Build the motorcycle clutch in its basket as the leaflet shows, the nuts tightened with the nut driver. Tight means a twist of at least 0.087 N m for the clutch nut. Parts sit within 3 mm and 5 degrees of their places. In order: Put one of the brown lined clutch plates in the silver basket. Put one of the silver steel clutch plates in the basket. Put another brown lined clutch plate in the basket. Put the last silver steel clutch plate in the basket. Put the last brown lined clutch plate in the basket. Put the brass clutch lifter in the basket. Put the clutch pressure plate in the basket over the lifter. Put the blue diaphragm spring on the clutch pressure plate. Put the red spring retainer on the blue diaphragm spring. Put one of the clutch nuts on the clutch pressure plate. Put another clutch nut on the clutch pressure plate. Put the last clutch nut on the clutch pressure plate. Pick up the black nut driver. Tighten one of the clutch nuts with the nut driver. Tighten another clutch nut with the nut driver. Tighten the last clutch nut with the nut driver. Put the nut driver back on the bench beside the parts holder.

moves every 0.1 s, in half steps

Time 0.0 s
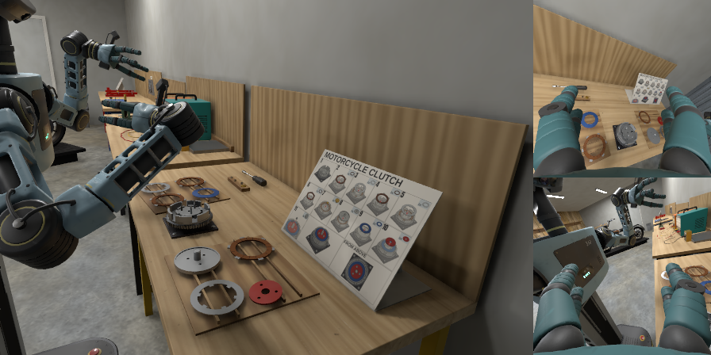C519 R418534453430507571569529566112t519434631i519566631m481566631r481434631e408569370 L388505555596529502515458410112t519566631i519434631m481434631r481566631e309555580

R498500500 L498500500
R498496500 L498496500
R498488500e500488500 L498488500e500488500
R499474498e500474500 L496474499e500476500
R497460497e500460500 L497460497e500462498
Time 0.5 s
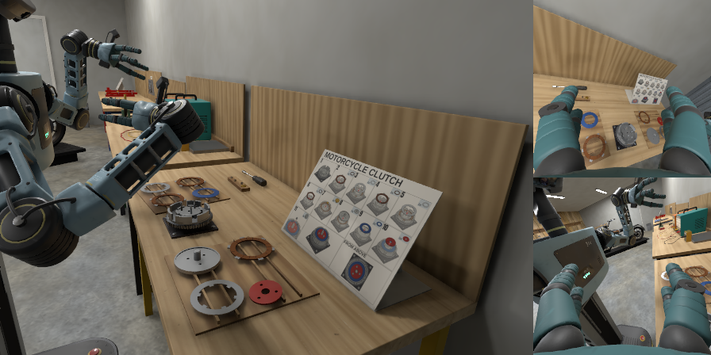C519 R418532453430507571569529566112t519434631i519566631m481566631r481434631e408567370 L388503555596529502515458410112t519566631i519434631m481434631r481566631e309553580

R497448497e502450500 L497448497e500448502
R496436499e506444501 L499436498e497434505
R498438500e506444501 L498438500e497436503
R498442500e503446503 L498442500e498442501
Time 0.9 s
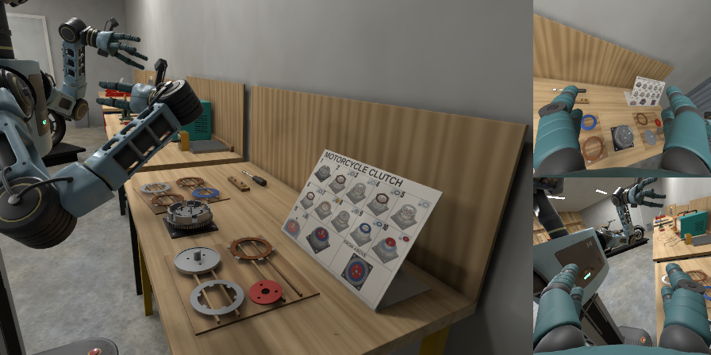C519 R418522453430507571569529566112t519434631i519566631m481566631r481434631e409559370 L388493555596529502515458410112t519566631i519434631m481434631r481566631e309543581

R498448500e500448502 L498446500e500448500
R498446500e500448502 L499446498e500448500
R499446498e500446500 L497444497e500448500
R499446498e500446500 L497444497e500446500
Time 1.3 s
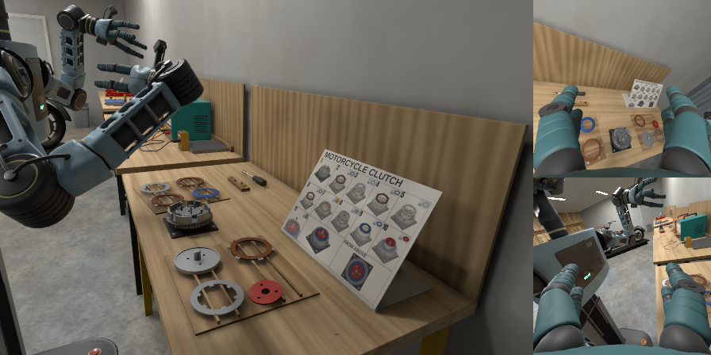C519 R418513453430507571569529566112t519434631i519566631m481566631r481434631e409550370 L388484555596529502515458410112t519566631i519434631m481434631r481566631e309534581

R499446498e500446500 L496444499e500446500
R496446499e500446500 L498446500e500448500
R496446499e500446500 L498446500e500448500
R496444499e502446500 L498446500e500446500
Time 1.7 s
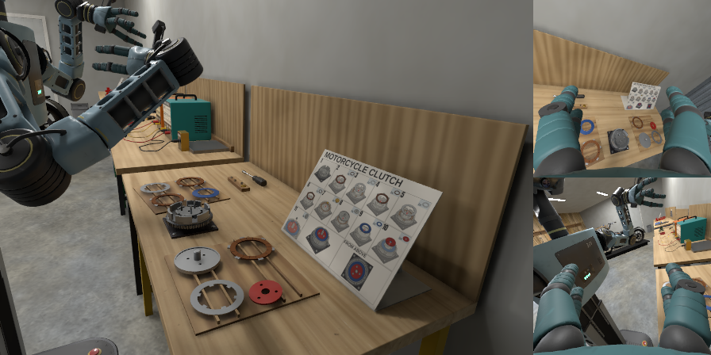C519 R418504453430507571569529566112t519434631i519566631m481566631r481434631e409540370 L388475555596529502515458410112t519566631i519434631m481434631r481566631e309525581

R498446500e501448502 L499448498e500450500
R498446500e501448502 L499446498e500448500
R499446498e500446502 L499446498e500448500
R499448498e500446500 L496446499e500448498
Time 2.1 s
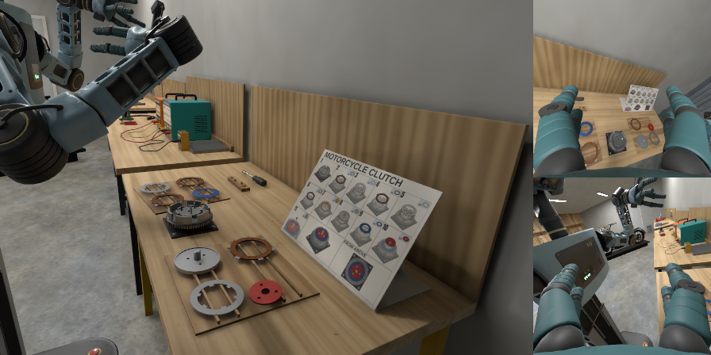C519 R418495453430507571569529566112t519434631i519566631m481566631r481434631e409531370 L388466555596529502515458410112t519566631i519434631m481434631r481566631e309516581

R499454498e496448499 L496452499e503458497
R496464499e496456499 L496464499e503470495
R496478499e496472499 Le503482495
hold
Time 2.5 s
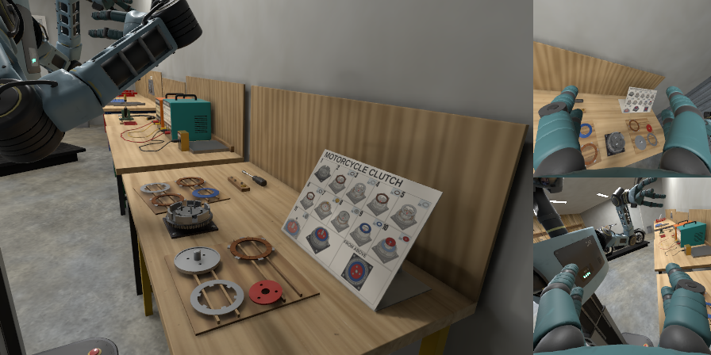C519 R418488453430507571569529566112t519434631i519566631m481566631r481434631e408524370 L388459555596529502515458410112t519566631i519434631m481434631r481566631e309510580

L498496500
hold
hold
hold
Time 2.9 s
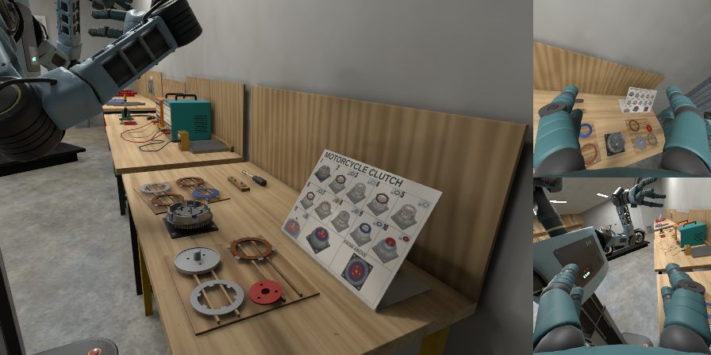C519 R418488453430507571569529566112t519434631i519566631m481566631r481434631e408523370 L388459555596529502515458410112t519566631i519434631m481434631r481566631e309509580

hold
B504501498
B512502493
B524503486
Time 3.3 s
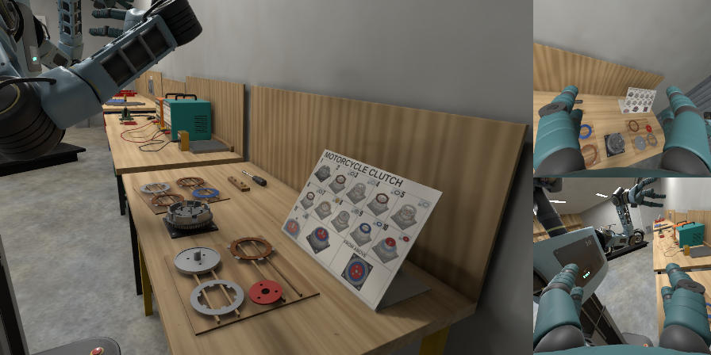C519 R419488453431507572570529565112t519434631i519566631m481566631r481434631e409523371 L390458556596529501513458410112t519566631i519434631m481434631r481566631e312509581

B535504479
B544505474
L513504505 B549506471
B553506469
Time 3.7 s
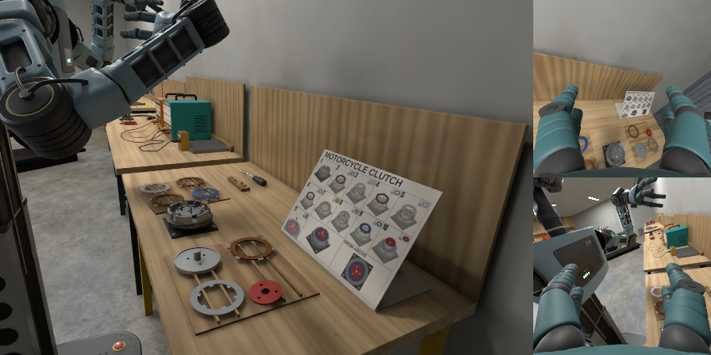C519 R436488457436507577575529559112t519434631i519566631m481566631r481434631e417523374 L416459562595529493507458409112t519566631i519434631m481434631r481566631e335509591

B554506468
B553506469
B548505471
B541505475
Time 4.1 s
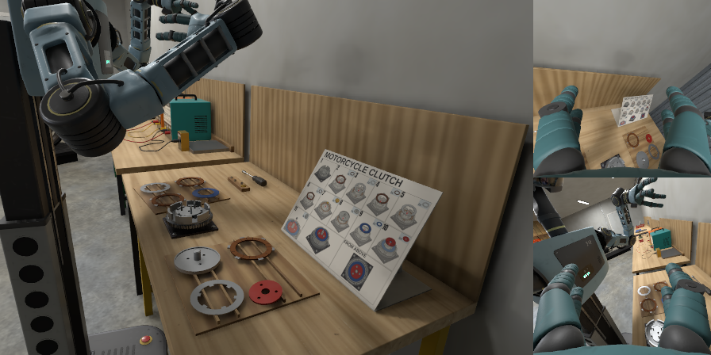C519 R455488459443507582580529553112t519434631i519566631m481566631r481434631e428523378 L443459565594529485499458409112t519566631i519434631m481434631r481566631e366509602

B532504481
B522503487
B510501494
R491498496
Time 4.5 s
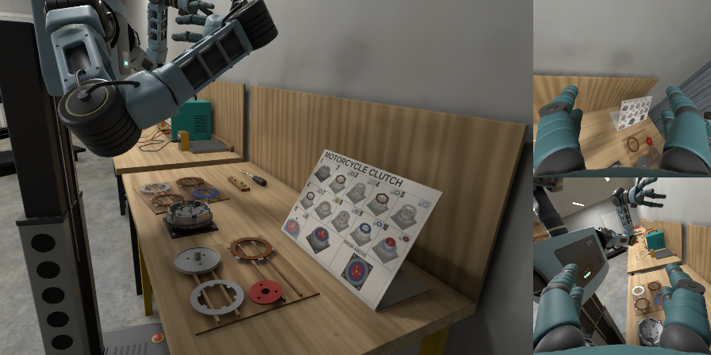C519 R461488459446507584582529550112t519434631i519566631m481566631r481434631e433523379 L453459565594529482496458409112t519566631i519434631m481434631r481566631e381509606

hold
hold
hold
hold
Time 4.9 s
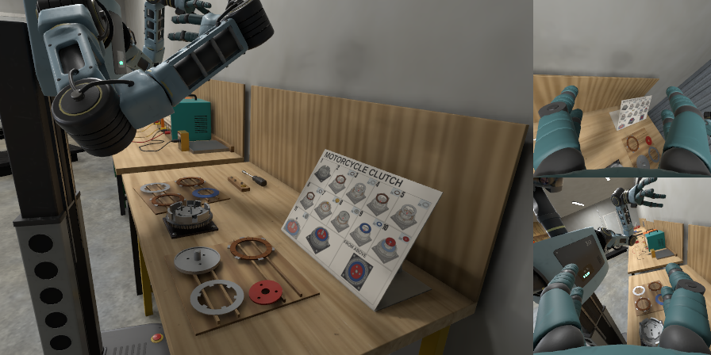C519 R460488459446507584582529550112t519434631i519566631m481566631r481434631e433523380 L452459565594529482496458409112t519566631i519434631m481434631r481566631e380509605

hold
hold
hold
hold
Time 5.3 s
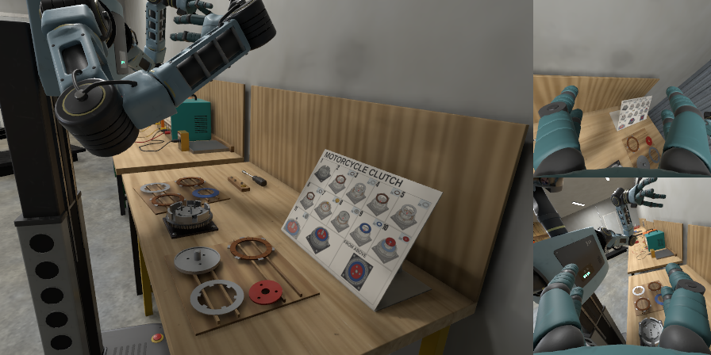C519 R461488459446507584582529550112t519434631i519566631m481566631r481434631e433523380 L452459565594529482496458409112t519566631i519434631m481434631r481566631e380509605

hold
hold
hold
R500498502501502502500
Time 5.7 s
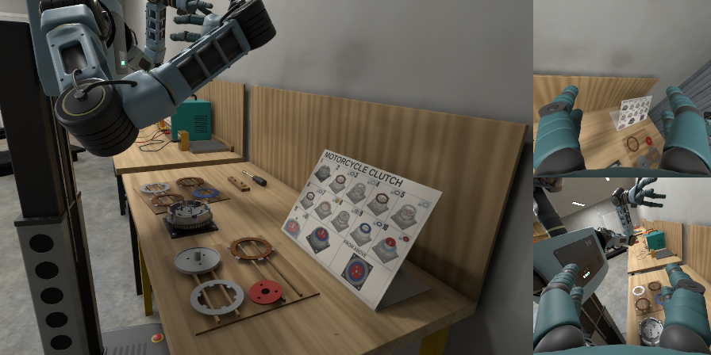C519 R461488459446507584582529550112t519434631i519566631m481566631r481434631e433523380 L453459565594529482496458409112t519566631i519434631m481434631r481566631e380509605

R502498507501504513500
R511496515501510527500
R525494525505518547500
R541496533506524567500
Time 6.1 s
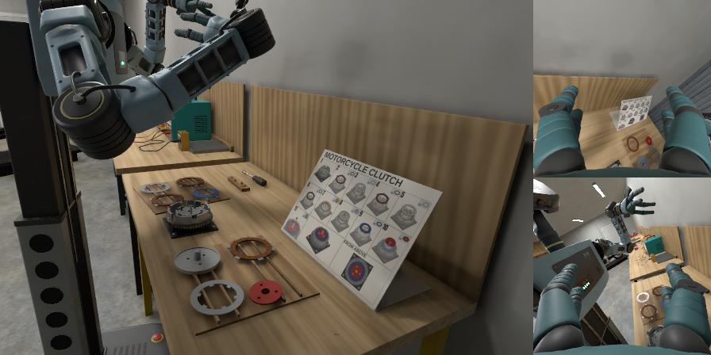C519 R464487462452496587578542545112t519434631i519566631m481566631r481434631e432525380 L452459565594529482496458409112t519566631i519434631m481434631r481566631e380509605

R558500539508530591500
R579512540509534612500e458526502
R600532535512538633500
R621564526514542652500
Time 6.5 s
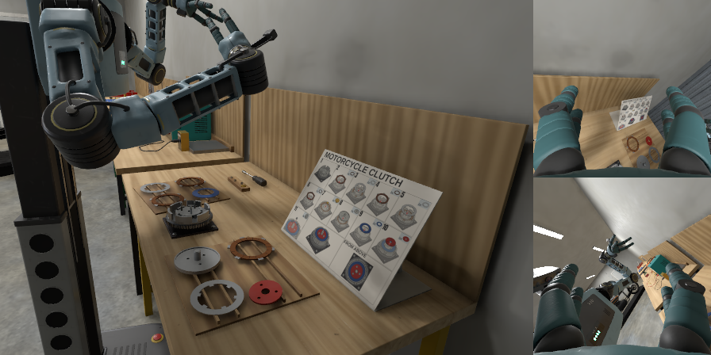C519 R479489469482467593544582538112t519434631i519566631m481566631r481434631e426529381 L452459565594529482496458409112t519566631i519434631m481434631r481566631e380509605

R635604511518544669500
R640654493525548683500
R629706470530554693500
R606748446538562697500
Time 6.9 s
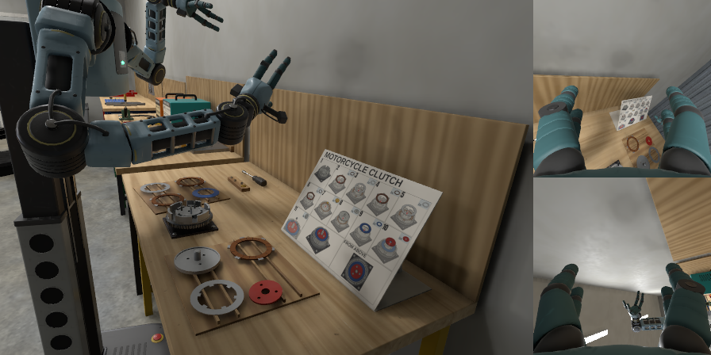C519 R504515467547467582463577552112t519434631i519566631m481566631r481434631e414534381 L452459565594529482496458409112t519566631i519434631m481434631r481566631e380509605

R572774419541572692500
R537778394542584679500e421514509
R507762372541594660500e436510511
R483726354537604641500e452508511
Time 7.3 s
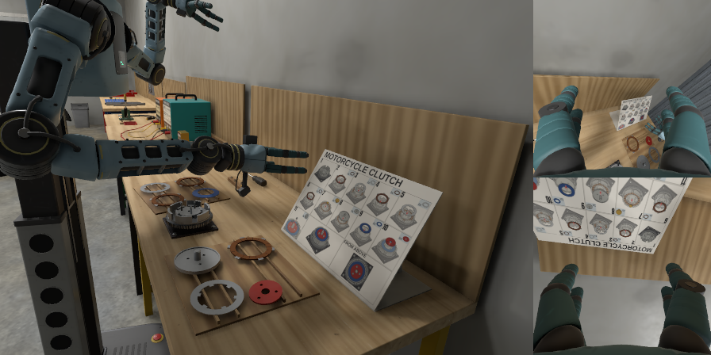C519 R512556451584515552447514583112t519434631i519566631m481566631r481434631e401536383 L452459565594529482496458409112t519566631i519434631m481434631r481566631e380509605

R466684345532608621500e468508511
R449646347525610605500e481508512
R434614358519606591500e490510514
R420586373513600580500e497510514
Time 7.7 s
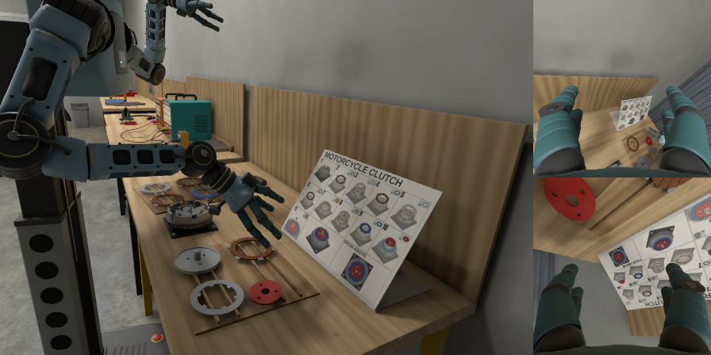C519 R503587422573569502517479596112t519434631i519566631m481566631r481434631e396537385 L452459565594529482496458409112t519566631i519434631m481434631r481566631e380509605

R410564391509592570500e499512514
R407546411507584562500e501510513
R408532430503572554500e501510513
R416520448501560546500e503508511
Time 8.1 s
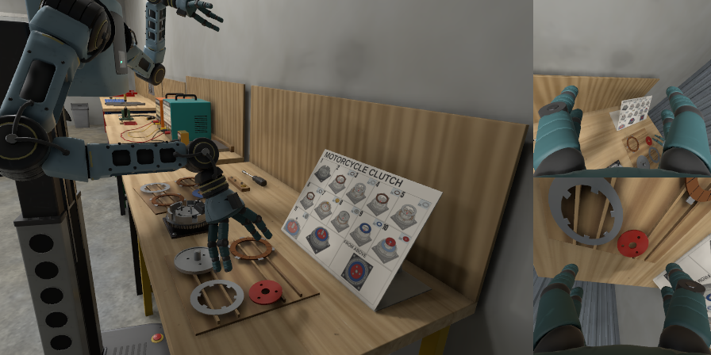C519 R486596407540589479565489575112t519434631i519566631m481566631r481434631e396538386 L452459565594529482496458409112t519566631i519434631m481434631r481566631e380509605

R429510462499548537500e504506509
R447504474498536526500e505504505
R467500484498522516500
R482500491500512508500
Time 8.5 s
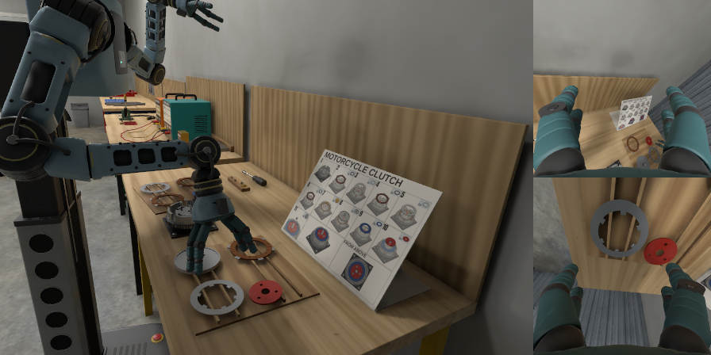C519 R478597403522594473579499561112t519434631i519566631m481566631r481434631e396539387 L452459565594529482496458409112t519566631i519434631m481434631r481566631e380509605

hold
R496500499
hold
hold
R498512500t500512500i500488500m500488500r500512500 L504514501512504501500t500488500i500512500m500512500r500488500
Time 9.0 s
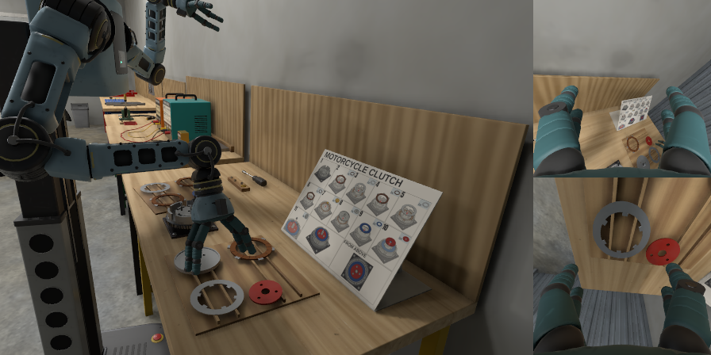C519 R477597403521594473580500560112t519435631i519565631m481565631r481435631e396539388 L452459565594529482496458409112t519566631i519434631m481434631r481566631e380509605

R498528500 L514530503526510502500
R498554500t500511500i500489500m500489500r500511500 L527556507547518503500t500489500i500511500m500511500r500489500
R499572498t500511499i500490499m500490499r500510499 L537574509563524505500t500489499i500511499m500511499r500489499
R499570498t500511500i500490500m500489500r500511500 L541588510571528505500t500489500i500511500m500511500r500489500
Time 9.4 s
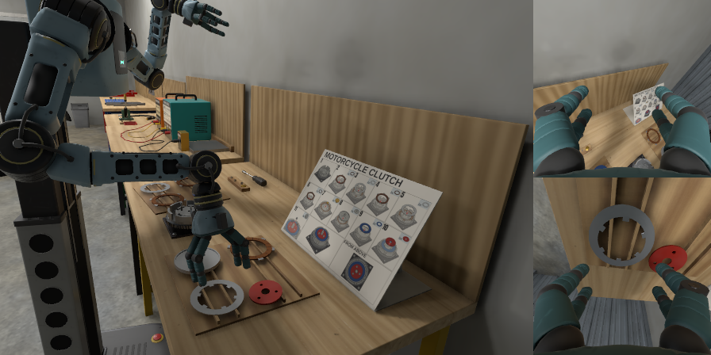C519 R477606403520594473580500560083t519451631i519550631m481550631r481449631e396540389 L457469566591536481486485402083t519549631i519450631m481450631r481550631e379514604

R498554500t500511500i500489500m500489500r500511500 L539594510575532506500t500489500i500511500m500511500r500489500
R498532500t500512500i500489500m500489500r500511500 L533596506575534506500t500488500i500512500m500512500r500488500
Rt500510500i500489500m500489500r500511500 L528598505575536506500t500490500i500511500m500511500r500489500
Rt500505500i500496500m500496500r500504500 L522600503573538506500t500495500i500504500m500504500r500496500
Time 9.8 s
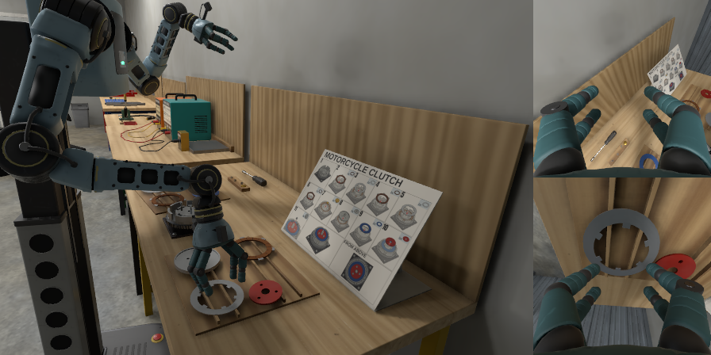C519 R477612403521594473580500560058t519465631i519538631m481538631r481462631e397542391 L464485568587546481466526409057t519536631i519462631m481462631r481538631e375519601

Rt500503500i500495500m500495500r500505500 L516602500571540505500t500497500i500505500m500505500r500495500
Rt500503499i500496499m500496499r500504499 L513604499569542505500t500496499i500506499m500506499r500494499
Rt500511498i500483497m500483497r500517497 L507606498568544507500t500488498i500518497m500518497r500482497
Rt500504499i500495499m500495499r500505499 L503606497568546507500t500496499i500506499m500506499r500494499
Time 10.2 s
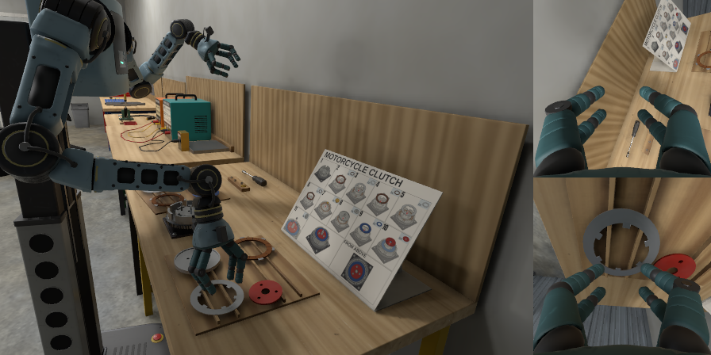C519 R477612403521594473580500560041t519472630i519529630m481529630r481471630e397542391 L466504568581556481446557438039t519528630i519473630m481473630r481527630e368522599

Rt500497501i500501501m500502501r500498501 L498606493566550506500t500503501i500497501m500497501r500503501
Ri500506501m500506501r500494501 L492606490565552506500
L486606488562554507500
L481606487560554507500t500502500
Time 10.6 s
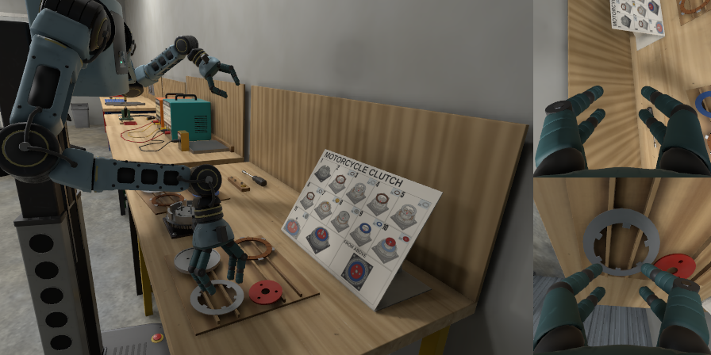C519 R477612403521594473580500560050t519467631i519533631m481533631r481467631e397542391 L465522566573565481432571482049t519533631i519467631m481467631r481533631e361521598

L475604485558556506500i500499500m500499500r500501500
L469604482556558506500
L466602481556560506500
L460600478554562505500
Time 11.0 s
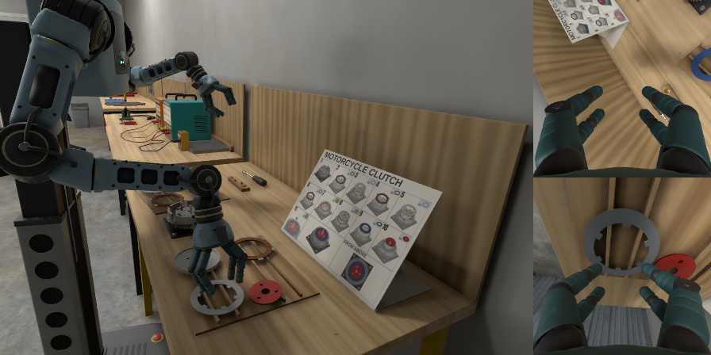C519 R477612403521594473580500560051t519467631i519533631m481533631r481467631e397542391 L460540563565573481432568529051t519534631i519467631m481467631r481533631e355518598

L456598477552564505500
L453594474549566504500
L449592473546568505500
L444590470544568505500
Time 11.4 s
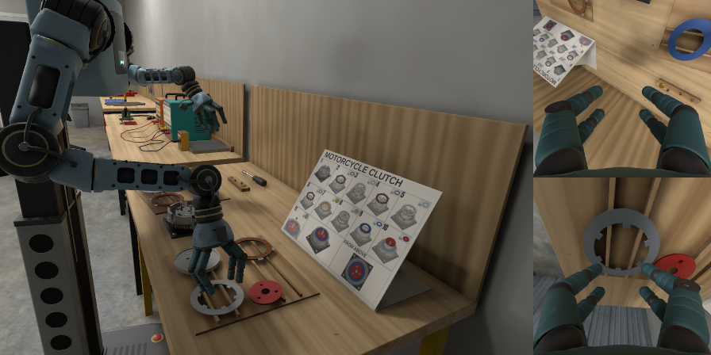C519 R477612403521594473580500560051t519467631i519533631m481533631r481467631e397542391 L452557559556580480451552570051t519534631i519467631m481467631r481533631e352512600

L439588471542570504500
L434584467540570504500
L432580467538572503500
L428576466536572503500
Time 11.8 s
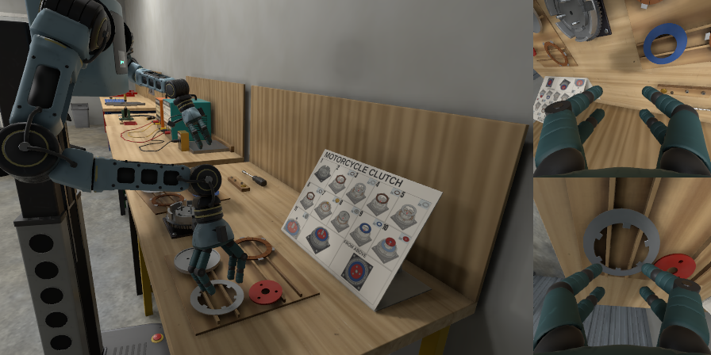C519 R477612403521594473580500560051t519467631i519533631m481533631r481467631e397542391 L442572554546586478486531594051t519534631i519467631m481467631r481533631e352506603

L427574463534574502500
L423570462533576502500
L419566459530576503500
L417560459526576502500
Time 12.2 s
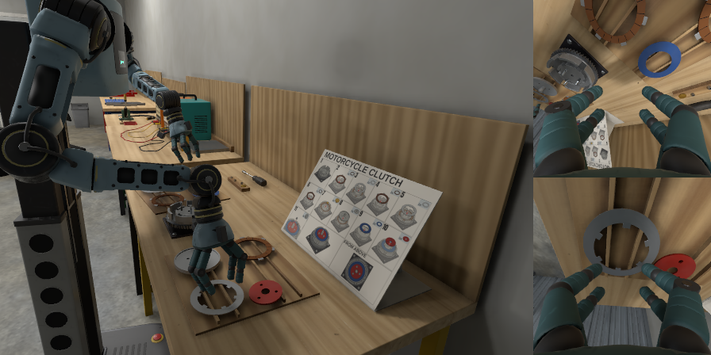C519 R477612403521594473580500560051t519467631i519533631m481533631r481467631e397542391 L428584548536590477529513595051t519534631i519467631m481467631r481533631e353505604

L416558458524576502500
L419564459520574501500
L427576463518566500500
L447590472513548499500
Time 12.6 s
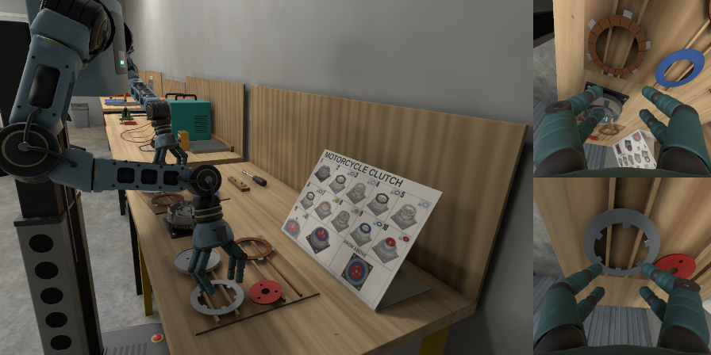C519 R477612403521594473580500560051t519467631i519533631m481533631r481467631e397542391 L415596541526593476565502576051t519534631i519467631m481467631r481533631e352508602

L467600484508528500500
L485588492
L495568497502504500500
L498540500
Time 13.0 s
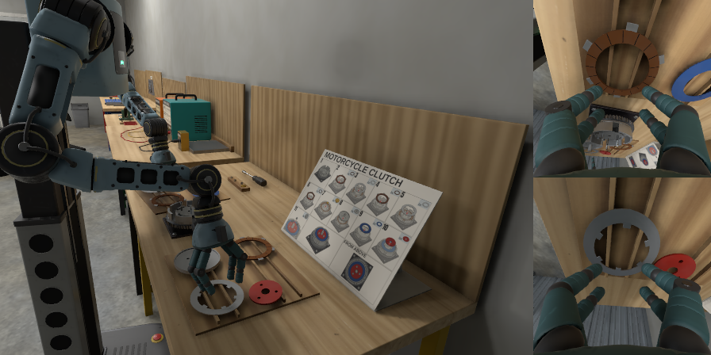C519 R477612403521594473580500560051t519467631i519533631m481533631r481467631e397542391 L412610540524594476571500570051t519534631i519467631m481467631r481533631e350518596

L498518500
hold
hold
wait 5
L500516500
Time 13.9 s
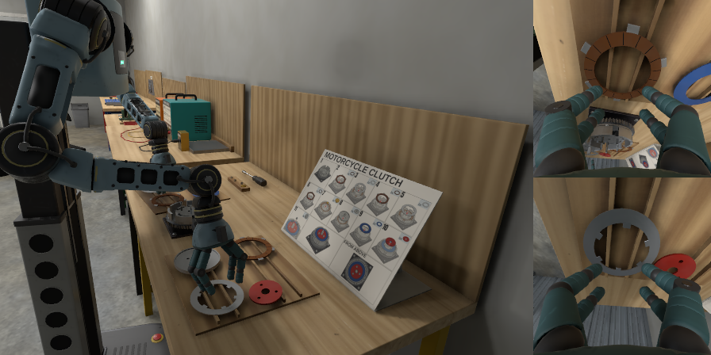C519 R477612403521594473580500560051t519467631i519533631m481533631r481467631e397542391 L412612540524594476571500570051t519534631i519467631m481467631r481533631e349520595

L500532500
L500542498
L500542500e497528479
L500538500
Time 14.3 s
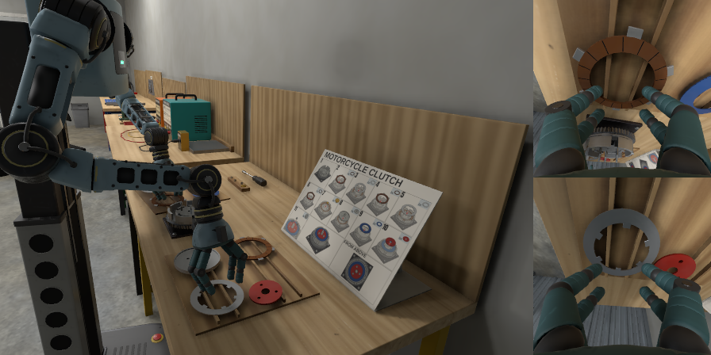C519 R477612403521594473580500560051t519467631i519533631m481533631r481467631e397542391 L412618540524594476571500570051t519534631i519467631m481467631r481533631e350523593

L500532500
L498520500
hold
hold
hold
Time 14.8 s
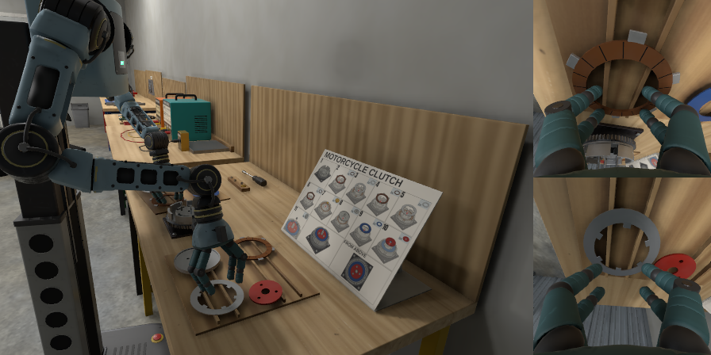C519 R477612403521594473580500560051t519467631i519533631m481533631r481467631e397542391 L412622540524594476571500570051t519534631i519467631m481467631r481534631e349526591

Lt500506500i500494500m500493500r500506500
Lt500507500i500492500m500490500r500509500
Lt500506500m500489500r500510500
Lt500505500m500491499r500509499
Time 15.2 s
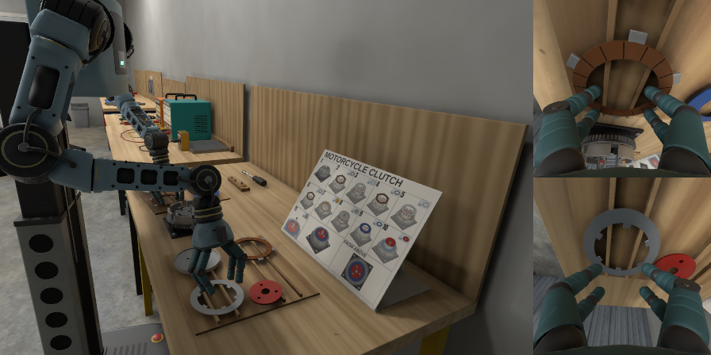C519 R477612403521594473580500560051t519467631i519533631m481533631r481467631e397542391 L412622540524594476571500570056t519537631i519464631m481458631r481541631e349526591

Lt500506500i500492499
Lm500501500r500501500
Lt500507500i500490499r500497500
Lt500508500i500489500m500504501
Li500488500
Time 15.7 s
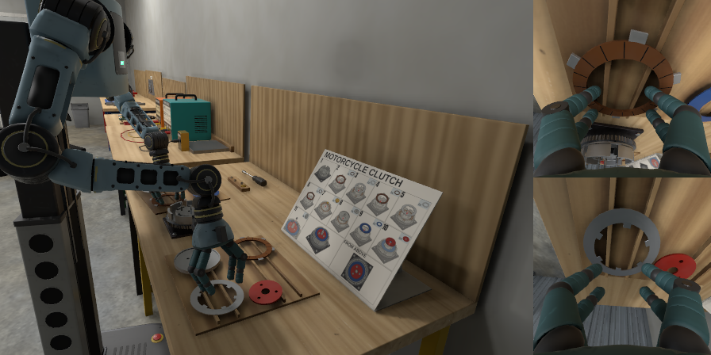C519 R477612403521594473580500560051t519467631i519533631m481533631r481467631e397542391 L412622540524594476571500570056t519537631i519465631m481458631r481542631e349526591

Lt500509500i500486500m500502500
Lt500510500i500485500
Li500484500
Lt500511499i500483499
Lt500512499i500482499
Li500481499
Lt500513499i500480499
Lt500514499i500478498
Li500477498
Lt500515499i500476498
Lt500516499i500475498
Li500474497
Lt500517498i500473497
Lt500518498i500472496
Li500471496
Lt500519498i500469496
Lt500520498
Li500467495
Lt500521498i500466495
Lt500522498i500465494
Li500464494
Lt500523497i500463493
Li500462493
Lt500524497i500461492
Lt500525496i500460491
Li500459491
Lt500526496i500458490
Lt500527496i500457490
Li500456490
Lt500528495i500456489
Li500455488
Lt500529495i500454488
Lt500530495
Li500453487
Lt500531494
Lt500532494i500452486
hold
Lt500533493
hold
Lt500534493
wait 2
Lt500534493
hold
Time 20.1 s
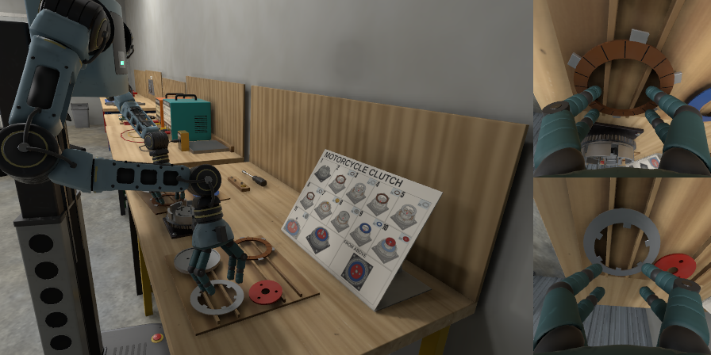C519 R477612403521594473580500560051t519467631i519533631m481533631r481467631e397542391 L412622540524594476571500570057t519539631i519465631m481459631r481542631e349526591

hold
L500502502i500451487
hold
L500502502
L500488502
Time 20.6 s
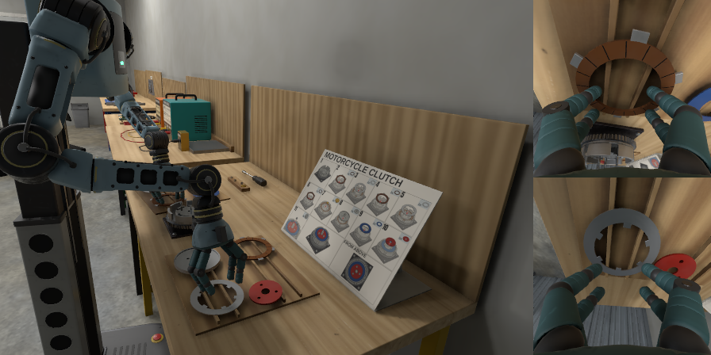C519 R477612403521594473580500560051t519467631i519533631m481533631r481467631e397542391 L412621540524594476571500570058t519540631i519466630m481459631r481542631e349526591

L502468500
L506444493
L510430484500502500500
L530430456500504500500
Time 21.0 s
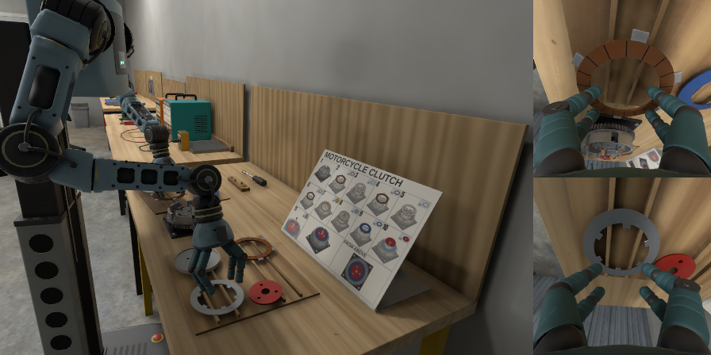C519 R477612403521594473580500560051t519467631i519533631m481533631r481467631e397542391 L413614539524594476571500570059t518541631i519466631m481459631r481542631e349522594

L549438428500508500500
L567450403500510500500
L576458393500512500500e547592427
L579470388500512500500e559594414
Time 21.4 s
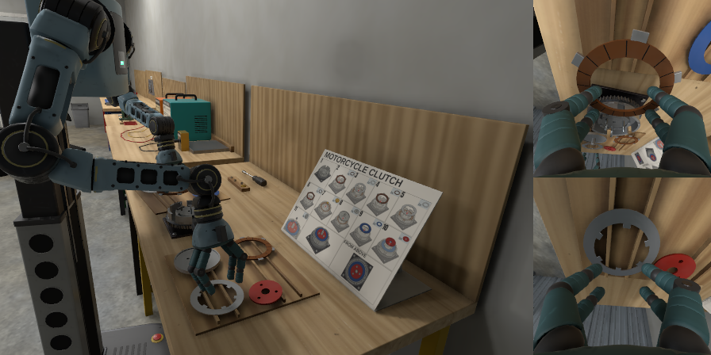C519 R477612403521594473580500560051t519467631i519533631m481533631r481467631e397542391 L423605525523594475574500567059t518541631i519466631m481459631r481542631e354533587

L578480385498512500500t501531493
L578492385498510500500
L575500391498510500500
L561504412500508498500t500531493
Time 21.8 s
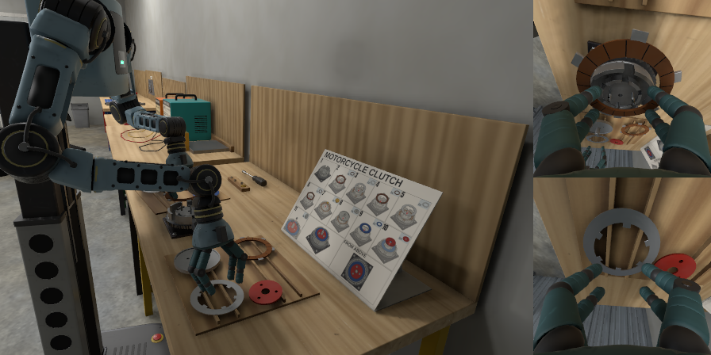C519 R477612403521594473580500560051t519467631i519533631m481533631r481467631e397542391 L436603505521594473579500562059t519541631i519466631m481459631r481542631e367546571

L545504437500506498500
R498498501 L523502465
hold
hold
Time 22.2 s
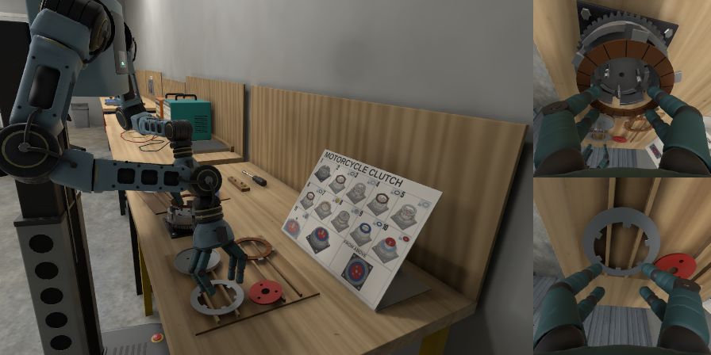C519 R477612403521594473580500560051t519467631i519533631m481533631r481467631e397542391 L442604497520594473580500560059t519541631i519466631m481459631r481542631e374549563

hold
hold
hold
Lt500530493
hold
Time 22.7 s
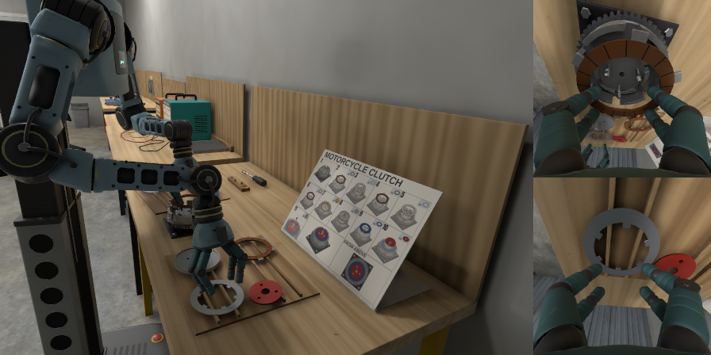C519 R477612403521594473580500560051t519467631i519533631m481533631r481467631e397542391 L442604497521594473580500560059t519541631i519466631m481459631r481542631e374549563

hold
hold
hold
L496498501
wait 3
R498514501 L498508501501502504500
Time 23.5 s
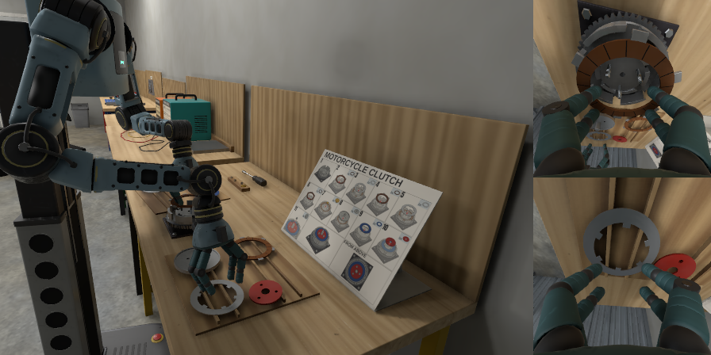C519 R477612403521594473580500560051t519467631i519533631m481533631r481467631e397542391 L441603497521594473580500560059t519541631i519466631m481459631r481542631e374549564

R498530501 L496516499504502507500
R496542501 L498522500504502507500
R497542503 L498524500
R498536501 L498524500501500502500
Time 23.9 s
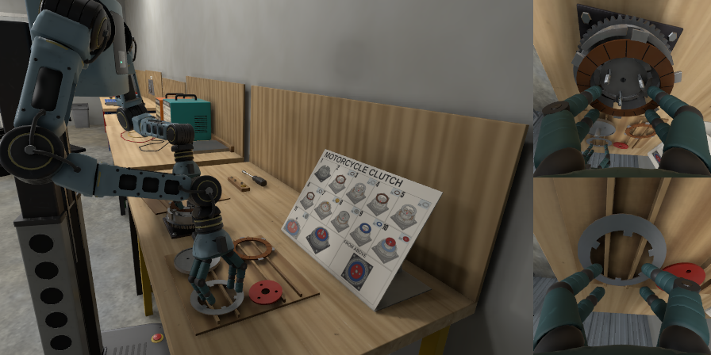C519 R477619403520594473580500560051t519467631i519533631m481533631r481467631e397543393 L441607497517595475581502559059t519541631i519466631m481459631r481542631e376550562

R497528503 L496522499
R498518501 L498514501
L498506501
hold
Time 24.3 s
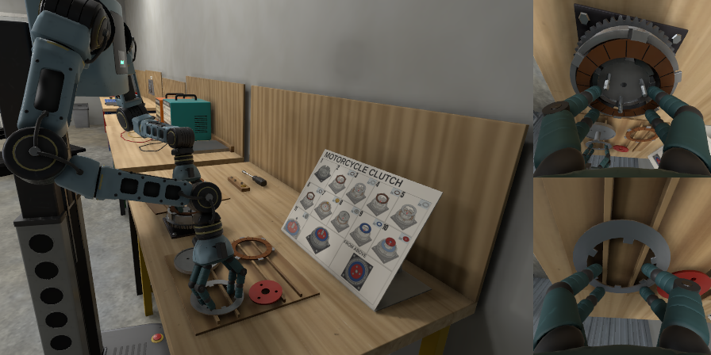C519 R477622403520594473580500560051t518466631i519533631m481533631r481467631e398544394 L441610497516595475581502559059t519541631i519466631m481459631r481542631e376550562

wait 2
Lt500503500i500489500m500505500r500494500
Lt500497500i500497501
Lt500496500i500500501m500505500
Lt500499500m500501500r500499500
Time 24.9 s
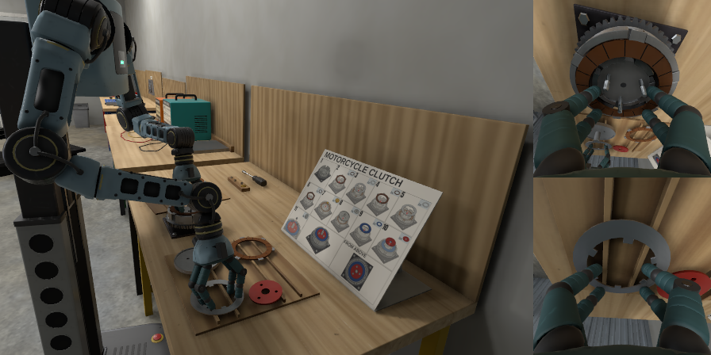C519 R477622403520594473580500560051t518466631i519533631m481533631r481467631e398544394 L441610497517595475581502559059t519539631i519464631m481463631r481537631e376550562

Lt500494500i500510499m500508500r500492500
Lm500508499
hold
Lt500492499i500506499m500509499r500491499
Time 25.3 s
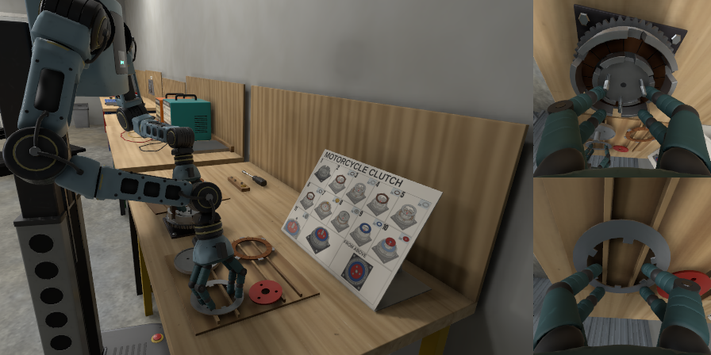C519 R477622403520594473580500560051t518466631i519533631m481533631r481467631e398544394 L441610497517595475581502559045t519534631i519473630m481470631r481530631e376550562

Lt500499500i500494501m500496501r500503500
Lt500501500
hold
Rt501500499 Lm500497500
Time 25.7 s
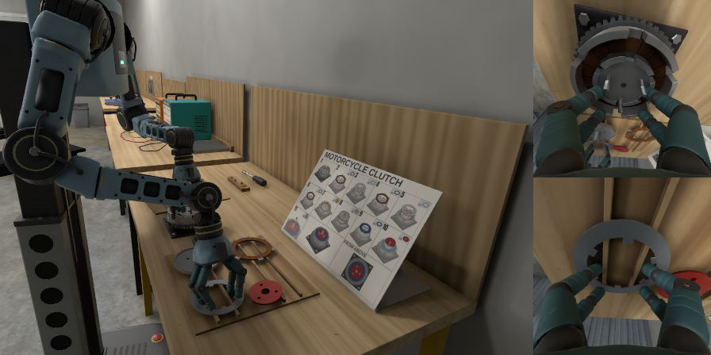C519 R477622403520594473580500560051t518466631i519533631m481533631r481467631e398544394 L441610497516595475581502559048t519533631i519468631m481468631r481532631e376550562

hold
Ri500501501
Rt500494500i500508501m500507500r500494500 L498496501
Rt500492500i500509500r500493500 L498484501e495502497
Rt500494500i500510500 L498470501
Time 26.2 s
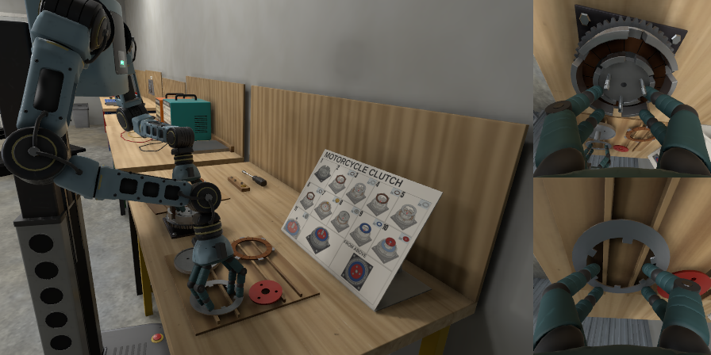C519 R477622403521594473580499560055t519463630i519534631m481537631r481463631e398544394 L441609497516595475581502559050t519533631i519467631m481467631r481533631e375550562

Rt499495501i500511500 L498454508500494502500
Ri500512500 L496450517501484504500
Rt499494501i500513500 L489462543502464509500
Rt500493500i500514500 L483482568505444514500
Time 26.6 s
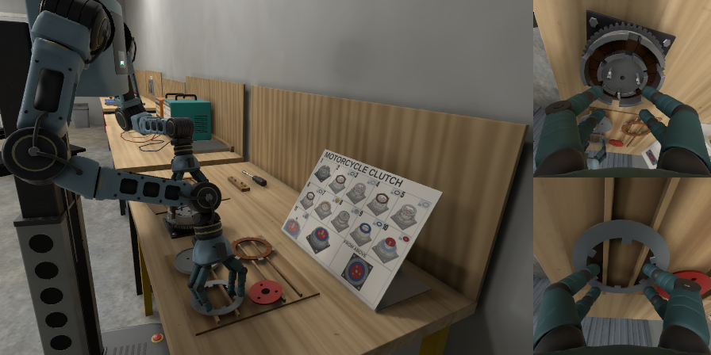C519 R477622403520594473580500560055t518463631i519535631m481540631r481460631e398544394 L440601500517596477575503566050t519533631i519467631m481467631r481533631e374550563

Ri500515500 L477500585504432517500
R498498500t500492500i500516499 L475508593505426520500
R498486500t500491500i500517499 L474510595505424520500e452494502
R498468501i500518499 L476510595505422520500e455494497
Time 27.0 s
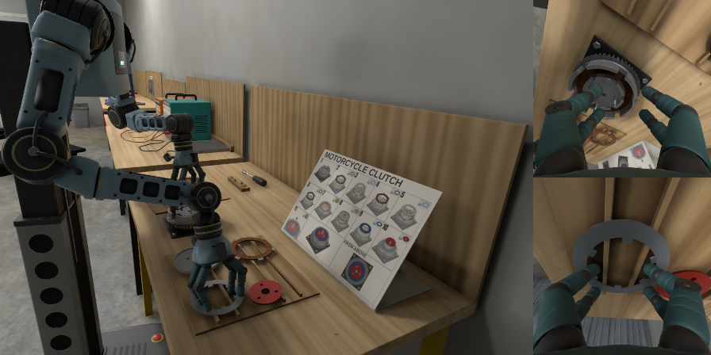C519 R477621403520594473580500560057t518463631i519536631m481540631r481460631e398544394 L437602515514598485542508591050t519533631i519467631m481467631r481533631e366548565

R497446505498496500500t500490500 L474510595505422520500e458494494
R492434517498490500500i500518499 L474510595505422520500
R482440539500476500500t500489499i500519498 L474510595508422516500
R474456564500462500500t500488499 L474512595512422511500
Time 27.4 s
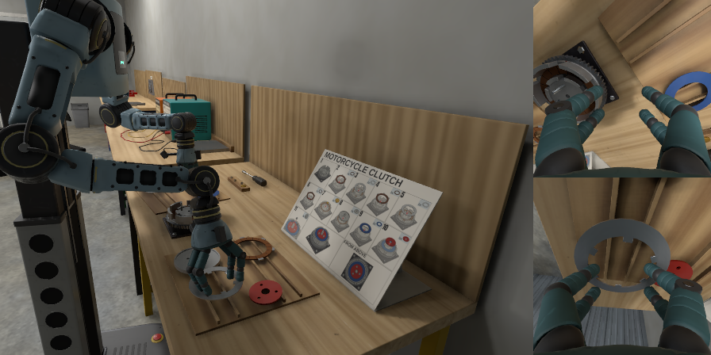C519 R476612406522594474576500564057t518463631i519536631m481540631r481460631e396541391 L433604531507600493496507600050t519533631i519467631m481467631r481533631e359547565

R465474582500452500500i500520498 L474512595513422507500
R463484590500446500500t501487500i500521498 L474512595515422506500
R461488591500444500500t501486500 L474510595515422506500e472498479
R463488592500444500500i500522497 L476510595515422506500
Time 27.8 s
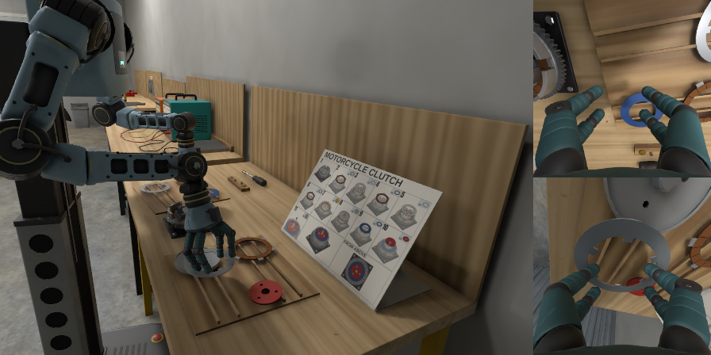C519 R471608420529594481554500584057t519463631i519536631m481540631r481460631e394539388 L429605548504600503452499588050t519533631i519467631m481467631r481533631e353546563

R463490592502444500500t500485499i500523497 L476510595515422506500
R463490592502444500500i500524497 L476510595515422506500
R463490592502444500500t500484498i500525497 L474512595516422502500
R463488592500444500500i500526497 L475512593517422498500
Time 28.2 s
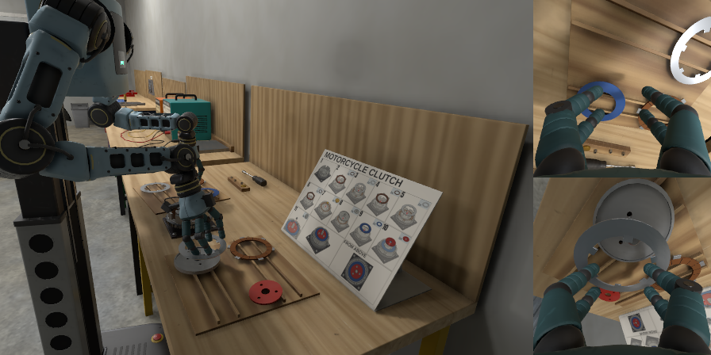C519 R465607436534594492524500597057t519463631i519536631m481540631r481460631e395539387 L426607564497599512418491557050t519533631i519467631m481467631r481533631e351546560

R463488592500444500500t500483498 L474512595520422495500
R463490592500444502500i500527496 L475510593521424491500
R465490592502444500500t500482498i500528496 L476510595523424491500
R465490592502444500500i500529496 L477510593523424491500
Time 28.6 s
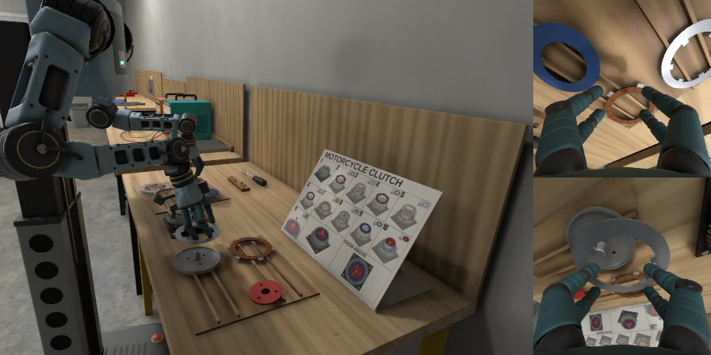C519 R459605452534594502491501600057t519463631i519536631m481540631r481460631e398541389 L422609581494598521401491514050t519533631i519467631m481467631r481533631e350547556

R463490592502444500500t499481498i500530496 L477512593523424491500
R465488590502444500500 L478512589523426491500
R465490590502444500500t500480498i500531495 L481508578520438493500
R465490590502444500500i500532495 L486506558516452494500
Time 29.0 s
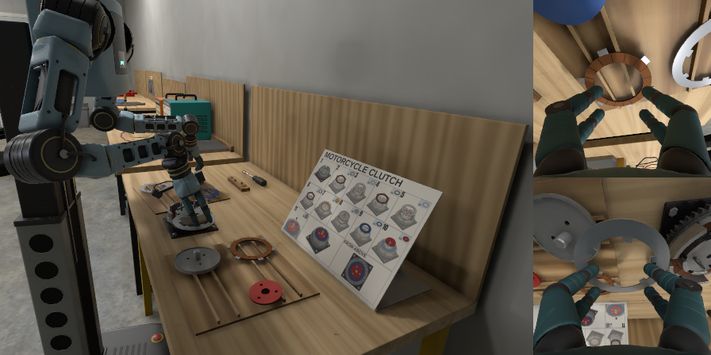C519 R454603468532594514459500591057t518463631i519536631m481540631r481460631e403543393 L418611596488595529405497470050t519533631i519467631m481467631r481533631e354549554

R465492592500444500500t500479498i500533494 L492502533509472496500
R465494592500444500500i500534494 L496502516
R463498590500444502500t500478498
R463502590501446502500i500535494e528520554
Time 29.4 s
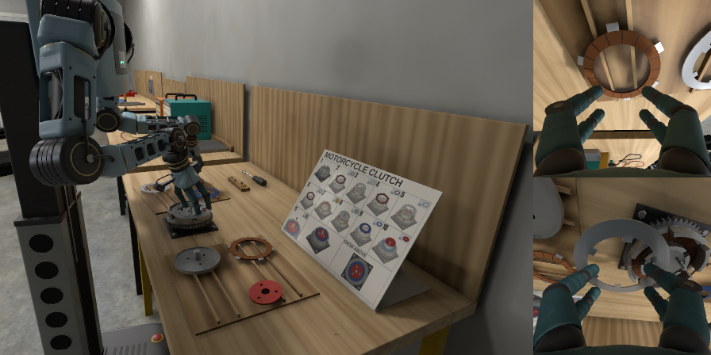C519 R448602485525594523431501573057t518462631i519536631m481540631r481460631e408547400 L417612601486594531409500458050t519533631i519467631m481467631r481533631e356549553

R463506590501446502500t500477497i500536493e527518556
R466506588502446500500i500537493e529516559
R471506575500454500500t500476497i500538492
R478504556500464500500
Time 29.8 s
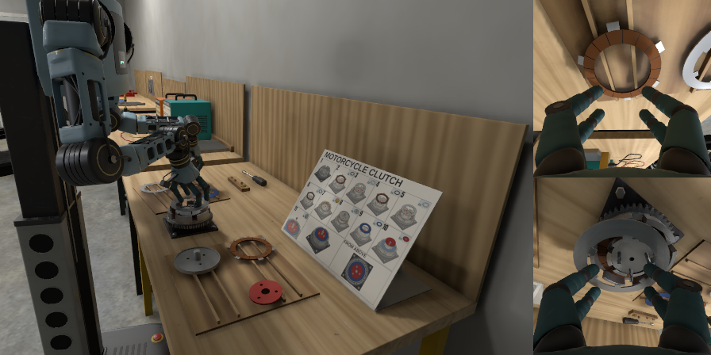C519 R442603500516594530412500548057t518462631i519536631m481540631r481460631e413550410 L417612601486594531409500459050t519533631i519467631m481467631r481533631e356549553

R488504532t500476497i500540492
R493500513502490500500t500475497 L499498498
Ri500541491
Rt501474497i500542491
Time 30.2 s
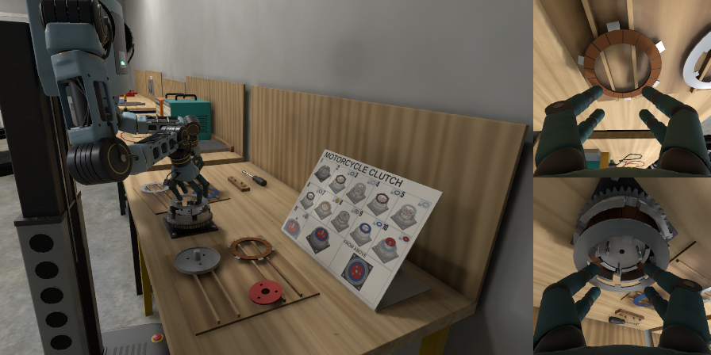C519 R441604504514594531408500540057t518462631i519536631m481540631r481460631e415550413 L417612601486594531409500459050t519533631i519467631m481467631r481533631e356549553

Ri500543490
Rt501473496
hold
Rt500472496i500544489
hold
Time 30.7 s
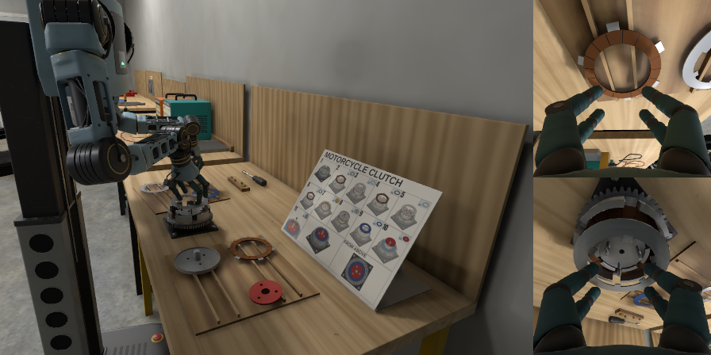C519 R441604504514594531408500540057t519462631i519536631m481540631r481460631e415550413 L417612601486594531409500459050t519533631i519467631m481467631r481533631e356549553

Rt500471495i500545488
Rt500471495
Ri500546488
Rt500470495
Ri500547487
Rt500469494
hold
R497498497 L501498496
Rt500468494
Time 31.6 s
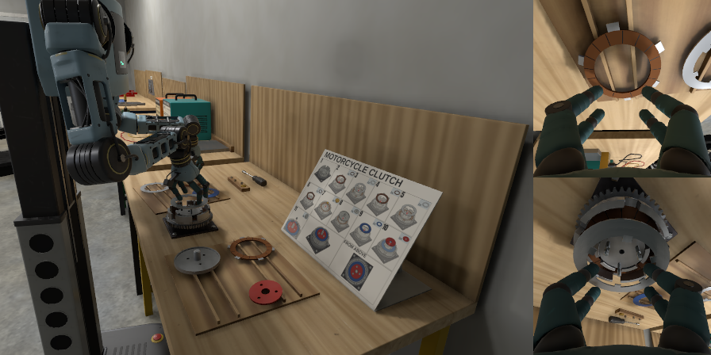C519 R441604504514594532408500540057t519462631i519536631m481540631r481460631e415550413 L417611601486594531409500459050t519533631i519467631m481467631r481533631e356549553

hold
Rt500467493 L499498498
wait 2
R499506498498502500500 L499510498
R499512498497502497500 L499520498
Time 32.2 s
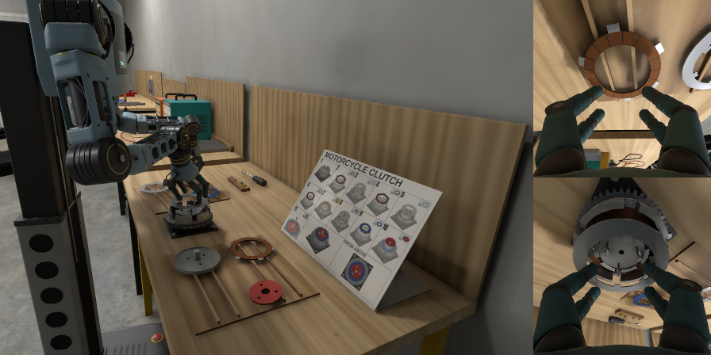C519 R441604504514594531408500540058t519462631i519535631m481540631r481460631e415550413 L417612601486594531409500459050t519533631i519467631m481467631r481533631e356550553

R499518496 L499532498
R499520498 L499538498
R497520497 L499538498
R497518497 L499530498
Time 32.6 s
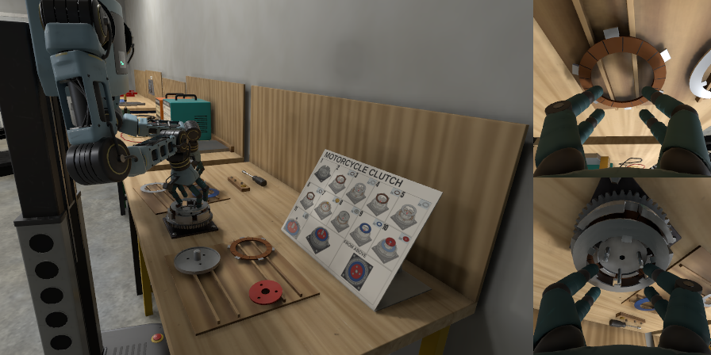C519 R441608504515594530409502541058t519462631i519535631m481540631r481460631e415550413 L417618600486594531409500459050t519533631i519467631m481467631r481533631e357550553

R499512498 L499524498
L499518498
Rt500467493 L498512500
hold
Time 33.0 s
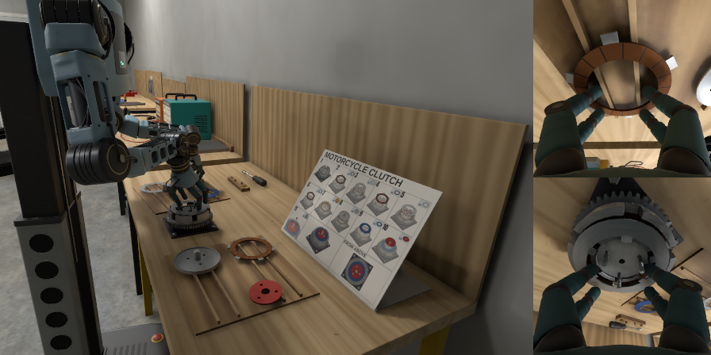C519 R441609504515594530409502541058t519462631i519535631m481540631r481460631e415550413 L417622600486594531409500459051t519533631i519466631m481467631r481533631e358550553

hold
hold
Rt500496500i500511500m500495500r500505500
Rt500502500i500502500 Li500501499
Rt500504500i500499500m500495500r500505500
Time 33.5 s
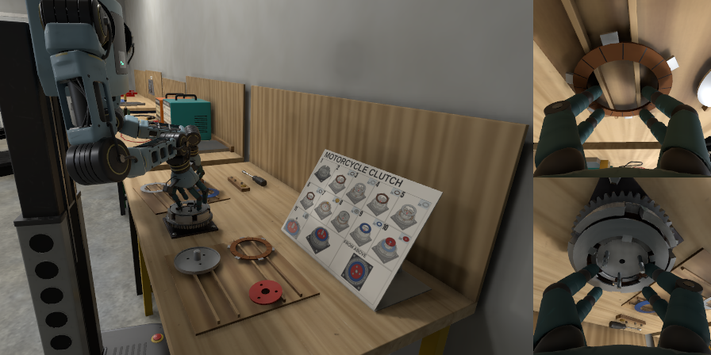C519 R441609504515594530409502541058t518462631i519537631m481536631r481464631e415550413 L417622600486594531409500459051t519533631i519466631m481467631r481533631e358550553

Rt500507499i500489499m500491499r500509499
Rt500520496i500468492m500472493r500528493 L499500498
Rt500501500i500499500m500498500r500502500
R499500498i500508501m500507501r500493501 Li500501500
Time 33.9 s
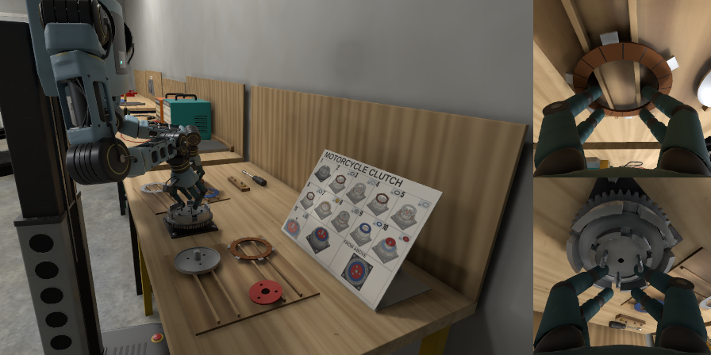C519 R440609504515594530409502541036t518473630i519525630m481523629r481477629e414551413 L417622600486594531409500459051t519533631i519466631m481467631r481533631e358550553

Ri500513502
hold
Ri500503500
Ri500499500
Ri500499500
R498496500 Lt500506500i500496501m500493500r500506500
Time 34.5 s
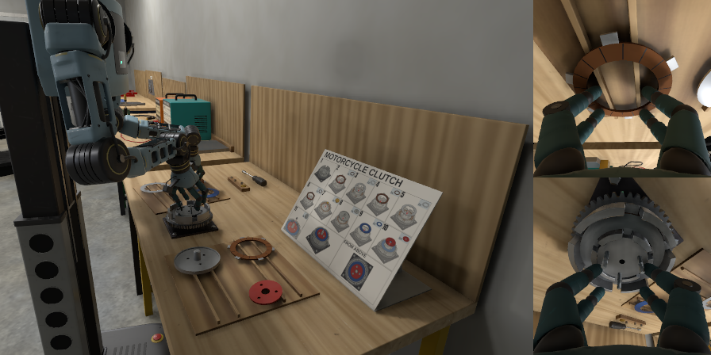C519 R441609504515594530409502541051t518467631i519534631m481533631r481467631e415550413 L417622600486594531409500459051t519533631i519466631m481467631r481533631e358550553

R498486500 Lt500508500i500493501m500490500r500508500
R500470498500502500500 L498500500i500493500m500489500
R506456493500508500500 Li500493500m500492500
R514450485498518501500 Lt500506500i500492500m500498500
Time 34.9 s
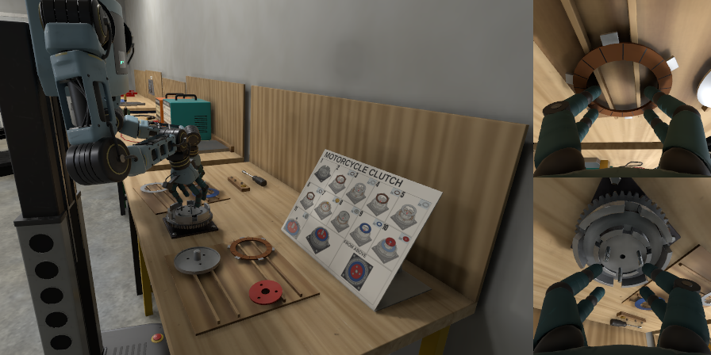C519 R441605503515594530409502542051t518467631i519534631m481533631r481467631e415550413 L417622600486594531409500459056t519537631i519465631m481457631r481540631e358550553

R530466470497536505500 Lt500507500i500491500m500502500
R547486458494554507500 Lt500508500i500489500
R558504450494566509500 Lt500509500
R563512446494570509500 L499496498i500487499
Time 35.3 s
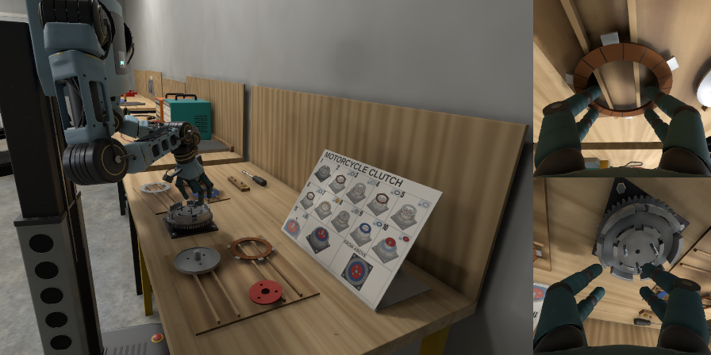C519 R448601497519596523423500564051t518467631i519534631m481533631r481467631e413550412 L417622600486594531409500459056t519537631i519465631m481458631r481541631e358550553

R563514446494570509500 L499482498t500510500i500486499m500501500
R563512444494572507500e484504515 L499464498t500511499i500485499
R563512444492572508500e486506521 L500444490502504500500i500485499
R563512444494572507500 L503434478502512500500t500510499i500484499
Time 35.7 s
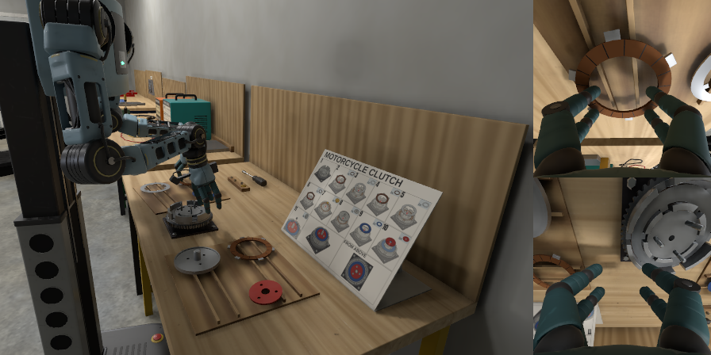C519 R459604488520597511457499590051t518467631i519534631m481533631r481467631e411551414 L417617600486594531409500459059t519539631i519464631m481458631r481541631e357550553

R563512444495572505500 L510442451500530500500t500511500i500483499
R562512443495570503500 L518458426500546500500i500482498
R563512444495570497500 L521474406500558500500i500481498
R562512443496570493500 L523482399500564500500t500512499i500480498
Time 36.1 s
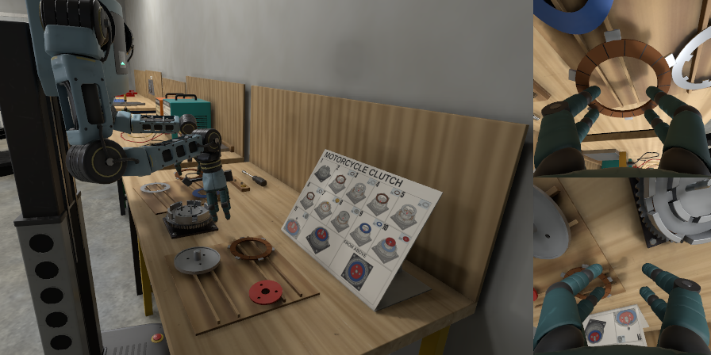C519 R470606478520598500497501600051t518467631i519534631m481533631r481467631e411552418 L420609590493594534402500481059t519539631i519464631m481459631r481541631e350548551

R563512444495572488500 L524486397500564500500i500479498
R563512446495572488500 L524488397500564500500i500478498
R563512446495572486500 L523488399498564500500t500513499i500477498
R563512446495570486500 L523488399498564500500i500476498
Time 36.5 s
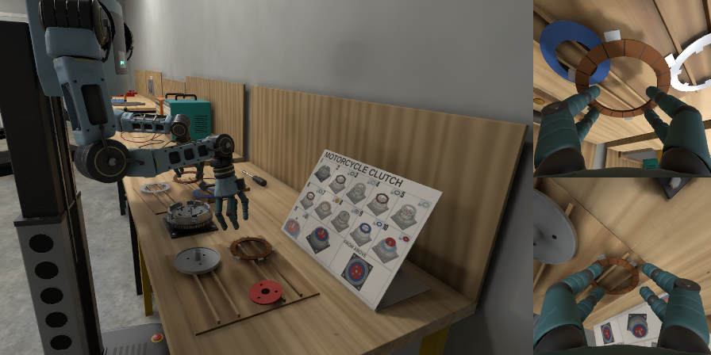C519 R480608468523597487539503592051t518467631i519534631m481533631r481467631e412552422 L424607573506594534402500518059t519539631i519464631m481459631r481541631e345546552

R563512446495570486500 L523488399498564500500i500475497
R562512448497568489500 L523488399500564500500t500514498
R552510455497558489500 L525488399500564500500t500515498i500474497
R542506465498546491500 L525488399498566500500i500473496
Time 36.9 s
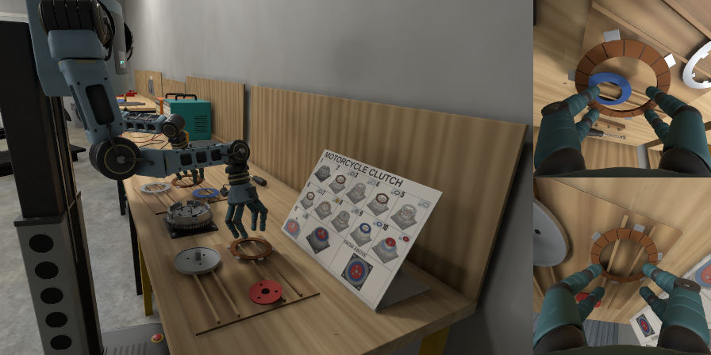C519 R491611458521595476572501569051t518467631i519534631m481533631r481467631e417552428 L429605555518594530415499553059t518539631i519463631m481459631r481541631e344545554

R524502479498528493500 L525488399498566500500t500516499i500472496
L523488401498564500500t500517499
R501500496 L525488401498564500500i500471495
L525490401500564500500t500518498i500470495
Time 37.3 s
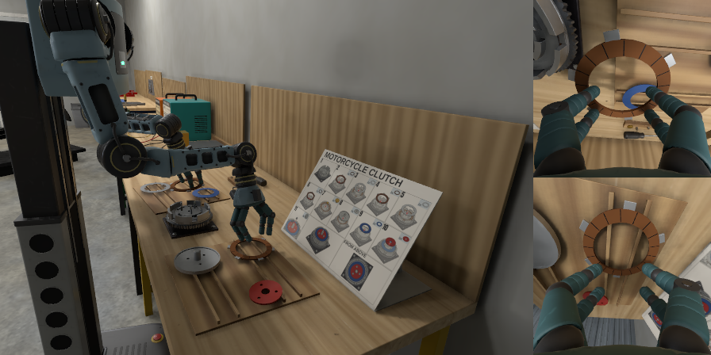C519 R494611456521594472580500560051t518467631i519534631m481533631r481467631e419551429 L433603538528594520441500581059t518538631i519463631m481459631r481541631e348546557

L525492401500564500500i500469495
L527494401500564500500t501519498i500468495
L527498401498564500500e543514494
R498498500 L527500401498566501500t500520498i500467494e548514491
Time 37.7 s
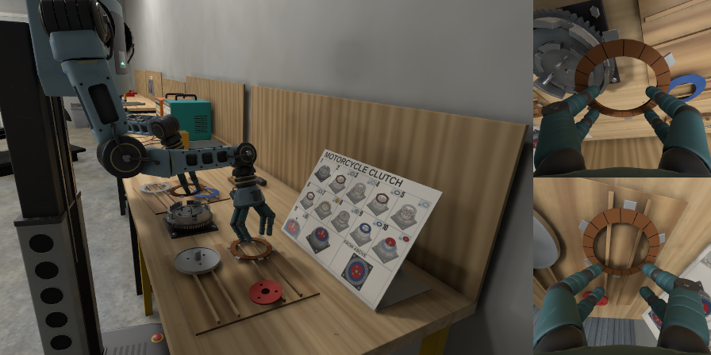C519 R494611456521594472580500560051t518467631i519534631m481533631r481467631e419551429 L437602521533594509476499597059t519538631i519463631m481459631r481541631e355548556

L525504401498566501500i500466494e550514488
L524506405498564500500t500521498i500465493
L522506419498554500500
L518504436498542500500t500522497i500464492
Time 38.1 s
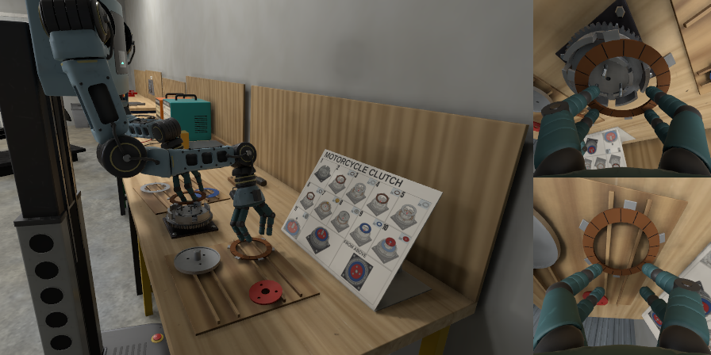C519 R494611456521594472580500560051t518467631i519534631m481533631r481467631e419551429 L441603506534594498509499600059t519538631i519463631m481459631r481541631e363551554

L510502461i500463492
L503500480498512500500t500523497i500462492
L500500494
Lt500524497i500461491
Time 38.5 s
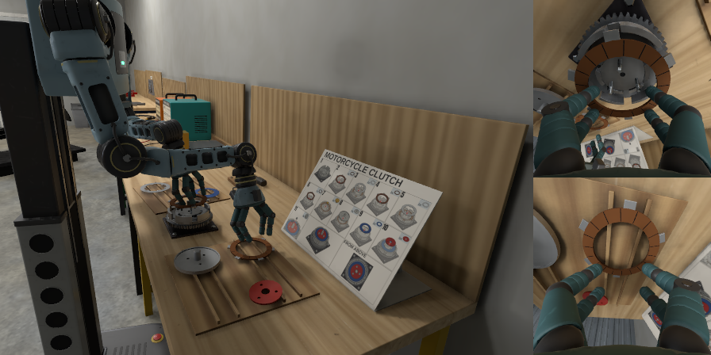C519 R494611456521594472580500560051t518467631i519534631m481533631r481467631e419551429 L443603499533594492523500597059t519538631i519463631m481459631r481541631e366551553

L500500502500500500500i500460491
Lt500525496i500459490
hold
L498498500t500526496i500458489
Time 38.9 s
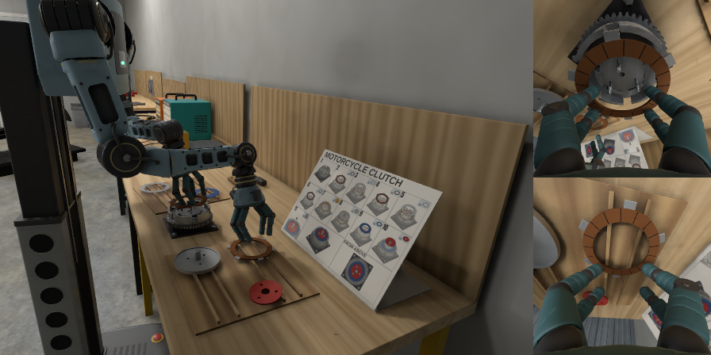C519 R494611456521594472580500560051t518467631i519534631m481533631r481467631e419551429 L443603499533594492523500597059t518538631i519463631m481459631r481541631e366551553

Li500457489
Lt500527496
Li500456488
Lt500528495
Li500455488
Lt500529495
L498504500501500504500i500454487
L500512500504498509500t501530495
L502518499507498514500
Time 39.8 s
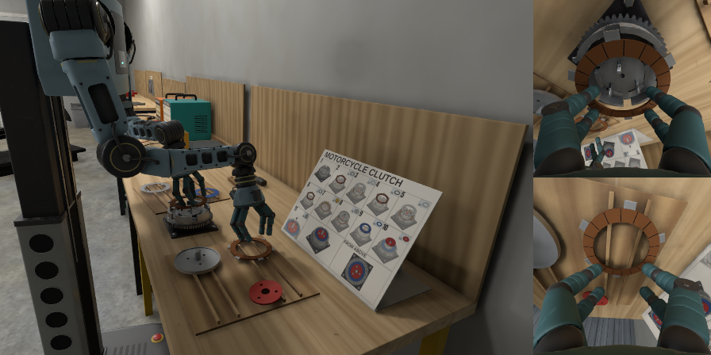C519 R494611456521594472580500560051t518467631i519534631m481533631r481467631e419551429 L443604499530595493523499597059t519539631i519463631m481459631r481541631e367552553

L500524498507498514500t501531494i500453486
L500526498503498511500t500531494
L498526500t500532494
L498520500
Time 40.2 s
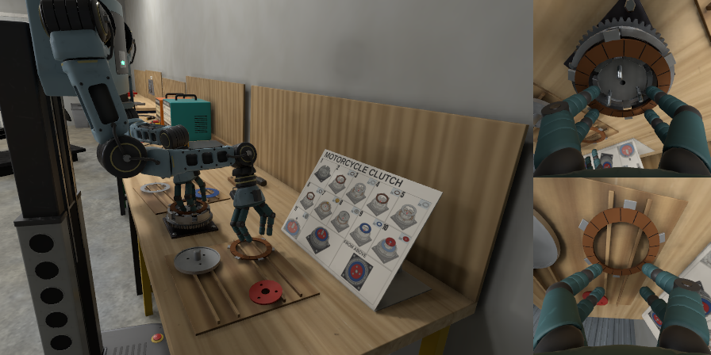C519 R494611456521594472580500560051t518467631i519534631m481533631r481467631e419551429 L443609499525597496522499598059t519539631i519463631m481459631r481541631e370552550

Lt500532493
Lt500533493
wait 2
Lt500504500i500490500m500505500r500495500
Lt500498500i500499500
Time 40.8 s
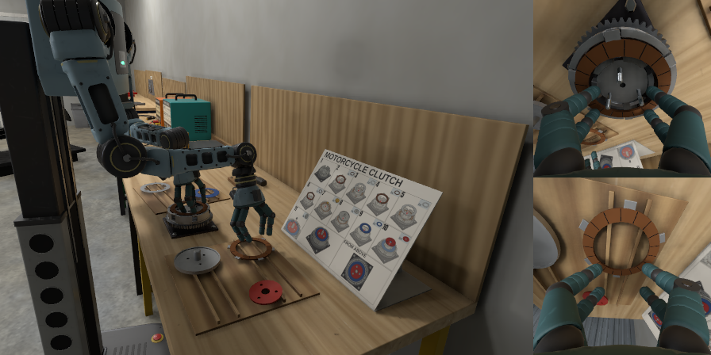C519 R494611456521594472580500560051t518467631i519534631m481533631r481467631e419551429 L443610499525597496522499598059t519539631i519464631m481461631r481539631e370552550

Lt500496500i500502500m500505500r500495500
Lt500495500m500505500r500496500
Lt500487498i500520497m500519497r500481497
Lt500475493i500538487m500537488r500463488
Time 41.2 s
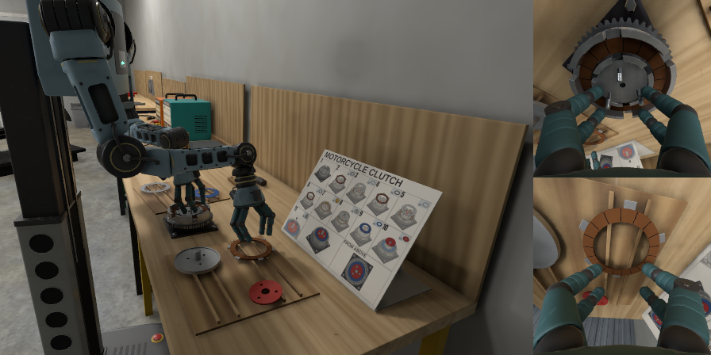C519 R494611456521594472580500560051t518467631i519534631m481533631r481467631e419551429 L443610499525597496522499598039t519529630i519474630m481473630r481527630e370552550

Lt500501500i500498500m500498500r500502500
Lt500510502i500486503r500514503
Lt500515503
Lt500509502
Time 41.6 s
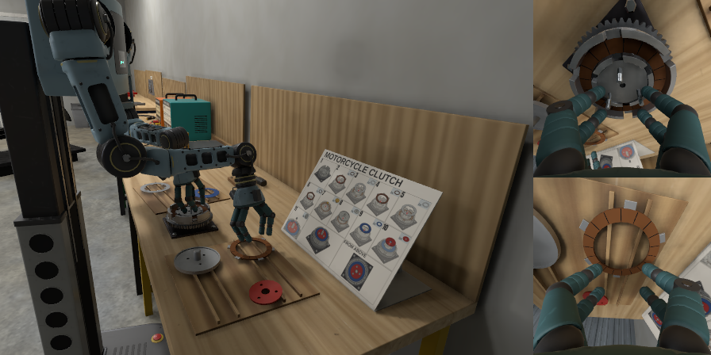C519 R494611456521594472580500560051t518467631i519534631m481533631r481467631e419551429 L443610499525597496522499598048t519534631i519469631m481469631r481531631e370552550

Lt500502500
Lt500499500
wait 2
L498484500
L498468501
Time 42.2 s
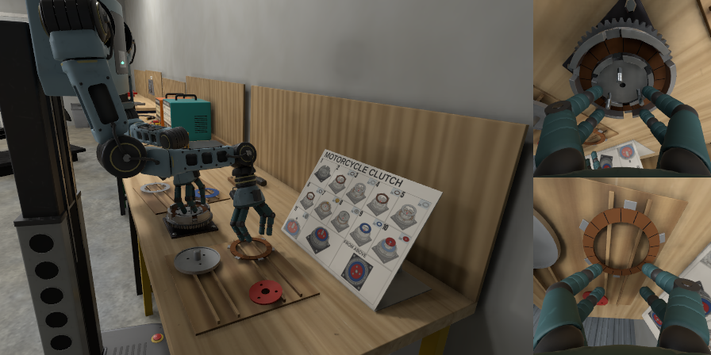C519 R494611456521594472580500560051t518467631i519534631m481533631r481467631e419551429 L443609499525597496522499598050t519534631i519467631m481467631r481533631e370552550

L494452507500494500500
L486448515500486502500
L471462534499466506500
L455482555498448510500
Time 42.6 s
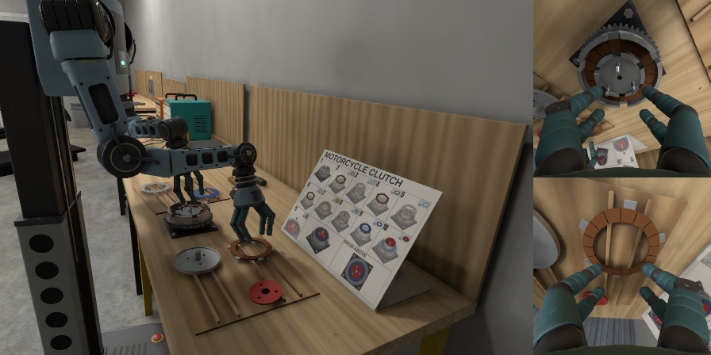C519 R494611456521594472580500560051t518467631i519534631m481533631r481467631e419551429 L441602502524597497514499599050t519534631i519467631m481467631r481533631e368552550

L444500568497434512500
L440508576497428512500
L439512578497426514500e429486495
L439512578497424514500
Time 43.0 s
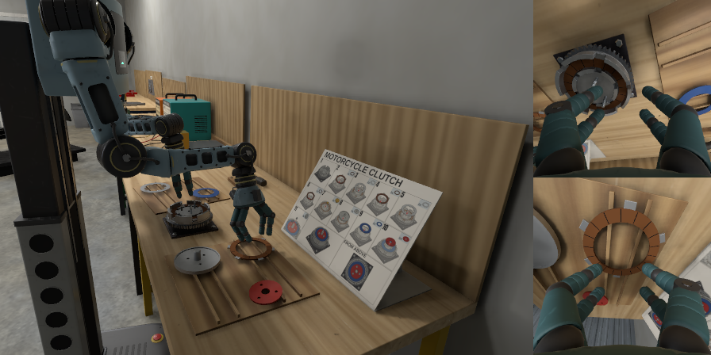C519 R494611456521594472580500560051t518467631i519534631m481533631r481467631e419551429 L432602514517599503475502597050t519534631i519467631m481467631r481533631e357550551

L438512577497424512500
L438512575500426510500
L438512575502426509500
L439512578506426508500
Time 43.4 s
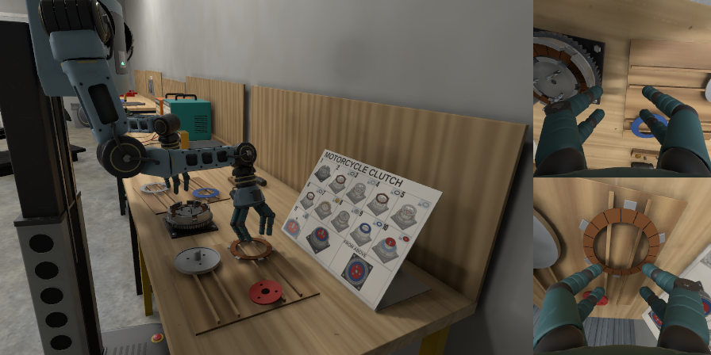C519 R494611456521594472580500560051t518467631i519534631m481533631r481467631e419551429 L423604526509599506440501580050t519534631i519467631m481467631r481533631e346546550

L438512577509424506500
L439512578509426506500
L440512576509426506500
L440510576509426506500e464478462
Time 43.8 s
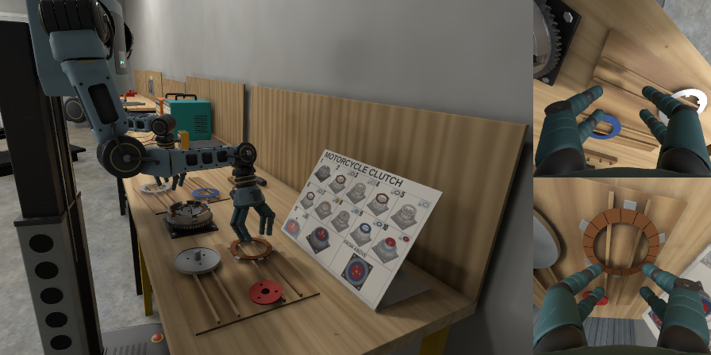C519 R494611456521594472580500560051t518467631i519534631m481533631r481467631e419551429 L412606541500599512409495542050t519534631i519467631m481467631r481533631e337542547

L438510575511426505500
L438512575514426503500
L438512575516426502500
L438512575518426500500
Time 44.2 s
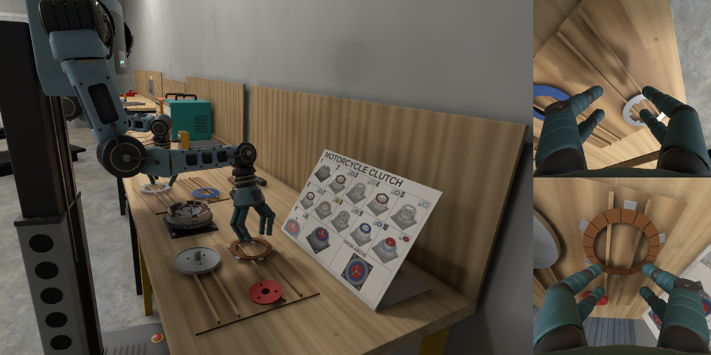C519 R494611456521594472580500560051t518467631i519534631m481533631r481467631e419551429 L402608555491598517400492499050t519534631i519467631m481467631r481533631e332538540

L438512575520426501500
L440512576520428501500
L440512576520428501500
L442512574521430499500
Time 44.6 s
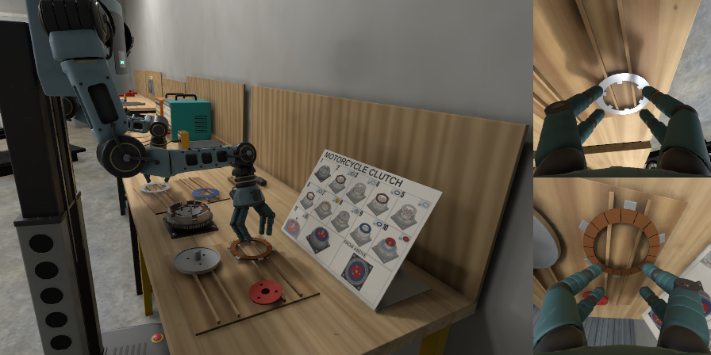C519 R494611456521594472580500560051t518467631i519534631m481533631r481467631e419551429 L392610568483596522410494456050t519534631i519467631m481467631r481533631e331537534

L449510564519440499500
L461508548515454499500
L477504527508472500500
hold
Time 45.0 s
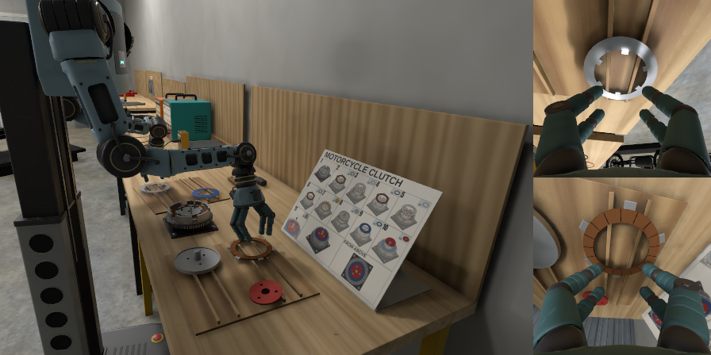C519 R494611456521594472580500560051t518467631i519534631m481533631r481467631e419551429 L384612578476594524428499431050t519534631i519467631m481467631r481533631e332538531

L497500503
hold
hold
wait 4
L499510498
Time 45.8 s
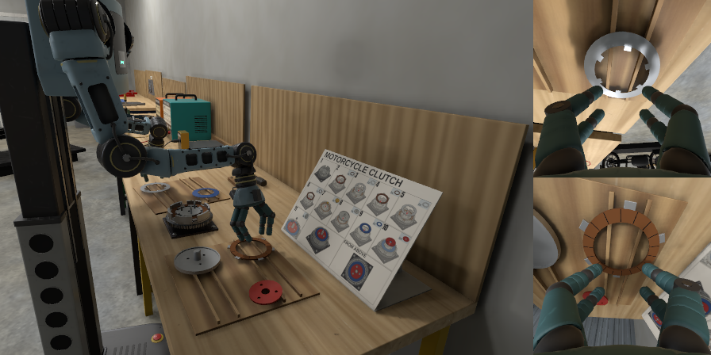C519 R494611456521594472580500560051t518467631i519534631m481533631r481467631e419551429 L384612578476594524429500430050t519534631i519467631m481467631r481533631e333538531

L499520498
L500534500
L500540500
L500538500
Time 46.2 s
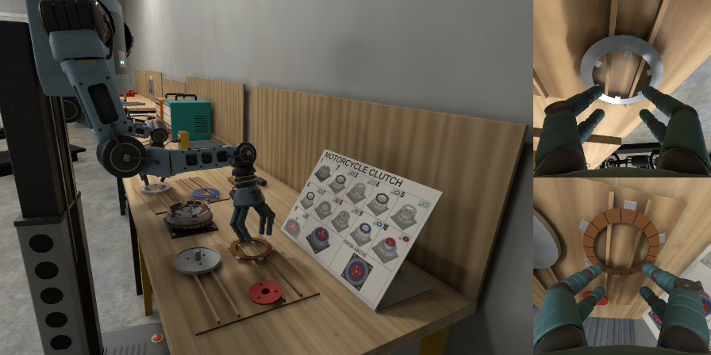C519 R494611456521594472580500560051t518467631i519534631m481533631r481467631e419551429 L384617578476594524429500430050t519534631i519467631m481467631r481533631e334539531

L500532500
L500524500
L498520500
L499512498
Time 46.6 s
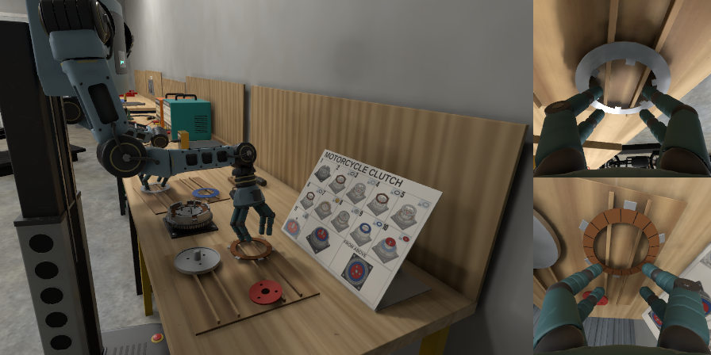C519 R494611456521594472580500560051t518467631i519534631m481533631r481467631e419551429 L384621578476594524429500430050t519534631i519467631m481467631r481533631e336540532

hold
Li500499500
hold
hold
Lt500507500i500492500m500493500r500507500
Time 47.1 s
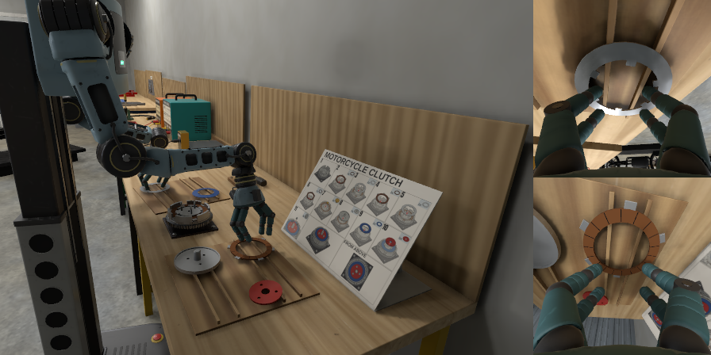C519 R494611456521594472580500560051t518467631i519534631m481533631r481467631e419551429 L384622578476594524429500430051t519534631i519467631m481467631r481533631e336540532

Lt500509500i500491500
L498502500t500509500i500490500
Lt500508500i500490500m500498500
Lt500508500i500489500r500501500
Lt500509500i500487500
Li500486500
Lt500510500i500485500
Lt500511499i500484499
Li500483499
Lt500512499i500482499
Li500481499
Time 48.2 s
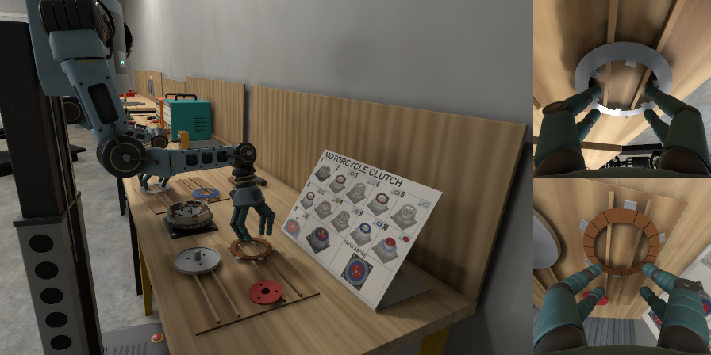C519 R494611456521594472580500560051t518467631i519534631m481533631r481467631e419551429 L384622578476594524429500430056t518537631i519466631m481460631r481540631e336540532

Lt500513500i500480499
Li500479499
Lt500514499i500478498
Li500476498
Lt500515499i500475498
Li500474498
Lt500516499i500473498
Li500472497
Lt500517499i500471497
Li500470496
Lt500518499i500469496
Li500468496
Lt500519498i500467495
Lt500520498i500466495
Li500465494
Lt501521498i500464494
Li500463493
Lt500522498i500462493
Lt500523498
Lt500523497i500461492
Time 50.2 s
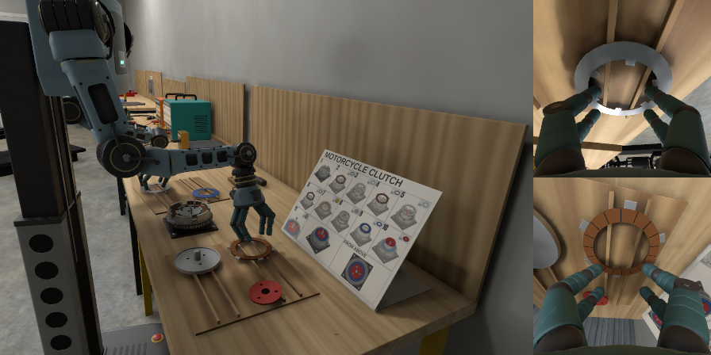C519 R494611456521594472580500560051t518467631i519534631m481533631r481467631e419551429 L384622578476594524429500430056t519537631i519465631m481460631r481540631e336540532

Lt500524497i500460492
Li500459491
Lt500525497i500458491
Li500457490
Lt500526496i500456489
Li500455489
Lt499527496
Li500454488
Lt500528496
Li500453487
Lt500529495
Li500452487
Lt500530495
Lt500531495
Lt500531494
Lt500532494
hold
hold
Lt500533494i500452487
hold
hold
Lt500533493
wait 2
L498494500t500534493
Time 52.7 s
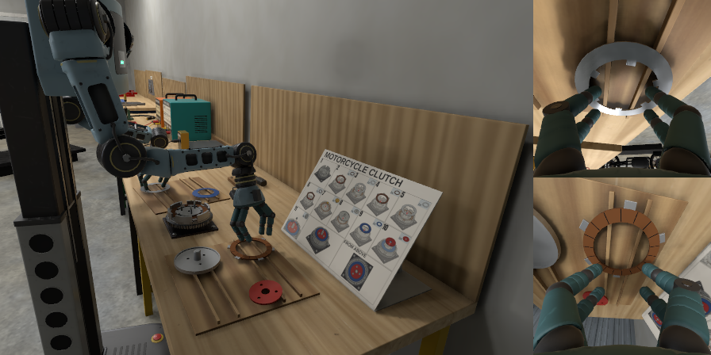C519 R494611456521594472580500560051t518467631i519534631m481533631r481467631e419551429 L384622578476594524429500430056t519538631i519465631m481460631r481540631e336540532

L498478500
L499458496500504500500
L504436491500510500500
L515436473500528500500
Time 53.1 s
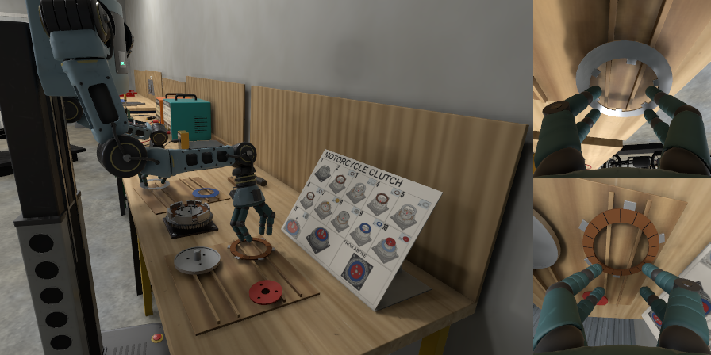C519 R494611456521594472580500560051t518467631i519534631m481533631r481467631e419551429 L385616578477594525427500431057t518538631i519465631m481460631r481540631e334539531

L531448450500556500500
L544466431500578500500t500534493
L552478422500590500500
L553486418500594500500
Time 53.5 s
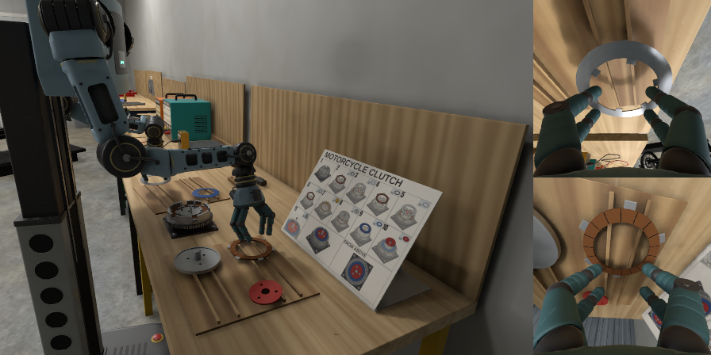C519 R494611456521594472580500560051t518467631i519534631m481533631r481467631e419551429 L391609568488594532407500464057t518538631i519465631m481460631r481540631e327534533

L556488417500596500500
L554488416500596500500
L556488417498596500500
L555488419498596500500
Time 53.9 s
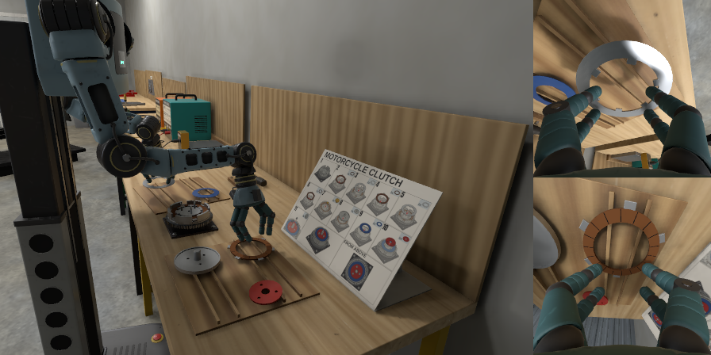C519 R494611456521594472580500560051t518467631i519534631m481533631r481467631e419551429 L401607554506594534402500519057t518538631i519465631m481460631r481540631e325532542

L555488419498596500500
L555488419498596500500
L555488419498596500500
L557488421500598500500
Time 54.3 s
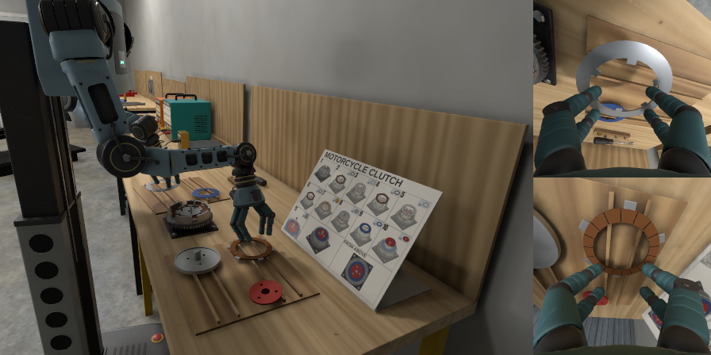C519 R494611456521594472580500560051t518467631i519534631m481533631r481467631e419551429 L411605540523594525427500568057t518538631i519465631m481460631r481540631e329535552

L557488421500598500500
L556490423498596500500t501534493
L557490421498596500500
L559492422498596500500
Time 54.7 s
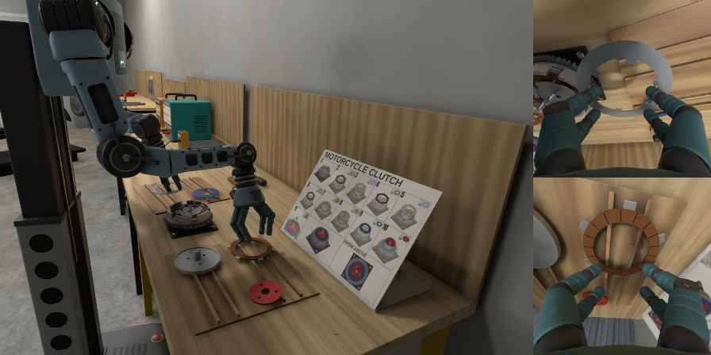C519 R494611456521594472580500560051t518467631i519534631m481533631r481467631e419551429 L420603526533594509475499597057t519539631i519466631m481460631r481540631e338540560

L561494422498598500500
L561496422498596500500t500534493
L561500422498598500500
L561502422498596500500
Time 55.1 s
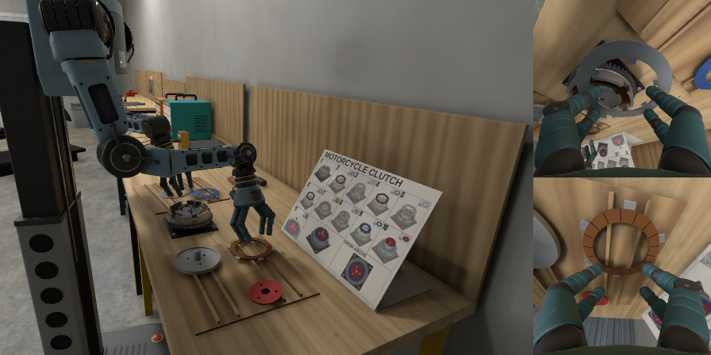C519 R494611456521594472580500560051t518467631i519534631m481533631r481467631e419551429 L430602512532594490531500595057t519539631i519466631m481460631r481540631e353545565

L561506422500596500500
L554506431500586500500
L545504445498570500500
L530500464498546500500t500534493
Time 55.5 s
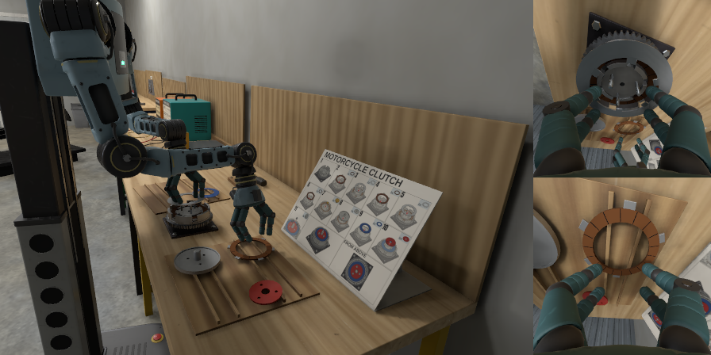C519 R494611456521594472580500560051t518467631i519534631m481533631r481467631e419551429 L439604500523594476573499568057t519539631i519466631m481460631r481540631e371548566

L515498481498524500500
hold
hold
hold
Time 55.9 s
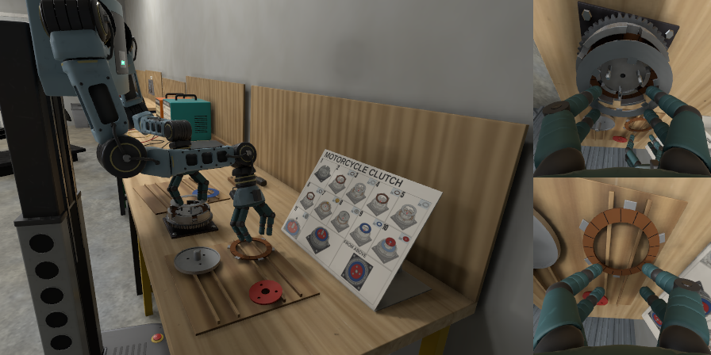C519 R494611456521594472580500560051t518467631i519534631m481533631r481467631e419551429 L441604497521594473580500560057t519539631i519466631m481460631r481540631e375549565

L500500500500500500500
hold
hold
hold
Lt499534493
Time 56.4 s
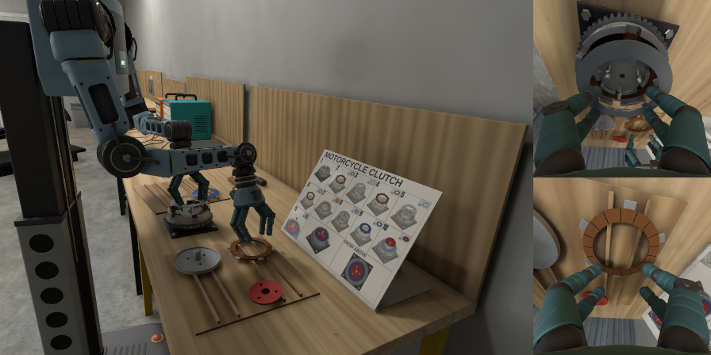C519 R494611456521594472580500560051t518467631i519534631m481533631r481467631e419551429 L441604497521594473580500560057t519539631i519466631m481460631r481540631e375549565

hold
hold
R498510500 L499506498503500505500
R498520500 L499514496508502508500t500533493
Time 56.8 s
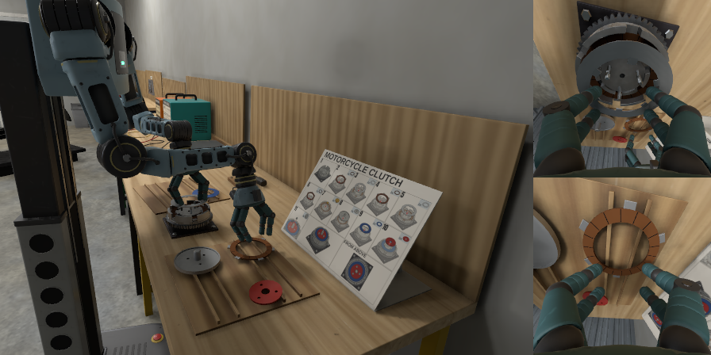C519 R494612456521594472580500560051t518467631i519534631m481533631r481467631e419551429 L441604497520594473580500560057t518539631i519466631m481460631r481540631e376549565

R498532500 L499520496510502509500e516508477
R498538500 L501522496509502506500e512508478
R496538499 L499522498t501533493
R496530499 L498518500
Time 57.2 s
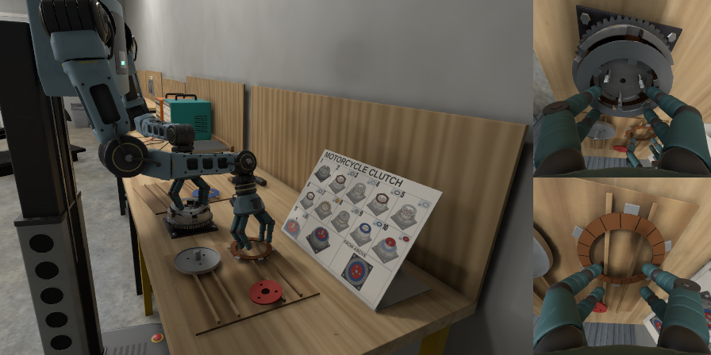C519 R494618456521594472580500560051t518467631i519534631m481533631r481467631e419551430 L442608496516596477581501559057t518539631i519466631m481460631r481540631e378550562

R496524499 L498512500
R498518500 Lr500500499
R500512500
Lr500500499
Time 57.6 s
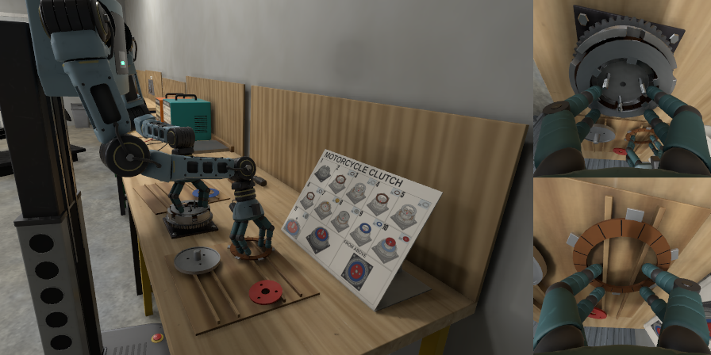C519 R494622456521594472580500560051t518467631i519534631m481533631r481467631e420551431 L441610496516596478581501559057t519539631i519466631m481460631r481540631e378550561

Lr500500501
hold
hold
Lt500504500i500488500m500505500r500495500
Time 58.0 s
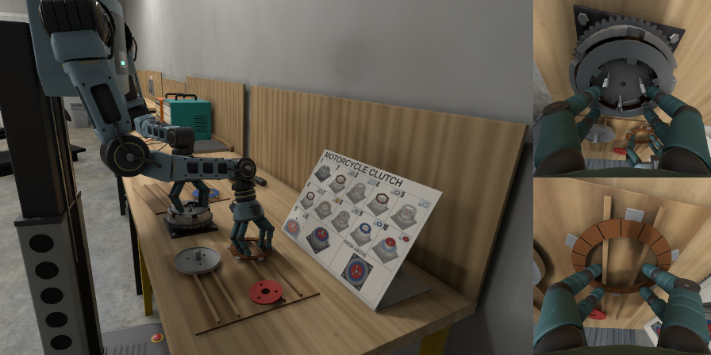C519 R494622456521594472580500560051t518466631i519534631m481533631r481467631e420551431 L442610496516596478581501559057t519539631i519466631m481460631r481540631e378550561

Lt500498500i500497501r500496500
Lt500496500i500500501m500505500r500495500
Lt500495499i500509499m500508499r500492499
Lt500481496i500530492m500527493r500473493
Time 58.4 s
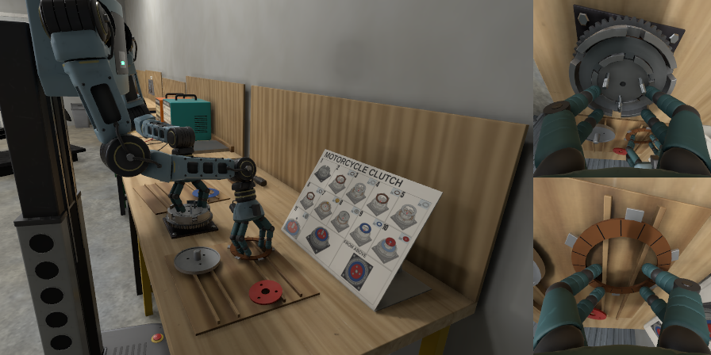C519 R494622456521594472580500560051t518466631i519534631m481533631r481467631e420551431 L442609496516596478581501559053t519535631i519466631m481466631r481535631e378550561

Lt500470491i500543482m500542483r500457483
Lt500503501i500492501m500493501r500506501
L496500501t500514503
Lt500520504
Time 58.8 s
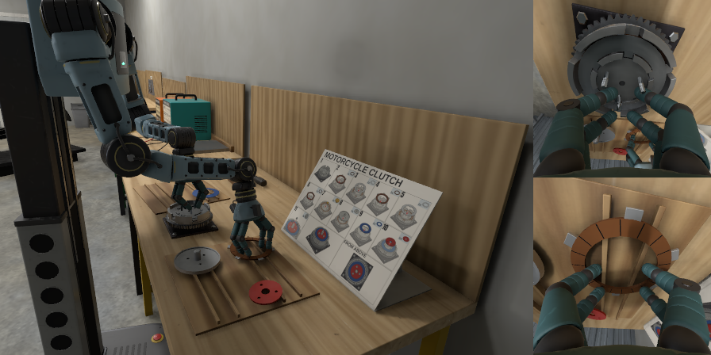C519 R494622455521594472580500560052t518466631i519534631m481533631r481467631e420551431 L442610496515596478581501559032t519528630i519480629m481479629r481521629e378550561

Lt500508501m500488502
Lt500501500
Lt500497499
R498500500 Lt500498500
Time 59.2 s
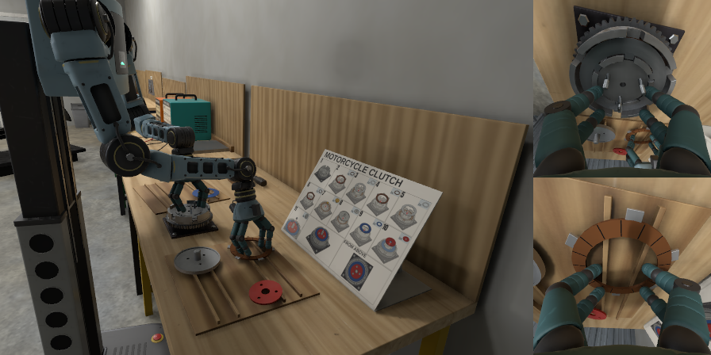C519 R494622456521594472580500560052t518466631i519534631m481533631r481467631e420551431 L441610497516596478581501559051t519535631i519467631m481467631r481533631e378550561

hold
Rt500492500i500507500m500508500r500492500 L496492499
L496478499
Rt500494500 L497462503
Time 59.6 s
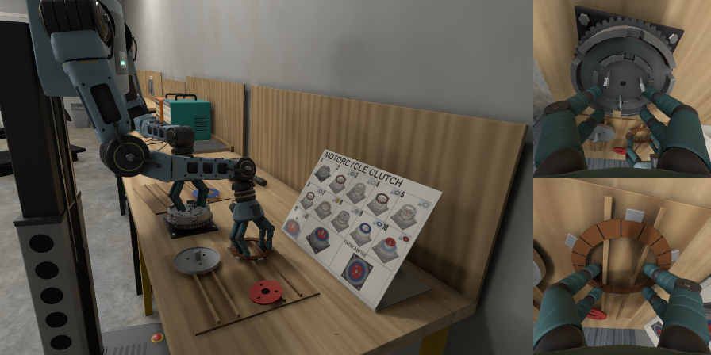C519 R494622456521594472580500560056t518463631i519535631m481538631r481462631e420551431 L441608497516596478581501559051t519534631i519467631m481467631r481533631e378550562

Rt500495500i500507500 L500448508
Rt500494500i500508500 L501450531504496499500
Ri500509500 L503462565507492498500
Rt500493500i500510500 L503478596511490497500
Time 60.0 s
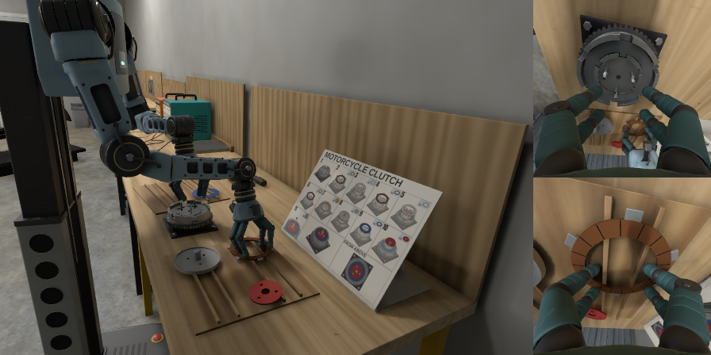C519 R494622455521594473580500560056t518463631i519535631m481541631r481459631e420551431 L442600501517596480580499560051t519534631i519467631m481467631r481533631e377549565

Rt500492500i500511500 L504488616513488497500
R498492501i500513500 L504492625514488495500e468468562
R498476500t500491499i500514499 L504494627514488495500
R496458501500498500500t500491499i500515499 L504494627516488496500
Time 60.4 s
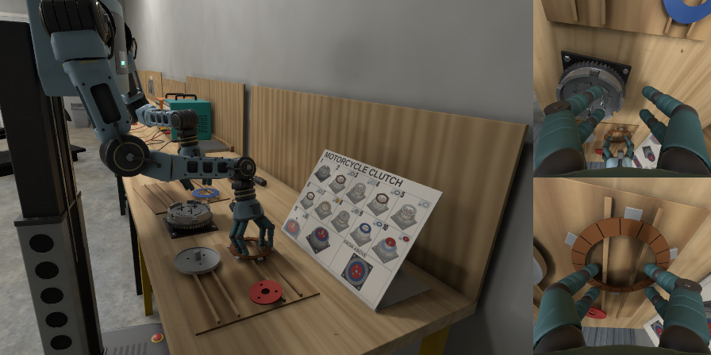C519 R494620456521594472580500560059t518462631i519536631m481541631r481459631e420551431 L443599522520597487575493565051t519534631i519467631m481467631r481533631e372543577

R493438504500492500500t500491500i500515499 L504492627516486496500
R480436516500480500500t500490500i500516499 L504492627516486494500
R462444530500460500500i500517499 L504492627516486494500
R444460544500442500500 L504492627516486494500
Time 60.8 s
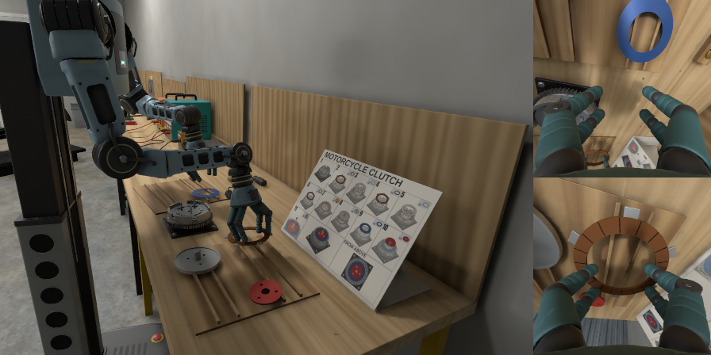C519 R491611458524594475573500568059t518461631i519536631m481541631r481459631e416552428 L445598544524597498570484570051t519534631i519467631m481467631r481533631e368535587

R434472550500432500500t500489499i500519498 L502494626516486496500e477452544
R431480553500428502500 L502494626516488496500e478452540
R431484555500428502500t500488499i500520498 L504492627516488496500e480452538
R433486553500426500500i500521498 L504492625516488496500e485454535
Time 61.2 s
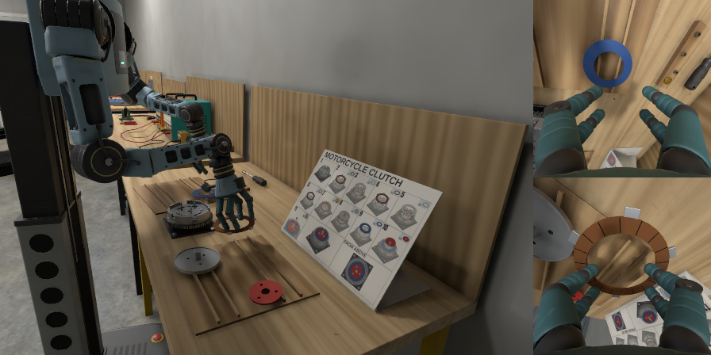C519 R481606468531594486540500592059t518461631i519537631m481541631r481459631e410552421 L446597566527596508564476573051t519534631i519467631m481467631r481533631e364527595

R433486553500426500500t500487499i500522497 L505492623514486495500
R433484553500426500500i500523497 L503494606514488495500
R433484553501428502500t500486499 L503494581511490497500
R433484553501428502500i500524497 L502496550
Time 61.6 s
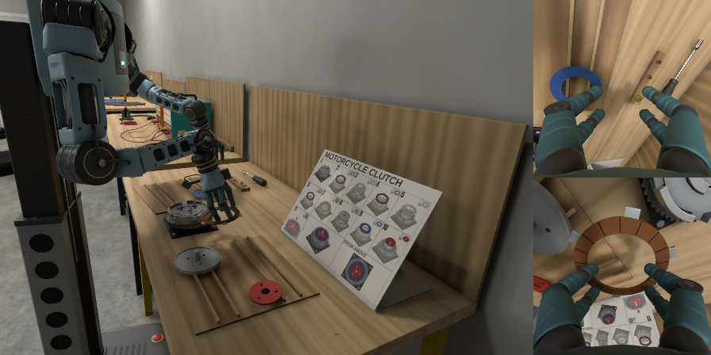C519 R470604478535594500498500600059t518461631i519537631m481541631r481459631e408551414 L447596585528594516558469576051t519534631i519467631m481467631r481533631e363520600

R434486552502428500500t500485499i500525497 L501496523
R434490552500426500500i500526497
R433494553500426500500t501484499i500527496
R435496554500428500500i500528496
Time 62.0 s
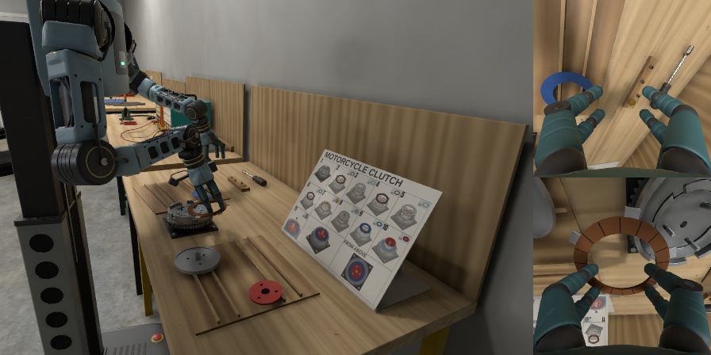C519 R459602488531594515456501590059t519461631i519537631m481541631r481459631e410550410 L447595588529594518557468576051t519534631i519467631m481467631r481533631e363519600

R435500554501428502500t500483499
R435502554501428502500i500529496
R435506554501426502500t500482498i500530495
R440506549502434500500i500531495
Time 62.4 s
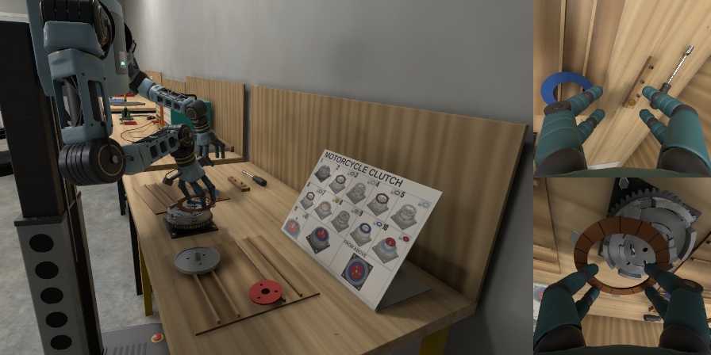C519 R447602498522594526422500563059t519461631i519537631m481541631r481459631e414550410 L447596588529594518557468576051t519534631i519467631m481467631r481533631e363519600

R451506541500444500500t500481498i500532495
R464504528500462500500
Rt500480498i500533494
R493500502502492500500i500534494
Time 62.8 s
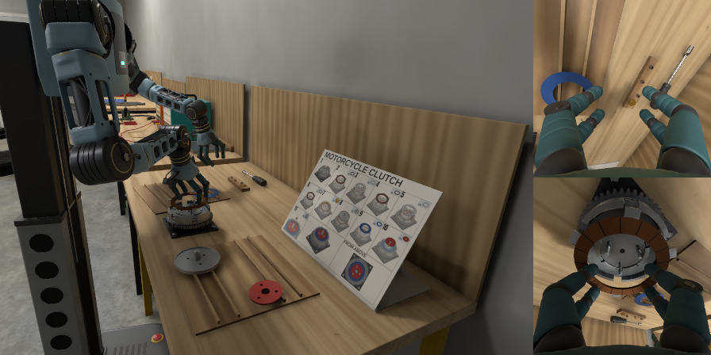C519 R441603504514594531409501541059t519462631i519537631m481541631r481459631e417550412 L447596588529594518557468576051t519534631i519467631m481467631r481533631e363519600

Rt500479497i500535493
Ri500536493
Rt500478497
Ri500537492
Rt500477497i500538492
Rt500476497i500539492
hold
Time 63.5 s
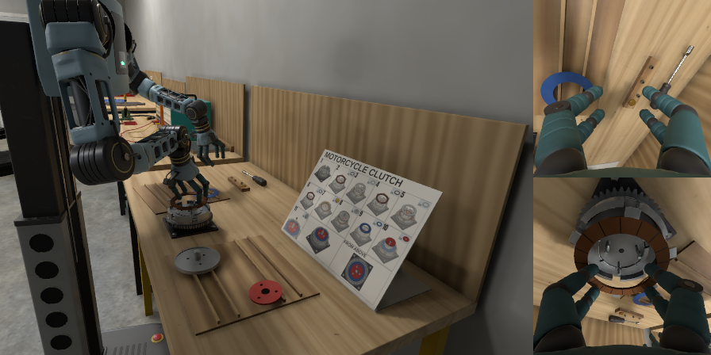C519 R441603504514594532408500540059t519462631i519537631m481541631r481459631e417550412 L447596588529594518557468576051t519534631i519467631m481467631r481533631e363519600

Rt500475496i500540491
hold
Rt500474496i500541490
hold
R499500498498500501500t500473495i500542489
R499506498491500502500
R498514500486502505500t500472495i500543489e499506529
R498520500484502504500t500471495e498506533
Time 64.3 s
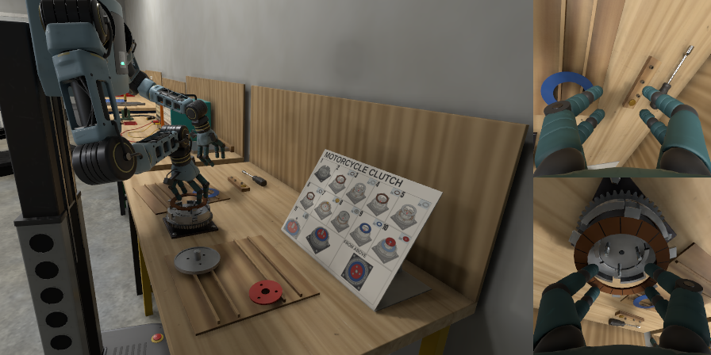C519 R441604504513595528408500540059t518462631i519537631m481541631r481459631e418550414 L447595588529594518557468576051t519534631i519467631m481467631r481533631e363519600

R498524500486502505500i500544488
R499524498491502502500t500470495
R499524496i500545487
R499516496498500500500t500469495
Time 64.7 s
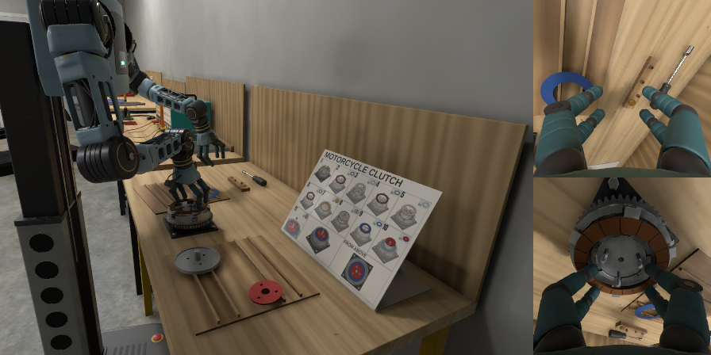C519 R440609504511597522409501541059t518461631i519537631m481541631r481459631e417551417 L447596588529594518557468576051t519534631i519467631m481467631r481533631e363519600

Ri500546486
hold
Rt501469494i500548487
Ri500548487
hold
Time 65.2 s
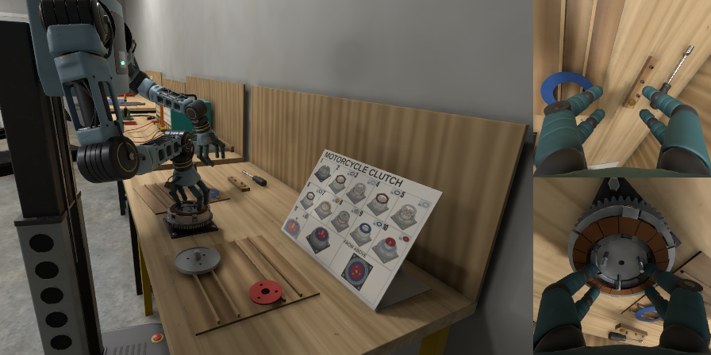C519 R440610504511597521409501541059t519460631i519535631m481541631r481459631e417551418 L447596588529594518557468576051t519534631i519467631m481467631r481533631e363519600

Rt500469493
Rt500496499i500510500m500494500r500506500
Rt500502500i500502501
Rt500504500i500499501
Rt500505500i500498500m500496500r500504500
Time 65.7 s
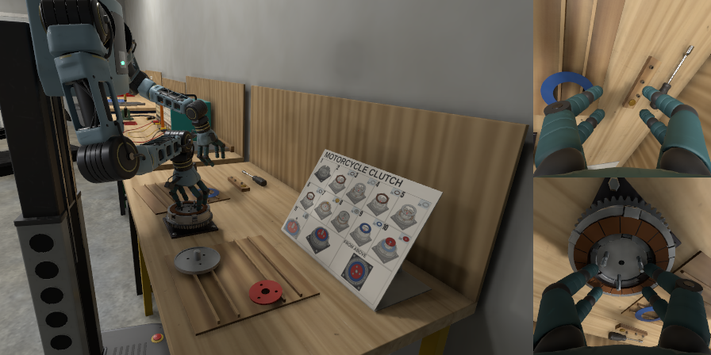C519 R440610504511597522409501541059t519462631i519537631m481536631r481464631e417551418 L447596588529594518557468576051t519534631i519467631m481467631r481533631e363519600

Rt500507499i500488498m500490499r500510499
Rt500519496i500469492m500470493r500530493
Rt500507499i500490499m500490499r500510499
R500500498t500495501i500509501m500508501r500492501
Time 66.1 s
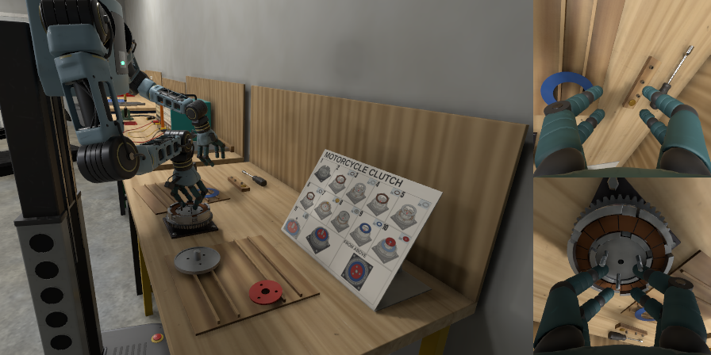C519 R440610504511597522409501541028t519477629i519520629m481517628r481483628e417551418 L447596588529594518557468576051t519534631i519467631m481467631r481533631e363519600

Ri500516502
Ri500516502m500512502r500488502
Ri500506501
Ri500500501
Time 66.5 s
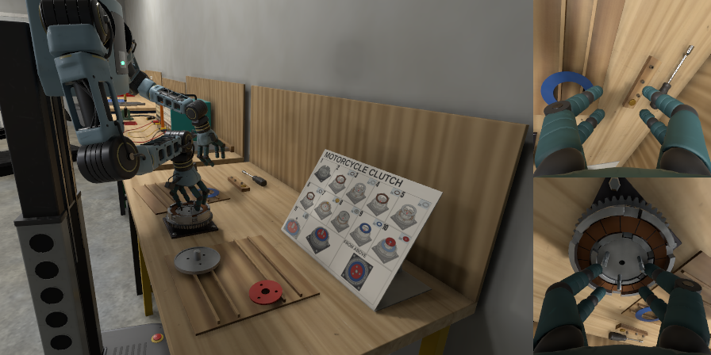C519 R441610504511597522409501541054t519467631i519537631m481532631r481468631e417551418 L447595588529594518557468576051t519534631i519467631m481467631r481533631e363519600

Ri500497500
hold
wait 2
Lt500501501i500498501m500498501r500502501
Lt500509502i500490502m500490502r500510502
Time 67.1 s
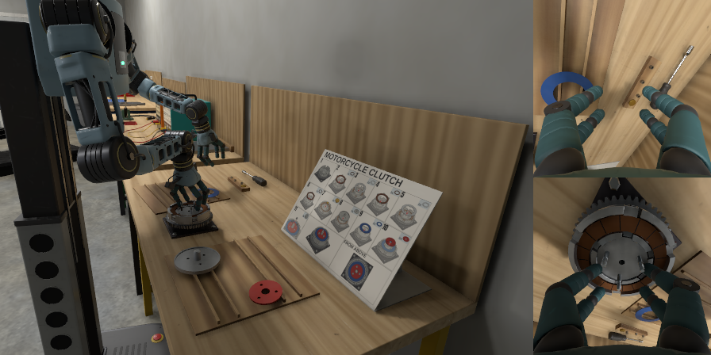C519 R441610504511597522409501541052t519466631i519534631m481533631r481467631e417551418 L447596588529594518557468576052t519534632i519467631m481467631r481534631e363519600

Lt500520502i500479502m500479502r500521502
Lt500524500i500472500m500472500r500527500
Lt500522498i500476498m500476498r500524498
hold
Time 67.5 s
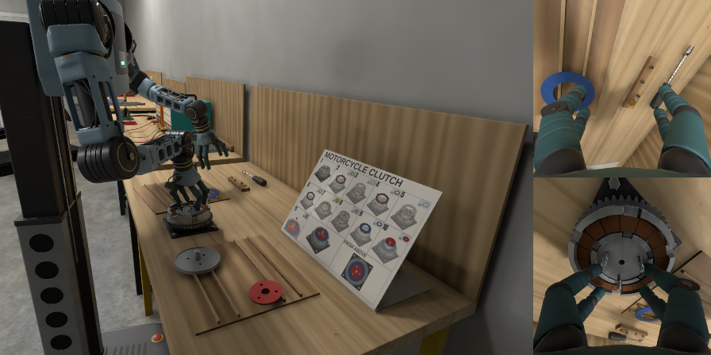C519 R441610504511597521409501541051t519466631i519534631m481533631r481467631e417551418 L447596588529594518557468576102t519559633i519441633m481441633r481559633e363519600

Lr500507498
Lt500502499
hold
R499492498t500505500i500495500m500495500r500505500 L507502498498498500500t500489500i500512500m500512500r500488500
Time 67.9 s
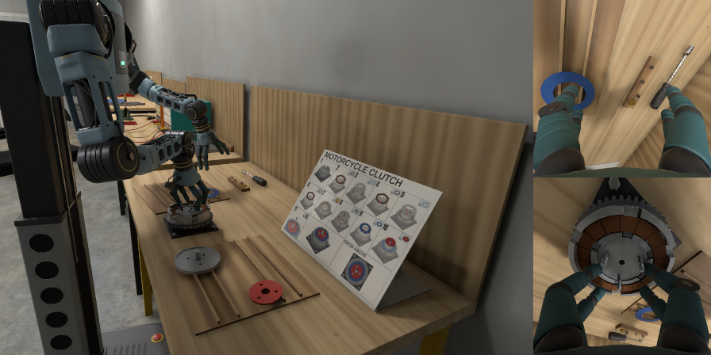C519 R441610504511597521409501541051t519466631i519534631m481533631r481467631e417551418 L447596588529594518557468576112t519565631i519435631m481435631r481566631e363519600

R499476498 L521510499494494499500r500488500
R500460494t500505500i500495500m500495500r500505500 L546524499488486499500t500489500i500511500m500511500r500489500
R503448486500502500500t500505500i500494500m500495500r500505500 L575542498480478499500t500490499i500510499m500511499r500490499
R511454464502504500500i500493499m500493499r500506499 L597554497473470500500t500490499i500511498m500511498r500490499
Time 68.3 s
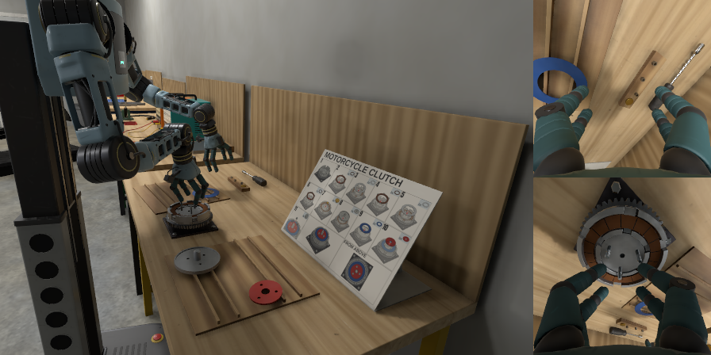C519 R441603503511597522409501541038t519473631i519527631m481527631r481473631e418550417 L456601588527595513549475583083t519549631i519450631m481450631r481551631e367525597

R524474428502506499500t500514496i500478493m500478493r500522493 L613560495469466501500t500489493i500511494m500511493r500489495
R532494397504508499500t500506499i500490498m500491498r500509498 L617562494469466501500t500487486i500513487m500514486r500488488
R537508377505508497500t500498501i500504501m500504501r500496501 L617560492469466499500t500484483i500516483m500516483r500483482
R538512371507508498500m500511503e490450382 L601552492473470500500t500487486i500513485m500513486r500486485
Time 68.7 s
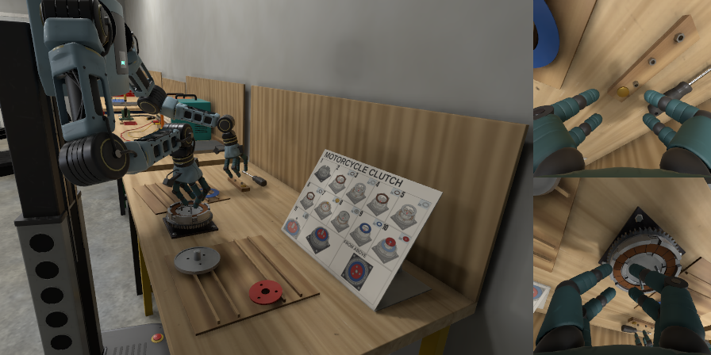C519 R446602486513596524411501545025t519478630i519519630m481519630r481481630e418546402 L476612587525597500532492594047t519531616i519467618m481468617r481533618e386536586

R539514369507508498500 L578540495480476499500t500491491i500510490m500509490r500489489
R541514370507510498500 L548526498486484499500t500492495i500509494m500508494r500491493
R541514370505510497500 Lt500493498i500508497m500509497r500492496
R540512372505510497500 L506504500t500497499i500504498m500503498r500493498
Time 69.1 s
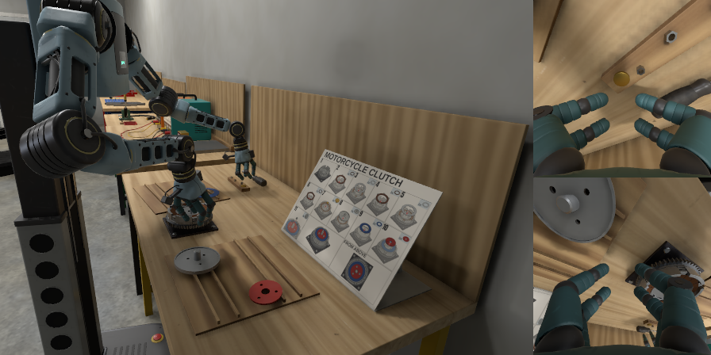C519 R453604464515595527413500550033t519475631i519525631m481525631r481475631e416535383 L484616587525597494523501597027t519521609i519478610m481478610r481522610e399536579

R539512376505510497500 Lt500497500i500504499m500504499
R533510391505508497500 Lt500497499i500505498m500504498r500496498
R528508414503506497500 Lt500499500i500501500m500501500r500499500
R518504445502504499500 Li500501500m500501500
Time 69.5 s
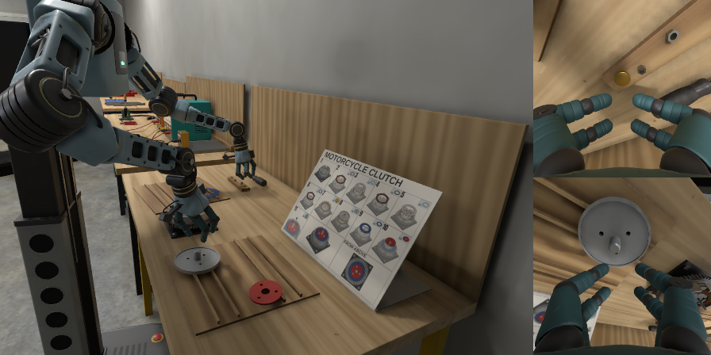C519 R458606447518594529416500554033t519475631i519525631m481525631r481475631e417520371 L484616586525597494523500597022t519519609i519481609m481481609r481519609e399536579

hold
hold
L498498501
R496500499
hold
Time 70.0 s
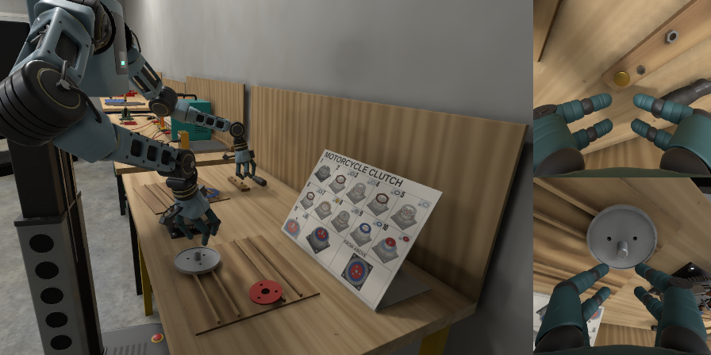C519 R459606445518594529416500555033t519475631i519525631m481525631r481475631e418518369 L484616587525597494523500597022t519519609i519481609m481481609r481519609e399536579

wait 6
R498500501
hold
hold
hold
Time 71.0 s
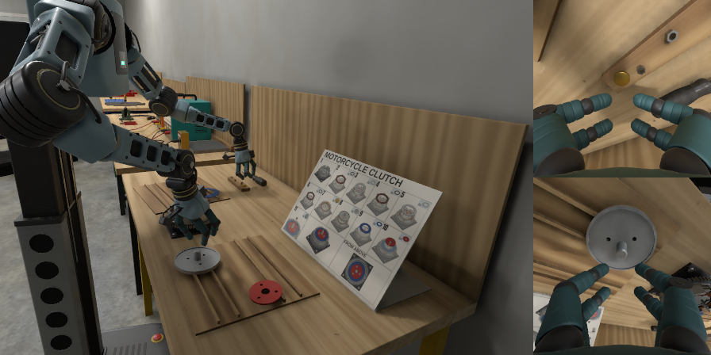C519 R459606445518594529416500554033t519475631i519525631m481525631r481475631e418518369 L484616587525597494523500597022t519519609i519481609m481481609r481519609e399536579

L498510500
L496520499
L497530497
L496534499
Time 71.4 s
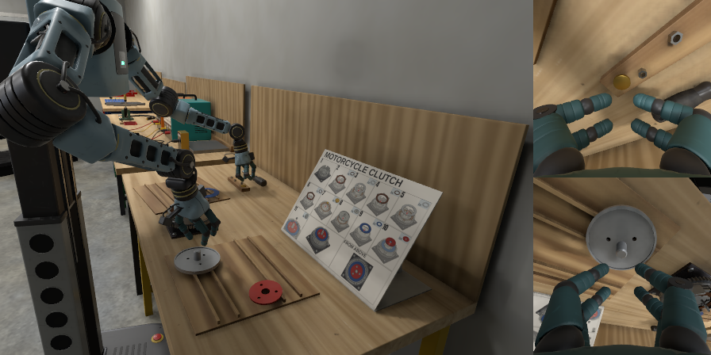C519 R459606445518594529416500554033t519475631i519525631m481525631r481475631e418518369 L484619586525597494523500597022t519520609i519481609m481481609r481519609e400537578

L498532500
L498528500
L498522500
L496520499
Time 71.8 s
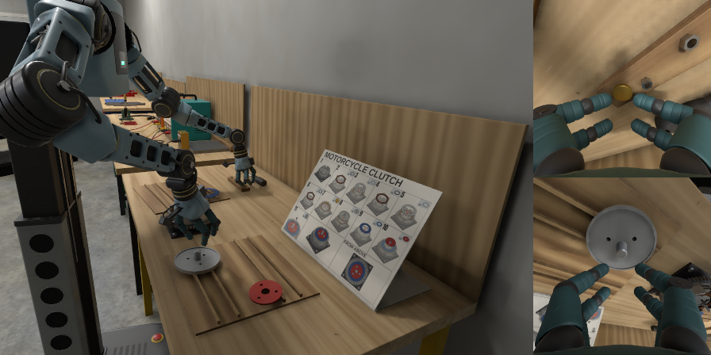C519 R459606445518594529416500554033t519475631i519525631m481525631r481475631e418518369 L484624586525597494523500597022t519520609i519481609m481481609r481519609e403537575

hold
hold
L498506500t500500501
hold
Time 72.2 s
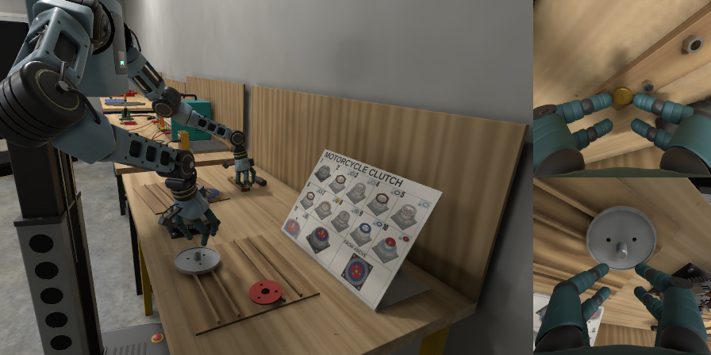C519 R459606444518594529416500555033t519475631i519525631m481525631r481475631e418518369 L484625586525597494523500597022t519519609i519481608m481481609r481519609e404537574

Li500499501
hold
Lt500496501i500504501m500505501r500495500
hold
Lt500496501i500504501m500505500r500495500
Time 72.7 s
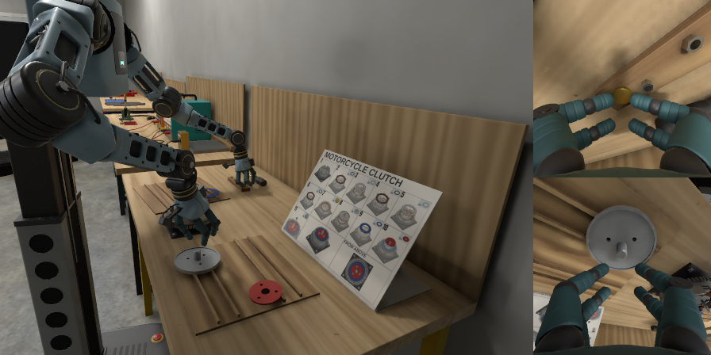C519 R459606445518594529416500554033t519475631i519525631m481525631r481475631e418518369 L484625586525597494523500597016t519516609i519484608m481485609r481515609e405537574

Lt500501501i500499501m500505500r500495500
L496506499m500505500r500495500
Lm500505500r500495500
Lm500505500r500495500
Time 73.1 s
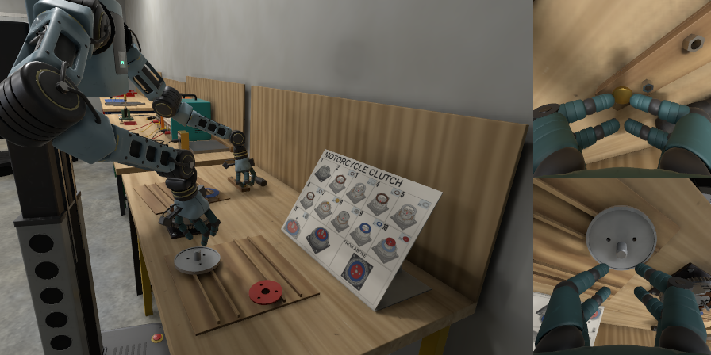C519 R459606445518594529416500554033t519475631i519525631m481525631r481475631e418518369 L484625586525597494523500597016t519516608i519484608m481490609r481510609e405537574

Lm500505500r500495500
Lt500501501i500499501
Lt500499500i500502500m500501498r500498498
Lt500498500i500503499m500502497r500498497
hold
Li500504499m500503498r500497498
Lt500498499
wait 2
L496498499
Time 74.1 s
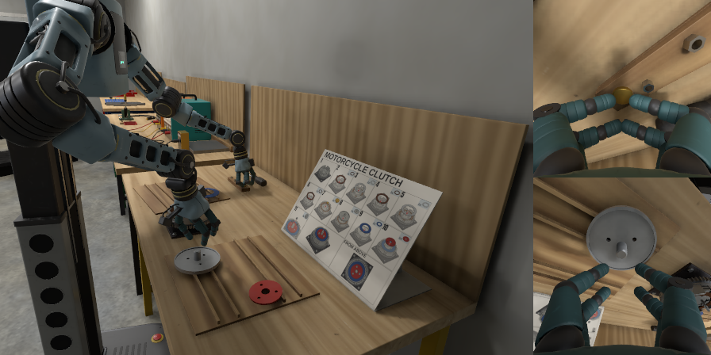C519 R459606445518594529416500554033t519475631i519525631m481525631r481475631e418518369 L484625586525597494523500597013t519515607i519485608m481493608r481506608e404537574

L496490499
L496480499
L498470500t500498500i500502499m500502499r500498499
L498462501t500499500i500501499m500501499r500499499
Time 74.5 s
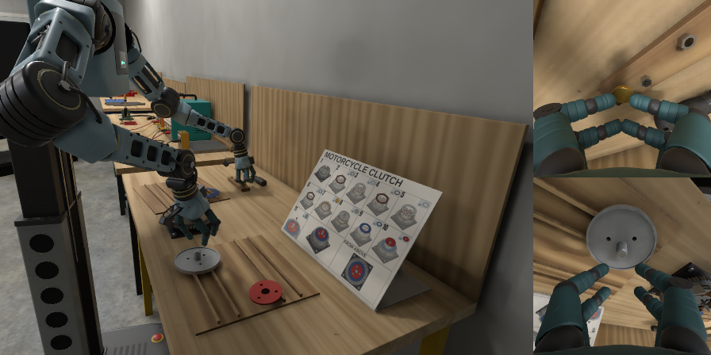C519 R459606445518594529416500554033t519475631i519525631m481525631r481475631e418518369 L484622586525597494523500597013t519515608i519486608m481493608r481506608e402537576

L497456497500498500500t500499500
L489446479500496500500
L479440453500496500500
L464448421500494500500
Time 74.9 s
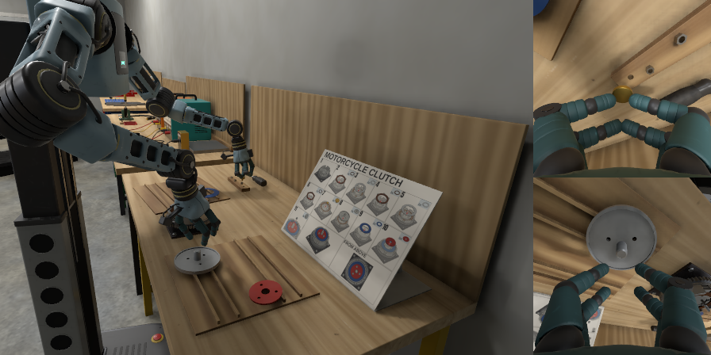C519 R459606445518594529416500554033t519475631i519525631m481525631r481475631e418518369 L482613582525597495521500598013t519515608i519486608m481493608r481506608e396537579

L453462398500494500500i500502499m500502499r500498499
L447474382498494500500t500498499e444524486
L445478379498494500500i500503499m500503498
L446480377498494500500r500497498
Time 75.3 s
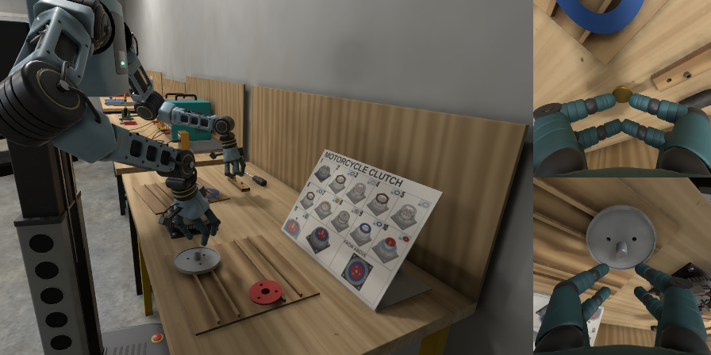C519 R459606445518594529416500554033t519475631i519525631m481525631r481475631e418518369 L473608563526597496517499598013t519515608i519486608m481493608r481506608e386541579

L446482377500494502500
L446482377500494502500t500498499
L445482379498494501500
L445480379498494500500i500504498
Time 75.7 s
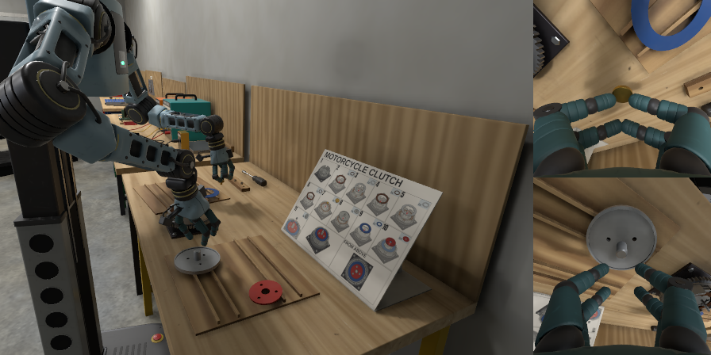C519 R459606445518594529416500554033t519475631i519525631m481525631r481475631e418518369 L464605543526597497514500599013t519515608i519486609m481493608r481506608e380544574

L447480380498494500500
L447480380500494500500
L447482380500494500500i500503498m500503499e484526440
L447486380500494500500t500499500i500502499m500502500r500499500
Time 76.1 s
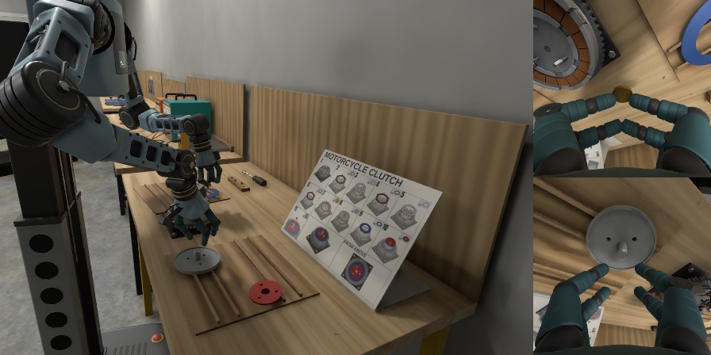C519 R459606445518594529416500554033t519475631i519525631m481525631r481475631e418518369 L455602522526597498510499600013t519515608i519486609m481494608r481506608e377548566

L447492382500494500500
L448498386498494500500m500502499r500498499
L453504398
L465514425498498501500
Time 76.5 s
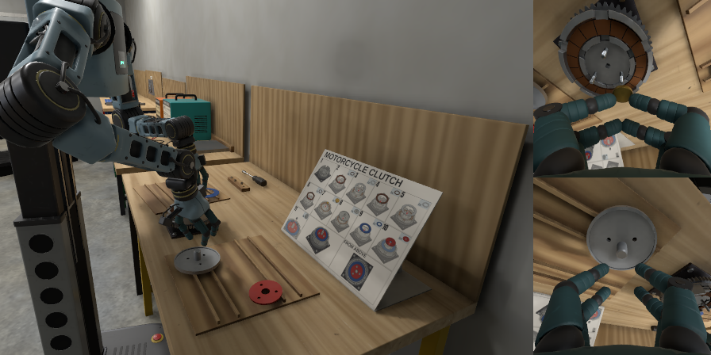C519 R459606444518594529416500554033t519475631i519525631m481525631r481475631e418518369 L446602503526596499507500600013t519515609i519486609m481494609r481506609e374552555

L480522458
L490520483
hold
hold
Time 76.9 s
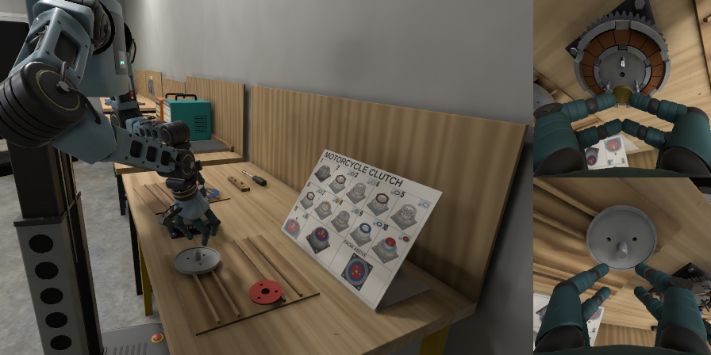C519 R459606445518594529416500554033t519475631i519525631m481525631r481475631e418518369 L445605500525597498506500600013t519515609i519486609m481494609r481506609e374552552

hold
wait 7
L497500503
L497500505500498498500
hold
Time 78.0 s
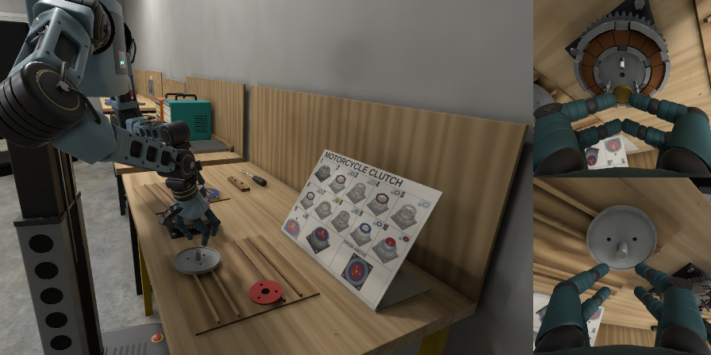C519 R459606444518594529416500554033t519475631i519525631m481525631r481475631e418518369 L445605500526597498506500600013t519515609i519486609m481494609r481506609e374552552

hold
L498498501500500500500
hold
hold
R498514501 L498510500
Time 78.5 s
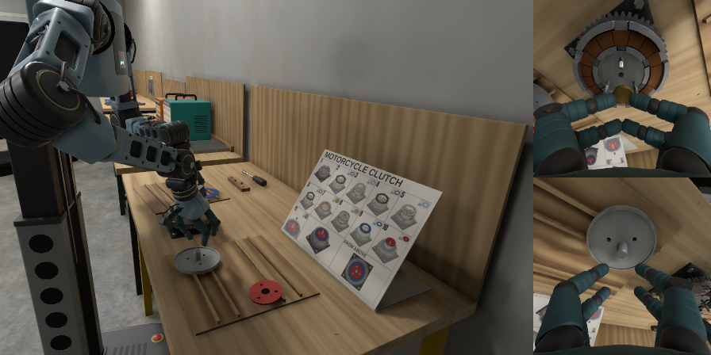C519 R459606444518594529416500554033t519475631i519525631m481525631r481475631e418518369 L445605500526597499506500600013t519515609i519486609m481494609r481506609e373552552

R498526501 L498520500
R495536503 L498530500
R496536501 L498534500
R496532501 L496532499
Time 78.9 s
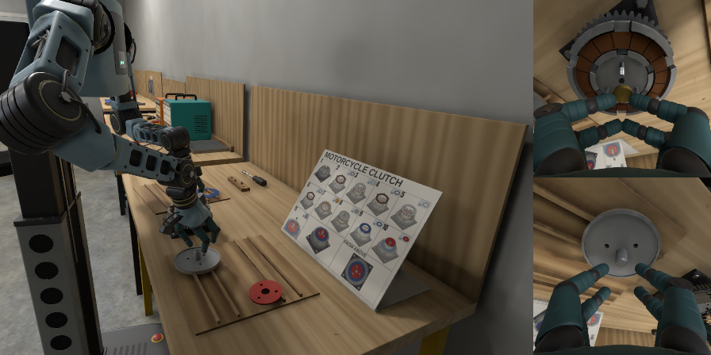C519 R459612445518594529416500554033t519475631i519525631m481525631r481475631e417521371 L445610500526597499506500600013t519515609i519486609m481494609r481506609e374552552

R498526501 L496526499498500500500
R498516501 L498518500
L498514501
L498512501
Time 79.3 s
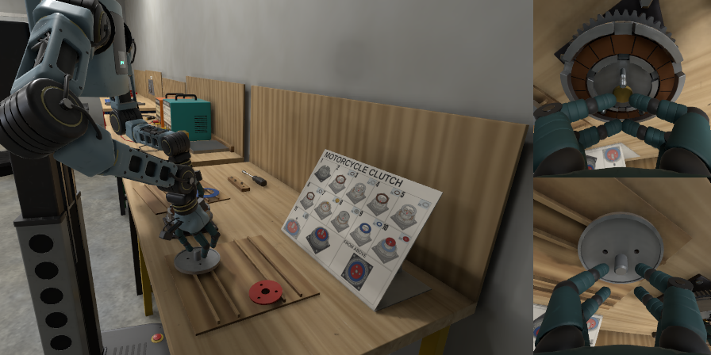C519 R459615445518594529416500554033t519475631i519525631m481525631r481475631e416523372 L445614500526597498506501600013t519515609i519486609m481494609r481506609e374552552

L498512501
L498512501
L498508501
L498504501
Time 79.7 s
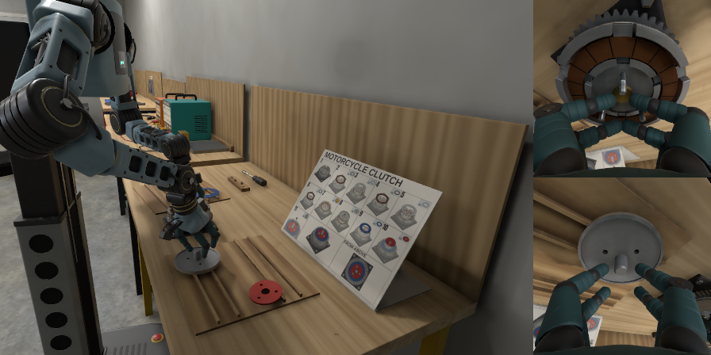C519 R459615445518594529416500555033t519475631i519525631m481525631r481475631e416523372 L444615500526597498506501600013t519515609i519486609m481494609r481506609e374552551

hold
hold
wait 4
Rt500505500i500495500m500495500r500504500 Li500501499m500501499r500499499
Lt500501500i500501500m500501500r500501500
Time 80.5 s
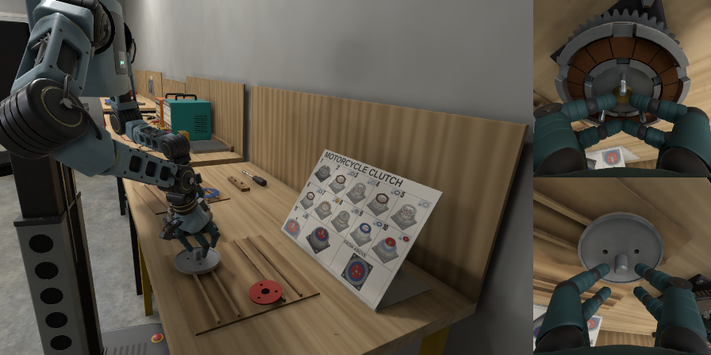C519 R459615445518594529416500555032t519476631i519524631m481524631r481476631e416523372 L444616500526597498506501600013t519515609i519486609m481493609r481506609e374552551

Rt500505500i500495500r500504500 Lt500502500i500498500m500498500r500502500
Rt500505500i500495500m500495500r500504500 Lt500505500i500495500m500495500r500504500
Rt500505500i500495500m500496500r500504500 Lt500511501i500488501m500482500r500517500
Rt500505500i500495500m500496500r500504500 Lt500510502i500489502m500482502r500518502
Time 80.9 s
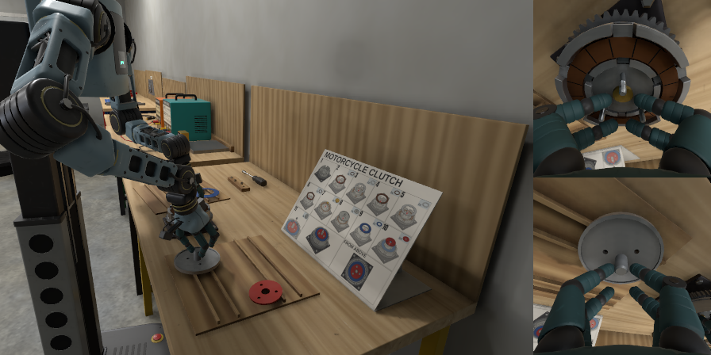C519 R459615445518594529416500554017t519484631i519517631m481518631r481481631e416523372 L444616500526597498506501600028t519523610i519479609m481484610r481516610e374552551

Rt500501500i500495500m500496500r500504500 Lt500506501
Rt500499500i500495500m500496500r500504500 Lt500502501
Ri500500499m500496500r500504500
Ri500501499m500496500r500504500 Lr500501500
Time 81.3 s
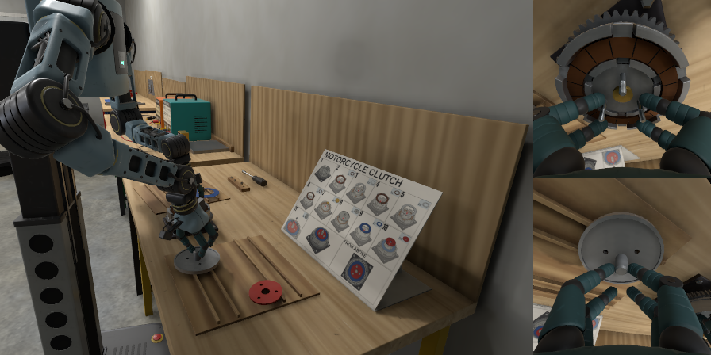C519 R459615445518594529416500555017t519483631i519515631m481513631r481486631e416523372 L444616500526597498506501600037t519526611i519474611m481474611r481526611e374552551

Rm500496500r500504500
Rm500496500r500504500
Rm500496500r500504500
Ri500501500m500496500r500504500
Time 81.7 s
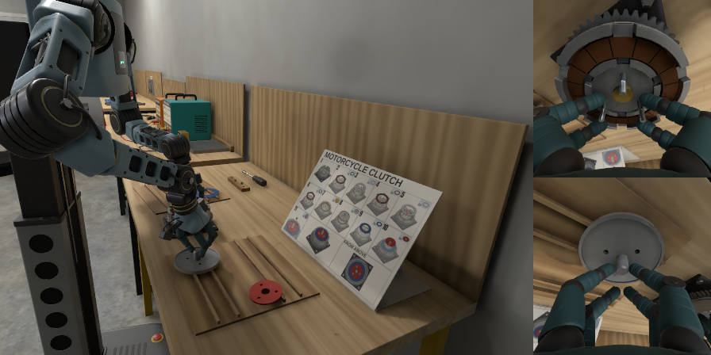C519 R459615445518594529416500555017t519483631i519516631m481509631r481490631e416523372 L444616500526597498506501600037t519527611i519474611m481474611r481526611e374552551

Rm500496500r500504500
Rm500496500r500504500
Rt500504499i500496499m500497499r500503499
Rt500510496i500487495m500488494r500512494
Rt500516493i500478491m500480488r500520488
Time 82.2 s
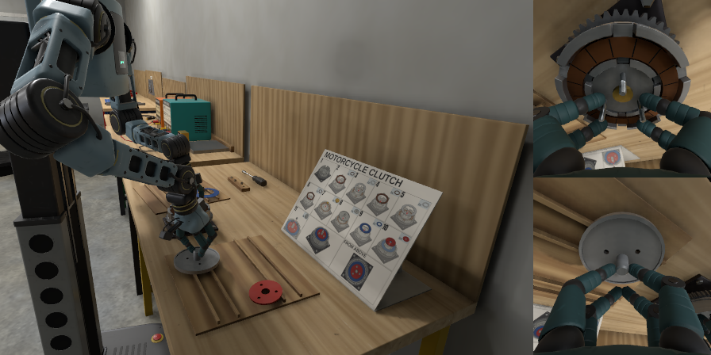C519 R459615445518594529416500554013t519486630i519515630m481505631r481494630e416523372 L444616500526597498506501600037t519527611i519474611m481474611r481526611e374552551

Rt500516493i500477489m500478486r500522487
Rm500479487 L498492501
Rt500514494 L498478501
L498460501
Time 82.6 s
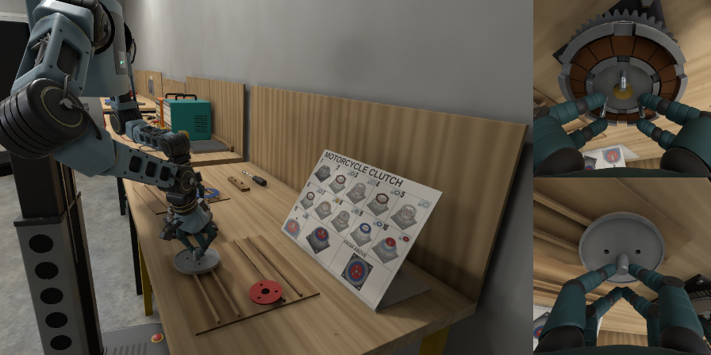C519 R459615445518594529416500554012t519486630i519514630m481505630r481494630e416523372 L445614500526597498506501600037t519527611i519474611m481474611r481526611e374552552

L497446503
L498444518500498502500
L496456542500494506500
L494476575500488508500
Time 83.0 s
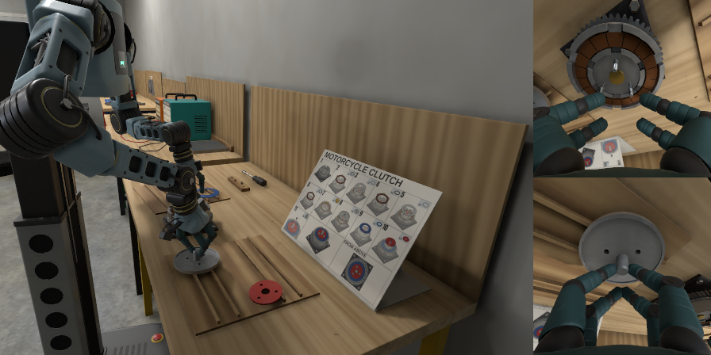C519 R459615445518594529416500554012t519486630i519514630m481505630r481494630e416523372 L444605504524597498504501600037t519527611i519474611m481474611r481526611e373552554

L493496603499484512500
R498490501 L490508621499482514500e474484553
R498474501 L490514630499480514500e476482554
R497454503 L490514630499480514500e477480552
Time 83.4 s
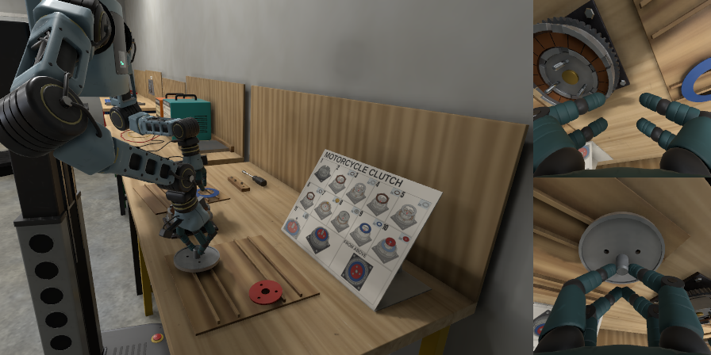C519 R459613445518594529416500555012t519486630i519514630m481505630r481494630e416522372 L443606524516599499493502600037t519527611i519474611m481474611r481526611e369549563

R496436509 L490514631499480514500
R488432532 L490514630501480515500
R477438566e494526517 L490514631501480515500
R467452599 L490514630501480515500
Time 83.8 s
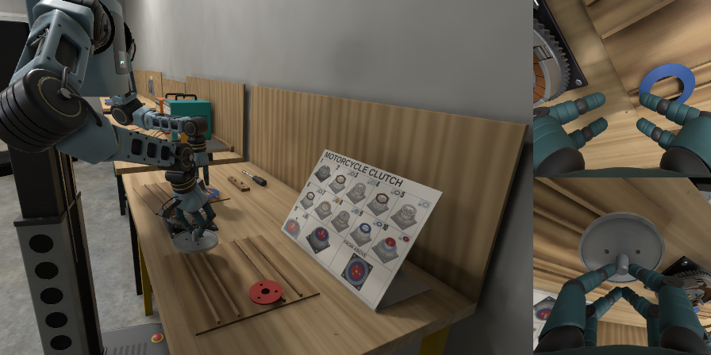C519 R457603451518594529416500554012t519486630i519514630m481505630r481494630e417520371 L442609546508600500481501598037t519527611i519474611m481474611r481526611e367546572

R460462618 L489514627499482514500
R458468626 L491512611499484512500
R458472630 L493508585500486510500
R458478630 L495504552
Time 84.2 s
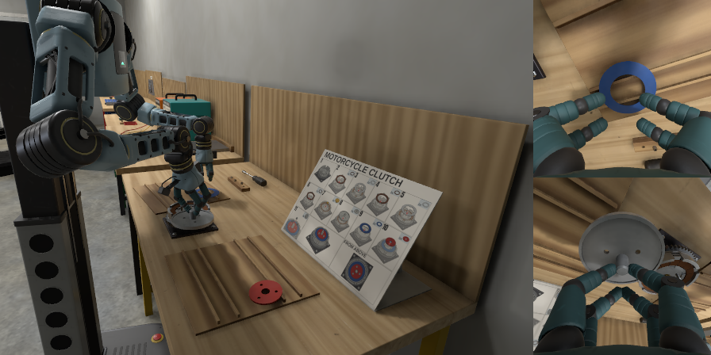C519 R451598473519594528416500555012t519486630i519514630m481505630r481494630e415535383 L441611564501600500472501596037t519527611i519474611m481474611r481526611e367542578

R456484629
R456492627 L496500507
R457500625 L498500501
R462504610 L498500500
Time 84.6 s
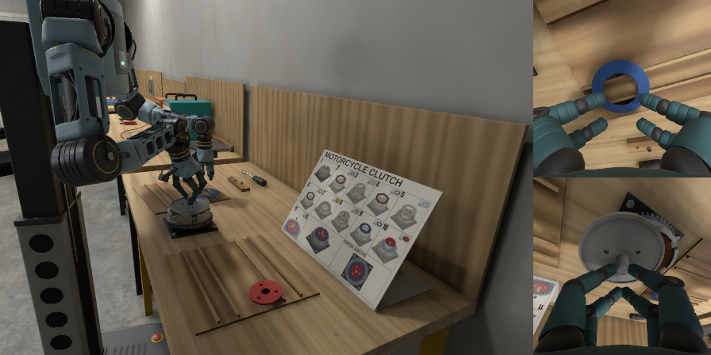C519 R444597495519594528416500555012t519486630i519514630m481505630r481494630e415547403 L441611566500600500471500596037t519527611i519474611m481474611r481526611e367541579

R469504585e488528583
R481502553
R487500526
hold
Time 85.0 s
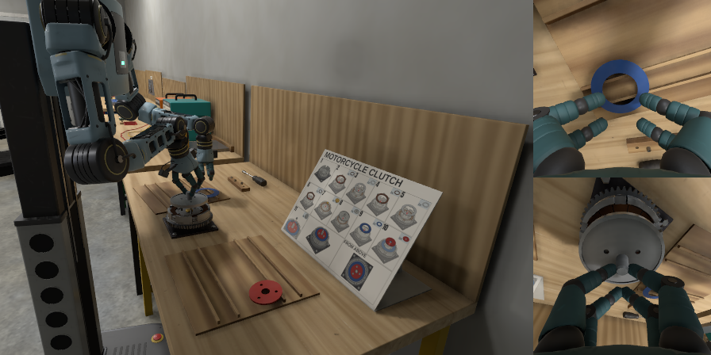C519 R441598504519594529416500555012t519486630i519514630m481505630r481494630e413551414 L441611566500600500471500596037t519527611i519474611m481474611r481526611e367542579

hold
hold
hold
hold
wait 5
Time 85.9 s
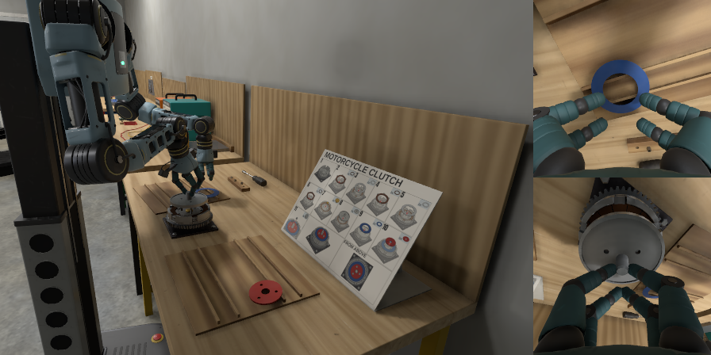C519 R441598504518594529416500555012t519486630i519514630m481505630r481494630e413551414 L441611566500600500471500596037t519527611i519474611m481474611r481526611e367542579

R499500496 L499498496
hold
hold
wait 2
R499500496500498500500 Lt500512510i500487512m500486512r500513512
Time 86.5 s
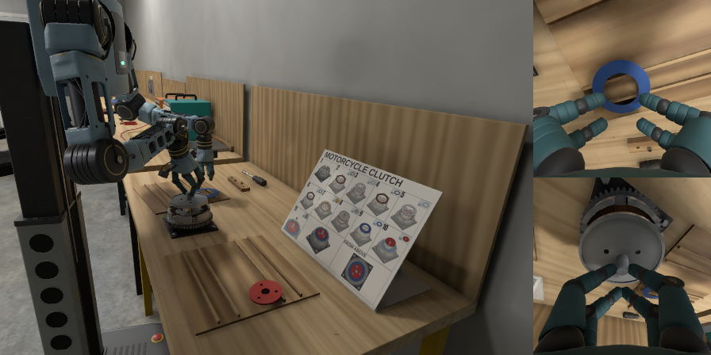C519 R441598504518594529416500555012t519486630i519514630m481505630r481494630e413551414 L441611565500600500471500596037t519527611i519474611m481474611r481526611e367542579

R500504494500496502500 Lt500521519i500474520m500474520r500526520
R500510494 Lt500535517i500465517m500465517r500535517
R499518496 Lt500528509i500471509m500472509r500529509
R499524498500498500500 Lm500483502
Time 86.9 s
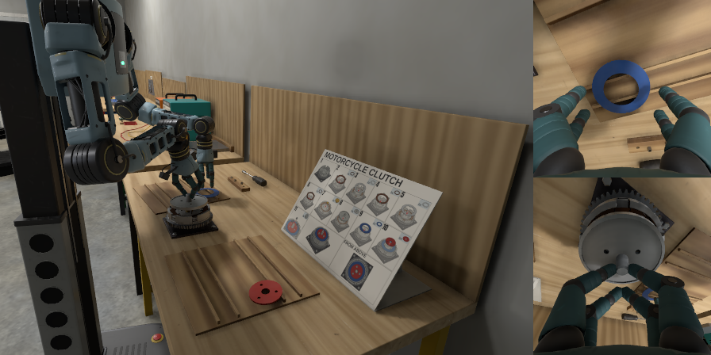C519 R441600503517594529415499553012t519486630i519514630m481505630r481494630e414551413 L441611565500600500471500596104t519561631i519441631m481441631r481559631e367542579

R499526498
R499524498 Lr500502500
R499520498
hold
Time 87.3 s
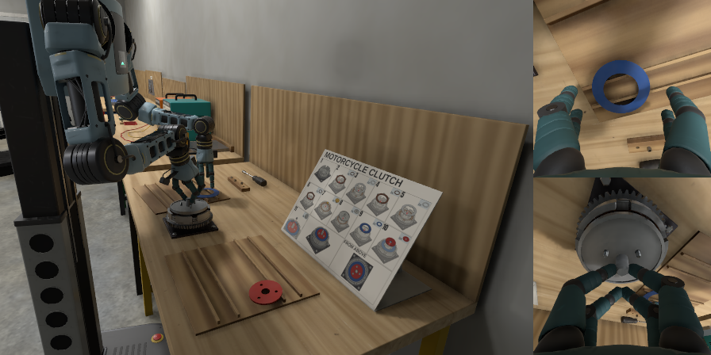C519 R441604503517594529415499553012t519487630i519514630m481505630r481494630e413551413 L441611566500600500471500596112t519566631i519433631m481434631r481566631e367542579

Rt500513495i500477488
hold
hold
hold
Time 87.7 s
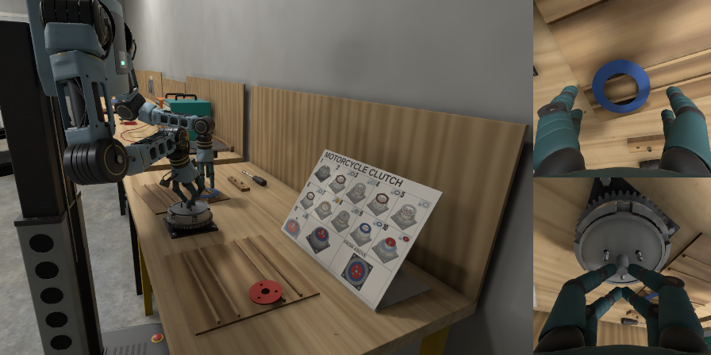C519 R441605503517594529415499553012t519486630i519514630m481505630r481494630e413551413 L441611565500600500471500596112t519566631i519433631m481434631r481566631e367542579

hold
hold
R499500498t500507498i500488496m500489495r500511495 L499510498
R499498498t500499500i500499500m500501500r500501500 L499522496
R500484498t500498500i500502500m500502500r500498500 L499536496
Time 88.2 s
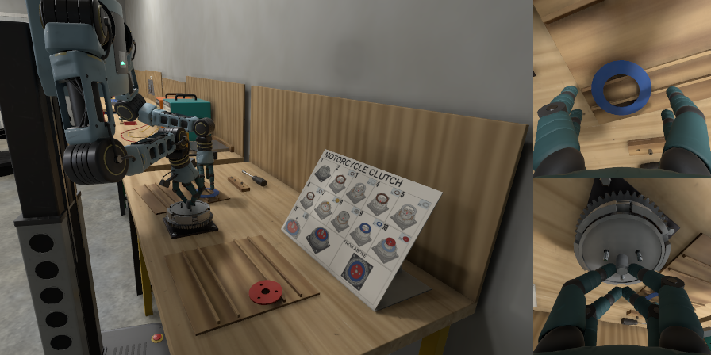C519 R441605503517594529415499553015t519485631i519515631m481507631r481493631e413551413 L441614565500600500471500596112t519566631i519433631m481434631r481566631e368542578

R504470491500502500500t500496500i500504500m500504500r500496500 L499542496
R523472465500506502500t500490500i500511500m500515500r500485500 L499540496
R541486434497510503500t500478500i500523500m500527500r500473500 L499532496
R560502408494516507500t500469500i500532500m500537500r500464500 L499526498
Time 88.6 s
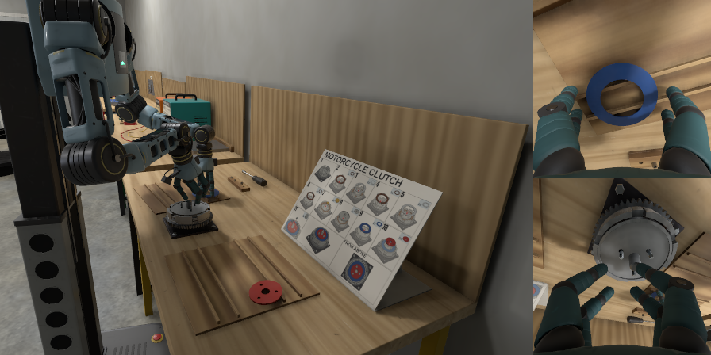C519 R446601497517595528417498556046t519469631i519531631m481525631r481475631e414549409 L441620565500600500471500596112t519566631i519433631m481434631r481566631e369543576

R570510392492518506500t500477500i500525500m500530500r500470500 L499520498
R576514385492520506500t500487500i500514500
R576514383492520506500m500509500e512468435 L500506498
R578514385492520506500m500504500r500496500
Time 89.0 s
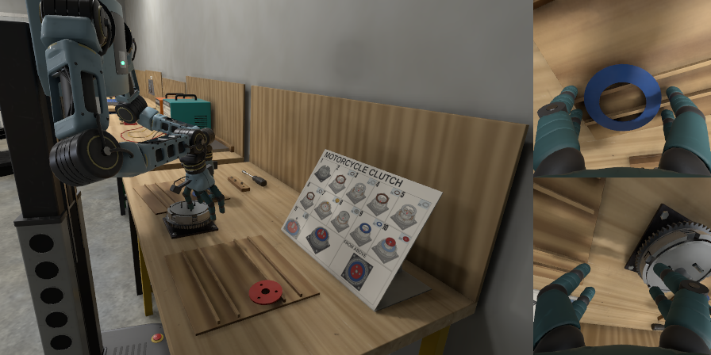C519 R458603477515596522424497565083t519450631i519549631m481549631r481452631e417544397 L441623565500600500471500596112t519566631i519433631m481434631r481566631e369544576

R576514385492520506500
R576516385492520506500 L498498500
R576516383492520506500
R578514383492518506500
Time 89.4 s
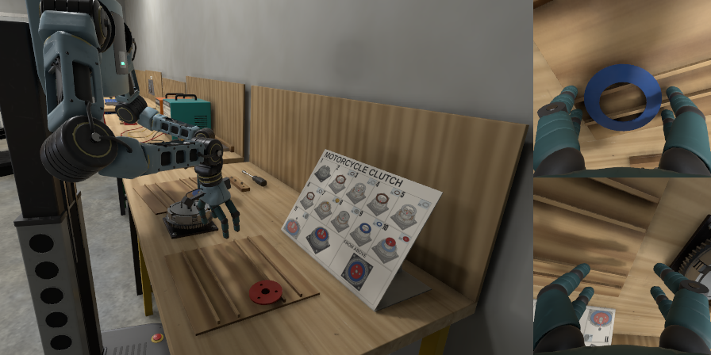C519 R471606457513598516432497573083t519450631i519549631m481550631r481450631e419538388 L441623565500600500471500596112t519566631i519433631m481434631r481566631e369544576

R578514383492520506500
R578514385492520506500
R576514385490520506500
R576514385492520506500e519482490
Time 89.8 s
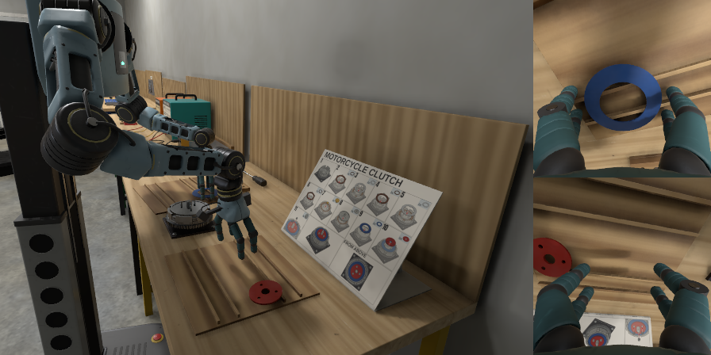C519 R484609437511599511441498581083t519450631i519549631m481550631r481450631e423533383 L441623565500600500471500596112t519566631i519433631m481434631r481566631e369544576

R576514385490520506500
R574514386492520506500
R572512392493518504500
R557508411493514502500
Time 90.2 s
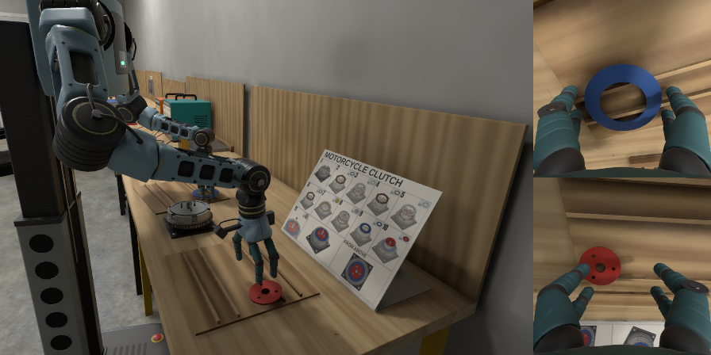C519 R497612418507600506451498587083t519450631i519549631m481550631r481450631e427530383 L441623565500600500471500596112t519566631i519433631m481434631r481566631e369544576

R541506436493510502500
R521502464496506501500
hold
hold
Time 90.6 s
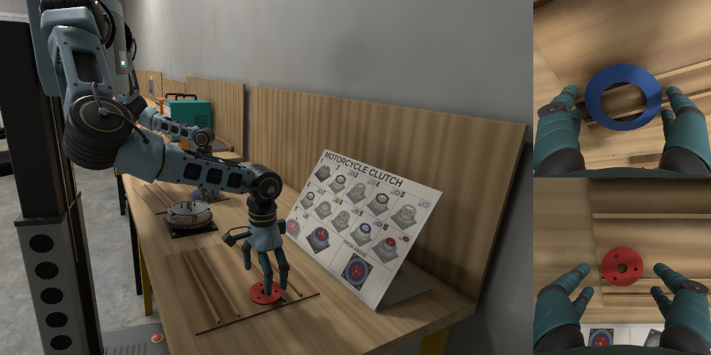C519 R501612411507600504454500589083t519450631i519549631m481550631r481450631e430530384 L441623565500600500471500596112t519566631i519433631m481434631r481566631e369544576

hold
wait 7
R498498501 L498500501
R497498503
hold
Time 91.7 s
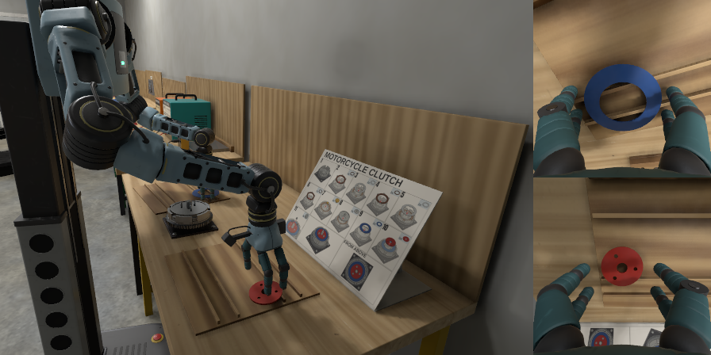C519 R501612412507600504454500589083t519450631i519549631m481550631r481450631e430530384 L441623565500600500471500596112t519566631i519433631m481434631r481566631e369544576

L498500501
hold
hold
Lt500487500i500513500m500513500r500488500
hold
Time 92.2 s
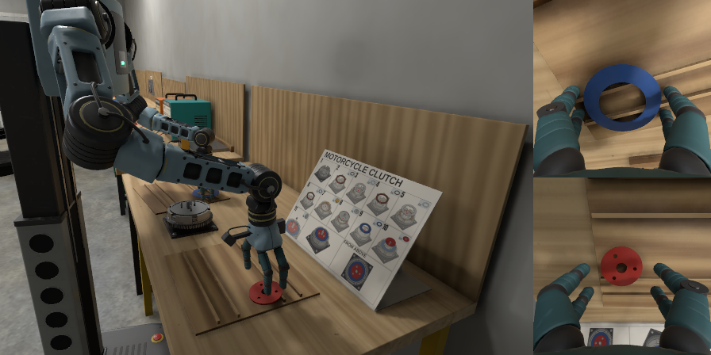C519 R500612412507600504454500589083t519450631i519549631m481550631r481450631e430530384 L441623565500600500471500596103t519559631i519440631m481440631r481561632e369544576

Lt500488500i500512500m500512500r500489500
Lt500501500i500501500m500501500r500496500
Lt500496501i500506502m500507502r500496501
Lt500492502i500512503m500513503r500490503
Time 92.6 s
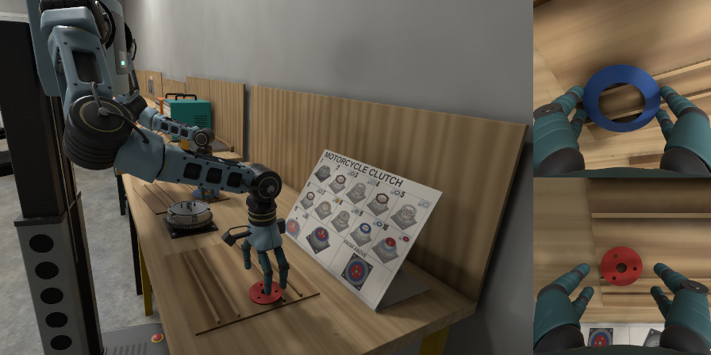C519 R501612412507600504454500589083t519450631i519549631m481550631r481450631e430530384 L441623565500600500471500596098t519557631i519443631m481442631r481558631e369544576

Lt500489502i500516503m500517503r500486503
hold
Li500514502
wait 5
L498492501
L498478500
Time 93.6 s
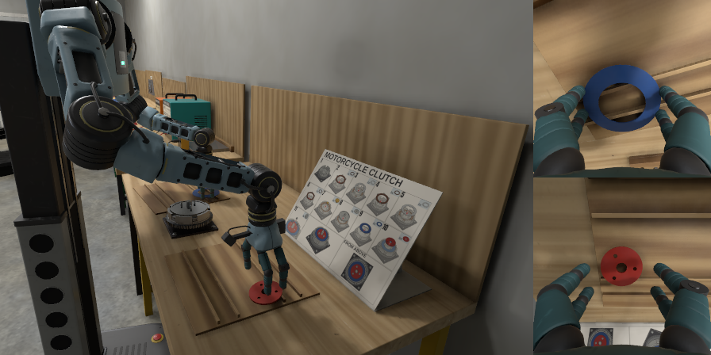C519 R501612412507600504454500589083t519450631i519549631m481550631r481450631e430530384 L441622565500600500471500596096t519556631i519444631m481443631r481557631e369544576

L499460498e493498504
L500442494e490496506
L498436477
L496438450
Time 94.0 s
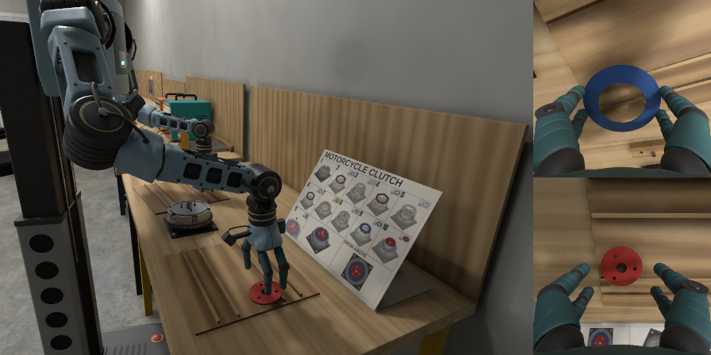C519 R500612412507600504454500589083t519450631i519549631m481550631r481450631e430530384 L441613563500600500471500596096t519556631i519444631m481443631r481557631e367543577

L496450419
L497460396
L498466384
L497468380
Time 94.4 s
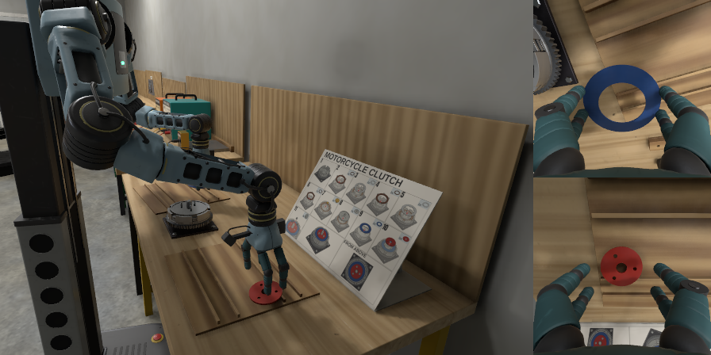C519 R500612412507600504454500589083t519450631i519549631m481550631r481450631e430530384 L441606546500600501471500596096t519556631i519444631m481443631r481557631e368545572

L495472377
L495476377
L496482375
L495488377
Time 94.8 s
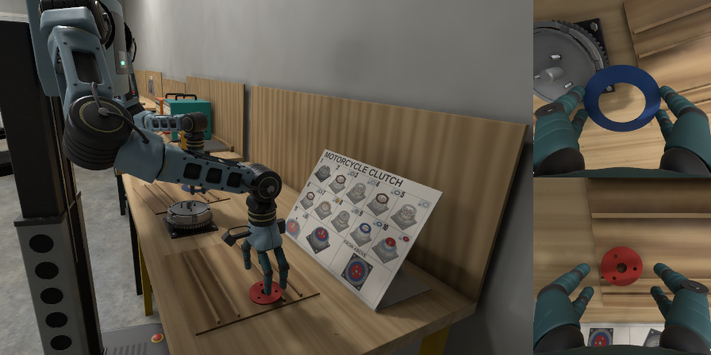C519 R500612412507600504454500589083t519450631i519549631m481550631r481450631e430530384 L440602524500600501471499596096t519556631i519444631m481443631r481557631e372550563

L495496377
L494502381e523514423
L496506398
L495506422
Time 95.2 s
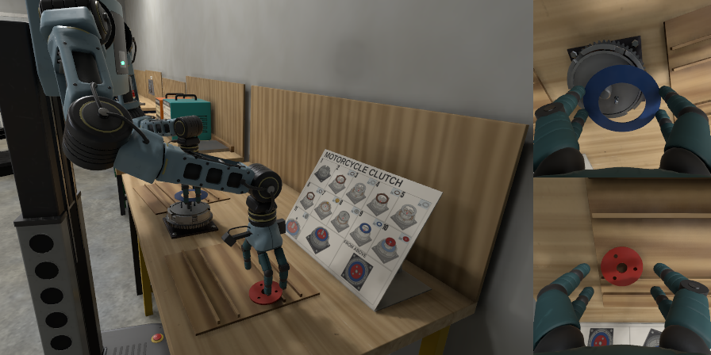C519 R501612411507600504454500589083t519450631i519549631m481550631r481450631e430530384 L439603505500600501471499596096t519556631i519444631m481443631r481557631e377552550

L496504451
hold
L498500493
hold
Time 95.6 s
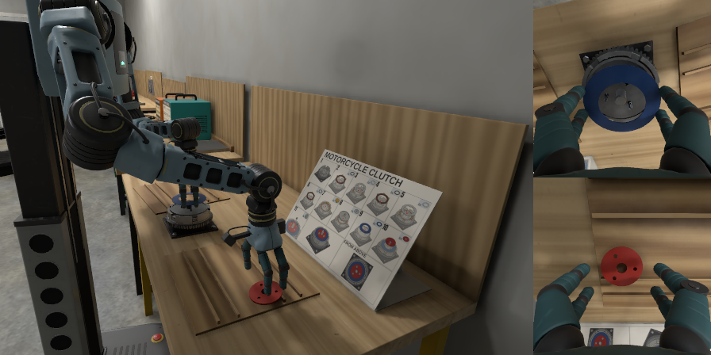C519 R501612412507600504454500589083t519450631i519549631m481550631r481450631e430530384 L439603500500600500471500596096t519556631i519444631m481443631r481557631e378552546

hold
hold
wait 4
R498510501 L498506500
R498520501 L496514499
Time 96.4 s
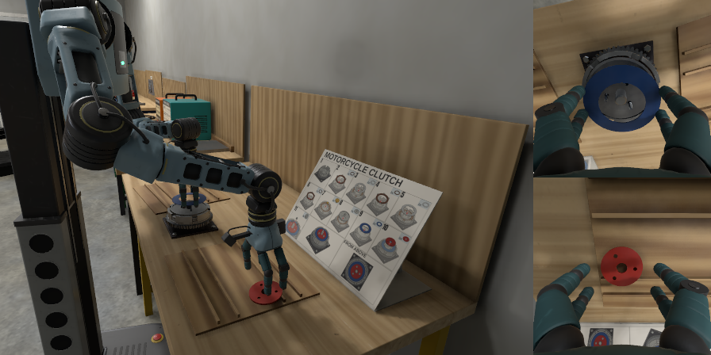C519 R501613412507600504454500589083t519450631i519549631m481550631r481450631e430530384 L439604500500600500471500596096t519556631i519444631m481443631r481557631e378552546

R498534501 L496522499500500502500
R498540500 L496524499t499490501i501513502m501516502r501486502
R498540500 L498522500i501513502m501516502r501486502
R498532501 L498518501i501513502m501516503r501486503
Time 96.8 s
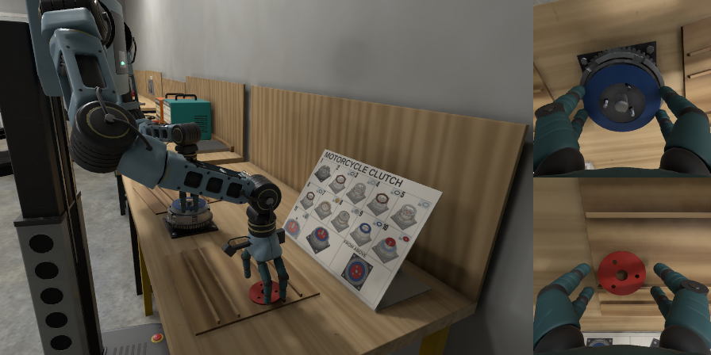C519 R501619411507600504454500589083t519450631i519549631m481550631r481450631e431532387 L439608500499600500471500596096t519556631i519444631m481442631r481557631e378552546

R500524502 L498512501t499490502i501513502m501516503r501486502
R499518504
R500512502
hold
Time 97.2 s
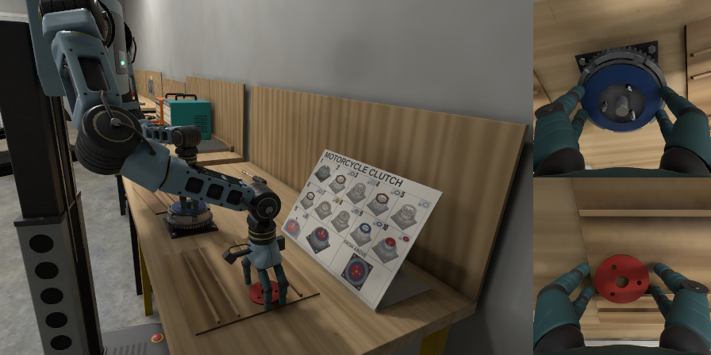C519 R501623412507600504454500589083t519450631i519549631m481550631r481450631e432534389 L439609500499600500471500596096t519556631i519443631m481442631r481557632e378552546

hold
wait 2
Rt500510500i500491500m500491500r500510500 Lt500495501i501507502m501508502r501493502
Rt500508500i500487500m500487500r500513500 Lt500501500i500501500m500501500r500501500
Rt500521499i500467497m500468497r500532497 Lt500502500i500498500m500498500r500502500
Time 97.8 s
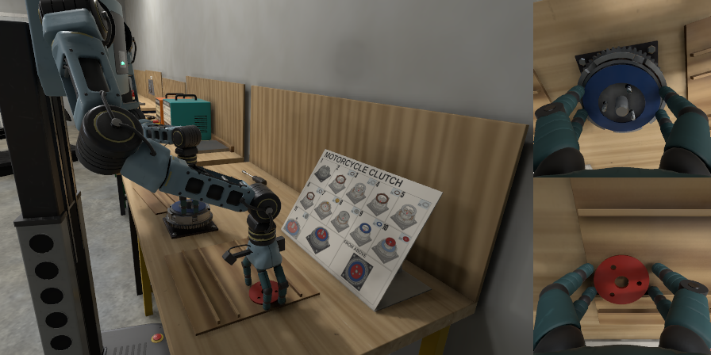C519 R501623412507600504454500589072t519457631i519545631m481543632r481457631e432534390 L439609500499600500471500596098t519557631i519443631m481441631r481558632e378552546

Rt500533493i500449485m500451485r500549485 Lt500504500i500496500m500496500r500504500
Rm500454484r500546484 Lt500507500i500493500m500494500r500506500
Rt499522496i500465491m500464490r500537490 Li500495500m500495500r500504500
Rt499510499i500480496m500482496r500520496 Lt500503500m500498500
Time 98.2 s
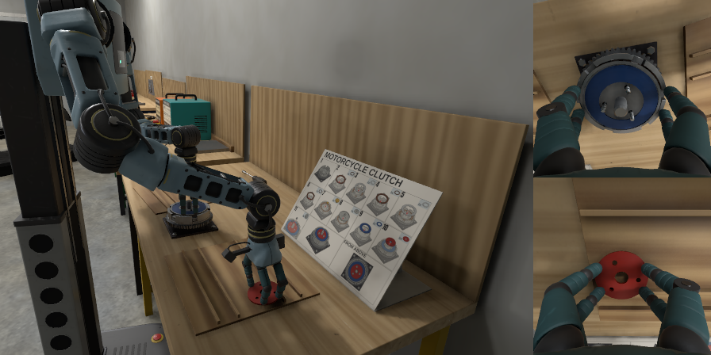C519 R501622412508600504454500589050t520466630i519533631m481532631r481467631e431534389 L438609500499600500471500596111t519564631i519436631m481436631r481563632e378552546

Rt499502500i500491499m500493499r500509499
Rt499495500i500503500m500504500r500498500 L502492500
Rt499490500i500510500m500511500r500490500 L500478500
L501462504
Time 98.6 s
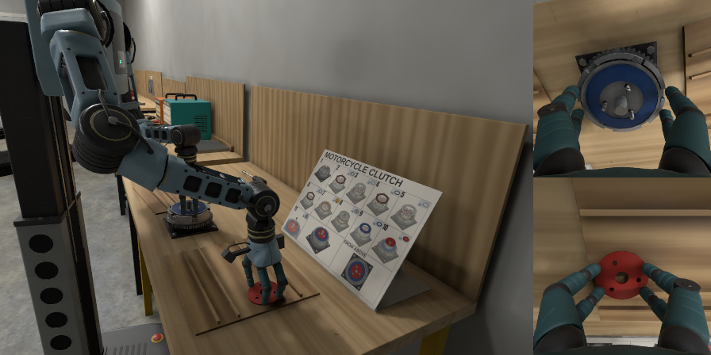C519 R501622412508600504454500589056t519462631i519534631m481533630r481467630e431534389 L438608500499600500471500596112t519564631i519436631m481436631r481564632e378552546

L499450512500500498500
Rt500502501i500501500m500504501r500493501 L497452538503500497500
Ri500499500m500499501r500497501 L490464572506500493500
R498496501m500498500r500500501 L482480605509500490500
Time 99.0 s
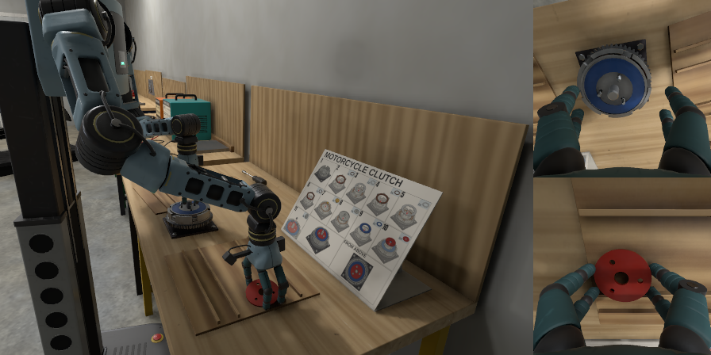C519 R501623411507600504454500589068t519458631i519542631m481542631r481458631e432534390 L438600505501600501471499596112t519564631i519436631m481436631r481564632e376552550

R497488503t500505500i500491500m500492500r500509500 L480488623509500488500r500501500
R497474503t500512499i500480498m500482498r500520498 L480492629511500488500
R498460501t500519497i500470495m500472495r500529494 L482492631511500488500
R498454500t500497500i500505500m500506500r500494500 L482492631511500488500e443462581
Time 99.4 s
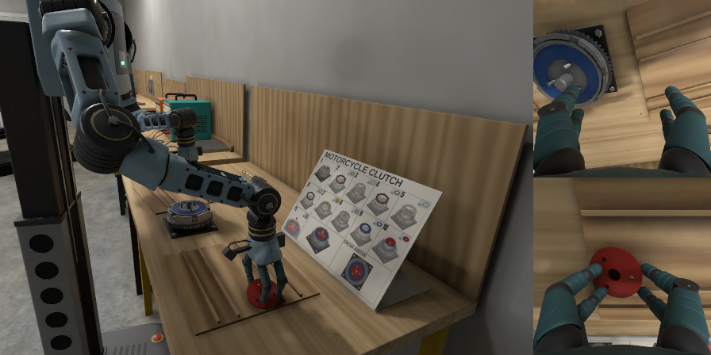C519 R501620412507600503454500589040t519470630i519526630m481525630r481475630e431533388 L436598527508599506471496596112t519564631i519436631m481436631r481565631e367548565

R498454500r500485501 L482492631512500486500
R498464500 L485494612509500488500
L489496569
Ri500503500
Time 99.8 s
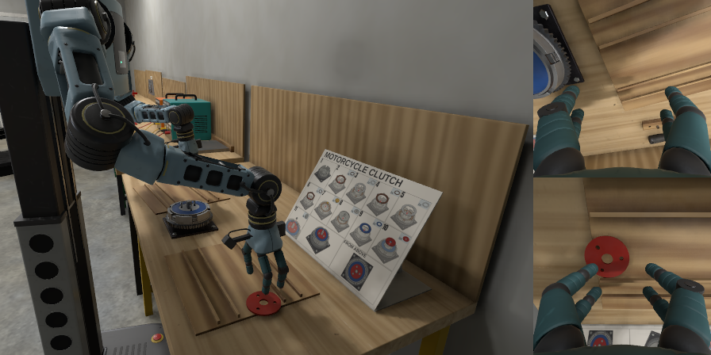C519 R501614412507600503454500589062t519461631i519539631m481539631r481461631e430531385 L434597546515598511471494595112t519564631i519436631m481436631r481565631e359541577

hold
L500500500
hold
hold
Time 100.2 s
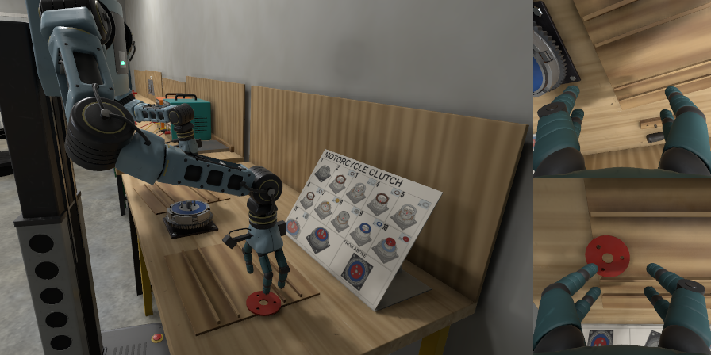C519 R501614412507600504454500589063t519460631i519540631m481540631r481460631e430530385 L434597547515598511471493595112t519564631i519436631m481436631r481565631e359541578

Rt500499500m500501500r500499500
Rt500494501i500506501m500506501r500494501
Rt500485502i500515502m500514502r500485502
Rt500481501i500522501m500521501r500478501
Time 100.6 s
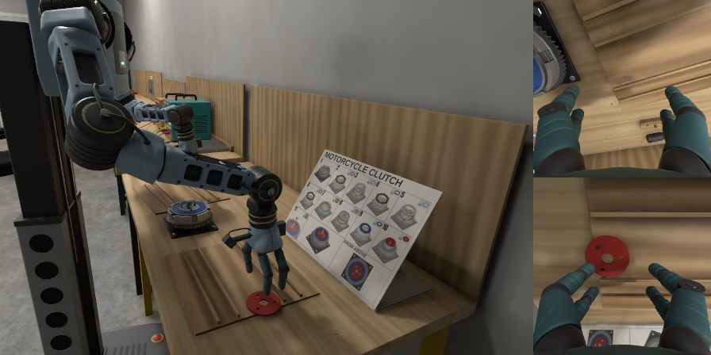C519 R501614412507600504454500589076t519453632i519545632m481545632r481455632e430530385 L434597547515598511471493595112t519564631i519436631m481436631r481565631e359541578

Rt500481499i500521499m500521499r500479499
hold
hold
hold
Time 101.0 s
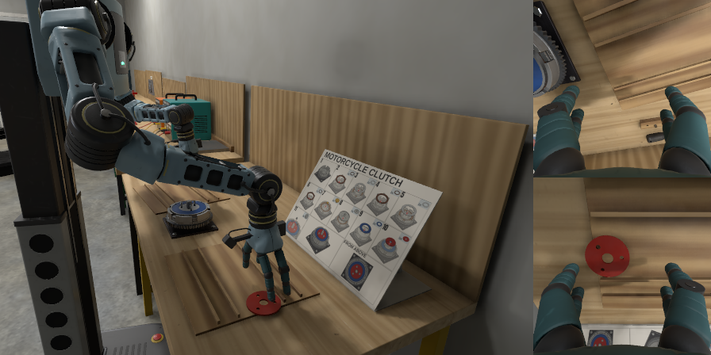C519 R501614412507600504454500589112t519435631i519566631m481566631r481434631e430530385 L434597547515598511471493595112t519564631i519436631m481436631r481565631e359541577

hold
R501502494500506498500t500508500i500492500m500492500r500508500 L497498514500500498500
R503504486503510497500t500511500i500488500m500488500r500512500 L494498532503500497500
R507508479503516495500t500511500i500489500m500489500r500511500 L489496561504500493500
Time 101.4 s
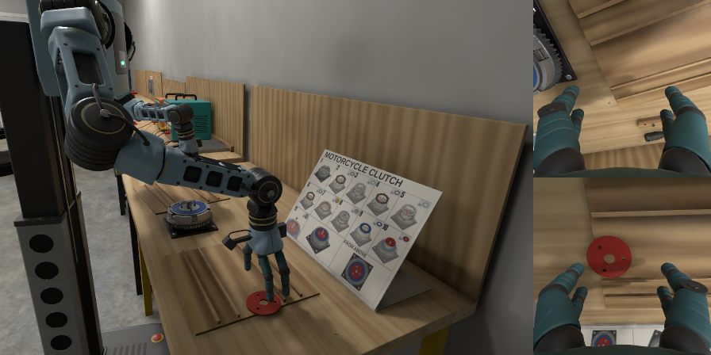C519 R501614410508600504457500590098t519444632i519557632m481557632r481443632e430531385 L434597550517598512471493595112t519564631i519436631m481436631r481565631e358540579

R508508475506520493500t500510499i500490499m500490499r500510499 L485496587506500491500
R508510475506522493500t500510499i500489499m500490499r500511499 L483494609507500489500
R509510473506524493500t500511495i500489497m500489497r500511497 L483494619509500490500
R509512473504524493500t500513487i500488489m500488490r500512489 L483494619509502488500
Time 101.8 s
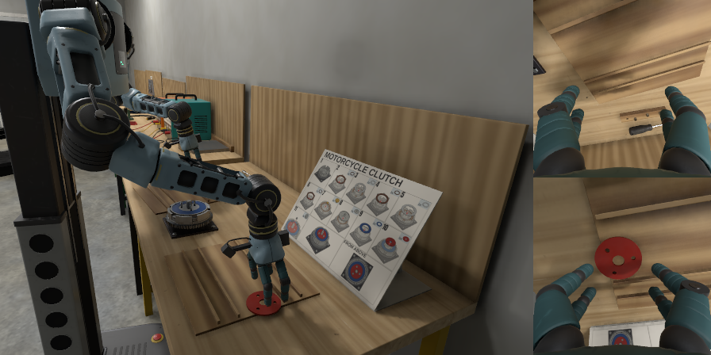C519 R503616406512599506469498595071t519457628i519544630m481545630r481455630e429531384 L432596568522596516470491595112t519564631i519436631m481436631r481565631e352530588

R511512472504524493500t500516483i500483483m500484485r500517483 L485494612511502488500e468426546
R511512472506522491500t500513485i500485484m500485484r500515484 L487494587
R509510471506522491500t500510490i500489488m500488487r500511488 L491496562506500493500
R506510475506520493500t500503496i500496495m500493491r500504495 L494496533
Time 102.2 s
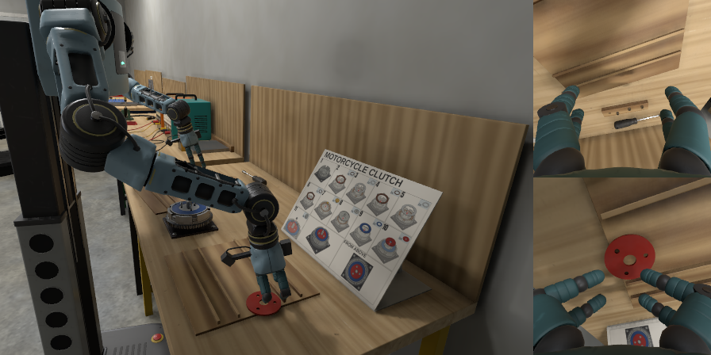C519 R505618401518598507482496598038t519474611i519528613m481528613r481472613e428531384 L431596582527594519471489595112t519564631i519436631m481436631r481565631e348519595

R507508479503518495500t500502498i500498497m500497497r500502497
R503506486503512497500t500501499i500498497m500498498r500502497
Rt500504498i500494497m500495498r500506497
R499500498t500501500i500499499m500499499r500501499
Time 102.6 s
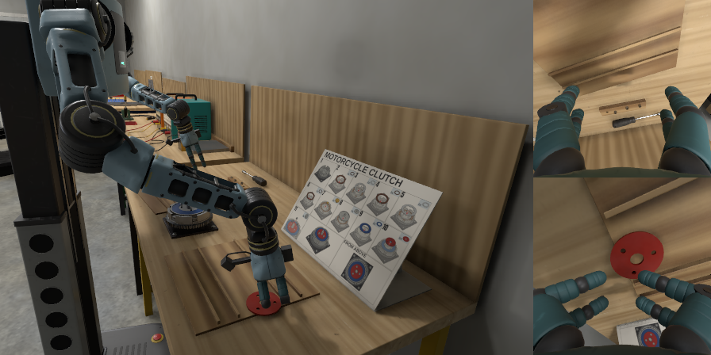C519 R506619399520598508488494599032t519476609i519524610m481524610r481476610e427532384 L431595583528594520471489595112t519564631i519436631m481436631r481565631e347517596

hold
Rr500499500
Rt500499500
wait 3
R500510500
R500522500
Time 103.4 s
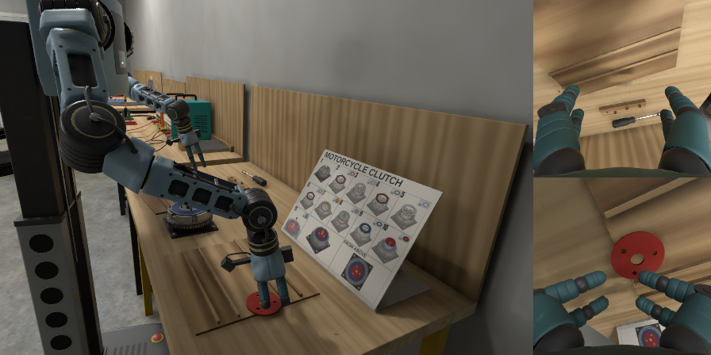C519 R506620399520598508488494599034t519475610i519525610m481525610r481475610e427532384 L430595583528594520471489595112t519564631i519436631m481436631r481565631e347517596

R500534500
R500536500
R498532500
R498524500
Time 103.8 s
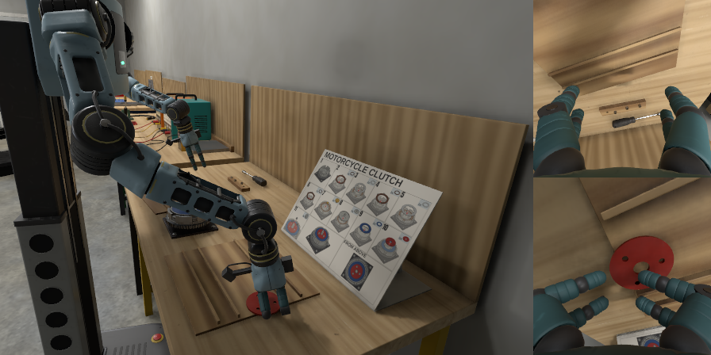C519 R507626399520598508488494599034t519475610i519525610m481525610r481475610e429534388 L431595583528594520471489595112t519564631i519436631m481436631r481565631e347517596

R498518500
R498514500
hold
hold
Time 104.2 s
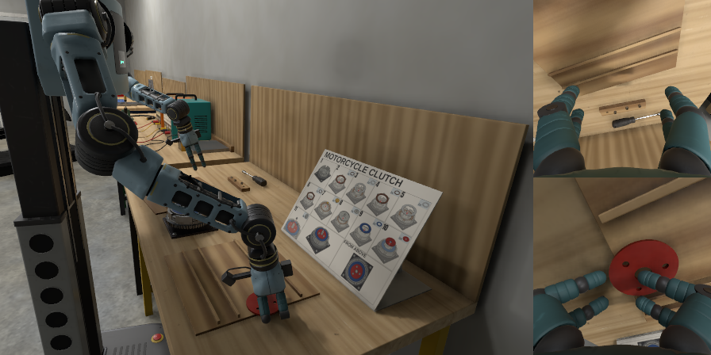C519 R506628399520598508488494599034t519475610i519525609m481525610r481475610e430535390 L430595584528594520471489595112t519564631i519436631m481436631r481565631e347517596

hold
hold
Rt500504499i500495500m500496499r500504499
hold
Rt500505500m500495500r500505500
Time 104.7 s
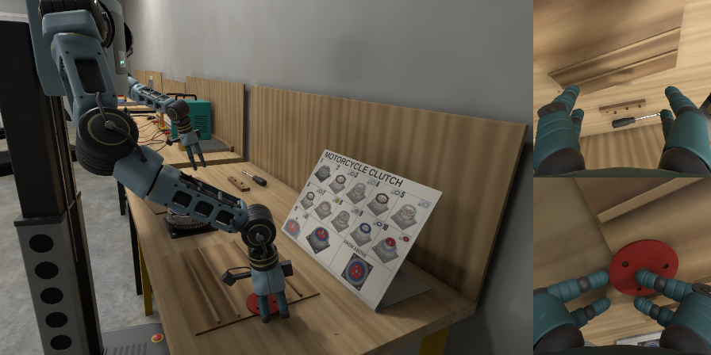C519 R507628399520598508488494599027t519478609i519522609m481522609r481478609e430535390 L430595584528594520470489595112t519564631i519436631m481436631r481565631e347517596

Rt500505500i500495500m500495500r500505500
Rt500505500m500495500r500505500
Rt499500500i500498501m500495500r500505500
Rt500499500i500501501m500495500r500505500
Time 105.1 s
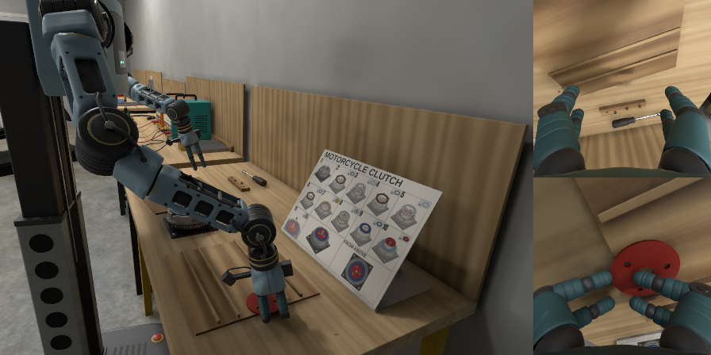C519 R507628399520598508488494599022t518481609i519520609m481516609r481484609e430535390 L430595584528594520471489595112t519564631i519436631m481436631r481565631e347517596

Rm500495500r500505500
Rm500495500r500505500
Rm500495500r500505500
Rm500495500r500505500
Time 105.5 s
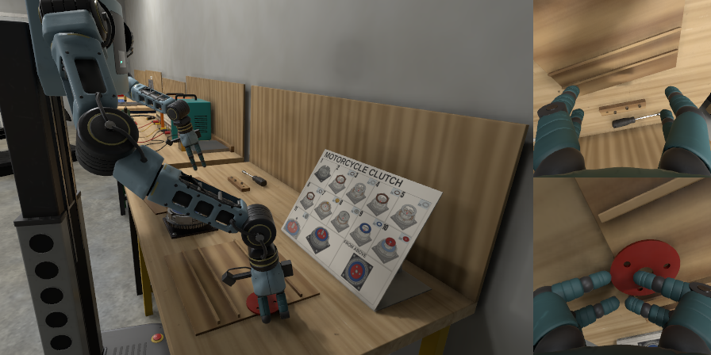C519 R507628399520598508488494599023t519481609i519520608m481510609r481490609e430535390 L430595584528594520471489595112t519564631i519436631m481436631r481565631e347517596

Rm500495500r500505500
Rm500495500r500505500
Rt500501499i500499500m500499499r500501499
Rt500503498i500496498m500498497r500502497
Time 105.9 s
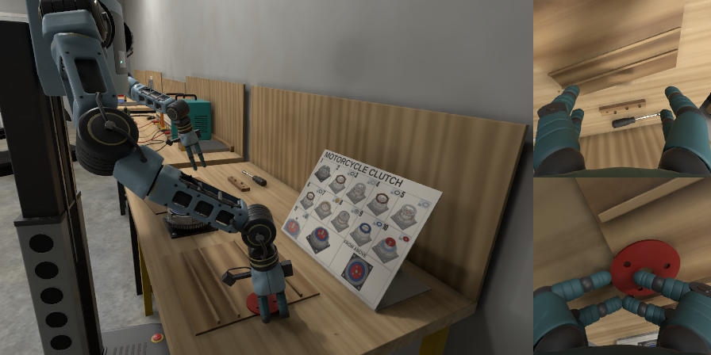C519 R507628399520598508488494599023t519481609i519520608m481507609r481493609e430535390 L430595584528594520471489595112t519564631i519436631m481436631r481565631e347517596

Rm500498497r500502497
Rt500503499i500496499m500497498r500503498
hold
hold
R498498500
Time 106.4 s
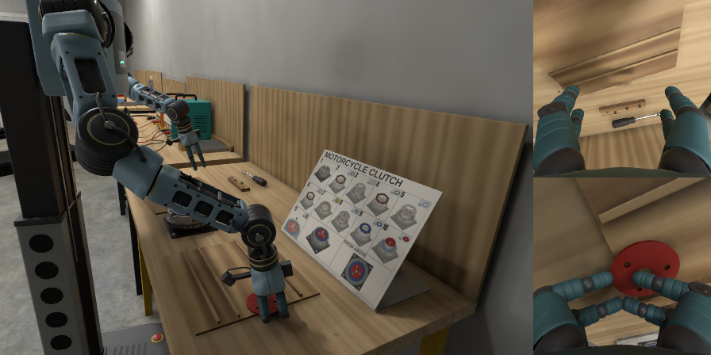C519 R506628399520598508488494599020t519482608i519519608m481506608r481494608e430535390 L430595583528594520471489595112t519564631i519436631m481436631r481565631e347517596

R498494500
R498488500
R498484500i500496499
R500480500t500502499i500496498m500496498r500504498
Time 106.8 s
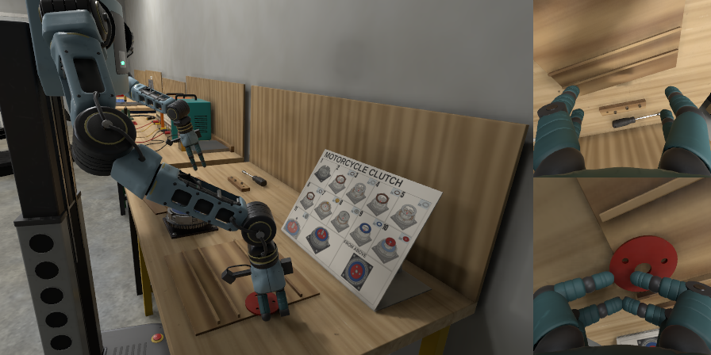C519 R507626399520598508488495599016t519484608i519516608m481506608r481494608e429535389 L431595583528594520471489595112t519564631i519436631m481436631r481565631e347517596

R498480500t500502500
R498484500t500503499i500497498m500495497r500505497
R498488500t500503502i500497502m500498501r500502501
Rt500503502
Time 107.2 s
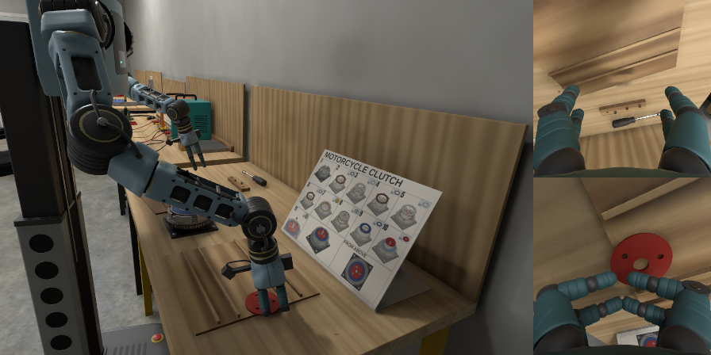C519 R506624399520598508488495599009t519487608i519513607m481506609r481494609e429534387 L430595583528594520471489595112t519564631i519436631m481436631r481565631e347517596

Rt500503502i500498503
R498496500t500505500i500496501
Rt500505500i500496501
R498498500t500505500i500495500
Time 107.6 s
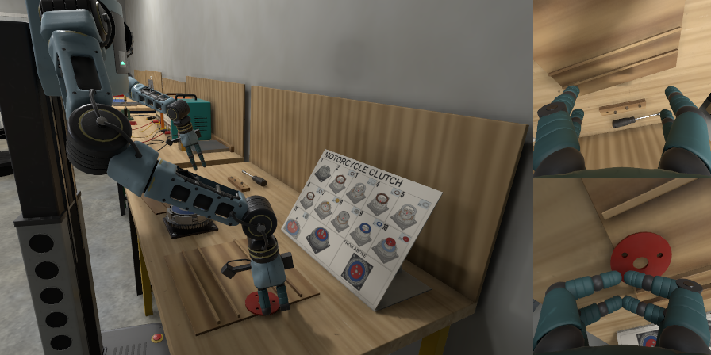C519 R506624399520598508488494599000t519493609i519509609m481506610r481493610e429533387 L431595583528594520471489595112t519564631i519436631m481436631r481565631e347517596

Rt500504500i500495500
Rt500501499i500498498m500496497r500504497
R498498500500502500500t500502498i500497497m500494496r500506496
R498492500500512502500t500497499i500501498m500500498r500501498
R498486501499526504500t500489500i500510500m500510499r500490499
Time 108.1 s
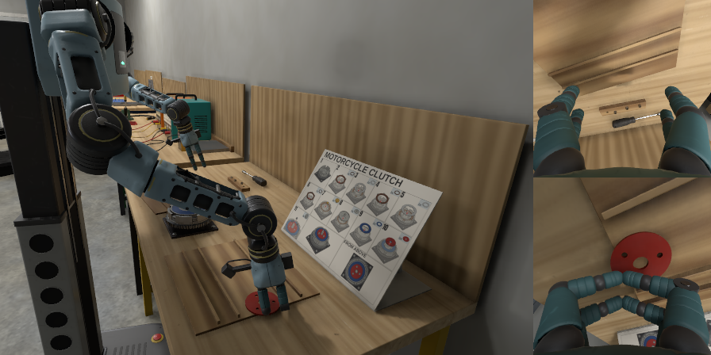C519 R506623399520598507490495599000t519494609i519507608m481506610r481494610e429533387 L431595583528594520471489595112t519564631i519436631m481436631r481565631e347517596

R492486508499550504500t500485500i500515500m500517499r500483499
R484490517499568506500t500487501i500514501m500516500r500484500
R477496527497582505500t500492500m500510500
R473498533497586503500m500504500r500496500
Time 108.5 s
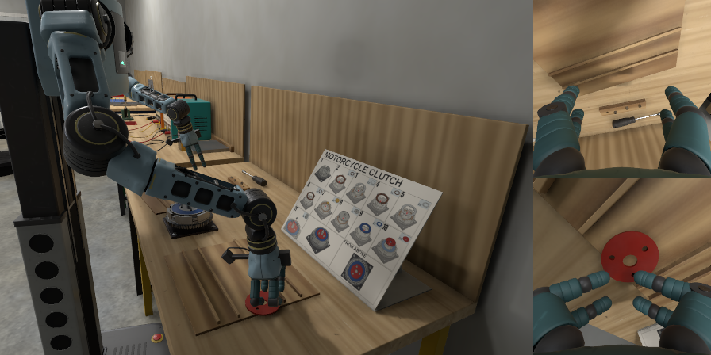C519 R505622401518598500525496597027t519478609i519522609m481522609r481478609e427535388 L430595583528594520471489595112t519564631i519436631m481436631r481565631e347517596

R471502534497588503500
R471504534498588501500
R471504532495588503500
R473506533495582503500
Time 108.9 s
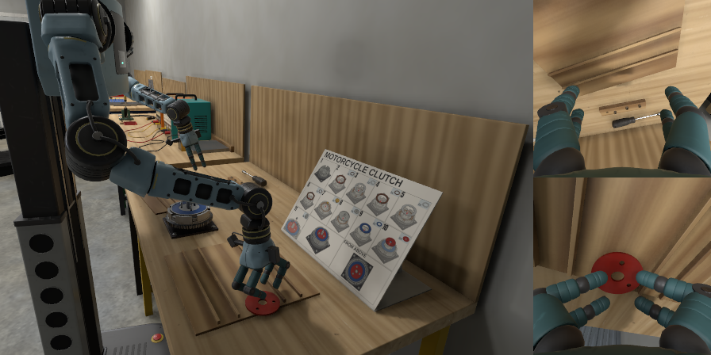C519 R500622407513599490569498572030t519477609i519523609m481523609r481477609e424539393 L430595583528594520471489595112t519564631i519436631m481436631r481565631e347517596

R477510525496566501500
R485518519498546501500
R490524508500526500500
R495528503500512500500
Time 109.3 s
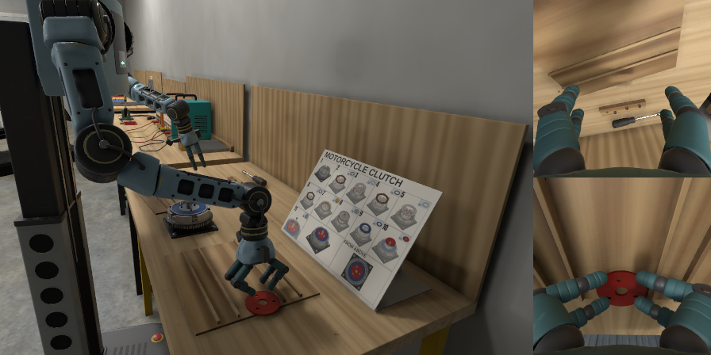C519 R497625410508598485589500546030t519477609i519523609m481523609r481477609e424543398 L430595584528594520471489595112t519564631i519436631m481436631r481565631e347517596

R500522494
R502514490
R506504485
R508500483
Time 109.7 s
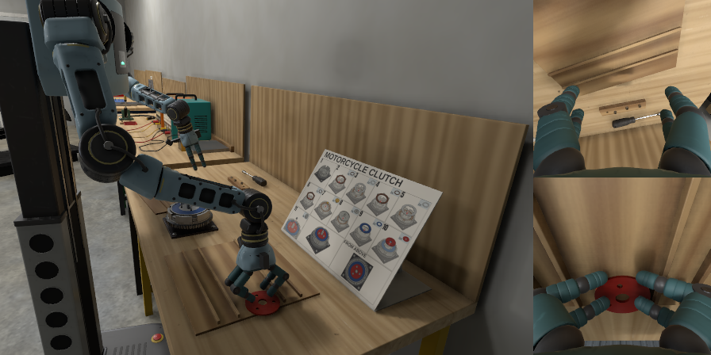C519 R497628409508598484589500545030t519477609i519523609m481523609r481477609e425543400 L430595583528594520471489595112t519564631i519436631m481436631r481565631e347517596

R509500482
R509500482
R507500481
R507500481
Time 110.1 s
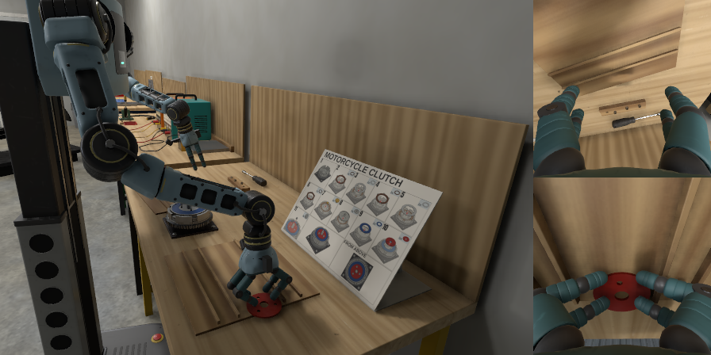C519 R499628406508598484589500545030t519477609i519523609m481523609r481477609e427542399 L430595584528594520471489595112t519564631i519436631m481436631r481565631e347517596

R507500481
R509498482
R509498482
R508498483
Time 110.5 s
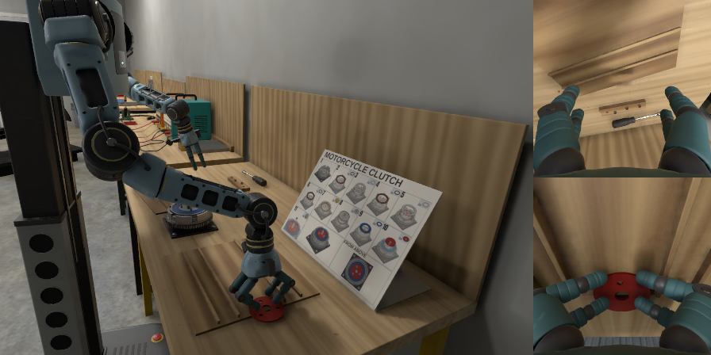C519 R501628403508598484589500545030t519477609i519523609m481523609r481477609e428542399 L430595583528594520471489595112t519564631i519436631m481436631r481565631e347517596

R503490488
R500478494
R500464494
R505454489501500502500
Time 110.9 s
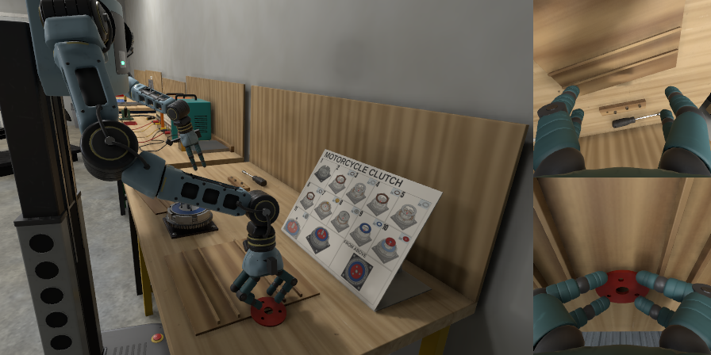C519 R501625401508598484589500545030t519477609i519523609m481523609r481477609e427541397 L431595583528594520471489595112t519564631i519436631m481436631r481565631e347517596

R512456476511500507500
R520462462518500511500
R523474456524500512500
R523482458524500512500
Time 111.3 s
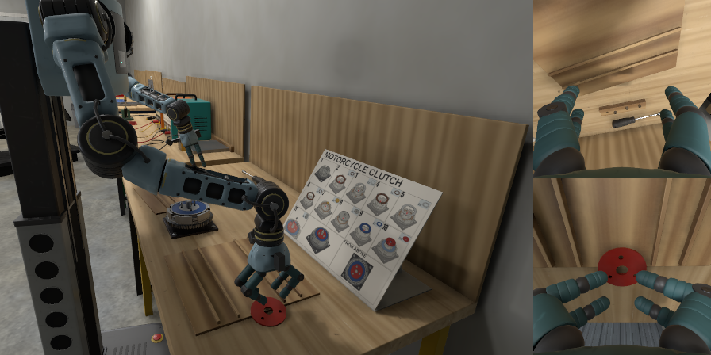C519 R504619396503600492589500545030t519477609i519523609m481523609r481477609e430538394 L430595583528594520471489595112t519564631i519436631m481436631r481565631e347517596

R513490472517500508500
hold
R501496496
hold
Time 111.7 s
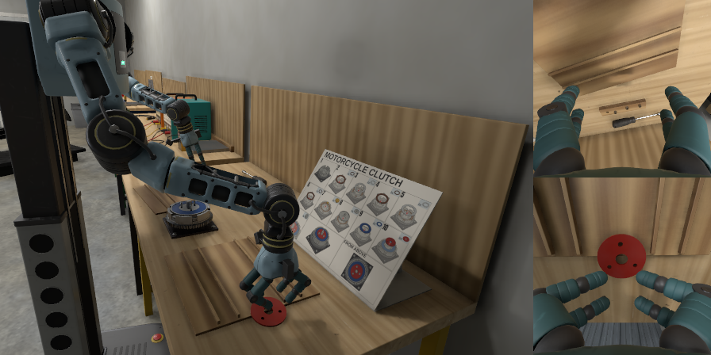C519 R506617393500600500589500545030t519477609i519523609m481523609r481477609e434536394 L431595583528594520471489595112t519564631i519436631m481436631r481565631e347517596

R498498500
hold
Rt500499502i500502502m500502502r500498502
Rt500490512i500511512m500511512r500489512
Rt500476520i500526520m500526520r500474520
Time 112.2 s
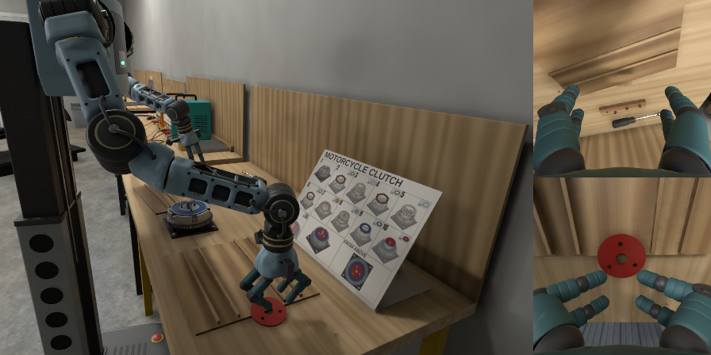C519 R506617393500600500589500545036t519474613i519526613m481526613r481474613e434536394 L431595583528594520471489595112t519564631i519436631m481436631r481565631e347517596

Rt500464518i500534519m500534519r500466519
Rt500469510i500531511m500531511r500469511
Ri500518504m500518504r500482504
Rt500493500i500510500m500510500r500490500
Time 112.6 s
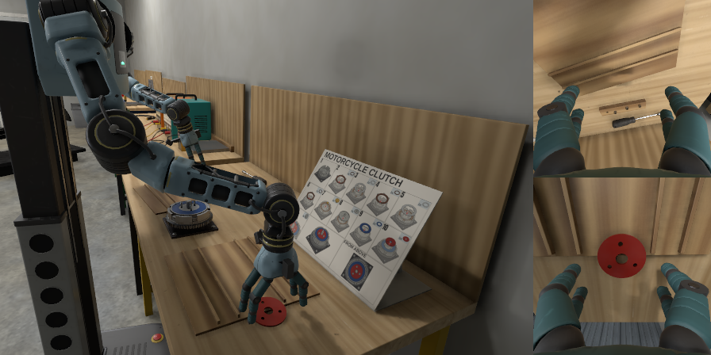C519 R506617393500600500589500545110t519436631i519562632m481562632r481438632e434536394 L430595583528594520471489595112t519564631i519436631m481436631r481565631e347517596

hold
hold
R498508500t500512500i500488500m500489500r500511500
R498520500499500498500i500488500m500488500r500512500
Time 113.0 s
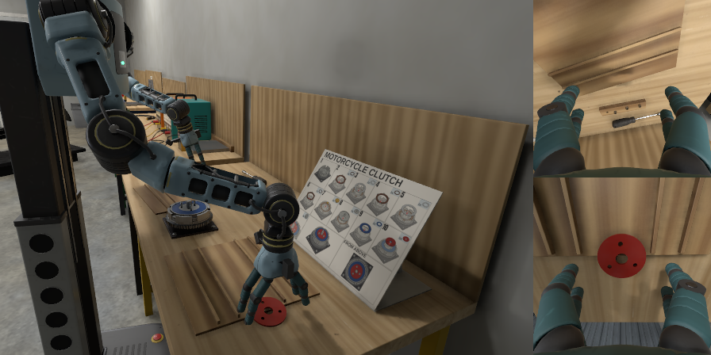C519 R506618393500600500589500545110t519437632i519563632m481564632r481436632e434536395 L431595583528594520471489595112t519564631i519436631m481436631r481565631e347517596

R498530500497500497500t500510499i500489499m500490499r500510499
R498532500495500497500t500501500i500497500m500498500r500502500
R500528500t500514501i500478501m500479501r500521501
R500520500t500506501i500492501m500492501r500508501
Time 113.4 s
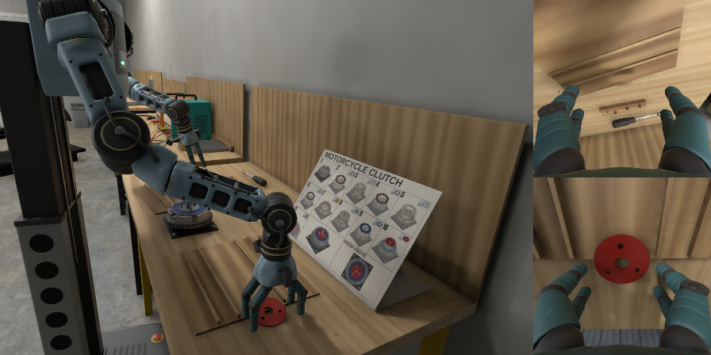C519 R506623393501600497589500545085t519448632i519550632m481551632r481449632e435537397 L431595583528594520471489595112t519564631i519436631m481436631r481565631e347517596

R498514501t500518500i500474499m500474499r500526499
R495510503t500495498i500509498m500507498r500493498
R495508503t500494498i500511498
Rt500493499i500512498
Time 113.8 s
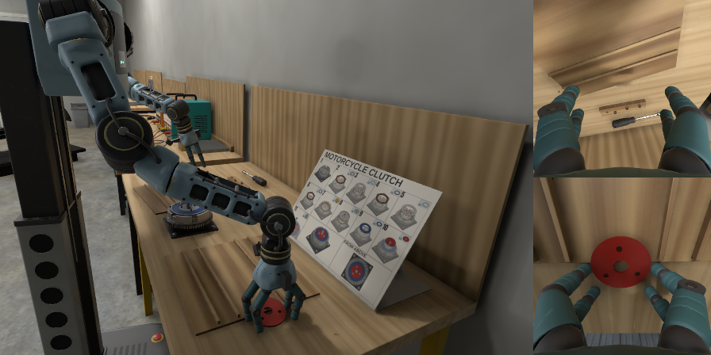C519 R505625393501600497589500545080t518451631i519547631m481544632r481456632e436537398 L430595583528594520471489595112t519564631i519436631m481436631r481565631e347517596

Ri500506499
Ri500503500
hold
hold
Rt500506500i500495500m500494500r500506500
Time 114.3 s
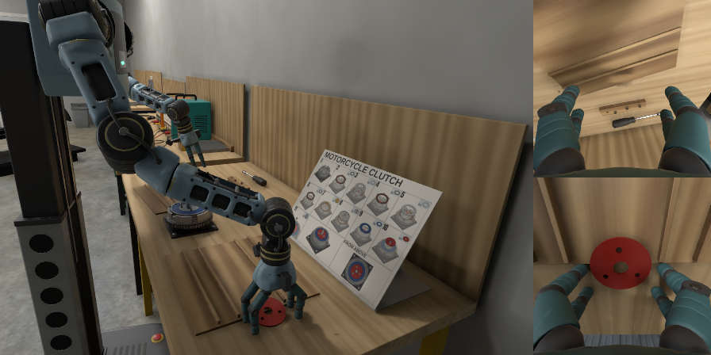C519 R506625393501600497589500545090t518447631i519553631m481550631r481450631e436537398 L430595583528594520471489595112t519564631i519436631m481436631r481565631e347517596

Ri500494500
Rt500506500
Rt500504500i500494500
Rt500513500i500480500m500481499r500519499
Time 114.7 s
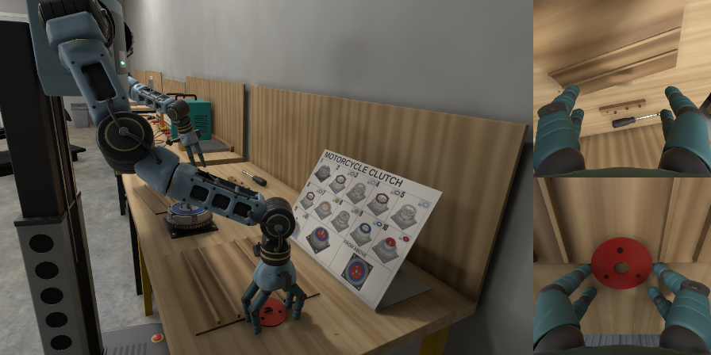C519 R506625393501600497589500545077t518454631i519547631m481544631r481456631e436537398 L431595583528594520471489595112t519564631i519436631m481436631r481565631e347517596

Rt500524498i500464496m500465494r500535494
Rt500523497i500465494m500467493r500533493
Rt500515499i500476498m500489498r500511498
R498500500t500510500i500483500m500509503r500492503
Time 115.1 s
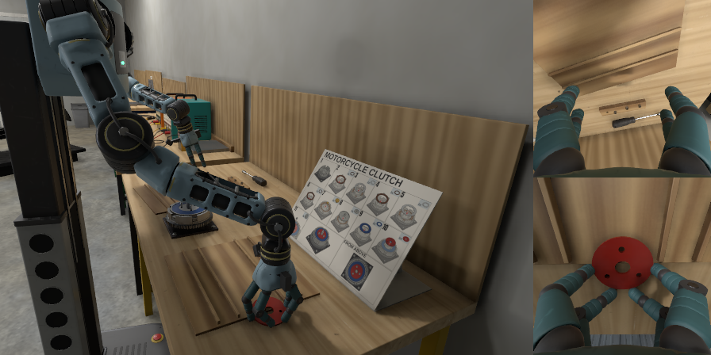C519 R506625393502600497589500545071t518457631i519545631m481517628r481484627e436537398 L430595583528594520471489595112t519564631i519436631m481436631r481565631e347517596

Rt500507500i500488500m500515504r500483504
Rt500505500i500491500m500515503r500484503
Rt500503500i500493500m500512501r500488501
Rt500502500i500495500m500509500r500491500
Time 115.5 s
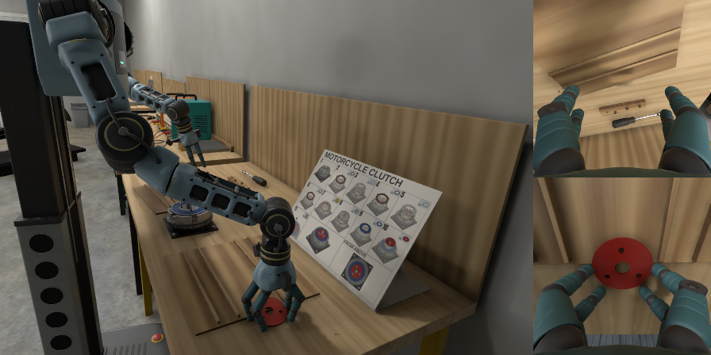C519 R506625393502600497589500545073t518456631i519545631m481533631r481467631e436537398 L430595583528594520471489595112t519564631i519436631m481436631r481565631e347517596

Ri500497500m500507500r500493500
Rt500502500i500498500m500505500r500494500
Rt500501500m500504500
Ri500498500r500497500
Ri500499500m500502500
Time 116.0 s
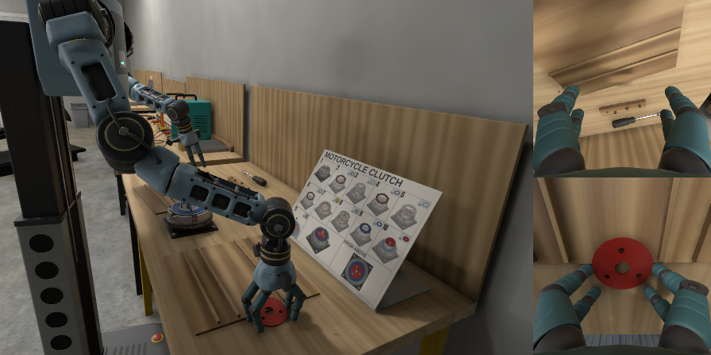C519 R506625393502600497589500545075t518456630i519546631m481540631r481460631e436537398 L431595583528594520471489595112t519564631i519436631m481436631r481565631e347517596

Rm500502500r500498500
R498496500
R498494500498500500500t500500501
R498488500497500497500
R498484500493500496500m500501500
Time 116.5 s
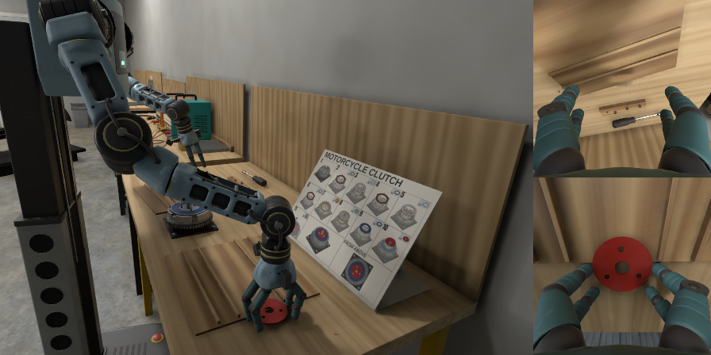C519 R506624393502600496589500545075t518455631i519546631m481541631r481459631e435537398 L431595583528594520471489595112t519564631i519436631m481436631r481565631e347517596

R498482501489500493500r500499500
R497480503485500492500t500501500m500502500r500498500
R497482503485500492500i500499500m500503500r500497500
R498484501487500493500
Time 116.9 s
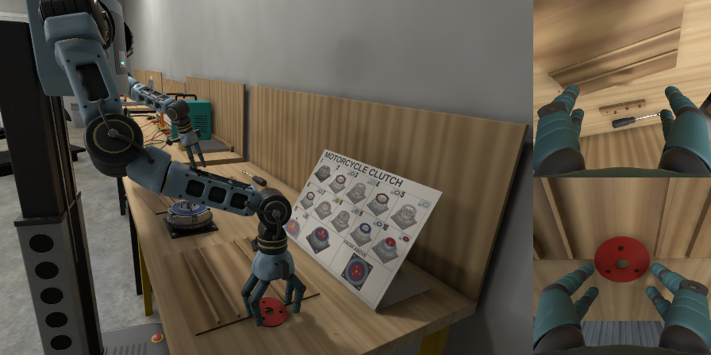C519 R506621394506599488589500545073t518456631i519545631m481543631r481457631e432538396 L430595583528594520471489595112t519564631i519436631m481436631r481565631e347517596

R498490501491500496500
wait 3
R498498500
hold
hold
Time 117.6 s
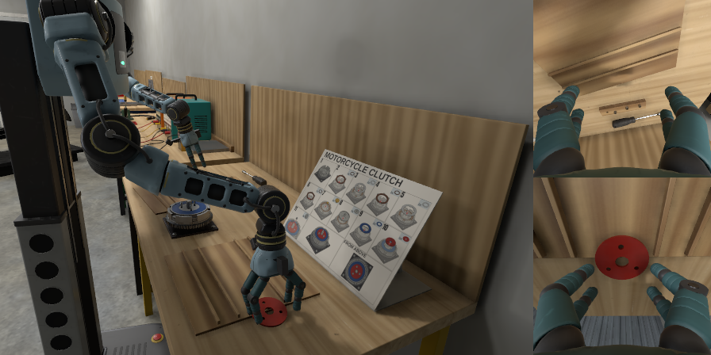C519 R506620394507599485589500545073t518456631i519545631m481544631r481456631e430538395 L431595583528594520471489595112t519564631i519436631m481436631r481565631e347517596

hold
hold
R498500500
R499500498
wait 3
Rt500494500i500505500m500506500r500494500
Ri500506500r500493500
hold
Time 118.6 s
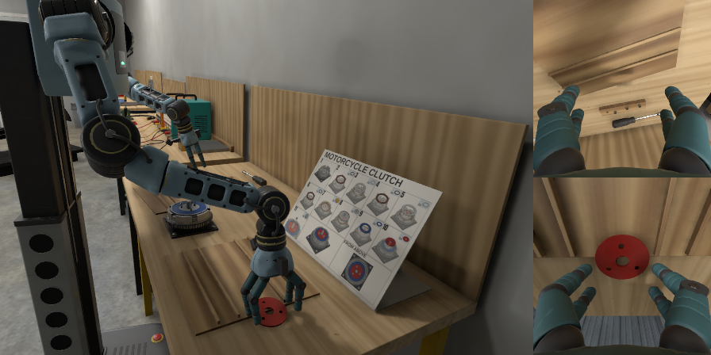C519 R506620393507599485589500545080t518452631i519548631m481548631r481452631e430538395 L431595583528594520471489595112t519564631i519436631m481436631r481565631e347517596

Rm500503500
R498500500502500500500
R499506498505500503500
R501510496511500505500
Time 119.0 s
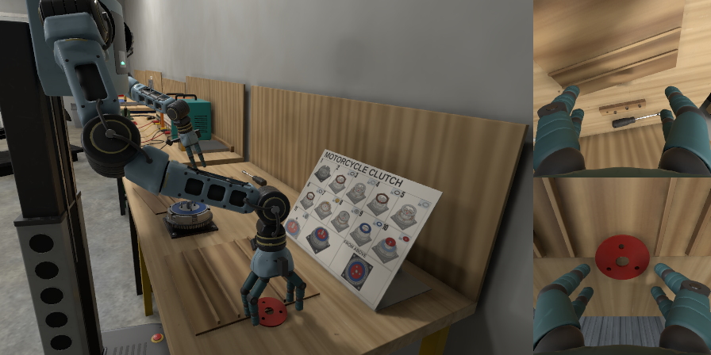C519 R505621393507599486589500545084t518450631i519550631m481550631r481450631e431538395 L430595583528594520471489595112t519564631i519436631m481436631r481565631e347517596

R503514495517500508500
R503516495518500509500
R500516498515500508500
R498514500
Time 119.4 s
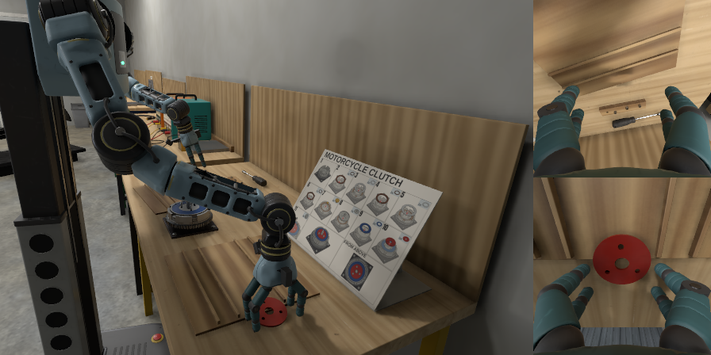C519 R506623393502600495589500545084t518450631i519550631m481550631r481449631e435537397 L431595583528594520471489595112t519564631i519436631m481436631r481565631e347517596

R498512501
R498510501
hold
hold
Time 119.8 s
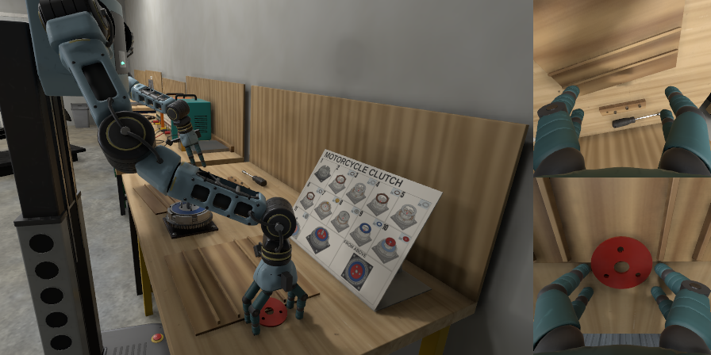C519 R506625393501600497589500545085t518450631i519551631m481550631r481449631e436537399 L430595583528594520471489595112t519564631i519436631m481436631r481565631e347517596

hold
Rt500504500i500494500m500495500r500506500
hold
Rt500505500r500506500
Rt500505500i500494500m500495500r500506500
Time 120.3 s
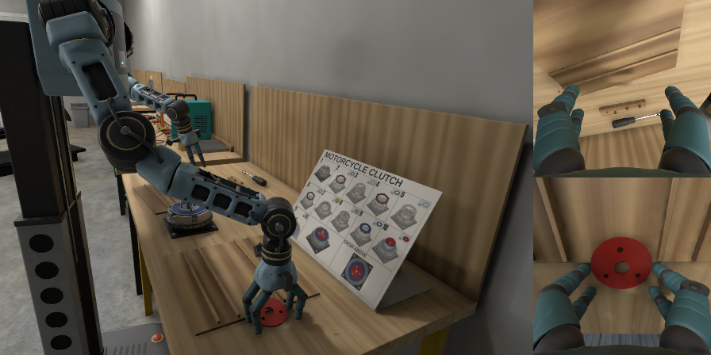C519 R506625393501600497589500545079t518452631i519547631m481546631r481455631e436537399 L430595583528594520471489595112t519564631i519436631m481436631r481565631e347517596

Rt500505500i500494500m500495500
Rt500505500
Rt500502500i500496501r500503500
Rt500505500i500491500m500494500r500507500
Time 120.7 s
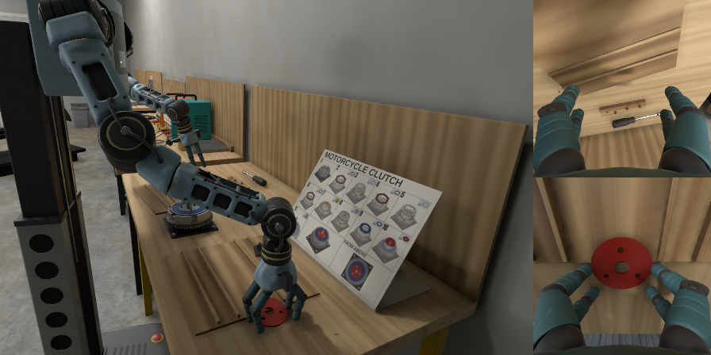C519 R506625393501600497589500545074t518454631i519545631m481542631r481459631e436537399 L430595583528594520471489595112t519564631i519436631m481436631r481565631e347517596

Rm500495500
Rt500507500i500490500m500494500r500507500
Ri500489500m500495500r500505500
hold
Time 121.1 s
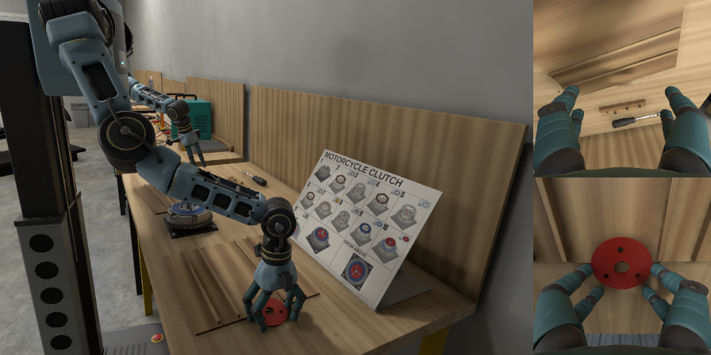C519 R506625393502600497589500545073t518455631i519544631m481536631r481466631e436537399 L430595583528594520471489595112t519564631i519436631m481436631r481565631e347517596

Ri500491500m500499500r500501500
Rt500505500i500492500m500502500r500498500
Rt500504500i500493500m500504500r500497500
Ri500494500m500504500r500496500
R496498499t500503500i500495500m500504500
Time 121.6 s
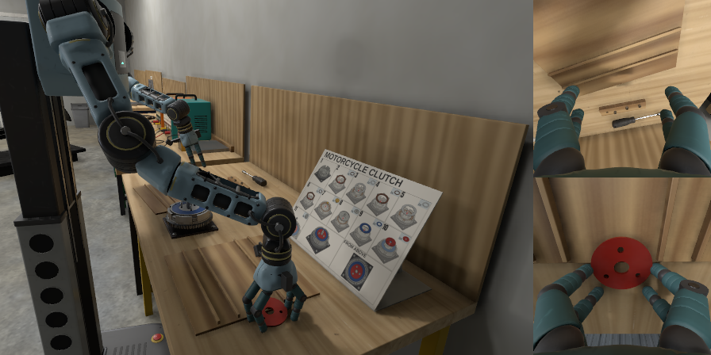C519 R506625393502600497589500545073t518455631i519544631m481538631r481464631e436537399 L430595583528594520471489595112t519564631i519436631m481436631r481565631e347517596

R496496499r500497500
R498492500t500504501i500493501m500499500r500501500
R500488500t500506501i500490501m500496500r500504500
R498486500t500507500i500489500m500495500
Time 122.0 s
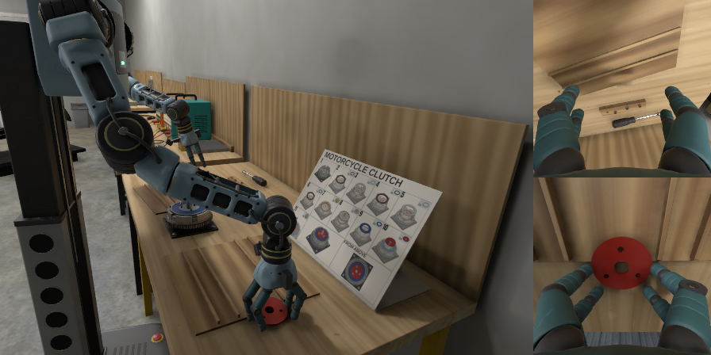C519 R506624393501600497589500545073t518455631i519544631m481537631r481465631e436537398 L431595583528594520471489595112t519564631i519436631m481436631r481565631e347517596

R498488500
R498490500r500502500
R498492500t500505500i500491500m500501500r500499500
Rt500504500i500492500m500502500r500498500
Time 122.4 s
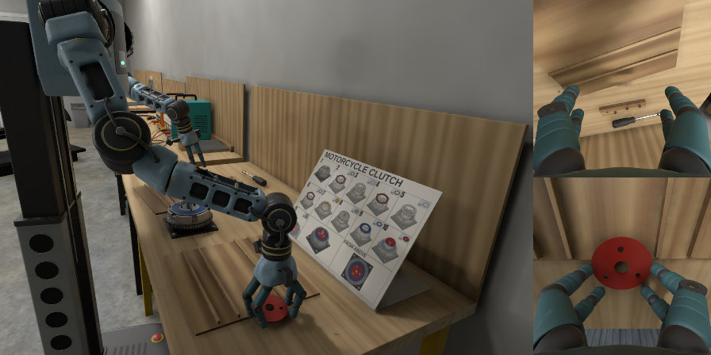C519 R506623393502600497589500545073t518455631i519544631m481535631r481467631e435537397 L431595583528594520471489595112t519564631i519436631m481436631r481565631e347517596

Ri500493500m500503500r500497500
Rt500504500i500494500m500503500r500497500
Rt500503500i500495500m500503500r500497500
Rt500504500i500494500m500501500r500499500
Rt500506501i500490500m500498500r500503500
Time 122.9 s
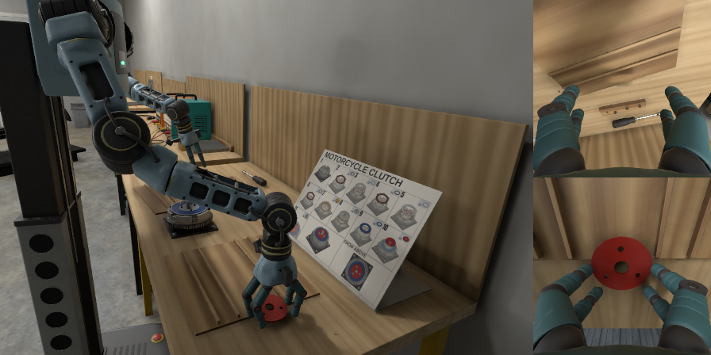C519 R506622393501600497589500545073t518455631i519544631m481538631r481464631e435537397 L431595583528594520471489595112t519564631i519436631m481436631r481565631e347517596

Rm500496500r500504500
Rt500507500i500489500
hold
Ri500490500
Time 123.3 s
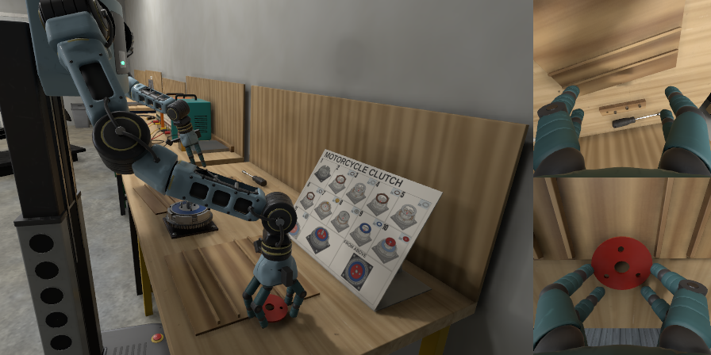C519 R506622393502600497589500545072t518456631i519544631m481535631r481467631e435537397 L431595583528594520471489595112t519564631i519436631m481436631r481565631e347517596

Rt500505500i500491500m500501500r500499500
R498498500t500503500i500493500m500503500r500497500
R498490500i500494500m500504500r500496500
R498480501m500504500
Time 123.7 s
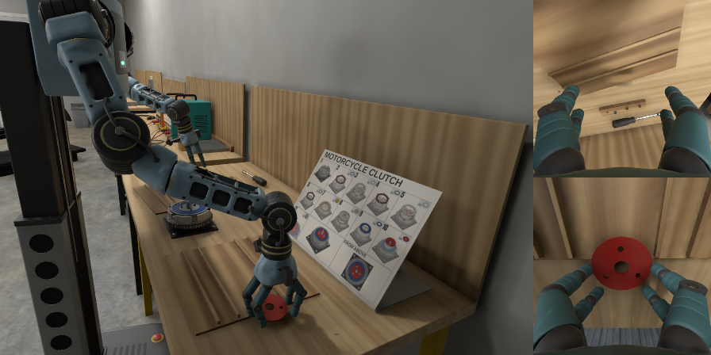C519 R506622393501600497589500545073t518455631i519544631m481537631r481465631e435537397 L431595583528594520471489595112t519564631i519436631m481436631r481565631e347517596

R502476509
R507476520t500506500i500491500m500498500r500502500
R514484534i500490500m500496500r500504500
R521490547i500489500
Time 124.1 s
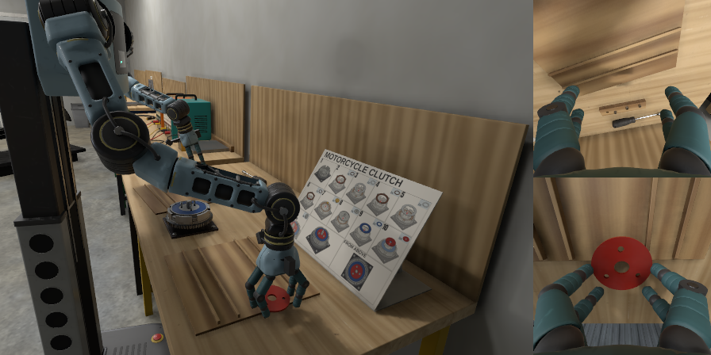C519 R508618397502600497589500545073t518456631i519544631m481536631r481466631e435537396 L430595583528594520471489595112t519564631i519436631m481436631r481565631e347517596

R524496553i500490500
R525498556i500491500m500501500r500499500
R525498556t500504500i500493500m500502500r500498500
R523498555i500494500m500503500r500497500
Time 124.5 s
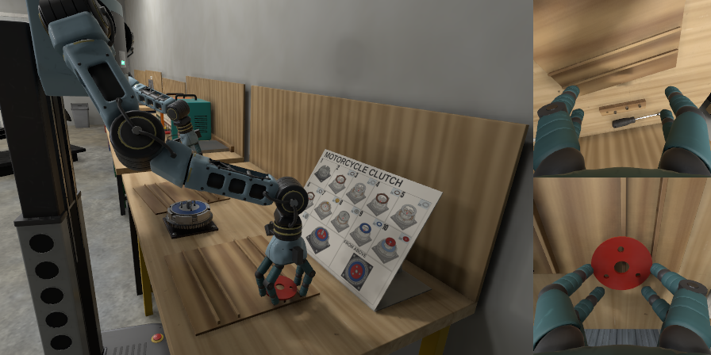C519 R513618406501600496589500545073t518455631i519544631m481536631r481466631e439537402 L431595583528594520471489595112t519564631i519436631m481436631r481565631e347517596

R519502546t500503500m500503500r500497500
R514506536i500495500m500503500r500497500
R507512520t500504501i500493500m500500499r500499500
R502516509t500506501i500490500m500497500r500503500
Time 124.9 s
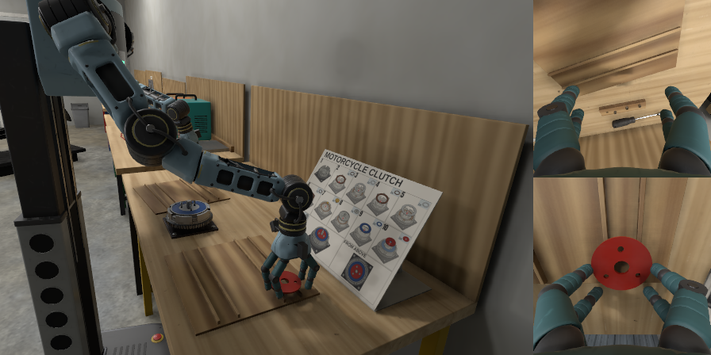C519 R515620412501600496589500545073t518455631i519544631m481538631r481464631e443536407 L431595584528594520471489595112t519564631i519436631m481436631r481565631e347517596

R500520502t500507500i500489500m500496500r500504500
R500516500
R498510500
Rt500505500i500491500r500500499
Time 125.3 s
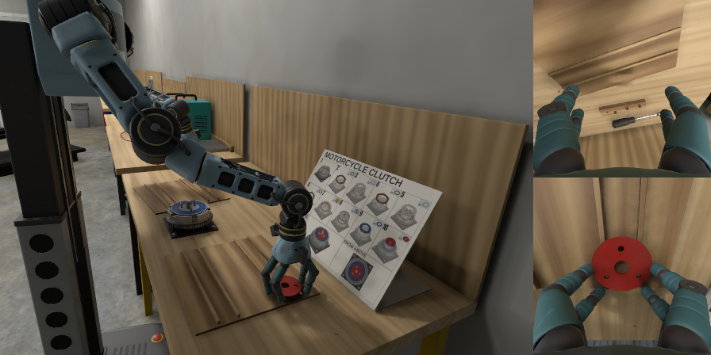C519 R515622412501600497589500545072t518456631i519544631m481535631r481467631e445536410 L431595583528594520471489595112t519564631i519436631m481436631r481565631e347517596

Rt500504500i500492500m500502500r500498500
Ri500493500m500503500r500497500
Rt500503500i500494500m500504500r500497500
Rr500497500
Rt500502500i500497500m500501500r500499500
Rt500501500i500499500m500498500r500501500
Rt500498500i500502500m500501500r500499500
Rt500496500i500504500m500503500r500497500
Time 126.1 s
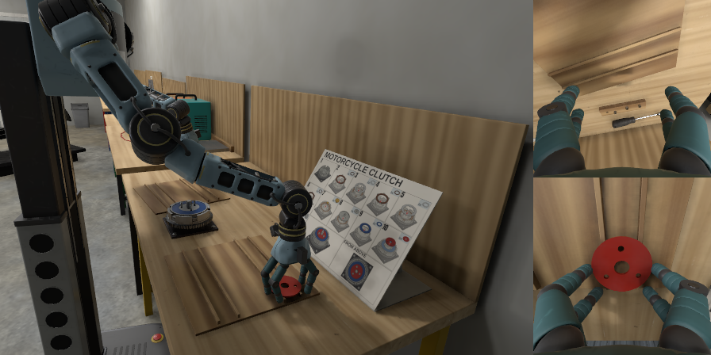C519 R515623412502600497589500545076t518454631i519546631m481538631r481464631e445536409 L431595583528594520471489595112t519564631i519436631m481436631r481565631e347517596

Rt500490500i500510500m500514500r500485500
Rt500493500i500508500r500485500
Rt500498500i500503500
hold
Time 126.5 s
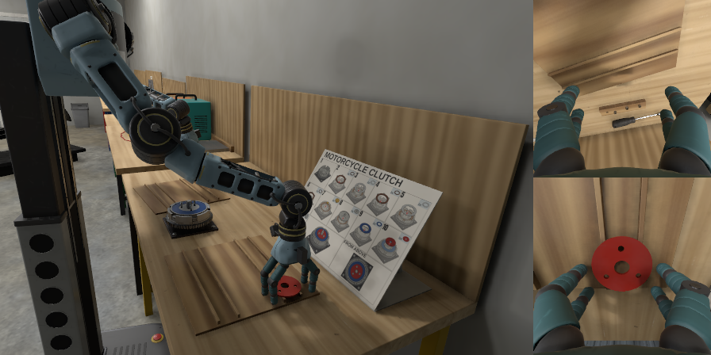C519 R515623412501600497589500545090t518447631i519553631m481551631r481450631e445536409 L431595583528594520471489595112t519564631i519436631m481436631r481565631e347517596

R497500503r500498500
R494500507502500500500i500499500
R491500512
R489500518504500501500
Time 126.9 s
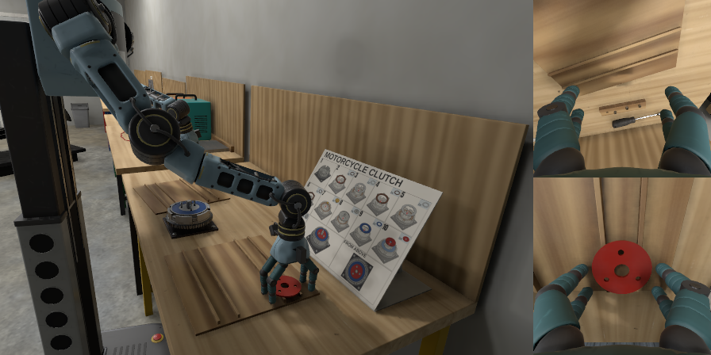C519 R515623414501600497589500545088t518448631i519552631m481552631r481449631e444536410 L431595583528594520471489595112t519564631i519436631m481436631r481565631e347517596

R489500520504500501500
R489500520503500503500
R490500514503500503500
R494500509
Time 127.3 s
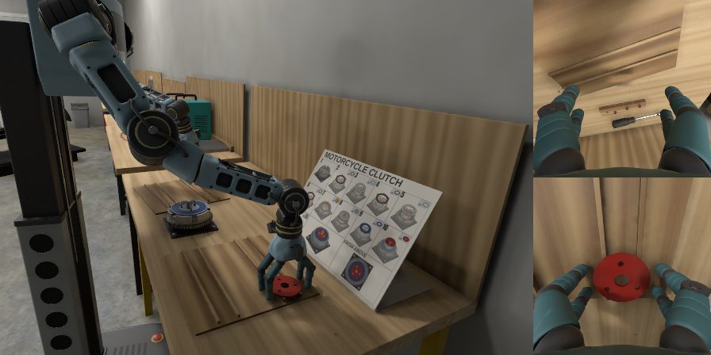C519 R513623417500600499589500545088t518448631i519552631m481552631r481449631e443537410 L430595583528594520471489595112t519564631i519436631m481436631r481565631e347517596

hold
hold
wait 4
Rt500513500i500488500m500489500r500513500
R498500500
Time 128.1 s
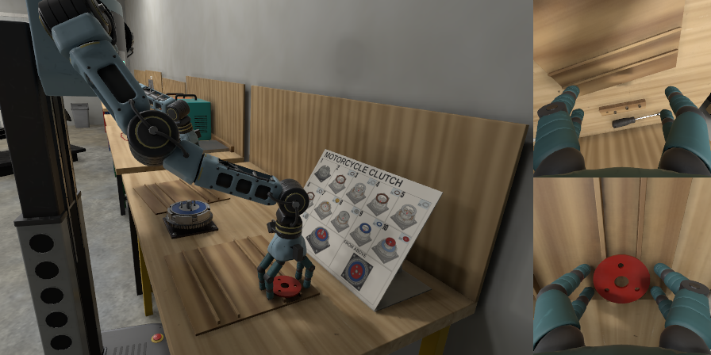C519 R513623417500600500589501545076t518455631i519547631m481547631r481454631e443537410 L431595583528594520471489595112t519564631i519436631m481436631r481565631e347517596

Rt500511500i500488500m500489500r500511500
Rt500503500i500495500m500496500
Rt500505500i500491500m500491500r500509500
Rt500509499i500486499m500486499r500514499
hold
hold
hold
Rt500507500
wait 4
R498490500
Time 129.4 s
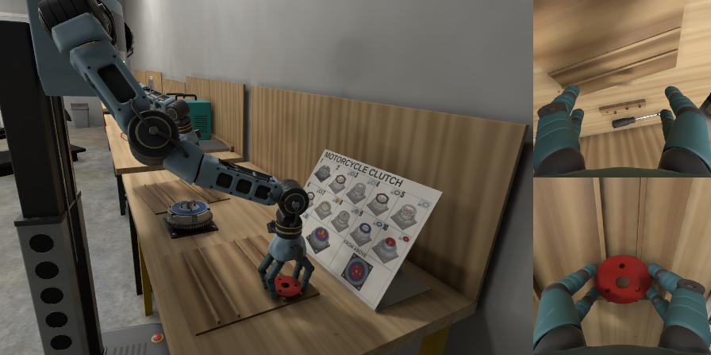C519 R513623417500600500589501545064t519461631i519540631m481541631r481460631e443537410 L431595583528594520471489595112t519564631i519436631m481436631r481565631e347517596

R498474500
R495454503
R490436508500498498500
R473434526500490498500
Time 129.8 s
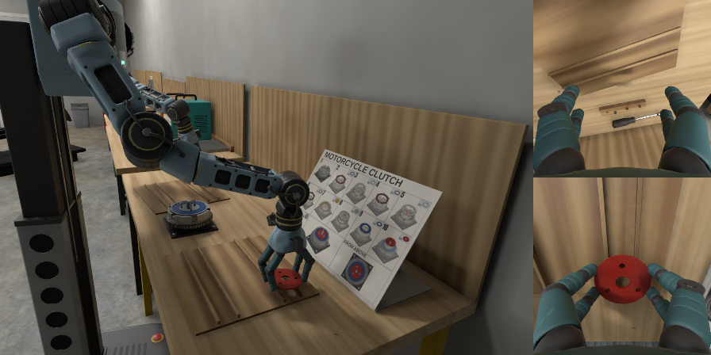C519 R513617418500600500589500545064t519461631i519540631m481541631r481460631e440538407 L431595583528594520471489595112t519564631i519436631m481436631r481565631e347517596

R448446553500480500500
R423464578500472502500
R410476595500466502500
R405482600501464502500
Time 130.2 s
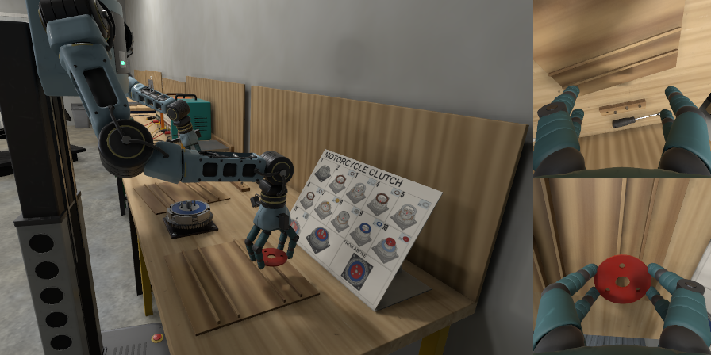C519 R503609429501600499582500557064t519461631i519540631m481541631r481460631e432541402 L430595583528594520471489595112t519564631i519436631m481436631r481565631e347517596

R403484602501464502500
R403486602501464502500
R402486603502464500500
R402484603502462500500
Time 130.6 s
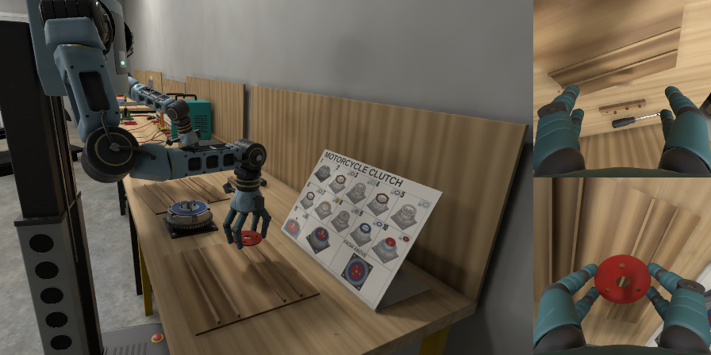C519 R487607446501600499568500573064t519461631i519540631m481541631r481460631e424545403 L430595584528594520471489595112t519564631i519436631m481436631r481565631e347517596

R402484603501462502500
R403484602500462502500
R403486602500464502500
R405486600500464500500
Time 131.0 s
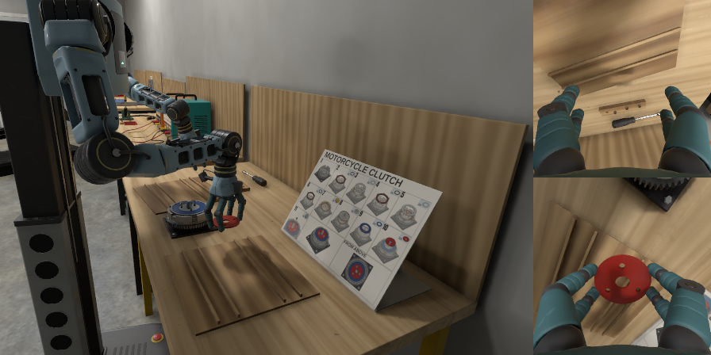C519 R471604464500600499550501586064t519461631i519540631m481541631r481460631e421547407 L430595584528594520471489595112t519564631i519436631m481436631r481565631e347517596

R405486600502464500500
R405488600502464500500
R403492600501464502500
R405498600501464502500
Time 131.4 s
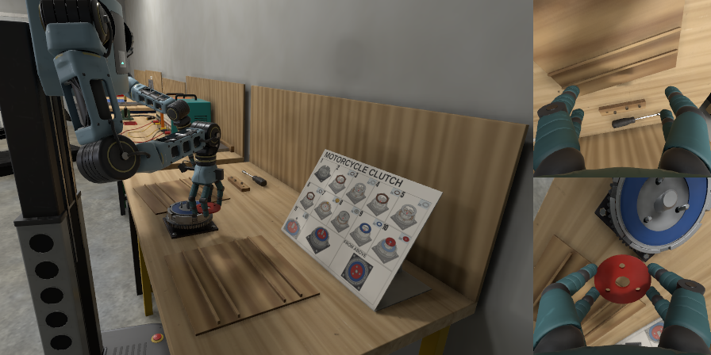C519 R455602482501600499531501595064t519461631i519540631m481541631r481460631e419550415 L430595584528594520470489595112t519564631i519436631m481436631r481565631e347517596

R406504598501464502500
R417508586502468500500
R436506567500476500500
R457504541500484500500
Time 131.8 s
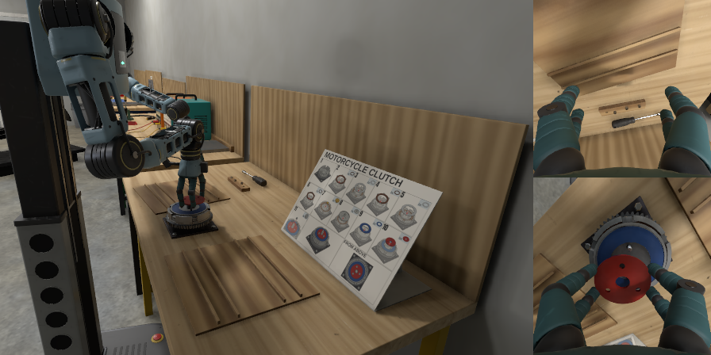C519 R441603498500600499512501599064t519461631i519540631m481541631r481460631e418551425 L430596584528594520470489595112t519564631i519436631m481436631r481565631e347517596

hold
hold
R499500498502500500500
hold
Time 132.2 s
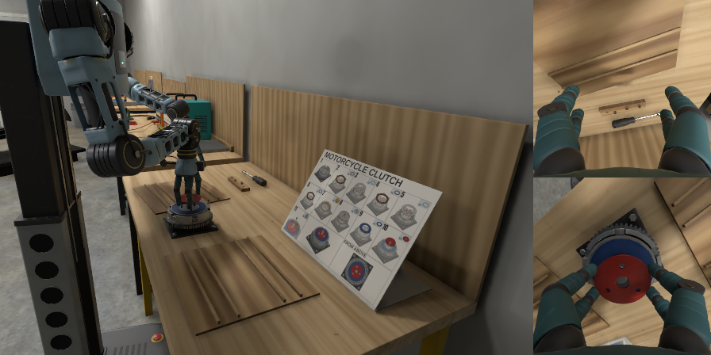C519 R439604500500600499509501600064t519461631i519540631m481541631r481460631e417551427 L430595584528594520471489595112t519564631i519436631m481436631r481565631e347517596

hold
hold
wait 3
R499502496
R499508496
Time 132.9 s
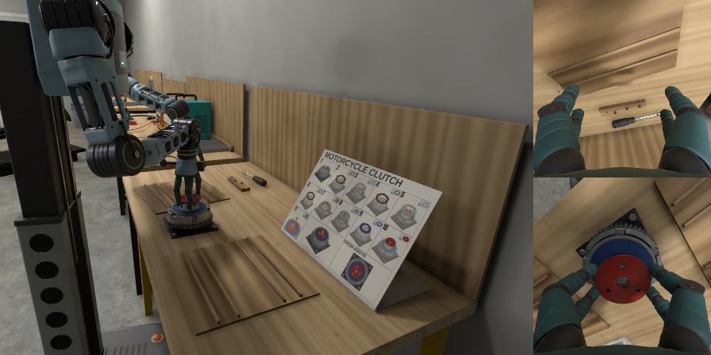C519 R439604500500600499509501600064t519461631i519540631m481541631r481460631e417551427 L430595584528594520471489595112t519564631i519436631m481436631r481565631e347517596

R499516496
R499520496502498500500
R497520495
R499518498
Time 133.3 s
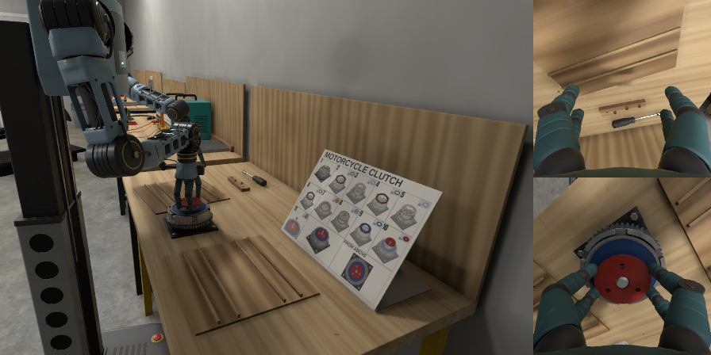C519 R439607500500600500508500600064t519461631i519540631m481541631r481460631e417551427 L430596584528594520471489595112t519564631i519436631m481436631r481565631e347517596

R499512498500500500500
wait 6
Rt500504500i500494500m500494500r500507500
Rt500499500i500499500m500499500r500499500
Rt500498500i500502500m500502500r500498500
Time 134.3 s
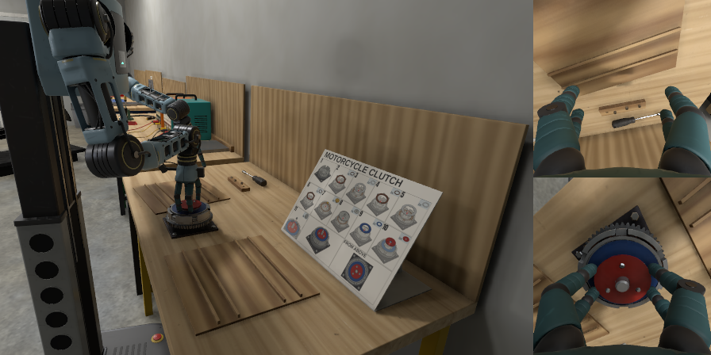C519 R439609500500600500508500600066t519459631i519541631m481542631r481459631e417551427 L430595584528594520471489595112t519564631i519436631m481436631r481565631e347517596

Rt500496500i500504500m500504500r500496500
Rt500494500i500506500m500506500r500495500
Rr500495500
Ri500502500m500502500r500497500
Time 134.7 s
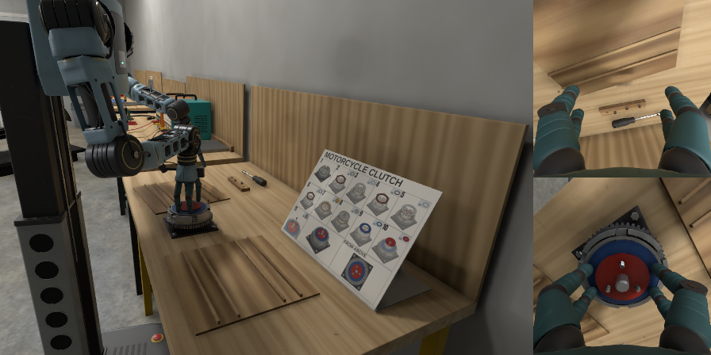C519 R439609500500600500508500600077t519454631i519546631m481547631r481454631e417551427 L430595584528594520471489595112t519564631i519436631m481436631r481565631e347517596

Rt500499500
R499492498m500499500
R499476498
R504460493
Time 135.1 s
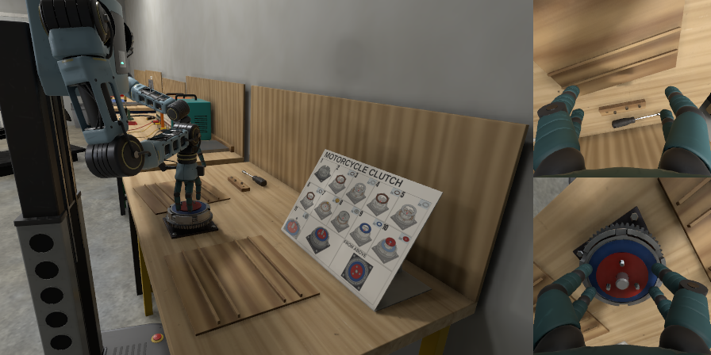C519 R439606500500600500508500600077t519453631i519546631m481547631r481454631e417551427 L430596584528594520471489595112t519564631i519436631m481436631r481565631e347517596

R516450483501500496500
R538452462504500491500
R567466438508500485500
R586480418509500482500
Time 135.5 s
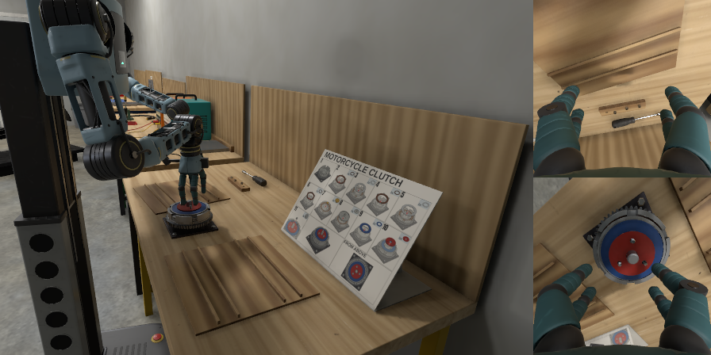C519 R446599493506600503508497600077t519453631i519546631m481547631r481454631e419551421 L430596584528594520471489595112t519564631i519436631m481436631r481565631e347517596

R599486407510500478500
R602488404510500476500
R604488404510500476500
R601488408510500476500
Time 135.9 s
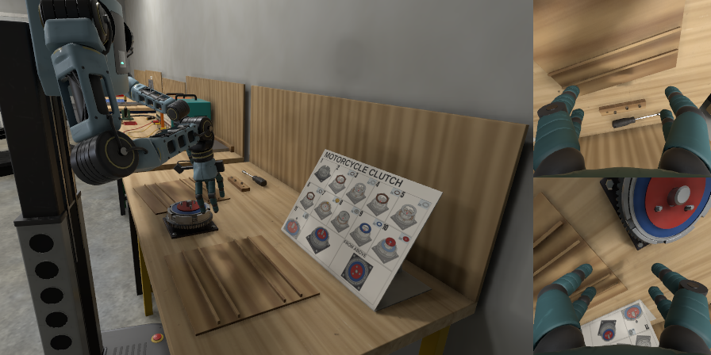C519 R464597477519598509507490599077t519453631i519546631m481547631r481454631e422546405 L431595584528594520471489595112t519564631i519436631m481436631r481565631e347517596

R601488408510500476500
R588490419509500480500
R568492434508500483500
R544494457505500489500
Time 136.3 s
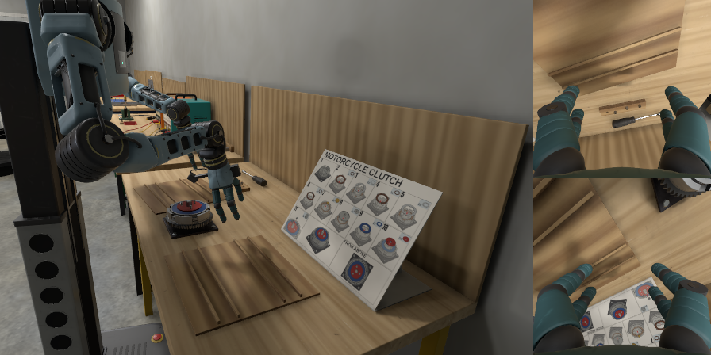C519 R478596464529595514506484599077t519453631i519546631m481547631r481454631e423540392 L431595583528594520471489595112t519564631i519436631m481436631r481565631e347517596

hold
hold
hold
hold
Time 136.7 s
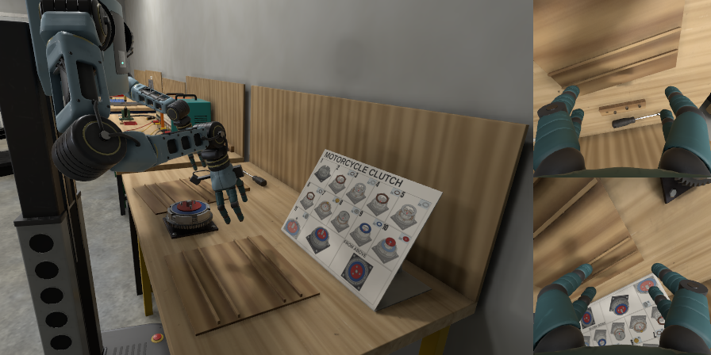C519 R480595463531594514505483598077t519453631i519546631m481547631r481454631e423538390 L430595584528594520471489595112t519564631i519436631m481436631r481565631e347517596

hold
B500502496
B499507485
B498514468
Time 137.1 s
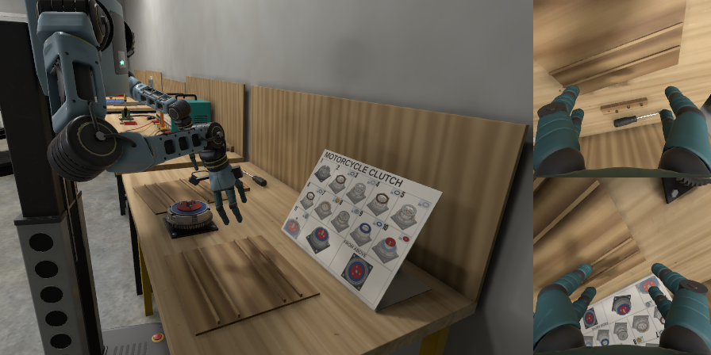C519 R479596461531594513508483598077t519453631i519546631m481547631r481454631e421538390 L433595583528594519473488596112t519564631i519436631m481436631r481565631e349517597

R498498501 B498520452
B497526440
B497530433
B497531429
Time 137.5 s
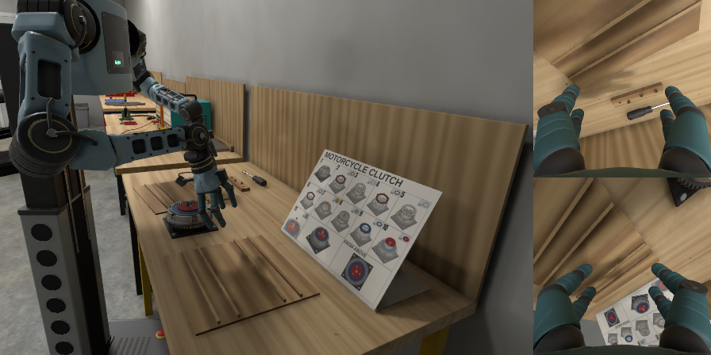C519 R470595453533594507526483595077t519453631i519546631m481547631r481454631e402538393 L446595582531594514491489599112t519564631i519436631m481436631r481565631e365517609

B498530430
B497528435
B498523446
B498517460
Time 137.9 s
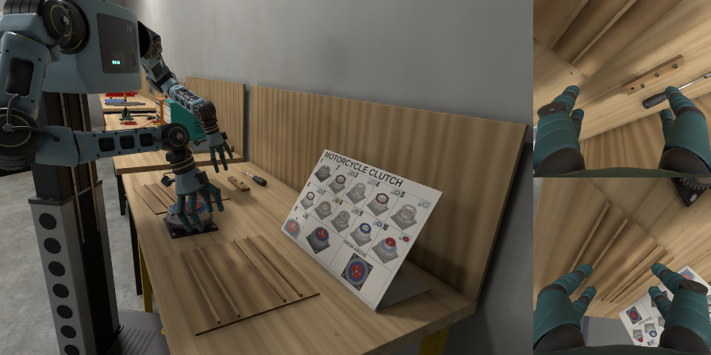C519 R461595447534594501542484589077t519453631i519546631m481547631r481454631e382538400 L460596578533594508508489599112t519564631i519436631m481436631r481565631e386517619

B499510476
hold
hold
hold
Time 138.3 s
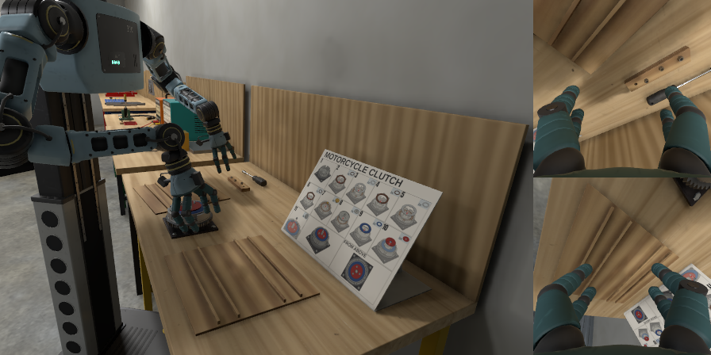C519 R459595445534594500545483588077t519453631i519546631m481547631r481454631e377538402 L462595576533594507511489599112t519564631i519436631m481436631r481565631e391517621

hold
hold
L504508509497488503500t500496500i500503500m500503500r500497500
L512516519494476507500t500488500i500512500m500512500r500489500
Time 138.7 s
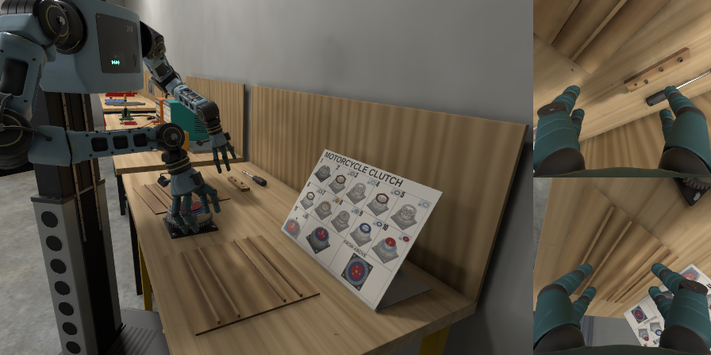C519 R459595446534594500544483588077t519453631i519546631m481547631r481454631e377538402 L462596577532594507508489599108t519562631i519438631m481437631r481563632e391518621

L522526528491460510500t500488500r500489500
L526534535489450512500t500489500i500511500m500511500r500490500
L529538540486444513500t500489497i500510499m500511499r500490499
L531540543486442513500t500488492i500511496m500511496r500490499
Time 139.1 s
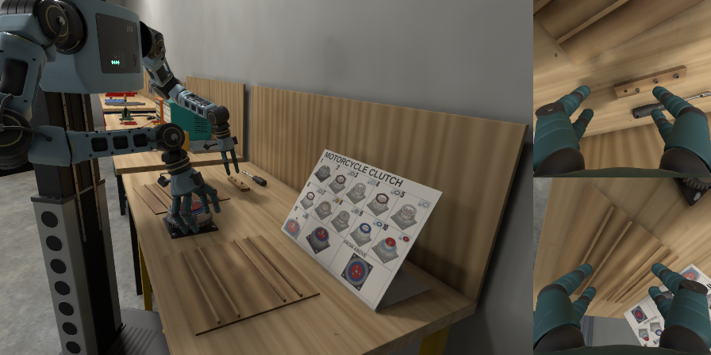C519 R459595446534594500544483588077t519453631i519546631m481547631r481454631e377538402 L467602583523597509480496598077t519545630i519452631m481452631r481549631e392524617

L531540543486442513500t500485486i500511491m500511490r500490494
L531540543486442513500t500485484i500517483m500517483r500488487
L531538543486442513500t500488487i500515484m500515484r500484482
L530538545486442513500t500491491i500512487m500512487r500486485
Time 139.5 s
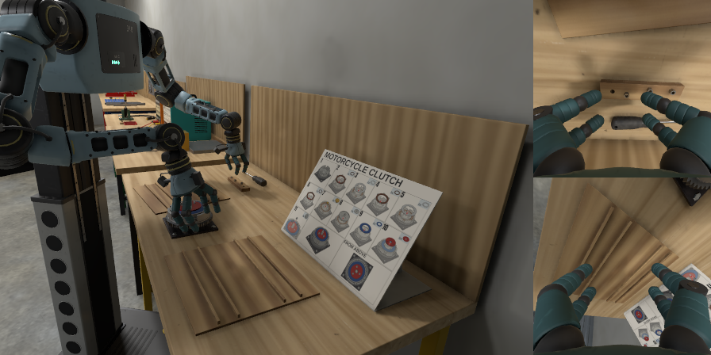C519 R459595446534594500545483588077t519453631i519546631m481547631r481454631e377538402 L473609591511599507448500585041t519527612i519470615m481470615r481533618e396531611

L532538545488442514500t500492496i500508492m500508492r500490489
L531538543488444514500t500490498i500508495m500508495r500492493
L526534537489450512500t500495499i500509497m500509498r500492496
L521528530492460508500i500505499m500505499r500493498
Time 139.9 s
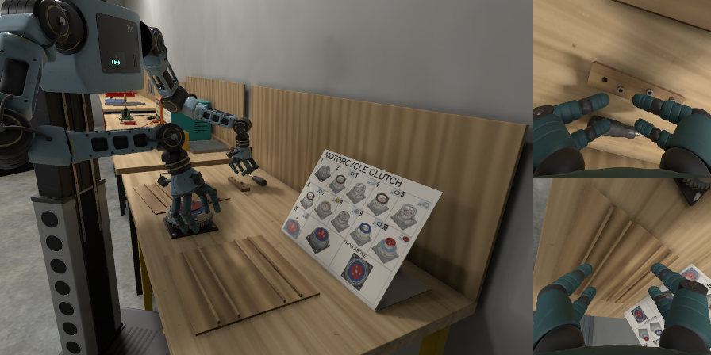C519 R459595446534594500545483588077t519453631i519546631m481547631r481454631e377538402 L478616598502600501424500565023t519518609i519480609m481480609r481522609e404536605

L512516519495474505500t500494497i500505496m500506496r500494496
Lt500498500i500503500m500503500r500496500
L500500502t500497498i500507497m500506497r500494497
Lt500494496i500513493m500512493r500488493
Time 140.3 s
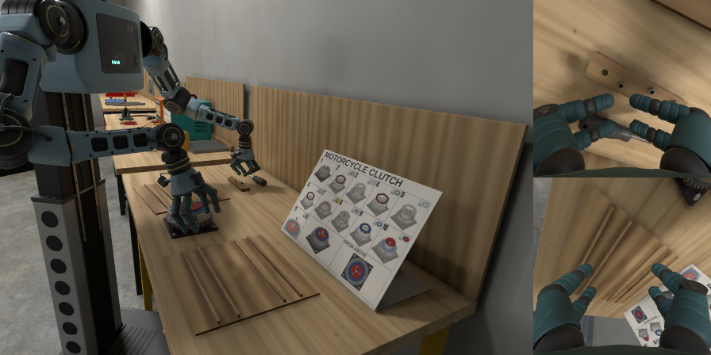C519 R459595446534594500545483588077t519453631i519546631m481547631r481454631e377538402 L479618599500600500419500558013t519515607i519485607m481485607r481516607e407537603

Lt500501501i500500501m500499501r500499501
Lt500503503
Lm500494505
hold
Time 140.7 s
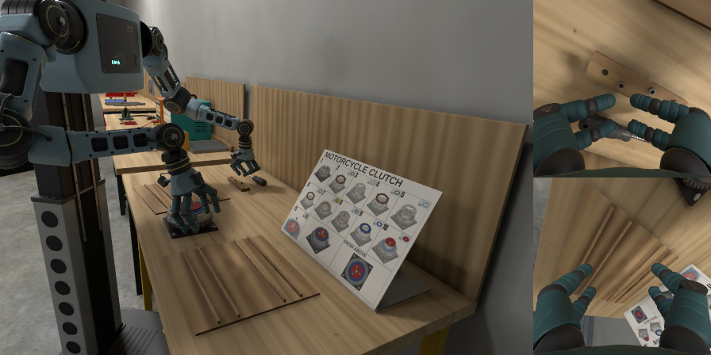C519 R459595446534594500545483588077t519453631i519546631m481547631r481454631e377538402 L479618599500600500419500558016t519516609i519484608m481484609r481516608e407537603

hold
Lr500501501
hold
L499498498
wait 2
L497510497
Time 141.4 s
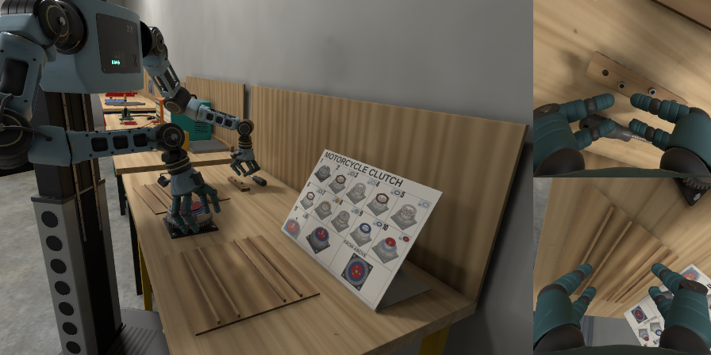C519 R459595446534594500545483588077t519453631i519546631m481547631r481454631e377538402 L479618599500600500419500558016t519516609i519484609m481484609r481516609e407537603

L497524495500498500500
L497530495
L497530495
L497524497
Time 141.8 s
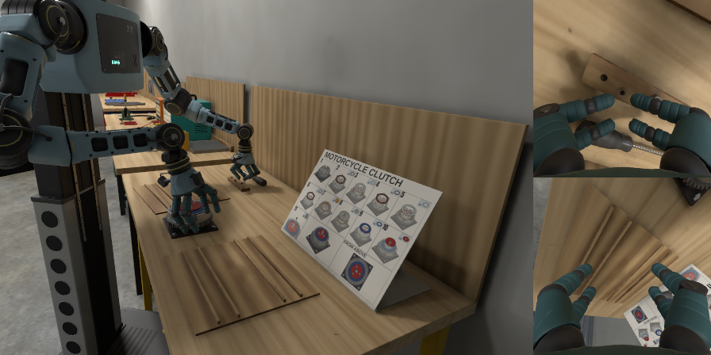C519 R459595446534594500545483588077t519453631i519546631m481547631r481454631e377538402 L479623598500600500418500557016t519516609i519484609m481484609r481516609e408538601

L499520498
L498518500
L498516500
L498514500
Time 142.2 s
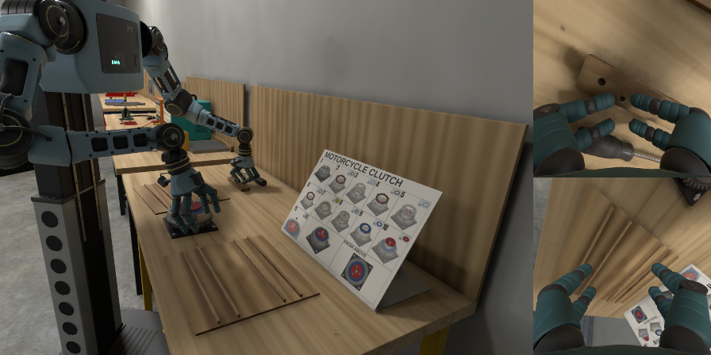C519 R459595446534594500544483588077t519453631i519546631m481547631r481454631e377538402 L479626598500600500418500557016t519516609i519484609m481484609r481516609e409539599

L498512500
hold
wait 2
Li500499501
hold
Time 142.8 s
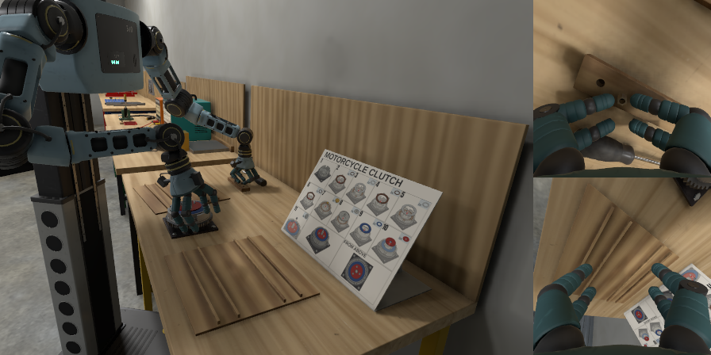C519 R459595446534594500544483588077t519453631i519546631m481547631r481454631e377538402 L479627598500600500418500557016t519516608i519484608m481484609r481516609e410539598

hold
Lt500496501i500504501m500505500r500495500
hold
Lt500496501i500504501m500505500r500495500
Lt500496501i500504501m500505500r500495500
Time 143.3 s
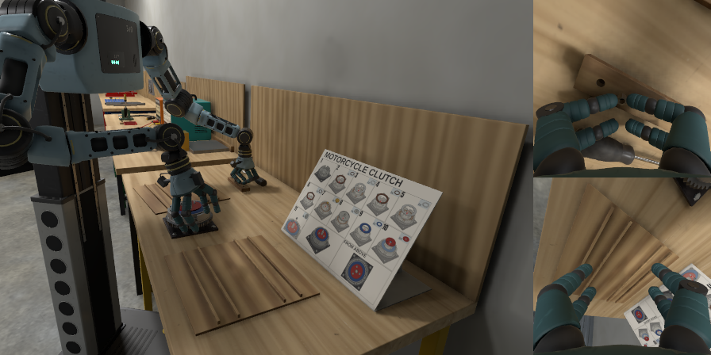C519 R459595445534594500544483588077t519453631i519546631m481547631r481454631e377538402 L479627598500600500418500557008t519512609i519488609m481489609r481511609e410539598

Lt500499501i500500501m500505500r500495500
Lt500501501m500505500r500495500
Lt500502500i500499500m500505500r500495500
Lt500499500i500501500m500500499r500500499
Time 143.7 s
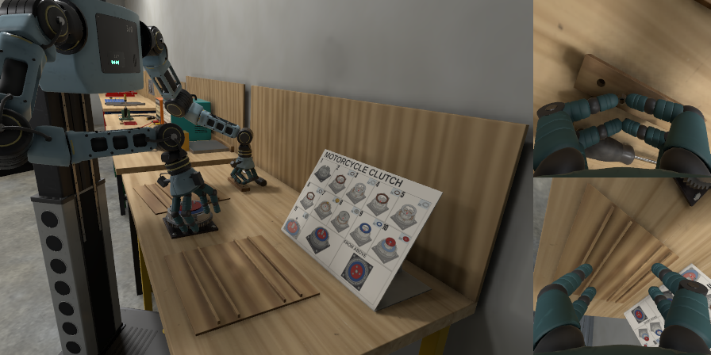C519 R459595445534594500545483588077t519453631i519546631m481547631r481454631e377538402 L479627598500600500418500557007t519511608i519488608m481493610r481507610e410539598

hold
hold
L498494500
L498486500
L498472500
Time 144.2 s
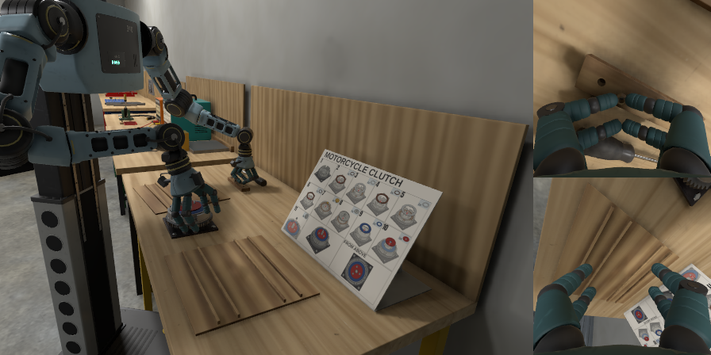C519 R459595446534594500545483588077t519453631i519546631m481547631r481454631e377538402 L479626598500600500418500557007t519511609i519487609m481492608r481508608e409539599

L497460497i500502499
L492438484500498500500
L484424465
L474434432
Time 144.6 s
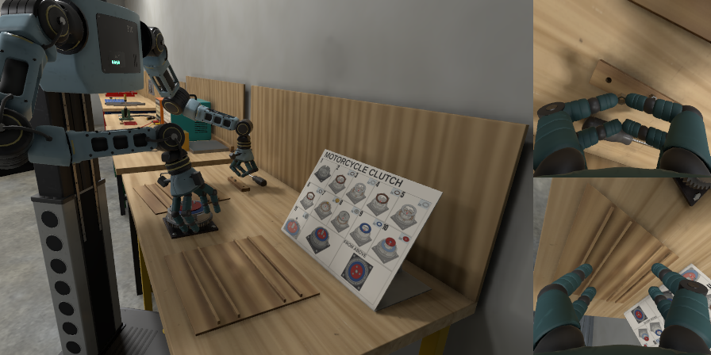C519 R459595446534594500545484588077t519453631i519546631m481547631r481454631e377538402 L478615595500600500418500557007t519511609i519488609m481492608r481508608e406537602

L463456402
L456474380
L452480371e470526470
L452482369500498500500
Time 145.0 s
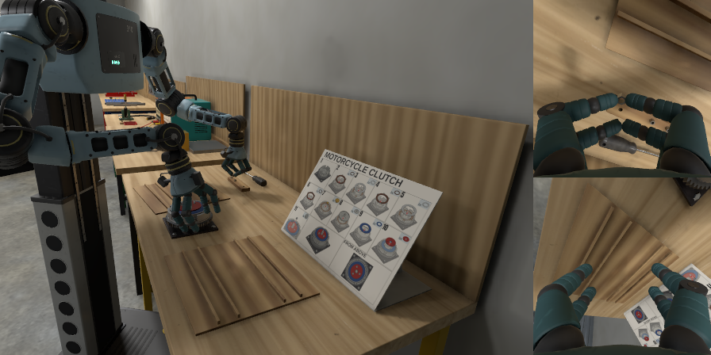C519 R459595446534594500545484588077t519453631i519546631m481547631r481454631e377538402 L470611576500600500418500557007t519511609i519488609m481492608r481508608e400539601

L452482371
L452482371
L452484371
L451484372
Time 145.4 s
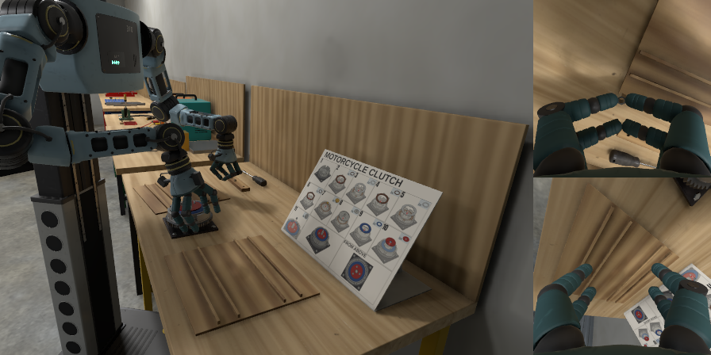C519 R459595446534594500545483588077t519453631i519546631m481547631r481454631e377538402 L462608554501600501417500556007t519511609i519488609m481492608r481508608e397544594

L453484373
L451482372
L452484371
L452488371
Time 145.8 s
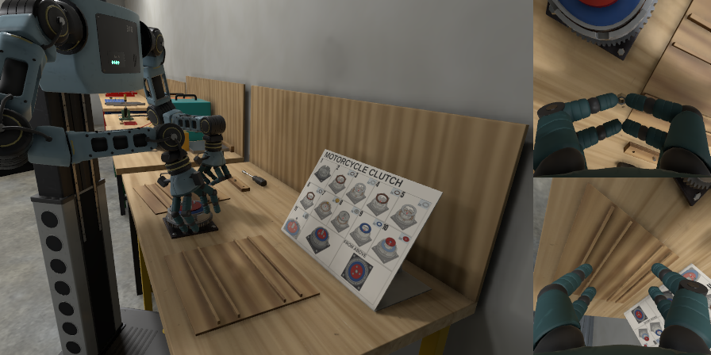C519 R459595445534594500545483588077t519453631i519546631m481547631r481454631e377538402 L453605532500600501417500556007t519511609i519488609m481492608r481508608e396549584

L453494373498498501500
L457500382
L462506398
L472520431
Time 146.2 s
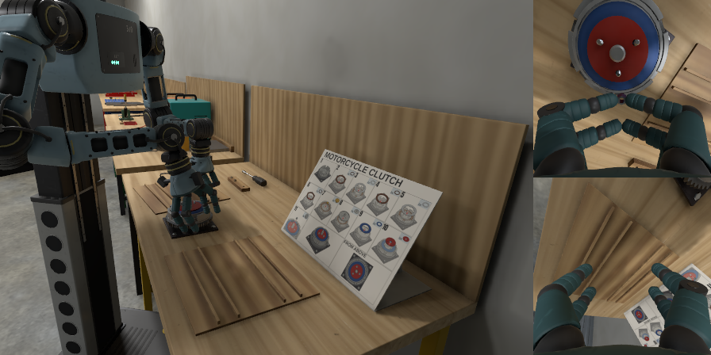C519 R459595445534594500545483588077t519453631i519546631m481547631r481454631e377538402 L447605514500600500417500555007t519511609i519488609m481492608r481508608e396552571

L484528463
L493524488
hold
hold
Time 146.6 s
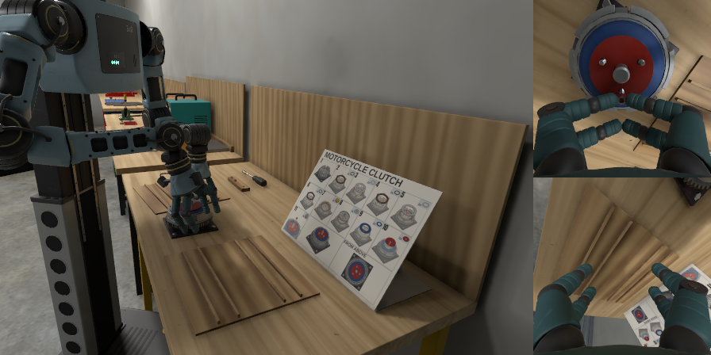C519 R459595445534594500545483588077t519453631i519546631m481547631r481454631e377538402 L445609509500600500417500555007t519511609i519488609m481492608r481508608e396552568

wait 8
L500500502
hold
L499500504
hold
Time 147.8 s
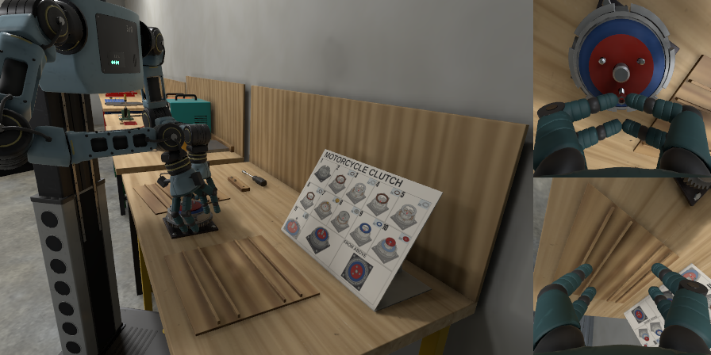C519 R459595445534594500544483588077t519453631i519546631m481547631r481454631e377538402 L445609510500600500417500555007t519511609i519488609m481492608r481508608e396552568

L498500501
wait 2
L498502500
L496504499
L496506499
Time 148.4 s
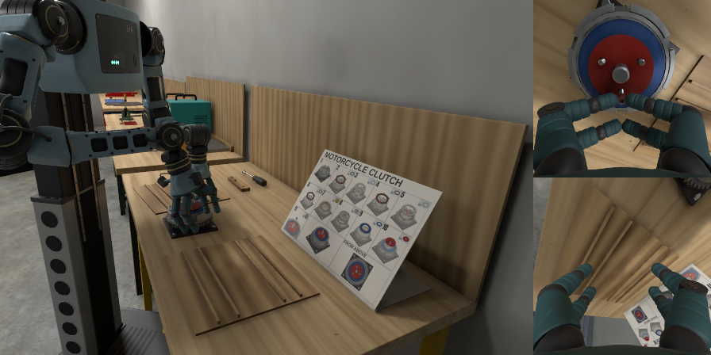C519 R459595445534594500544483588077t519453631i519546631m481547631r481454631e377538402 L445610509500600500417500555007t519511609i519488609m481492608r481508608e396552568

L498508500
L498510501
L500510502
L498510501
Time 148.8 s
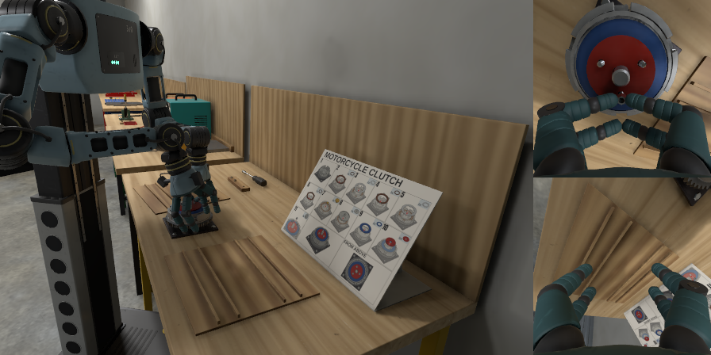C519 R459595445534594500544483588077t519453631i519546631m481547631r481454631e377538402 L445611509500600500417500555007t519511609i519488609m481492608r481508608e396552568

hold
L498504501
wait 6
Li500501499
Li500501500
Lt500502500i500498500m500498500r500502500
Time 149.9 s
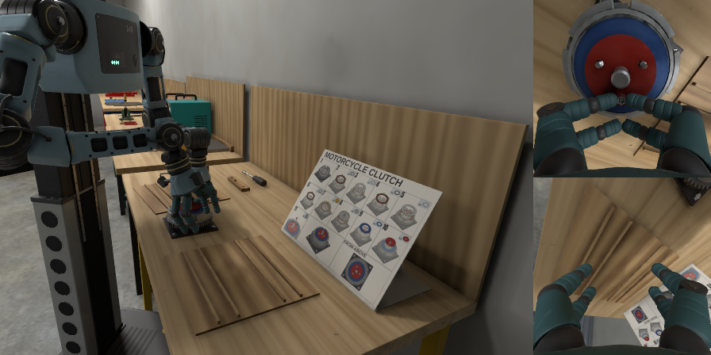C519 R459595445534594500544483588077t519453631i519546631m481547631r481454631e377538402 L445612509500600500417500555007t519511609i519487609m481492608r481508608e396552568

Lt500505500i500495500m500495500r500505500
Lt500507500i500494500m500492500r500508500
Lt500504500
Li500499500
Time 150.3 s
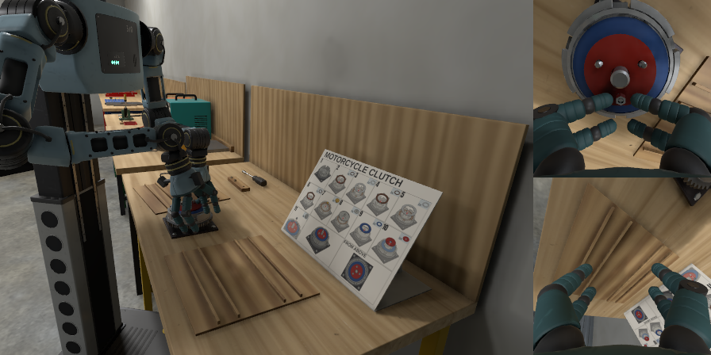C519 R459595445534594500544483588077t519453631i519546631m481547631r481454631e377538402 L445612509500600500417500555019t519517609i519482609m481485608r481515608e396552568

Li500501500m500498501r500502501
L500492500
L500478500
L500462508500496498500
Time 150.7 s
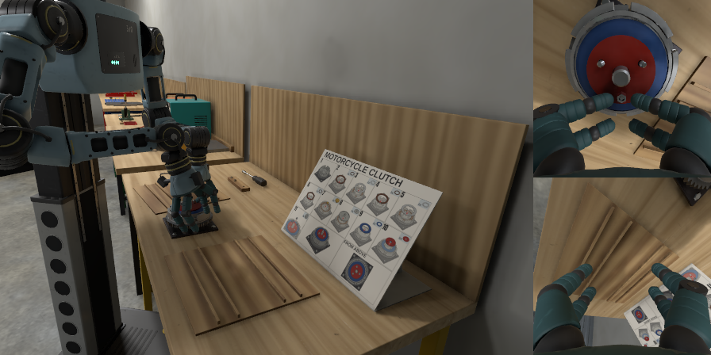C519 R459595445534594500544483588077t519453631i519546631m481547631r481454631e377538402 L445610509500600500417500555018t519517609i519483609m481484609r481516609e396552568

L501454521500488498500
L504462542500474500500
L509480564500460500500
L512500583500448500500
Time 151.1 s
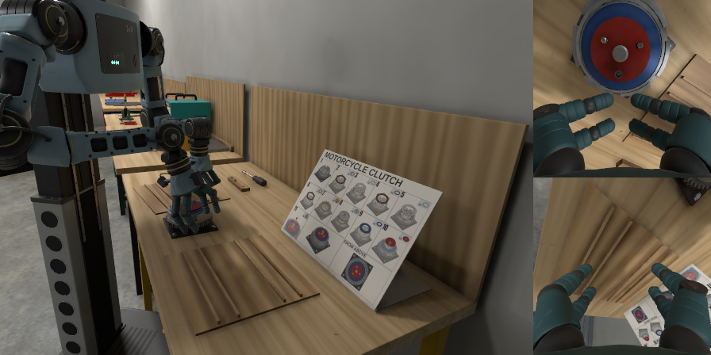C519 R459595445534594501544483588077t519453631i519546631m481547631r481454631e377538402 L446605516500600500409500541017t519517609i519483609m481484609r481516609e393552571

L516510593502442500500
L516512595502440500500
L516514595502440500500
L514514594500440500500
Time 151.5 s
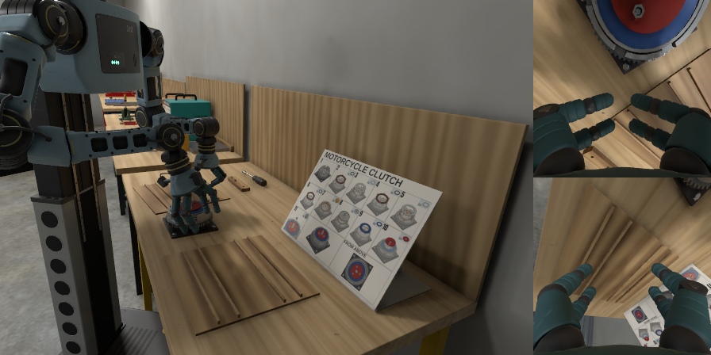C519 R459595445534594500544483588077t519453631i519546631m481547631r481454631e377538402 L449607532500600500400500507017t519517609i519483609m481484609r481516609e387551576

L514514594500440498500
L514512594502440499500
L516512595502440499500
L514514594502440500500
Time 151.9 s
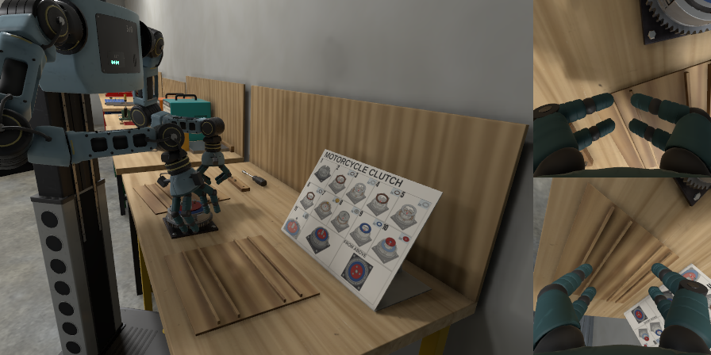C519 R459595445534594500544483588077t519453631i519546631m481547631r481454631e377538402 L452609548500600500404500471017t519517609i519483609m481484609r481516609e383550578

L516514595500440500500
L516514595500440500500
L514512594502440499500
L514512594502440499500
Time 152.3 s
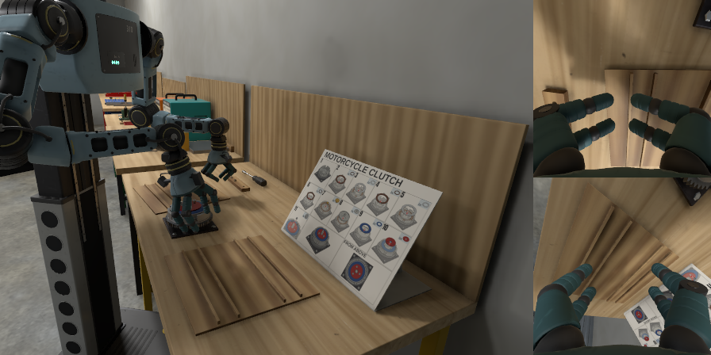C519 R459595446534594500544483588077t519453631i519546631m481547631r481454631e377538402 L456612564500600499420499440017t519517609i519483609m481484609r481516609e381549578

L514512594502440500500
L516512595502440500500
L516514595502440500500
L514514592502440499500
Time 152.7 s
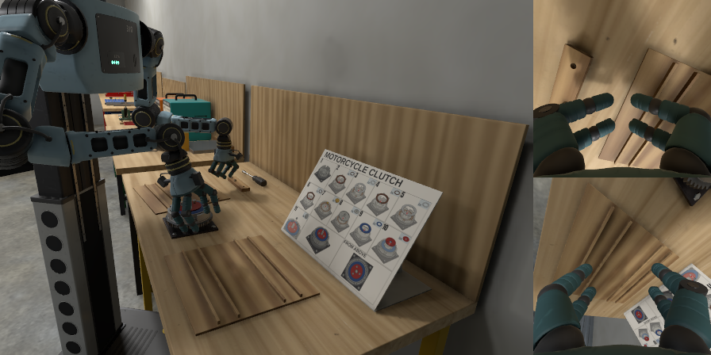C519 R459595445534594500544483588077t519453631i519546631m481547631r481454631e377538402 L459614581499600500447499415017t519517609i519483609m481484609r481516609e383550577

L514512592502440499500
L514512592500440498500
L514512594500440500500
L514512586502446500500
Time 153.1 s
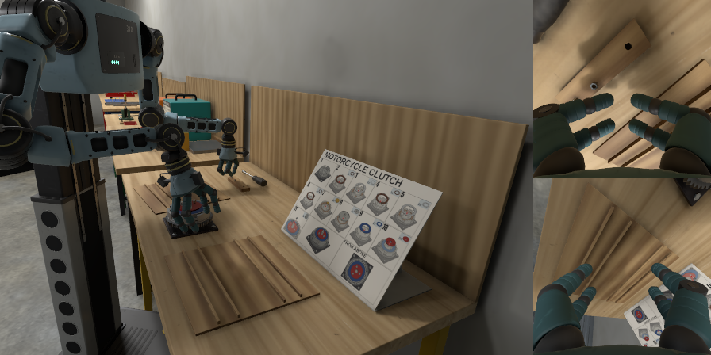C519 R459595446534594500544483588077t519453631i519546631m481547631r481454631e377538402 L462617596500600499480499402017t519517609i519483609m481484609r481516609e388551577

L512508569502456500500
L507506545502470499500
L502502523
hold
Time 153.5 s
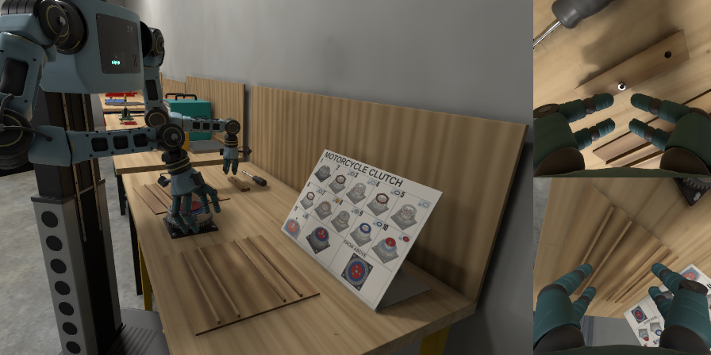C519 R459595446534594500544483588077t519453631i519546631m481547631r481454631e377538402 L463618604500600500497500400017t519517609i519483609m481484609r481516609e392551578

hold
hold
hold
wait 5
L500512500500498500500
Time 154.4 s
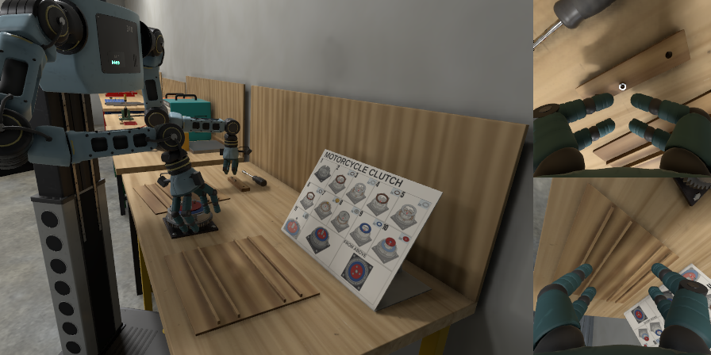C519 R459595446534594500544483588077t519453631i519546631m481547631r481454631e377538402 L463618604500600500496500400017t519517609i519483609m481484609r481516609e392551578

L500524500500496500500
L500530498500494500500
L500528498
L499524498
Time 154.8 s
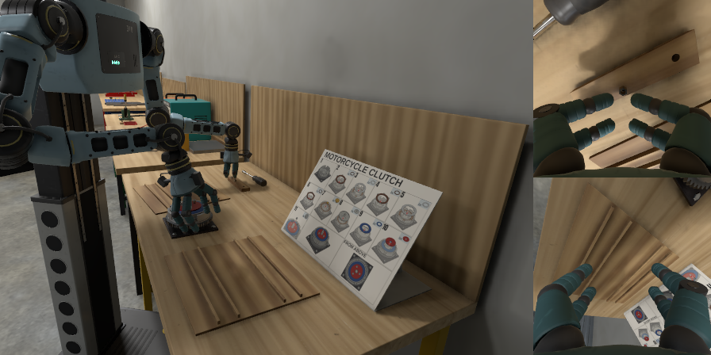C519 R459595446534594500545483588077t519453631i519546631m481547631r481454631e377538402 L464622604500600500499500400017t519517609i519483609m481484609r481516609e394551577

L498520500
L498518500
L498518500
L498514500
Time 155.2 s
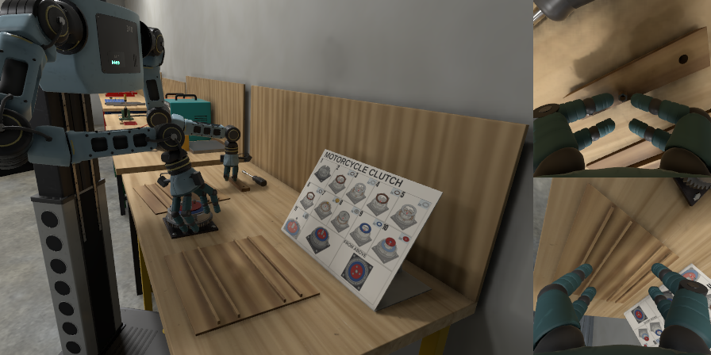C519 R459595446534594500544483588077t519453631i519546631m481547631r481454631e377538402 L464626604500600500499500400017t519517609i519483609m481484609r481516609e395551577

L498512500
hold
hold
hold
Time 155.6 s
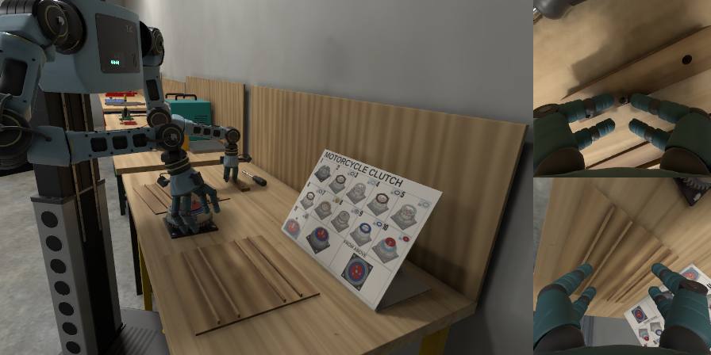C519 R459595445534594500544483588077t519453631i519546631m481547631r481454631e377538402 L464627604500600500499500400017t519516608i519483609m481484609r481516609e395551577

hold
Lt500496501i500504501m500505500r500495500
hold
Lt500496501i500504501m500505500r500495500
Lt500496501i500504501m500505500r500495500
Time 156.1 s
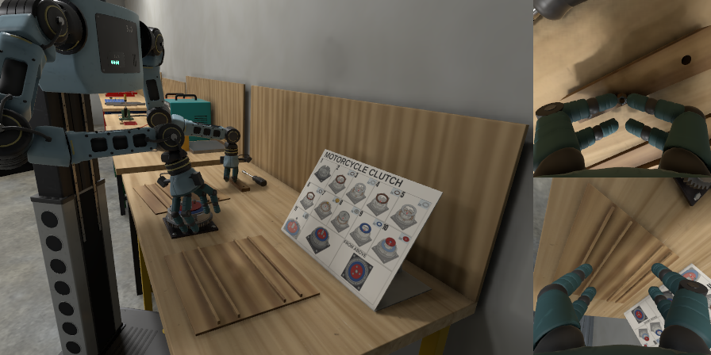C519 R459595445534594500545483588077t519453631i519546631m481547631r481454631e377538402 L464627604500600500499500400008t519512609i519487609m481489609r481511609e395551577

Lt500496501i500504501m500505500r500495500
Lt500501501i500499501m500505500r500495500
Lt500499500i500501500
Lt500499499i500502499m500500499r500500499
hold
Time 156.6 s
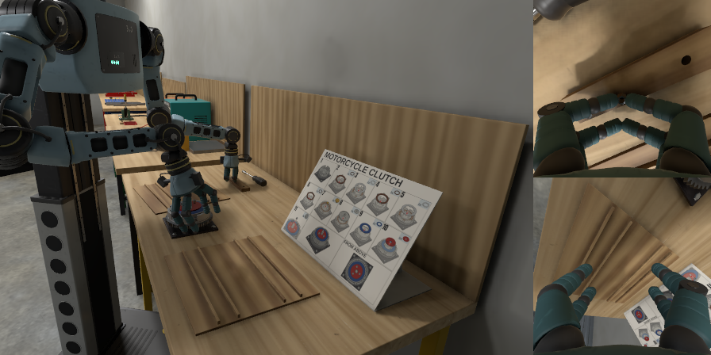C519 R459595445534594500545483588077t519453631i519546631m481547631r481454631e377538402 L464627604501600500499500400006t519511609i519488609m481492609r481508609e395551577

hold
L498496501i500501500
L498486501
L498472500
L497458497i500502499
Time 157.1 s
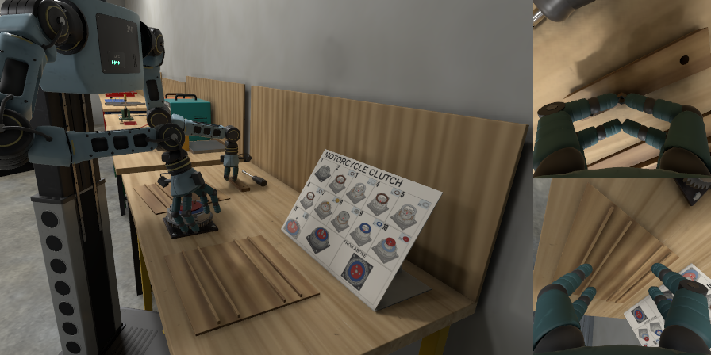C519 R459595446534594500545483588077t519453631i519546631m481547631r481454631e377538402 L464625604500600500499500400007t519511609i519488609m481492609r481508609e394551577

L492440484500502500500
L486426464500506500500
L477436428500508500500t500499500
L465458399500508502500
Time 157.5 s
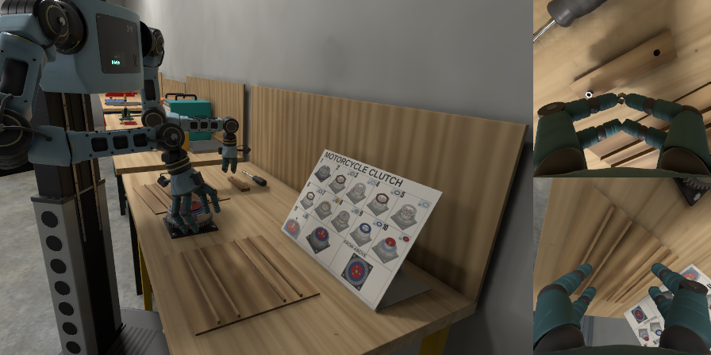C519 R459595446534594500545484588077t519453631i519546631m481547631r481454631e377538402 L462614599501600501497501400007t519511609i519488609m481492609r481508609e389551575

L457476376500508502500e442500451
L454482369500508502500
L455484367498508501500
L455486367498508500500
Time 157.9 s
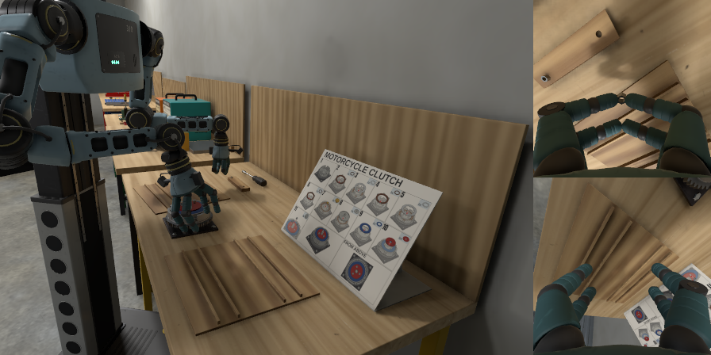C519 R459595445534594500545483588077t519453631i519546631m481547631r481454631e377538402 L454611578500600501492501400007t519511609i519488609m481492609r481508609e379551566

L456486370498508500500
L456486370498508500500
L456486370498508501500
L456486370498508501500e463484460
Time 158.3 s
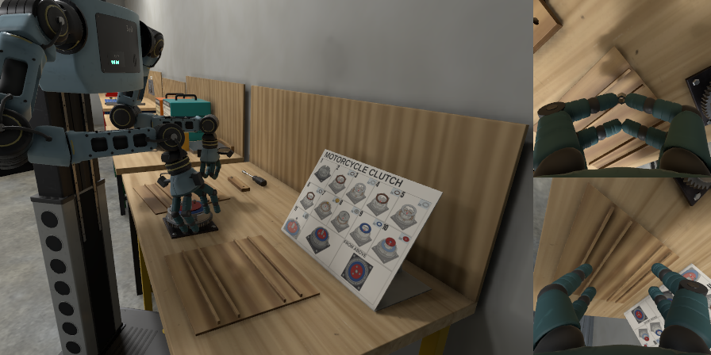C519 R459595445534594500545483588077t519453631i519546631m481547631r481454631e377538402 L447608555500600501487501401007t519511609i519488609m481492609r481508609e370549557

L456484370500508502500e469488484
L456484370500508500500e475490494
L454486371498506500500e485494502
L454488371498506500500e493496496
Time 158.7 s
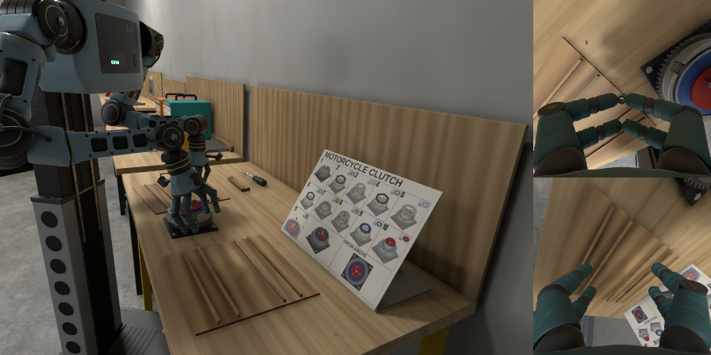C519 R459595445534594500545483588077t519453631i519546631m481547631r481454631e377538402 L439606533500600501483501401007t519511609i519488609m481492609r481508609e366547554

L454492371498508501500e506502500
L454496371498508501500e519508497
L458502380498508501500e526510496
L462510396498506501500e531512493
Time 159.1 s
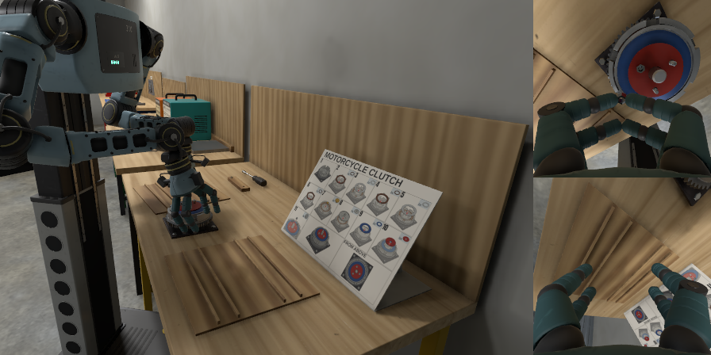C519 R459595445534594500545483588077t519453631i519546631m481547631r481454631e377538402 L432605514500600501479501402007t519511609i519488609m481492609r481508609e368547553

L474522432e530512503
L484530465e525510508
L494526490
hold
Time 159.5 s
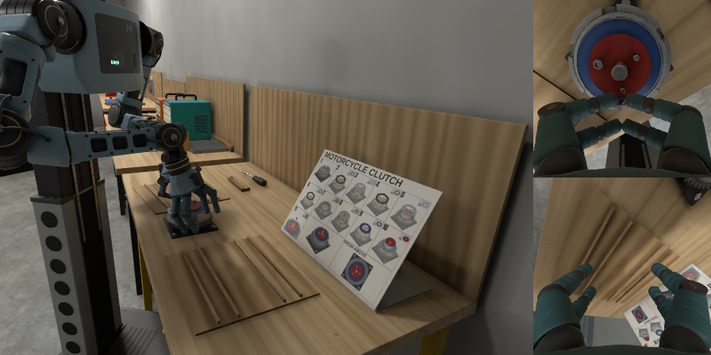C519 R459595445534594501545483588077t519453631i519546631m481547631r481454631e377538402 L428609502500600500477500403007t519511609i519488609m481492609r481508609e372549554

hold
hold
hold
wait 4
L500502500
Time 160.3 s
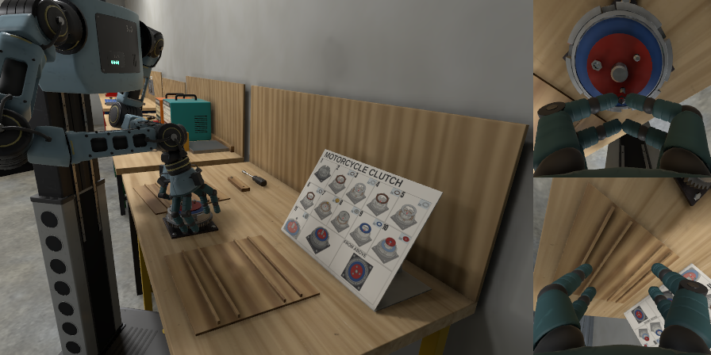C519 R459595445534594500545483588077t519453631i519546631m481547631r481454631e377538402 L428609502500600500477500403007t519511609i519488609m481492609r481508609e372549554

L502504500
L502508500
L500510502
L498510501
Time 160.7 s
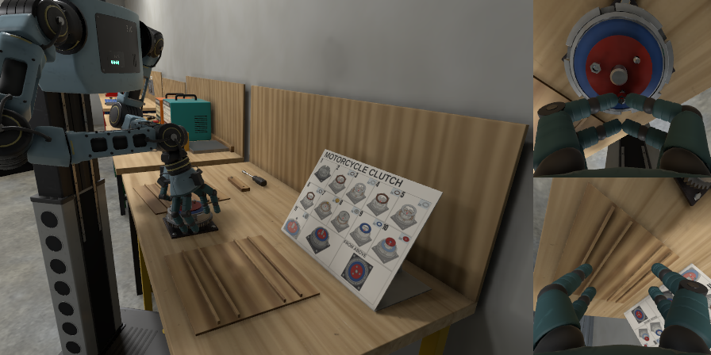C519 R459595445534594500544483588077t519453631i519546631m481547631r481454631e377538402 L428610502500600500477500403007t519511609i519488609m481492609r481508609e373549554

L498510501
L500508502
L500508502
hold
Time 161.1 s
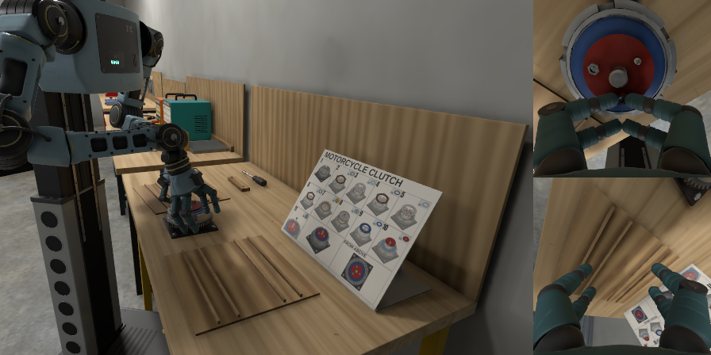C519 R459595445534594500544483588077t519453631i519546631m481547631r481454631e377538402 L428612502500600500477500403007t519511609i519488609m481492609r481508609e373549554

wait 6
Lt500499500i500501500
Lt500499500i500500501
Lt500502500i500498500m500498500r500502500
Lt500505500i500495500m500495500r500505500
Lt500507499i500494499m500492500r500508500
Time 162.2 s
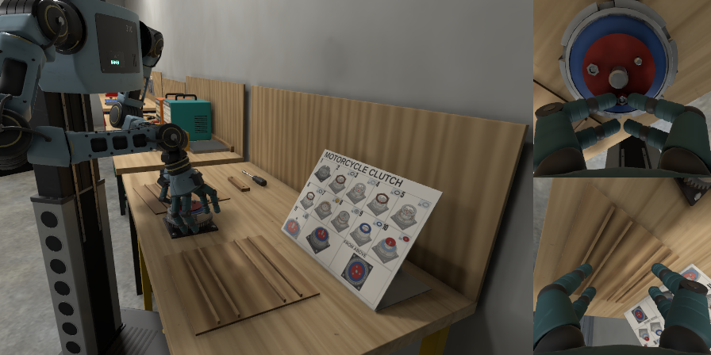C519 R459595445534594501544483588077t519453631i519546631m481547631r481454631e377538402 L428612502500600500477500403013t519514610i519485609m481489609r481511609e373549554

Lt500504499i500497499
Li500499500
hold
L498490501
L498476501
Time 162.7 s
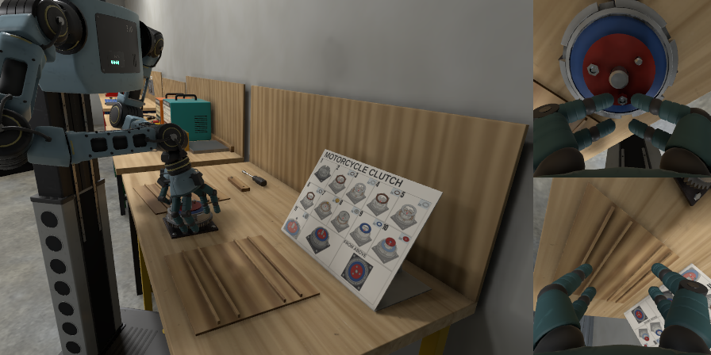C519 R459595445534594500544483588077t519453631i519546631m481547631r481454631e377538402 L428612502500600500477500403018t519517609i519483609m481484609r481516609e373549554

L500462510
L504454524500496498500
L511462554500490500500
L521482588500482500500
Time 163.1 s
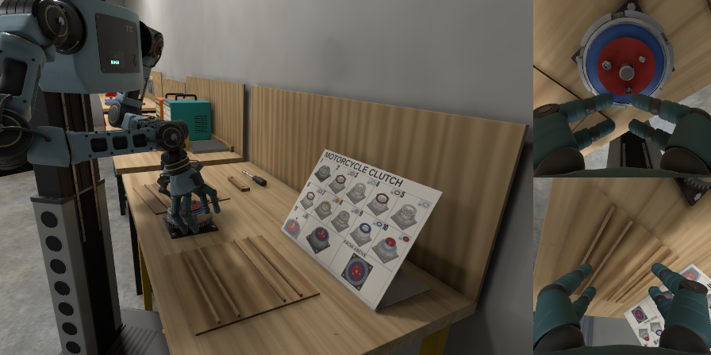C519 R459595445534594501544483588077t519453631i519546631m481547631r481454631e377538402 L429605505500600500479500402018t519517609i519483609m481484609r481516609e371549555

L529502616500476500500
L533514632502472500500e489496553
L534518636502472500500e491496553
L534518636502472500500e496496550
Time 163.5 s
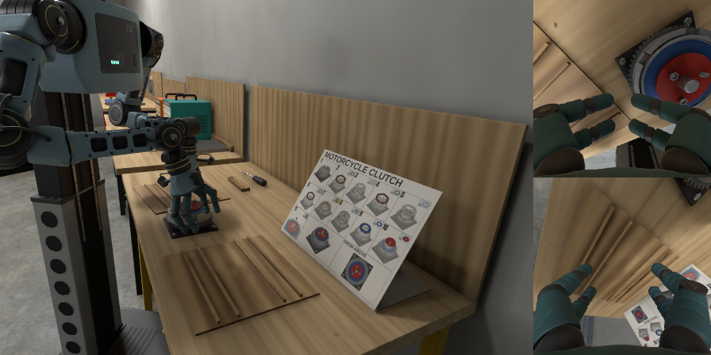C519 R459595445534594501544483588077t519453631i519546631m481547631r481454631e377538402 L435607525499600499494499400018t519517609i519483609m481484609r481516609e369548563

L532516636502472499500e495496544
L532516636502472499500e501496539
L535516634502472499500e505498536
L535516634500472500500e512500534
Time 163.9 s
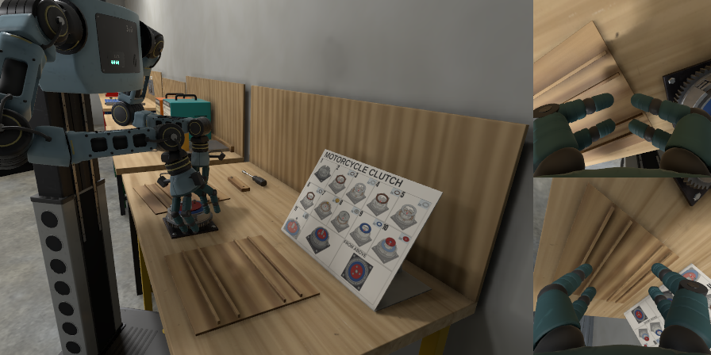C519 R459595445534594501544483588077t519453631i519546631m481547631r481454631e377538402 L441610548500600500511500401018t519517609i519483609m481484609r481516609e369547570

L535516634500472500500e517500533
L534516636500472498500e521502532
L532516636502472499500e527502533
L532516636502472499500
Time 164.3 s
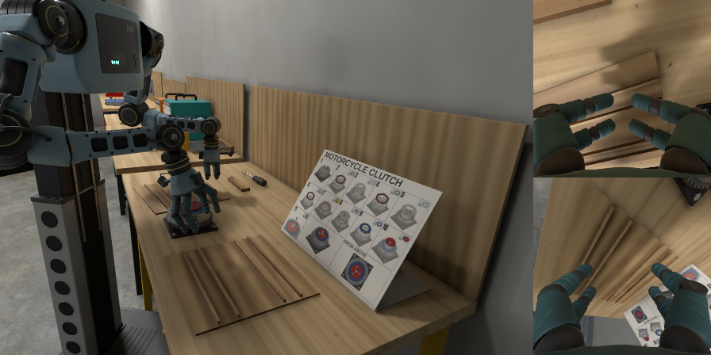C519 R459595445534594500544483588077t519453631i519546631m481547631r481454631e377538402 L448613571500600499527499404018t519517609i519483609m481484609r481516609e372548576

L533516634502472499500
L533516634502472500500
L533514632502472500500
L531514631502474500500
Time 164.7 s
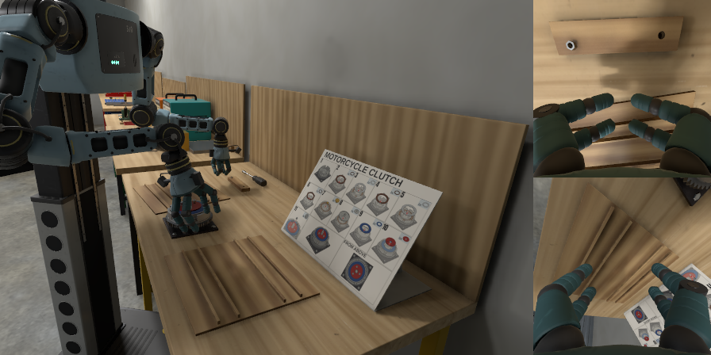C519 R459595446534594500544483588077t519453631i519546631m481547631r481454631e377538402 L454616594499600499543500410018t519517609i519483609m481484609r481516609e380548581

L527512614502476499500e550494539
L521510590502482499500
L513506557502488499500
L505502528
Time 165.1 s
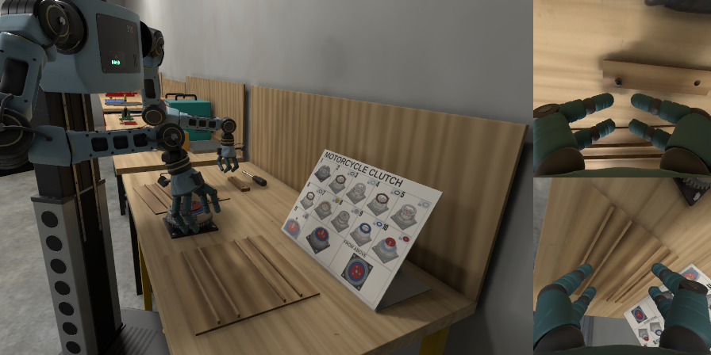C519 R459595446534594500544483588077t519453631i519546631m481547631r481454631e377538402 L459618610499600499553500415018t519517609i519483609m481484609r481516609e388547587

hold
hold
L498498500
hold
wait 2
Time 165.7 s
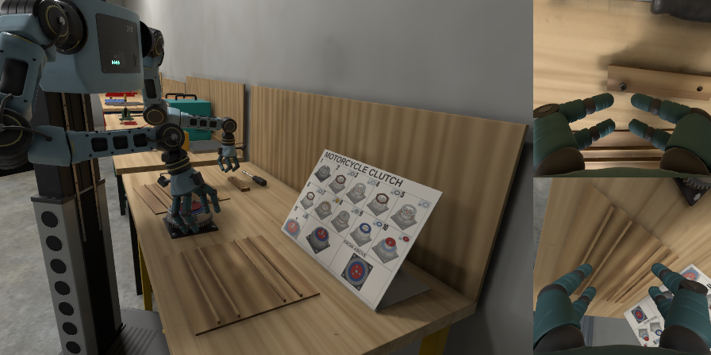C519 R459595446534594500545483588077t519453631i519546631m481547631r481454631e377538402 L459618612500600500554500416018t519517609i519483609m481484609r481516609e388547587

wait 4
L499500498
hold
hold
hold
L498510500
L498524500
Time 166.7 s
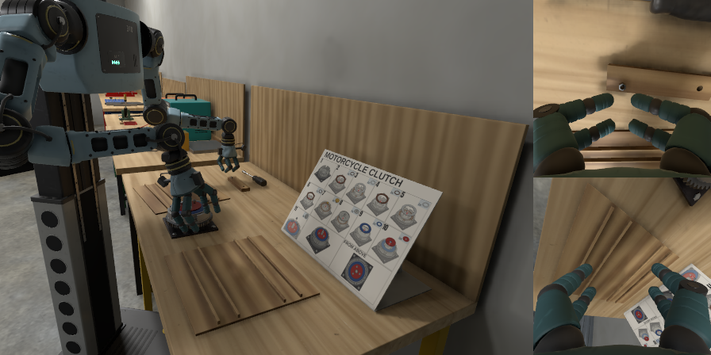C519 R459595446534594500544483588077t519453631i519546631m481547631r481454631e377538402 L459618611500600500554500416018t519517609i519483609m481484609r481516609e389547587

L498530500
L498530500
L499524498
L499520498
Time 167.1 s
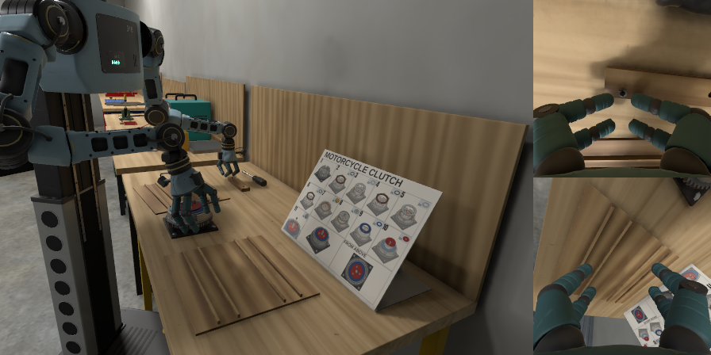C519 R459595446534594500544483588077t519453631i519546631m481547631r481454631e377538402 L459623612500600500554500416018t519517609i519483609m481484609r481516609e390548586

L498518500
L498516500
L498514500
L498512500
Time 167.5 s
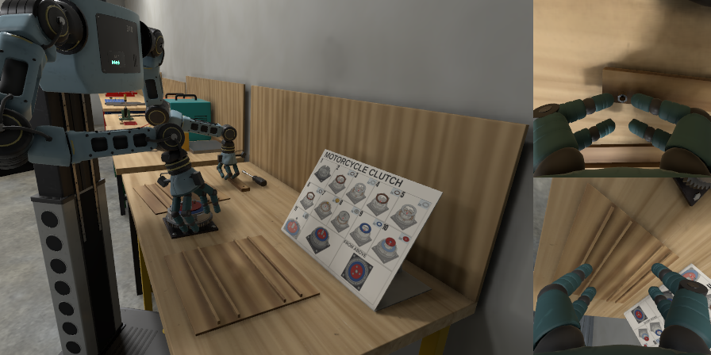C519 R459595446534594500544483588077t519453631i519546631m481547631r481454631e377538402 L459626611500600500554500416018t519517609i519483609m481484609r481516609e391548586

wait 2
Lt500500501
hold
L498504500
hold
Lt500496501i500504501m500505501r500495501
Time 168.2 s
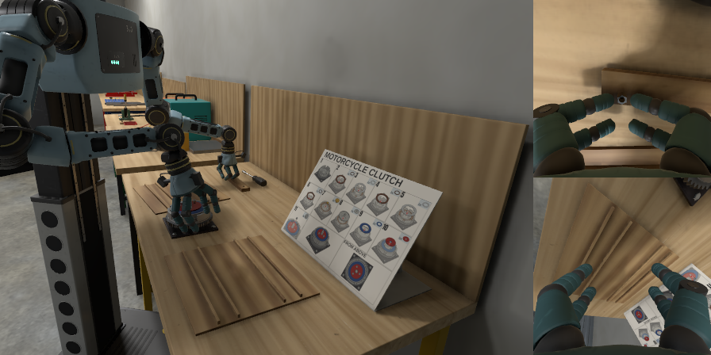C519 R459595445534594500544483588077t519453631i519546631m481547631r481454631e377538402 L459627611500600501554500416017t519516608i519484608m481484609r481516609e391548586

hold
Lt500496500i500504500m500505500
Lt500496501i500504501m500505500r500495500
Lt500496501i500504501m500505500r500495500
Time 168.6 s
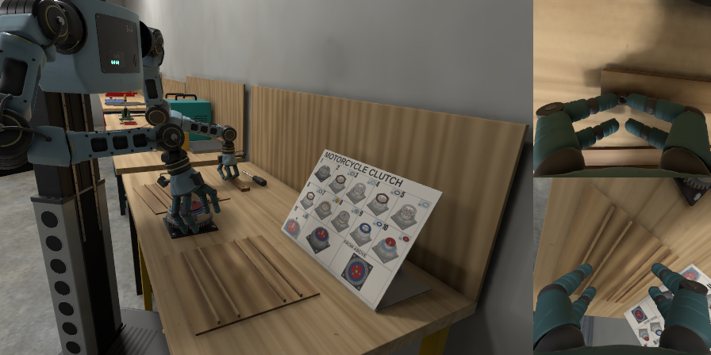C519 R459595445534594500545483588077t519453631i519546631m481547631r481454631e377538402 L459627611500600501554500416007t519511608i519488608m481489609r481511609e391548586

Lt500501501i500499501m500505500r500495500
Lt499500500i500500501
Lt500499500i500501499m500500499r500500499
Lt500499500
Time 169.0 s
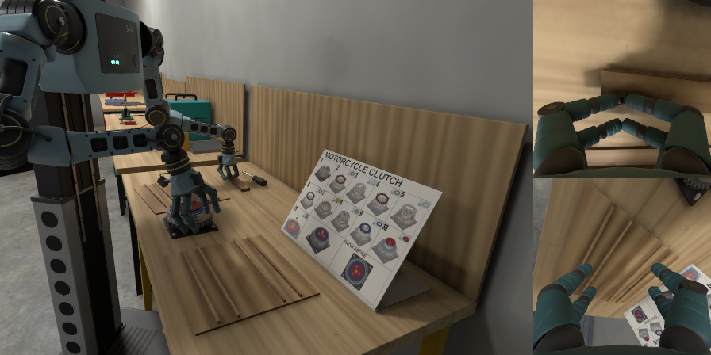C519 R459595445534594500544483588077t519453631i519546631m481547631r481454631e377538402 L459627611500600501554500416006t518511608i519488608m481493610r481507610e391548586

hold
hold
L498496500
L498486500500502502500
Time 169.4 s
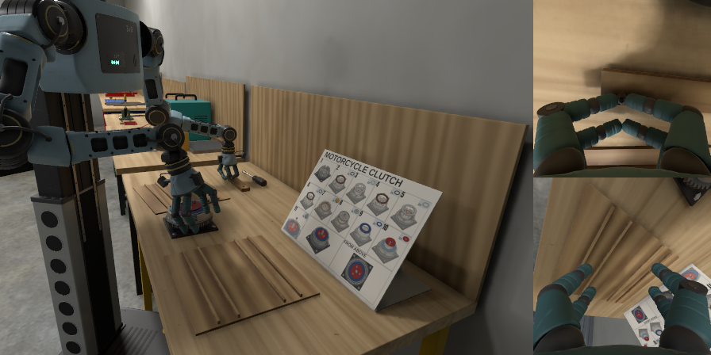C519 R459595445534594500545483588077t519453631i519546631m481547631r481454631e377538402 L459627611500600500554500416007t519511609i519488609m481492609r481508609e391548586

L498476500500508500500
L498464500500518500500
L497448497498542500500
L496436491500568500500
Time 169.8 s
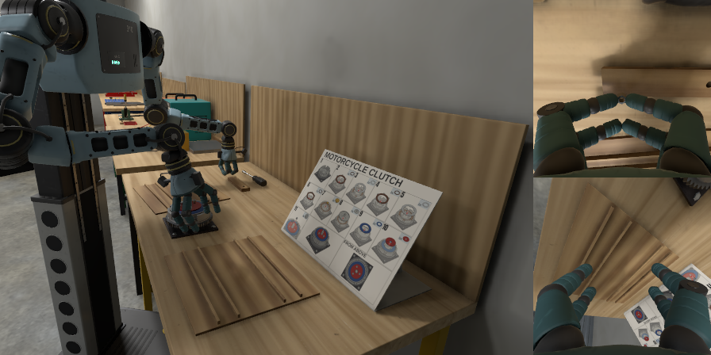C519 R459595446534594500544483588077t519453631i519546631m481547631r481454631e377538402 L459620611500600500540500408007t519511609i519488609m481492608r481508609e389547588

L494440468500590500500
L490456442500602500500e468476539
L488472417498608501500e472476536
L487484402498610501500
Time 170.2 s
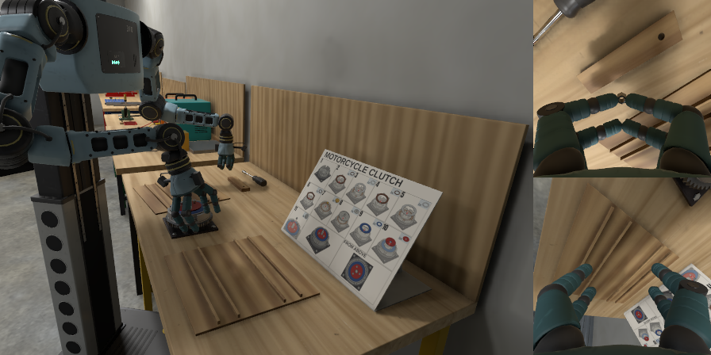C519 R459595446534594500545484588077t519453631i519546631m481547631r481454631e377538402 L458613601500600501483501402007t519511609i519488609m481492608r481508609e384543594

L487488396498610501500
L485490395498610501500
L485490395498610500500
L485492395498610500500
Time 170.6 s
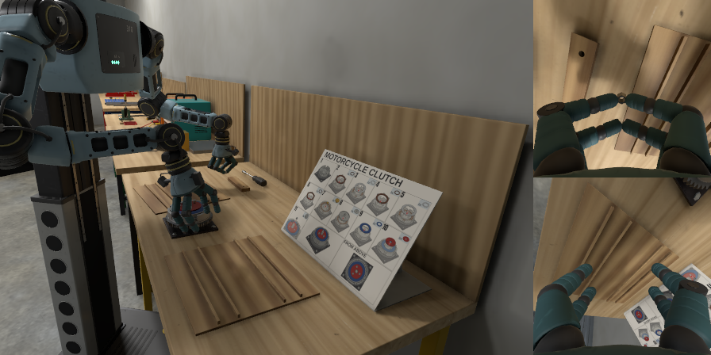C519 R459595446534594500545483588077t519453631i519546631m481547631r481454631e377538402 L456611584500600501427501432007t519511609i519488609m481492608r481508609e382540599

L485492393498612500500
L487490396498612501500
L487490396500612502500
L487490396498610501500
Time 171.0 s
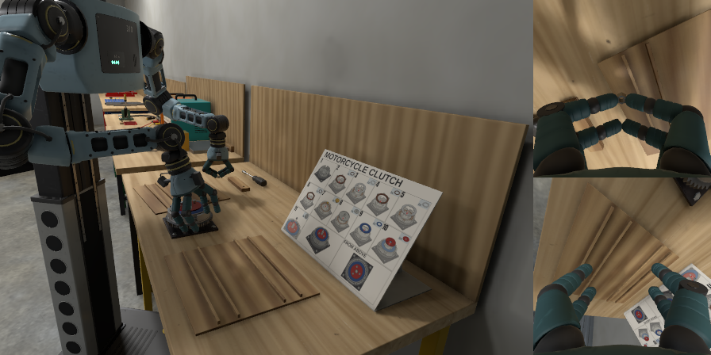C519 R459595446534594500545483588077t519453631i519546631m481547631r481454631e377538402 L453609566500600501400500491007t519511609i519488609m481492608r481508609e387539602

L487490396498610500500
L487490396498610500500
L487490396498610500500
L487490396498610501500
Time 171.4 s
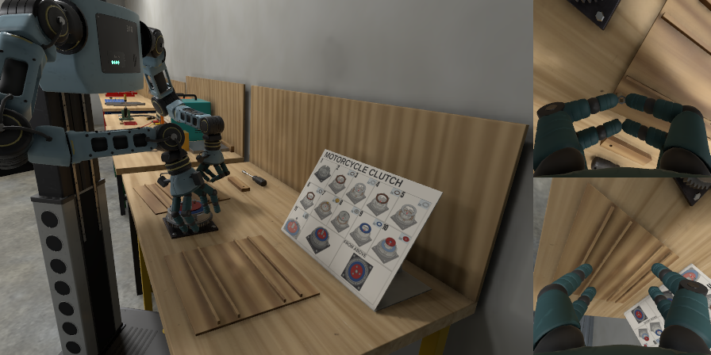C519 R459595446534594500545483588077t519453631i519546631m481547631r481454631e377538402 L451608548500600501415500552007t519511609i519488609m481492608r481508609e396540601

L489490396498610501500
L489490396500610500500
L489490396498610500500
L487488396500610500500
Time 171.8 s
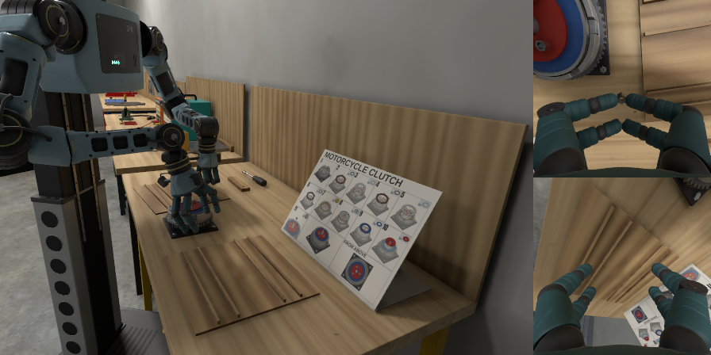C519 R459595445534594500545483588077t519453631i519546631m481547631r481454631e377538402 L449606531500600500464500593007t519511609i519488609m481492608r481508609e406542595

L487488396498610501500
L487490396500610502500
L488492398498610501500
L488494398498608500500
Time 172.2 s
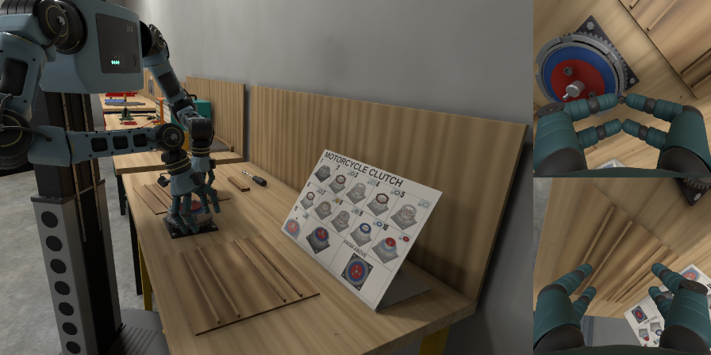C519 R459595445534594500545483588077t519453631i519546631m481547631r481454631e377538402 L447605513500600500528500596007t519511609i519488609m481492609r481508609e416544585

L488496398498608500500
L486498398500608500500
L488502406500600500500
L489508419500588500500
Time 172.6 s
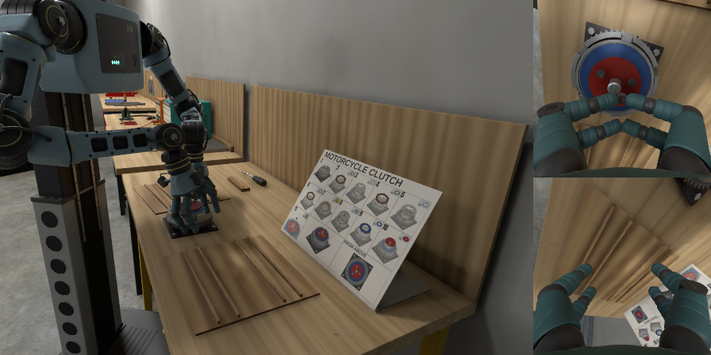C519 R459595445534594500545483588077t519453631i519546631m481547631r481454631e377538402 L444605496500600501578499562007t519511609i519488609m481492608r481508609e426544571

L493518447498560501500
L497526472498532500500
L498522493
hold
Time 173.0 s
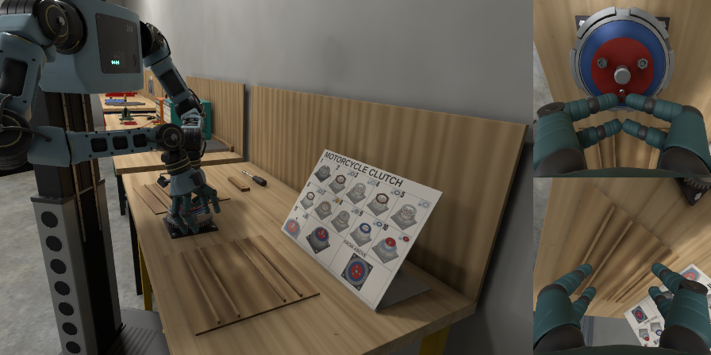C519 R459595445534594500545483588077t519453631i519546631m481547631r481454631e377538402 L444609490500600500589500545007t519511609i519488609m481492608r481508609e428543564

hold
hold
hold
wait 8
L500502502
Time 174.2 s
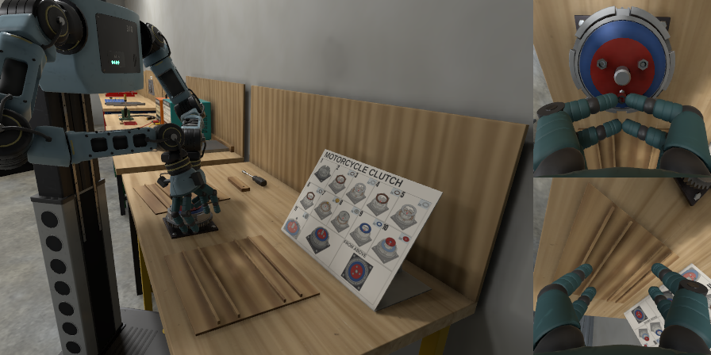C519 R459595445534594500544483588077t519453631i519546631m481547631r481454631e377538402 L444609491500600500589500545007t519511609i519488609m481492608r481508609e428543565

L500504500
L500508500
L500508500
L500510502
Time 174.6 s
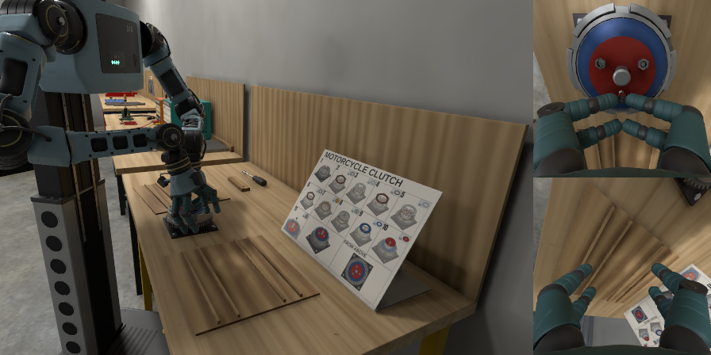C519 R459595445534594500545483588077t519453631i519546631m481547631r481454631e377538402 L444610490500600500589500545007t519511609i519488609m481492608r481508609e428543564

L500510502
L498508501
L498506501
hold
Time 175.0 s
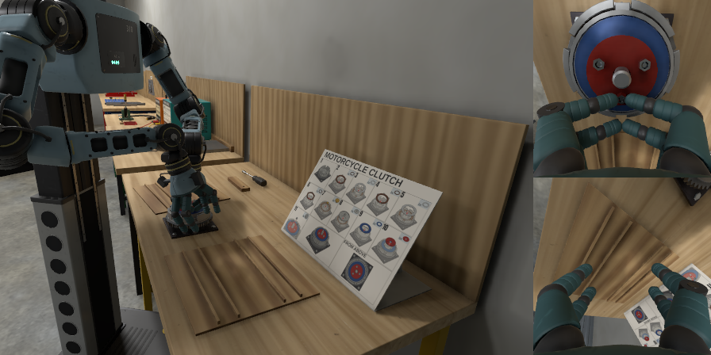C519 R459595445534594500544483588077t519453631i519546631m481547631r481454631e377538402 L444612490500600500589500545007t519511609i519488609m481492608r481508609e428543564

Li500501500
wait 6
Li500500499
Lt500502500i500498500m500498500r500502500
Lt500505500i500495500m500495500r500505500
Lt500507500i500494500m500492500r500508500
Lt500504500i500497500
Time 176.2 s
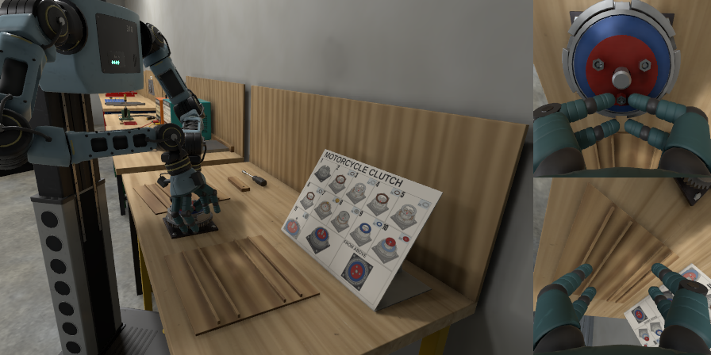C519 R459595445534594500544483588077t519453631i519546631m481547631r481454631e377538402 L444612490500600500589500545015t519515609i519484609m481488609r481512609e428543564

hold
Li500501500
L500496502
L500488502
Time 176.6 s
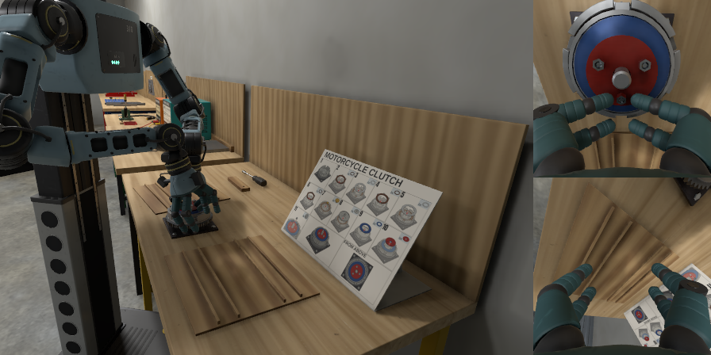C519 R459595445534594500544483588077t519453631i519546631m481547631r481454631e377538402 L444612490500600500589500545018t519517609i519483609m481484609r481516609e428543564

L500474502
L498462501
L498458501
L498462501
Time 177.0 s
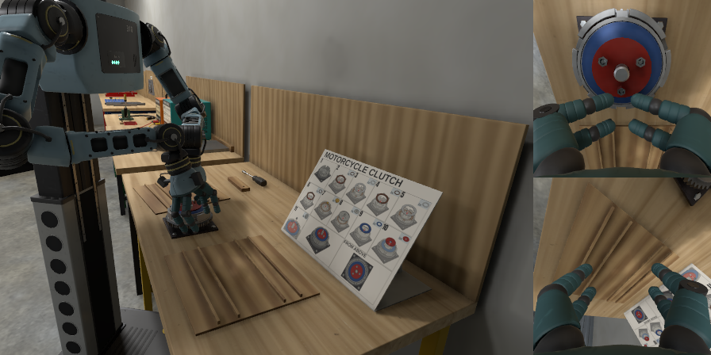C519 R459595445534594500544483588077t519453631i519546631m481547631r481454631e377538402 L444606490501600500589500545017t519517609i519483609m481484609r481516609e429543565

L498474501
L498486501
hold
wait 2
Lt500501503i500498503m500497503r500502503
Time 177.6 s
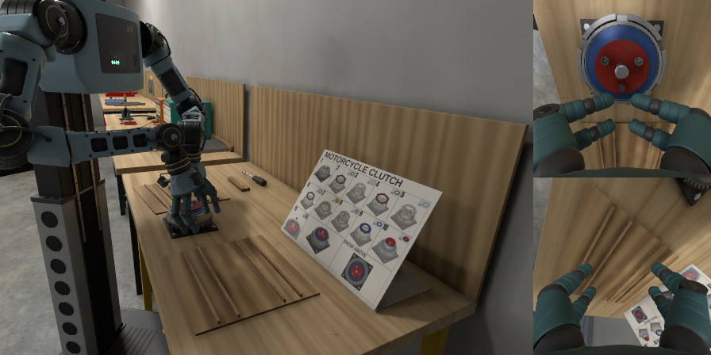C519 R459595445534594500544483588077t519453631i519546631m481547631r481454631e377538402 L444604490500600500589500545017t519517609i519483609m481484609r481516609e429542565

Lt500511514i500488514m500487514r500512514
Lt500528521i500470522m500470522r500530522
Lt500539518i500459519m500458519r500542519
Lt500536508i500464509m500463510r500537510
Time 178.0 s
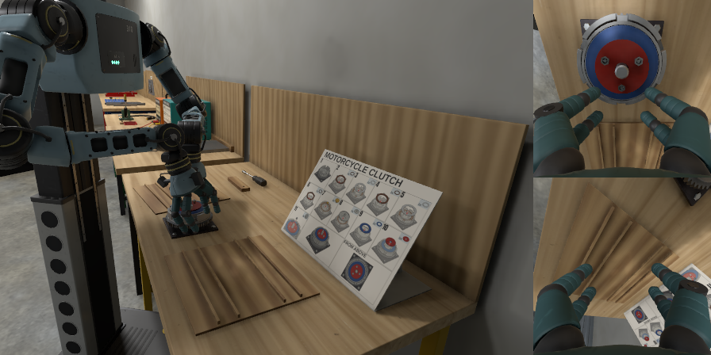C519 R459595445534594500544483588077t519453631i519546631m481547631r481454631e377538402 L444604490500600500589500545070t519544630i519458630m481458630r481542630e429542565

Li500476501
Lt500510499m500489499r500511499
hold
Lt500501500
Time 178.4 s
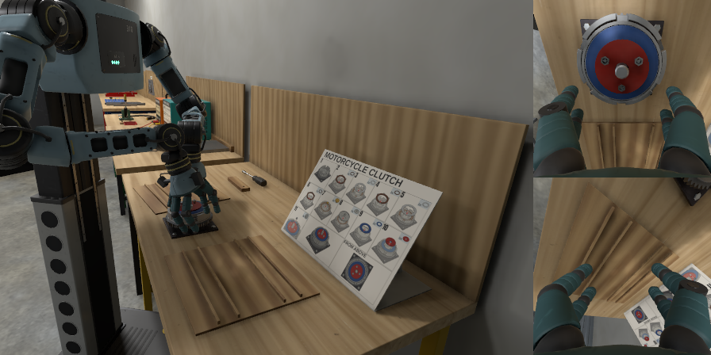C519 R459595445534594500544483588077t519453631i519546631m481547631r481454631e377538402 L444604490500600500589500545112t518566631i519434631m481435631r481565632e429542565

L502500509500496500500t500488500i500512500m500511500r500489500
L506500524500484500500
L515502547500468500500t500489499i500511499m500510499r500490499
L523504572499450498500t500490499i500510499m500509499r500491499
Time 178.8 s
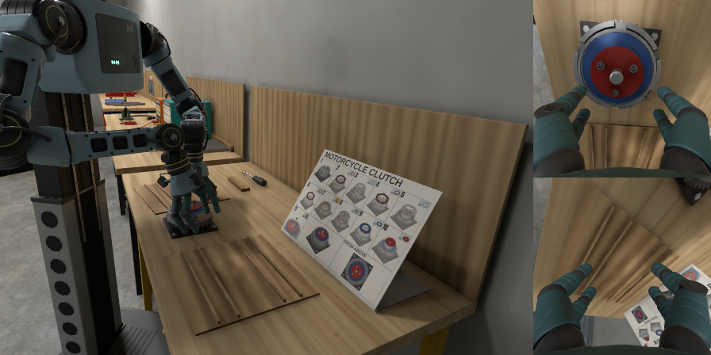C519 R459595445534594501544483588077t519453631i519546631m481547631r481454631e377538402 L446604495500600500584500555090t519553631i519446631m481446631r481554632e429542568

L529506590499438496500t500488500i500511500m500510499r500490499
L531506598499430496500t500488500i500512500m500511500r500489500
L533506601501428496500t500488500i500513500m500512500r500488500
L536508604503428497500t500488500i500502501m500512500r500488500
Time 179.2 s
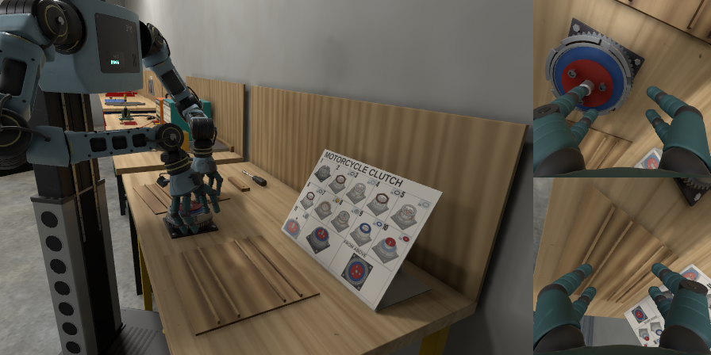C519 R458595445534594501544483588077t519453631i519546631m481547631r481454631e377538402 L451604510502600499555500583079t519538631i519442629m481459631r481541631e424542580

L539512607503430497500t500495500i500505502m500512500r500488500
L541516607503430495500t500495500i500507502m500505500r500495500
L536510604501428494500t500496500i500502501m500505500r500495500
L533506601501428494500i500507501m500505499r500495499
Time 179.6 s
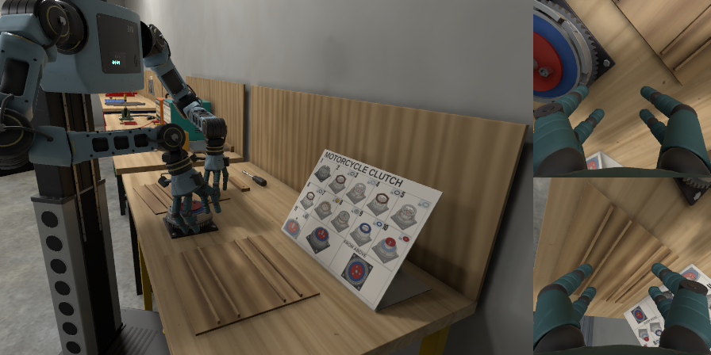C519 R459595446534594500544483588077t519453631i519546631m481547631r481454631e377538402 L459606528503600501516499599066t519531631i519449631m481467631r481533631e419540591

L531504598501428494500t500487497i500525500m500522495r500478495
L532504596500430494500t500499500i500510500m500502500r500498500
L533506599499430496500i500510500
L535506599497428495500i500507500
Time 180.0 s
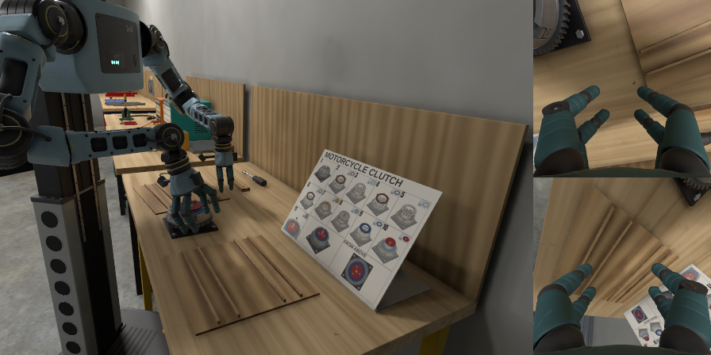C519 R459595445534594500544483588077t519453631i519546631m481547631r481454631e377538402 L465607545505600502474499597048t519528631i519464632m481473631r481527631e414537600

L535506599497428495500
L535506599498428493500t500501500e473488526
L533506599500430494500t500501500
L533506599500430494500
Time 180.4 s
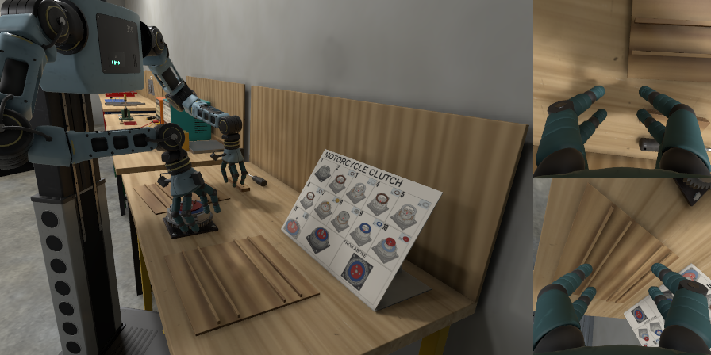C519 R459595446534594500544483588077t519453631i519546631m481547631r481454631e377538402 L471609561507600503437502577044t519530631i519470632m481470631r481529631e410534605

L533506599498428493500
L533506599498428493500
L533506599495428495500
L533504599495430495500
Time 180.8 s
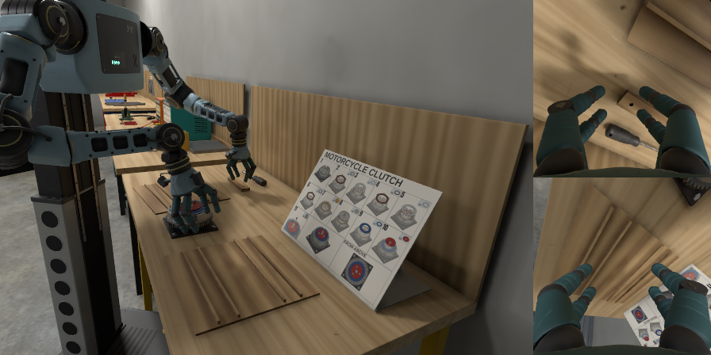C519 R459595446534594500544483588077t519453631i519546631m481547631r481454631e377538402 L478610578508600504410506544044t519530631i519470632m481470631r481529631e407532608

L533504599496430493500
L533504599496430493500
L533504599496428493500
L534506597496428493500
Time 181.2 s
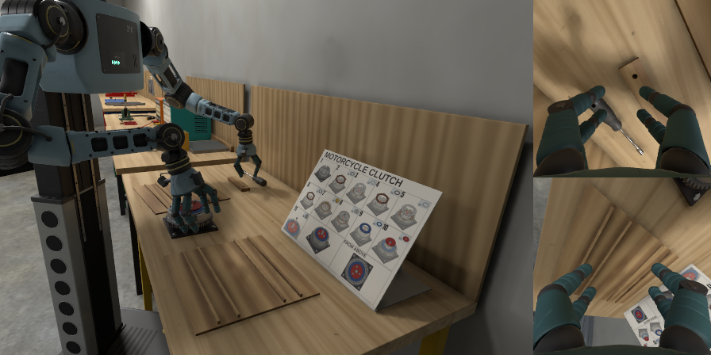C519 R459595446534594500544483588077t519453631i519546631m481547631r481454631e377538402 L484611595510599504401510503044t519530631i519470632m481470631r481529631e407532608

L534506597496430493500
L534506597498430493500
L530504588498436493500
L524502570498448493500
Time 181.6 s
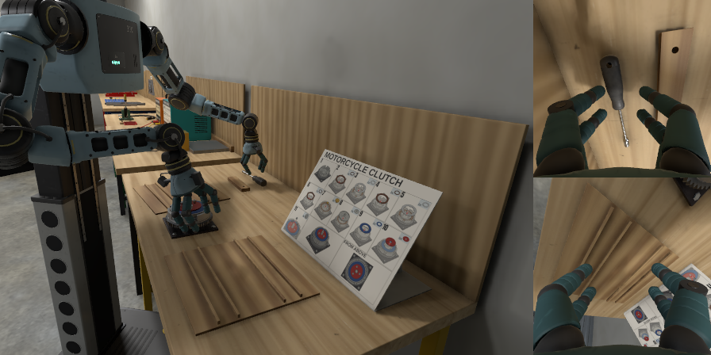C519 R459595446534594500544483588077t519453631i519546631m481547631r481454631e377538402 L490612611511599506408513464044t519530631i519470632m481470631r481529631e411533606

L516500545499466496500
hold
hold
hold
hold
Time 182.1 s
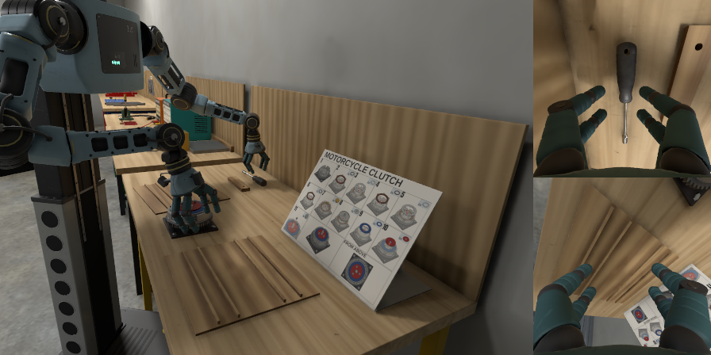C519 R459595446534594500544483588077t519453631i519546631m481547631r481454631e377538402 L492612616512599507412514454044t519530631i519470632m481470631r481529631e413533605

hold
hold
hold
L498498500
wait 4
L499498498
hold
hold
Rt500512500i500489500m500489500r500511500 L499510498
Ri500488500 L499524498
Rt500512500i500489500m500489500r500511500 L499536496500502500500
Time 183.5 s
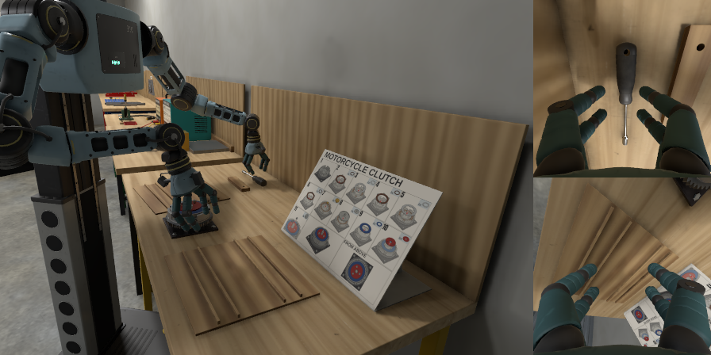C519 R459595446534594500544483588061t519462631i519539631m481540631r481460631e377538402 L492614615512599507412514454044t519530631i519470632m481470631r481529631e414533604

Rt500505500i500495500m500496500r500505500 L499540496
Rt500504500i500495500m500495500r500505500 L499538498
Ri500495499m500495499r500505499 L499532498
Rt500512497i500481496m500481496r500519496 L498528500
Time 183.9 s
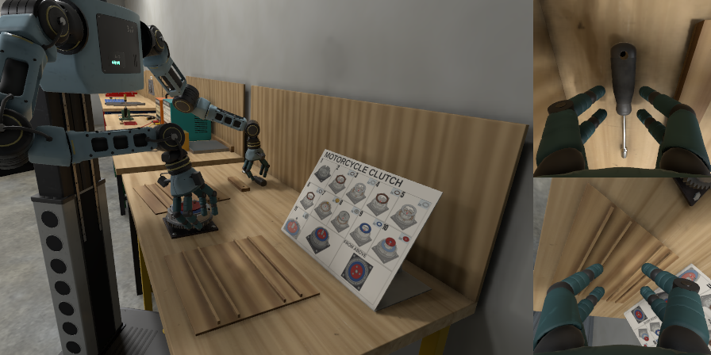C519 R459595446534594500545483588048t519468631i519533631m481533631r481467631e377538402 L492621615512599506412513455044t519530631i519470632m481470631r481530631e416535601

Rt500505499i500493499m500493499r500507499 L498522500
Rt500498501i500503501m500502501r500498501 L496516499
hold
Rt500496501i500506501r500494501
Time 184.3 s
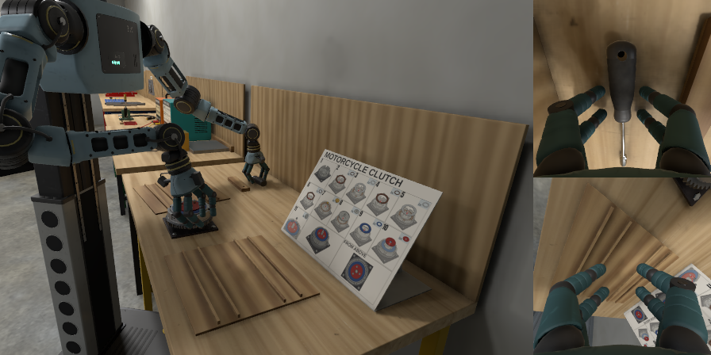C519 R459595446534594500545483588042t519470631i519528631m481529631r481472631e377538402 L492624615512599506412514455044t519530631i519470632m481470631r481530631e418536599

hold
Rm500501500
hold
Lt500488500i500513499m500512500r500488500
hold
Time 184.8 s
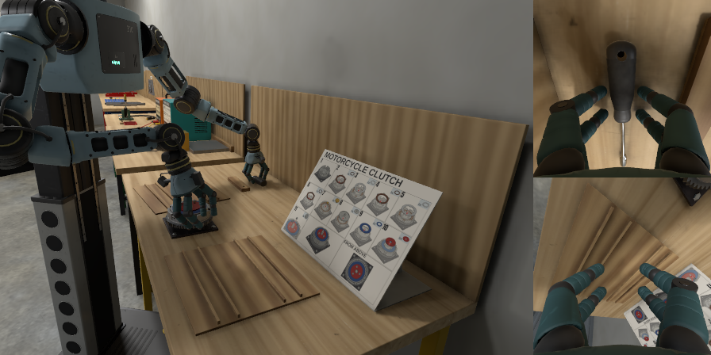C519 R459595446534594500545483588046t519469631i519531631m481531631r481469631e377538402 L492624615512599507412514455032t519524631i519475631m481475631r481525631e418536599

Lt500489500i500512500m500512500r500489500
Lt500498499i500506499m500504499r500496499
Lt500493497i500514495m500509496r500490496
Lt500489495i500521491m500516493r500483493
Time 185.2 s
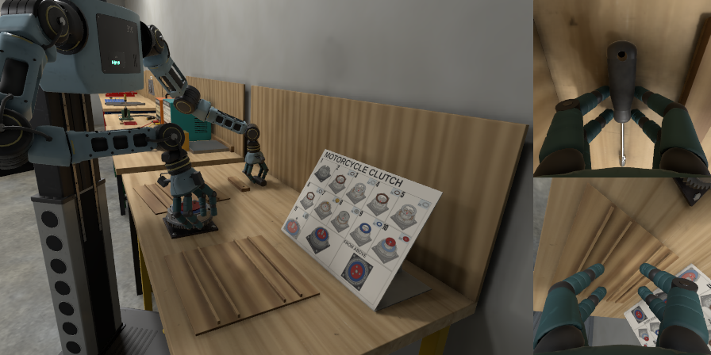C519 R459595446534594500545483588046t519469631i519531631m481531631r481469631e377538402 L492624615512599507412514455026t518521631i519479632m481481630r481519631e418536599

Lt500488495
hold
R498492501498494500500 L499490498
R494482509496482501500 L499476498r500485494
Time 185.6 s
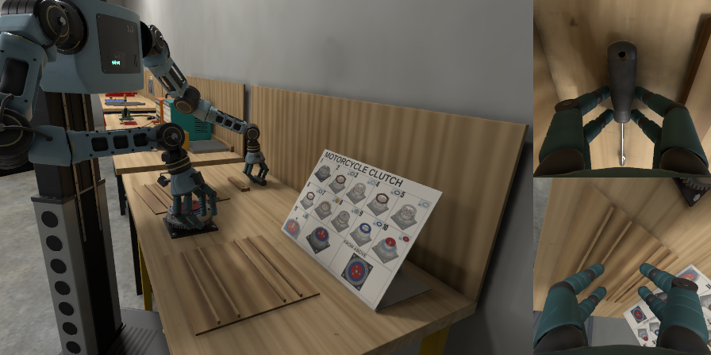C519 R459595446534594500543484589046t519469631i519531631m481531631r481469631e377538402 L492623615512599507412514455025t518521630i519479631m481482630r481519631e418536599

R491464518489464503500 L499460498
R488444530484444506500 L496446499
R488428538478428507500 L492436490496502499500
R487420542475418508500 L487430478490504500500
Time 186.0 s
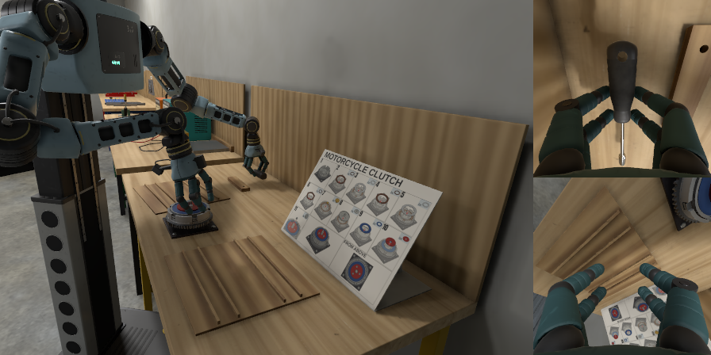C519 R457585451531595502512494599046t519469631i519531631m481531631r481469631e382536400 L492615614513599505412514455025t518521630i519479631m481482630r481519631e414534603

R485418546475416508500 L478428455480508499500
R485416546475414508500 L467426434469512499500
R485416546475414508500 L459426416461516499500
R485416546475414508500 L455426406455518497500
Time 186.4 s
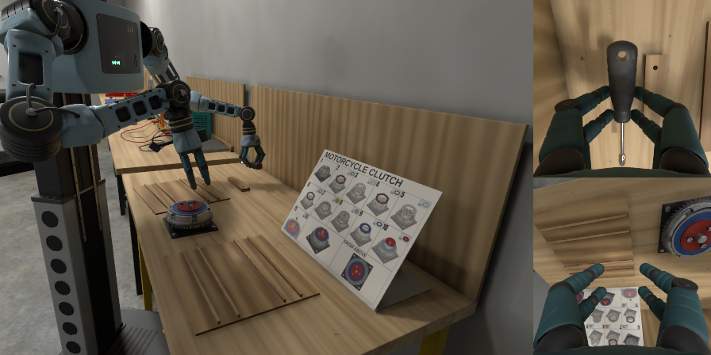C519 R455571459525597501463508593046t519469631i519531631m481531631r481469631e393533399 L487602603513598488409507459025t518521630i519479631m481482630r481519631e406532609

R485416546477414509500 L454426404453518499500
R485416546481414510500 L454426402453518499500
R486416546483412510500e584456517 L454426402455518499500
R485416546485412511500e593432509 L454428402455518499500
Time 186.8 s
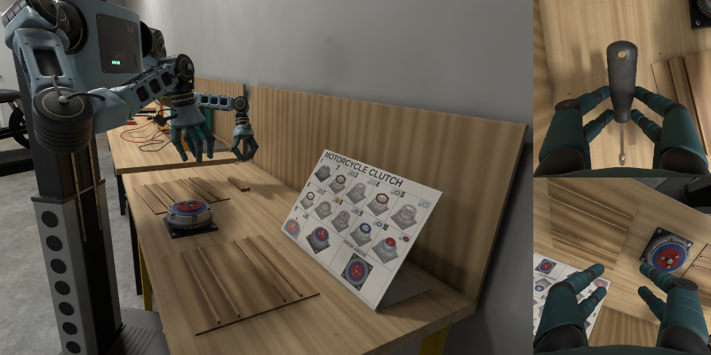C519 R453557467519598501422514561046t519469631i519531631m481531631r481469631e406529402 L479590586511592461405499468025t518521630i519479631m481482630r481519630e397531611

R485416546485412509500e598410506 L455430400453516497500
R485418546487414509500e595398509 L453436398453516497500
R484424550487414509500e588392518 L451440397453516497500
R483432553489414510500e578392526 L452446395453516497500
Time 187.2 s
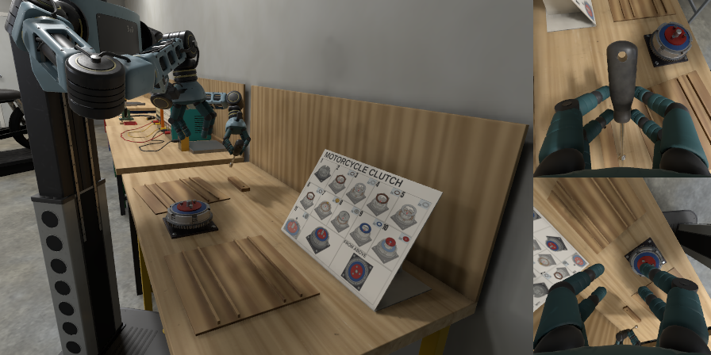C519 R451544476514599501402513514046t519469631i519531631m481531631r481469631e422513404 L471579569508578438403493479025t518521630i519479631m481482630r481519630e391533609

R479444561489412510500e571394538 L450450393452516494500
R477454566491412510500e562408550 L449456390452514494500
R475466574491412510500e555422559 L449462389452514494500
R474478580494412509500 L449468389452512492500
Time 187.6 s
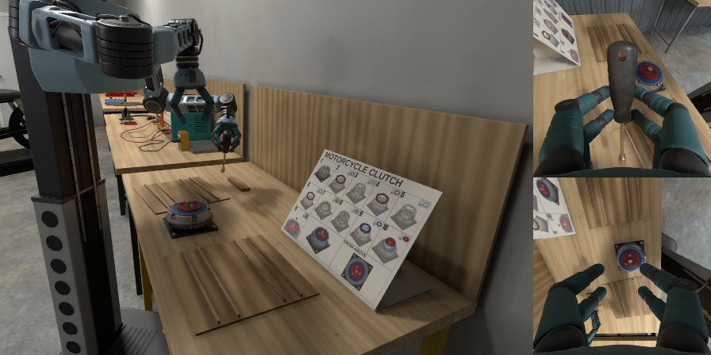C519 R447537487507600500408507462046t519469631i519531631m481531631r481469631e434497411 L462572551504559419401491489025t518521630i519479631m481482630r481519630e385537603

R473488584496414509500 L448474386452512492500
R472496588498414510500 L446478384452512492500
R474498580498422510500 L445482379452512492500
R478500563499438506500 L445484379453510490500
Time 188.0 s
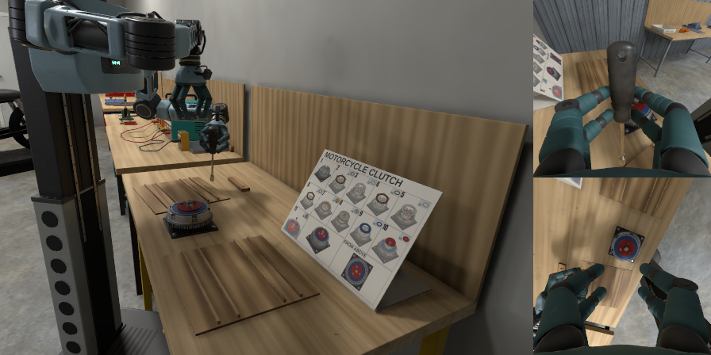C519 R444536502501600500436501423046t519469631i519531631m481531631r481469631e440493425 L453568531500535406400494498025t518521630i519479631m481482630r481519630e378542595

R484500541499460504500 L447486380453510490500
R491498518501480502500 L447486382455510491500
R495498505502492500500 L454488394461508492500
L465490417468506494500
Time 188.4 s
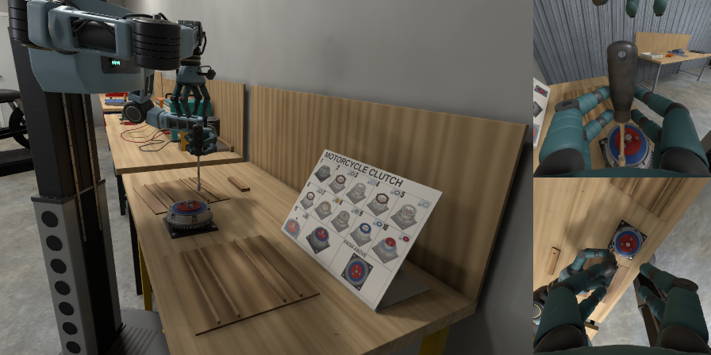C519 R442536506500600500447500415046t519469631i519531631m481531631r481469631e442493431 L445565512496511401400499504025t518521630i519479631m481482630r481519630e374546584

L476494447481504495500
R498500500 L486496472488502497500t500490497i500520492m500514495
hold
hold
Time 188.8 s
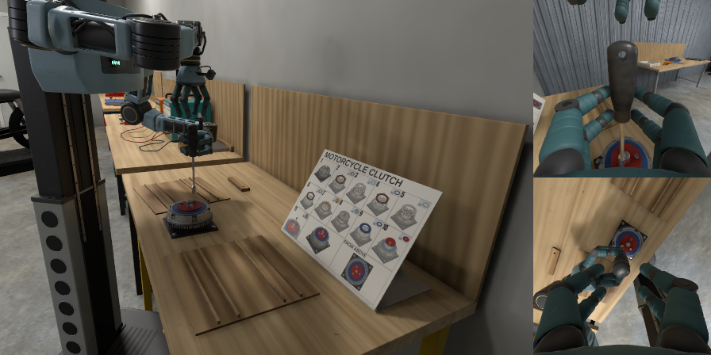C519 R442536506500600500447500415046t519469631i519531631m481531631r481469631e442493431 L442564507494504400400501506025t518521630i519479631m481482630r481519630e372547580

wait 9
L496500499
hold
hold
R498502500500490500500
R498504500500480500500
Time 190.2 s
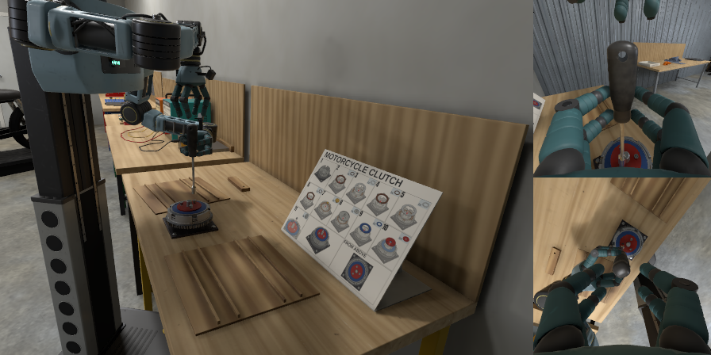C519 R442536506500600500448500415046t519469631i519531631m481531631r481469631e442493431 L442565508494504400400501506025t518521630i519479631m481482630r481519630e372547580

R498508500500468500500
R498510500500462500500
R498512500500458502500
R498514500500460502500
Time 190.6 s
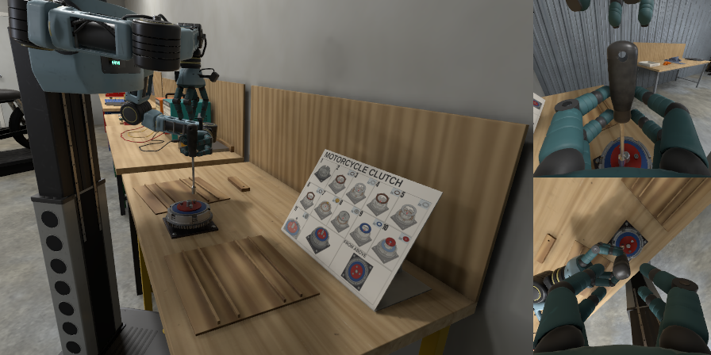C519 R443538506499600500466500406046t519469631i519531631m481531631r481469631e441494431 L442565508494504400400501506025t518521630i519479631m481482630r481519630e372547580

R498524500500468500500
R498534500500478500500
R498542500
R498542500
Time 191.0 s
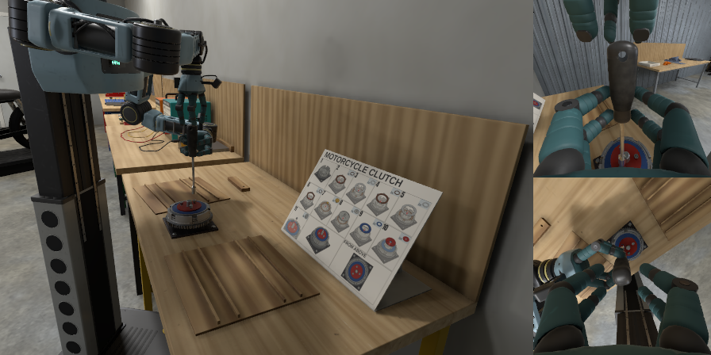C519 R443543506499600499481499402046t519469631i519531631m481531631r481469631e441496431 L442565508494504400400501506025t518521630i519479631m481482630r481519630e372547580

R497540497
R497534497
R497522497
hold
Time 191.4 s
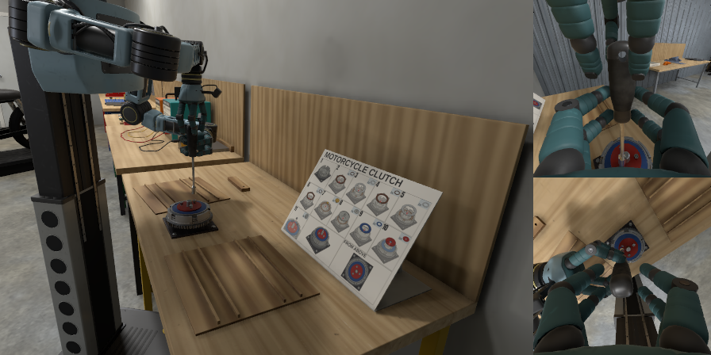C519 R443549506499600499481499402046t519469631i519531631m481531631r481469631e441498430 L442565508494504400400501506025t518521630i519479631m481482630r481519630e372547580

R496504499
hold
hold
hold
Rt500505500i500495500m500495500r500505500
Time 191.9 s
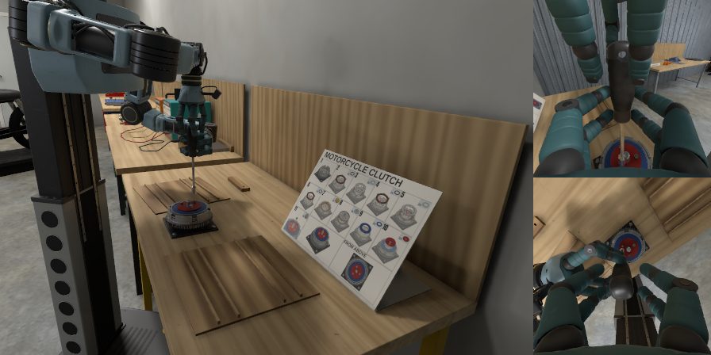C519 R442550506499600500481499402046t519469631i519531631m481531631r481469631e440499430 L442565508494504400400501506025t518521630i519479631m481482630r481519630e372547580

hold
Rt500505500i500495500m500494500r500505500
Rt500506500i500495500m500494500r500505500
Rt500506500i500495500m500494500r500505500
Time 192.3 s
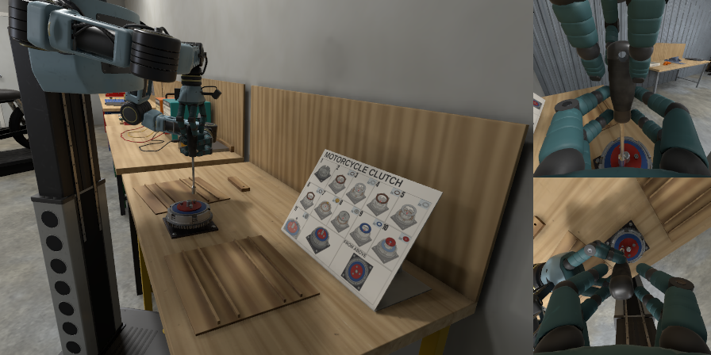C519 R442550506499600500481499402034t519475631i519526631m481525631r481474631e440499430 L442565508494504400400501506025t518521630i519479631m481482630r481519630e372547580

Rt500506500i500495500m500494500r500505500
Rt500506500i500495500m500494500r500505500
Rt500506500i500495500m500494500r500505500
Rt500506500i500495500m500494500r500505500
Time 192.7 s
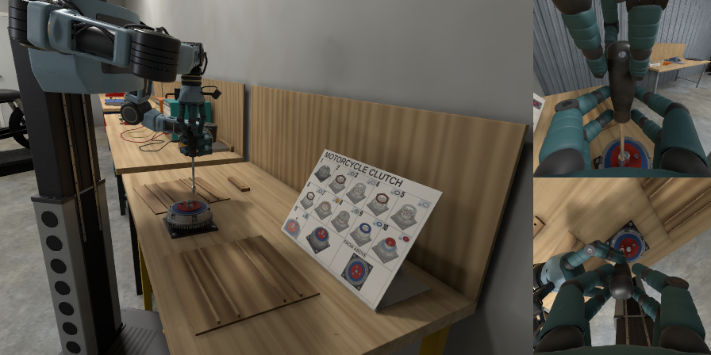C519 R442550506499600500481499402021t519483631i519520631m481518631r481480631e440499430 L442565508494504400400501506025t518521630i519479631m481482630r481519630e372547580

Rt500506500i500495500m500494500r500505500
Rt500506500i500495500m500494500r500505500
Rt500501500i500495500m500499500r500501500
Ri500495500m500499499
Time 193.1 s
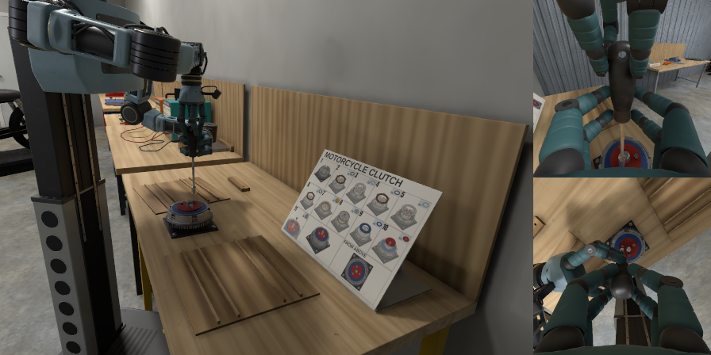C519 R442550506499600500481499402010t519488632i519514631m481516632r481483632e440499430 L442565507494504400400501506025t518521630i519479631m481482630r481519630e372547580

Rt500505498i500497499m500493497r500505498
Rt500509496i500492496m500486495r500512496
Rt500512495i500488494m500482493r500516494
Rt500508497i500491496m500485494r500513495
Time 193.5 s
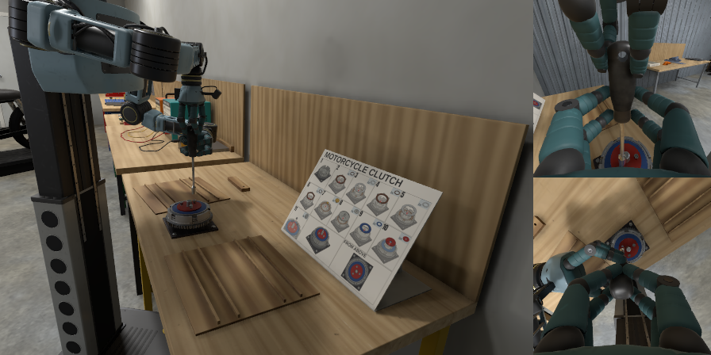C519 R442550506499600500481499402000t519494629i519508629m481513631r481485631e440499430 L442565508494504400400501506025t518521630i519479631m481482630r481519630e372547580

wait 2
Rm500486494r500513495 Lt500495499i500511497m500507498r500492498
Rt499504498i500494497 Lt500501500i500501500m500501500r500501500
Rt499505498i500492497m500485494r500513495 Lt500502500i500498500m500498500r500502500
Rr500513495 Lt500504500i500496500m500496500r500504500
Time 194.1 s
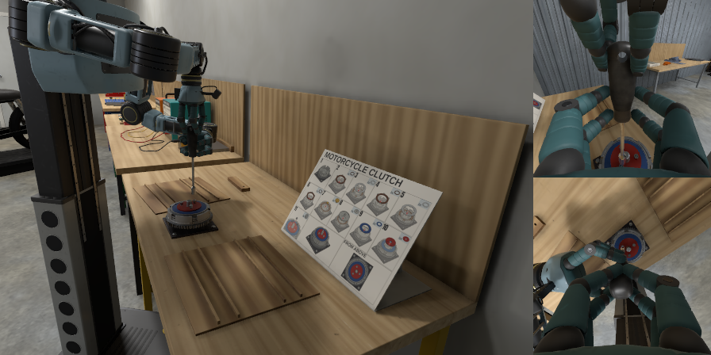C519 R442550506499600500481499402000t519495629i519508629m481512631r481487630e440499430 L442565508494504400400501506029t518522630i519478631m481480631r481521631e372547580

Ri500492496m500485493 Lt500510500i500489500m500488500r500512500
Rm500485493r500514494 Lt500523500i500477499m500476500r500523500
Lt500527500i500472499m500471500r500529500
Rt500506498i500491496m500486494r500514494 Lt500520500i500479499
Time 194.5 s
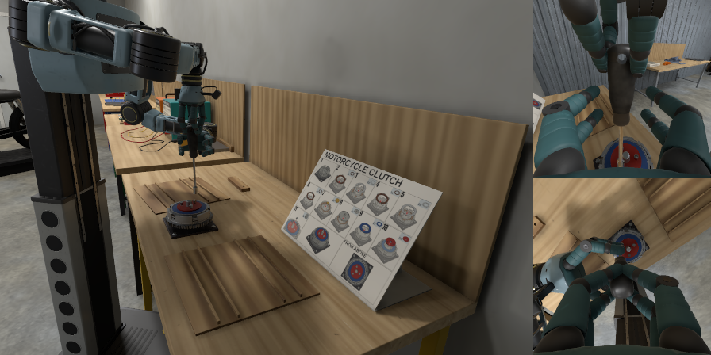C519 R442550506499600500481499402000t519495629i519507629m481509630r481488630e440499430 L442565508494504400400501506069t518544631i519458631m481460631r481540631e372547580

Li500489500
Rt499506497
Rt499506497i500490495m500485494r500515494
hold
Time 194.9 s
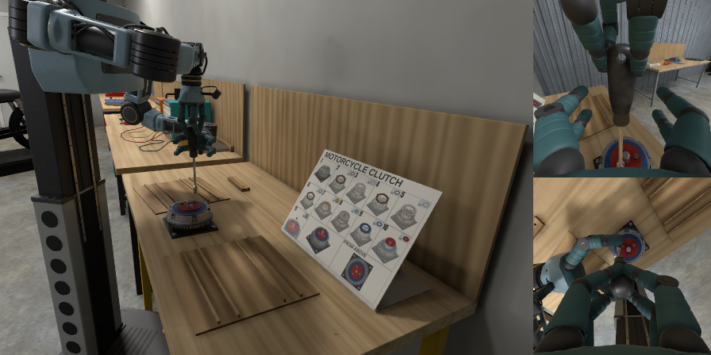C519 R442550506499600500481499402000t519495629i519507629m481509630r481488630e440499430 L442565508494504400400501506089t518553631i519447631m481448631r481552631e372547580

L499500506m500499500
L499498520
Ri500490496m500486494r500513494 L500498541
R498498500t499505498i500491496m500487494 L500498560
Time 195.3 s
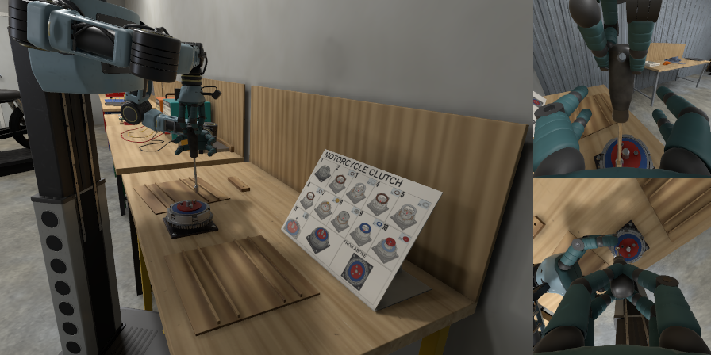C519 R442550506499600500481499402000t519495629i519507629m481509631r481488630e440499430 L443564510494504400400501506090t518553631i519447631m481447631r481553631e372546581

R498502500i500492496m500488494r500512495 L498508574
R498508500 L497524580
R497518497500500498500t499504498i500493497m500489495r500511495 L491548578496502501500
R497524497i500494497m500490495 L486572573
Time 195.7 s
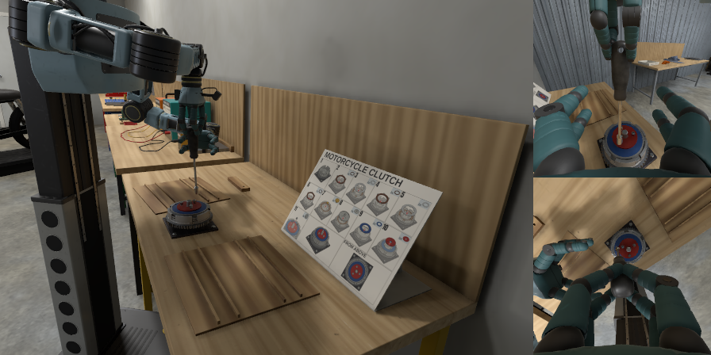C519 R442551506499600499481499402000t519495629i519507629m481509630r481488630e440499430 L443568524494503400400500506090t518553631i519447631m481447631r481553631e372545586

R497526497t499503499m500490496r500510496 L485578560494500500500
R497524497 L487568544496500501500
R497518497 L491544527
R497510497i500494498 L493522511
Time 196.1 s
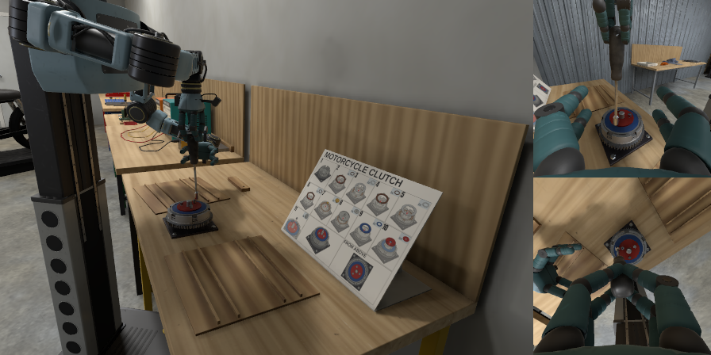C519 R442556506500600500481499402000t519495629i519508629m481509631r481488631e440501430 L441580533494500400400500506090t518553631i519447631m481447631r481553631e376545586

Ri500495498m500491496r500509496
Rt499502499i500496498m500492496r500508497
Rm500493497r500507497
Ri500497498 L498500500
hold
Ri500496498r500508497
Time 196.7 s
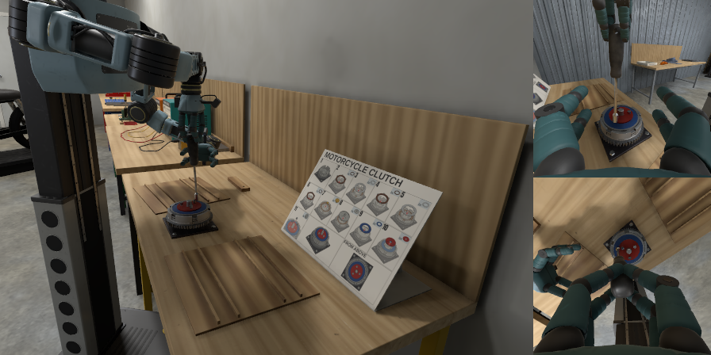C519 R442556506500600500481500402000t519495629i519508629m481509630r481488631e440501430 L441581533494500400400500506090t518553631i519447631m481447631r481553631e376546586

Rt499503499i500495498m500491496r500509496
Ri500494498
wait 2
Rt499502499i500496498m500492497r500508497
R499498498m500493497r500507497
Rt499501499i500497498
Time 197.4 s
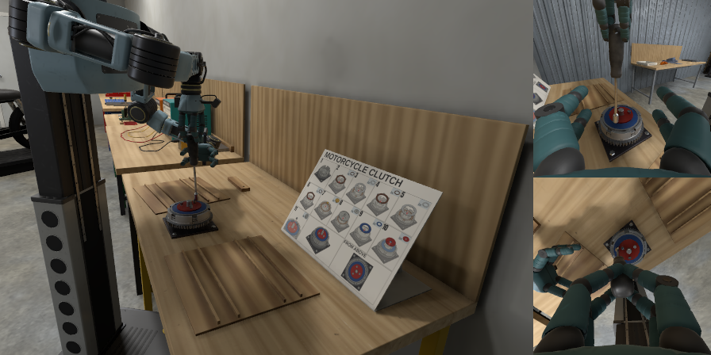C519 R442556506500600500481500402000t519495629i519508629m481509631r481488630e440501430 L441581533494500400400500506090t518553631i519447631m481447631r481553631e376546586

Ri500497499m500494498r500506498
Rm500493497r500507497
R497498497t499504499i500494498m500490496r500510496
Rt499505498i500492496m500488494r500512495
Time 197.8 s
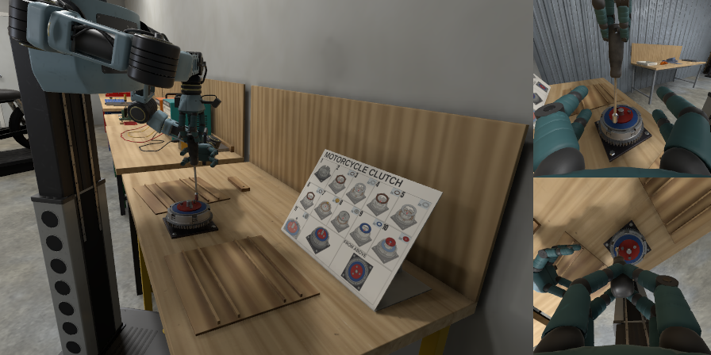C519 R442556506500600500481500402000t519495629i519508629m481509630r481488631e440501430 L441581533494500400400500506090t518553631i519447631m481447631r481553631e376546586

hold
Rt499504498i500493497m500490495r500511496
Rt499503499i500495498m500492497r500509497
R499494498i500496498r500508497
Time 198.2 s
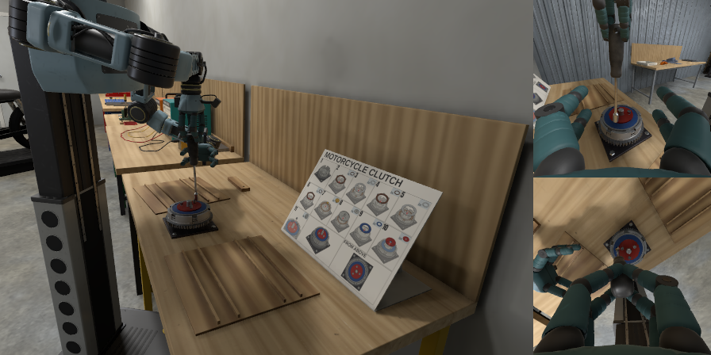C519 R442556506500600500481500402000t519495629i519508629m481509630r481488631e440501430 L441581533494500400400500506090t518553631i519447631m481447631r481553631e376546586

R499492498t499502499
R499488498i500497498m500493497r500507497
R498488500t499501500i500498499m500495498r500506498
R498490501t499500500r500505498
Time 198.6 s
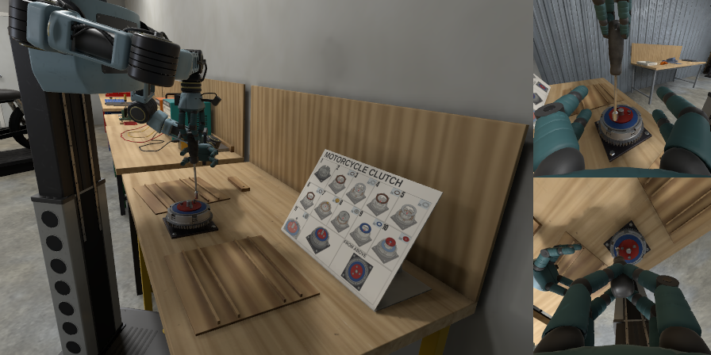C519 R442554506500600500481500402000t519495630i519508629m481509631r481488631e440501430 L441581533494500400400500506090t518553631i519447631m481447631r481553631e376546586

R499490504498502500500t499501500r500506498
R499488506496502501500t499500500r500505498
R499486504496502501500i500499500
R496488499496502501500m500496498r500504498
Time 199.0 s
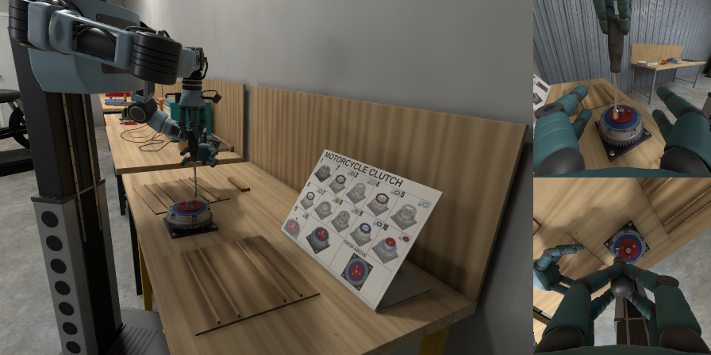C519 R443553507499600498480498402000t519495630i519508630m481509631r481488631e440500432 L441581533494500400400500506090t518553631i519447631m481447631r481553631e376546586

R496490493
R495494488496502501500t499499500i500500499m500497499r500503499
R495498486496504501500
R495502486r500504499
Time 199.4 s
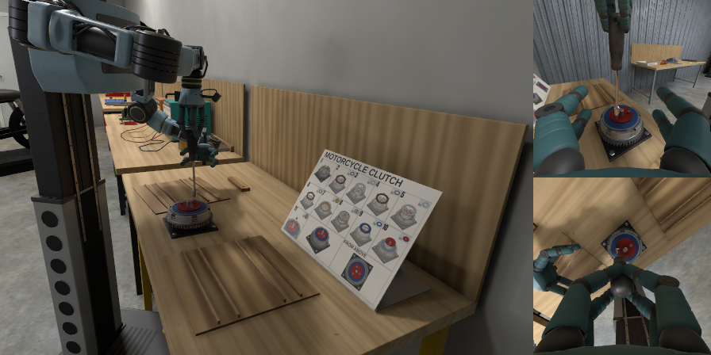C519 R442552505498600495479495402000t519495629i519508629m481509631r481487631e441499432 L441581533494500400400500506090t518553631i519447631m481447631r481553631e376546586

R496504491498502501500t499501500i500498500m500495498r500505498
R497508495496502501500t499502499i500496499m500493497r500507497
R498508501496502501500m500492497r500508497
R499508504496502501500m500493497r500507497
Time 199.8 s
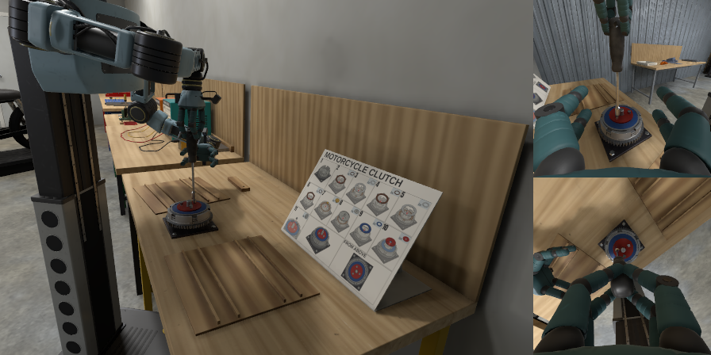C519 R442553505497600493477493403000t519495629i519508629m481509631r481488630e441500432 L441581533494500400400500506090t518553631i519447631m481447631r481553631e376546586

R499504504498502501500i500497499m500494498r500506498
hold
R498500500
hold
Rt499501500i500498499
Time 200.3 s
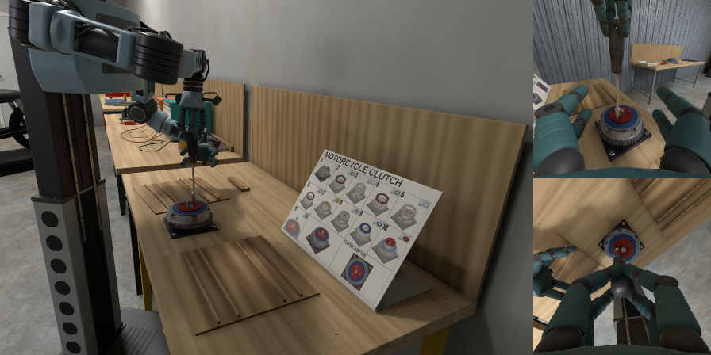C519 R442554505497600492477492403000t519495629i519508630m481509631r481488631e441500433 L441581533494500400400500506090t518553631i519447631m481447631r481553631e376545586

hold
Rm500495498
Ri500499499r500505498
Rt499500500m500496498r500504498
Ri500500499r500504499
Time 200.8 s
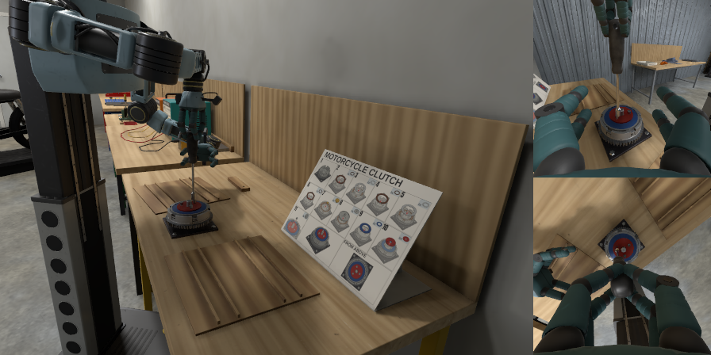C519 R442554505497600492477492403000t519495630i519508629m481509631r481488631e441500433 L441581533494500400400500506090t518553631i519447631m481447631r481553631e376546586

hold
Rm500497499
hold
Ri500499500m500496498r500505498
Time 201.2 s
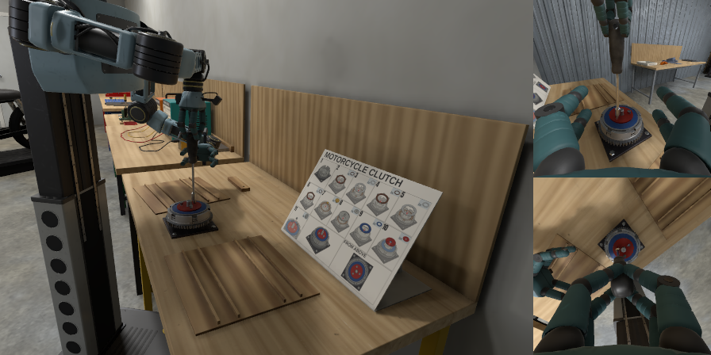C519 R442554505497600492477492403000t519495630i519509629m481509631r481488631e441500433 L441581533494500400400500506090t518553631i519447631m481447631r481553631e376546586

R498498500500502500500
R497498497500512498500
R495498497501524496500
R489498493503548495500
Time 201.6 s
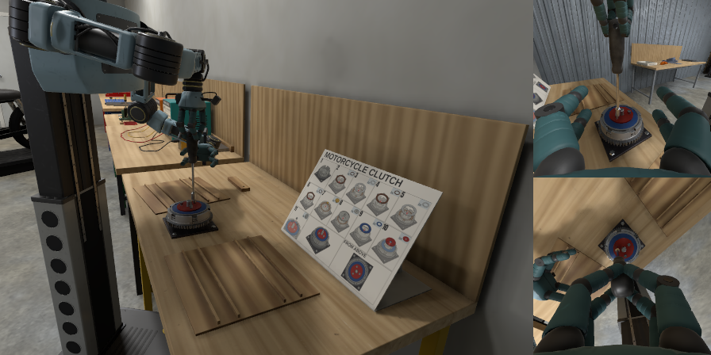C519 R442554505497600493468492405000t519495630i519509629m481509630r481488631e441500433 L441581533494500400400500506090t518553631i519447631m481447631r481553631e376546586

R488500491503564495500
R488500491503562495500i500498499m500495498
R492500492503550497500t499501500i500497499m500494498r500506498
R495500497503530497500
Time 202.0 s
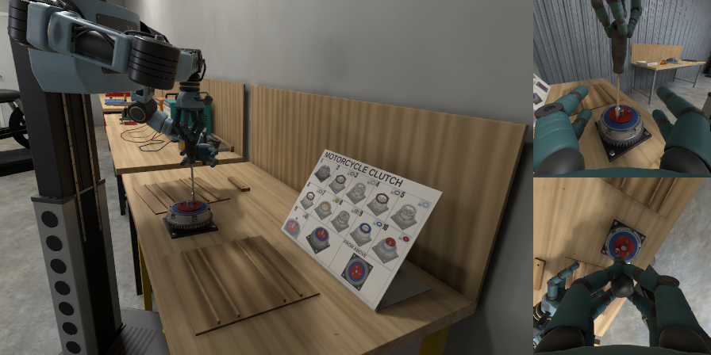C519 R441554504498600496439495421000t519495630i519508629m481509630r481488631e440502431 L441581533494500400400500506090t518553631i519447631m481447631r481553631e376546586

R496502499500520498500
R496502499502540500500t499500500i500499500m500496499r500504499
R496502499501570502500t499499500
R496500499503594503500i500499500m500497499r500503499
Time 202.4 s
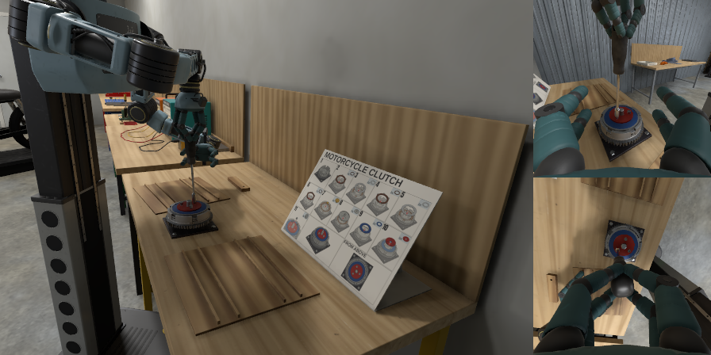C519 R440555505497600497419496441000t519495630i519508630m481509631r481488631e439504430 L441581533494500400400500506090t518553631i519447631m481447631r481553631e376546586

R498500500501604502500i500501500m500498499r500502499
R498500500501608502500t499499500e492516490
R498500500501610502500
R498500500504610501500t499500500i500499500m500497499r500504499
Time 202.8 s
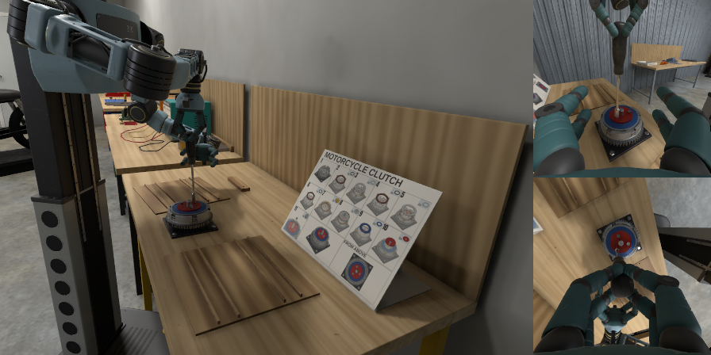C519 R440555505495600501400495500000t519495630i519509630m481509631r481488631e438507429 L441581533494500400400500506090t518553631i519447631m481447631r481553631e376545586

R498500500504610501500t499502499i500497498m500493497r500507497
R498500500503608503500t499503499i500495498m500491497r500509497
R499500498503608503500
R498500500503608503500i500495498m500492496
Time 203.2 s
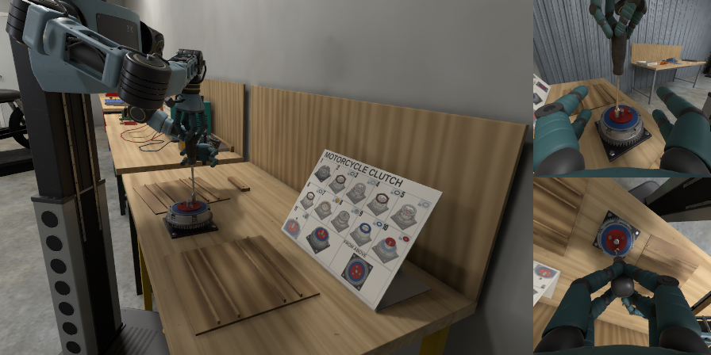C519 R441555505496600506420493560000t519495630i519508629m481509631r481488631e435511427 L441581533494500400400500506090t518553631i519447631m481447631r481553631e376545586

R498500500501610502500i500496498r500508497
R498500500503610503500t499502499i500497499m500494497r500506497
R499500498503610503500t499501500i500498500m500495498r500505498
R499500498503608503500
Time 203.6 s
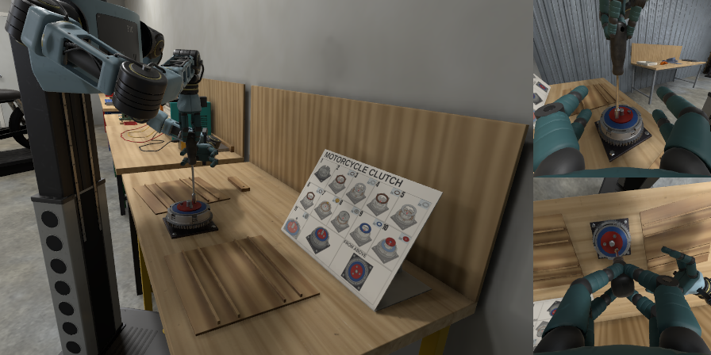C519 R441555505499600509472491596000t519495630i519508630m481509631r481488631e433516426 L441581533494500400400500506090t518553631i519447631m481447631r481553631e376545586

R499500498501610502500i500498499e487522501
R500500498501618502500t499500500r500504498e498506501
R502500500501630502500i500500499m500497499r500503499e501502504
R502500500501636502500t499499500i500501500m500498499r500502499e505494505
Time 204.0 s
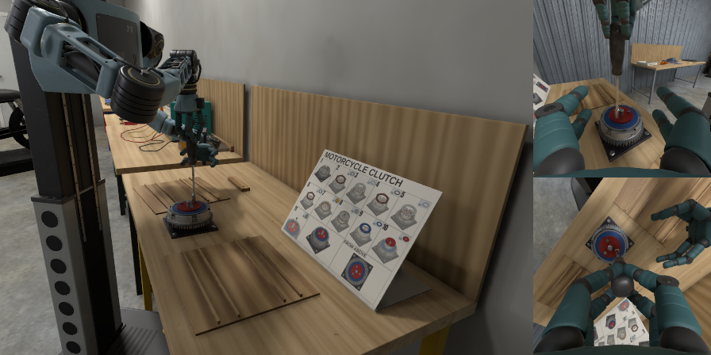C519 R442555505504600509541490590000t519495630i519509630m481509631r481488631e432518426 L441581533494500400400500506090t518553631i519447631m481447631r481553631e376545586

R502502500501640502500e511486507
R502502500501640502500i500499500m500496499r500503499e515478508
R502502500501640502500t499501500i500497499m500494498r500506498e516478512
R500500500501640502500t499503499i500495498m500492497r500508497e517472515
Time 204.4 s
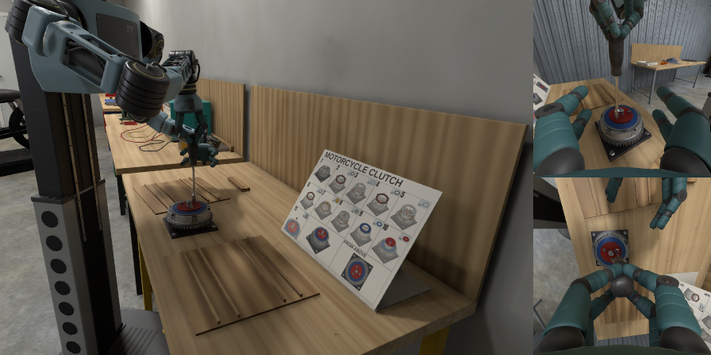C519 R442555505508600504595491531000t519495630i519508629m481509631r481488631e434515428 L441581533494500400400500506090t518553631i519447631m481447631r481553631e376545586

R500500500501640502500e519470515
R500500500500640502500t499502499i500497498m500493497r500507497e520466519
R500500500500640502500t499501499i500498499m500494497r500506498e518468517
R499500498500640502500m500495498r500505498e513478516
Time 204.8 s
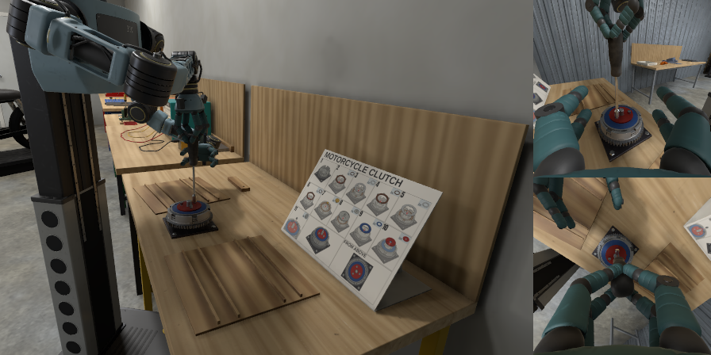C519 R443556505507600497587492452000t519495630i519508629m481509630r481488631e437510431 L441581533494500400400500506090t518553631i519447631m481447631r481553631e376545586

R497500497500642500500
R495500497500642500500t499503499i500496498m500492497r500508497
R494500499500634498500t499504498i500493497m500490496r500510496e482544516
R496500499500594498500m500489495r500511495
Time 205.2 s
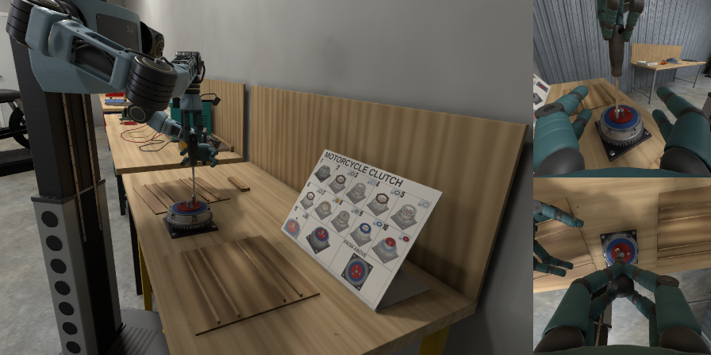C519 R442556505503600493526493404000t519495629i519508629m481509630r481488630e436512434 L441581533494500400400500506090t518553631i519447631m481447631r481553631e376545586

R496500499500550498500r500510496
Rm500490495
hold
Rt499505498i500493497m500489495r500511495
Ri500492497m500488495r500512495
Rt499503499i500494498m500490496r500510496
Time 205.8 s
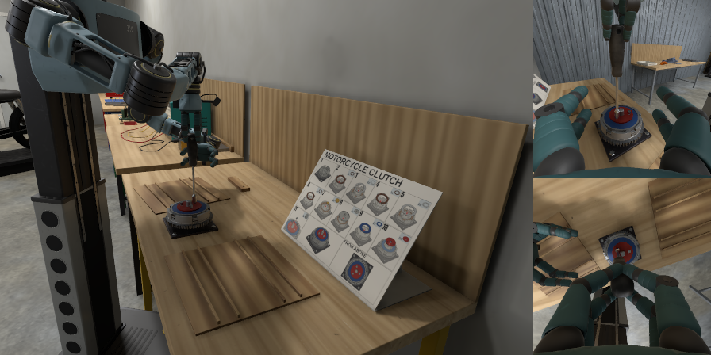C519 R442556505502600493513492401000t519495629i519507629m481509630r481488630e435515434 L441581533494500400400500506090t518553631i519447631m481447631r481553631e376545586

Rt499497500i500501499m500498498r500503498
Rt499489501i500509501m500507500r500495500
Rt499487502i500511502m500510501r500493501
Rt500486502i500512502m500511501r500492501
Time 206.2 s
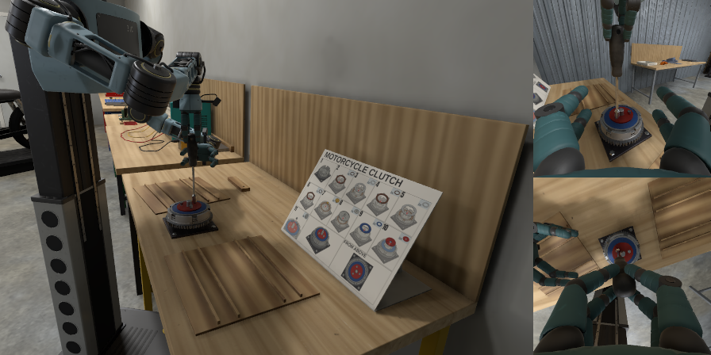C519 R442556505502600493513492401010t518486630i519513630m481514631r481485630e435515434 L441581533494500400400500506090t518553631i519447631m481447631r481553631e376545586

Rt500493501i500510502m500508501r500495501
Rt500498500i500508501m500505500r500498500
Rt500501500i500506501
R499500498502474500500
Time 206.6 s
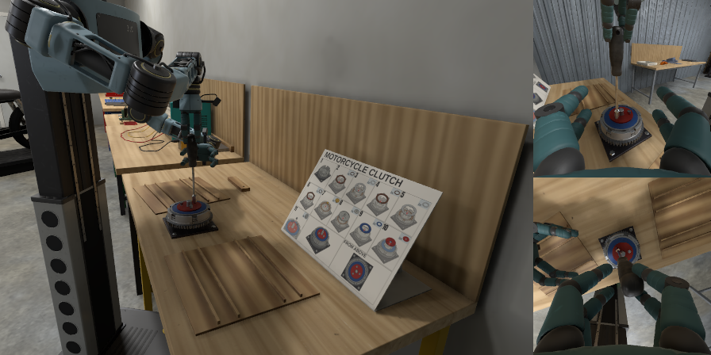C519 R442556505502600493513493401025t519480631i519521631m481523631r481481631e435515434 L441581533494500400400500506090t518553631i519447631m481447631r481553631e376545586

R499504498501428502500m500499500
R498508500503386503500i500501501m500498500
R496508499505364505500
R496510499505356505500i500498500m500498500
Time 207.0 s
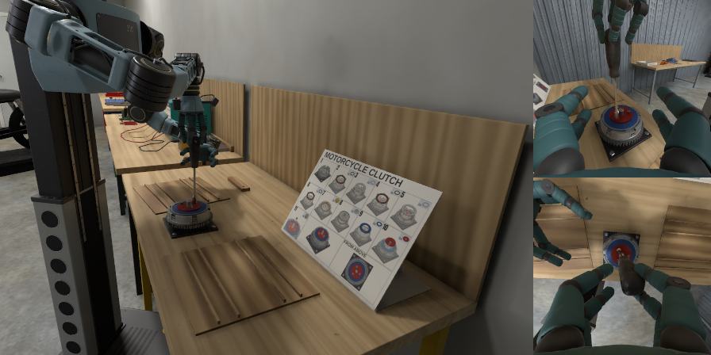C519 R442557506504600496562495421027t519481631i519524632m481521631r481481631e436512432 L441581533494500400400500506090t518553631i519447631m481447631r481553631e376545586

R498510500502354507500i500497500
R498512500502354507500i500495499
R498512500500354508500
R498506500500354506500
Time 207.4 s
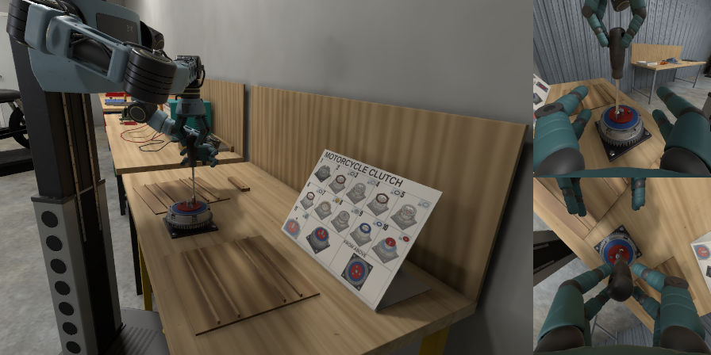C519 R442559506502600499599498485024t519481631i519521632m481519631r481481631e437508430 L441581533494500400400500506090t518553631i519447631m481447631r481553631e376545586

R498504500499354504500e511468497
R499500498500354502500
R499500498500354500500
R499498498500354500500
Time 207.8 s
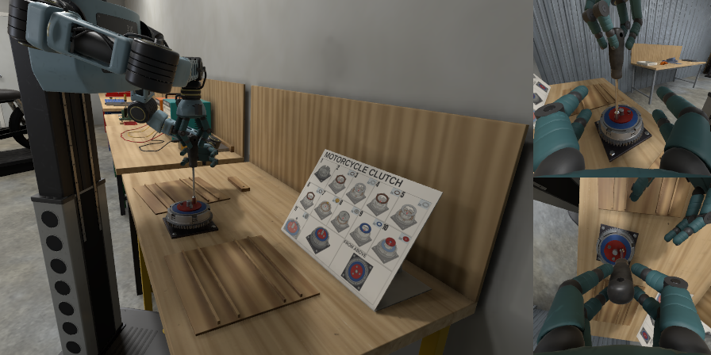C519 R442560506500600500569500573023t519481631i519520631m481519631r481481631e439503430 L441581533494500400400500506090t518553631i519447631m481447631r481553631e376545586

R499498498500354500500
R499498498500354502500
R496500499500354502500e508472502
R498500500500354500500
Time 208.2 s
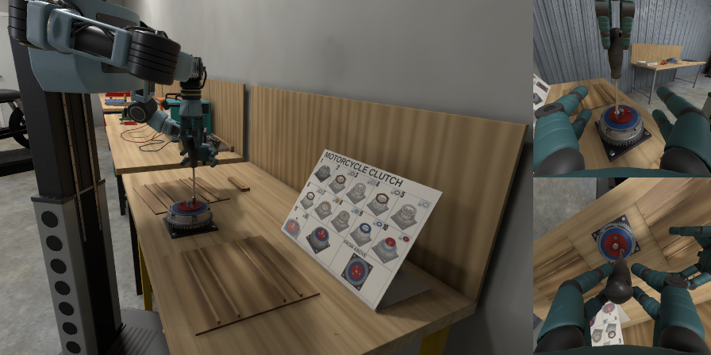C519 R442560506500600500490500600023t519481631i519520631m481519631r481481631e440499430 L441581533494500400400500506090t518553631i519447631m481447631r481553631e376545586

R496500499500354500500
R498498500500352500500
R497498497500352500500
R499498498500354500500
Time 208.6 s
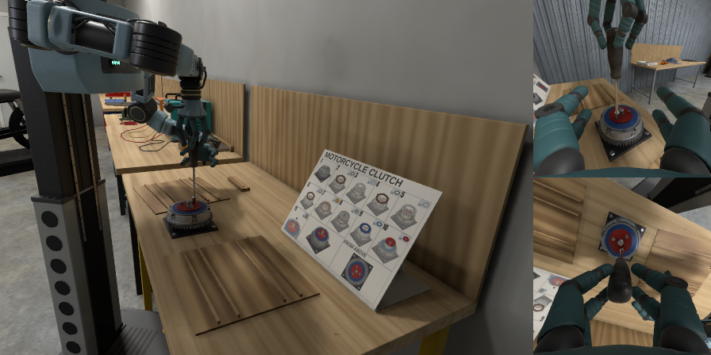C519 R442560506500600500418500557023t519481631i519520631m481519631r481481631e441495430 L441581533494500400400500506090t518553631i519447631m481447631r481553631e376545586

R499498498500354500500e503478503
R499498498500354500500
R496500499500354500500
R496500499500354500500
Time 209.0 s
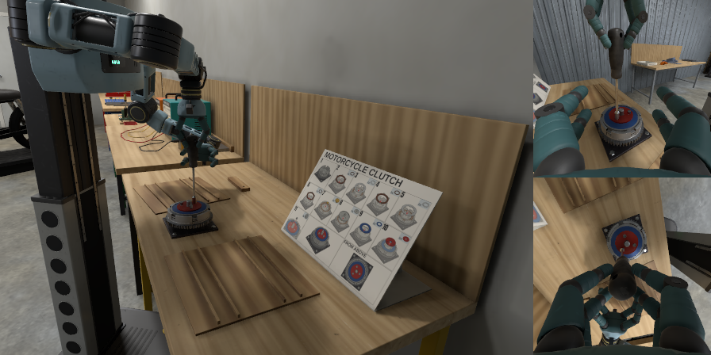C519 R442560506500600500403500475023t519481631i519520631m481519631r481481631e442492430 L441581533494500400400500506090t518553631i519447631m481447631r481553631e376545586

R498500500500354500500
R499498498500354500500
R499498498500354500500e502482500
R497498497500378500500
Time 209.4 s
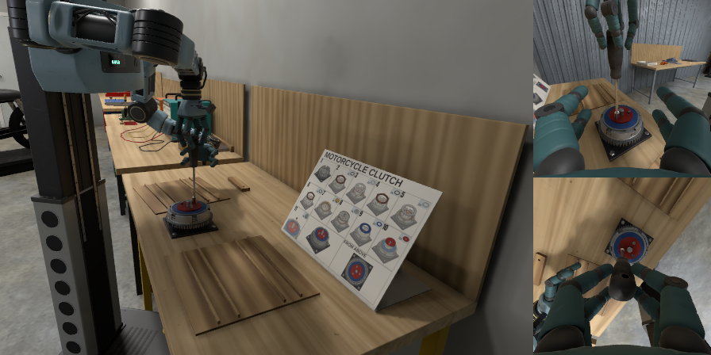C519 R442560506500600500455500411023t519481631i519520631m481519631r481481631e442490431 L441581533494500400400500506090t518553631i519447631m481447631r481553631e376545586

R499500498500424500500
hold
R499500498
hold
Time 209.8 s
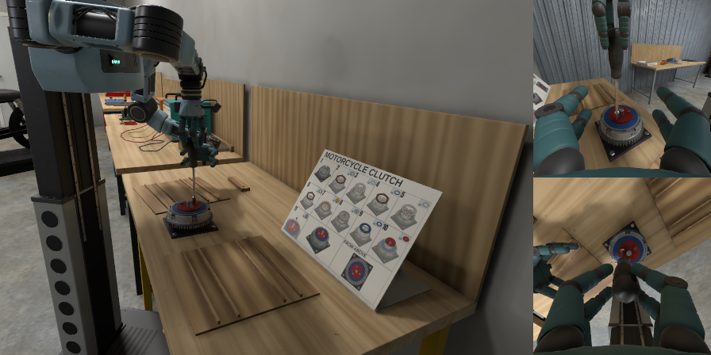C519 R442560506500600500487500401023t519481631i519520631m481519631r481481631e442489431 L441581533494500400400500506090t518553631i519447631m481447631r481553631e376545586

hold
Rt500505500i500495500m500495500r500505500
hold
Rt500505500i500495500m500495500
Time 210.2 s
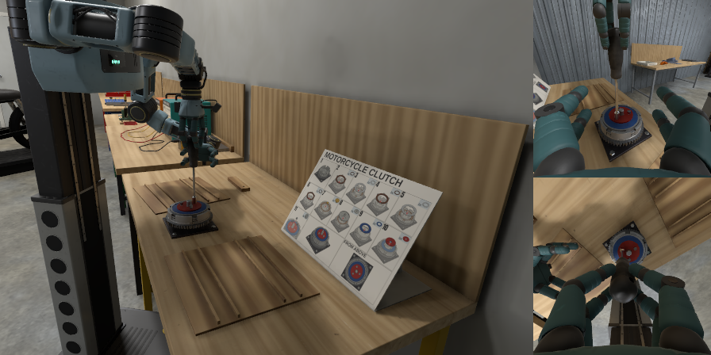C519 R442560506500600500487500401015t519485631i519516631m481516631r481484631e442489431 L441581533494500400400500506090t518553631i519447631m481447631r481553631e376545586

Rt500505500i500495500m500494500r500505500
Rt500501500i500495500m500494500r500505500
Ri500498500m500500499
Rt500505498i500495498m500495497r500504498
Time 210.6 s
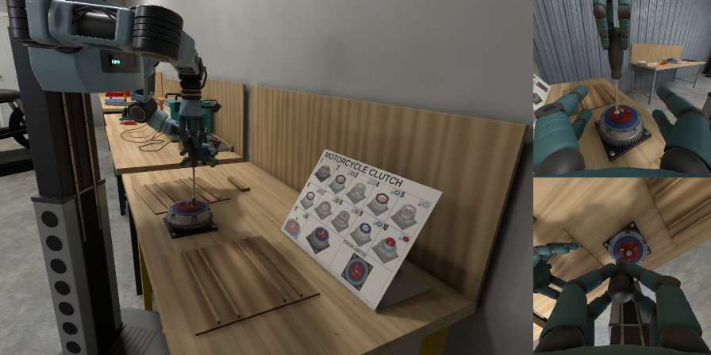C519 R442560506500600500487500401011t519486632i519513632m481513631r481489631e442489431 L441581533494500400400500506090t518553631i519447631m481447631r481553631e376545586

Rt500510496i500490495m500489495r500509495
Rt500513495i500485493m500483493r500513493
hold
R496498499502526500500t499510496m500486494r500510496
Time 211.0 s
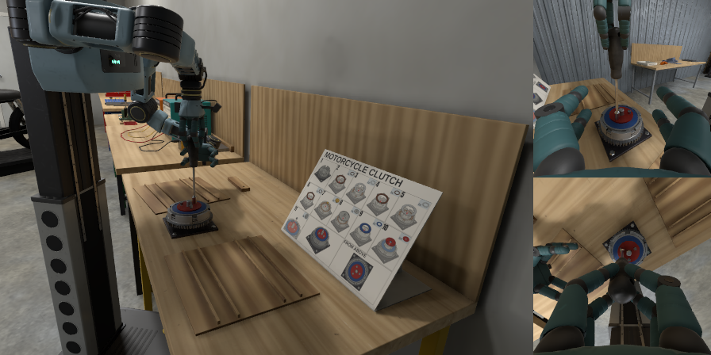C519 R442560506500600500486500401006t519489630i519511630m481510630r481492629e442489431 L441581533494500400400500506090t518553631i519447631m481447631r481553631e376545586

R496498499500570500500t499508497i500489495m500489495r500508497
R496498499500614498500t499506497i500491496m500491496r500505498
R499498498500636498500t499507497r500506497e499508496
R499498498500644498500t499508496i500489495m500489495r500508496
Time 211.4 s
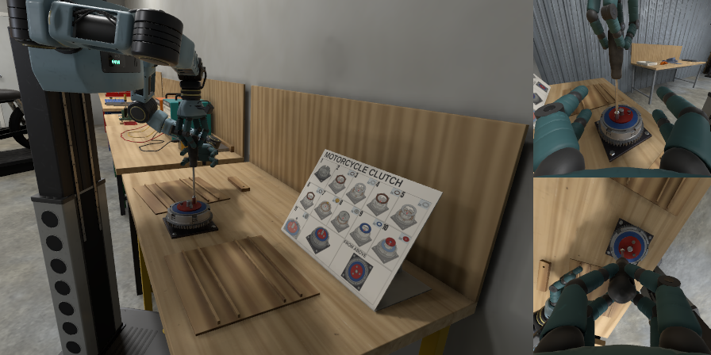C519 R442560506500600500431500428006t519488630i519511630m481511630r481491629e442491431 L441581533494500400400500506090t518553631i519447631m481447631r481553631e376545586

R499498498500646500500t499510496i500487495m500487495r500510496
R496498499500646500500i500487494m500486494
R496498499500646500500
R496498499500646500500e498512500
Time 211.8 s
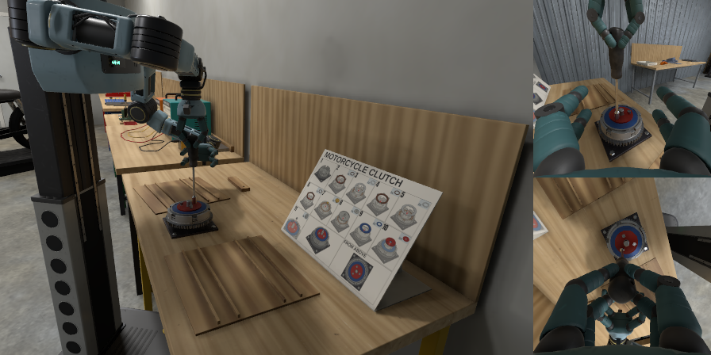C519 R442560506500600500400500505006t519489630i519511630m481511630r481491629e441493430 L441581533494500400400500506090t518553631i519447631m481447631r481553631e376545586

R499498498500648500500
R499498498500648500500
R499498498500646500500
R496498499500646500500
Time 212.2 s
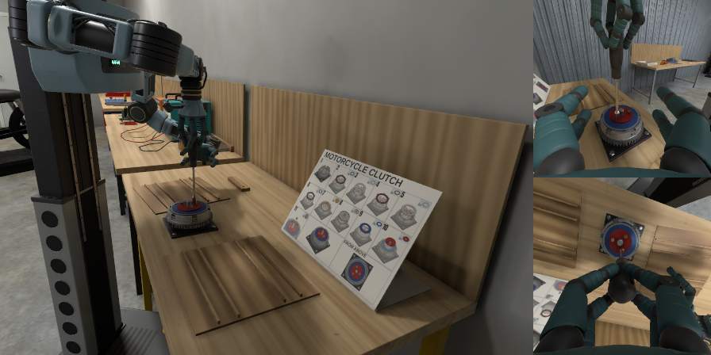C519 R442560506500600500439500579006t519489630i519510630m481511630r481492629e441496430 L441581533494500400400500506090t518553631i519447631m481447631r481553631e376545586

R496498499500646498500
R496498499500646498500e496520501
R498498500500646498500
R497498497500646500500
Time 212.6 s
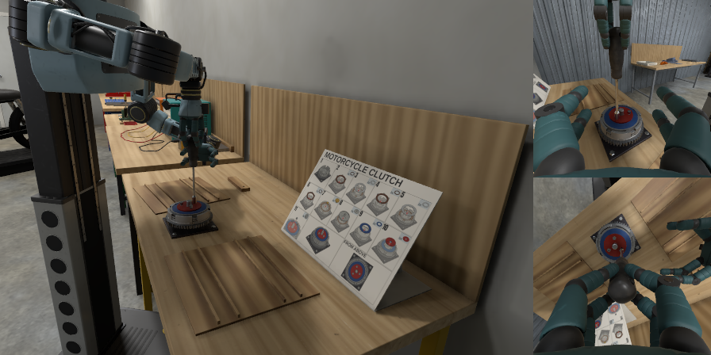C519 R442560506500600500520500598006t519489630i519510630m481511630r481492629e440500430 L441581533494500400400500506090t518553631i519447631m481447631r481553631e376545586

R497498497500648500500
R499498498500648500500e492526498
R497498497500646500500
R496498499500646498500
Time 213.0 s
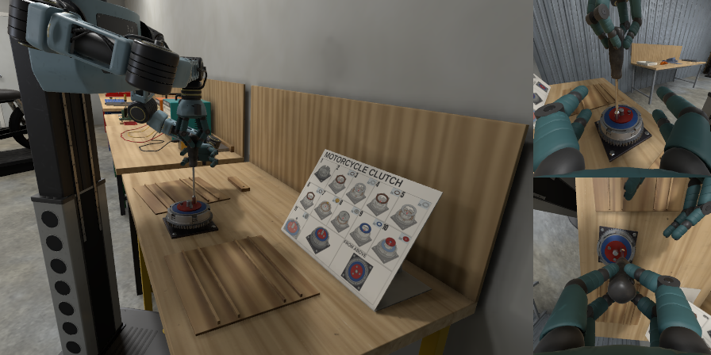C519 R442560506500600499588501548006t519489630i519510630m481511630r481492629e439504430 L441581533494500400400500506090t518553631i519447631m481447631r481553631e376545586

R496498499500646498500e490526498
R496498499500646498500
R498498500500646498500
R499498498500646500500
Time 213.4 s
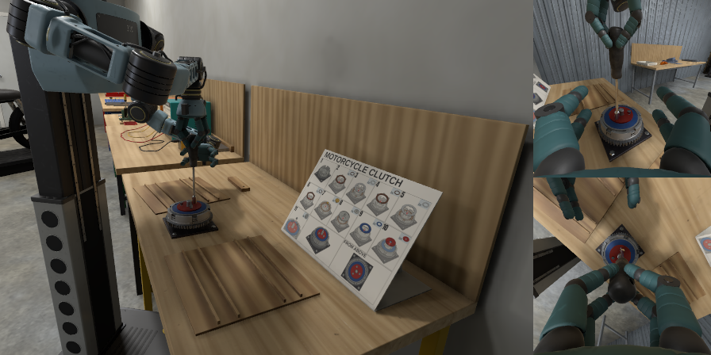C519 R442560506500600500594500465006t519489630i519510630m481511630r481492629e437509430 L441581533494500400400500506090t518553631i519447631m481447631r481553631e376545586

R499500498500646498500e487532501
R497500497500648498500
R496498499500646498500
R496498499500622498500
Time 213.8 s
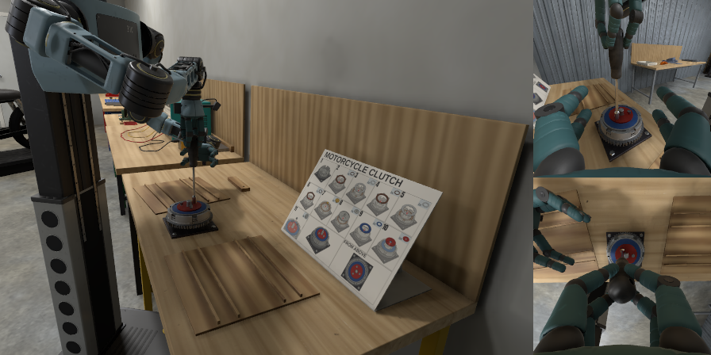C519 R442560506500600500535500406006t519489630i519510630m481511630r481492629e434515431 L441581533494500400400500506090t518553631i519447631m481447631r481553631e376545586

R498498500500574500500
R498498500500532500500
R498498500
Rt499507497i501492496m501491496r501504498
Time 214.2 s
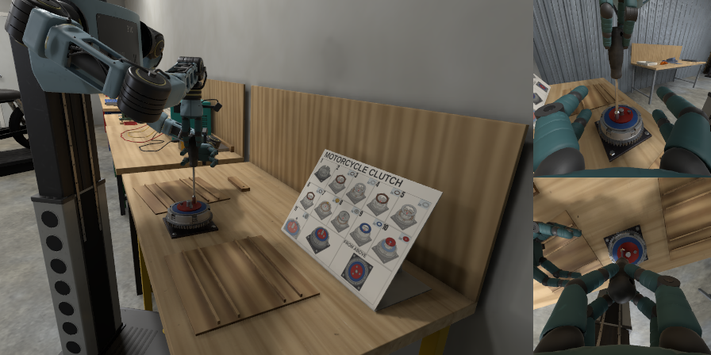C519 R442560506500600500513500401006t519489630i519510630m481511630r481491629e433518431 L441581533494500400400500506090t518553631i519447631m481447631r481553631e376545586

Ri501492496m501491496r501504498
Rt499505498i501494497m501493497r501503499
Rt500502499i500498499m500498499r500502499
Rt500499500i500501500m500501500r500499500
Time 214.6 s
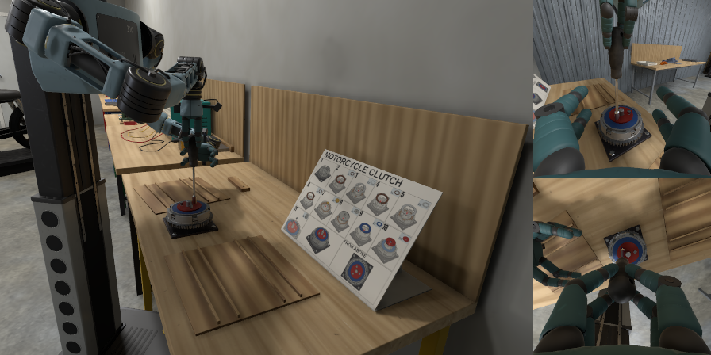C519 R442560506500600500514500401008t519488631i519512630m481512631r481491630e433518431 L441581533494500400400500506090t518553631i519447631m481447631r481553631e376545586

Rt500497500i500503500m500503500r500497500
Rt500495500i500505500m500505500r500495500
Rt499494500i500506500m500507500r500492501
Ri500506500m500506500r500493501
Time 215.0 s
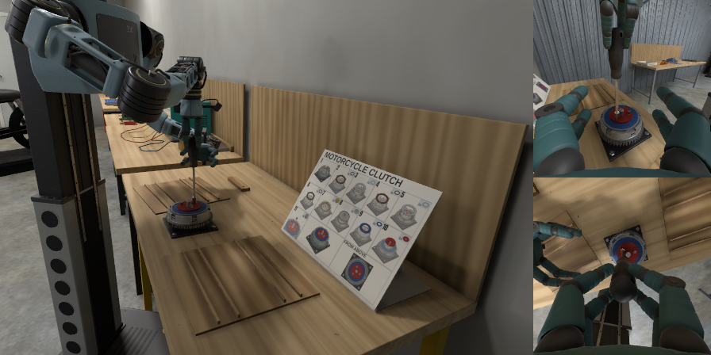C519 R442559506500600500514500401019t519482631i519517630m481517631r481485630e433518431 L441581533494500400400500506090t518553631i519447631m481447631r481553631e376545586

Ri500503500m500503500
R497500497500494500500i500501501
R497500497500454500500e509482496
R497500497500408500500
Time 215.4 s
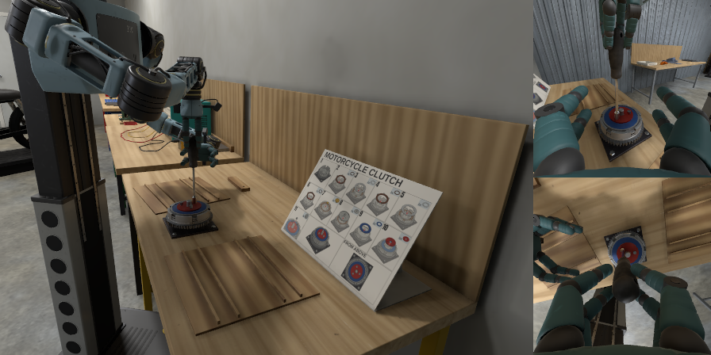C519 R442560506500600500527500404022t518480631i519519631m481519631r481482631e433517431 L441581533494500400400500506090t518553631i519447631m481447631r481553631e376546586

R499498498500372500500
R499500498500358500500
R499498498502356500500e516460494
R498498500502354500500
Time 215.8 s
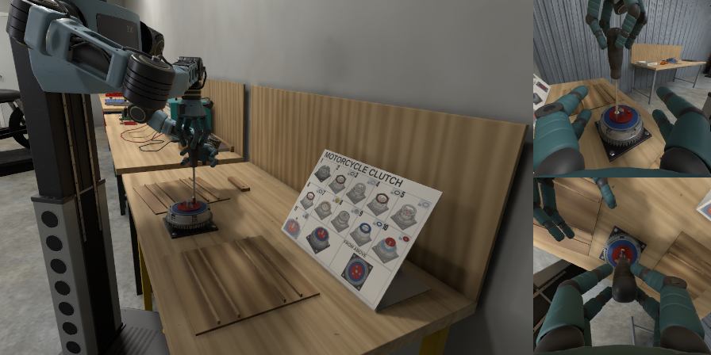C519 R442560506500600500589500453022t518480631i519519631m481519631r481482631e436512430 L441581533494500400400500506090t518553631i519447631m481447631r481553631e376545586

R499498498500354500500
R499500498500354500500
R499500498500356500500
R496500499500356502500
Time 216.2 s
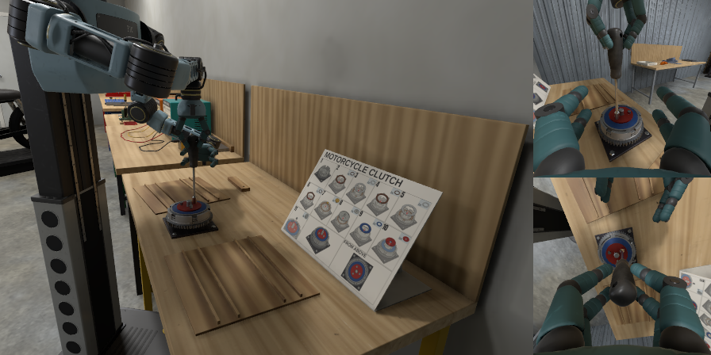C519 R442560506500600500593500536022t518480631i519519631m481519631r481481631e438506430 L441581533494500400400500506090t518553631i519447631m481447631r481553631e376545586

R497498497500354500500
R496498499500354502500e510468500
R499498498500354500500
R498498500500354500500
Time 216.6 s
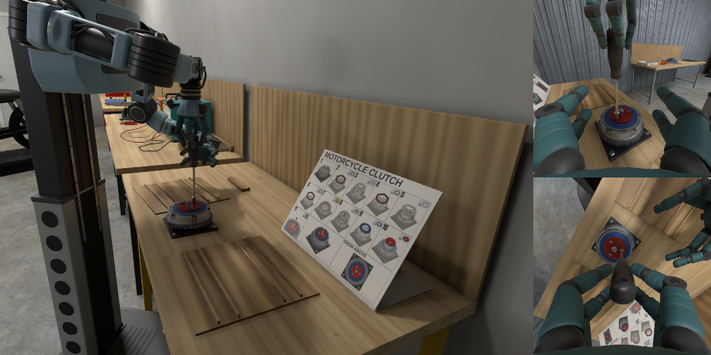C519 R442560506500600500534500594022t518480631i519519631m481519631r481481631e440501430 L441581533494500400400500506090t518553631i519447631m481447631r481553631e376546586

R499500498500354500500
R498498500500354500500
R497500497500354500500
R498498500500354500500e505474503
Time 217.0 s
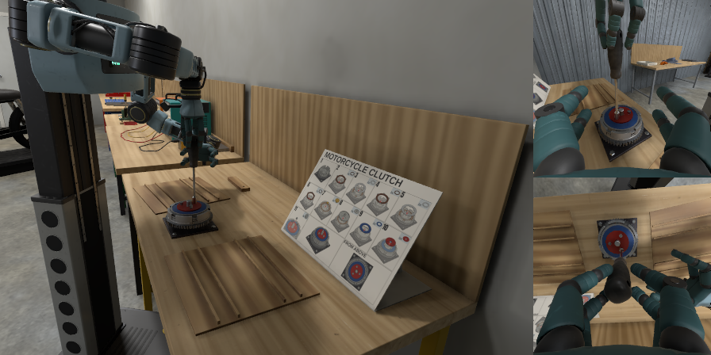C519 R442560506500600500451500587022t518480631i519519631m481519631r481481631e441498430 L441581533494500400400500506090t518553631i519447631m481447631r481553631e376546586

R497500497500354500500
R499498498500356500500
R499500498500356500500
R498498500500354500500
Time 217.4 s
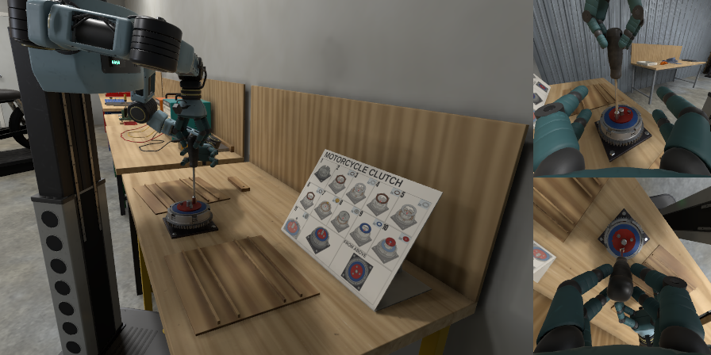C519 R442560506500600500402500520022t518480631i519519631m481519631r481481631e441494430 L441581533494500400400500506090t518553631i519447631m481447631r481553631e376545586

R496500499500354500500
R496498499500354500500e503482505
R499498498500354500500
R499498498500354500500
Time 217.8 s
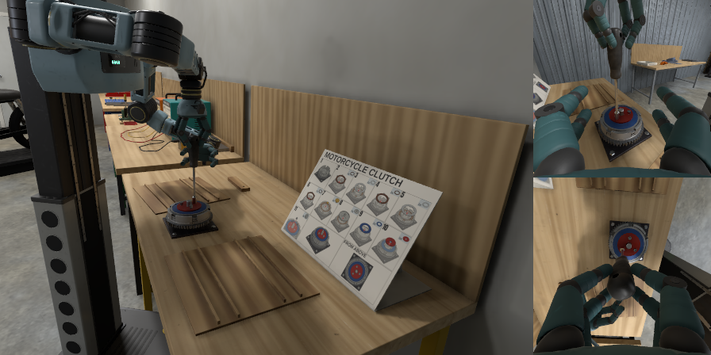C519 R442559506500600500421500439022t518480631i519519631m481519631r481481631e442491431 L441581533494500400400500506090t518553631i519447631m481447631r481553631e376545586

R497500497500354500500
R499500498500362498500e502482500
R499498498500402498500
R498498500500448500500
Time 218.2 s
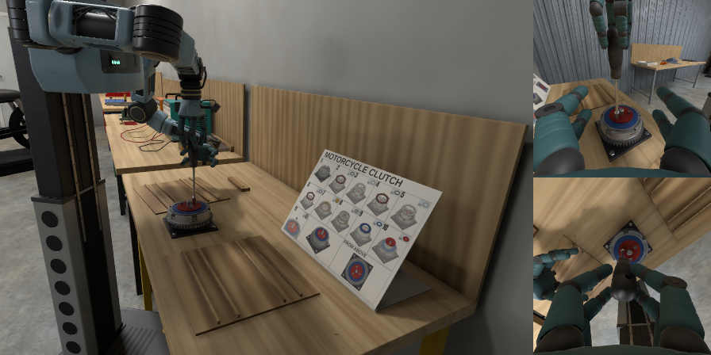C519 R442560506500600500480500402022t518480631i519519631m481519631r481481631e442489431 L441581533494500400400500506090t518553631i519447631m481447631r481553631e376545586

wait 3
R497500497
hold
hold
Rt500504501i500494500m500496501r500504501
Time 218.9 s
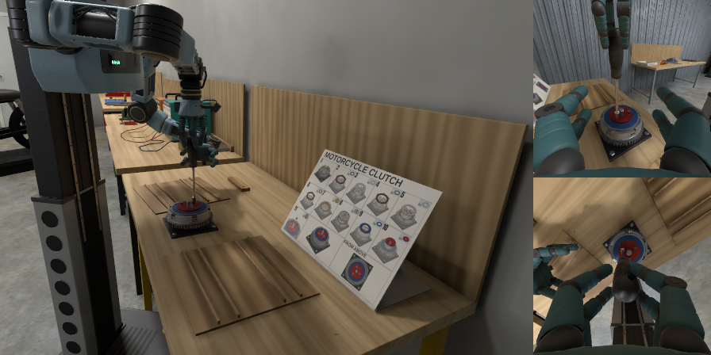C519 R442560506500600500484500401022t518480631i519519631m481519631r481481631e442488431 L441581533494500400400500506090t518553631i519447631m481447631r481553631e376545586

hold
Rt500505500i500494500m500495500r500504500
Rt500506500i500494500m500494500r500505500
Rt500501500m500499500r500506500
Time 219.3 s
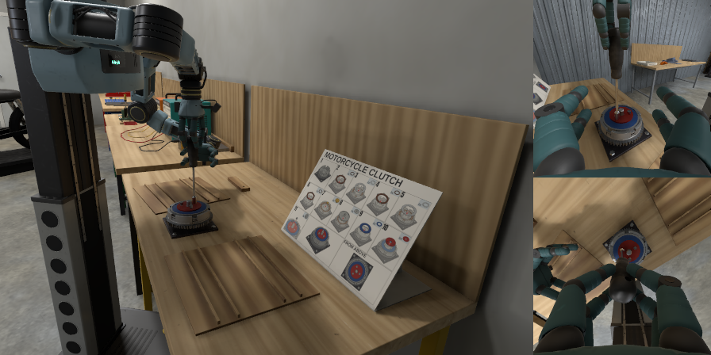C519 R442560506500600500484500401012t518485632i519513632m481515632r481486631e442488431 L441581533494500400400500506090t518553631i519447631m481447631r481553631e376545586

Rt500504498i500495498m500494498r500505498
Rt500507496i500490495m500489495r500508496
Rt500511495i500486493m500485493r500512494
R499498498500526498500
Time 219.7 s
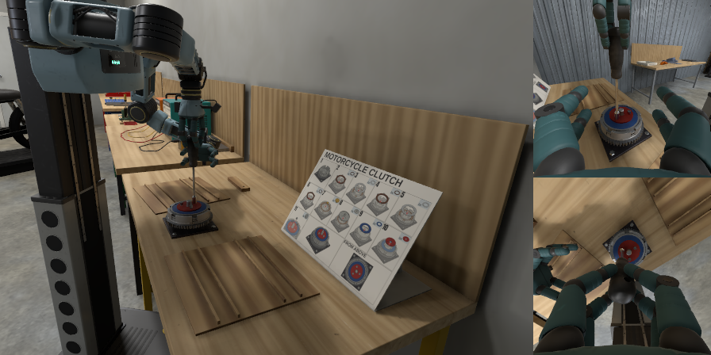C519 R442560506500600500484500401006t519487630i519510630m481512630r481490630e442488431 L441581533494500400400500506090t518553631i519447631m481447631r481553631e376545586

R499498498500570498500t500506498i500492496m500490496r500507497
R499498498500612498500i500492496
R496498499500636500500t500507497i500490495m500489495r500508496
R496498499502644500500t500508497i500489495m500487495r500510495e498514500
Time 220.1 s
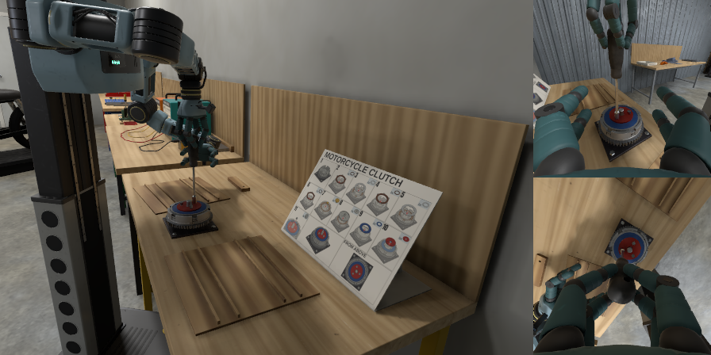C519 R442560506500600500437500423006t519487630i519509630m481512630r481490630e442490431 L441581533494500400400500506090t518553631i519447631m481447631r481553631e376545586

R498498500500646500500t500509496i500487494m500486494r500512494
R499498498500646500500
R496498499500646500500
R496498499500646498500t499508497
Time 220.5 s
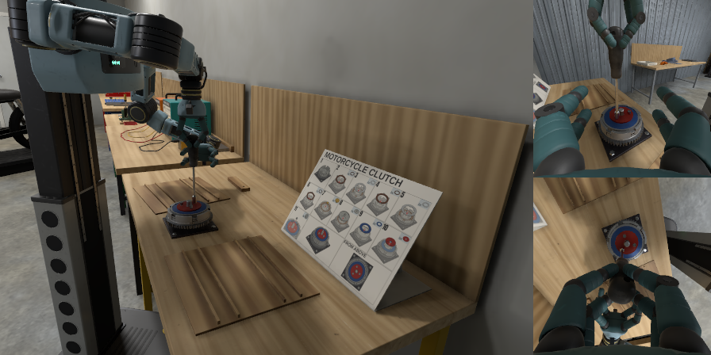C519 R442560506500600500400500497004t519488630i519509630m481512630r481491629e441493430 L441581533494500400400500506090t518553631i519447631m481447631r481553631e376545586

R498498500500646498500e498512500
R497500497500646500500
R499498498500648500500
R499498498500648500500
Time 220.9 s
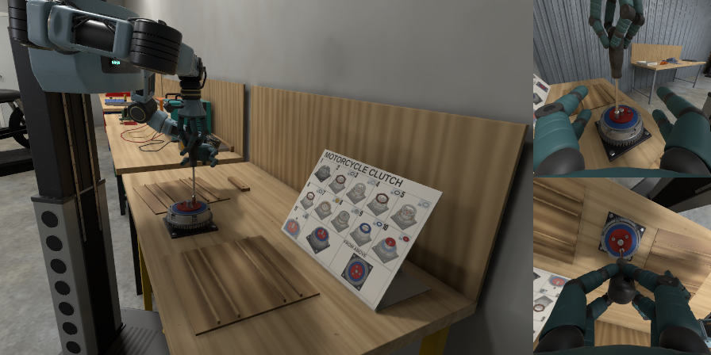C519 R442560506500600500433500574004t519488630i519509630m481512630r481491629e441496430 L441581533494500400400500506090t518553631i519447631m481447631r481553631e376545586

R498498500500646500500
R496500499500646500500
R496500499500646500500e495522497
R497498497500646500500
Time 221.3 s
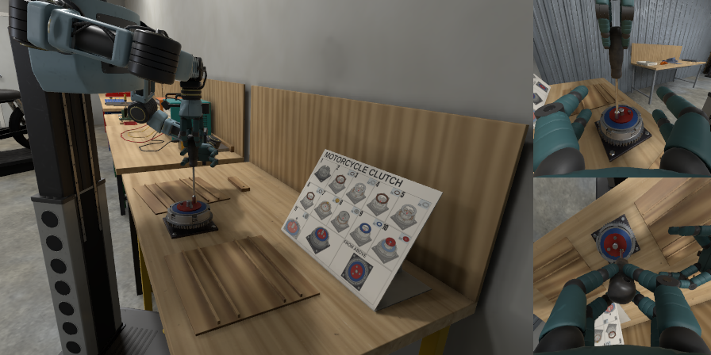C519 R442560506500600500512500599004t519488630i519508630m481512630r481491629e440500430 L441581533494500400400500506090t518553631i519447631m481447631r481553631e376545586

R497498497500646500500
R499498498500646498500
R499500498500646498500e492524498
R496498499500646498500
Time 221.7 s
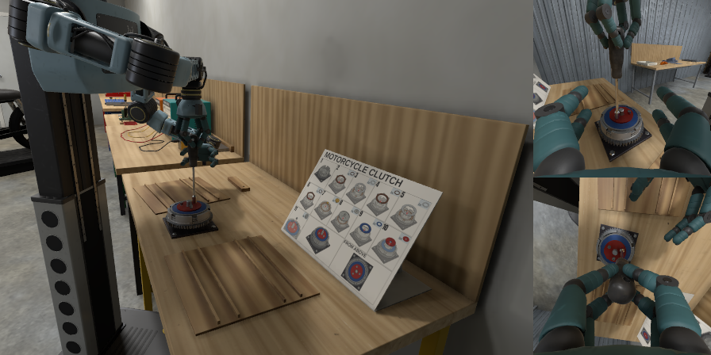C519 R442560506500600500583500556004t519488630i519508630m481512630r481491629e439504430 L441581533494500400400500506090t518553631i519447631m481447631r481553631e376545586

R496498499500646500500
R496498499500646500500
R499498498500646500500e490528500
R499498498500646498500
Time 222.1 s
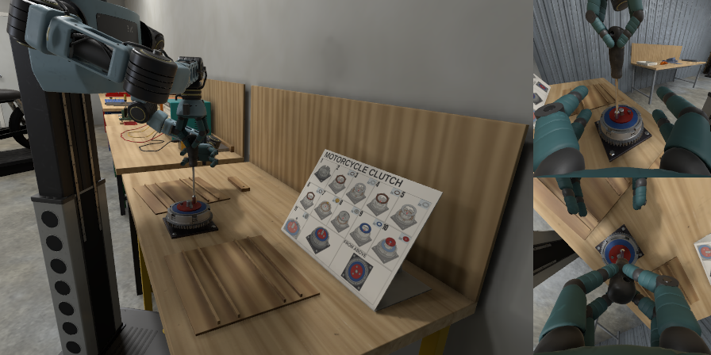C519 R442560506499600500596500474004t519488630i519508630m481512630r481491629e437509430 L441581533494500400400500506090t518553631i519447631m481447631r481553631e376545586

R497500497500646498500
R496498499500646498500
R496500499500646500500e484534504
R498498500500622500500
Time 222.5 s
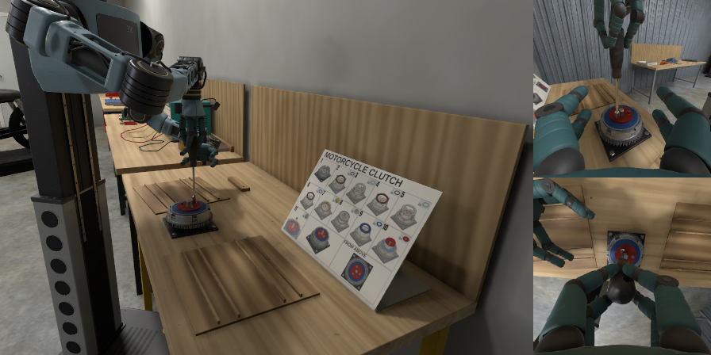C519 R442560506500600500543500410004t519488630i519508630m481512630r481491629e435515431 L441581533494500400400500506090t518553631i519447631m481447631r481553631e376545586

R498498500500576500500
hold
hold
R497498497t499505499i500493497m500490496r500506498
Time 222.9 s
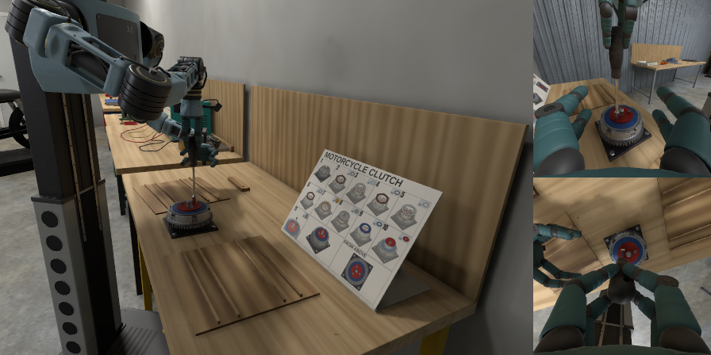C519 R442560506499600500511500401004t519488630i519508630m481512630r481491629e434517431 L441581533494500400400500506090t518553631i519447631m481447631r481553631e376545586

hold
Rt500504499i500495498m500493497r500505498
Rt500502499i500498499m500498499r500502499
Rt500499499i500501500m500501500r500500499
Rt500497500i500503500m500503500r500497500
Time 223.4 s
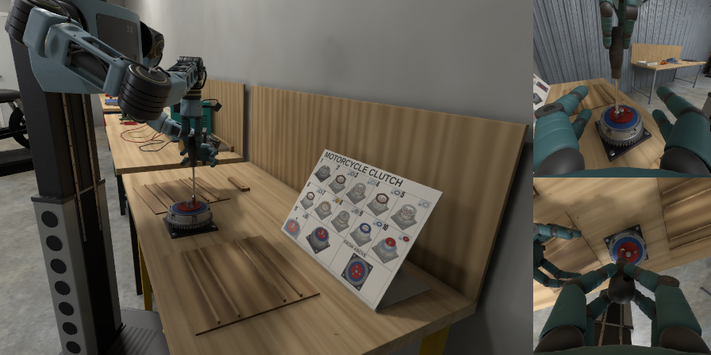C519 R442560506500600500511500401008t519486630i519510630m481513630r481489630e434517431 L441581533494500400400500506090t518553631i519447631m481447631r481553631e376546586

Rt500496500i500504500m500504500r500496500
hold
hold
Rt500501500
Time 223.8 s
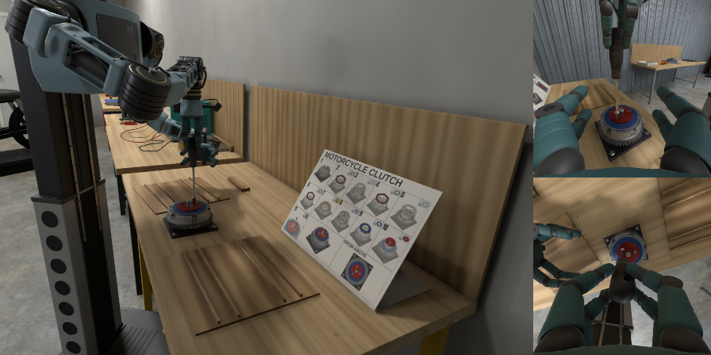C519 R442559506500600500511500401014t519483630i519513630m481517630r481486630e434517431 L441581533494500400400500506090t518553631i519447631m481447631r481553631e376545586

R498500500500492500500
R498500500500452500500
R498500500500406500500
R497500497500372500500t500499500i500503500r500499500
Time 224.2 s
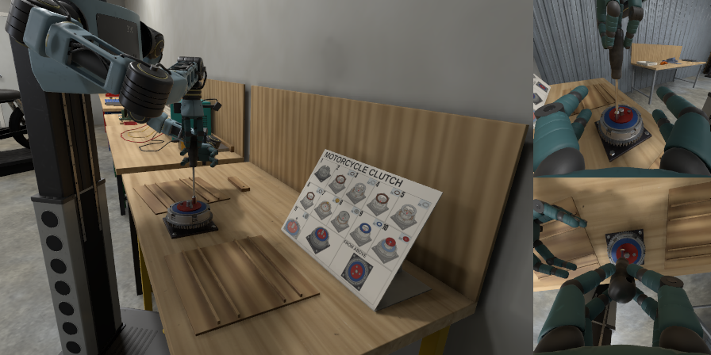C519 R442560506500600500543500410013t519484630i519514630m481517630r481486630e434516431 L441581533494500400400500506090t518553631i519447631m481447631r481553631e376546586

R497498497500358500500e516462492
R497498497502356500500t500498500i500503500m500501500r500498500
R499498498502354500500i500503501r500497501
R499500498502354500500t499498501m500502501r500497501
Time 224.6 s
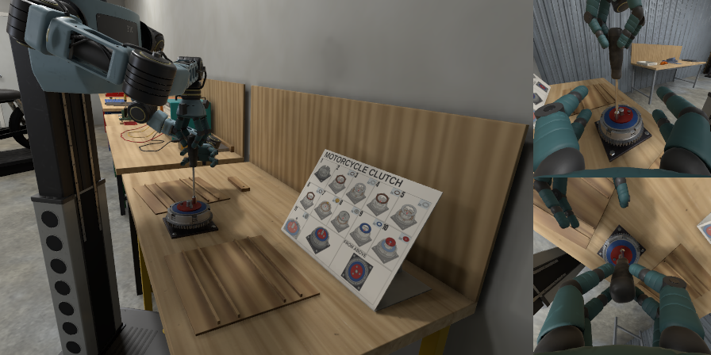C519 R442560506500600500596500472019t519482630i519517631m481518631r481483630e437510430 L441581533494500400400500506090t518553631i519447631m481447631r481553631e376545586

R499500498500354500500
R499500498500354500500i500501500e512464501
R498498500500354500500r500499500
R499498498500354500500i500501500
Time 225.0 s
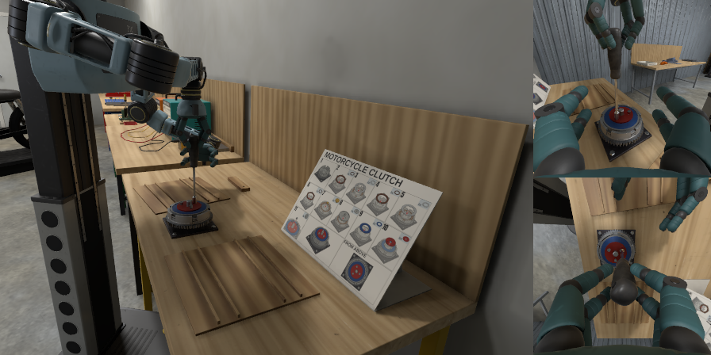C519 R442560506500600500584500555021t518481631i519518631m481519631r481482631e439504430 L441581533494500400400500506090t518553631i519447631m481447631r481553631e376545586

R497498497500354500500
R499498498500354500500
R499498498500354500500
R498500500500354502500
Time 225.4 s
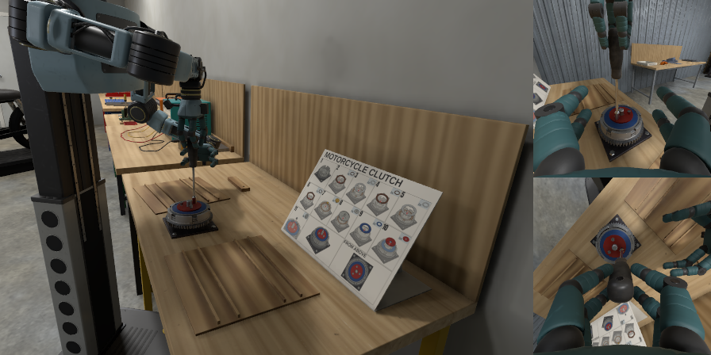C519 R442560506500600500514500599022t518481631i519519631m481519631r481481631e440500429 L441581533494500400400500506090t518553631i519447631m481447631r481553631e376545586

R498500500500354500500e507472506
R496500499500352500500
R498498500500352500500
R497498497500354500500
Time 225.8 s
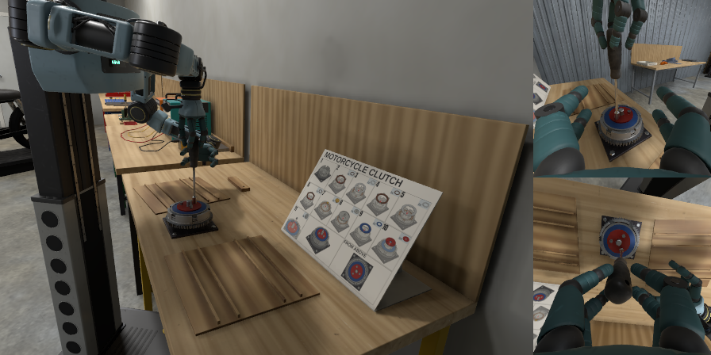C519 R442560506500600500433500575022t518481631i519519631m481519631r481481631e441496430 L441581533494500400400500506090t518553631i519447631m481447631r481553631e376545586

R497498497500354500500
R497498497500354500500
R498500500500354500500
R498500500500354500500e503480503
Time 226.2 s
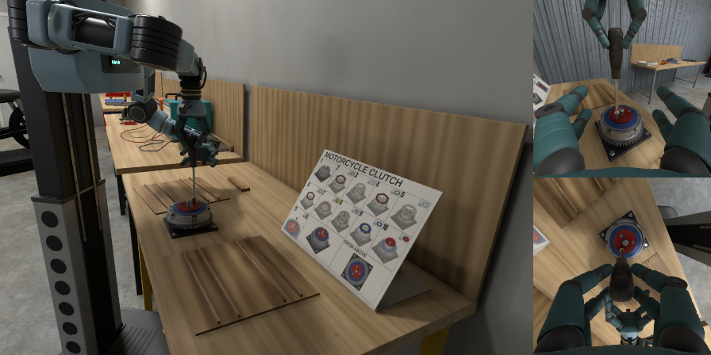C519 R442560506500600500400500499022t518481631i519519631m481519631r481481631e441493430 L441581533494500400400500506090t518553631i519447631m481447631r481553631e376545586

R498500500500354500500
R499498498500354498500
R497498497500354500500
R497498497500352500500
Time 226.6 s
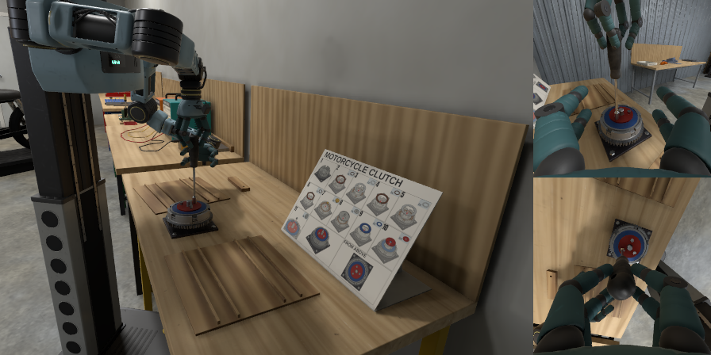C519 R442560506500600500436500423022t518481631i519519631m481519631r481481631e442490431 L441581533494500400400500506090t518553631i519447631m481447631r481553631e376545586

R499498498500360500500e502482500
R499500498500400500500
hold
hold
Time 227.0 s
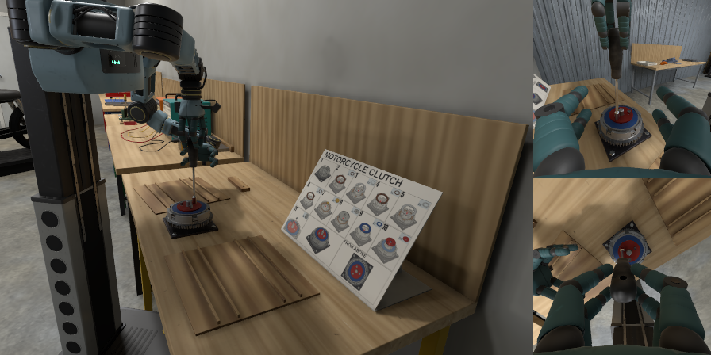C519 R442560506500600500485500401022t518481631i519519631m481519631r481481631e442488431 L441581533494500400400500506090t518553631i519447631m481447631r481553631e376545586

hold
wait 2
Rt500505500i500495500m500494500r500504500
hold
Rt500505500i500495500m500494500
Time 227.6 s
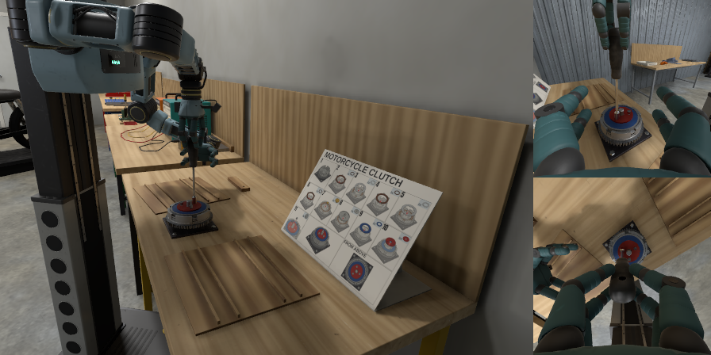C519 R442560506500600500485500401016t518484631i519516631m481516632r481484631e442488431 L441581533494500400400500506090t518553631i519447631m481447631r481553631e376545586

Rt500501500i500495500m500499500r500504501
Rt500501499i500499499m500498499r500501500
Rt500506498i500493498m500491497r500506498
Rt500510496i500488495m500485494r500512495
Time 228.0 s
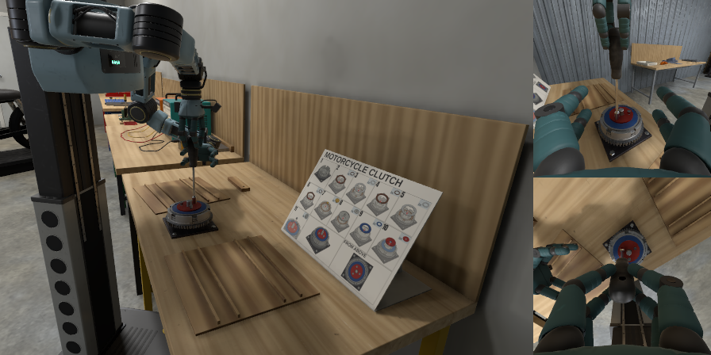C519 R442560506500600500485500401013t518485631i519515631m481514632r481485631e442488431 L441581533494500400400500506090t518553631i519447631m481447631r481553631e376545586

Rt500512495i500484493m500482492r500516493
R498498500500506500500r500512495
R496498499500546500500i500490495r500508496
R496496499500594498500i500491496
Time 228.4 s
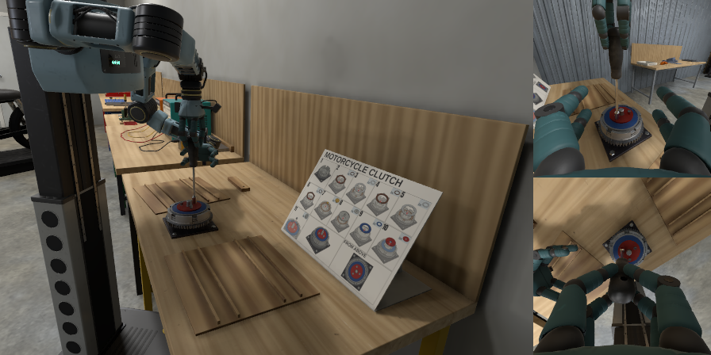C519 R442560506500600500479499402005t519488630i519509629m481511630r481491629e442488431 L441581533494500400400500506090t518553631i519447631m481447631r481553631e376545586

R497498497500628498500
R499498498500642498500
R498498500500646500500e499512498
R498498500500646500500
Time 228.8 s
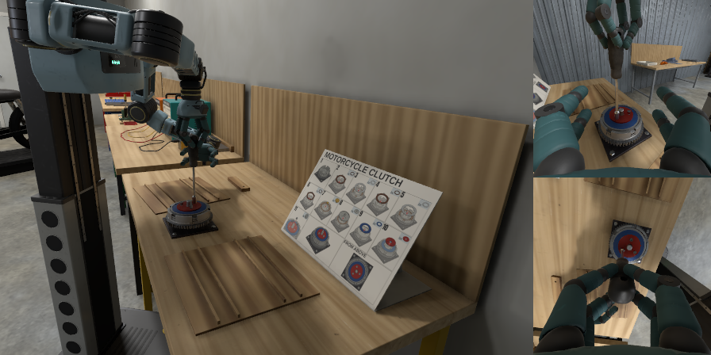C519 R442560506500600500416500446005t519488630i519509629m481511630r481491629e442491431 L441581533494500400400500506090t518553631i519447631m481447631r481553631e376545586

R496498499500646500500
R496498499500646498500
R497498497500646498500
R499498498500646500500e497516495
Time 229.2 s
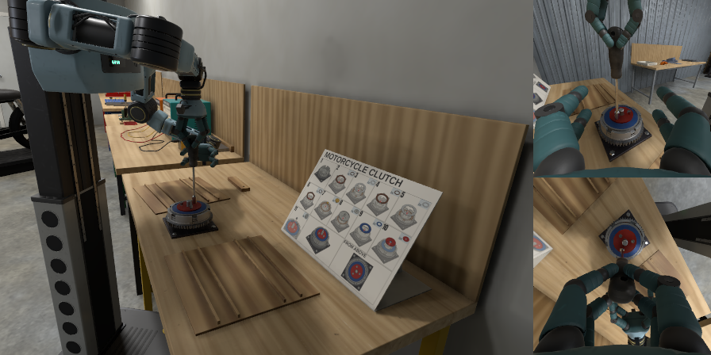C519 R442560506500600500404500528005t519488630i519509629m481511630r481491629e441494430 L441581533494500400400500506090t518553631i519447631m481447631r481553631e376545586

R499498498500648500500
R498498500500648500500
R498498500500646500500
R496498499500646498500e496518499
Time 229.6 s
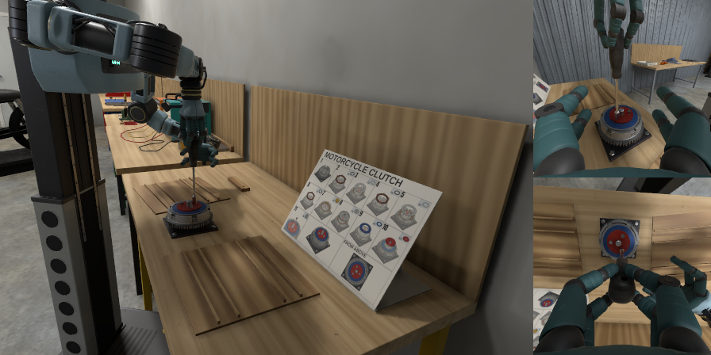C519 R442560506500600500459500591005t519488630i519509629m481511630r481491629e441497430 L441581533494500400400500506090t518553631i519447631m481447631r481553631e376545586

R497498497500646498500
R496498499500646498500i501491496m501485493r501507497
R498498500502648500500i500489495r500509496
R497498497502648500500e494522500
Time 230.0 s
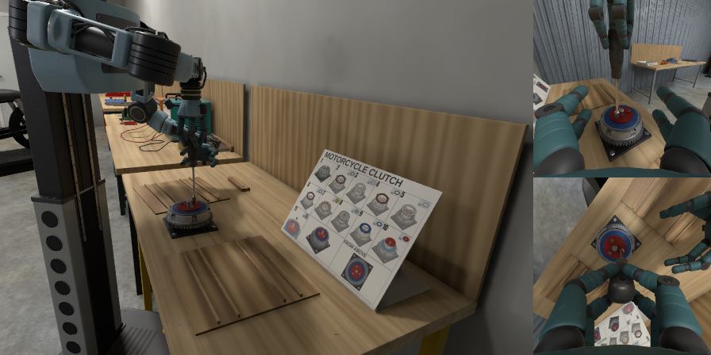C519 R442560506500600500542500591001t519490629i519507629m481510630r481492628e440501430 L441581533494500400400500506090t518553631i519447631m481447631r481553631e376545586

R499498498500648500500
R497498497500646500500
R496498499500648500500
R496498499500648498500
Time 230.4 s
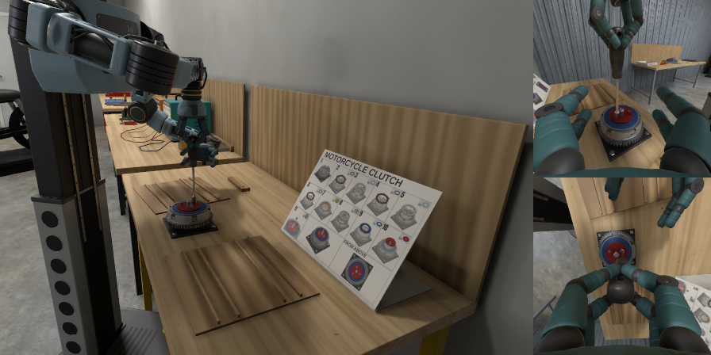C519 R442560506499600500596501527000t519491629i519507628m481507629r481492628e438505430 L441581533494500400400500506090t518553631i519447631m481447631r481553631e376545586

R496498499500648498500e489528501
R499498498500646498500
R499498498500646500500
R499498498500646500500
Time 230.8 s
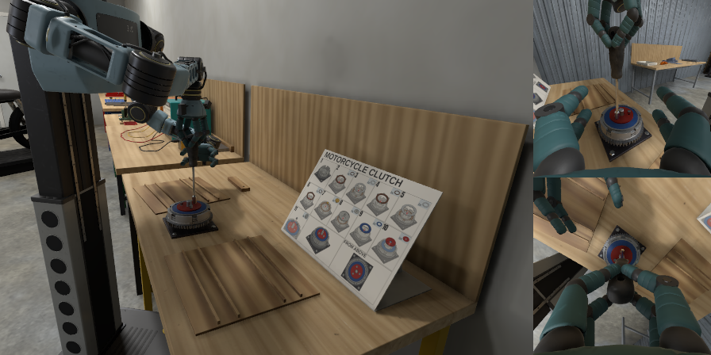C519 R442560506500600500583500445000t519491629i519507628m481507629r481492628e436511430 L441581533494500400400500506090t518553631i519447631m481447631r481553631e376545586

R496498499500646500500e486532505
R496498499500638498500
R496498499500600498500
hold
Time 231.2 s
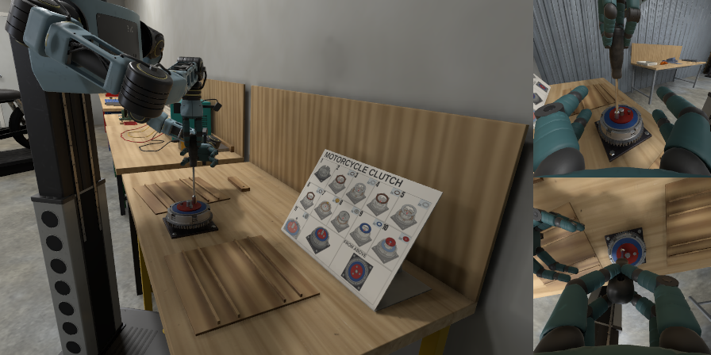C519 R442560506500600500519500402000t519491629i519507628m481507629r481492628e434516431 L441581533494500400400500506090t518553631i519447631m481447631r481553631e376545586

R496498499500518500500
hold
hold
hold
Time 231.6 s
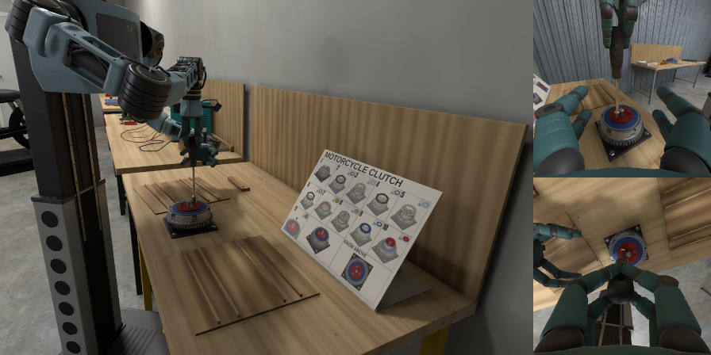C519 R442560506500600500512500401000t519491629i519507628m481507629r481492628e434517431 L441581533494500400400500506090t518553631i519447631m481447631r481553631e376545586

R499498498t499505499i500493497m500491496r500507497
Rt499499500i500500499m500499499r500500499
Rt499492502i500509502m500508502r500492502
Rt499490502i500512503m500511502r500489503
Rt499490502i500513503m500513502r500488503
Rt499491502i500514503m500513502r500487503
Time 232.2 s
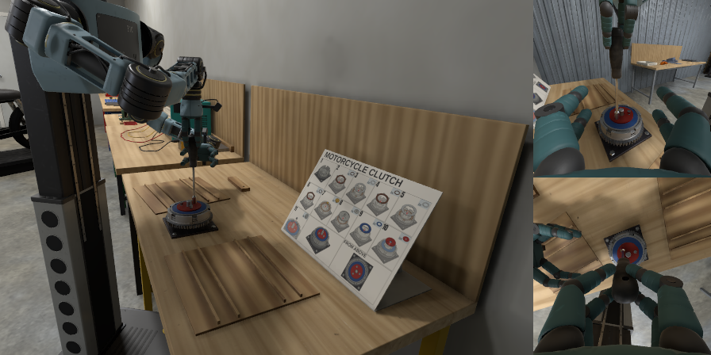C519 R442560506500600500512500401016t519483631i519515630m481516631r481484630e434517431 L441581533494500400400500506090t518553631i519447631m481447631r481553631e376545586

Rt500497501i500510502m500508501r500495501
Rt500501500m500505500r500499500
R496498499500474500500i500505501m500502500r500502500
R496498499500430500500
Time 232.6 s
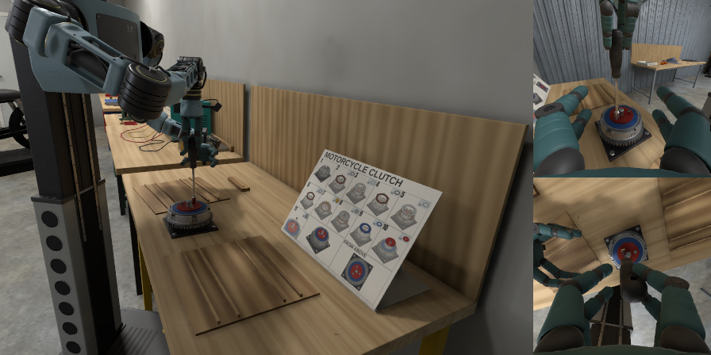C519 R442560506500600500515500401025t518481632i519522632m481524632r481480631e434516431 L441581533494500400400500506090t518553631i519447631m481447631r481553631e376545586

R499498498500388500500m500498500
R499498498500364500500i500501500e518462494
R499500498500356500500m500497500
R499498498500354500500i500499500m500497499
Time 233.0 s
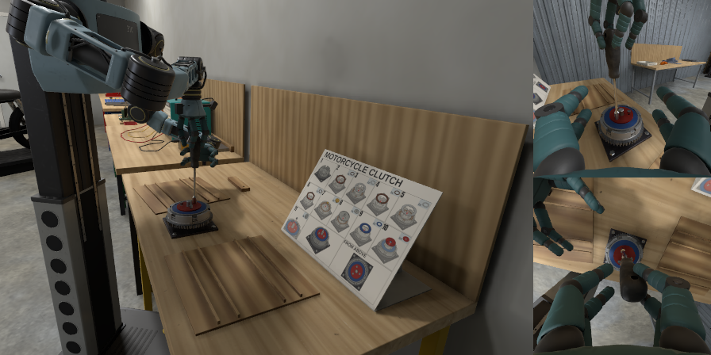C519 R442560506500600500576500435025t518481631i519522631m481522632r481481631e436511430 L441581533494500400400500506090t518553631i519447631m481447631r481553631e376545586

R499498498500354500500m500497499
R497498497500354500500i500499500
R497498497500354500500i500499500e511466497
R499498498500352500500i500498500m500499500
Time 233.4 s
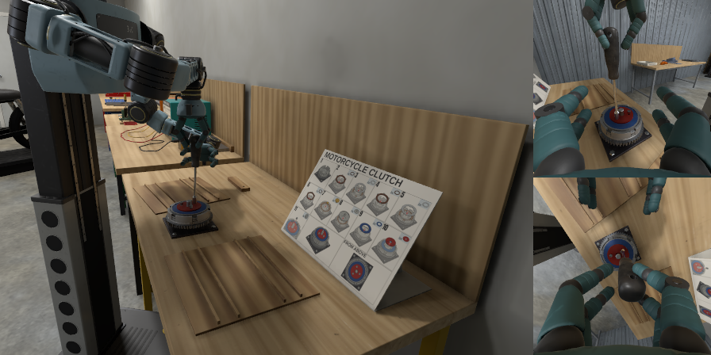C519 R442560506500600500599500515024t518481631i519521631m481519631r481481631e438506429 L441581533494500400400500506090t518553631i519447631m481447631r481553631e376546586

R499498498500352500500
R499498498500354500500i500498500
R499498498500354500500
R498498500500354500500i500499500m500501500e508470502
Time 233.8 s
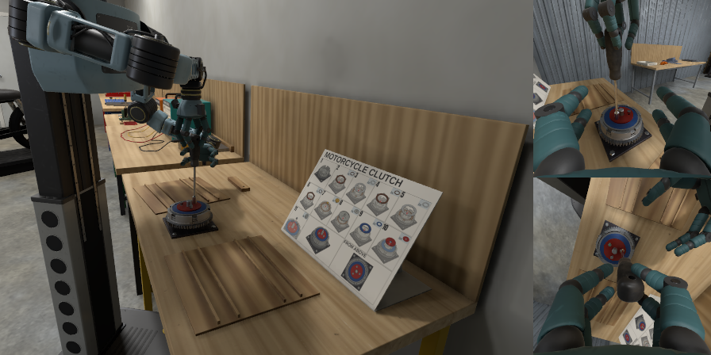C519 R442560506500600500553500585022t518481631i519519631m481518631r481481631e440501429 L441581533494500400400500506090t518553631i519447631m481447631r481553631e376545586

R498498500500354500500
R498498500500354500500
R497498497500354500500m500502500
R499498498500354500500
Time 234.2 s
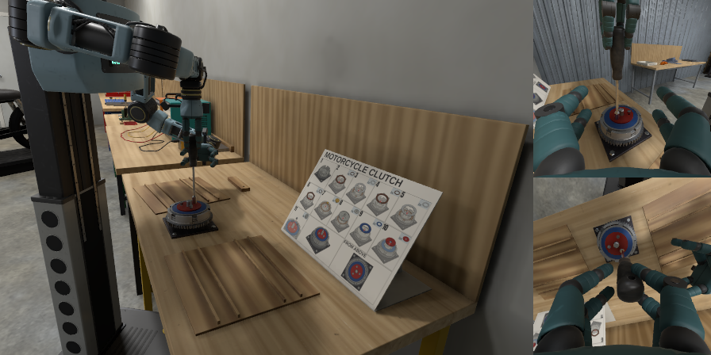C519 R442560506500600500471500596022t518481631i519519631m481518631r481481631e441497430 L441581533494500400400500506090t518553631i519447631m481447631r481553631e376545586

R497498497500354500500
R498498500500352500500e505474503
R498498500502352500500
R498498500502354500500
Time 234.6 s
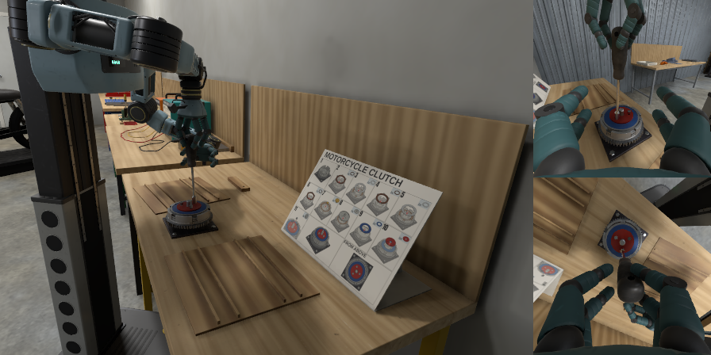C519 R442560506500600500408500540021t518481631i519519631m481519631r481481631e441493430 L441581533494500400400500506090t518553631i519447631m481447631r481553631e376545586

R496500499502354500500
R497498497500354498500
R497498497500354498500
R496498499500354500500e503480505
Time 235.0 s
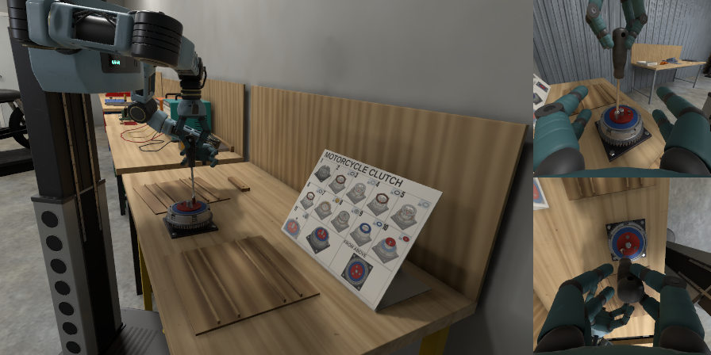C519 R442560506500600500410500457021t518481631i519518631m481520631r481481631e442491431 L441581533494500400400500506090t518553631i519447631m481447631r481553631e376545586

R496500499500354500500m500500501
R498500500500352500500i500501501
R499498498500378500500
R499498498500424500500i500502500
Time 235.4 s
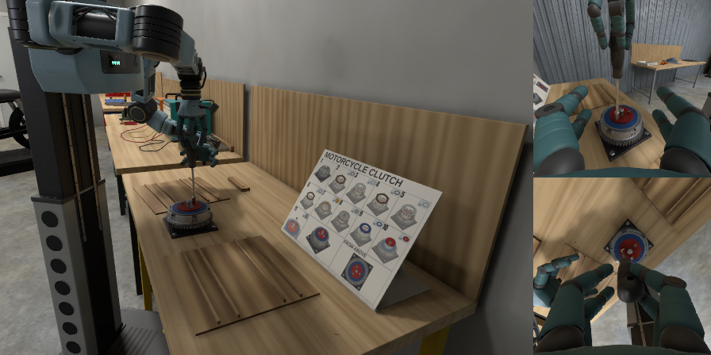C519 R442560506500600500472500404021t518481631i519518631m481520632r481481631e442488431 L441581533494500400400500506090t518553631i519447631m481447631r481553631e376546587

hold
Rm500499500
Rm500499499
hold
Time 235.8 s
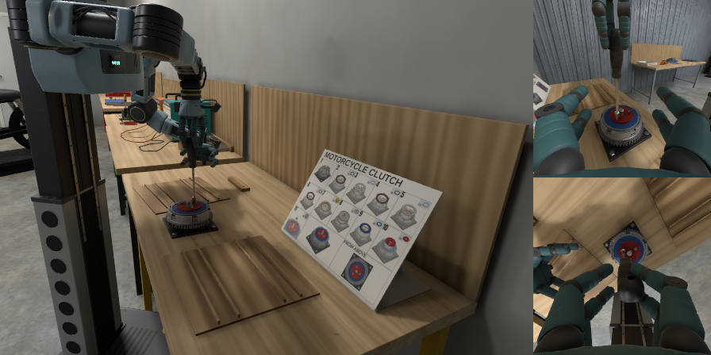C519 R442560506500600500486500401022t518481631i519519631m481520632r481481631e442488431 L441581533494500400400500506090t518553631i519447631m481447631r481553631e376546587

Rt500506500i500496500m500493499r500506500
Rm500494500
Rt500506500i500496501m500494500r500506500
Rt500505500i500496501m500494500r500506500
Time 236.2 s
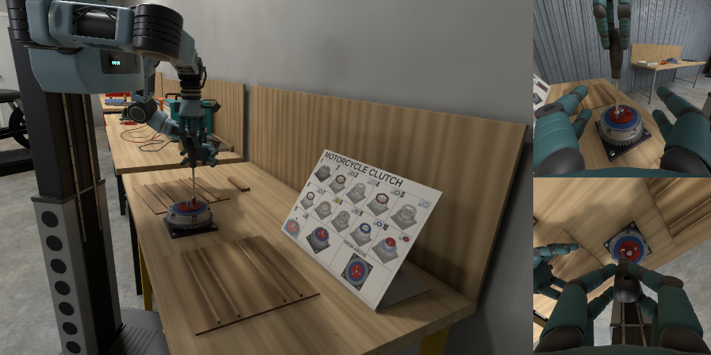C519 R442560506500600500486500401011t518488631i519514631m481515632r481487631e442488431 L441581533494500400400500506090t518553631i519447631m481447631r481553631e376546587

Ri500495500m500494500
Rt500504499i500495498m500494498r500505498
Rt500507496i500490495m500489495r500510495
Rt500509495i500488494m500486493r500513493
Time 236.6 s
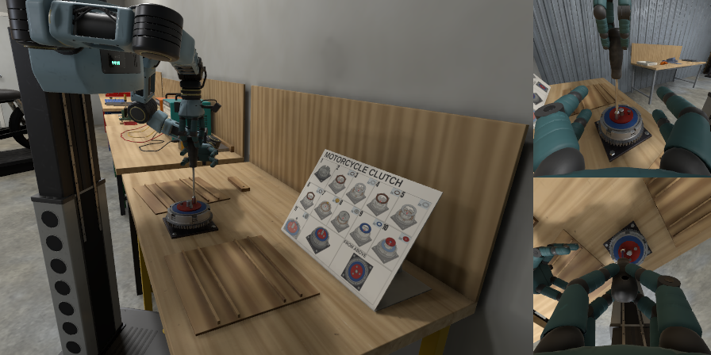C519 R442560506500600500485500401006t519489631i519511631m481511631r481491630e442488431 L441581533494500400400500506090t518553631i519447631m481447631r481553631e376546586

R497500497500508500500t500508496i500489495m500489494r500510495
R497500497500546500500t500511496i500486494m500486494r500512495
R497498497500592500500i500485494m500485494r500512495
R499498498500626500500m500485493r500513494e499506496
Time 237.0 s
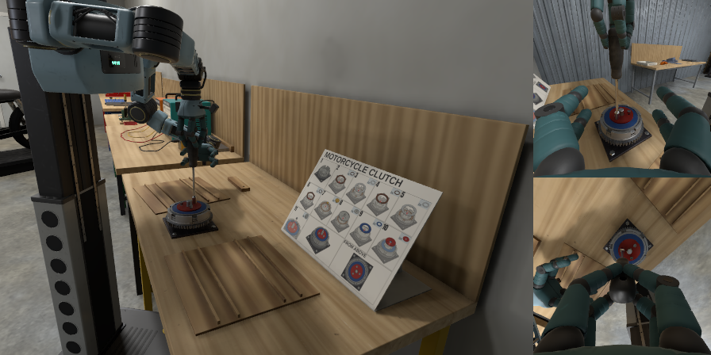C519 R442560506500600500455500411000t520493630i519509630m481509630r481492630e442489431 L441581533494500400400500506090t518553631i519447631m481447631r481553631e376546586

R498498500500640500500i500487494
R498498500500644500500
R498498500500646498500t499506497i500489495m500488494r500511495
R499498498500646498500t499505498i500490496m500489495r500510496
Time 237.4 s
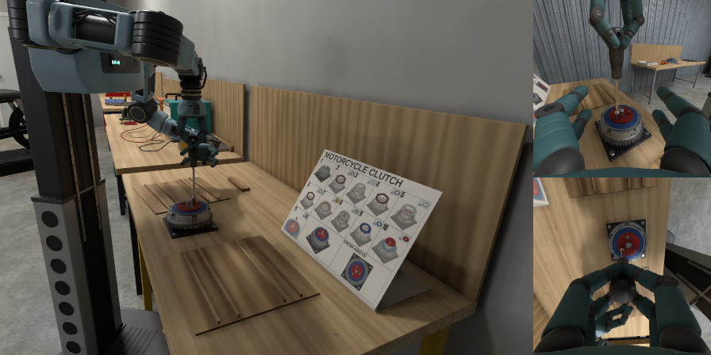C519 R442560506500600500403500474000t520494630i519509630m481509630r481492630e442491431 L441581533494500400400500506090t518553631i519447631m481447631r481553631e376545586

R497498497500646500500i500491496e498512500
R496498499500644500500m500490496
R498498500500644500500t499504498r500509496
R498498500500644500500i500492497m500491497r500508497
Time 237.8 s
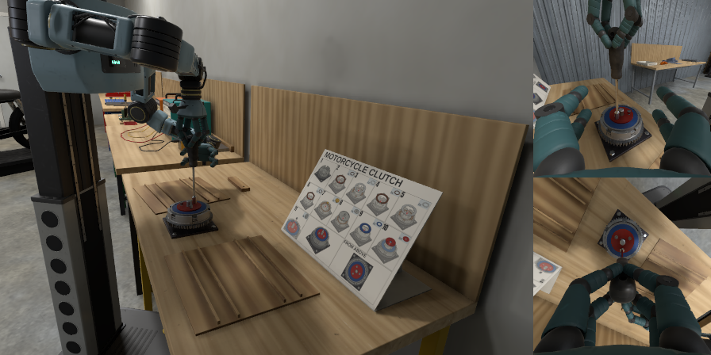C519 R442560506500600500417500555000t520493630i519509630m481509631r481492630e441494430 L441581533494500400400500506090t518553631i519447631m481447631r481553631e376545586

R497498497500646500500t499503499i500493497
R497498497500646500500m500492496r500507497
R497500497500646498500i500493497e497516497
R496500499500644500500t499502499i500494498m500493497r500506498
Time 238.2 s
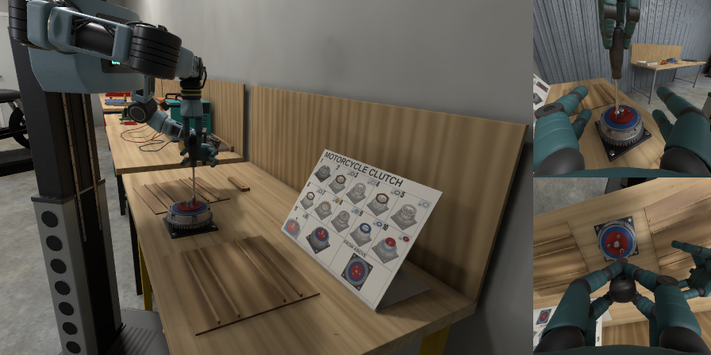C519 R442560506500600500487500599000t520493630i519509630m481509631r481492630e441497430 L441581533494500400400500506090t518553631i519447631m481447631r481553631e376545586

R496498499500644500500i500495498m500494498r500505498
R498498500500644500500i500496498
R499498498500646500500m500495498
R497500497500646500500
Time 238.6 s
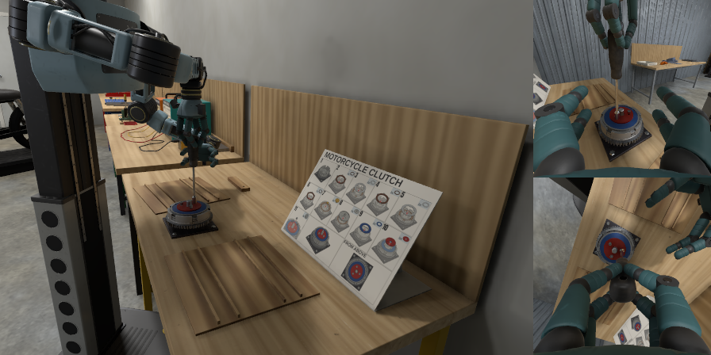C519 R442560506500600500566500575001t520493630i519510630m481510631r481492630e440501430 L441581533494500400400500506090t518553631i519447631m481447631r481553631e376545586

R497500497500646498500e492524498
R496498499500644498500
R498498500500636498500i500495498m500494497
R498498500502598500500m500493497r500506498
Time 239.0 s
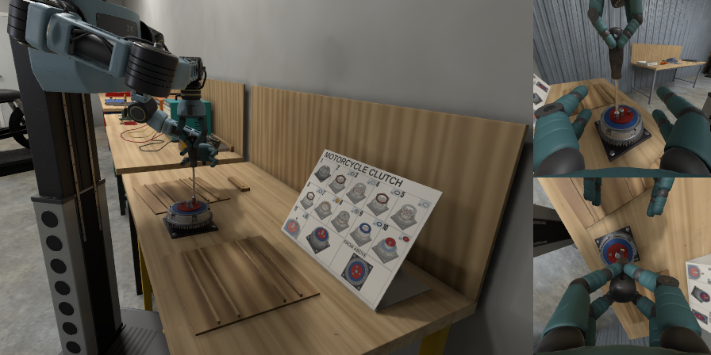C519 R442560506500600500600500503001t520493630i519510630m481510631r481492630e438506430 L441581533494500400400500506090t518553631i519447631m481447631r481553631e376545586

Ri500494498
R497498497500518500500t499503499
hold
hold
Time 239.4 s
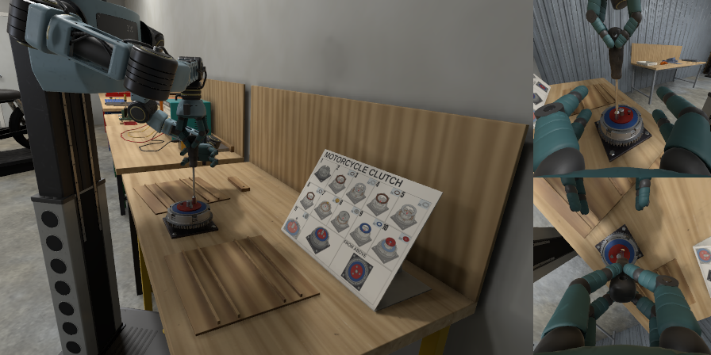C519 R442560506500600500599500488000t520493630i519509631m481510631r481492630e438507430 L441581533494500400400500506090t518553631i519447631m481447631r481553631e376545586

Rt499502499i500495498m500494498r500505498
R498500500500526500500t499501499i500496498m500495498r500504498
R498500500500574500500t499501500i500497499r500504499
R498498500500618498500m500496498r500503499e492522500
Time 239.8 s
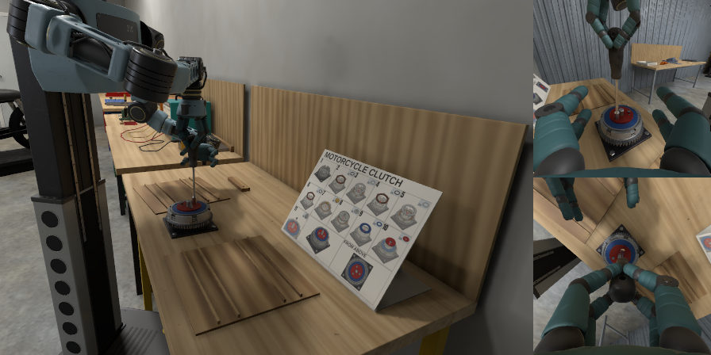C519 R442560506499600499594500466001t520492630i519510631m481510631r481492630e437508430 L441581533494500400400500506090t518553631i519447631m481447631r481553631e376545586

R499498498500642498500t499503499i500495498m500493497r500506498
R499498498500622498500t499502499m500494498r500505498
R497500497500578500500i500497499m500495499r500504499
Rt499500500i500498499m500497499r500503499
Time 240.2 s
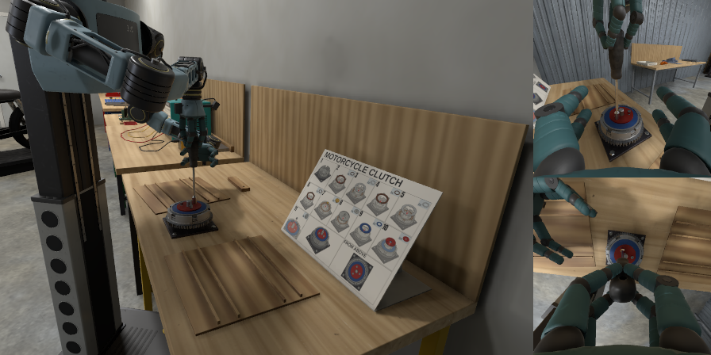C519 R442560506499600500555500416001t520493630i519510631m481510631r481492631e436513430 L441581533494500400400500506090t518553631i519447631m481447631r481553631e376545586

Rr500502499
R498498500t499499500i500499500m500498499r500501500
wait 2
Rt499497501i500502500m500501500r500498500
Rt499493501i500506500m500505500r500494500
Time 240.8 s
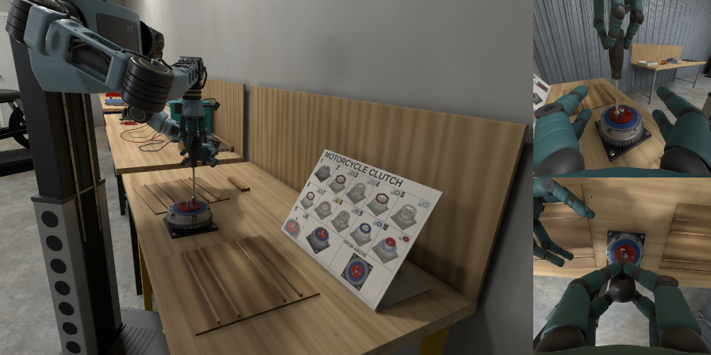C519 R442560506499600499553500415003t520491631i519510631m481510631r481491631e435513430 L441581533494500400400500506090t518553631i519447631m481447631r481553631e376545586

Rt499490501i500509500m500508500r500490500
Rt499490501i500510501m500509500r500490501
Rt499492500i500509501m500509500r500490501
Rt500497499i500506500r500496500
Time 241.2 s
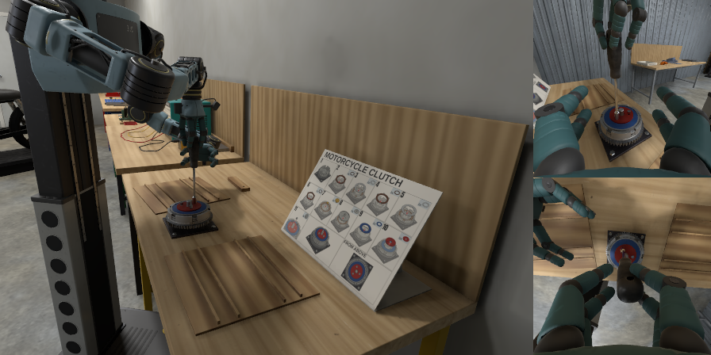C519 R442560506500600500554500416022t518480631i519519631m481520631r481481631e435513430 L441581533494500400400500506090t518553631i519447631m481447631r481553631e376545586

Rt500500499i500505500r500499500
R497498497500492498500t500501500r500501500
R497498497500456498500
R499498498500414500500m500499499e511474497
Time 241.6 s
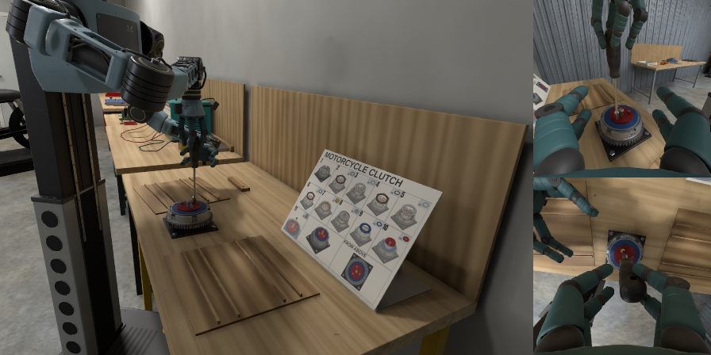C519 R442560506500600500564500423025t518481631i519521631m481522631r481481631e436513430 L441581533494500400400500506090t518553631i519447631m481447631r481553631e376545586

R499498498500382500500i500501500m500498499
R499498498500368500500m500498500
R497498497500364500500i500500501m500498500
R497498497500364500500i500499501m500498500
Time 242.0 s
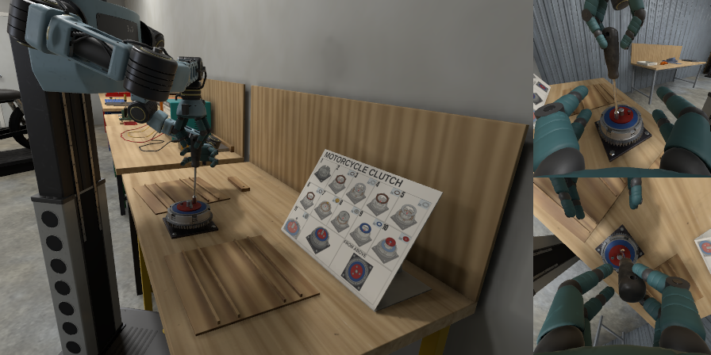C519 R442560506500600500599500489024t518481631i519521631m481520631r481481631e438508430 L441581533494500400400500506090t518553631i519447631m481447631r481553631e376545586

R499498498500364500500
R498500500500364500500i500499500m500499500e510468500
R498500500500364500500
R496500499500364500500
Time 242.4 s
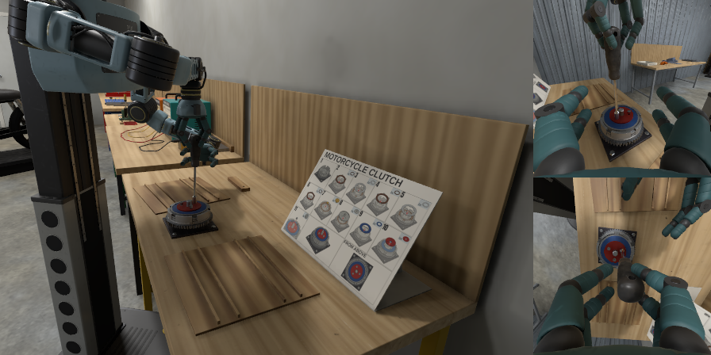C519 R442560506500600500577500563023t518481631i519519631m481519631r481481631e439503429 L441581533494500400400500506090t518553631i519447631m481447631r481553631e376545586

R499498498500364500500
R499498498500364500500
R499498498500364500500
R499498498500370500500i500499500
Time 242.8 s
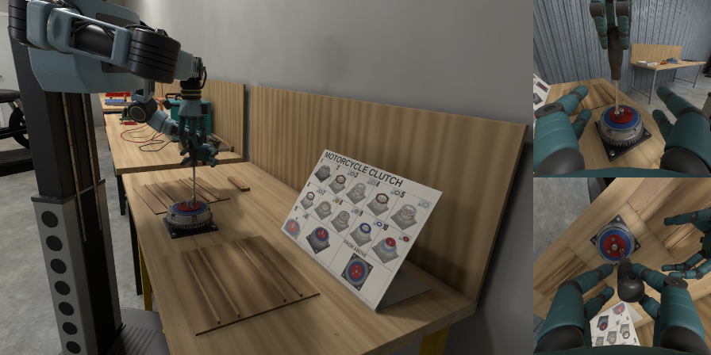C519 R442560506500600500509500600023t518481631i519519631m481519631r481481631e440499429 L441581533494500400400500506090t518553631i519447631m481447631r481553631e376545586

R497498497500408500500
R498498500500450500500m500500501
hold
hold
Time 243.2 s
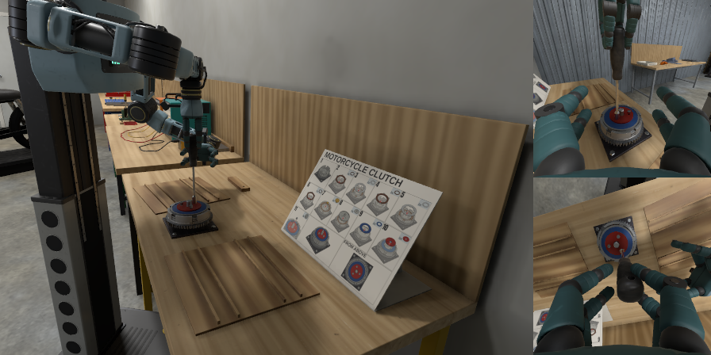C519 R442560506500600500477500597022t518481631i519519631m481518631r481481631e440498430 L441581533494500400400500506090t518553631i519447631m481447631r481553631e376545586

Ri500501500m500501500
hold
Rt500505500i500495500m500494500r500505500
Ri500495500m500494500
Rt500505500i500495500m500494500r500505500
Rt500505500i500495500m500495500r500505500
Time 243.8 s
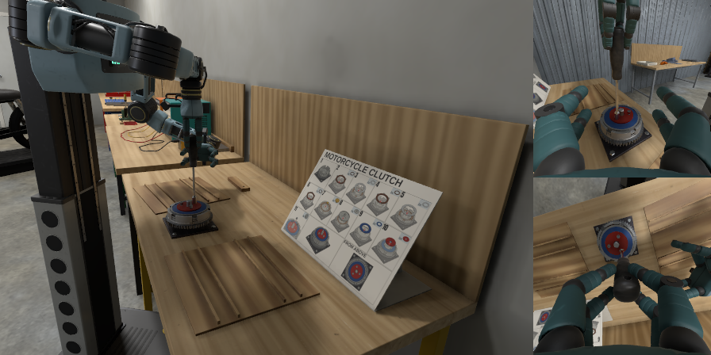C519 R442560506500600500477500597013t518486631i519514631m481514632r481485631e441498430 L441581533494500400400500506090t518553631i519447631m481447631r481553631e376545586

Rt500505500i500495500r500505500
Rt500503499i500495498m500494498r500504498
Rt500506497i500490495m500489495r500509496
Rt500510495i500484492m500483492r500514493
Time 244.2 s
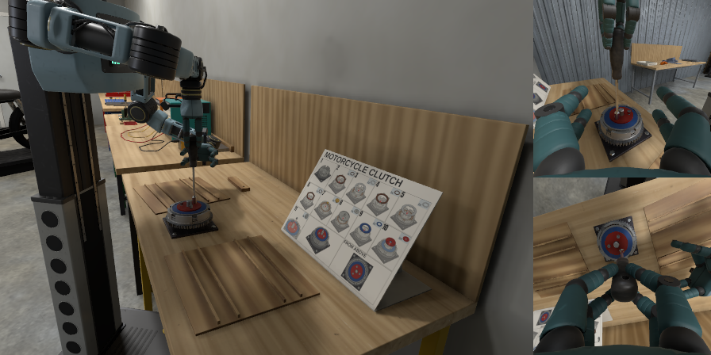C519 R442560506500600500477500597008t519488631i519512631m481510631r481490630e440498430 L441581533494500400400500506090t518553631i519447631m481447631r481553631e376545586

R497500497500526500500e501496502
R497500497500574500500
R497498497500618498500
R496498499500642498500
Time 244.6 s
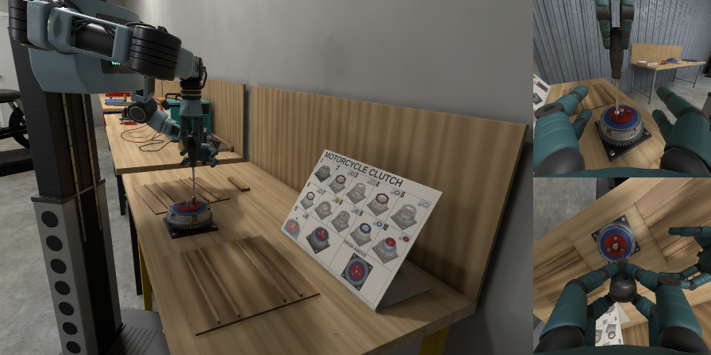C519 R442560506500600500511500599007t519488631i519511630m481508630r481494628e440498430 L441581533494500400400500506090t518553631i519447631m481447631r481553631e376545586

R498498500500622498500
R499500498500578500500
R499498498
hold
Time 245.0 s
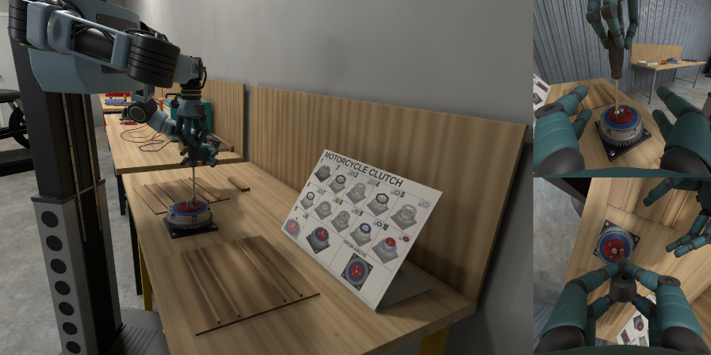C519 R442560506500600500561500579007t519488631i519511630m481508630r481494628e440501430 L441581533494500400400500506090t518553631i519447631m481447631r481553631e376545586

hold
hold
R496498499500548500500
R496498499500598500500
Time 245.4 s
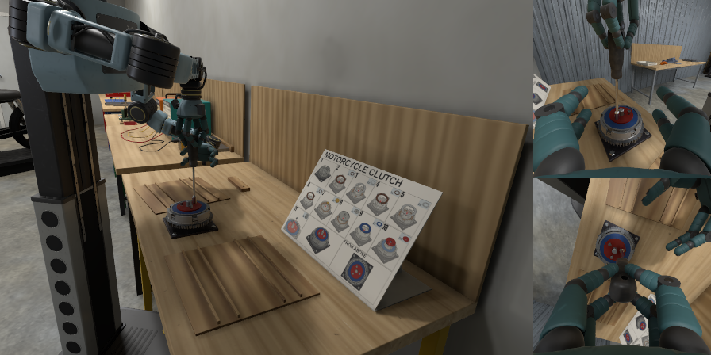C519 R442560506500600500566500575007t519488631i519511630m481508630r481494628e440502429 L441581533494500400400500506090t518553631i519447631m481447631r481553631e376545586

R496498499500636500500e494520500
R499498498500640500500
R499500498500602498500
R499500498500556498500
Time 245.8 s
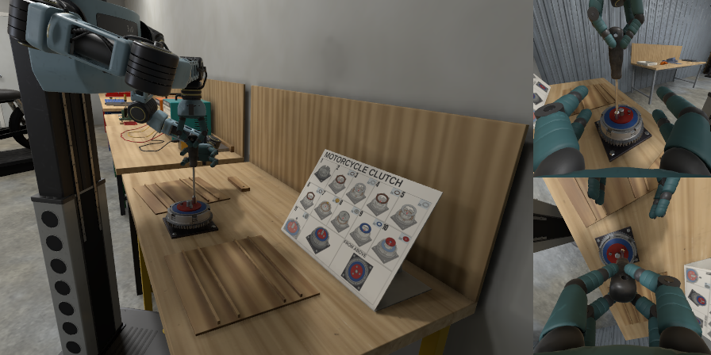C519 R442560506500600500599500510007t519488631i519511630m481508630r481494628e438505430 L441581533494500400400500506090t518553631i519447631m481447631r481553631e376545586

hold
R497498497500504500500
hold
hold
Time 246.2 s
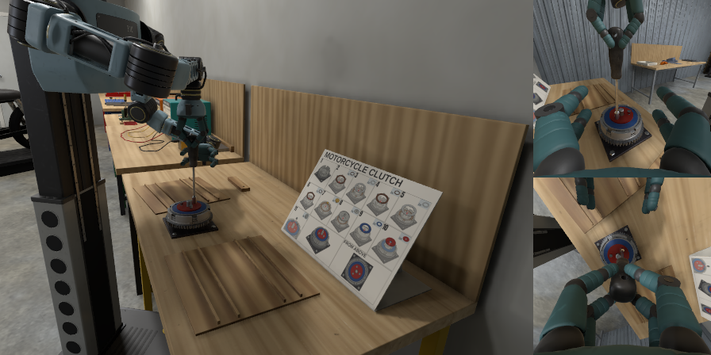C519 R442560506500600500600500502007t519488631i519511630m481508630r481494628e438506429 L441581533494500400400500506090t518553631i519447631m481447631r481553631e376545586

R498498500500548500500
R498498500500598500500
R498498500500636500500
R496498499500640500500e489528501
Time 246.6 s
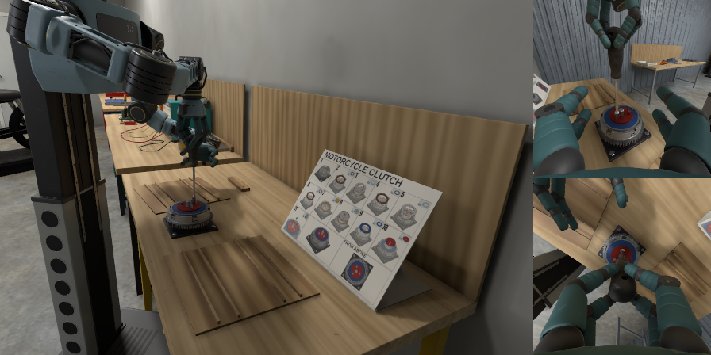C519 R442560506500600500586500450007t519488631i519511630m481508630r481494628e437509430 L441581533494500400400500506090t518553631i519447631m481447631r481553631e376545586

R497500497500602500500
R497500497500556500500
hold
hold
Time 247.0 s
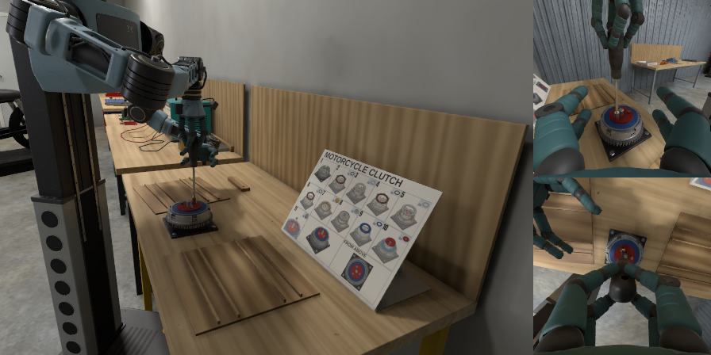C519 R442560506499600500564500423006t519488631i519511630m481508630r481494628e436512430 L441581533494500400400500506090t518553631i519447631m481447631r481553631e376545586

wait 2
Rt499508497i500488495m500489495r500507497
Rt499502499i500496498m500498498r500499500
Rt499495500i500505500m500508500r500490502
Rt499494501i500508501m500511501r500488503
Rt500494500i500509501m500512501r500487502
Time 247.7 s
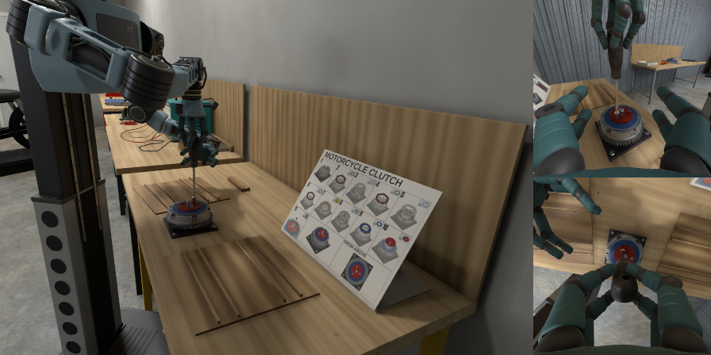C519 R442560506500600500564500423014t518484631i519515630m481513630r481487630e436512430 L441581533494500400400500506090t518553631i519447631m481447631r481553631e376545586

Rt500496500i500507501m500509501r500492501
Rt500499500i500505500m500507500r500497500
Ri500503500m500504500
R498498500500474500500r500501500
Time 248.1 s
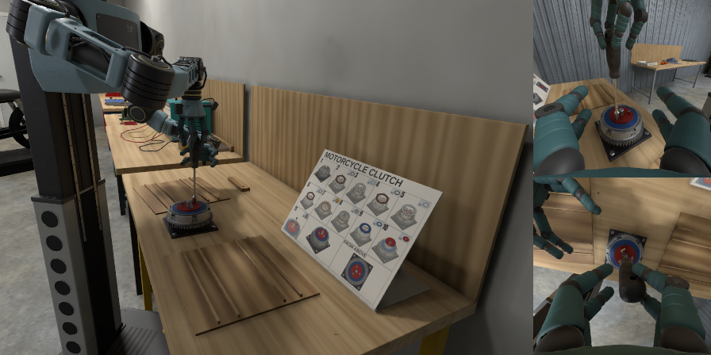C519 R442560506499600500564501423024t518481631i519521631m481522631r481480631e436512430 L441581533494500400400500506090t518553631i519447631m481447631r481553631e376545586

R498498500500428498500m500501500
R499498498500384498500m500499500
R497498497500360500500i500500501
R497498497500354500500i500499500m500498500e513464499
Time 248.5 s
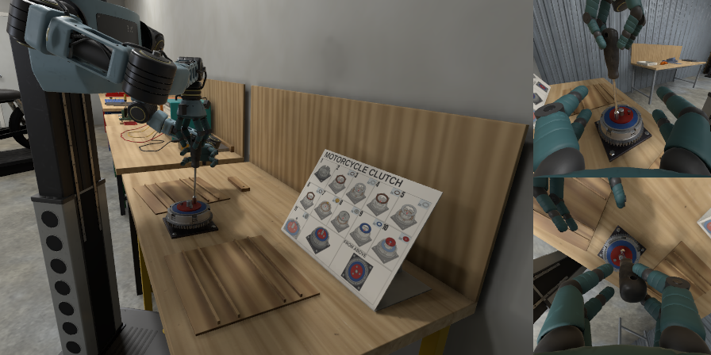C519 R442560506500600500595500467024t518481631i519521631m481522631r481481631e437509430 L441581533494500400400500506090t518553631i519447631m481447631r481553631e376545586

R499498498500352500500
R499498498500352500500i500499500m500498500
R499498498500352500500
R496498499500352500500
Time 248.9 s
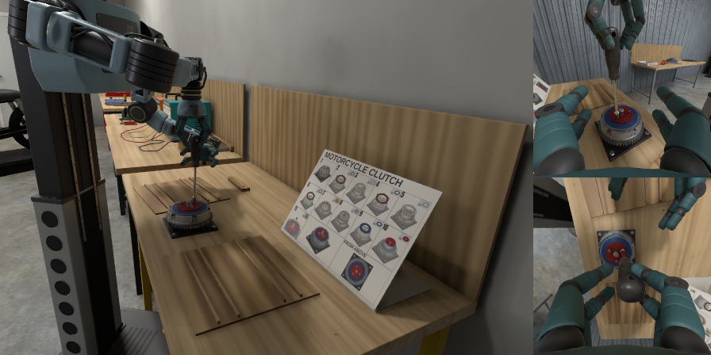C519 R442560506500600500586500551023t518481631i519520631m481520631r481481631e439503429 L441581533494500400400500506090t518553631i519447631m481447631r481553631e376545586

R498498500500352500500i500499500m500499500e509470504
R498498500500352500500
R499498498500352500500
R497498497500376500500
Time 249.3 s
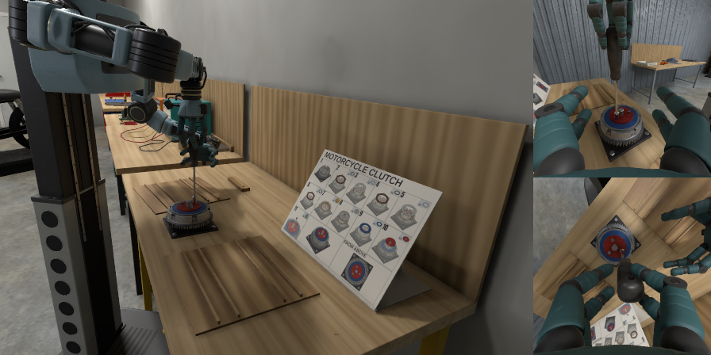C519 R442560506500600500517500599021t518481631i519519631m481519631r481481631e440499430 L441581533494500400400500506090t518553631i519447631m481447631r481553631e376545586

R499498498500422500500i500500501
Ri500501501
hold
R496498499
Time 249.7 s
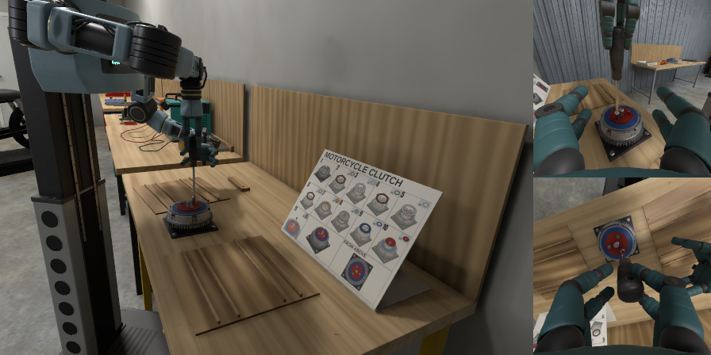C519 R442560506500600500482500598021t518481631i519518631m481519631r481481631e441497430 L441581533494500400400500506090t518553631i519447631m481447631r481553631e376545586

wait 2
Rm500499500
Rt500505500i500494500m500495500r500504500
hold
Rt500505500i500494500m500494500r500505500
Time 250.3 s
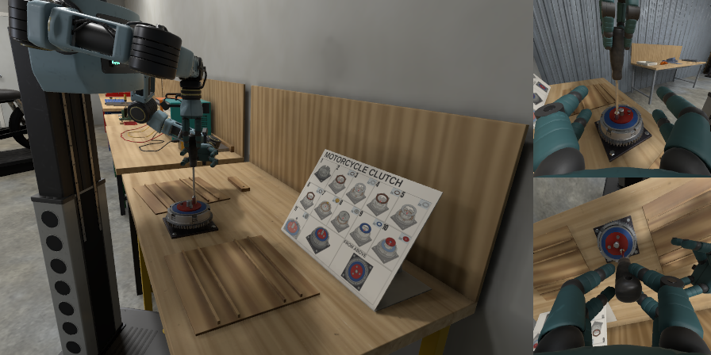C519 R442560506500600499483500598014t518485631i519515631m481516631r481483631e441497430 L441581533494500400400500506090t518553631i519447631m481447631r481553631e376545586

Rt500505500i500495500m500494500r500505500
Rt500505500m500495500r500504500
Rt500502500i500499500m500498500
Rt500504498i500493497m500493497r500506498
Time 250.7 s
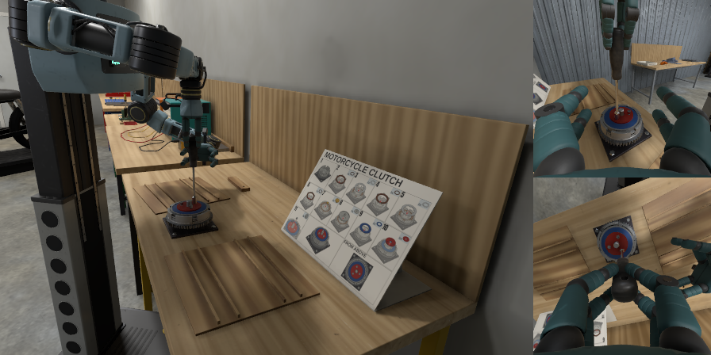C519 R442560506500600500483500598007t519488632i519511632m481513632r481487631e441497430 L441581533494500400400500506090t518553631i519447631m481447631r481553631e376545586

Rt500508496i500487494m500487494r500511495
Rt500510495i500483492m500483492r500515493
Rm500484492
R498498500500526500500t500508497i500485493m500484493r500516493
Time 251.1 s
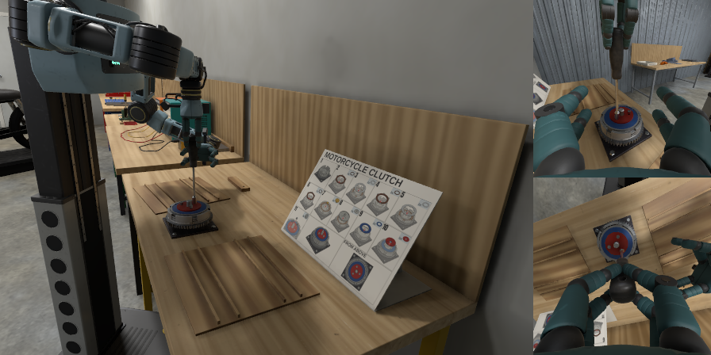C519 R442560506500600500483500598000t519492629i519508630m481510631r481488631e441497430 L441581533494500400400500506090t518553631i519447631m481447631r481553631e376545586

R498498500500574500500
R497498497500618500500e497514497
R497498497500642498500m500484493
R497498497500622498500
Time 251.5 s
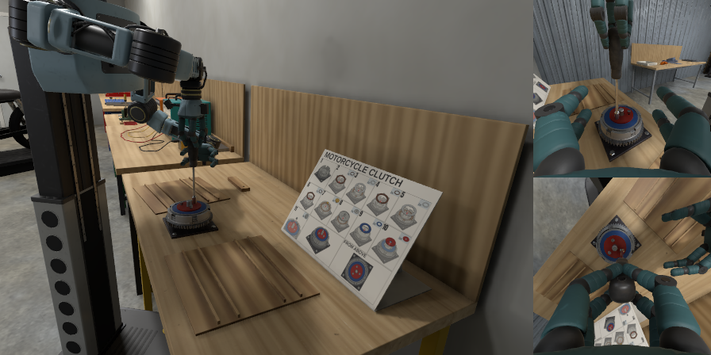C519 R442560506500600500537501593000t519493629i519507630m481509630r481489630e440499430 L441581533494500400400500506090t518553631i519447631m481447631r481553631e376545586

R499498498500578500500
hold
hold
Rt499506498i500488494m500487494r500514494
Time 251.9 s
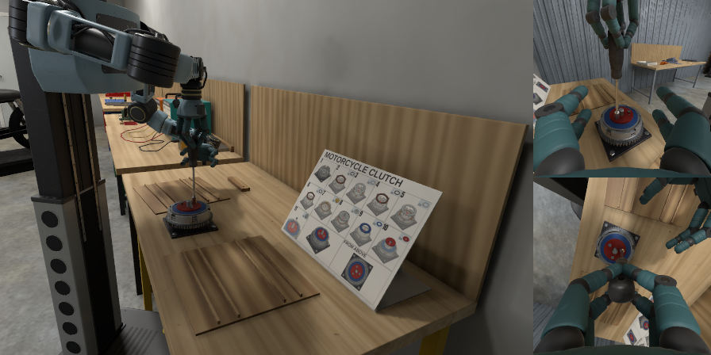C519 R442560506499600500566501575000t520493629i519507630m481508630r481489630e440501430 L441581533494500400400500506090t518553631i519447631m481447631r481553631e376545586

R496500499r500513494
R496500499500508498500t499505498i500489495m500488495r500513495
R496498499500548498500m500489495r500512495
R497498497500596498500t499504498i500490495r500511495
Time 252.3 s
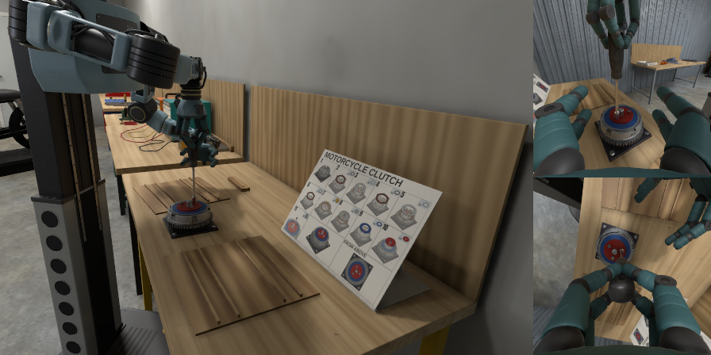C519 R442560506500600500576500565000t520493630i519507630m481509631r481489631e440502430 L441581533494500400400500506090t518553631i519447631m481447631r481553631e376545586

R499498498500632500500i500491496m500490496r500510496e492524498
R499498498500638500500t499503499i500492496m500491496
R499500498500602500500
R496500499
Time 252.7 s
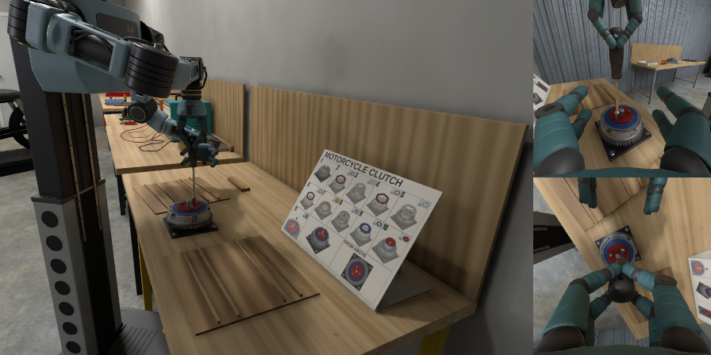C519 R442560506500600500600501505000t520493630i519508630m481509631r481489631e438506430 L441581533494500400400500506090t518553631i519447631m481447631r481553631e376545586

Rr500509496
hold
hold
R499498498500550500500i500493497m500492497r500509497
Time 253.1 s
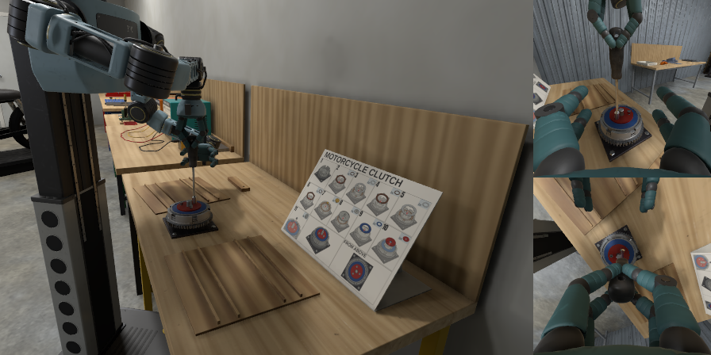C519 R442560506500600500600500496000t520493630i519508630m481509631r481489631e438506430 L441581533494500400400500506090t518553631i519447631m481447631r481553631e376545586

R499498498500600500500e494516500
R497498497500638498500
R496498499500640498500t499503499
R496500499500602498500i500493497r500508497
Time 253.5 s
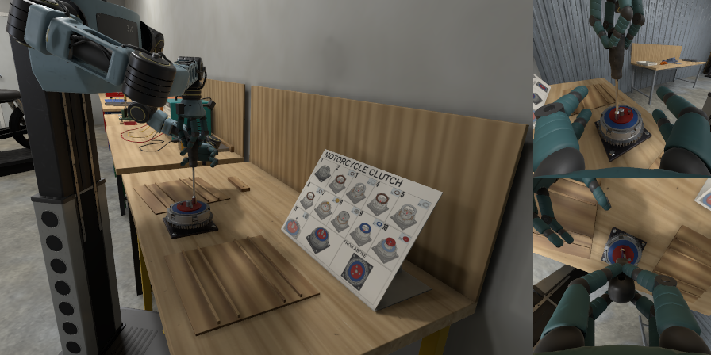C519 R442560506500600500571500430000t520493630i519508631m481509631r481489631e437510430 L441581533494500400400500506090t518553631i519447631m481447631r481553631e376545586

Rt499502499i500494497m500493497r500507497
R498500500500518500500m500494497
Ri500495498r500506498
hold
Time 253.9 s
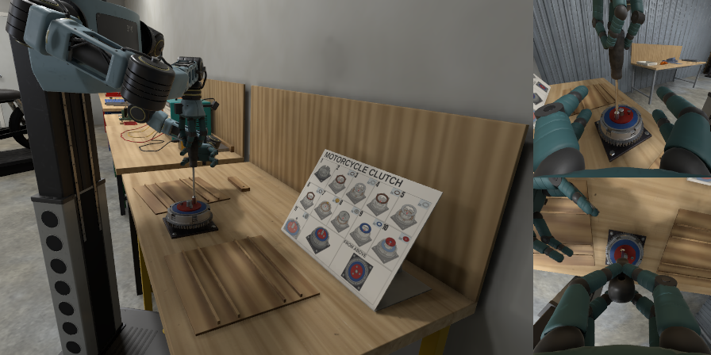C519 R442560506500600500560500420000t519493630i519508631m481509631r481489631e436512430 L441581533494500400400500506090t518553631i519447631m481447631r481553631e376545586

R497498497t499503499i500493497m500492497r500508497
Ri500492496m500491496r500509496
R497494497
R499492498
R498490500i500493497
hold
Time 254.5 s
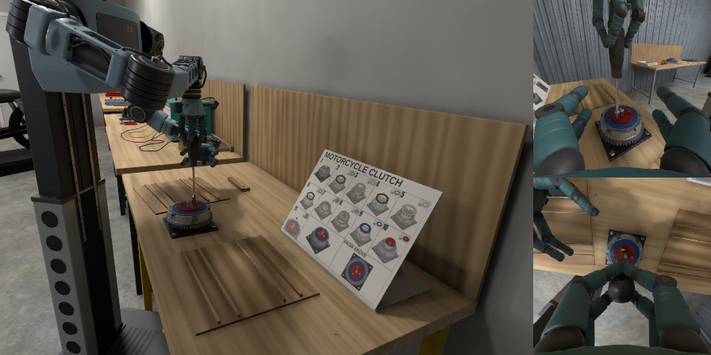C519 R442559506500600500560500420000t519493630i519508630m481509631r481489631e436512430 L441581533494500400400500506090t518553631i519447631m481447631r481553631e376545586

hold
hold
hold
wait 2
R497500497500526500500
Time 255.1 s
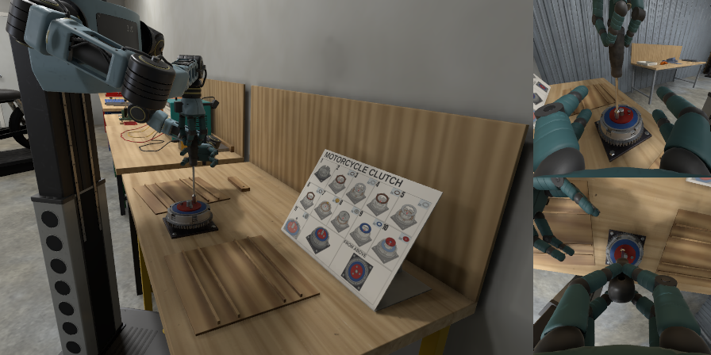C519 R442558506500600500560500420000t519493630i519508630m481509631r481489631e436512430 L441581533494500400400500506090t518553631i519447631m481447631r481553631e376545586

R497502497500550500500e496508499
R497506497500570500500
R499506498500572500500
R499504498500552500500
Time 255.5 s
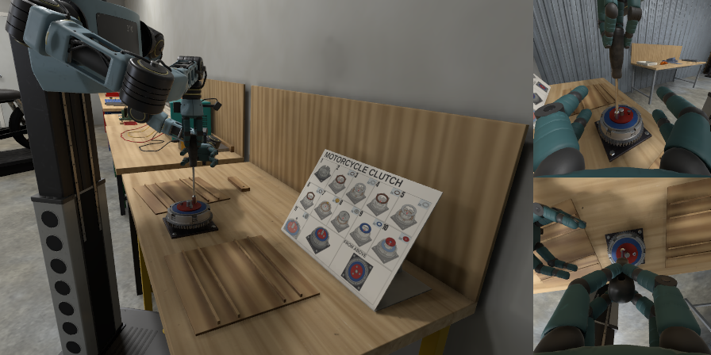C519 R442559506500600500526500403000t519493630i519508630m481509631r481489631e435514430 L441581533494500400400500506090t518553631i519447631m481447631r481553631e376545586

R498502500
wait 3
Rm500492497
Rt499499500i500498498m500496498r500504498
Rt499492501i500506500m500505500r500497500
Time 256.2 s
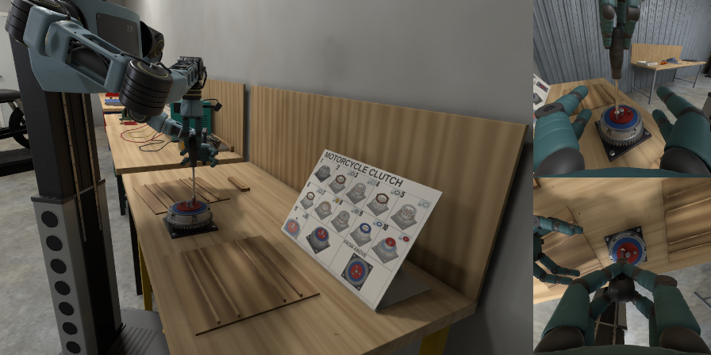C519 R442560506500600500519500402000t519493630i519508630m481509631r481489631e435515431 L441581533494500400400500506090t518553631i519447631m481447631r481553631e376545586

Rt499487501i500512500m500511500r500491500
Rt499487501i500513501m500512500r500491500
Rt499490501i500512501m500511500r500490500
Rt500497500i500509501m500506500r500496500
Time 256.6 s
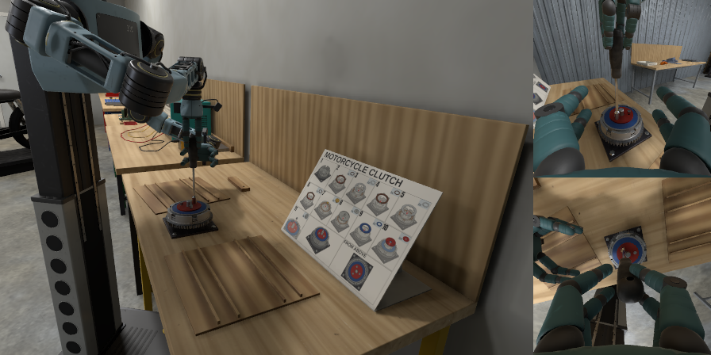C519 R442560506499600500519500402024t518479631i519519631m481521631r481480631e435515431 L441581533494500400400500506090t518553631i519447631m481447631r481553631e376545586

Rm500504500
R497498497500494498500t500501500m500501500r500501500
R497498497500456498500
R497498497500412500500m500498500
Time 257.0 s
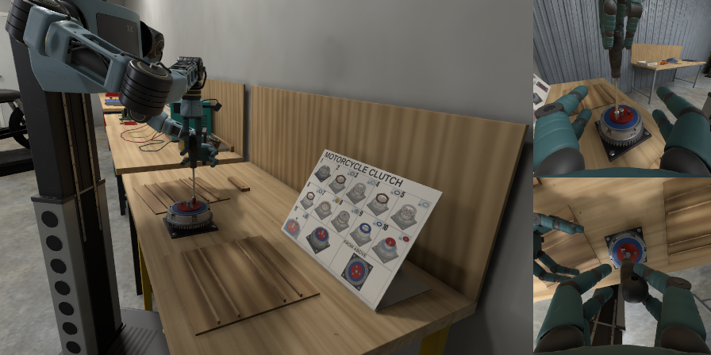C519 R442560506500600500526500403028t518479631i519523631m481524631r481479631e435514430 L441581533494500400400500506090t518553631i519447631m481447631r481553631e376545586

R499498498500380500500e516468496
R499498498500368500500i500501500m500497500
R499498498500364500500
R499498498500362500500i500500501m500498500
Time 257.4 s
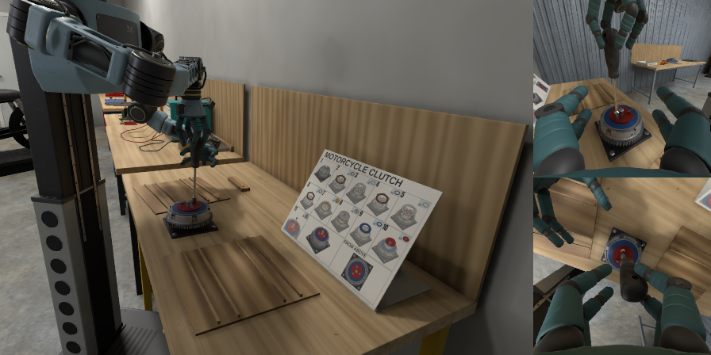C519 R442560506500600500584500445028t518479631i519524631m481521631r481480631e437509430 L441581533494500400400500506090t518553631i519447631m481447631r481553631e376546586

R499498498500362500500i500499500m500499500e511468499
R499498498500364500500i500498500
R497500497500364500500i500497500
R499498498500364500500i500496500
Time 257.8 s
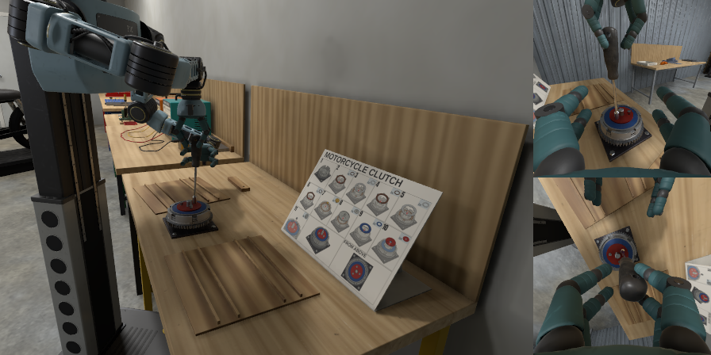C519 R442560506500600500597500522028t518479631i519524632m481519631r481480631e439504429 L441581533494500400400500506090t518553631i519447631m481447631r481553631e376545586

R496498499500362500500
R499498498500362500500m500502500e508470500
R498498500500362500500i500497499
R499498498500362500500i500497499m500503500
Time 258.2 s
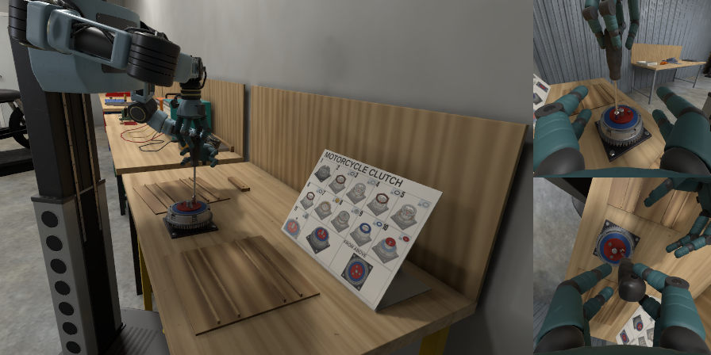C519 R442560506500600500551500586026t518479631i519522632m481519631r481480631e440500429 L441581533494500400400500506090t518553631i519447631m481447631r481553631e376545586

R498498500500364500500i500497499m500504501
R497498497500364500500
R498498500500364500500m500503501
R498498500500370500500e505476503
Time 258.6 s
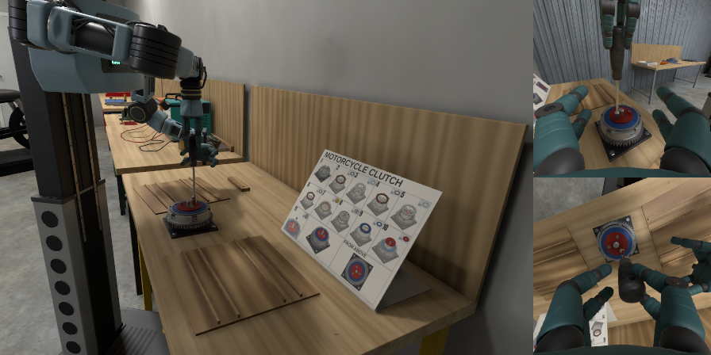C519 R442560506500600500474500596024t518479631i519519631m481521631r481480631e441497430 L441581533494500400400500506090t518553631i519447631m481447631r481553631e376545586

R496500499500406500500
hold
hold
R499498498m500501500
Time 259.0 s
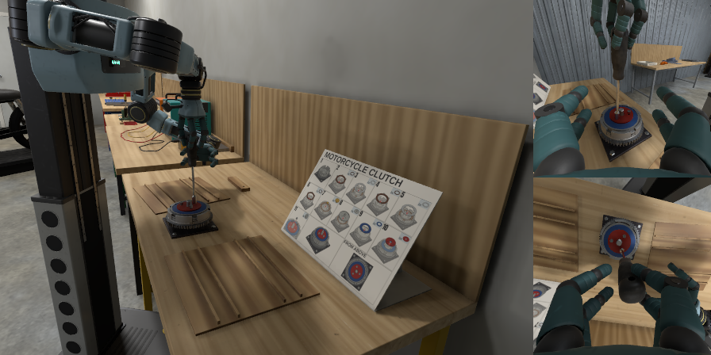C519 R442560506500600500437500578024t518479631i519519631m481522631r481480631e441495430 L441581533494500400400500506090t518553631i519447631m481447631r481553631e376545586

Ri500501500
hold
Rt500504500i500496500m500495500r500504500 L499502489t500487500i500511500m500513500r500488500
L499510477
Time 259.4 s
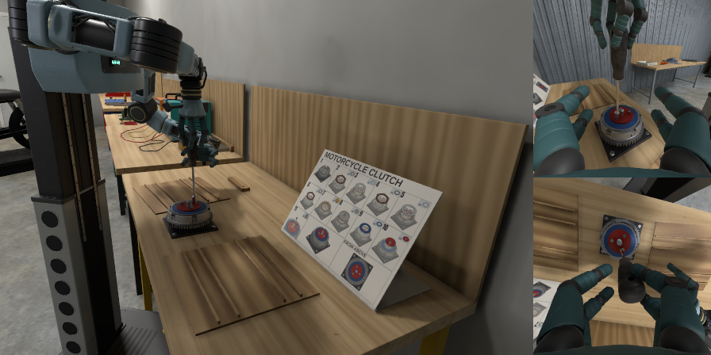C519 R442560506500600500437500578020t518481631i519518631m481520631r481481631e441494430 L441581533494500400400500506078t518546631i519452631m481453631r481548631e376545586

R497500497500522500500t500505500m500494499 L503520455t500488500i500511500m500512500r500488500
R497500497500562500500t500505500i500496500m500494499r500504500 L507534430t500488500i500511500m500512500r500488500
R497498497500600500500t500504500i500496500r500504500 L509540416t500488500i500511500m500512500r500488500
R499498498500620500500t500505500i500496500m500495500 L508540411t500488500i500511500m500512500r500488500
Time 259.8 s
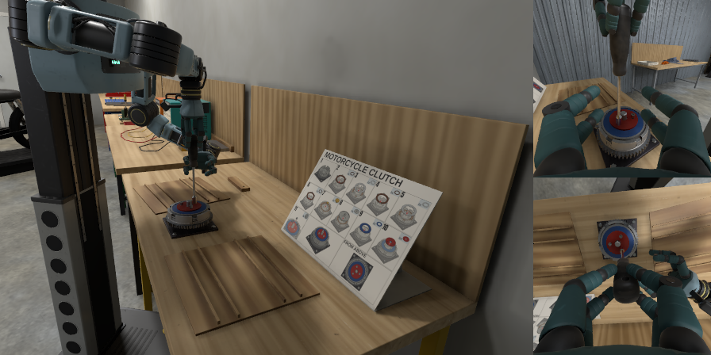C519 R442560506500600500470500595009t518487631i519512631m481515631r481486631e441496430 L442587521494500400400500506050t518531631i519465631m481467631r481534631e379548581

R498498500500626500500t500504500i500497500m500495500r500504500 L505530423t500488500i500512500m500512500r500488500
R496500499500628500500m500495500r500504500 L502520435t500488500i500512500m500512500r500488500
R496500499500628498500t500501500m500498499r500501500e496516499 L499508446t500495500i500513500m500507500r500489500
R496500499500630498500t500504498i500494497m500492496r500506497 L497504456t500496500i500506500m500505500r500495500
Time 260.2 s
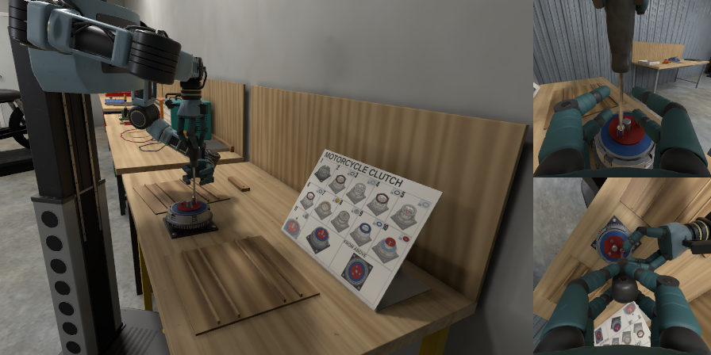C519 R442560506500600500543500590005t518490631i519510631m481514632r481487631e440500430 L442590510494500400400500506025t518520631i519478632m481479631r481521631e381550575

R496498499500630500500t500508497i500488495m500486494r500512495 L496500466t500499500m500501500r500499500
R498498500500630500500t500509495i500486493m500483492r500515493 Lt500495499i500505498m500507498r500495498
R498498500500628500500m500484493 Lt501500500i500502500m500501500r500499500
R498498500500628500500t500507497i500488494m500484493r500516493e494520499 Lt500496499i500508498m500506498r500493498
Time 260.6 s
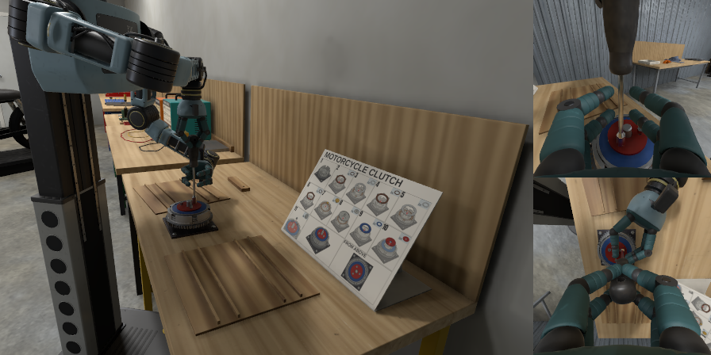C519 R442560506500600500593501536000t519494629i519507629m481512630r481488630e439503430 L442590507494500400400500506019t519517631i519482631m481482630r481518630e381551573

R498498500500606498500 Lt500501501i500500501m500500501r500500501
R498498500500566498500
Li500498501
Lt500501500i500499500
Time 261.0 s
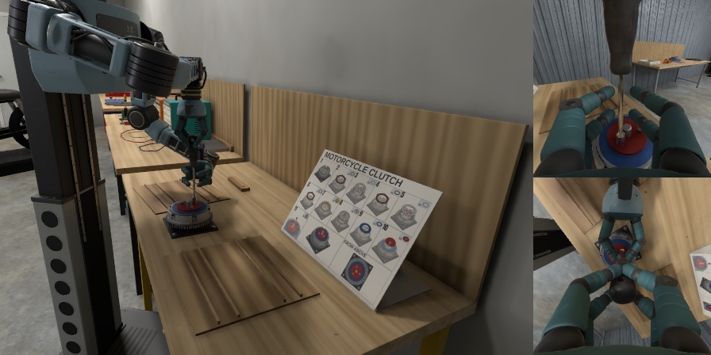C519 R442560506500600499600500498000t519494629i519507629m481512630r481488630e439505430 L442590507494500400400500506019t519518631i519483631m481482631r481517631e381551573

hold
hold
Lt500494500i500505500m500506500r500495500
Lt500495500
Lt500494500i500505500m500506500r500494500
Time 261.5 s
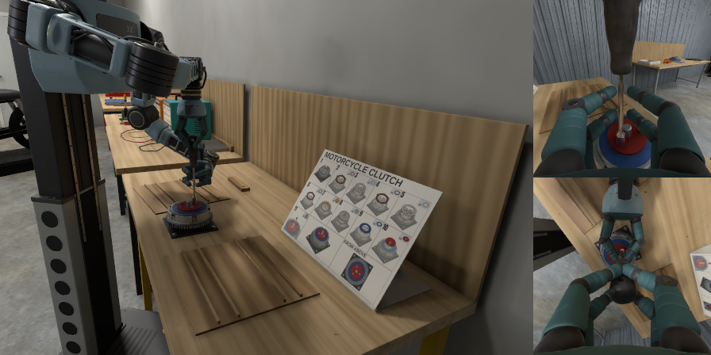C519 R442560506500600499600500498000t519494629i519507629m481512630r481488630e439505430 L442590507494500400400500506011t519513631i519486631m481487631r481514631e381551573

Lt500494500i500505500m500506500r500494500
Lt500494500i500505500m500506500r500494500
Lt500494500i500501500m500500499r500494500
Lt500499499i500502499m500503499r500499499
Lt500497498i500506497m500508497r500496497
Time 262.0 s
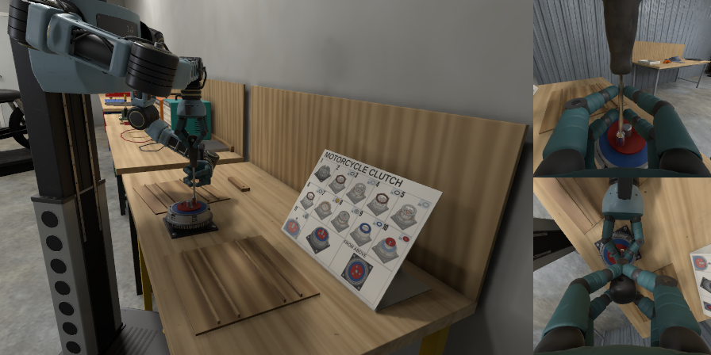C519 R442560506500600499600500498000t519494629i519507629m481512630r481488630e439505430 L442590507494500400400500506005t519509632i519488632m481488632r481509631e381551573

hold
Lm500507498r500496499
Lr500496499
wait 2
R496498499502542500500
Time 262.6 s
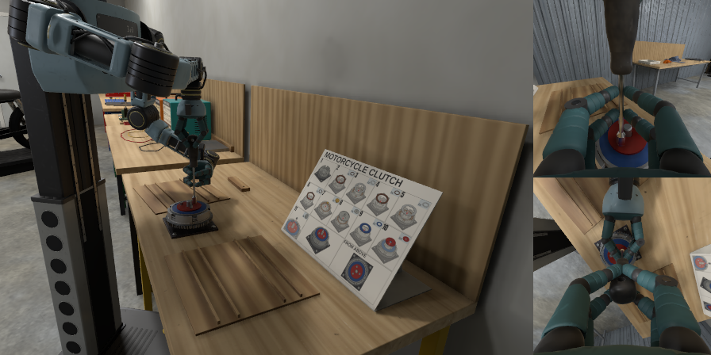C519 R442560506500600499600500498000t519494629i519507629m481512630r481488631e439505430 L442590507494500400400500506003t519509631i519489631m481489632r481509631e381551573

R496498499502584500500
R499498498500614500500
R499498498500624498500
R498498500500626498500e489524501
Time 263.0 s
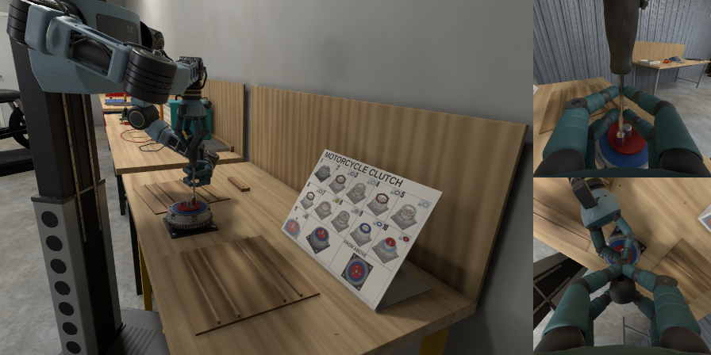C519 R442560506499600500584500446000t519494629i519507629m481512630r481488630e437509430 L442590507494500400400500506003t519508631i519489631m481489632r481508631e381551573

R498498500500624498500
R496498499500608500500
R498498500500590500500
R496498501500576500500e486532507
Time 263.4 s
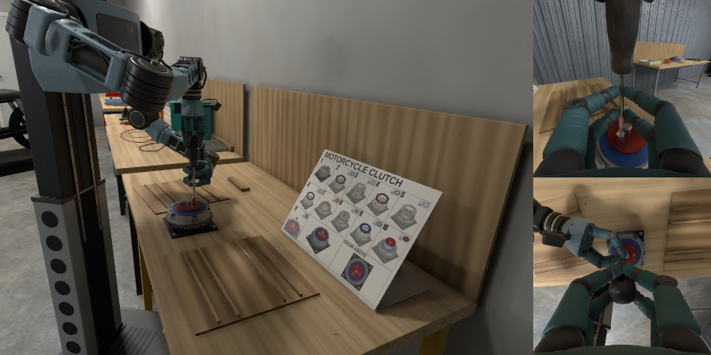C519 R442560506499600500534500406000t519494629i519507629m481512630r481488630e435514430 L442590507494500400400500506002t519508631i519490631m481489632r481508631e381550573

R498498500500562498500e468562515
R496498499500538498500
hold
hold
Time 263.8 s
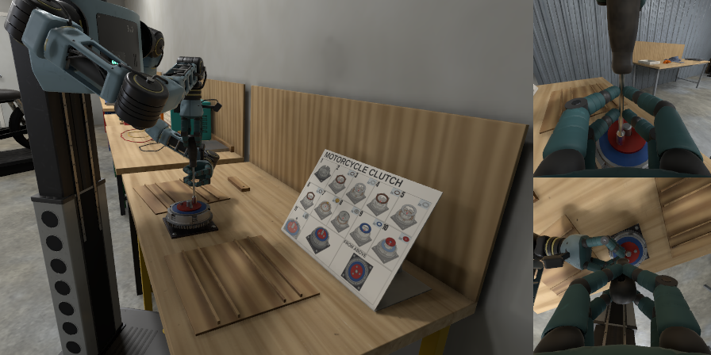C519 R442560506500600500507500400000t519494629i519507629m481512630r481488630e431521432 L442590508494500400400500506002t519508631i519490631m481489632r481508631e381550573

R496498499500500500500
hold
Rt500505497 Li500504499
Rt500502498i500493496m500489495r500511495 Li500503499m500507496
R499498498t500494501i500503500m500499499r500502499
Rt500488502i500511501m500506500r500494500
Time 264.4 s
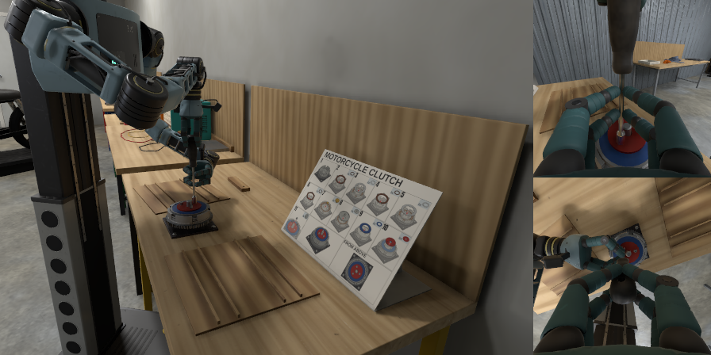C519 R442560506500600500507500400002t519491629i519509630m481514631r481487630e431522432 L442590508494500400400500506002t519508631i519490631m481490631r481508631e381550573

Rt500487503i500512502m500507501r500493501
Ri500511502r500493501
Rt500497500i500509501m500502500r500497500
Ri500507501r500499500 Lm500505499
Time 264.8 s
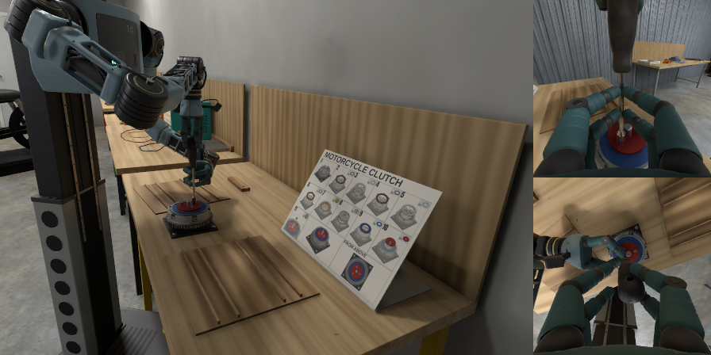C519 R442559506500600500507500400022t519481631i519519631m481522632r481481631e431522432 L442590507494500400400500506000t519507630i519491630m481491630r481508631e381550573

R496500499500496500500i500506501
R498500500500458500500m500497499
R498500500500412500500 Li500502500
R499500498500376498500m500496498 Li500503500
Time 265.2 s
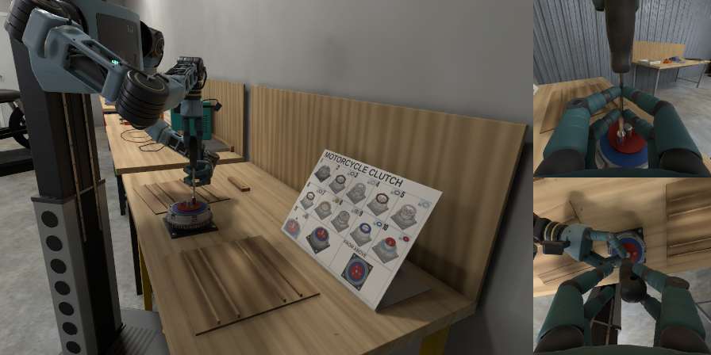C519 R442560506499600500536500407024t519481631i519521631m481522631r481481631e432520432 L443590507494500400400500506000t519506630i519491630m481491631r481507631e381550573

R499498498500360498500i500502500m500496499 Li500503499
R497498497500356500500m500496499 L495498495
R497498497500354500500i500501500m500496499
R499498498500354500500i500501500m500496499
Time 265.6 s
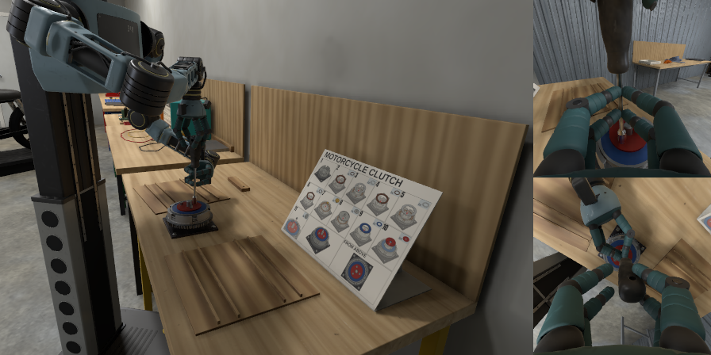C519 R442560506500600500589500455024t519481631i519521631m481520631r481481631e435515430 L443590508495500400400500505000t519506630i519492630m481492631r481506630e381550574

R499498498502354500500i500501500e517460496
R498498500502356500500i500501501 Lm500503499
R498498500502356500500m500497500
R498498500500354500500
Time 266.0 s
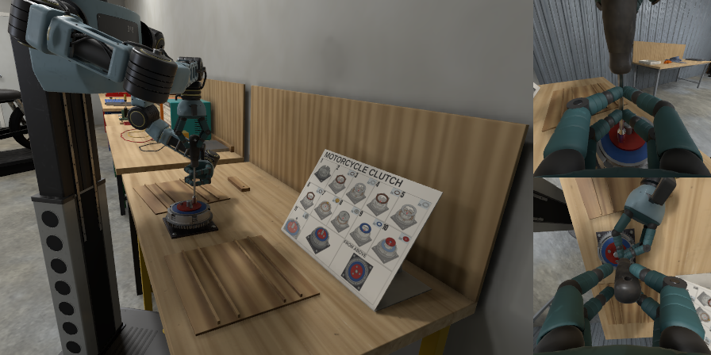C519 R442560506500600500588500547021t519481631i519518631m481515630r481481631e437508429 L443590509494500400400500506000t519507630i519495628m481495629r481506630e381550574

R498498500500354500500m500501501
R496498499500354500500i500501500m500502501 Lm500499501
R498498500500354500500i500499500m500502501r500504499 Lm500500501
R498498500500354502500m500502501r500506499
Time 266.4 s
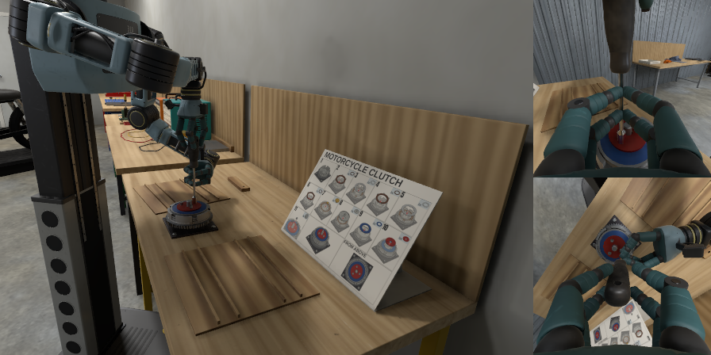C519 R442560506500600500523500597023t519481631i519520631m481517631r481475632e439504429 L443590508494501400400500506000t519506630i519494629m481495629r481506630e381550574

R499498498500354500500m500502500r500508498e509468504
R497498497500356500500r500509498
R497498497500356500500r500508498
R498498500500356500500t499500500
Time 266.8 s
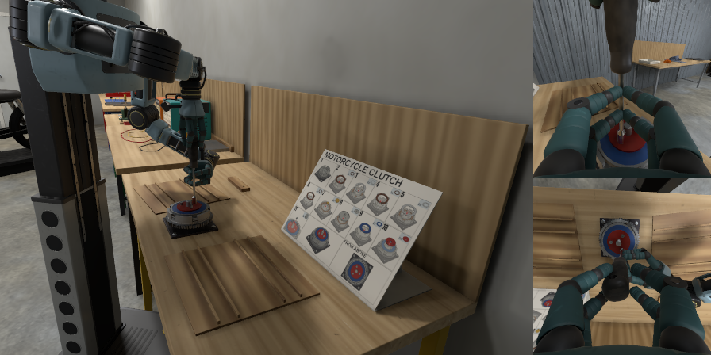C519 R442560506500600500442501581023t519480631i519519631m481519631r481481631e440499429 L442590508494501400400500506000t519507630i519493629m481495629r481507630e381550574

R496498499500354502500
R498498500502354500500r500504499
R497498497502354500500t499501500r500501499
R497500497500354500500t499502500r500498500e505476505
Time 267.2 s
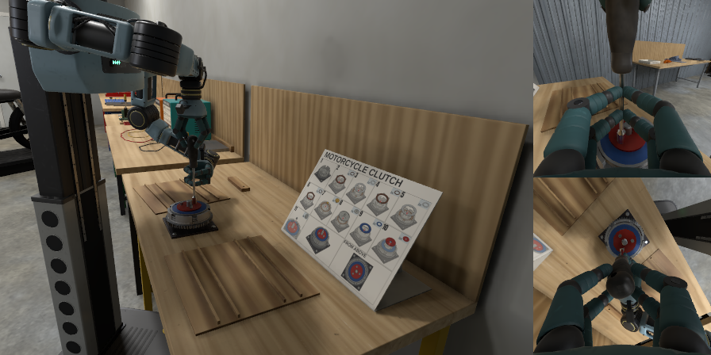C519 R442560506500600500400500510023t518480631i519520631m481519631r481485630e441496430 L442590508494501400400500506000t519507630i519493629m481496629r481506630e381550574

R497500497500354500500r500496501
R498498500500354500500
R498498500500354500500i500498499
R498498500500354500500i500497499
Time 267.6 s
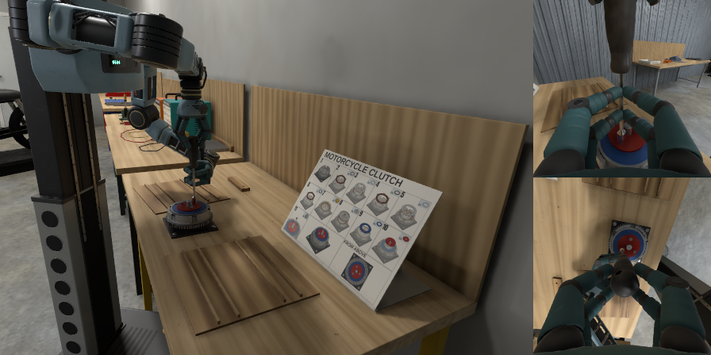C519 R442560506500600500427500431026t518481631i519523632m481519631r481481631e442492430 L443590508494501400400500506000t519507630i519493630m481495629r481506630e381550574

R499498498502360500500
R497500497502398500500i500493498
R497500497502444500500i500491498 Lm500501500
Rt501500500i500490497
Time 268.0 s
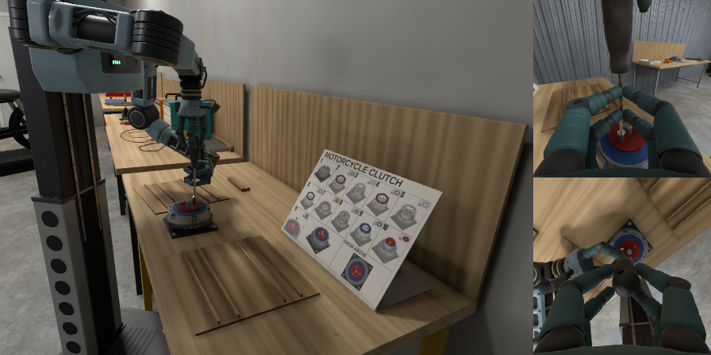C519 R442560506499600500474500403027t518481631i519524632m481519631r481481631e442491430 L443590508494501400400500506000t519507630i519493629m481494629r481507631e381550574

Ri500489497
Ri500489497
Ri500489497
Ri500489497
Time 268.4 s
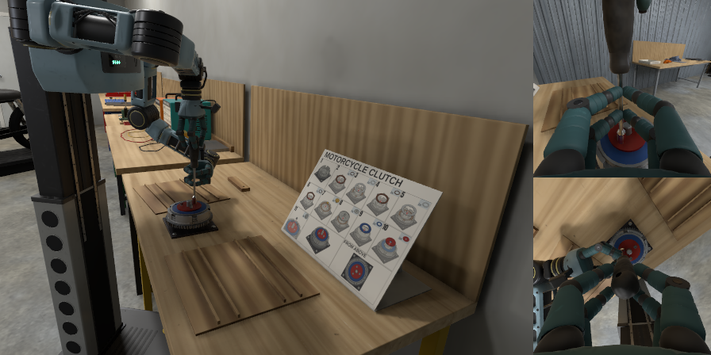C519 R442560506499600500475500403024t519481631i519522631m481519631r481481631e442491430 L443590508494501400400500506000t519507630i519494629m481494629r481507631e381550574

Ri500488497
hold
Ri500488497
hold
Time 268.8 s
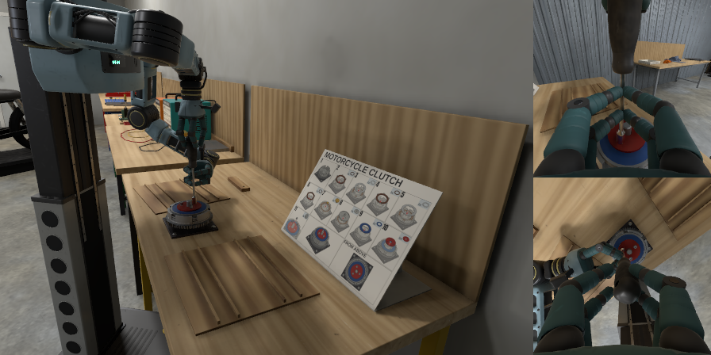C519 R442560506499600500475500403019t519481631i519516630m481519631r481481631e442491430 L442590508494501400400500506000t519507630i519494629m481496629r481507631e381550574

hold
Ri500494498 Lm500499501
Ri500496499
Rt500505500i500500501r500505500 Lt500499500m500500501r500499500
Ri500501501 Lt500501500m500501500r500501500
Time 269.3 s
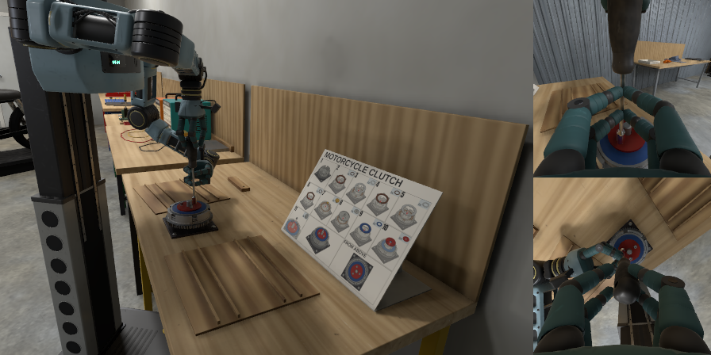C519 R442560506499600500475500403017t519482631i519516631m481520631r481482631e442491430 L442590508494501400400500506000t519507630i519494629m481496629r481507631e381550574

Rt500505500i500501500 Lt500502500i500498500m500498500r500502500
Rt500505500m500499500r500505500 Lt500504500i500495500m500495500r500504500
Rt500504500r500505500 Lt500507500i500491501m500491501r500508500
Rt500501499i500497499m500497499r500501499 Lt500508500i500491501m500487503r500508500
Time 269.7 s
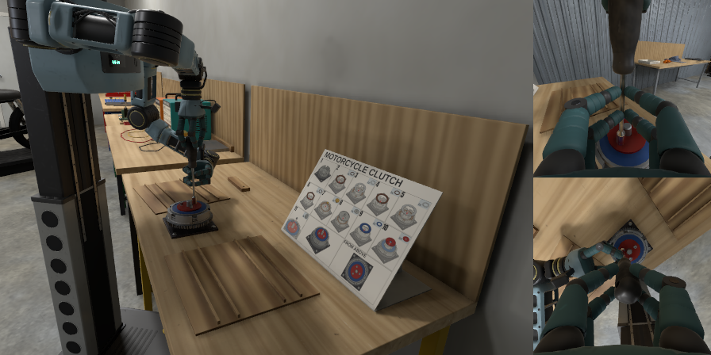C519 R442560506500600500475500403012t519489631i519518631m481521631r481488631e442491430 L442590508494501400400500506005t519511631i519490629m481494628r481511631e381550573

Rt500503498i500492497m500492497r500505497 Lt500505500i500495501m500486504r500505500
Rt500506497i500487495m500486495r500510495
Rt500508496i500485494m500484494r500514494 Li500499501m500498501
R498498500 Lm500502500
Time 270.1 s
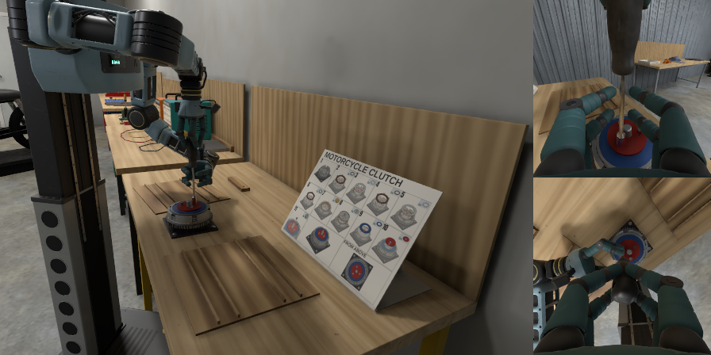C519 R442560506499600500475500403003t519493629i519512629m481515630r481489630e442491430 L442590507494500400400500506015t519516631i519485630m481481631r481516631e381550573

R498498500500526498500t500503499i500491497m500491497r500511495e501494504
R498498500500574498500t500501500i500494498m500494498r500509496
R498498500500618500500
R498498500500642500500t499503499i500492497m500492497r500511496
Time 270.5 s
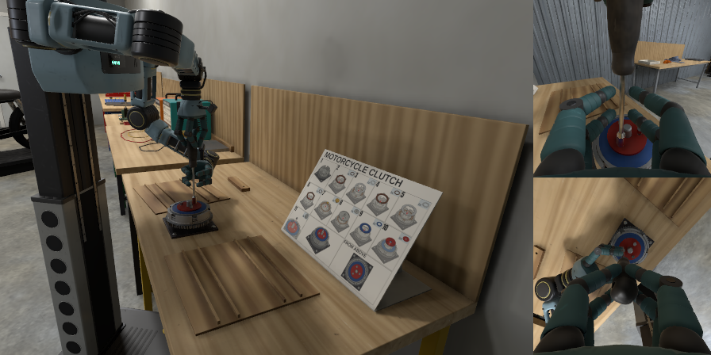C519 R442560506500600500445500417003t519492629i519512629m481515630r481489630e442491430 L442590507494500400400500506016t519516631i519484631m481484631r481516631e381551573

R497498497500648500500t499504498i500490496m500490496r500512495
R496498499500650500500t500505497i500489495m500488495r500514493
R496498499500652500500e498514501
R496498499500652500500t500505498r500514494
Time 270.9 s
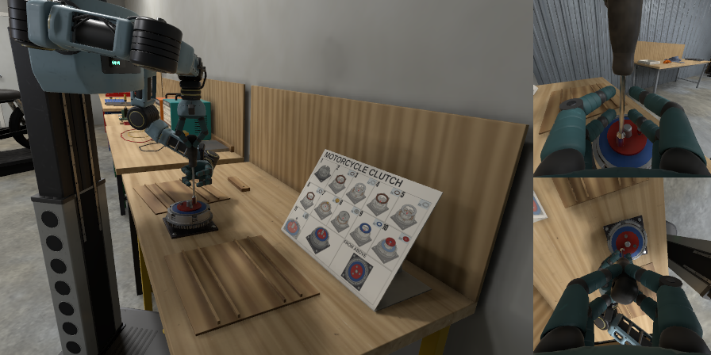C519 R442560506500600500401500489002t519493628i519511629m481515630r481489630e441495430 L442590507494500400400500506016t519516631i519484631m481484631r481516631e381551573

R498498500500626500500r500513494
R498498500500578500500
hold
hold
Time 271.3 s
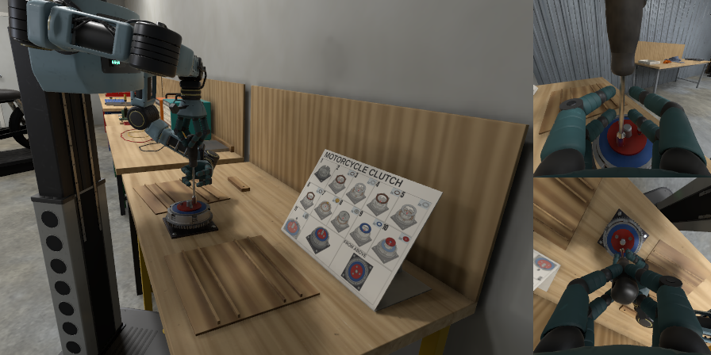C519 R442560506500600500410500544002t519493629i519511629m481515630r481489630e441496430 L442590507494500400400500506016t519516631i519484631m481484631r481516631e381550573

Rt500501500i500494498m500493498r500509497
hold
R498498500500508500500
R499500498500548500500r500509496
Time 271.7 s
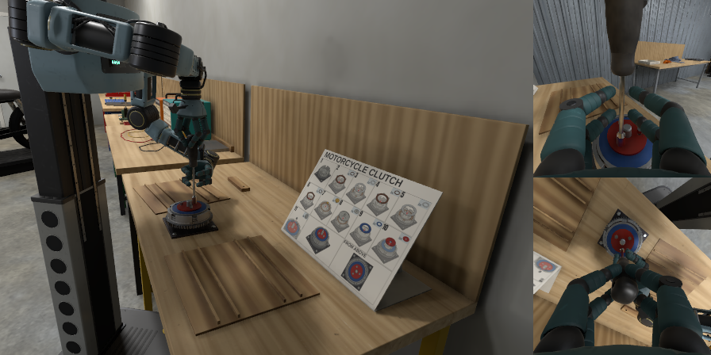C519 R442560506500600500412500547003t519492629i519512630m481515630r481489630e441496430 L442590507494500400400500506016t519516631i519484631m481484631r481516631e381550573

R499500498500596500500
R497500497500632500500
R496498499500646500500t499503498i500492496m500492496r500511495
R498498500500650500500t499504498i500490496m500490496r500512494e494522499
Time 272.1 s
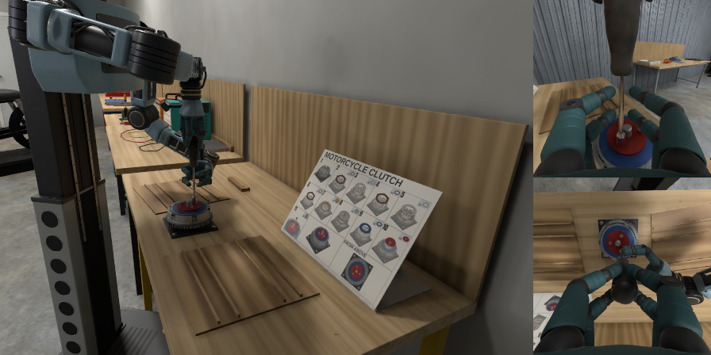C519 R442560506500600500466500594003t519492629i519511629m481515630r481489630e440500430 L442590507494500400400500506016t519516631i519484631m481484631r481516631e381550573

R498500500500642500500t500505497i500489495m500488495r500514493
R498498500500602500500t500505498
R496498499500554500500r500513494
hold
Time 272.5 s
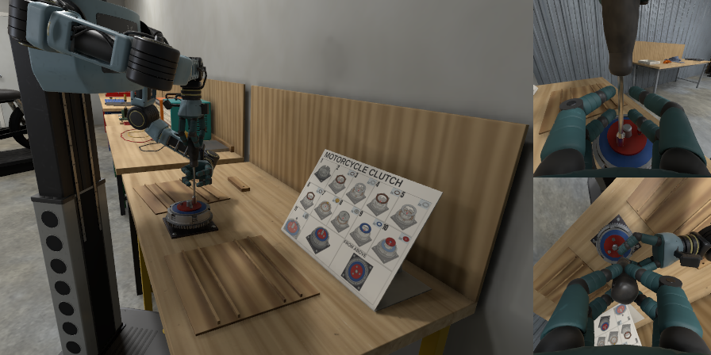C519 R442560506500600500521500598002t519493629i519511629m481515630r481490630e439503430 L442590507494500400400500506016t519516631i519484631m481484631r481516631e381550573

Rt500503499i500491497m500491497r500511496
Rt500501500i500494498m500493498r500508497
hold
R498498500500526500500r500509496
R498500500500574500500
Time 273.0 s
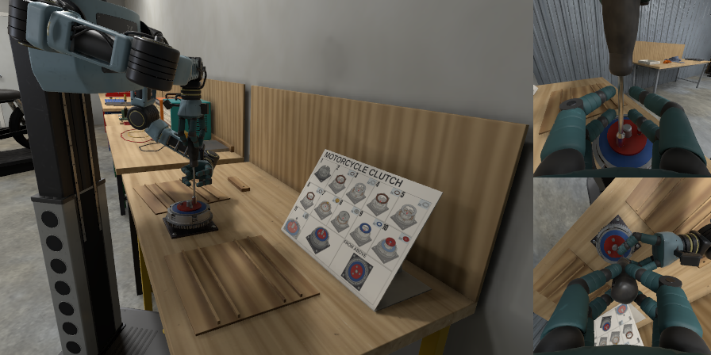C519 R442560506500600500524500597003t519492629i519512630m481515630r481489630e439503430 L442590507494500400400500506016t519516631i519484631m481484631r481516631e381550573

R498500500500616500500
R499500498500640498500t499503499i500493497r500510496e492524500
R499498498500648498500t499504498i500491496m500491496r500511495
R499498498500650498500t500505498i500489495m500489496r500513494
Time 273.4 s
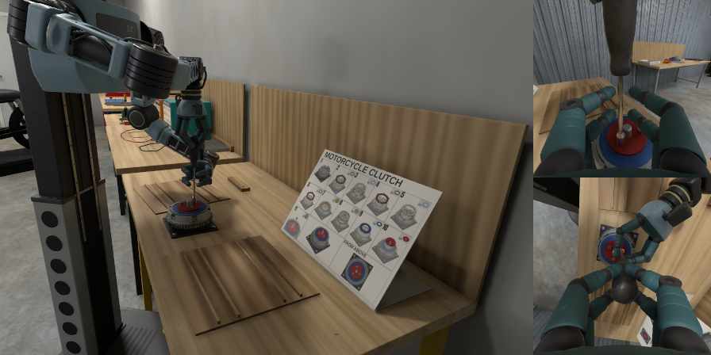C519 R442560506500600500583500556003t519492629i519511630m481515630r481489630e438507430 L442590507494500400400500506016t519516631i519484631m481484631r481516631e381550573

R496498499500624500500m500488495r500514493
R496498499500578500500r500514494
hold
Ri500489495
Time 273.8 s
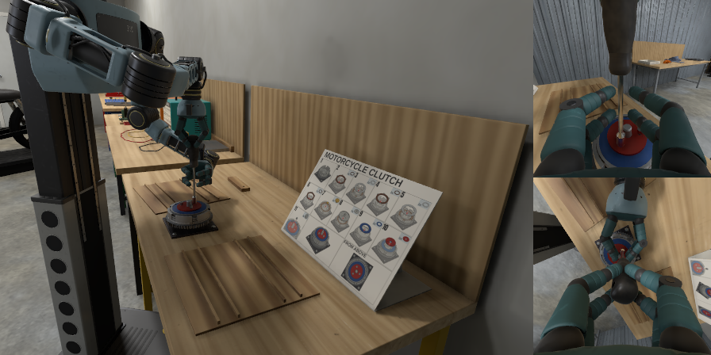C519 R442560506500600500600500504002t519493629i519511630m481514630r481489630e436511430 L442590507494500400400500506016t519516631i519484631m481484631r481516631e381550573

Rt499501499i500494497m500494497r500509496
Rm500494498
R498498500500508500500
R498498500500550500500
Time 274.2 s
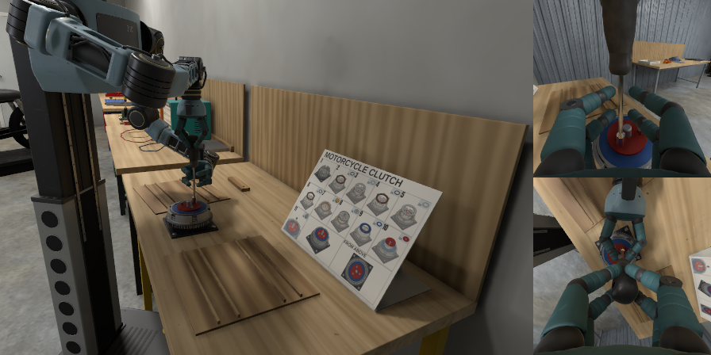C519 R442560506500600500600500500003t519492629i519511629m481515630r481489630e436511430 L442590507494500400400500506016t519516631i519484631m481484631r481516631e381550573

R498498500500596500500e493518502
R498498500500632498500
R496500499500644498500t500503499i500492497m500491497r500510496
R496498499500650498500t500504498i500490496m500490496r500512494
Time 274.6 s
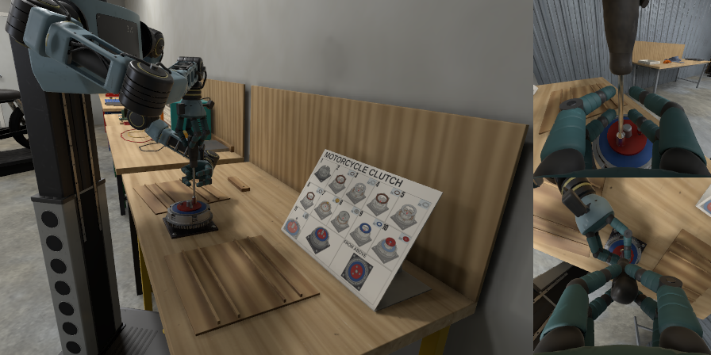C519 R442560506500600500574500433003t519492629i519511629m481515630r481489630e435515431 L442590507494500400400500506016t519516631i519484631m481484631r481516631e381551573

R496498499500642500500t500505498i500489495m500488495r500514494
R498498500500602500500
R498500500500554500500e495508503
hold
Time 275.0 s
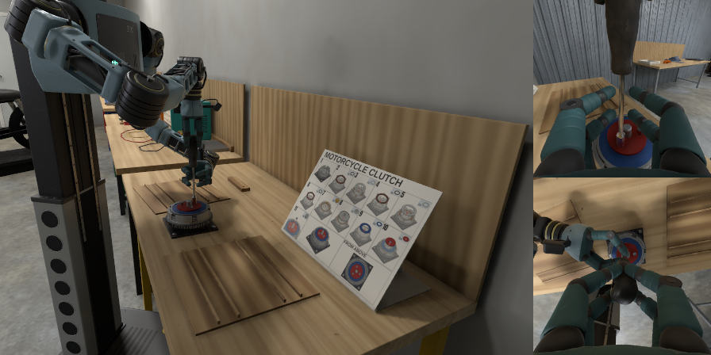C519 R442560506499600500528500404002t519493629i519511629m481514630r481489630e432520432 L442590507494500400400500506016t519516631i519484631m481484631r481516631e381551573

Rt500503499i500492497m500491497r500511495
Rt500501500i500494498m500494498r500509496
hold
Lt500496500i500505500m500505500r500496500
hold
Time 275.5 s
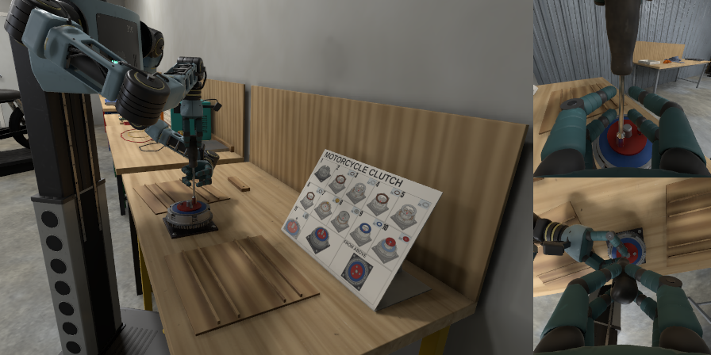C519 R442560506500600500527500404003t519492629i519511630m481515630r481489630e432520432 L442590507494500400400500506012t519515631i519486631m481486631r481515631e381550573

Li500505500m500505500r500496500
Lt500496500i500505500m500505500r500496500
Li500505500m500505500r500496500
Lt500496501i500500499m500499500r500496501
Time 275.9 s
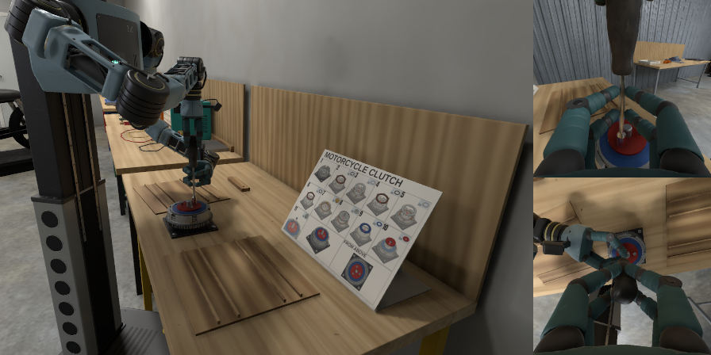C519 R442560506500600500527500404003t519492629i519511630m481515630r481489630e432520432 L442590507494500400400500506005t519510631i519489632m481489632r481510631e381550573

Lt500498500i500499499r500496500
Li500506498m500506498r500497499
Lt500499499i500508498m500508498r500497498
Lt500499499
Li500506498m500506498
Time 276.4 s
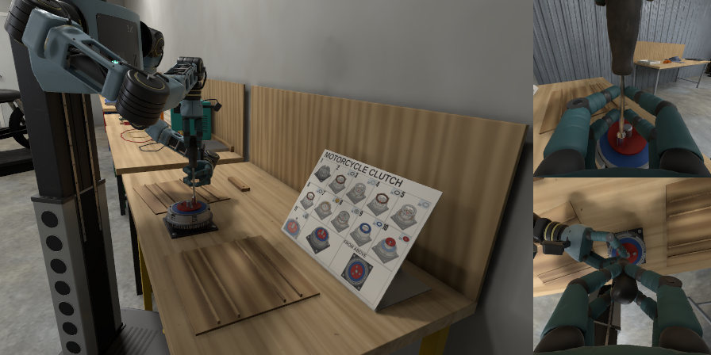C519 R442560506500600500527500404003t519492629i519511630m481515630r481489630e432520432 L442590507494500400400500506003t519510631i519490631m481490632r481510631e381550573

Li500505498
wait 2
Rt500501500i500497499m500497499r500505498
Rt500501500i500501500m500500499r500501500
Rt500498500i500502500m500502500r500498500
Rt500495500i500504500m500504500r500496500
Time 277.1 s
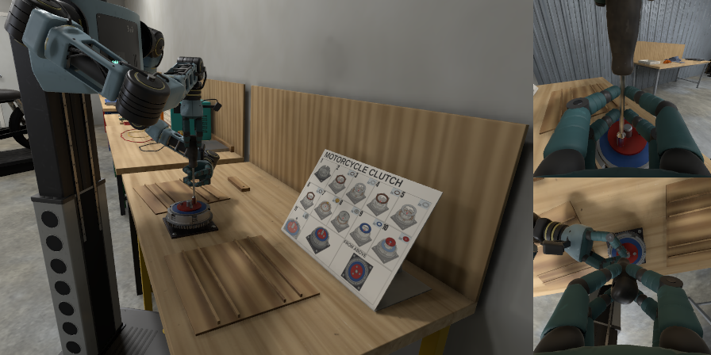C519 R442560506500600500527500404005t519492629i519513630m481516630r481488630e432520432 L442590507494500400400500506004t519510631i519490631m481490632r481510631e381550573

Rt500489500i500507500m500507500r500492500
Rt500490501i500509501m500509501r500491500
Rt500493501i500506501m500504501r500492500
Ri500502501m500499501r500496501
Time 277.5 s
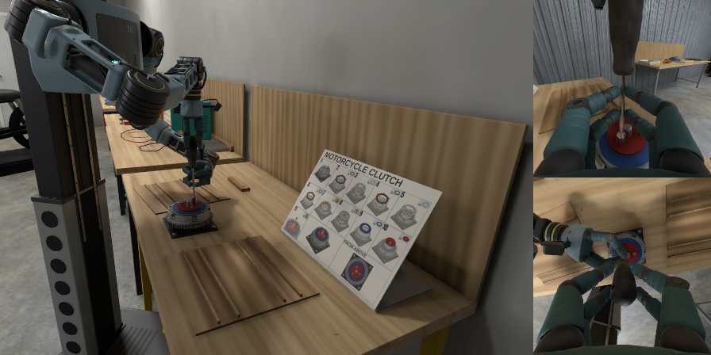C519 R442560506500600500527500404023t519481630i519521630m481524630r481479630e432520432 L442590507494500400400500506004t519511631i519491631m481490632r481510631e381550573

R498498500500474500500t500498501r500499501
R498498500500430500500
R498498500500388500500r500501500
R497500497500364500500 Li500503499m500505498
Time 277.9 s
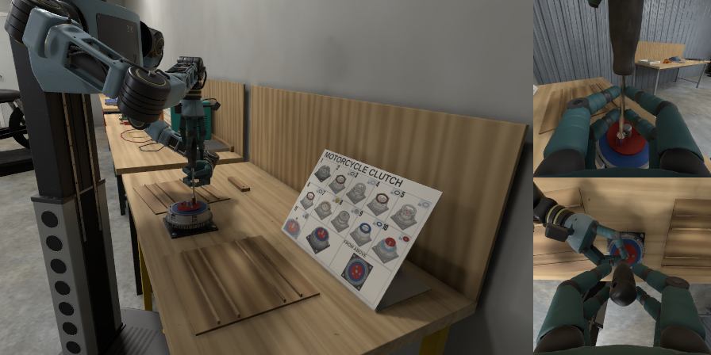C519 R442560506500600500556500417026t519479631i519521631m481521631r481478631e433518431 L442590507494500400400500506004t519511631i519491631m481490632r481510631e381550573

R497500497500356500500
R497500497500354500500e518460492
R498498500500354500500
R498498500502354500500
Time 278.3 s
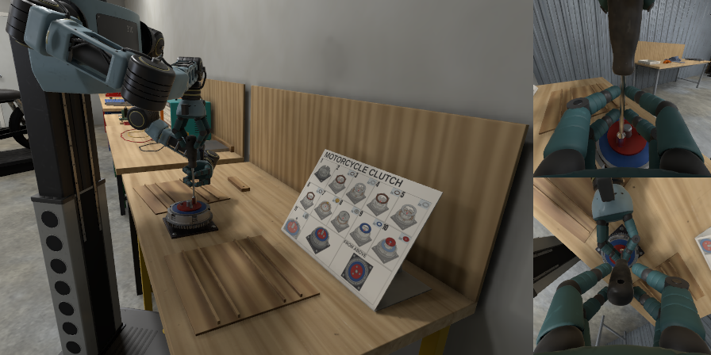C519 R442560506500600499599500488026t519479631i519521631m481521631r481478631e436511430 L442590507494500400400500506004t519511631i519490631m481490631r481510631e381551573

R498498500502354500500
R499498498500354500500
R499498498500354500500
R498498500500354500500e510468500
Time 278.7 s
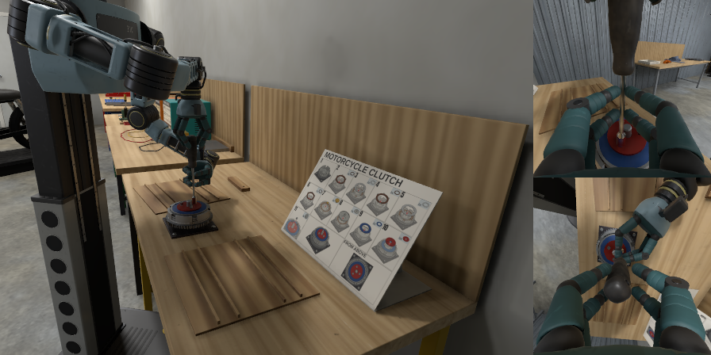C519 R442560506500600500574500567026t519479631i519521631m481521631r481478631e438506430 L442590507494500400400500506004t519511631i519490631m481490631r481510631e381551573

R498500500500354502500
R498500500500354500500
R499500498500380500500
R496498499500426500500
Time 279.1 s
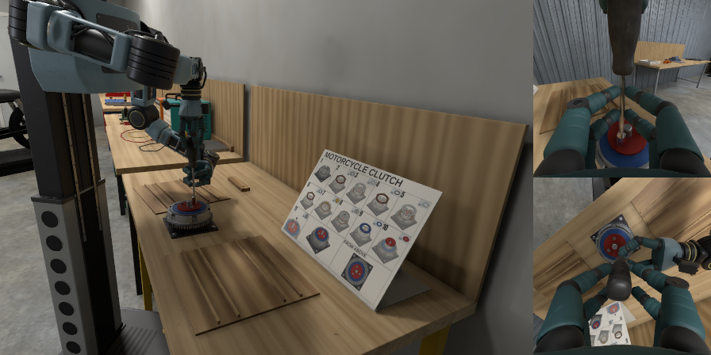C519 R442560506500600500501500600026t519479631i519521631m481521631r481478631e440502429 L442590507494500400400500506004t519510631i519490631m481490631r481510631e381550573

hold
hold
hold
hold
Rt500505500i500495500m500495500r500505500 Lt500499499i500502499m500502499r500498499
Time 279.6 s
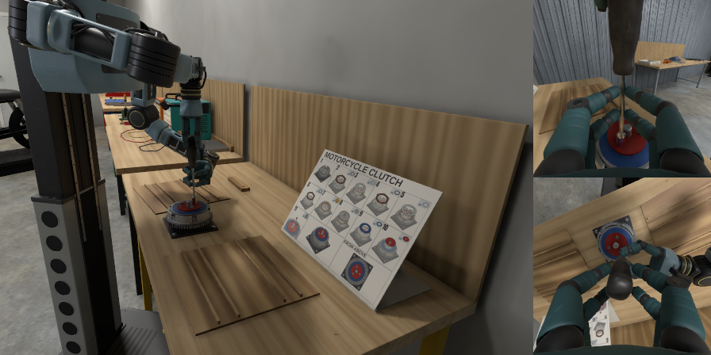C519 R442560506500600500487500599026t519479631i519521631m481521631r481478631e440501430 L442590507494500400400500506004t519511631i519490631m481490631r481510631e381550573

Lt500501500i500501500m500499500r500499500
Rt500505500i500495500m500495500r500505500 Lt500502500i500498500m500498500r500502500
Rt499500500i500495500m500495500r500505500 Lt500504500i500495500m500496500r500505500
R499500498i500499500m500495500r500505500 Lr500504500
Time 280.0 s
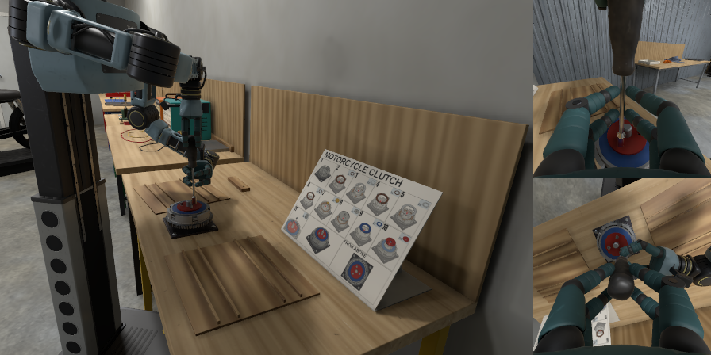C519 R442559506500600500487500599018t519483632i519517631m481515631r481484631e440501430 L442590507494500400400500506008t519513631i519489631m481488632r481512631e381550573

Rm500495500r500505500 Lt500502500i500496500m500496500
Ri500501500m500496500r500505500 Lm500498500
Rt500505498i500493498m500496498r500504498 Lr500501500
Rt500506498i500490497m500495497r500506497
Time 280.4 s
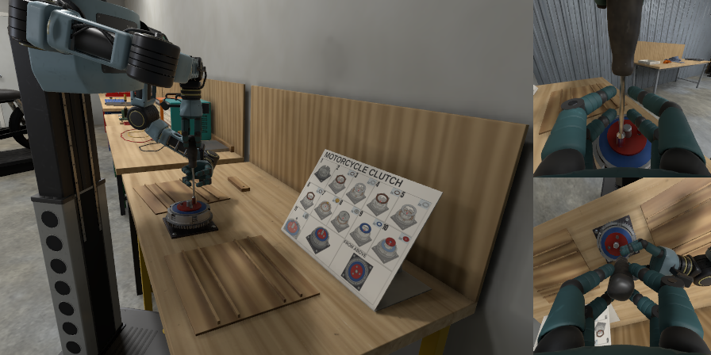C519 R442560506500600500487500599016t518483631i519516631m481510630r481489631e440501429 L442590507494500400400500506014t519515631i519485631m481485632r481515631e381550573

Rt500506498m500495497
R498498500500526500500t500506498i500490496m500494497r500506497
R498498500500572500500t500507497i500488495m500493497r500507496e498506500
R498498500500616500500t500507498r500507497
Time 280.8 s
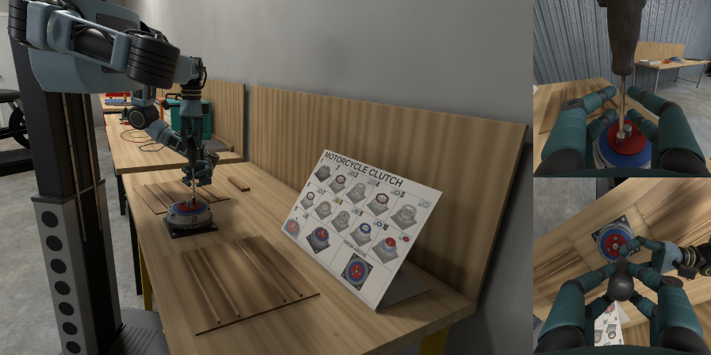C519 R442560506500600500510500600014t518484630i519514631m481508629r481491629e439502430 L442590507494500400400500506014t519515631i519485631m481485632r481515631e381550573

R498498500500640500500t500508498i500487495m500493497r500508497
R498498500500648498500t500509497i500485494m500491496r500509496
R496498499500650498500t500510496i500484493m500490495r500511495
R496498499500624500500
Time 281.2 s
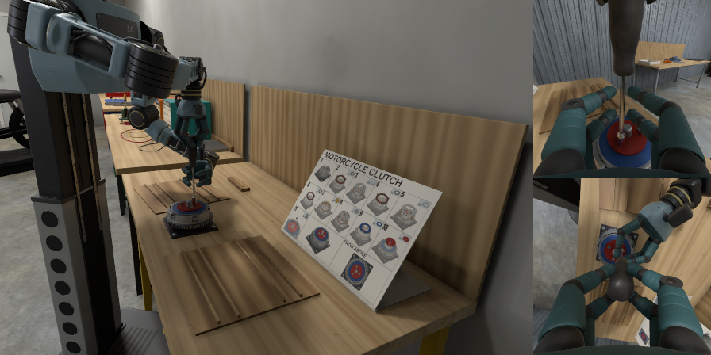C519 R442560506500600500582500558013t519485630i519514631m481508629r481492629e438506430 L442590507494500400400500506014t519515631i519485631m481485632r481515631e381550573

R497498497500578500500m500491496r500510496
Ri500483493
hold
R498498500t500506498i500488495m500496498r500504498
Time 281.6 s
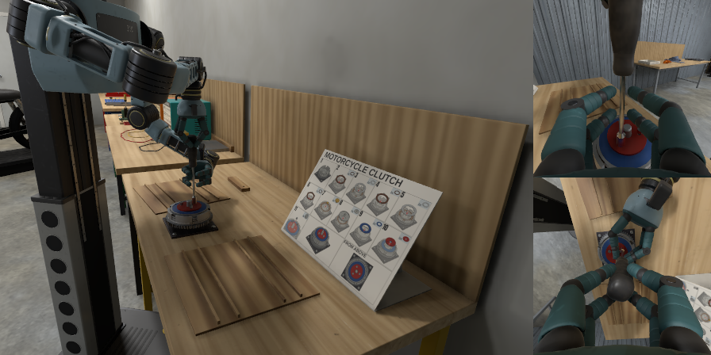C519 R442560506500600500593500537013t519485630i519514631m481508629r481492629e437509429 L442590507494500400400500506014t519515631i519485631m481485632r481515631e381550573

hold
R498498500500508500500
R498498500500550500500r500505498e500504502
R498498500500596500500
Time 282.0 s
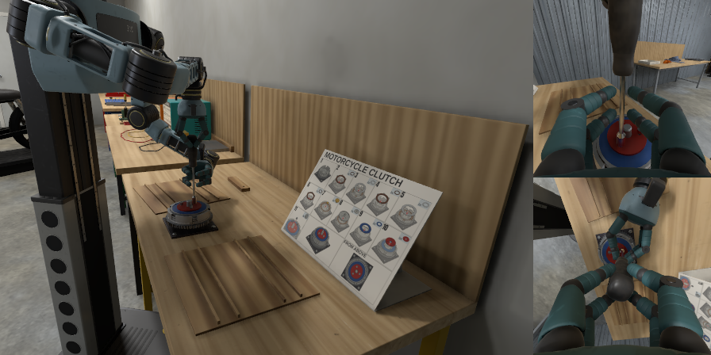C519 R442560506500600500597500523013t519485630i519514631m481508629r481491629e437509430 L442590507494500400400500506014t519515631i519485631m481485632r481515631e381550573

R496498499500632500500
R496498499500638500500t500508497i500486494m500494498r500507497
R496500499500602500500t500509496i500485493m500493497r500508496
Rt500510496i500483492m500491496r500510495
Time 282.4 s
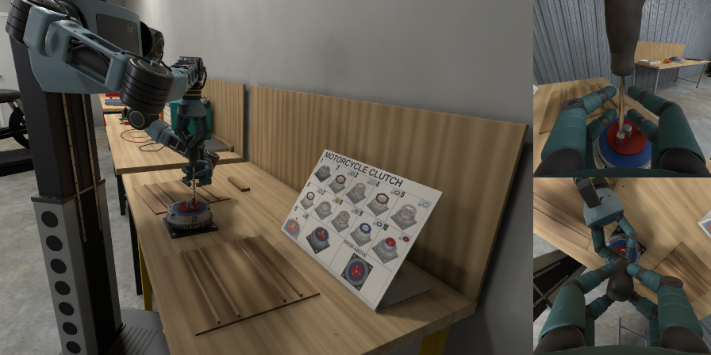C519 R442560506499600500589501455013t519485630i519514631m481507629r481491629e435514430 L442590507494500400400500506014t519515631i519485631m481485632r481515631e381551573

Rr500510496
R498498500498504500500t499507498i500488496m500497499r500504499
hold
hold
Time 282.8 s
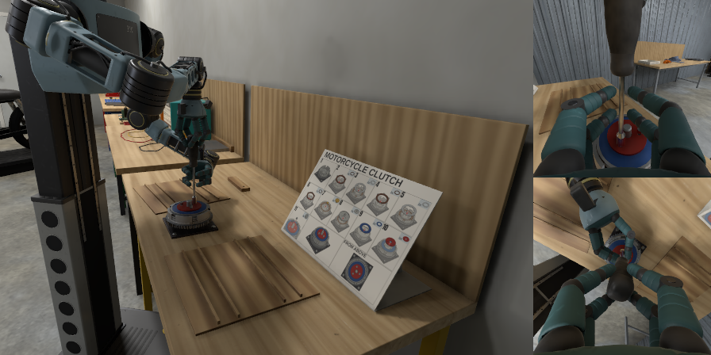C519 R442560506499600500587500451013t518485630i519514631m481508629r481491630e435514431 L442590507494500400400500506014t519515631i519485631m481485632r481515631e381551573

Ri501488495
R496500499500526498500
R496500499500574498500e492514500
R496498499500618498500
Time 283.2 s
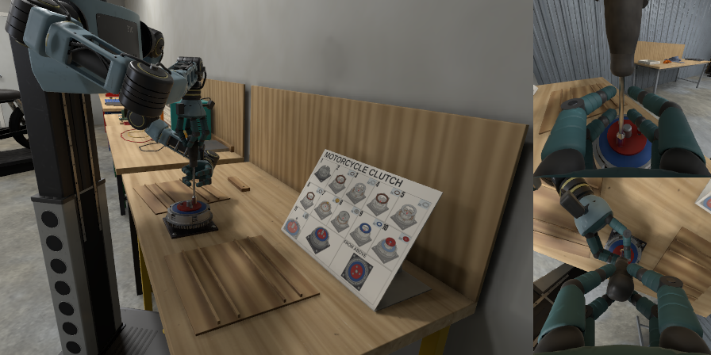C519 R442560506500600500573500432013t518485631i519514631m481508629r481491630e435515431 L442590507494500400400500506014t519515631i519485631m481485632r481515631e381550573

R498498500500642500500t500508497i501487494m501496498r501506497
R498500500500622500500t500509497i501485494m501494498r501507497
R498498500500578500500t500510496i501484493m501492497r501509496
Rt500511496i501483492m501492496
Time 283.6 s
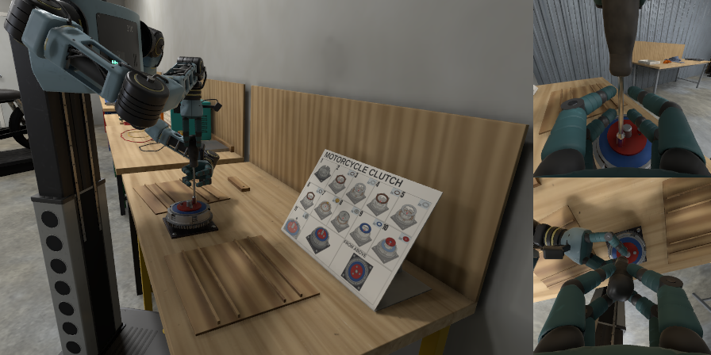C519 R442560506500600500518500402013t519485630i519514631m481508630r481492629e431521432 L442590507494500400400500506014t519515631i519485631m481485632r481515631e381550573

Rt500507497i501488495m501497498r501504498
Ri501488495m501497499
Rt500508497i501486494m501495498r501505498
Rt500510496i501484493m501492497r501508497 Lt500496501i500506500m500506500r500495500
Rt500511496i501483492m501492496r501509496
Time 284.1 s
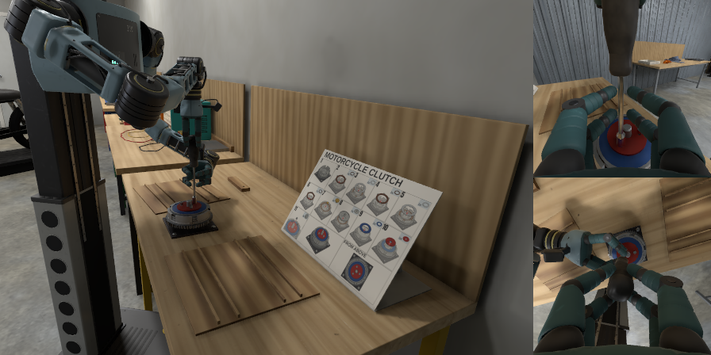C519 R442560506500600500517500401013t519485630i519514631m481507629r481491629e431521432 L442590507494500400400500506010t519513631i519487632m481487632r481513631e381550573

Ri501483492m501492496r501509496 Lt500495500i500506500m500506500r500495500
Ri501483492r501508496 Lt500494499i500501499m500502499r500495500
Lt500494499m500501499r500495500
Lt500499500i500503499m500504499r500499500
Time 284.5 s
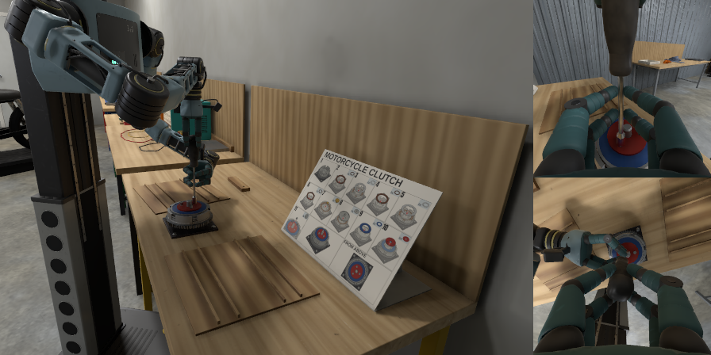C519 R442560506500600500517500401013t519485630i519514630m481507629r481492629e431521432 L442590507494500400400500506004t519508631i519488631m481488632r481509632e381550573

Ri501483492m501493497r501508497 Lt500498499i500508498m500508498r500496498
Lm500509497
Lm500507498
Li500506498
hold
Rt500505498i501491496m501497498r501504498
Rt500499500i500501500m500499500r500500499
Rt500498500i500502500m500502500r500498500
Rt500496500i500504500m500504500r500496500
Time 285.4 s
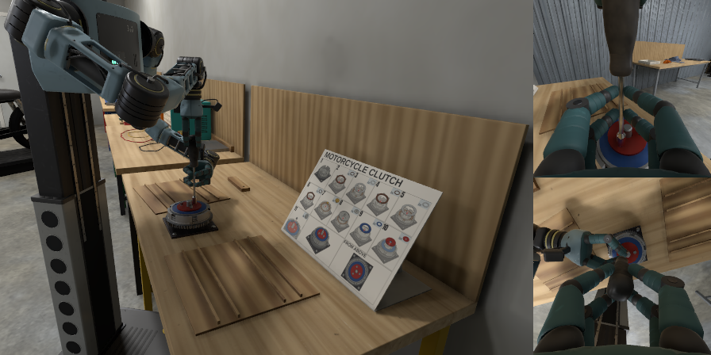C519 R442560506500600500517500401017t519483630i519516631m481509630r481490630e431521432 L442590507494500400400500506003t519509631i519489632m481489632r481509631e381550573

Rt500495500i500505500m500510501r500491501
Rt500494500i500505500m500513501r500488501
Rt500497500i500503500m500509501r500488501
Rt500501501r500491501
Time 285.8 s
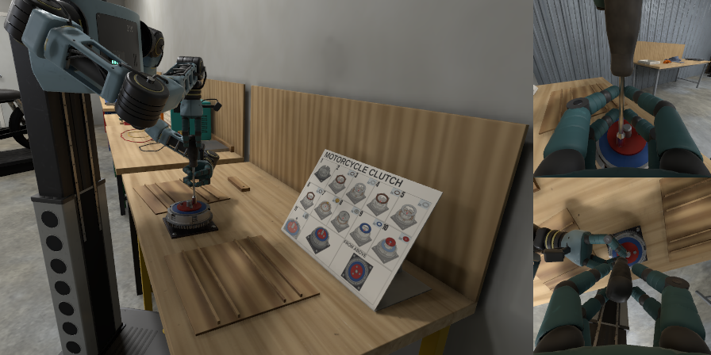C519 R442559506500600500517500401027t519477631i519521631m481520631r481478631e431521432 L442590507494500400400500506003t519509631i519490632m481490632r481509631e381550573

R499500498500476500500r500498500
R499500498500432500500r500502500e513478491
R499500498500392500500
R498498500502370500500
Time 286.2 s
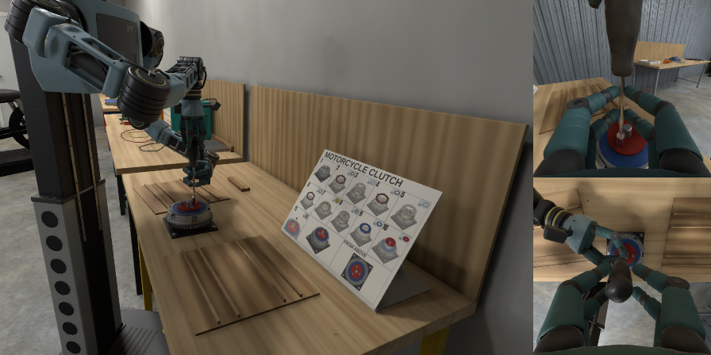C519 R442560506500600499554500416025t519479631i519521631m481521631r481478631e433518431 L442590507494500400400500506003t519509631i519490632m481490632r481509631e381550573

R498498500502362500500
R496498499500360500500e518462492
R496500499500360500500
R498500500500360500500
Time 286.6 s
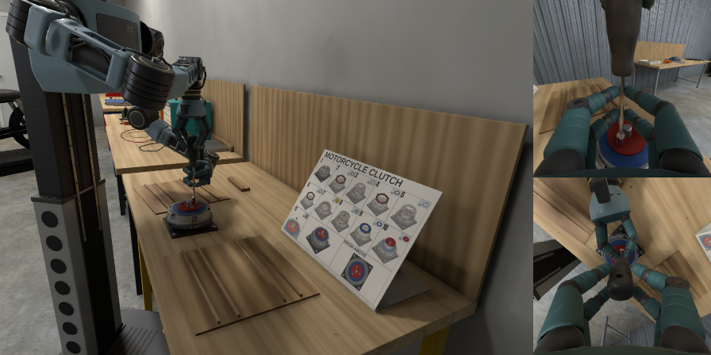C519 R442560506500600500598500482025t519479631i519521631m481521631r481479631e436512430 L442590507494500400400500506003t519509631i519490632m481490632r481509631e381550573

R498500500500362502500
R499498498500362500500
R499498498500360500500
R499498498500360500500e511466497
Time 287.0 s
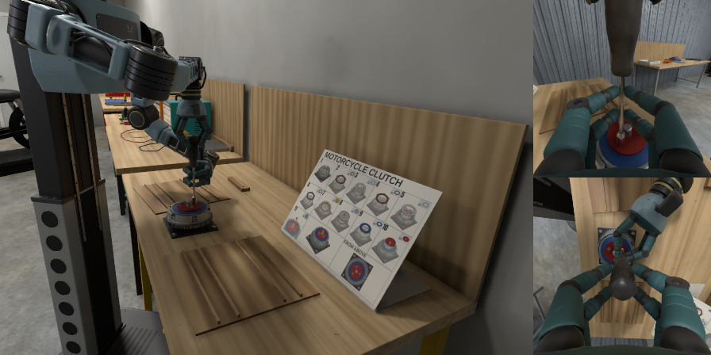C519 R442560506500600500580500560025t519479631i519521631m481521631r481479631e438507430 L442590507494500400400500506003t519509631i519490632m481490632r481509631e381551573

R498500500500360502500
R498500500500360502500
R496500499500360502500
R498498500500362500500
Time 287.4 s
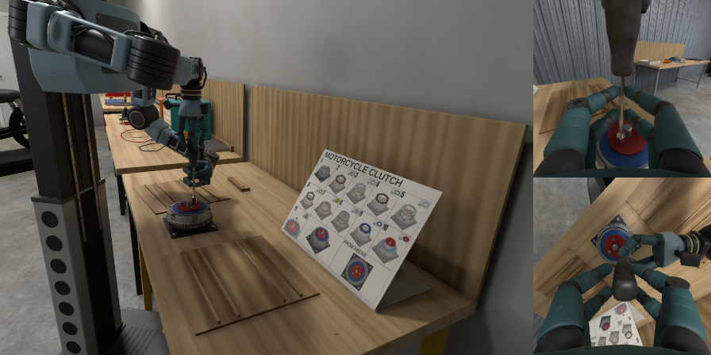C519 R442560506500600500511500599026t519479631i519521631m481521631r481479631e439502430 L442590507494500400400500506003t519509631i519490632m481490632r481509631e381550573

R496498499500362500500
R498498500500360500500e506474500
R498498500500360500500
R498498500500360500500
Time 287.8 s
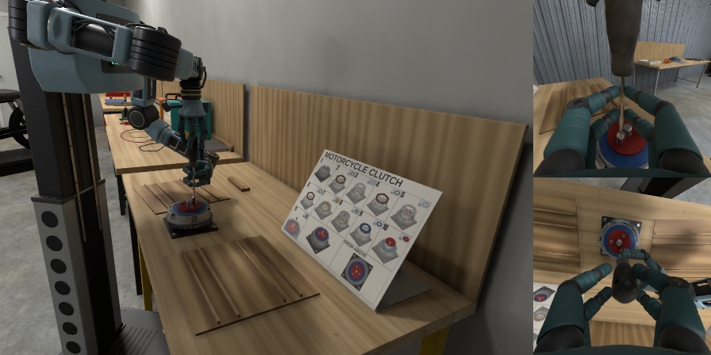C519 R442560506500600500435500576026t519479631i519521631m481521631r481479631e440498430 L442590507494500400400500506003t519509631i519490632m481490632r481509631e381550573

R498500500500360500500
R496500499500360500500 Li500504498m500506497
R497500497500360500500
R496498499500362500500e504478501
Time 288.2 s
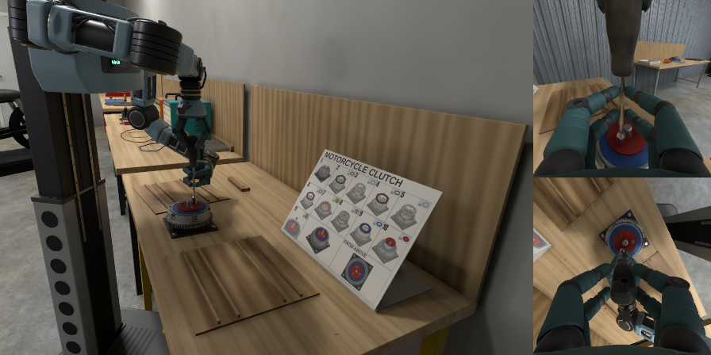C519 R442560506500600500400500504026t519479631i519521631m481521631r481479631e441495430 L442590507494500400400500506003t519509631i519490631m481490632r481509631e381550573

R498498500500386500500
R498498500500428500500
hold
hold
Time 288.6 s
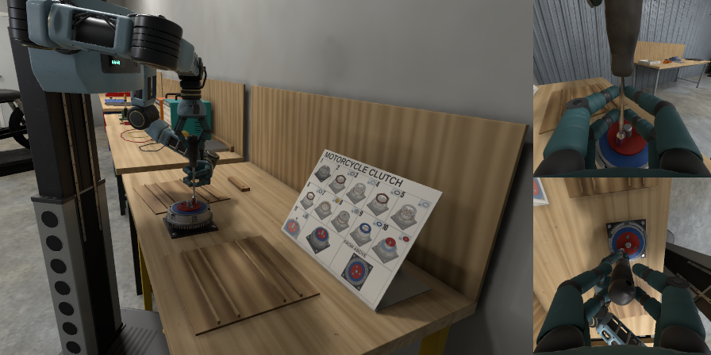C519 R442560506500600500407500463026t519479631i519521631m481521631r481479631e441493430 L442590507494500400400500506003t519509631i519490631m481490632r481509631e381550573

hold
hold
Rt500506499i500496500m500496500r500504500 Li500503499m500504498r500497498
Lt500499500i500501500m500501500r500499500
Rt500506499i500496500r500504500 Lt500501500i500499500m500499500r500501500
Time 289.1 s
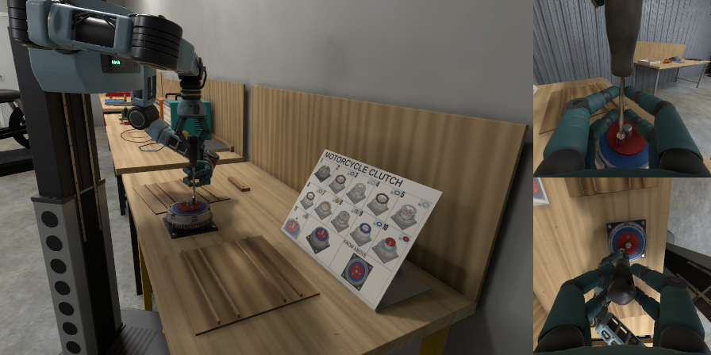C519 R442560506500600500407500463018t519484631i519518631m481518631r481482631e441493430 L442590507494500400400500506004t519510632i519489632m481489632r481510631e381550573

Rt500504500i500496500m500496500r500504500 Lt500503500i500497500m500497500r500503500
Rt500504500i500496500m500496500r500504500 Lt500505500i500495500m500495500r500505500
Rt500504500i500496500m500496500r500504500 Lt500505500r500505500
Ri500496500m500501500r500499500 Li500498500
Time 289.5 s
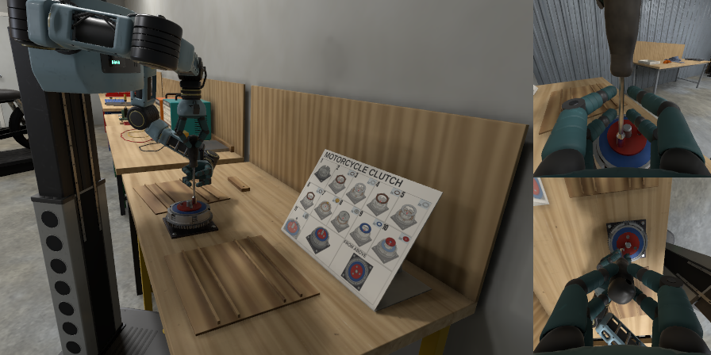C519 R442560506500600500407500463009t519489631i519514631m481516631r481485631e441493430 L442590507494500400400500506013t519515632i519485632m481485632r481514631e381550573

Ri500496500r500499500 Lm500500499
Ri500497499m500495498r500504498
Rt500505498i500493497m500488497r500511497
R498500500500508500500m500489497r500510497
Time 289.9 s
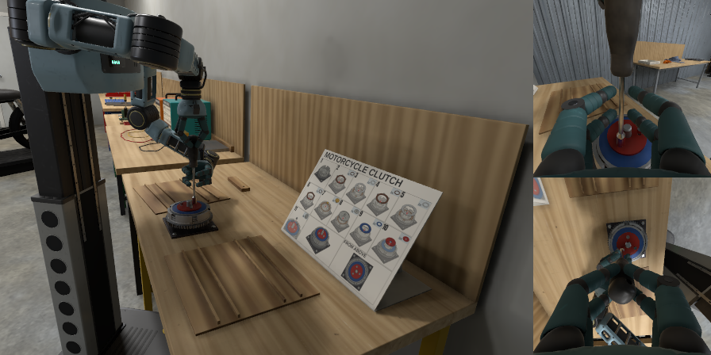C519 R442560506500600500407500463002t519491630i519508629m481515631r481487630e441493430 L442590507494500400400500506014t519516632i519485632m481485631r481515631e381550573

R498500500500550500500t500505498i500494497m500489496r500510497
R496500499500596500500t499505498i500495498m500488496r500510496
R497500497500632500500m500488495
R496498499500646500500t499505497i500494497m500486494r500512495e497514495
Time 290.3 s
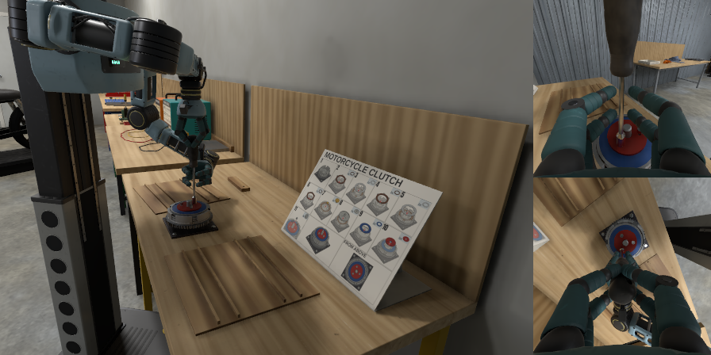C519 R442560506500600500401500517000t519492630i519506628m481515631r481487630e441495430 L442590507494500400400500506014t519516632i519485632m481485631r481515631e381550573

R498498500500650500500t500506497i500493497m500484494r500513495
R498498500500642500500t500507497i500492496m500483493r500514494
R498498500500602500500
hold
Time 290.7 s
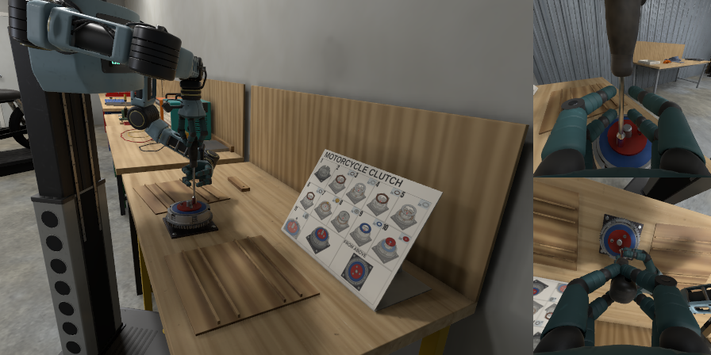C519 R442560506500600500438500578000t519491630i519504628m481515631r481491629e440498430 L442590507494500400400500506014t519516632i519485632m481485631r481515631e381550573

R498498500498520500500
hold
hold
hold
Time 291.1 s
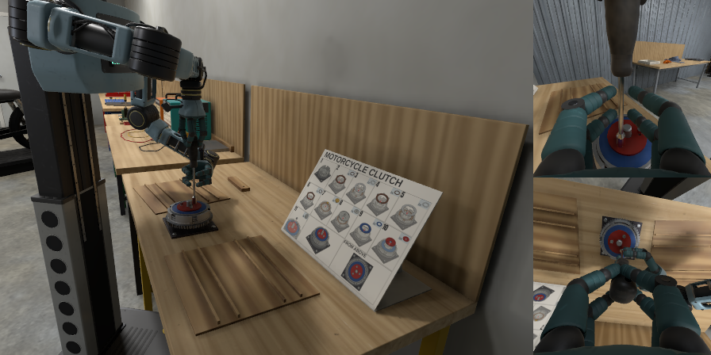C519 R442560506500600499442500581000t519491630i519504628m481515631r481491629e440498430 L442590507494500400400500506014t519516632i519485632m481485631r481515631e381550573

R498498500500544500500
R496498499500588498500
R496498499500622498500
R496498499500632500500e495520497
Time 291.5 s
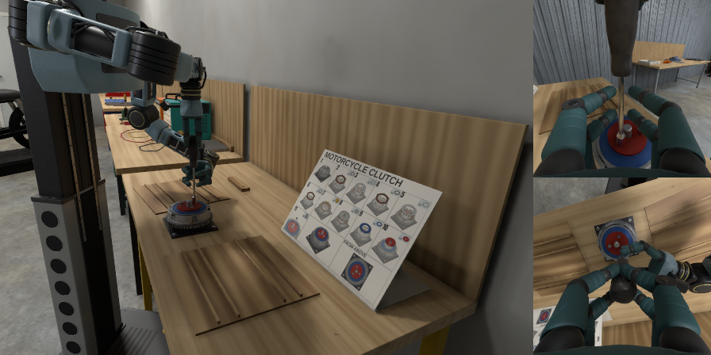C519 R442560506500600500486500599000t519491630i519504628m481515631r481491629e440500430 L442590507494500400400500506014t519516632i519485632m481485631r481515631e381550573

R498498500500636500500
R498498500500630500500
R498498500500592500500
R498498500500550500500i500495497r500508496
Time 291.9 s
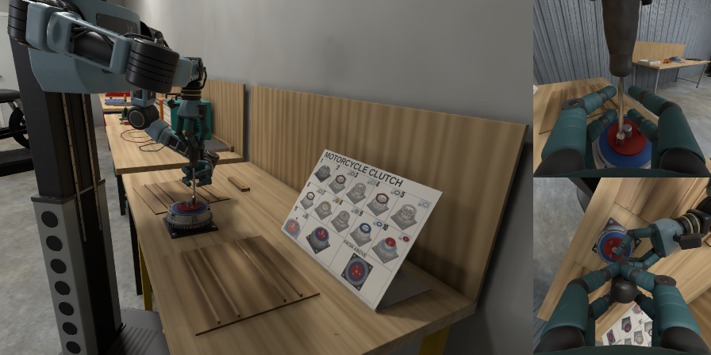C519 R442560506499600500550500587000t519491630i519503627m481515631r481493629e439504430 L442590507494500400400500506014t519516632i519485632m481485631r481515631e381550573

hold
hold
hold
hold
R498498500500546498500
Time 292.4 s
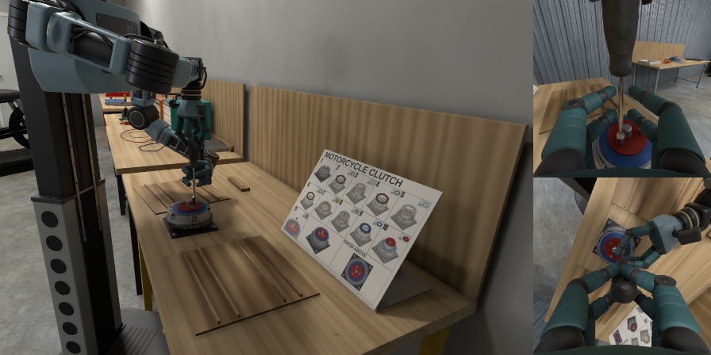C519 R442560506500600500553501585000t519491630i519503627m481515631r481493629e439504430 L442590507494500400400500506014t519516632i519485632m481485631r481515631e381550573

R498498500500590498500
R498498500500624500500e494520500
R496498499500632500500
R498496500500636500500
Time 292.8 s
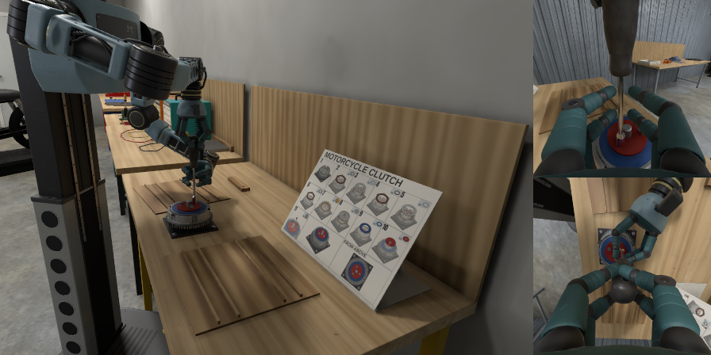C519 R442560506500600500591500542000t519491630i519503627m481515631r481493629e438507430 L442590507494500400400500506014t519516632i519485632m481485631r481515631e381551573

R498496500500630500500
R498496500500594500500
hold
Rr500508496
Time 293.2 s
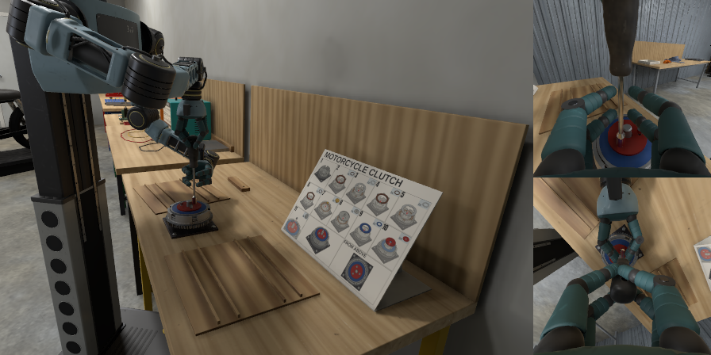C519 R442560506499600500599501485000t519491630i519502627m481515631r481494628e436511430 L442590507494500400400500506014t519516632i519485632m481485631r481515631e381551573

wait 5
R498494500
hold
hold
Rt499506497i500499499m500485494r500506497 L499500512t500511499i500489499m500489500r500511499
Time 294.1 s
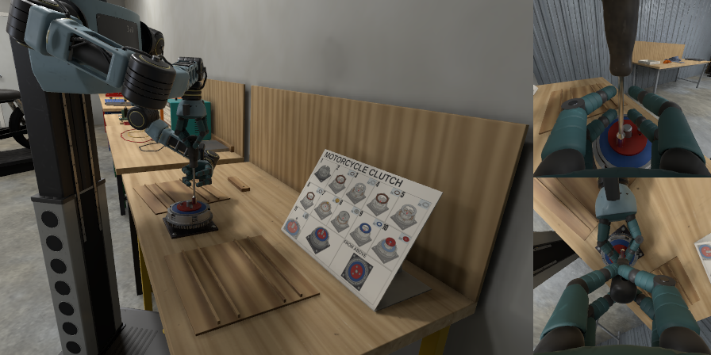C519 R442560506499600500599500484000t519491630i519502627m481515631r481494629e436511430 L442590507494500400400500506014t519516632i519485632m481485631r481515631e381551573

Rt499500499i500506502m500493497r500499500 L498498526t500523499i500477499m500477500r500523499
Rt499493501i500514504m500501500r500490502 L498498543t500525500i500474500m500474500r500526500
Rt500491501i500517504m500504500r500488502 L497494555t500517500
Rt500491501i500520505m500504500r500486502 L496482567
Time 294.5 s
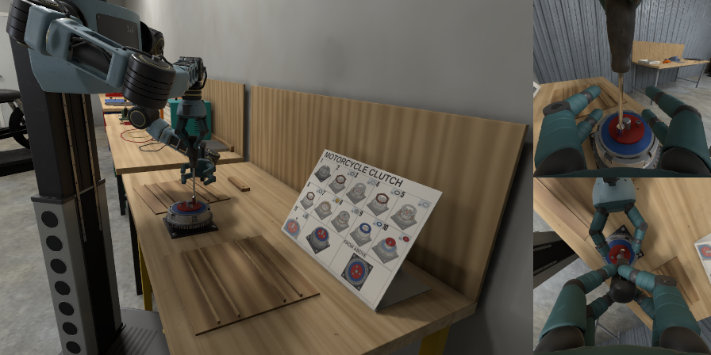C519 R442560506500600500599500484003t519485631i519504627m481517631r481491629e436511430 L442590513494501400400500506063t519541631i519461632m481461631r481539631e381550576

R498496500500496500500i500522505m500503500r500485503 L491470576
R498500500500456500500t500499500i500518503r500489501 L488460582
R496500499500408500500i500504501m500499500r500498501 L487458579
R497500497500374500500i500497500m500499500r500502500e511468497 L490462565
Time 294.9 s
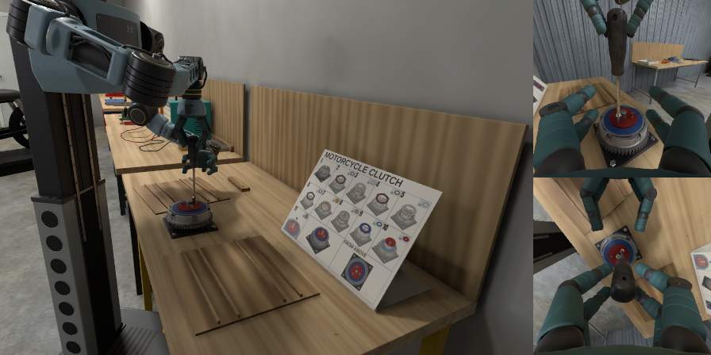C519 R442559506500600500600500505029t519480631i519525632m481520631r481477631e437510430 L441584527494501400400500506069t519543631i519457632m481458631r481543631e377547583

R497498497500360500500i500494500r500504500 L492472548
R499500498500356500500 L495482528
R499500498500356500500 L495492511
R499498498500356500500
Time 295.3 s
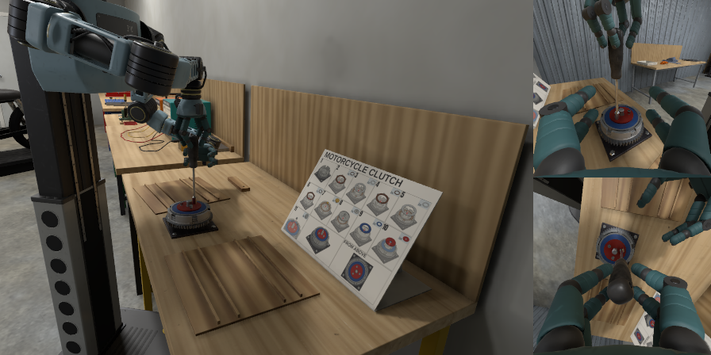C519 R442559506500600500564500577023t519481631i519519632m481519631r481480631e439504430 L441581533494501400400500506069t519543631i519457632m481458631r481543631e376545586

R497498497500356500500
R499498498500354500500
R498498500500354500500e508470500
R498500500500354502500
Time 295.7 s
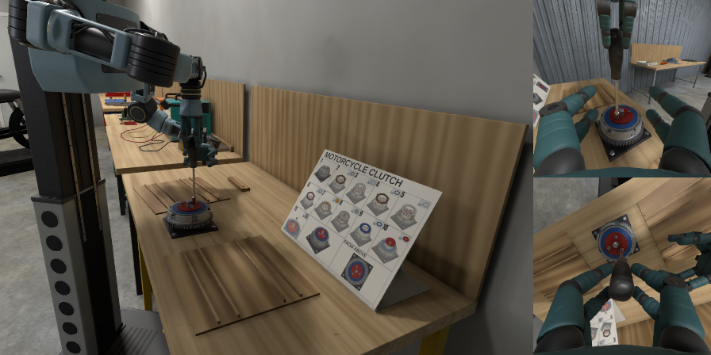C519 R442559506500600500484500599022t519481631i519519632m481519631r481481631e440500430 L441581533494500400400500506069t519543631i519457632m481458631r481543631e376545586

R498498500500356500500
R497500497500356500500
R497498497500356500500
R497498497500356500500
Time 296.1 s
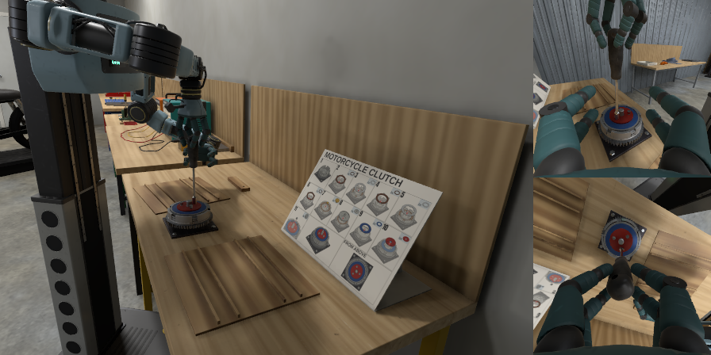C519 R442559506500600500415500553022t519481631i519519632m481519631r481481631e441496430 L441581533494500400400500506069t519543631i519457632m481458631r481543631e376545586

R496498499500354500500
R498500500500354500500e505474505
R498500500500354500500
R499498498500356500500
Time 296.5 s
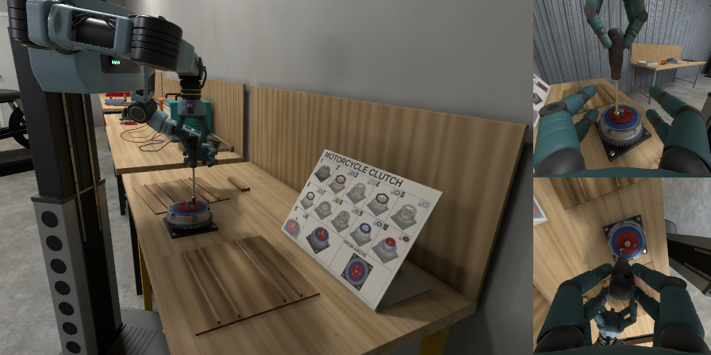C519 R442559506500600500404500471022t519481631i519519632m481519631r481481631e442493430 L441581533494500400400500506069t519543631i519457632m481458631r481543631e376545586

R499498498500364500500
R499498498500402500500
hold
hold
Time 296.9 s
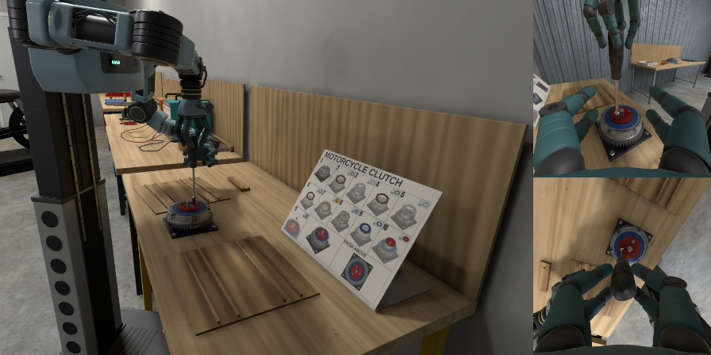C519 R442559506500600500438500422022t519481631i519519632m481519631r481481631e442491431 L441581533494500400400500506069t519543631i519457632m481458631r481543631e376545586

hold
hold
hold
hold
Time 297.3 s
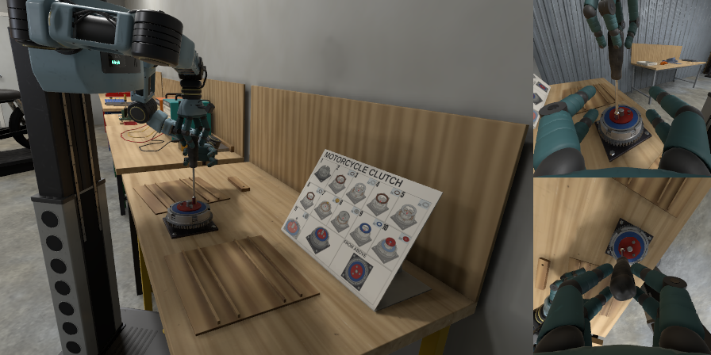C519 R442559506500600500441500420022t519481631i519519632m481519631r481481631e442491431 L441581533494500400400500506069t519543631i519457632m481458631r481543631e376545586

R497502497
hold
R497502497
hold
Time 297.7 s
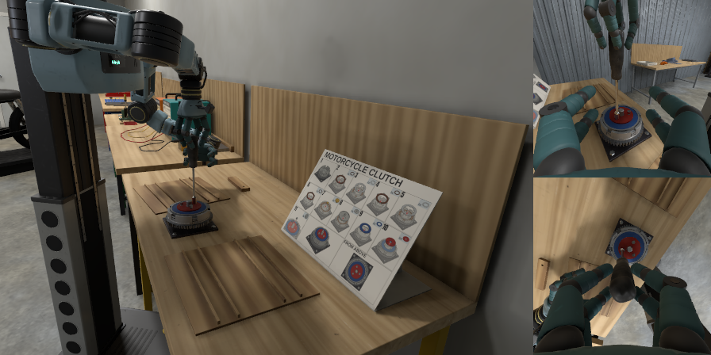C519 R442560506500600500440500420022t519481631i519519632m481519631r481481631e442491431 L441581533494500400400500506069t519543631i519457632m481458631r481543631e376545586

hold
hold
hold
hold
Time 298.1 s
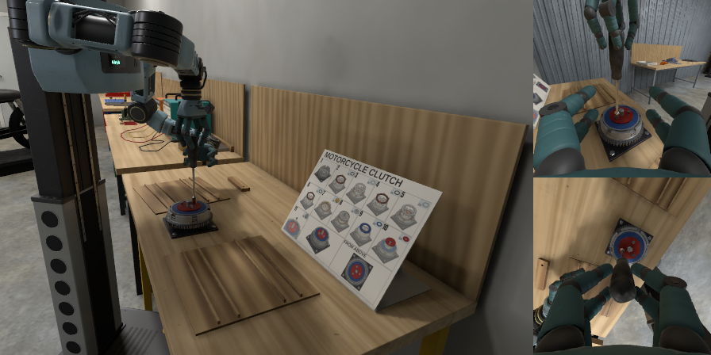C519 R442560506500600500440500420022t519481631i519519632m481519631r481481631e442491431 L441581533494500400400500506069t519543631i519457632m481458631r481543631e376545586

Rt500501500i500498500m500499500r500502500
Rt500505500i500494500m500495500r500506500
Rm500495500
Rt500505500i500494500m500495500r500506500
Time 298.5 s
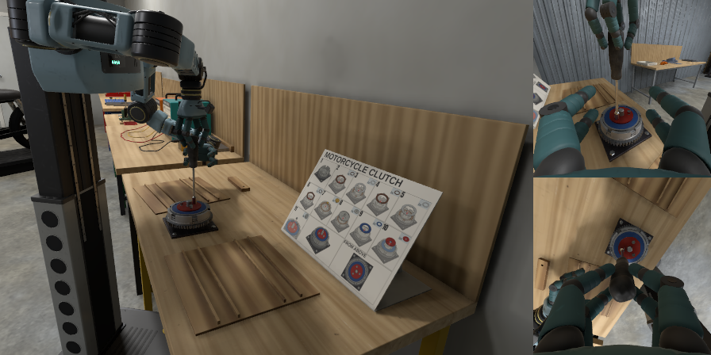C519 R442560506500600500440500420015t519484631i519515632m481516631r481485631e442491431 L441581533494500400400500506069t519543631i519457632m481458631r481543631e376545586

Rt500505500i500494500m500495500r500506500
Rt500505500i500498500m500495500
Rt500502499i500494498m500495498r500505498
Rt500506497i500488494m500489495r500510495
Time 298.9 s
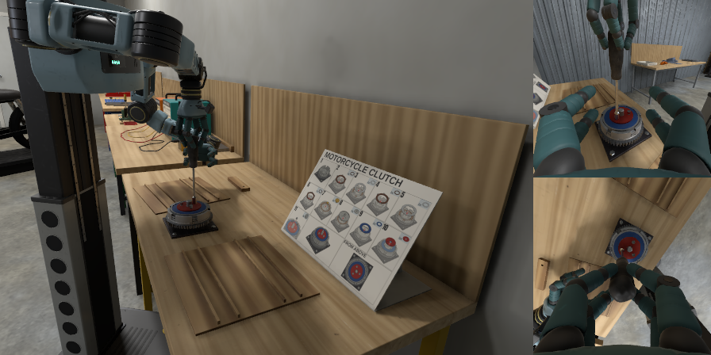C519 R442560506500600500440500420010t519487632i519513632m481513632r481488632e442491431 L441581533494500400400500506069t519543631i519457632m481458631r481543631e376545586

Rt500509495i500482491m500484492r500516492
hold
Ri500485493
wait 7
R497490497
R499484498
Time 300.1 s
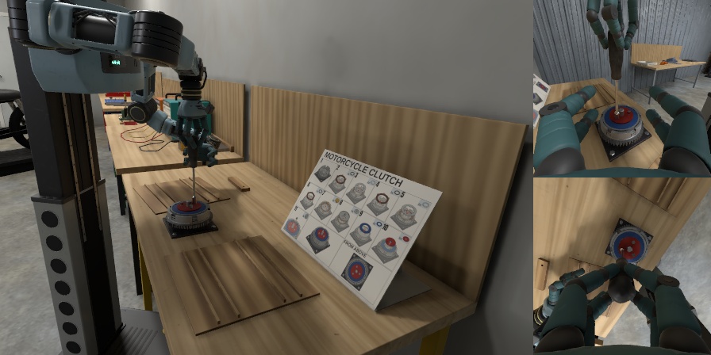C519 R442560506500600500440500420005t519489630i519510631m481511630r481490631e442491431 L441581533494500400400500506069t519543631i519457632m481458631r481543631e376545586

R498478500
R498476500500498498500t499505498i500488494m500490495r500513494
R496478499500490498500t499504499i500489496m500491497r500511495
R497482497500482500500t499503499i500490496m500492497r500510495
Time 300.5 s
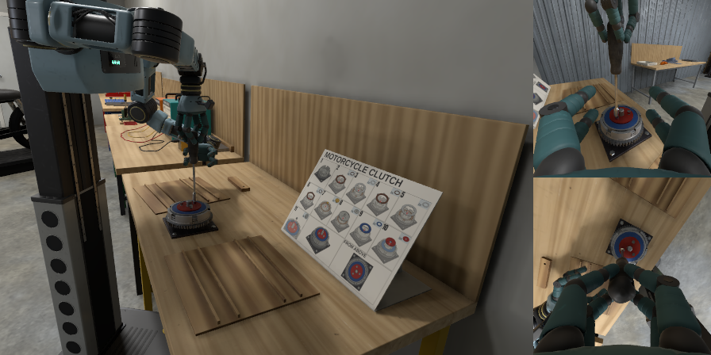C519 R442556506500600500442500419005t519489630i519510630m481511630r481490631e442489430 L441581533494500400400500506069t519543631i519457632m481458631r481543631e376545586

R493484496500476500500
R487484493500474500500t500506498i500489495m500490496r500511495
R480488489500474500500t500507497i500487494m500488495r500513494
R475494485500474500500t500508497i500486493m500487494r500515493
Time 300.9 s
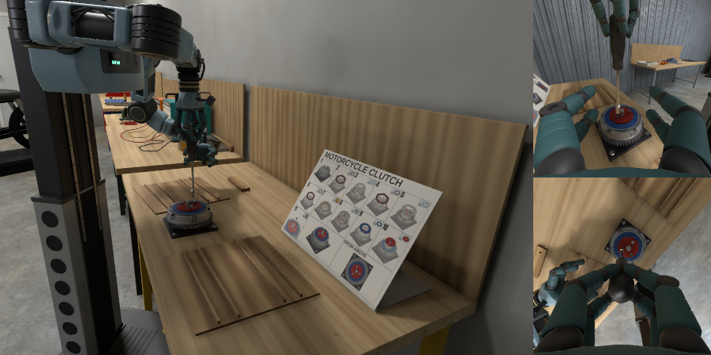C519 R441554505500600500454500411005t519489630i519510631m481511630r481490630e442488429 L441581533494500400400500506069t519543631i519457632m481458631r481543631e376545586

R471498485500474500500
R471498485500472500500
R471498485500472500500t499507497r500514493
R471500485500474502500
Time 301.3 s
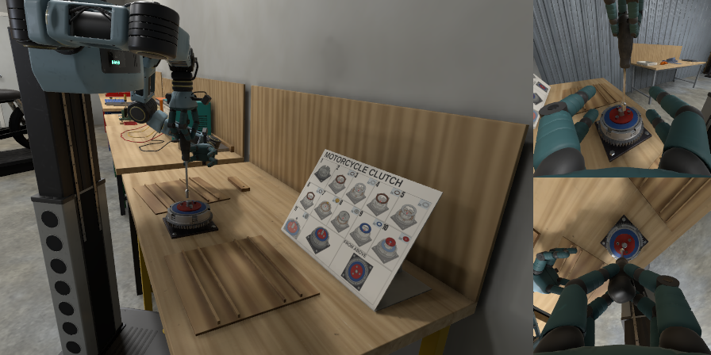C519 R436554503500600500469500405005t519489630i519510630m481511630r481490630e441488427 L441581533494500400400500506069t519543631i519457632m481458631r481543631e376545586

R473504485500474502500
R479508486500474500500
R485510492500474500500
R493510496500476500500
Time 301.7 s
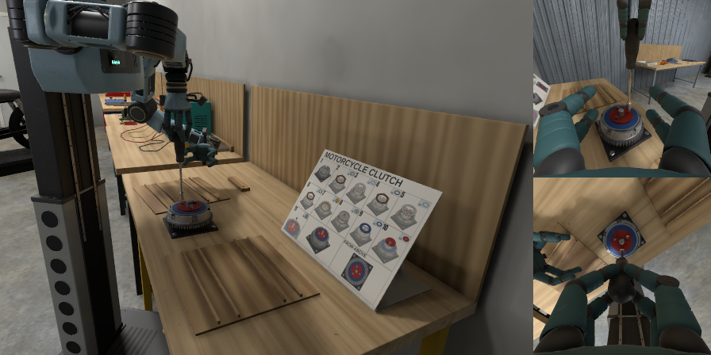C519 R433555501500600500484500401005t519489630i519510630m481511630r481490630e441488426 L441581533494500400400500506069t519543631i519457632m481458631r481543631e376545586

R496506499500482500500
hold
hold
hold
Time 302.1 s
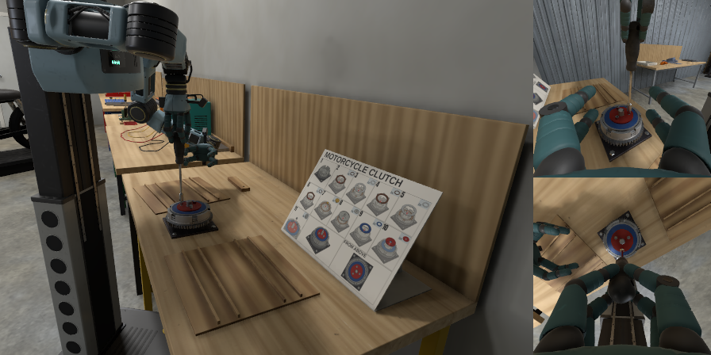C519 R433556501500600500492500400005t519489630i519510630m481511630r481490630e441488426 L441581533494500400400500506069t519543631i519457632m481458631r481543631e376545586

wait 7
R497500497
hold
hold
R497500497500496498500 Lt500489500i500511500m500512500r500489500
R495502495502492499500
R492502492503488497500 Lt500489500i500511500m500512500r500489500
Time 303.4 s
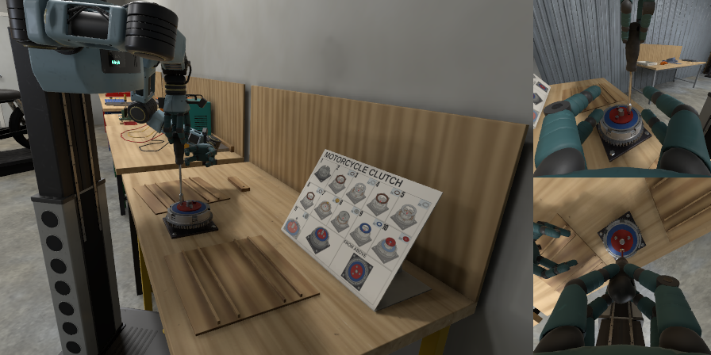C519 R432556501501600501494501400005t519489630i519510630m481511630r481490630e441488426 L441581533494500400400500506052t519534631i519466632m481467631r481535631e376545586

R490502489505488497500 Lt500488500i500512500m500512500r500488500
R490502489503488497500 Lt500488500i500513500m500512500r500488500
R492502490503488497500 Lt500488500i500513500m500512500r500487500
R496502493 Lt500497499i500505499m500505499r500495499
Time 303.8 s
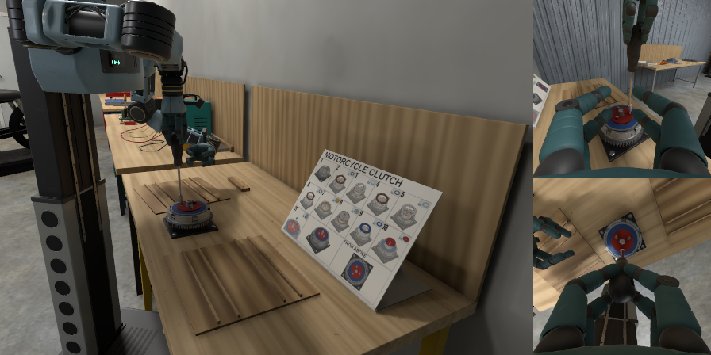C519 R431557499502600503501503400005t519489630i519510630m481511630r481490630e440488423 L441581533494500400400500506024t519520631i519479632m481480631r481521632e376545586

R497504497502502500500 Lt500493498i500511497m500510497r500490497
R496504499502538500500e500502502 Lt500498499i500504499m500503499r500497499
R496502499501576502500 Lt500494499i500509498m500507498r500492498
R496502499501604502500 Lt500500501i500499501m500499501r500500501
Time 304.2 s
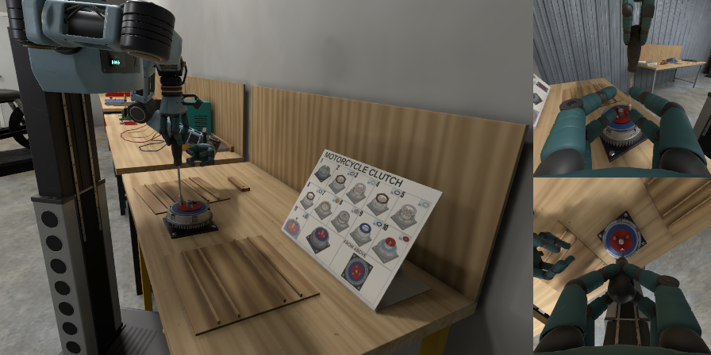C519 R431557499503600503477503403005t519489630i519510630m481511630r481490630e440489423 L441581533494500400400500506012t519515630i519487630m481486629r481515630e376545586

R496502499503616503500 Lt500498500i500504499m500503500r500497500
R496502501503620503500 Lt500502501i500496501m500497502r500502501
R494502500503620503500 Lr500502501
R496504501503620503500
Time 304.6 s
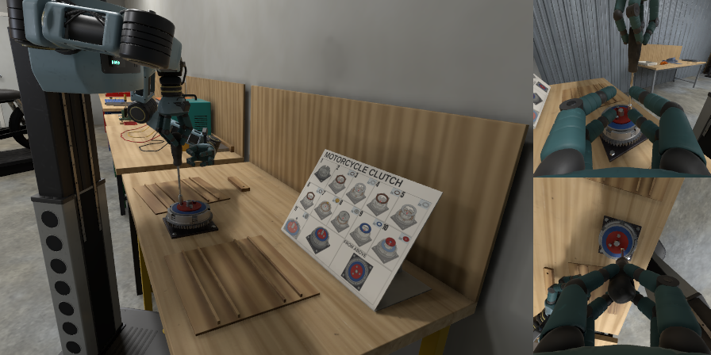C519 R431557499503600503420504440004t519489630i519510630m481511630r481490630e440492423 L441581533494500400400500506016t519517631i519484631m481484631r481516631e376545586

R496504501501620502500
R496502501503620503500
R498502501503620503500
R498504501503620503500
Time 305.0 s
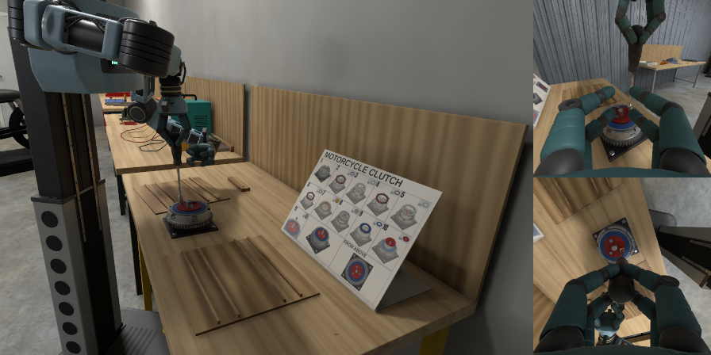C519 R431557500503600503400503505004t519489630i519510630m481511630r481490630e439496423 L441581533494500400400500506017t519517631i519483631m481483631r481517631e376545586

R500504500503620503500
R498504501503620503500
R500504500503620503500e494524500
R500504500503622505500
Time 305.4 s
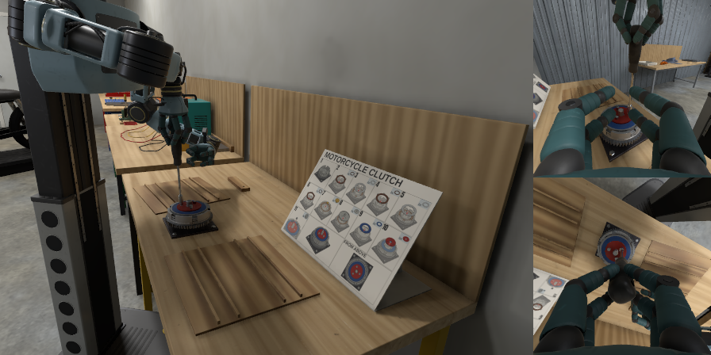C519 R431557500503600502427501568004t519489630i519510630m481511630r481490630e438501423 L441581533494500400400500506017t519517631i519483631m481483631r481517631e376545586

R500504500503622505500
R502504500503632505500
R502506500501642504500 L497500495
R504506501501650504500 L495504486
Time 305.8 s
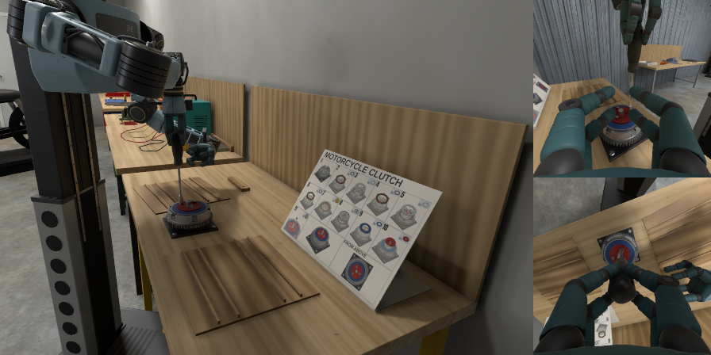C519 R431557501502600502484498599004t519489630i519510630m481511630r481490630e437506423 L441581533494500400400500506017t519517631i519483631m481483631r481517631e376545586

R504506501501652504500 L490510473
R504506499501654502500 L484518449
R502508499499654504500e484538504 L477526428
R502508499499654504500e493520504 L472532413
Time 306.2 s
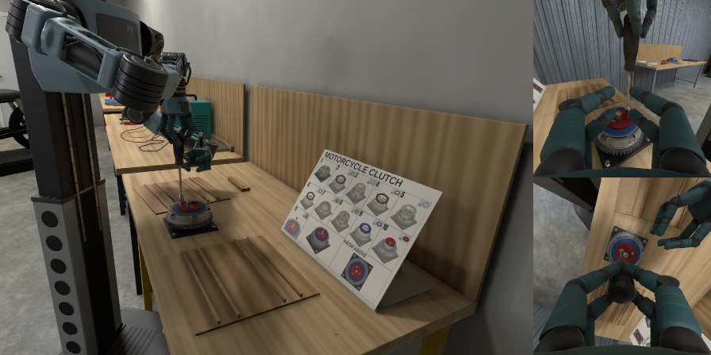C519 R433557501501600501575499567004t519489630i519510630m481511630r481490630e434512425 L438584524494500400400500506017t519517631i519483631m481483631r481517631e375546583

R500508498500654502500e495514503 L471534408
R500508498500654502500e500502500 L474530415
R500508498500654502500e496506499 L478524424
R499508496500654502500e497504497 L485516436
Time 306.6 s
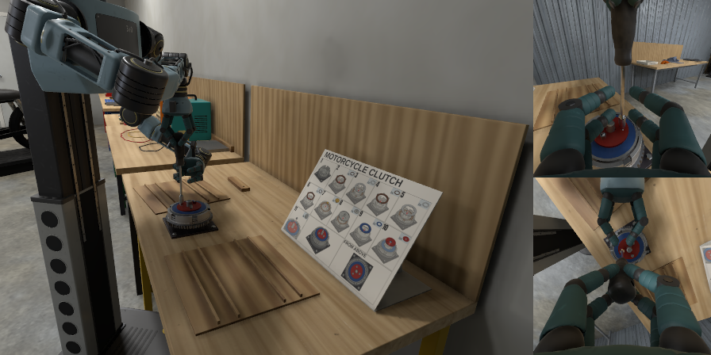C519 R433557501500600500599500484004t519489630i519510630m481510630r481490630e434513425 L434589510494500400400500506017t519517631i519483631m481483631r481517631e373548576

R497510495500654502500e495506497 L491508446
R497510497500654500500e490516498 L493504455
R495510497500646500500e485528501 L497500464
R495510497498604500500 L498500477
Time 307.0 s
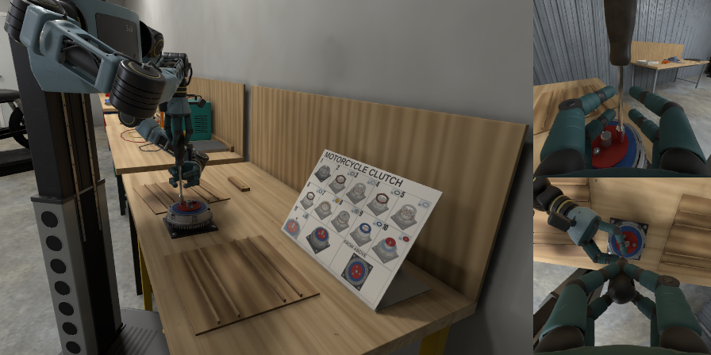C519 R433558500500600501551501414004t519489630i519510630m481510630r481491630e433515425 L432590503494500400400500506017t519517631i519483631m481483631r481517631e373549572

R496510499498556500500
hold
hold
hold
hold
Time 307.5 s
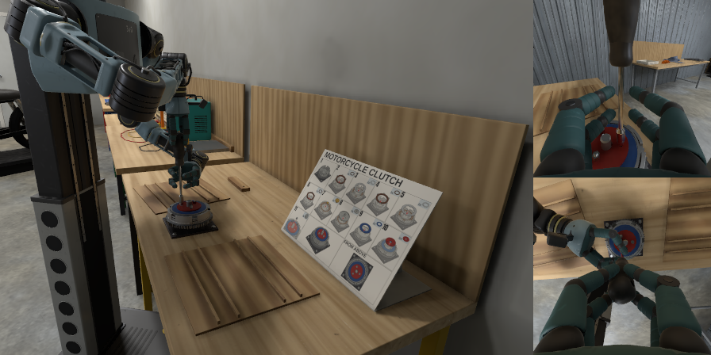C519 R433558500500600500538500407004t519489629i519510630m481510630r481491630e432517425 L433590502494500400400500506017t519517631i519483631m481483631r481517631e373549572

R499510498
L498500501t500506500i500494500m500494500r500506500
R499506498 L498500516t500518500i500482500m500482500r500518500
R498500500 L501498531t500525500i500475500m500475500r500525500
R498496500 L504496550
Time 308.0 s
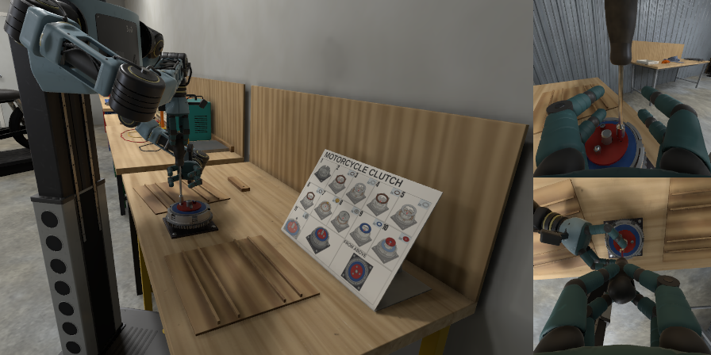C519 R433557500500600500538500407004t519489630i519510630m481510630r481490630e432517425 L433590505494501400400500506056t519537631i519465631m481465632r481535632e373549573

R498494501500492500500 L506492565
R498494501500452500500 L513480581
R498494501500406500500 L521468590
R500496502500370500500 L528460596
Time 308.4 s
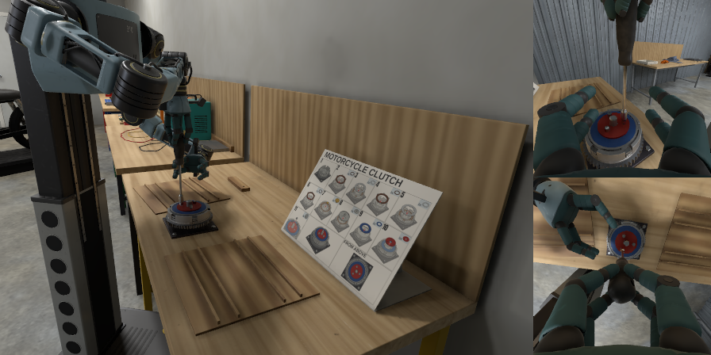C519 R433557501500600500566500425005t519489630i519510630m481510630r481490630e433515425 L436587519494501400400500506069t519543631i519457631m481458631r481543631e373547579

R500498500500356502500e517460496 L528460596
R500498500500352502500 L523466580
R500498500500352502500 L518474560
R498498501502350500500 L510484533
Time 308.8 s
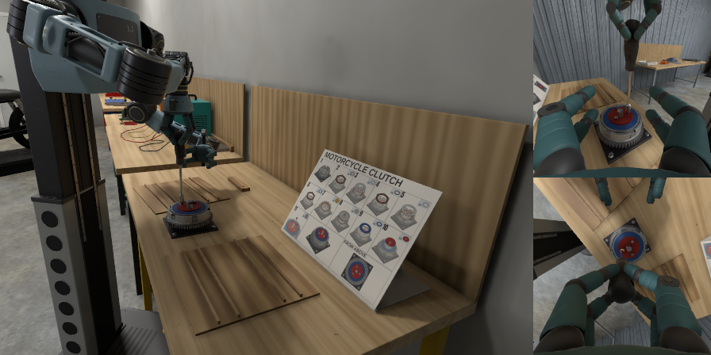C519 R433557501499600499600501501005t519489630i519510630m481510630r481490630e436509425 L440581532494501400400500506069t519543631i519457631m481457631r481543631e375546586

R496500501502350500500
R496498501502350500500e513462505
R496500501500352500500
R496498501500352500500
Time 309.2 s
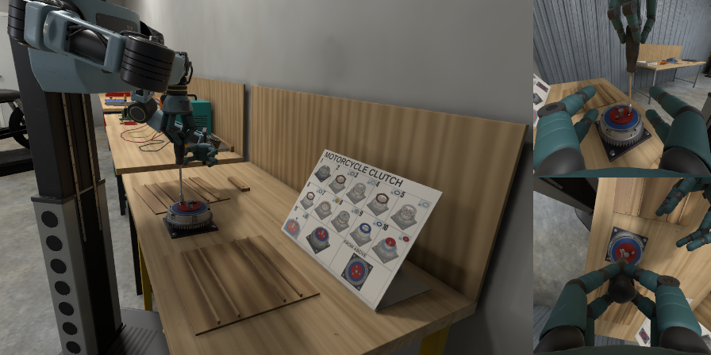C519 R433557501500600500563500578005t519489630i519510630m481510630r481490630e438503425 L441581533494500400400500506069t519543631i519457631m481457631r481543631e376545586

R496498501500352500500
R496498499500350500500
R494500499500350500500
R494498499500352500500
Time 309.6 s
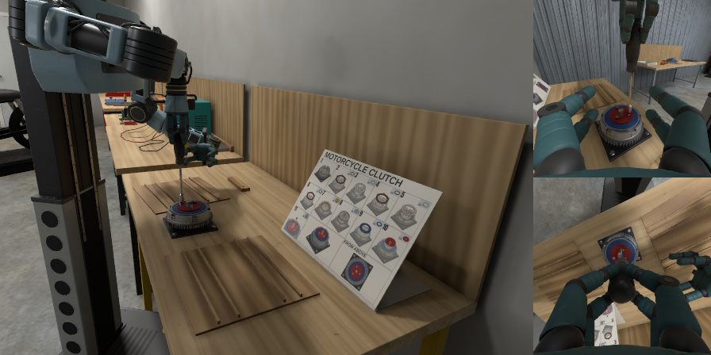C519 R433557502500600500481500598005t519489630i519510630m481510630r481490630e439499426 L441581533494500400400500506069t519543631i519457631m481457631r481543631e376545586

R495498497500352500500
R495498497500352500500
R495500497500350500500e505470503
R495500495500350500500
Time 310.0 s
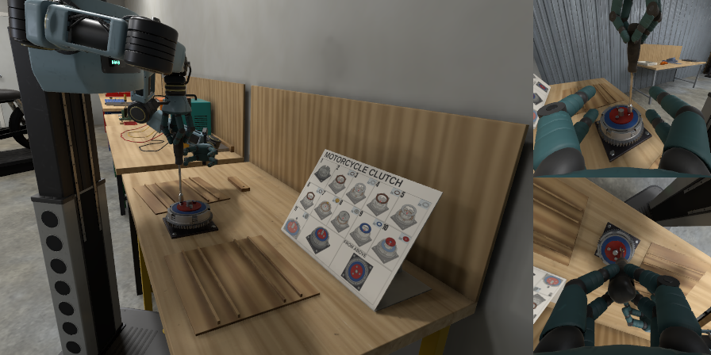C519 R432557501500600500412500548005t519489630i519510630m481510630r481490630e440495426 L441581533494500400400500506069t519543631i519457631m481457631r481543631e376545586

R497498495500350500500
R497498495500352500500
R497498495500352500500
R497498495500350500500
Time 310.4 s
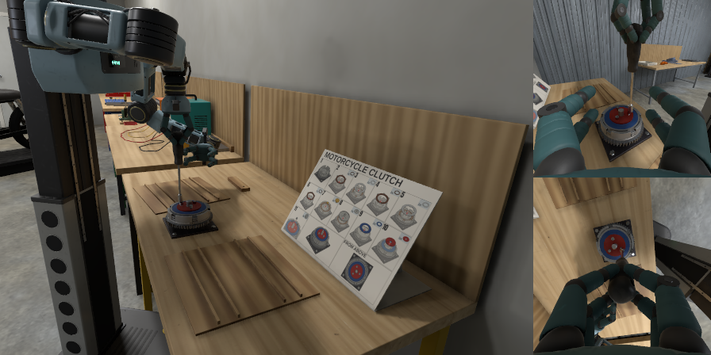C519 R432557501500600500407500464005t519489630i519510630m481510630r481490630e441491426 L441581533494500400400500506069t519543631i519457631m481457631r481543631e376546586

R499498496500350500500
R501498496500350498500
R501500496500360500500e501478502
R499498498500400500500
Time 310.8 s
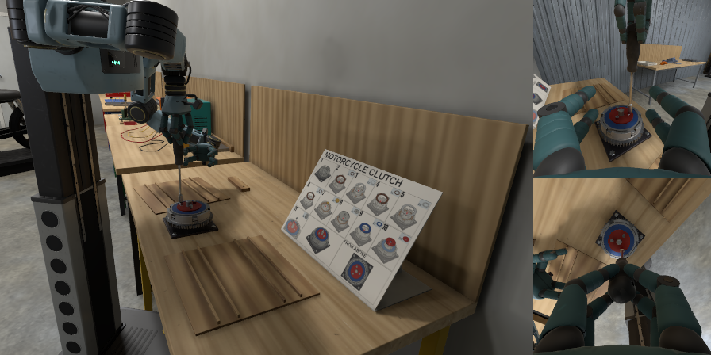C519 R432557500500600500466500406005t519489630i519510630m481510630r481490630e441488426 L441581533494500400400500506069t519543631i519457631m481457631r481543631e376545586

R499498498500446500500
hold
hold
hold
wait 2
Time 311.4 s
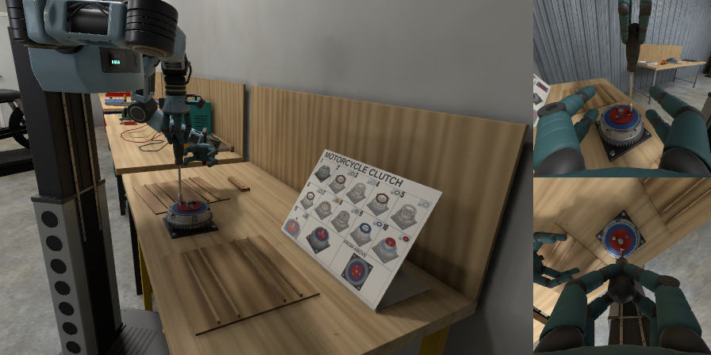C519 R432557500500600500480500402005t519489630i519510630m481510630r481490630e441486426 L441581533494500400400500506069t519543631i519457631m481457631r481543631e376545586

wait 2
R497500497500510498500 Lt500488500i500512500m500511500r500488500
R495500497502524499500
R493500496502546499500 Lt500488500i500512500m500511500r500488500
R491500496502566499500 Lt500488500i500512500m500512500r500488500
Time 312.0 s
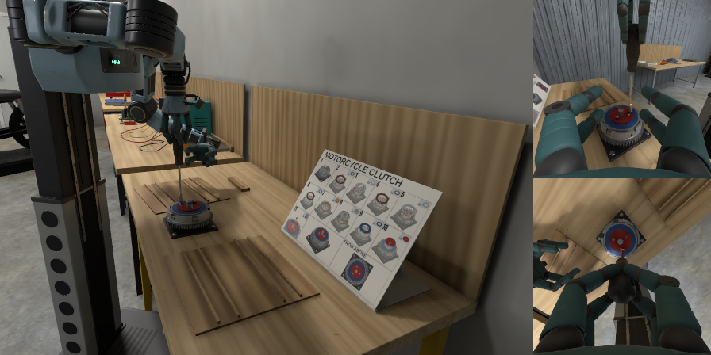C519 R432557500501600501468501405005t519489630i519510630m481510630r481490630e441487425 L441581533494500400400500506047t519531631i519468631m481467631r481532631e376545586

R491500496503580497500 Lt500488500i500512500m500512500r500488500
R491500496503582497500 Lt500489500i500512500m500513500r500488500
R491500496503568497500 Lt500497499i500505499m500505499r500495499
R493500496502550499500 Lt500493498i500510497m500511497r500489497
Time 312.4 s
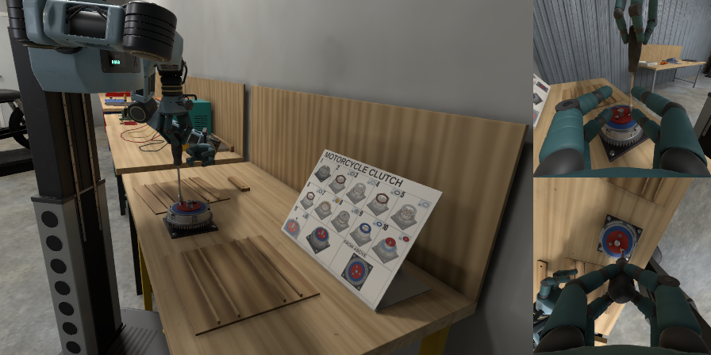C519 R431557500503600502430503429005t519489630i519510630m481510630r481490630e440489424 L441581533494500400400500506023t519519631i519480631m481480631r481520631e376545586

R495502497502528499500 Lt500498499i500502499m500503499r500497499
R497502497500518500500 Lt500495499i500507498m500508498r500492498
R498502500500536500500 Lt500501501i500499501m500499501r500502501
R498502501502566500500 Lt500499500i500503500m500503499r500497499
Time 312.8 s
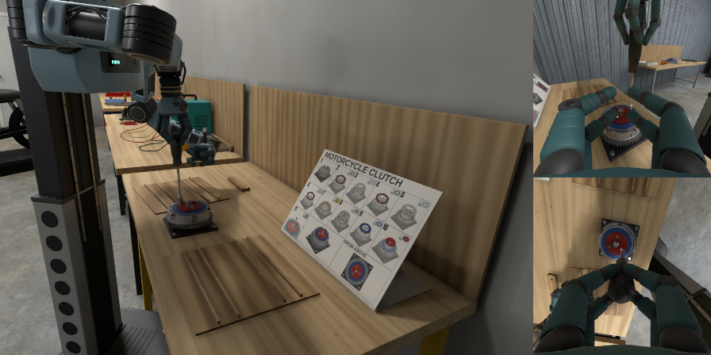C519 R431557499504600502419504442005t519489630i519510630m481510630r481490630e440490424 L441581533494500400400500506014t519515630i519485629m481486630r481514630e376545586

R498500501502590500500 Lt500502501i500498502m500497501r500503501
R498500501503600503500
R498502500503602503500
R498502500503602503500 Lr500502501
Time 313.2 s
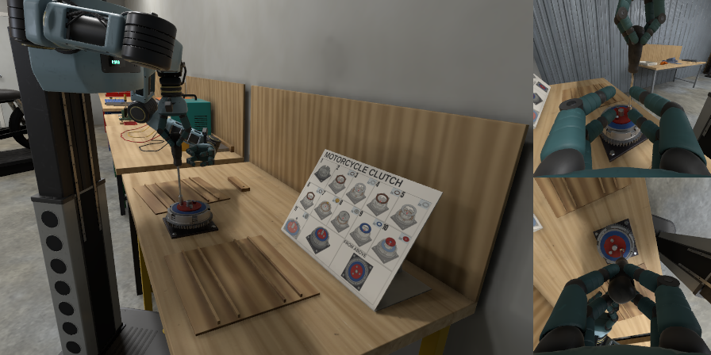C519 R431557500503600502400503493005t519489630i519510630m481510630r481490630e440493424 L441581533494500400400500506017t519517631i519484631m481484630r481516630e376545586

R498502500501602502500e498518500
R500502500501602502500
R500502500501602502500
R500500500502602500500
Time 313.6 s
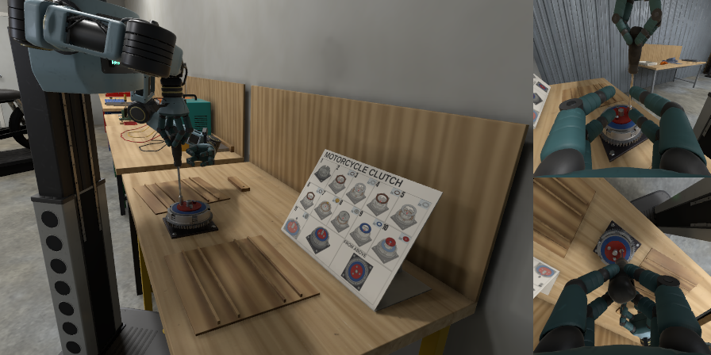C519 R431558500502600501414502551005t519489630i519510630m481510630r481490630e439497424 L441581533494500400400500506017t519517631i519483631m481483631r481517631e376545586

R500498500504602501500
R498498500503602503500
R498498500503602503500i500487495m500487494r500513495
R498500500501602502500
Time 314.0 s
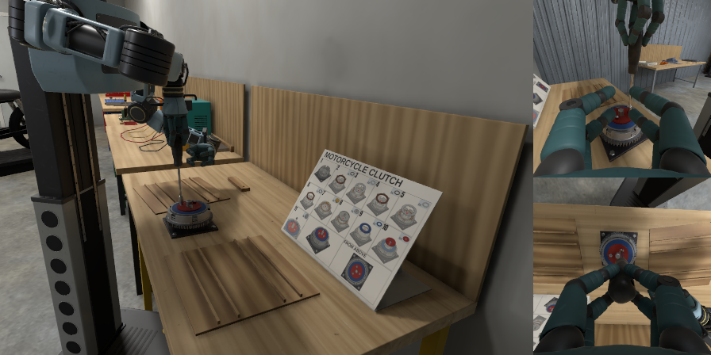C519 R431558500502600501458500591005t519489630i519510630m481510630r481490630e438501424 L441581533494500400400500506017t519517631i519483631m481483631r481517631e376545586

R500500498501602502500e495516497
R500500498503604503500
R500500498503612503500
R500500498501620502500 L497500497
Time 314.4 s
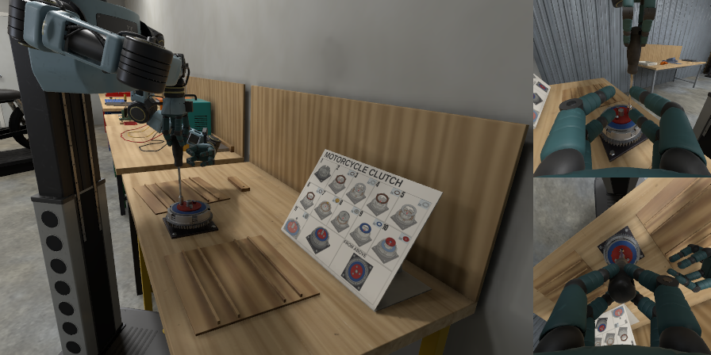C519 R432558500501600502518498598005t519489630i519510631m481510630r481490630e437504423 L441581533494500400400500506017t519517631i519483631m481483631r481517631e376545586

R502500499501628502500 L493504486
R502502499501630504500 L488510472
R502502499501632504500 L482518448
R500502498500630502500 L477526428
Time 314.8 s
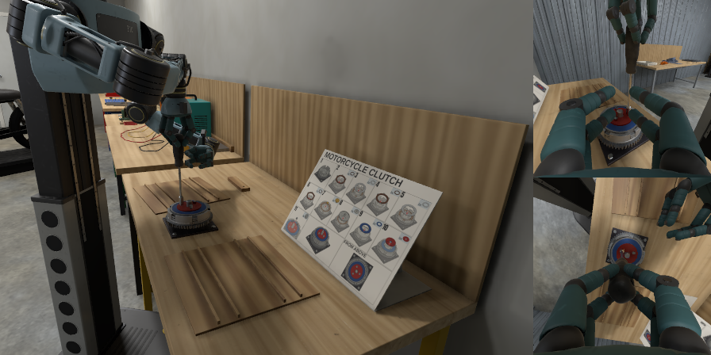C519 R432558500500600502581499559005t519489630i519510631m481510630r481490630e435510423 L439582529494500400400500506017t519517631i519483631m481483631r481517631e375546585

R500502498500630502500e487528503 L472532413
R499502498500630502500 L471534408
R500502500500632502500e489524503 L474530415
R498502500500632502500e496510501 L478524424
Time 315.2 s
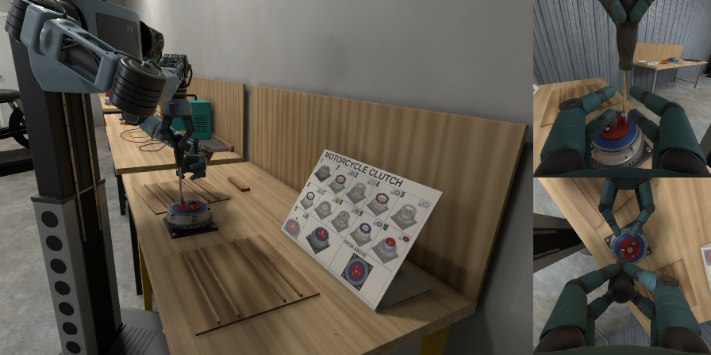C519 R433559500499600502599501487005t519489630i519510631m481510630r481490630e433515424 L435588515494500400400500506017t519517631i519483631m481483631r481517631e374548578

R498500500500632500500 L485516436
R496500499500632500500 L491508446
R494500499500632500500e484530504 L493504455
R494502499500624500500 L495500464
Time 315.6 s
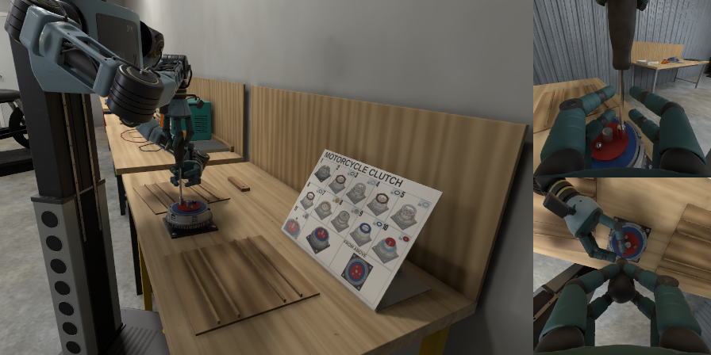C519 R433559500500600502561502421005t519489630i519510631m481510630r481490630e431518424 L433590505494500400400500506017t519517631i519483631m481483631r481517631e373549573

R494500499500588500500
hold
R498500501498516500500 L499500498
hold
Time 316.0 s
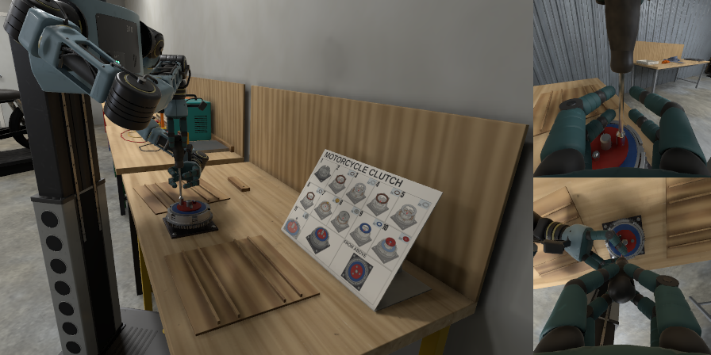C519 R432559500500600502527501404005t519489630i519510631m481510630r481490630e429521425 L432590502494500400400500506017t519517631i519483631m481483631r481517631e373549572

hold
hold
Lt500496500i500505500m500504500r500495500
hold
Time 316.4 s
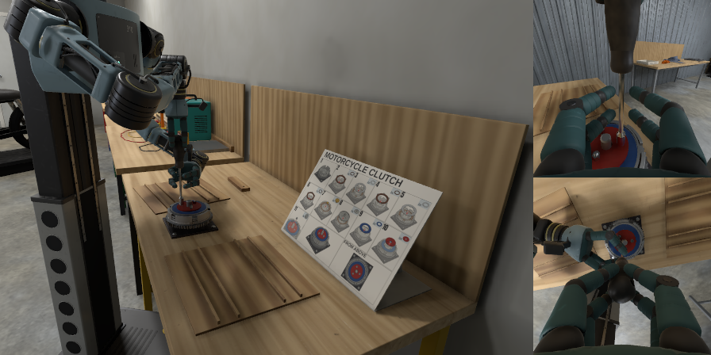C519 R432559500500600501526501404005t519489630i519510631m481510630r481490630e430521426 L433590502494500400400500506016t519516631i519484631m481484631r481516631e373549572

Lt500495500i500505500r500495500
Lt500495500i500505500m500504500r500495500
Lt500495500i500505500m500504500r500495500
Lt500495500i500501499m500504500r500495500
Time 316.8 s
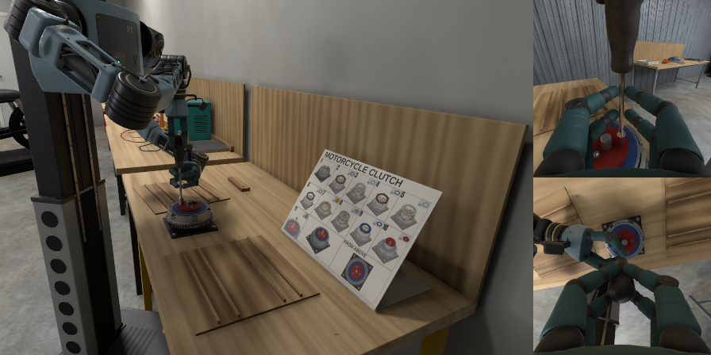C519 R432559500500600501527501404005t519489630i519510631m481510630r481490630e430521426 L433590502494500400400500506005t519510631i519489632m481488631r481510631e373549572

Lt500501500i500500499m500499500r500495500
Lt500498499i500506498m500503499r500496499
Li500508498m500504498r500497498
Lt500497499i500507498r500497498
Li500506498r500496498
Lm500503499
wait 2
Rt500504499i500493497m500493498r500507497
Rt500501500i500501500m500499500r500501500
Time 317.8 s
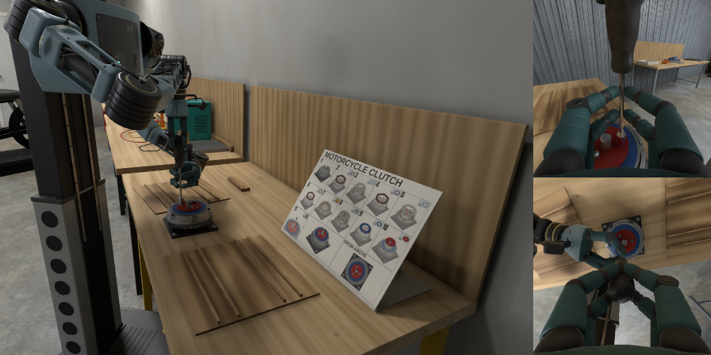C519 R432559500500600501527501404005t519489630i519510631m481511630r481490630e430521426 L433590502494500400400500506003t519509631i519490632m481489631r481509631e373549572

Rt500498500i500502500m500502500r500498500
Rt500496500i500504500m500504500r500496500
Rt500492500i500509500m500507500r500491500
Rt499491501i500510500m500509500r500490500
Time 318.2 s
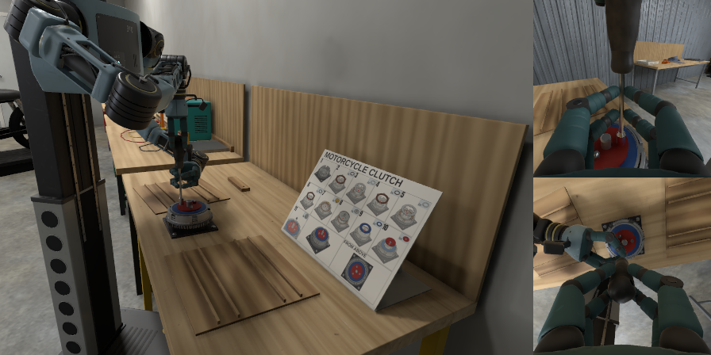C519 R432559500500600501527501404018t519483630i519516631m481516631r481484631e430521426 L433590502494500400400500506003t519509631i519490632m481489631r481509631e373549572

Rt499495501i500507500r500493500
Ri500503500m500503500r500497500
R498500500500476500500
R498500500500430500500 L498500500
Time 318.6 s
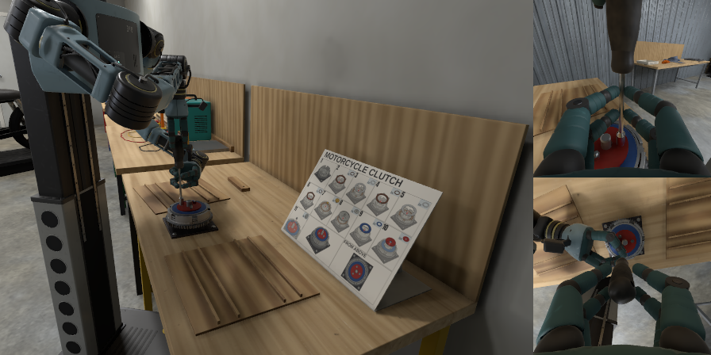C519 R432559500500600501533501406026t518479631i519521631m481521631r481479631e430521425 L432590502494500400400500506003t519509631i519490632m481489631r481509631e373549572

R498500500500388500500 L498502500
R498500501500364500500e522458493 L498504500
R498500501500358500500 L498504500
R498502501500356500500 L498504500
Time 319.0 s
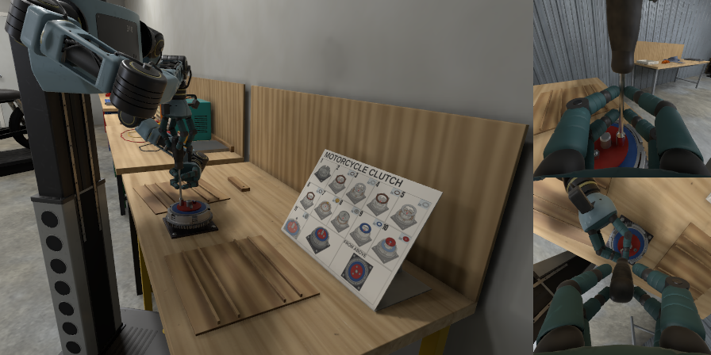C519 R432559501500600501590500456026t518479631i519521631m481521631r481479631e433515425 L432591502494500400400500506003t519509631i519490631m481489631r481509631e373549571

R498502500498356500500
R500502500498356500500
R498500500500356500500
R498500500500356500500e515462499
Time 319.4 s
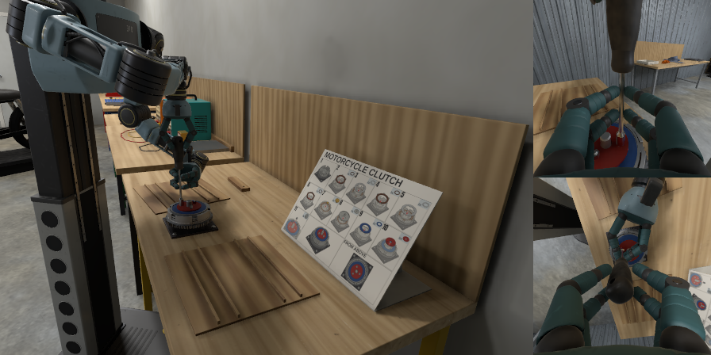C519 R432560501500600500593500538026t518479631i519521631m481521631r481479631e436509425 L432591502494500400400500506003t519509631i519490631m481489631r481509631e374549571

R498498500500356500500
R500498500500356500500
R498498500500356502500
R498500500500356500500
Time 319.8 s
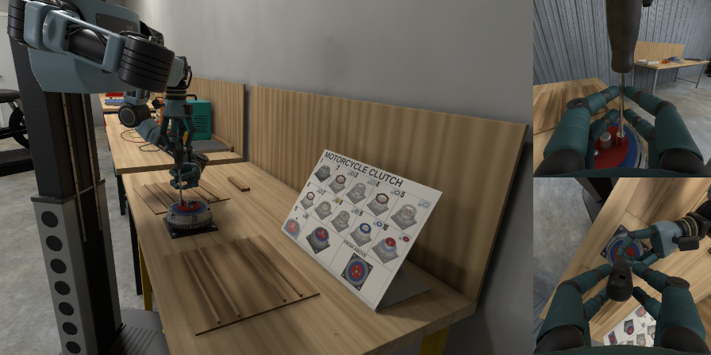C519 R433560501500600500533500594026t518479631i519521631m481521631r481479631e438503425 L432591502494500400400500506003t519509631i519490632m481489631r481509631e374549571

R498500500500356500500
R498500500500354500500
R498498500500356500500e509466506
R498498500500356500500
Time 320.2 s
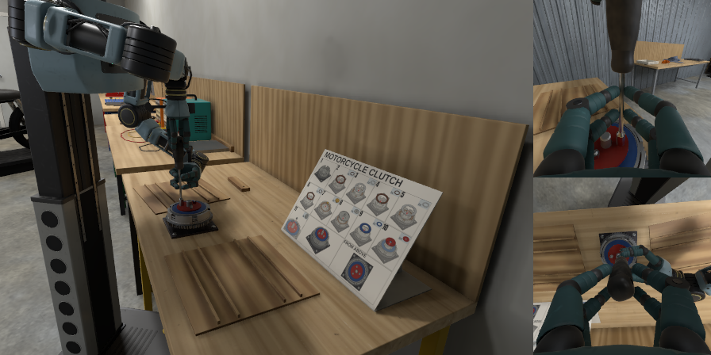C519 R432560501500600500451500587026t518479631i519521631m481521631r481479631e439499425 L432591502494500400400500506003t519509631i519490632m481489631r481509631e374549571

R498498500500356500500
R498500500500356500500
R498500500500354500500
R498500500500356500500
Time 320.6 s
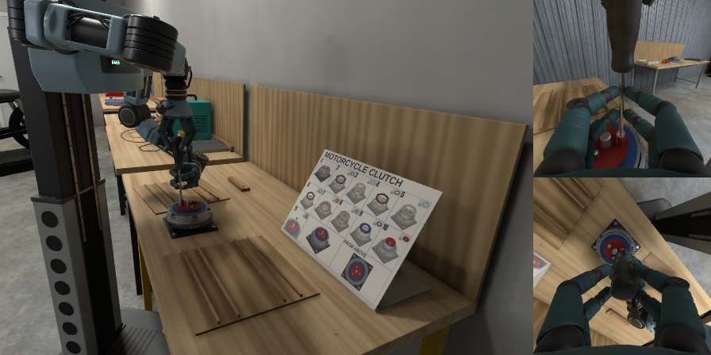C519 R433560501500600500402500520026t518479631i519521631m481521631r481479631e440494426 L432591502494500400400500506003t519509631i519490632m481489631r481509631e373549571

R498498500500356500500
R498498500500356500500
R498498500500354498500
R498500500500354500500e503476503
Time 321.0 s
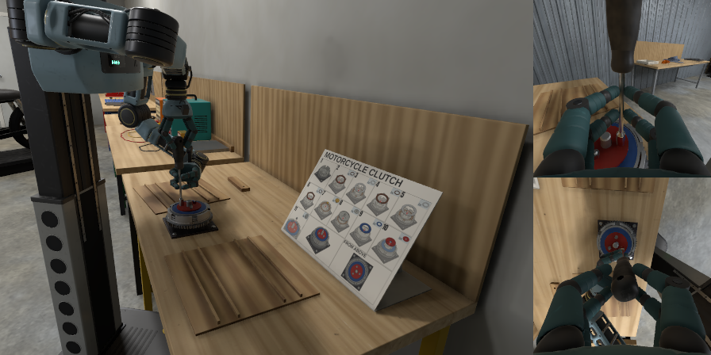C519 R433560501500600500420500440026t518479631i519521631m481521631r481479631e441491426 L432591502494500400400500506003t519509631i519490631m481489631r481509631e373549571

R499500498500356500500
R498500500500356500500
R498500500500382500500
R498498500500426500500
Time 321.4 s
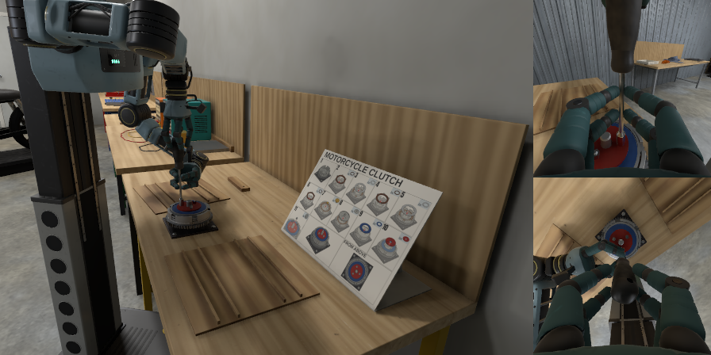C519 R433560501500600500485500401026t518479631i519521631m481521631r481479631e441487427 L433591502494500400400500506003t519509631i519490632m481489631r481509631e374549571

hold
hold
hold
hold
Rt500505500i500495500m500496500r500504500 Lt500498499i500505498m500502500r500498499
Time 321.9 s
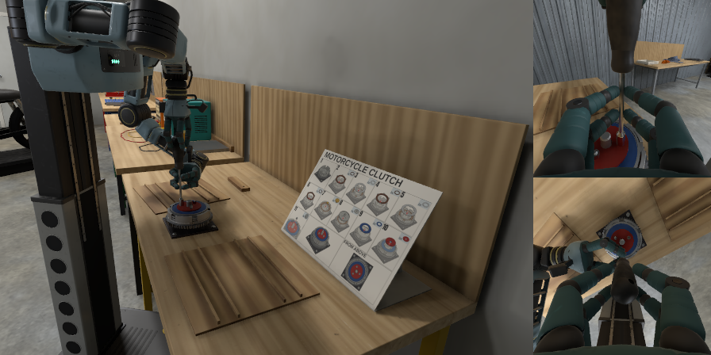C519 R433560501500600500493500400026t518479631i519521631m481521631r481479631e441487427 L432591502494500400400500506003t519509631i519490632m481489631r481509631e374549571

R496500499 Lt500499500i500502500m500501500r500499500
Rt500505500i500495500r500504500 Lt500501500i500499500m500499500r500501500
Rt500505500i500495500m500496500r500504500 Lt500503500i500497500m500497500r500503500
Rt500505500i500495500m500496500r500504500 Lt500505500i500495500m500495500r500505500
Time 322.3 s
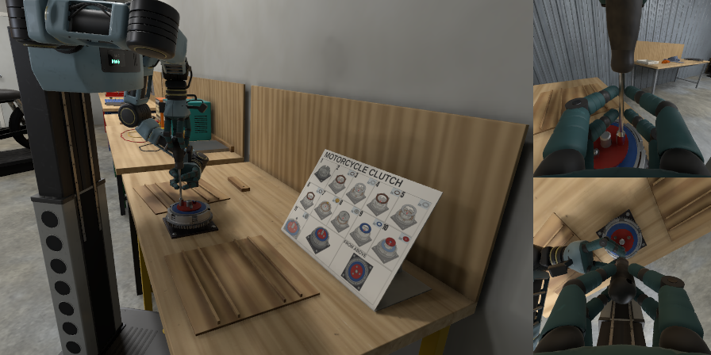C519 R432560501500600500493500400013t518486631i519515631m481517631r481484631e441487427 L432591502494500400400500506008t519512631i519488632m481487631r481511631e374549571

Rt500505500i500495500m500496500r500504500 Lt500504500
Rt501500500i500496500m500501500r500504500 Lm500499500
Ri500497500r500504500
Rt500504499i500497499m500495499r500503499 Li500500499
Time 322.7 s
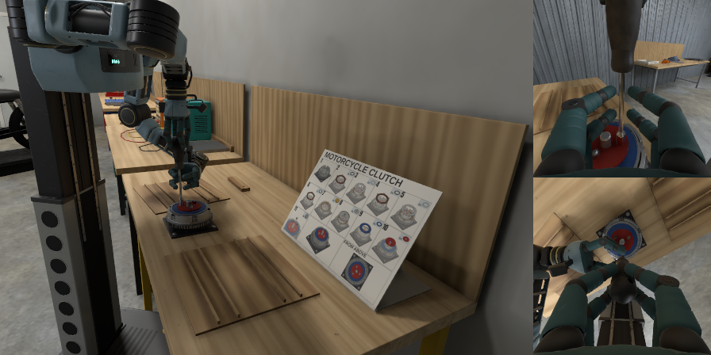C519 R432560501500600500493500400008t519487631i519511631m481518631r481488631e441487427 L432591502494500400400500506014t519515631i519484632m481485631r481515631e374549571

Rt500509497i500491496m500488496r500508496
R498500500500506498500t500509496i500490495m500487495r500510495
R498500500500546498500r500509496
R498498500500592500500
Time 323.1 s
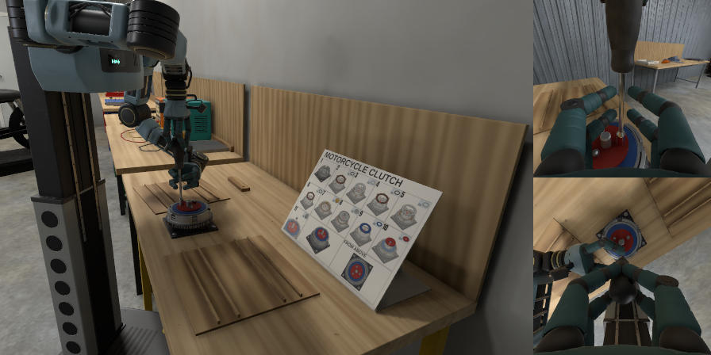C519 R432560501500600500479500402000t519491630i519508630m481515630r481489630e441487427 L433591502494500400400500506014t519515631i519485631m481485631r481515631e374549571

R498498500500628500500t499506498m500489496e499510496
R499498498500642500500t499507498i500490496m500487496r500510496
R499498498500644498500t499508497i500489495m500485495r500512495
R498498500500646500500i500488494m500485493r500513494
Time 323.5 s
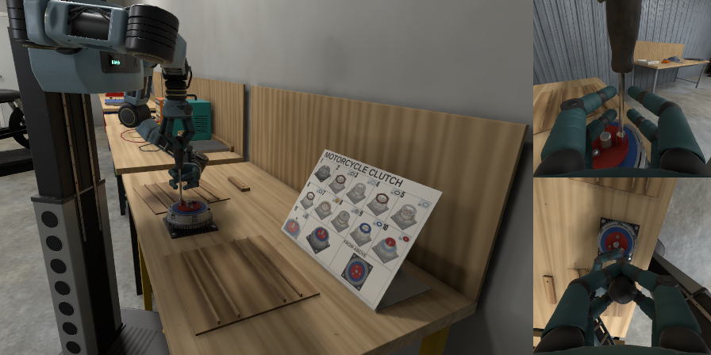C519 R433560501500600500415500448000t519492630i519507629m481514631r481489630e441489426 L432591502494500400400500506014t519515631i519485631m481485631r481515631e373549571

R498498500500646500500t499508496m500485493
R498498500500646500500
R498498500500646500500m500485494
R496498499500644500500
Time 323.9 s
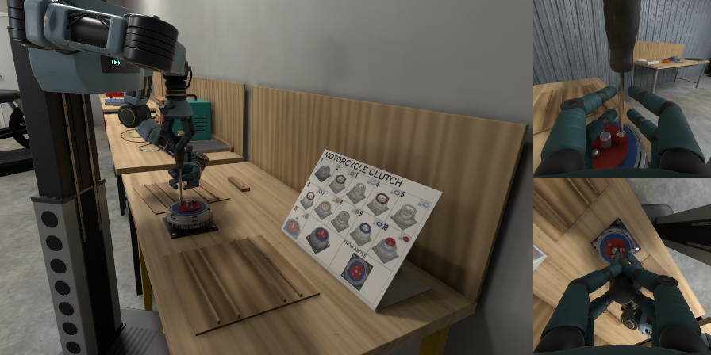C519 R433560501500600500405500530000t519492630i519507629m481514630r481489630e440494425 L432591502494500400400500506014t519515631i519485631m481485631r481515631e373549571

R496500499500644500500e496518499
R498500500498646500500
R498498500500646500500
R498498500500646500500
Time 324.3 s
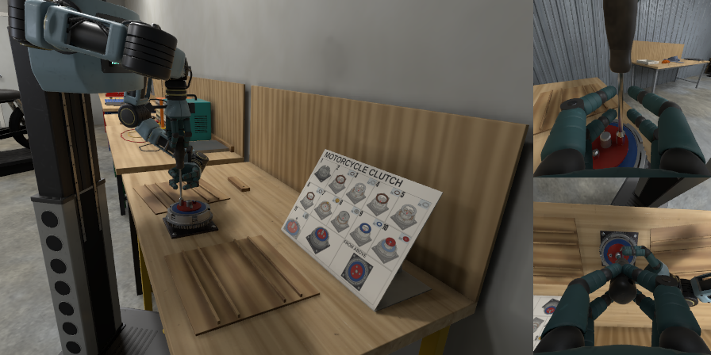C519 R433560501500600500460500592000t519492630i519507629m481514630r481489630e439497425 L432591502494500400400500506014t519515631i519485631m481485631r481515631e374549571

R496498499500646500500
R498498500500646500500
R496500499500646500500
R498500500500644500500e492526498
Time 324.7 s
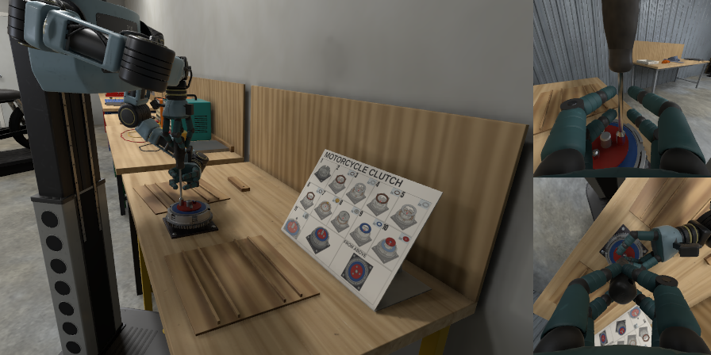C519 R433560501500600500543500590000t519492630i519507629m481514630r481489630e438503425 L432591502494500400400500506014t519515631i519485631m481485631r481515631e374549571

R496500499500644500500
R498498500500644500500
R498498500500646500500
R498498500500646500500
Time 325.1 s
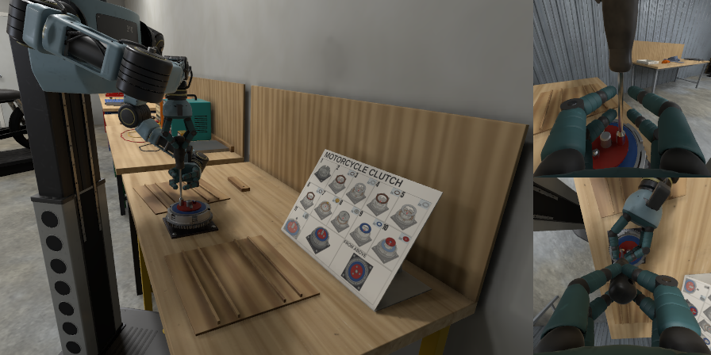C519 R433560501500600500593500537000t519492630i519507629m481514630r481489630e436508425 L432591502494500400400500506014t519515631i519485631m481485631r481515631e373549571

R496500499500646500500
R496500501500646498500e485534502
R496498501500646498500
R496498499500644498500
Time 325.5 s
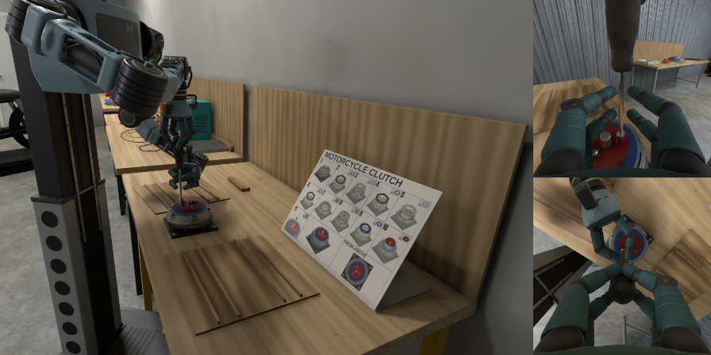C519 R432560501500600500583500445000t519492630i519507629m481514630r481489630e434514425 L432591502494500400400500506014t519515631i519485631m481485631r481515631e373549571

R498498500500644500500
R498500500500638500500
R498500500500598500500e486524505
R498500500500552498500
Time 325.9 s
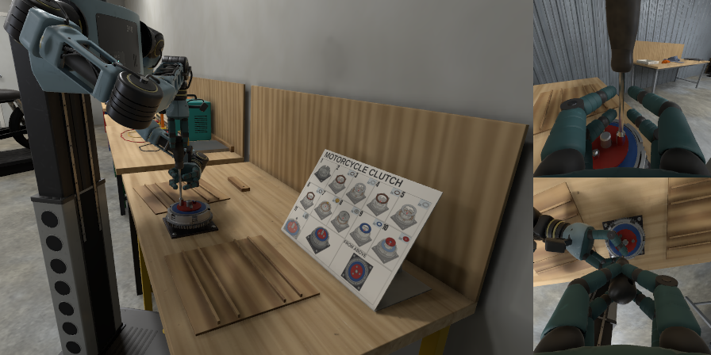C519 R433560501499600500527500404000t519492630i519507629m481514630r481489630e430521426 L432591502494500400400500506014t519515631i519485631m481485631r481515631e373549571

hold
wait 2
R498498500500500500500
Lt500495500i500505500m500505500r500494500
hold
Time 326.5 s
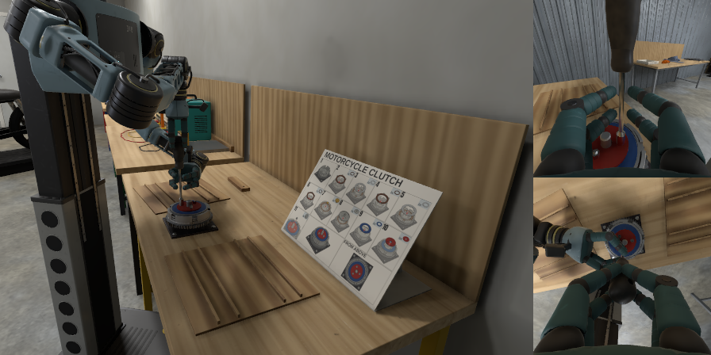C519 R433560501500600500523500403000t519492630i519507629m481514630r481489630e430521426 L432591502494500400400500506012t519514631i519486631m481486631r481514632e374549571

Lt500495500m500505500r500494500
Lt500494500i500505500m500505500r500494500
Lt500494500i500501500m500499500r500499500
Lt500497498i500504498m500505498r500494497
Li500505498
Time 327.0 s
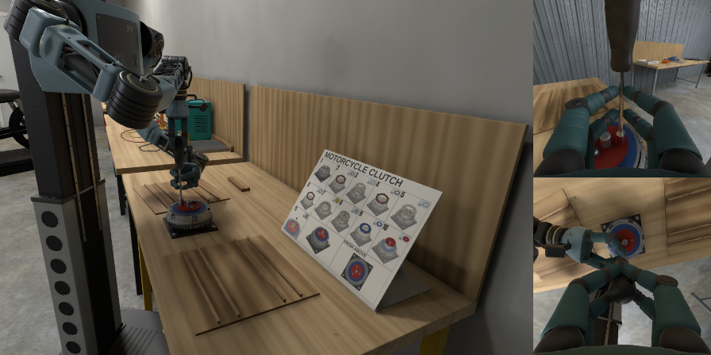C519 R433560501500600500523500403000t519492630i519507629m481514630r481489630e430521426 L432591502494500400400500506003t519509632i519489631m481488631r481508632e373549572

hold
Lt500498499r500496498
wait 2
Rt499506497i500491495m500487494r500511495
Rt499498500i500500499m500495498r500503499
Rt499490501i500510501m500503500r500493501
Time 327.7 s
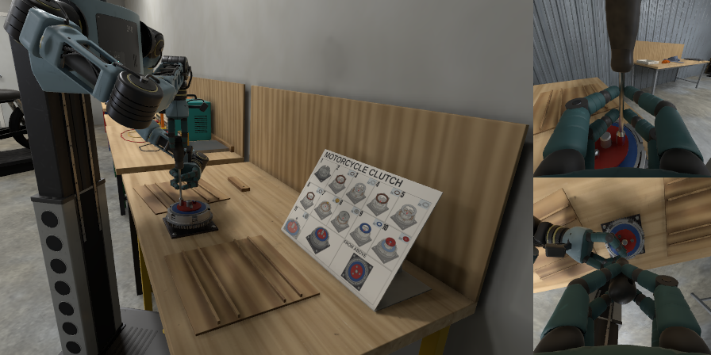C519 R433560501500600500523500403000t519491630i519507629m481514630r481489630e430521426 L432591502494500400400500506003t519509631i519490631m481489631r481509631e374549571

Rt499488501i500513502m500506501r500490501
Rt499489501i500514502m500507501r500490501
Ri500508502m500505501
Rt500498500i500503500m500502500r500498500
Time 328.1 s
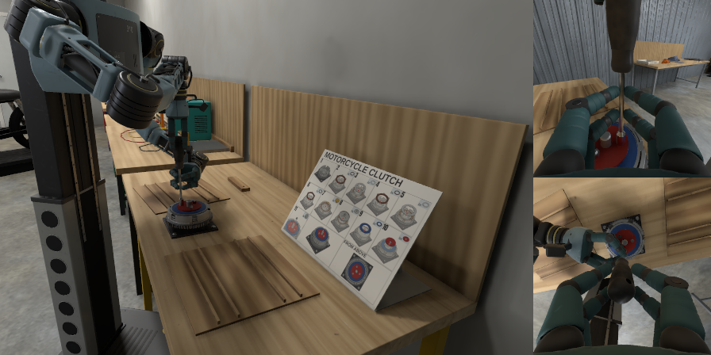C519 R433560501500600500523500403026t518479631i519521631m481520631r481479631e430521426 L432591502494500400400500506003t519509631i519490631m481489631r481509631e373549571

hold
R496500499500476500500t500501500r500501500
R496500499500432500500
R498500500500390500500
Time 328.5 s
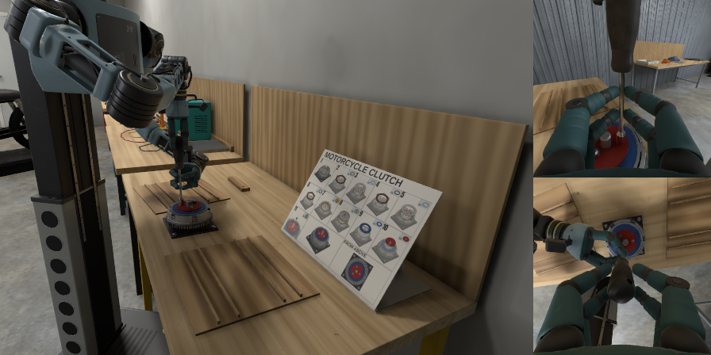C519 R432560501500600500536500407026t518479631i519521631m481521631r481479631e431520426 L432591502494500400400500506003t519509631i519490631m481489631r481509631e374549571

R498500500500368500500
R498498500500362500500e522458495
R498498500500360500500
R498498500500358500500
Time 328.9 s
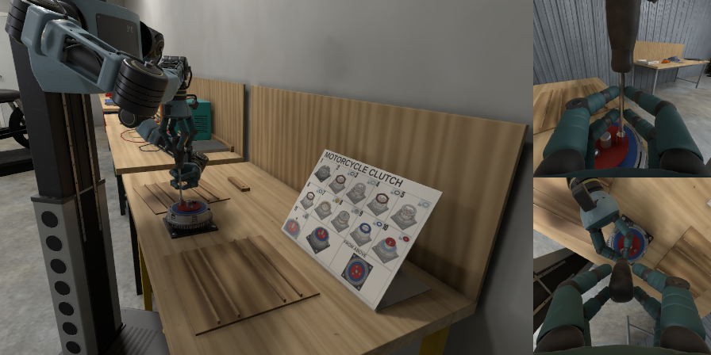C519 R432560501500600500592500460025t518479631i519521631m481521631r481479631e434513425 L433591502494500400400500506003t519509631i519490631m481489631r481509631e373549571

R498500500500358500500
R498500500500358500500
R498500500500360500500
R498498500500360502500e513464499
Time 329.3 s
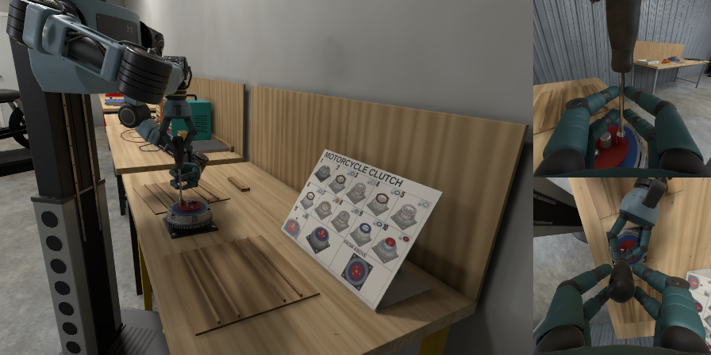C519 R432560501500600500591500541025t518479631i519521631m481521631r481479631e436508425 L432591502494500400400500506003t519509631i519490631m481489631r481509631e373549571

R499498498500360502500
R498498500500358502500
R498500500500358500500
R498498500500358500500
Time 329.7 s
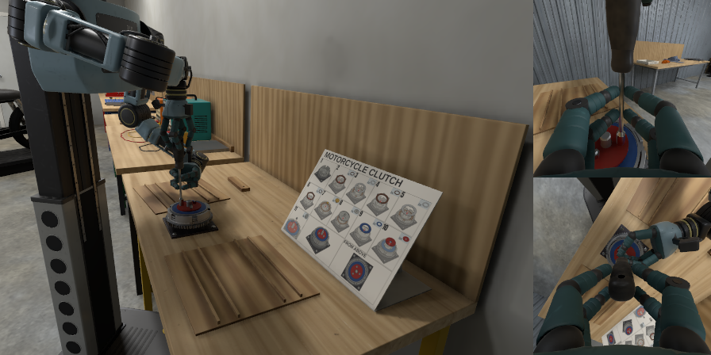C519 R433560501500600500531500595025t518479631i519521631m481521631r481479631e438502425 L432591502494500400400500506003t519509631i519490631m481489631r481509631e374549571

R498500500500358500500
R498498500500358500500e508470502
R498500500500360500500
R496498499500360500500
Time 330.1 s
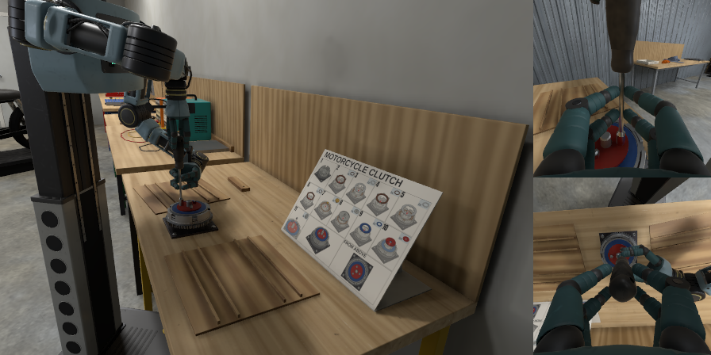C519 R433560501500600500451500587025t518479631i519521631m481521631r481479631e439497425 L432591502494500400400500506003t519509631i519490631m481489631r481509631e374549571

R496500499500360500500
R496498499500358500500
R498500500500358500500
R498498500500358500500e505472505
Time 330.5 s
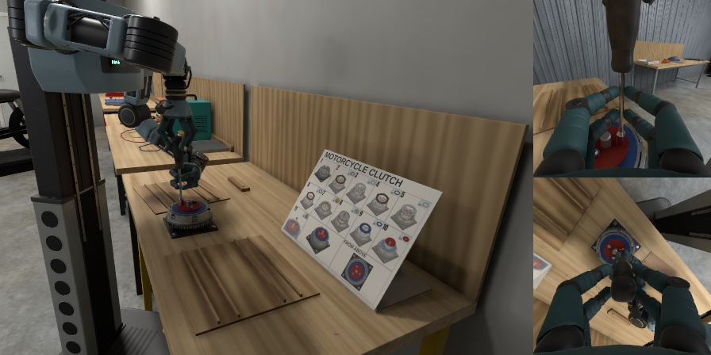C519 R432560501500600500403500523025t518479631i519521631m481521631r481479631e440494426 L432591502494500400400500506003t519509631i519490631m481489631r481509631e374549571

R498500500500358500500
R498498500500358500500
R498500500500358500500
R499498498500384500500
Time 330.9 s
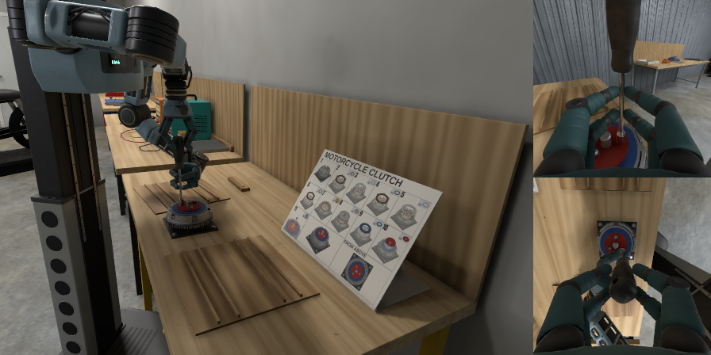C519 R433560501500600500418500443025t518479631i519521631m481521631r481479631e441490426 L432591502494500400400500506003t519509631i519490631m481489631r481509631e374549571

R498500500500428500500
hold
hold
hold
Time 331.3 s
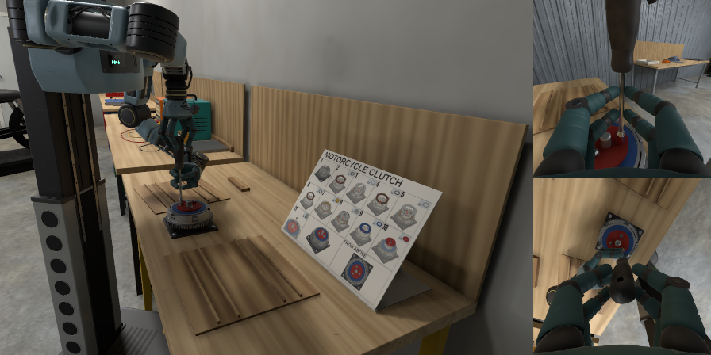C519 R433560501500600500440500420025t518479631i519521631m481521631r481479631e441489427 L432591502494500400400500506003t519509631i519490631m481489631r481509631e374549571

hold
Rt500505500i500496500m500495500r500505500 Lt500499499i500502499m500502499r500498499
Lt500499500i500499500m500501500r500501500
Rt500505500m500495500r500505500 Lt500502500i500498500m500498500r500502500
Rt500505500i500496500m500495500r500505500 Lt500504500i500496500m500496500r500504500
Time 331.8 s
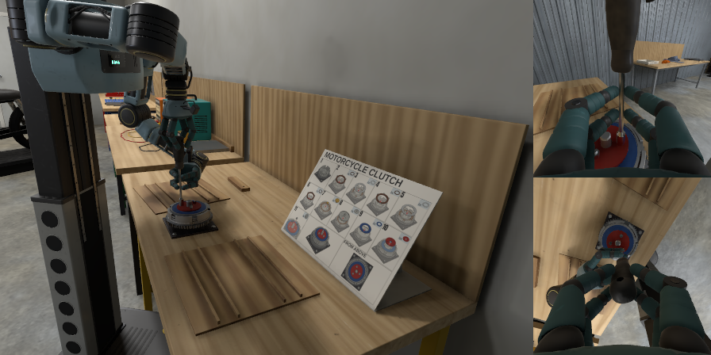C519 R433560501500600500440500420017t518484631i519518631m481516631r481484631e441489427 L433591502494500400400500506005t519510631i519488631m481488631r481510631e374549571

Rt500505500i500496500m500495500r500505500 Lt500505500i500496500m500495500r500504500
Rt500505500i500496500m500495500r500505500 Li500497500m500497500r500505500
Rt500501499i500498499m500498499r500503499 Lm500499500r500503500
Rt500504497i500492497m500492496r500508496
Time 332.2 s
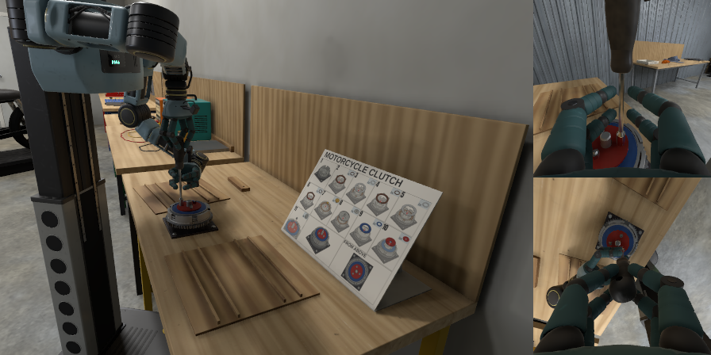C519 R433560501500600500439500420011t518489631i519515631m481513631r481487631e441489427 L432591502494500400400500506014t519515631i519485631m481485631r481515631e374549571

Rt500508496i500486494m500487493r500514493
Rt500509496i500485494m500486493r500515493
R496498499500524500500t500507497
R496498499500568500500
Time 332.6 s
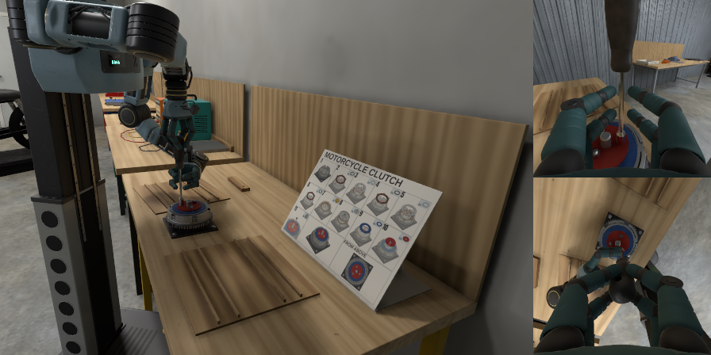C519 R433560501500600500437500422006t519491629i519513630m481510629r481489630e441489427 L433591502494500400400500506014t519515631i519485631m481485631r481515631e374549571

R498498500500610500500m500489496
R498498500500632498500e498512500
R498498500500640500500
R496498499500642500500
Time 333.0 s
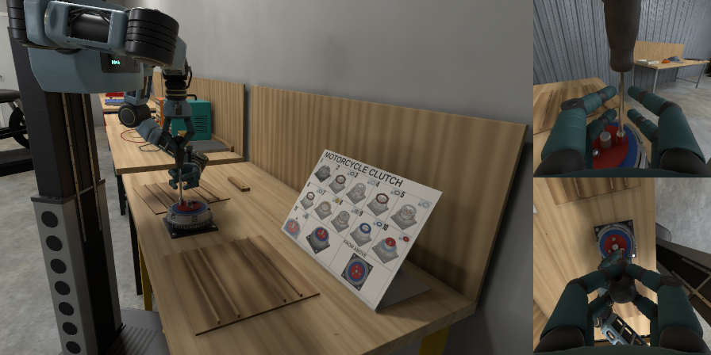C519 R433560501500600500402500480005t519491629i519513630m481509630r481489630e441491426 L432591502494500400400500506014t519515631i519485631m481485631r481515631e374549571

R498498500500642500500
R498498500500642500500
R498498500500642500500
R496500499500642500500
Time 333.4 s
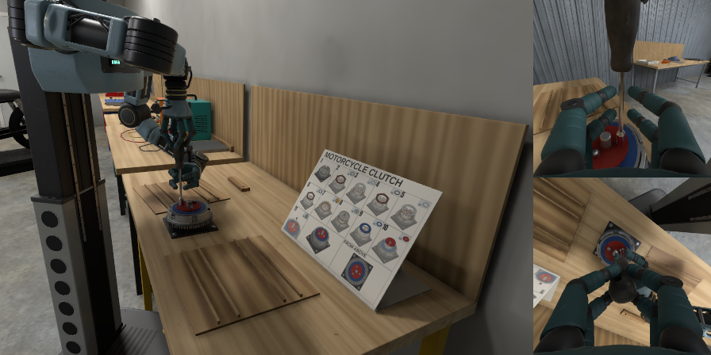C519 R433560501500600500419500559005t519491629i519513630m481509630r481489630e440495425 L432591502494500400400500506014t519515631i519485631m481485631r481515631e374549571

R496500499500640500500e496518499
R496498499500640500500
R498498500500642500500
R498498500500642500500
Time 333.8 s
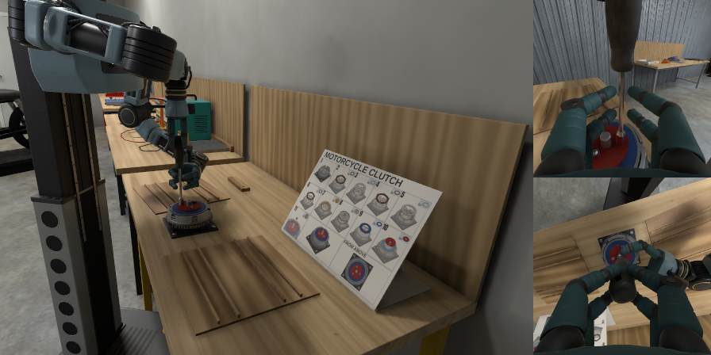C519 R432560501500600500489500599005t519491629i519513630m481509630r481489630e439499425 L432591502494500400400500506014t519515631i519485631m481485631r481515631e373549571

R498498500500642500500
R498498500500642500500
R498500500500642500500
R498500500500642500500
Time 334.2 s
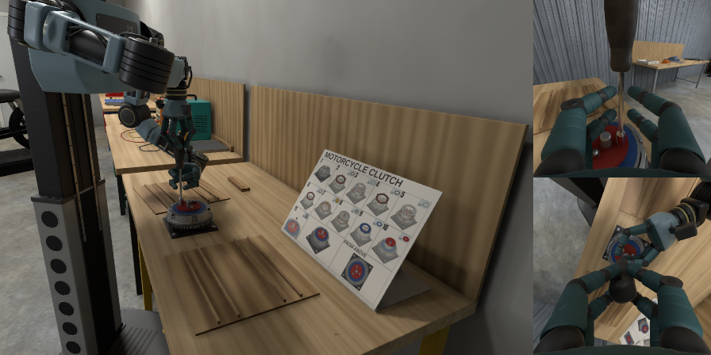C519 R433560501500600500566500575005t519491629i519513630m481509630r481489630e437505425 L432591502494500400400500506014t519515631i519485631m481485631r481515631e373549571

R496500499500642500500e490528500
R496498499500640500500
R496498499500640500500
R498498500500640498500
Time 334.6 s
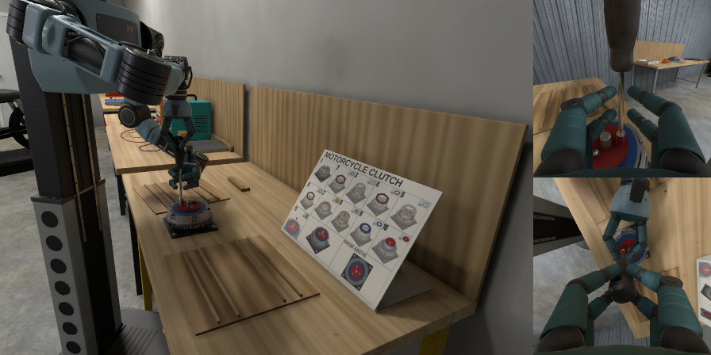C519 R433560501499600500600501502005t519491629i519513630m481509630r481489630e436510425 L432591502494500400400500506014t519515631i519485631m481485631r481515631e373549571

R498498500500642498500
R498498500500642498500
R496500499500642500500e481536501
R496500499500642500500
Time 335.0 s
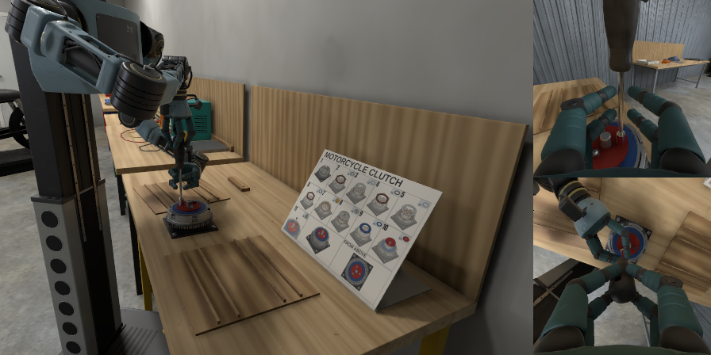C519 R433560501500600500569500427005t519491629i519513630m481509630r481489630e432517425 L432591502494500400400500506014t519515631i519485631m481485631r481515631e373549571

R496500501500616500500
R498500500500572500500
R498498500
hold
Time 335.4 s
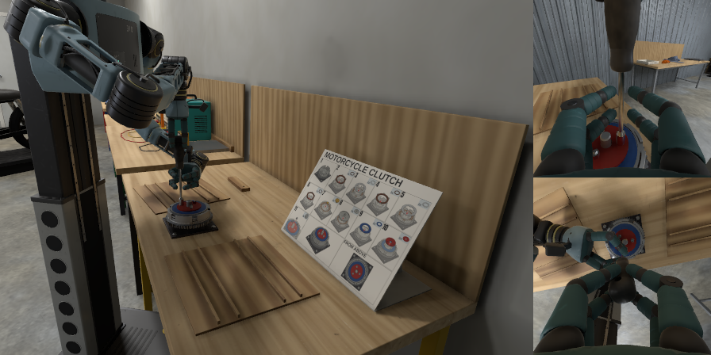C519 R433560501499600500523501403005t519491629i519513630m481509630r481489630e430521426 L432591502494500400400500506014t519515631i519485631m481485631r481515631e374549571

hold
hold
Lt500495500i500505500m500506500r500494500
hold
Lt500495500i500505500m500506500r500494500
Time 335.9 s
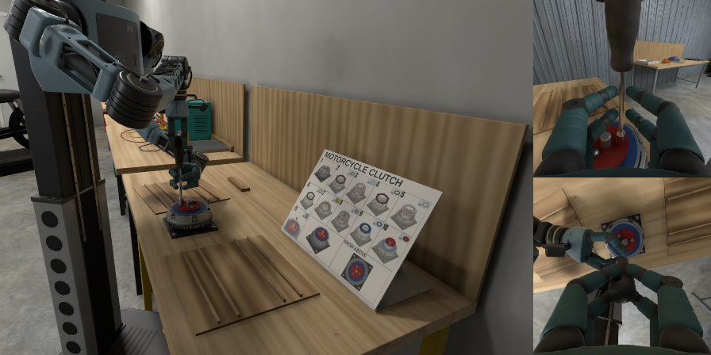C519 R433560501499600500523500403005t519491629i519513630m481509630r481489630e430521426 L432591502494500400400500506008t519512631i519488631m481488632r481512632e374549571

Lt500495500i500506500m500501500r500494500
Lt500495500i500501500r500494500
Lt500497499i500505498m500507498r500495498
Lt500498498i500506497m500508497
Lr500496497
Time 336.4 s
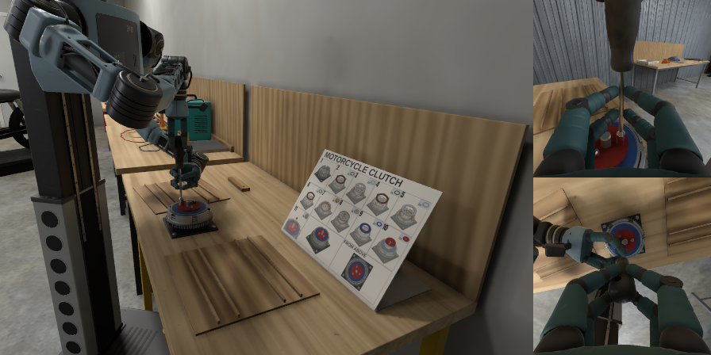C519 R432560501500600500523500403005t519491629i519513630m481509630r481489630e430521426 L433591502494500400400500506004t519509631i519489632m481489632r481509632e374549571

Li500505498m500506498
Rt500505498i501487494m501489495r501514493 Lm500506498
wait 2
Rt500503499i500493497m500494497r500507497
Rt499500500i500501500m500501500r500501500
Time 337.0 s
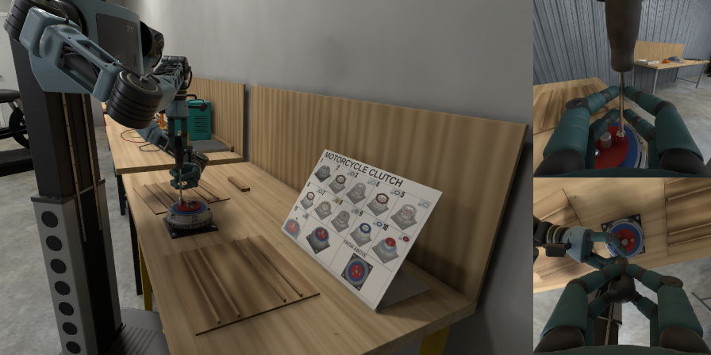C519 R432560501499600500523501403006t519491629i519513630m481509630r481488630e430521426 L433591502494500400400500506004t519509631i519489631m481489632r481509631e374549571

Rt500498500i500502500m500502500r500498500
Rt500496500i500504500m500504500r500496500
Rt500492500i500507500m500508500r500493500
Rt500490501i500508501m500510501r500492500
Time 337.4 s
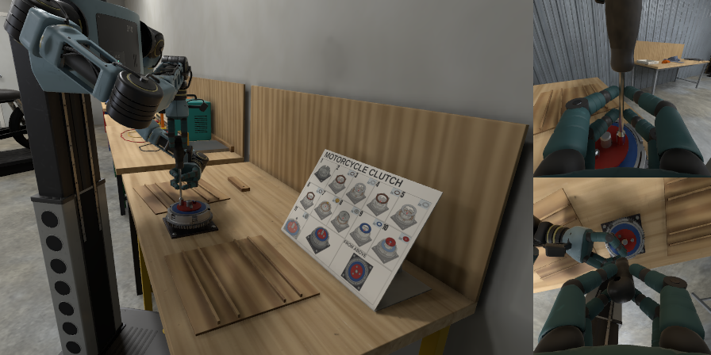C519 R432560501500600500523501403017t519485629i519518630m481515630r481483631e430521426 L433591502494500400400500506004t519509631i519489631m481489632r481509631e374549571

Rt500491501i500504501r500493500
R498500500t500496502i500501501m500504501r500497501
R498500500500476500500t500499501r500500501
R498500500500430500500
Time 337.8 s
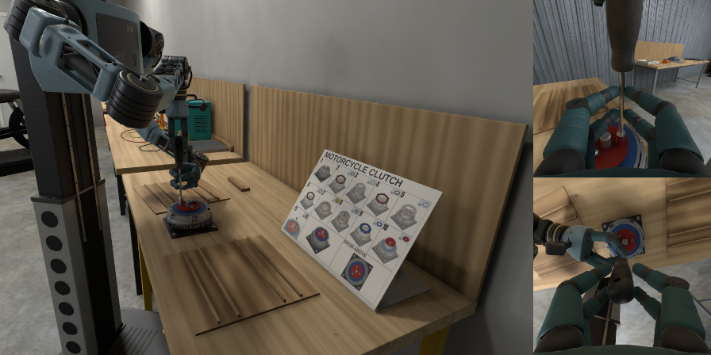C519 R433560501499600500530501405026t519479631i519521631m481521631r481479631e430520426 L432591502494500400400500506004t519509631i519490631m481489632r481509631e374549571

R498500500500388500500r500501500e520464495
R498498500500364498500
R498498500500358500500
R498498500500356500500
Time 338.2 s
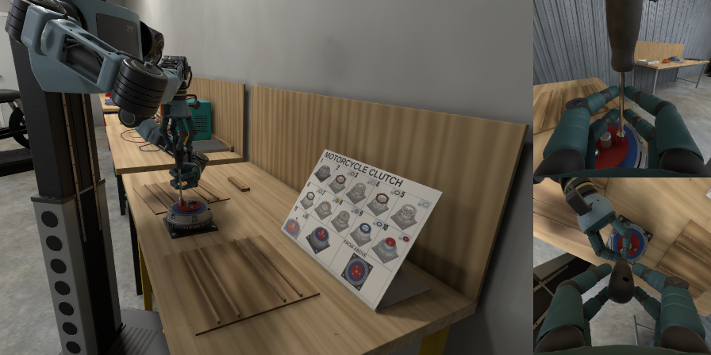C519 R433560501500600500588500452026t519479631i519521631m481521631r481479631e433514425 L433591502494500400400500506004t519509631i519489631m481489632r481509631e374549571

R498500500500354500500
R498500500500354500500e517460496
R498498500500354500500
R498498500500356500500
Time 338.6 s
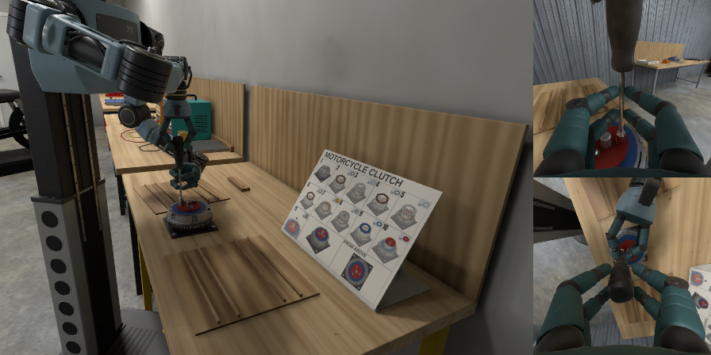C519 R433560501500600500594500535026t519479631i519521631m481521631r481479631e436508425 L432591502494500400400500506004t519509631i519489631m481489632r481509631e373549571

R498498500500356502500
R498500500500354502500
R498500500500354500500
R498500500500354500500e510464500
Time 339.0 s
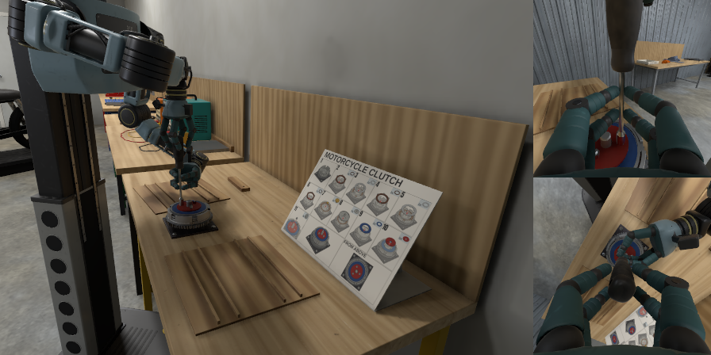C519 R433560501500600500535500594026t519479631i519521631m481521631r481479631e438503425 L432591502494500400400500506004t519509631i519489631m481489632r481509631e373549571

R496498499500356500500
R499498498500356500500
R496498499500354500500
R498498500500354500500
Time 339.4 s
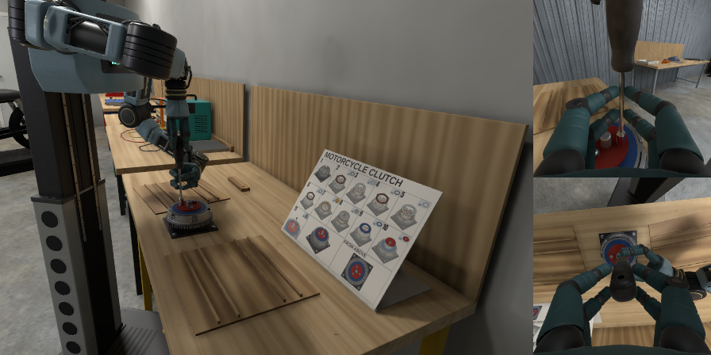C519 R433560501500600500452500588026t519479631i519521631m481521631r481479631e439497425 L432591502494500400400500506004t519509631i519489631m481489632r481509631e374549571

R498500500500354500500
R498500500500354500500
R498500500500354500500
R498498500498354500500
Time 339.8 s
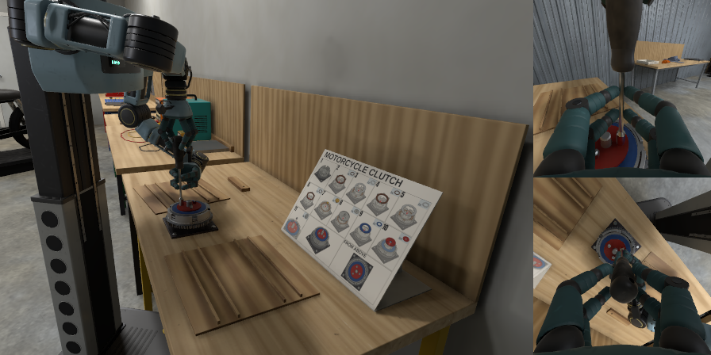C519 R433560501500600500402500521026t519479631i519521631m481521631r481479631e440494426 L432591502494500400400500506004t519509631i519489631m481489632r481509631e374549571

R496498499498356500500e505474503
R498498500500356500500
R498500500500356500500
R498500500500354500500
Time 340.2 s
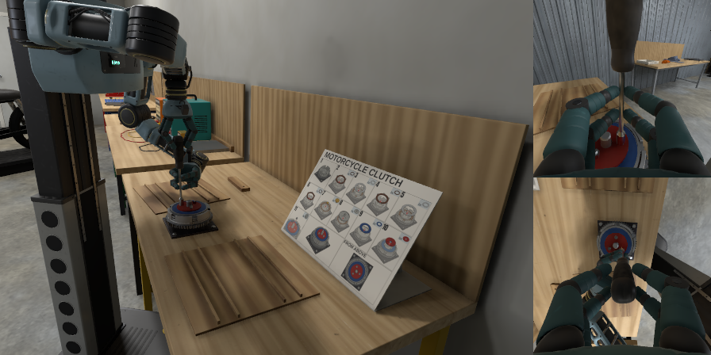C519 R433560501500600500419500441026t519479631i519521631m481521631r481479631e441490427 L432591502494500400400500506004t519509631i519490631m481489632r481509631e373549571

R496500499500354500500
R498498500500354500500e503474505
R498498500500380500500
R498498500500426500500
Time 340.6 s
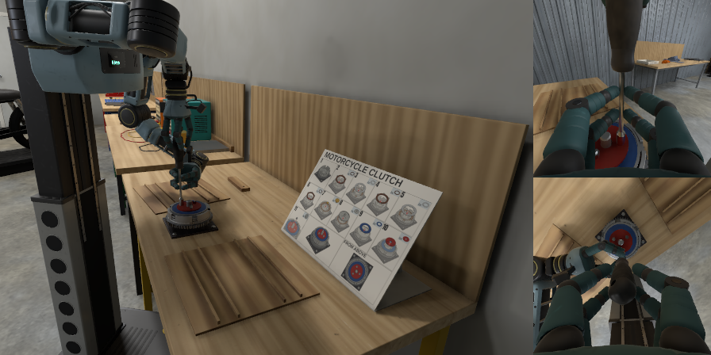C519 R433560501500600500485500401026t519479631i519521631m481521631r481479631e441486427 L432591502494500400400500506004t519509631i519490631m481489632r481509631e373549571

hold
hold
hold
hold
Rt500505500i500495500m500495500r500505500 Lt500499500i500502499m500503499r500498499
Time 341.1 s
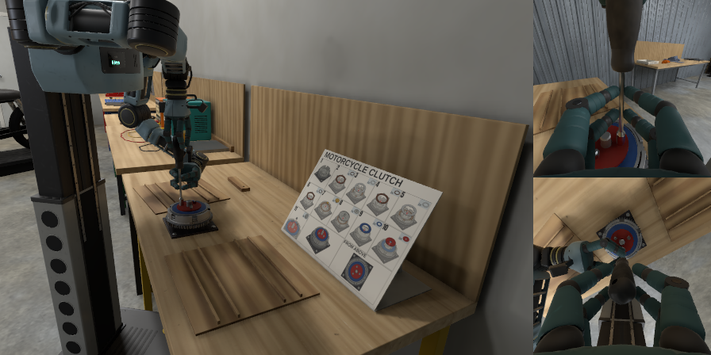C519 R433560501500600500493500400025t519479631i519521631m481521631r481480631e441486428 L432591502494500400400500506004t519509631i519489631m481489632r481509631e373549571

Lt500501500i500501500m500499500r500500501
Rt500505500i500495500m500495500r500505500 Lt500502500i500498500m500498500r500502500
Rt500505500i500495500m500495500r500505500 Lt500504500i500495500m500496500r500504500
Rt500505500i500495500m500495500r500506500 Lt500504500m500496500r500504500
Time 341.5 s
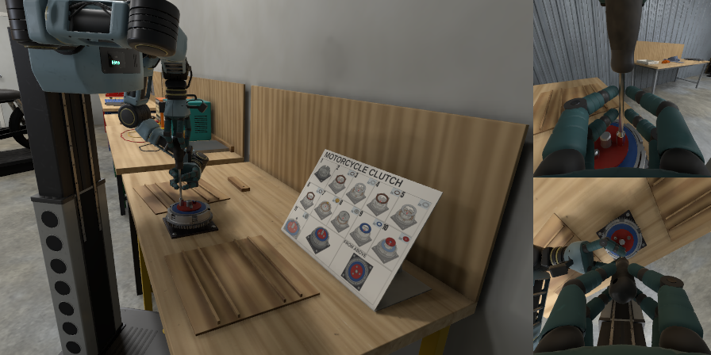C519 R433560501500600500492500400012t519486631i519515631m481515631r481485631e441486428 L432591502494500400400500506010t519513631i519487631m481486632r481512632e373549571

Rt500505500i500495500m500495500r500506500 Lr500504500
Rt500501500i500497499m500497499r500504499
Rt500503498i500493497m500493497r500508496 Lm500500499r500502499
Rt500506496i500487494m500487494r500514493
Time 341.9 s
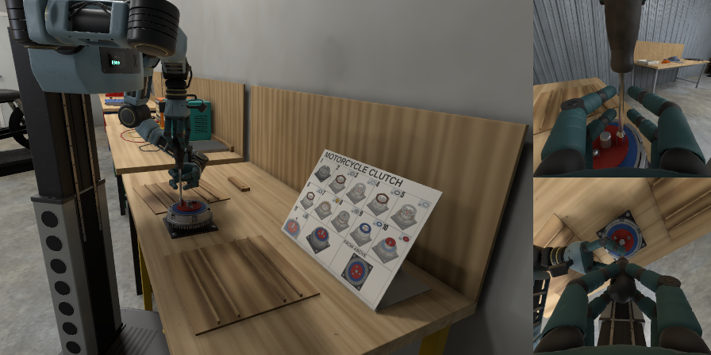C519 R433560501500600500492500400006t519490630i519512631m481512631r481487631e441486428 L432591502494500400400500506014t519515631i519484631m481485632r481515631e373549571

Rt500508496i500485493m500485493r500516492
hold
Rt500505498
R496498499500526500500m500488494
R496498499500572500500
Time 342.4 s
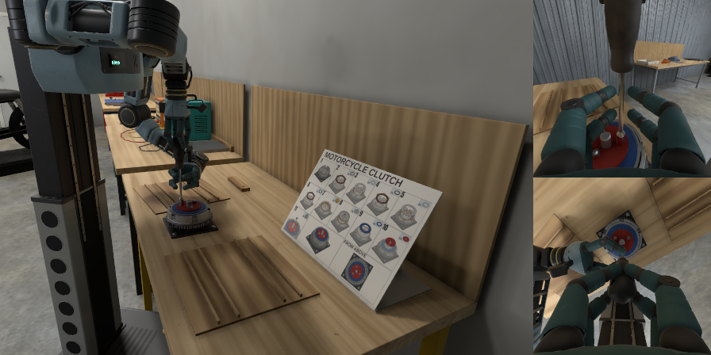C519 R433560501500600500489500401002t519492629i519510630m481510630r481488631e441486428 L432591502494500400400500506014t519515631i519484631m481485631r481515631e373549571

R498500500500614500500
R498500500500640500500m500488495
R499500498500648498500
R497500497500650500500
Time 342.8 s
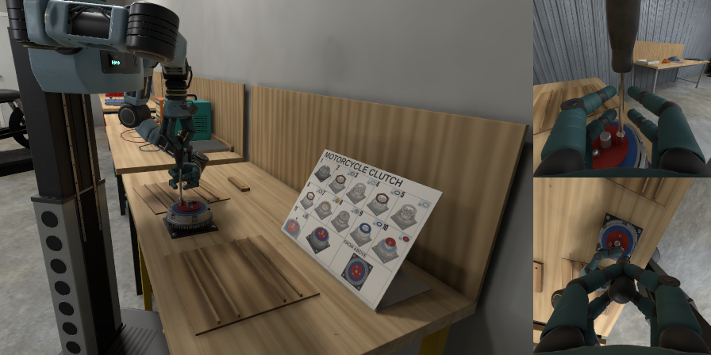C519 R433560501500600500426500433002t519492629i519510630m481510630r481488631e441489427 L432591502494500400400500506014t519515631i519484631m481485631r481515631e373549571

R498498500500650500500
R498498500500650500500e497518495
R498498500500650500500t499504498
R498500500500650500500
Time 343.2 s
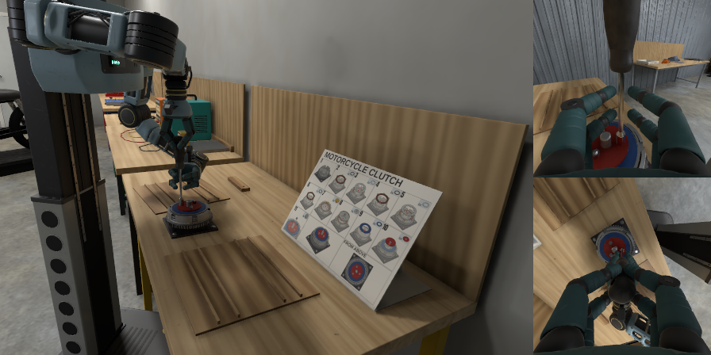C519 R433560501500600500401500514002t519492629i519510630m481510630r481488631e440493426 L432591502494500400400500506014t519515631i519484631m481485631r481515631e373549571

R496500499500650500500
R496500499500650500500
R498498500500650500500e496518499
R498498500500650500500
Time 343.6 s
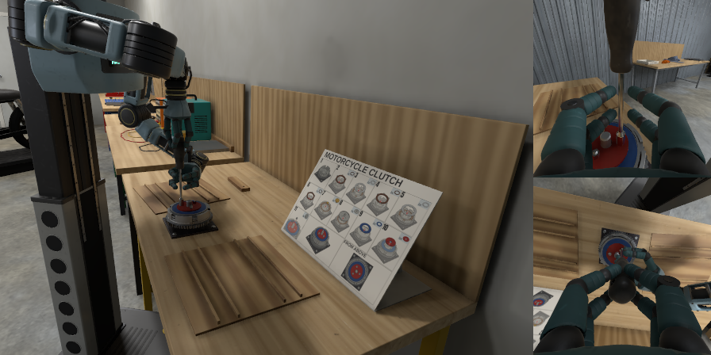C519 R433560501500600500448500585002t519492629i519510630m481510630r481488631e439497425 L432591502494500400400500506014t519515631i519484631m481485631r481515631e374549571

R498498500500650500500
R498498500500650500500
R498498500500624500500
R496500499500576500500
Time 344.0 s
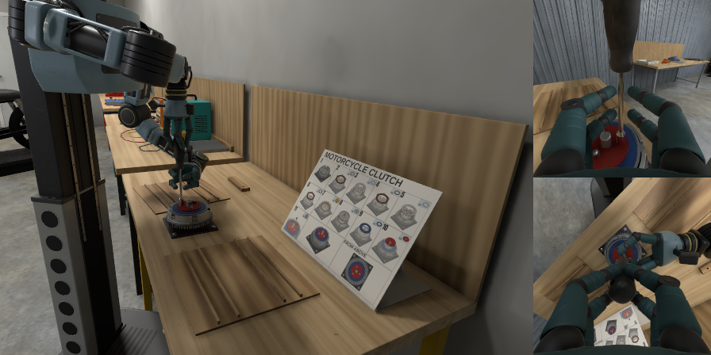C519 R433560501500600500530500595002t519492629i519510630m481510630r481488631e438501425 L433591502494500400400500506014t519515631i519484631m481485631r481515631e373549571

R496500499500534500500
hold
R498498500
hold
hold
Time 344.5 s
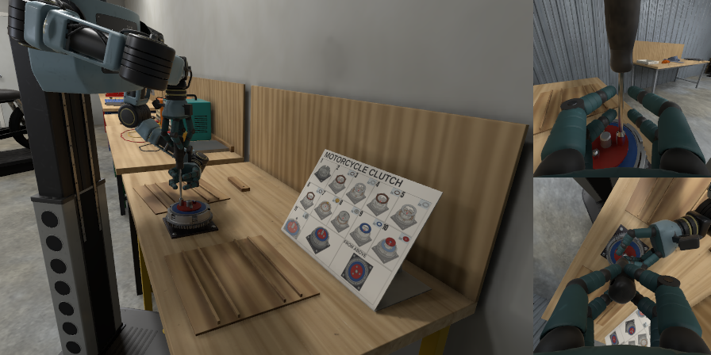C519 R433560501500600500544500590002t519492629i519510630m481510630r481488631e438502425 L432591502494500400400500506014t519515631i519484631m481485631r481515631e373549571

hold
R498498500500548500500
R498498500500598500500
R498498500500636500500
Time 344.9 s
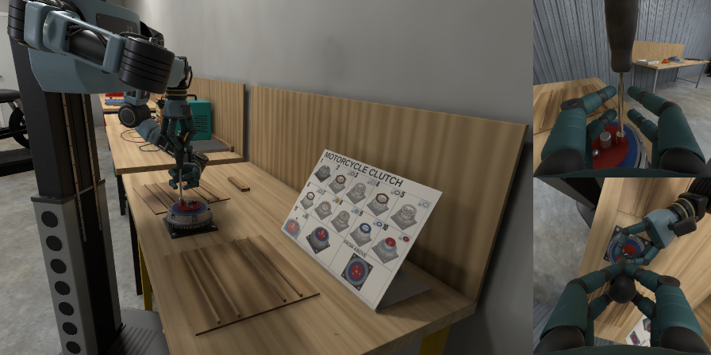C519 R433560501500600500571500571002t519492629i519510630m481510630r481488631e438504425 L432591502494500400400500506014t519515631i519484631m481485631r481515631e373549571

R496498499500640500500
R496500499500602500500
R496498499500556498500
Rt500503499i500490495m500490495r500513494
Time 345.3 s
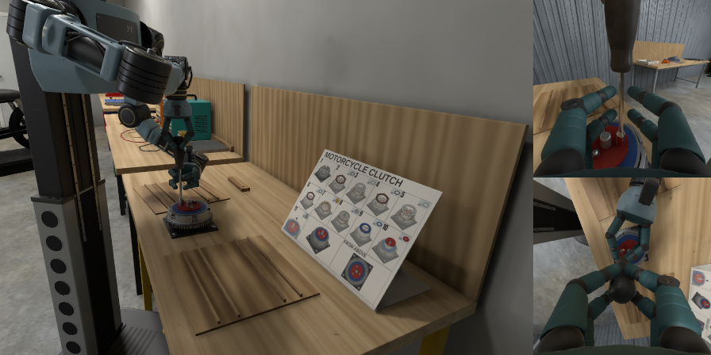C519 R433560501500600500597500523002t519491629i519510630m481510630r481488630e436508425 L432591502494500400400500506014t519515631i519484631m481485631r481515631e373549571

Rt500504499i500489495m500489495r500514494
R498498500500500500500t500505498i500488494m500488494r500515493
hold
R498498500500526500500e500498500
R498498501500574500500
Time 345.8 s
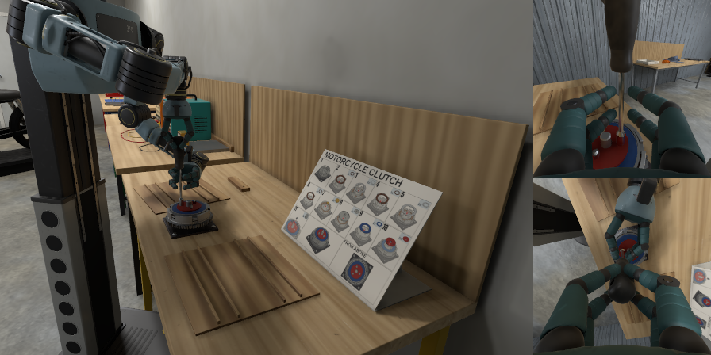C519 R433560501500600500598500520002t519491629i519510630m481510630r481488630e436508425 L432591502494500400400500506014t519515631i519484631m481485631r481515631e373549571

R498498501500618500500m500488495
R498498500500642500500t500501500i500493497m500493497r500510496
R496498499500622498500
R496498499500578498500
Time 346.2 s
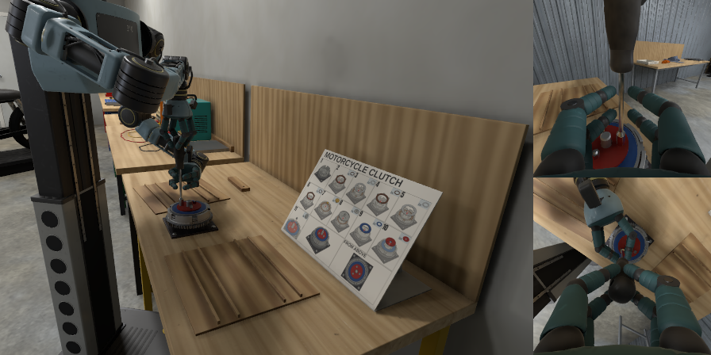C519 R433560501499600500587501451003t519490630i519510630m481511630r481488630e434514425 L433591502494500400400500506014t519515631i519484631m481485631r481515631e374549571

Rt500503499m500491497r500511496
Rt500505498i500491496m500490496r500512495
Rt500506498i500490495m500488495r500513494
Ri500489495m500487494r500514494
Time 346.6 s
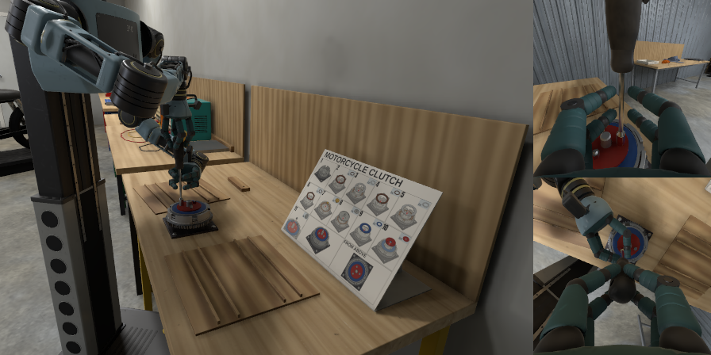C519 R432560501500600500579500439002t519491630i519509630m481511630r481489630e433515425 L433591502494500400400500506014t519515631i519484631m481485631r481515631e374549571

hold
R498498500
hold
Rr500514493
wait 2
R498498500500548500500e498506501
R498498500500588500500
R498498500500584500500
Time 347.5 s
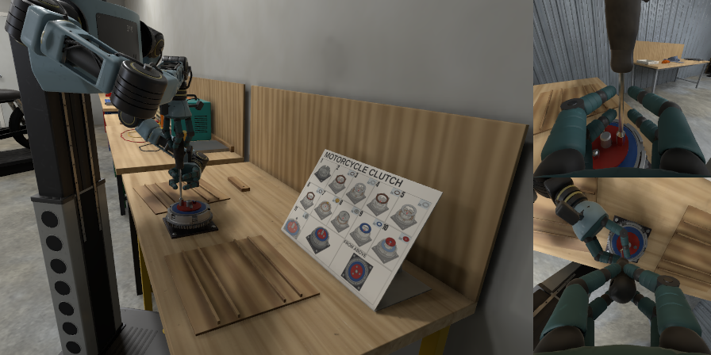C519 R433560501500600500565500424002t519491630i519509630m481511630r481489630e433516425 L433591502494500400400500506014t519515631i519484631m481485631r481515631e374549571

R498498501500550500500
hold
hold
hold
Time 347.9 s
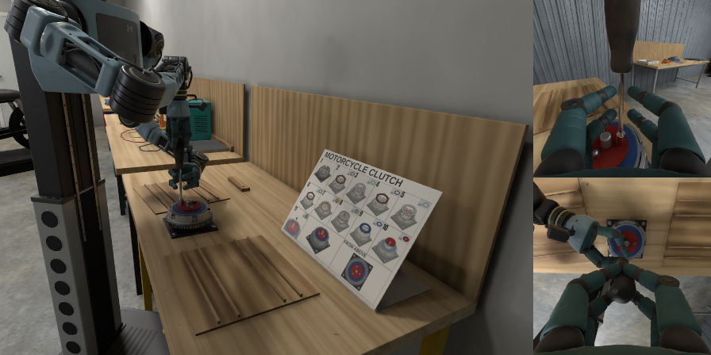C519 R433560501500600500547500412002t519491630i519509630m481511630r481489630e432518426 L432591502494500400400500506014t519515631i519484631m481485631r481515631e374549571

hold
Lt500495500i500506500m500505500r500496500
hold
Lt500495500i500506500m500505500r500496500
Lt500495500i500506500m500502500r500495500
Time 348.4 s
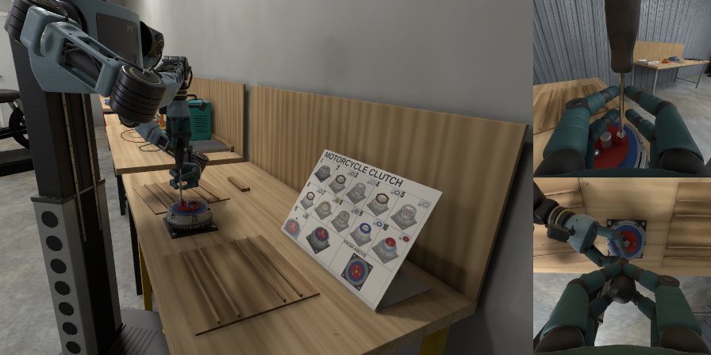C519 R433560501500600500548500412002t519491630i519509630m481511630r481489630e432518426 L433591502494500400400500506005t519510631i519489632m481488631r481512631e374549571

Li500501499m500499500
Lt500500499r500495500
Lt500497499i500504498m500502499r500499500
Lt500495498i500509497m500507497r500497498
Rt499506497r500513494 Lm500506498
Li500508498
Li500507498
Lm500504499
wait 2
Rt500503499i500495498m500493497r500507497
Rt500500501i500499500m500499500r500499500
Rt500498500i500502500m500502500r500498500
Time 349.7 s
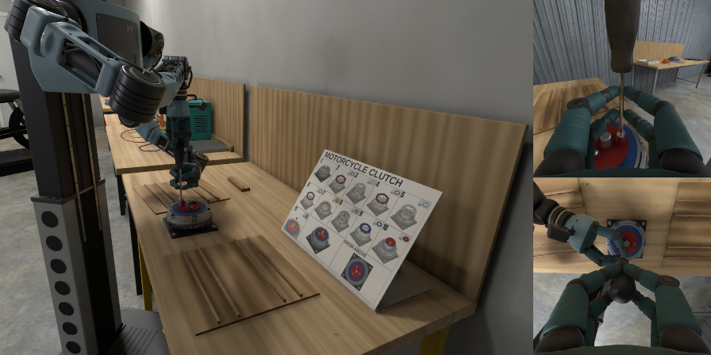C519 R433560501500600500548500412004t519490630i519510630m481512630r481488630e432518426 L433591502494500400400500506003t519509631i519489632m481489631r481509630e374549571

Rt500496500i500504500m500504500r500496500
Rt500492500i500509500m500507500r500492500
Rt500490500i500511500m500509500r500491500
Rt500494501i500510501m500506501r500491501
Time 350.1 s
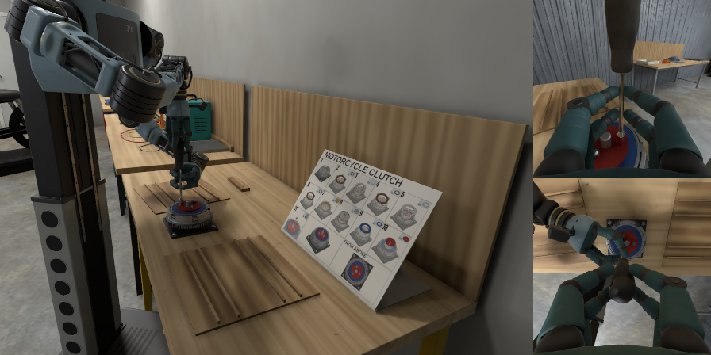C519 R433560501500600500547500412022t519481630i519519630m481520630r481481631e432518426 L432591502494500400400500506003t519509631i519489632m481489631r481509630e374549571

Rt500497501i500504501m500502501r500497501
R496498499500474500500
R498498500500428500500i500499500r500501500
R499498498500384500500i500499500
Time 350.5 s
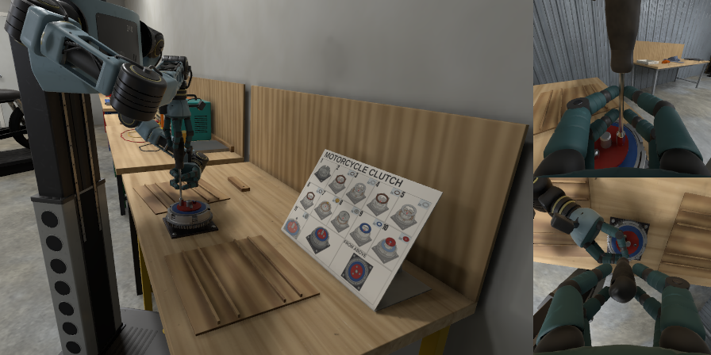C519 R433559501500600500566500425025t519480631i519521631m481521631r481479631e432517426 L432591502494500400400500506003t519509631i519489632m481489631r481509630e374549571

R499500498500362500500
R498500500500354500500e520458495
R498500500500352500500
R498498500500352500500
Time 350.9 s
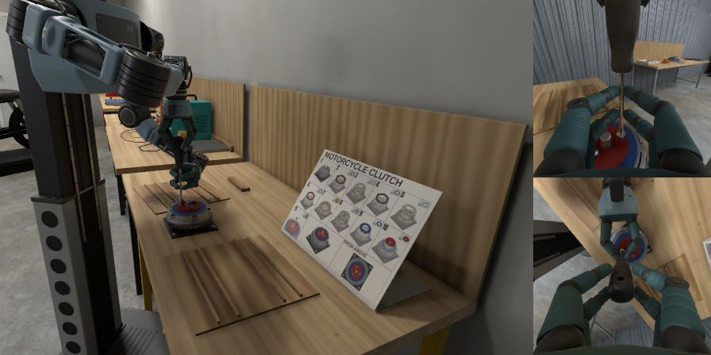C519 R433560501500600500600500500025t519480631i519521631m481520631r481479631e435510425 L433591502494500400400500506003t519509631i519489632m481489631r481509630e373549571

R498498500500352500500
R498498500500352500500
R498500500500352502500
R498500500500350502500e512462503
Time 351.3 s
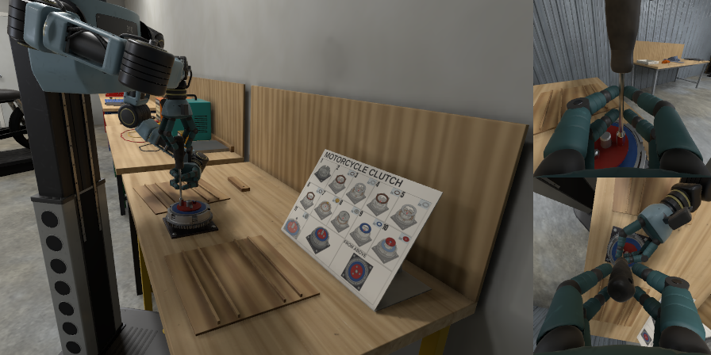C519 R433560501500600500564500577025t519480631i519521631m481520631r481479631e437505425 L432591502494500400400500506003t519509631i519490632m481489631r481509630e373549571

R498500500500352502500
R498498500500378500500
R496498499500424500500
hold
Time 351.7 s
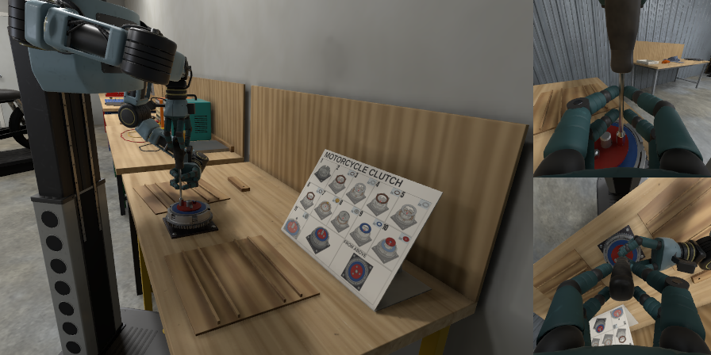C519 R433559501500600500505500600025t519480631i519521631m481520631r481479631e439499425 L433591502494500400400500506003t519509631i519490632m481489631r481509630e374549571

hold
R498500500
hold
Rt500505500i500495500m500494500r500505500 Lt500497499i500506498r500498500
Lt500499500i500502500m500501500r500499500
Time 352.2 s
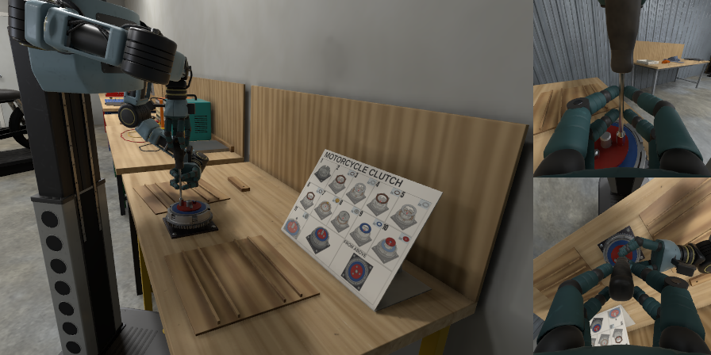C519 R433560501500600500503500600020t519482631i519519631m481518631r481481631e439499425 L433591502494500400400500506003t519509632i519489632m481489631r481509631e374549571

Rt500505500i500495500m500494500r500505500 Lt500501500i500499500m500499500r500501500
Rt500505500i500495500m500494500r500505500 Lt500503500i500497500m500497500r500503500
Rt500501500i500495500m500494500r500505500 Lt500505500i500495500m500495500r500505500
Rt500499500i500498500m500499500r500505500 Lt500506500i500495499m500495500r500505500
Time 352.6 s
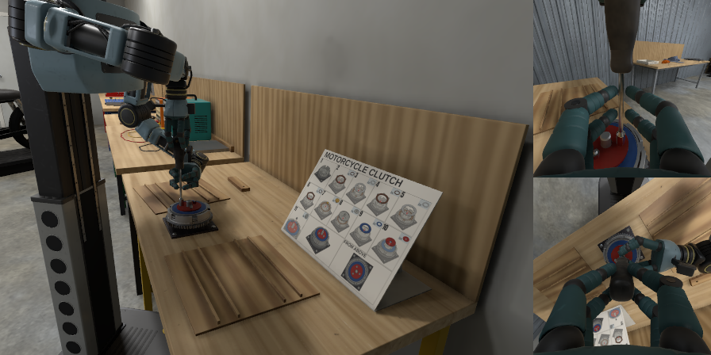C519 R433559501500600500504500600014t519485631i519514631m481513632r481485632e439499425 L432591502494500400400500506011t519513632i519486632m481485631r481513631e374549571

Rt500504499i500496499m500495498r500504499 Lt500504499i500497499m500499500r500503500
Rt500509497i500491496m500489495r500510496 Lt500501499i500500499
R498500500500508500500t500510496i500489495m500487494r500511494
R498498500500548500500t500508497i500489495r500511495
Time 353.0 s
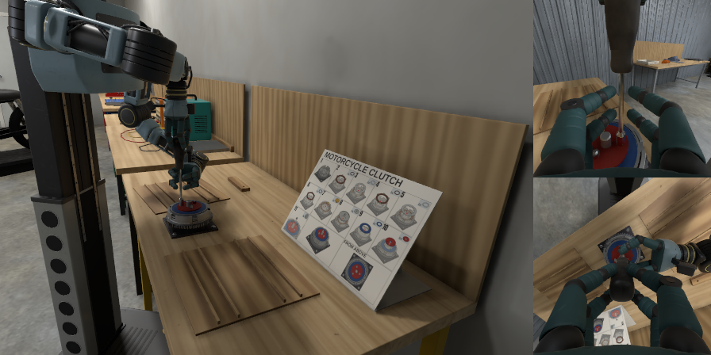C519 R433560501500600500506500600009t519487630i519513631m481512631r481488631e439499425 L432591502494500400400500506014t519515631i519484631m481485631r481515631e374549571

R498498500500596500500
R498498500500632500500m500488495
R498498500500640498500t499508497i500489496m500486494r500511496
R496498499500602498500t499509496i500488495m500484493r500512495
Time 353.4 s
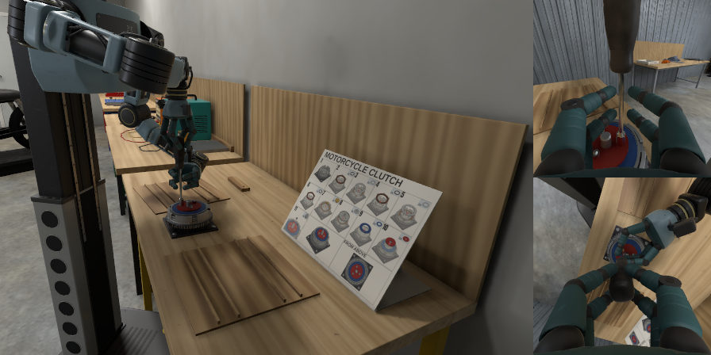C519 R433560501500600500569500572008t519487631i519511630m481512631r481489630e438504425 L433591502494500400400500506014t519515631i519485631m481485631r481515631e374549571

R496498499500556498500t499510496
hold
hold
hold
hold
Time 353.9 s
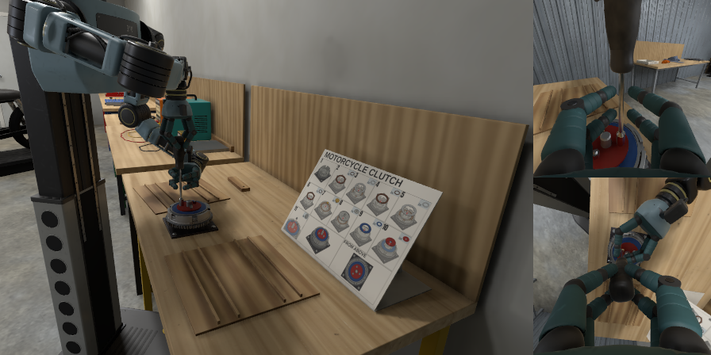C519 R433560501500600500579500561008t519487631i519511630m481512631r481489630e437505425 L432591502494500400400500506014t519515631i519485631m481485631r481515631e374549571

R498498500500550500500e498506500
R498498500500588500500
R498498500500586500500
hold
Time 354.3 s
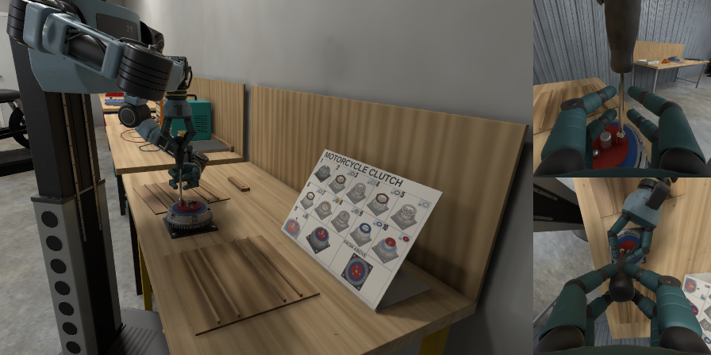C519 R433560501500600500595500531008t519487631i519511630m481512631r481490630e436507425 L433591502494500400400500506014t519515631i519485631m481485631r481515631e373549571

hold
hold
hold
R498498501500488500500m500483492 L498500516t500506500i500494500m500494500r500506500
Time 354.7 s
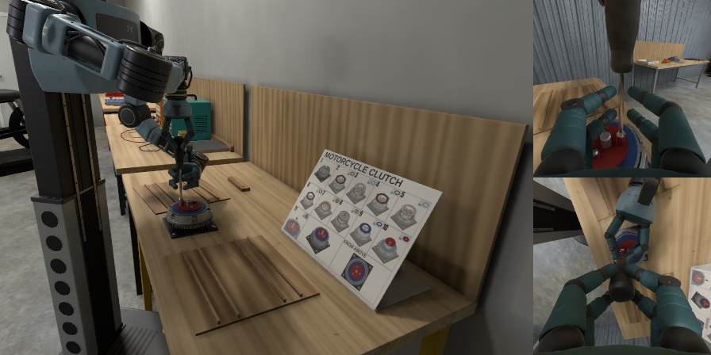C519 R433560501500600500597500524008t519487631i519511630m481512631r481490630e436508425 L432591502494500400400500506014t519515631i519485631m481485631r481515631e373549571

R498496501500476500500 L500498533t500518500i500482500m500482500r500518500
R498492501500476500500 L503496552t500527500i500473500m500473500r500527500
R498486501 L506490565
R496478499 L513478580
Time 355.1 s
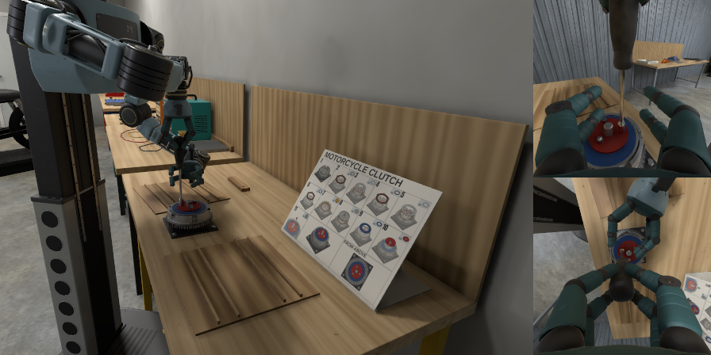C519 R433560501500600500593500536008t519487631i519512630m481511631r481489631e437507425 L434591509494501400400500506061t519539631i519462632m481463632r481537631e374548575

R496472499500492500500 L519466589
R496474499500456500500 L525456597
R498482500500412500500 L528454596
R498490500500380500500e510466500 L523462580r500501500
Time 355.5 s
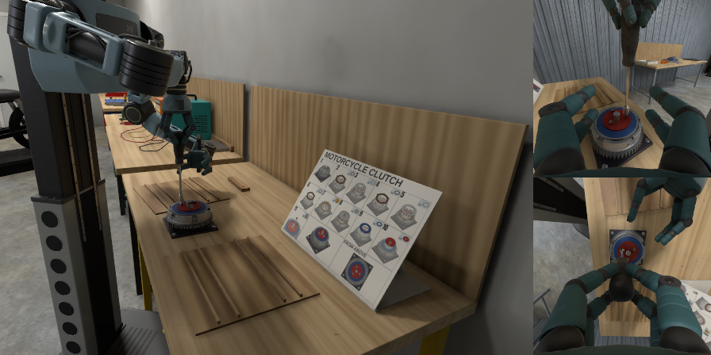C519 R432556501500600500583500555008t519488630i519512630m481511631r481488631e438504425 L438584525494501400400500506070t519543631i519457631m481457631r481542631e374546583

R500488498500368500500 L519470558
R503488495500364500500 L511482532
R509490490500364500500
R511494488500364500500
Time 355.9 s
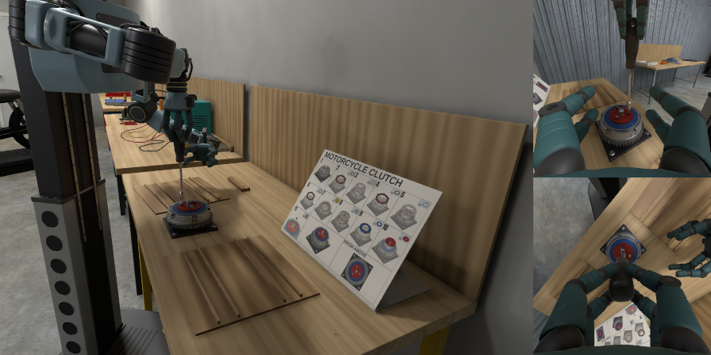C519 R433554501500600500520500598008t519488630i519512630m481511631r481488631e439499424 L441581533494501400400500506070t519543631i519457631m481457631r481543631e376545586

R516496487500364500500
R516498487500362500500
R516498487500362500500
R516498485500362500500i500487494m500485493r500513494
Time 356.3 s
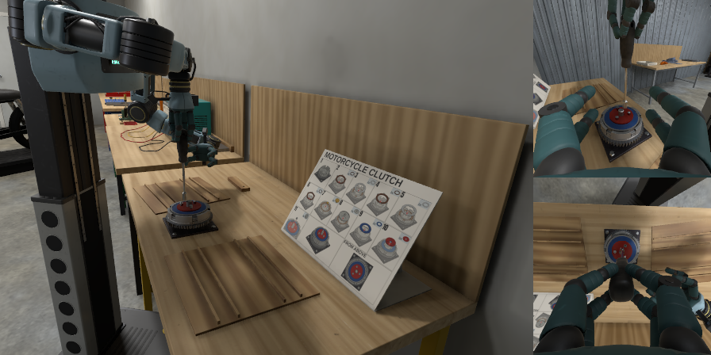C519 R436554499500600500443500582008t519488630i519512630m481511631r481488631e439495422 L441581533494500400400500506070t519543631i519457631m481457631r481543631e376545586

R517498488500364500500e501472488
R516498487498362500500
R516498487500362500500
R516500487500362500500
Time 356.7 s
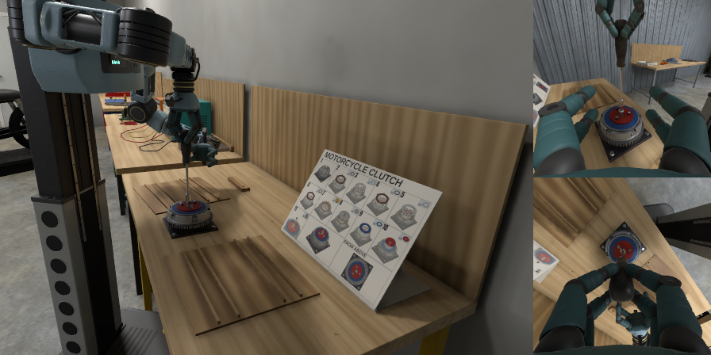C519 R439554497500600500401500516008t519488630i519512630m481511631r481489630e439491421 L441581533494500400400500506070t519543631i519457631m481457631r481543631e376545586

R514502487500364500500
R509506490500364498500
R503508495500362498500
R500508498500362498500
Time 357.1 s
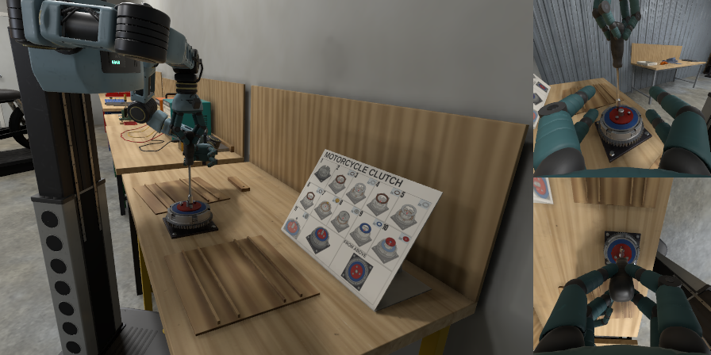C519 R442555495500600500420500440008t519488630i519512630m481511631r481489630e439490419 L441581533494500400400500506070t519543631i519457631m481457631r481543631e376545586

R498506500500370500500e502488500
R498504500500408500500
R499500498500450500500
hold
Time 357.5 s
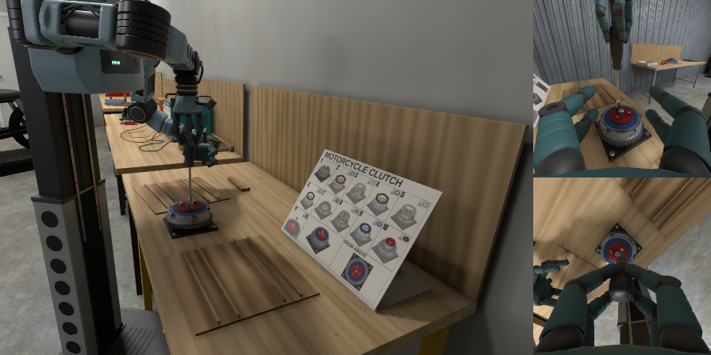C519 R442556495500600500468500405008t519488630i519512630m481511631r481489630e439488420 L441581533494500400400500506070t519543631i519457631m481457631r481543631e376546586

hold
hold
hold
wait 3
R495500497502508499500 Lt500488500i500511500m500511500r500488500
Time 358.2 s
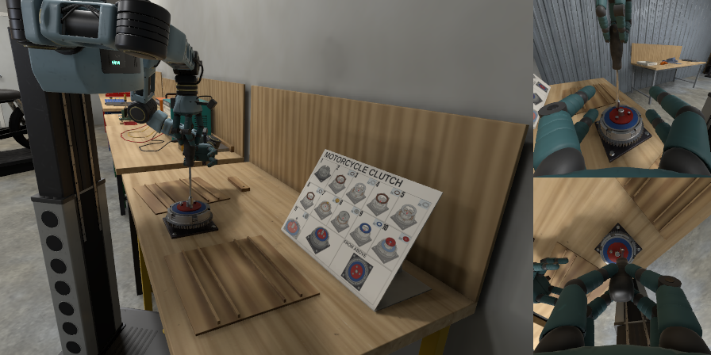C519 R442556495500600500469500405008t519488630i519512630m481511631r481489630e439488420 L441581533494500400400500506070t519543631i519457631m481457631r481543631e376546586

R493500496502518499500
R489502493503530497500 Lt500488500i500511500m500511500r500488500
R488502491503538497500 Lt500488500i500512500m500512500r500488500
R488502491503538497500 Lt500488500i500512500m500512500r500488500
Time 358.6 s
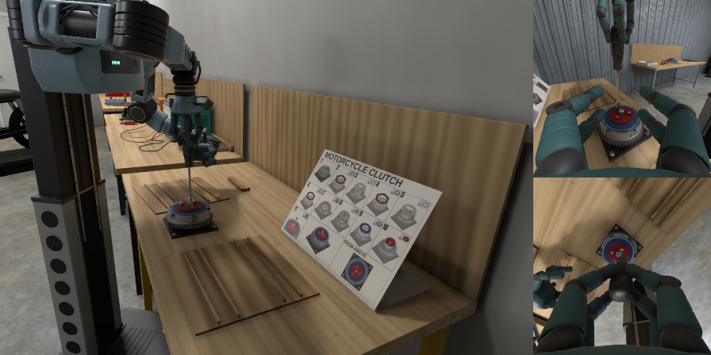C519 R441556494502600501456502410008t519488630i519512630m481511631r481489630e438489418 L441581533494500400400500506043t519528631i519469632m481470632r481529631e376546586

R490502491503532497500 Lt500489500i500513500m500513500r500488500
R493502496502520499500 Lt500498500i500505499m500505499r500496499
R495504497502516499500 Lt500494498i500510497m500511497r500490497
R496502499502540500500 Lt500498499i500504499m500504499r500497499
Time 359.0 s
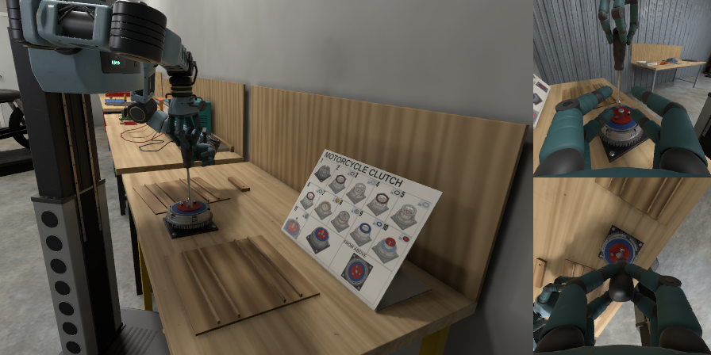C519 R440557494503600503443504418008t519488630i519512630m481511631r481489630e437490417 L441581533494500400400500506022t519519631i519481631m481481631r481519630e376546586

R496502499502572500500 Lt500494499i500508498m500508498r500492498
R496502501501598502500 Lt500500501i500500501m500499501r500501501
R498502501501608502500 Lt500499500i500503499m500504499r500497500
R498502501503610503500e499514504 Lt500502501i500497501m500497501r500503502
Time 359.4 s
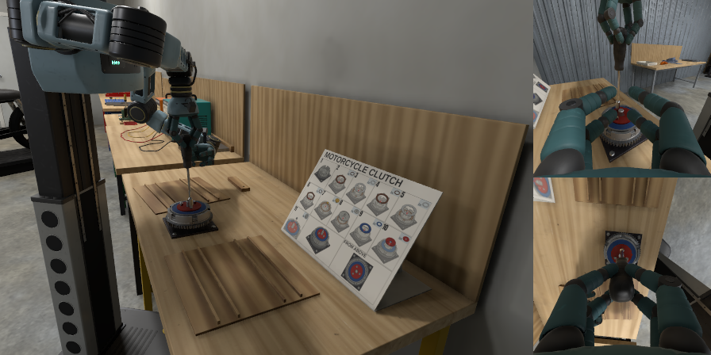C519 R439557494504600502411504454008t519488630i519512630m481511631r481489630e437492417 L441581533494500400400500506014t519516630i519485630m481486630r481515630e376546586

R500502502504612501500 Li500498501
R500502502504612501500
R500502502503612503500
R500502502503612503500
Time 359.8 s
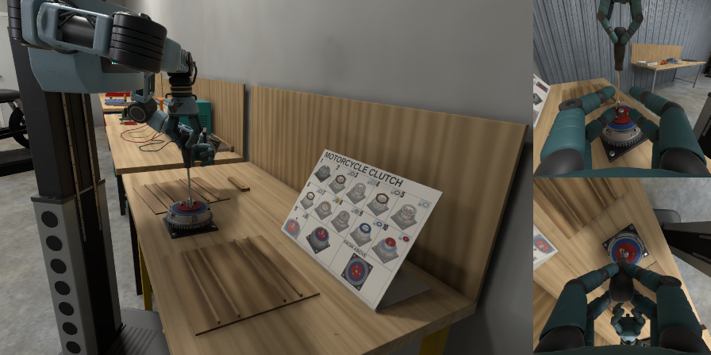C519 R440557494504600502402503518008t519488630i519512630m481511631r481489630e437495417 L441581533494500400400500506017t519517631i519483631m481484631r481517631e376545586

R500502502503610503500
R500502502501610502500
R500502502503610503500
R500502500503612503500e496520501
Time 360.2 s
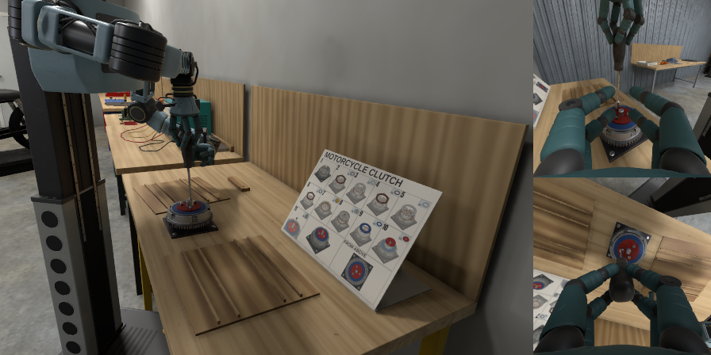C519 R440557495503600501432501574008t519488630i519512630m481511631r481489630e437499418 L441581533494500400400500506017t519517631i519483631m481483631r481517631e376545586

R500504500504612501500
R500504498501612502500
R500504498503614503500
R502504500503622503500
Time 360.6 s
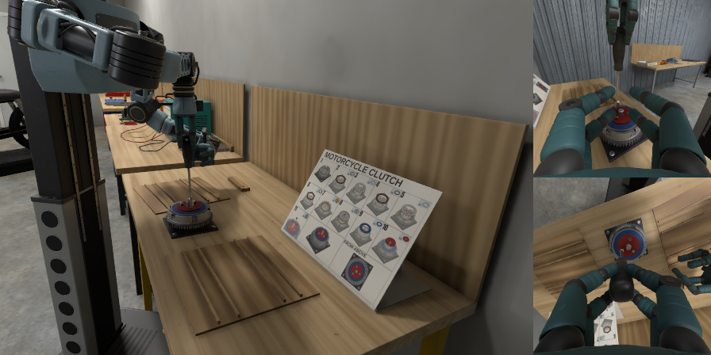C519 R440557495502600501491499600008t519488630i519512630m481511631r481489630e436502418 L441581533494500400400500506017t519517631i519483631m481483631r481517631e376545586

R502504499503630503500e492524500 L499500498
R504504499501638502500 L499504485
R502506499501642504500 L500510467
R502506499501642504500 L503518439
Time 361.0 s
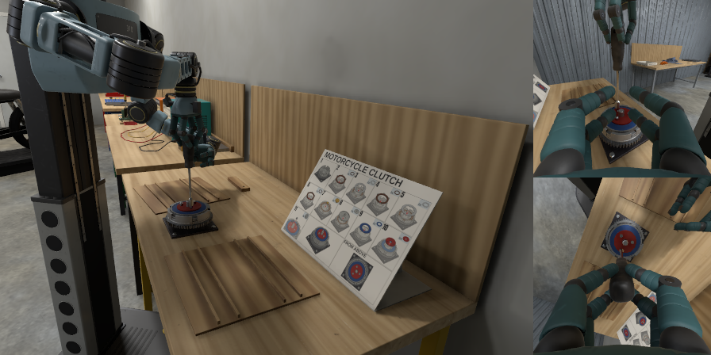C519 R441557495501600501564499576008t519488630i519512630m481511631r481489630e434506418 L441581531494500400400500506017t519517631i519483631m481483631r481517631e376546585

R502506499501642502500 L503526414
R500506498501642502500 L504530400
R501506496500644502500e487530503 L506532394
R499508498500644502500 L505530398
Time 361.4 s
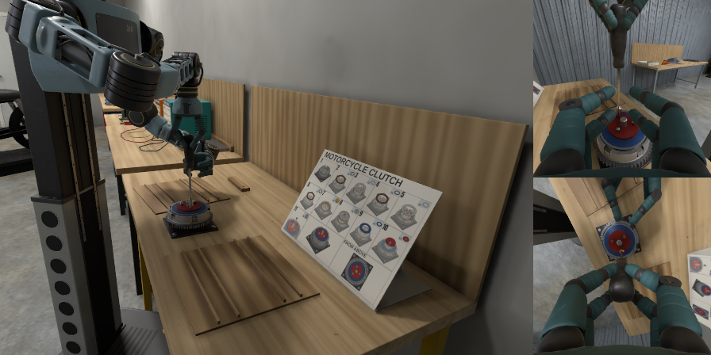C519 R442557495500600501600500504008t519488630i519512630m481511630r481489630e432512419 L441586516494500400400500506017t519517631i519483631m481483631r481517631e379549578

R500508500500644502500e489526503 L505526406
R498508500500642500500e494514500 L501518422
R496508499500642500500e494512499 L499510438
R494510499500642500500 L498504450
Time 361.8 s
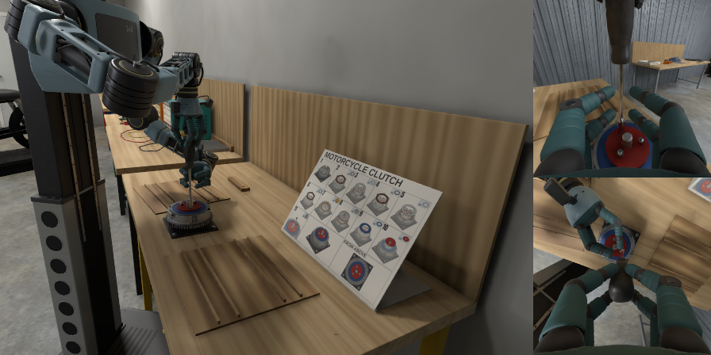C519 R442557494500600501570501428008t519488630i519512630m481511630r481489630e431515419 L442590501494500400400500506018t519517631i519483631m481483631r481517631e381551571

R494510499500636500500 L498502460
R496510499500598500500i501487494m501486494r501513494 L498500475
hold
hold
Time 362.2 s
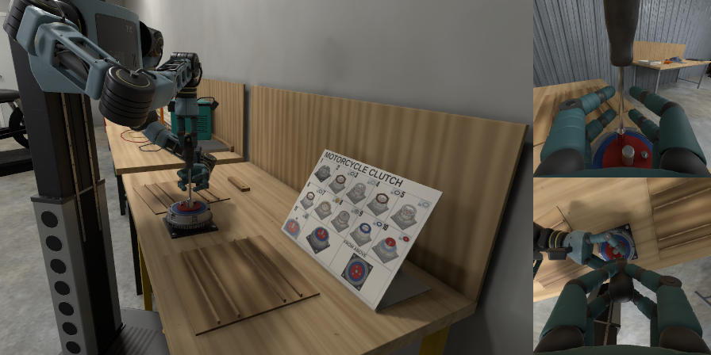C519 R442557494500600501515501401007t519488630i519511630m481511630r481489630e429519420 L441590496494500400400500506018t519517631i519483631m481483631r481517631e381551568

hold
hold
hold
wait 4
R498504500 L501500513t500512500i500488500m500488500r500512500
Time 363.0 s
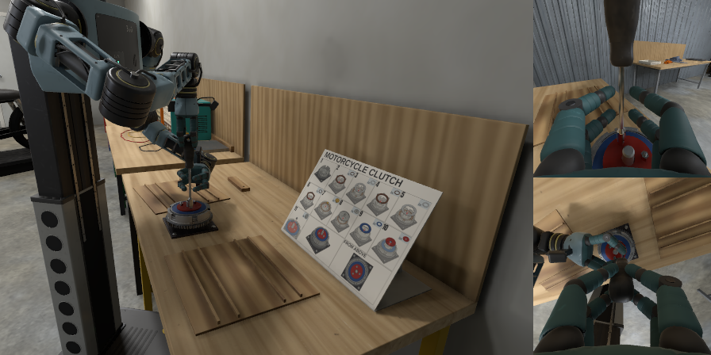C519 R442557494500600501513501401007t519488630i519511630m481511630r481489630e429519420 L441590496494500400400500506018t519517631i519483631m481483631r481517631e381551568

R498500500 L501498527t500524500i500476500m500476500r500524500
R498496500 L501498546t500523500i500476500m500476500r500524500
R498492500500492500500 L500494560
R498492501500450500500 L496488573
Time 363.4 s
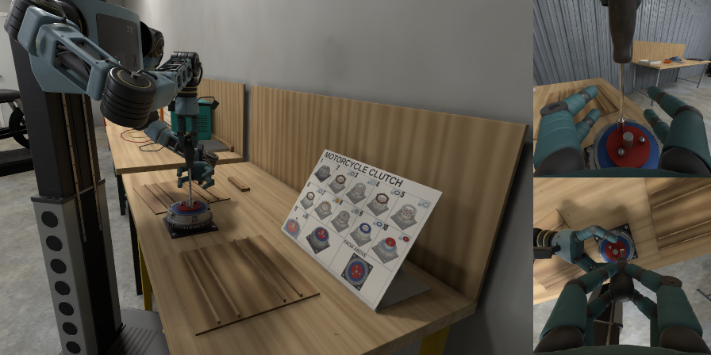C519 R442557494500600501516501401008t519488630i519512630m481511630r481488630e429519420 L442590504494501400400500506066t519542631i519459631m481459631r481541632e381551571

R500492502500402500500 L493478585
R500496500500368500500e518460492 L492472591t500501500
R502498500500354500500 L491468595
R502498500500350500500 L493468595
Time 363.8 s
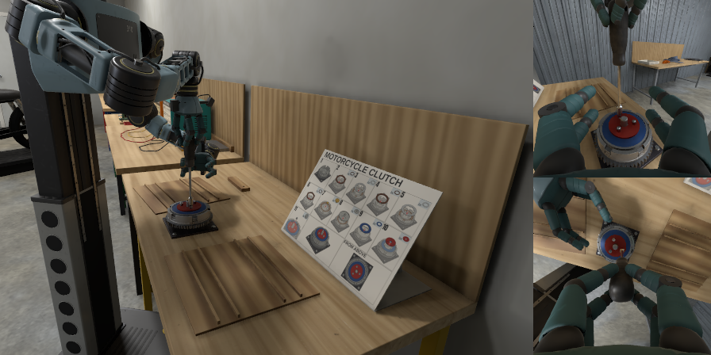C519 R442556495499600501578501438008t519488630i519512630m481511630r481488630e432513419 L442585520494501400400500506069t519543631i519458631m481458631r481543631e378548579

R501498502500348500500 L491468593
R500498502500348500500 L491474576
R500500502500348500500 L492480556
R498498501500348502500e514466501 L497488530
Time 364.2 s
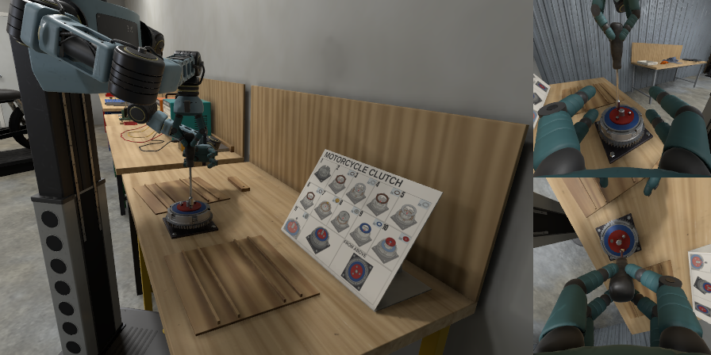C519 R443556495499600500598501522008t519488630i519512630m481511630r481488630e434508419 L441581533494501400400500506069t519543631i519457631m481458631r481543631e376546586

R498498501501348502500 L497494512
R496498501500350500500i501487494m501486493r501513494
R495498503502350500500i501487494m501486493r501513494
R494498500500348500500i501487494m501486493r501513494
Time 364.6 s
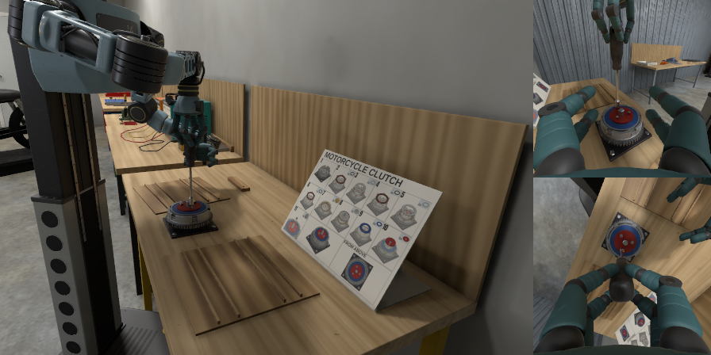C519 R442556496499600499545501590008t519488630i519512630m481511630r481488630e436503420 L441581533494500400400500506069t519543631i519457631m481457631r481543631e376545586

R496498501500348500500i501487495m501486494r501513495
R494500500500348500500i501487495m501486494r501513495e508472500
R494500500500348500500i501487495m501486494r501513495
R492498498500348500500i501487494m501486493r501513494
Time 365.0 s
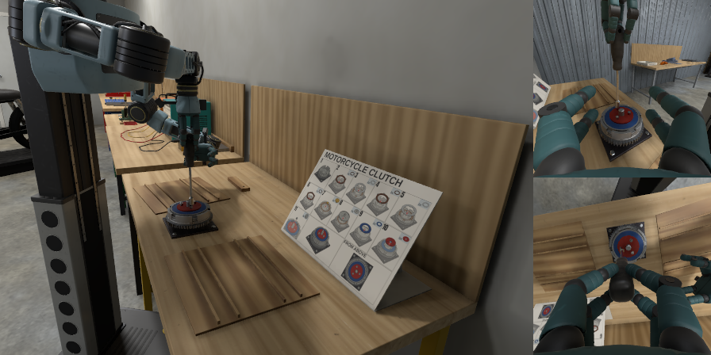C519 R442556496500600499458501591008t519488630i519512630m481511630r481488630e437499420 L441581533494500400400500506069t519543631i519457631m481457631r481543631e376545586

R495498497500350500500i501487494m501485493r501513494
R495498497500350500500i501487494m501485493r501513494
R495498497500348500500i501487494m501486494r501513494
R495498495500348500500i501487494m501486494r501513494e503474497
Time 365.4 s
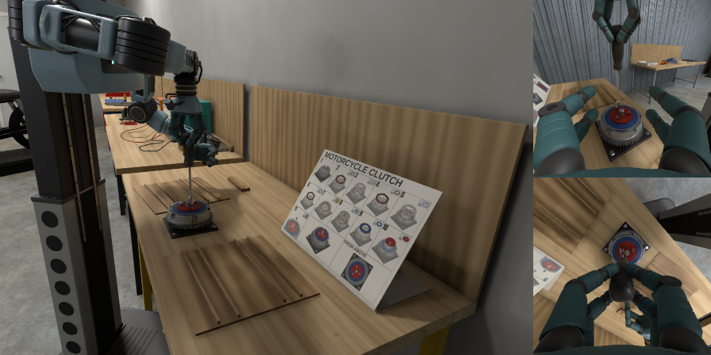C519 R441556496501600500403501525008t519488630i519512630m481511630r481489630e438496420 L441581533494500400400500506069t519543631i519457631m481457631r481543631e376545586

R497498495500348500500i501487494m501486494r501513494
R497500495500348500500i501487494m501485493r501513494
R497498495500348500500i501487494m501485493r501513494
R500498494500348500500i501487494m501485493r501513494
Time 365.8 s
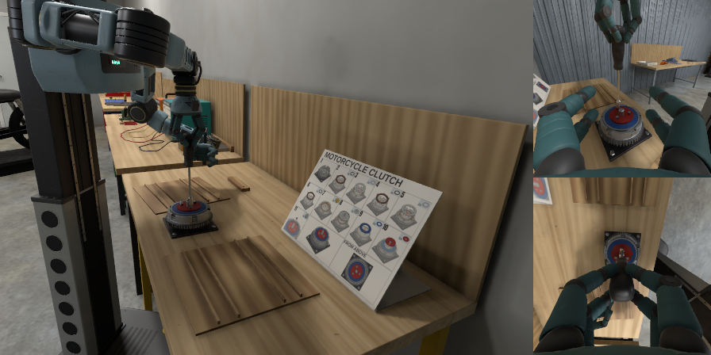C519 R441556495501600500420501440008t519488630i519512630m481511630r481489630e438492419 L441581533494500400400500506069t519543631i519457631m481457631r481543631e376545586

R500498494500358500500i501487494m501486493r501513494
R499500496500398498500i501487494m501486493r501513494
Ri501487494m501486493r501513494
Ri501487494m501486494r501513494
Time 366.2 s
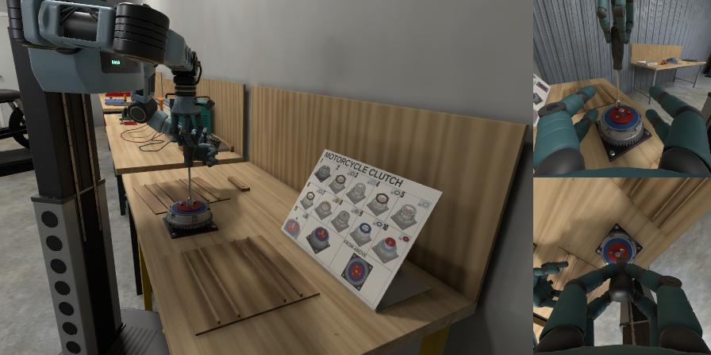C519 R441556495501600501463501407008t519488630i519512630m481511630r481489630e438490419 L441581533494500400400500506069t519543631i519457631m481457631r481543631e376545586

R499498498500496500500i501487494m501486494r501513494
Ri501487494m501486494r501513494
Ri501487494m501486494r501513494
R498498500i502487494m502486493r502513494
Ri502487494m502486493r502513494
Ri502487494m502486494r502513494
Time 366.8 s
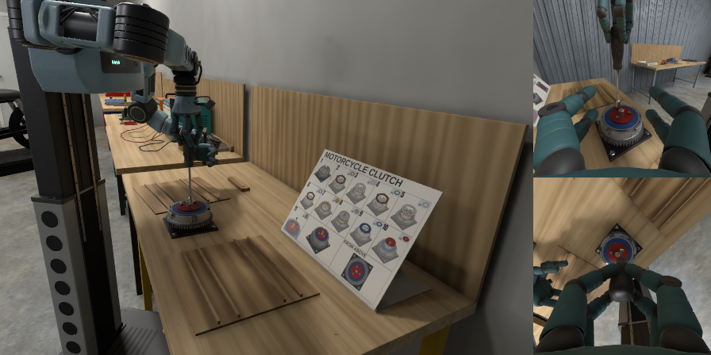C519 R441556495501600501464501407008t519488630i519512630m481511630r481489630e438490419 L441581533494500400400500506069t519543631i519457631m481457631r481543631e376545586

Ri502487494m502486494r502513494
Ri502487494m502486494r502513494
Ri502487494m502486494r502513494
Ri502487494m502486494r502513494
Ri502487494m502486493r502513494
Ri502487494m502486493r502513494
Ri502487494m502486494r502513494
R497500497i502487494m502486494r502513494
Ri502487494m502486494r502513494 L497498497
Ri502487494m502486494r502513494
Ri502487494m502486494r502513494
Ri502487494m502486494r502513494
Ri502487494m502486493r502513494
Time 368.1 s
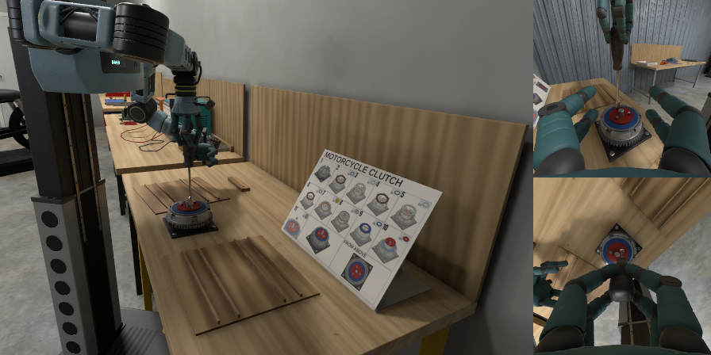C519 R441556494501600501464501407008t519488630i519512630m481511630r481489630e438490419 L441581533494500400400500506069t519543631i519457631m481457631r481543631e376545586

Ri502487494m502486493r502513494
R496498499500504500500i502487494m502486494r502513494
R494500499500512498500i502487494m502486494r502513494
R492500498502528499500i502487494m502486494r502513494e499496496
R489500495503546497500i502487494m502486494r502513494
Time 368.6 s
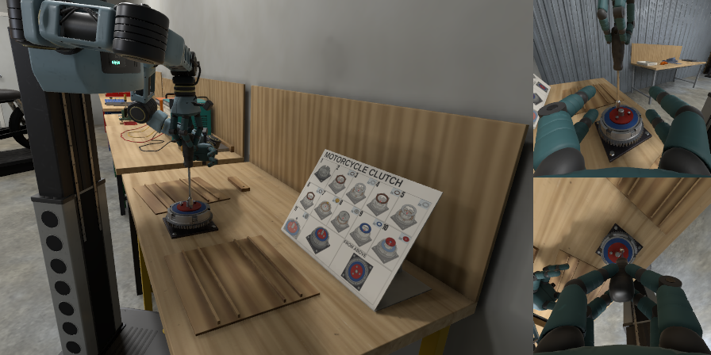C519 R441556494501600501455502411008t519488630i519512630m481511630r481489630e438490418 L441581533494500400400500506069t519543631i519457631m481457631r481543631e376545586

R489500495503552497500i502487494m502486494r502513494
R489500495501546496500i502487494m502486494r502513494
R493500496501530496500i502487494m502486494r502513494
R494500499500516498500i502487494m502486494r502513494
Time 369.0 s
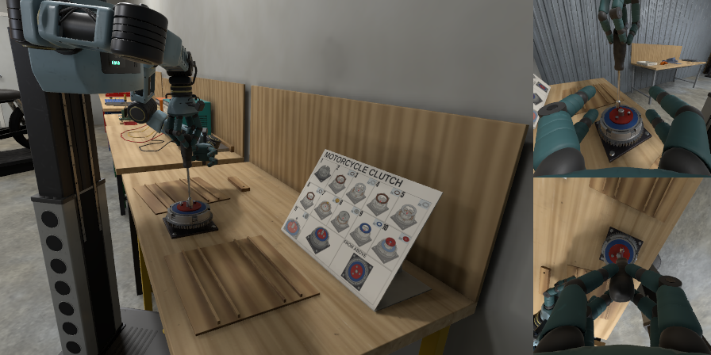C519 R440557494504600501435504424008t519488630i519512630m481511630r481489630e438490418 L441581533494500400400500506069t519543631i519457631m481457631r481543631e376546586

Ri502487494m502486494r502513494
Ri502487494m502486493r502513494
Ri502487494m502486493r502513494
R499498498i502487494m502486494r502513494
Ri502487494m502486494r502513494
Ri502487494m502486494r502513494
Ri502487494m502486494r502513494
Ri502487494m502486494r502513494
Ri502487494m502486494r502513494
R498498500i502487494m502486494r502513494
R500498500i502487494m502486494r502513494
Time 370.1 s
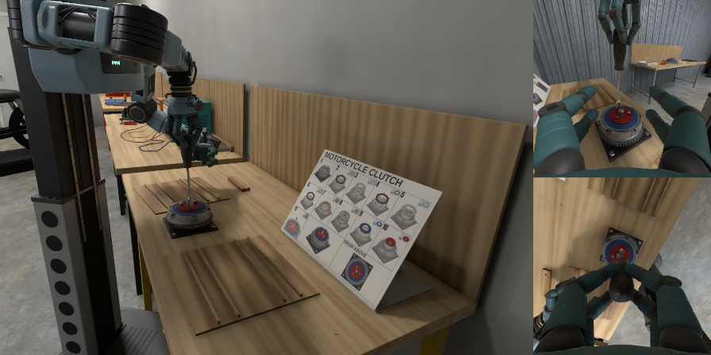C519 R440557494504600501434504425008t519488630i519512630m481511630r481489630e438491417 L441581533494500400400500506069t519543631i519457631m481457631r481543631e376546586

Ri502487494m502486494r502513494
Ri502487494m502486494r502513494
Ri502487494m502486494r502513494
Ri502487494m502486494r502513494
Ri502487494m502486494r502513494
Ri502487494m502486494r502513494
Ri502487494m502486494r502513494
Ri502487494m502486494r502513494
Ri502487494m502486494r502513494
Ri502487494m502486494r502513494
Ri502487494m502486494r502513494 Lt500488500i500512500m500512500r500489500
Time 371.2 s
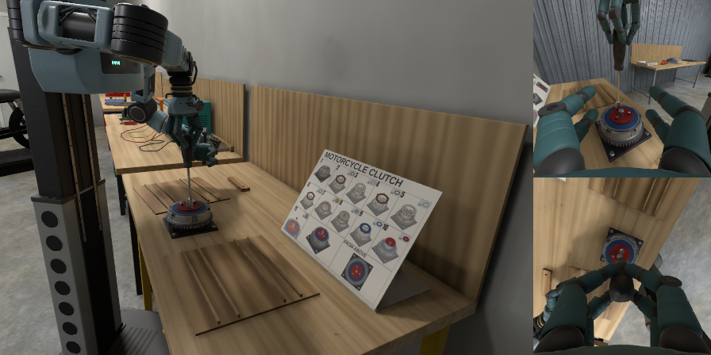C519 R440557494504600501434504425008t519488630i519512630m481511630r481489630e438490418 L441581533494500400400500506068t519542631i519458631m481458631r481543631e376546586

Ri502487494m502486494r502513494
R497498497i502487494m502486494r502513494 Lt500489500i500512500m500512500r500489500
Ri502487494m502486494r502513494 Lt500488500i500512500m500512500r500488500
Ri502487494m502486494r502513494 Lt500488500i500512500m500512500r500488500
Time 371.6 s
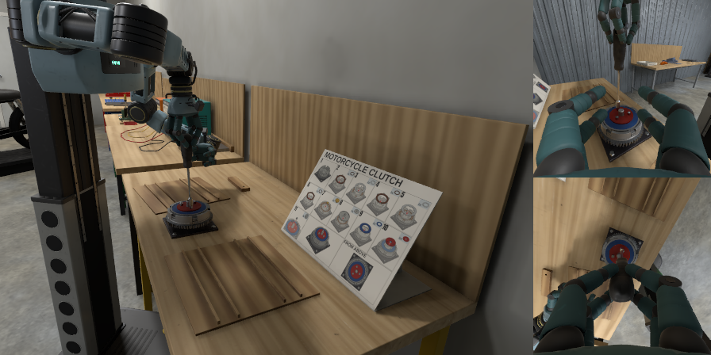C519 R440557494504600501434504425008t519488630i519512630m481511630r481489630e438490417 L441581533494500400400500506037t519526631i519473631m481473631r481528632e376546586

Rt498509496i502487494m502486494r502513494 Lt500488500i500512500m500512500r500487500
Ri502487494m502486494r502513494 Lt500497499i500505499m500505499r500494498
Ri502487494m502486493r502513494 Lt500493498i500511497m500510497r500489497
Ri502487494m502485493r502513494 Lt500498499i500503499m500502499r500497499
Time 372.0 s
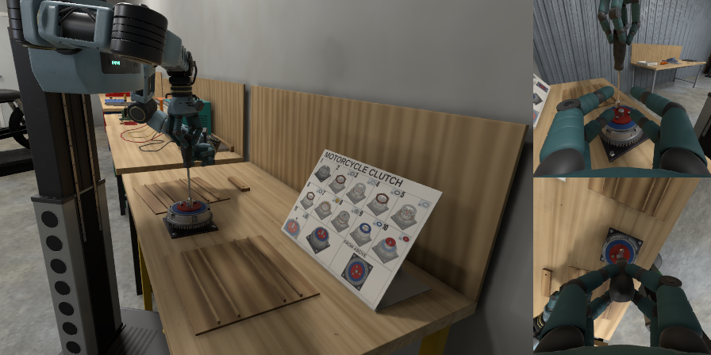C519 R440557494504600501434504425008t519488630i519512630m481511630r481489630e438490417 L441581533494500400400500506017t519517630i519484630m481483630r481517630e376546586

Ri502487494m502485493r502513494 Lt500494499i500507498m500507498r500492498
Ri502487494m502485493r502513494 Lt500501501i500498501m500499501r500501501
Ri502487494m502485493r502513494 Lt500499500i500503500m500502500r500497500
R498500500i502487494m502485493r502513494 Lt500503501i500497502m500497502r500503502
R498502500i502487494m502485493r502513494
R498504500500520500500i502487494m502485493r502513494 Lm500498501
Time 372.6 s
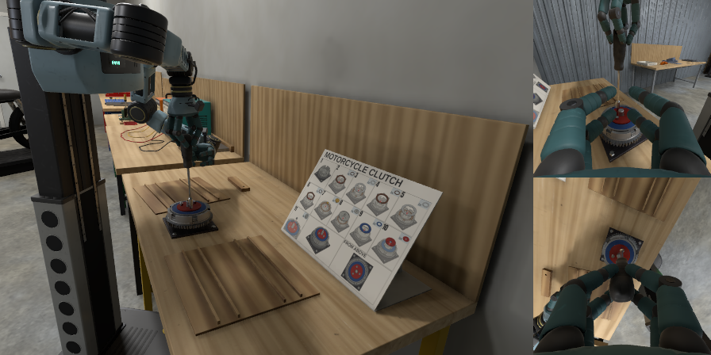C519 R440557494504600501434504425008t519488630i519512630m481511630r481489630e438491417 L441581533494500400400500506016t519517631i519484631m481484631r481516631e376546586

R498502500502556500500i502487494m502485493r502513494
R496500499504590501500i502487494m502485493r502513494 Lr500501500
R496500501504608501500i502487494m502485493r502513494
R498500501503612503500i502487494m502485493r502513494
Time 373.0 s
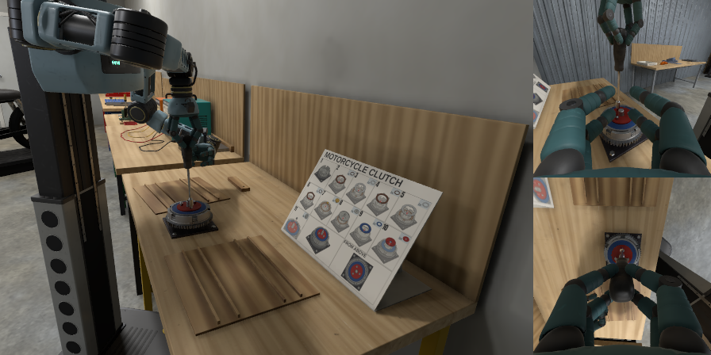C519 R440557494504600501409504459008t519488630i519512630m481511630r481489630e437493417 L441581533494500400400500506018t519517631i519483631m481483631r481517631e376546586

R498500501503614503500i502487494m502485493r502513494
R500500502503614503500i502487494m502485493r502513494
R498500500503616503500i502487494m502485493r502513494
R500500500501616502500i502487494m502485493r502513494
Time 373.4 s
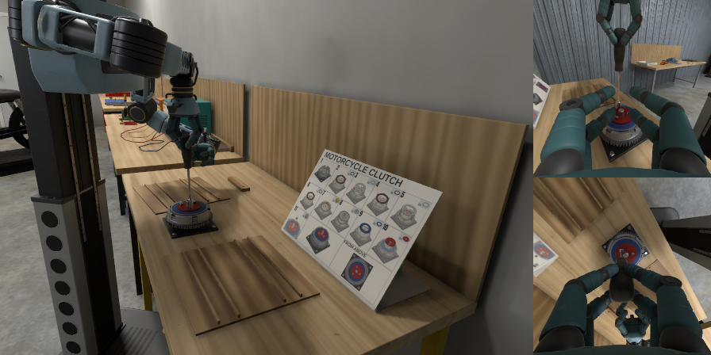C519 R440557494503600501403502525008t519488630i519512630m481511630r481489630e437497418 L441581533494500400400500506018t519517631i519483631m481483631r481517631e376546586

R500500500503616503500i502487494m502485493r502513494e496516501
R500500500502614500500i502487494m502485493r502513494
R500500500504614501500i502487494m502485493r502513494
R498500500504614501500i502487494m502485493r502513494
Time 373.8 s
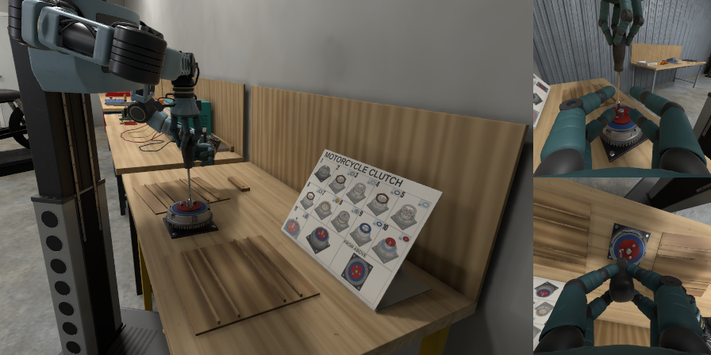C519 R440557495502600501440501580008t519488630i519512630m481511630r481489630e436500418 L441581533494500400400500506018t519517631i519483631m481483631r481517631e376545586

R500500498503616503500i502487494m502485493r502513494
R500500498503616503500i502487494m502485493r502513494
R500500498503616503500i502487494m502485493r502513494
R499500498503620503500i502487494m502485493r502513494
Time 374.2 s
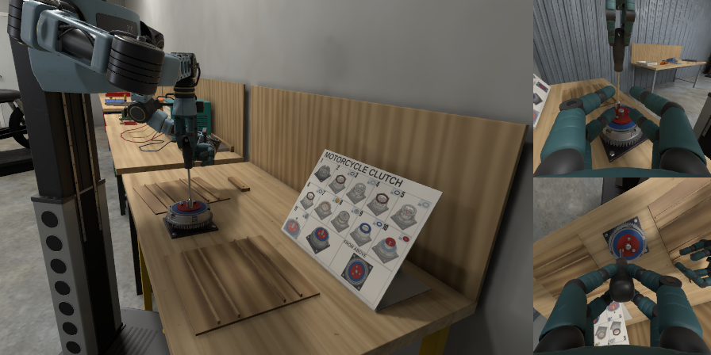C519 R441557494501600502504498600008t519488630i519512630m481511630r481489630e435504417 L441581533494500400400500506018t519517631i519483631m481483631r481517631e376545586

R500502498503630503500i502487494m502485493r502513494e490524498
R502502499501640502500i502487494m502485493r502513494 L498502491
R502502499501646502500i502487494m502485493r502513494 L499506477
R500500498501646502500i502487494m502485493r502513494 L501514453
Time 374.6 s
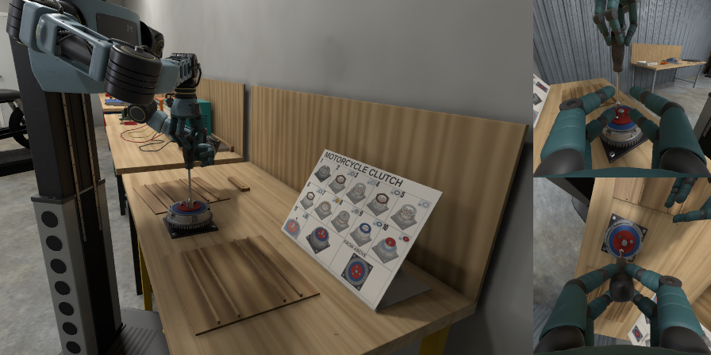C519 R441558494501600502574498568008t519488630i519512630m481511630r481489630e433509418 L441581532494500400400500506018t519517631i519483631m481483631r481517631e376546586

R500500498501646502500i502487494m502485493r502513494 L502522426
R500502498501648502500i502487494m502485493r502513494e486532505 L503530406
R500502500501648502500i502487494m502485493r502513494 L505532396
R498502500501648502500i502487494m502485493r502513494e495514505 L505532396
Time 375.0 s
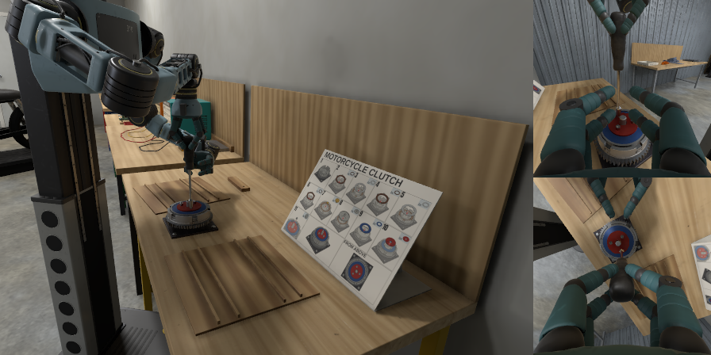C519 R442558494501600502599500488008t519488630i519512630m481511630r481489630e431515419 L441586518494500400400500506018t519517631i519483631m481483631r481517631e378548579

R498500500500648502500i502487494m502485493r502513494e497510503 L504528402
R498500500500648502500i502487494m502485493r502513494 L501522414
R496502501500648500500i502487494m502485493r502513494 L499512430
R496502501500636500500i502487494m502485493r502513494 L499506446
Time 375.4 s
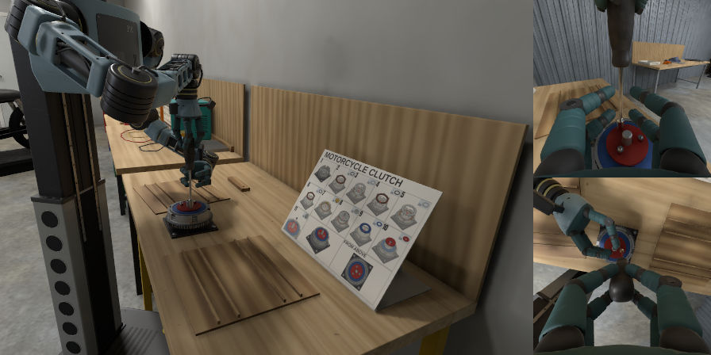C519 R442558494500600501555501416008t519488630i519512630m481511630r481489630e429518420 L442590503494500400400500506018t519517631i519483631m481483631r481517631e381551571

R494502500500618498500i502487494m502485493r502513494e475546517 L497502462
R498500501500596498500i502487494m502485493r502513494e448584536 L497500472
R498502500500566498500i502487494m502485493r502513494e442586541 L497500479
R498502500500536500500i502487494m502485493r502513494 L497498487
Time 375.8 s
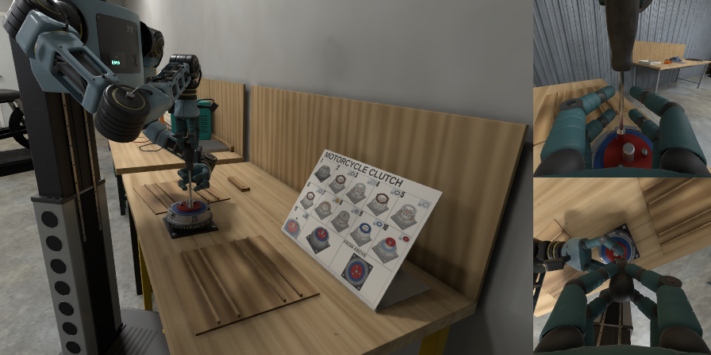C519 R442559494501600501497501400008t519488630i519512630m481511630r481489630e423529425 L442590497494500400400500506018t519517631i519483631m481483631r481517631e381551569

Ri502487494m502485493r502513494
Ri502487494m502485493r502513494
Ri502487494m502485493r502513494
Ri502487494m502485493r502513494
Ri502487494m502485493r502512494 Lt500499500i500502500m500501500r500498500
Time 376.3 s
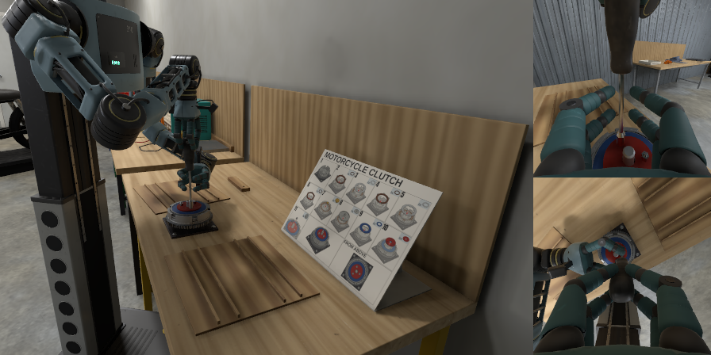C519 R442559494501600501491501400008t519488630i519512630m481511630r481489630e420532426 L442590496494500400400500506018t519517631i519483631m481483631r481517631e381551568

Ri502487494m502485493r502512494 Lt500495500i500506500m500505500r500494500
Ri502487494m502485493r502513494
Ri502487495m502485494r502513495 Lt500495500i500506500m500505500r500494500
Ri502487495m502485494r502513495 Lt500495500i500506500m500505500r500494500
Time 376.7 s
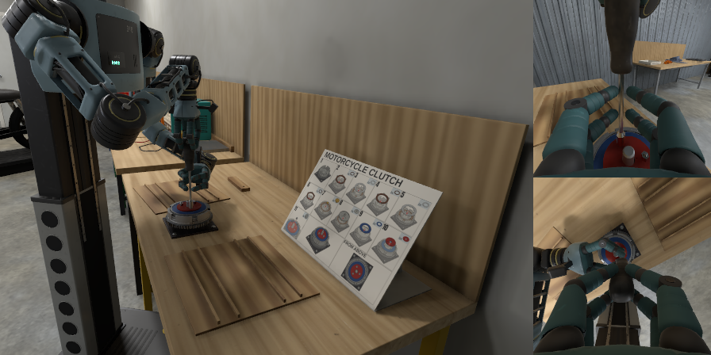C519 R442559494501600501491501400008t519488630i519512630m481511630r481488630e420532426 L442590496494500400400500506008t519512631i519488632m481487631r481512631e381551568

Ri502487494m502485493r502513494 Lt500495500i500501500m500505500r500494500
Ri502486494m502485493r502513494 Lt500495500i500500499m500499500r500494500
Ri502486494m502485493r502513494 Lt500499499i500506498m500503499r500496498
Ri502486494m502485494r502513495 Lt500498498i500509497m500506497r500495497
Ri502486494m502485494r502513495
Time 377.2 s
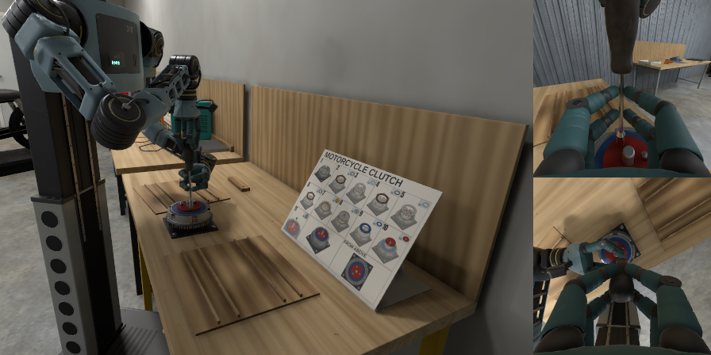C519 R442559494501600501491501400008t519488630i519512630m481511631r481488630e420532426 L442590496494500400400500506003t519509631i519489632m481489631r481509631e381551568

Ri502487494m502485493r502513494 Lt500498499i500507498r500496498
Ri502487494m502485493r502513494 Lm500504499
Ri502487494m502485493r502513494 Lr500495498
Ri502487494m502485493r502513494
Ri502487494m502485493r502513494
Rt499506497i501490496m501489495r501509496
Rt500502499i500497499m500497499r500503499
Rt500499500i500501500m500501500r500499500
Rt500497500i500504500m500504500r500497500
Rt500495500i500505500m500507500r500495500
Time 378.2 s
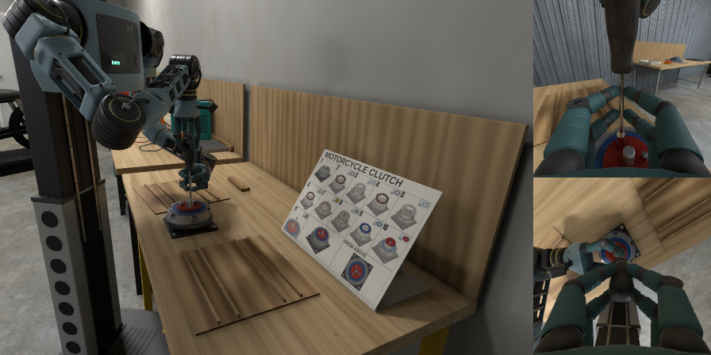C519 R442559494501600501491501400013t519485630i519514630m481513631r481486630e420532426 L442590496494500400400500506003t519509631i519489632m481489631r481509631e381551568

Rt499493500i500507500m500509500r500493500
Rt499494501i500508501m500509500r500492501
Rt500497501i500504501m500504500
R498500500500490500500m500501500r500498500
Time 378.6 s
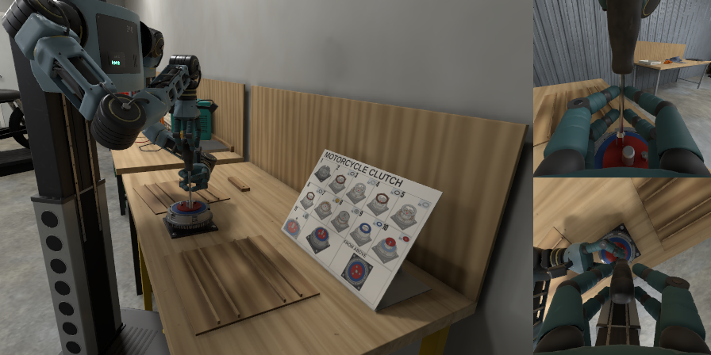C519 R442559494501600501491501400026t519479631i519521631m481522631r481478631e420532426 L441590496494500400400500506003t519509631i519490632m481489631r481509631e381551568

R498500500500448500500m500499500 L498500500
R498502501500402500500r500501500e543438469 L498502500
R498502501500370500500e562402458
R499502498498358501500e559400463 L500502500
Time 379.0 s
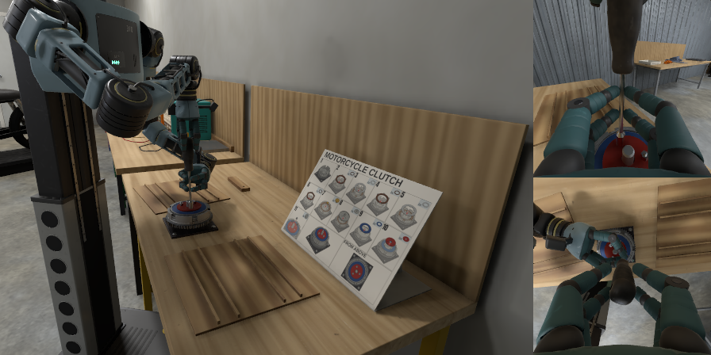C519 R442559495502600501545500411026t519479631i519521631m481521631r481479631e426525423 L441590496494500400400500506003t519510631i519490632m481489631r481509631e381551568

R499502498500356502500 L500502500
R498502500500354502500 L498502500
R498502500500354502500
R498500500500354500500e518460494
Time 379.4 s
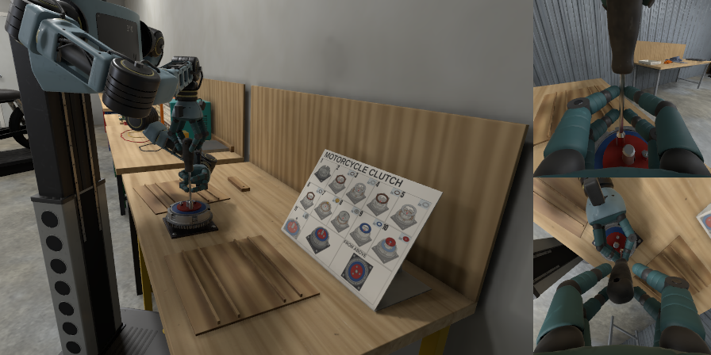C519 R442560495500600500597500475026t519479631i519521631m481521631r481479631e431514420 L442591496494500400400500506003t519510631i519490632m481489631r481509631e382551568

R498500500500354500500
R498500500500354500500
R498500500500352500500
R498498500500352500500
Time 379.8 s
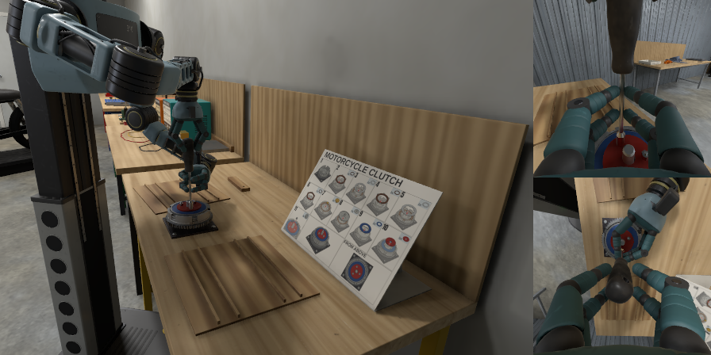C519 R442560495500600500582500558026t519479631i519521631m481521631r481479631e434508419 L442591496494500400400500506003t519510631i519490632m481489631r481509631e381551568

R498498500500352500500
R498498500500354500500 Lm500505498
R496500499500354502500e512468503
R498500500500354500500
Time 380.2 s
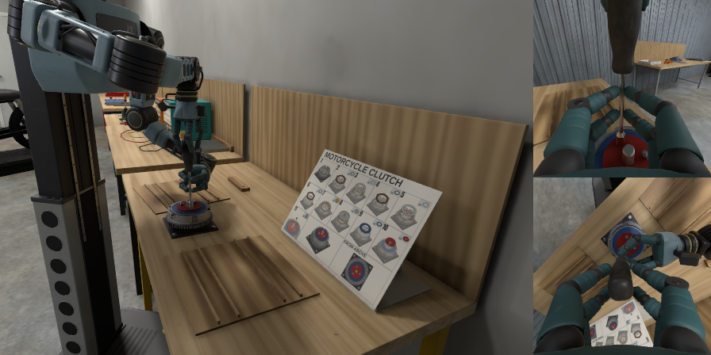C519 R442560495500600500509500600026t519479631i519521631m481521631r481479631e435503418 L442591496494500400400500506003t519510631i519490632m481489631r481509631e381551568

R498500500500354500500
R498498500500354500500
R498498501500354500500
R498498500498354500500
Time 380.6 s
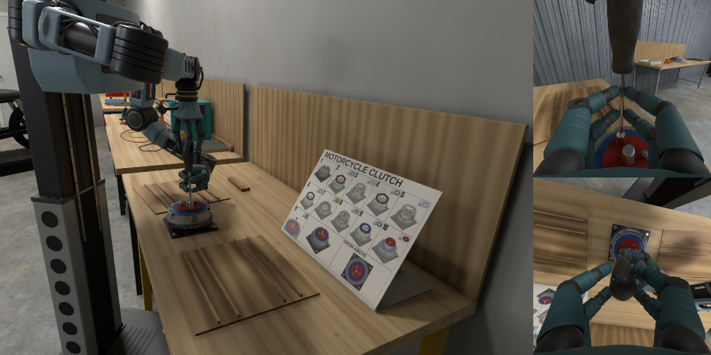C519 R442560495500600500431500572026t519479631i519521631m481521631r481479631e437499419 L442591496494500400400500506003t519510631i519490632m481489631r481509631e381551568

R498500500500354500500
R498498500500352500500e507472506
R498500500500352500500
R498498500500352500500
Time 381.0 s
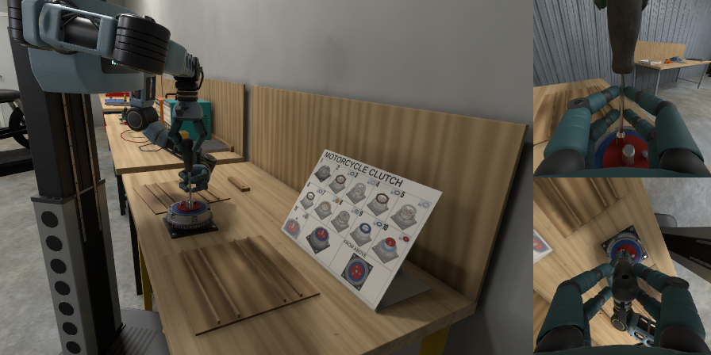C519 R442560495500600500400500494026t519479631i519521631m481521631r481479631e438495419 L442591496494500400400500506003t519510631i519490632m481489631r481509631e381551568

R496500499500354500500
R498498500500354500500
R498500500500354500500
R498498500500364500500e503480503
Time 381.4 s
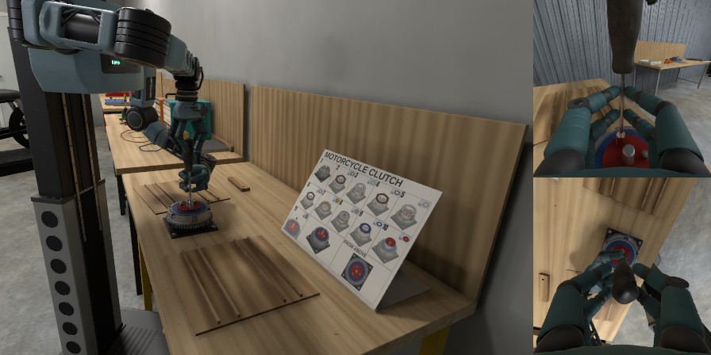C519 R442560495500600499439500421026t519479631i519521631m481521631r481479631e438492420 L442591496494500400400500506003t519510631i519490632m481489631r481509631e381551568

R498500500500406500500
hold
R498498500500484500500
hold
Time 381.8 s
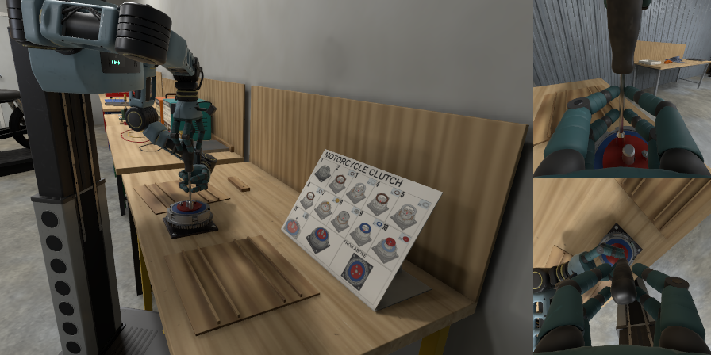C519 R442560495500600500467500406026t519479631i519521631m481521631r481479631e439490420 L442591496494500400400500506003t519510631i519490632m481489631r481509631e381551568

hold
Rt500502500i500498500r500501500 Lt500498500
Rt500505500i500494500m500496500r500505500 Lt500499500i500503499m500502499r500498499
Rt500505500 Lt500500499i500499500m500499500r500501500
Rt500505500i500494500m500495500r500505500 Lt500502500i500497500m500497500r500502500
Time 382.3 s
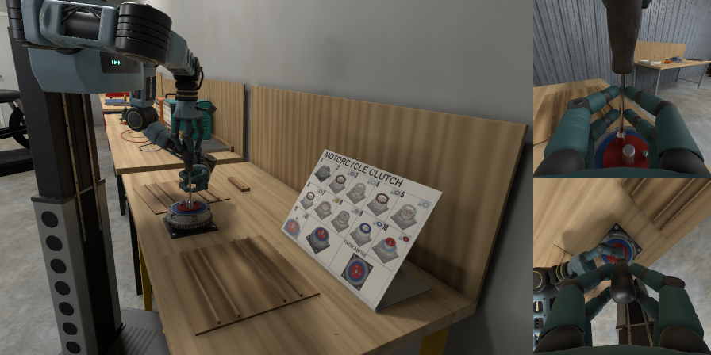C519 R442560495500600500467500406017t519484631i519516631m481518631r481483631e439490420 L442591496494500400400500506005t519510631i519489632m481488631r481510631e381551568

Rt500505500i500494500m500501500r500505500 Lt500505500i500496500m500496500r500504500
Rt500505500i500494500r500505500 Li500496500m500496500r500504500
Rt500501499i500497499m500497499r500502499 Li500496500m500498500r500504500
Rt500504498i500493496m500490497r500507497 Li500498499
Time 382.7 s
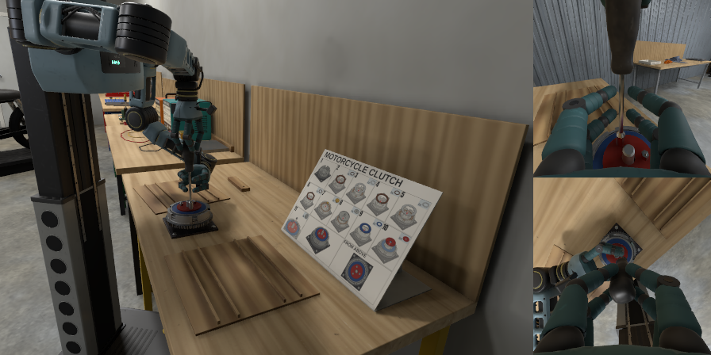C519 R442560495500600500466500406008t519488631i519512632m481519631r481486631e439490420 L442591496494500400400500506013t519515631i519485632m481485631r481514631e381551568

Rt500507496i500487494m500484495r500513494
Rt500508496i500486493m500484494r500516493 Li500500499
Rt500503499i500492497m500490497r500510496
R498498500500530498500i500493497
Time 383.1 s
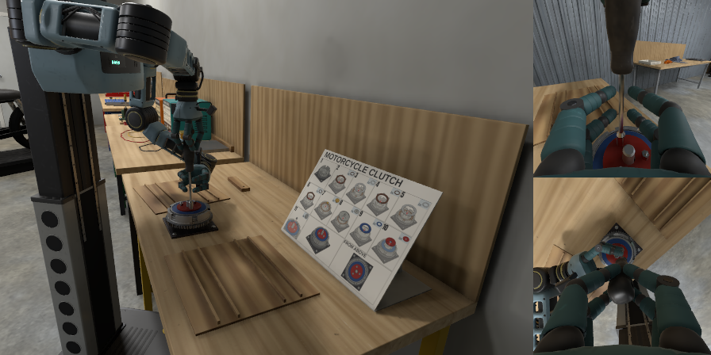C519 R442560495500600500466500406002t519491629i519509630m481514630r481486630e439490420 L442591496494500400400500506014t519515631i519484631m481485631r481515631e381551568

R498498500500574498500
R496500499500614498500
R496500499500634500500t499504498i500491496m500490496r500511495
R496500501500640500500t499505498i500490495m500488495r500513495e498514500
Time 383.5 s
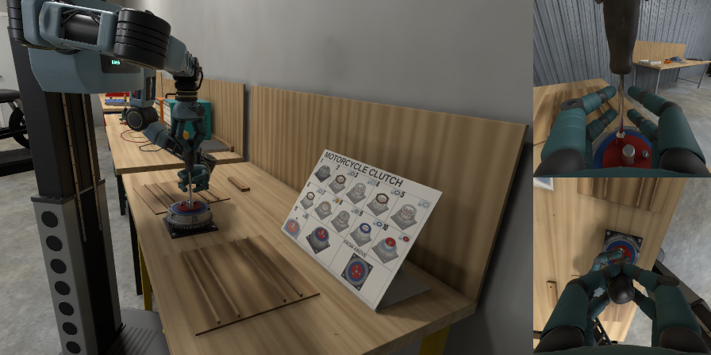C519 R442560495500600500423500436002t519491629i519509630m481514630r481487630e438492419 L442591496494500400400500506014t519515631i519484631m481485631r481515631e381551568

R498498501500642500500t499506497i500488494m500487494r500515493
R498498501500642500500r500514494
R498498500500644500500
R498498500500644500500t500505498
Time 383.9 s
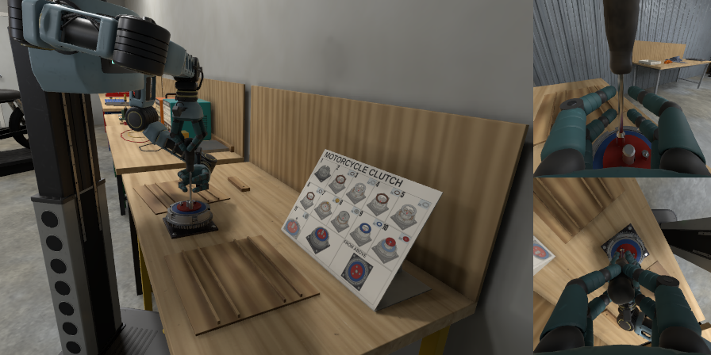C519 R442560495500600500403500525001t519491629i519509629m481513630r481487630e438495419 L442591496494500400400500506014t519515631i519484631m481485631r481515631e381551568

R498498500500642500500
R498498500500642500500
R498498500500642500500e496518501
R498498500500644500500
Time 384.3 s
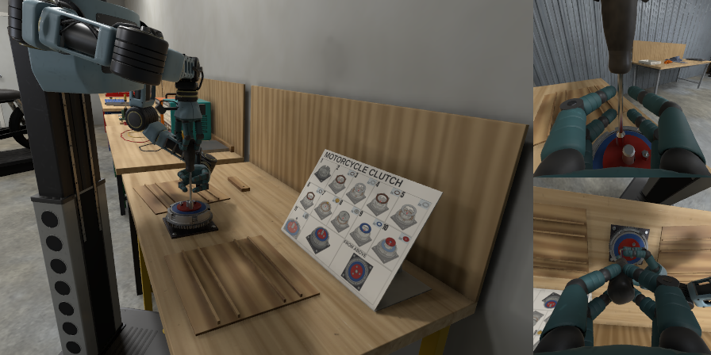C519 R442560495500600500454500589001t519491629i519509629m481513630r481487630e437499419 L442591496494500400400500506014t519515631i519484631m481485631r481515631e381551568

R498498500500642500500
R498498500500642500500
R496500499500642500500
R496500499500644500500
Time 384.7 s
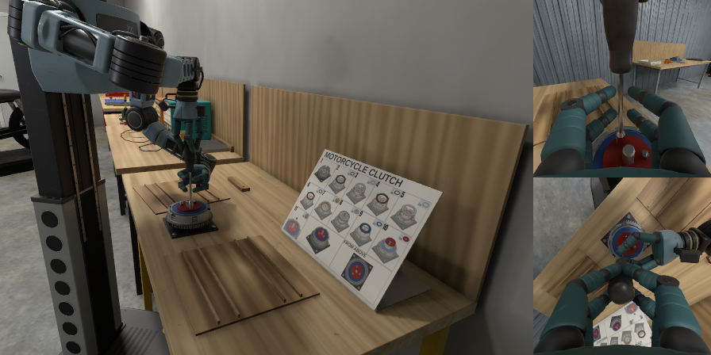C519 R442560495500600500535500594001t519491629i519509629m481513630r481487630e435504419 L442591496494500400400500506014t519515631i519484631m481485631r481515631e381551568

R496500499500644500500e492524500
R498498501500642500500
R498498500500642500500
R498498501500642500500
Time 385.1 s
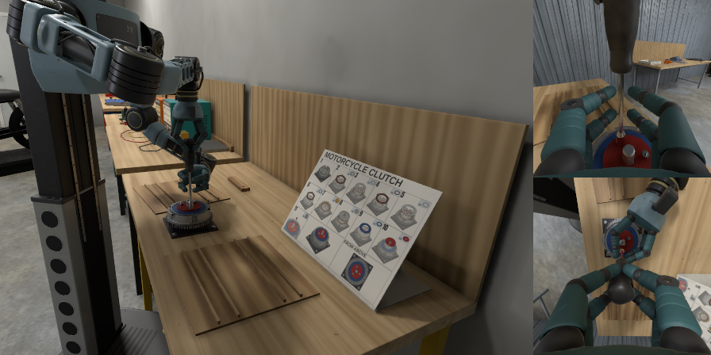C519 R442560495499600500593500537001t519491629i519509629m481513630r481487630e434508419 L442591496494500400400500506014t519515631i519484631m481485631r481515631e381552568

R498498500500642500500
R498498500500642498500
R496500499500642498500e486528505
R496500499500644498500
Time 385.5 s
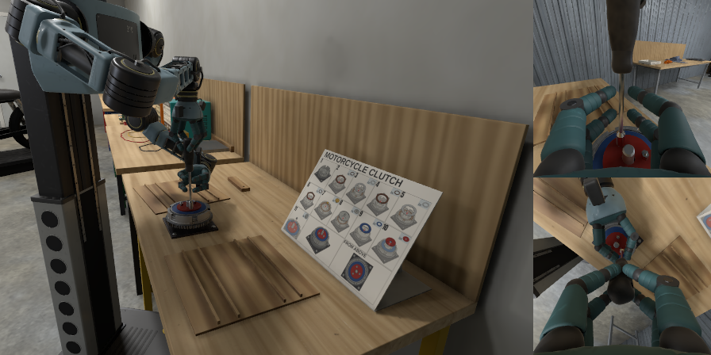C519 R442560495500600500590500456001t519491629i519509629m481513630r481487630e432514419 L441591496494500400400500506014t519515631i519484631m481485631r481515631e381551568

R498498501500644500500
R498498501500642500500
R498498500500642500500
R498500500498614500500
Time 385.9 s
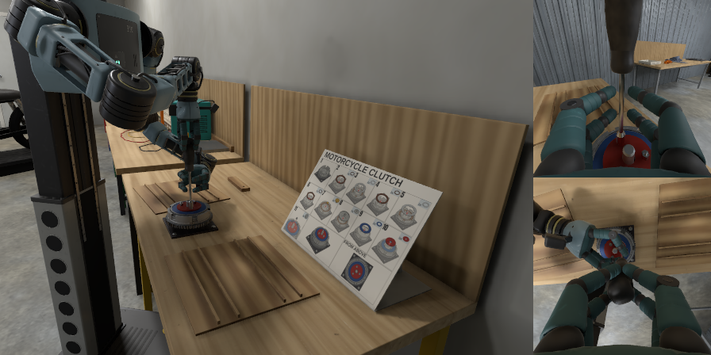C519 R442560495500600500527501404001t519491629i519509629m481513630r481487630e428520421 L442591496494500400400500506014t519515631i519484631m481485631r481515631e381551568

R496500499498568500500
Re500502502
hold
Rt499502499i500494497m500493497r500509496
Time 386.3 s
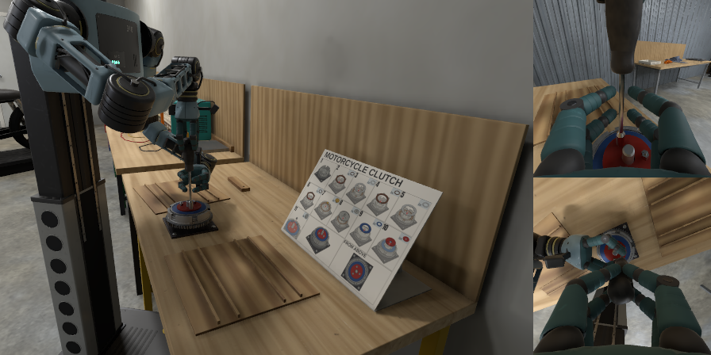C519 R442560495500600500508500400001t519491629i519509629m481513630r481487630e427522422 L441591496494500400400500506014t519515631i519484631m481485631r481515631e381551568

R498498500500500500500
Rm500492497
Lt500495500i500505500m500506500r500494500
hold
Lt500495500i500505500m500506500r500494500
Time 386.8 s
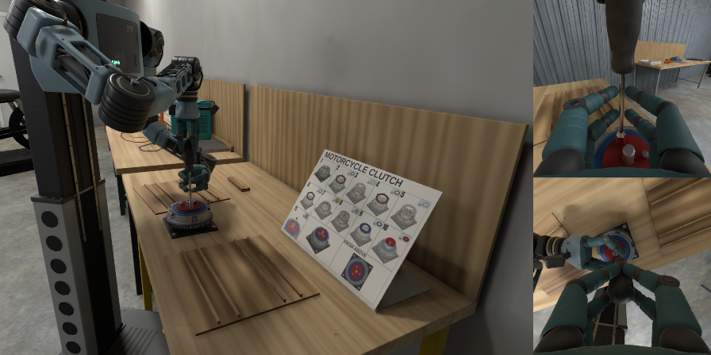C519 R442560495500600500508500400002t519490629i519509629m481514630r481487630e427522422 L442591496494500400400500506006t519511631i519488631m481489632r481510632e381551568

Lt500495500i500505500r500494500
Lt500499500i500505500m500501499r500499499
Lt500498499i500503499m500506498r500495498
Lt500497498i500504497m500507497
Li500504498
Lm500506498r500495498
Lt500498499
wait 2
Rm500492497
Rt500499500i500498499m500496499r500505498
Rt500493502i500506501m500503501r500498500
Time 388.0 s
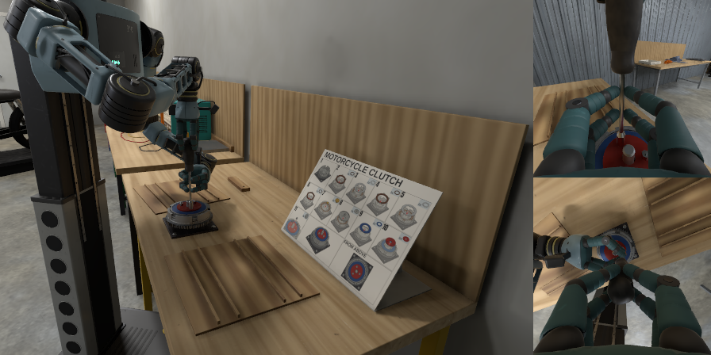C519 R442560495500600500508500400003t519490629i519509629m481514630r481486630e427522422 L442591496494500400400500506004t519510631i519490631m481490632r481509632e381551568

Rt500490502i500511502m500506501r500493501
Rt500490502i500512502m500507501r500493501
Ri500508501r500494501
Rt500498500i500503500r500498500
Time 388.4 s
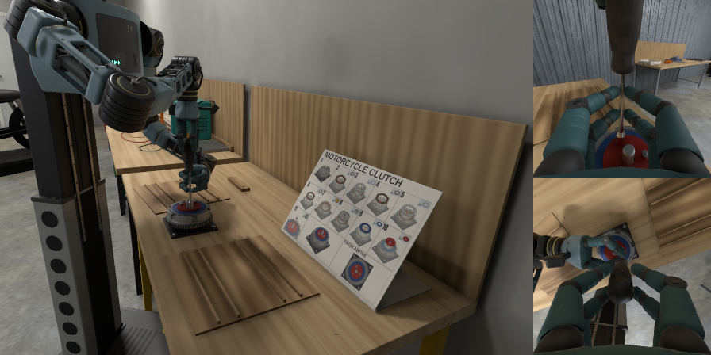C519 R442560495500600500508500400024t519480631i519520631m481520631r481480631e428522422 L442591496494500400400500506004t519510631i519490631m481490632r481509632e381551568

Rm500501500
R498500500500490498500
R498500500500448500500
R498500500500402500500
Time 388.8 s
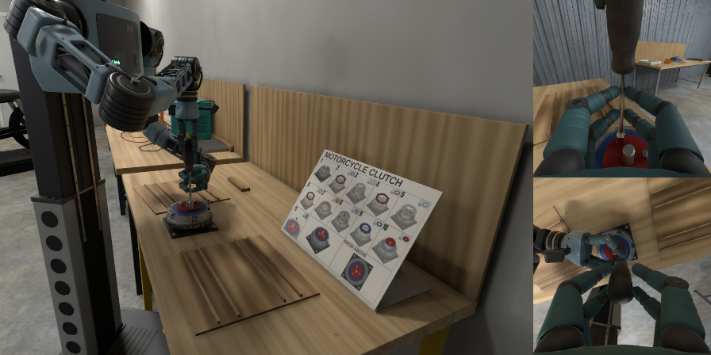C519 R442560495500600500523500403025t519479631i519520631m481521631r481480631e428521422 L442591496494500400400500506004t519510631i519490631m481490632r481509632e381551568

R498498500500370500500
R498498500502360500500e519460488
R498498500500356500500
R498500500500356500500
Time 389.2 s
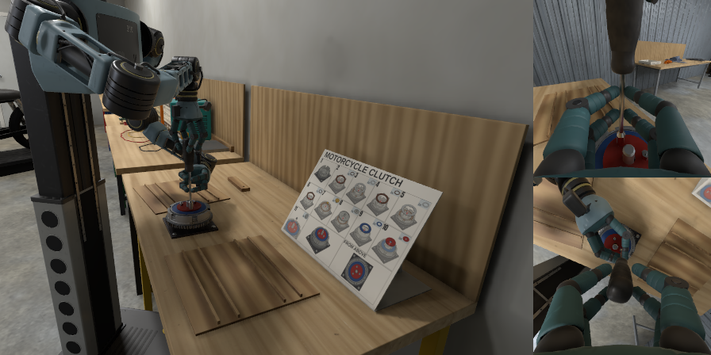C519 R442560495500600500587500450025t519479631i519520631m481521631r481480631e431515420 L442591496494500400400500506004t519510631i519490631m481490632r481509632e381551568

R498500500500354500500
R498498500500354500500
R498498500500354502500
R498498500500356502500e514464495
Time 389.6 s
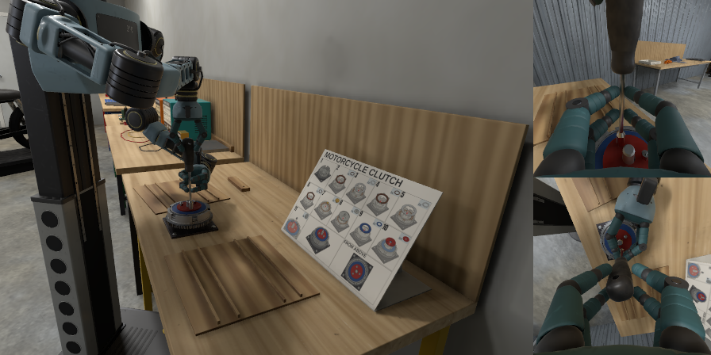C519 R442560495500600500594500533025t519479631i519520631m481521631r481480631e433510419 L442591496494500400400500506004t519510631i519490631m481490632r481509632e381551568

R498500500500356502500
R498500500500354500500
R498500500500354500500
R498498500500354500500
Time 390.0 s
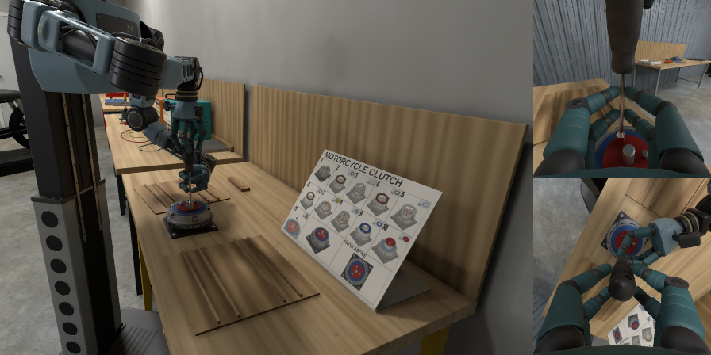C519 R442560495500600500537500593025t519479631i519520631m481521631r481480631e435504419 L442591496494500400400500506004t519510631i519490631m481490632r481509632e381551568

R498498500500356500500
R498498500500356502500
R498500500500354502500e510468502
R498500500500354500500
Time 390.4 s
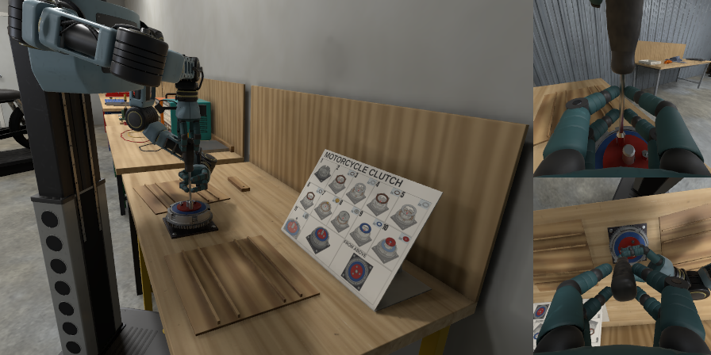C519 R442560495500600500454500589025t519479631i519520631m481521631r481480631e437500419 L442591496494500400400500506004t519510631i519490631m481490632r481509632e381551568

R498498500500354500500
R496498499500356500500
R496498499500356500500
R498500500500354500500
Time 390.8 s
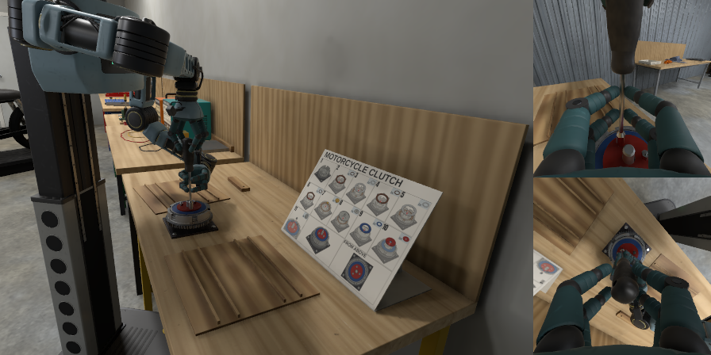C519 R442560495500600500403500524025t519479631i519520631m481521631r481480631e438496419 L442591496494500400400500506004t519510631i519490631m481490632r481509632e381551568

R498498501500354500500
R498500500500354500500
R498498500500354500500e505474505
R498500500500354500500
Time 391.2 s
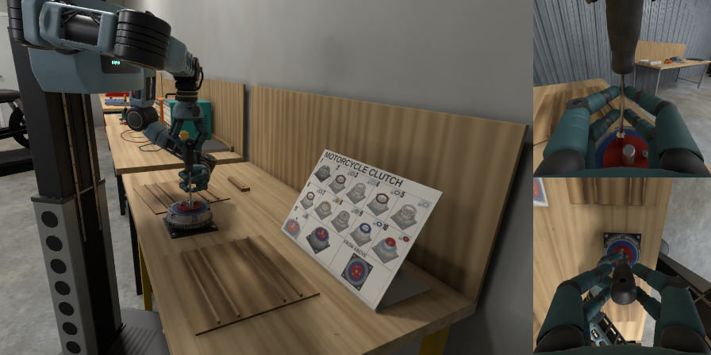C519 R442560495500600500418500442025t519479631i519520631m481521631r481480631e438493420 L442591496494500400400500506004t519510631i519490631m481490632r481509632e381551568

R498498500500354500500
R496500499500366500500
R498498500500408500500
R498498500500452500500
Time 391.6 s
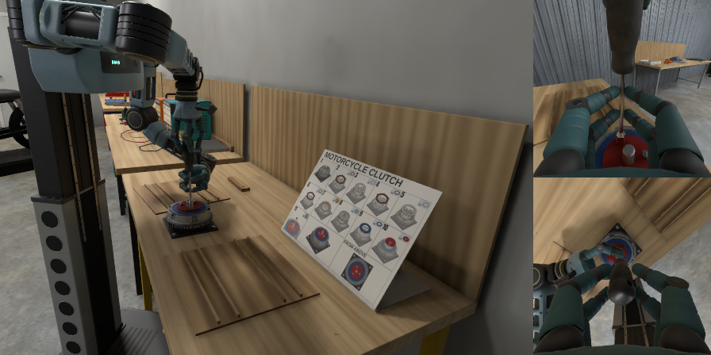C519 R442560495500600500474500403025t519479631i519520631m481521631r481480631e439490420 L442591496494500400400500506004t519510631i519490631m481490632r481509632e381551568

hold
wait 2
Rt500501500i500499500m500499500r500501500 Li500504498m500505498
Rt500505500i500495500m500495500r500505500 Lt500499500i500502499m500502499r500498499
Lt500501500i500499500m500499500r500501500
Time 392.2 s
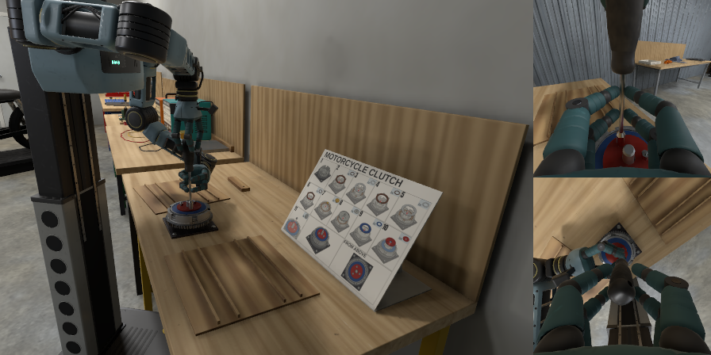C519 R442560495500600500478500403022t519481631i519519631m481520631r481481631e439489420 L442591496494500400400500506004t519510631i519490631m481489632r481509632e381551568

Rt500505500i500495500m500495500r500505500 Lt500502500i500497500m500498500r500502500
Rt500505500i500495500m500495500r500505500 Lt500504500i500495500m500496500r500504500
Rt500505500i500495500m500500499r500505500 Lt500504500m500496500r500504500
Rt500505500i500495500m500501500r500505500 Lr500504500
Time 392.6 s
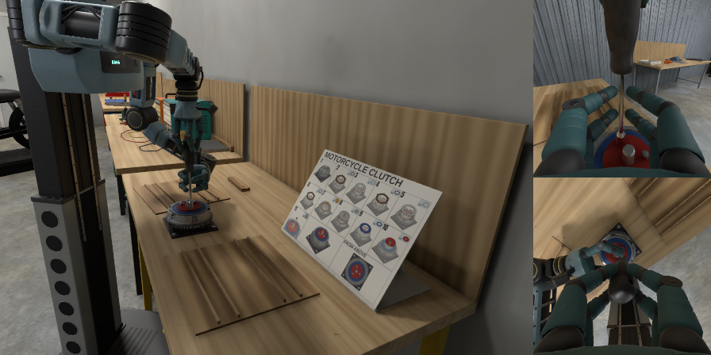C519 R442560495500600500478500403010t519487631i519513631m481515631r481486631e439489420 L442591496494500400400500506012t519514631i519486631m481486632r481513632e381551568

Rt500501499i500498499m500496499r500503499 Li500499500
Rt500503498i500493497m500488497r500507497
Rt500506497i500489495m500484494r500510495 Lm500500499
Ri500491496m500488496
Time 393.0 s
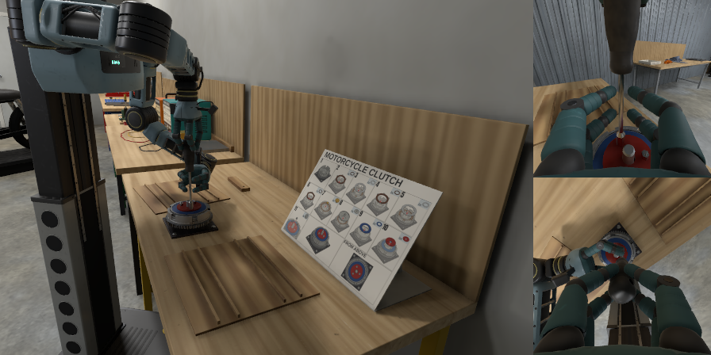C519 R442560495500600500478500403005t519489630i519510630m481513631r481489630e439489420 L442591496494500400400500506014t519515631i519485631m481484632r481515632e381551568

R496500499500530500500i500493497
R496498499500576498500
R498498500500616498500
R498498500500636498500m500489495e498512500
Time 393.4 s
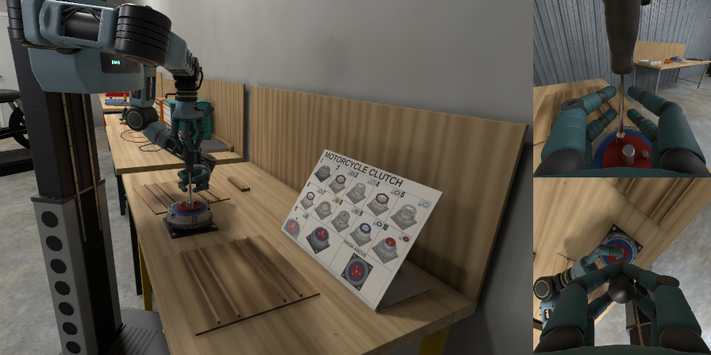C519 R442560495500600500446500416004t519489630i519509630m481513631r481489630e439491420 L442591496494500400400500506014t519515631i519485631m481485631r481515632e381551568

R498498501500644500500t499507497i500491496m500487495r500511495
R498500501500646500500t499508497i500490495m500486494r500512495
R498498501500646500500t499508496i500489494m500485493r500513494
R498498500500646500500i500489495
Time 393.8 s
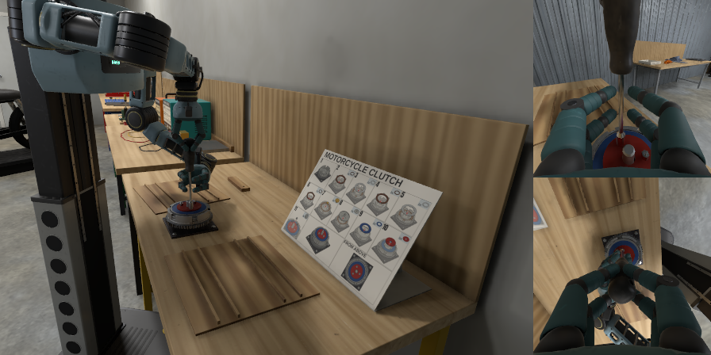C519 R442560495500600500401500484003t519490630i519509629m481512630r481490630e438494420 L442591496494500400400500506014t519515631i519485631m481485631r481515632e381551568

R498498500500646500500
R498498500500646500500t500508497e496518499
R498498500500644500500
R498498500500644500500
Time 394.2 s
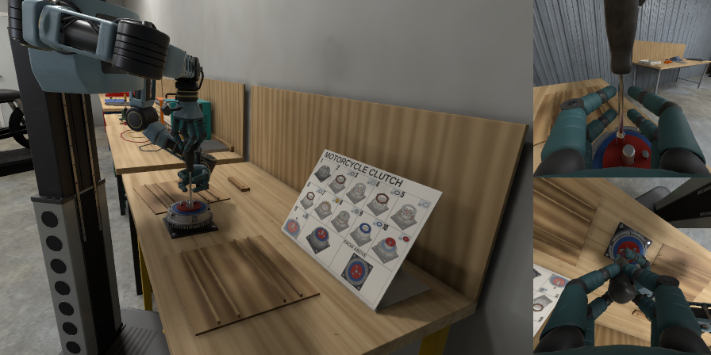C519 R442560495500600500423500564003t519490630i519509629m481512630r481490630e437497419 L442591496494500400400500506014t519515631i519485631m481485631r481515632e381551568

R496498499500646500500
R496498499500646500500
R496500499500646500500
R498500500500646500500e493522502
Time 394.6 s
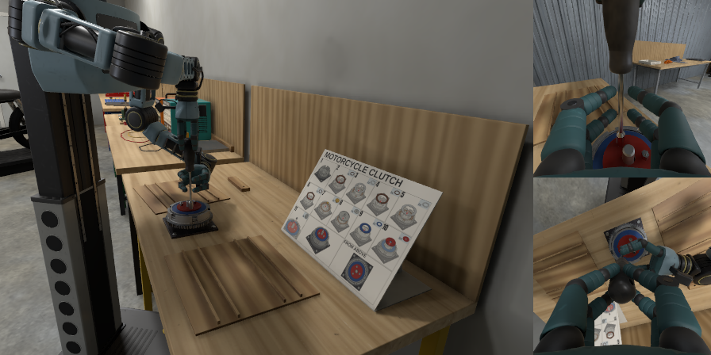C519 R442560495499600500498500600003t519490630i519509630m481512630r481490630e436502419 L442591496494500400400500506014t519515631i519485631m481485631r481515632e381551568

R498500500500646500500
R498498500500644500500
R498498500500644500500
R498498500500646500500
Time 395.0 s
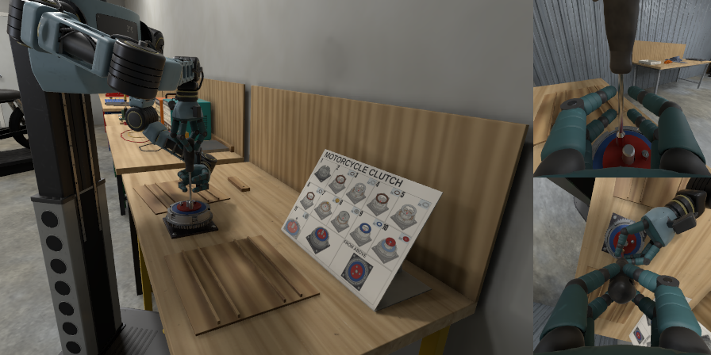C519 R442560495499600500574500567003t519490630i519509630m481512630r481490630e434506419 L442591496494500400400500506014t519515631i519485631m481485631r481515632e381551568

R498500500498646500500
R496498501500646500500e489526503
R496498501500644498500
R496500501500646498500
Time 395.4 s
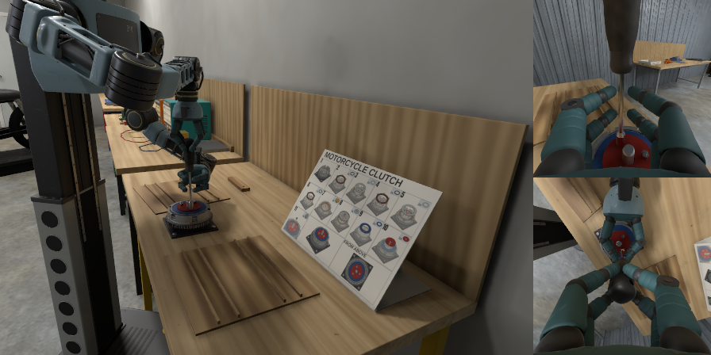C519 R442560495499600500599501488003t519490630i519509630m481512630r481490630e432511419 L442591496494500400400500506014t519515631i519485631m481485631r481515632e381551568

R498500500498646500500
R498498500500646500500
R498498500500644500500e484534508
R498498500500644498500
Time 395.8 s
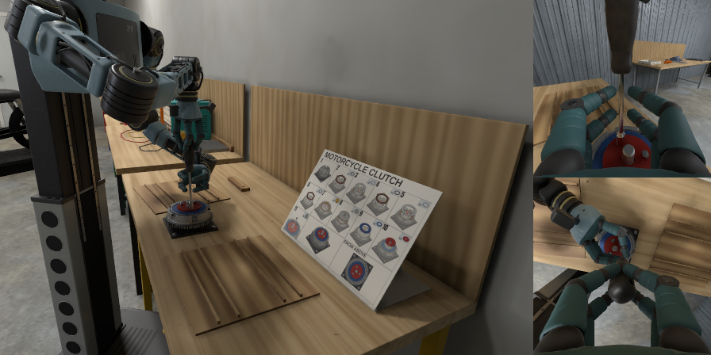C519 R442560495500600501556501417003t519490630i519509630m481512630r481490630e429518420 L442591496494500400400500506014t519515631i519485631m481485631r481515632e382551568

R498498500498616500500
R498498501498570500500
hold
hold
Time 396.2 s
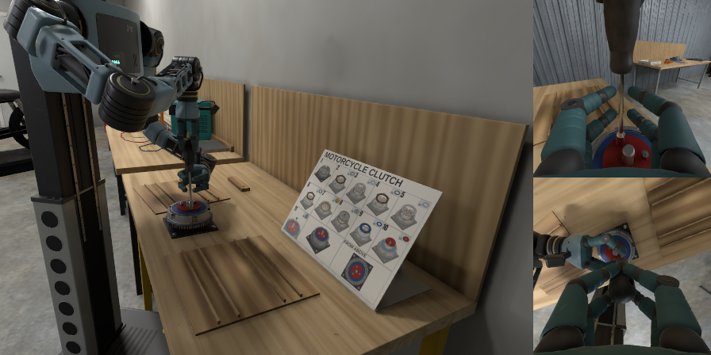C519 R442560495500600500508500400003t519490630i519509630m481512630r481490630e428522422 L442591496494500400400500506014t519515631i519485631m481485631r481515632e381551568

Rt499504498i501495498m501490496r501508496
Ri501495498
Ri501495498m501490496 Lt500495500i500505500m500504500r500494499
Ri501495498m501490496
Lt500495500i500505500m500504500r500494499
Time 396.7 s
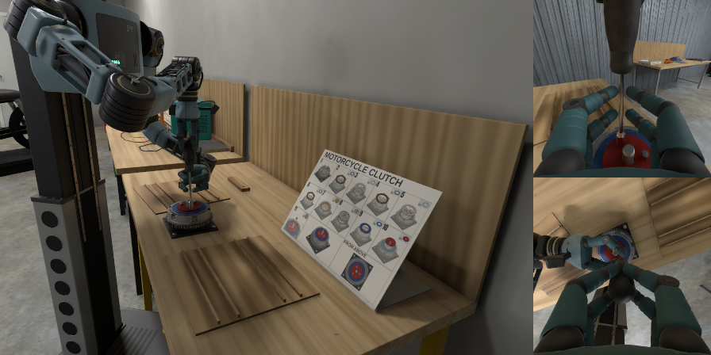C519 R442560495500600500508500400004t519489630i519509630m481512630r481489630e428522422 L442591496494500400400500506007t519511631i519488631m481487631r481511631e381551568

Lt500495500i500505500m500504500r500495500
Lt500495500i500500499m500505500r500496500
Lt500498499i500504498m500503499r500497499
Lt500498498i500506497m500504498r500497498
Li500506498
hold
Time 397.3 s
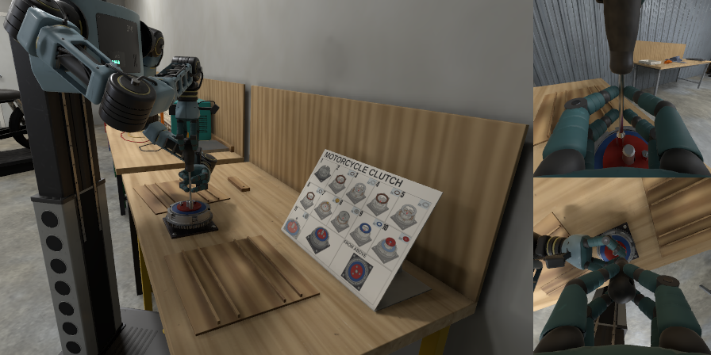C519 R442560495500600500508500400004t519489630i519509630m481512630r481489630e428522422 L442591496494500400400500506004t519509631i519489631m481489631r481509631e381551568

hold
R496500499t500504499i500497499m500493497r500506498
Rt500501499i500499499m500498499r500502499
Rt500499500i500501500m500501500r500499500
Rt500496500i500503500m500503500r500497500
Rt500494500i500507500m500505500r500495500
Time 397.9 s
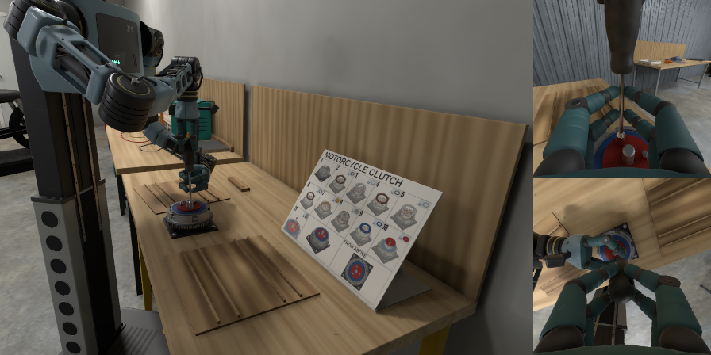C519 R442560495500600500508500400007t519487630i519510630m481514630r481487630e428522422 L442591496494500400400500506004t519509631i519489631m481489631r481509631e381551568

Rt499492501i500510501m500508501r500492501
R498498500t499493501m500505501r500491501
Rt500497501r500495501
R498498500500490498500m500501500r500498500
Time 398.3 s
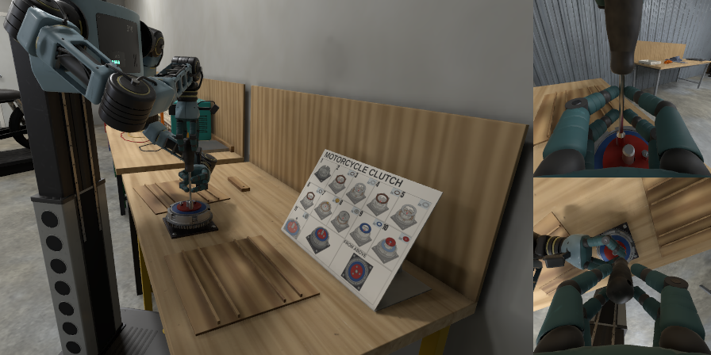C519 R442560495500600500508500400024t518479631i519519631m481520631r481479631e428522422 L442591496494500400400500506003t519509631i519490631m481489631r481509631e381551568

R498500500500448498500
R498500500500404500500e515472489
R498498500500372500500 Li500503499
R498498500500360502500
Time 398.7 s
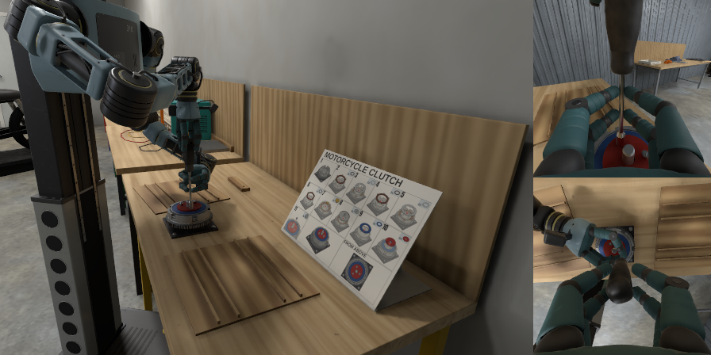C519 R442560495500600500550499413024t519480631i519520631m481520631r481479631e430518421 L442591496494500400400500506004t519509631i519489631m481489631r481509631e381551568

R498498500502356500500
R498500500501354502500e516462492
R498500500500354500500
R498498500500354500500
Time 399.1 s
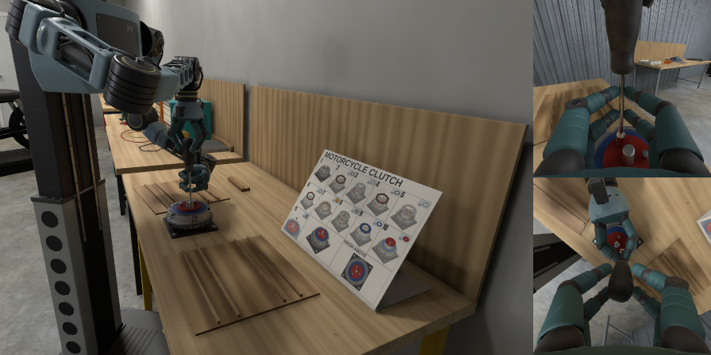C519 R442560495500600500598500481024t519480631i519520631m481520631r481479631e432512419 L442591496494500400400500506004t519509631i519489631m481489631r481509631e381551568

R498498500500356500500
R498498500500356500500
R498500500500356500500
R498500500500354502500e513466499
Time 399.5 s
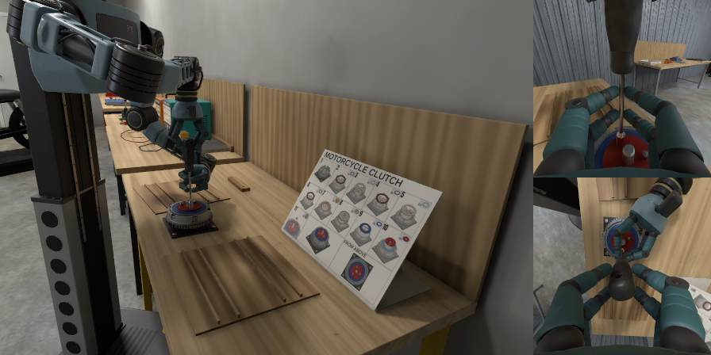C519 R442560495500600500579500561024t519480631i519520631m481520631r481479631e434507419 L442591496494500400400500506004t519509631i519489631m481489631r481509631e381551568

R498498500500354502500
R498498500500354502500
R498498500500354500500
R498500501500356500500
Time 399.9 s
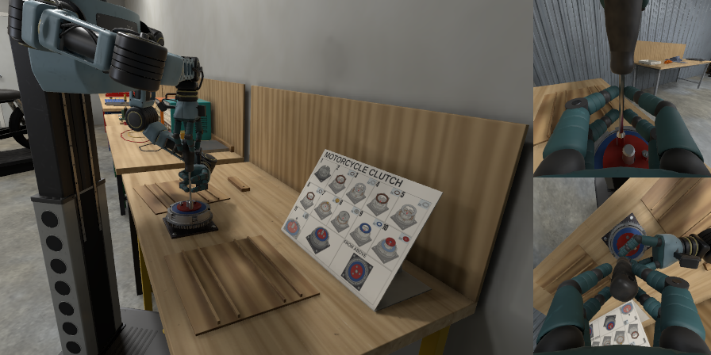C519 R442560495500600500506500600024t519480631i519520631m481520631r481479631e436502419 L442591496494500400400500506004t519509631i519489631m481489631r481509631e381551568

R498500500500356500500
R498500500500356500500e508472502
R498498500500354500500
R496498499500354500500
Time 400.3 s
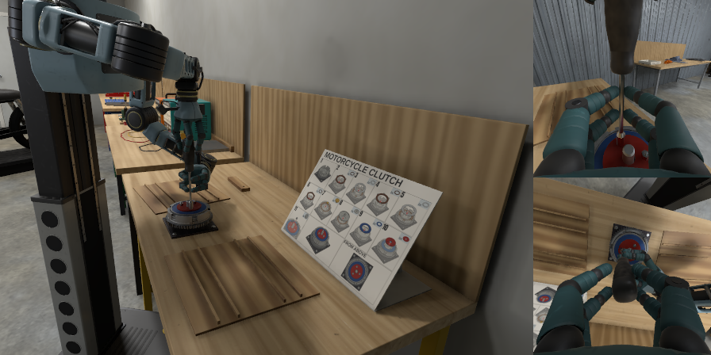C519 R442560495500600500429500570024t519480631i519520631m481520631r481479631e437497419 L442591496494500400400500506004t519509631i519489631m481489631r481509631e381551568

R496498499500354500500
R498500500500354500500
R498500501500354500500
R498498500500356500500
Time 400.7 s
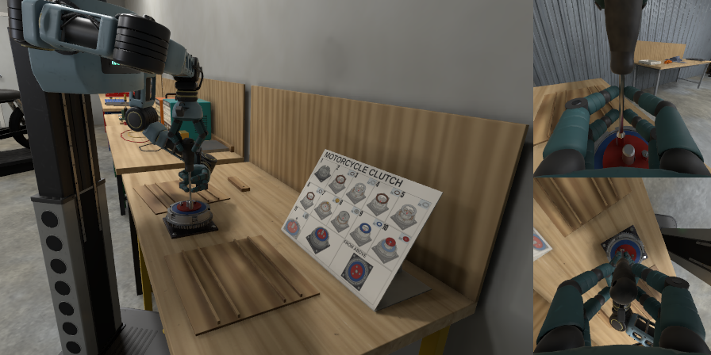C519 R442560495500600500400500492024t519480631i519520631m481520631r481479631e438494419 L442591496494500400400500506004t519509631i519489631m481489631r481509631e381552568

R498498500500356500500e504476501
R498498500500354500500
R498500500500354500500
R496500501500366500500
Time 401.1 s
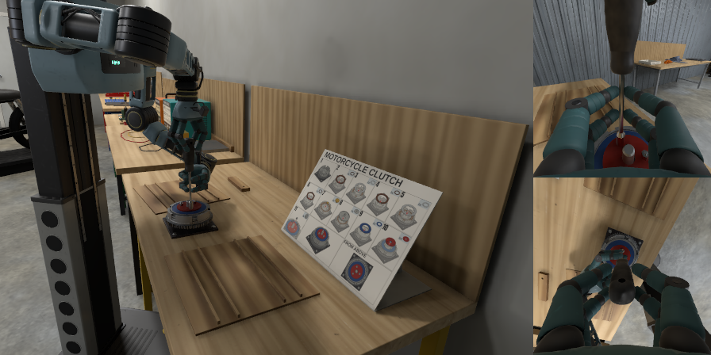C519 R442560495500600500440500420024t519480631i519520631m481520631r481479631e439491420 L442591496494500400400500506004t519509631i519489631m481489631r481509631e381551568

R498498500500408500500
R498498500500452500500
hold
hold
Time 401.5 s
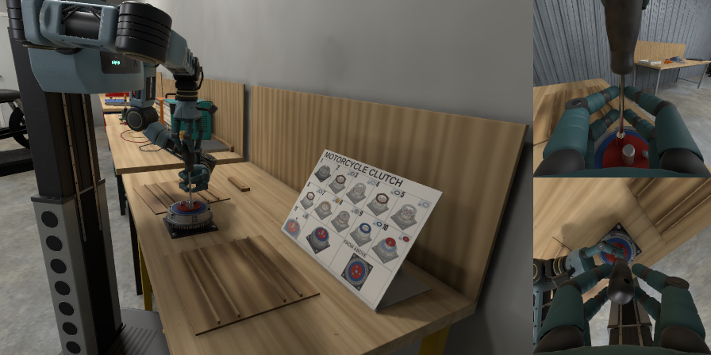C519 R442560495500600500477500403024t519480631i519520631m481520631r481479631e439489420 L442591496494500400400500506004t519509631i519489631m481489631r481509631e381551568

hold
Rt500501500m500499500r500501500 Lt500498499r500496498
Rt500505500i500496500m500495500r500504500 Lt500499499i500501499m500502499r500498499
Rt500505500 Lt500501500i500499500m500499500r500501500
Rt500505500i500496500m500495500r500504500 Lt500502500i500498500m500498500r500503500
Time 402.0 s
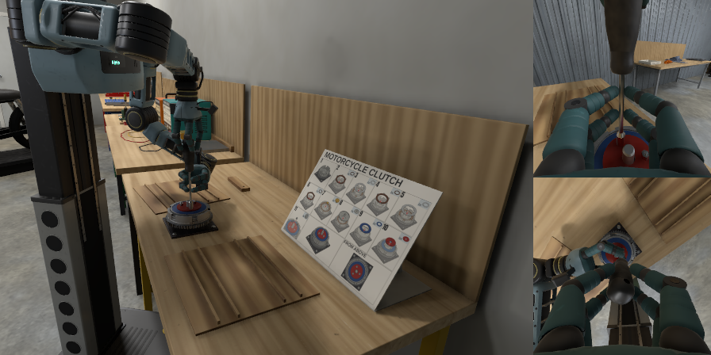C519 R442560495500600500477500403017t519484631i519517631m481517631r481482631e439490420 L442591496494500400400500506006t519510631i519488631m481488631r481510631e381551568

Rt500505500i500496500m500495500r500504500 Lt500504500i500496500m500496500r500504500
Rt500505500i500496500m500495500r500504500
Rt500505500i500496500m500500499r500505500 Lt500503500i500498500m500498500r500503500
Ri500496500m500500499r500499500
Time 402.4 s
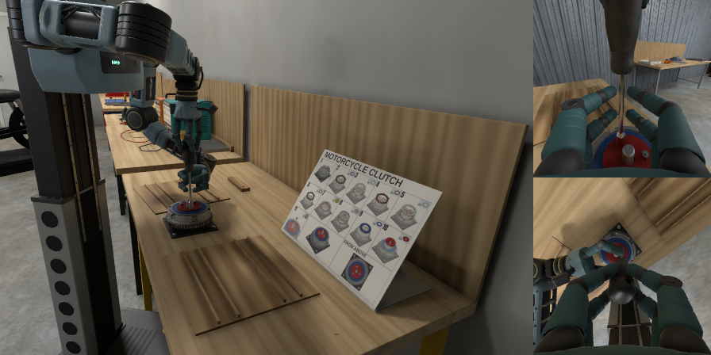C519 R442560495500600500477500403008t519489632i519513631m481516632r481485631e439490420 L442591496494500400400500506013t519514631i519485631m481485631r481514631e381551568

Rt500502499i500499500m500496499r500501499 Lr500502500
Rt500505498i500495498m500489497r500507498
Rt499508496i500490495m500484494r500513495
R498500500500528498500i500491496m500486495r500511496
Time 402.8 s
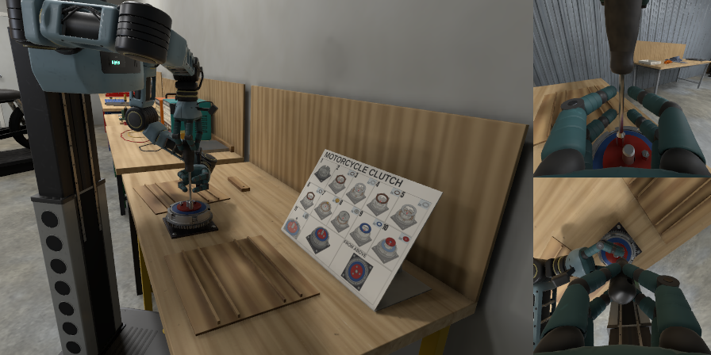C519 R442560495500600500477500403000t519492630i519508629m481514631r481488630e439490420 L442591496494500400400500506013t519515631i519485631m481485631r481515631e381551568

R498500500500572498500t499506497e499502496
R498498500500612498500
R498498500500632500500m500486495r500510496
R498498500500640500500t499507497i500493497m500484494r500512495
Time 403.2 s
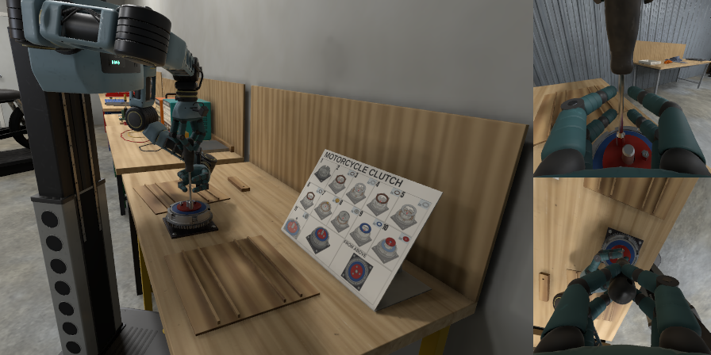C519 R442560495500600500424500435000t519492630i519507628m481514631r481488630e439491420 L441591496494500400400500506013t519515631i519485631m481485631r481515631e381551568

R498498500500642500500t499508496i500492496m500483493r500514494
R496498501500642500500i500491496
R498498500500640500500e498514501
R498498500500640500500
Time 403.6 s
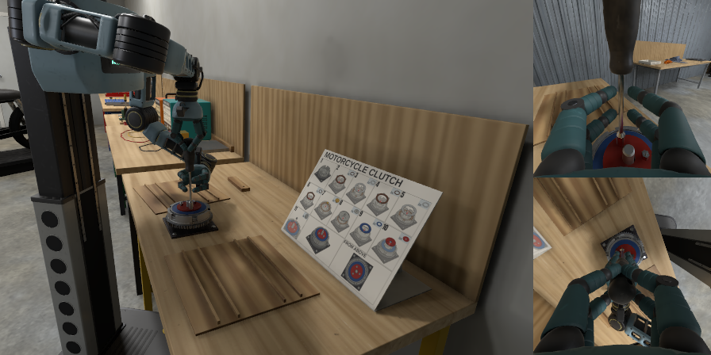C519 R442560495500600500401500512000t519492630i519506628m481514631r481488630e438495419 L442591496494500400400500506013t519515631i519485631m481485631r481515631e381551568

R498498500498640500500
R496498499498640500500
R498498500498640500500
R498498500500640500500
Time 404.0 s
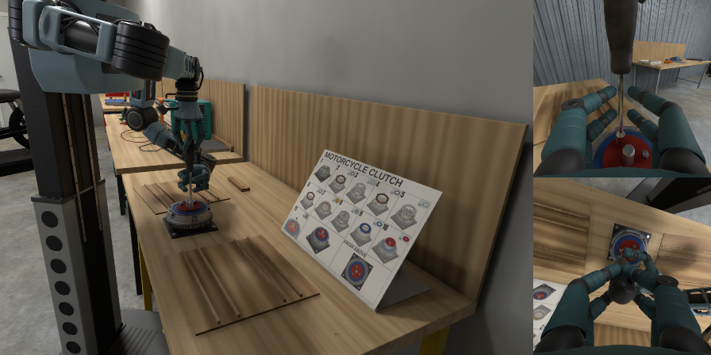C519 R442560495500600500441500581000t519492630i519506628m481514631r481488630e437498419 L442591496494500400400500506013t519515631i519485631m481485631r481515631e381551568

R498498500500642500500
R496500499500642500500
R496500499500640500500e494520500
R496500499500612500500
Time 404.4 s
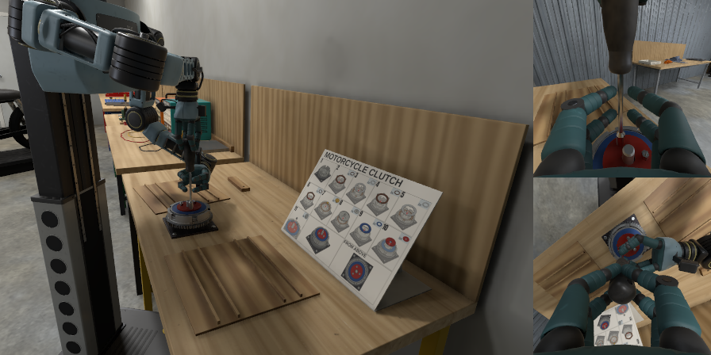C519 R442560495500600500519500598000t519492630i519506628m481514631r481488630e436502419 L442591496494500400400500506013t519515631i519485631m481485631r481515631e381551568

R498498500500568500500
hold
hold
hold
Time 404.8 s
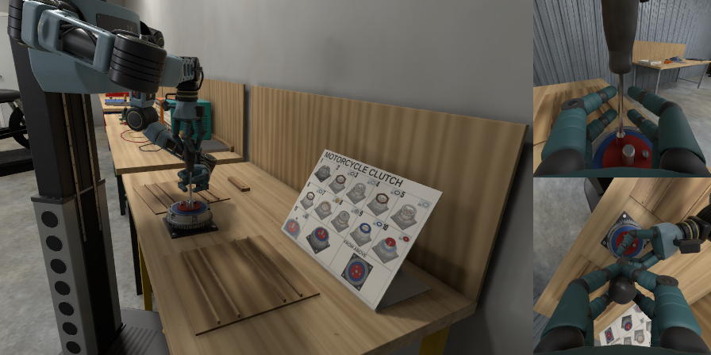C519 R442560495500600500538500592000t519492630i519506628m481514631r481488630e436503418 L442591496494500400400500506013t519515631i519485631m481485631r481515631e381551568

hold
hold
hold
R498498501
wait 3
R496498499500550500500
R496498499500598500500
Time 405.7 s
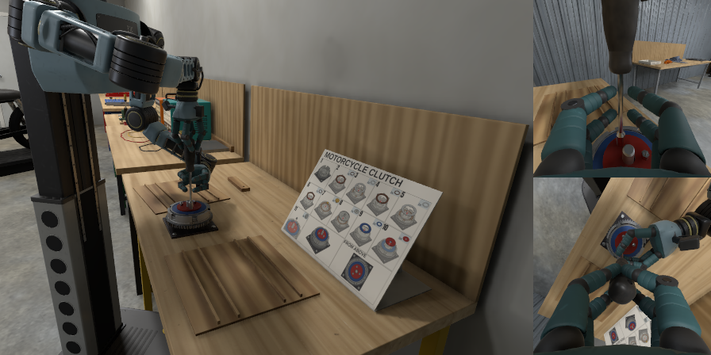C519 R442560495500600500550500586000t519492630i519506628m481514631r481488630e436503419 L442591496494500400400500506013t519515631i519485631m481485631r481515631e381551568

R496498499500636500500
R498498500500640500500
R498498500500602500500
R498498501500556500500
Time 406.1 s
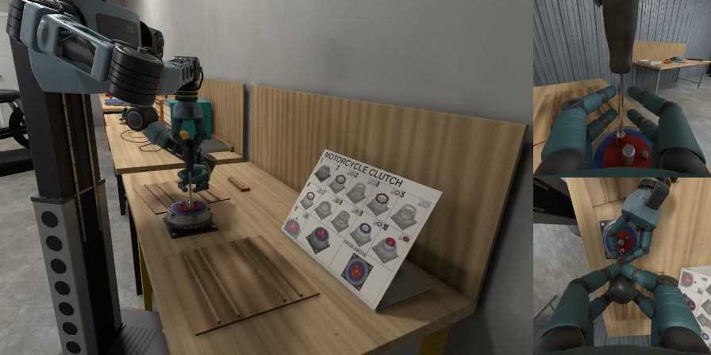C519 R442560495500600500595500532000t519492630i519506628m481514631r481488630e434508419 L442591496494500400400500506013t519515631i519485631m481485631r481515631e381551568

hold
hold
hold
hold
R498498500500548500500e498504500
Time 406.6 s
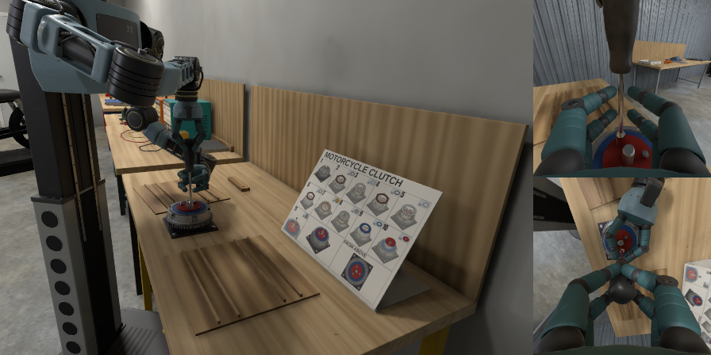C519 R442560495500600500596500528000t519492630i519506628m481514631r481488630e434509419 L442591496494500400400500506013t519515631i519485631m481485631r481515631e381551568

R498498500500598500500
R496498499500636500500
R496498499500640500500
R496498499500602498500
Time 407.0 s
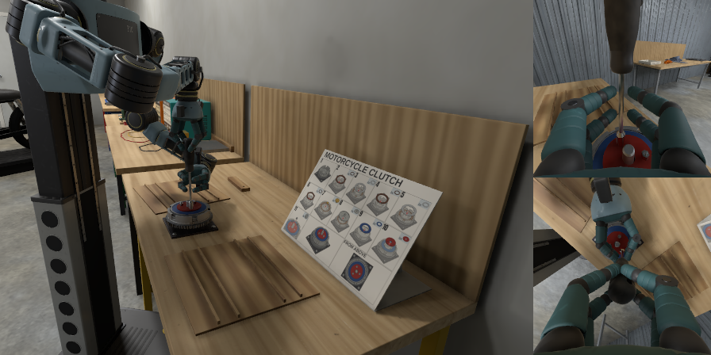C519 R442560495500600500594500465000t519492630i519506628m481514631r481488630e432513420 L442591496494500400400500506013t519515631i519485631m481485631r481515631e381551568

R498498500500556498500
R498498501
hold
hold
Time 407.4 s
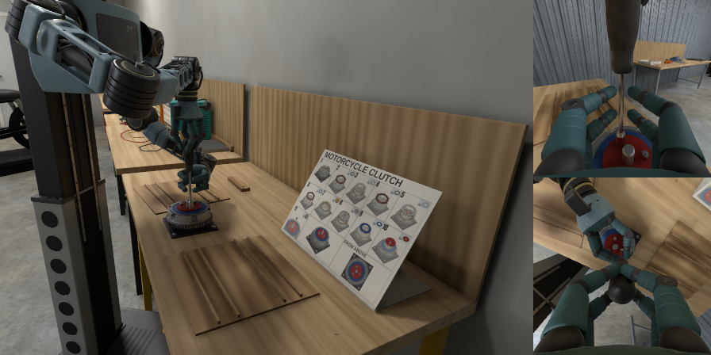C519 R442560495500600500583500444000t519491630i519506628m481514631r481489630e431515420 L442591496494500400400500506013t519515631i519485631m481485631r481515631e381551568

hold
R498498500500550500500e496506499
R498498500500600500500
R498498500502638500500
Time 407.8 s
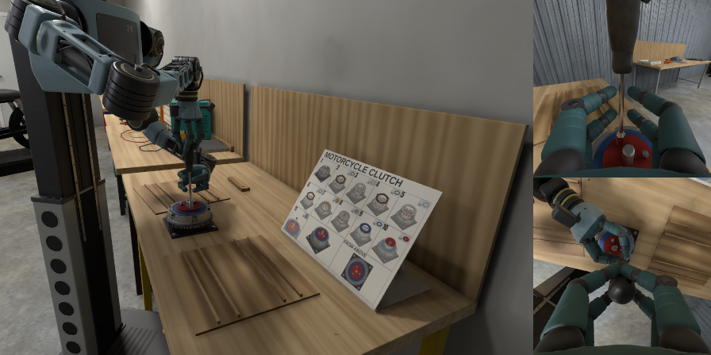C519 R442560495500600500560500420000t519491630i519505628m481514631r481489630e431516420 L442591496494500400400500506013t519515631i519485631m481485631r481515631e381551568

R496498501500640500500
R496498501500602500500
R498498500500556498500
R498498500
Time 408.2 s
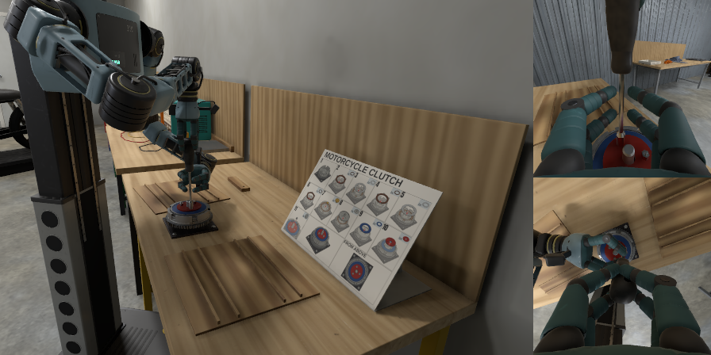C519 R442560495500600500509500400000t519491630i519504628m481514631r481492629e428521422 L442591496494500400400500506013t519515631i519485631m481485631r481515631e381551568

hold
Ri500495497m500482492r500508496
hold
Lt500496500i500505500m500505500r500496500
hold
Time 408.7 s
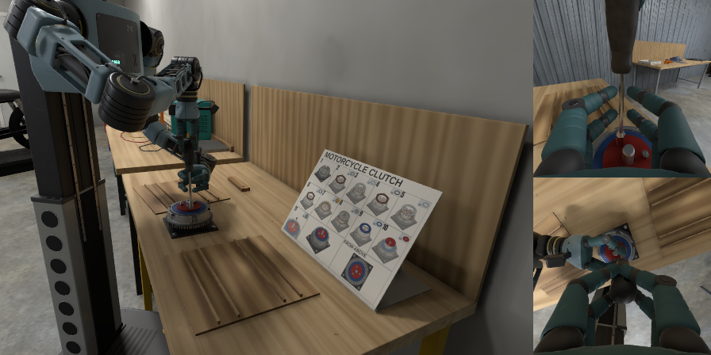C519 R442560495500600500509500400000t519491630i519504628m481514631r481492629e428521422 L442591496494500400400500506009t519513631i519487631m481487631r481514631e381551568

Lt500496500i500505500m500505500r500496500
Lt500496500i500505500m500505500r500496500
R498498500500502500500 Lt500496501i500500499m500499500r500496501
Lt500501500i500499499m500499499r500496500
Lt500499500i500504499m500503499r500499500
Lt500497498i500508498m500508498r500497498
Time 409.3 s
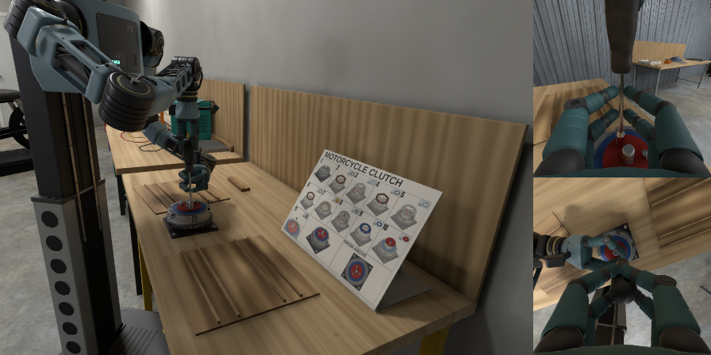C519 R442560495500600500509500400000t519491630i519504628m481514631r481492629e428521422 L442591496494500400400500506005t519510631i519489631m481488631r481509631e381551568

Li500507498m500507498
hold
Lr500496498
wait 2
Rt500505498i500498499m500491497r500504498
Rt500499500i500499500m500499500r500501500
Rt500498500i500502500m500502500r500498500
Rt500496500i500505500m500504500r500496500
Rt500492500i500512501m500507499r500490500
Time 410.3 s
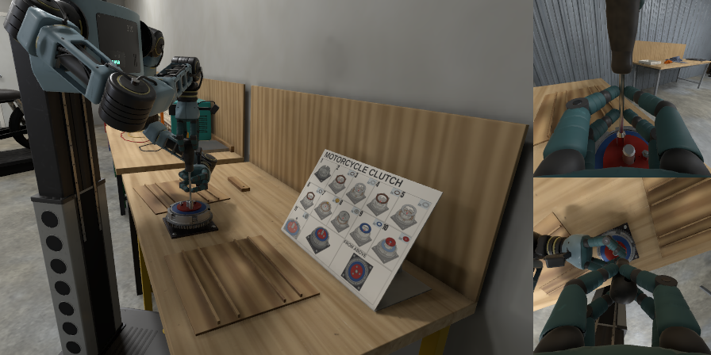C519 R442560495500600500509500400002t519487630i519505627m481518632r481491629e428521422 L442591496494500400400500506003t519509631i519490631m481490631r481509631e382551568

Rt500490500i500517502m500507499r500487501
Rt500494501i500518504m500506499r500487502
Ri500517503r500494501
R496498501500474500500i500505502m500500499r500499501e509486496
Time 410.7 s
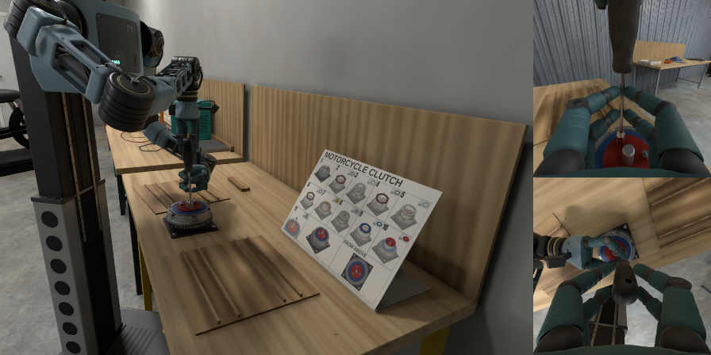C519 R442560495500600500508500400029t519479631i519524631m481525631r481478631e428521422 L441591496494500400400500506003t519509631i519490631m481490631r481509631e381551568

R496498501500428500500i500499500m500496500
R498498500500384500500i500496500 Lr500497499
R498500500500360500500
R498500500500352500500
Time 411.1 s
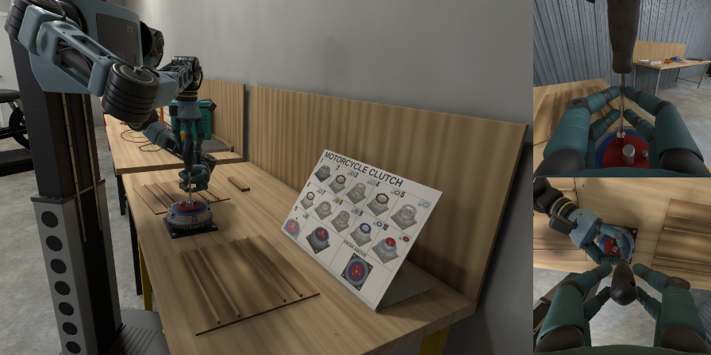C519 R442560495500600500567500426026t519480631i519521631m481521631r481479631e430517420 L442591496494500400400500506003t519509631i519490631m481490631r481509631e381551568

R498500500500350500500e518460492
R498498500500350500500
R498498500500350500500
R498498500500352502500
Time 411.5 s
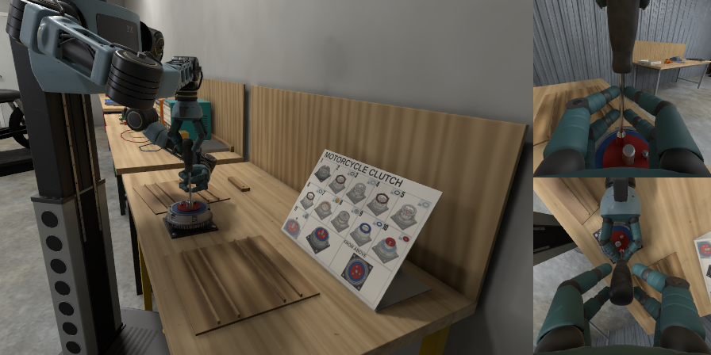C519 R442560495500600500600500505025t519480631i519521631m481521631r481479631e433510419 L442591496494500400400500506003t519509631i519490631m481490631r481509631e381551568

R498498500500350502500
R498498500500376500500
R498500500500424500500
hold
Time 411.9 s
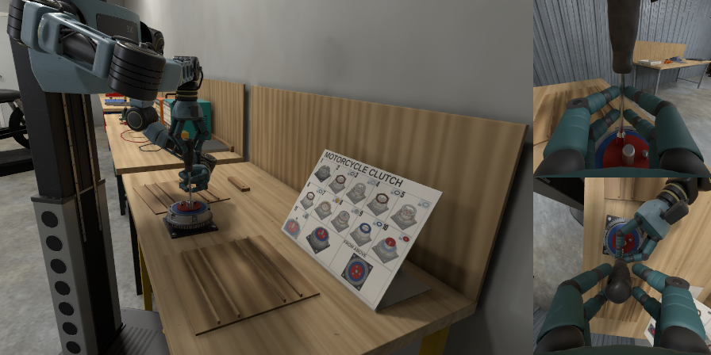C519 R442560495500600500578500562025t519480631i519521631m481521631r481479631e435506419 L442591496494500400400500506003t519509631i519490631m481490631r481509631e381551568

hold
R498498500500498500500
hold
hold
Rt500506500i500496500m500496500r500505500 Lt500498499i500504498m500504498r500498499
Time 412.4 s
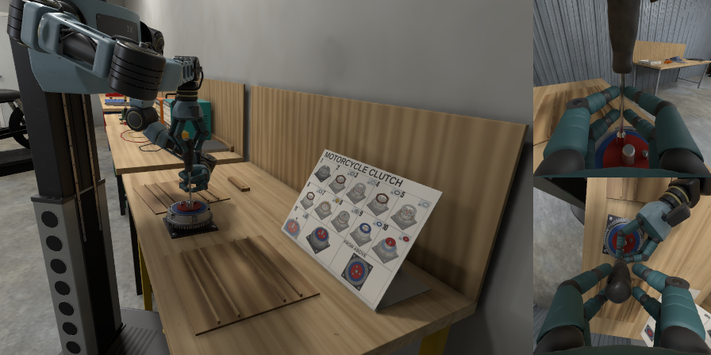C519 R442560495500600500576500565025t519480631i519521631m481521631r481479631e435506419 L442591496494500400400500506003t519509631i519490631m481490631r481509631e381551568

Lt500499500i500501500m500502500r500499500
Rt500506500i500496500m500496500r500506500 Lt500501500i500499500m500499500r500501500
Rt500506499i500496500m500496500r500500499 Lt500503500i500497500m500497500r500503500
Ri500496500m500496500 Lt500505500i500496500m500496500r500505500
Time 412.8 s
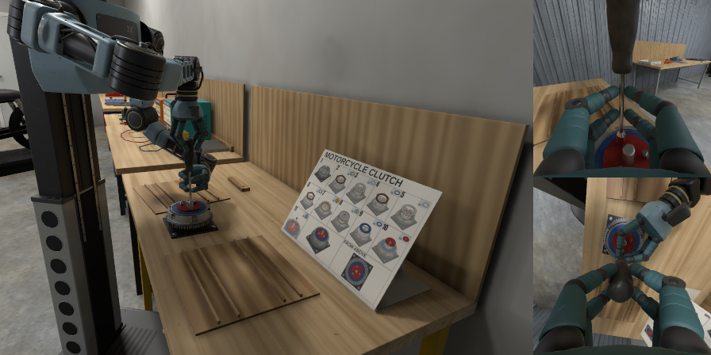C519 R442560495500600500576500565013t519487631i519516631m481516631r481483631e435506419 L442591496494500400400500506006t519511631i519488631m481488632r481511631e381551568

Rt500504500i500496500m500496500 Lt500504500r500504500
Ri500496500m500496500r500499500 Lt500502500
R498500500i500496500m500496500
Rt500502499i500496499m500497499r500504499
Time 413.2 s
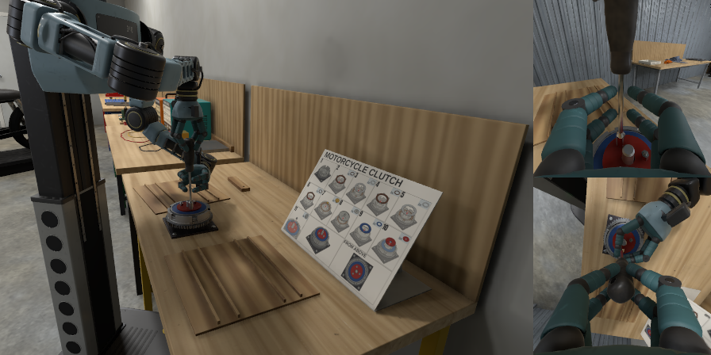C519 R442560495500600500576500565006t519490631i519512631m481512631r481481631e435506419 L441591496494500400400500506013t519514631i519485631m481485632r481514631e381551568

Rt500505497i500492496m500493496r500509497 Lt500501500
R498500500500508500500t500507496i500491495m500491495r500511496
R498500500500548500500t500506497m500491496e498504500
R496498499500594500500i500491497m500491497r500510497
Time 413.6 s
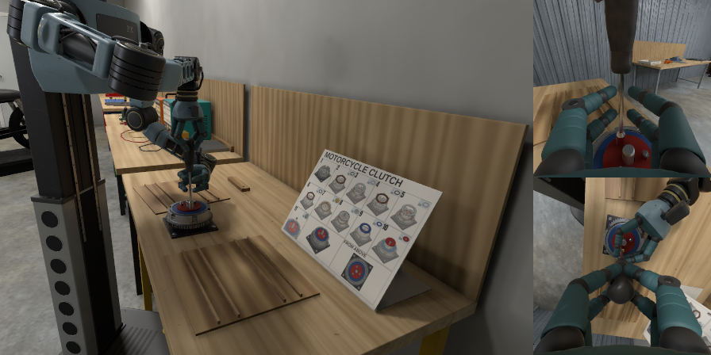C519 R442560495500600500580500560002t519492629i519510629m481510629r481484630e435507419 L442591496494500400400500506014t519515631i519485631m481485632r481514631e381551568

R496498499500628500500t499505498
R496498499500632500500t499506498i500492497m500490496r500507498
R498498500500598500500t500509497i500492497m500487495r500506498
R498498500500554498500t500510496i500491496m500485494r500507498
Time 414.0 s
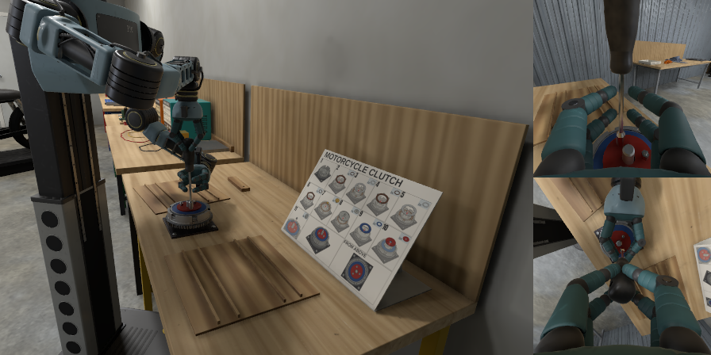C519 R442560495499600500600501494001t519491630i519508629m481511630r481488629e433511419 L442591496494500400400500506014t519515631i519485631m481485632r481514631e381551568

Rt500511495i500490495m500484493r500507497
hold
hold
hold
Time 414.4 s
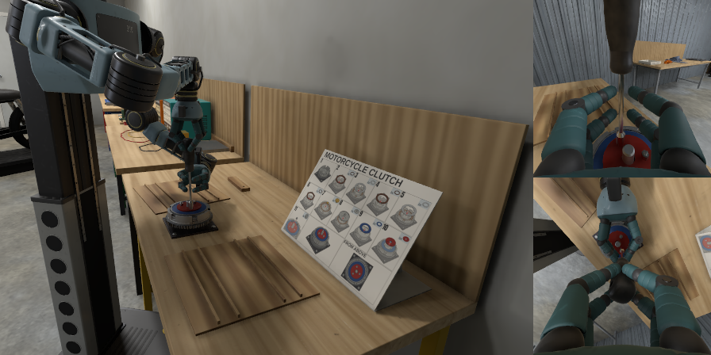C519 R442560495500600500599500487001t519491630i519508630m481511630r481489629e433511419 L442591496494500400400500506014t519515631i519485631m481485632r481514631e381551568

R498498500500488500500 Lt500511500i500488500m500488500r500512500
R498498500500474500500 Lt500515500i500485499m500485499r500516500
R498494500500474500500
R498488500 Li500493500
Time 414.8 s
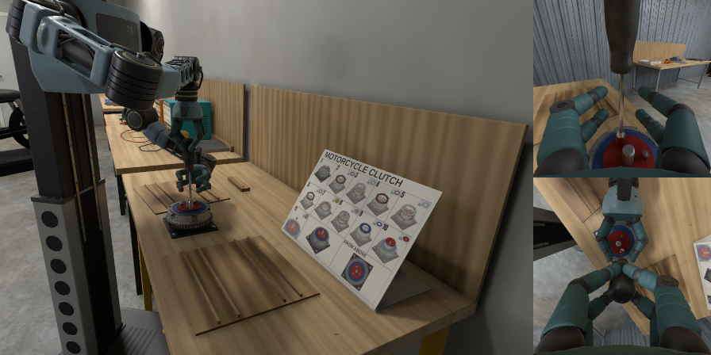C519 R442560495500600500600500499001t519492630i519509630m481510630r481487630e433511419 L442591496494500400400500506041t519529631i519472631m481472631r481528631e381551568

R498480501 Lm500497500r500503500
R498472501500506500500 L498496500
R496464501500536500500t499509496i500488494m500487494r500512495e506488501 L498484501i500499500
R496458501500570500500e505490503 L496468501
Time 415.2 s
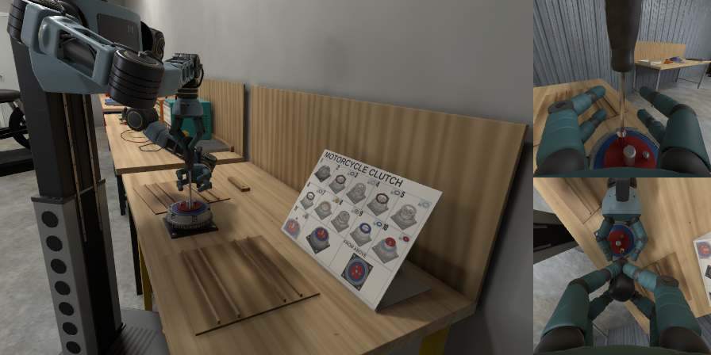C519 R442557495500600500599500490000t519492630i519508629m481510631r481488630e433510419 L442590496494500400400500506044t519530631i519470631m481470631r481530631e381551568

R496456501500596498500e505488503 L496448501
R496464499500604500500t499507498i500492497m500490496r500506498e508482502 L496434499
R498474500500608500500t499509497i500492497m500488494r500505498e506488501 L498424500
R498486500500602500500i500490496m500489495r500506498e501498502 L498422500
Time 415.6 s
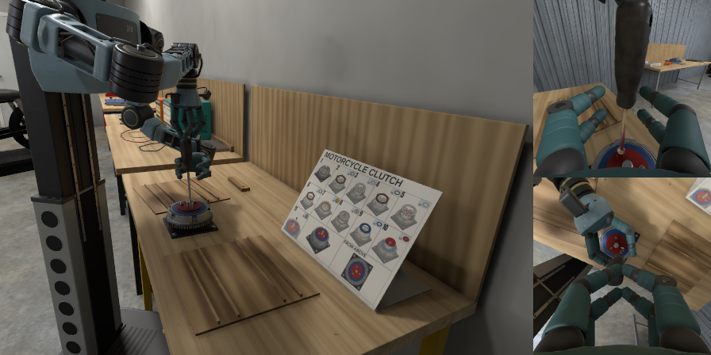C519 R442551495500600501576500435000t518494630i519506629m481505629r481493628e434507420 L442579496494501400400500506044t519530631i519470631m481470631r481530631e377550570

R498498500500572500500t500496501i500504502m500504502r500497503 L498422500
R498500500500538500500 L498424500
L498432500
L498444500
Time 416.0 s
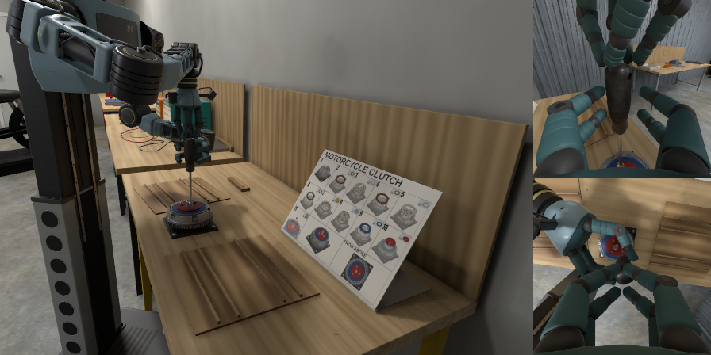C519 R442551495500600500558500419002t518490631i519509631m481509631r481490630e434508420 L442566496494501400400500506044t519530631i519470631m481470631r481530631e374549573

L498464500
hold
hold
hold
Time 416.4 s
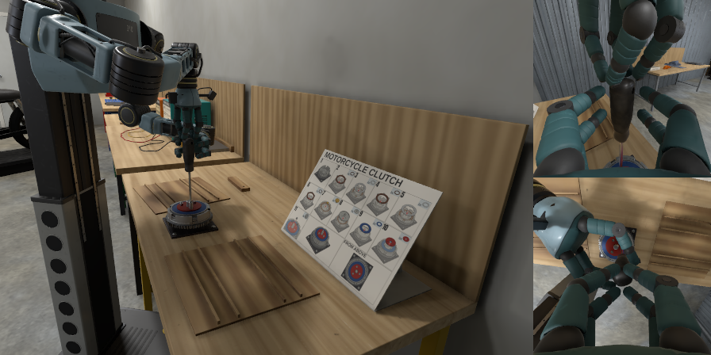C519 R442551495500600500558500419003t518490631i519509631m481509631r481490631e434508420 L442563496494501400400500506044t519530631i519470631m481470631r481530631e373548573

hold
hold
hold
L499508498
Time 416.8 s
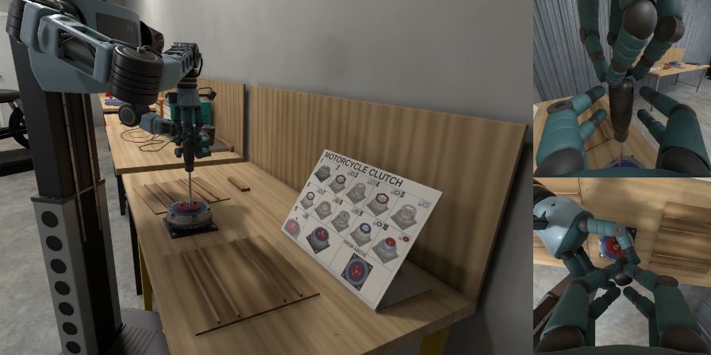C519 R442551495500600500558500419003t518490631i519509631m481509631r481490631e434508420 L442563496494500400400500506044t519530631i519470631m481470631r481530631e373548573

L497516497
L497526495
L497532495
L499532496
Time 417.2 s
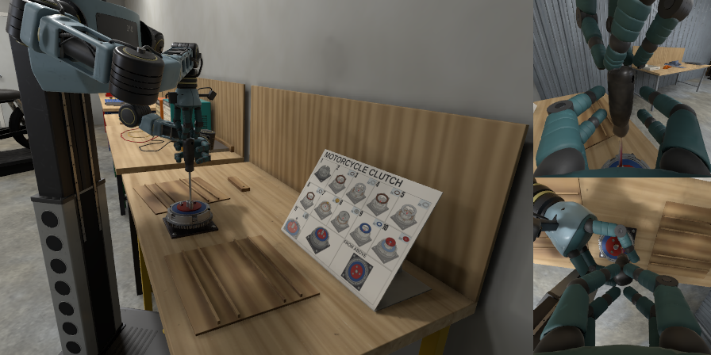C519 R442551495500600500558500419003t518490631i519509631m481509631r481490631e434508420 L442568495494500400400500506044t519530631i519470631m481470631r481530631e374549572

L499526498
L498516500
L496508499
hold
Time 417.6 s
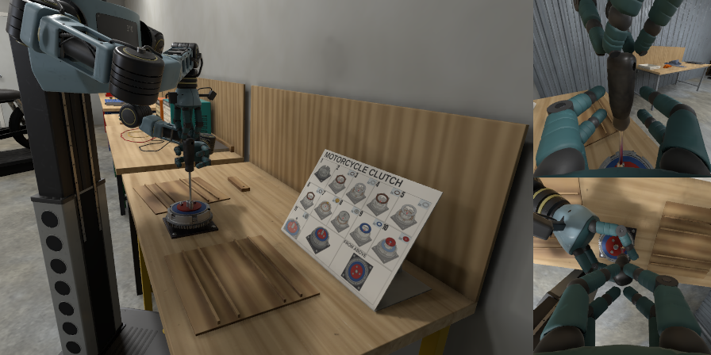C519 R442551495500600500558500419003t518490631i519509631m481509631r481490631e434508420 L442571495494500400400500506044t519530631i519470631m481470631r481530631e375549572

hold
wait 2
Lt500488500i500512500m500512500r500488500
hold
Lt500488500i500512500m500512500r500488500
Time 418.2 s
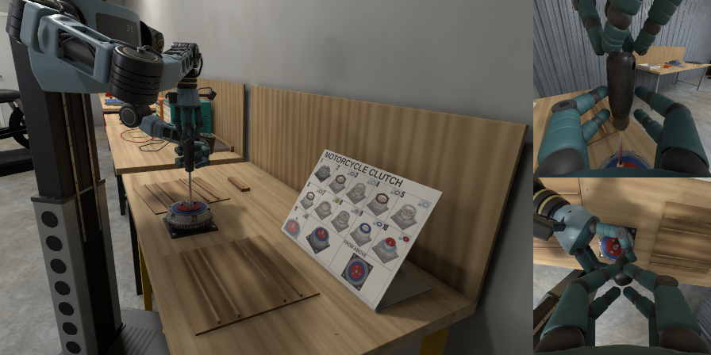C519 R442551495500600500558500419003t518490631i519509631m481509631r481490631e434508420 L442571495494500400400500506029t519522631i519477631m481477631r481523631e375549572

Lt500497499i500506498m500506498r500494498
Lt500493497i500514495m500510496r500490496
Lt500488495i500521492m500517493r500484493
Li500519493m500515494
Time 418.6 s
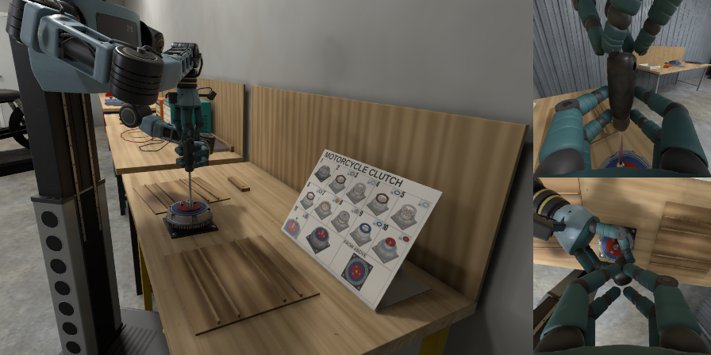C519 R442551495500600500558500419003t518490631i519509631m481509631r481490631e434508420 L441571495494500400400500506026t519521631i519479631m481482630r481517630e375549572

Lr500486494
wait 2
R498486500t500488500i500513500m500513500r500488500
R498472500t500476500i500525500m500525500r500476500e510474500
R498450500t500474500i500526500m500527500r500474500e516452500
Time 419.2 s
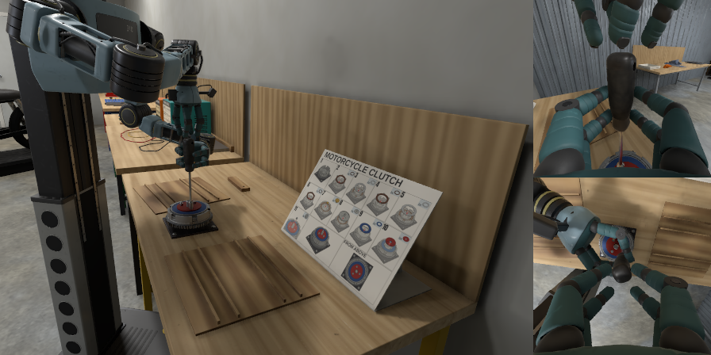C519 R442548495500600500558500419035t518474631i519525631m481524631r481476631e435507420 L441571495494500400400500506025t519521631i519479631m481482630r481517630e374549572

R500436498e519434497
R514436485e512432484 L498494500
R531446466e501446471 L498490500
R555466444e487466453 L498484500
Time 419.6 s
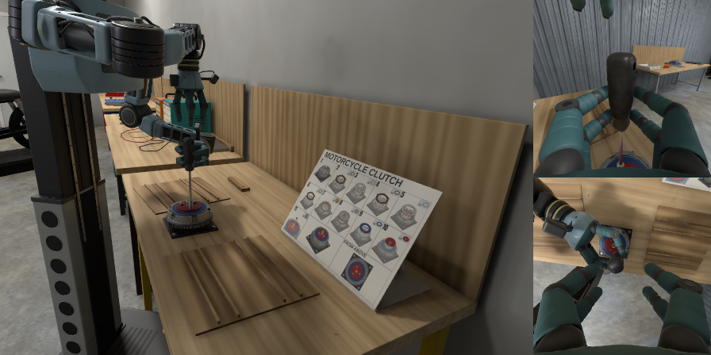C519 R445538492500600500559500419059t518462631i519537631m481538631r481463631e437497417 L442570495494500400400500506025t519521631i519479631m481482630r481517630e374549572

R572482427 L498478500
R582492417 L498472500
R583496414 L498464500
R582496417 L498464500
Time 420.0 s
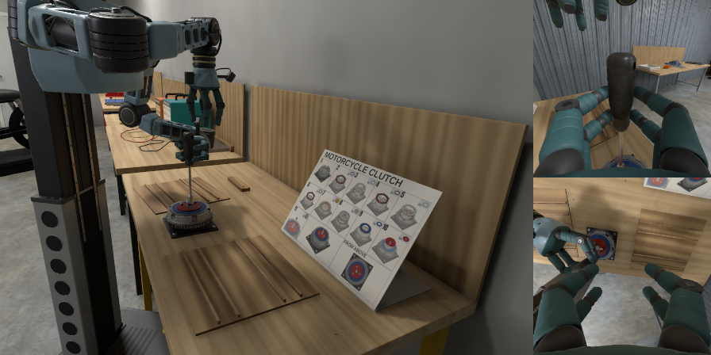C519 R459537478500600501558501419059t518462631i519537631m481538631r481463631e432494408 L442565495494501400400500506025t519521631i519479631m481482630r481517630e374549573

R577498424 L498468501
R561498439 L498478501
R542498457
R522498477
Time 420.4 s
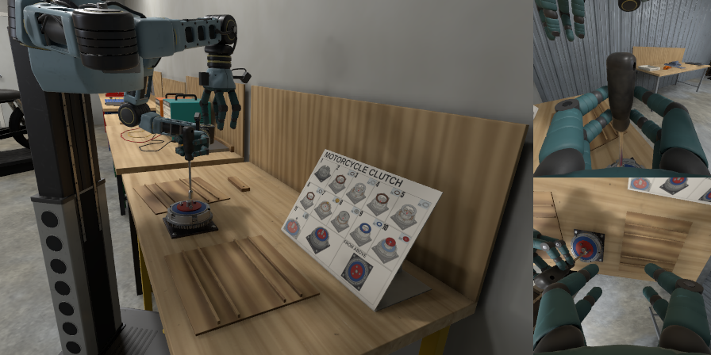C519 R469537467500600501559501419059t518462631i519537631m481538631r481463631e429493403 L442562495494501400400500506025t519521631i519479631m481482630r481517630e373548573

hold
hold
hold
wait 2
L504502516504498501500
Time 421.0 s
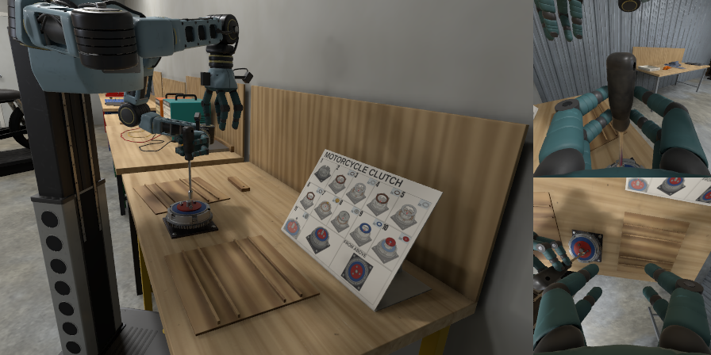C519 R470537467500600500558500419059t518462631i519537631m481538631r481463631e429493403 L442562495494500400400500506025t519521631i519479631m481482630r481517630e373548573

L512504534512498503500
L525508566522494503500i500519492r500487495
L535512591532492506500
L544516612537490507500e518488560
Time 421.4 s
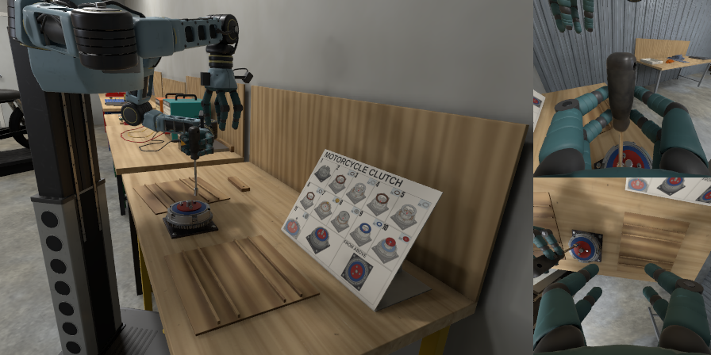C519 R470537467500600501558500419059t518462631i519537631m481538631r481463631e429493403 L445563504497511401400497503025t519521631i519479631m481482630r481517630e374547579

L548516621541490508500e523486564
L550516624544490507500
L548516623544490507500
L548520621544488507500
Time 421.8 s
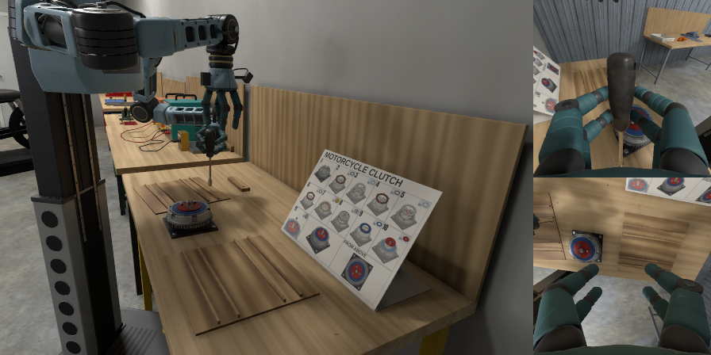C519 R470537467500600500558500419059t518462631i519537631m481538631r481463631e429493403 L454567525501535406400493496025t519521631i519480630m481482630r481517630e378544590

L548524621544488507500
L549528619544488507500
L549532619546488507500
L547538617546486507500
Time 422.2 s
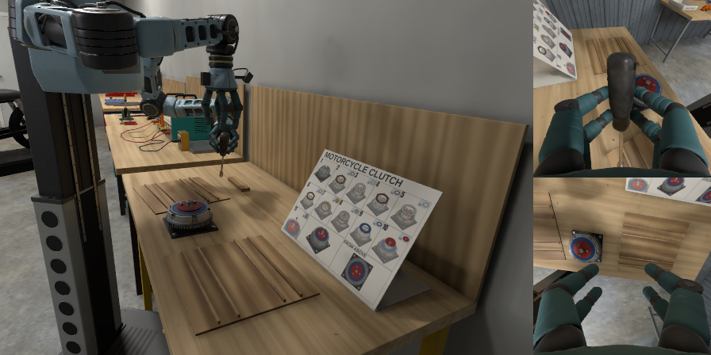C519 R470537467500600500558500419059t518462631i519537631m481538631r481463631e429493403 L463572545505557418401491488025t519521631i519480630m481482630r481517630e384540600

L548544615546484505500
L546550612544484505500
L546554612544484505500t500487495m500513495
L545558610545484503500
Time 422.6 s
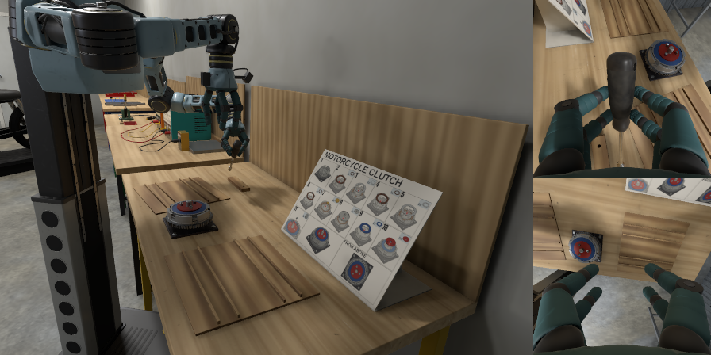C519 R470537467500600500558500419059t518462631i519537631m481538631r481463631e429493403 L472581565510576436403493477025t519521631i519480630m481482630r481517630e390536606

L543562608545484503500
L542566605545484503500
L540568603545484503500
L540570603545482501500
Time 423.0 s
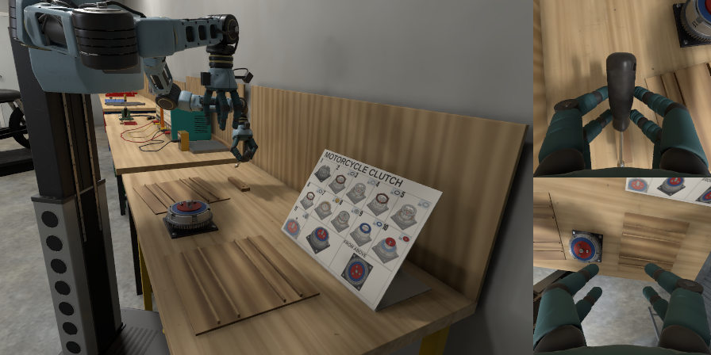C519 R470537467500600500558500419059t518462631i519537631m481538631r481463631e429493403 L480592583513590457406498467025t519521630i519479630m481482630r481517630e397533609

L540570603545482501500
L542570603547482501500
L541570601545484503500
L538566594543484502500
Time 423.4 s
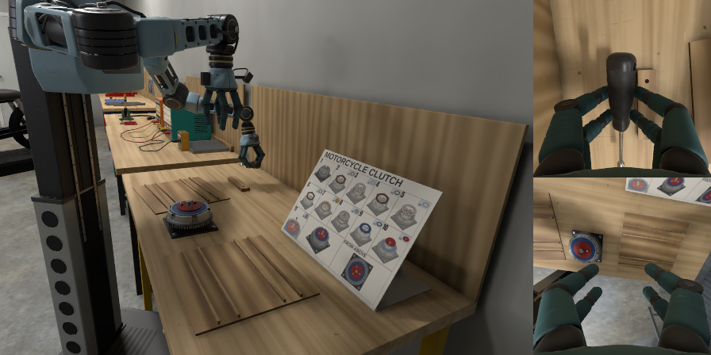C519 R470536467500600500558500419059t518462631i519537631m481538631r481463631e429493403 L488605601515597483409507458025t519521630i519479630m481482630r481517630e405533607

L532560580537486501500
L522552553527492500500
L510544527
L500528508
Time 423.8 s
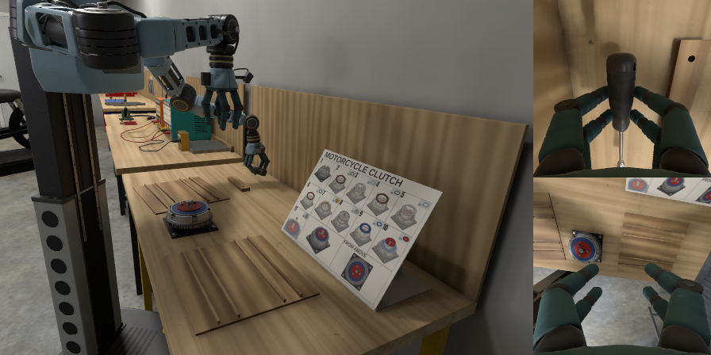C519 R470537467500600500558500419059t518462631i519537631m481538631r481463631e429493403 L493614613515599499412513455025t519521630i519479630m481482630r481517630e413534603

hold
hold
hold
L499498498502498500500
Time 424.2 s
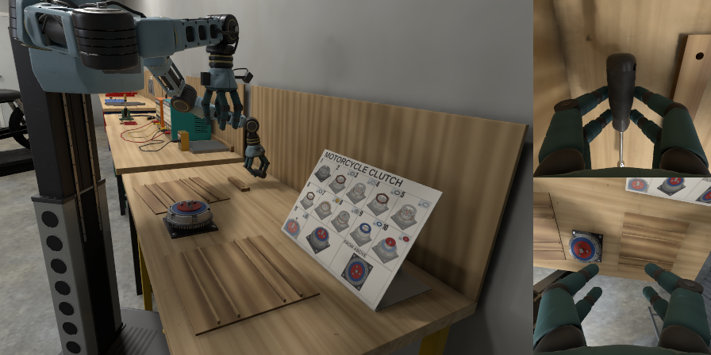C519 R470536467500600500558500419059t518462631i519537631m481538631r481463631e429493403 L493616613515599500412514455025t519521630i519479630m481482630r481517630e413535603

hold
hold
hold
L497510497502500500500
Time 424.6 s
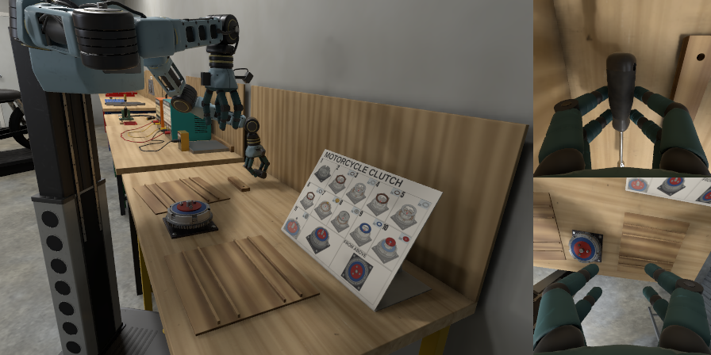C519 R470537467500600500558500419059t518462631i519537631m481538631r481463631e429493403 L493616613515599501412514454025t519521630i519479630m481482630r481517630e414535603

L497522497504502501500
L497532497506502501500
L497534497508500502500
L499530498506500501500
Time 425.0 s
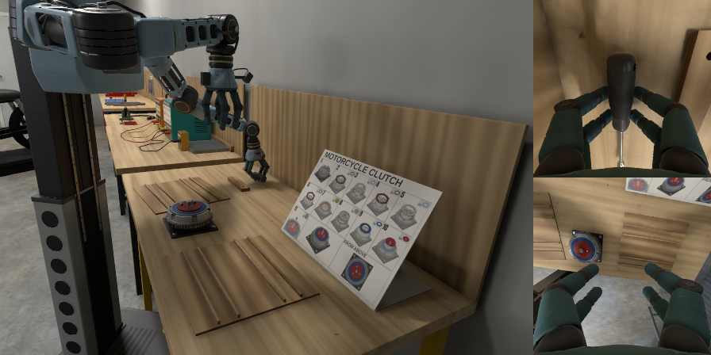C519 R470537467500600500558500419059t518462631i519537631m481538631r481463631e429493403 L493621613514599503412514455025t519521630i519479630m481482630r481517630e416536600

L497524497
hold
hold
hold
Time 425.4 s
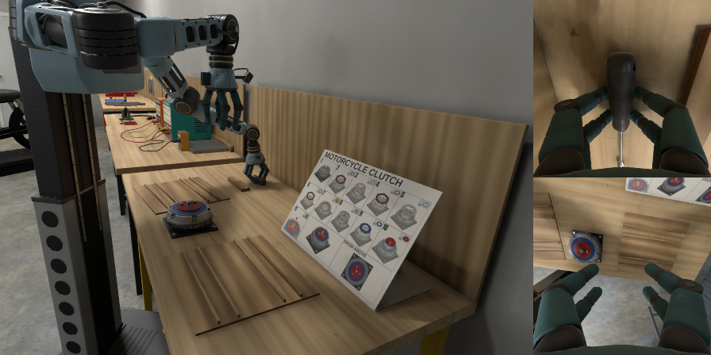C519 R470536467500600500558500419059t518462631i519537631m481538631r481463631e429493403 L493625613514599504412514455025t519521630i519479630m481482630r481517630e417536598

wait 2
L498500500t500494498i500510497m500507498r500494498
Lt500501500i500500501m500499500r500500501
Lt500502500i500498500m500498500r500502500
Lt500504500i500496500m500496500r500504500
Lt500510500i500490499m500488500r500514500
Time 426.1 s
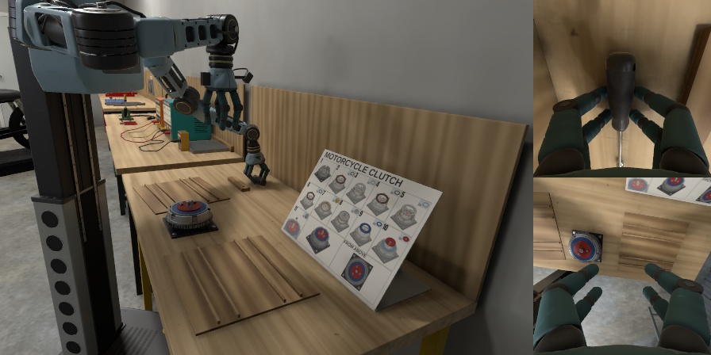C519 R470537467500600500558500419059t518462631i519537631m481538631r481463631e429493403 L493625613514599504412514455030t519523630i519477631m481479630r481518630e418536598

Lt500513501i500489500m500487500r500517501
Lt500514501i500493500m500490500r500518501
Lt500511501r500516501
Lt500509500r500514500
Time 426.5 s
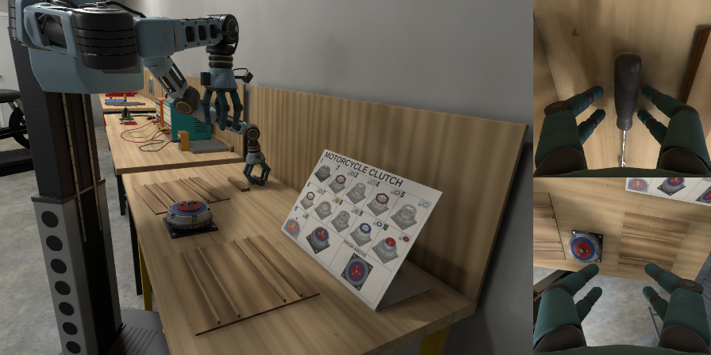C519 R470537467500600500558500419059t518462631i519537631m481538631r481463631e429493403 L493624613514599504412514455051t519535631i519468631m481467631r481532630e418536598

Lt500506500
L497498497t500499500i500503500m500504500r500499501
L497486497t500491500i500511499m500511499r500487500
L497468497t500485498i500518496m500518496r500479497
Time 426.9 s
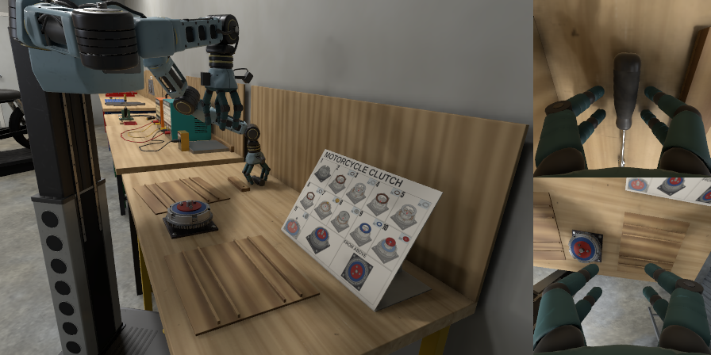C519 R470537467500600500558500419059t518462631i519537631m481538631r481463631e429493403 L493624613513599504412514455048t519535631i519471631m481471630r481533631e417536599

L494448499t500485498i500518496m500518496r500479496
L487438495500500498500t500503501i500490501m500491501r500507501
L472434487503500497500m500485503
L454434476504500493500i500485503
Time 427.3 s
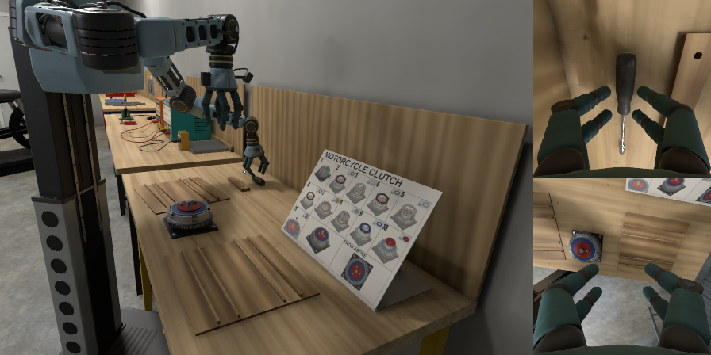C519 R470537467500600500558500419059t518462631i519537631m481538631r481463631e429493403 L492614612515599505412515455039t519530631i519474630m481474630r481526630e411535604

L433434463507500489500i500493501
L417434453510500486500
L408434448510500486500t500501500
L408434448510500486500
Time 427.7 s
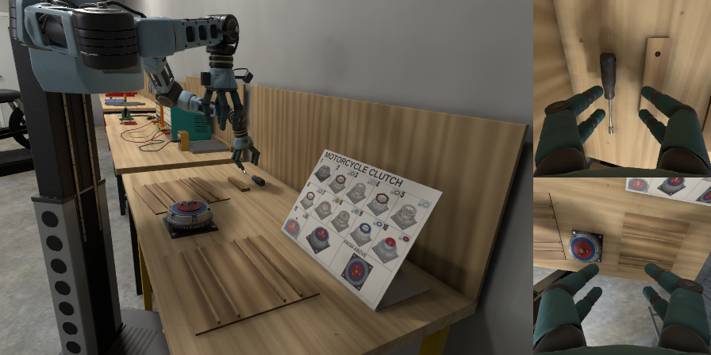C519 R470536467500600500558500419059t518462631i519537631m481538631r481463631e429493403 L480603606522597510413524456049t519533631i519467631m481468631r481532631e394530612

L412436449510500486500
L424446456509500488500
L440460467506500491500
L462474480503500495500
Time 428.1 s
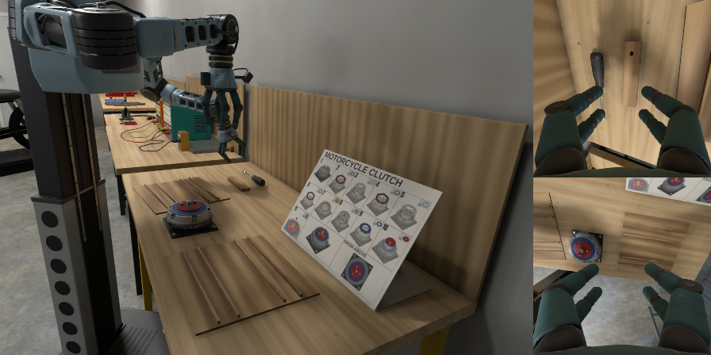C519 R470536467500600500558500419059t518462631i519537631m481538631r481463631e429493403 L466594599529594515416533458050t519533631i519467631m481467631r481532631e379526614

hold
hold
hold
hold
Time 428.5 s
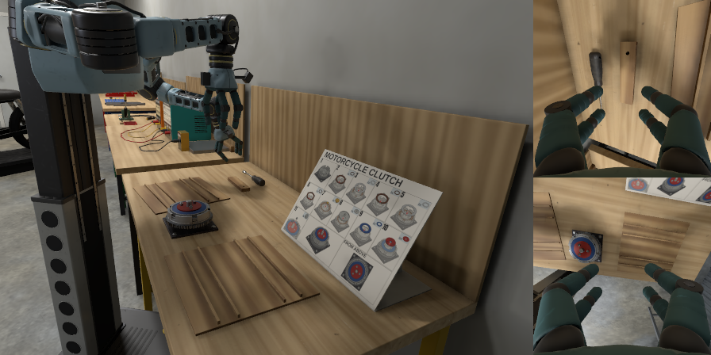C519 R470537467500600500558500419059t518462631i519537631m481538631r481463631e429493403 L464592598530594515416534458050t519533631i519467631m481467631r481532631e377525614

hold
L497498497
hold
hold
hold
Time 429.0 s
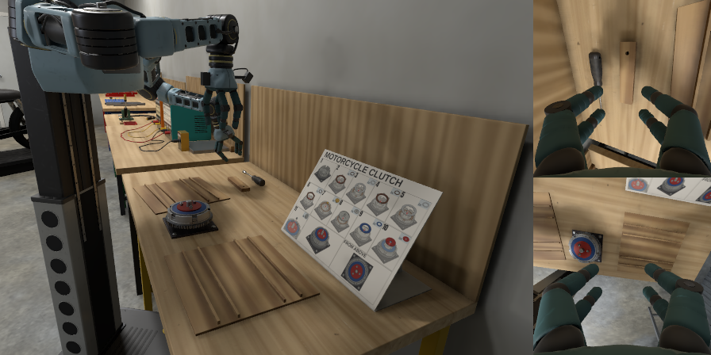C519 R470536467500600500558500419059t518462631i519537631m481538631r481463631e429493403 L464592598530594515416534458050t519533631i519467631m481467631r481532631e376525614

L498498500
hold
hold
hold
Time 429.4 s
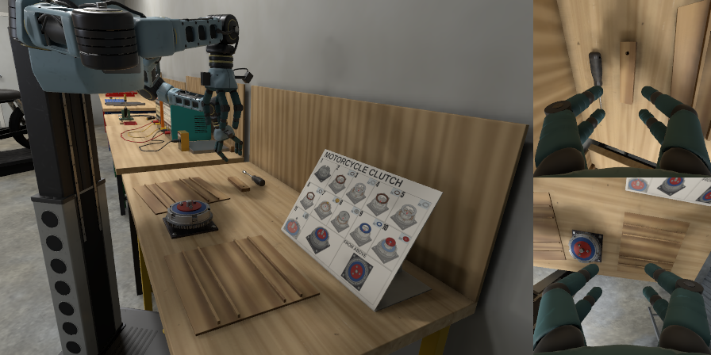C519 R470537467500600500558500419059t518462631i519537631m481538631r481463631e429493403 L464592598530594515416534458050t519533631i519467631m481467631r481532631e376525614

hold
hold
hold
hold
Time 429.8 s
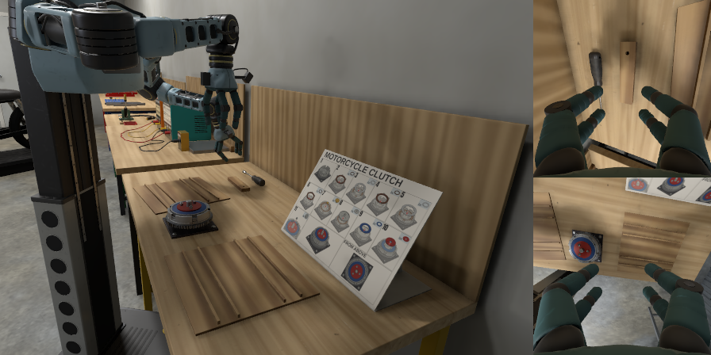C519 R470537467500600500558500419059t518462631i519537631m481538631r481463631e429493403 L464592598530594515416534458050t519533631i519467631m481467631r481532631e376525614

done
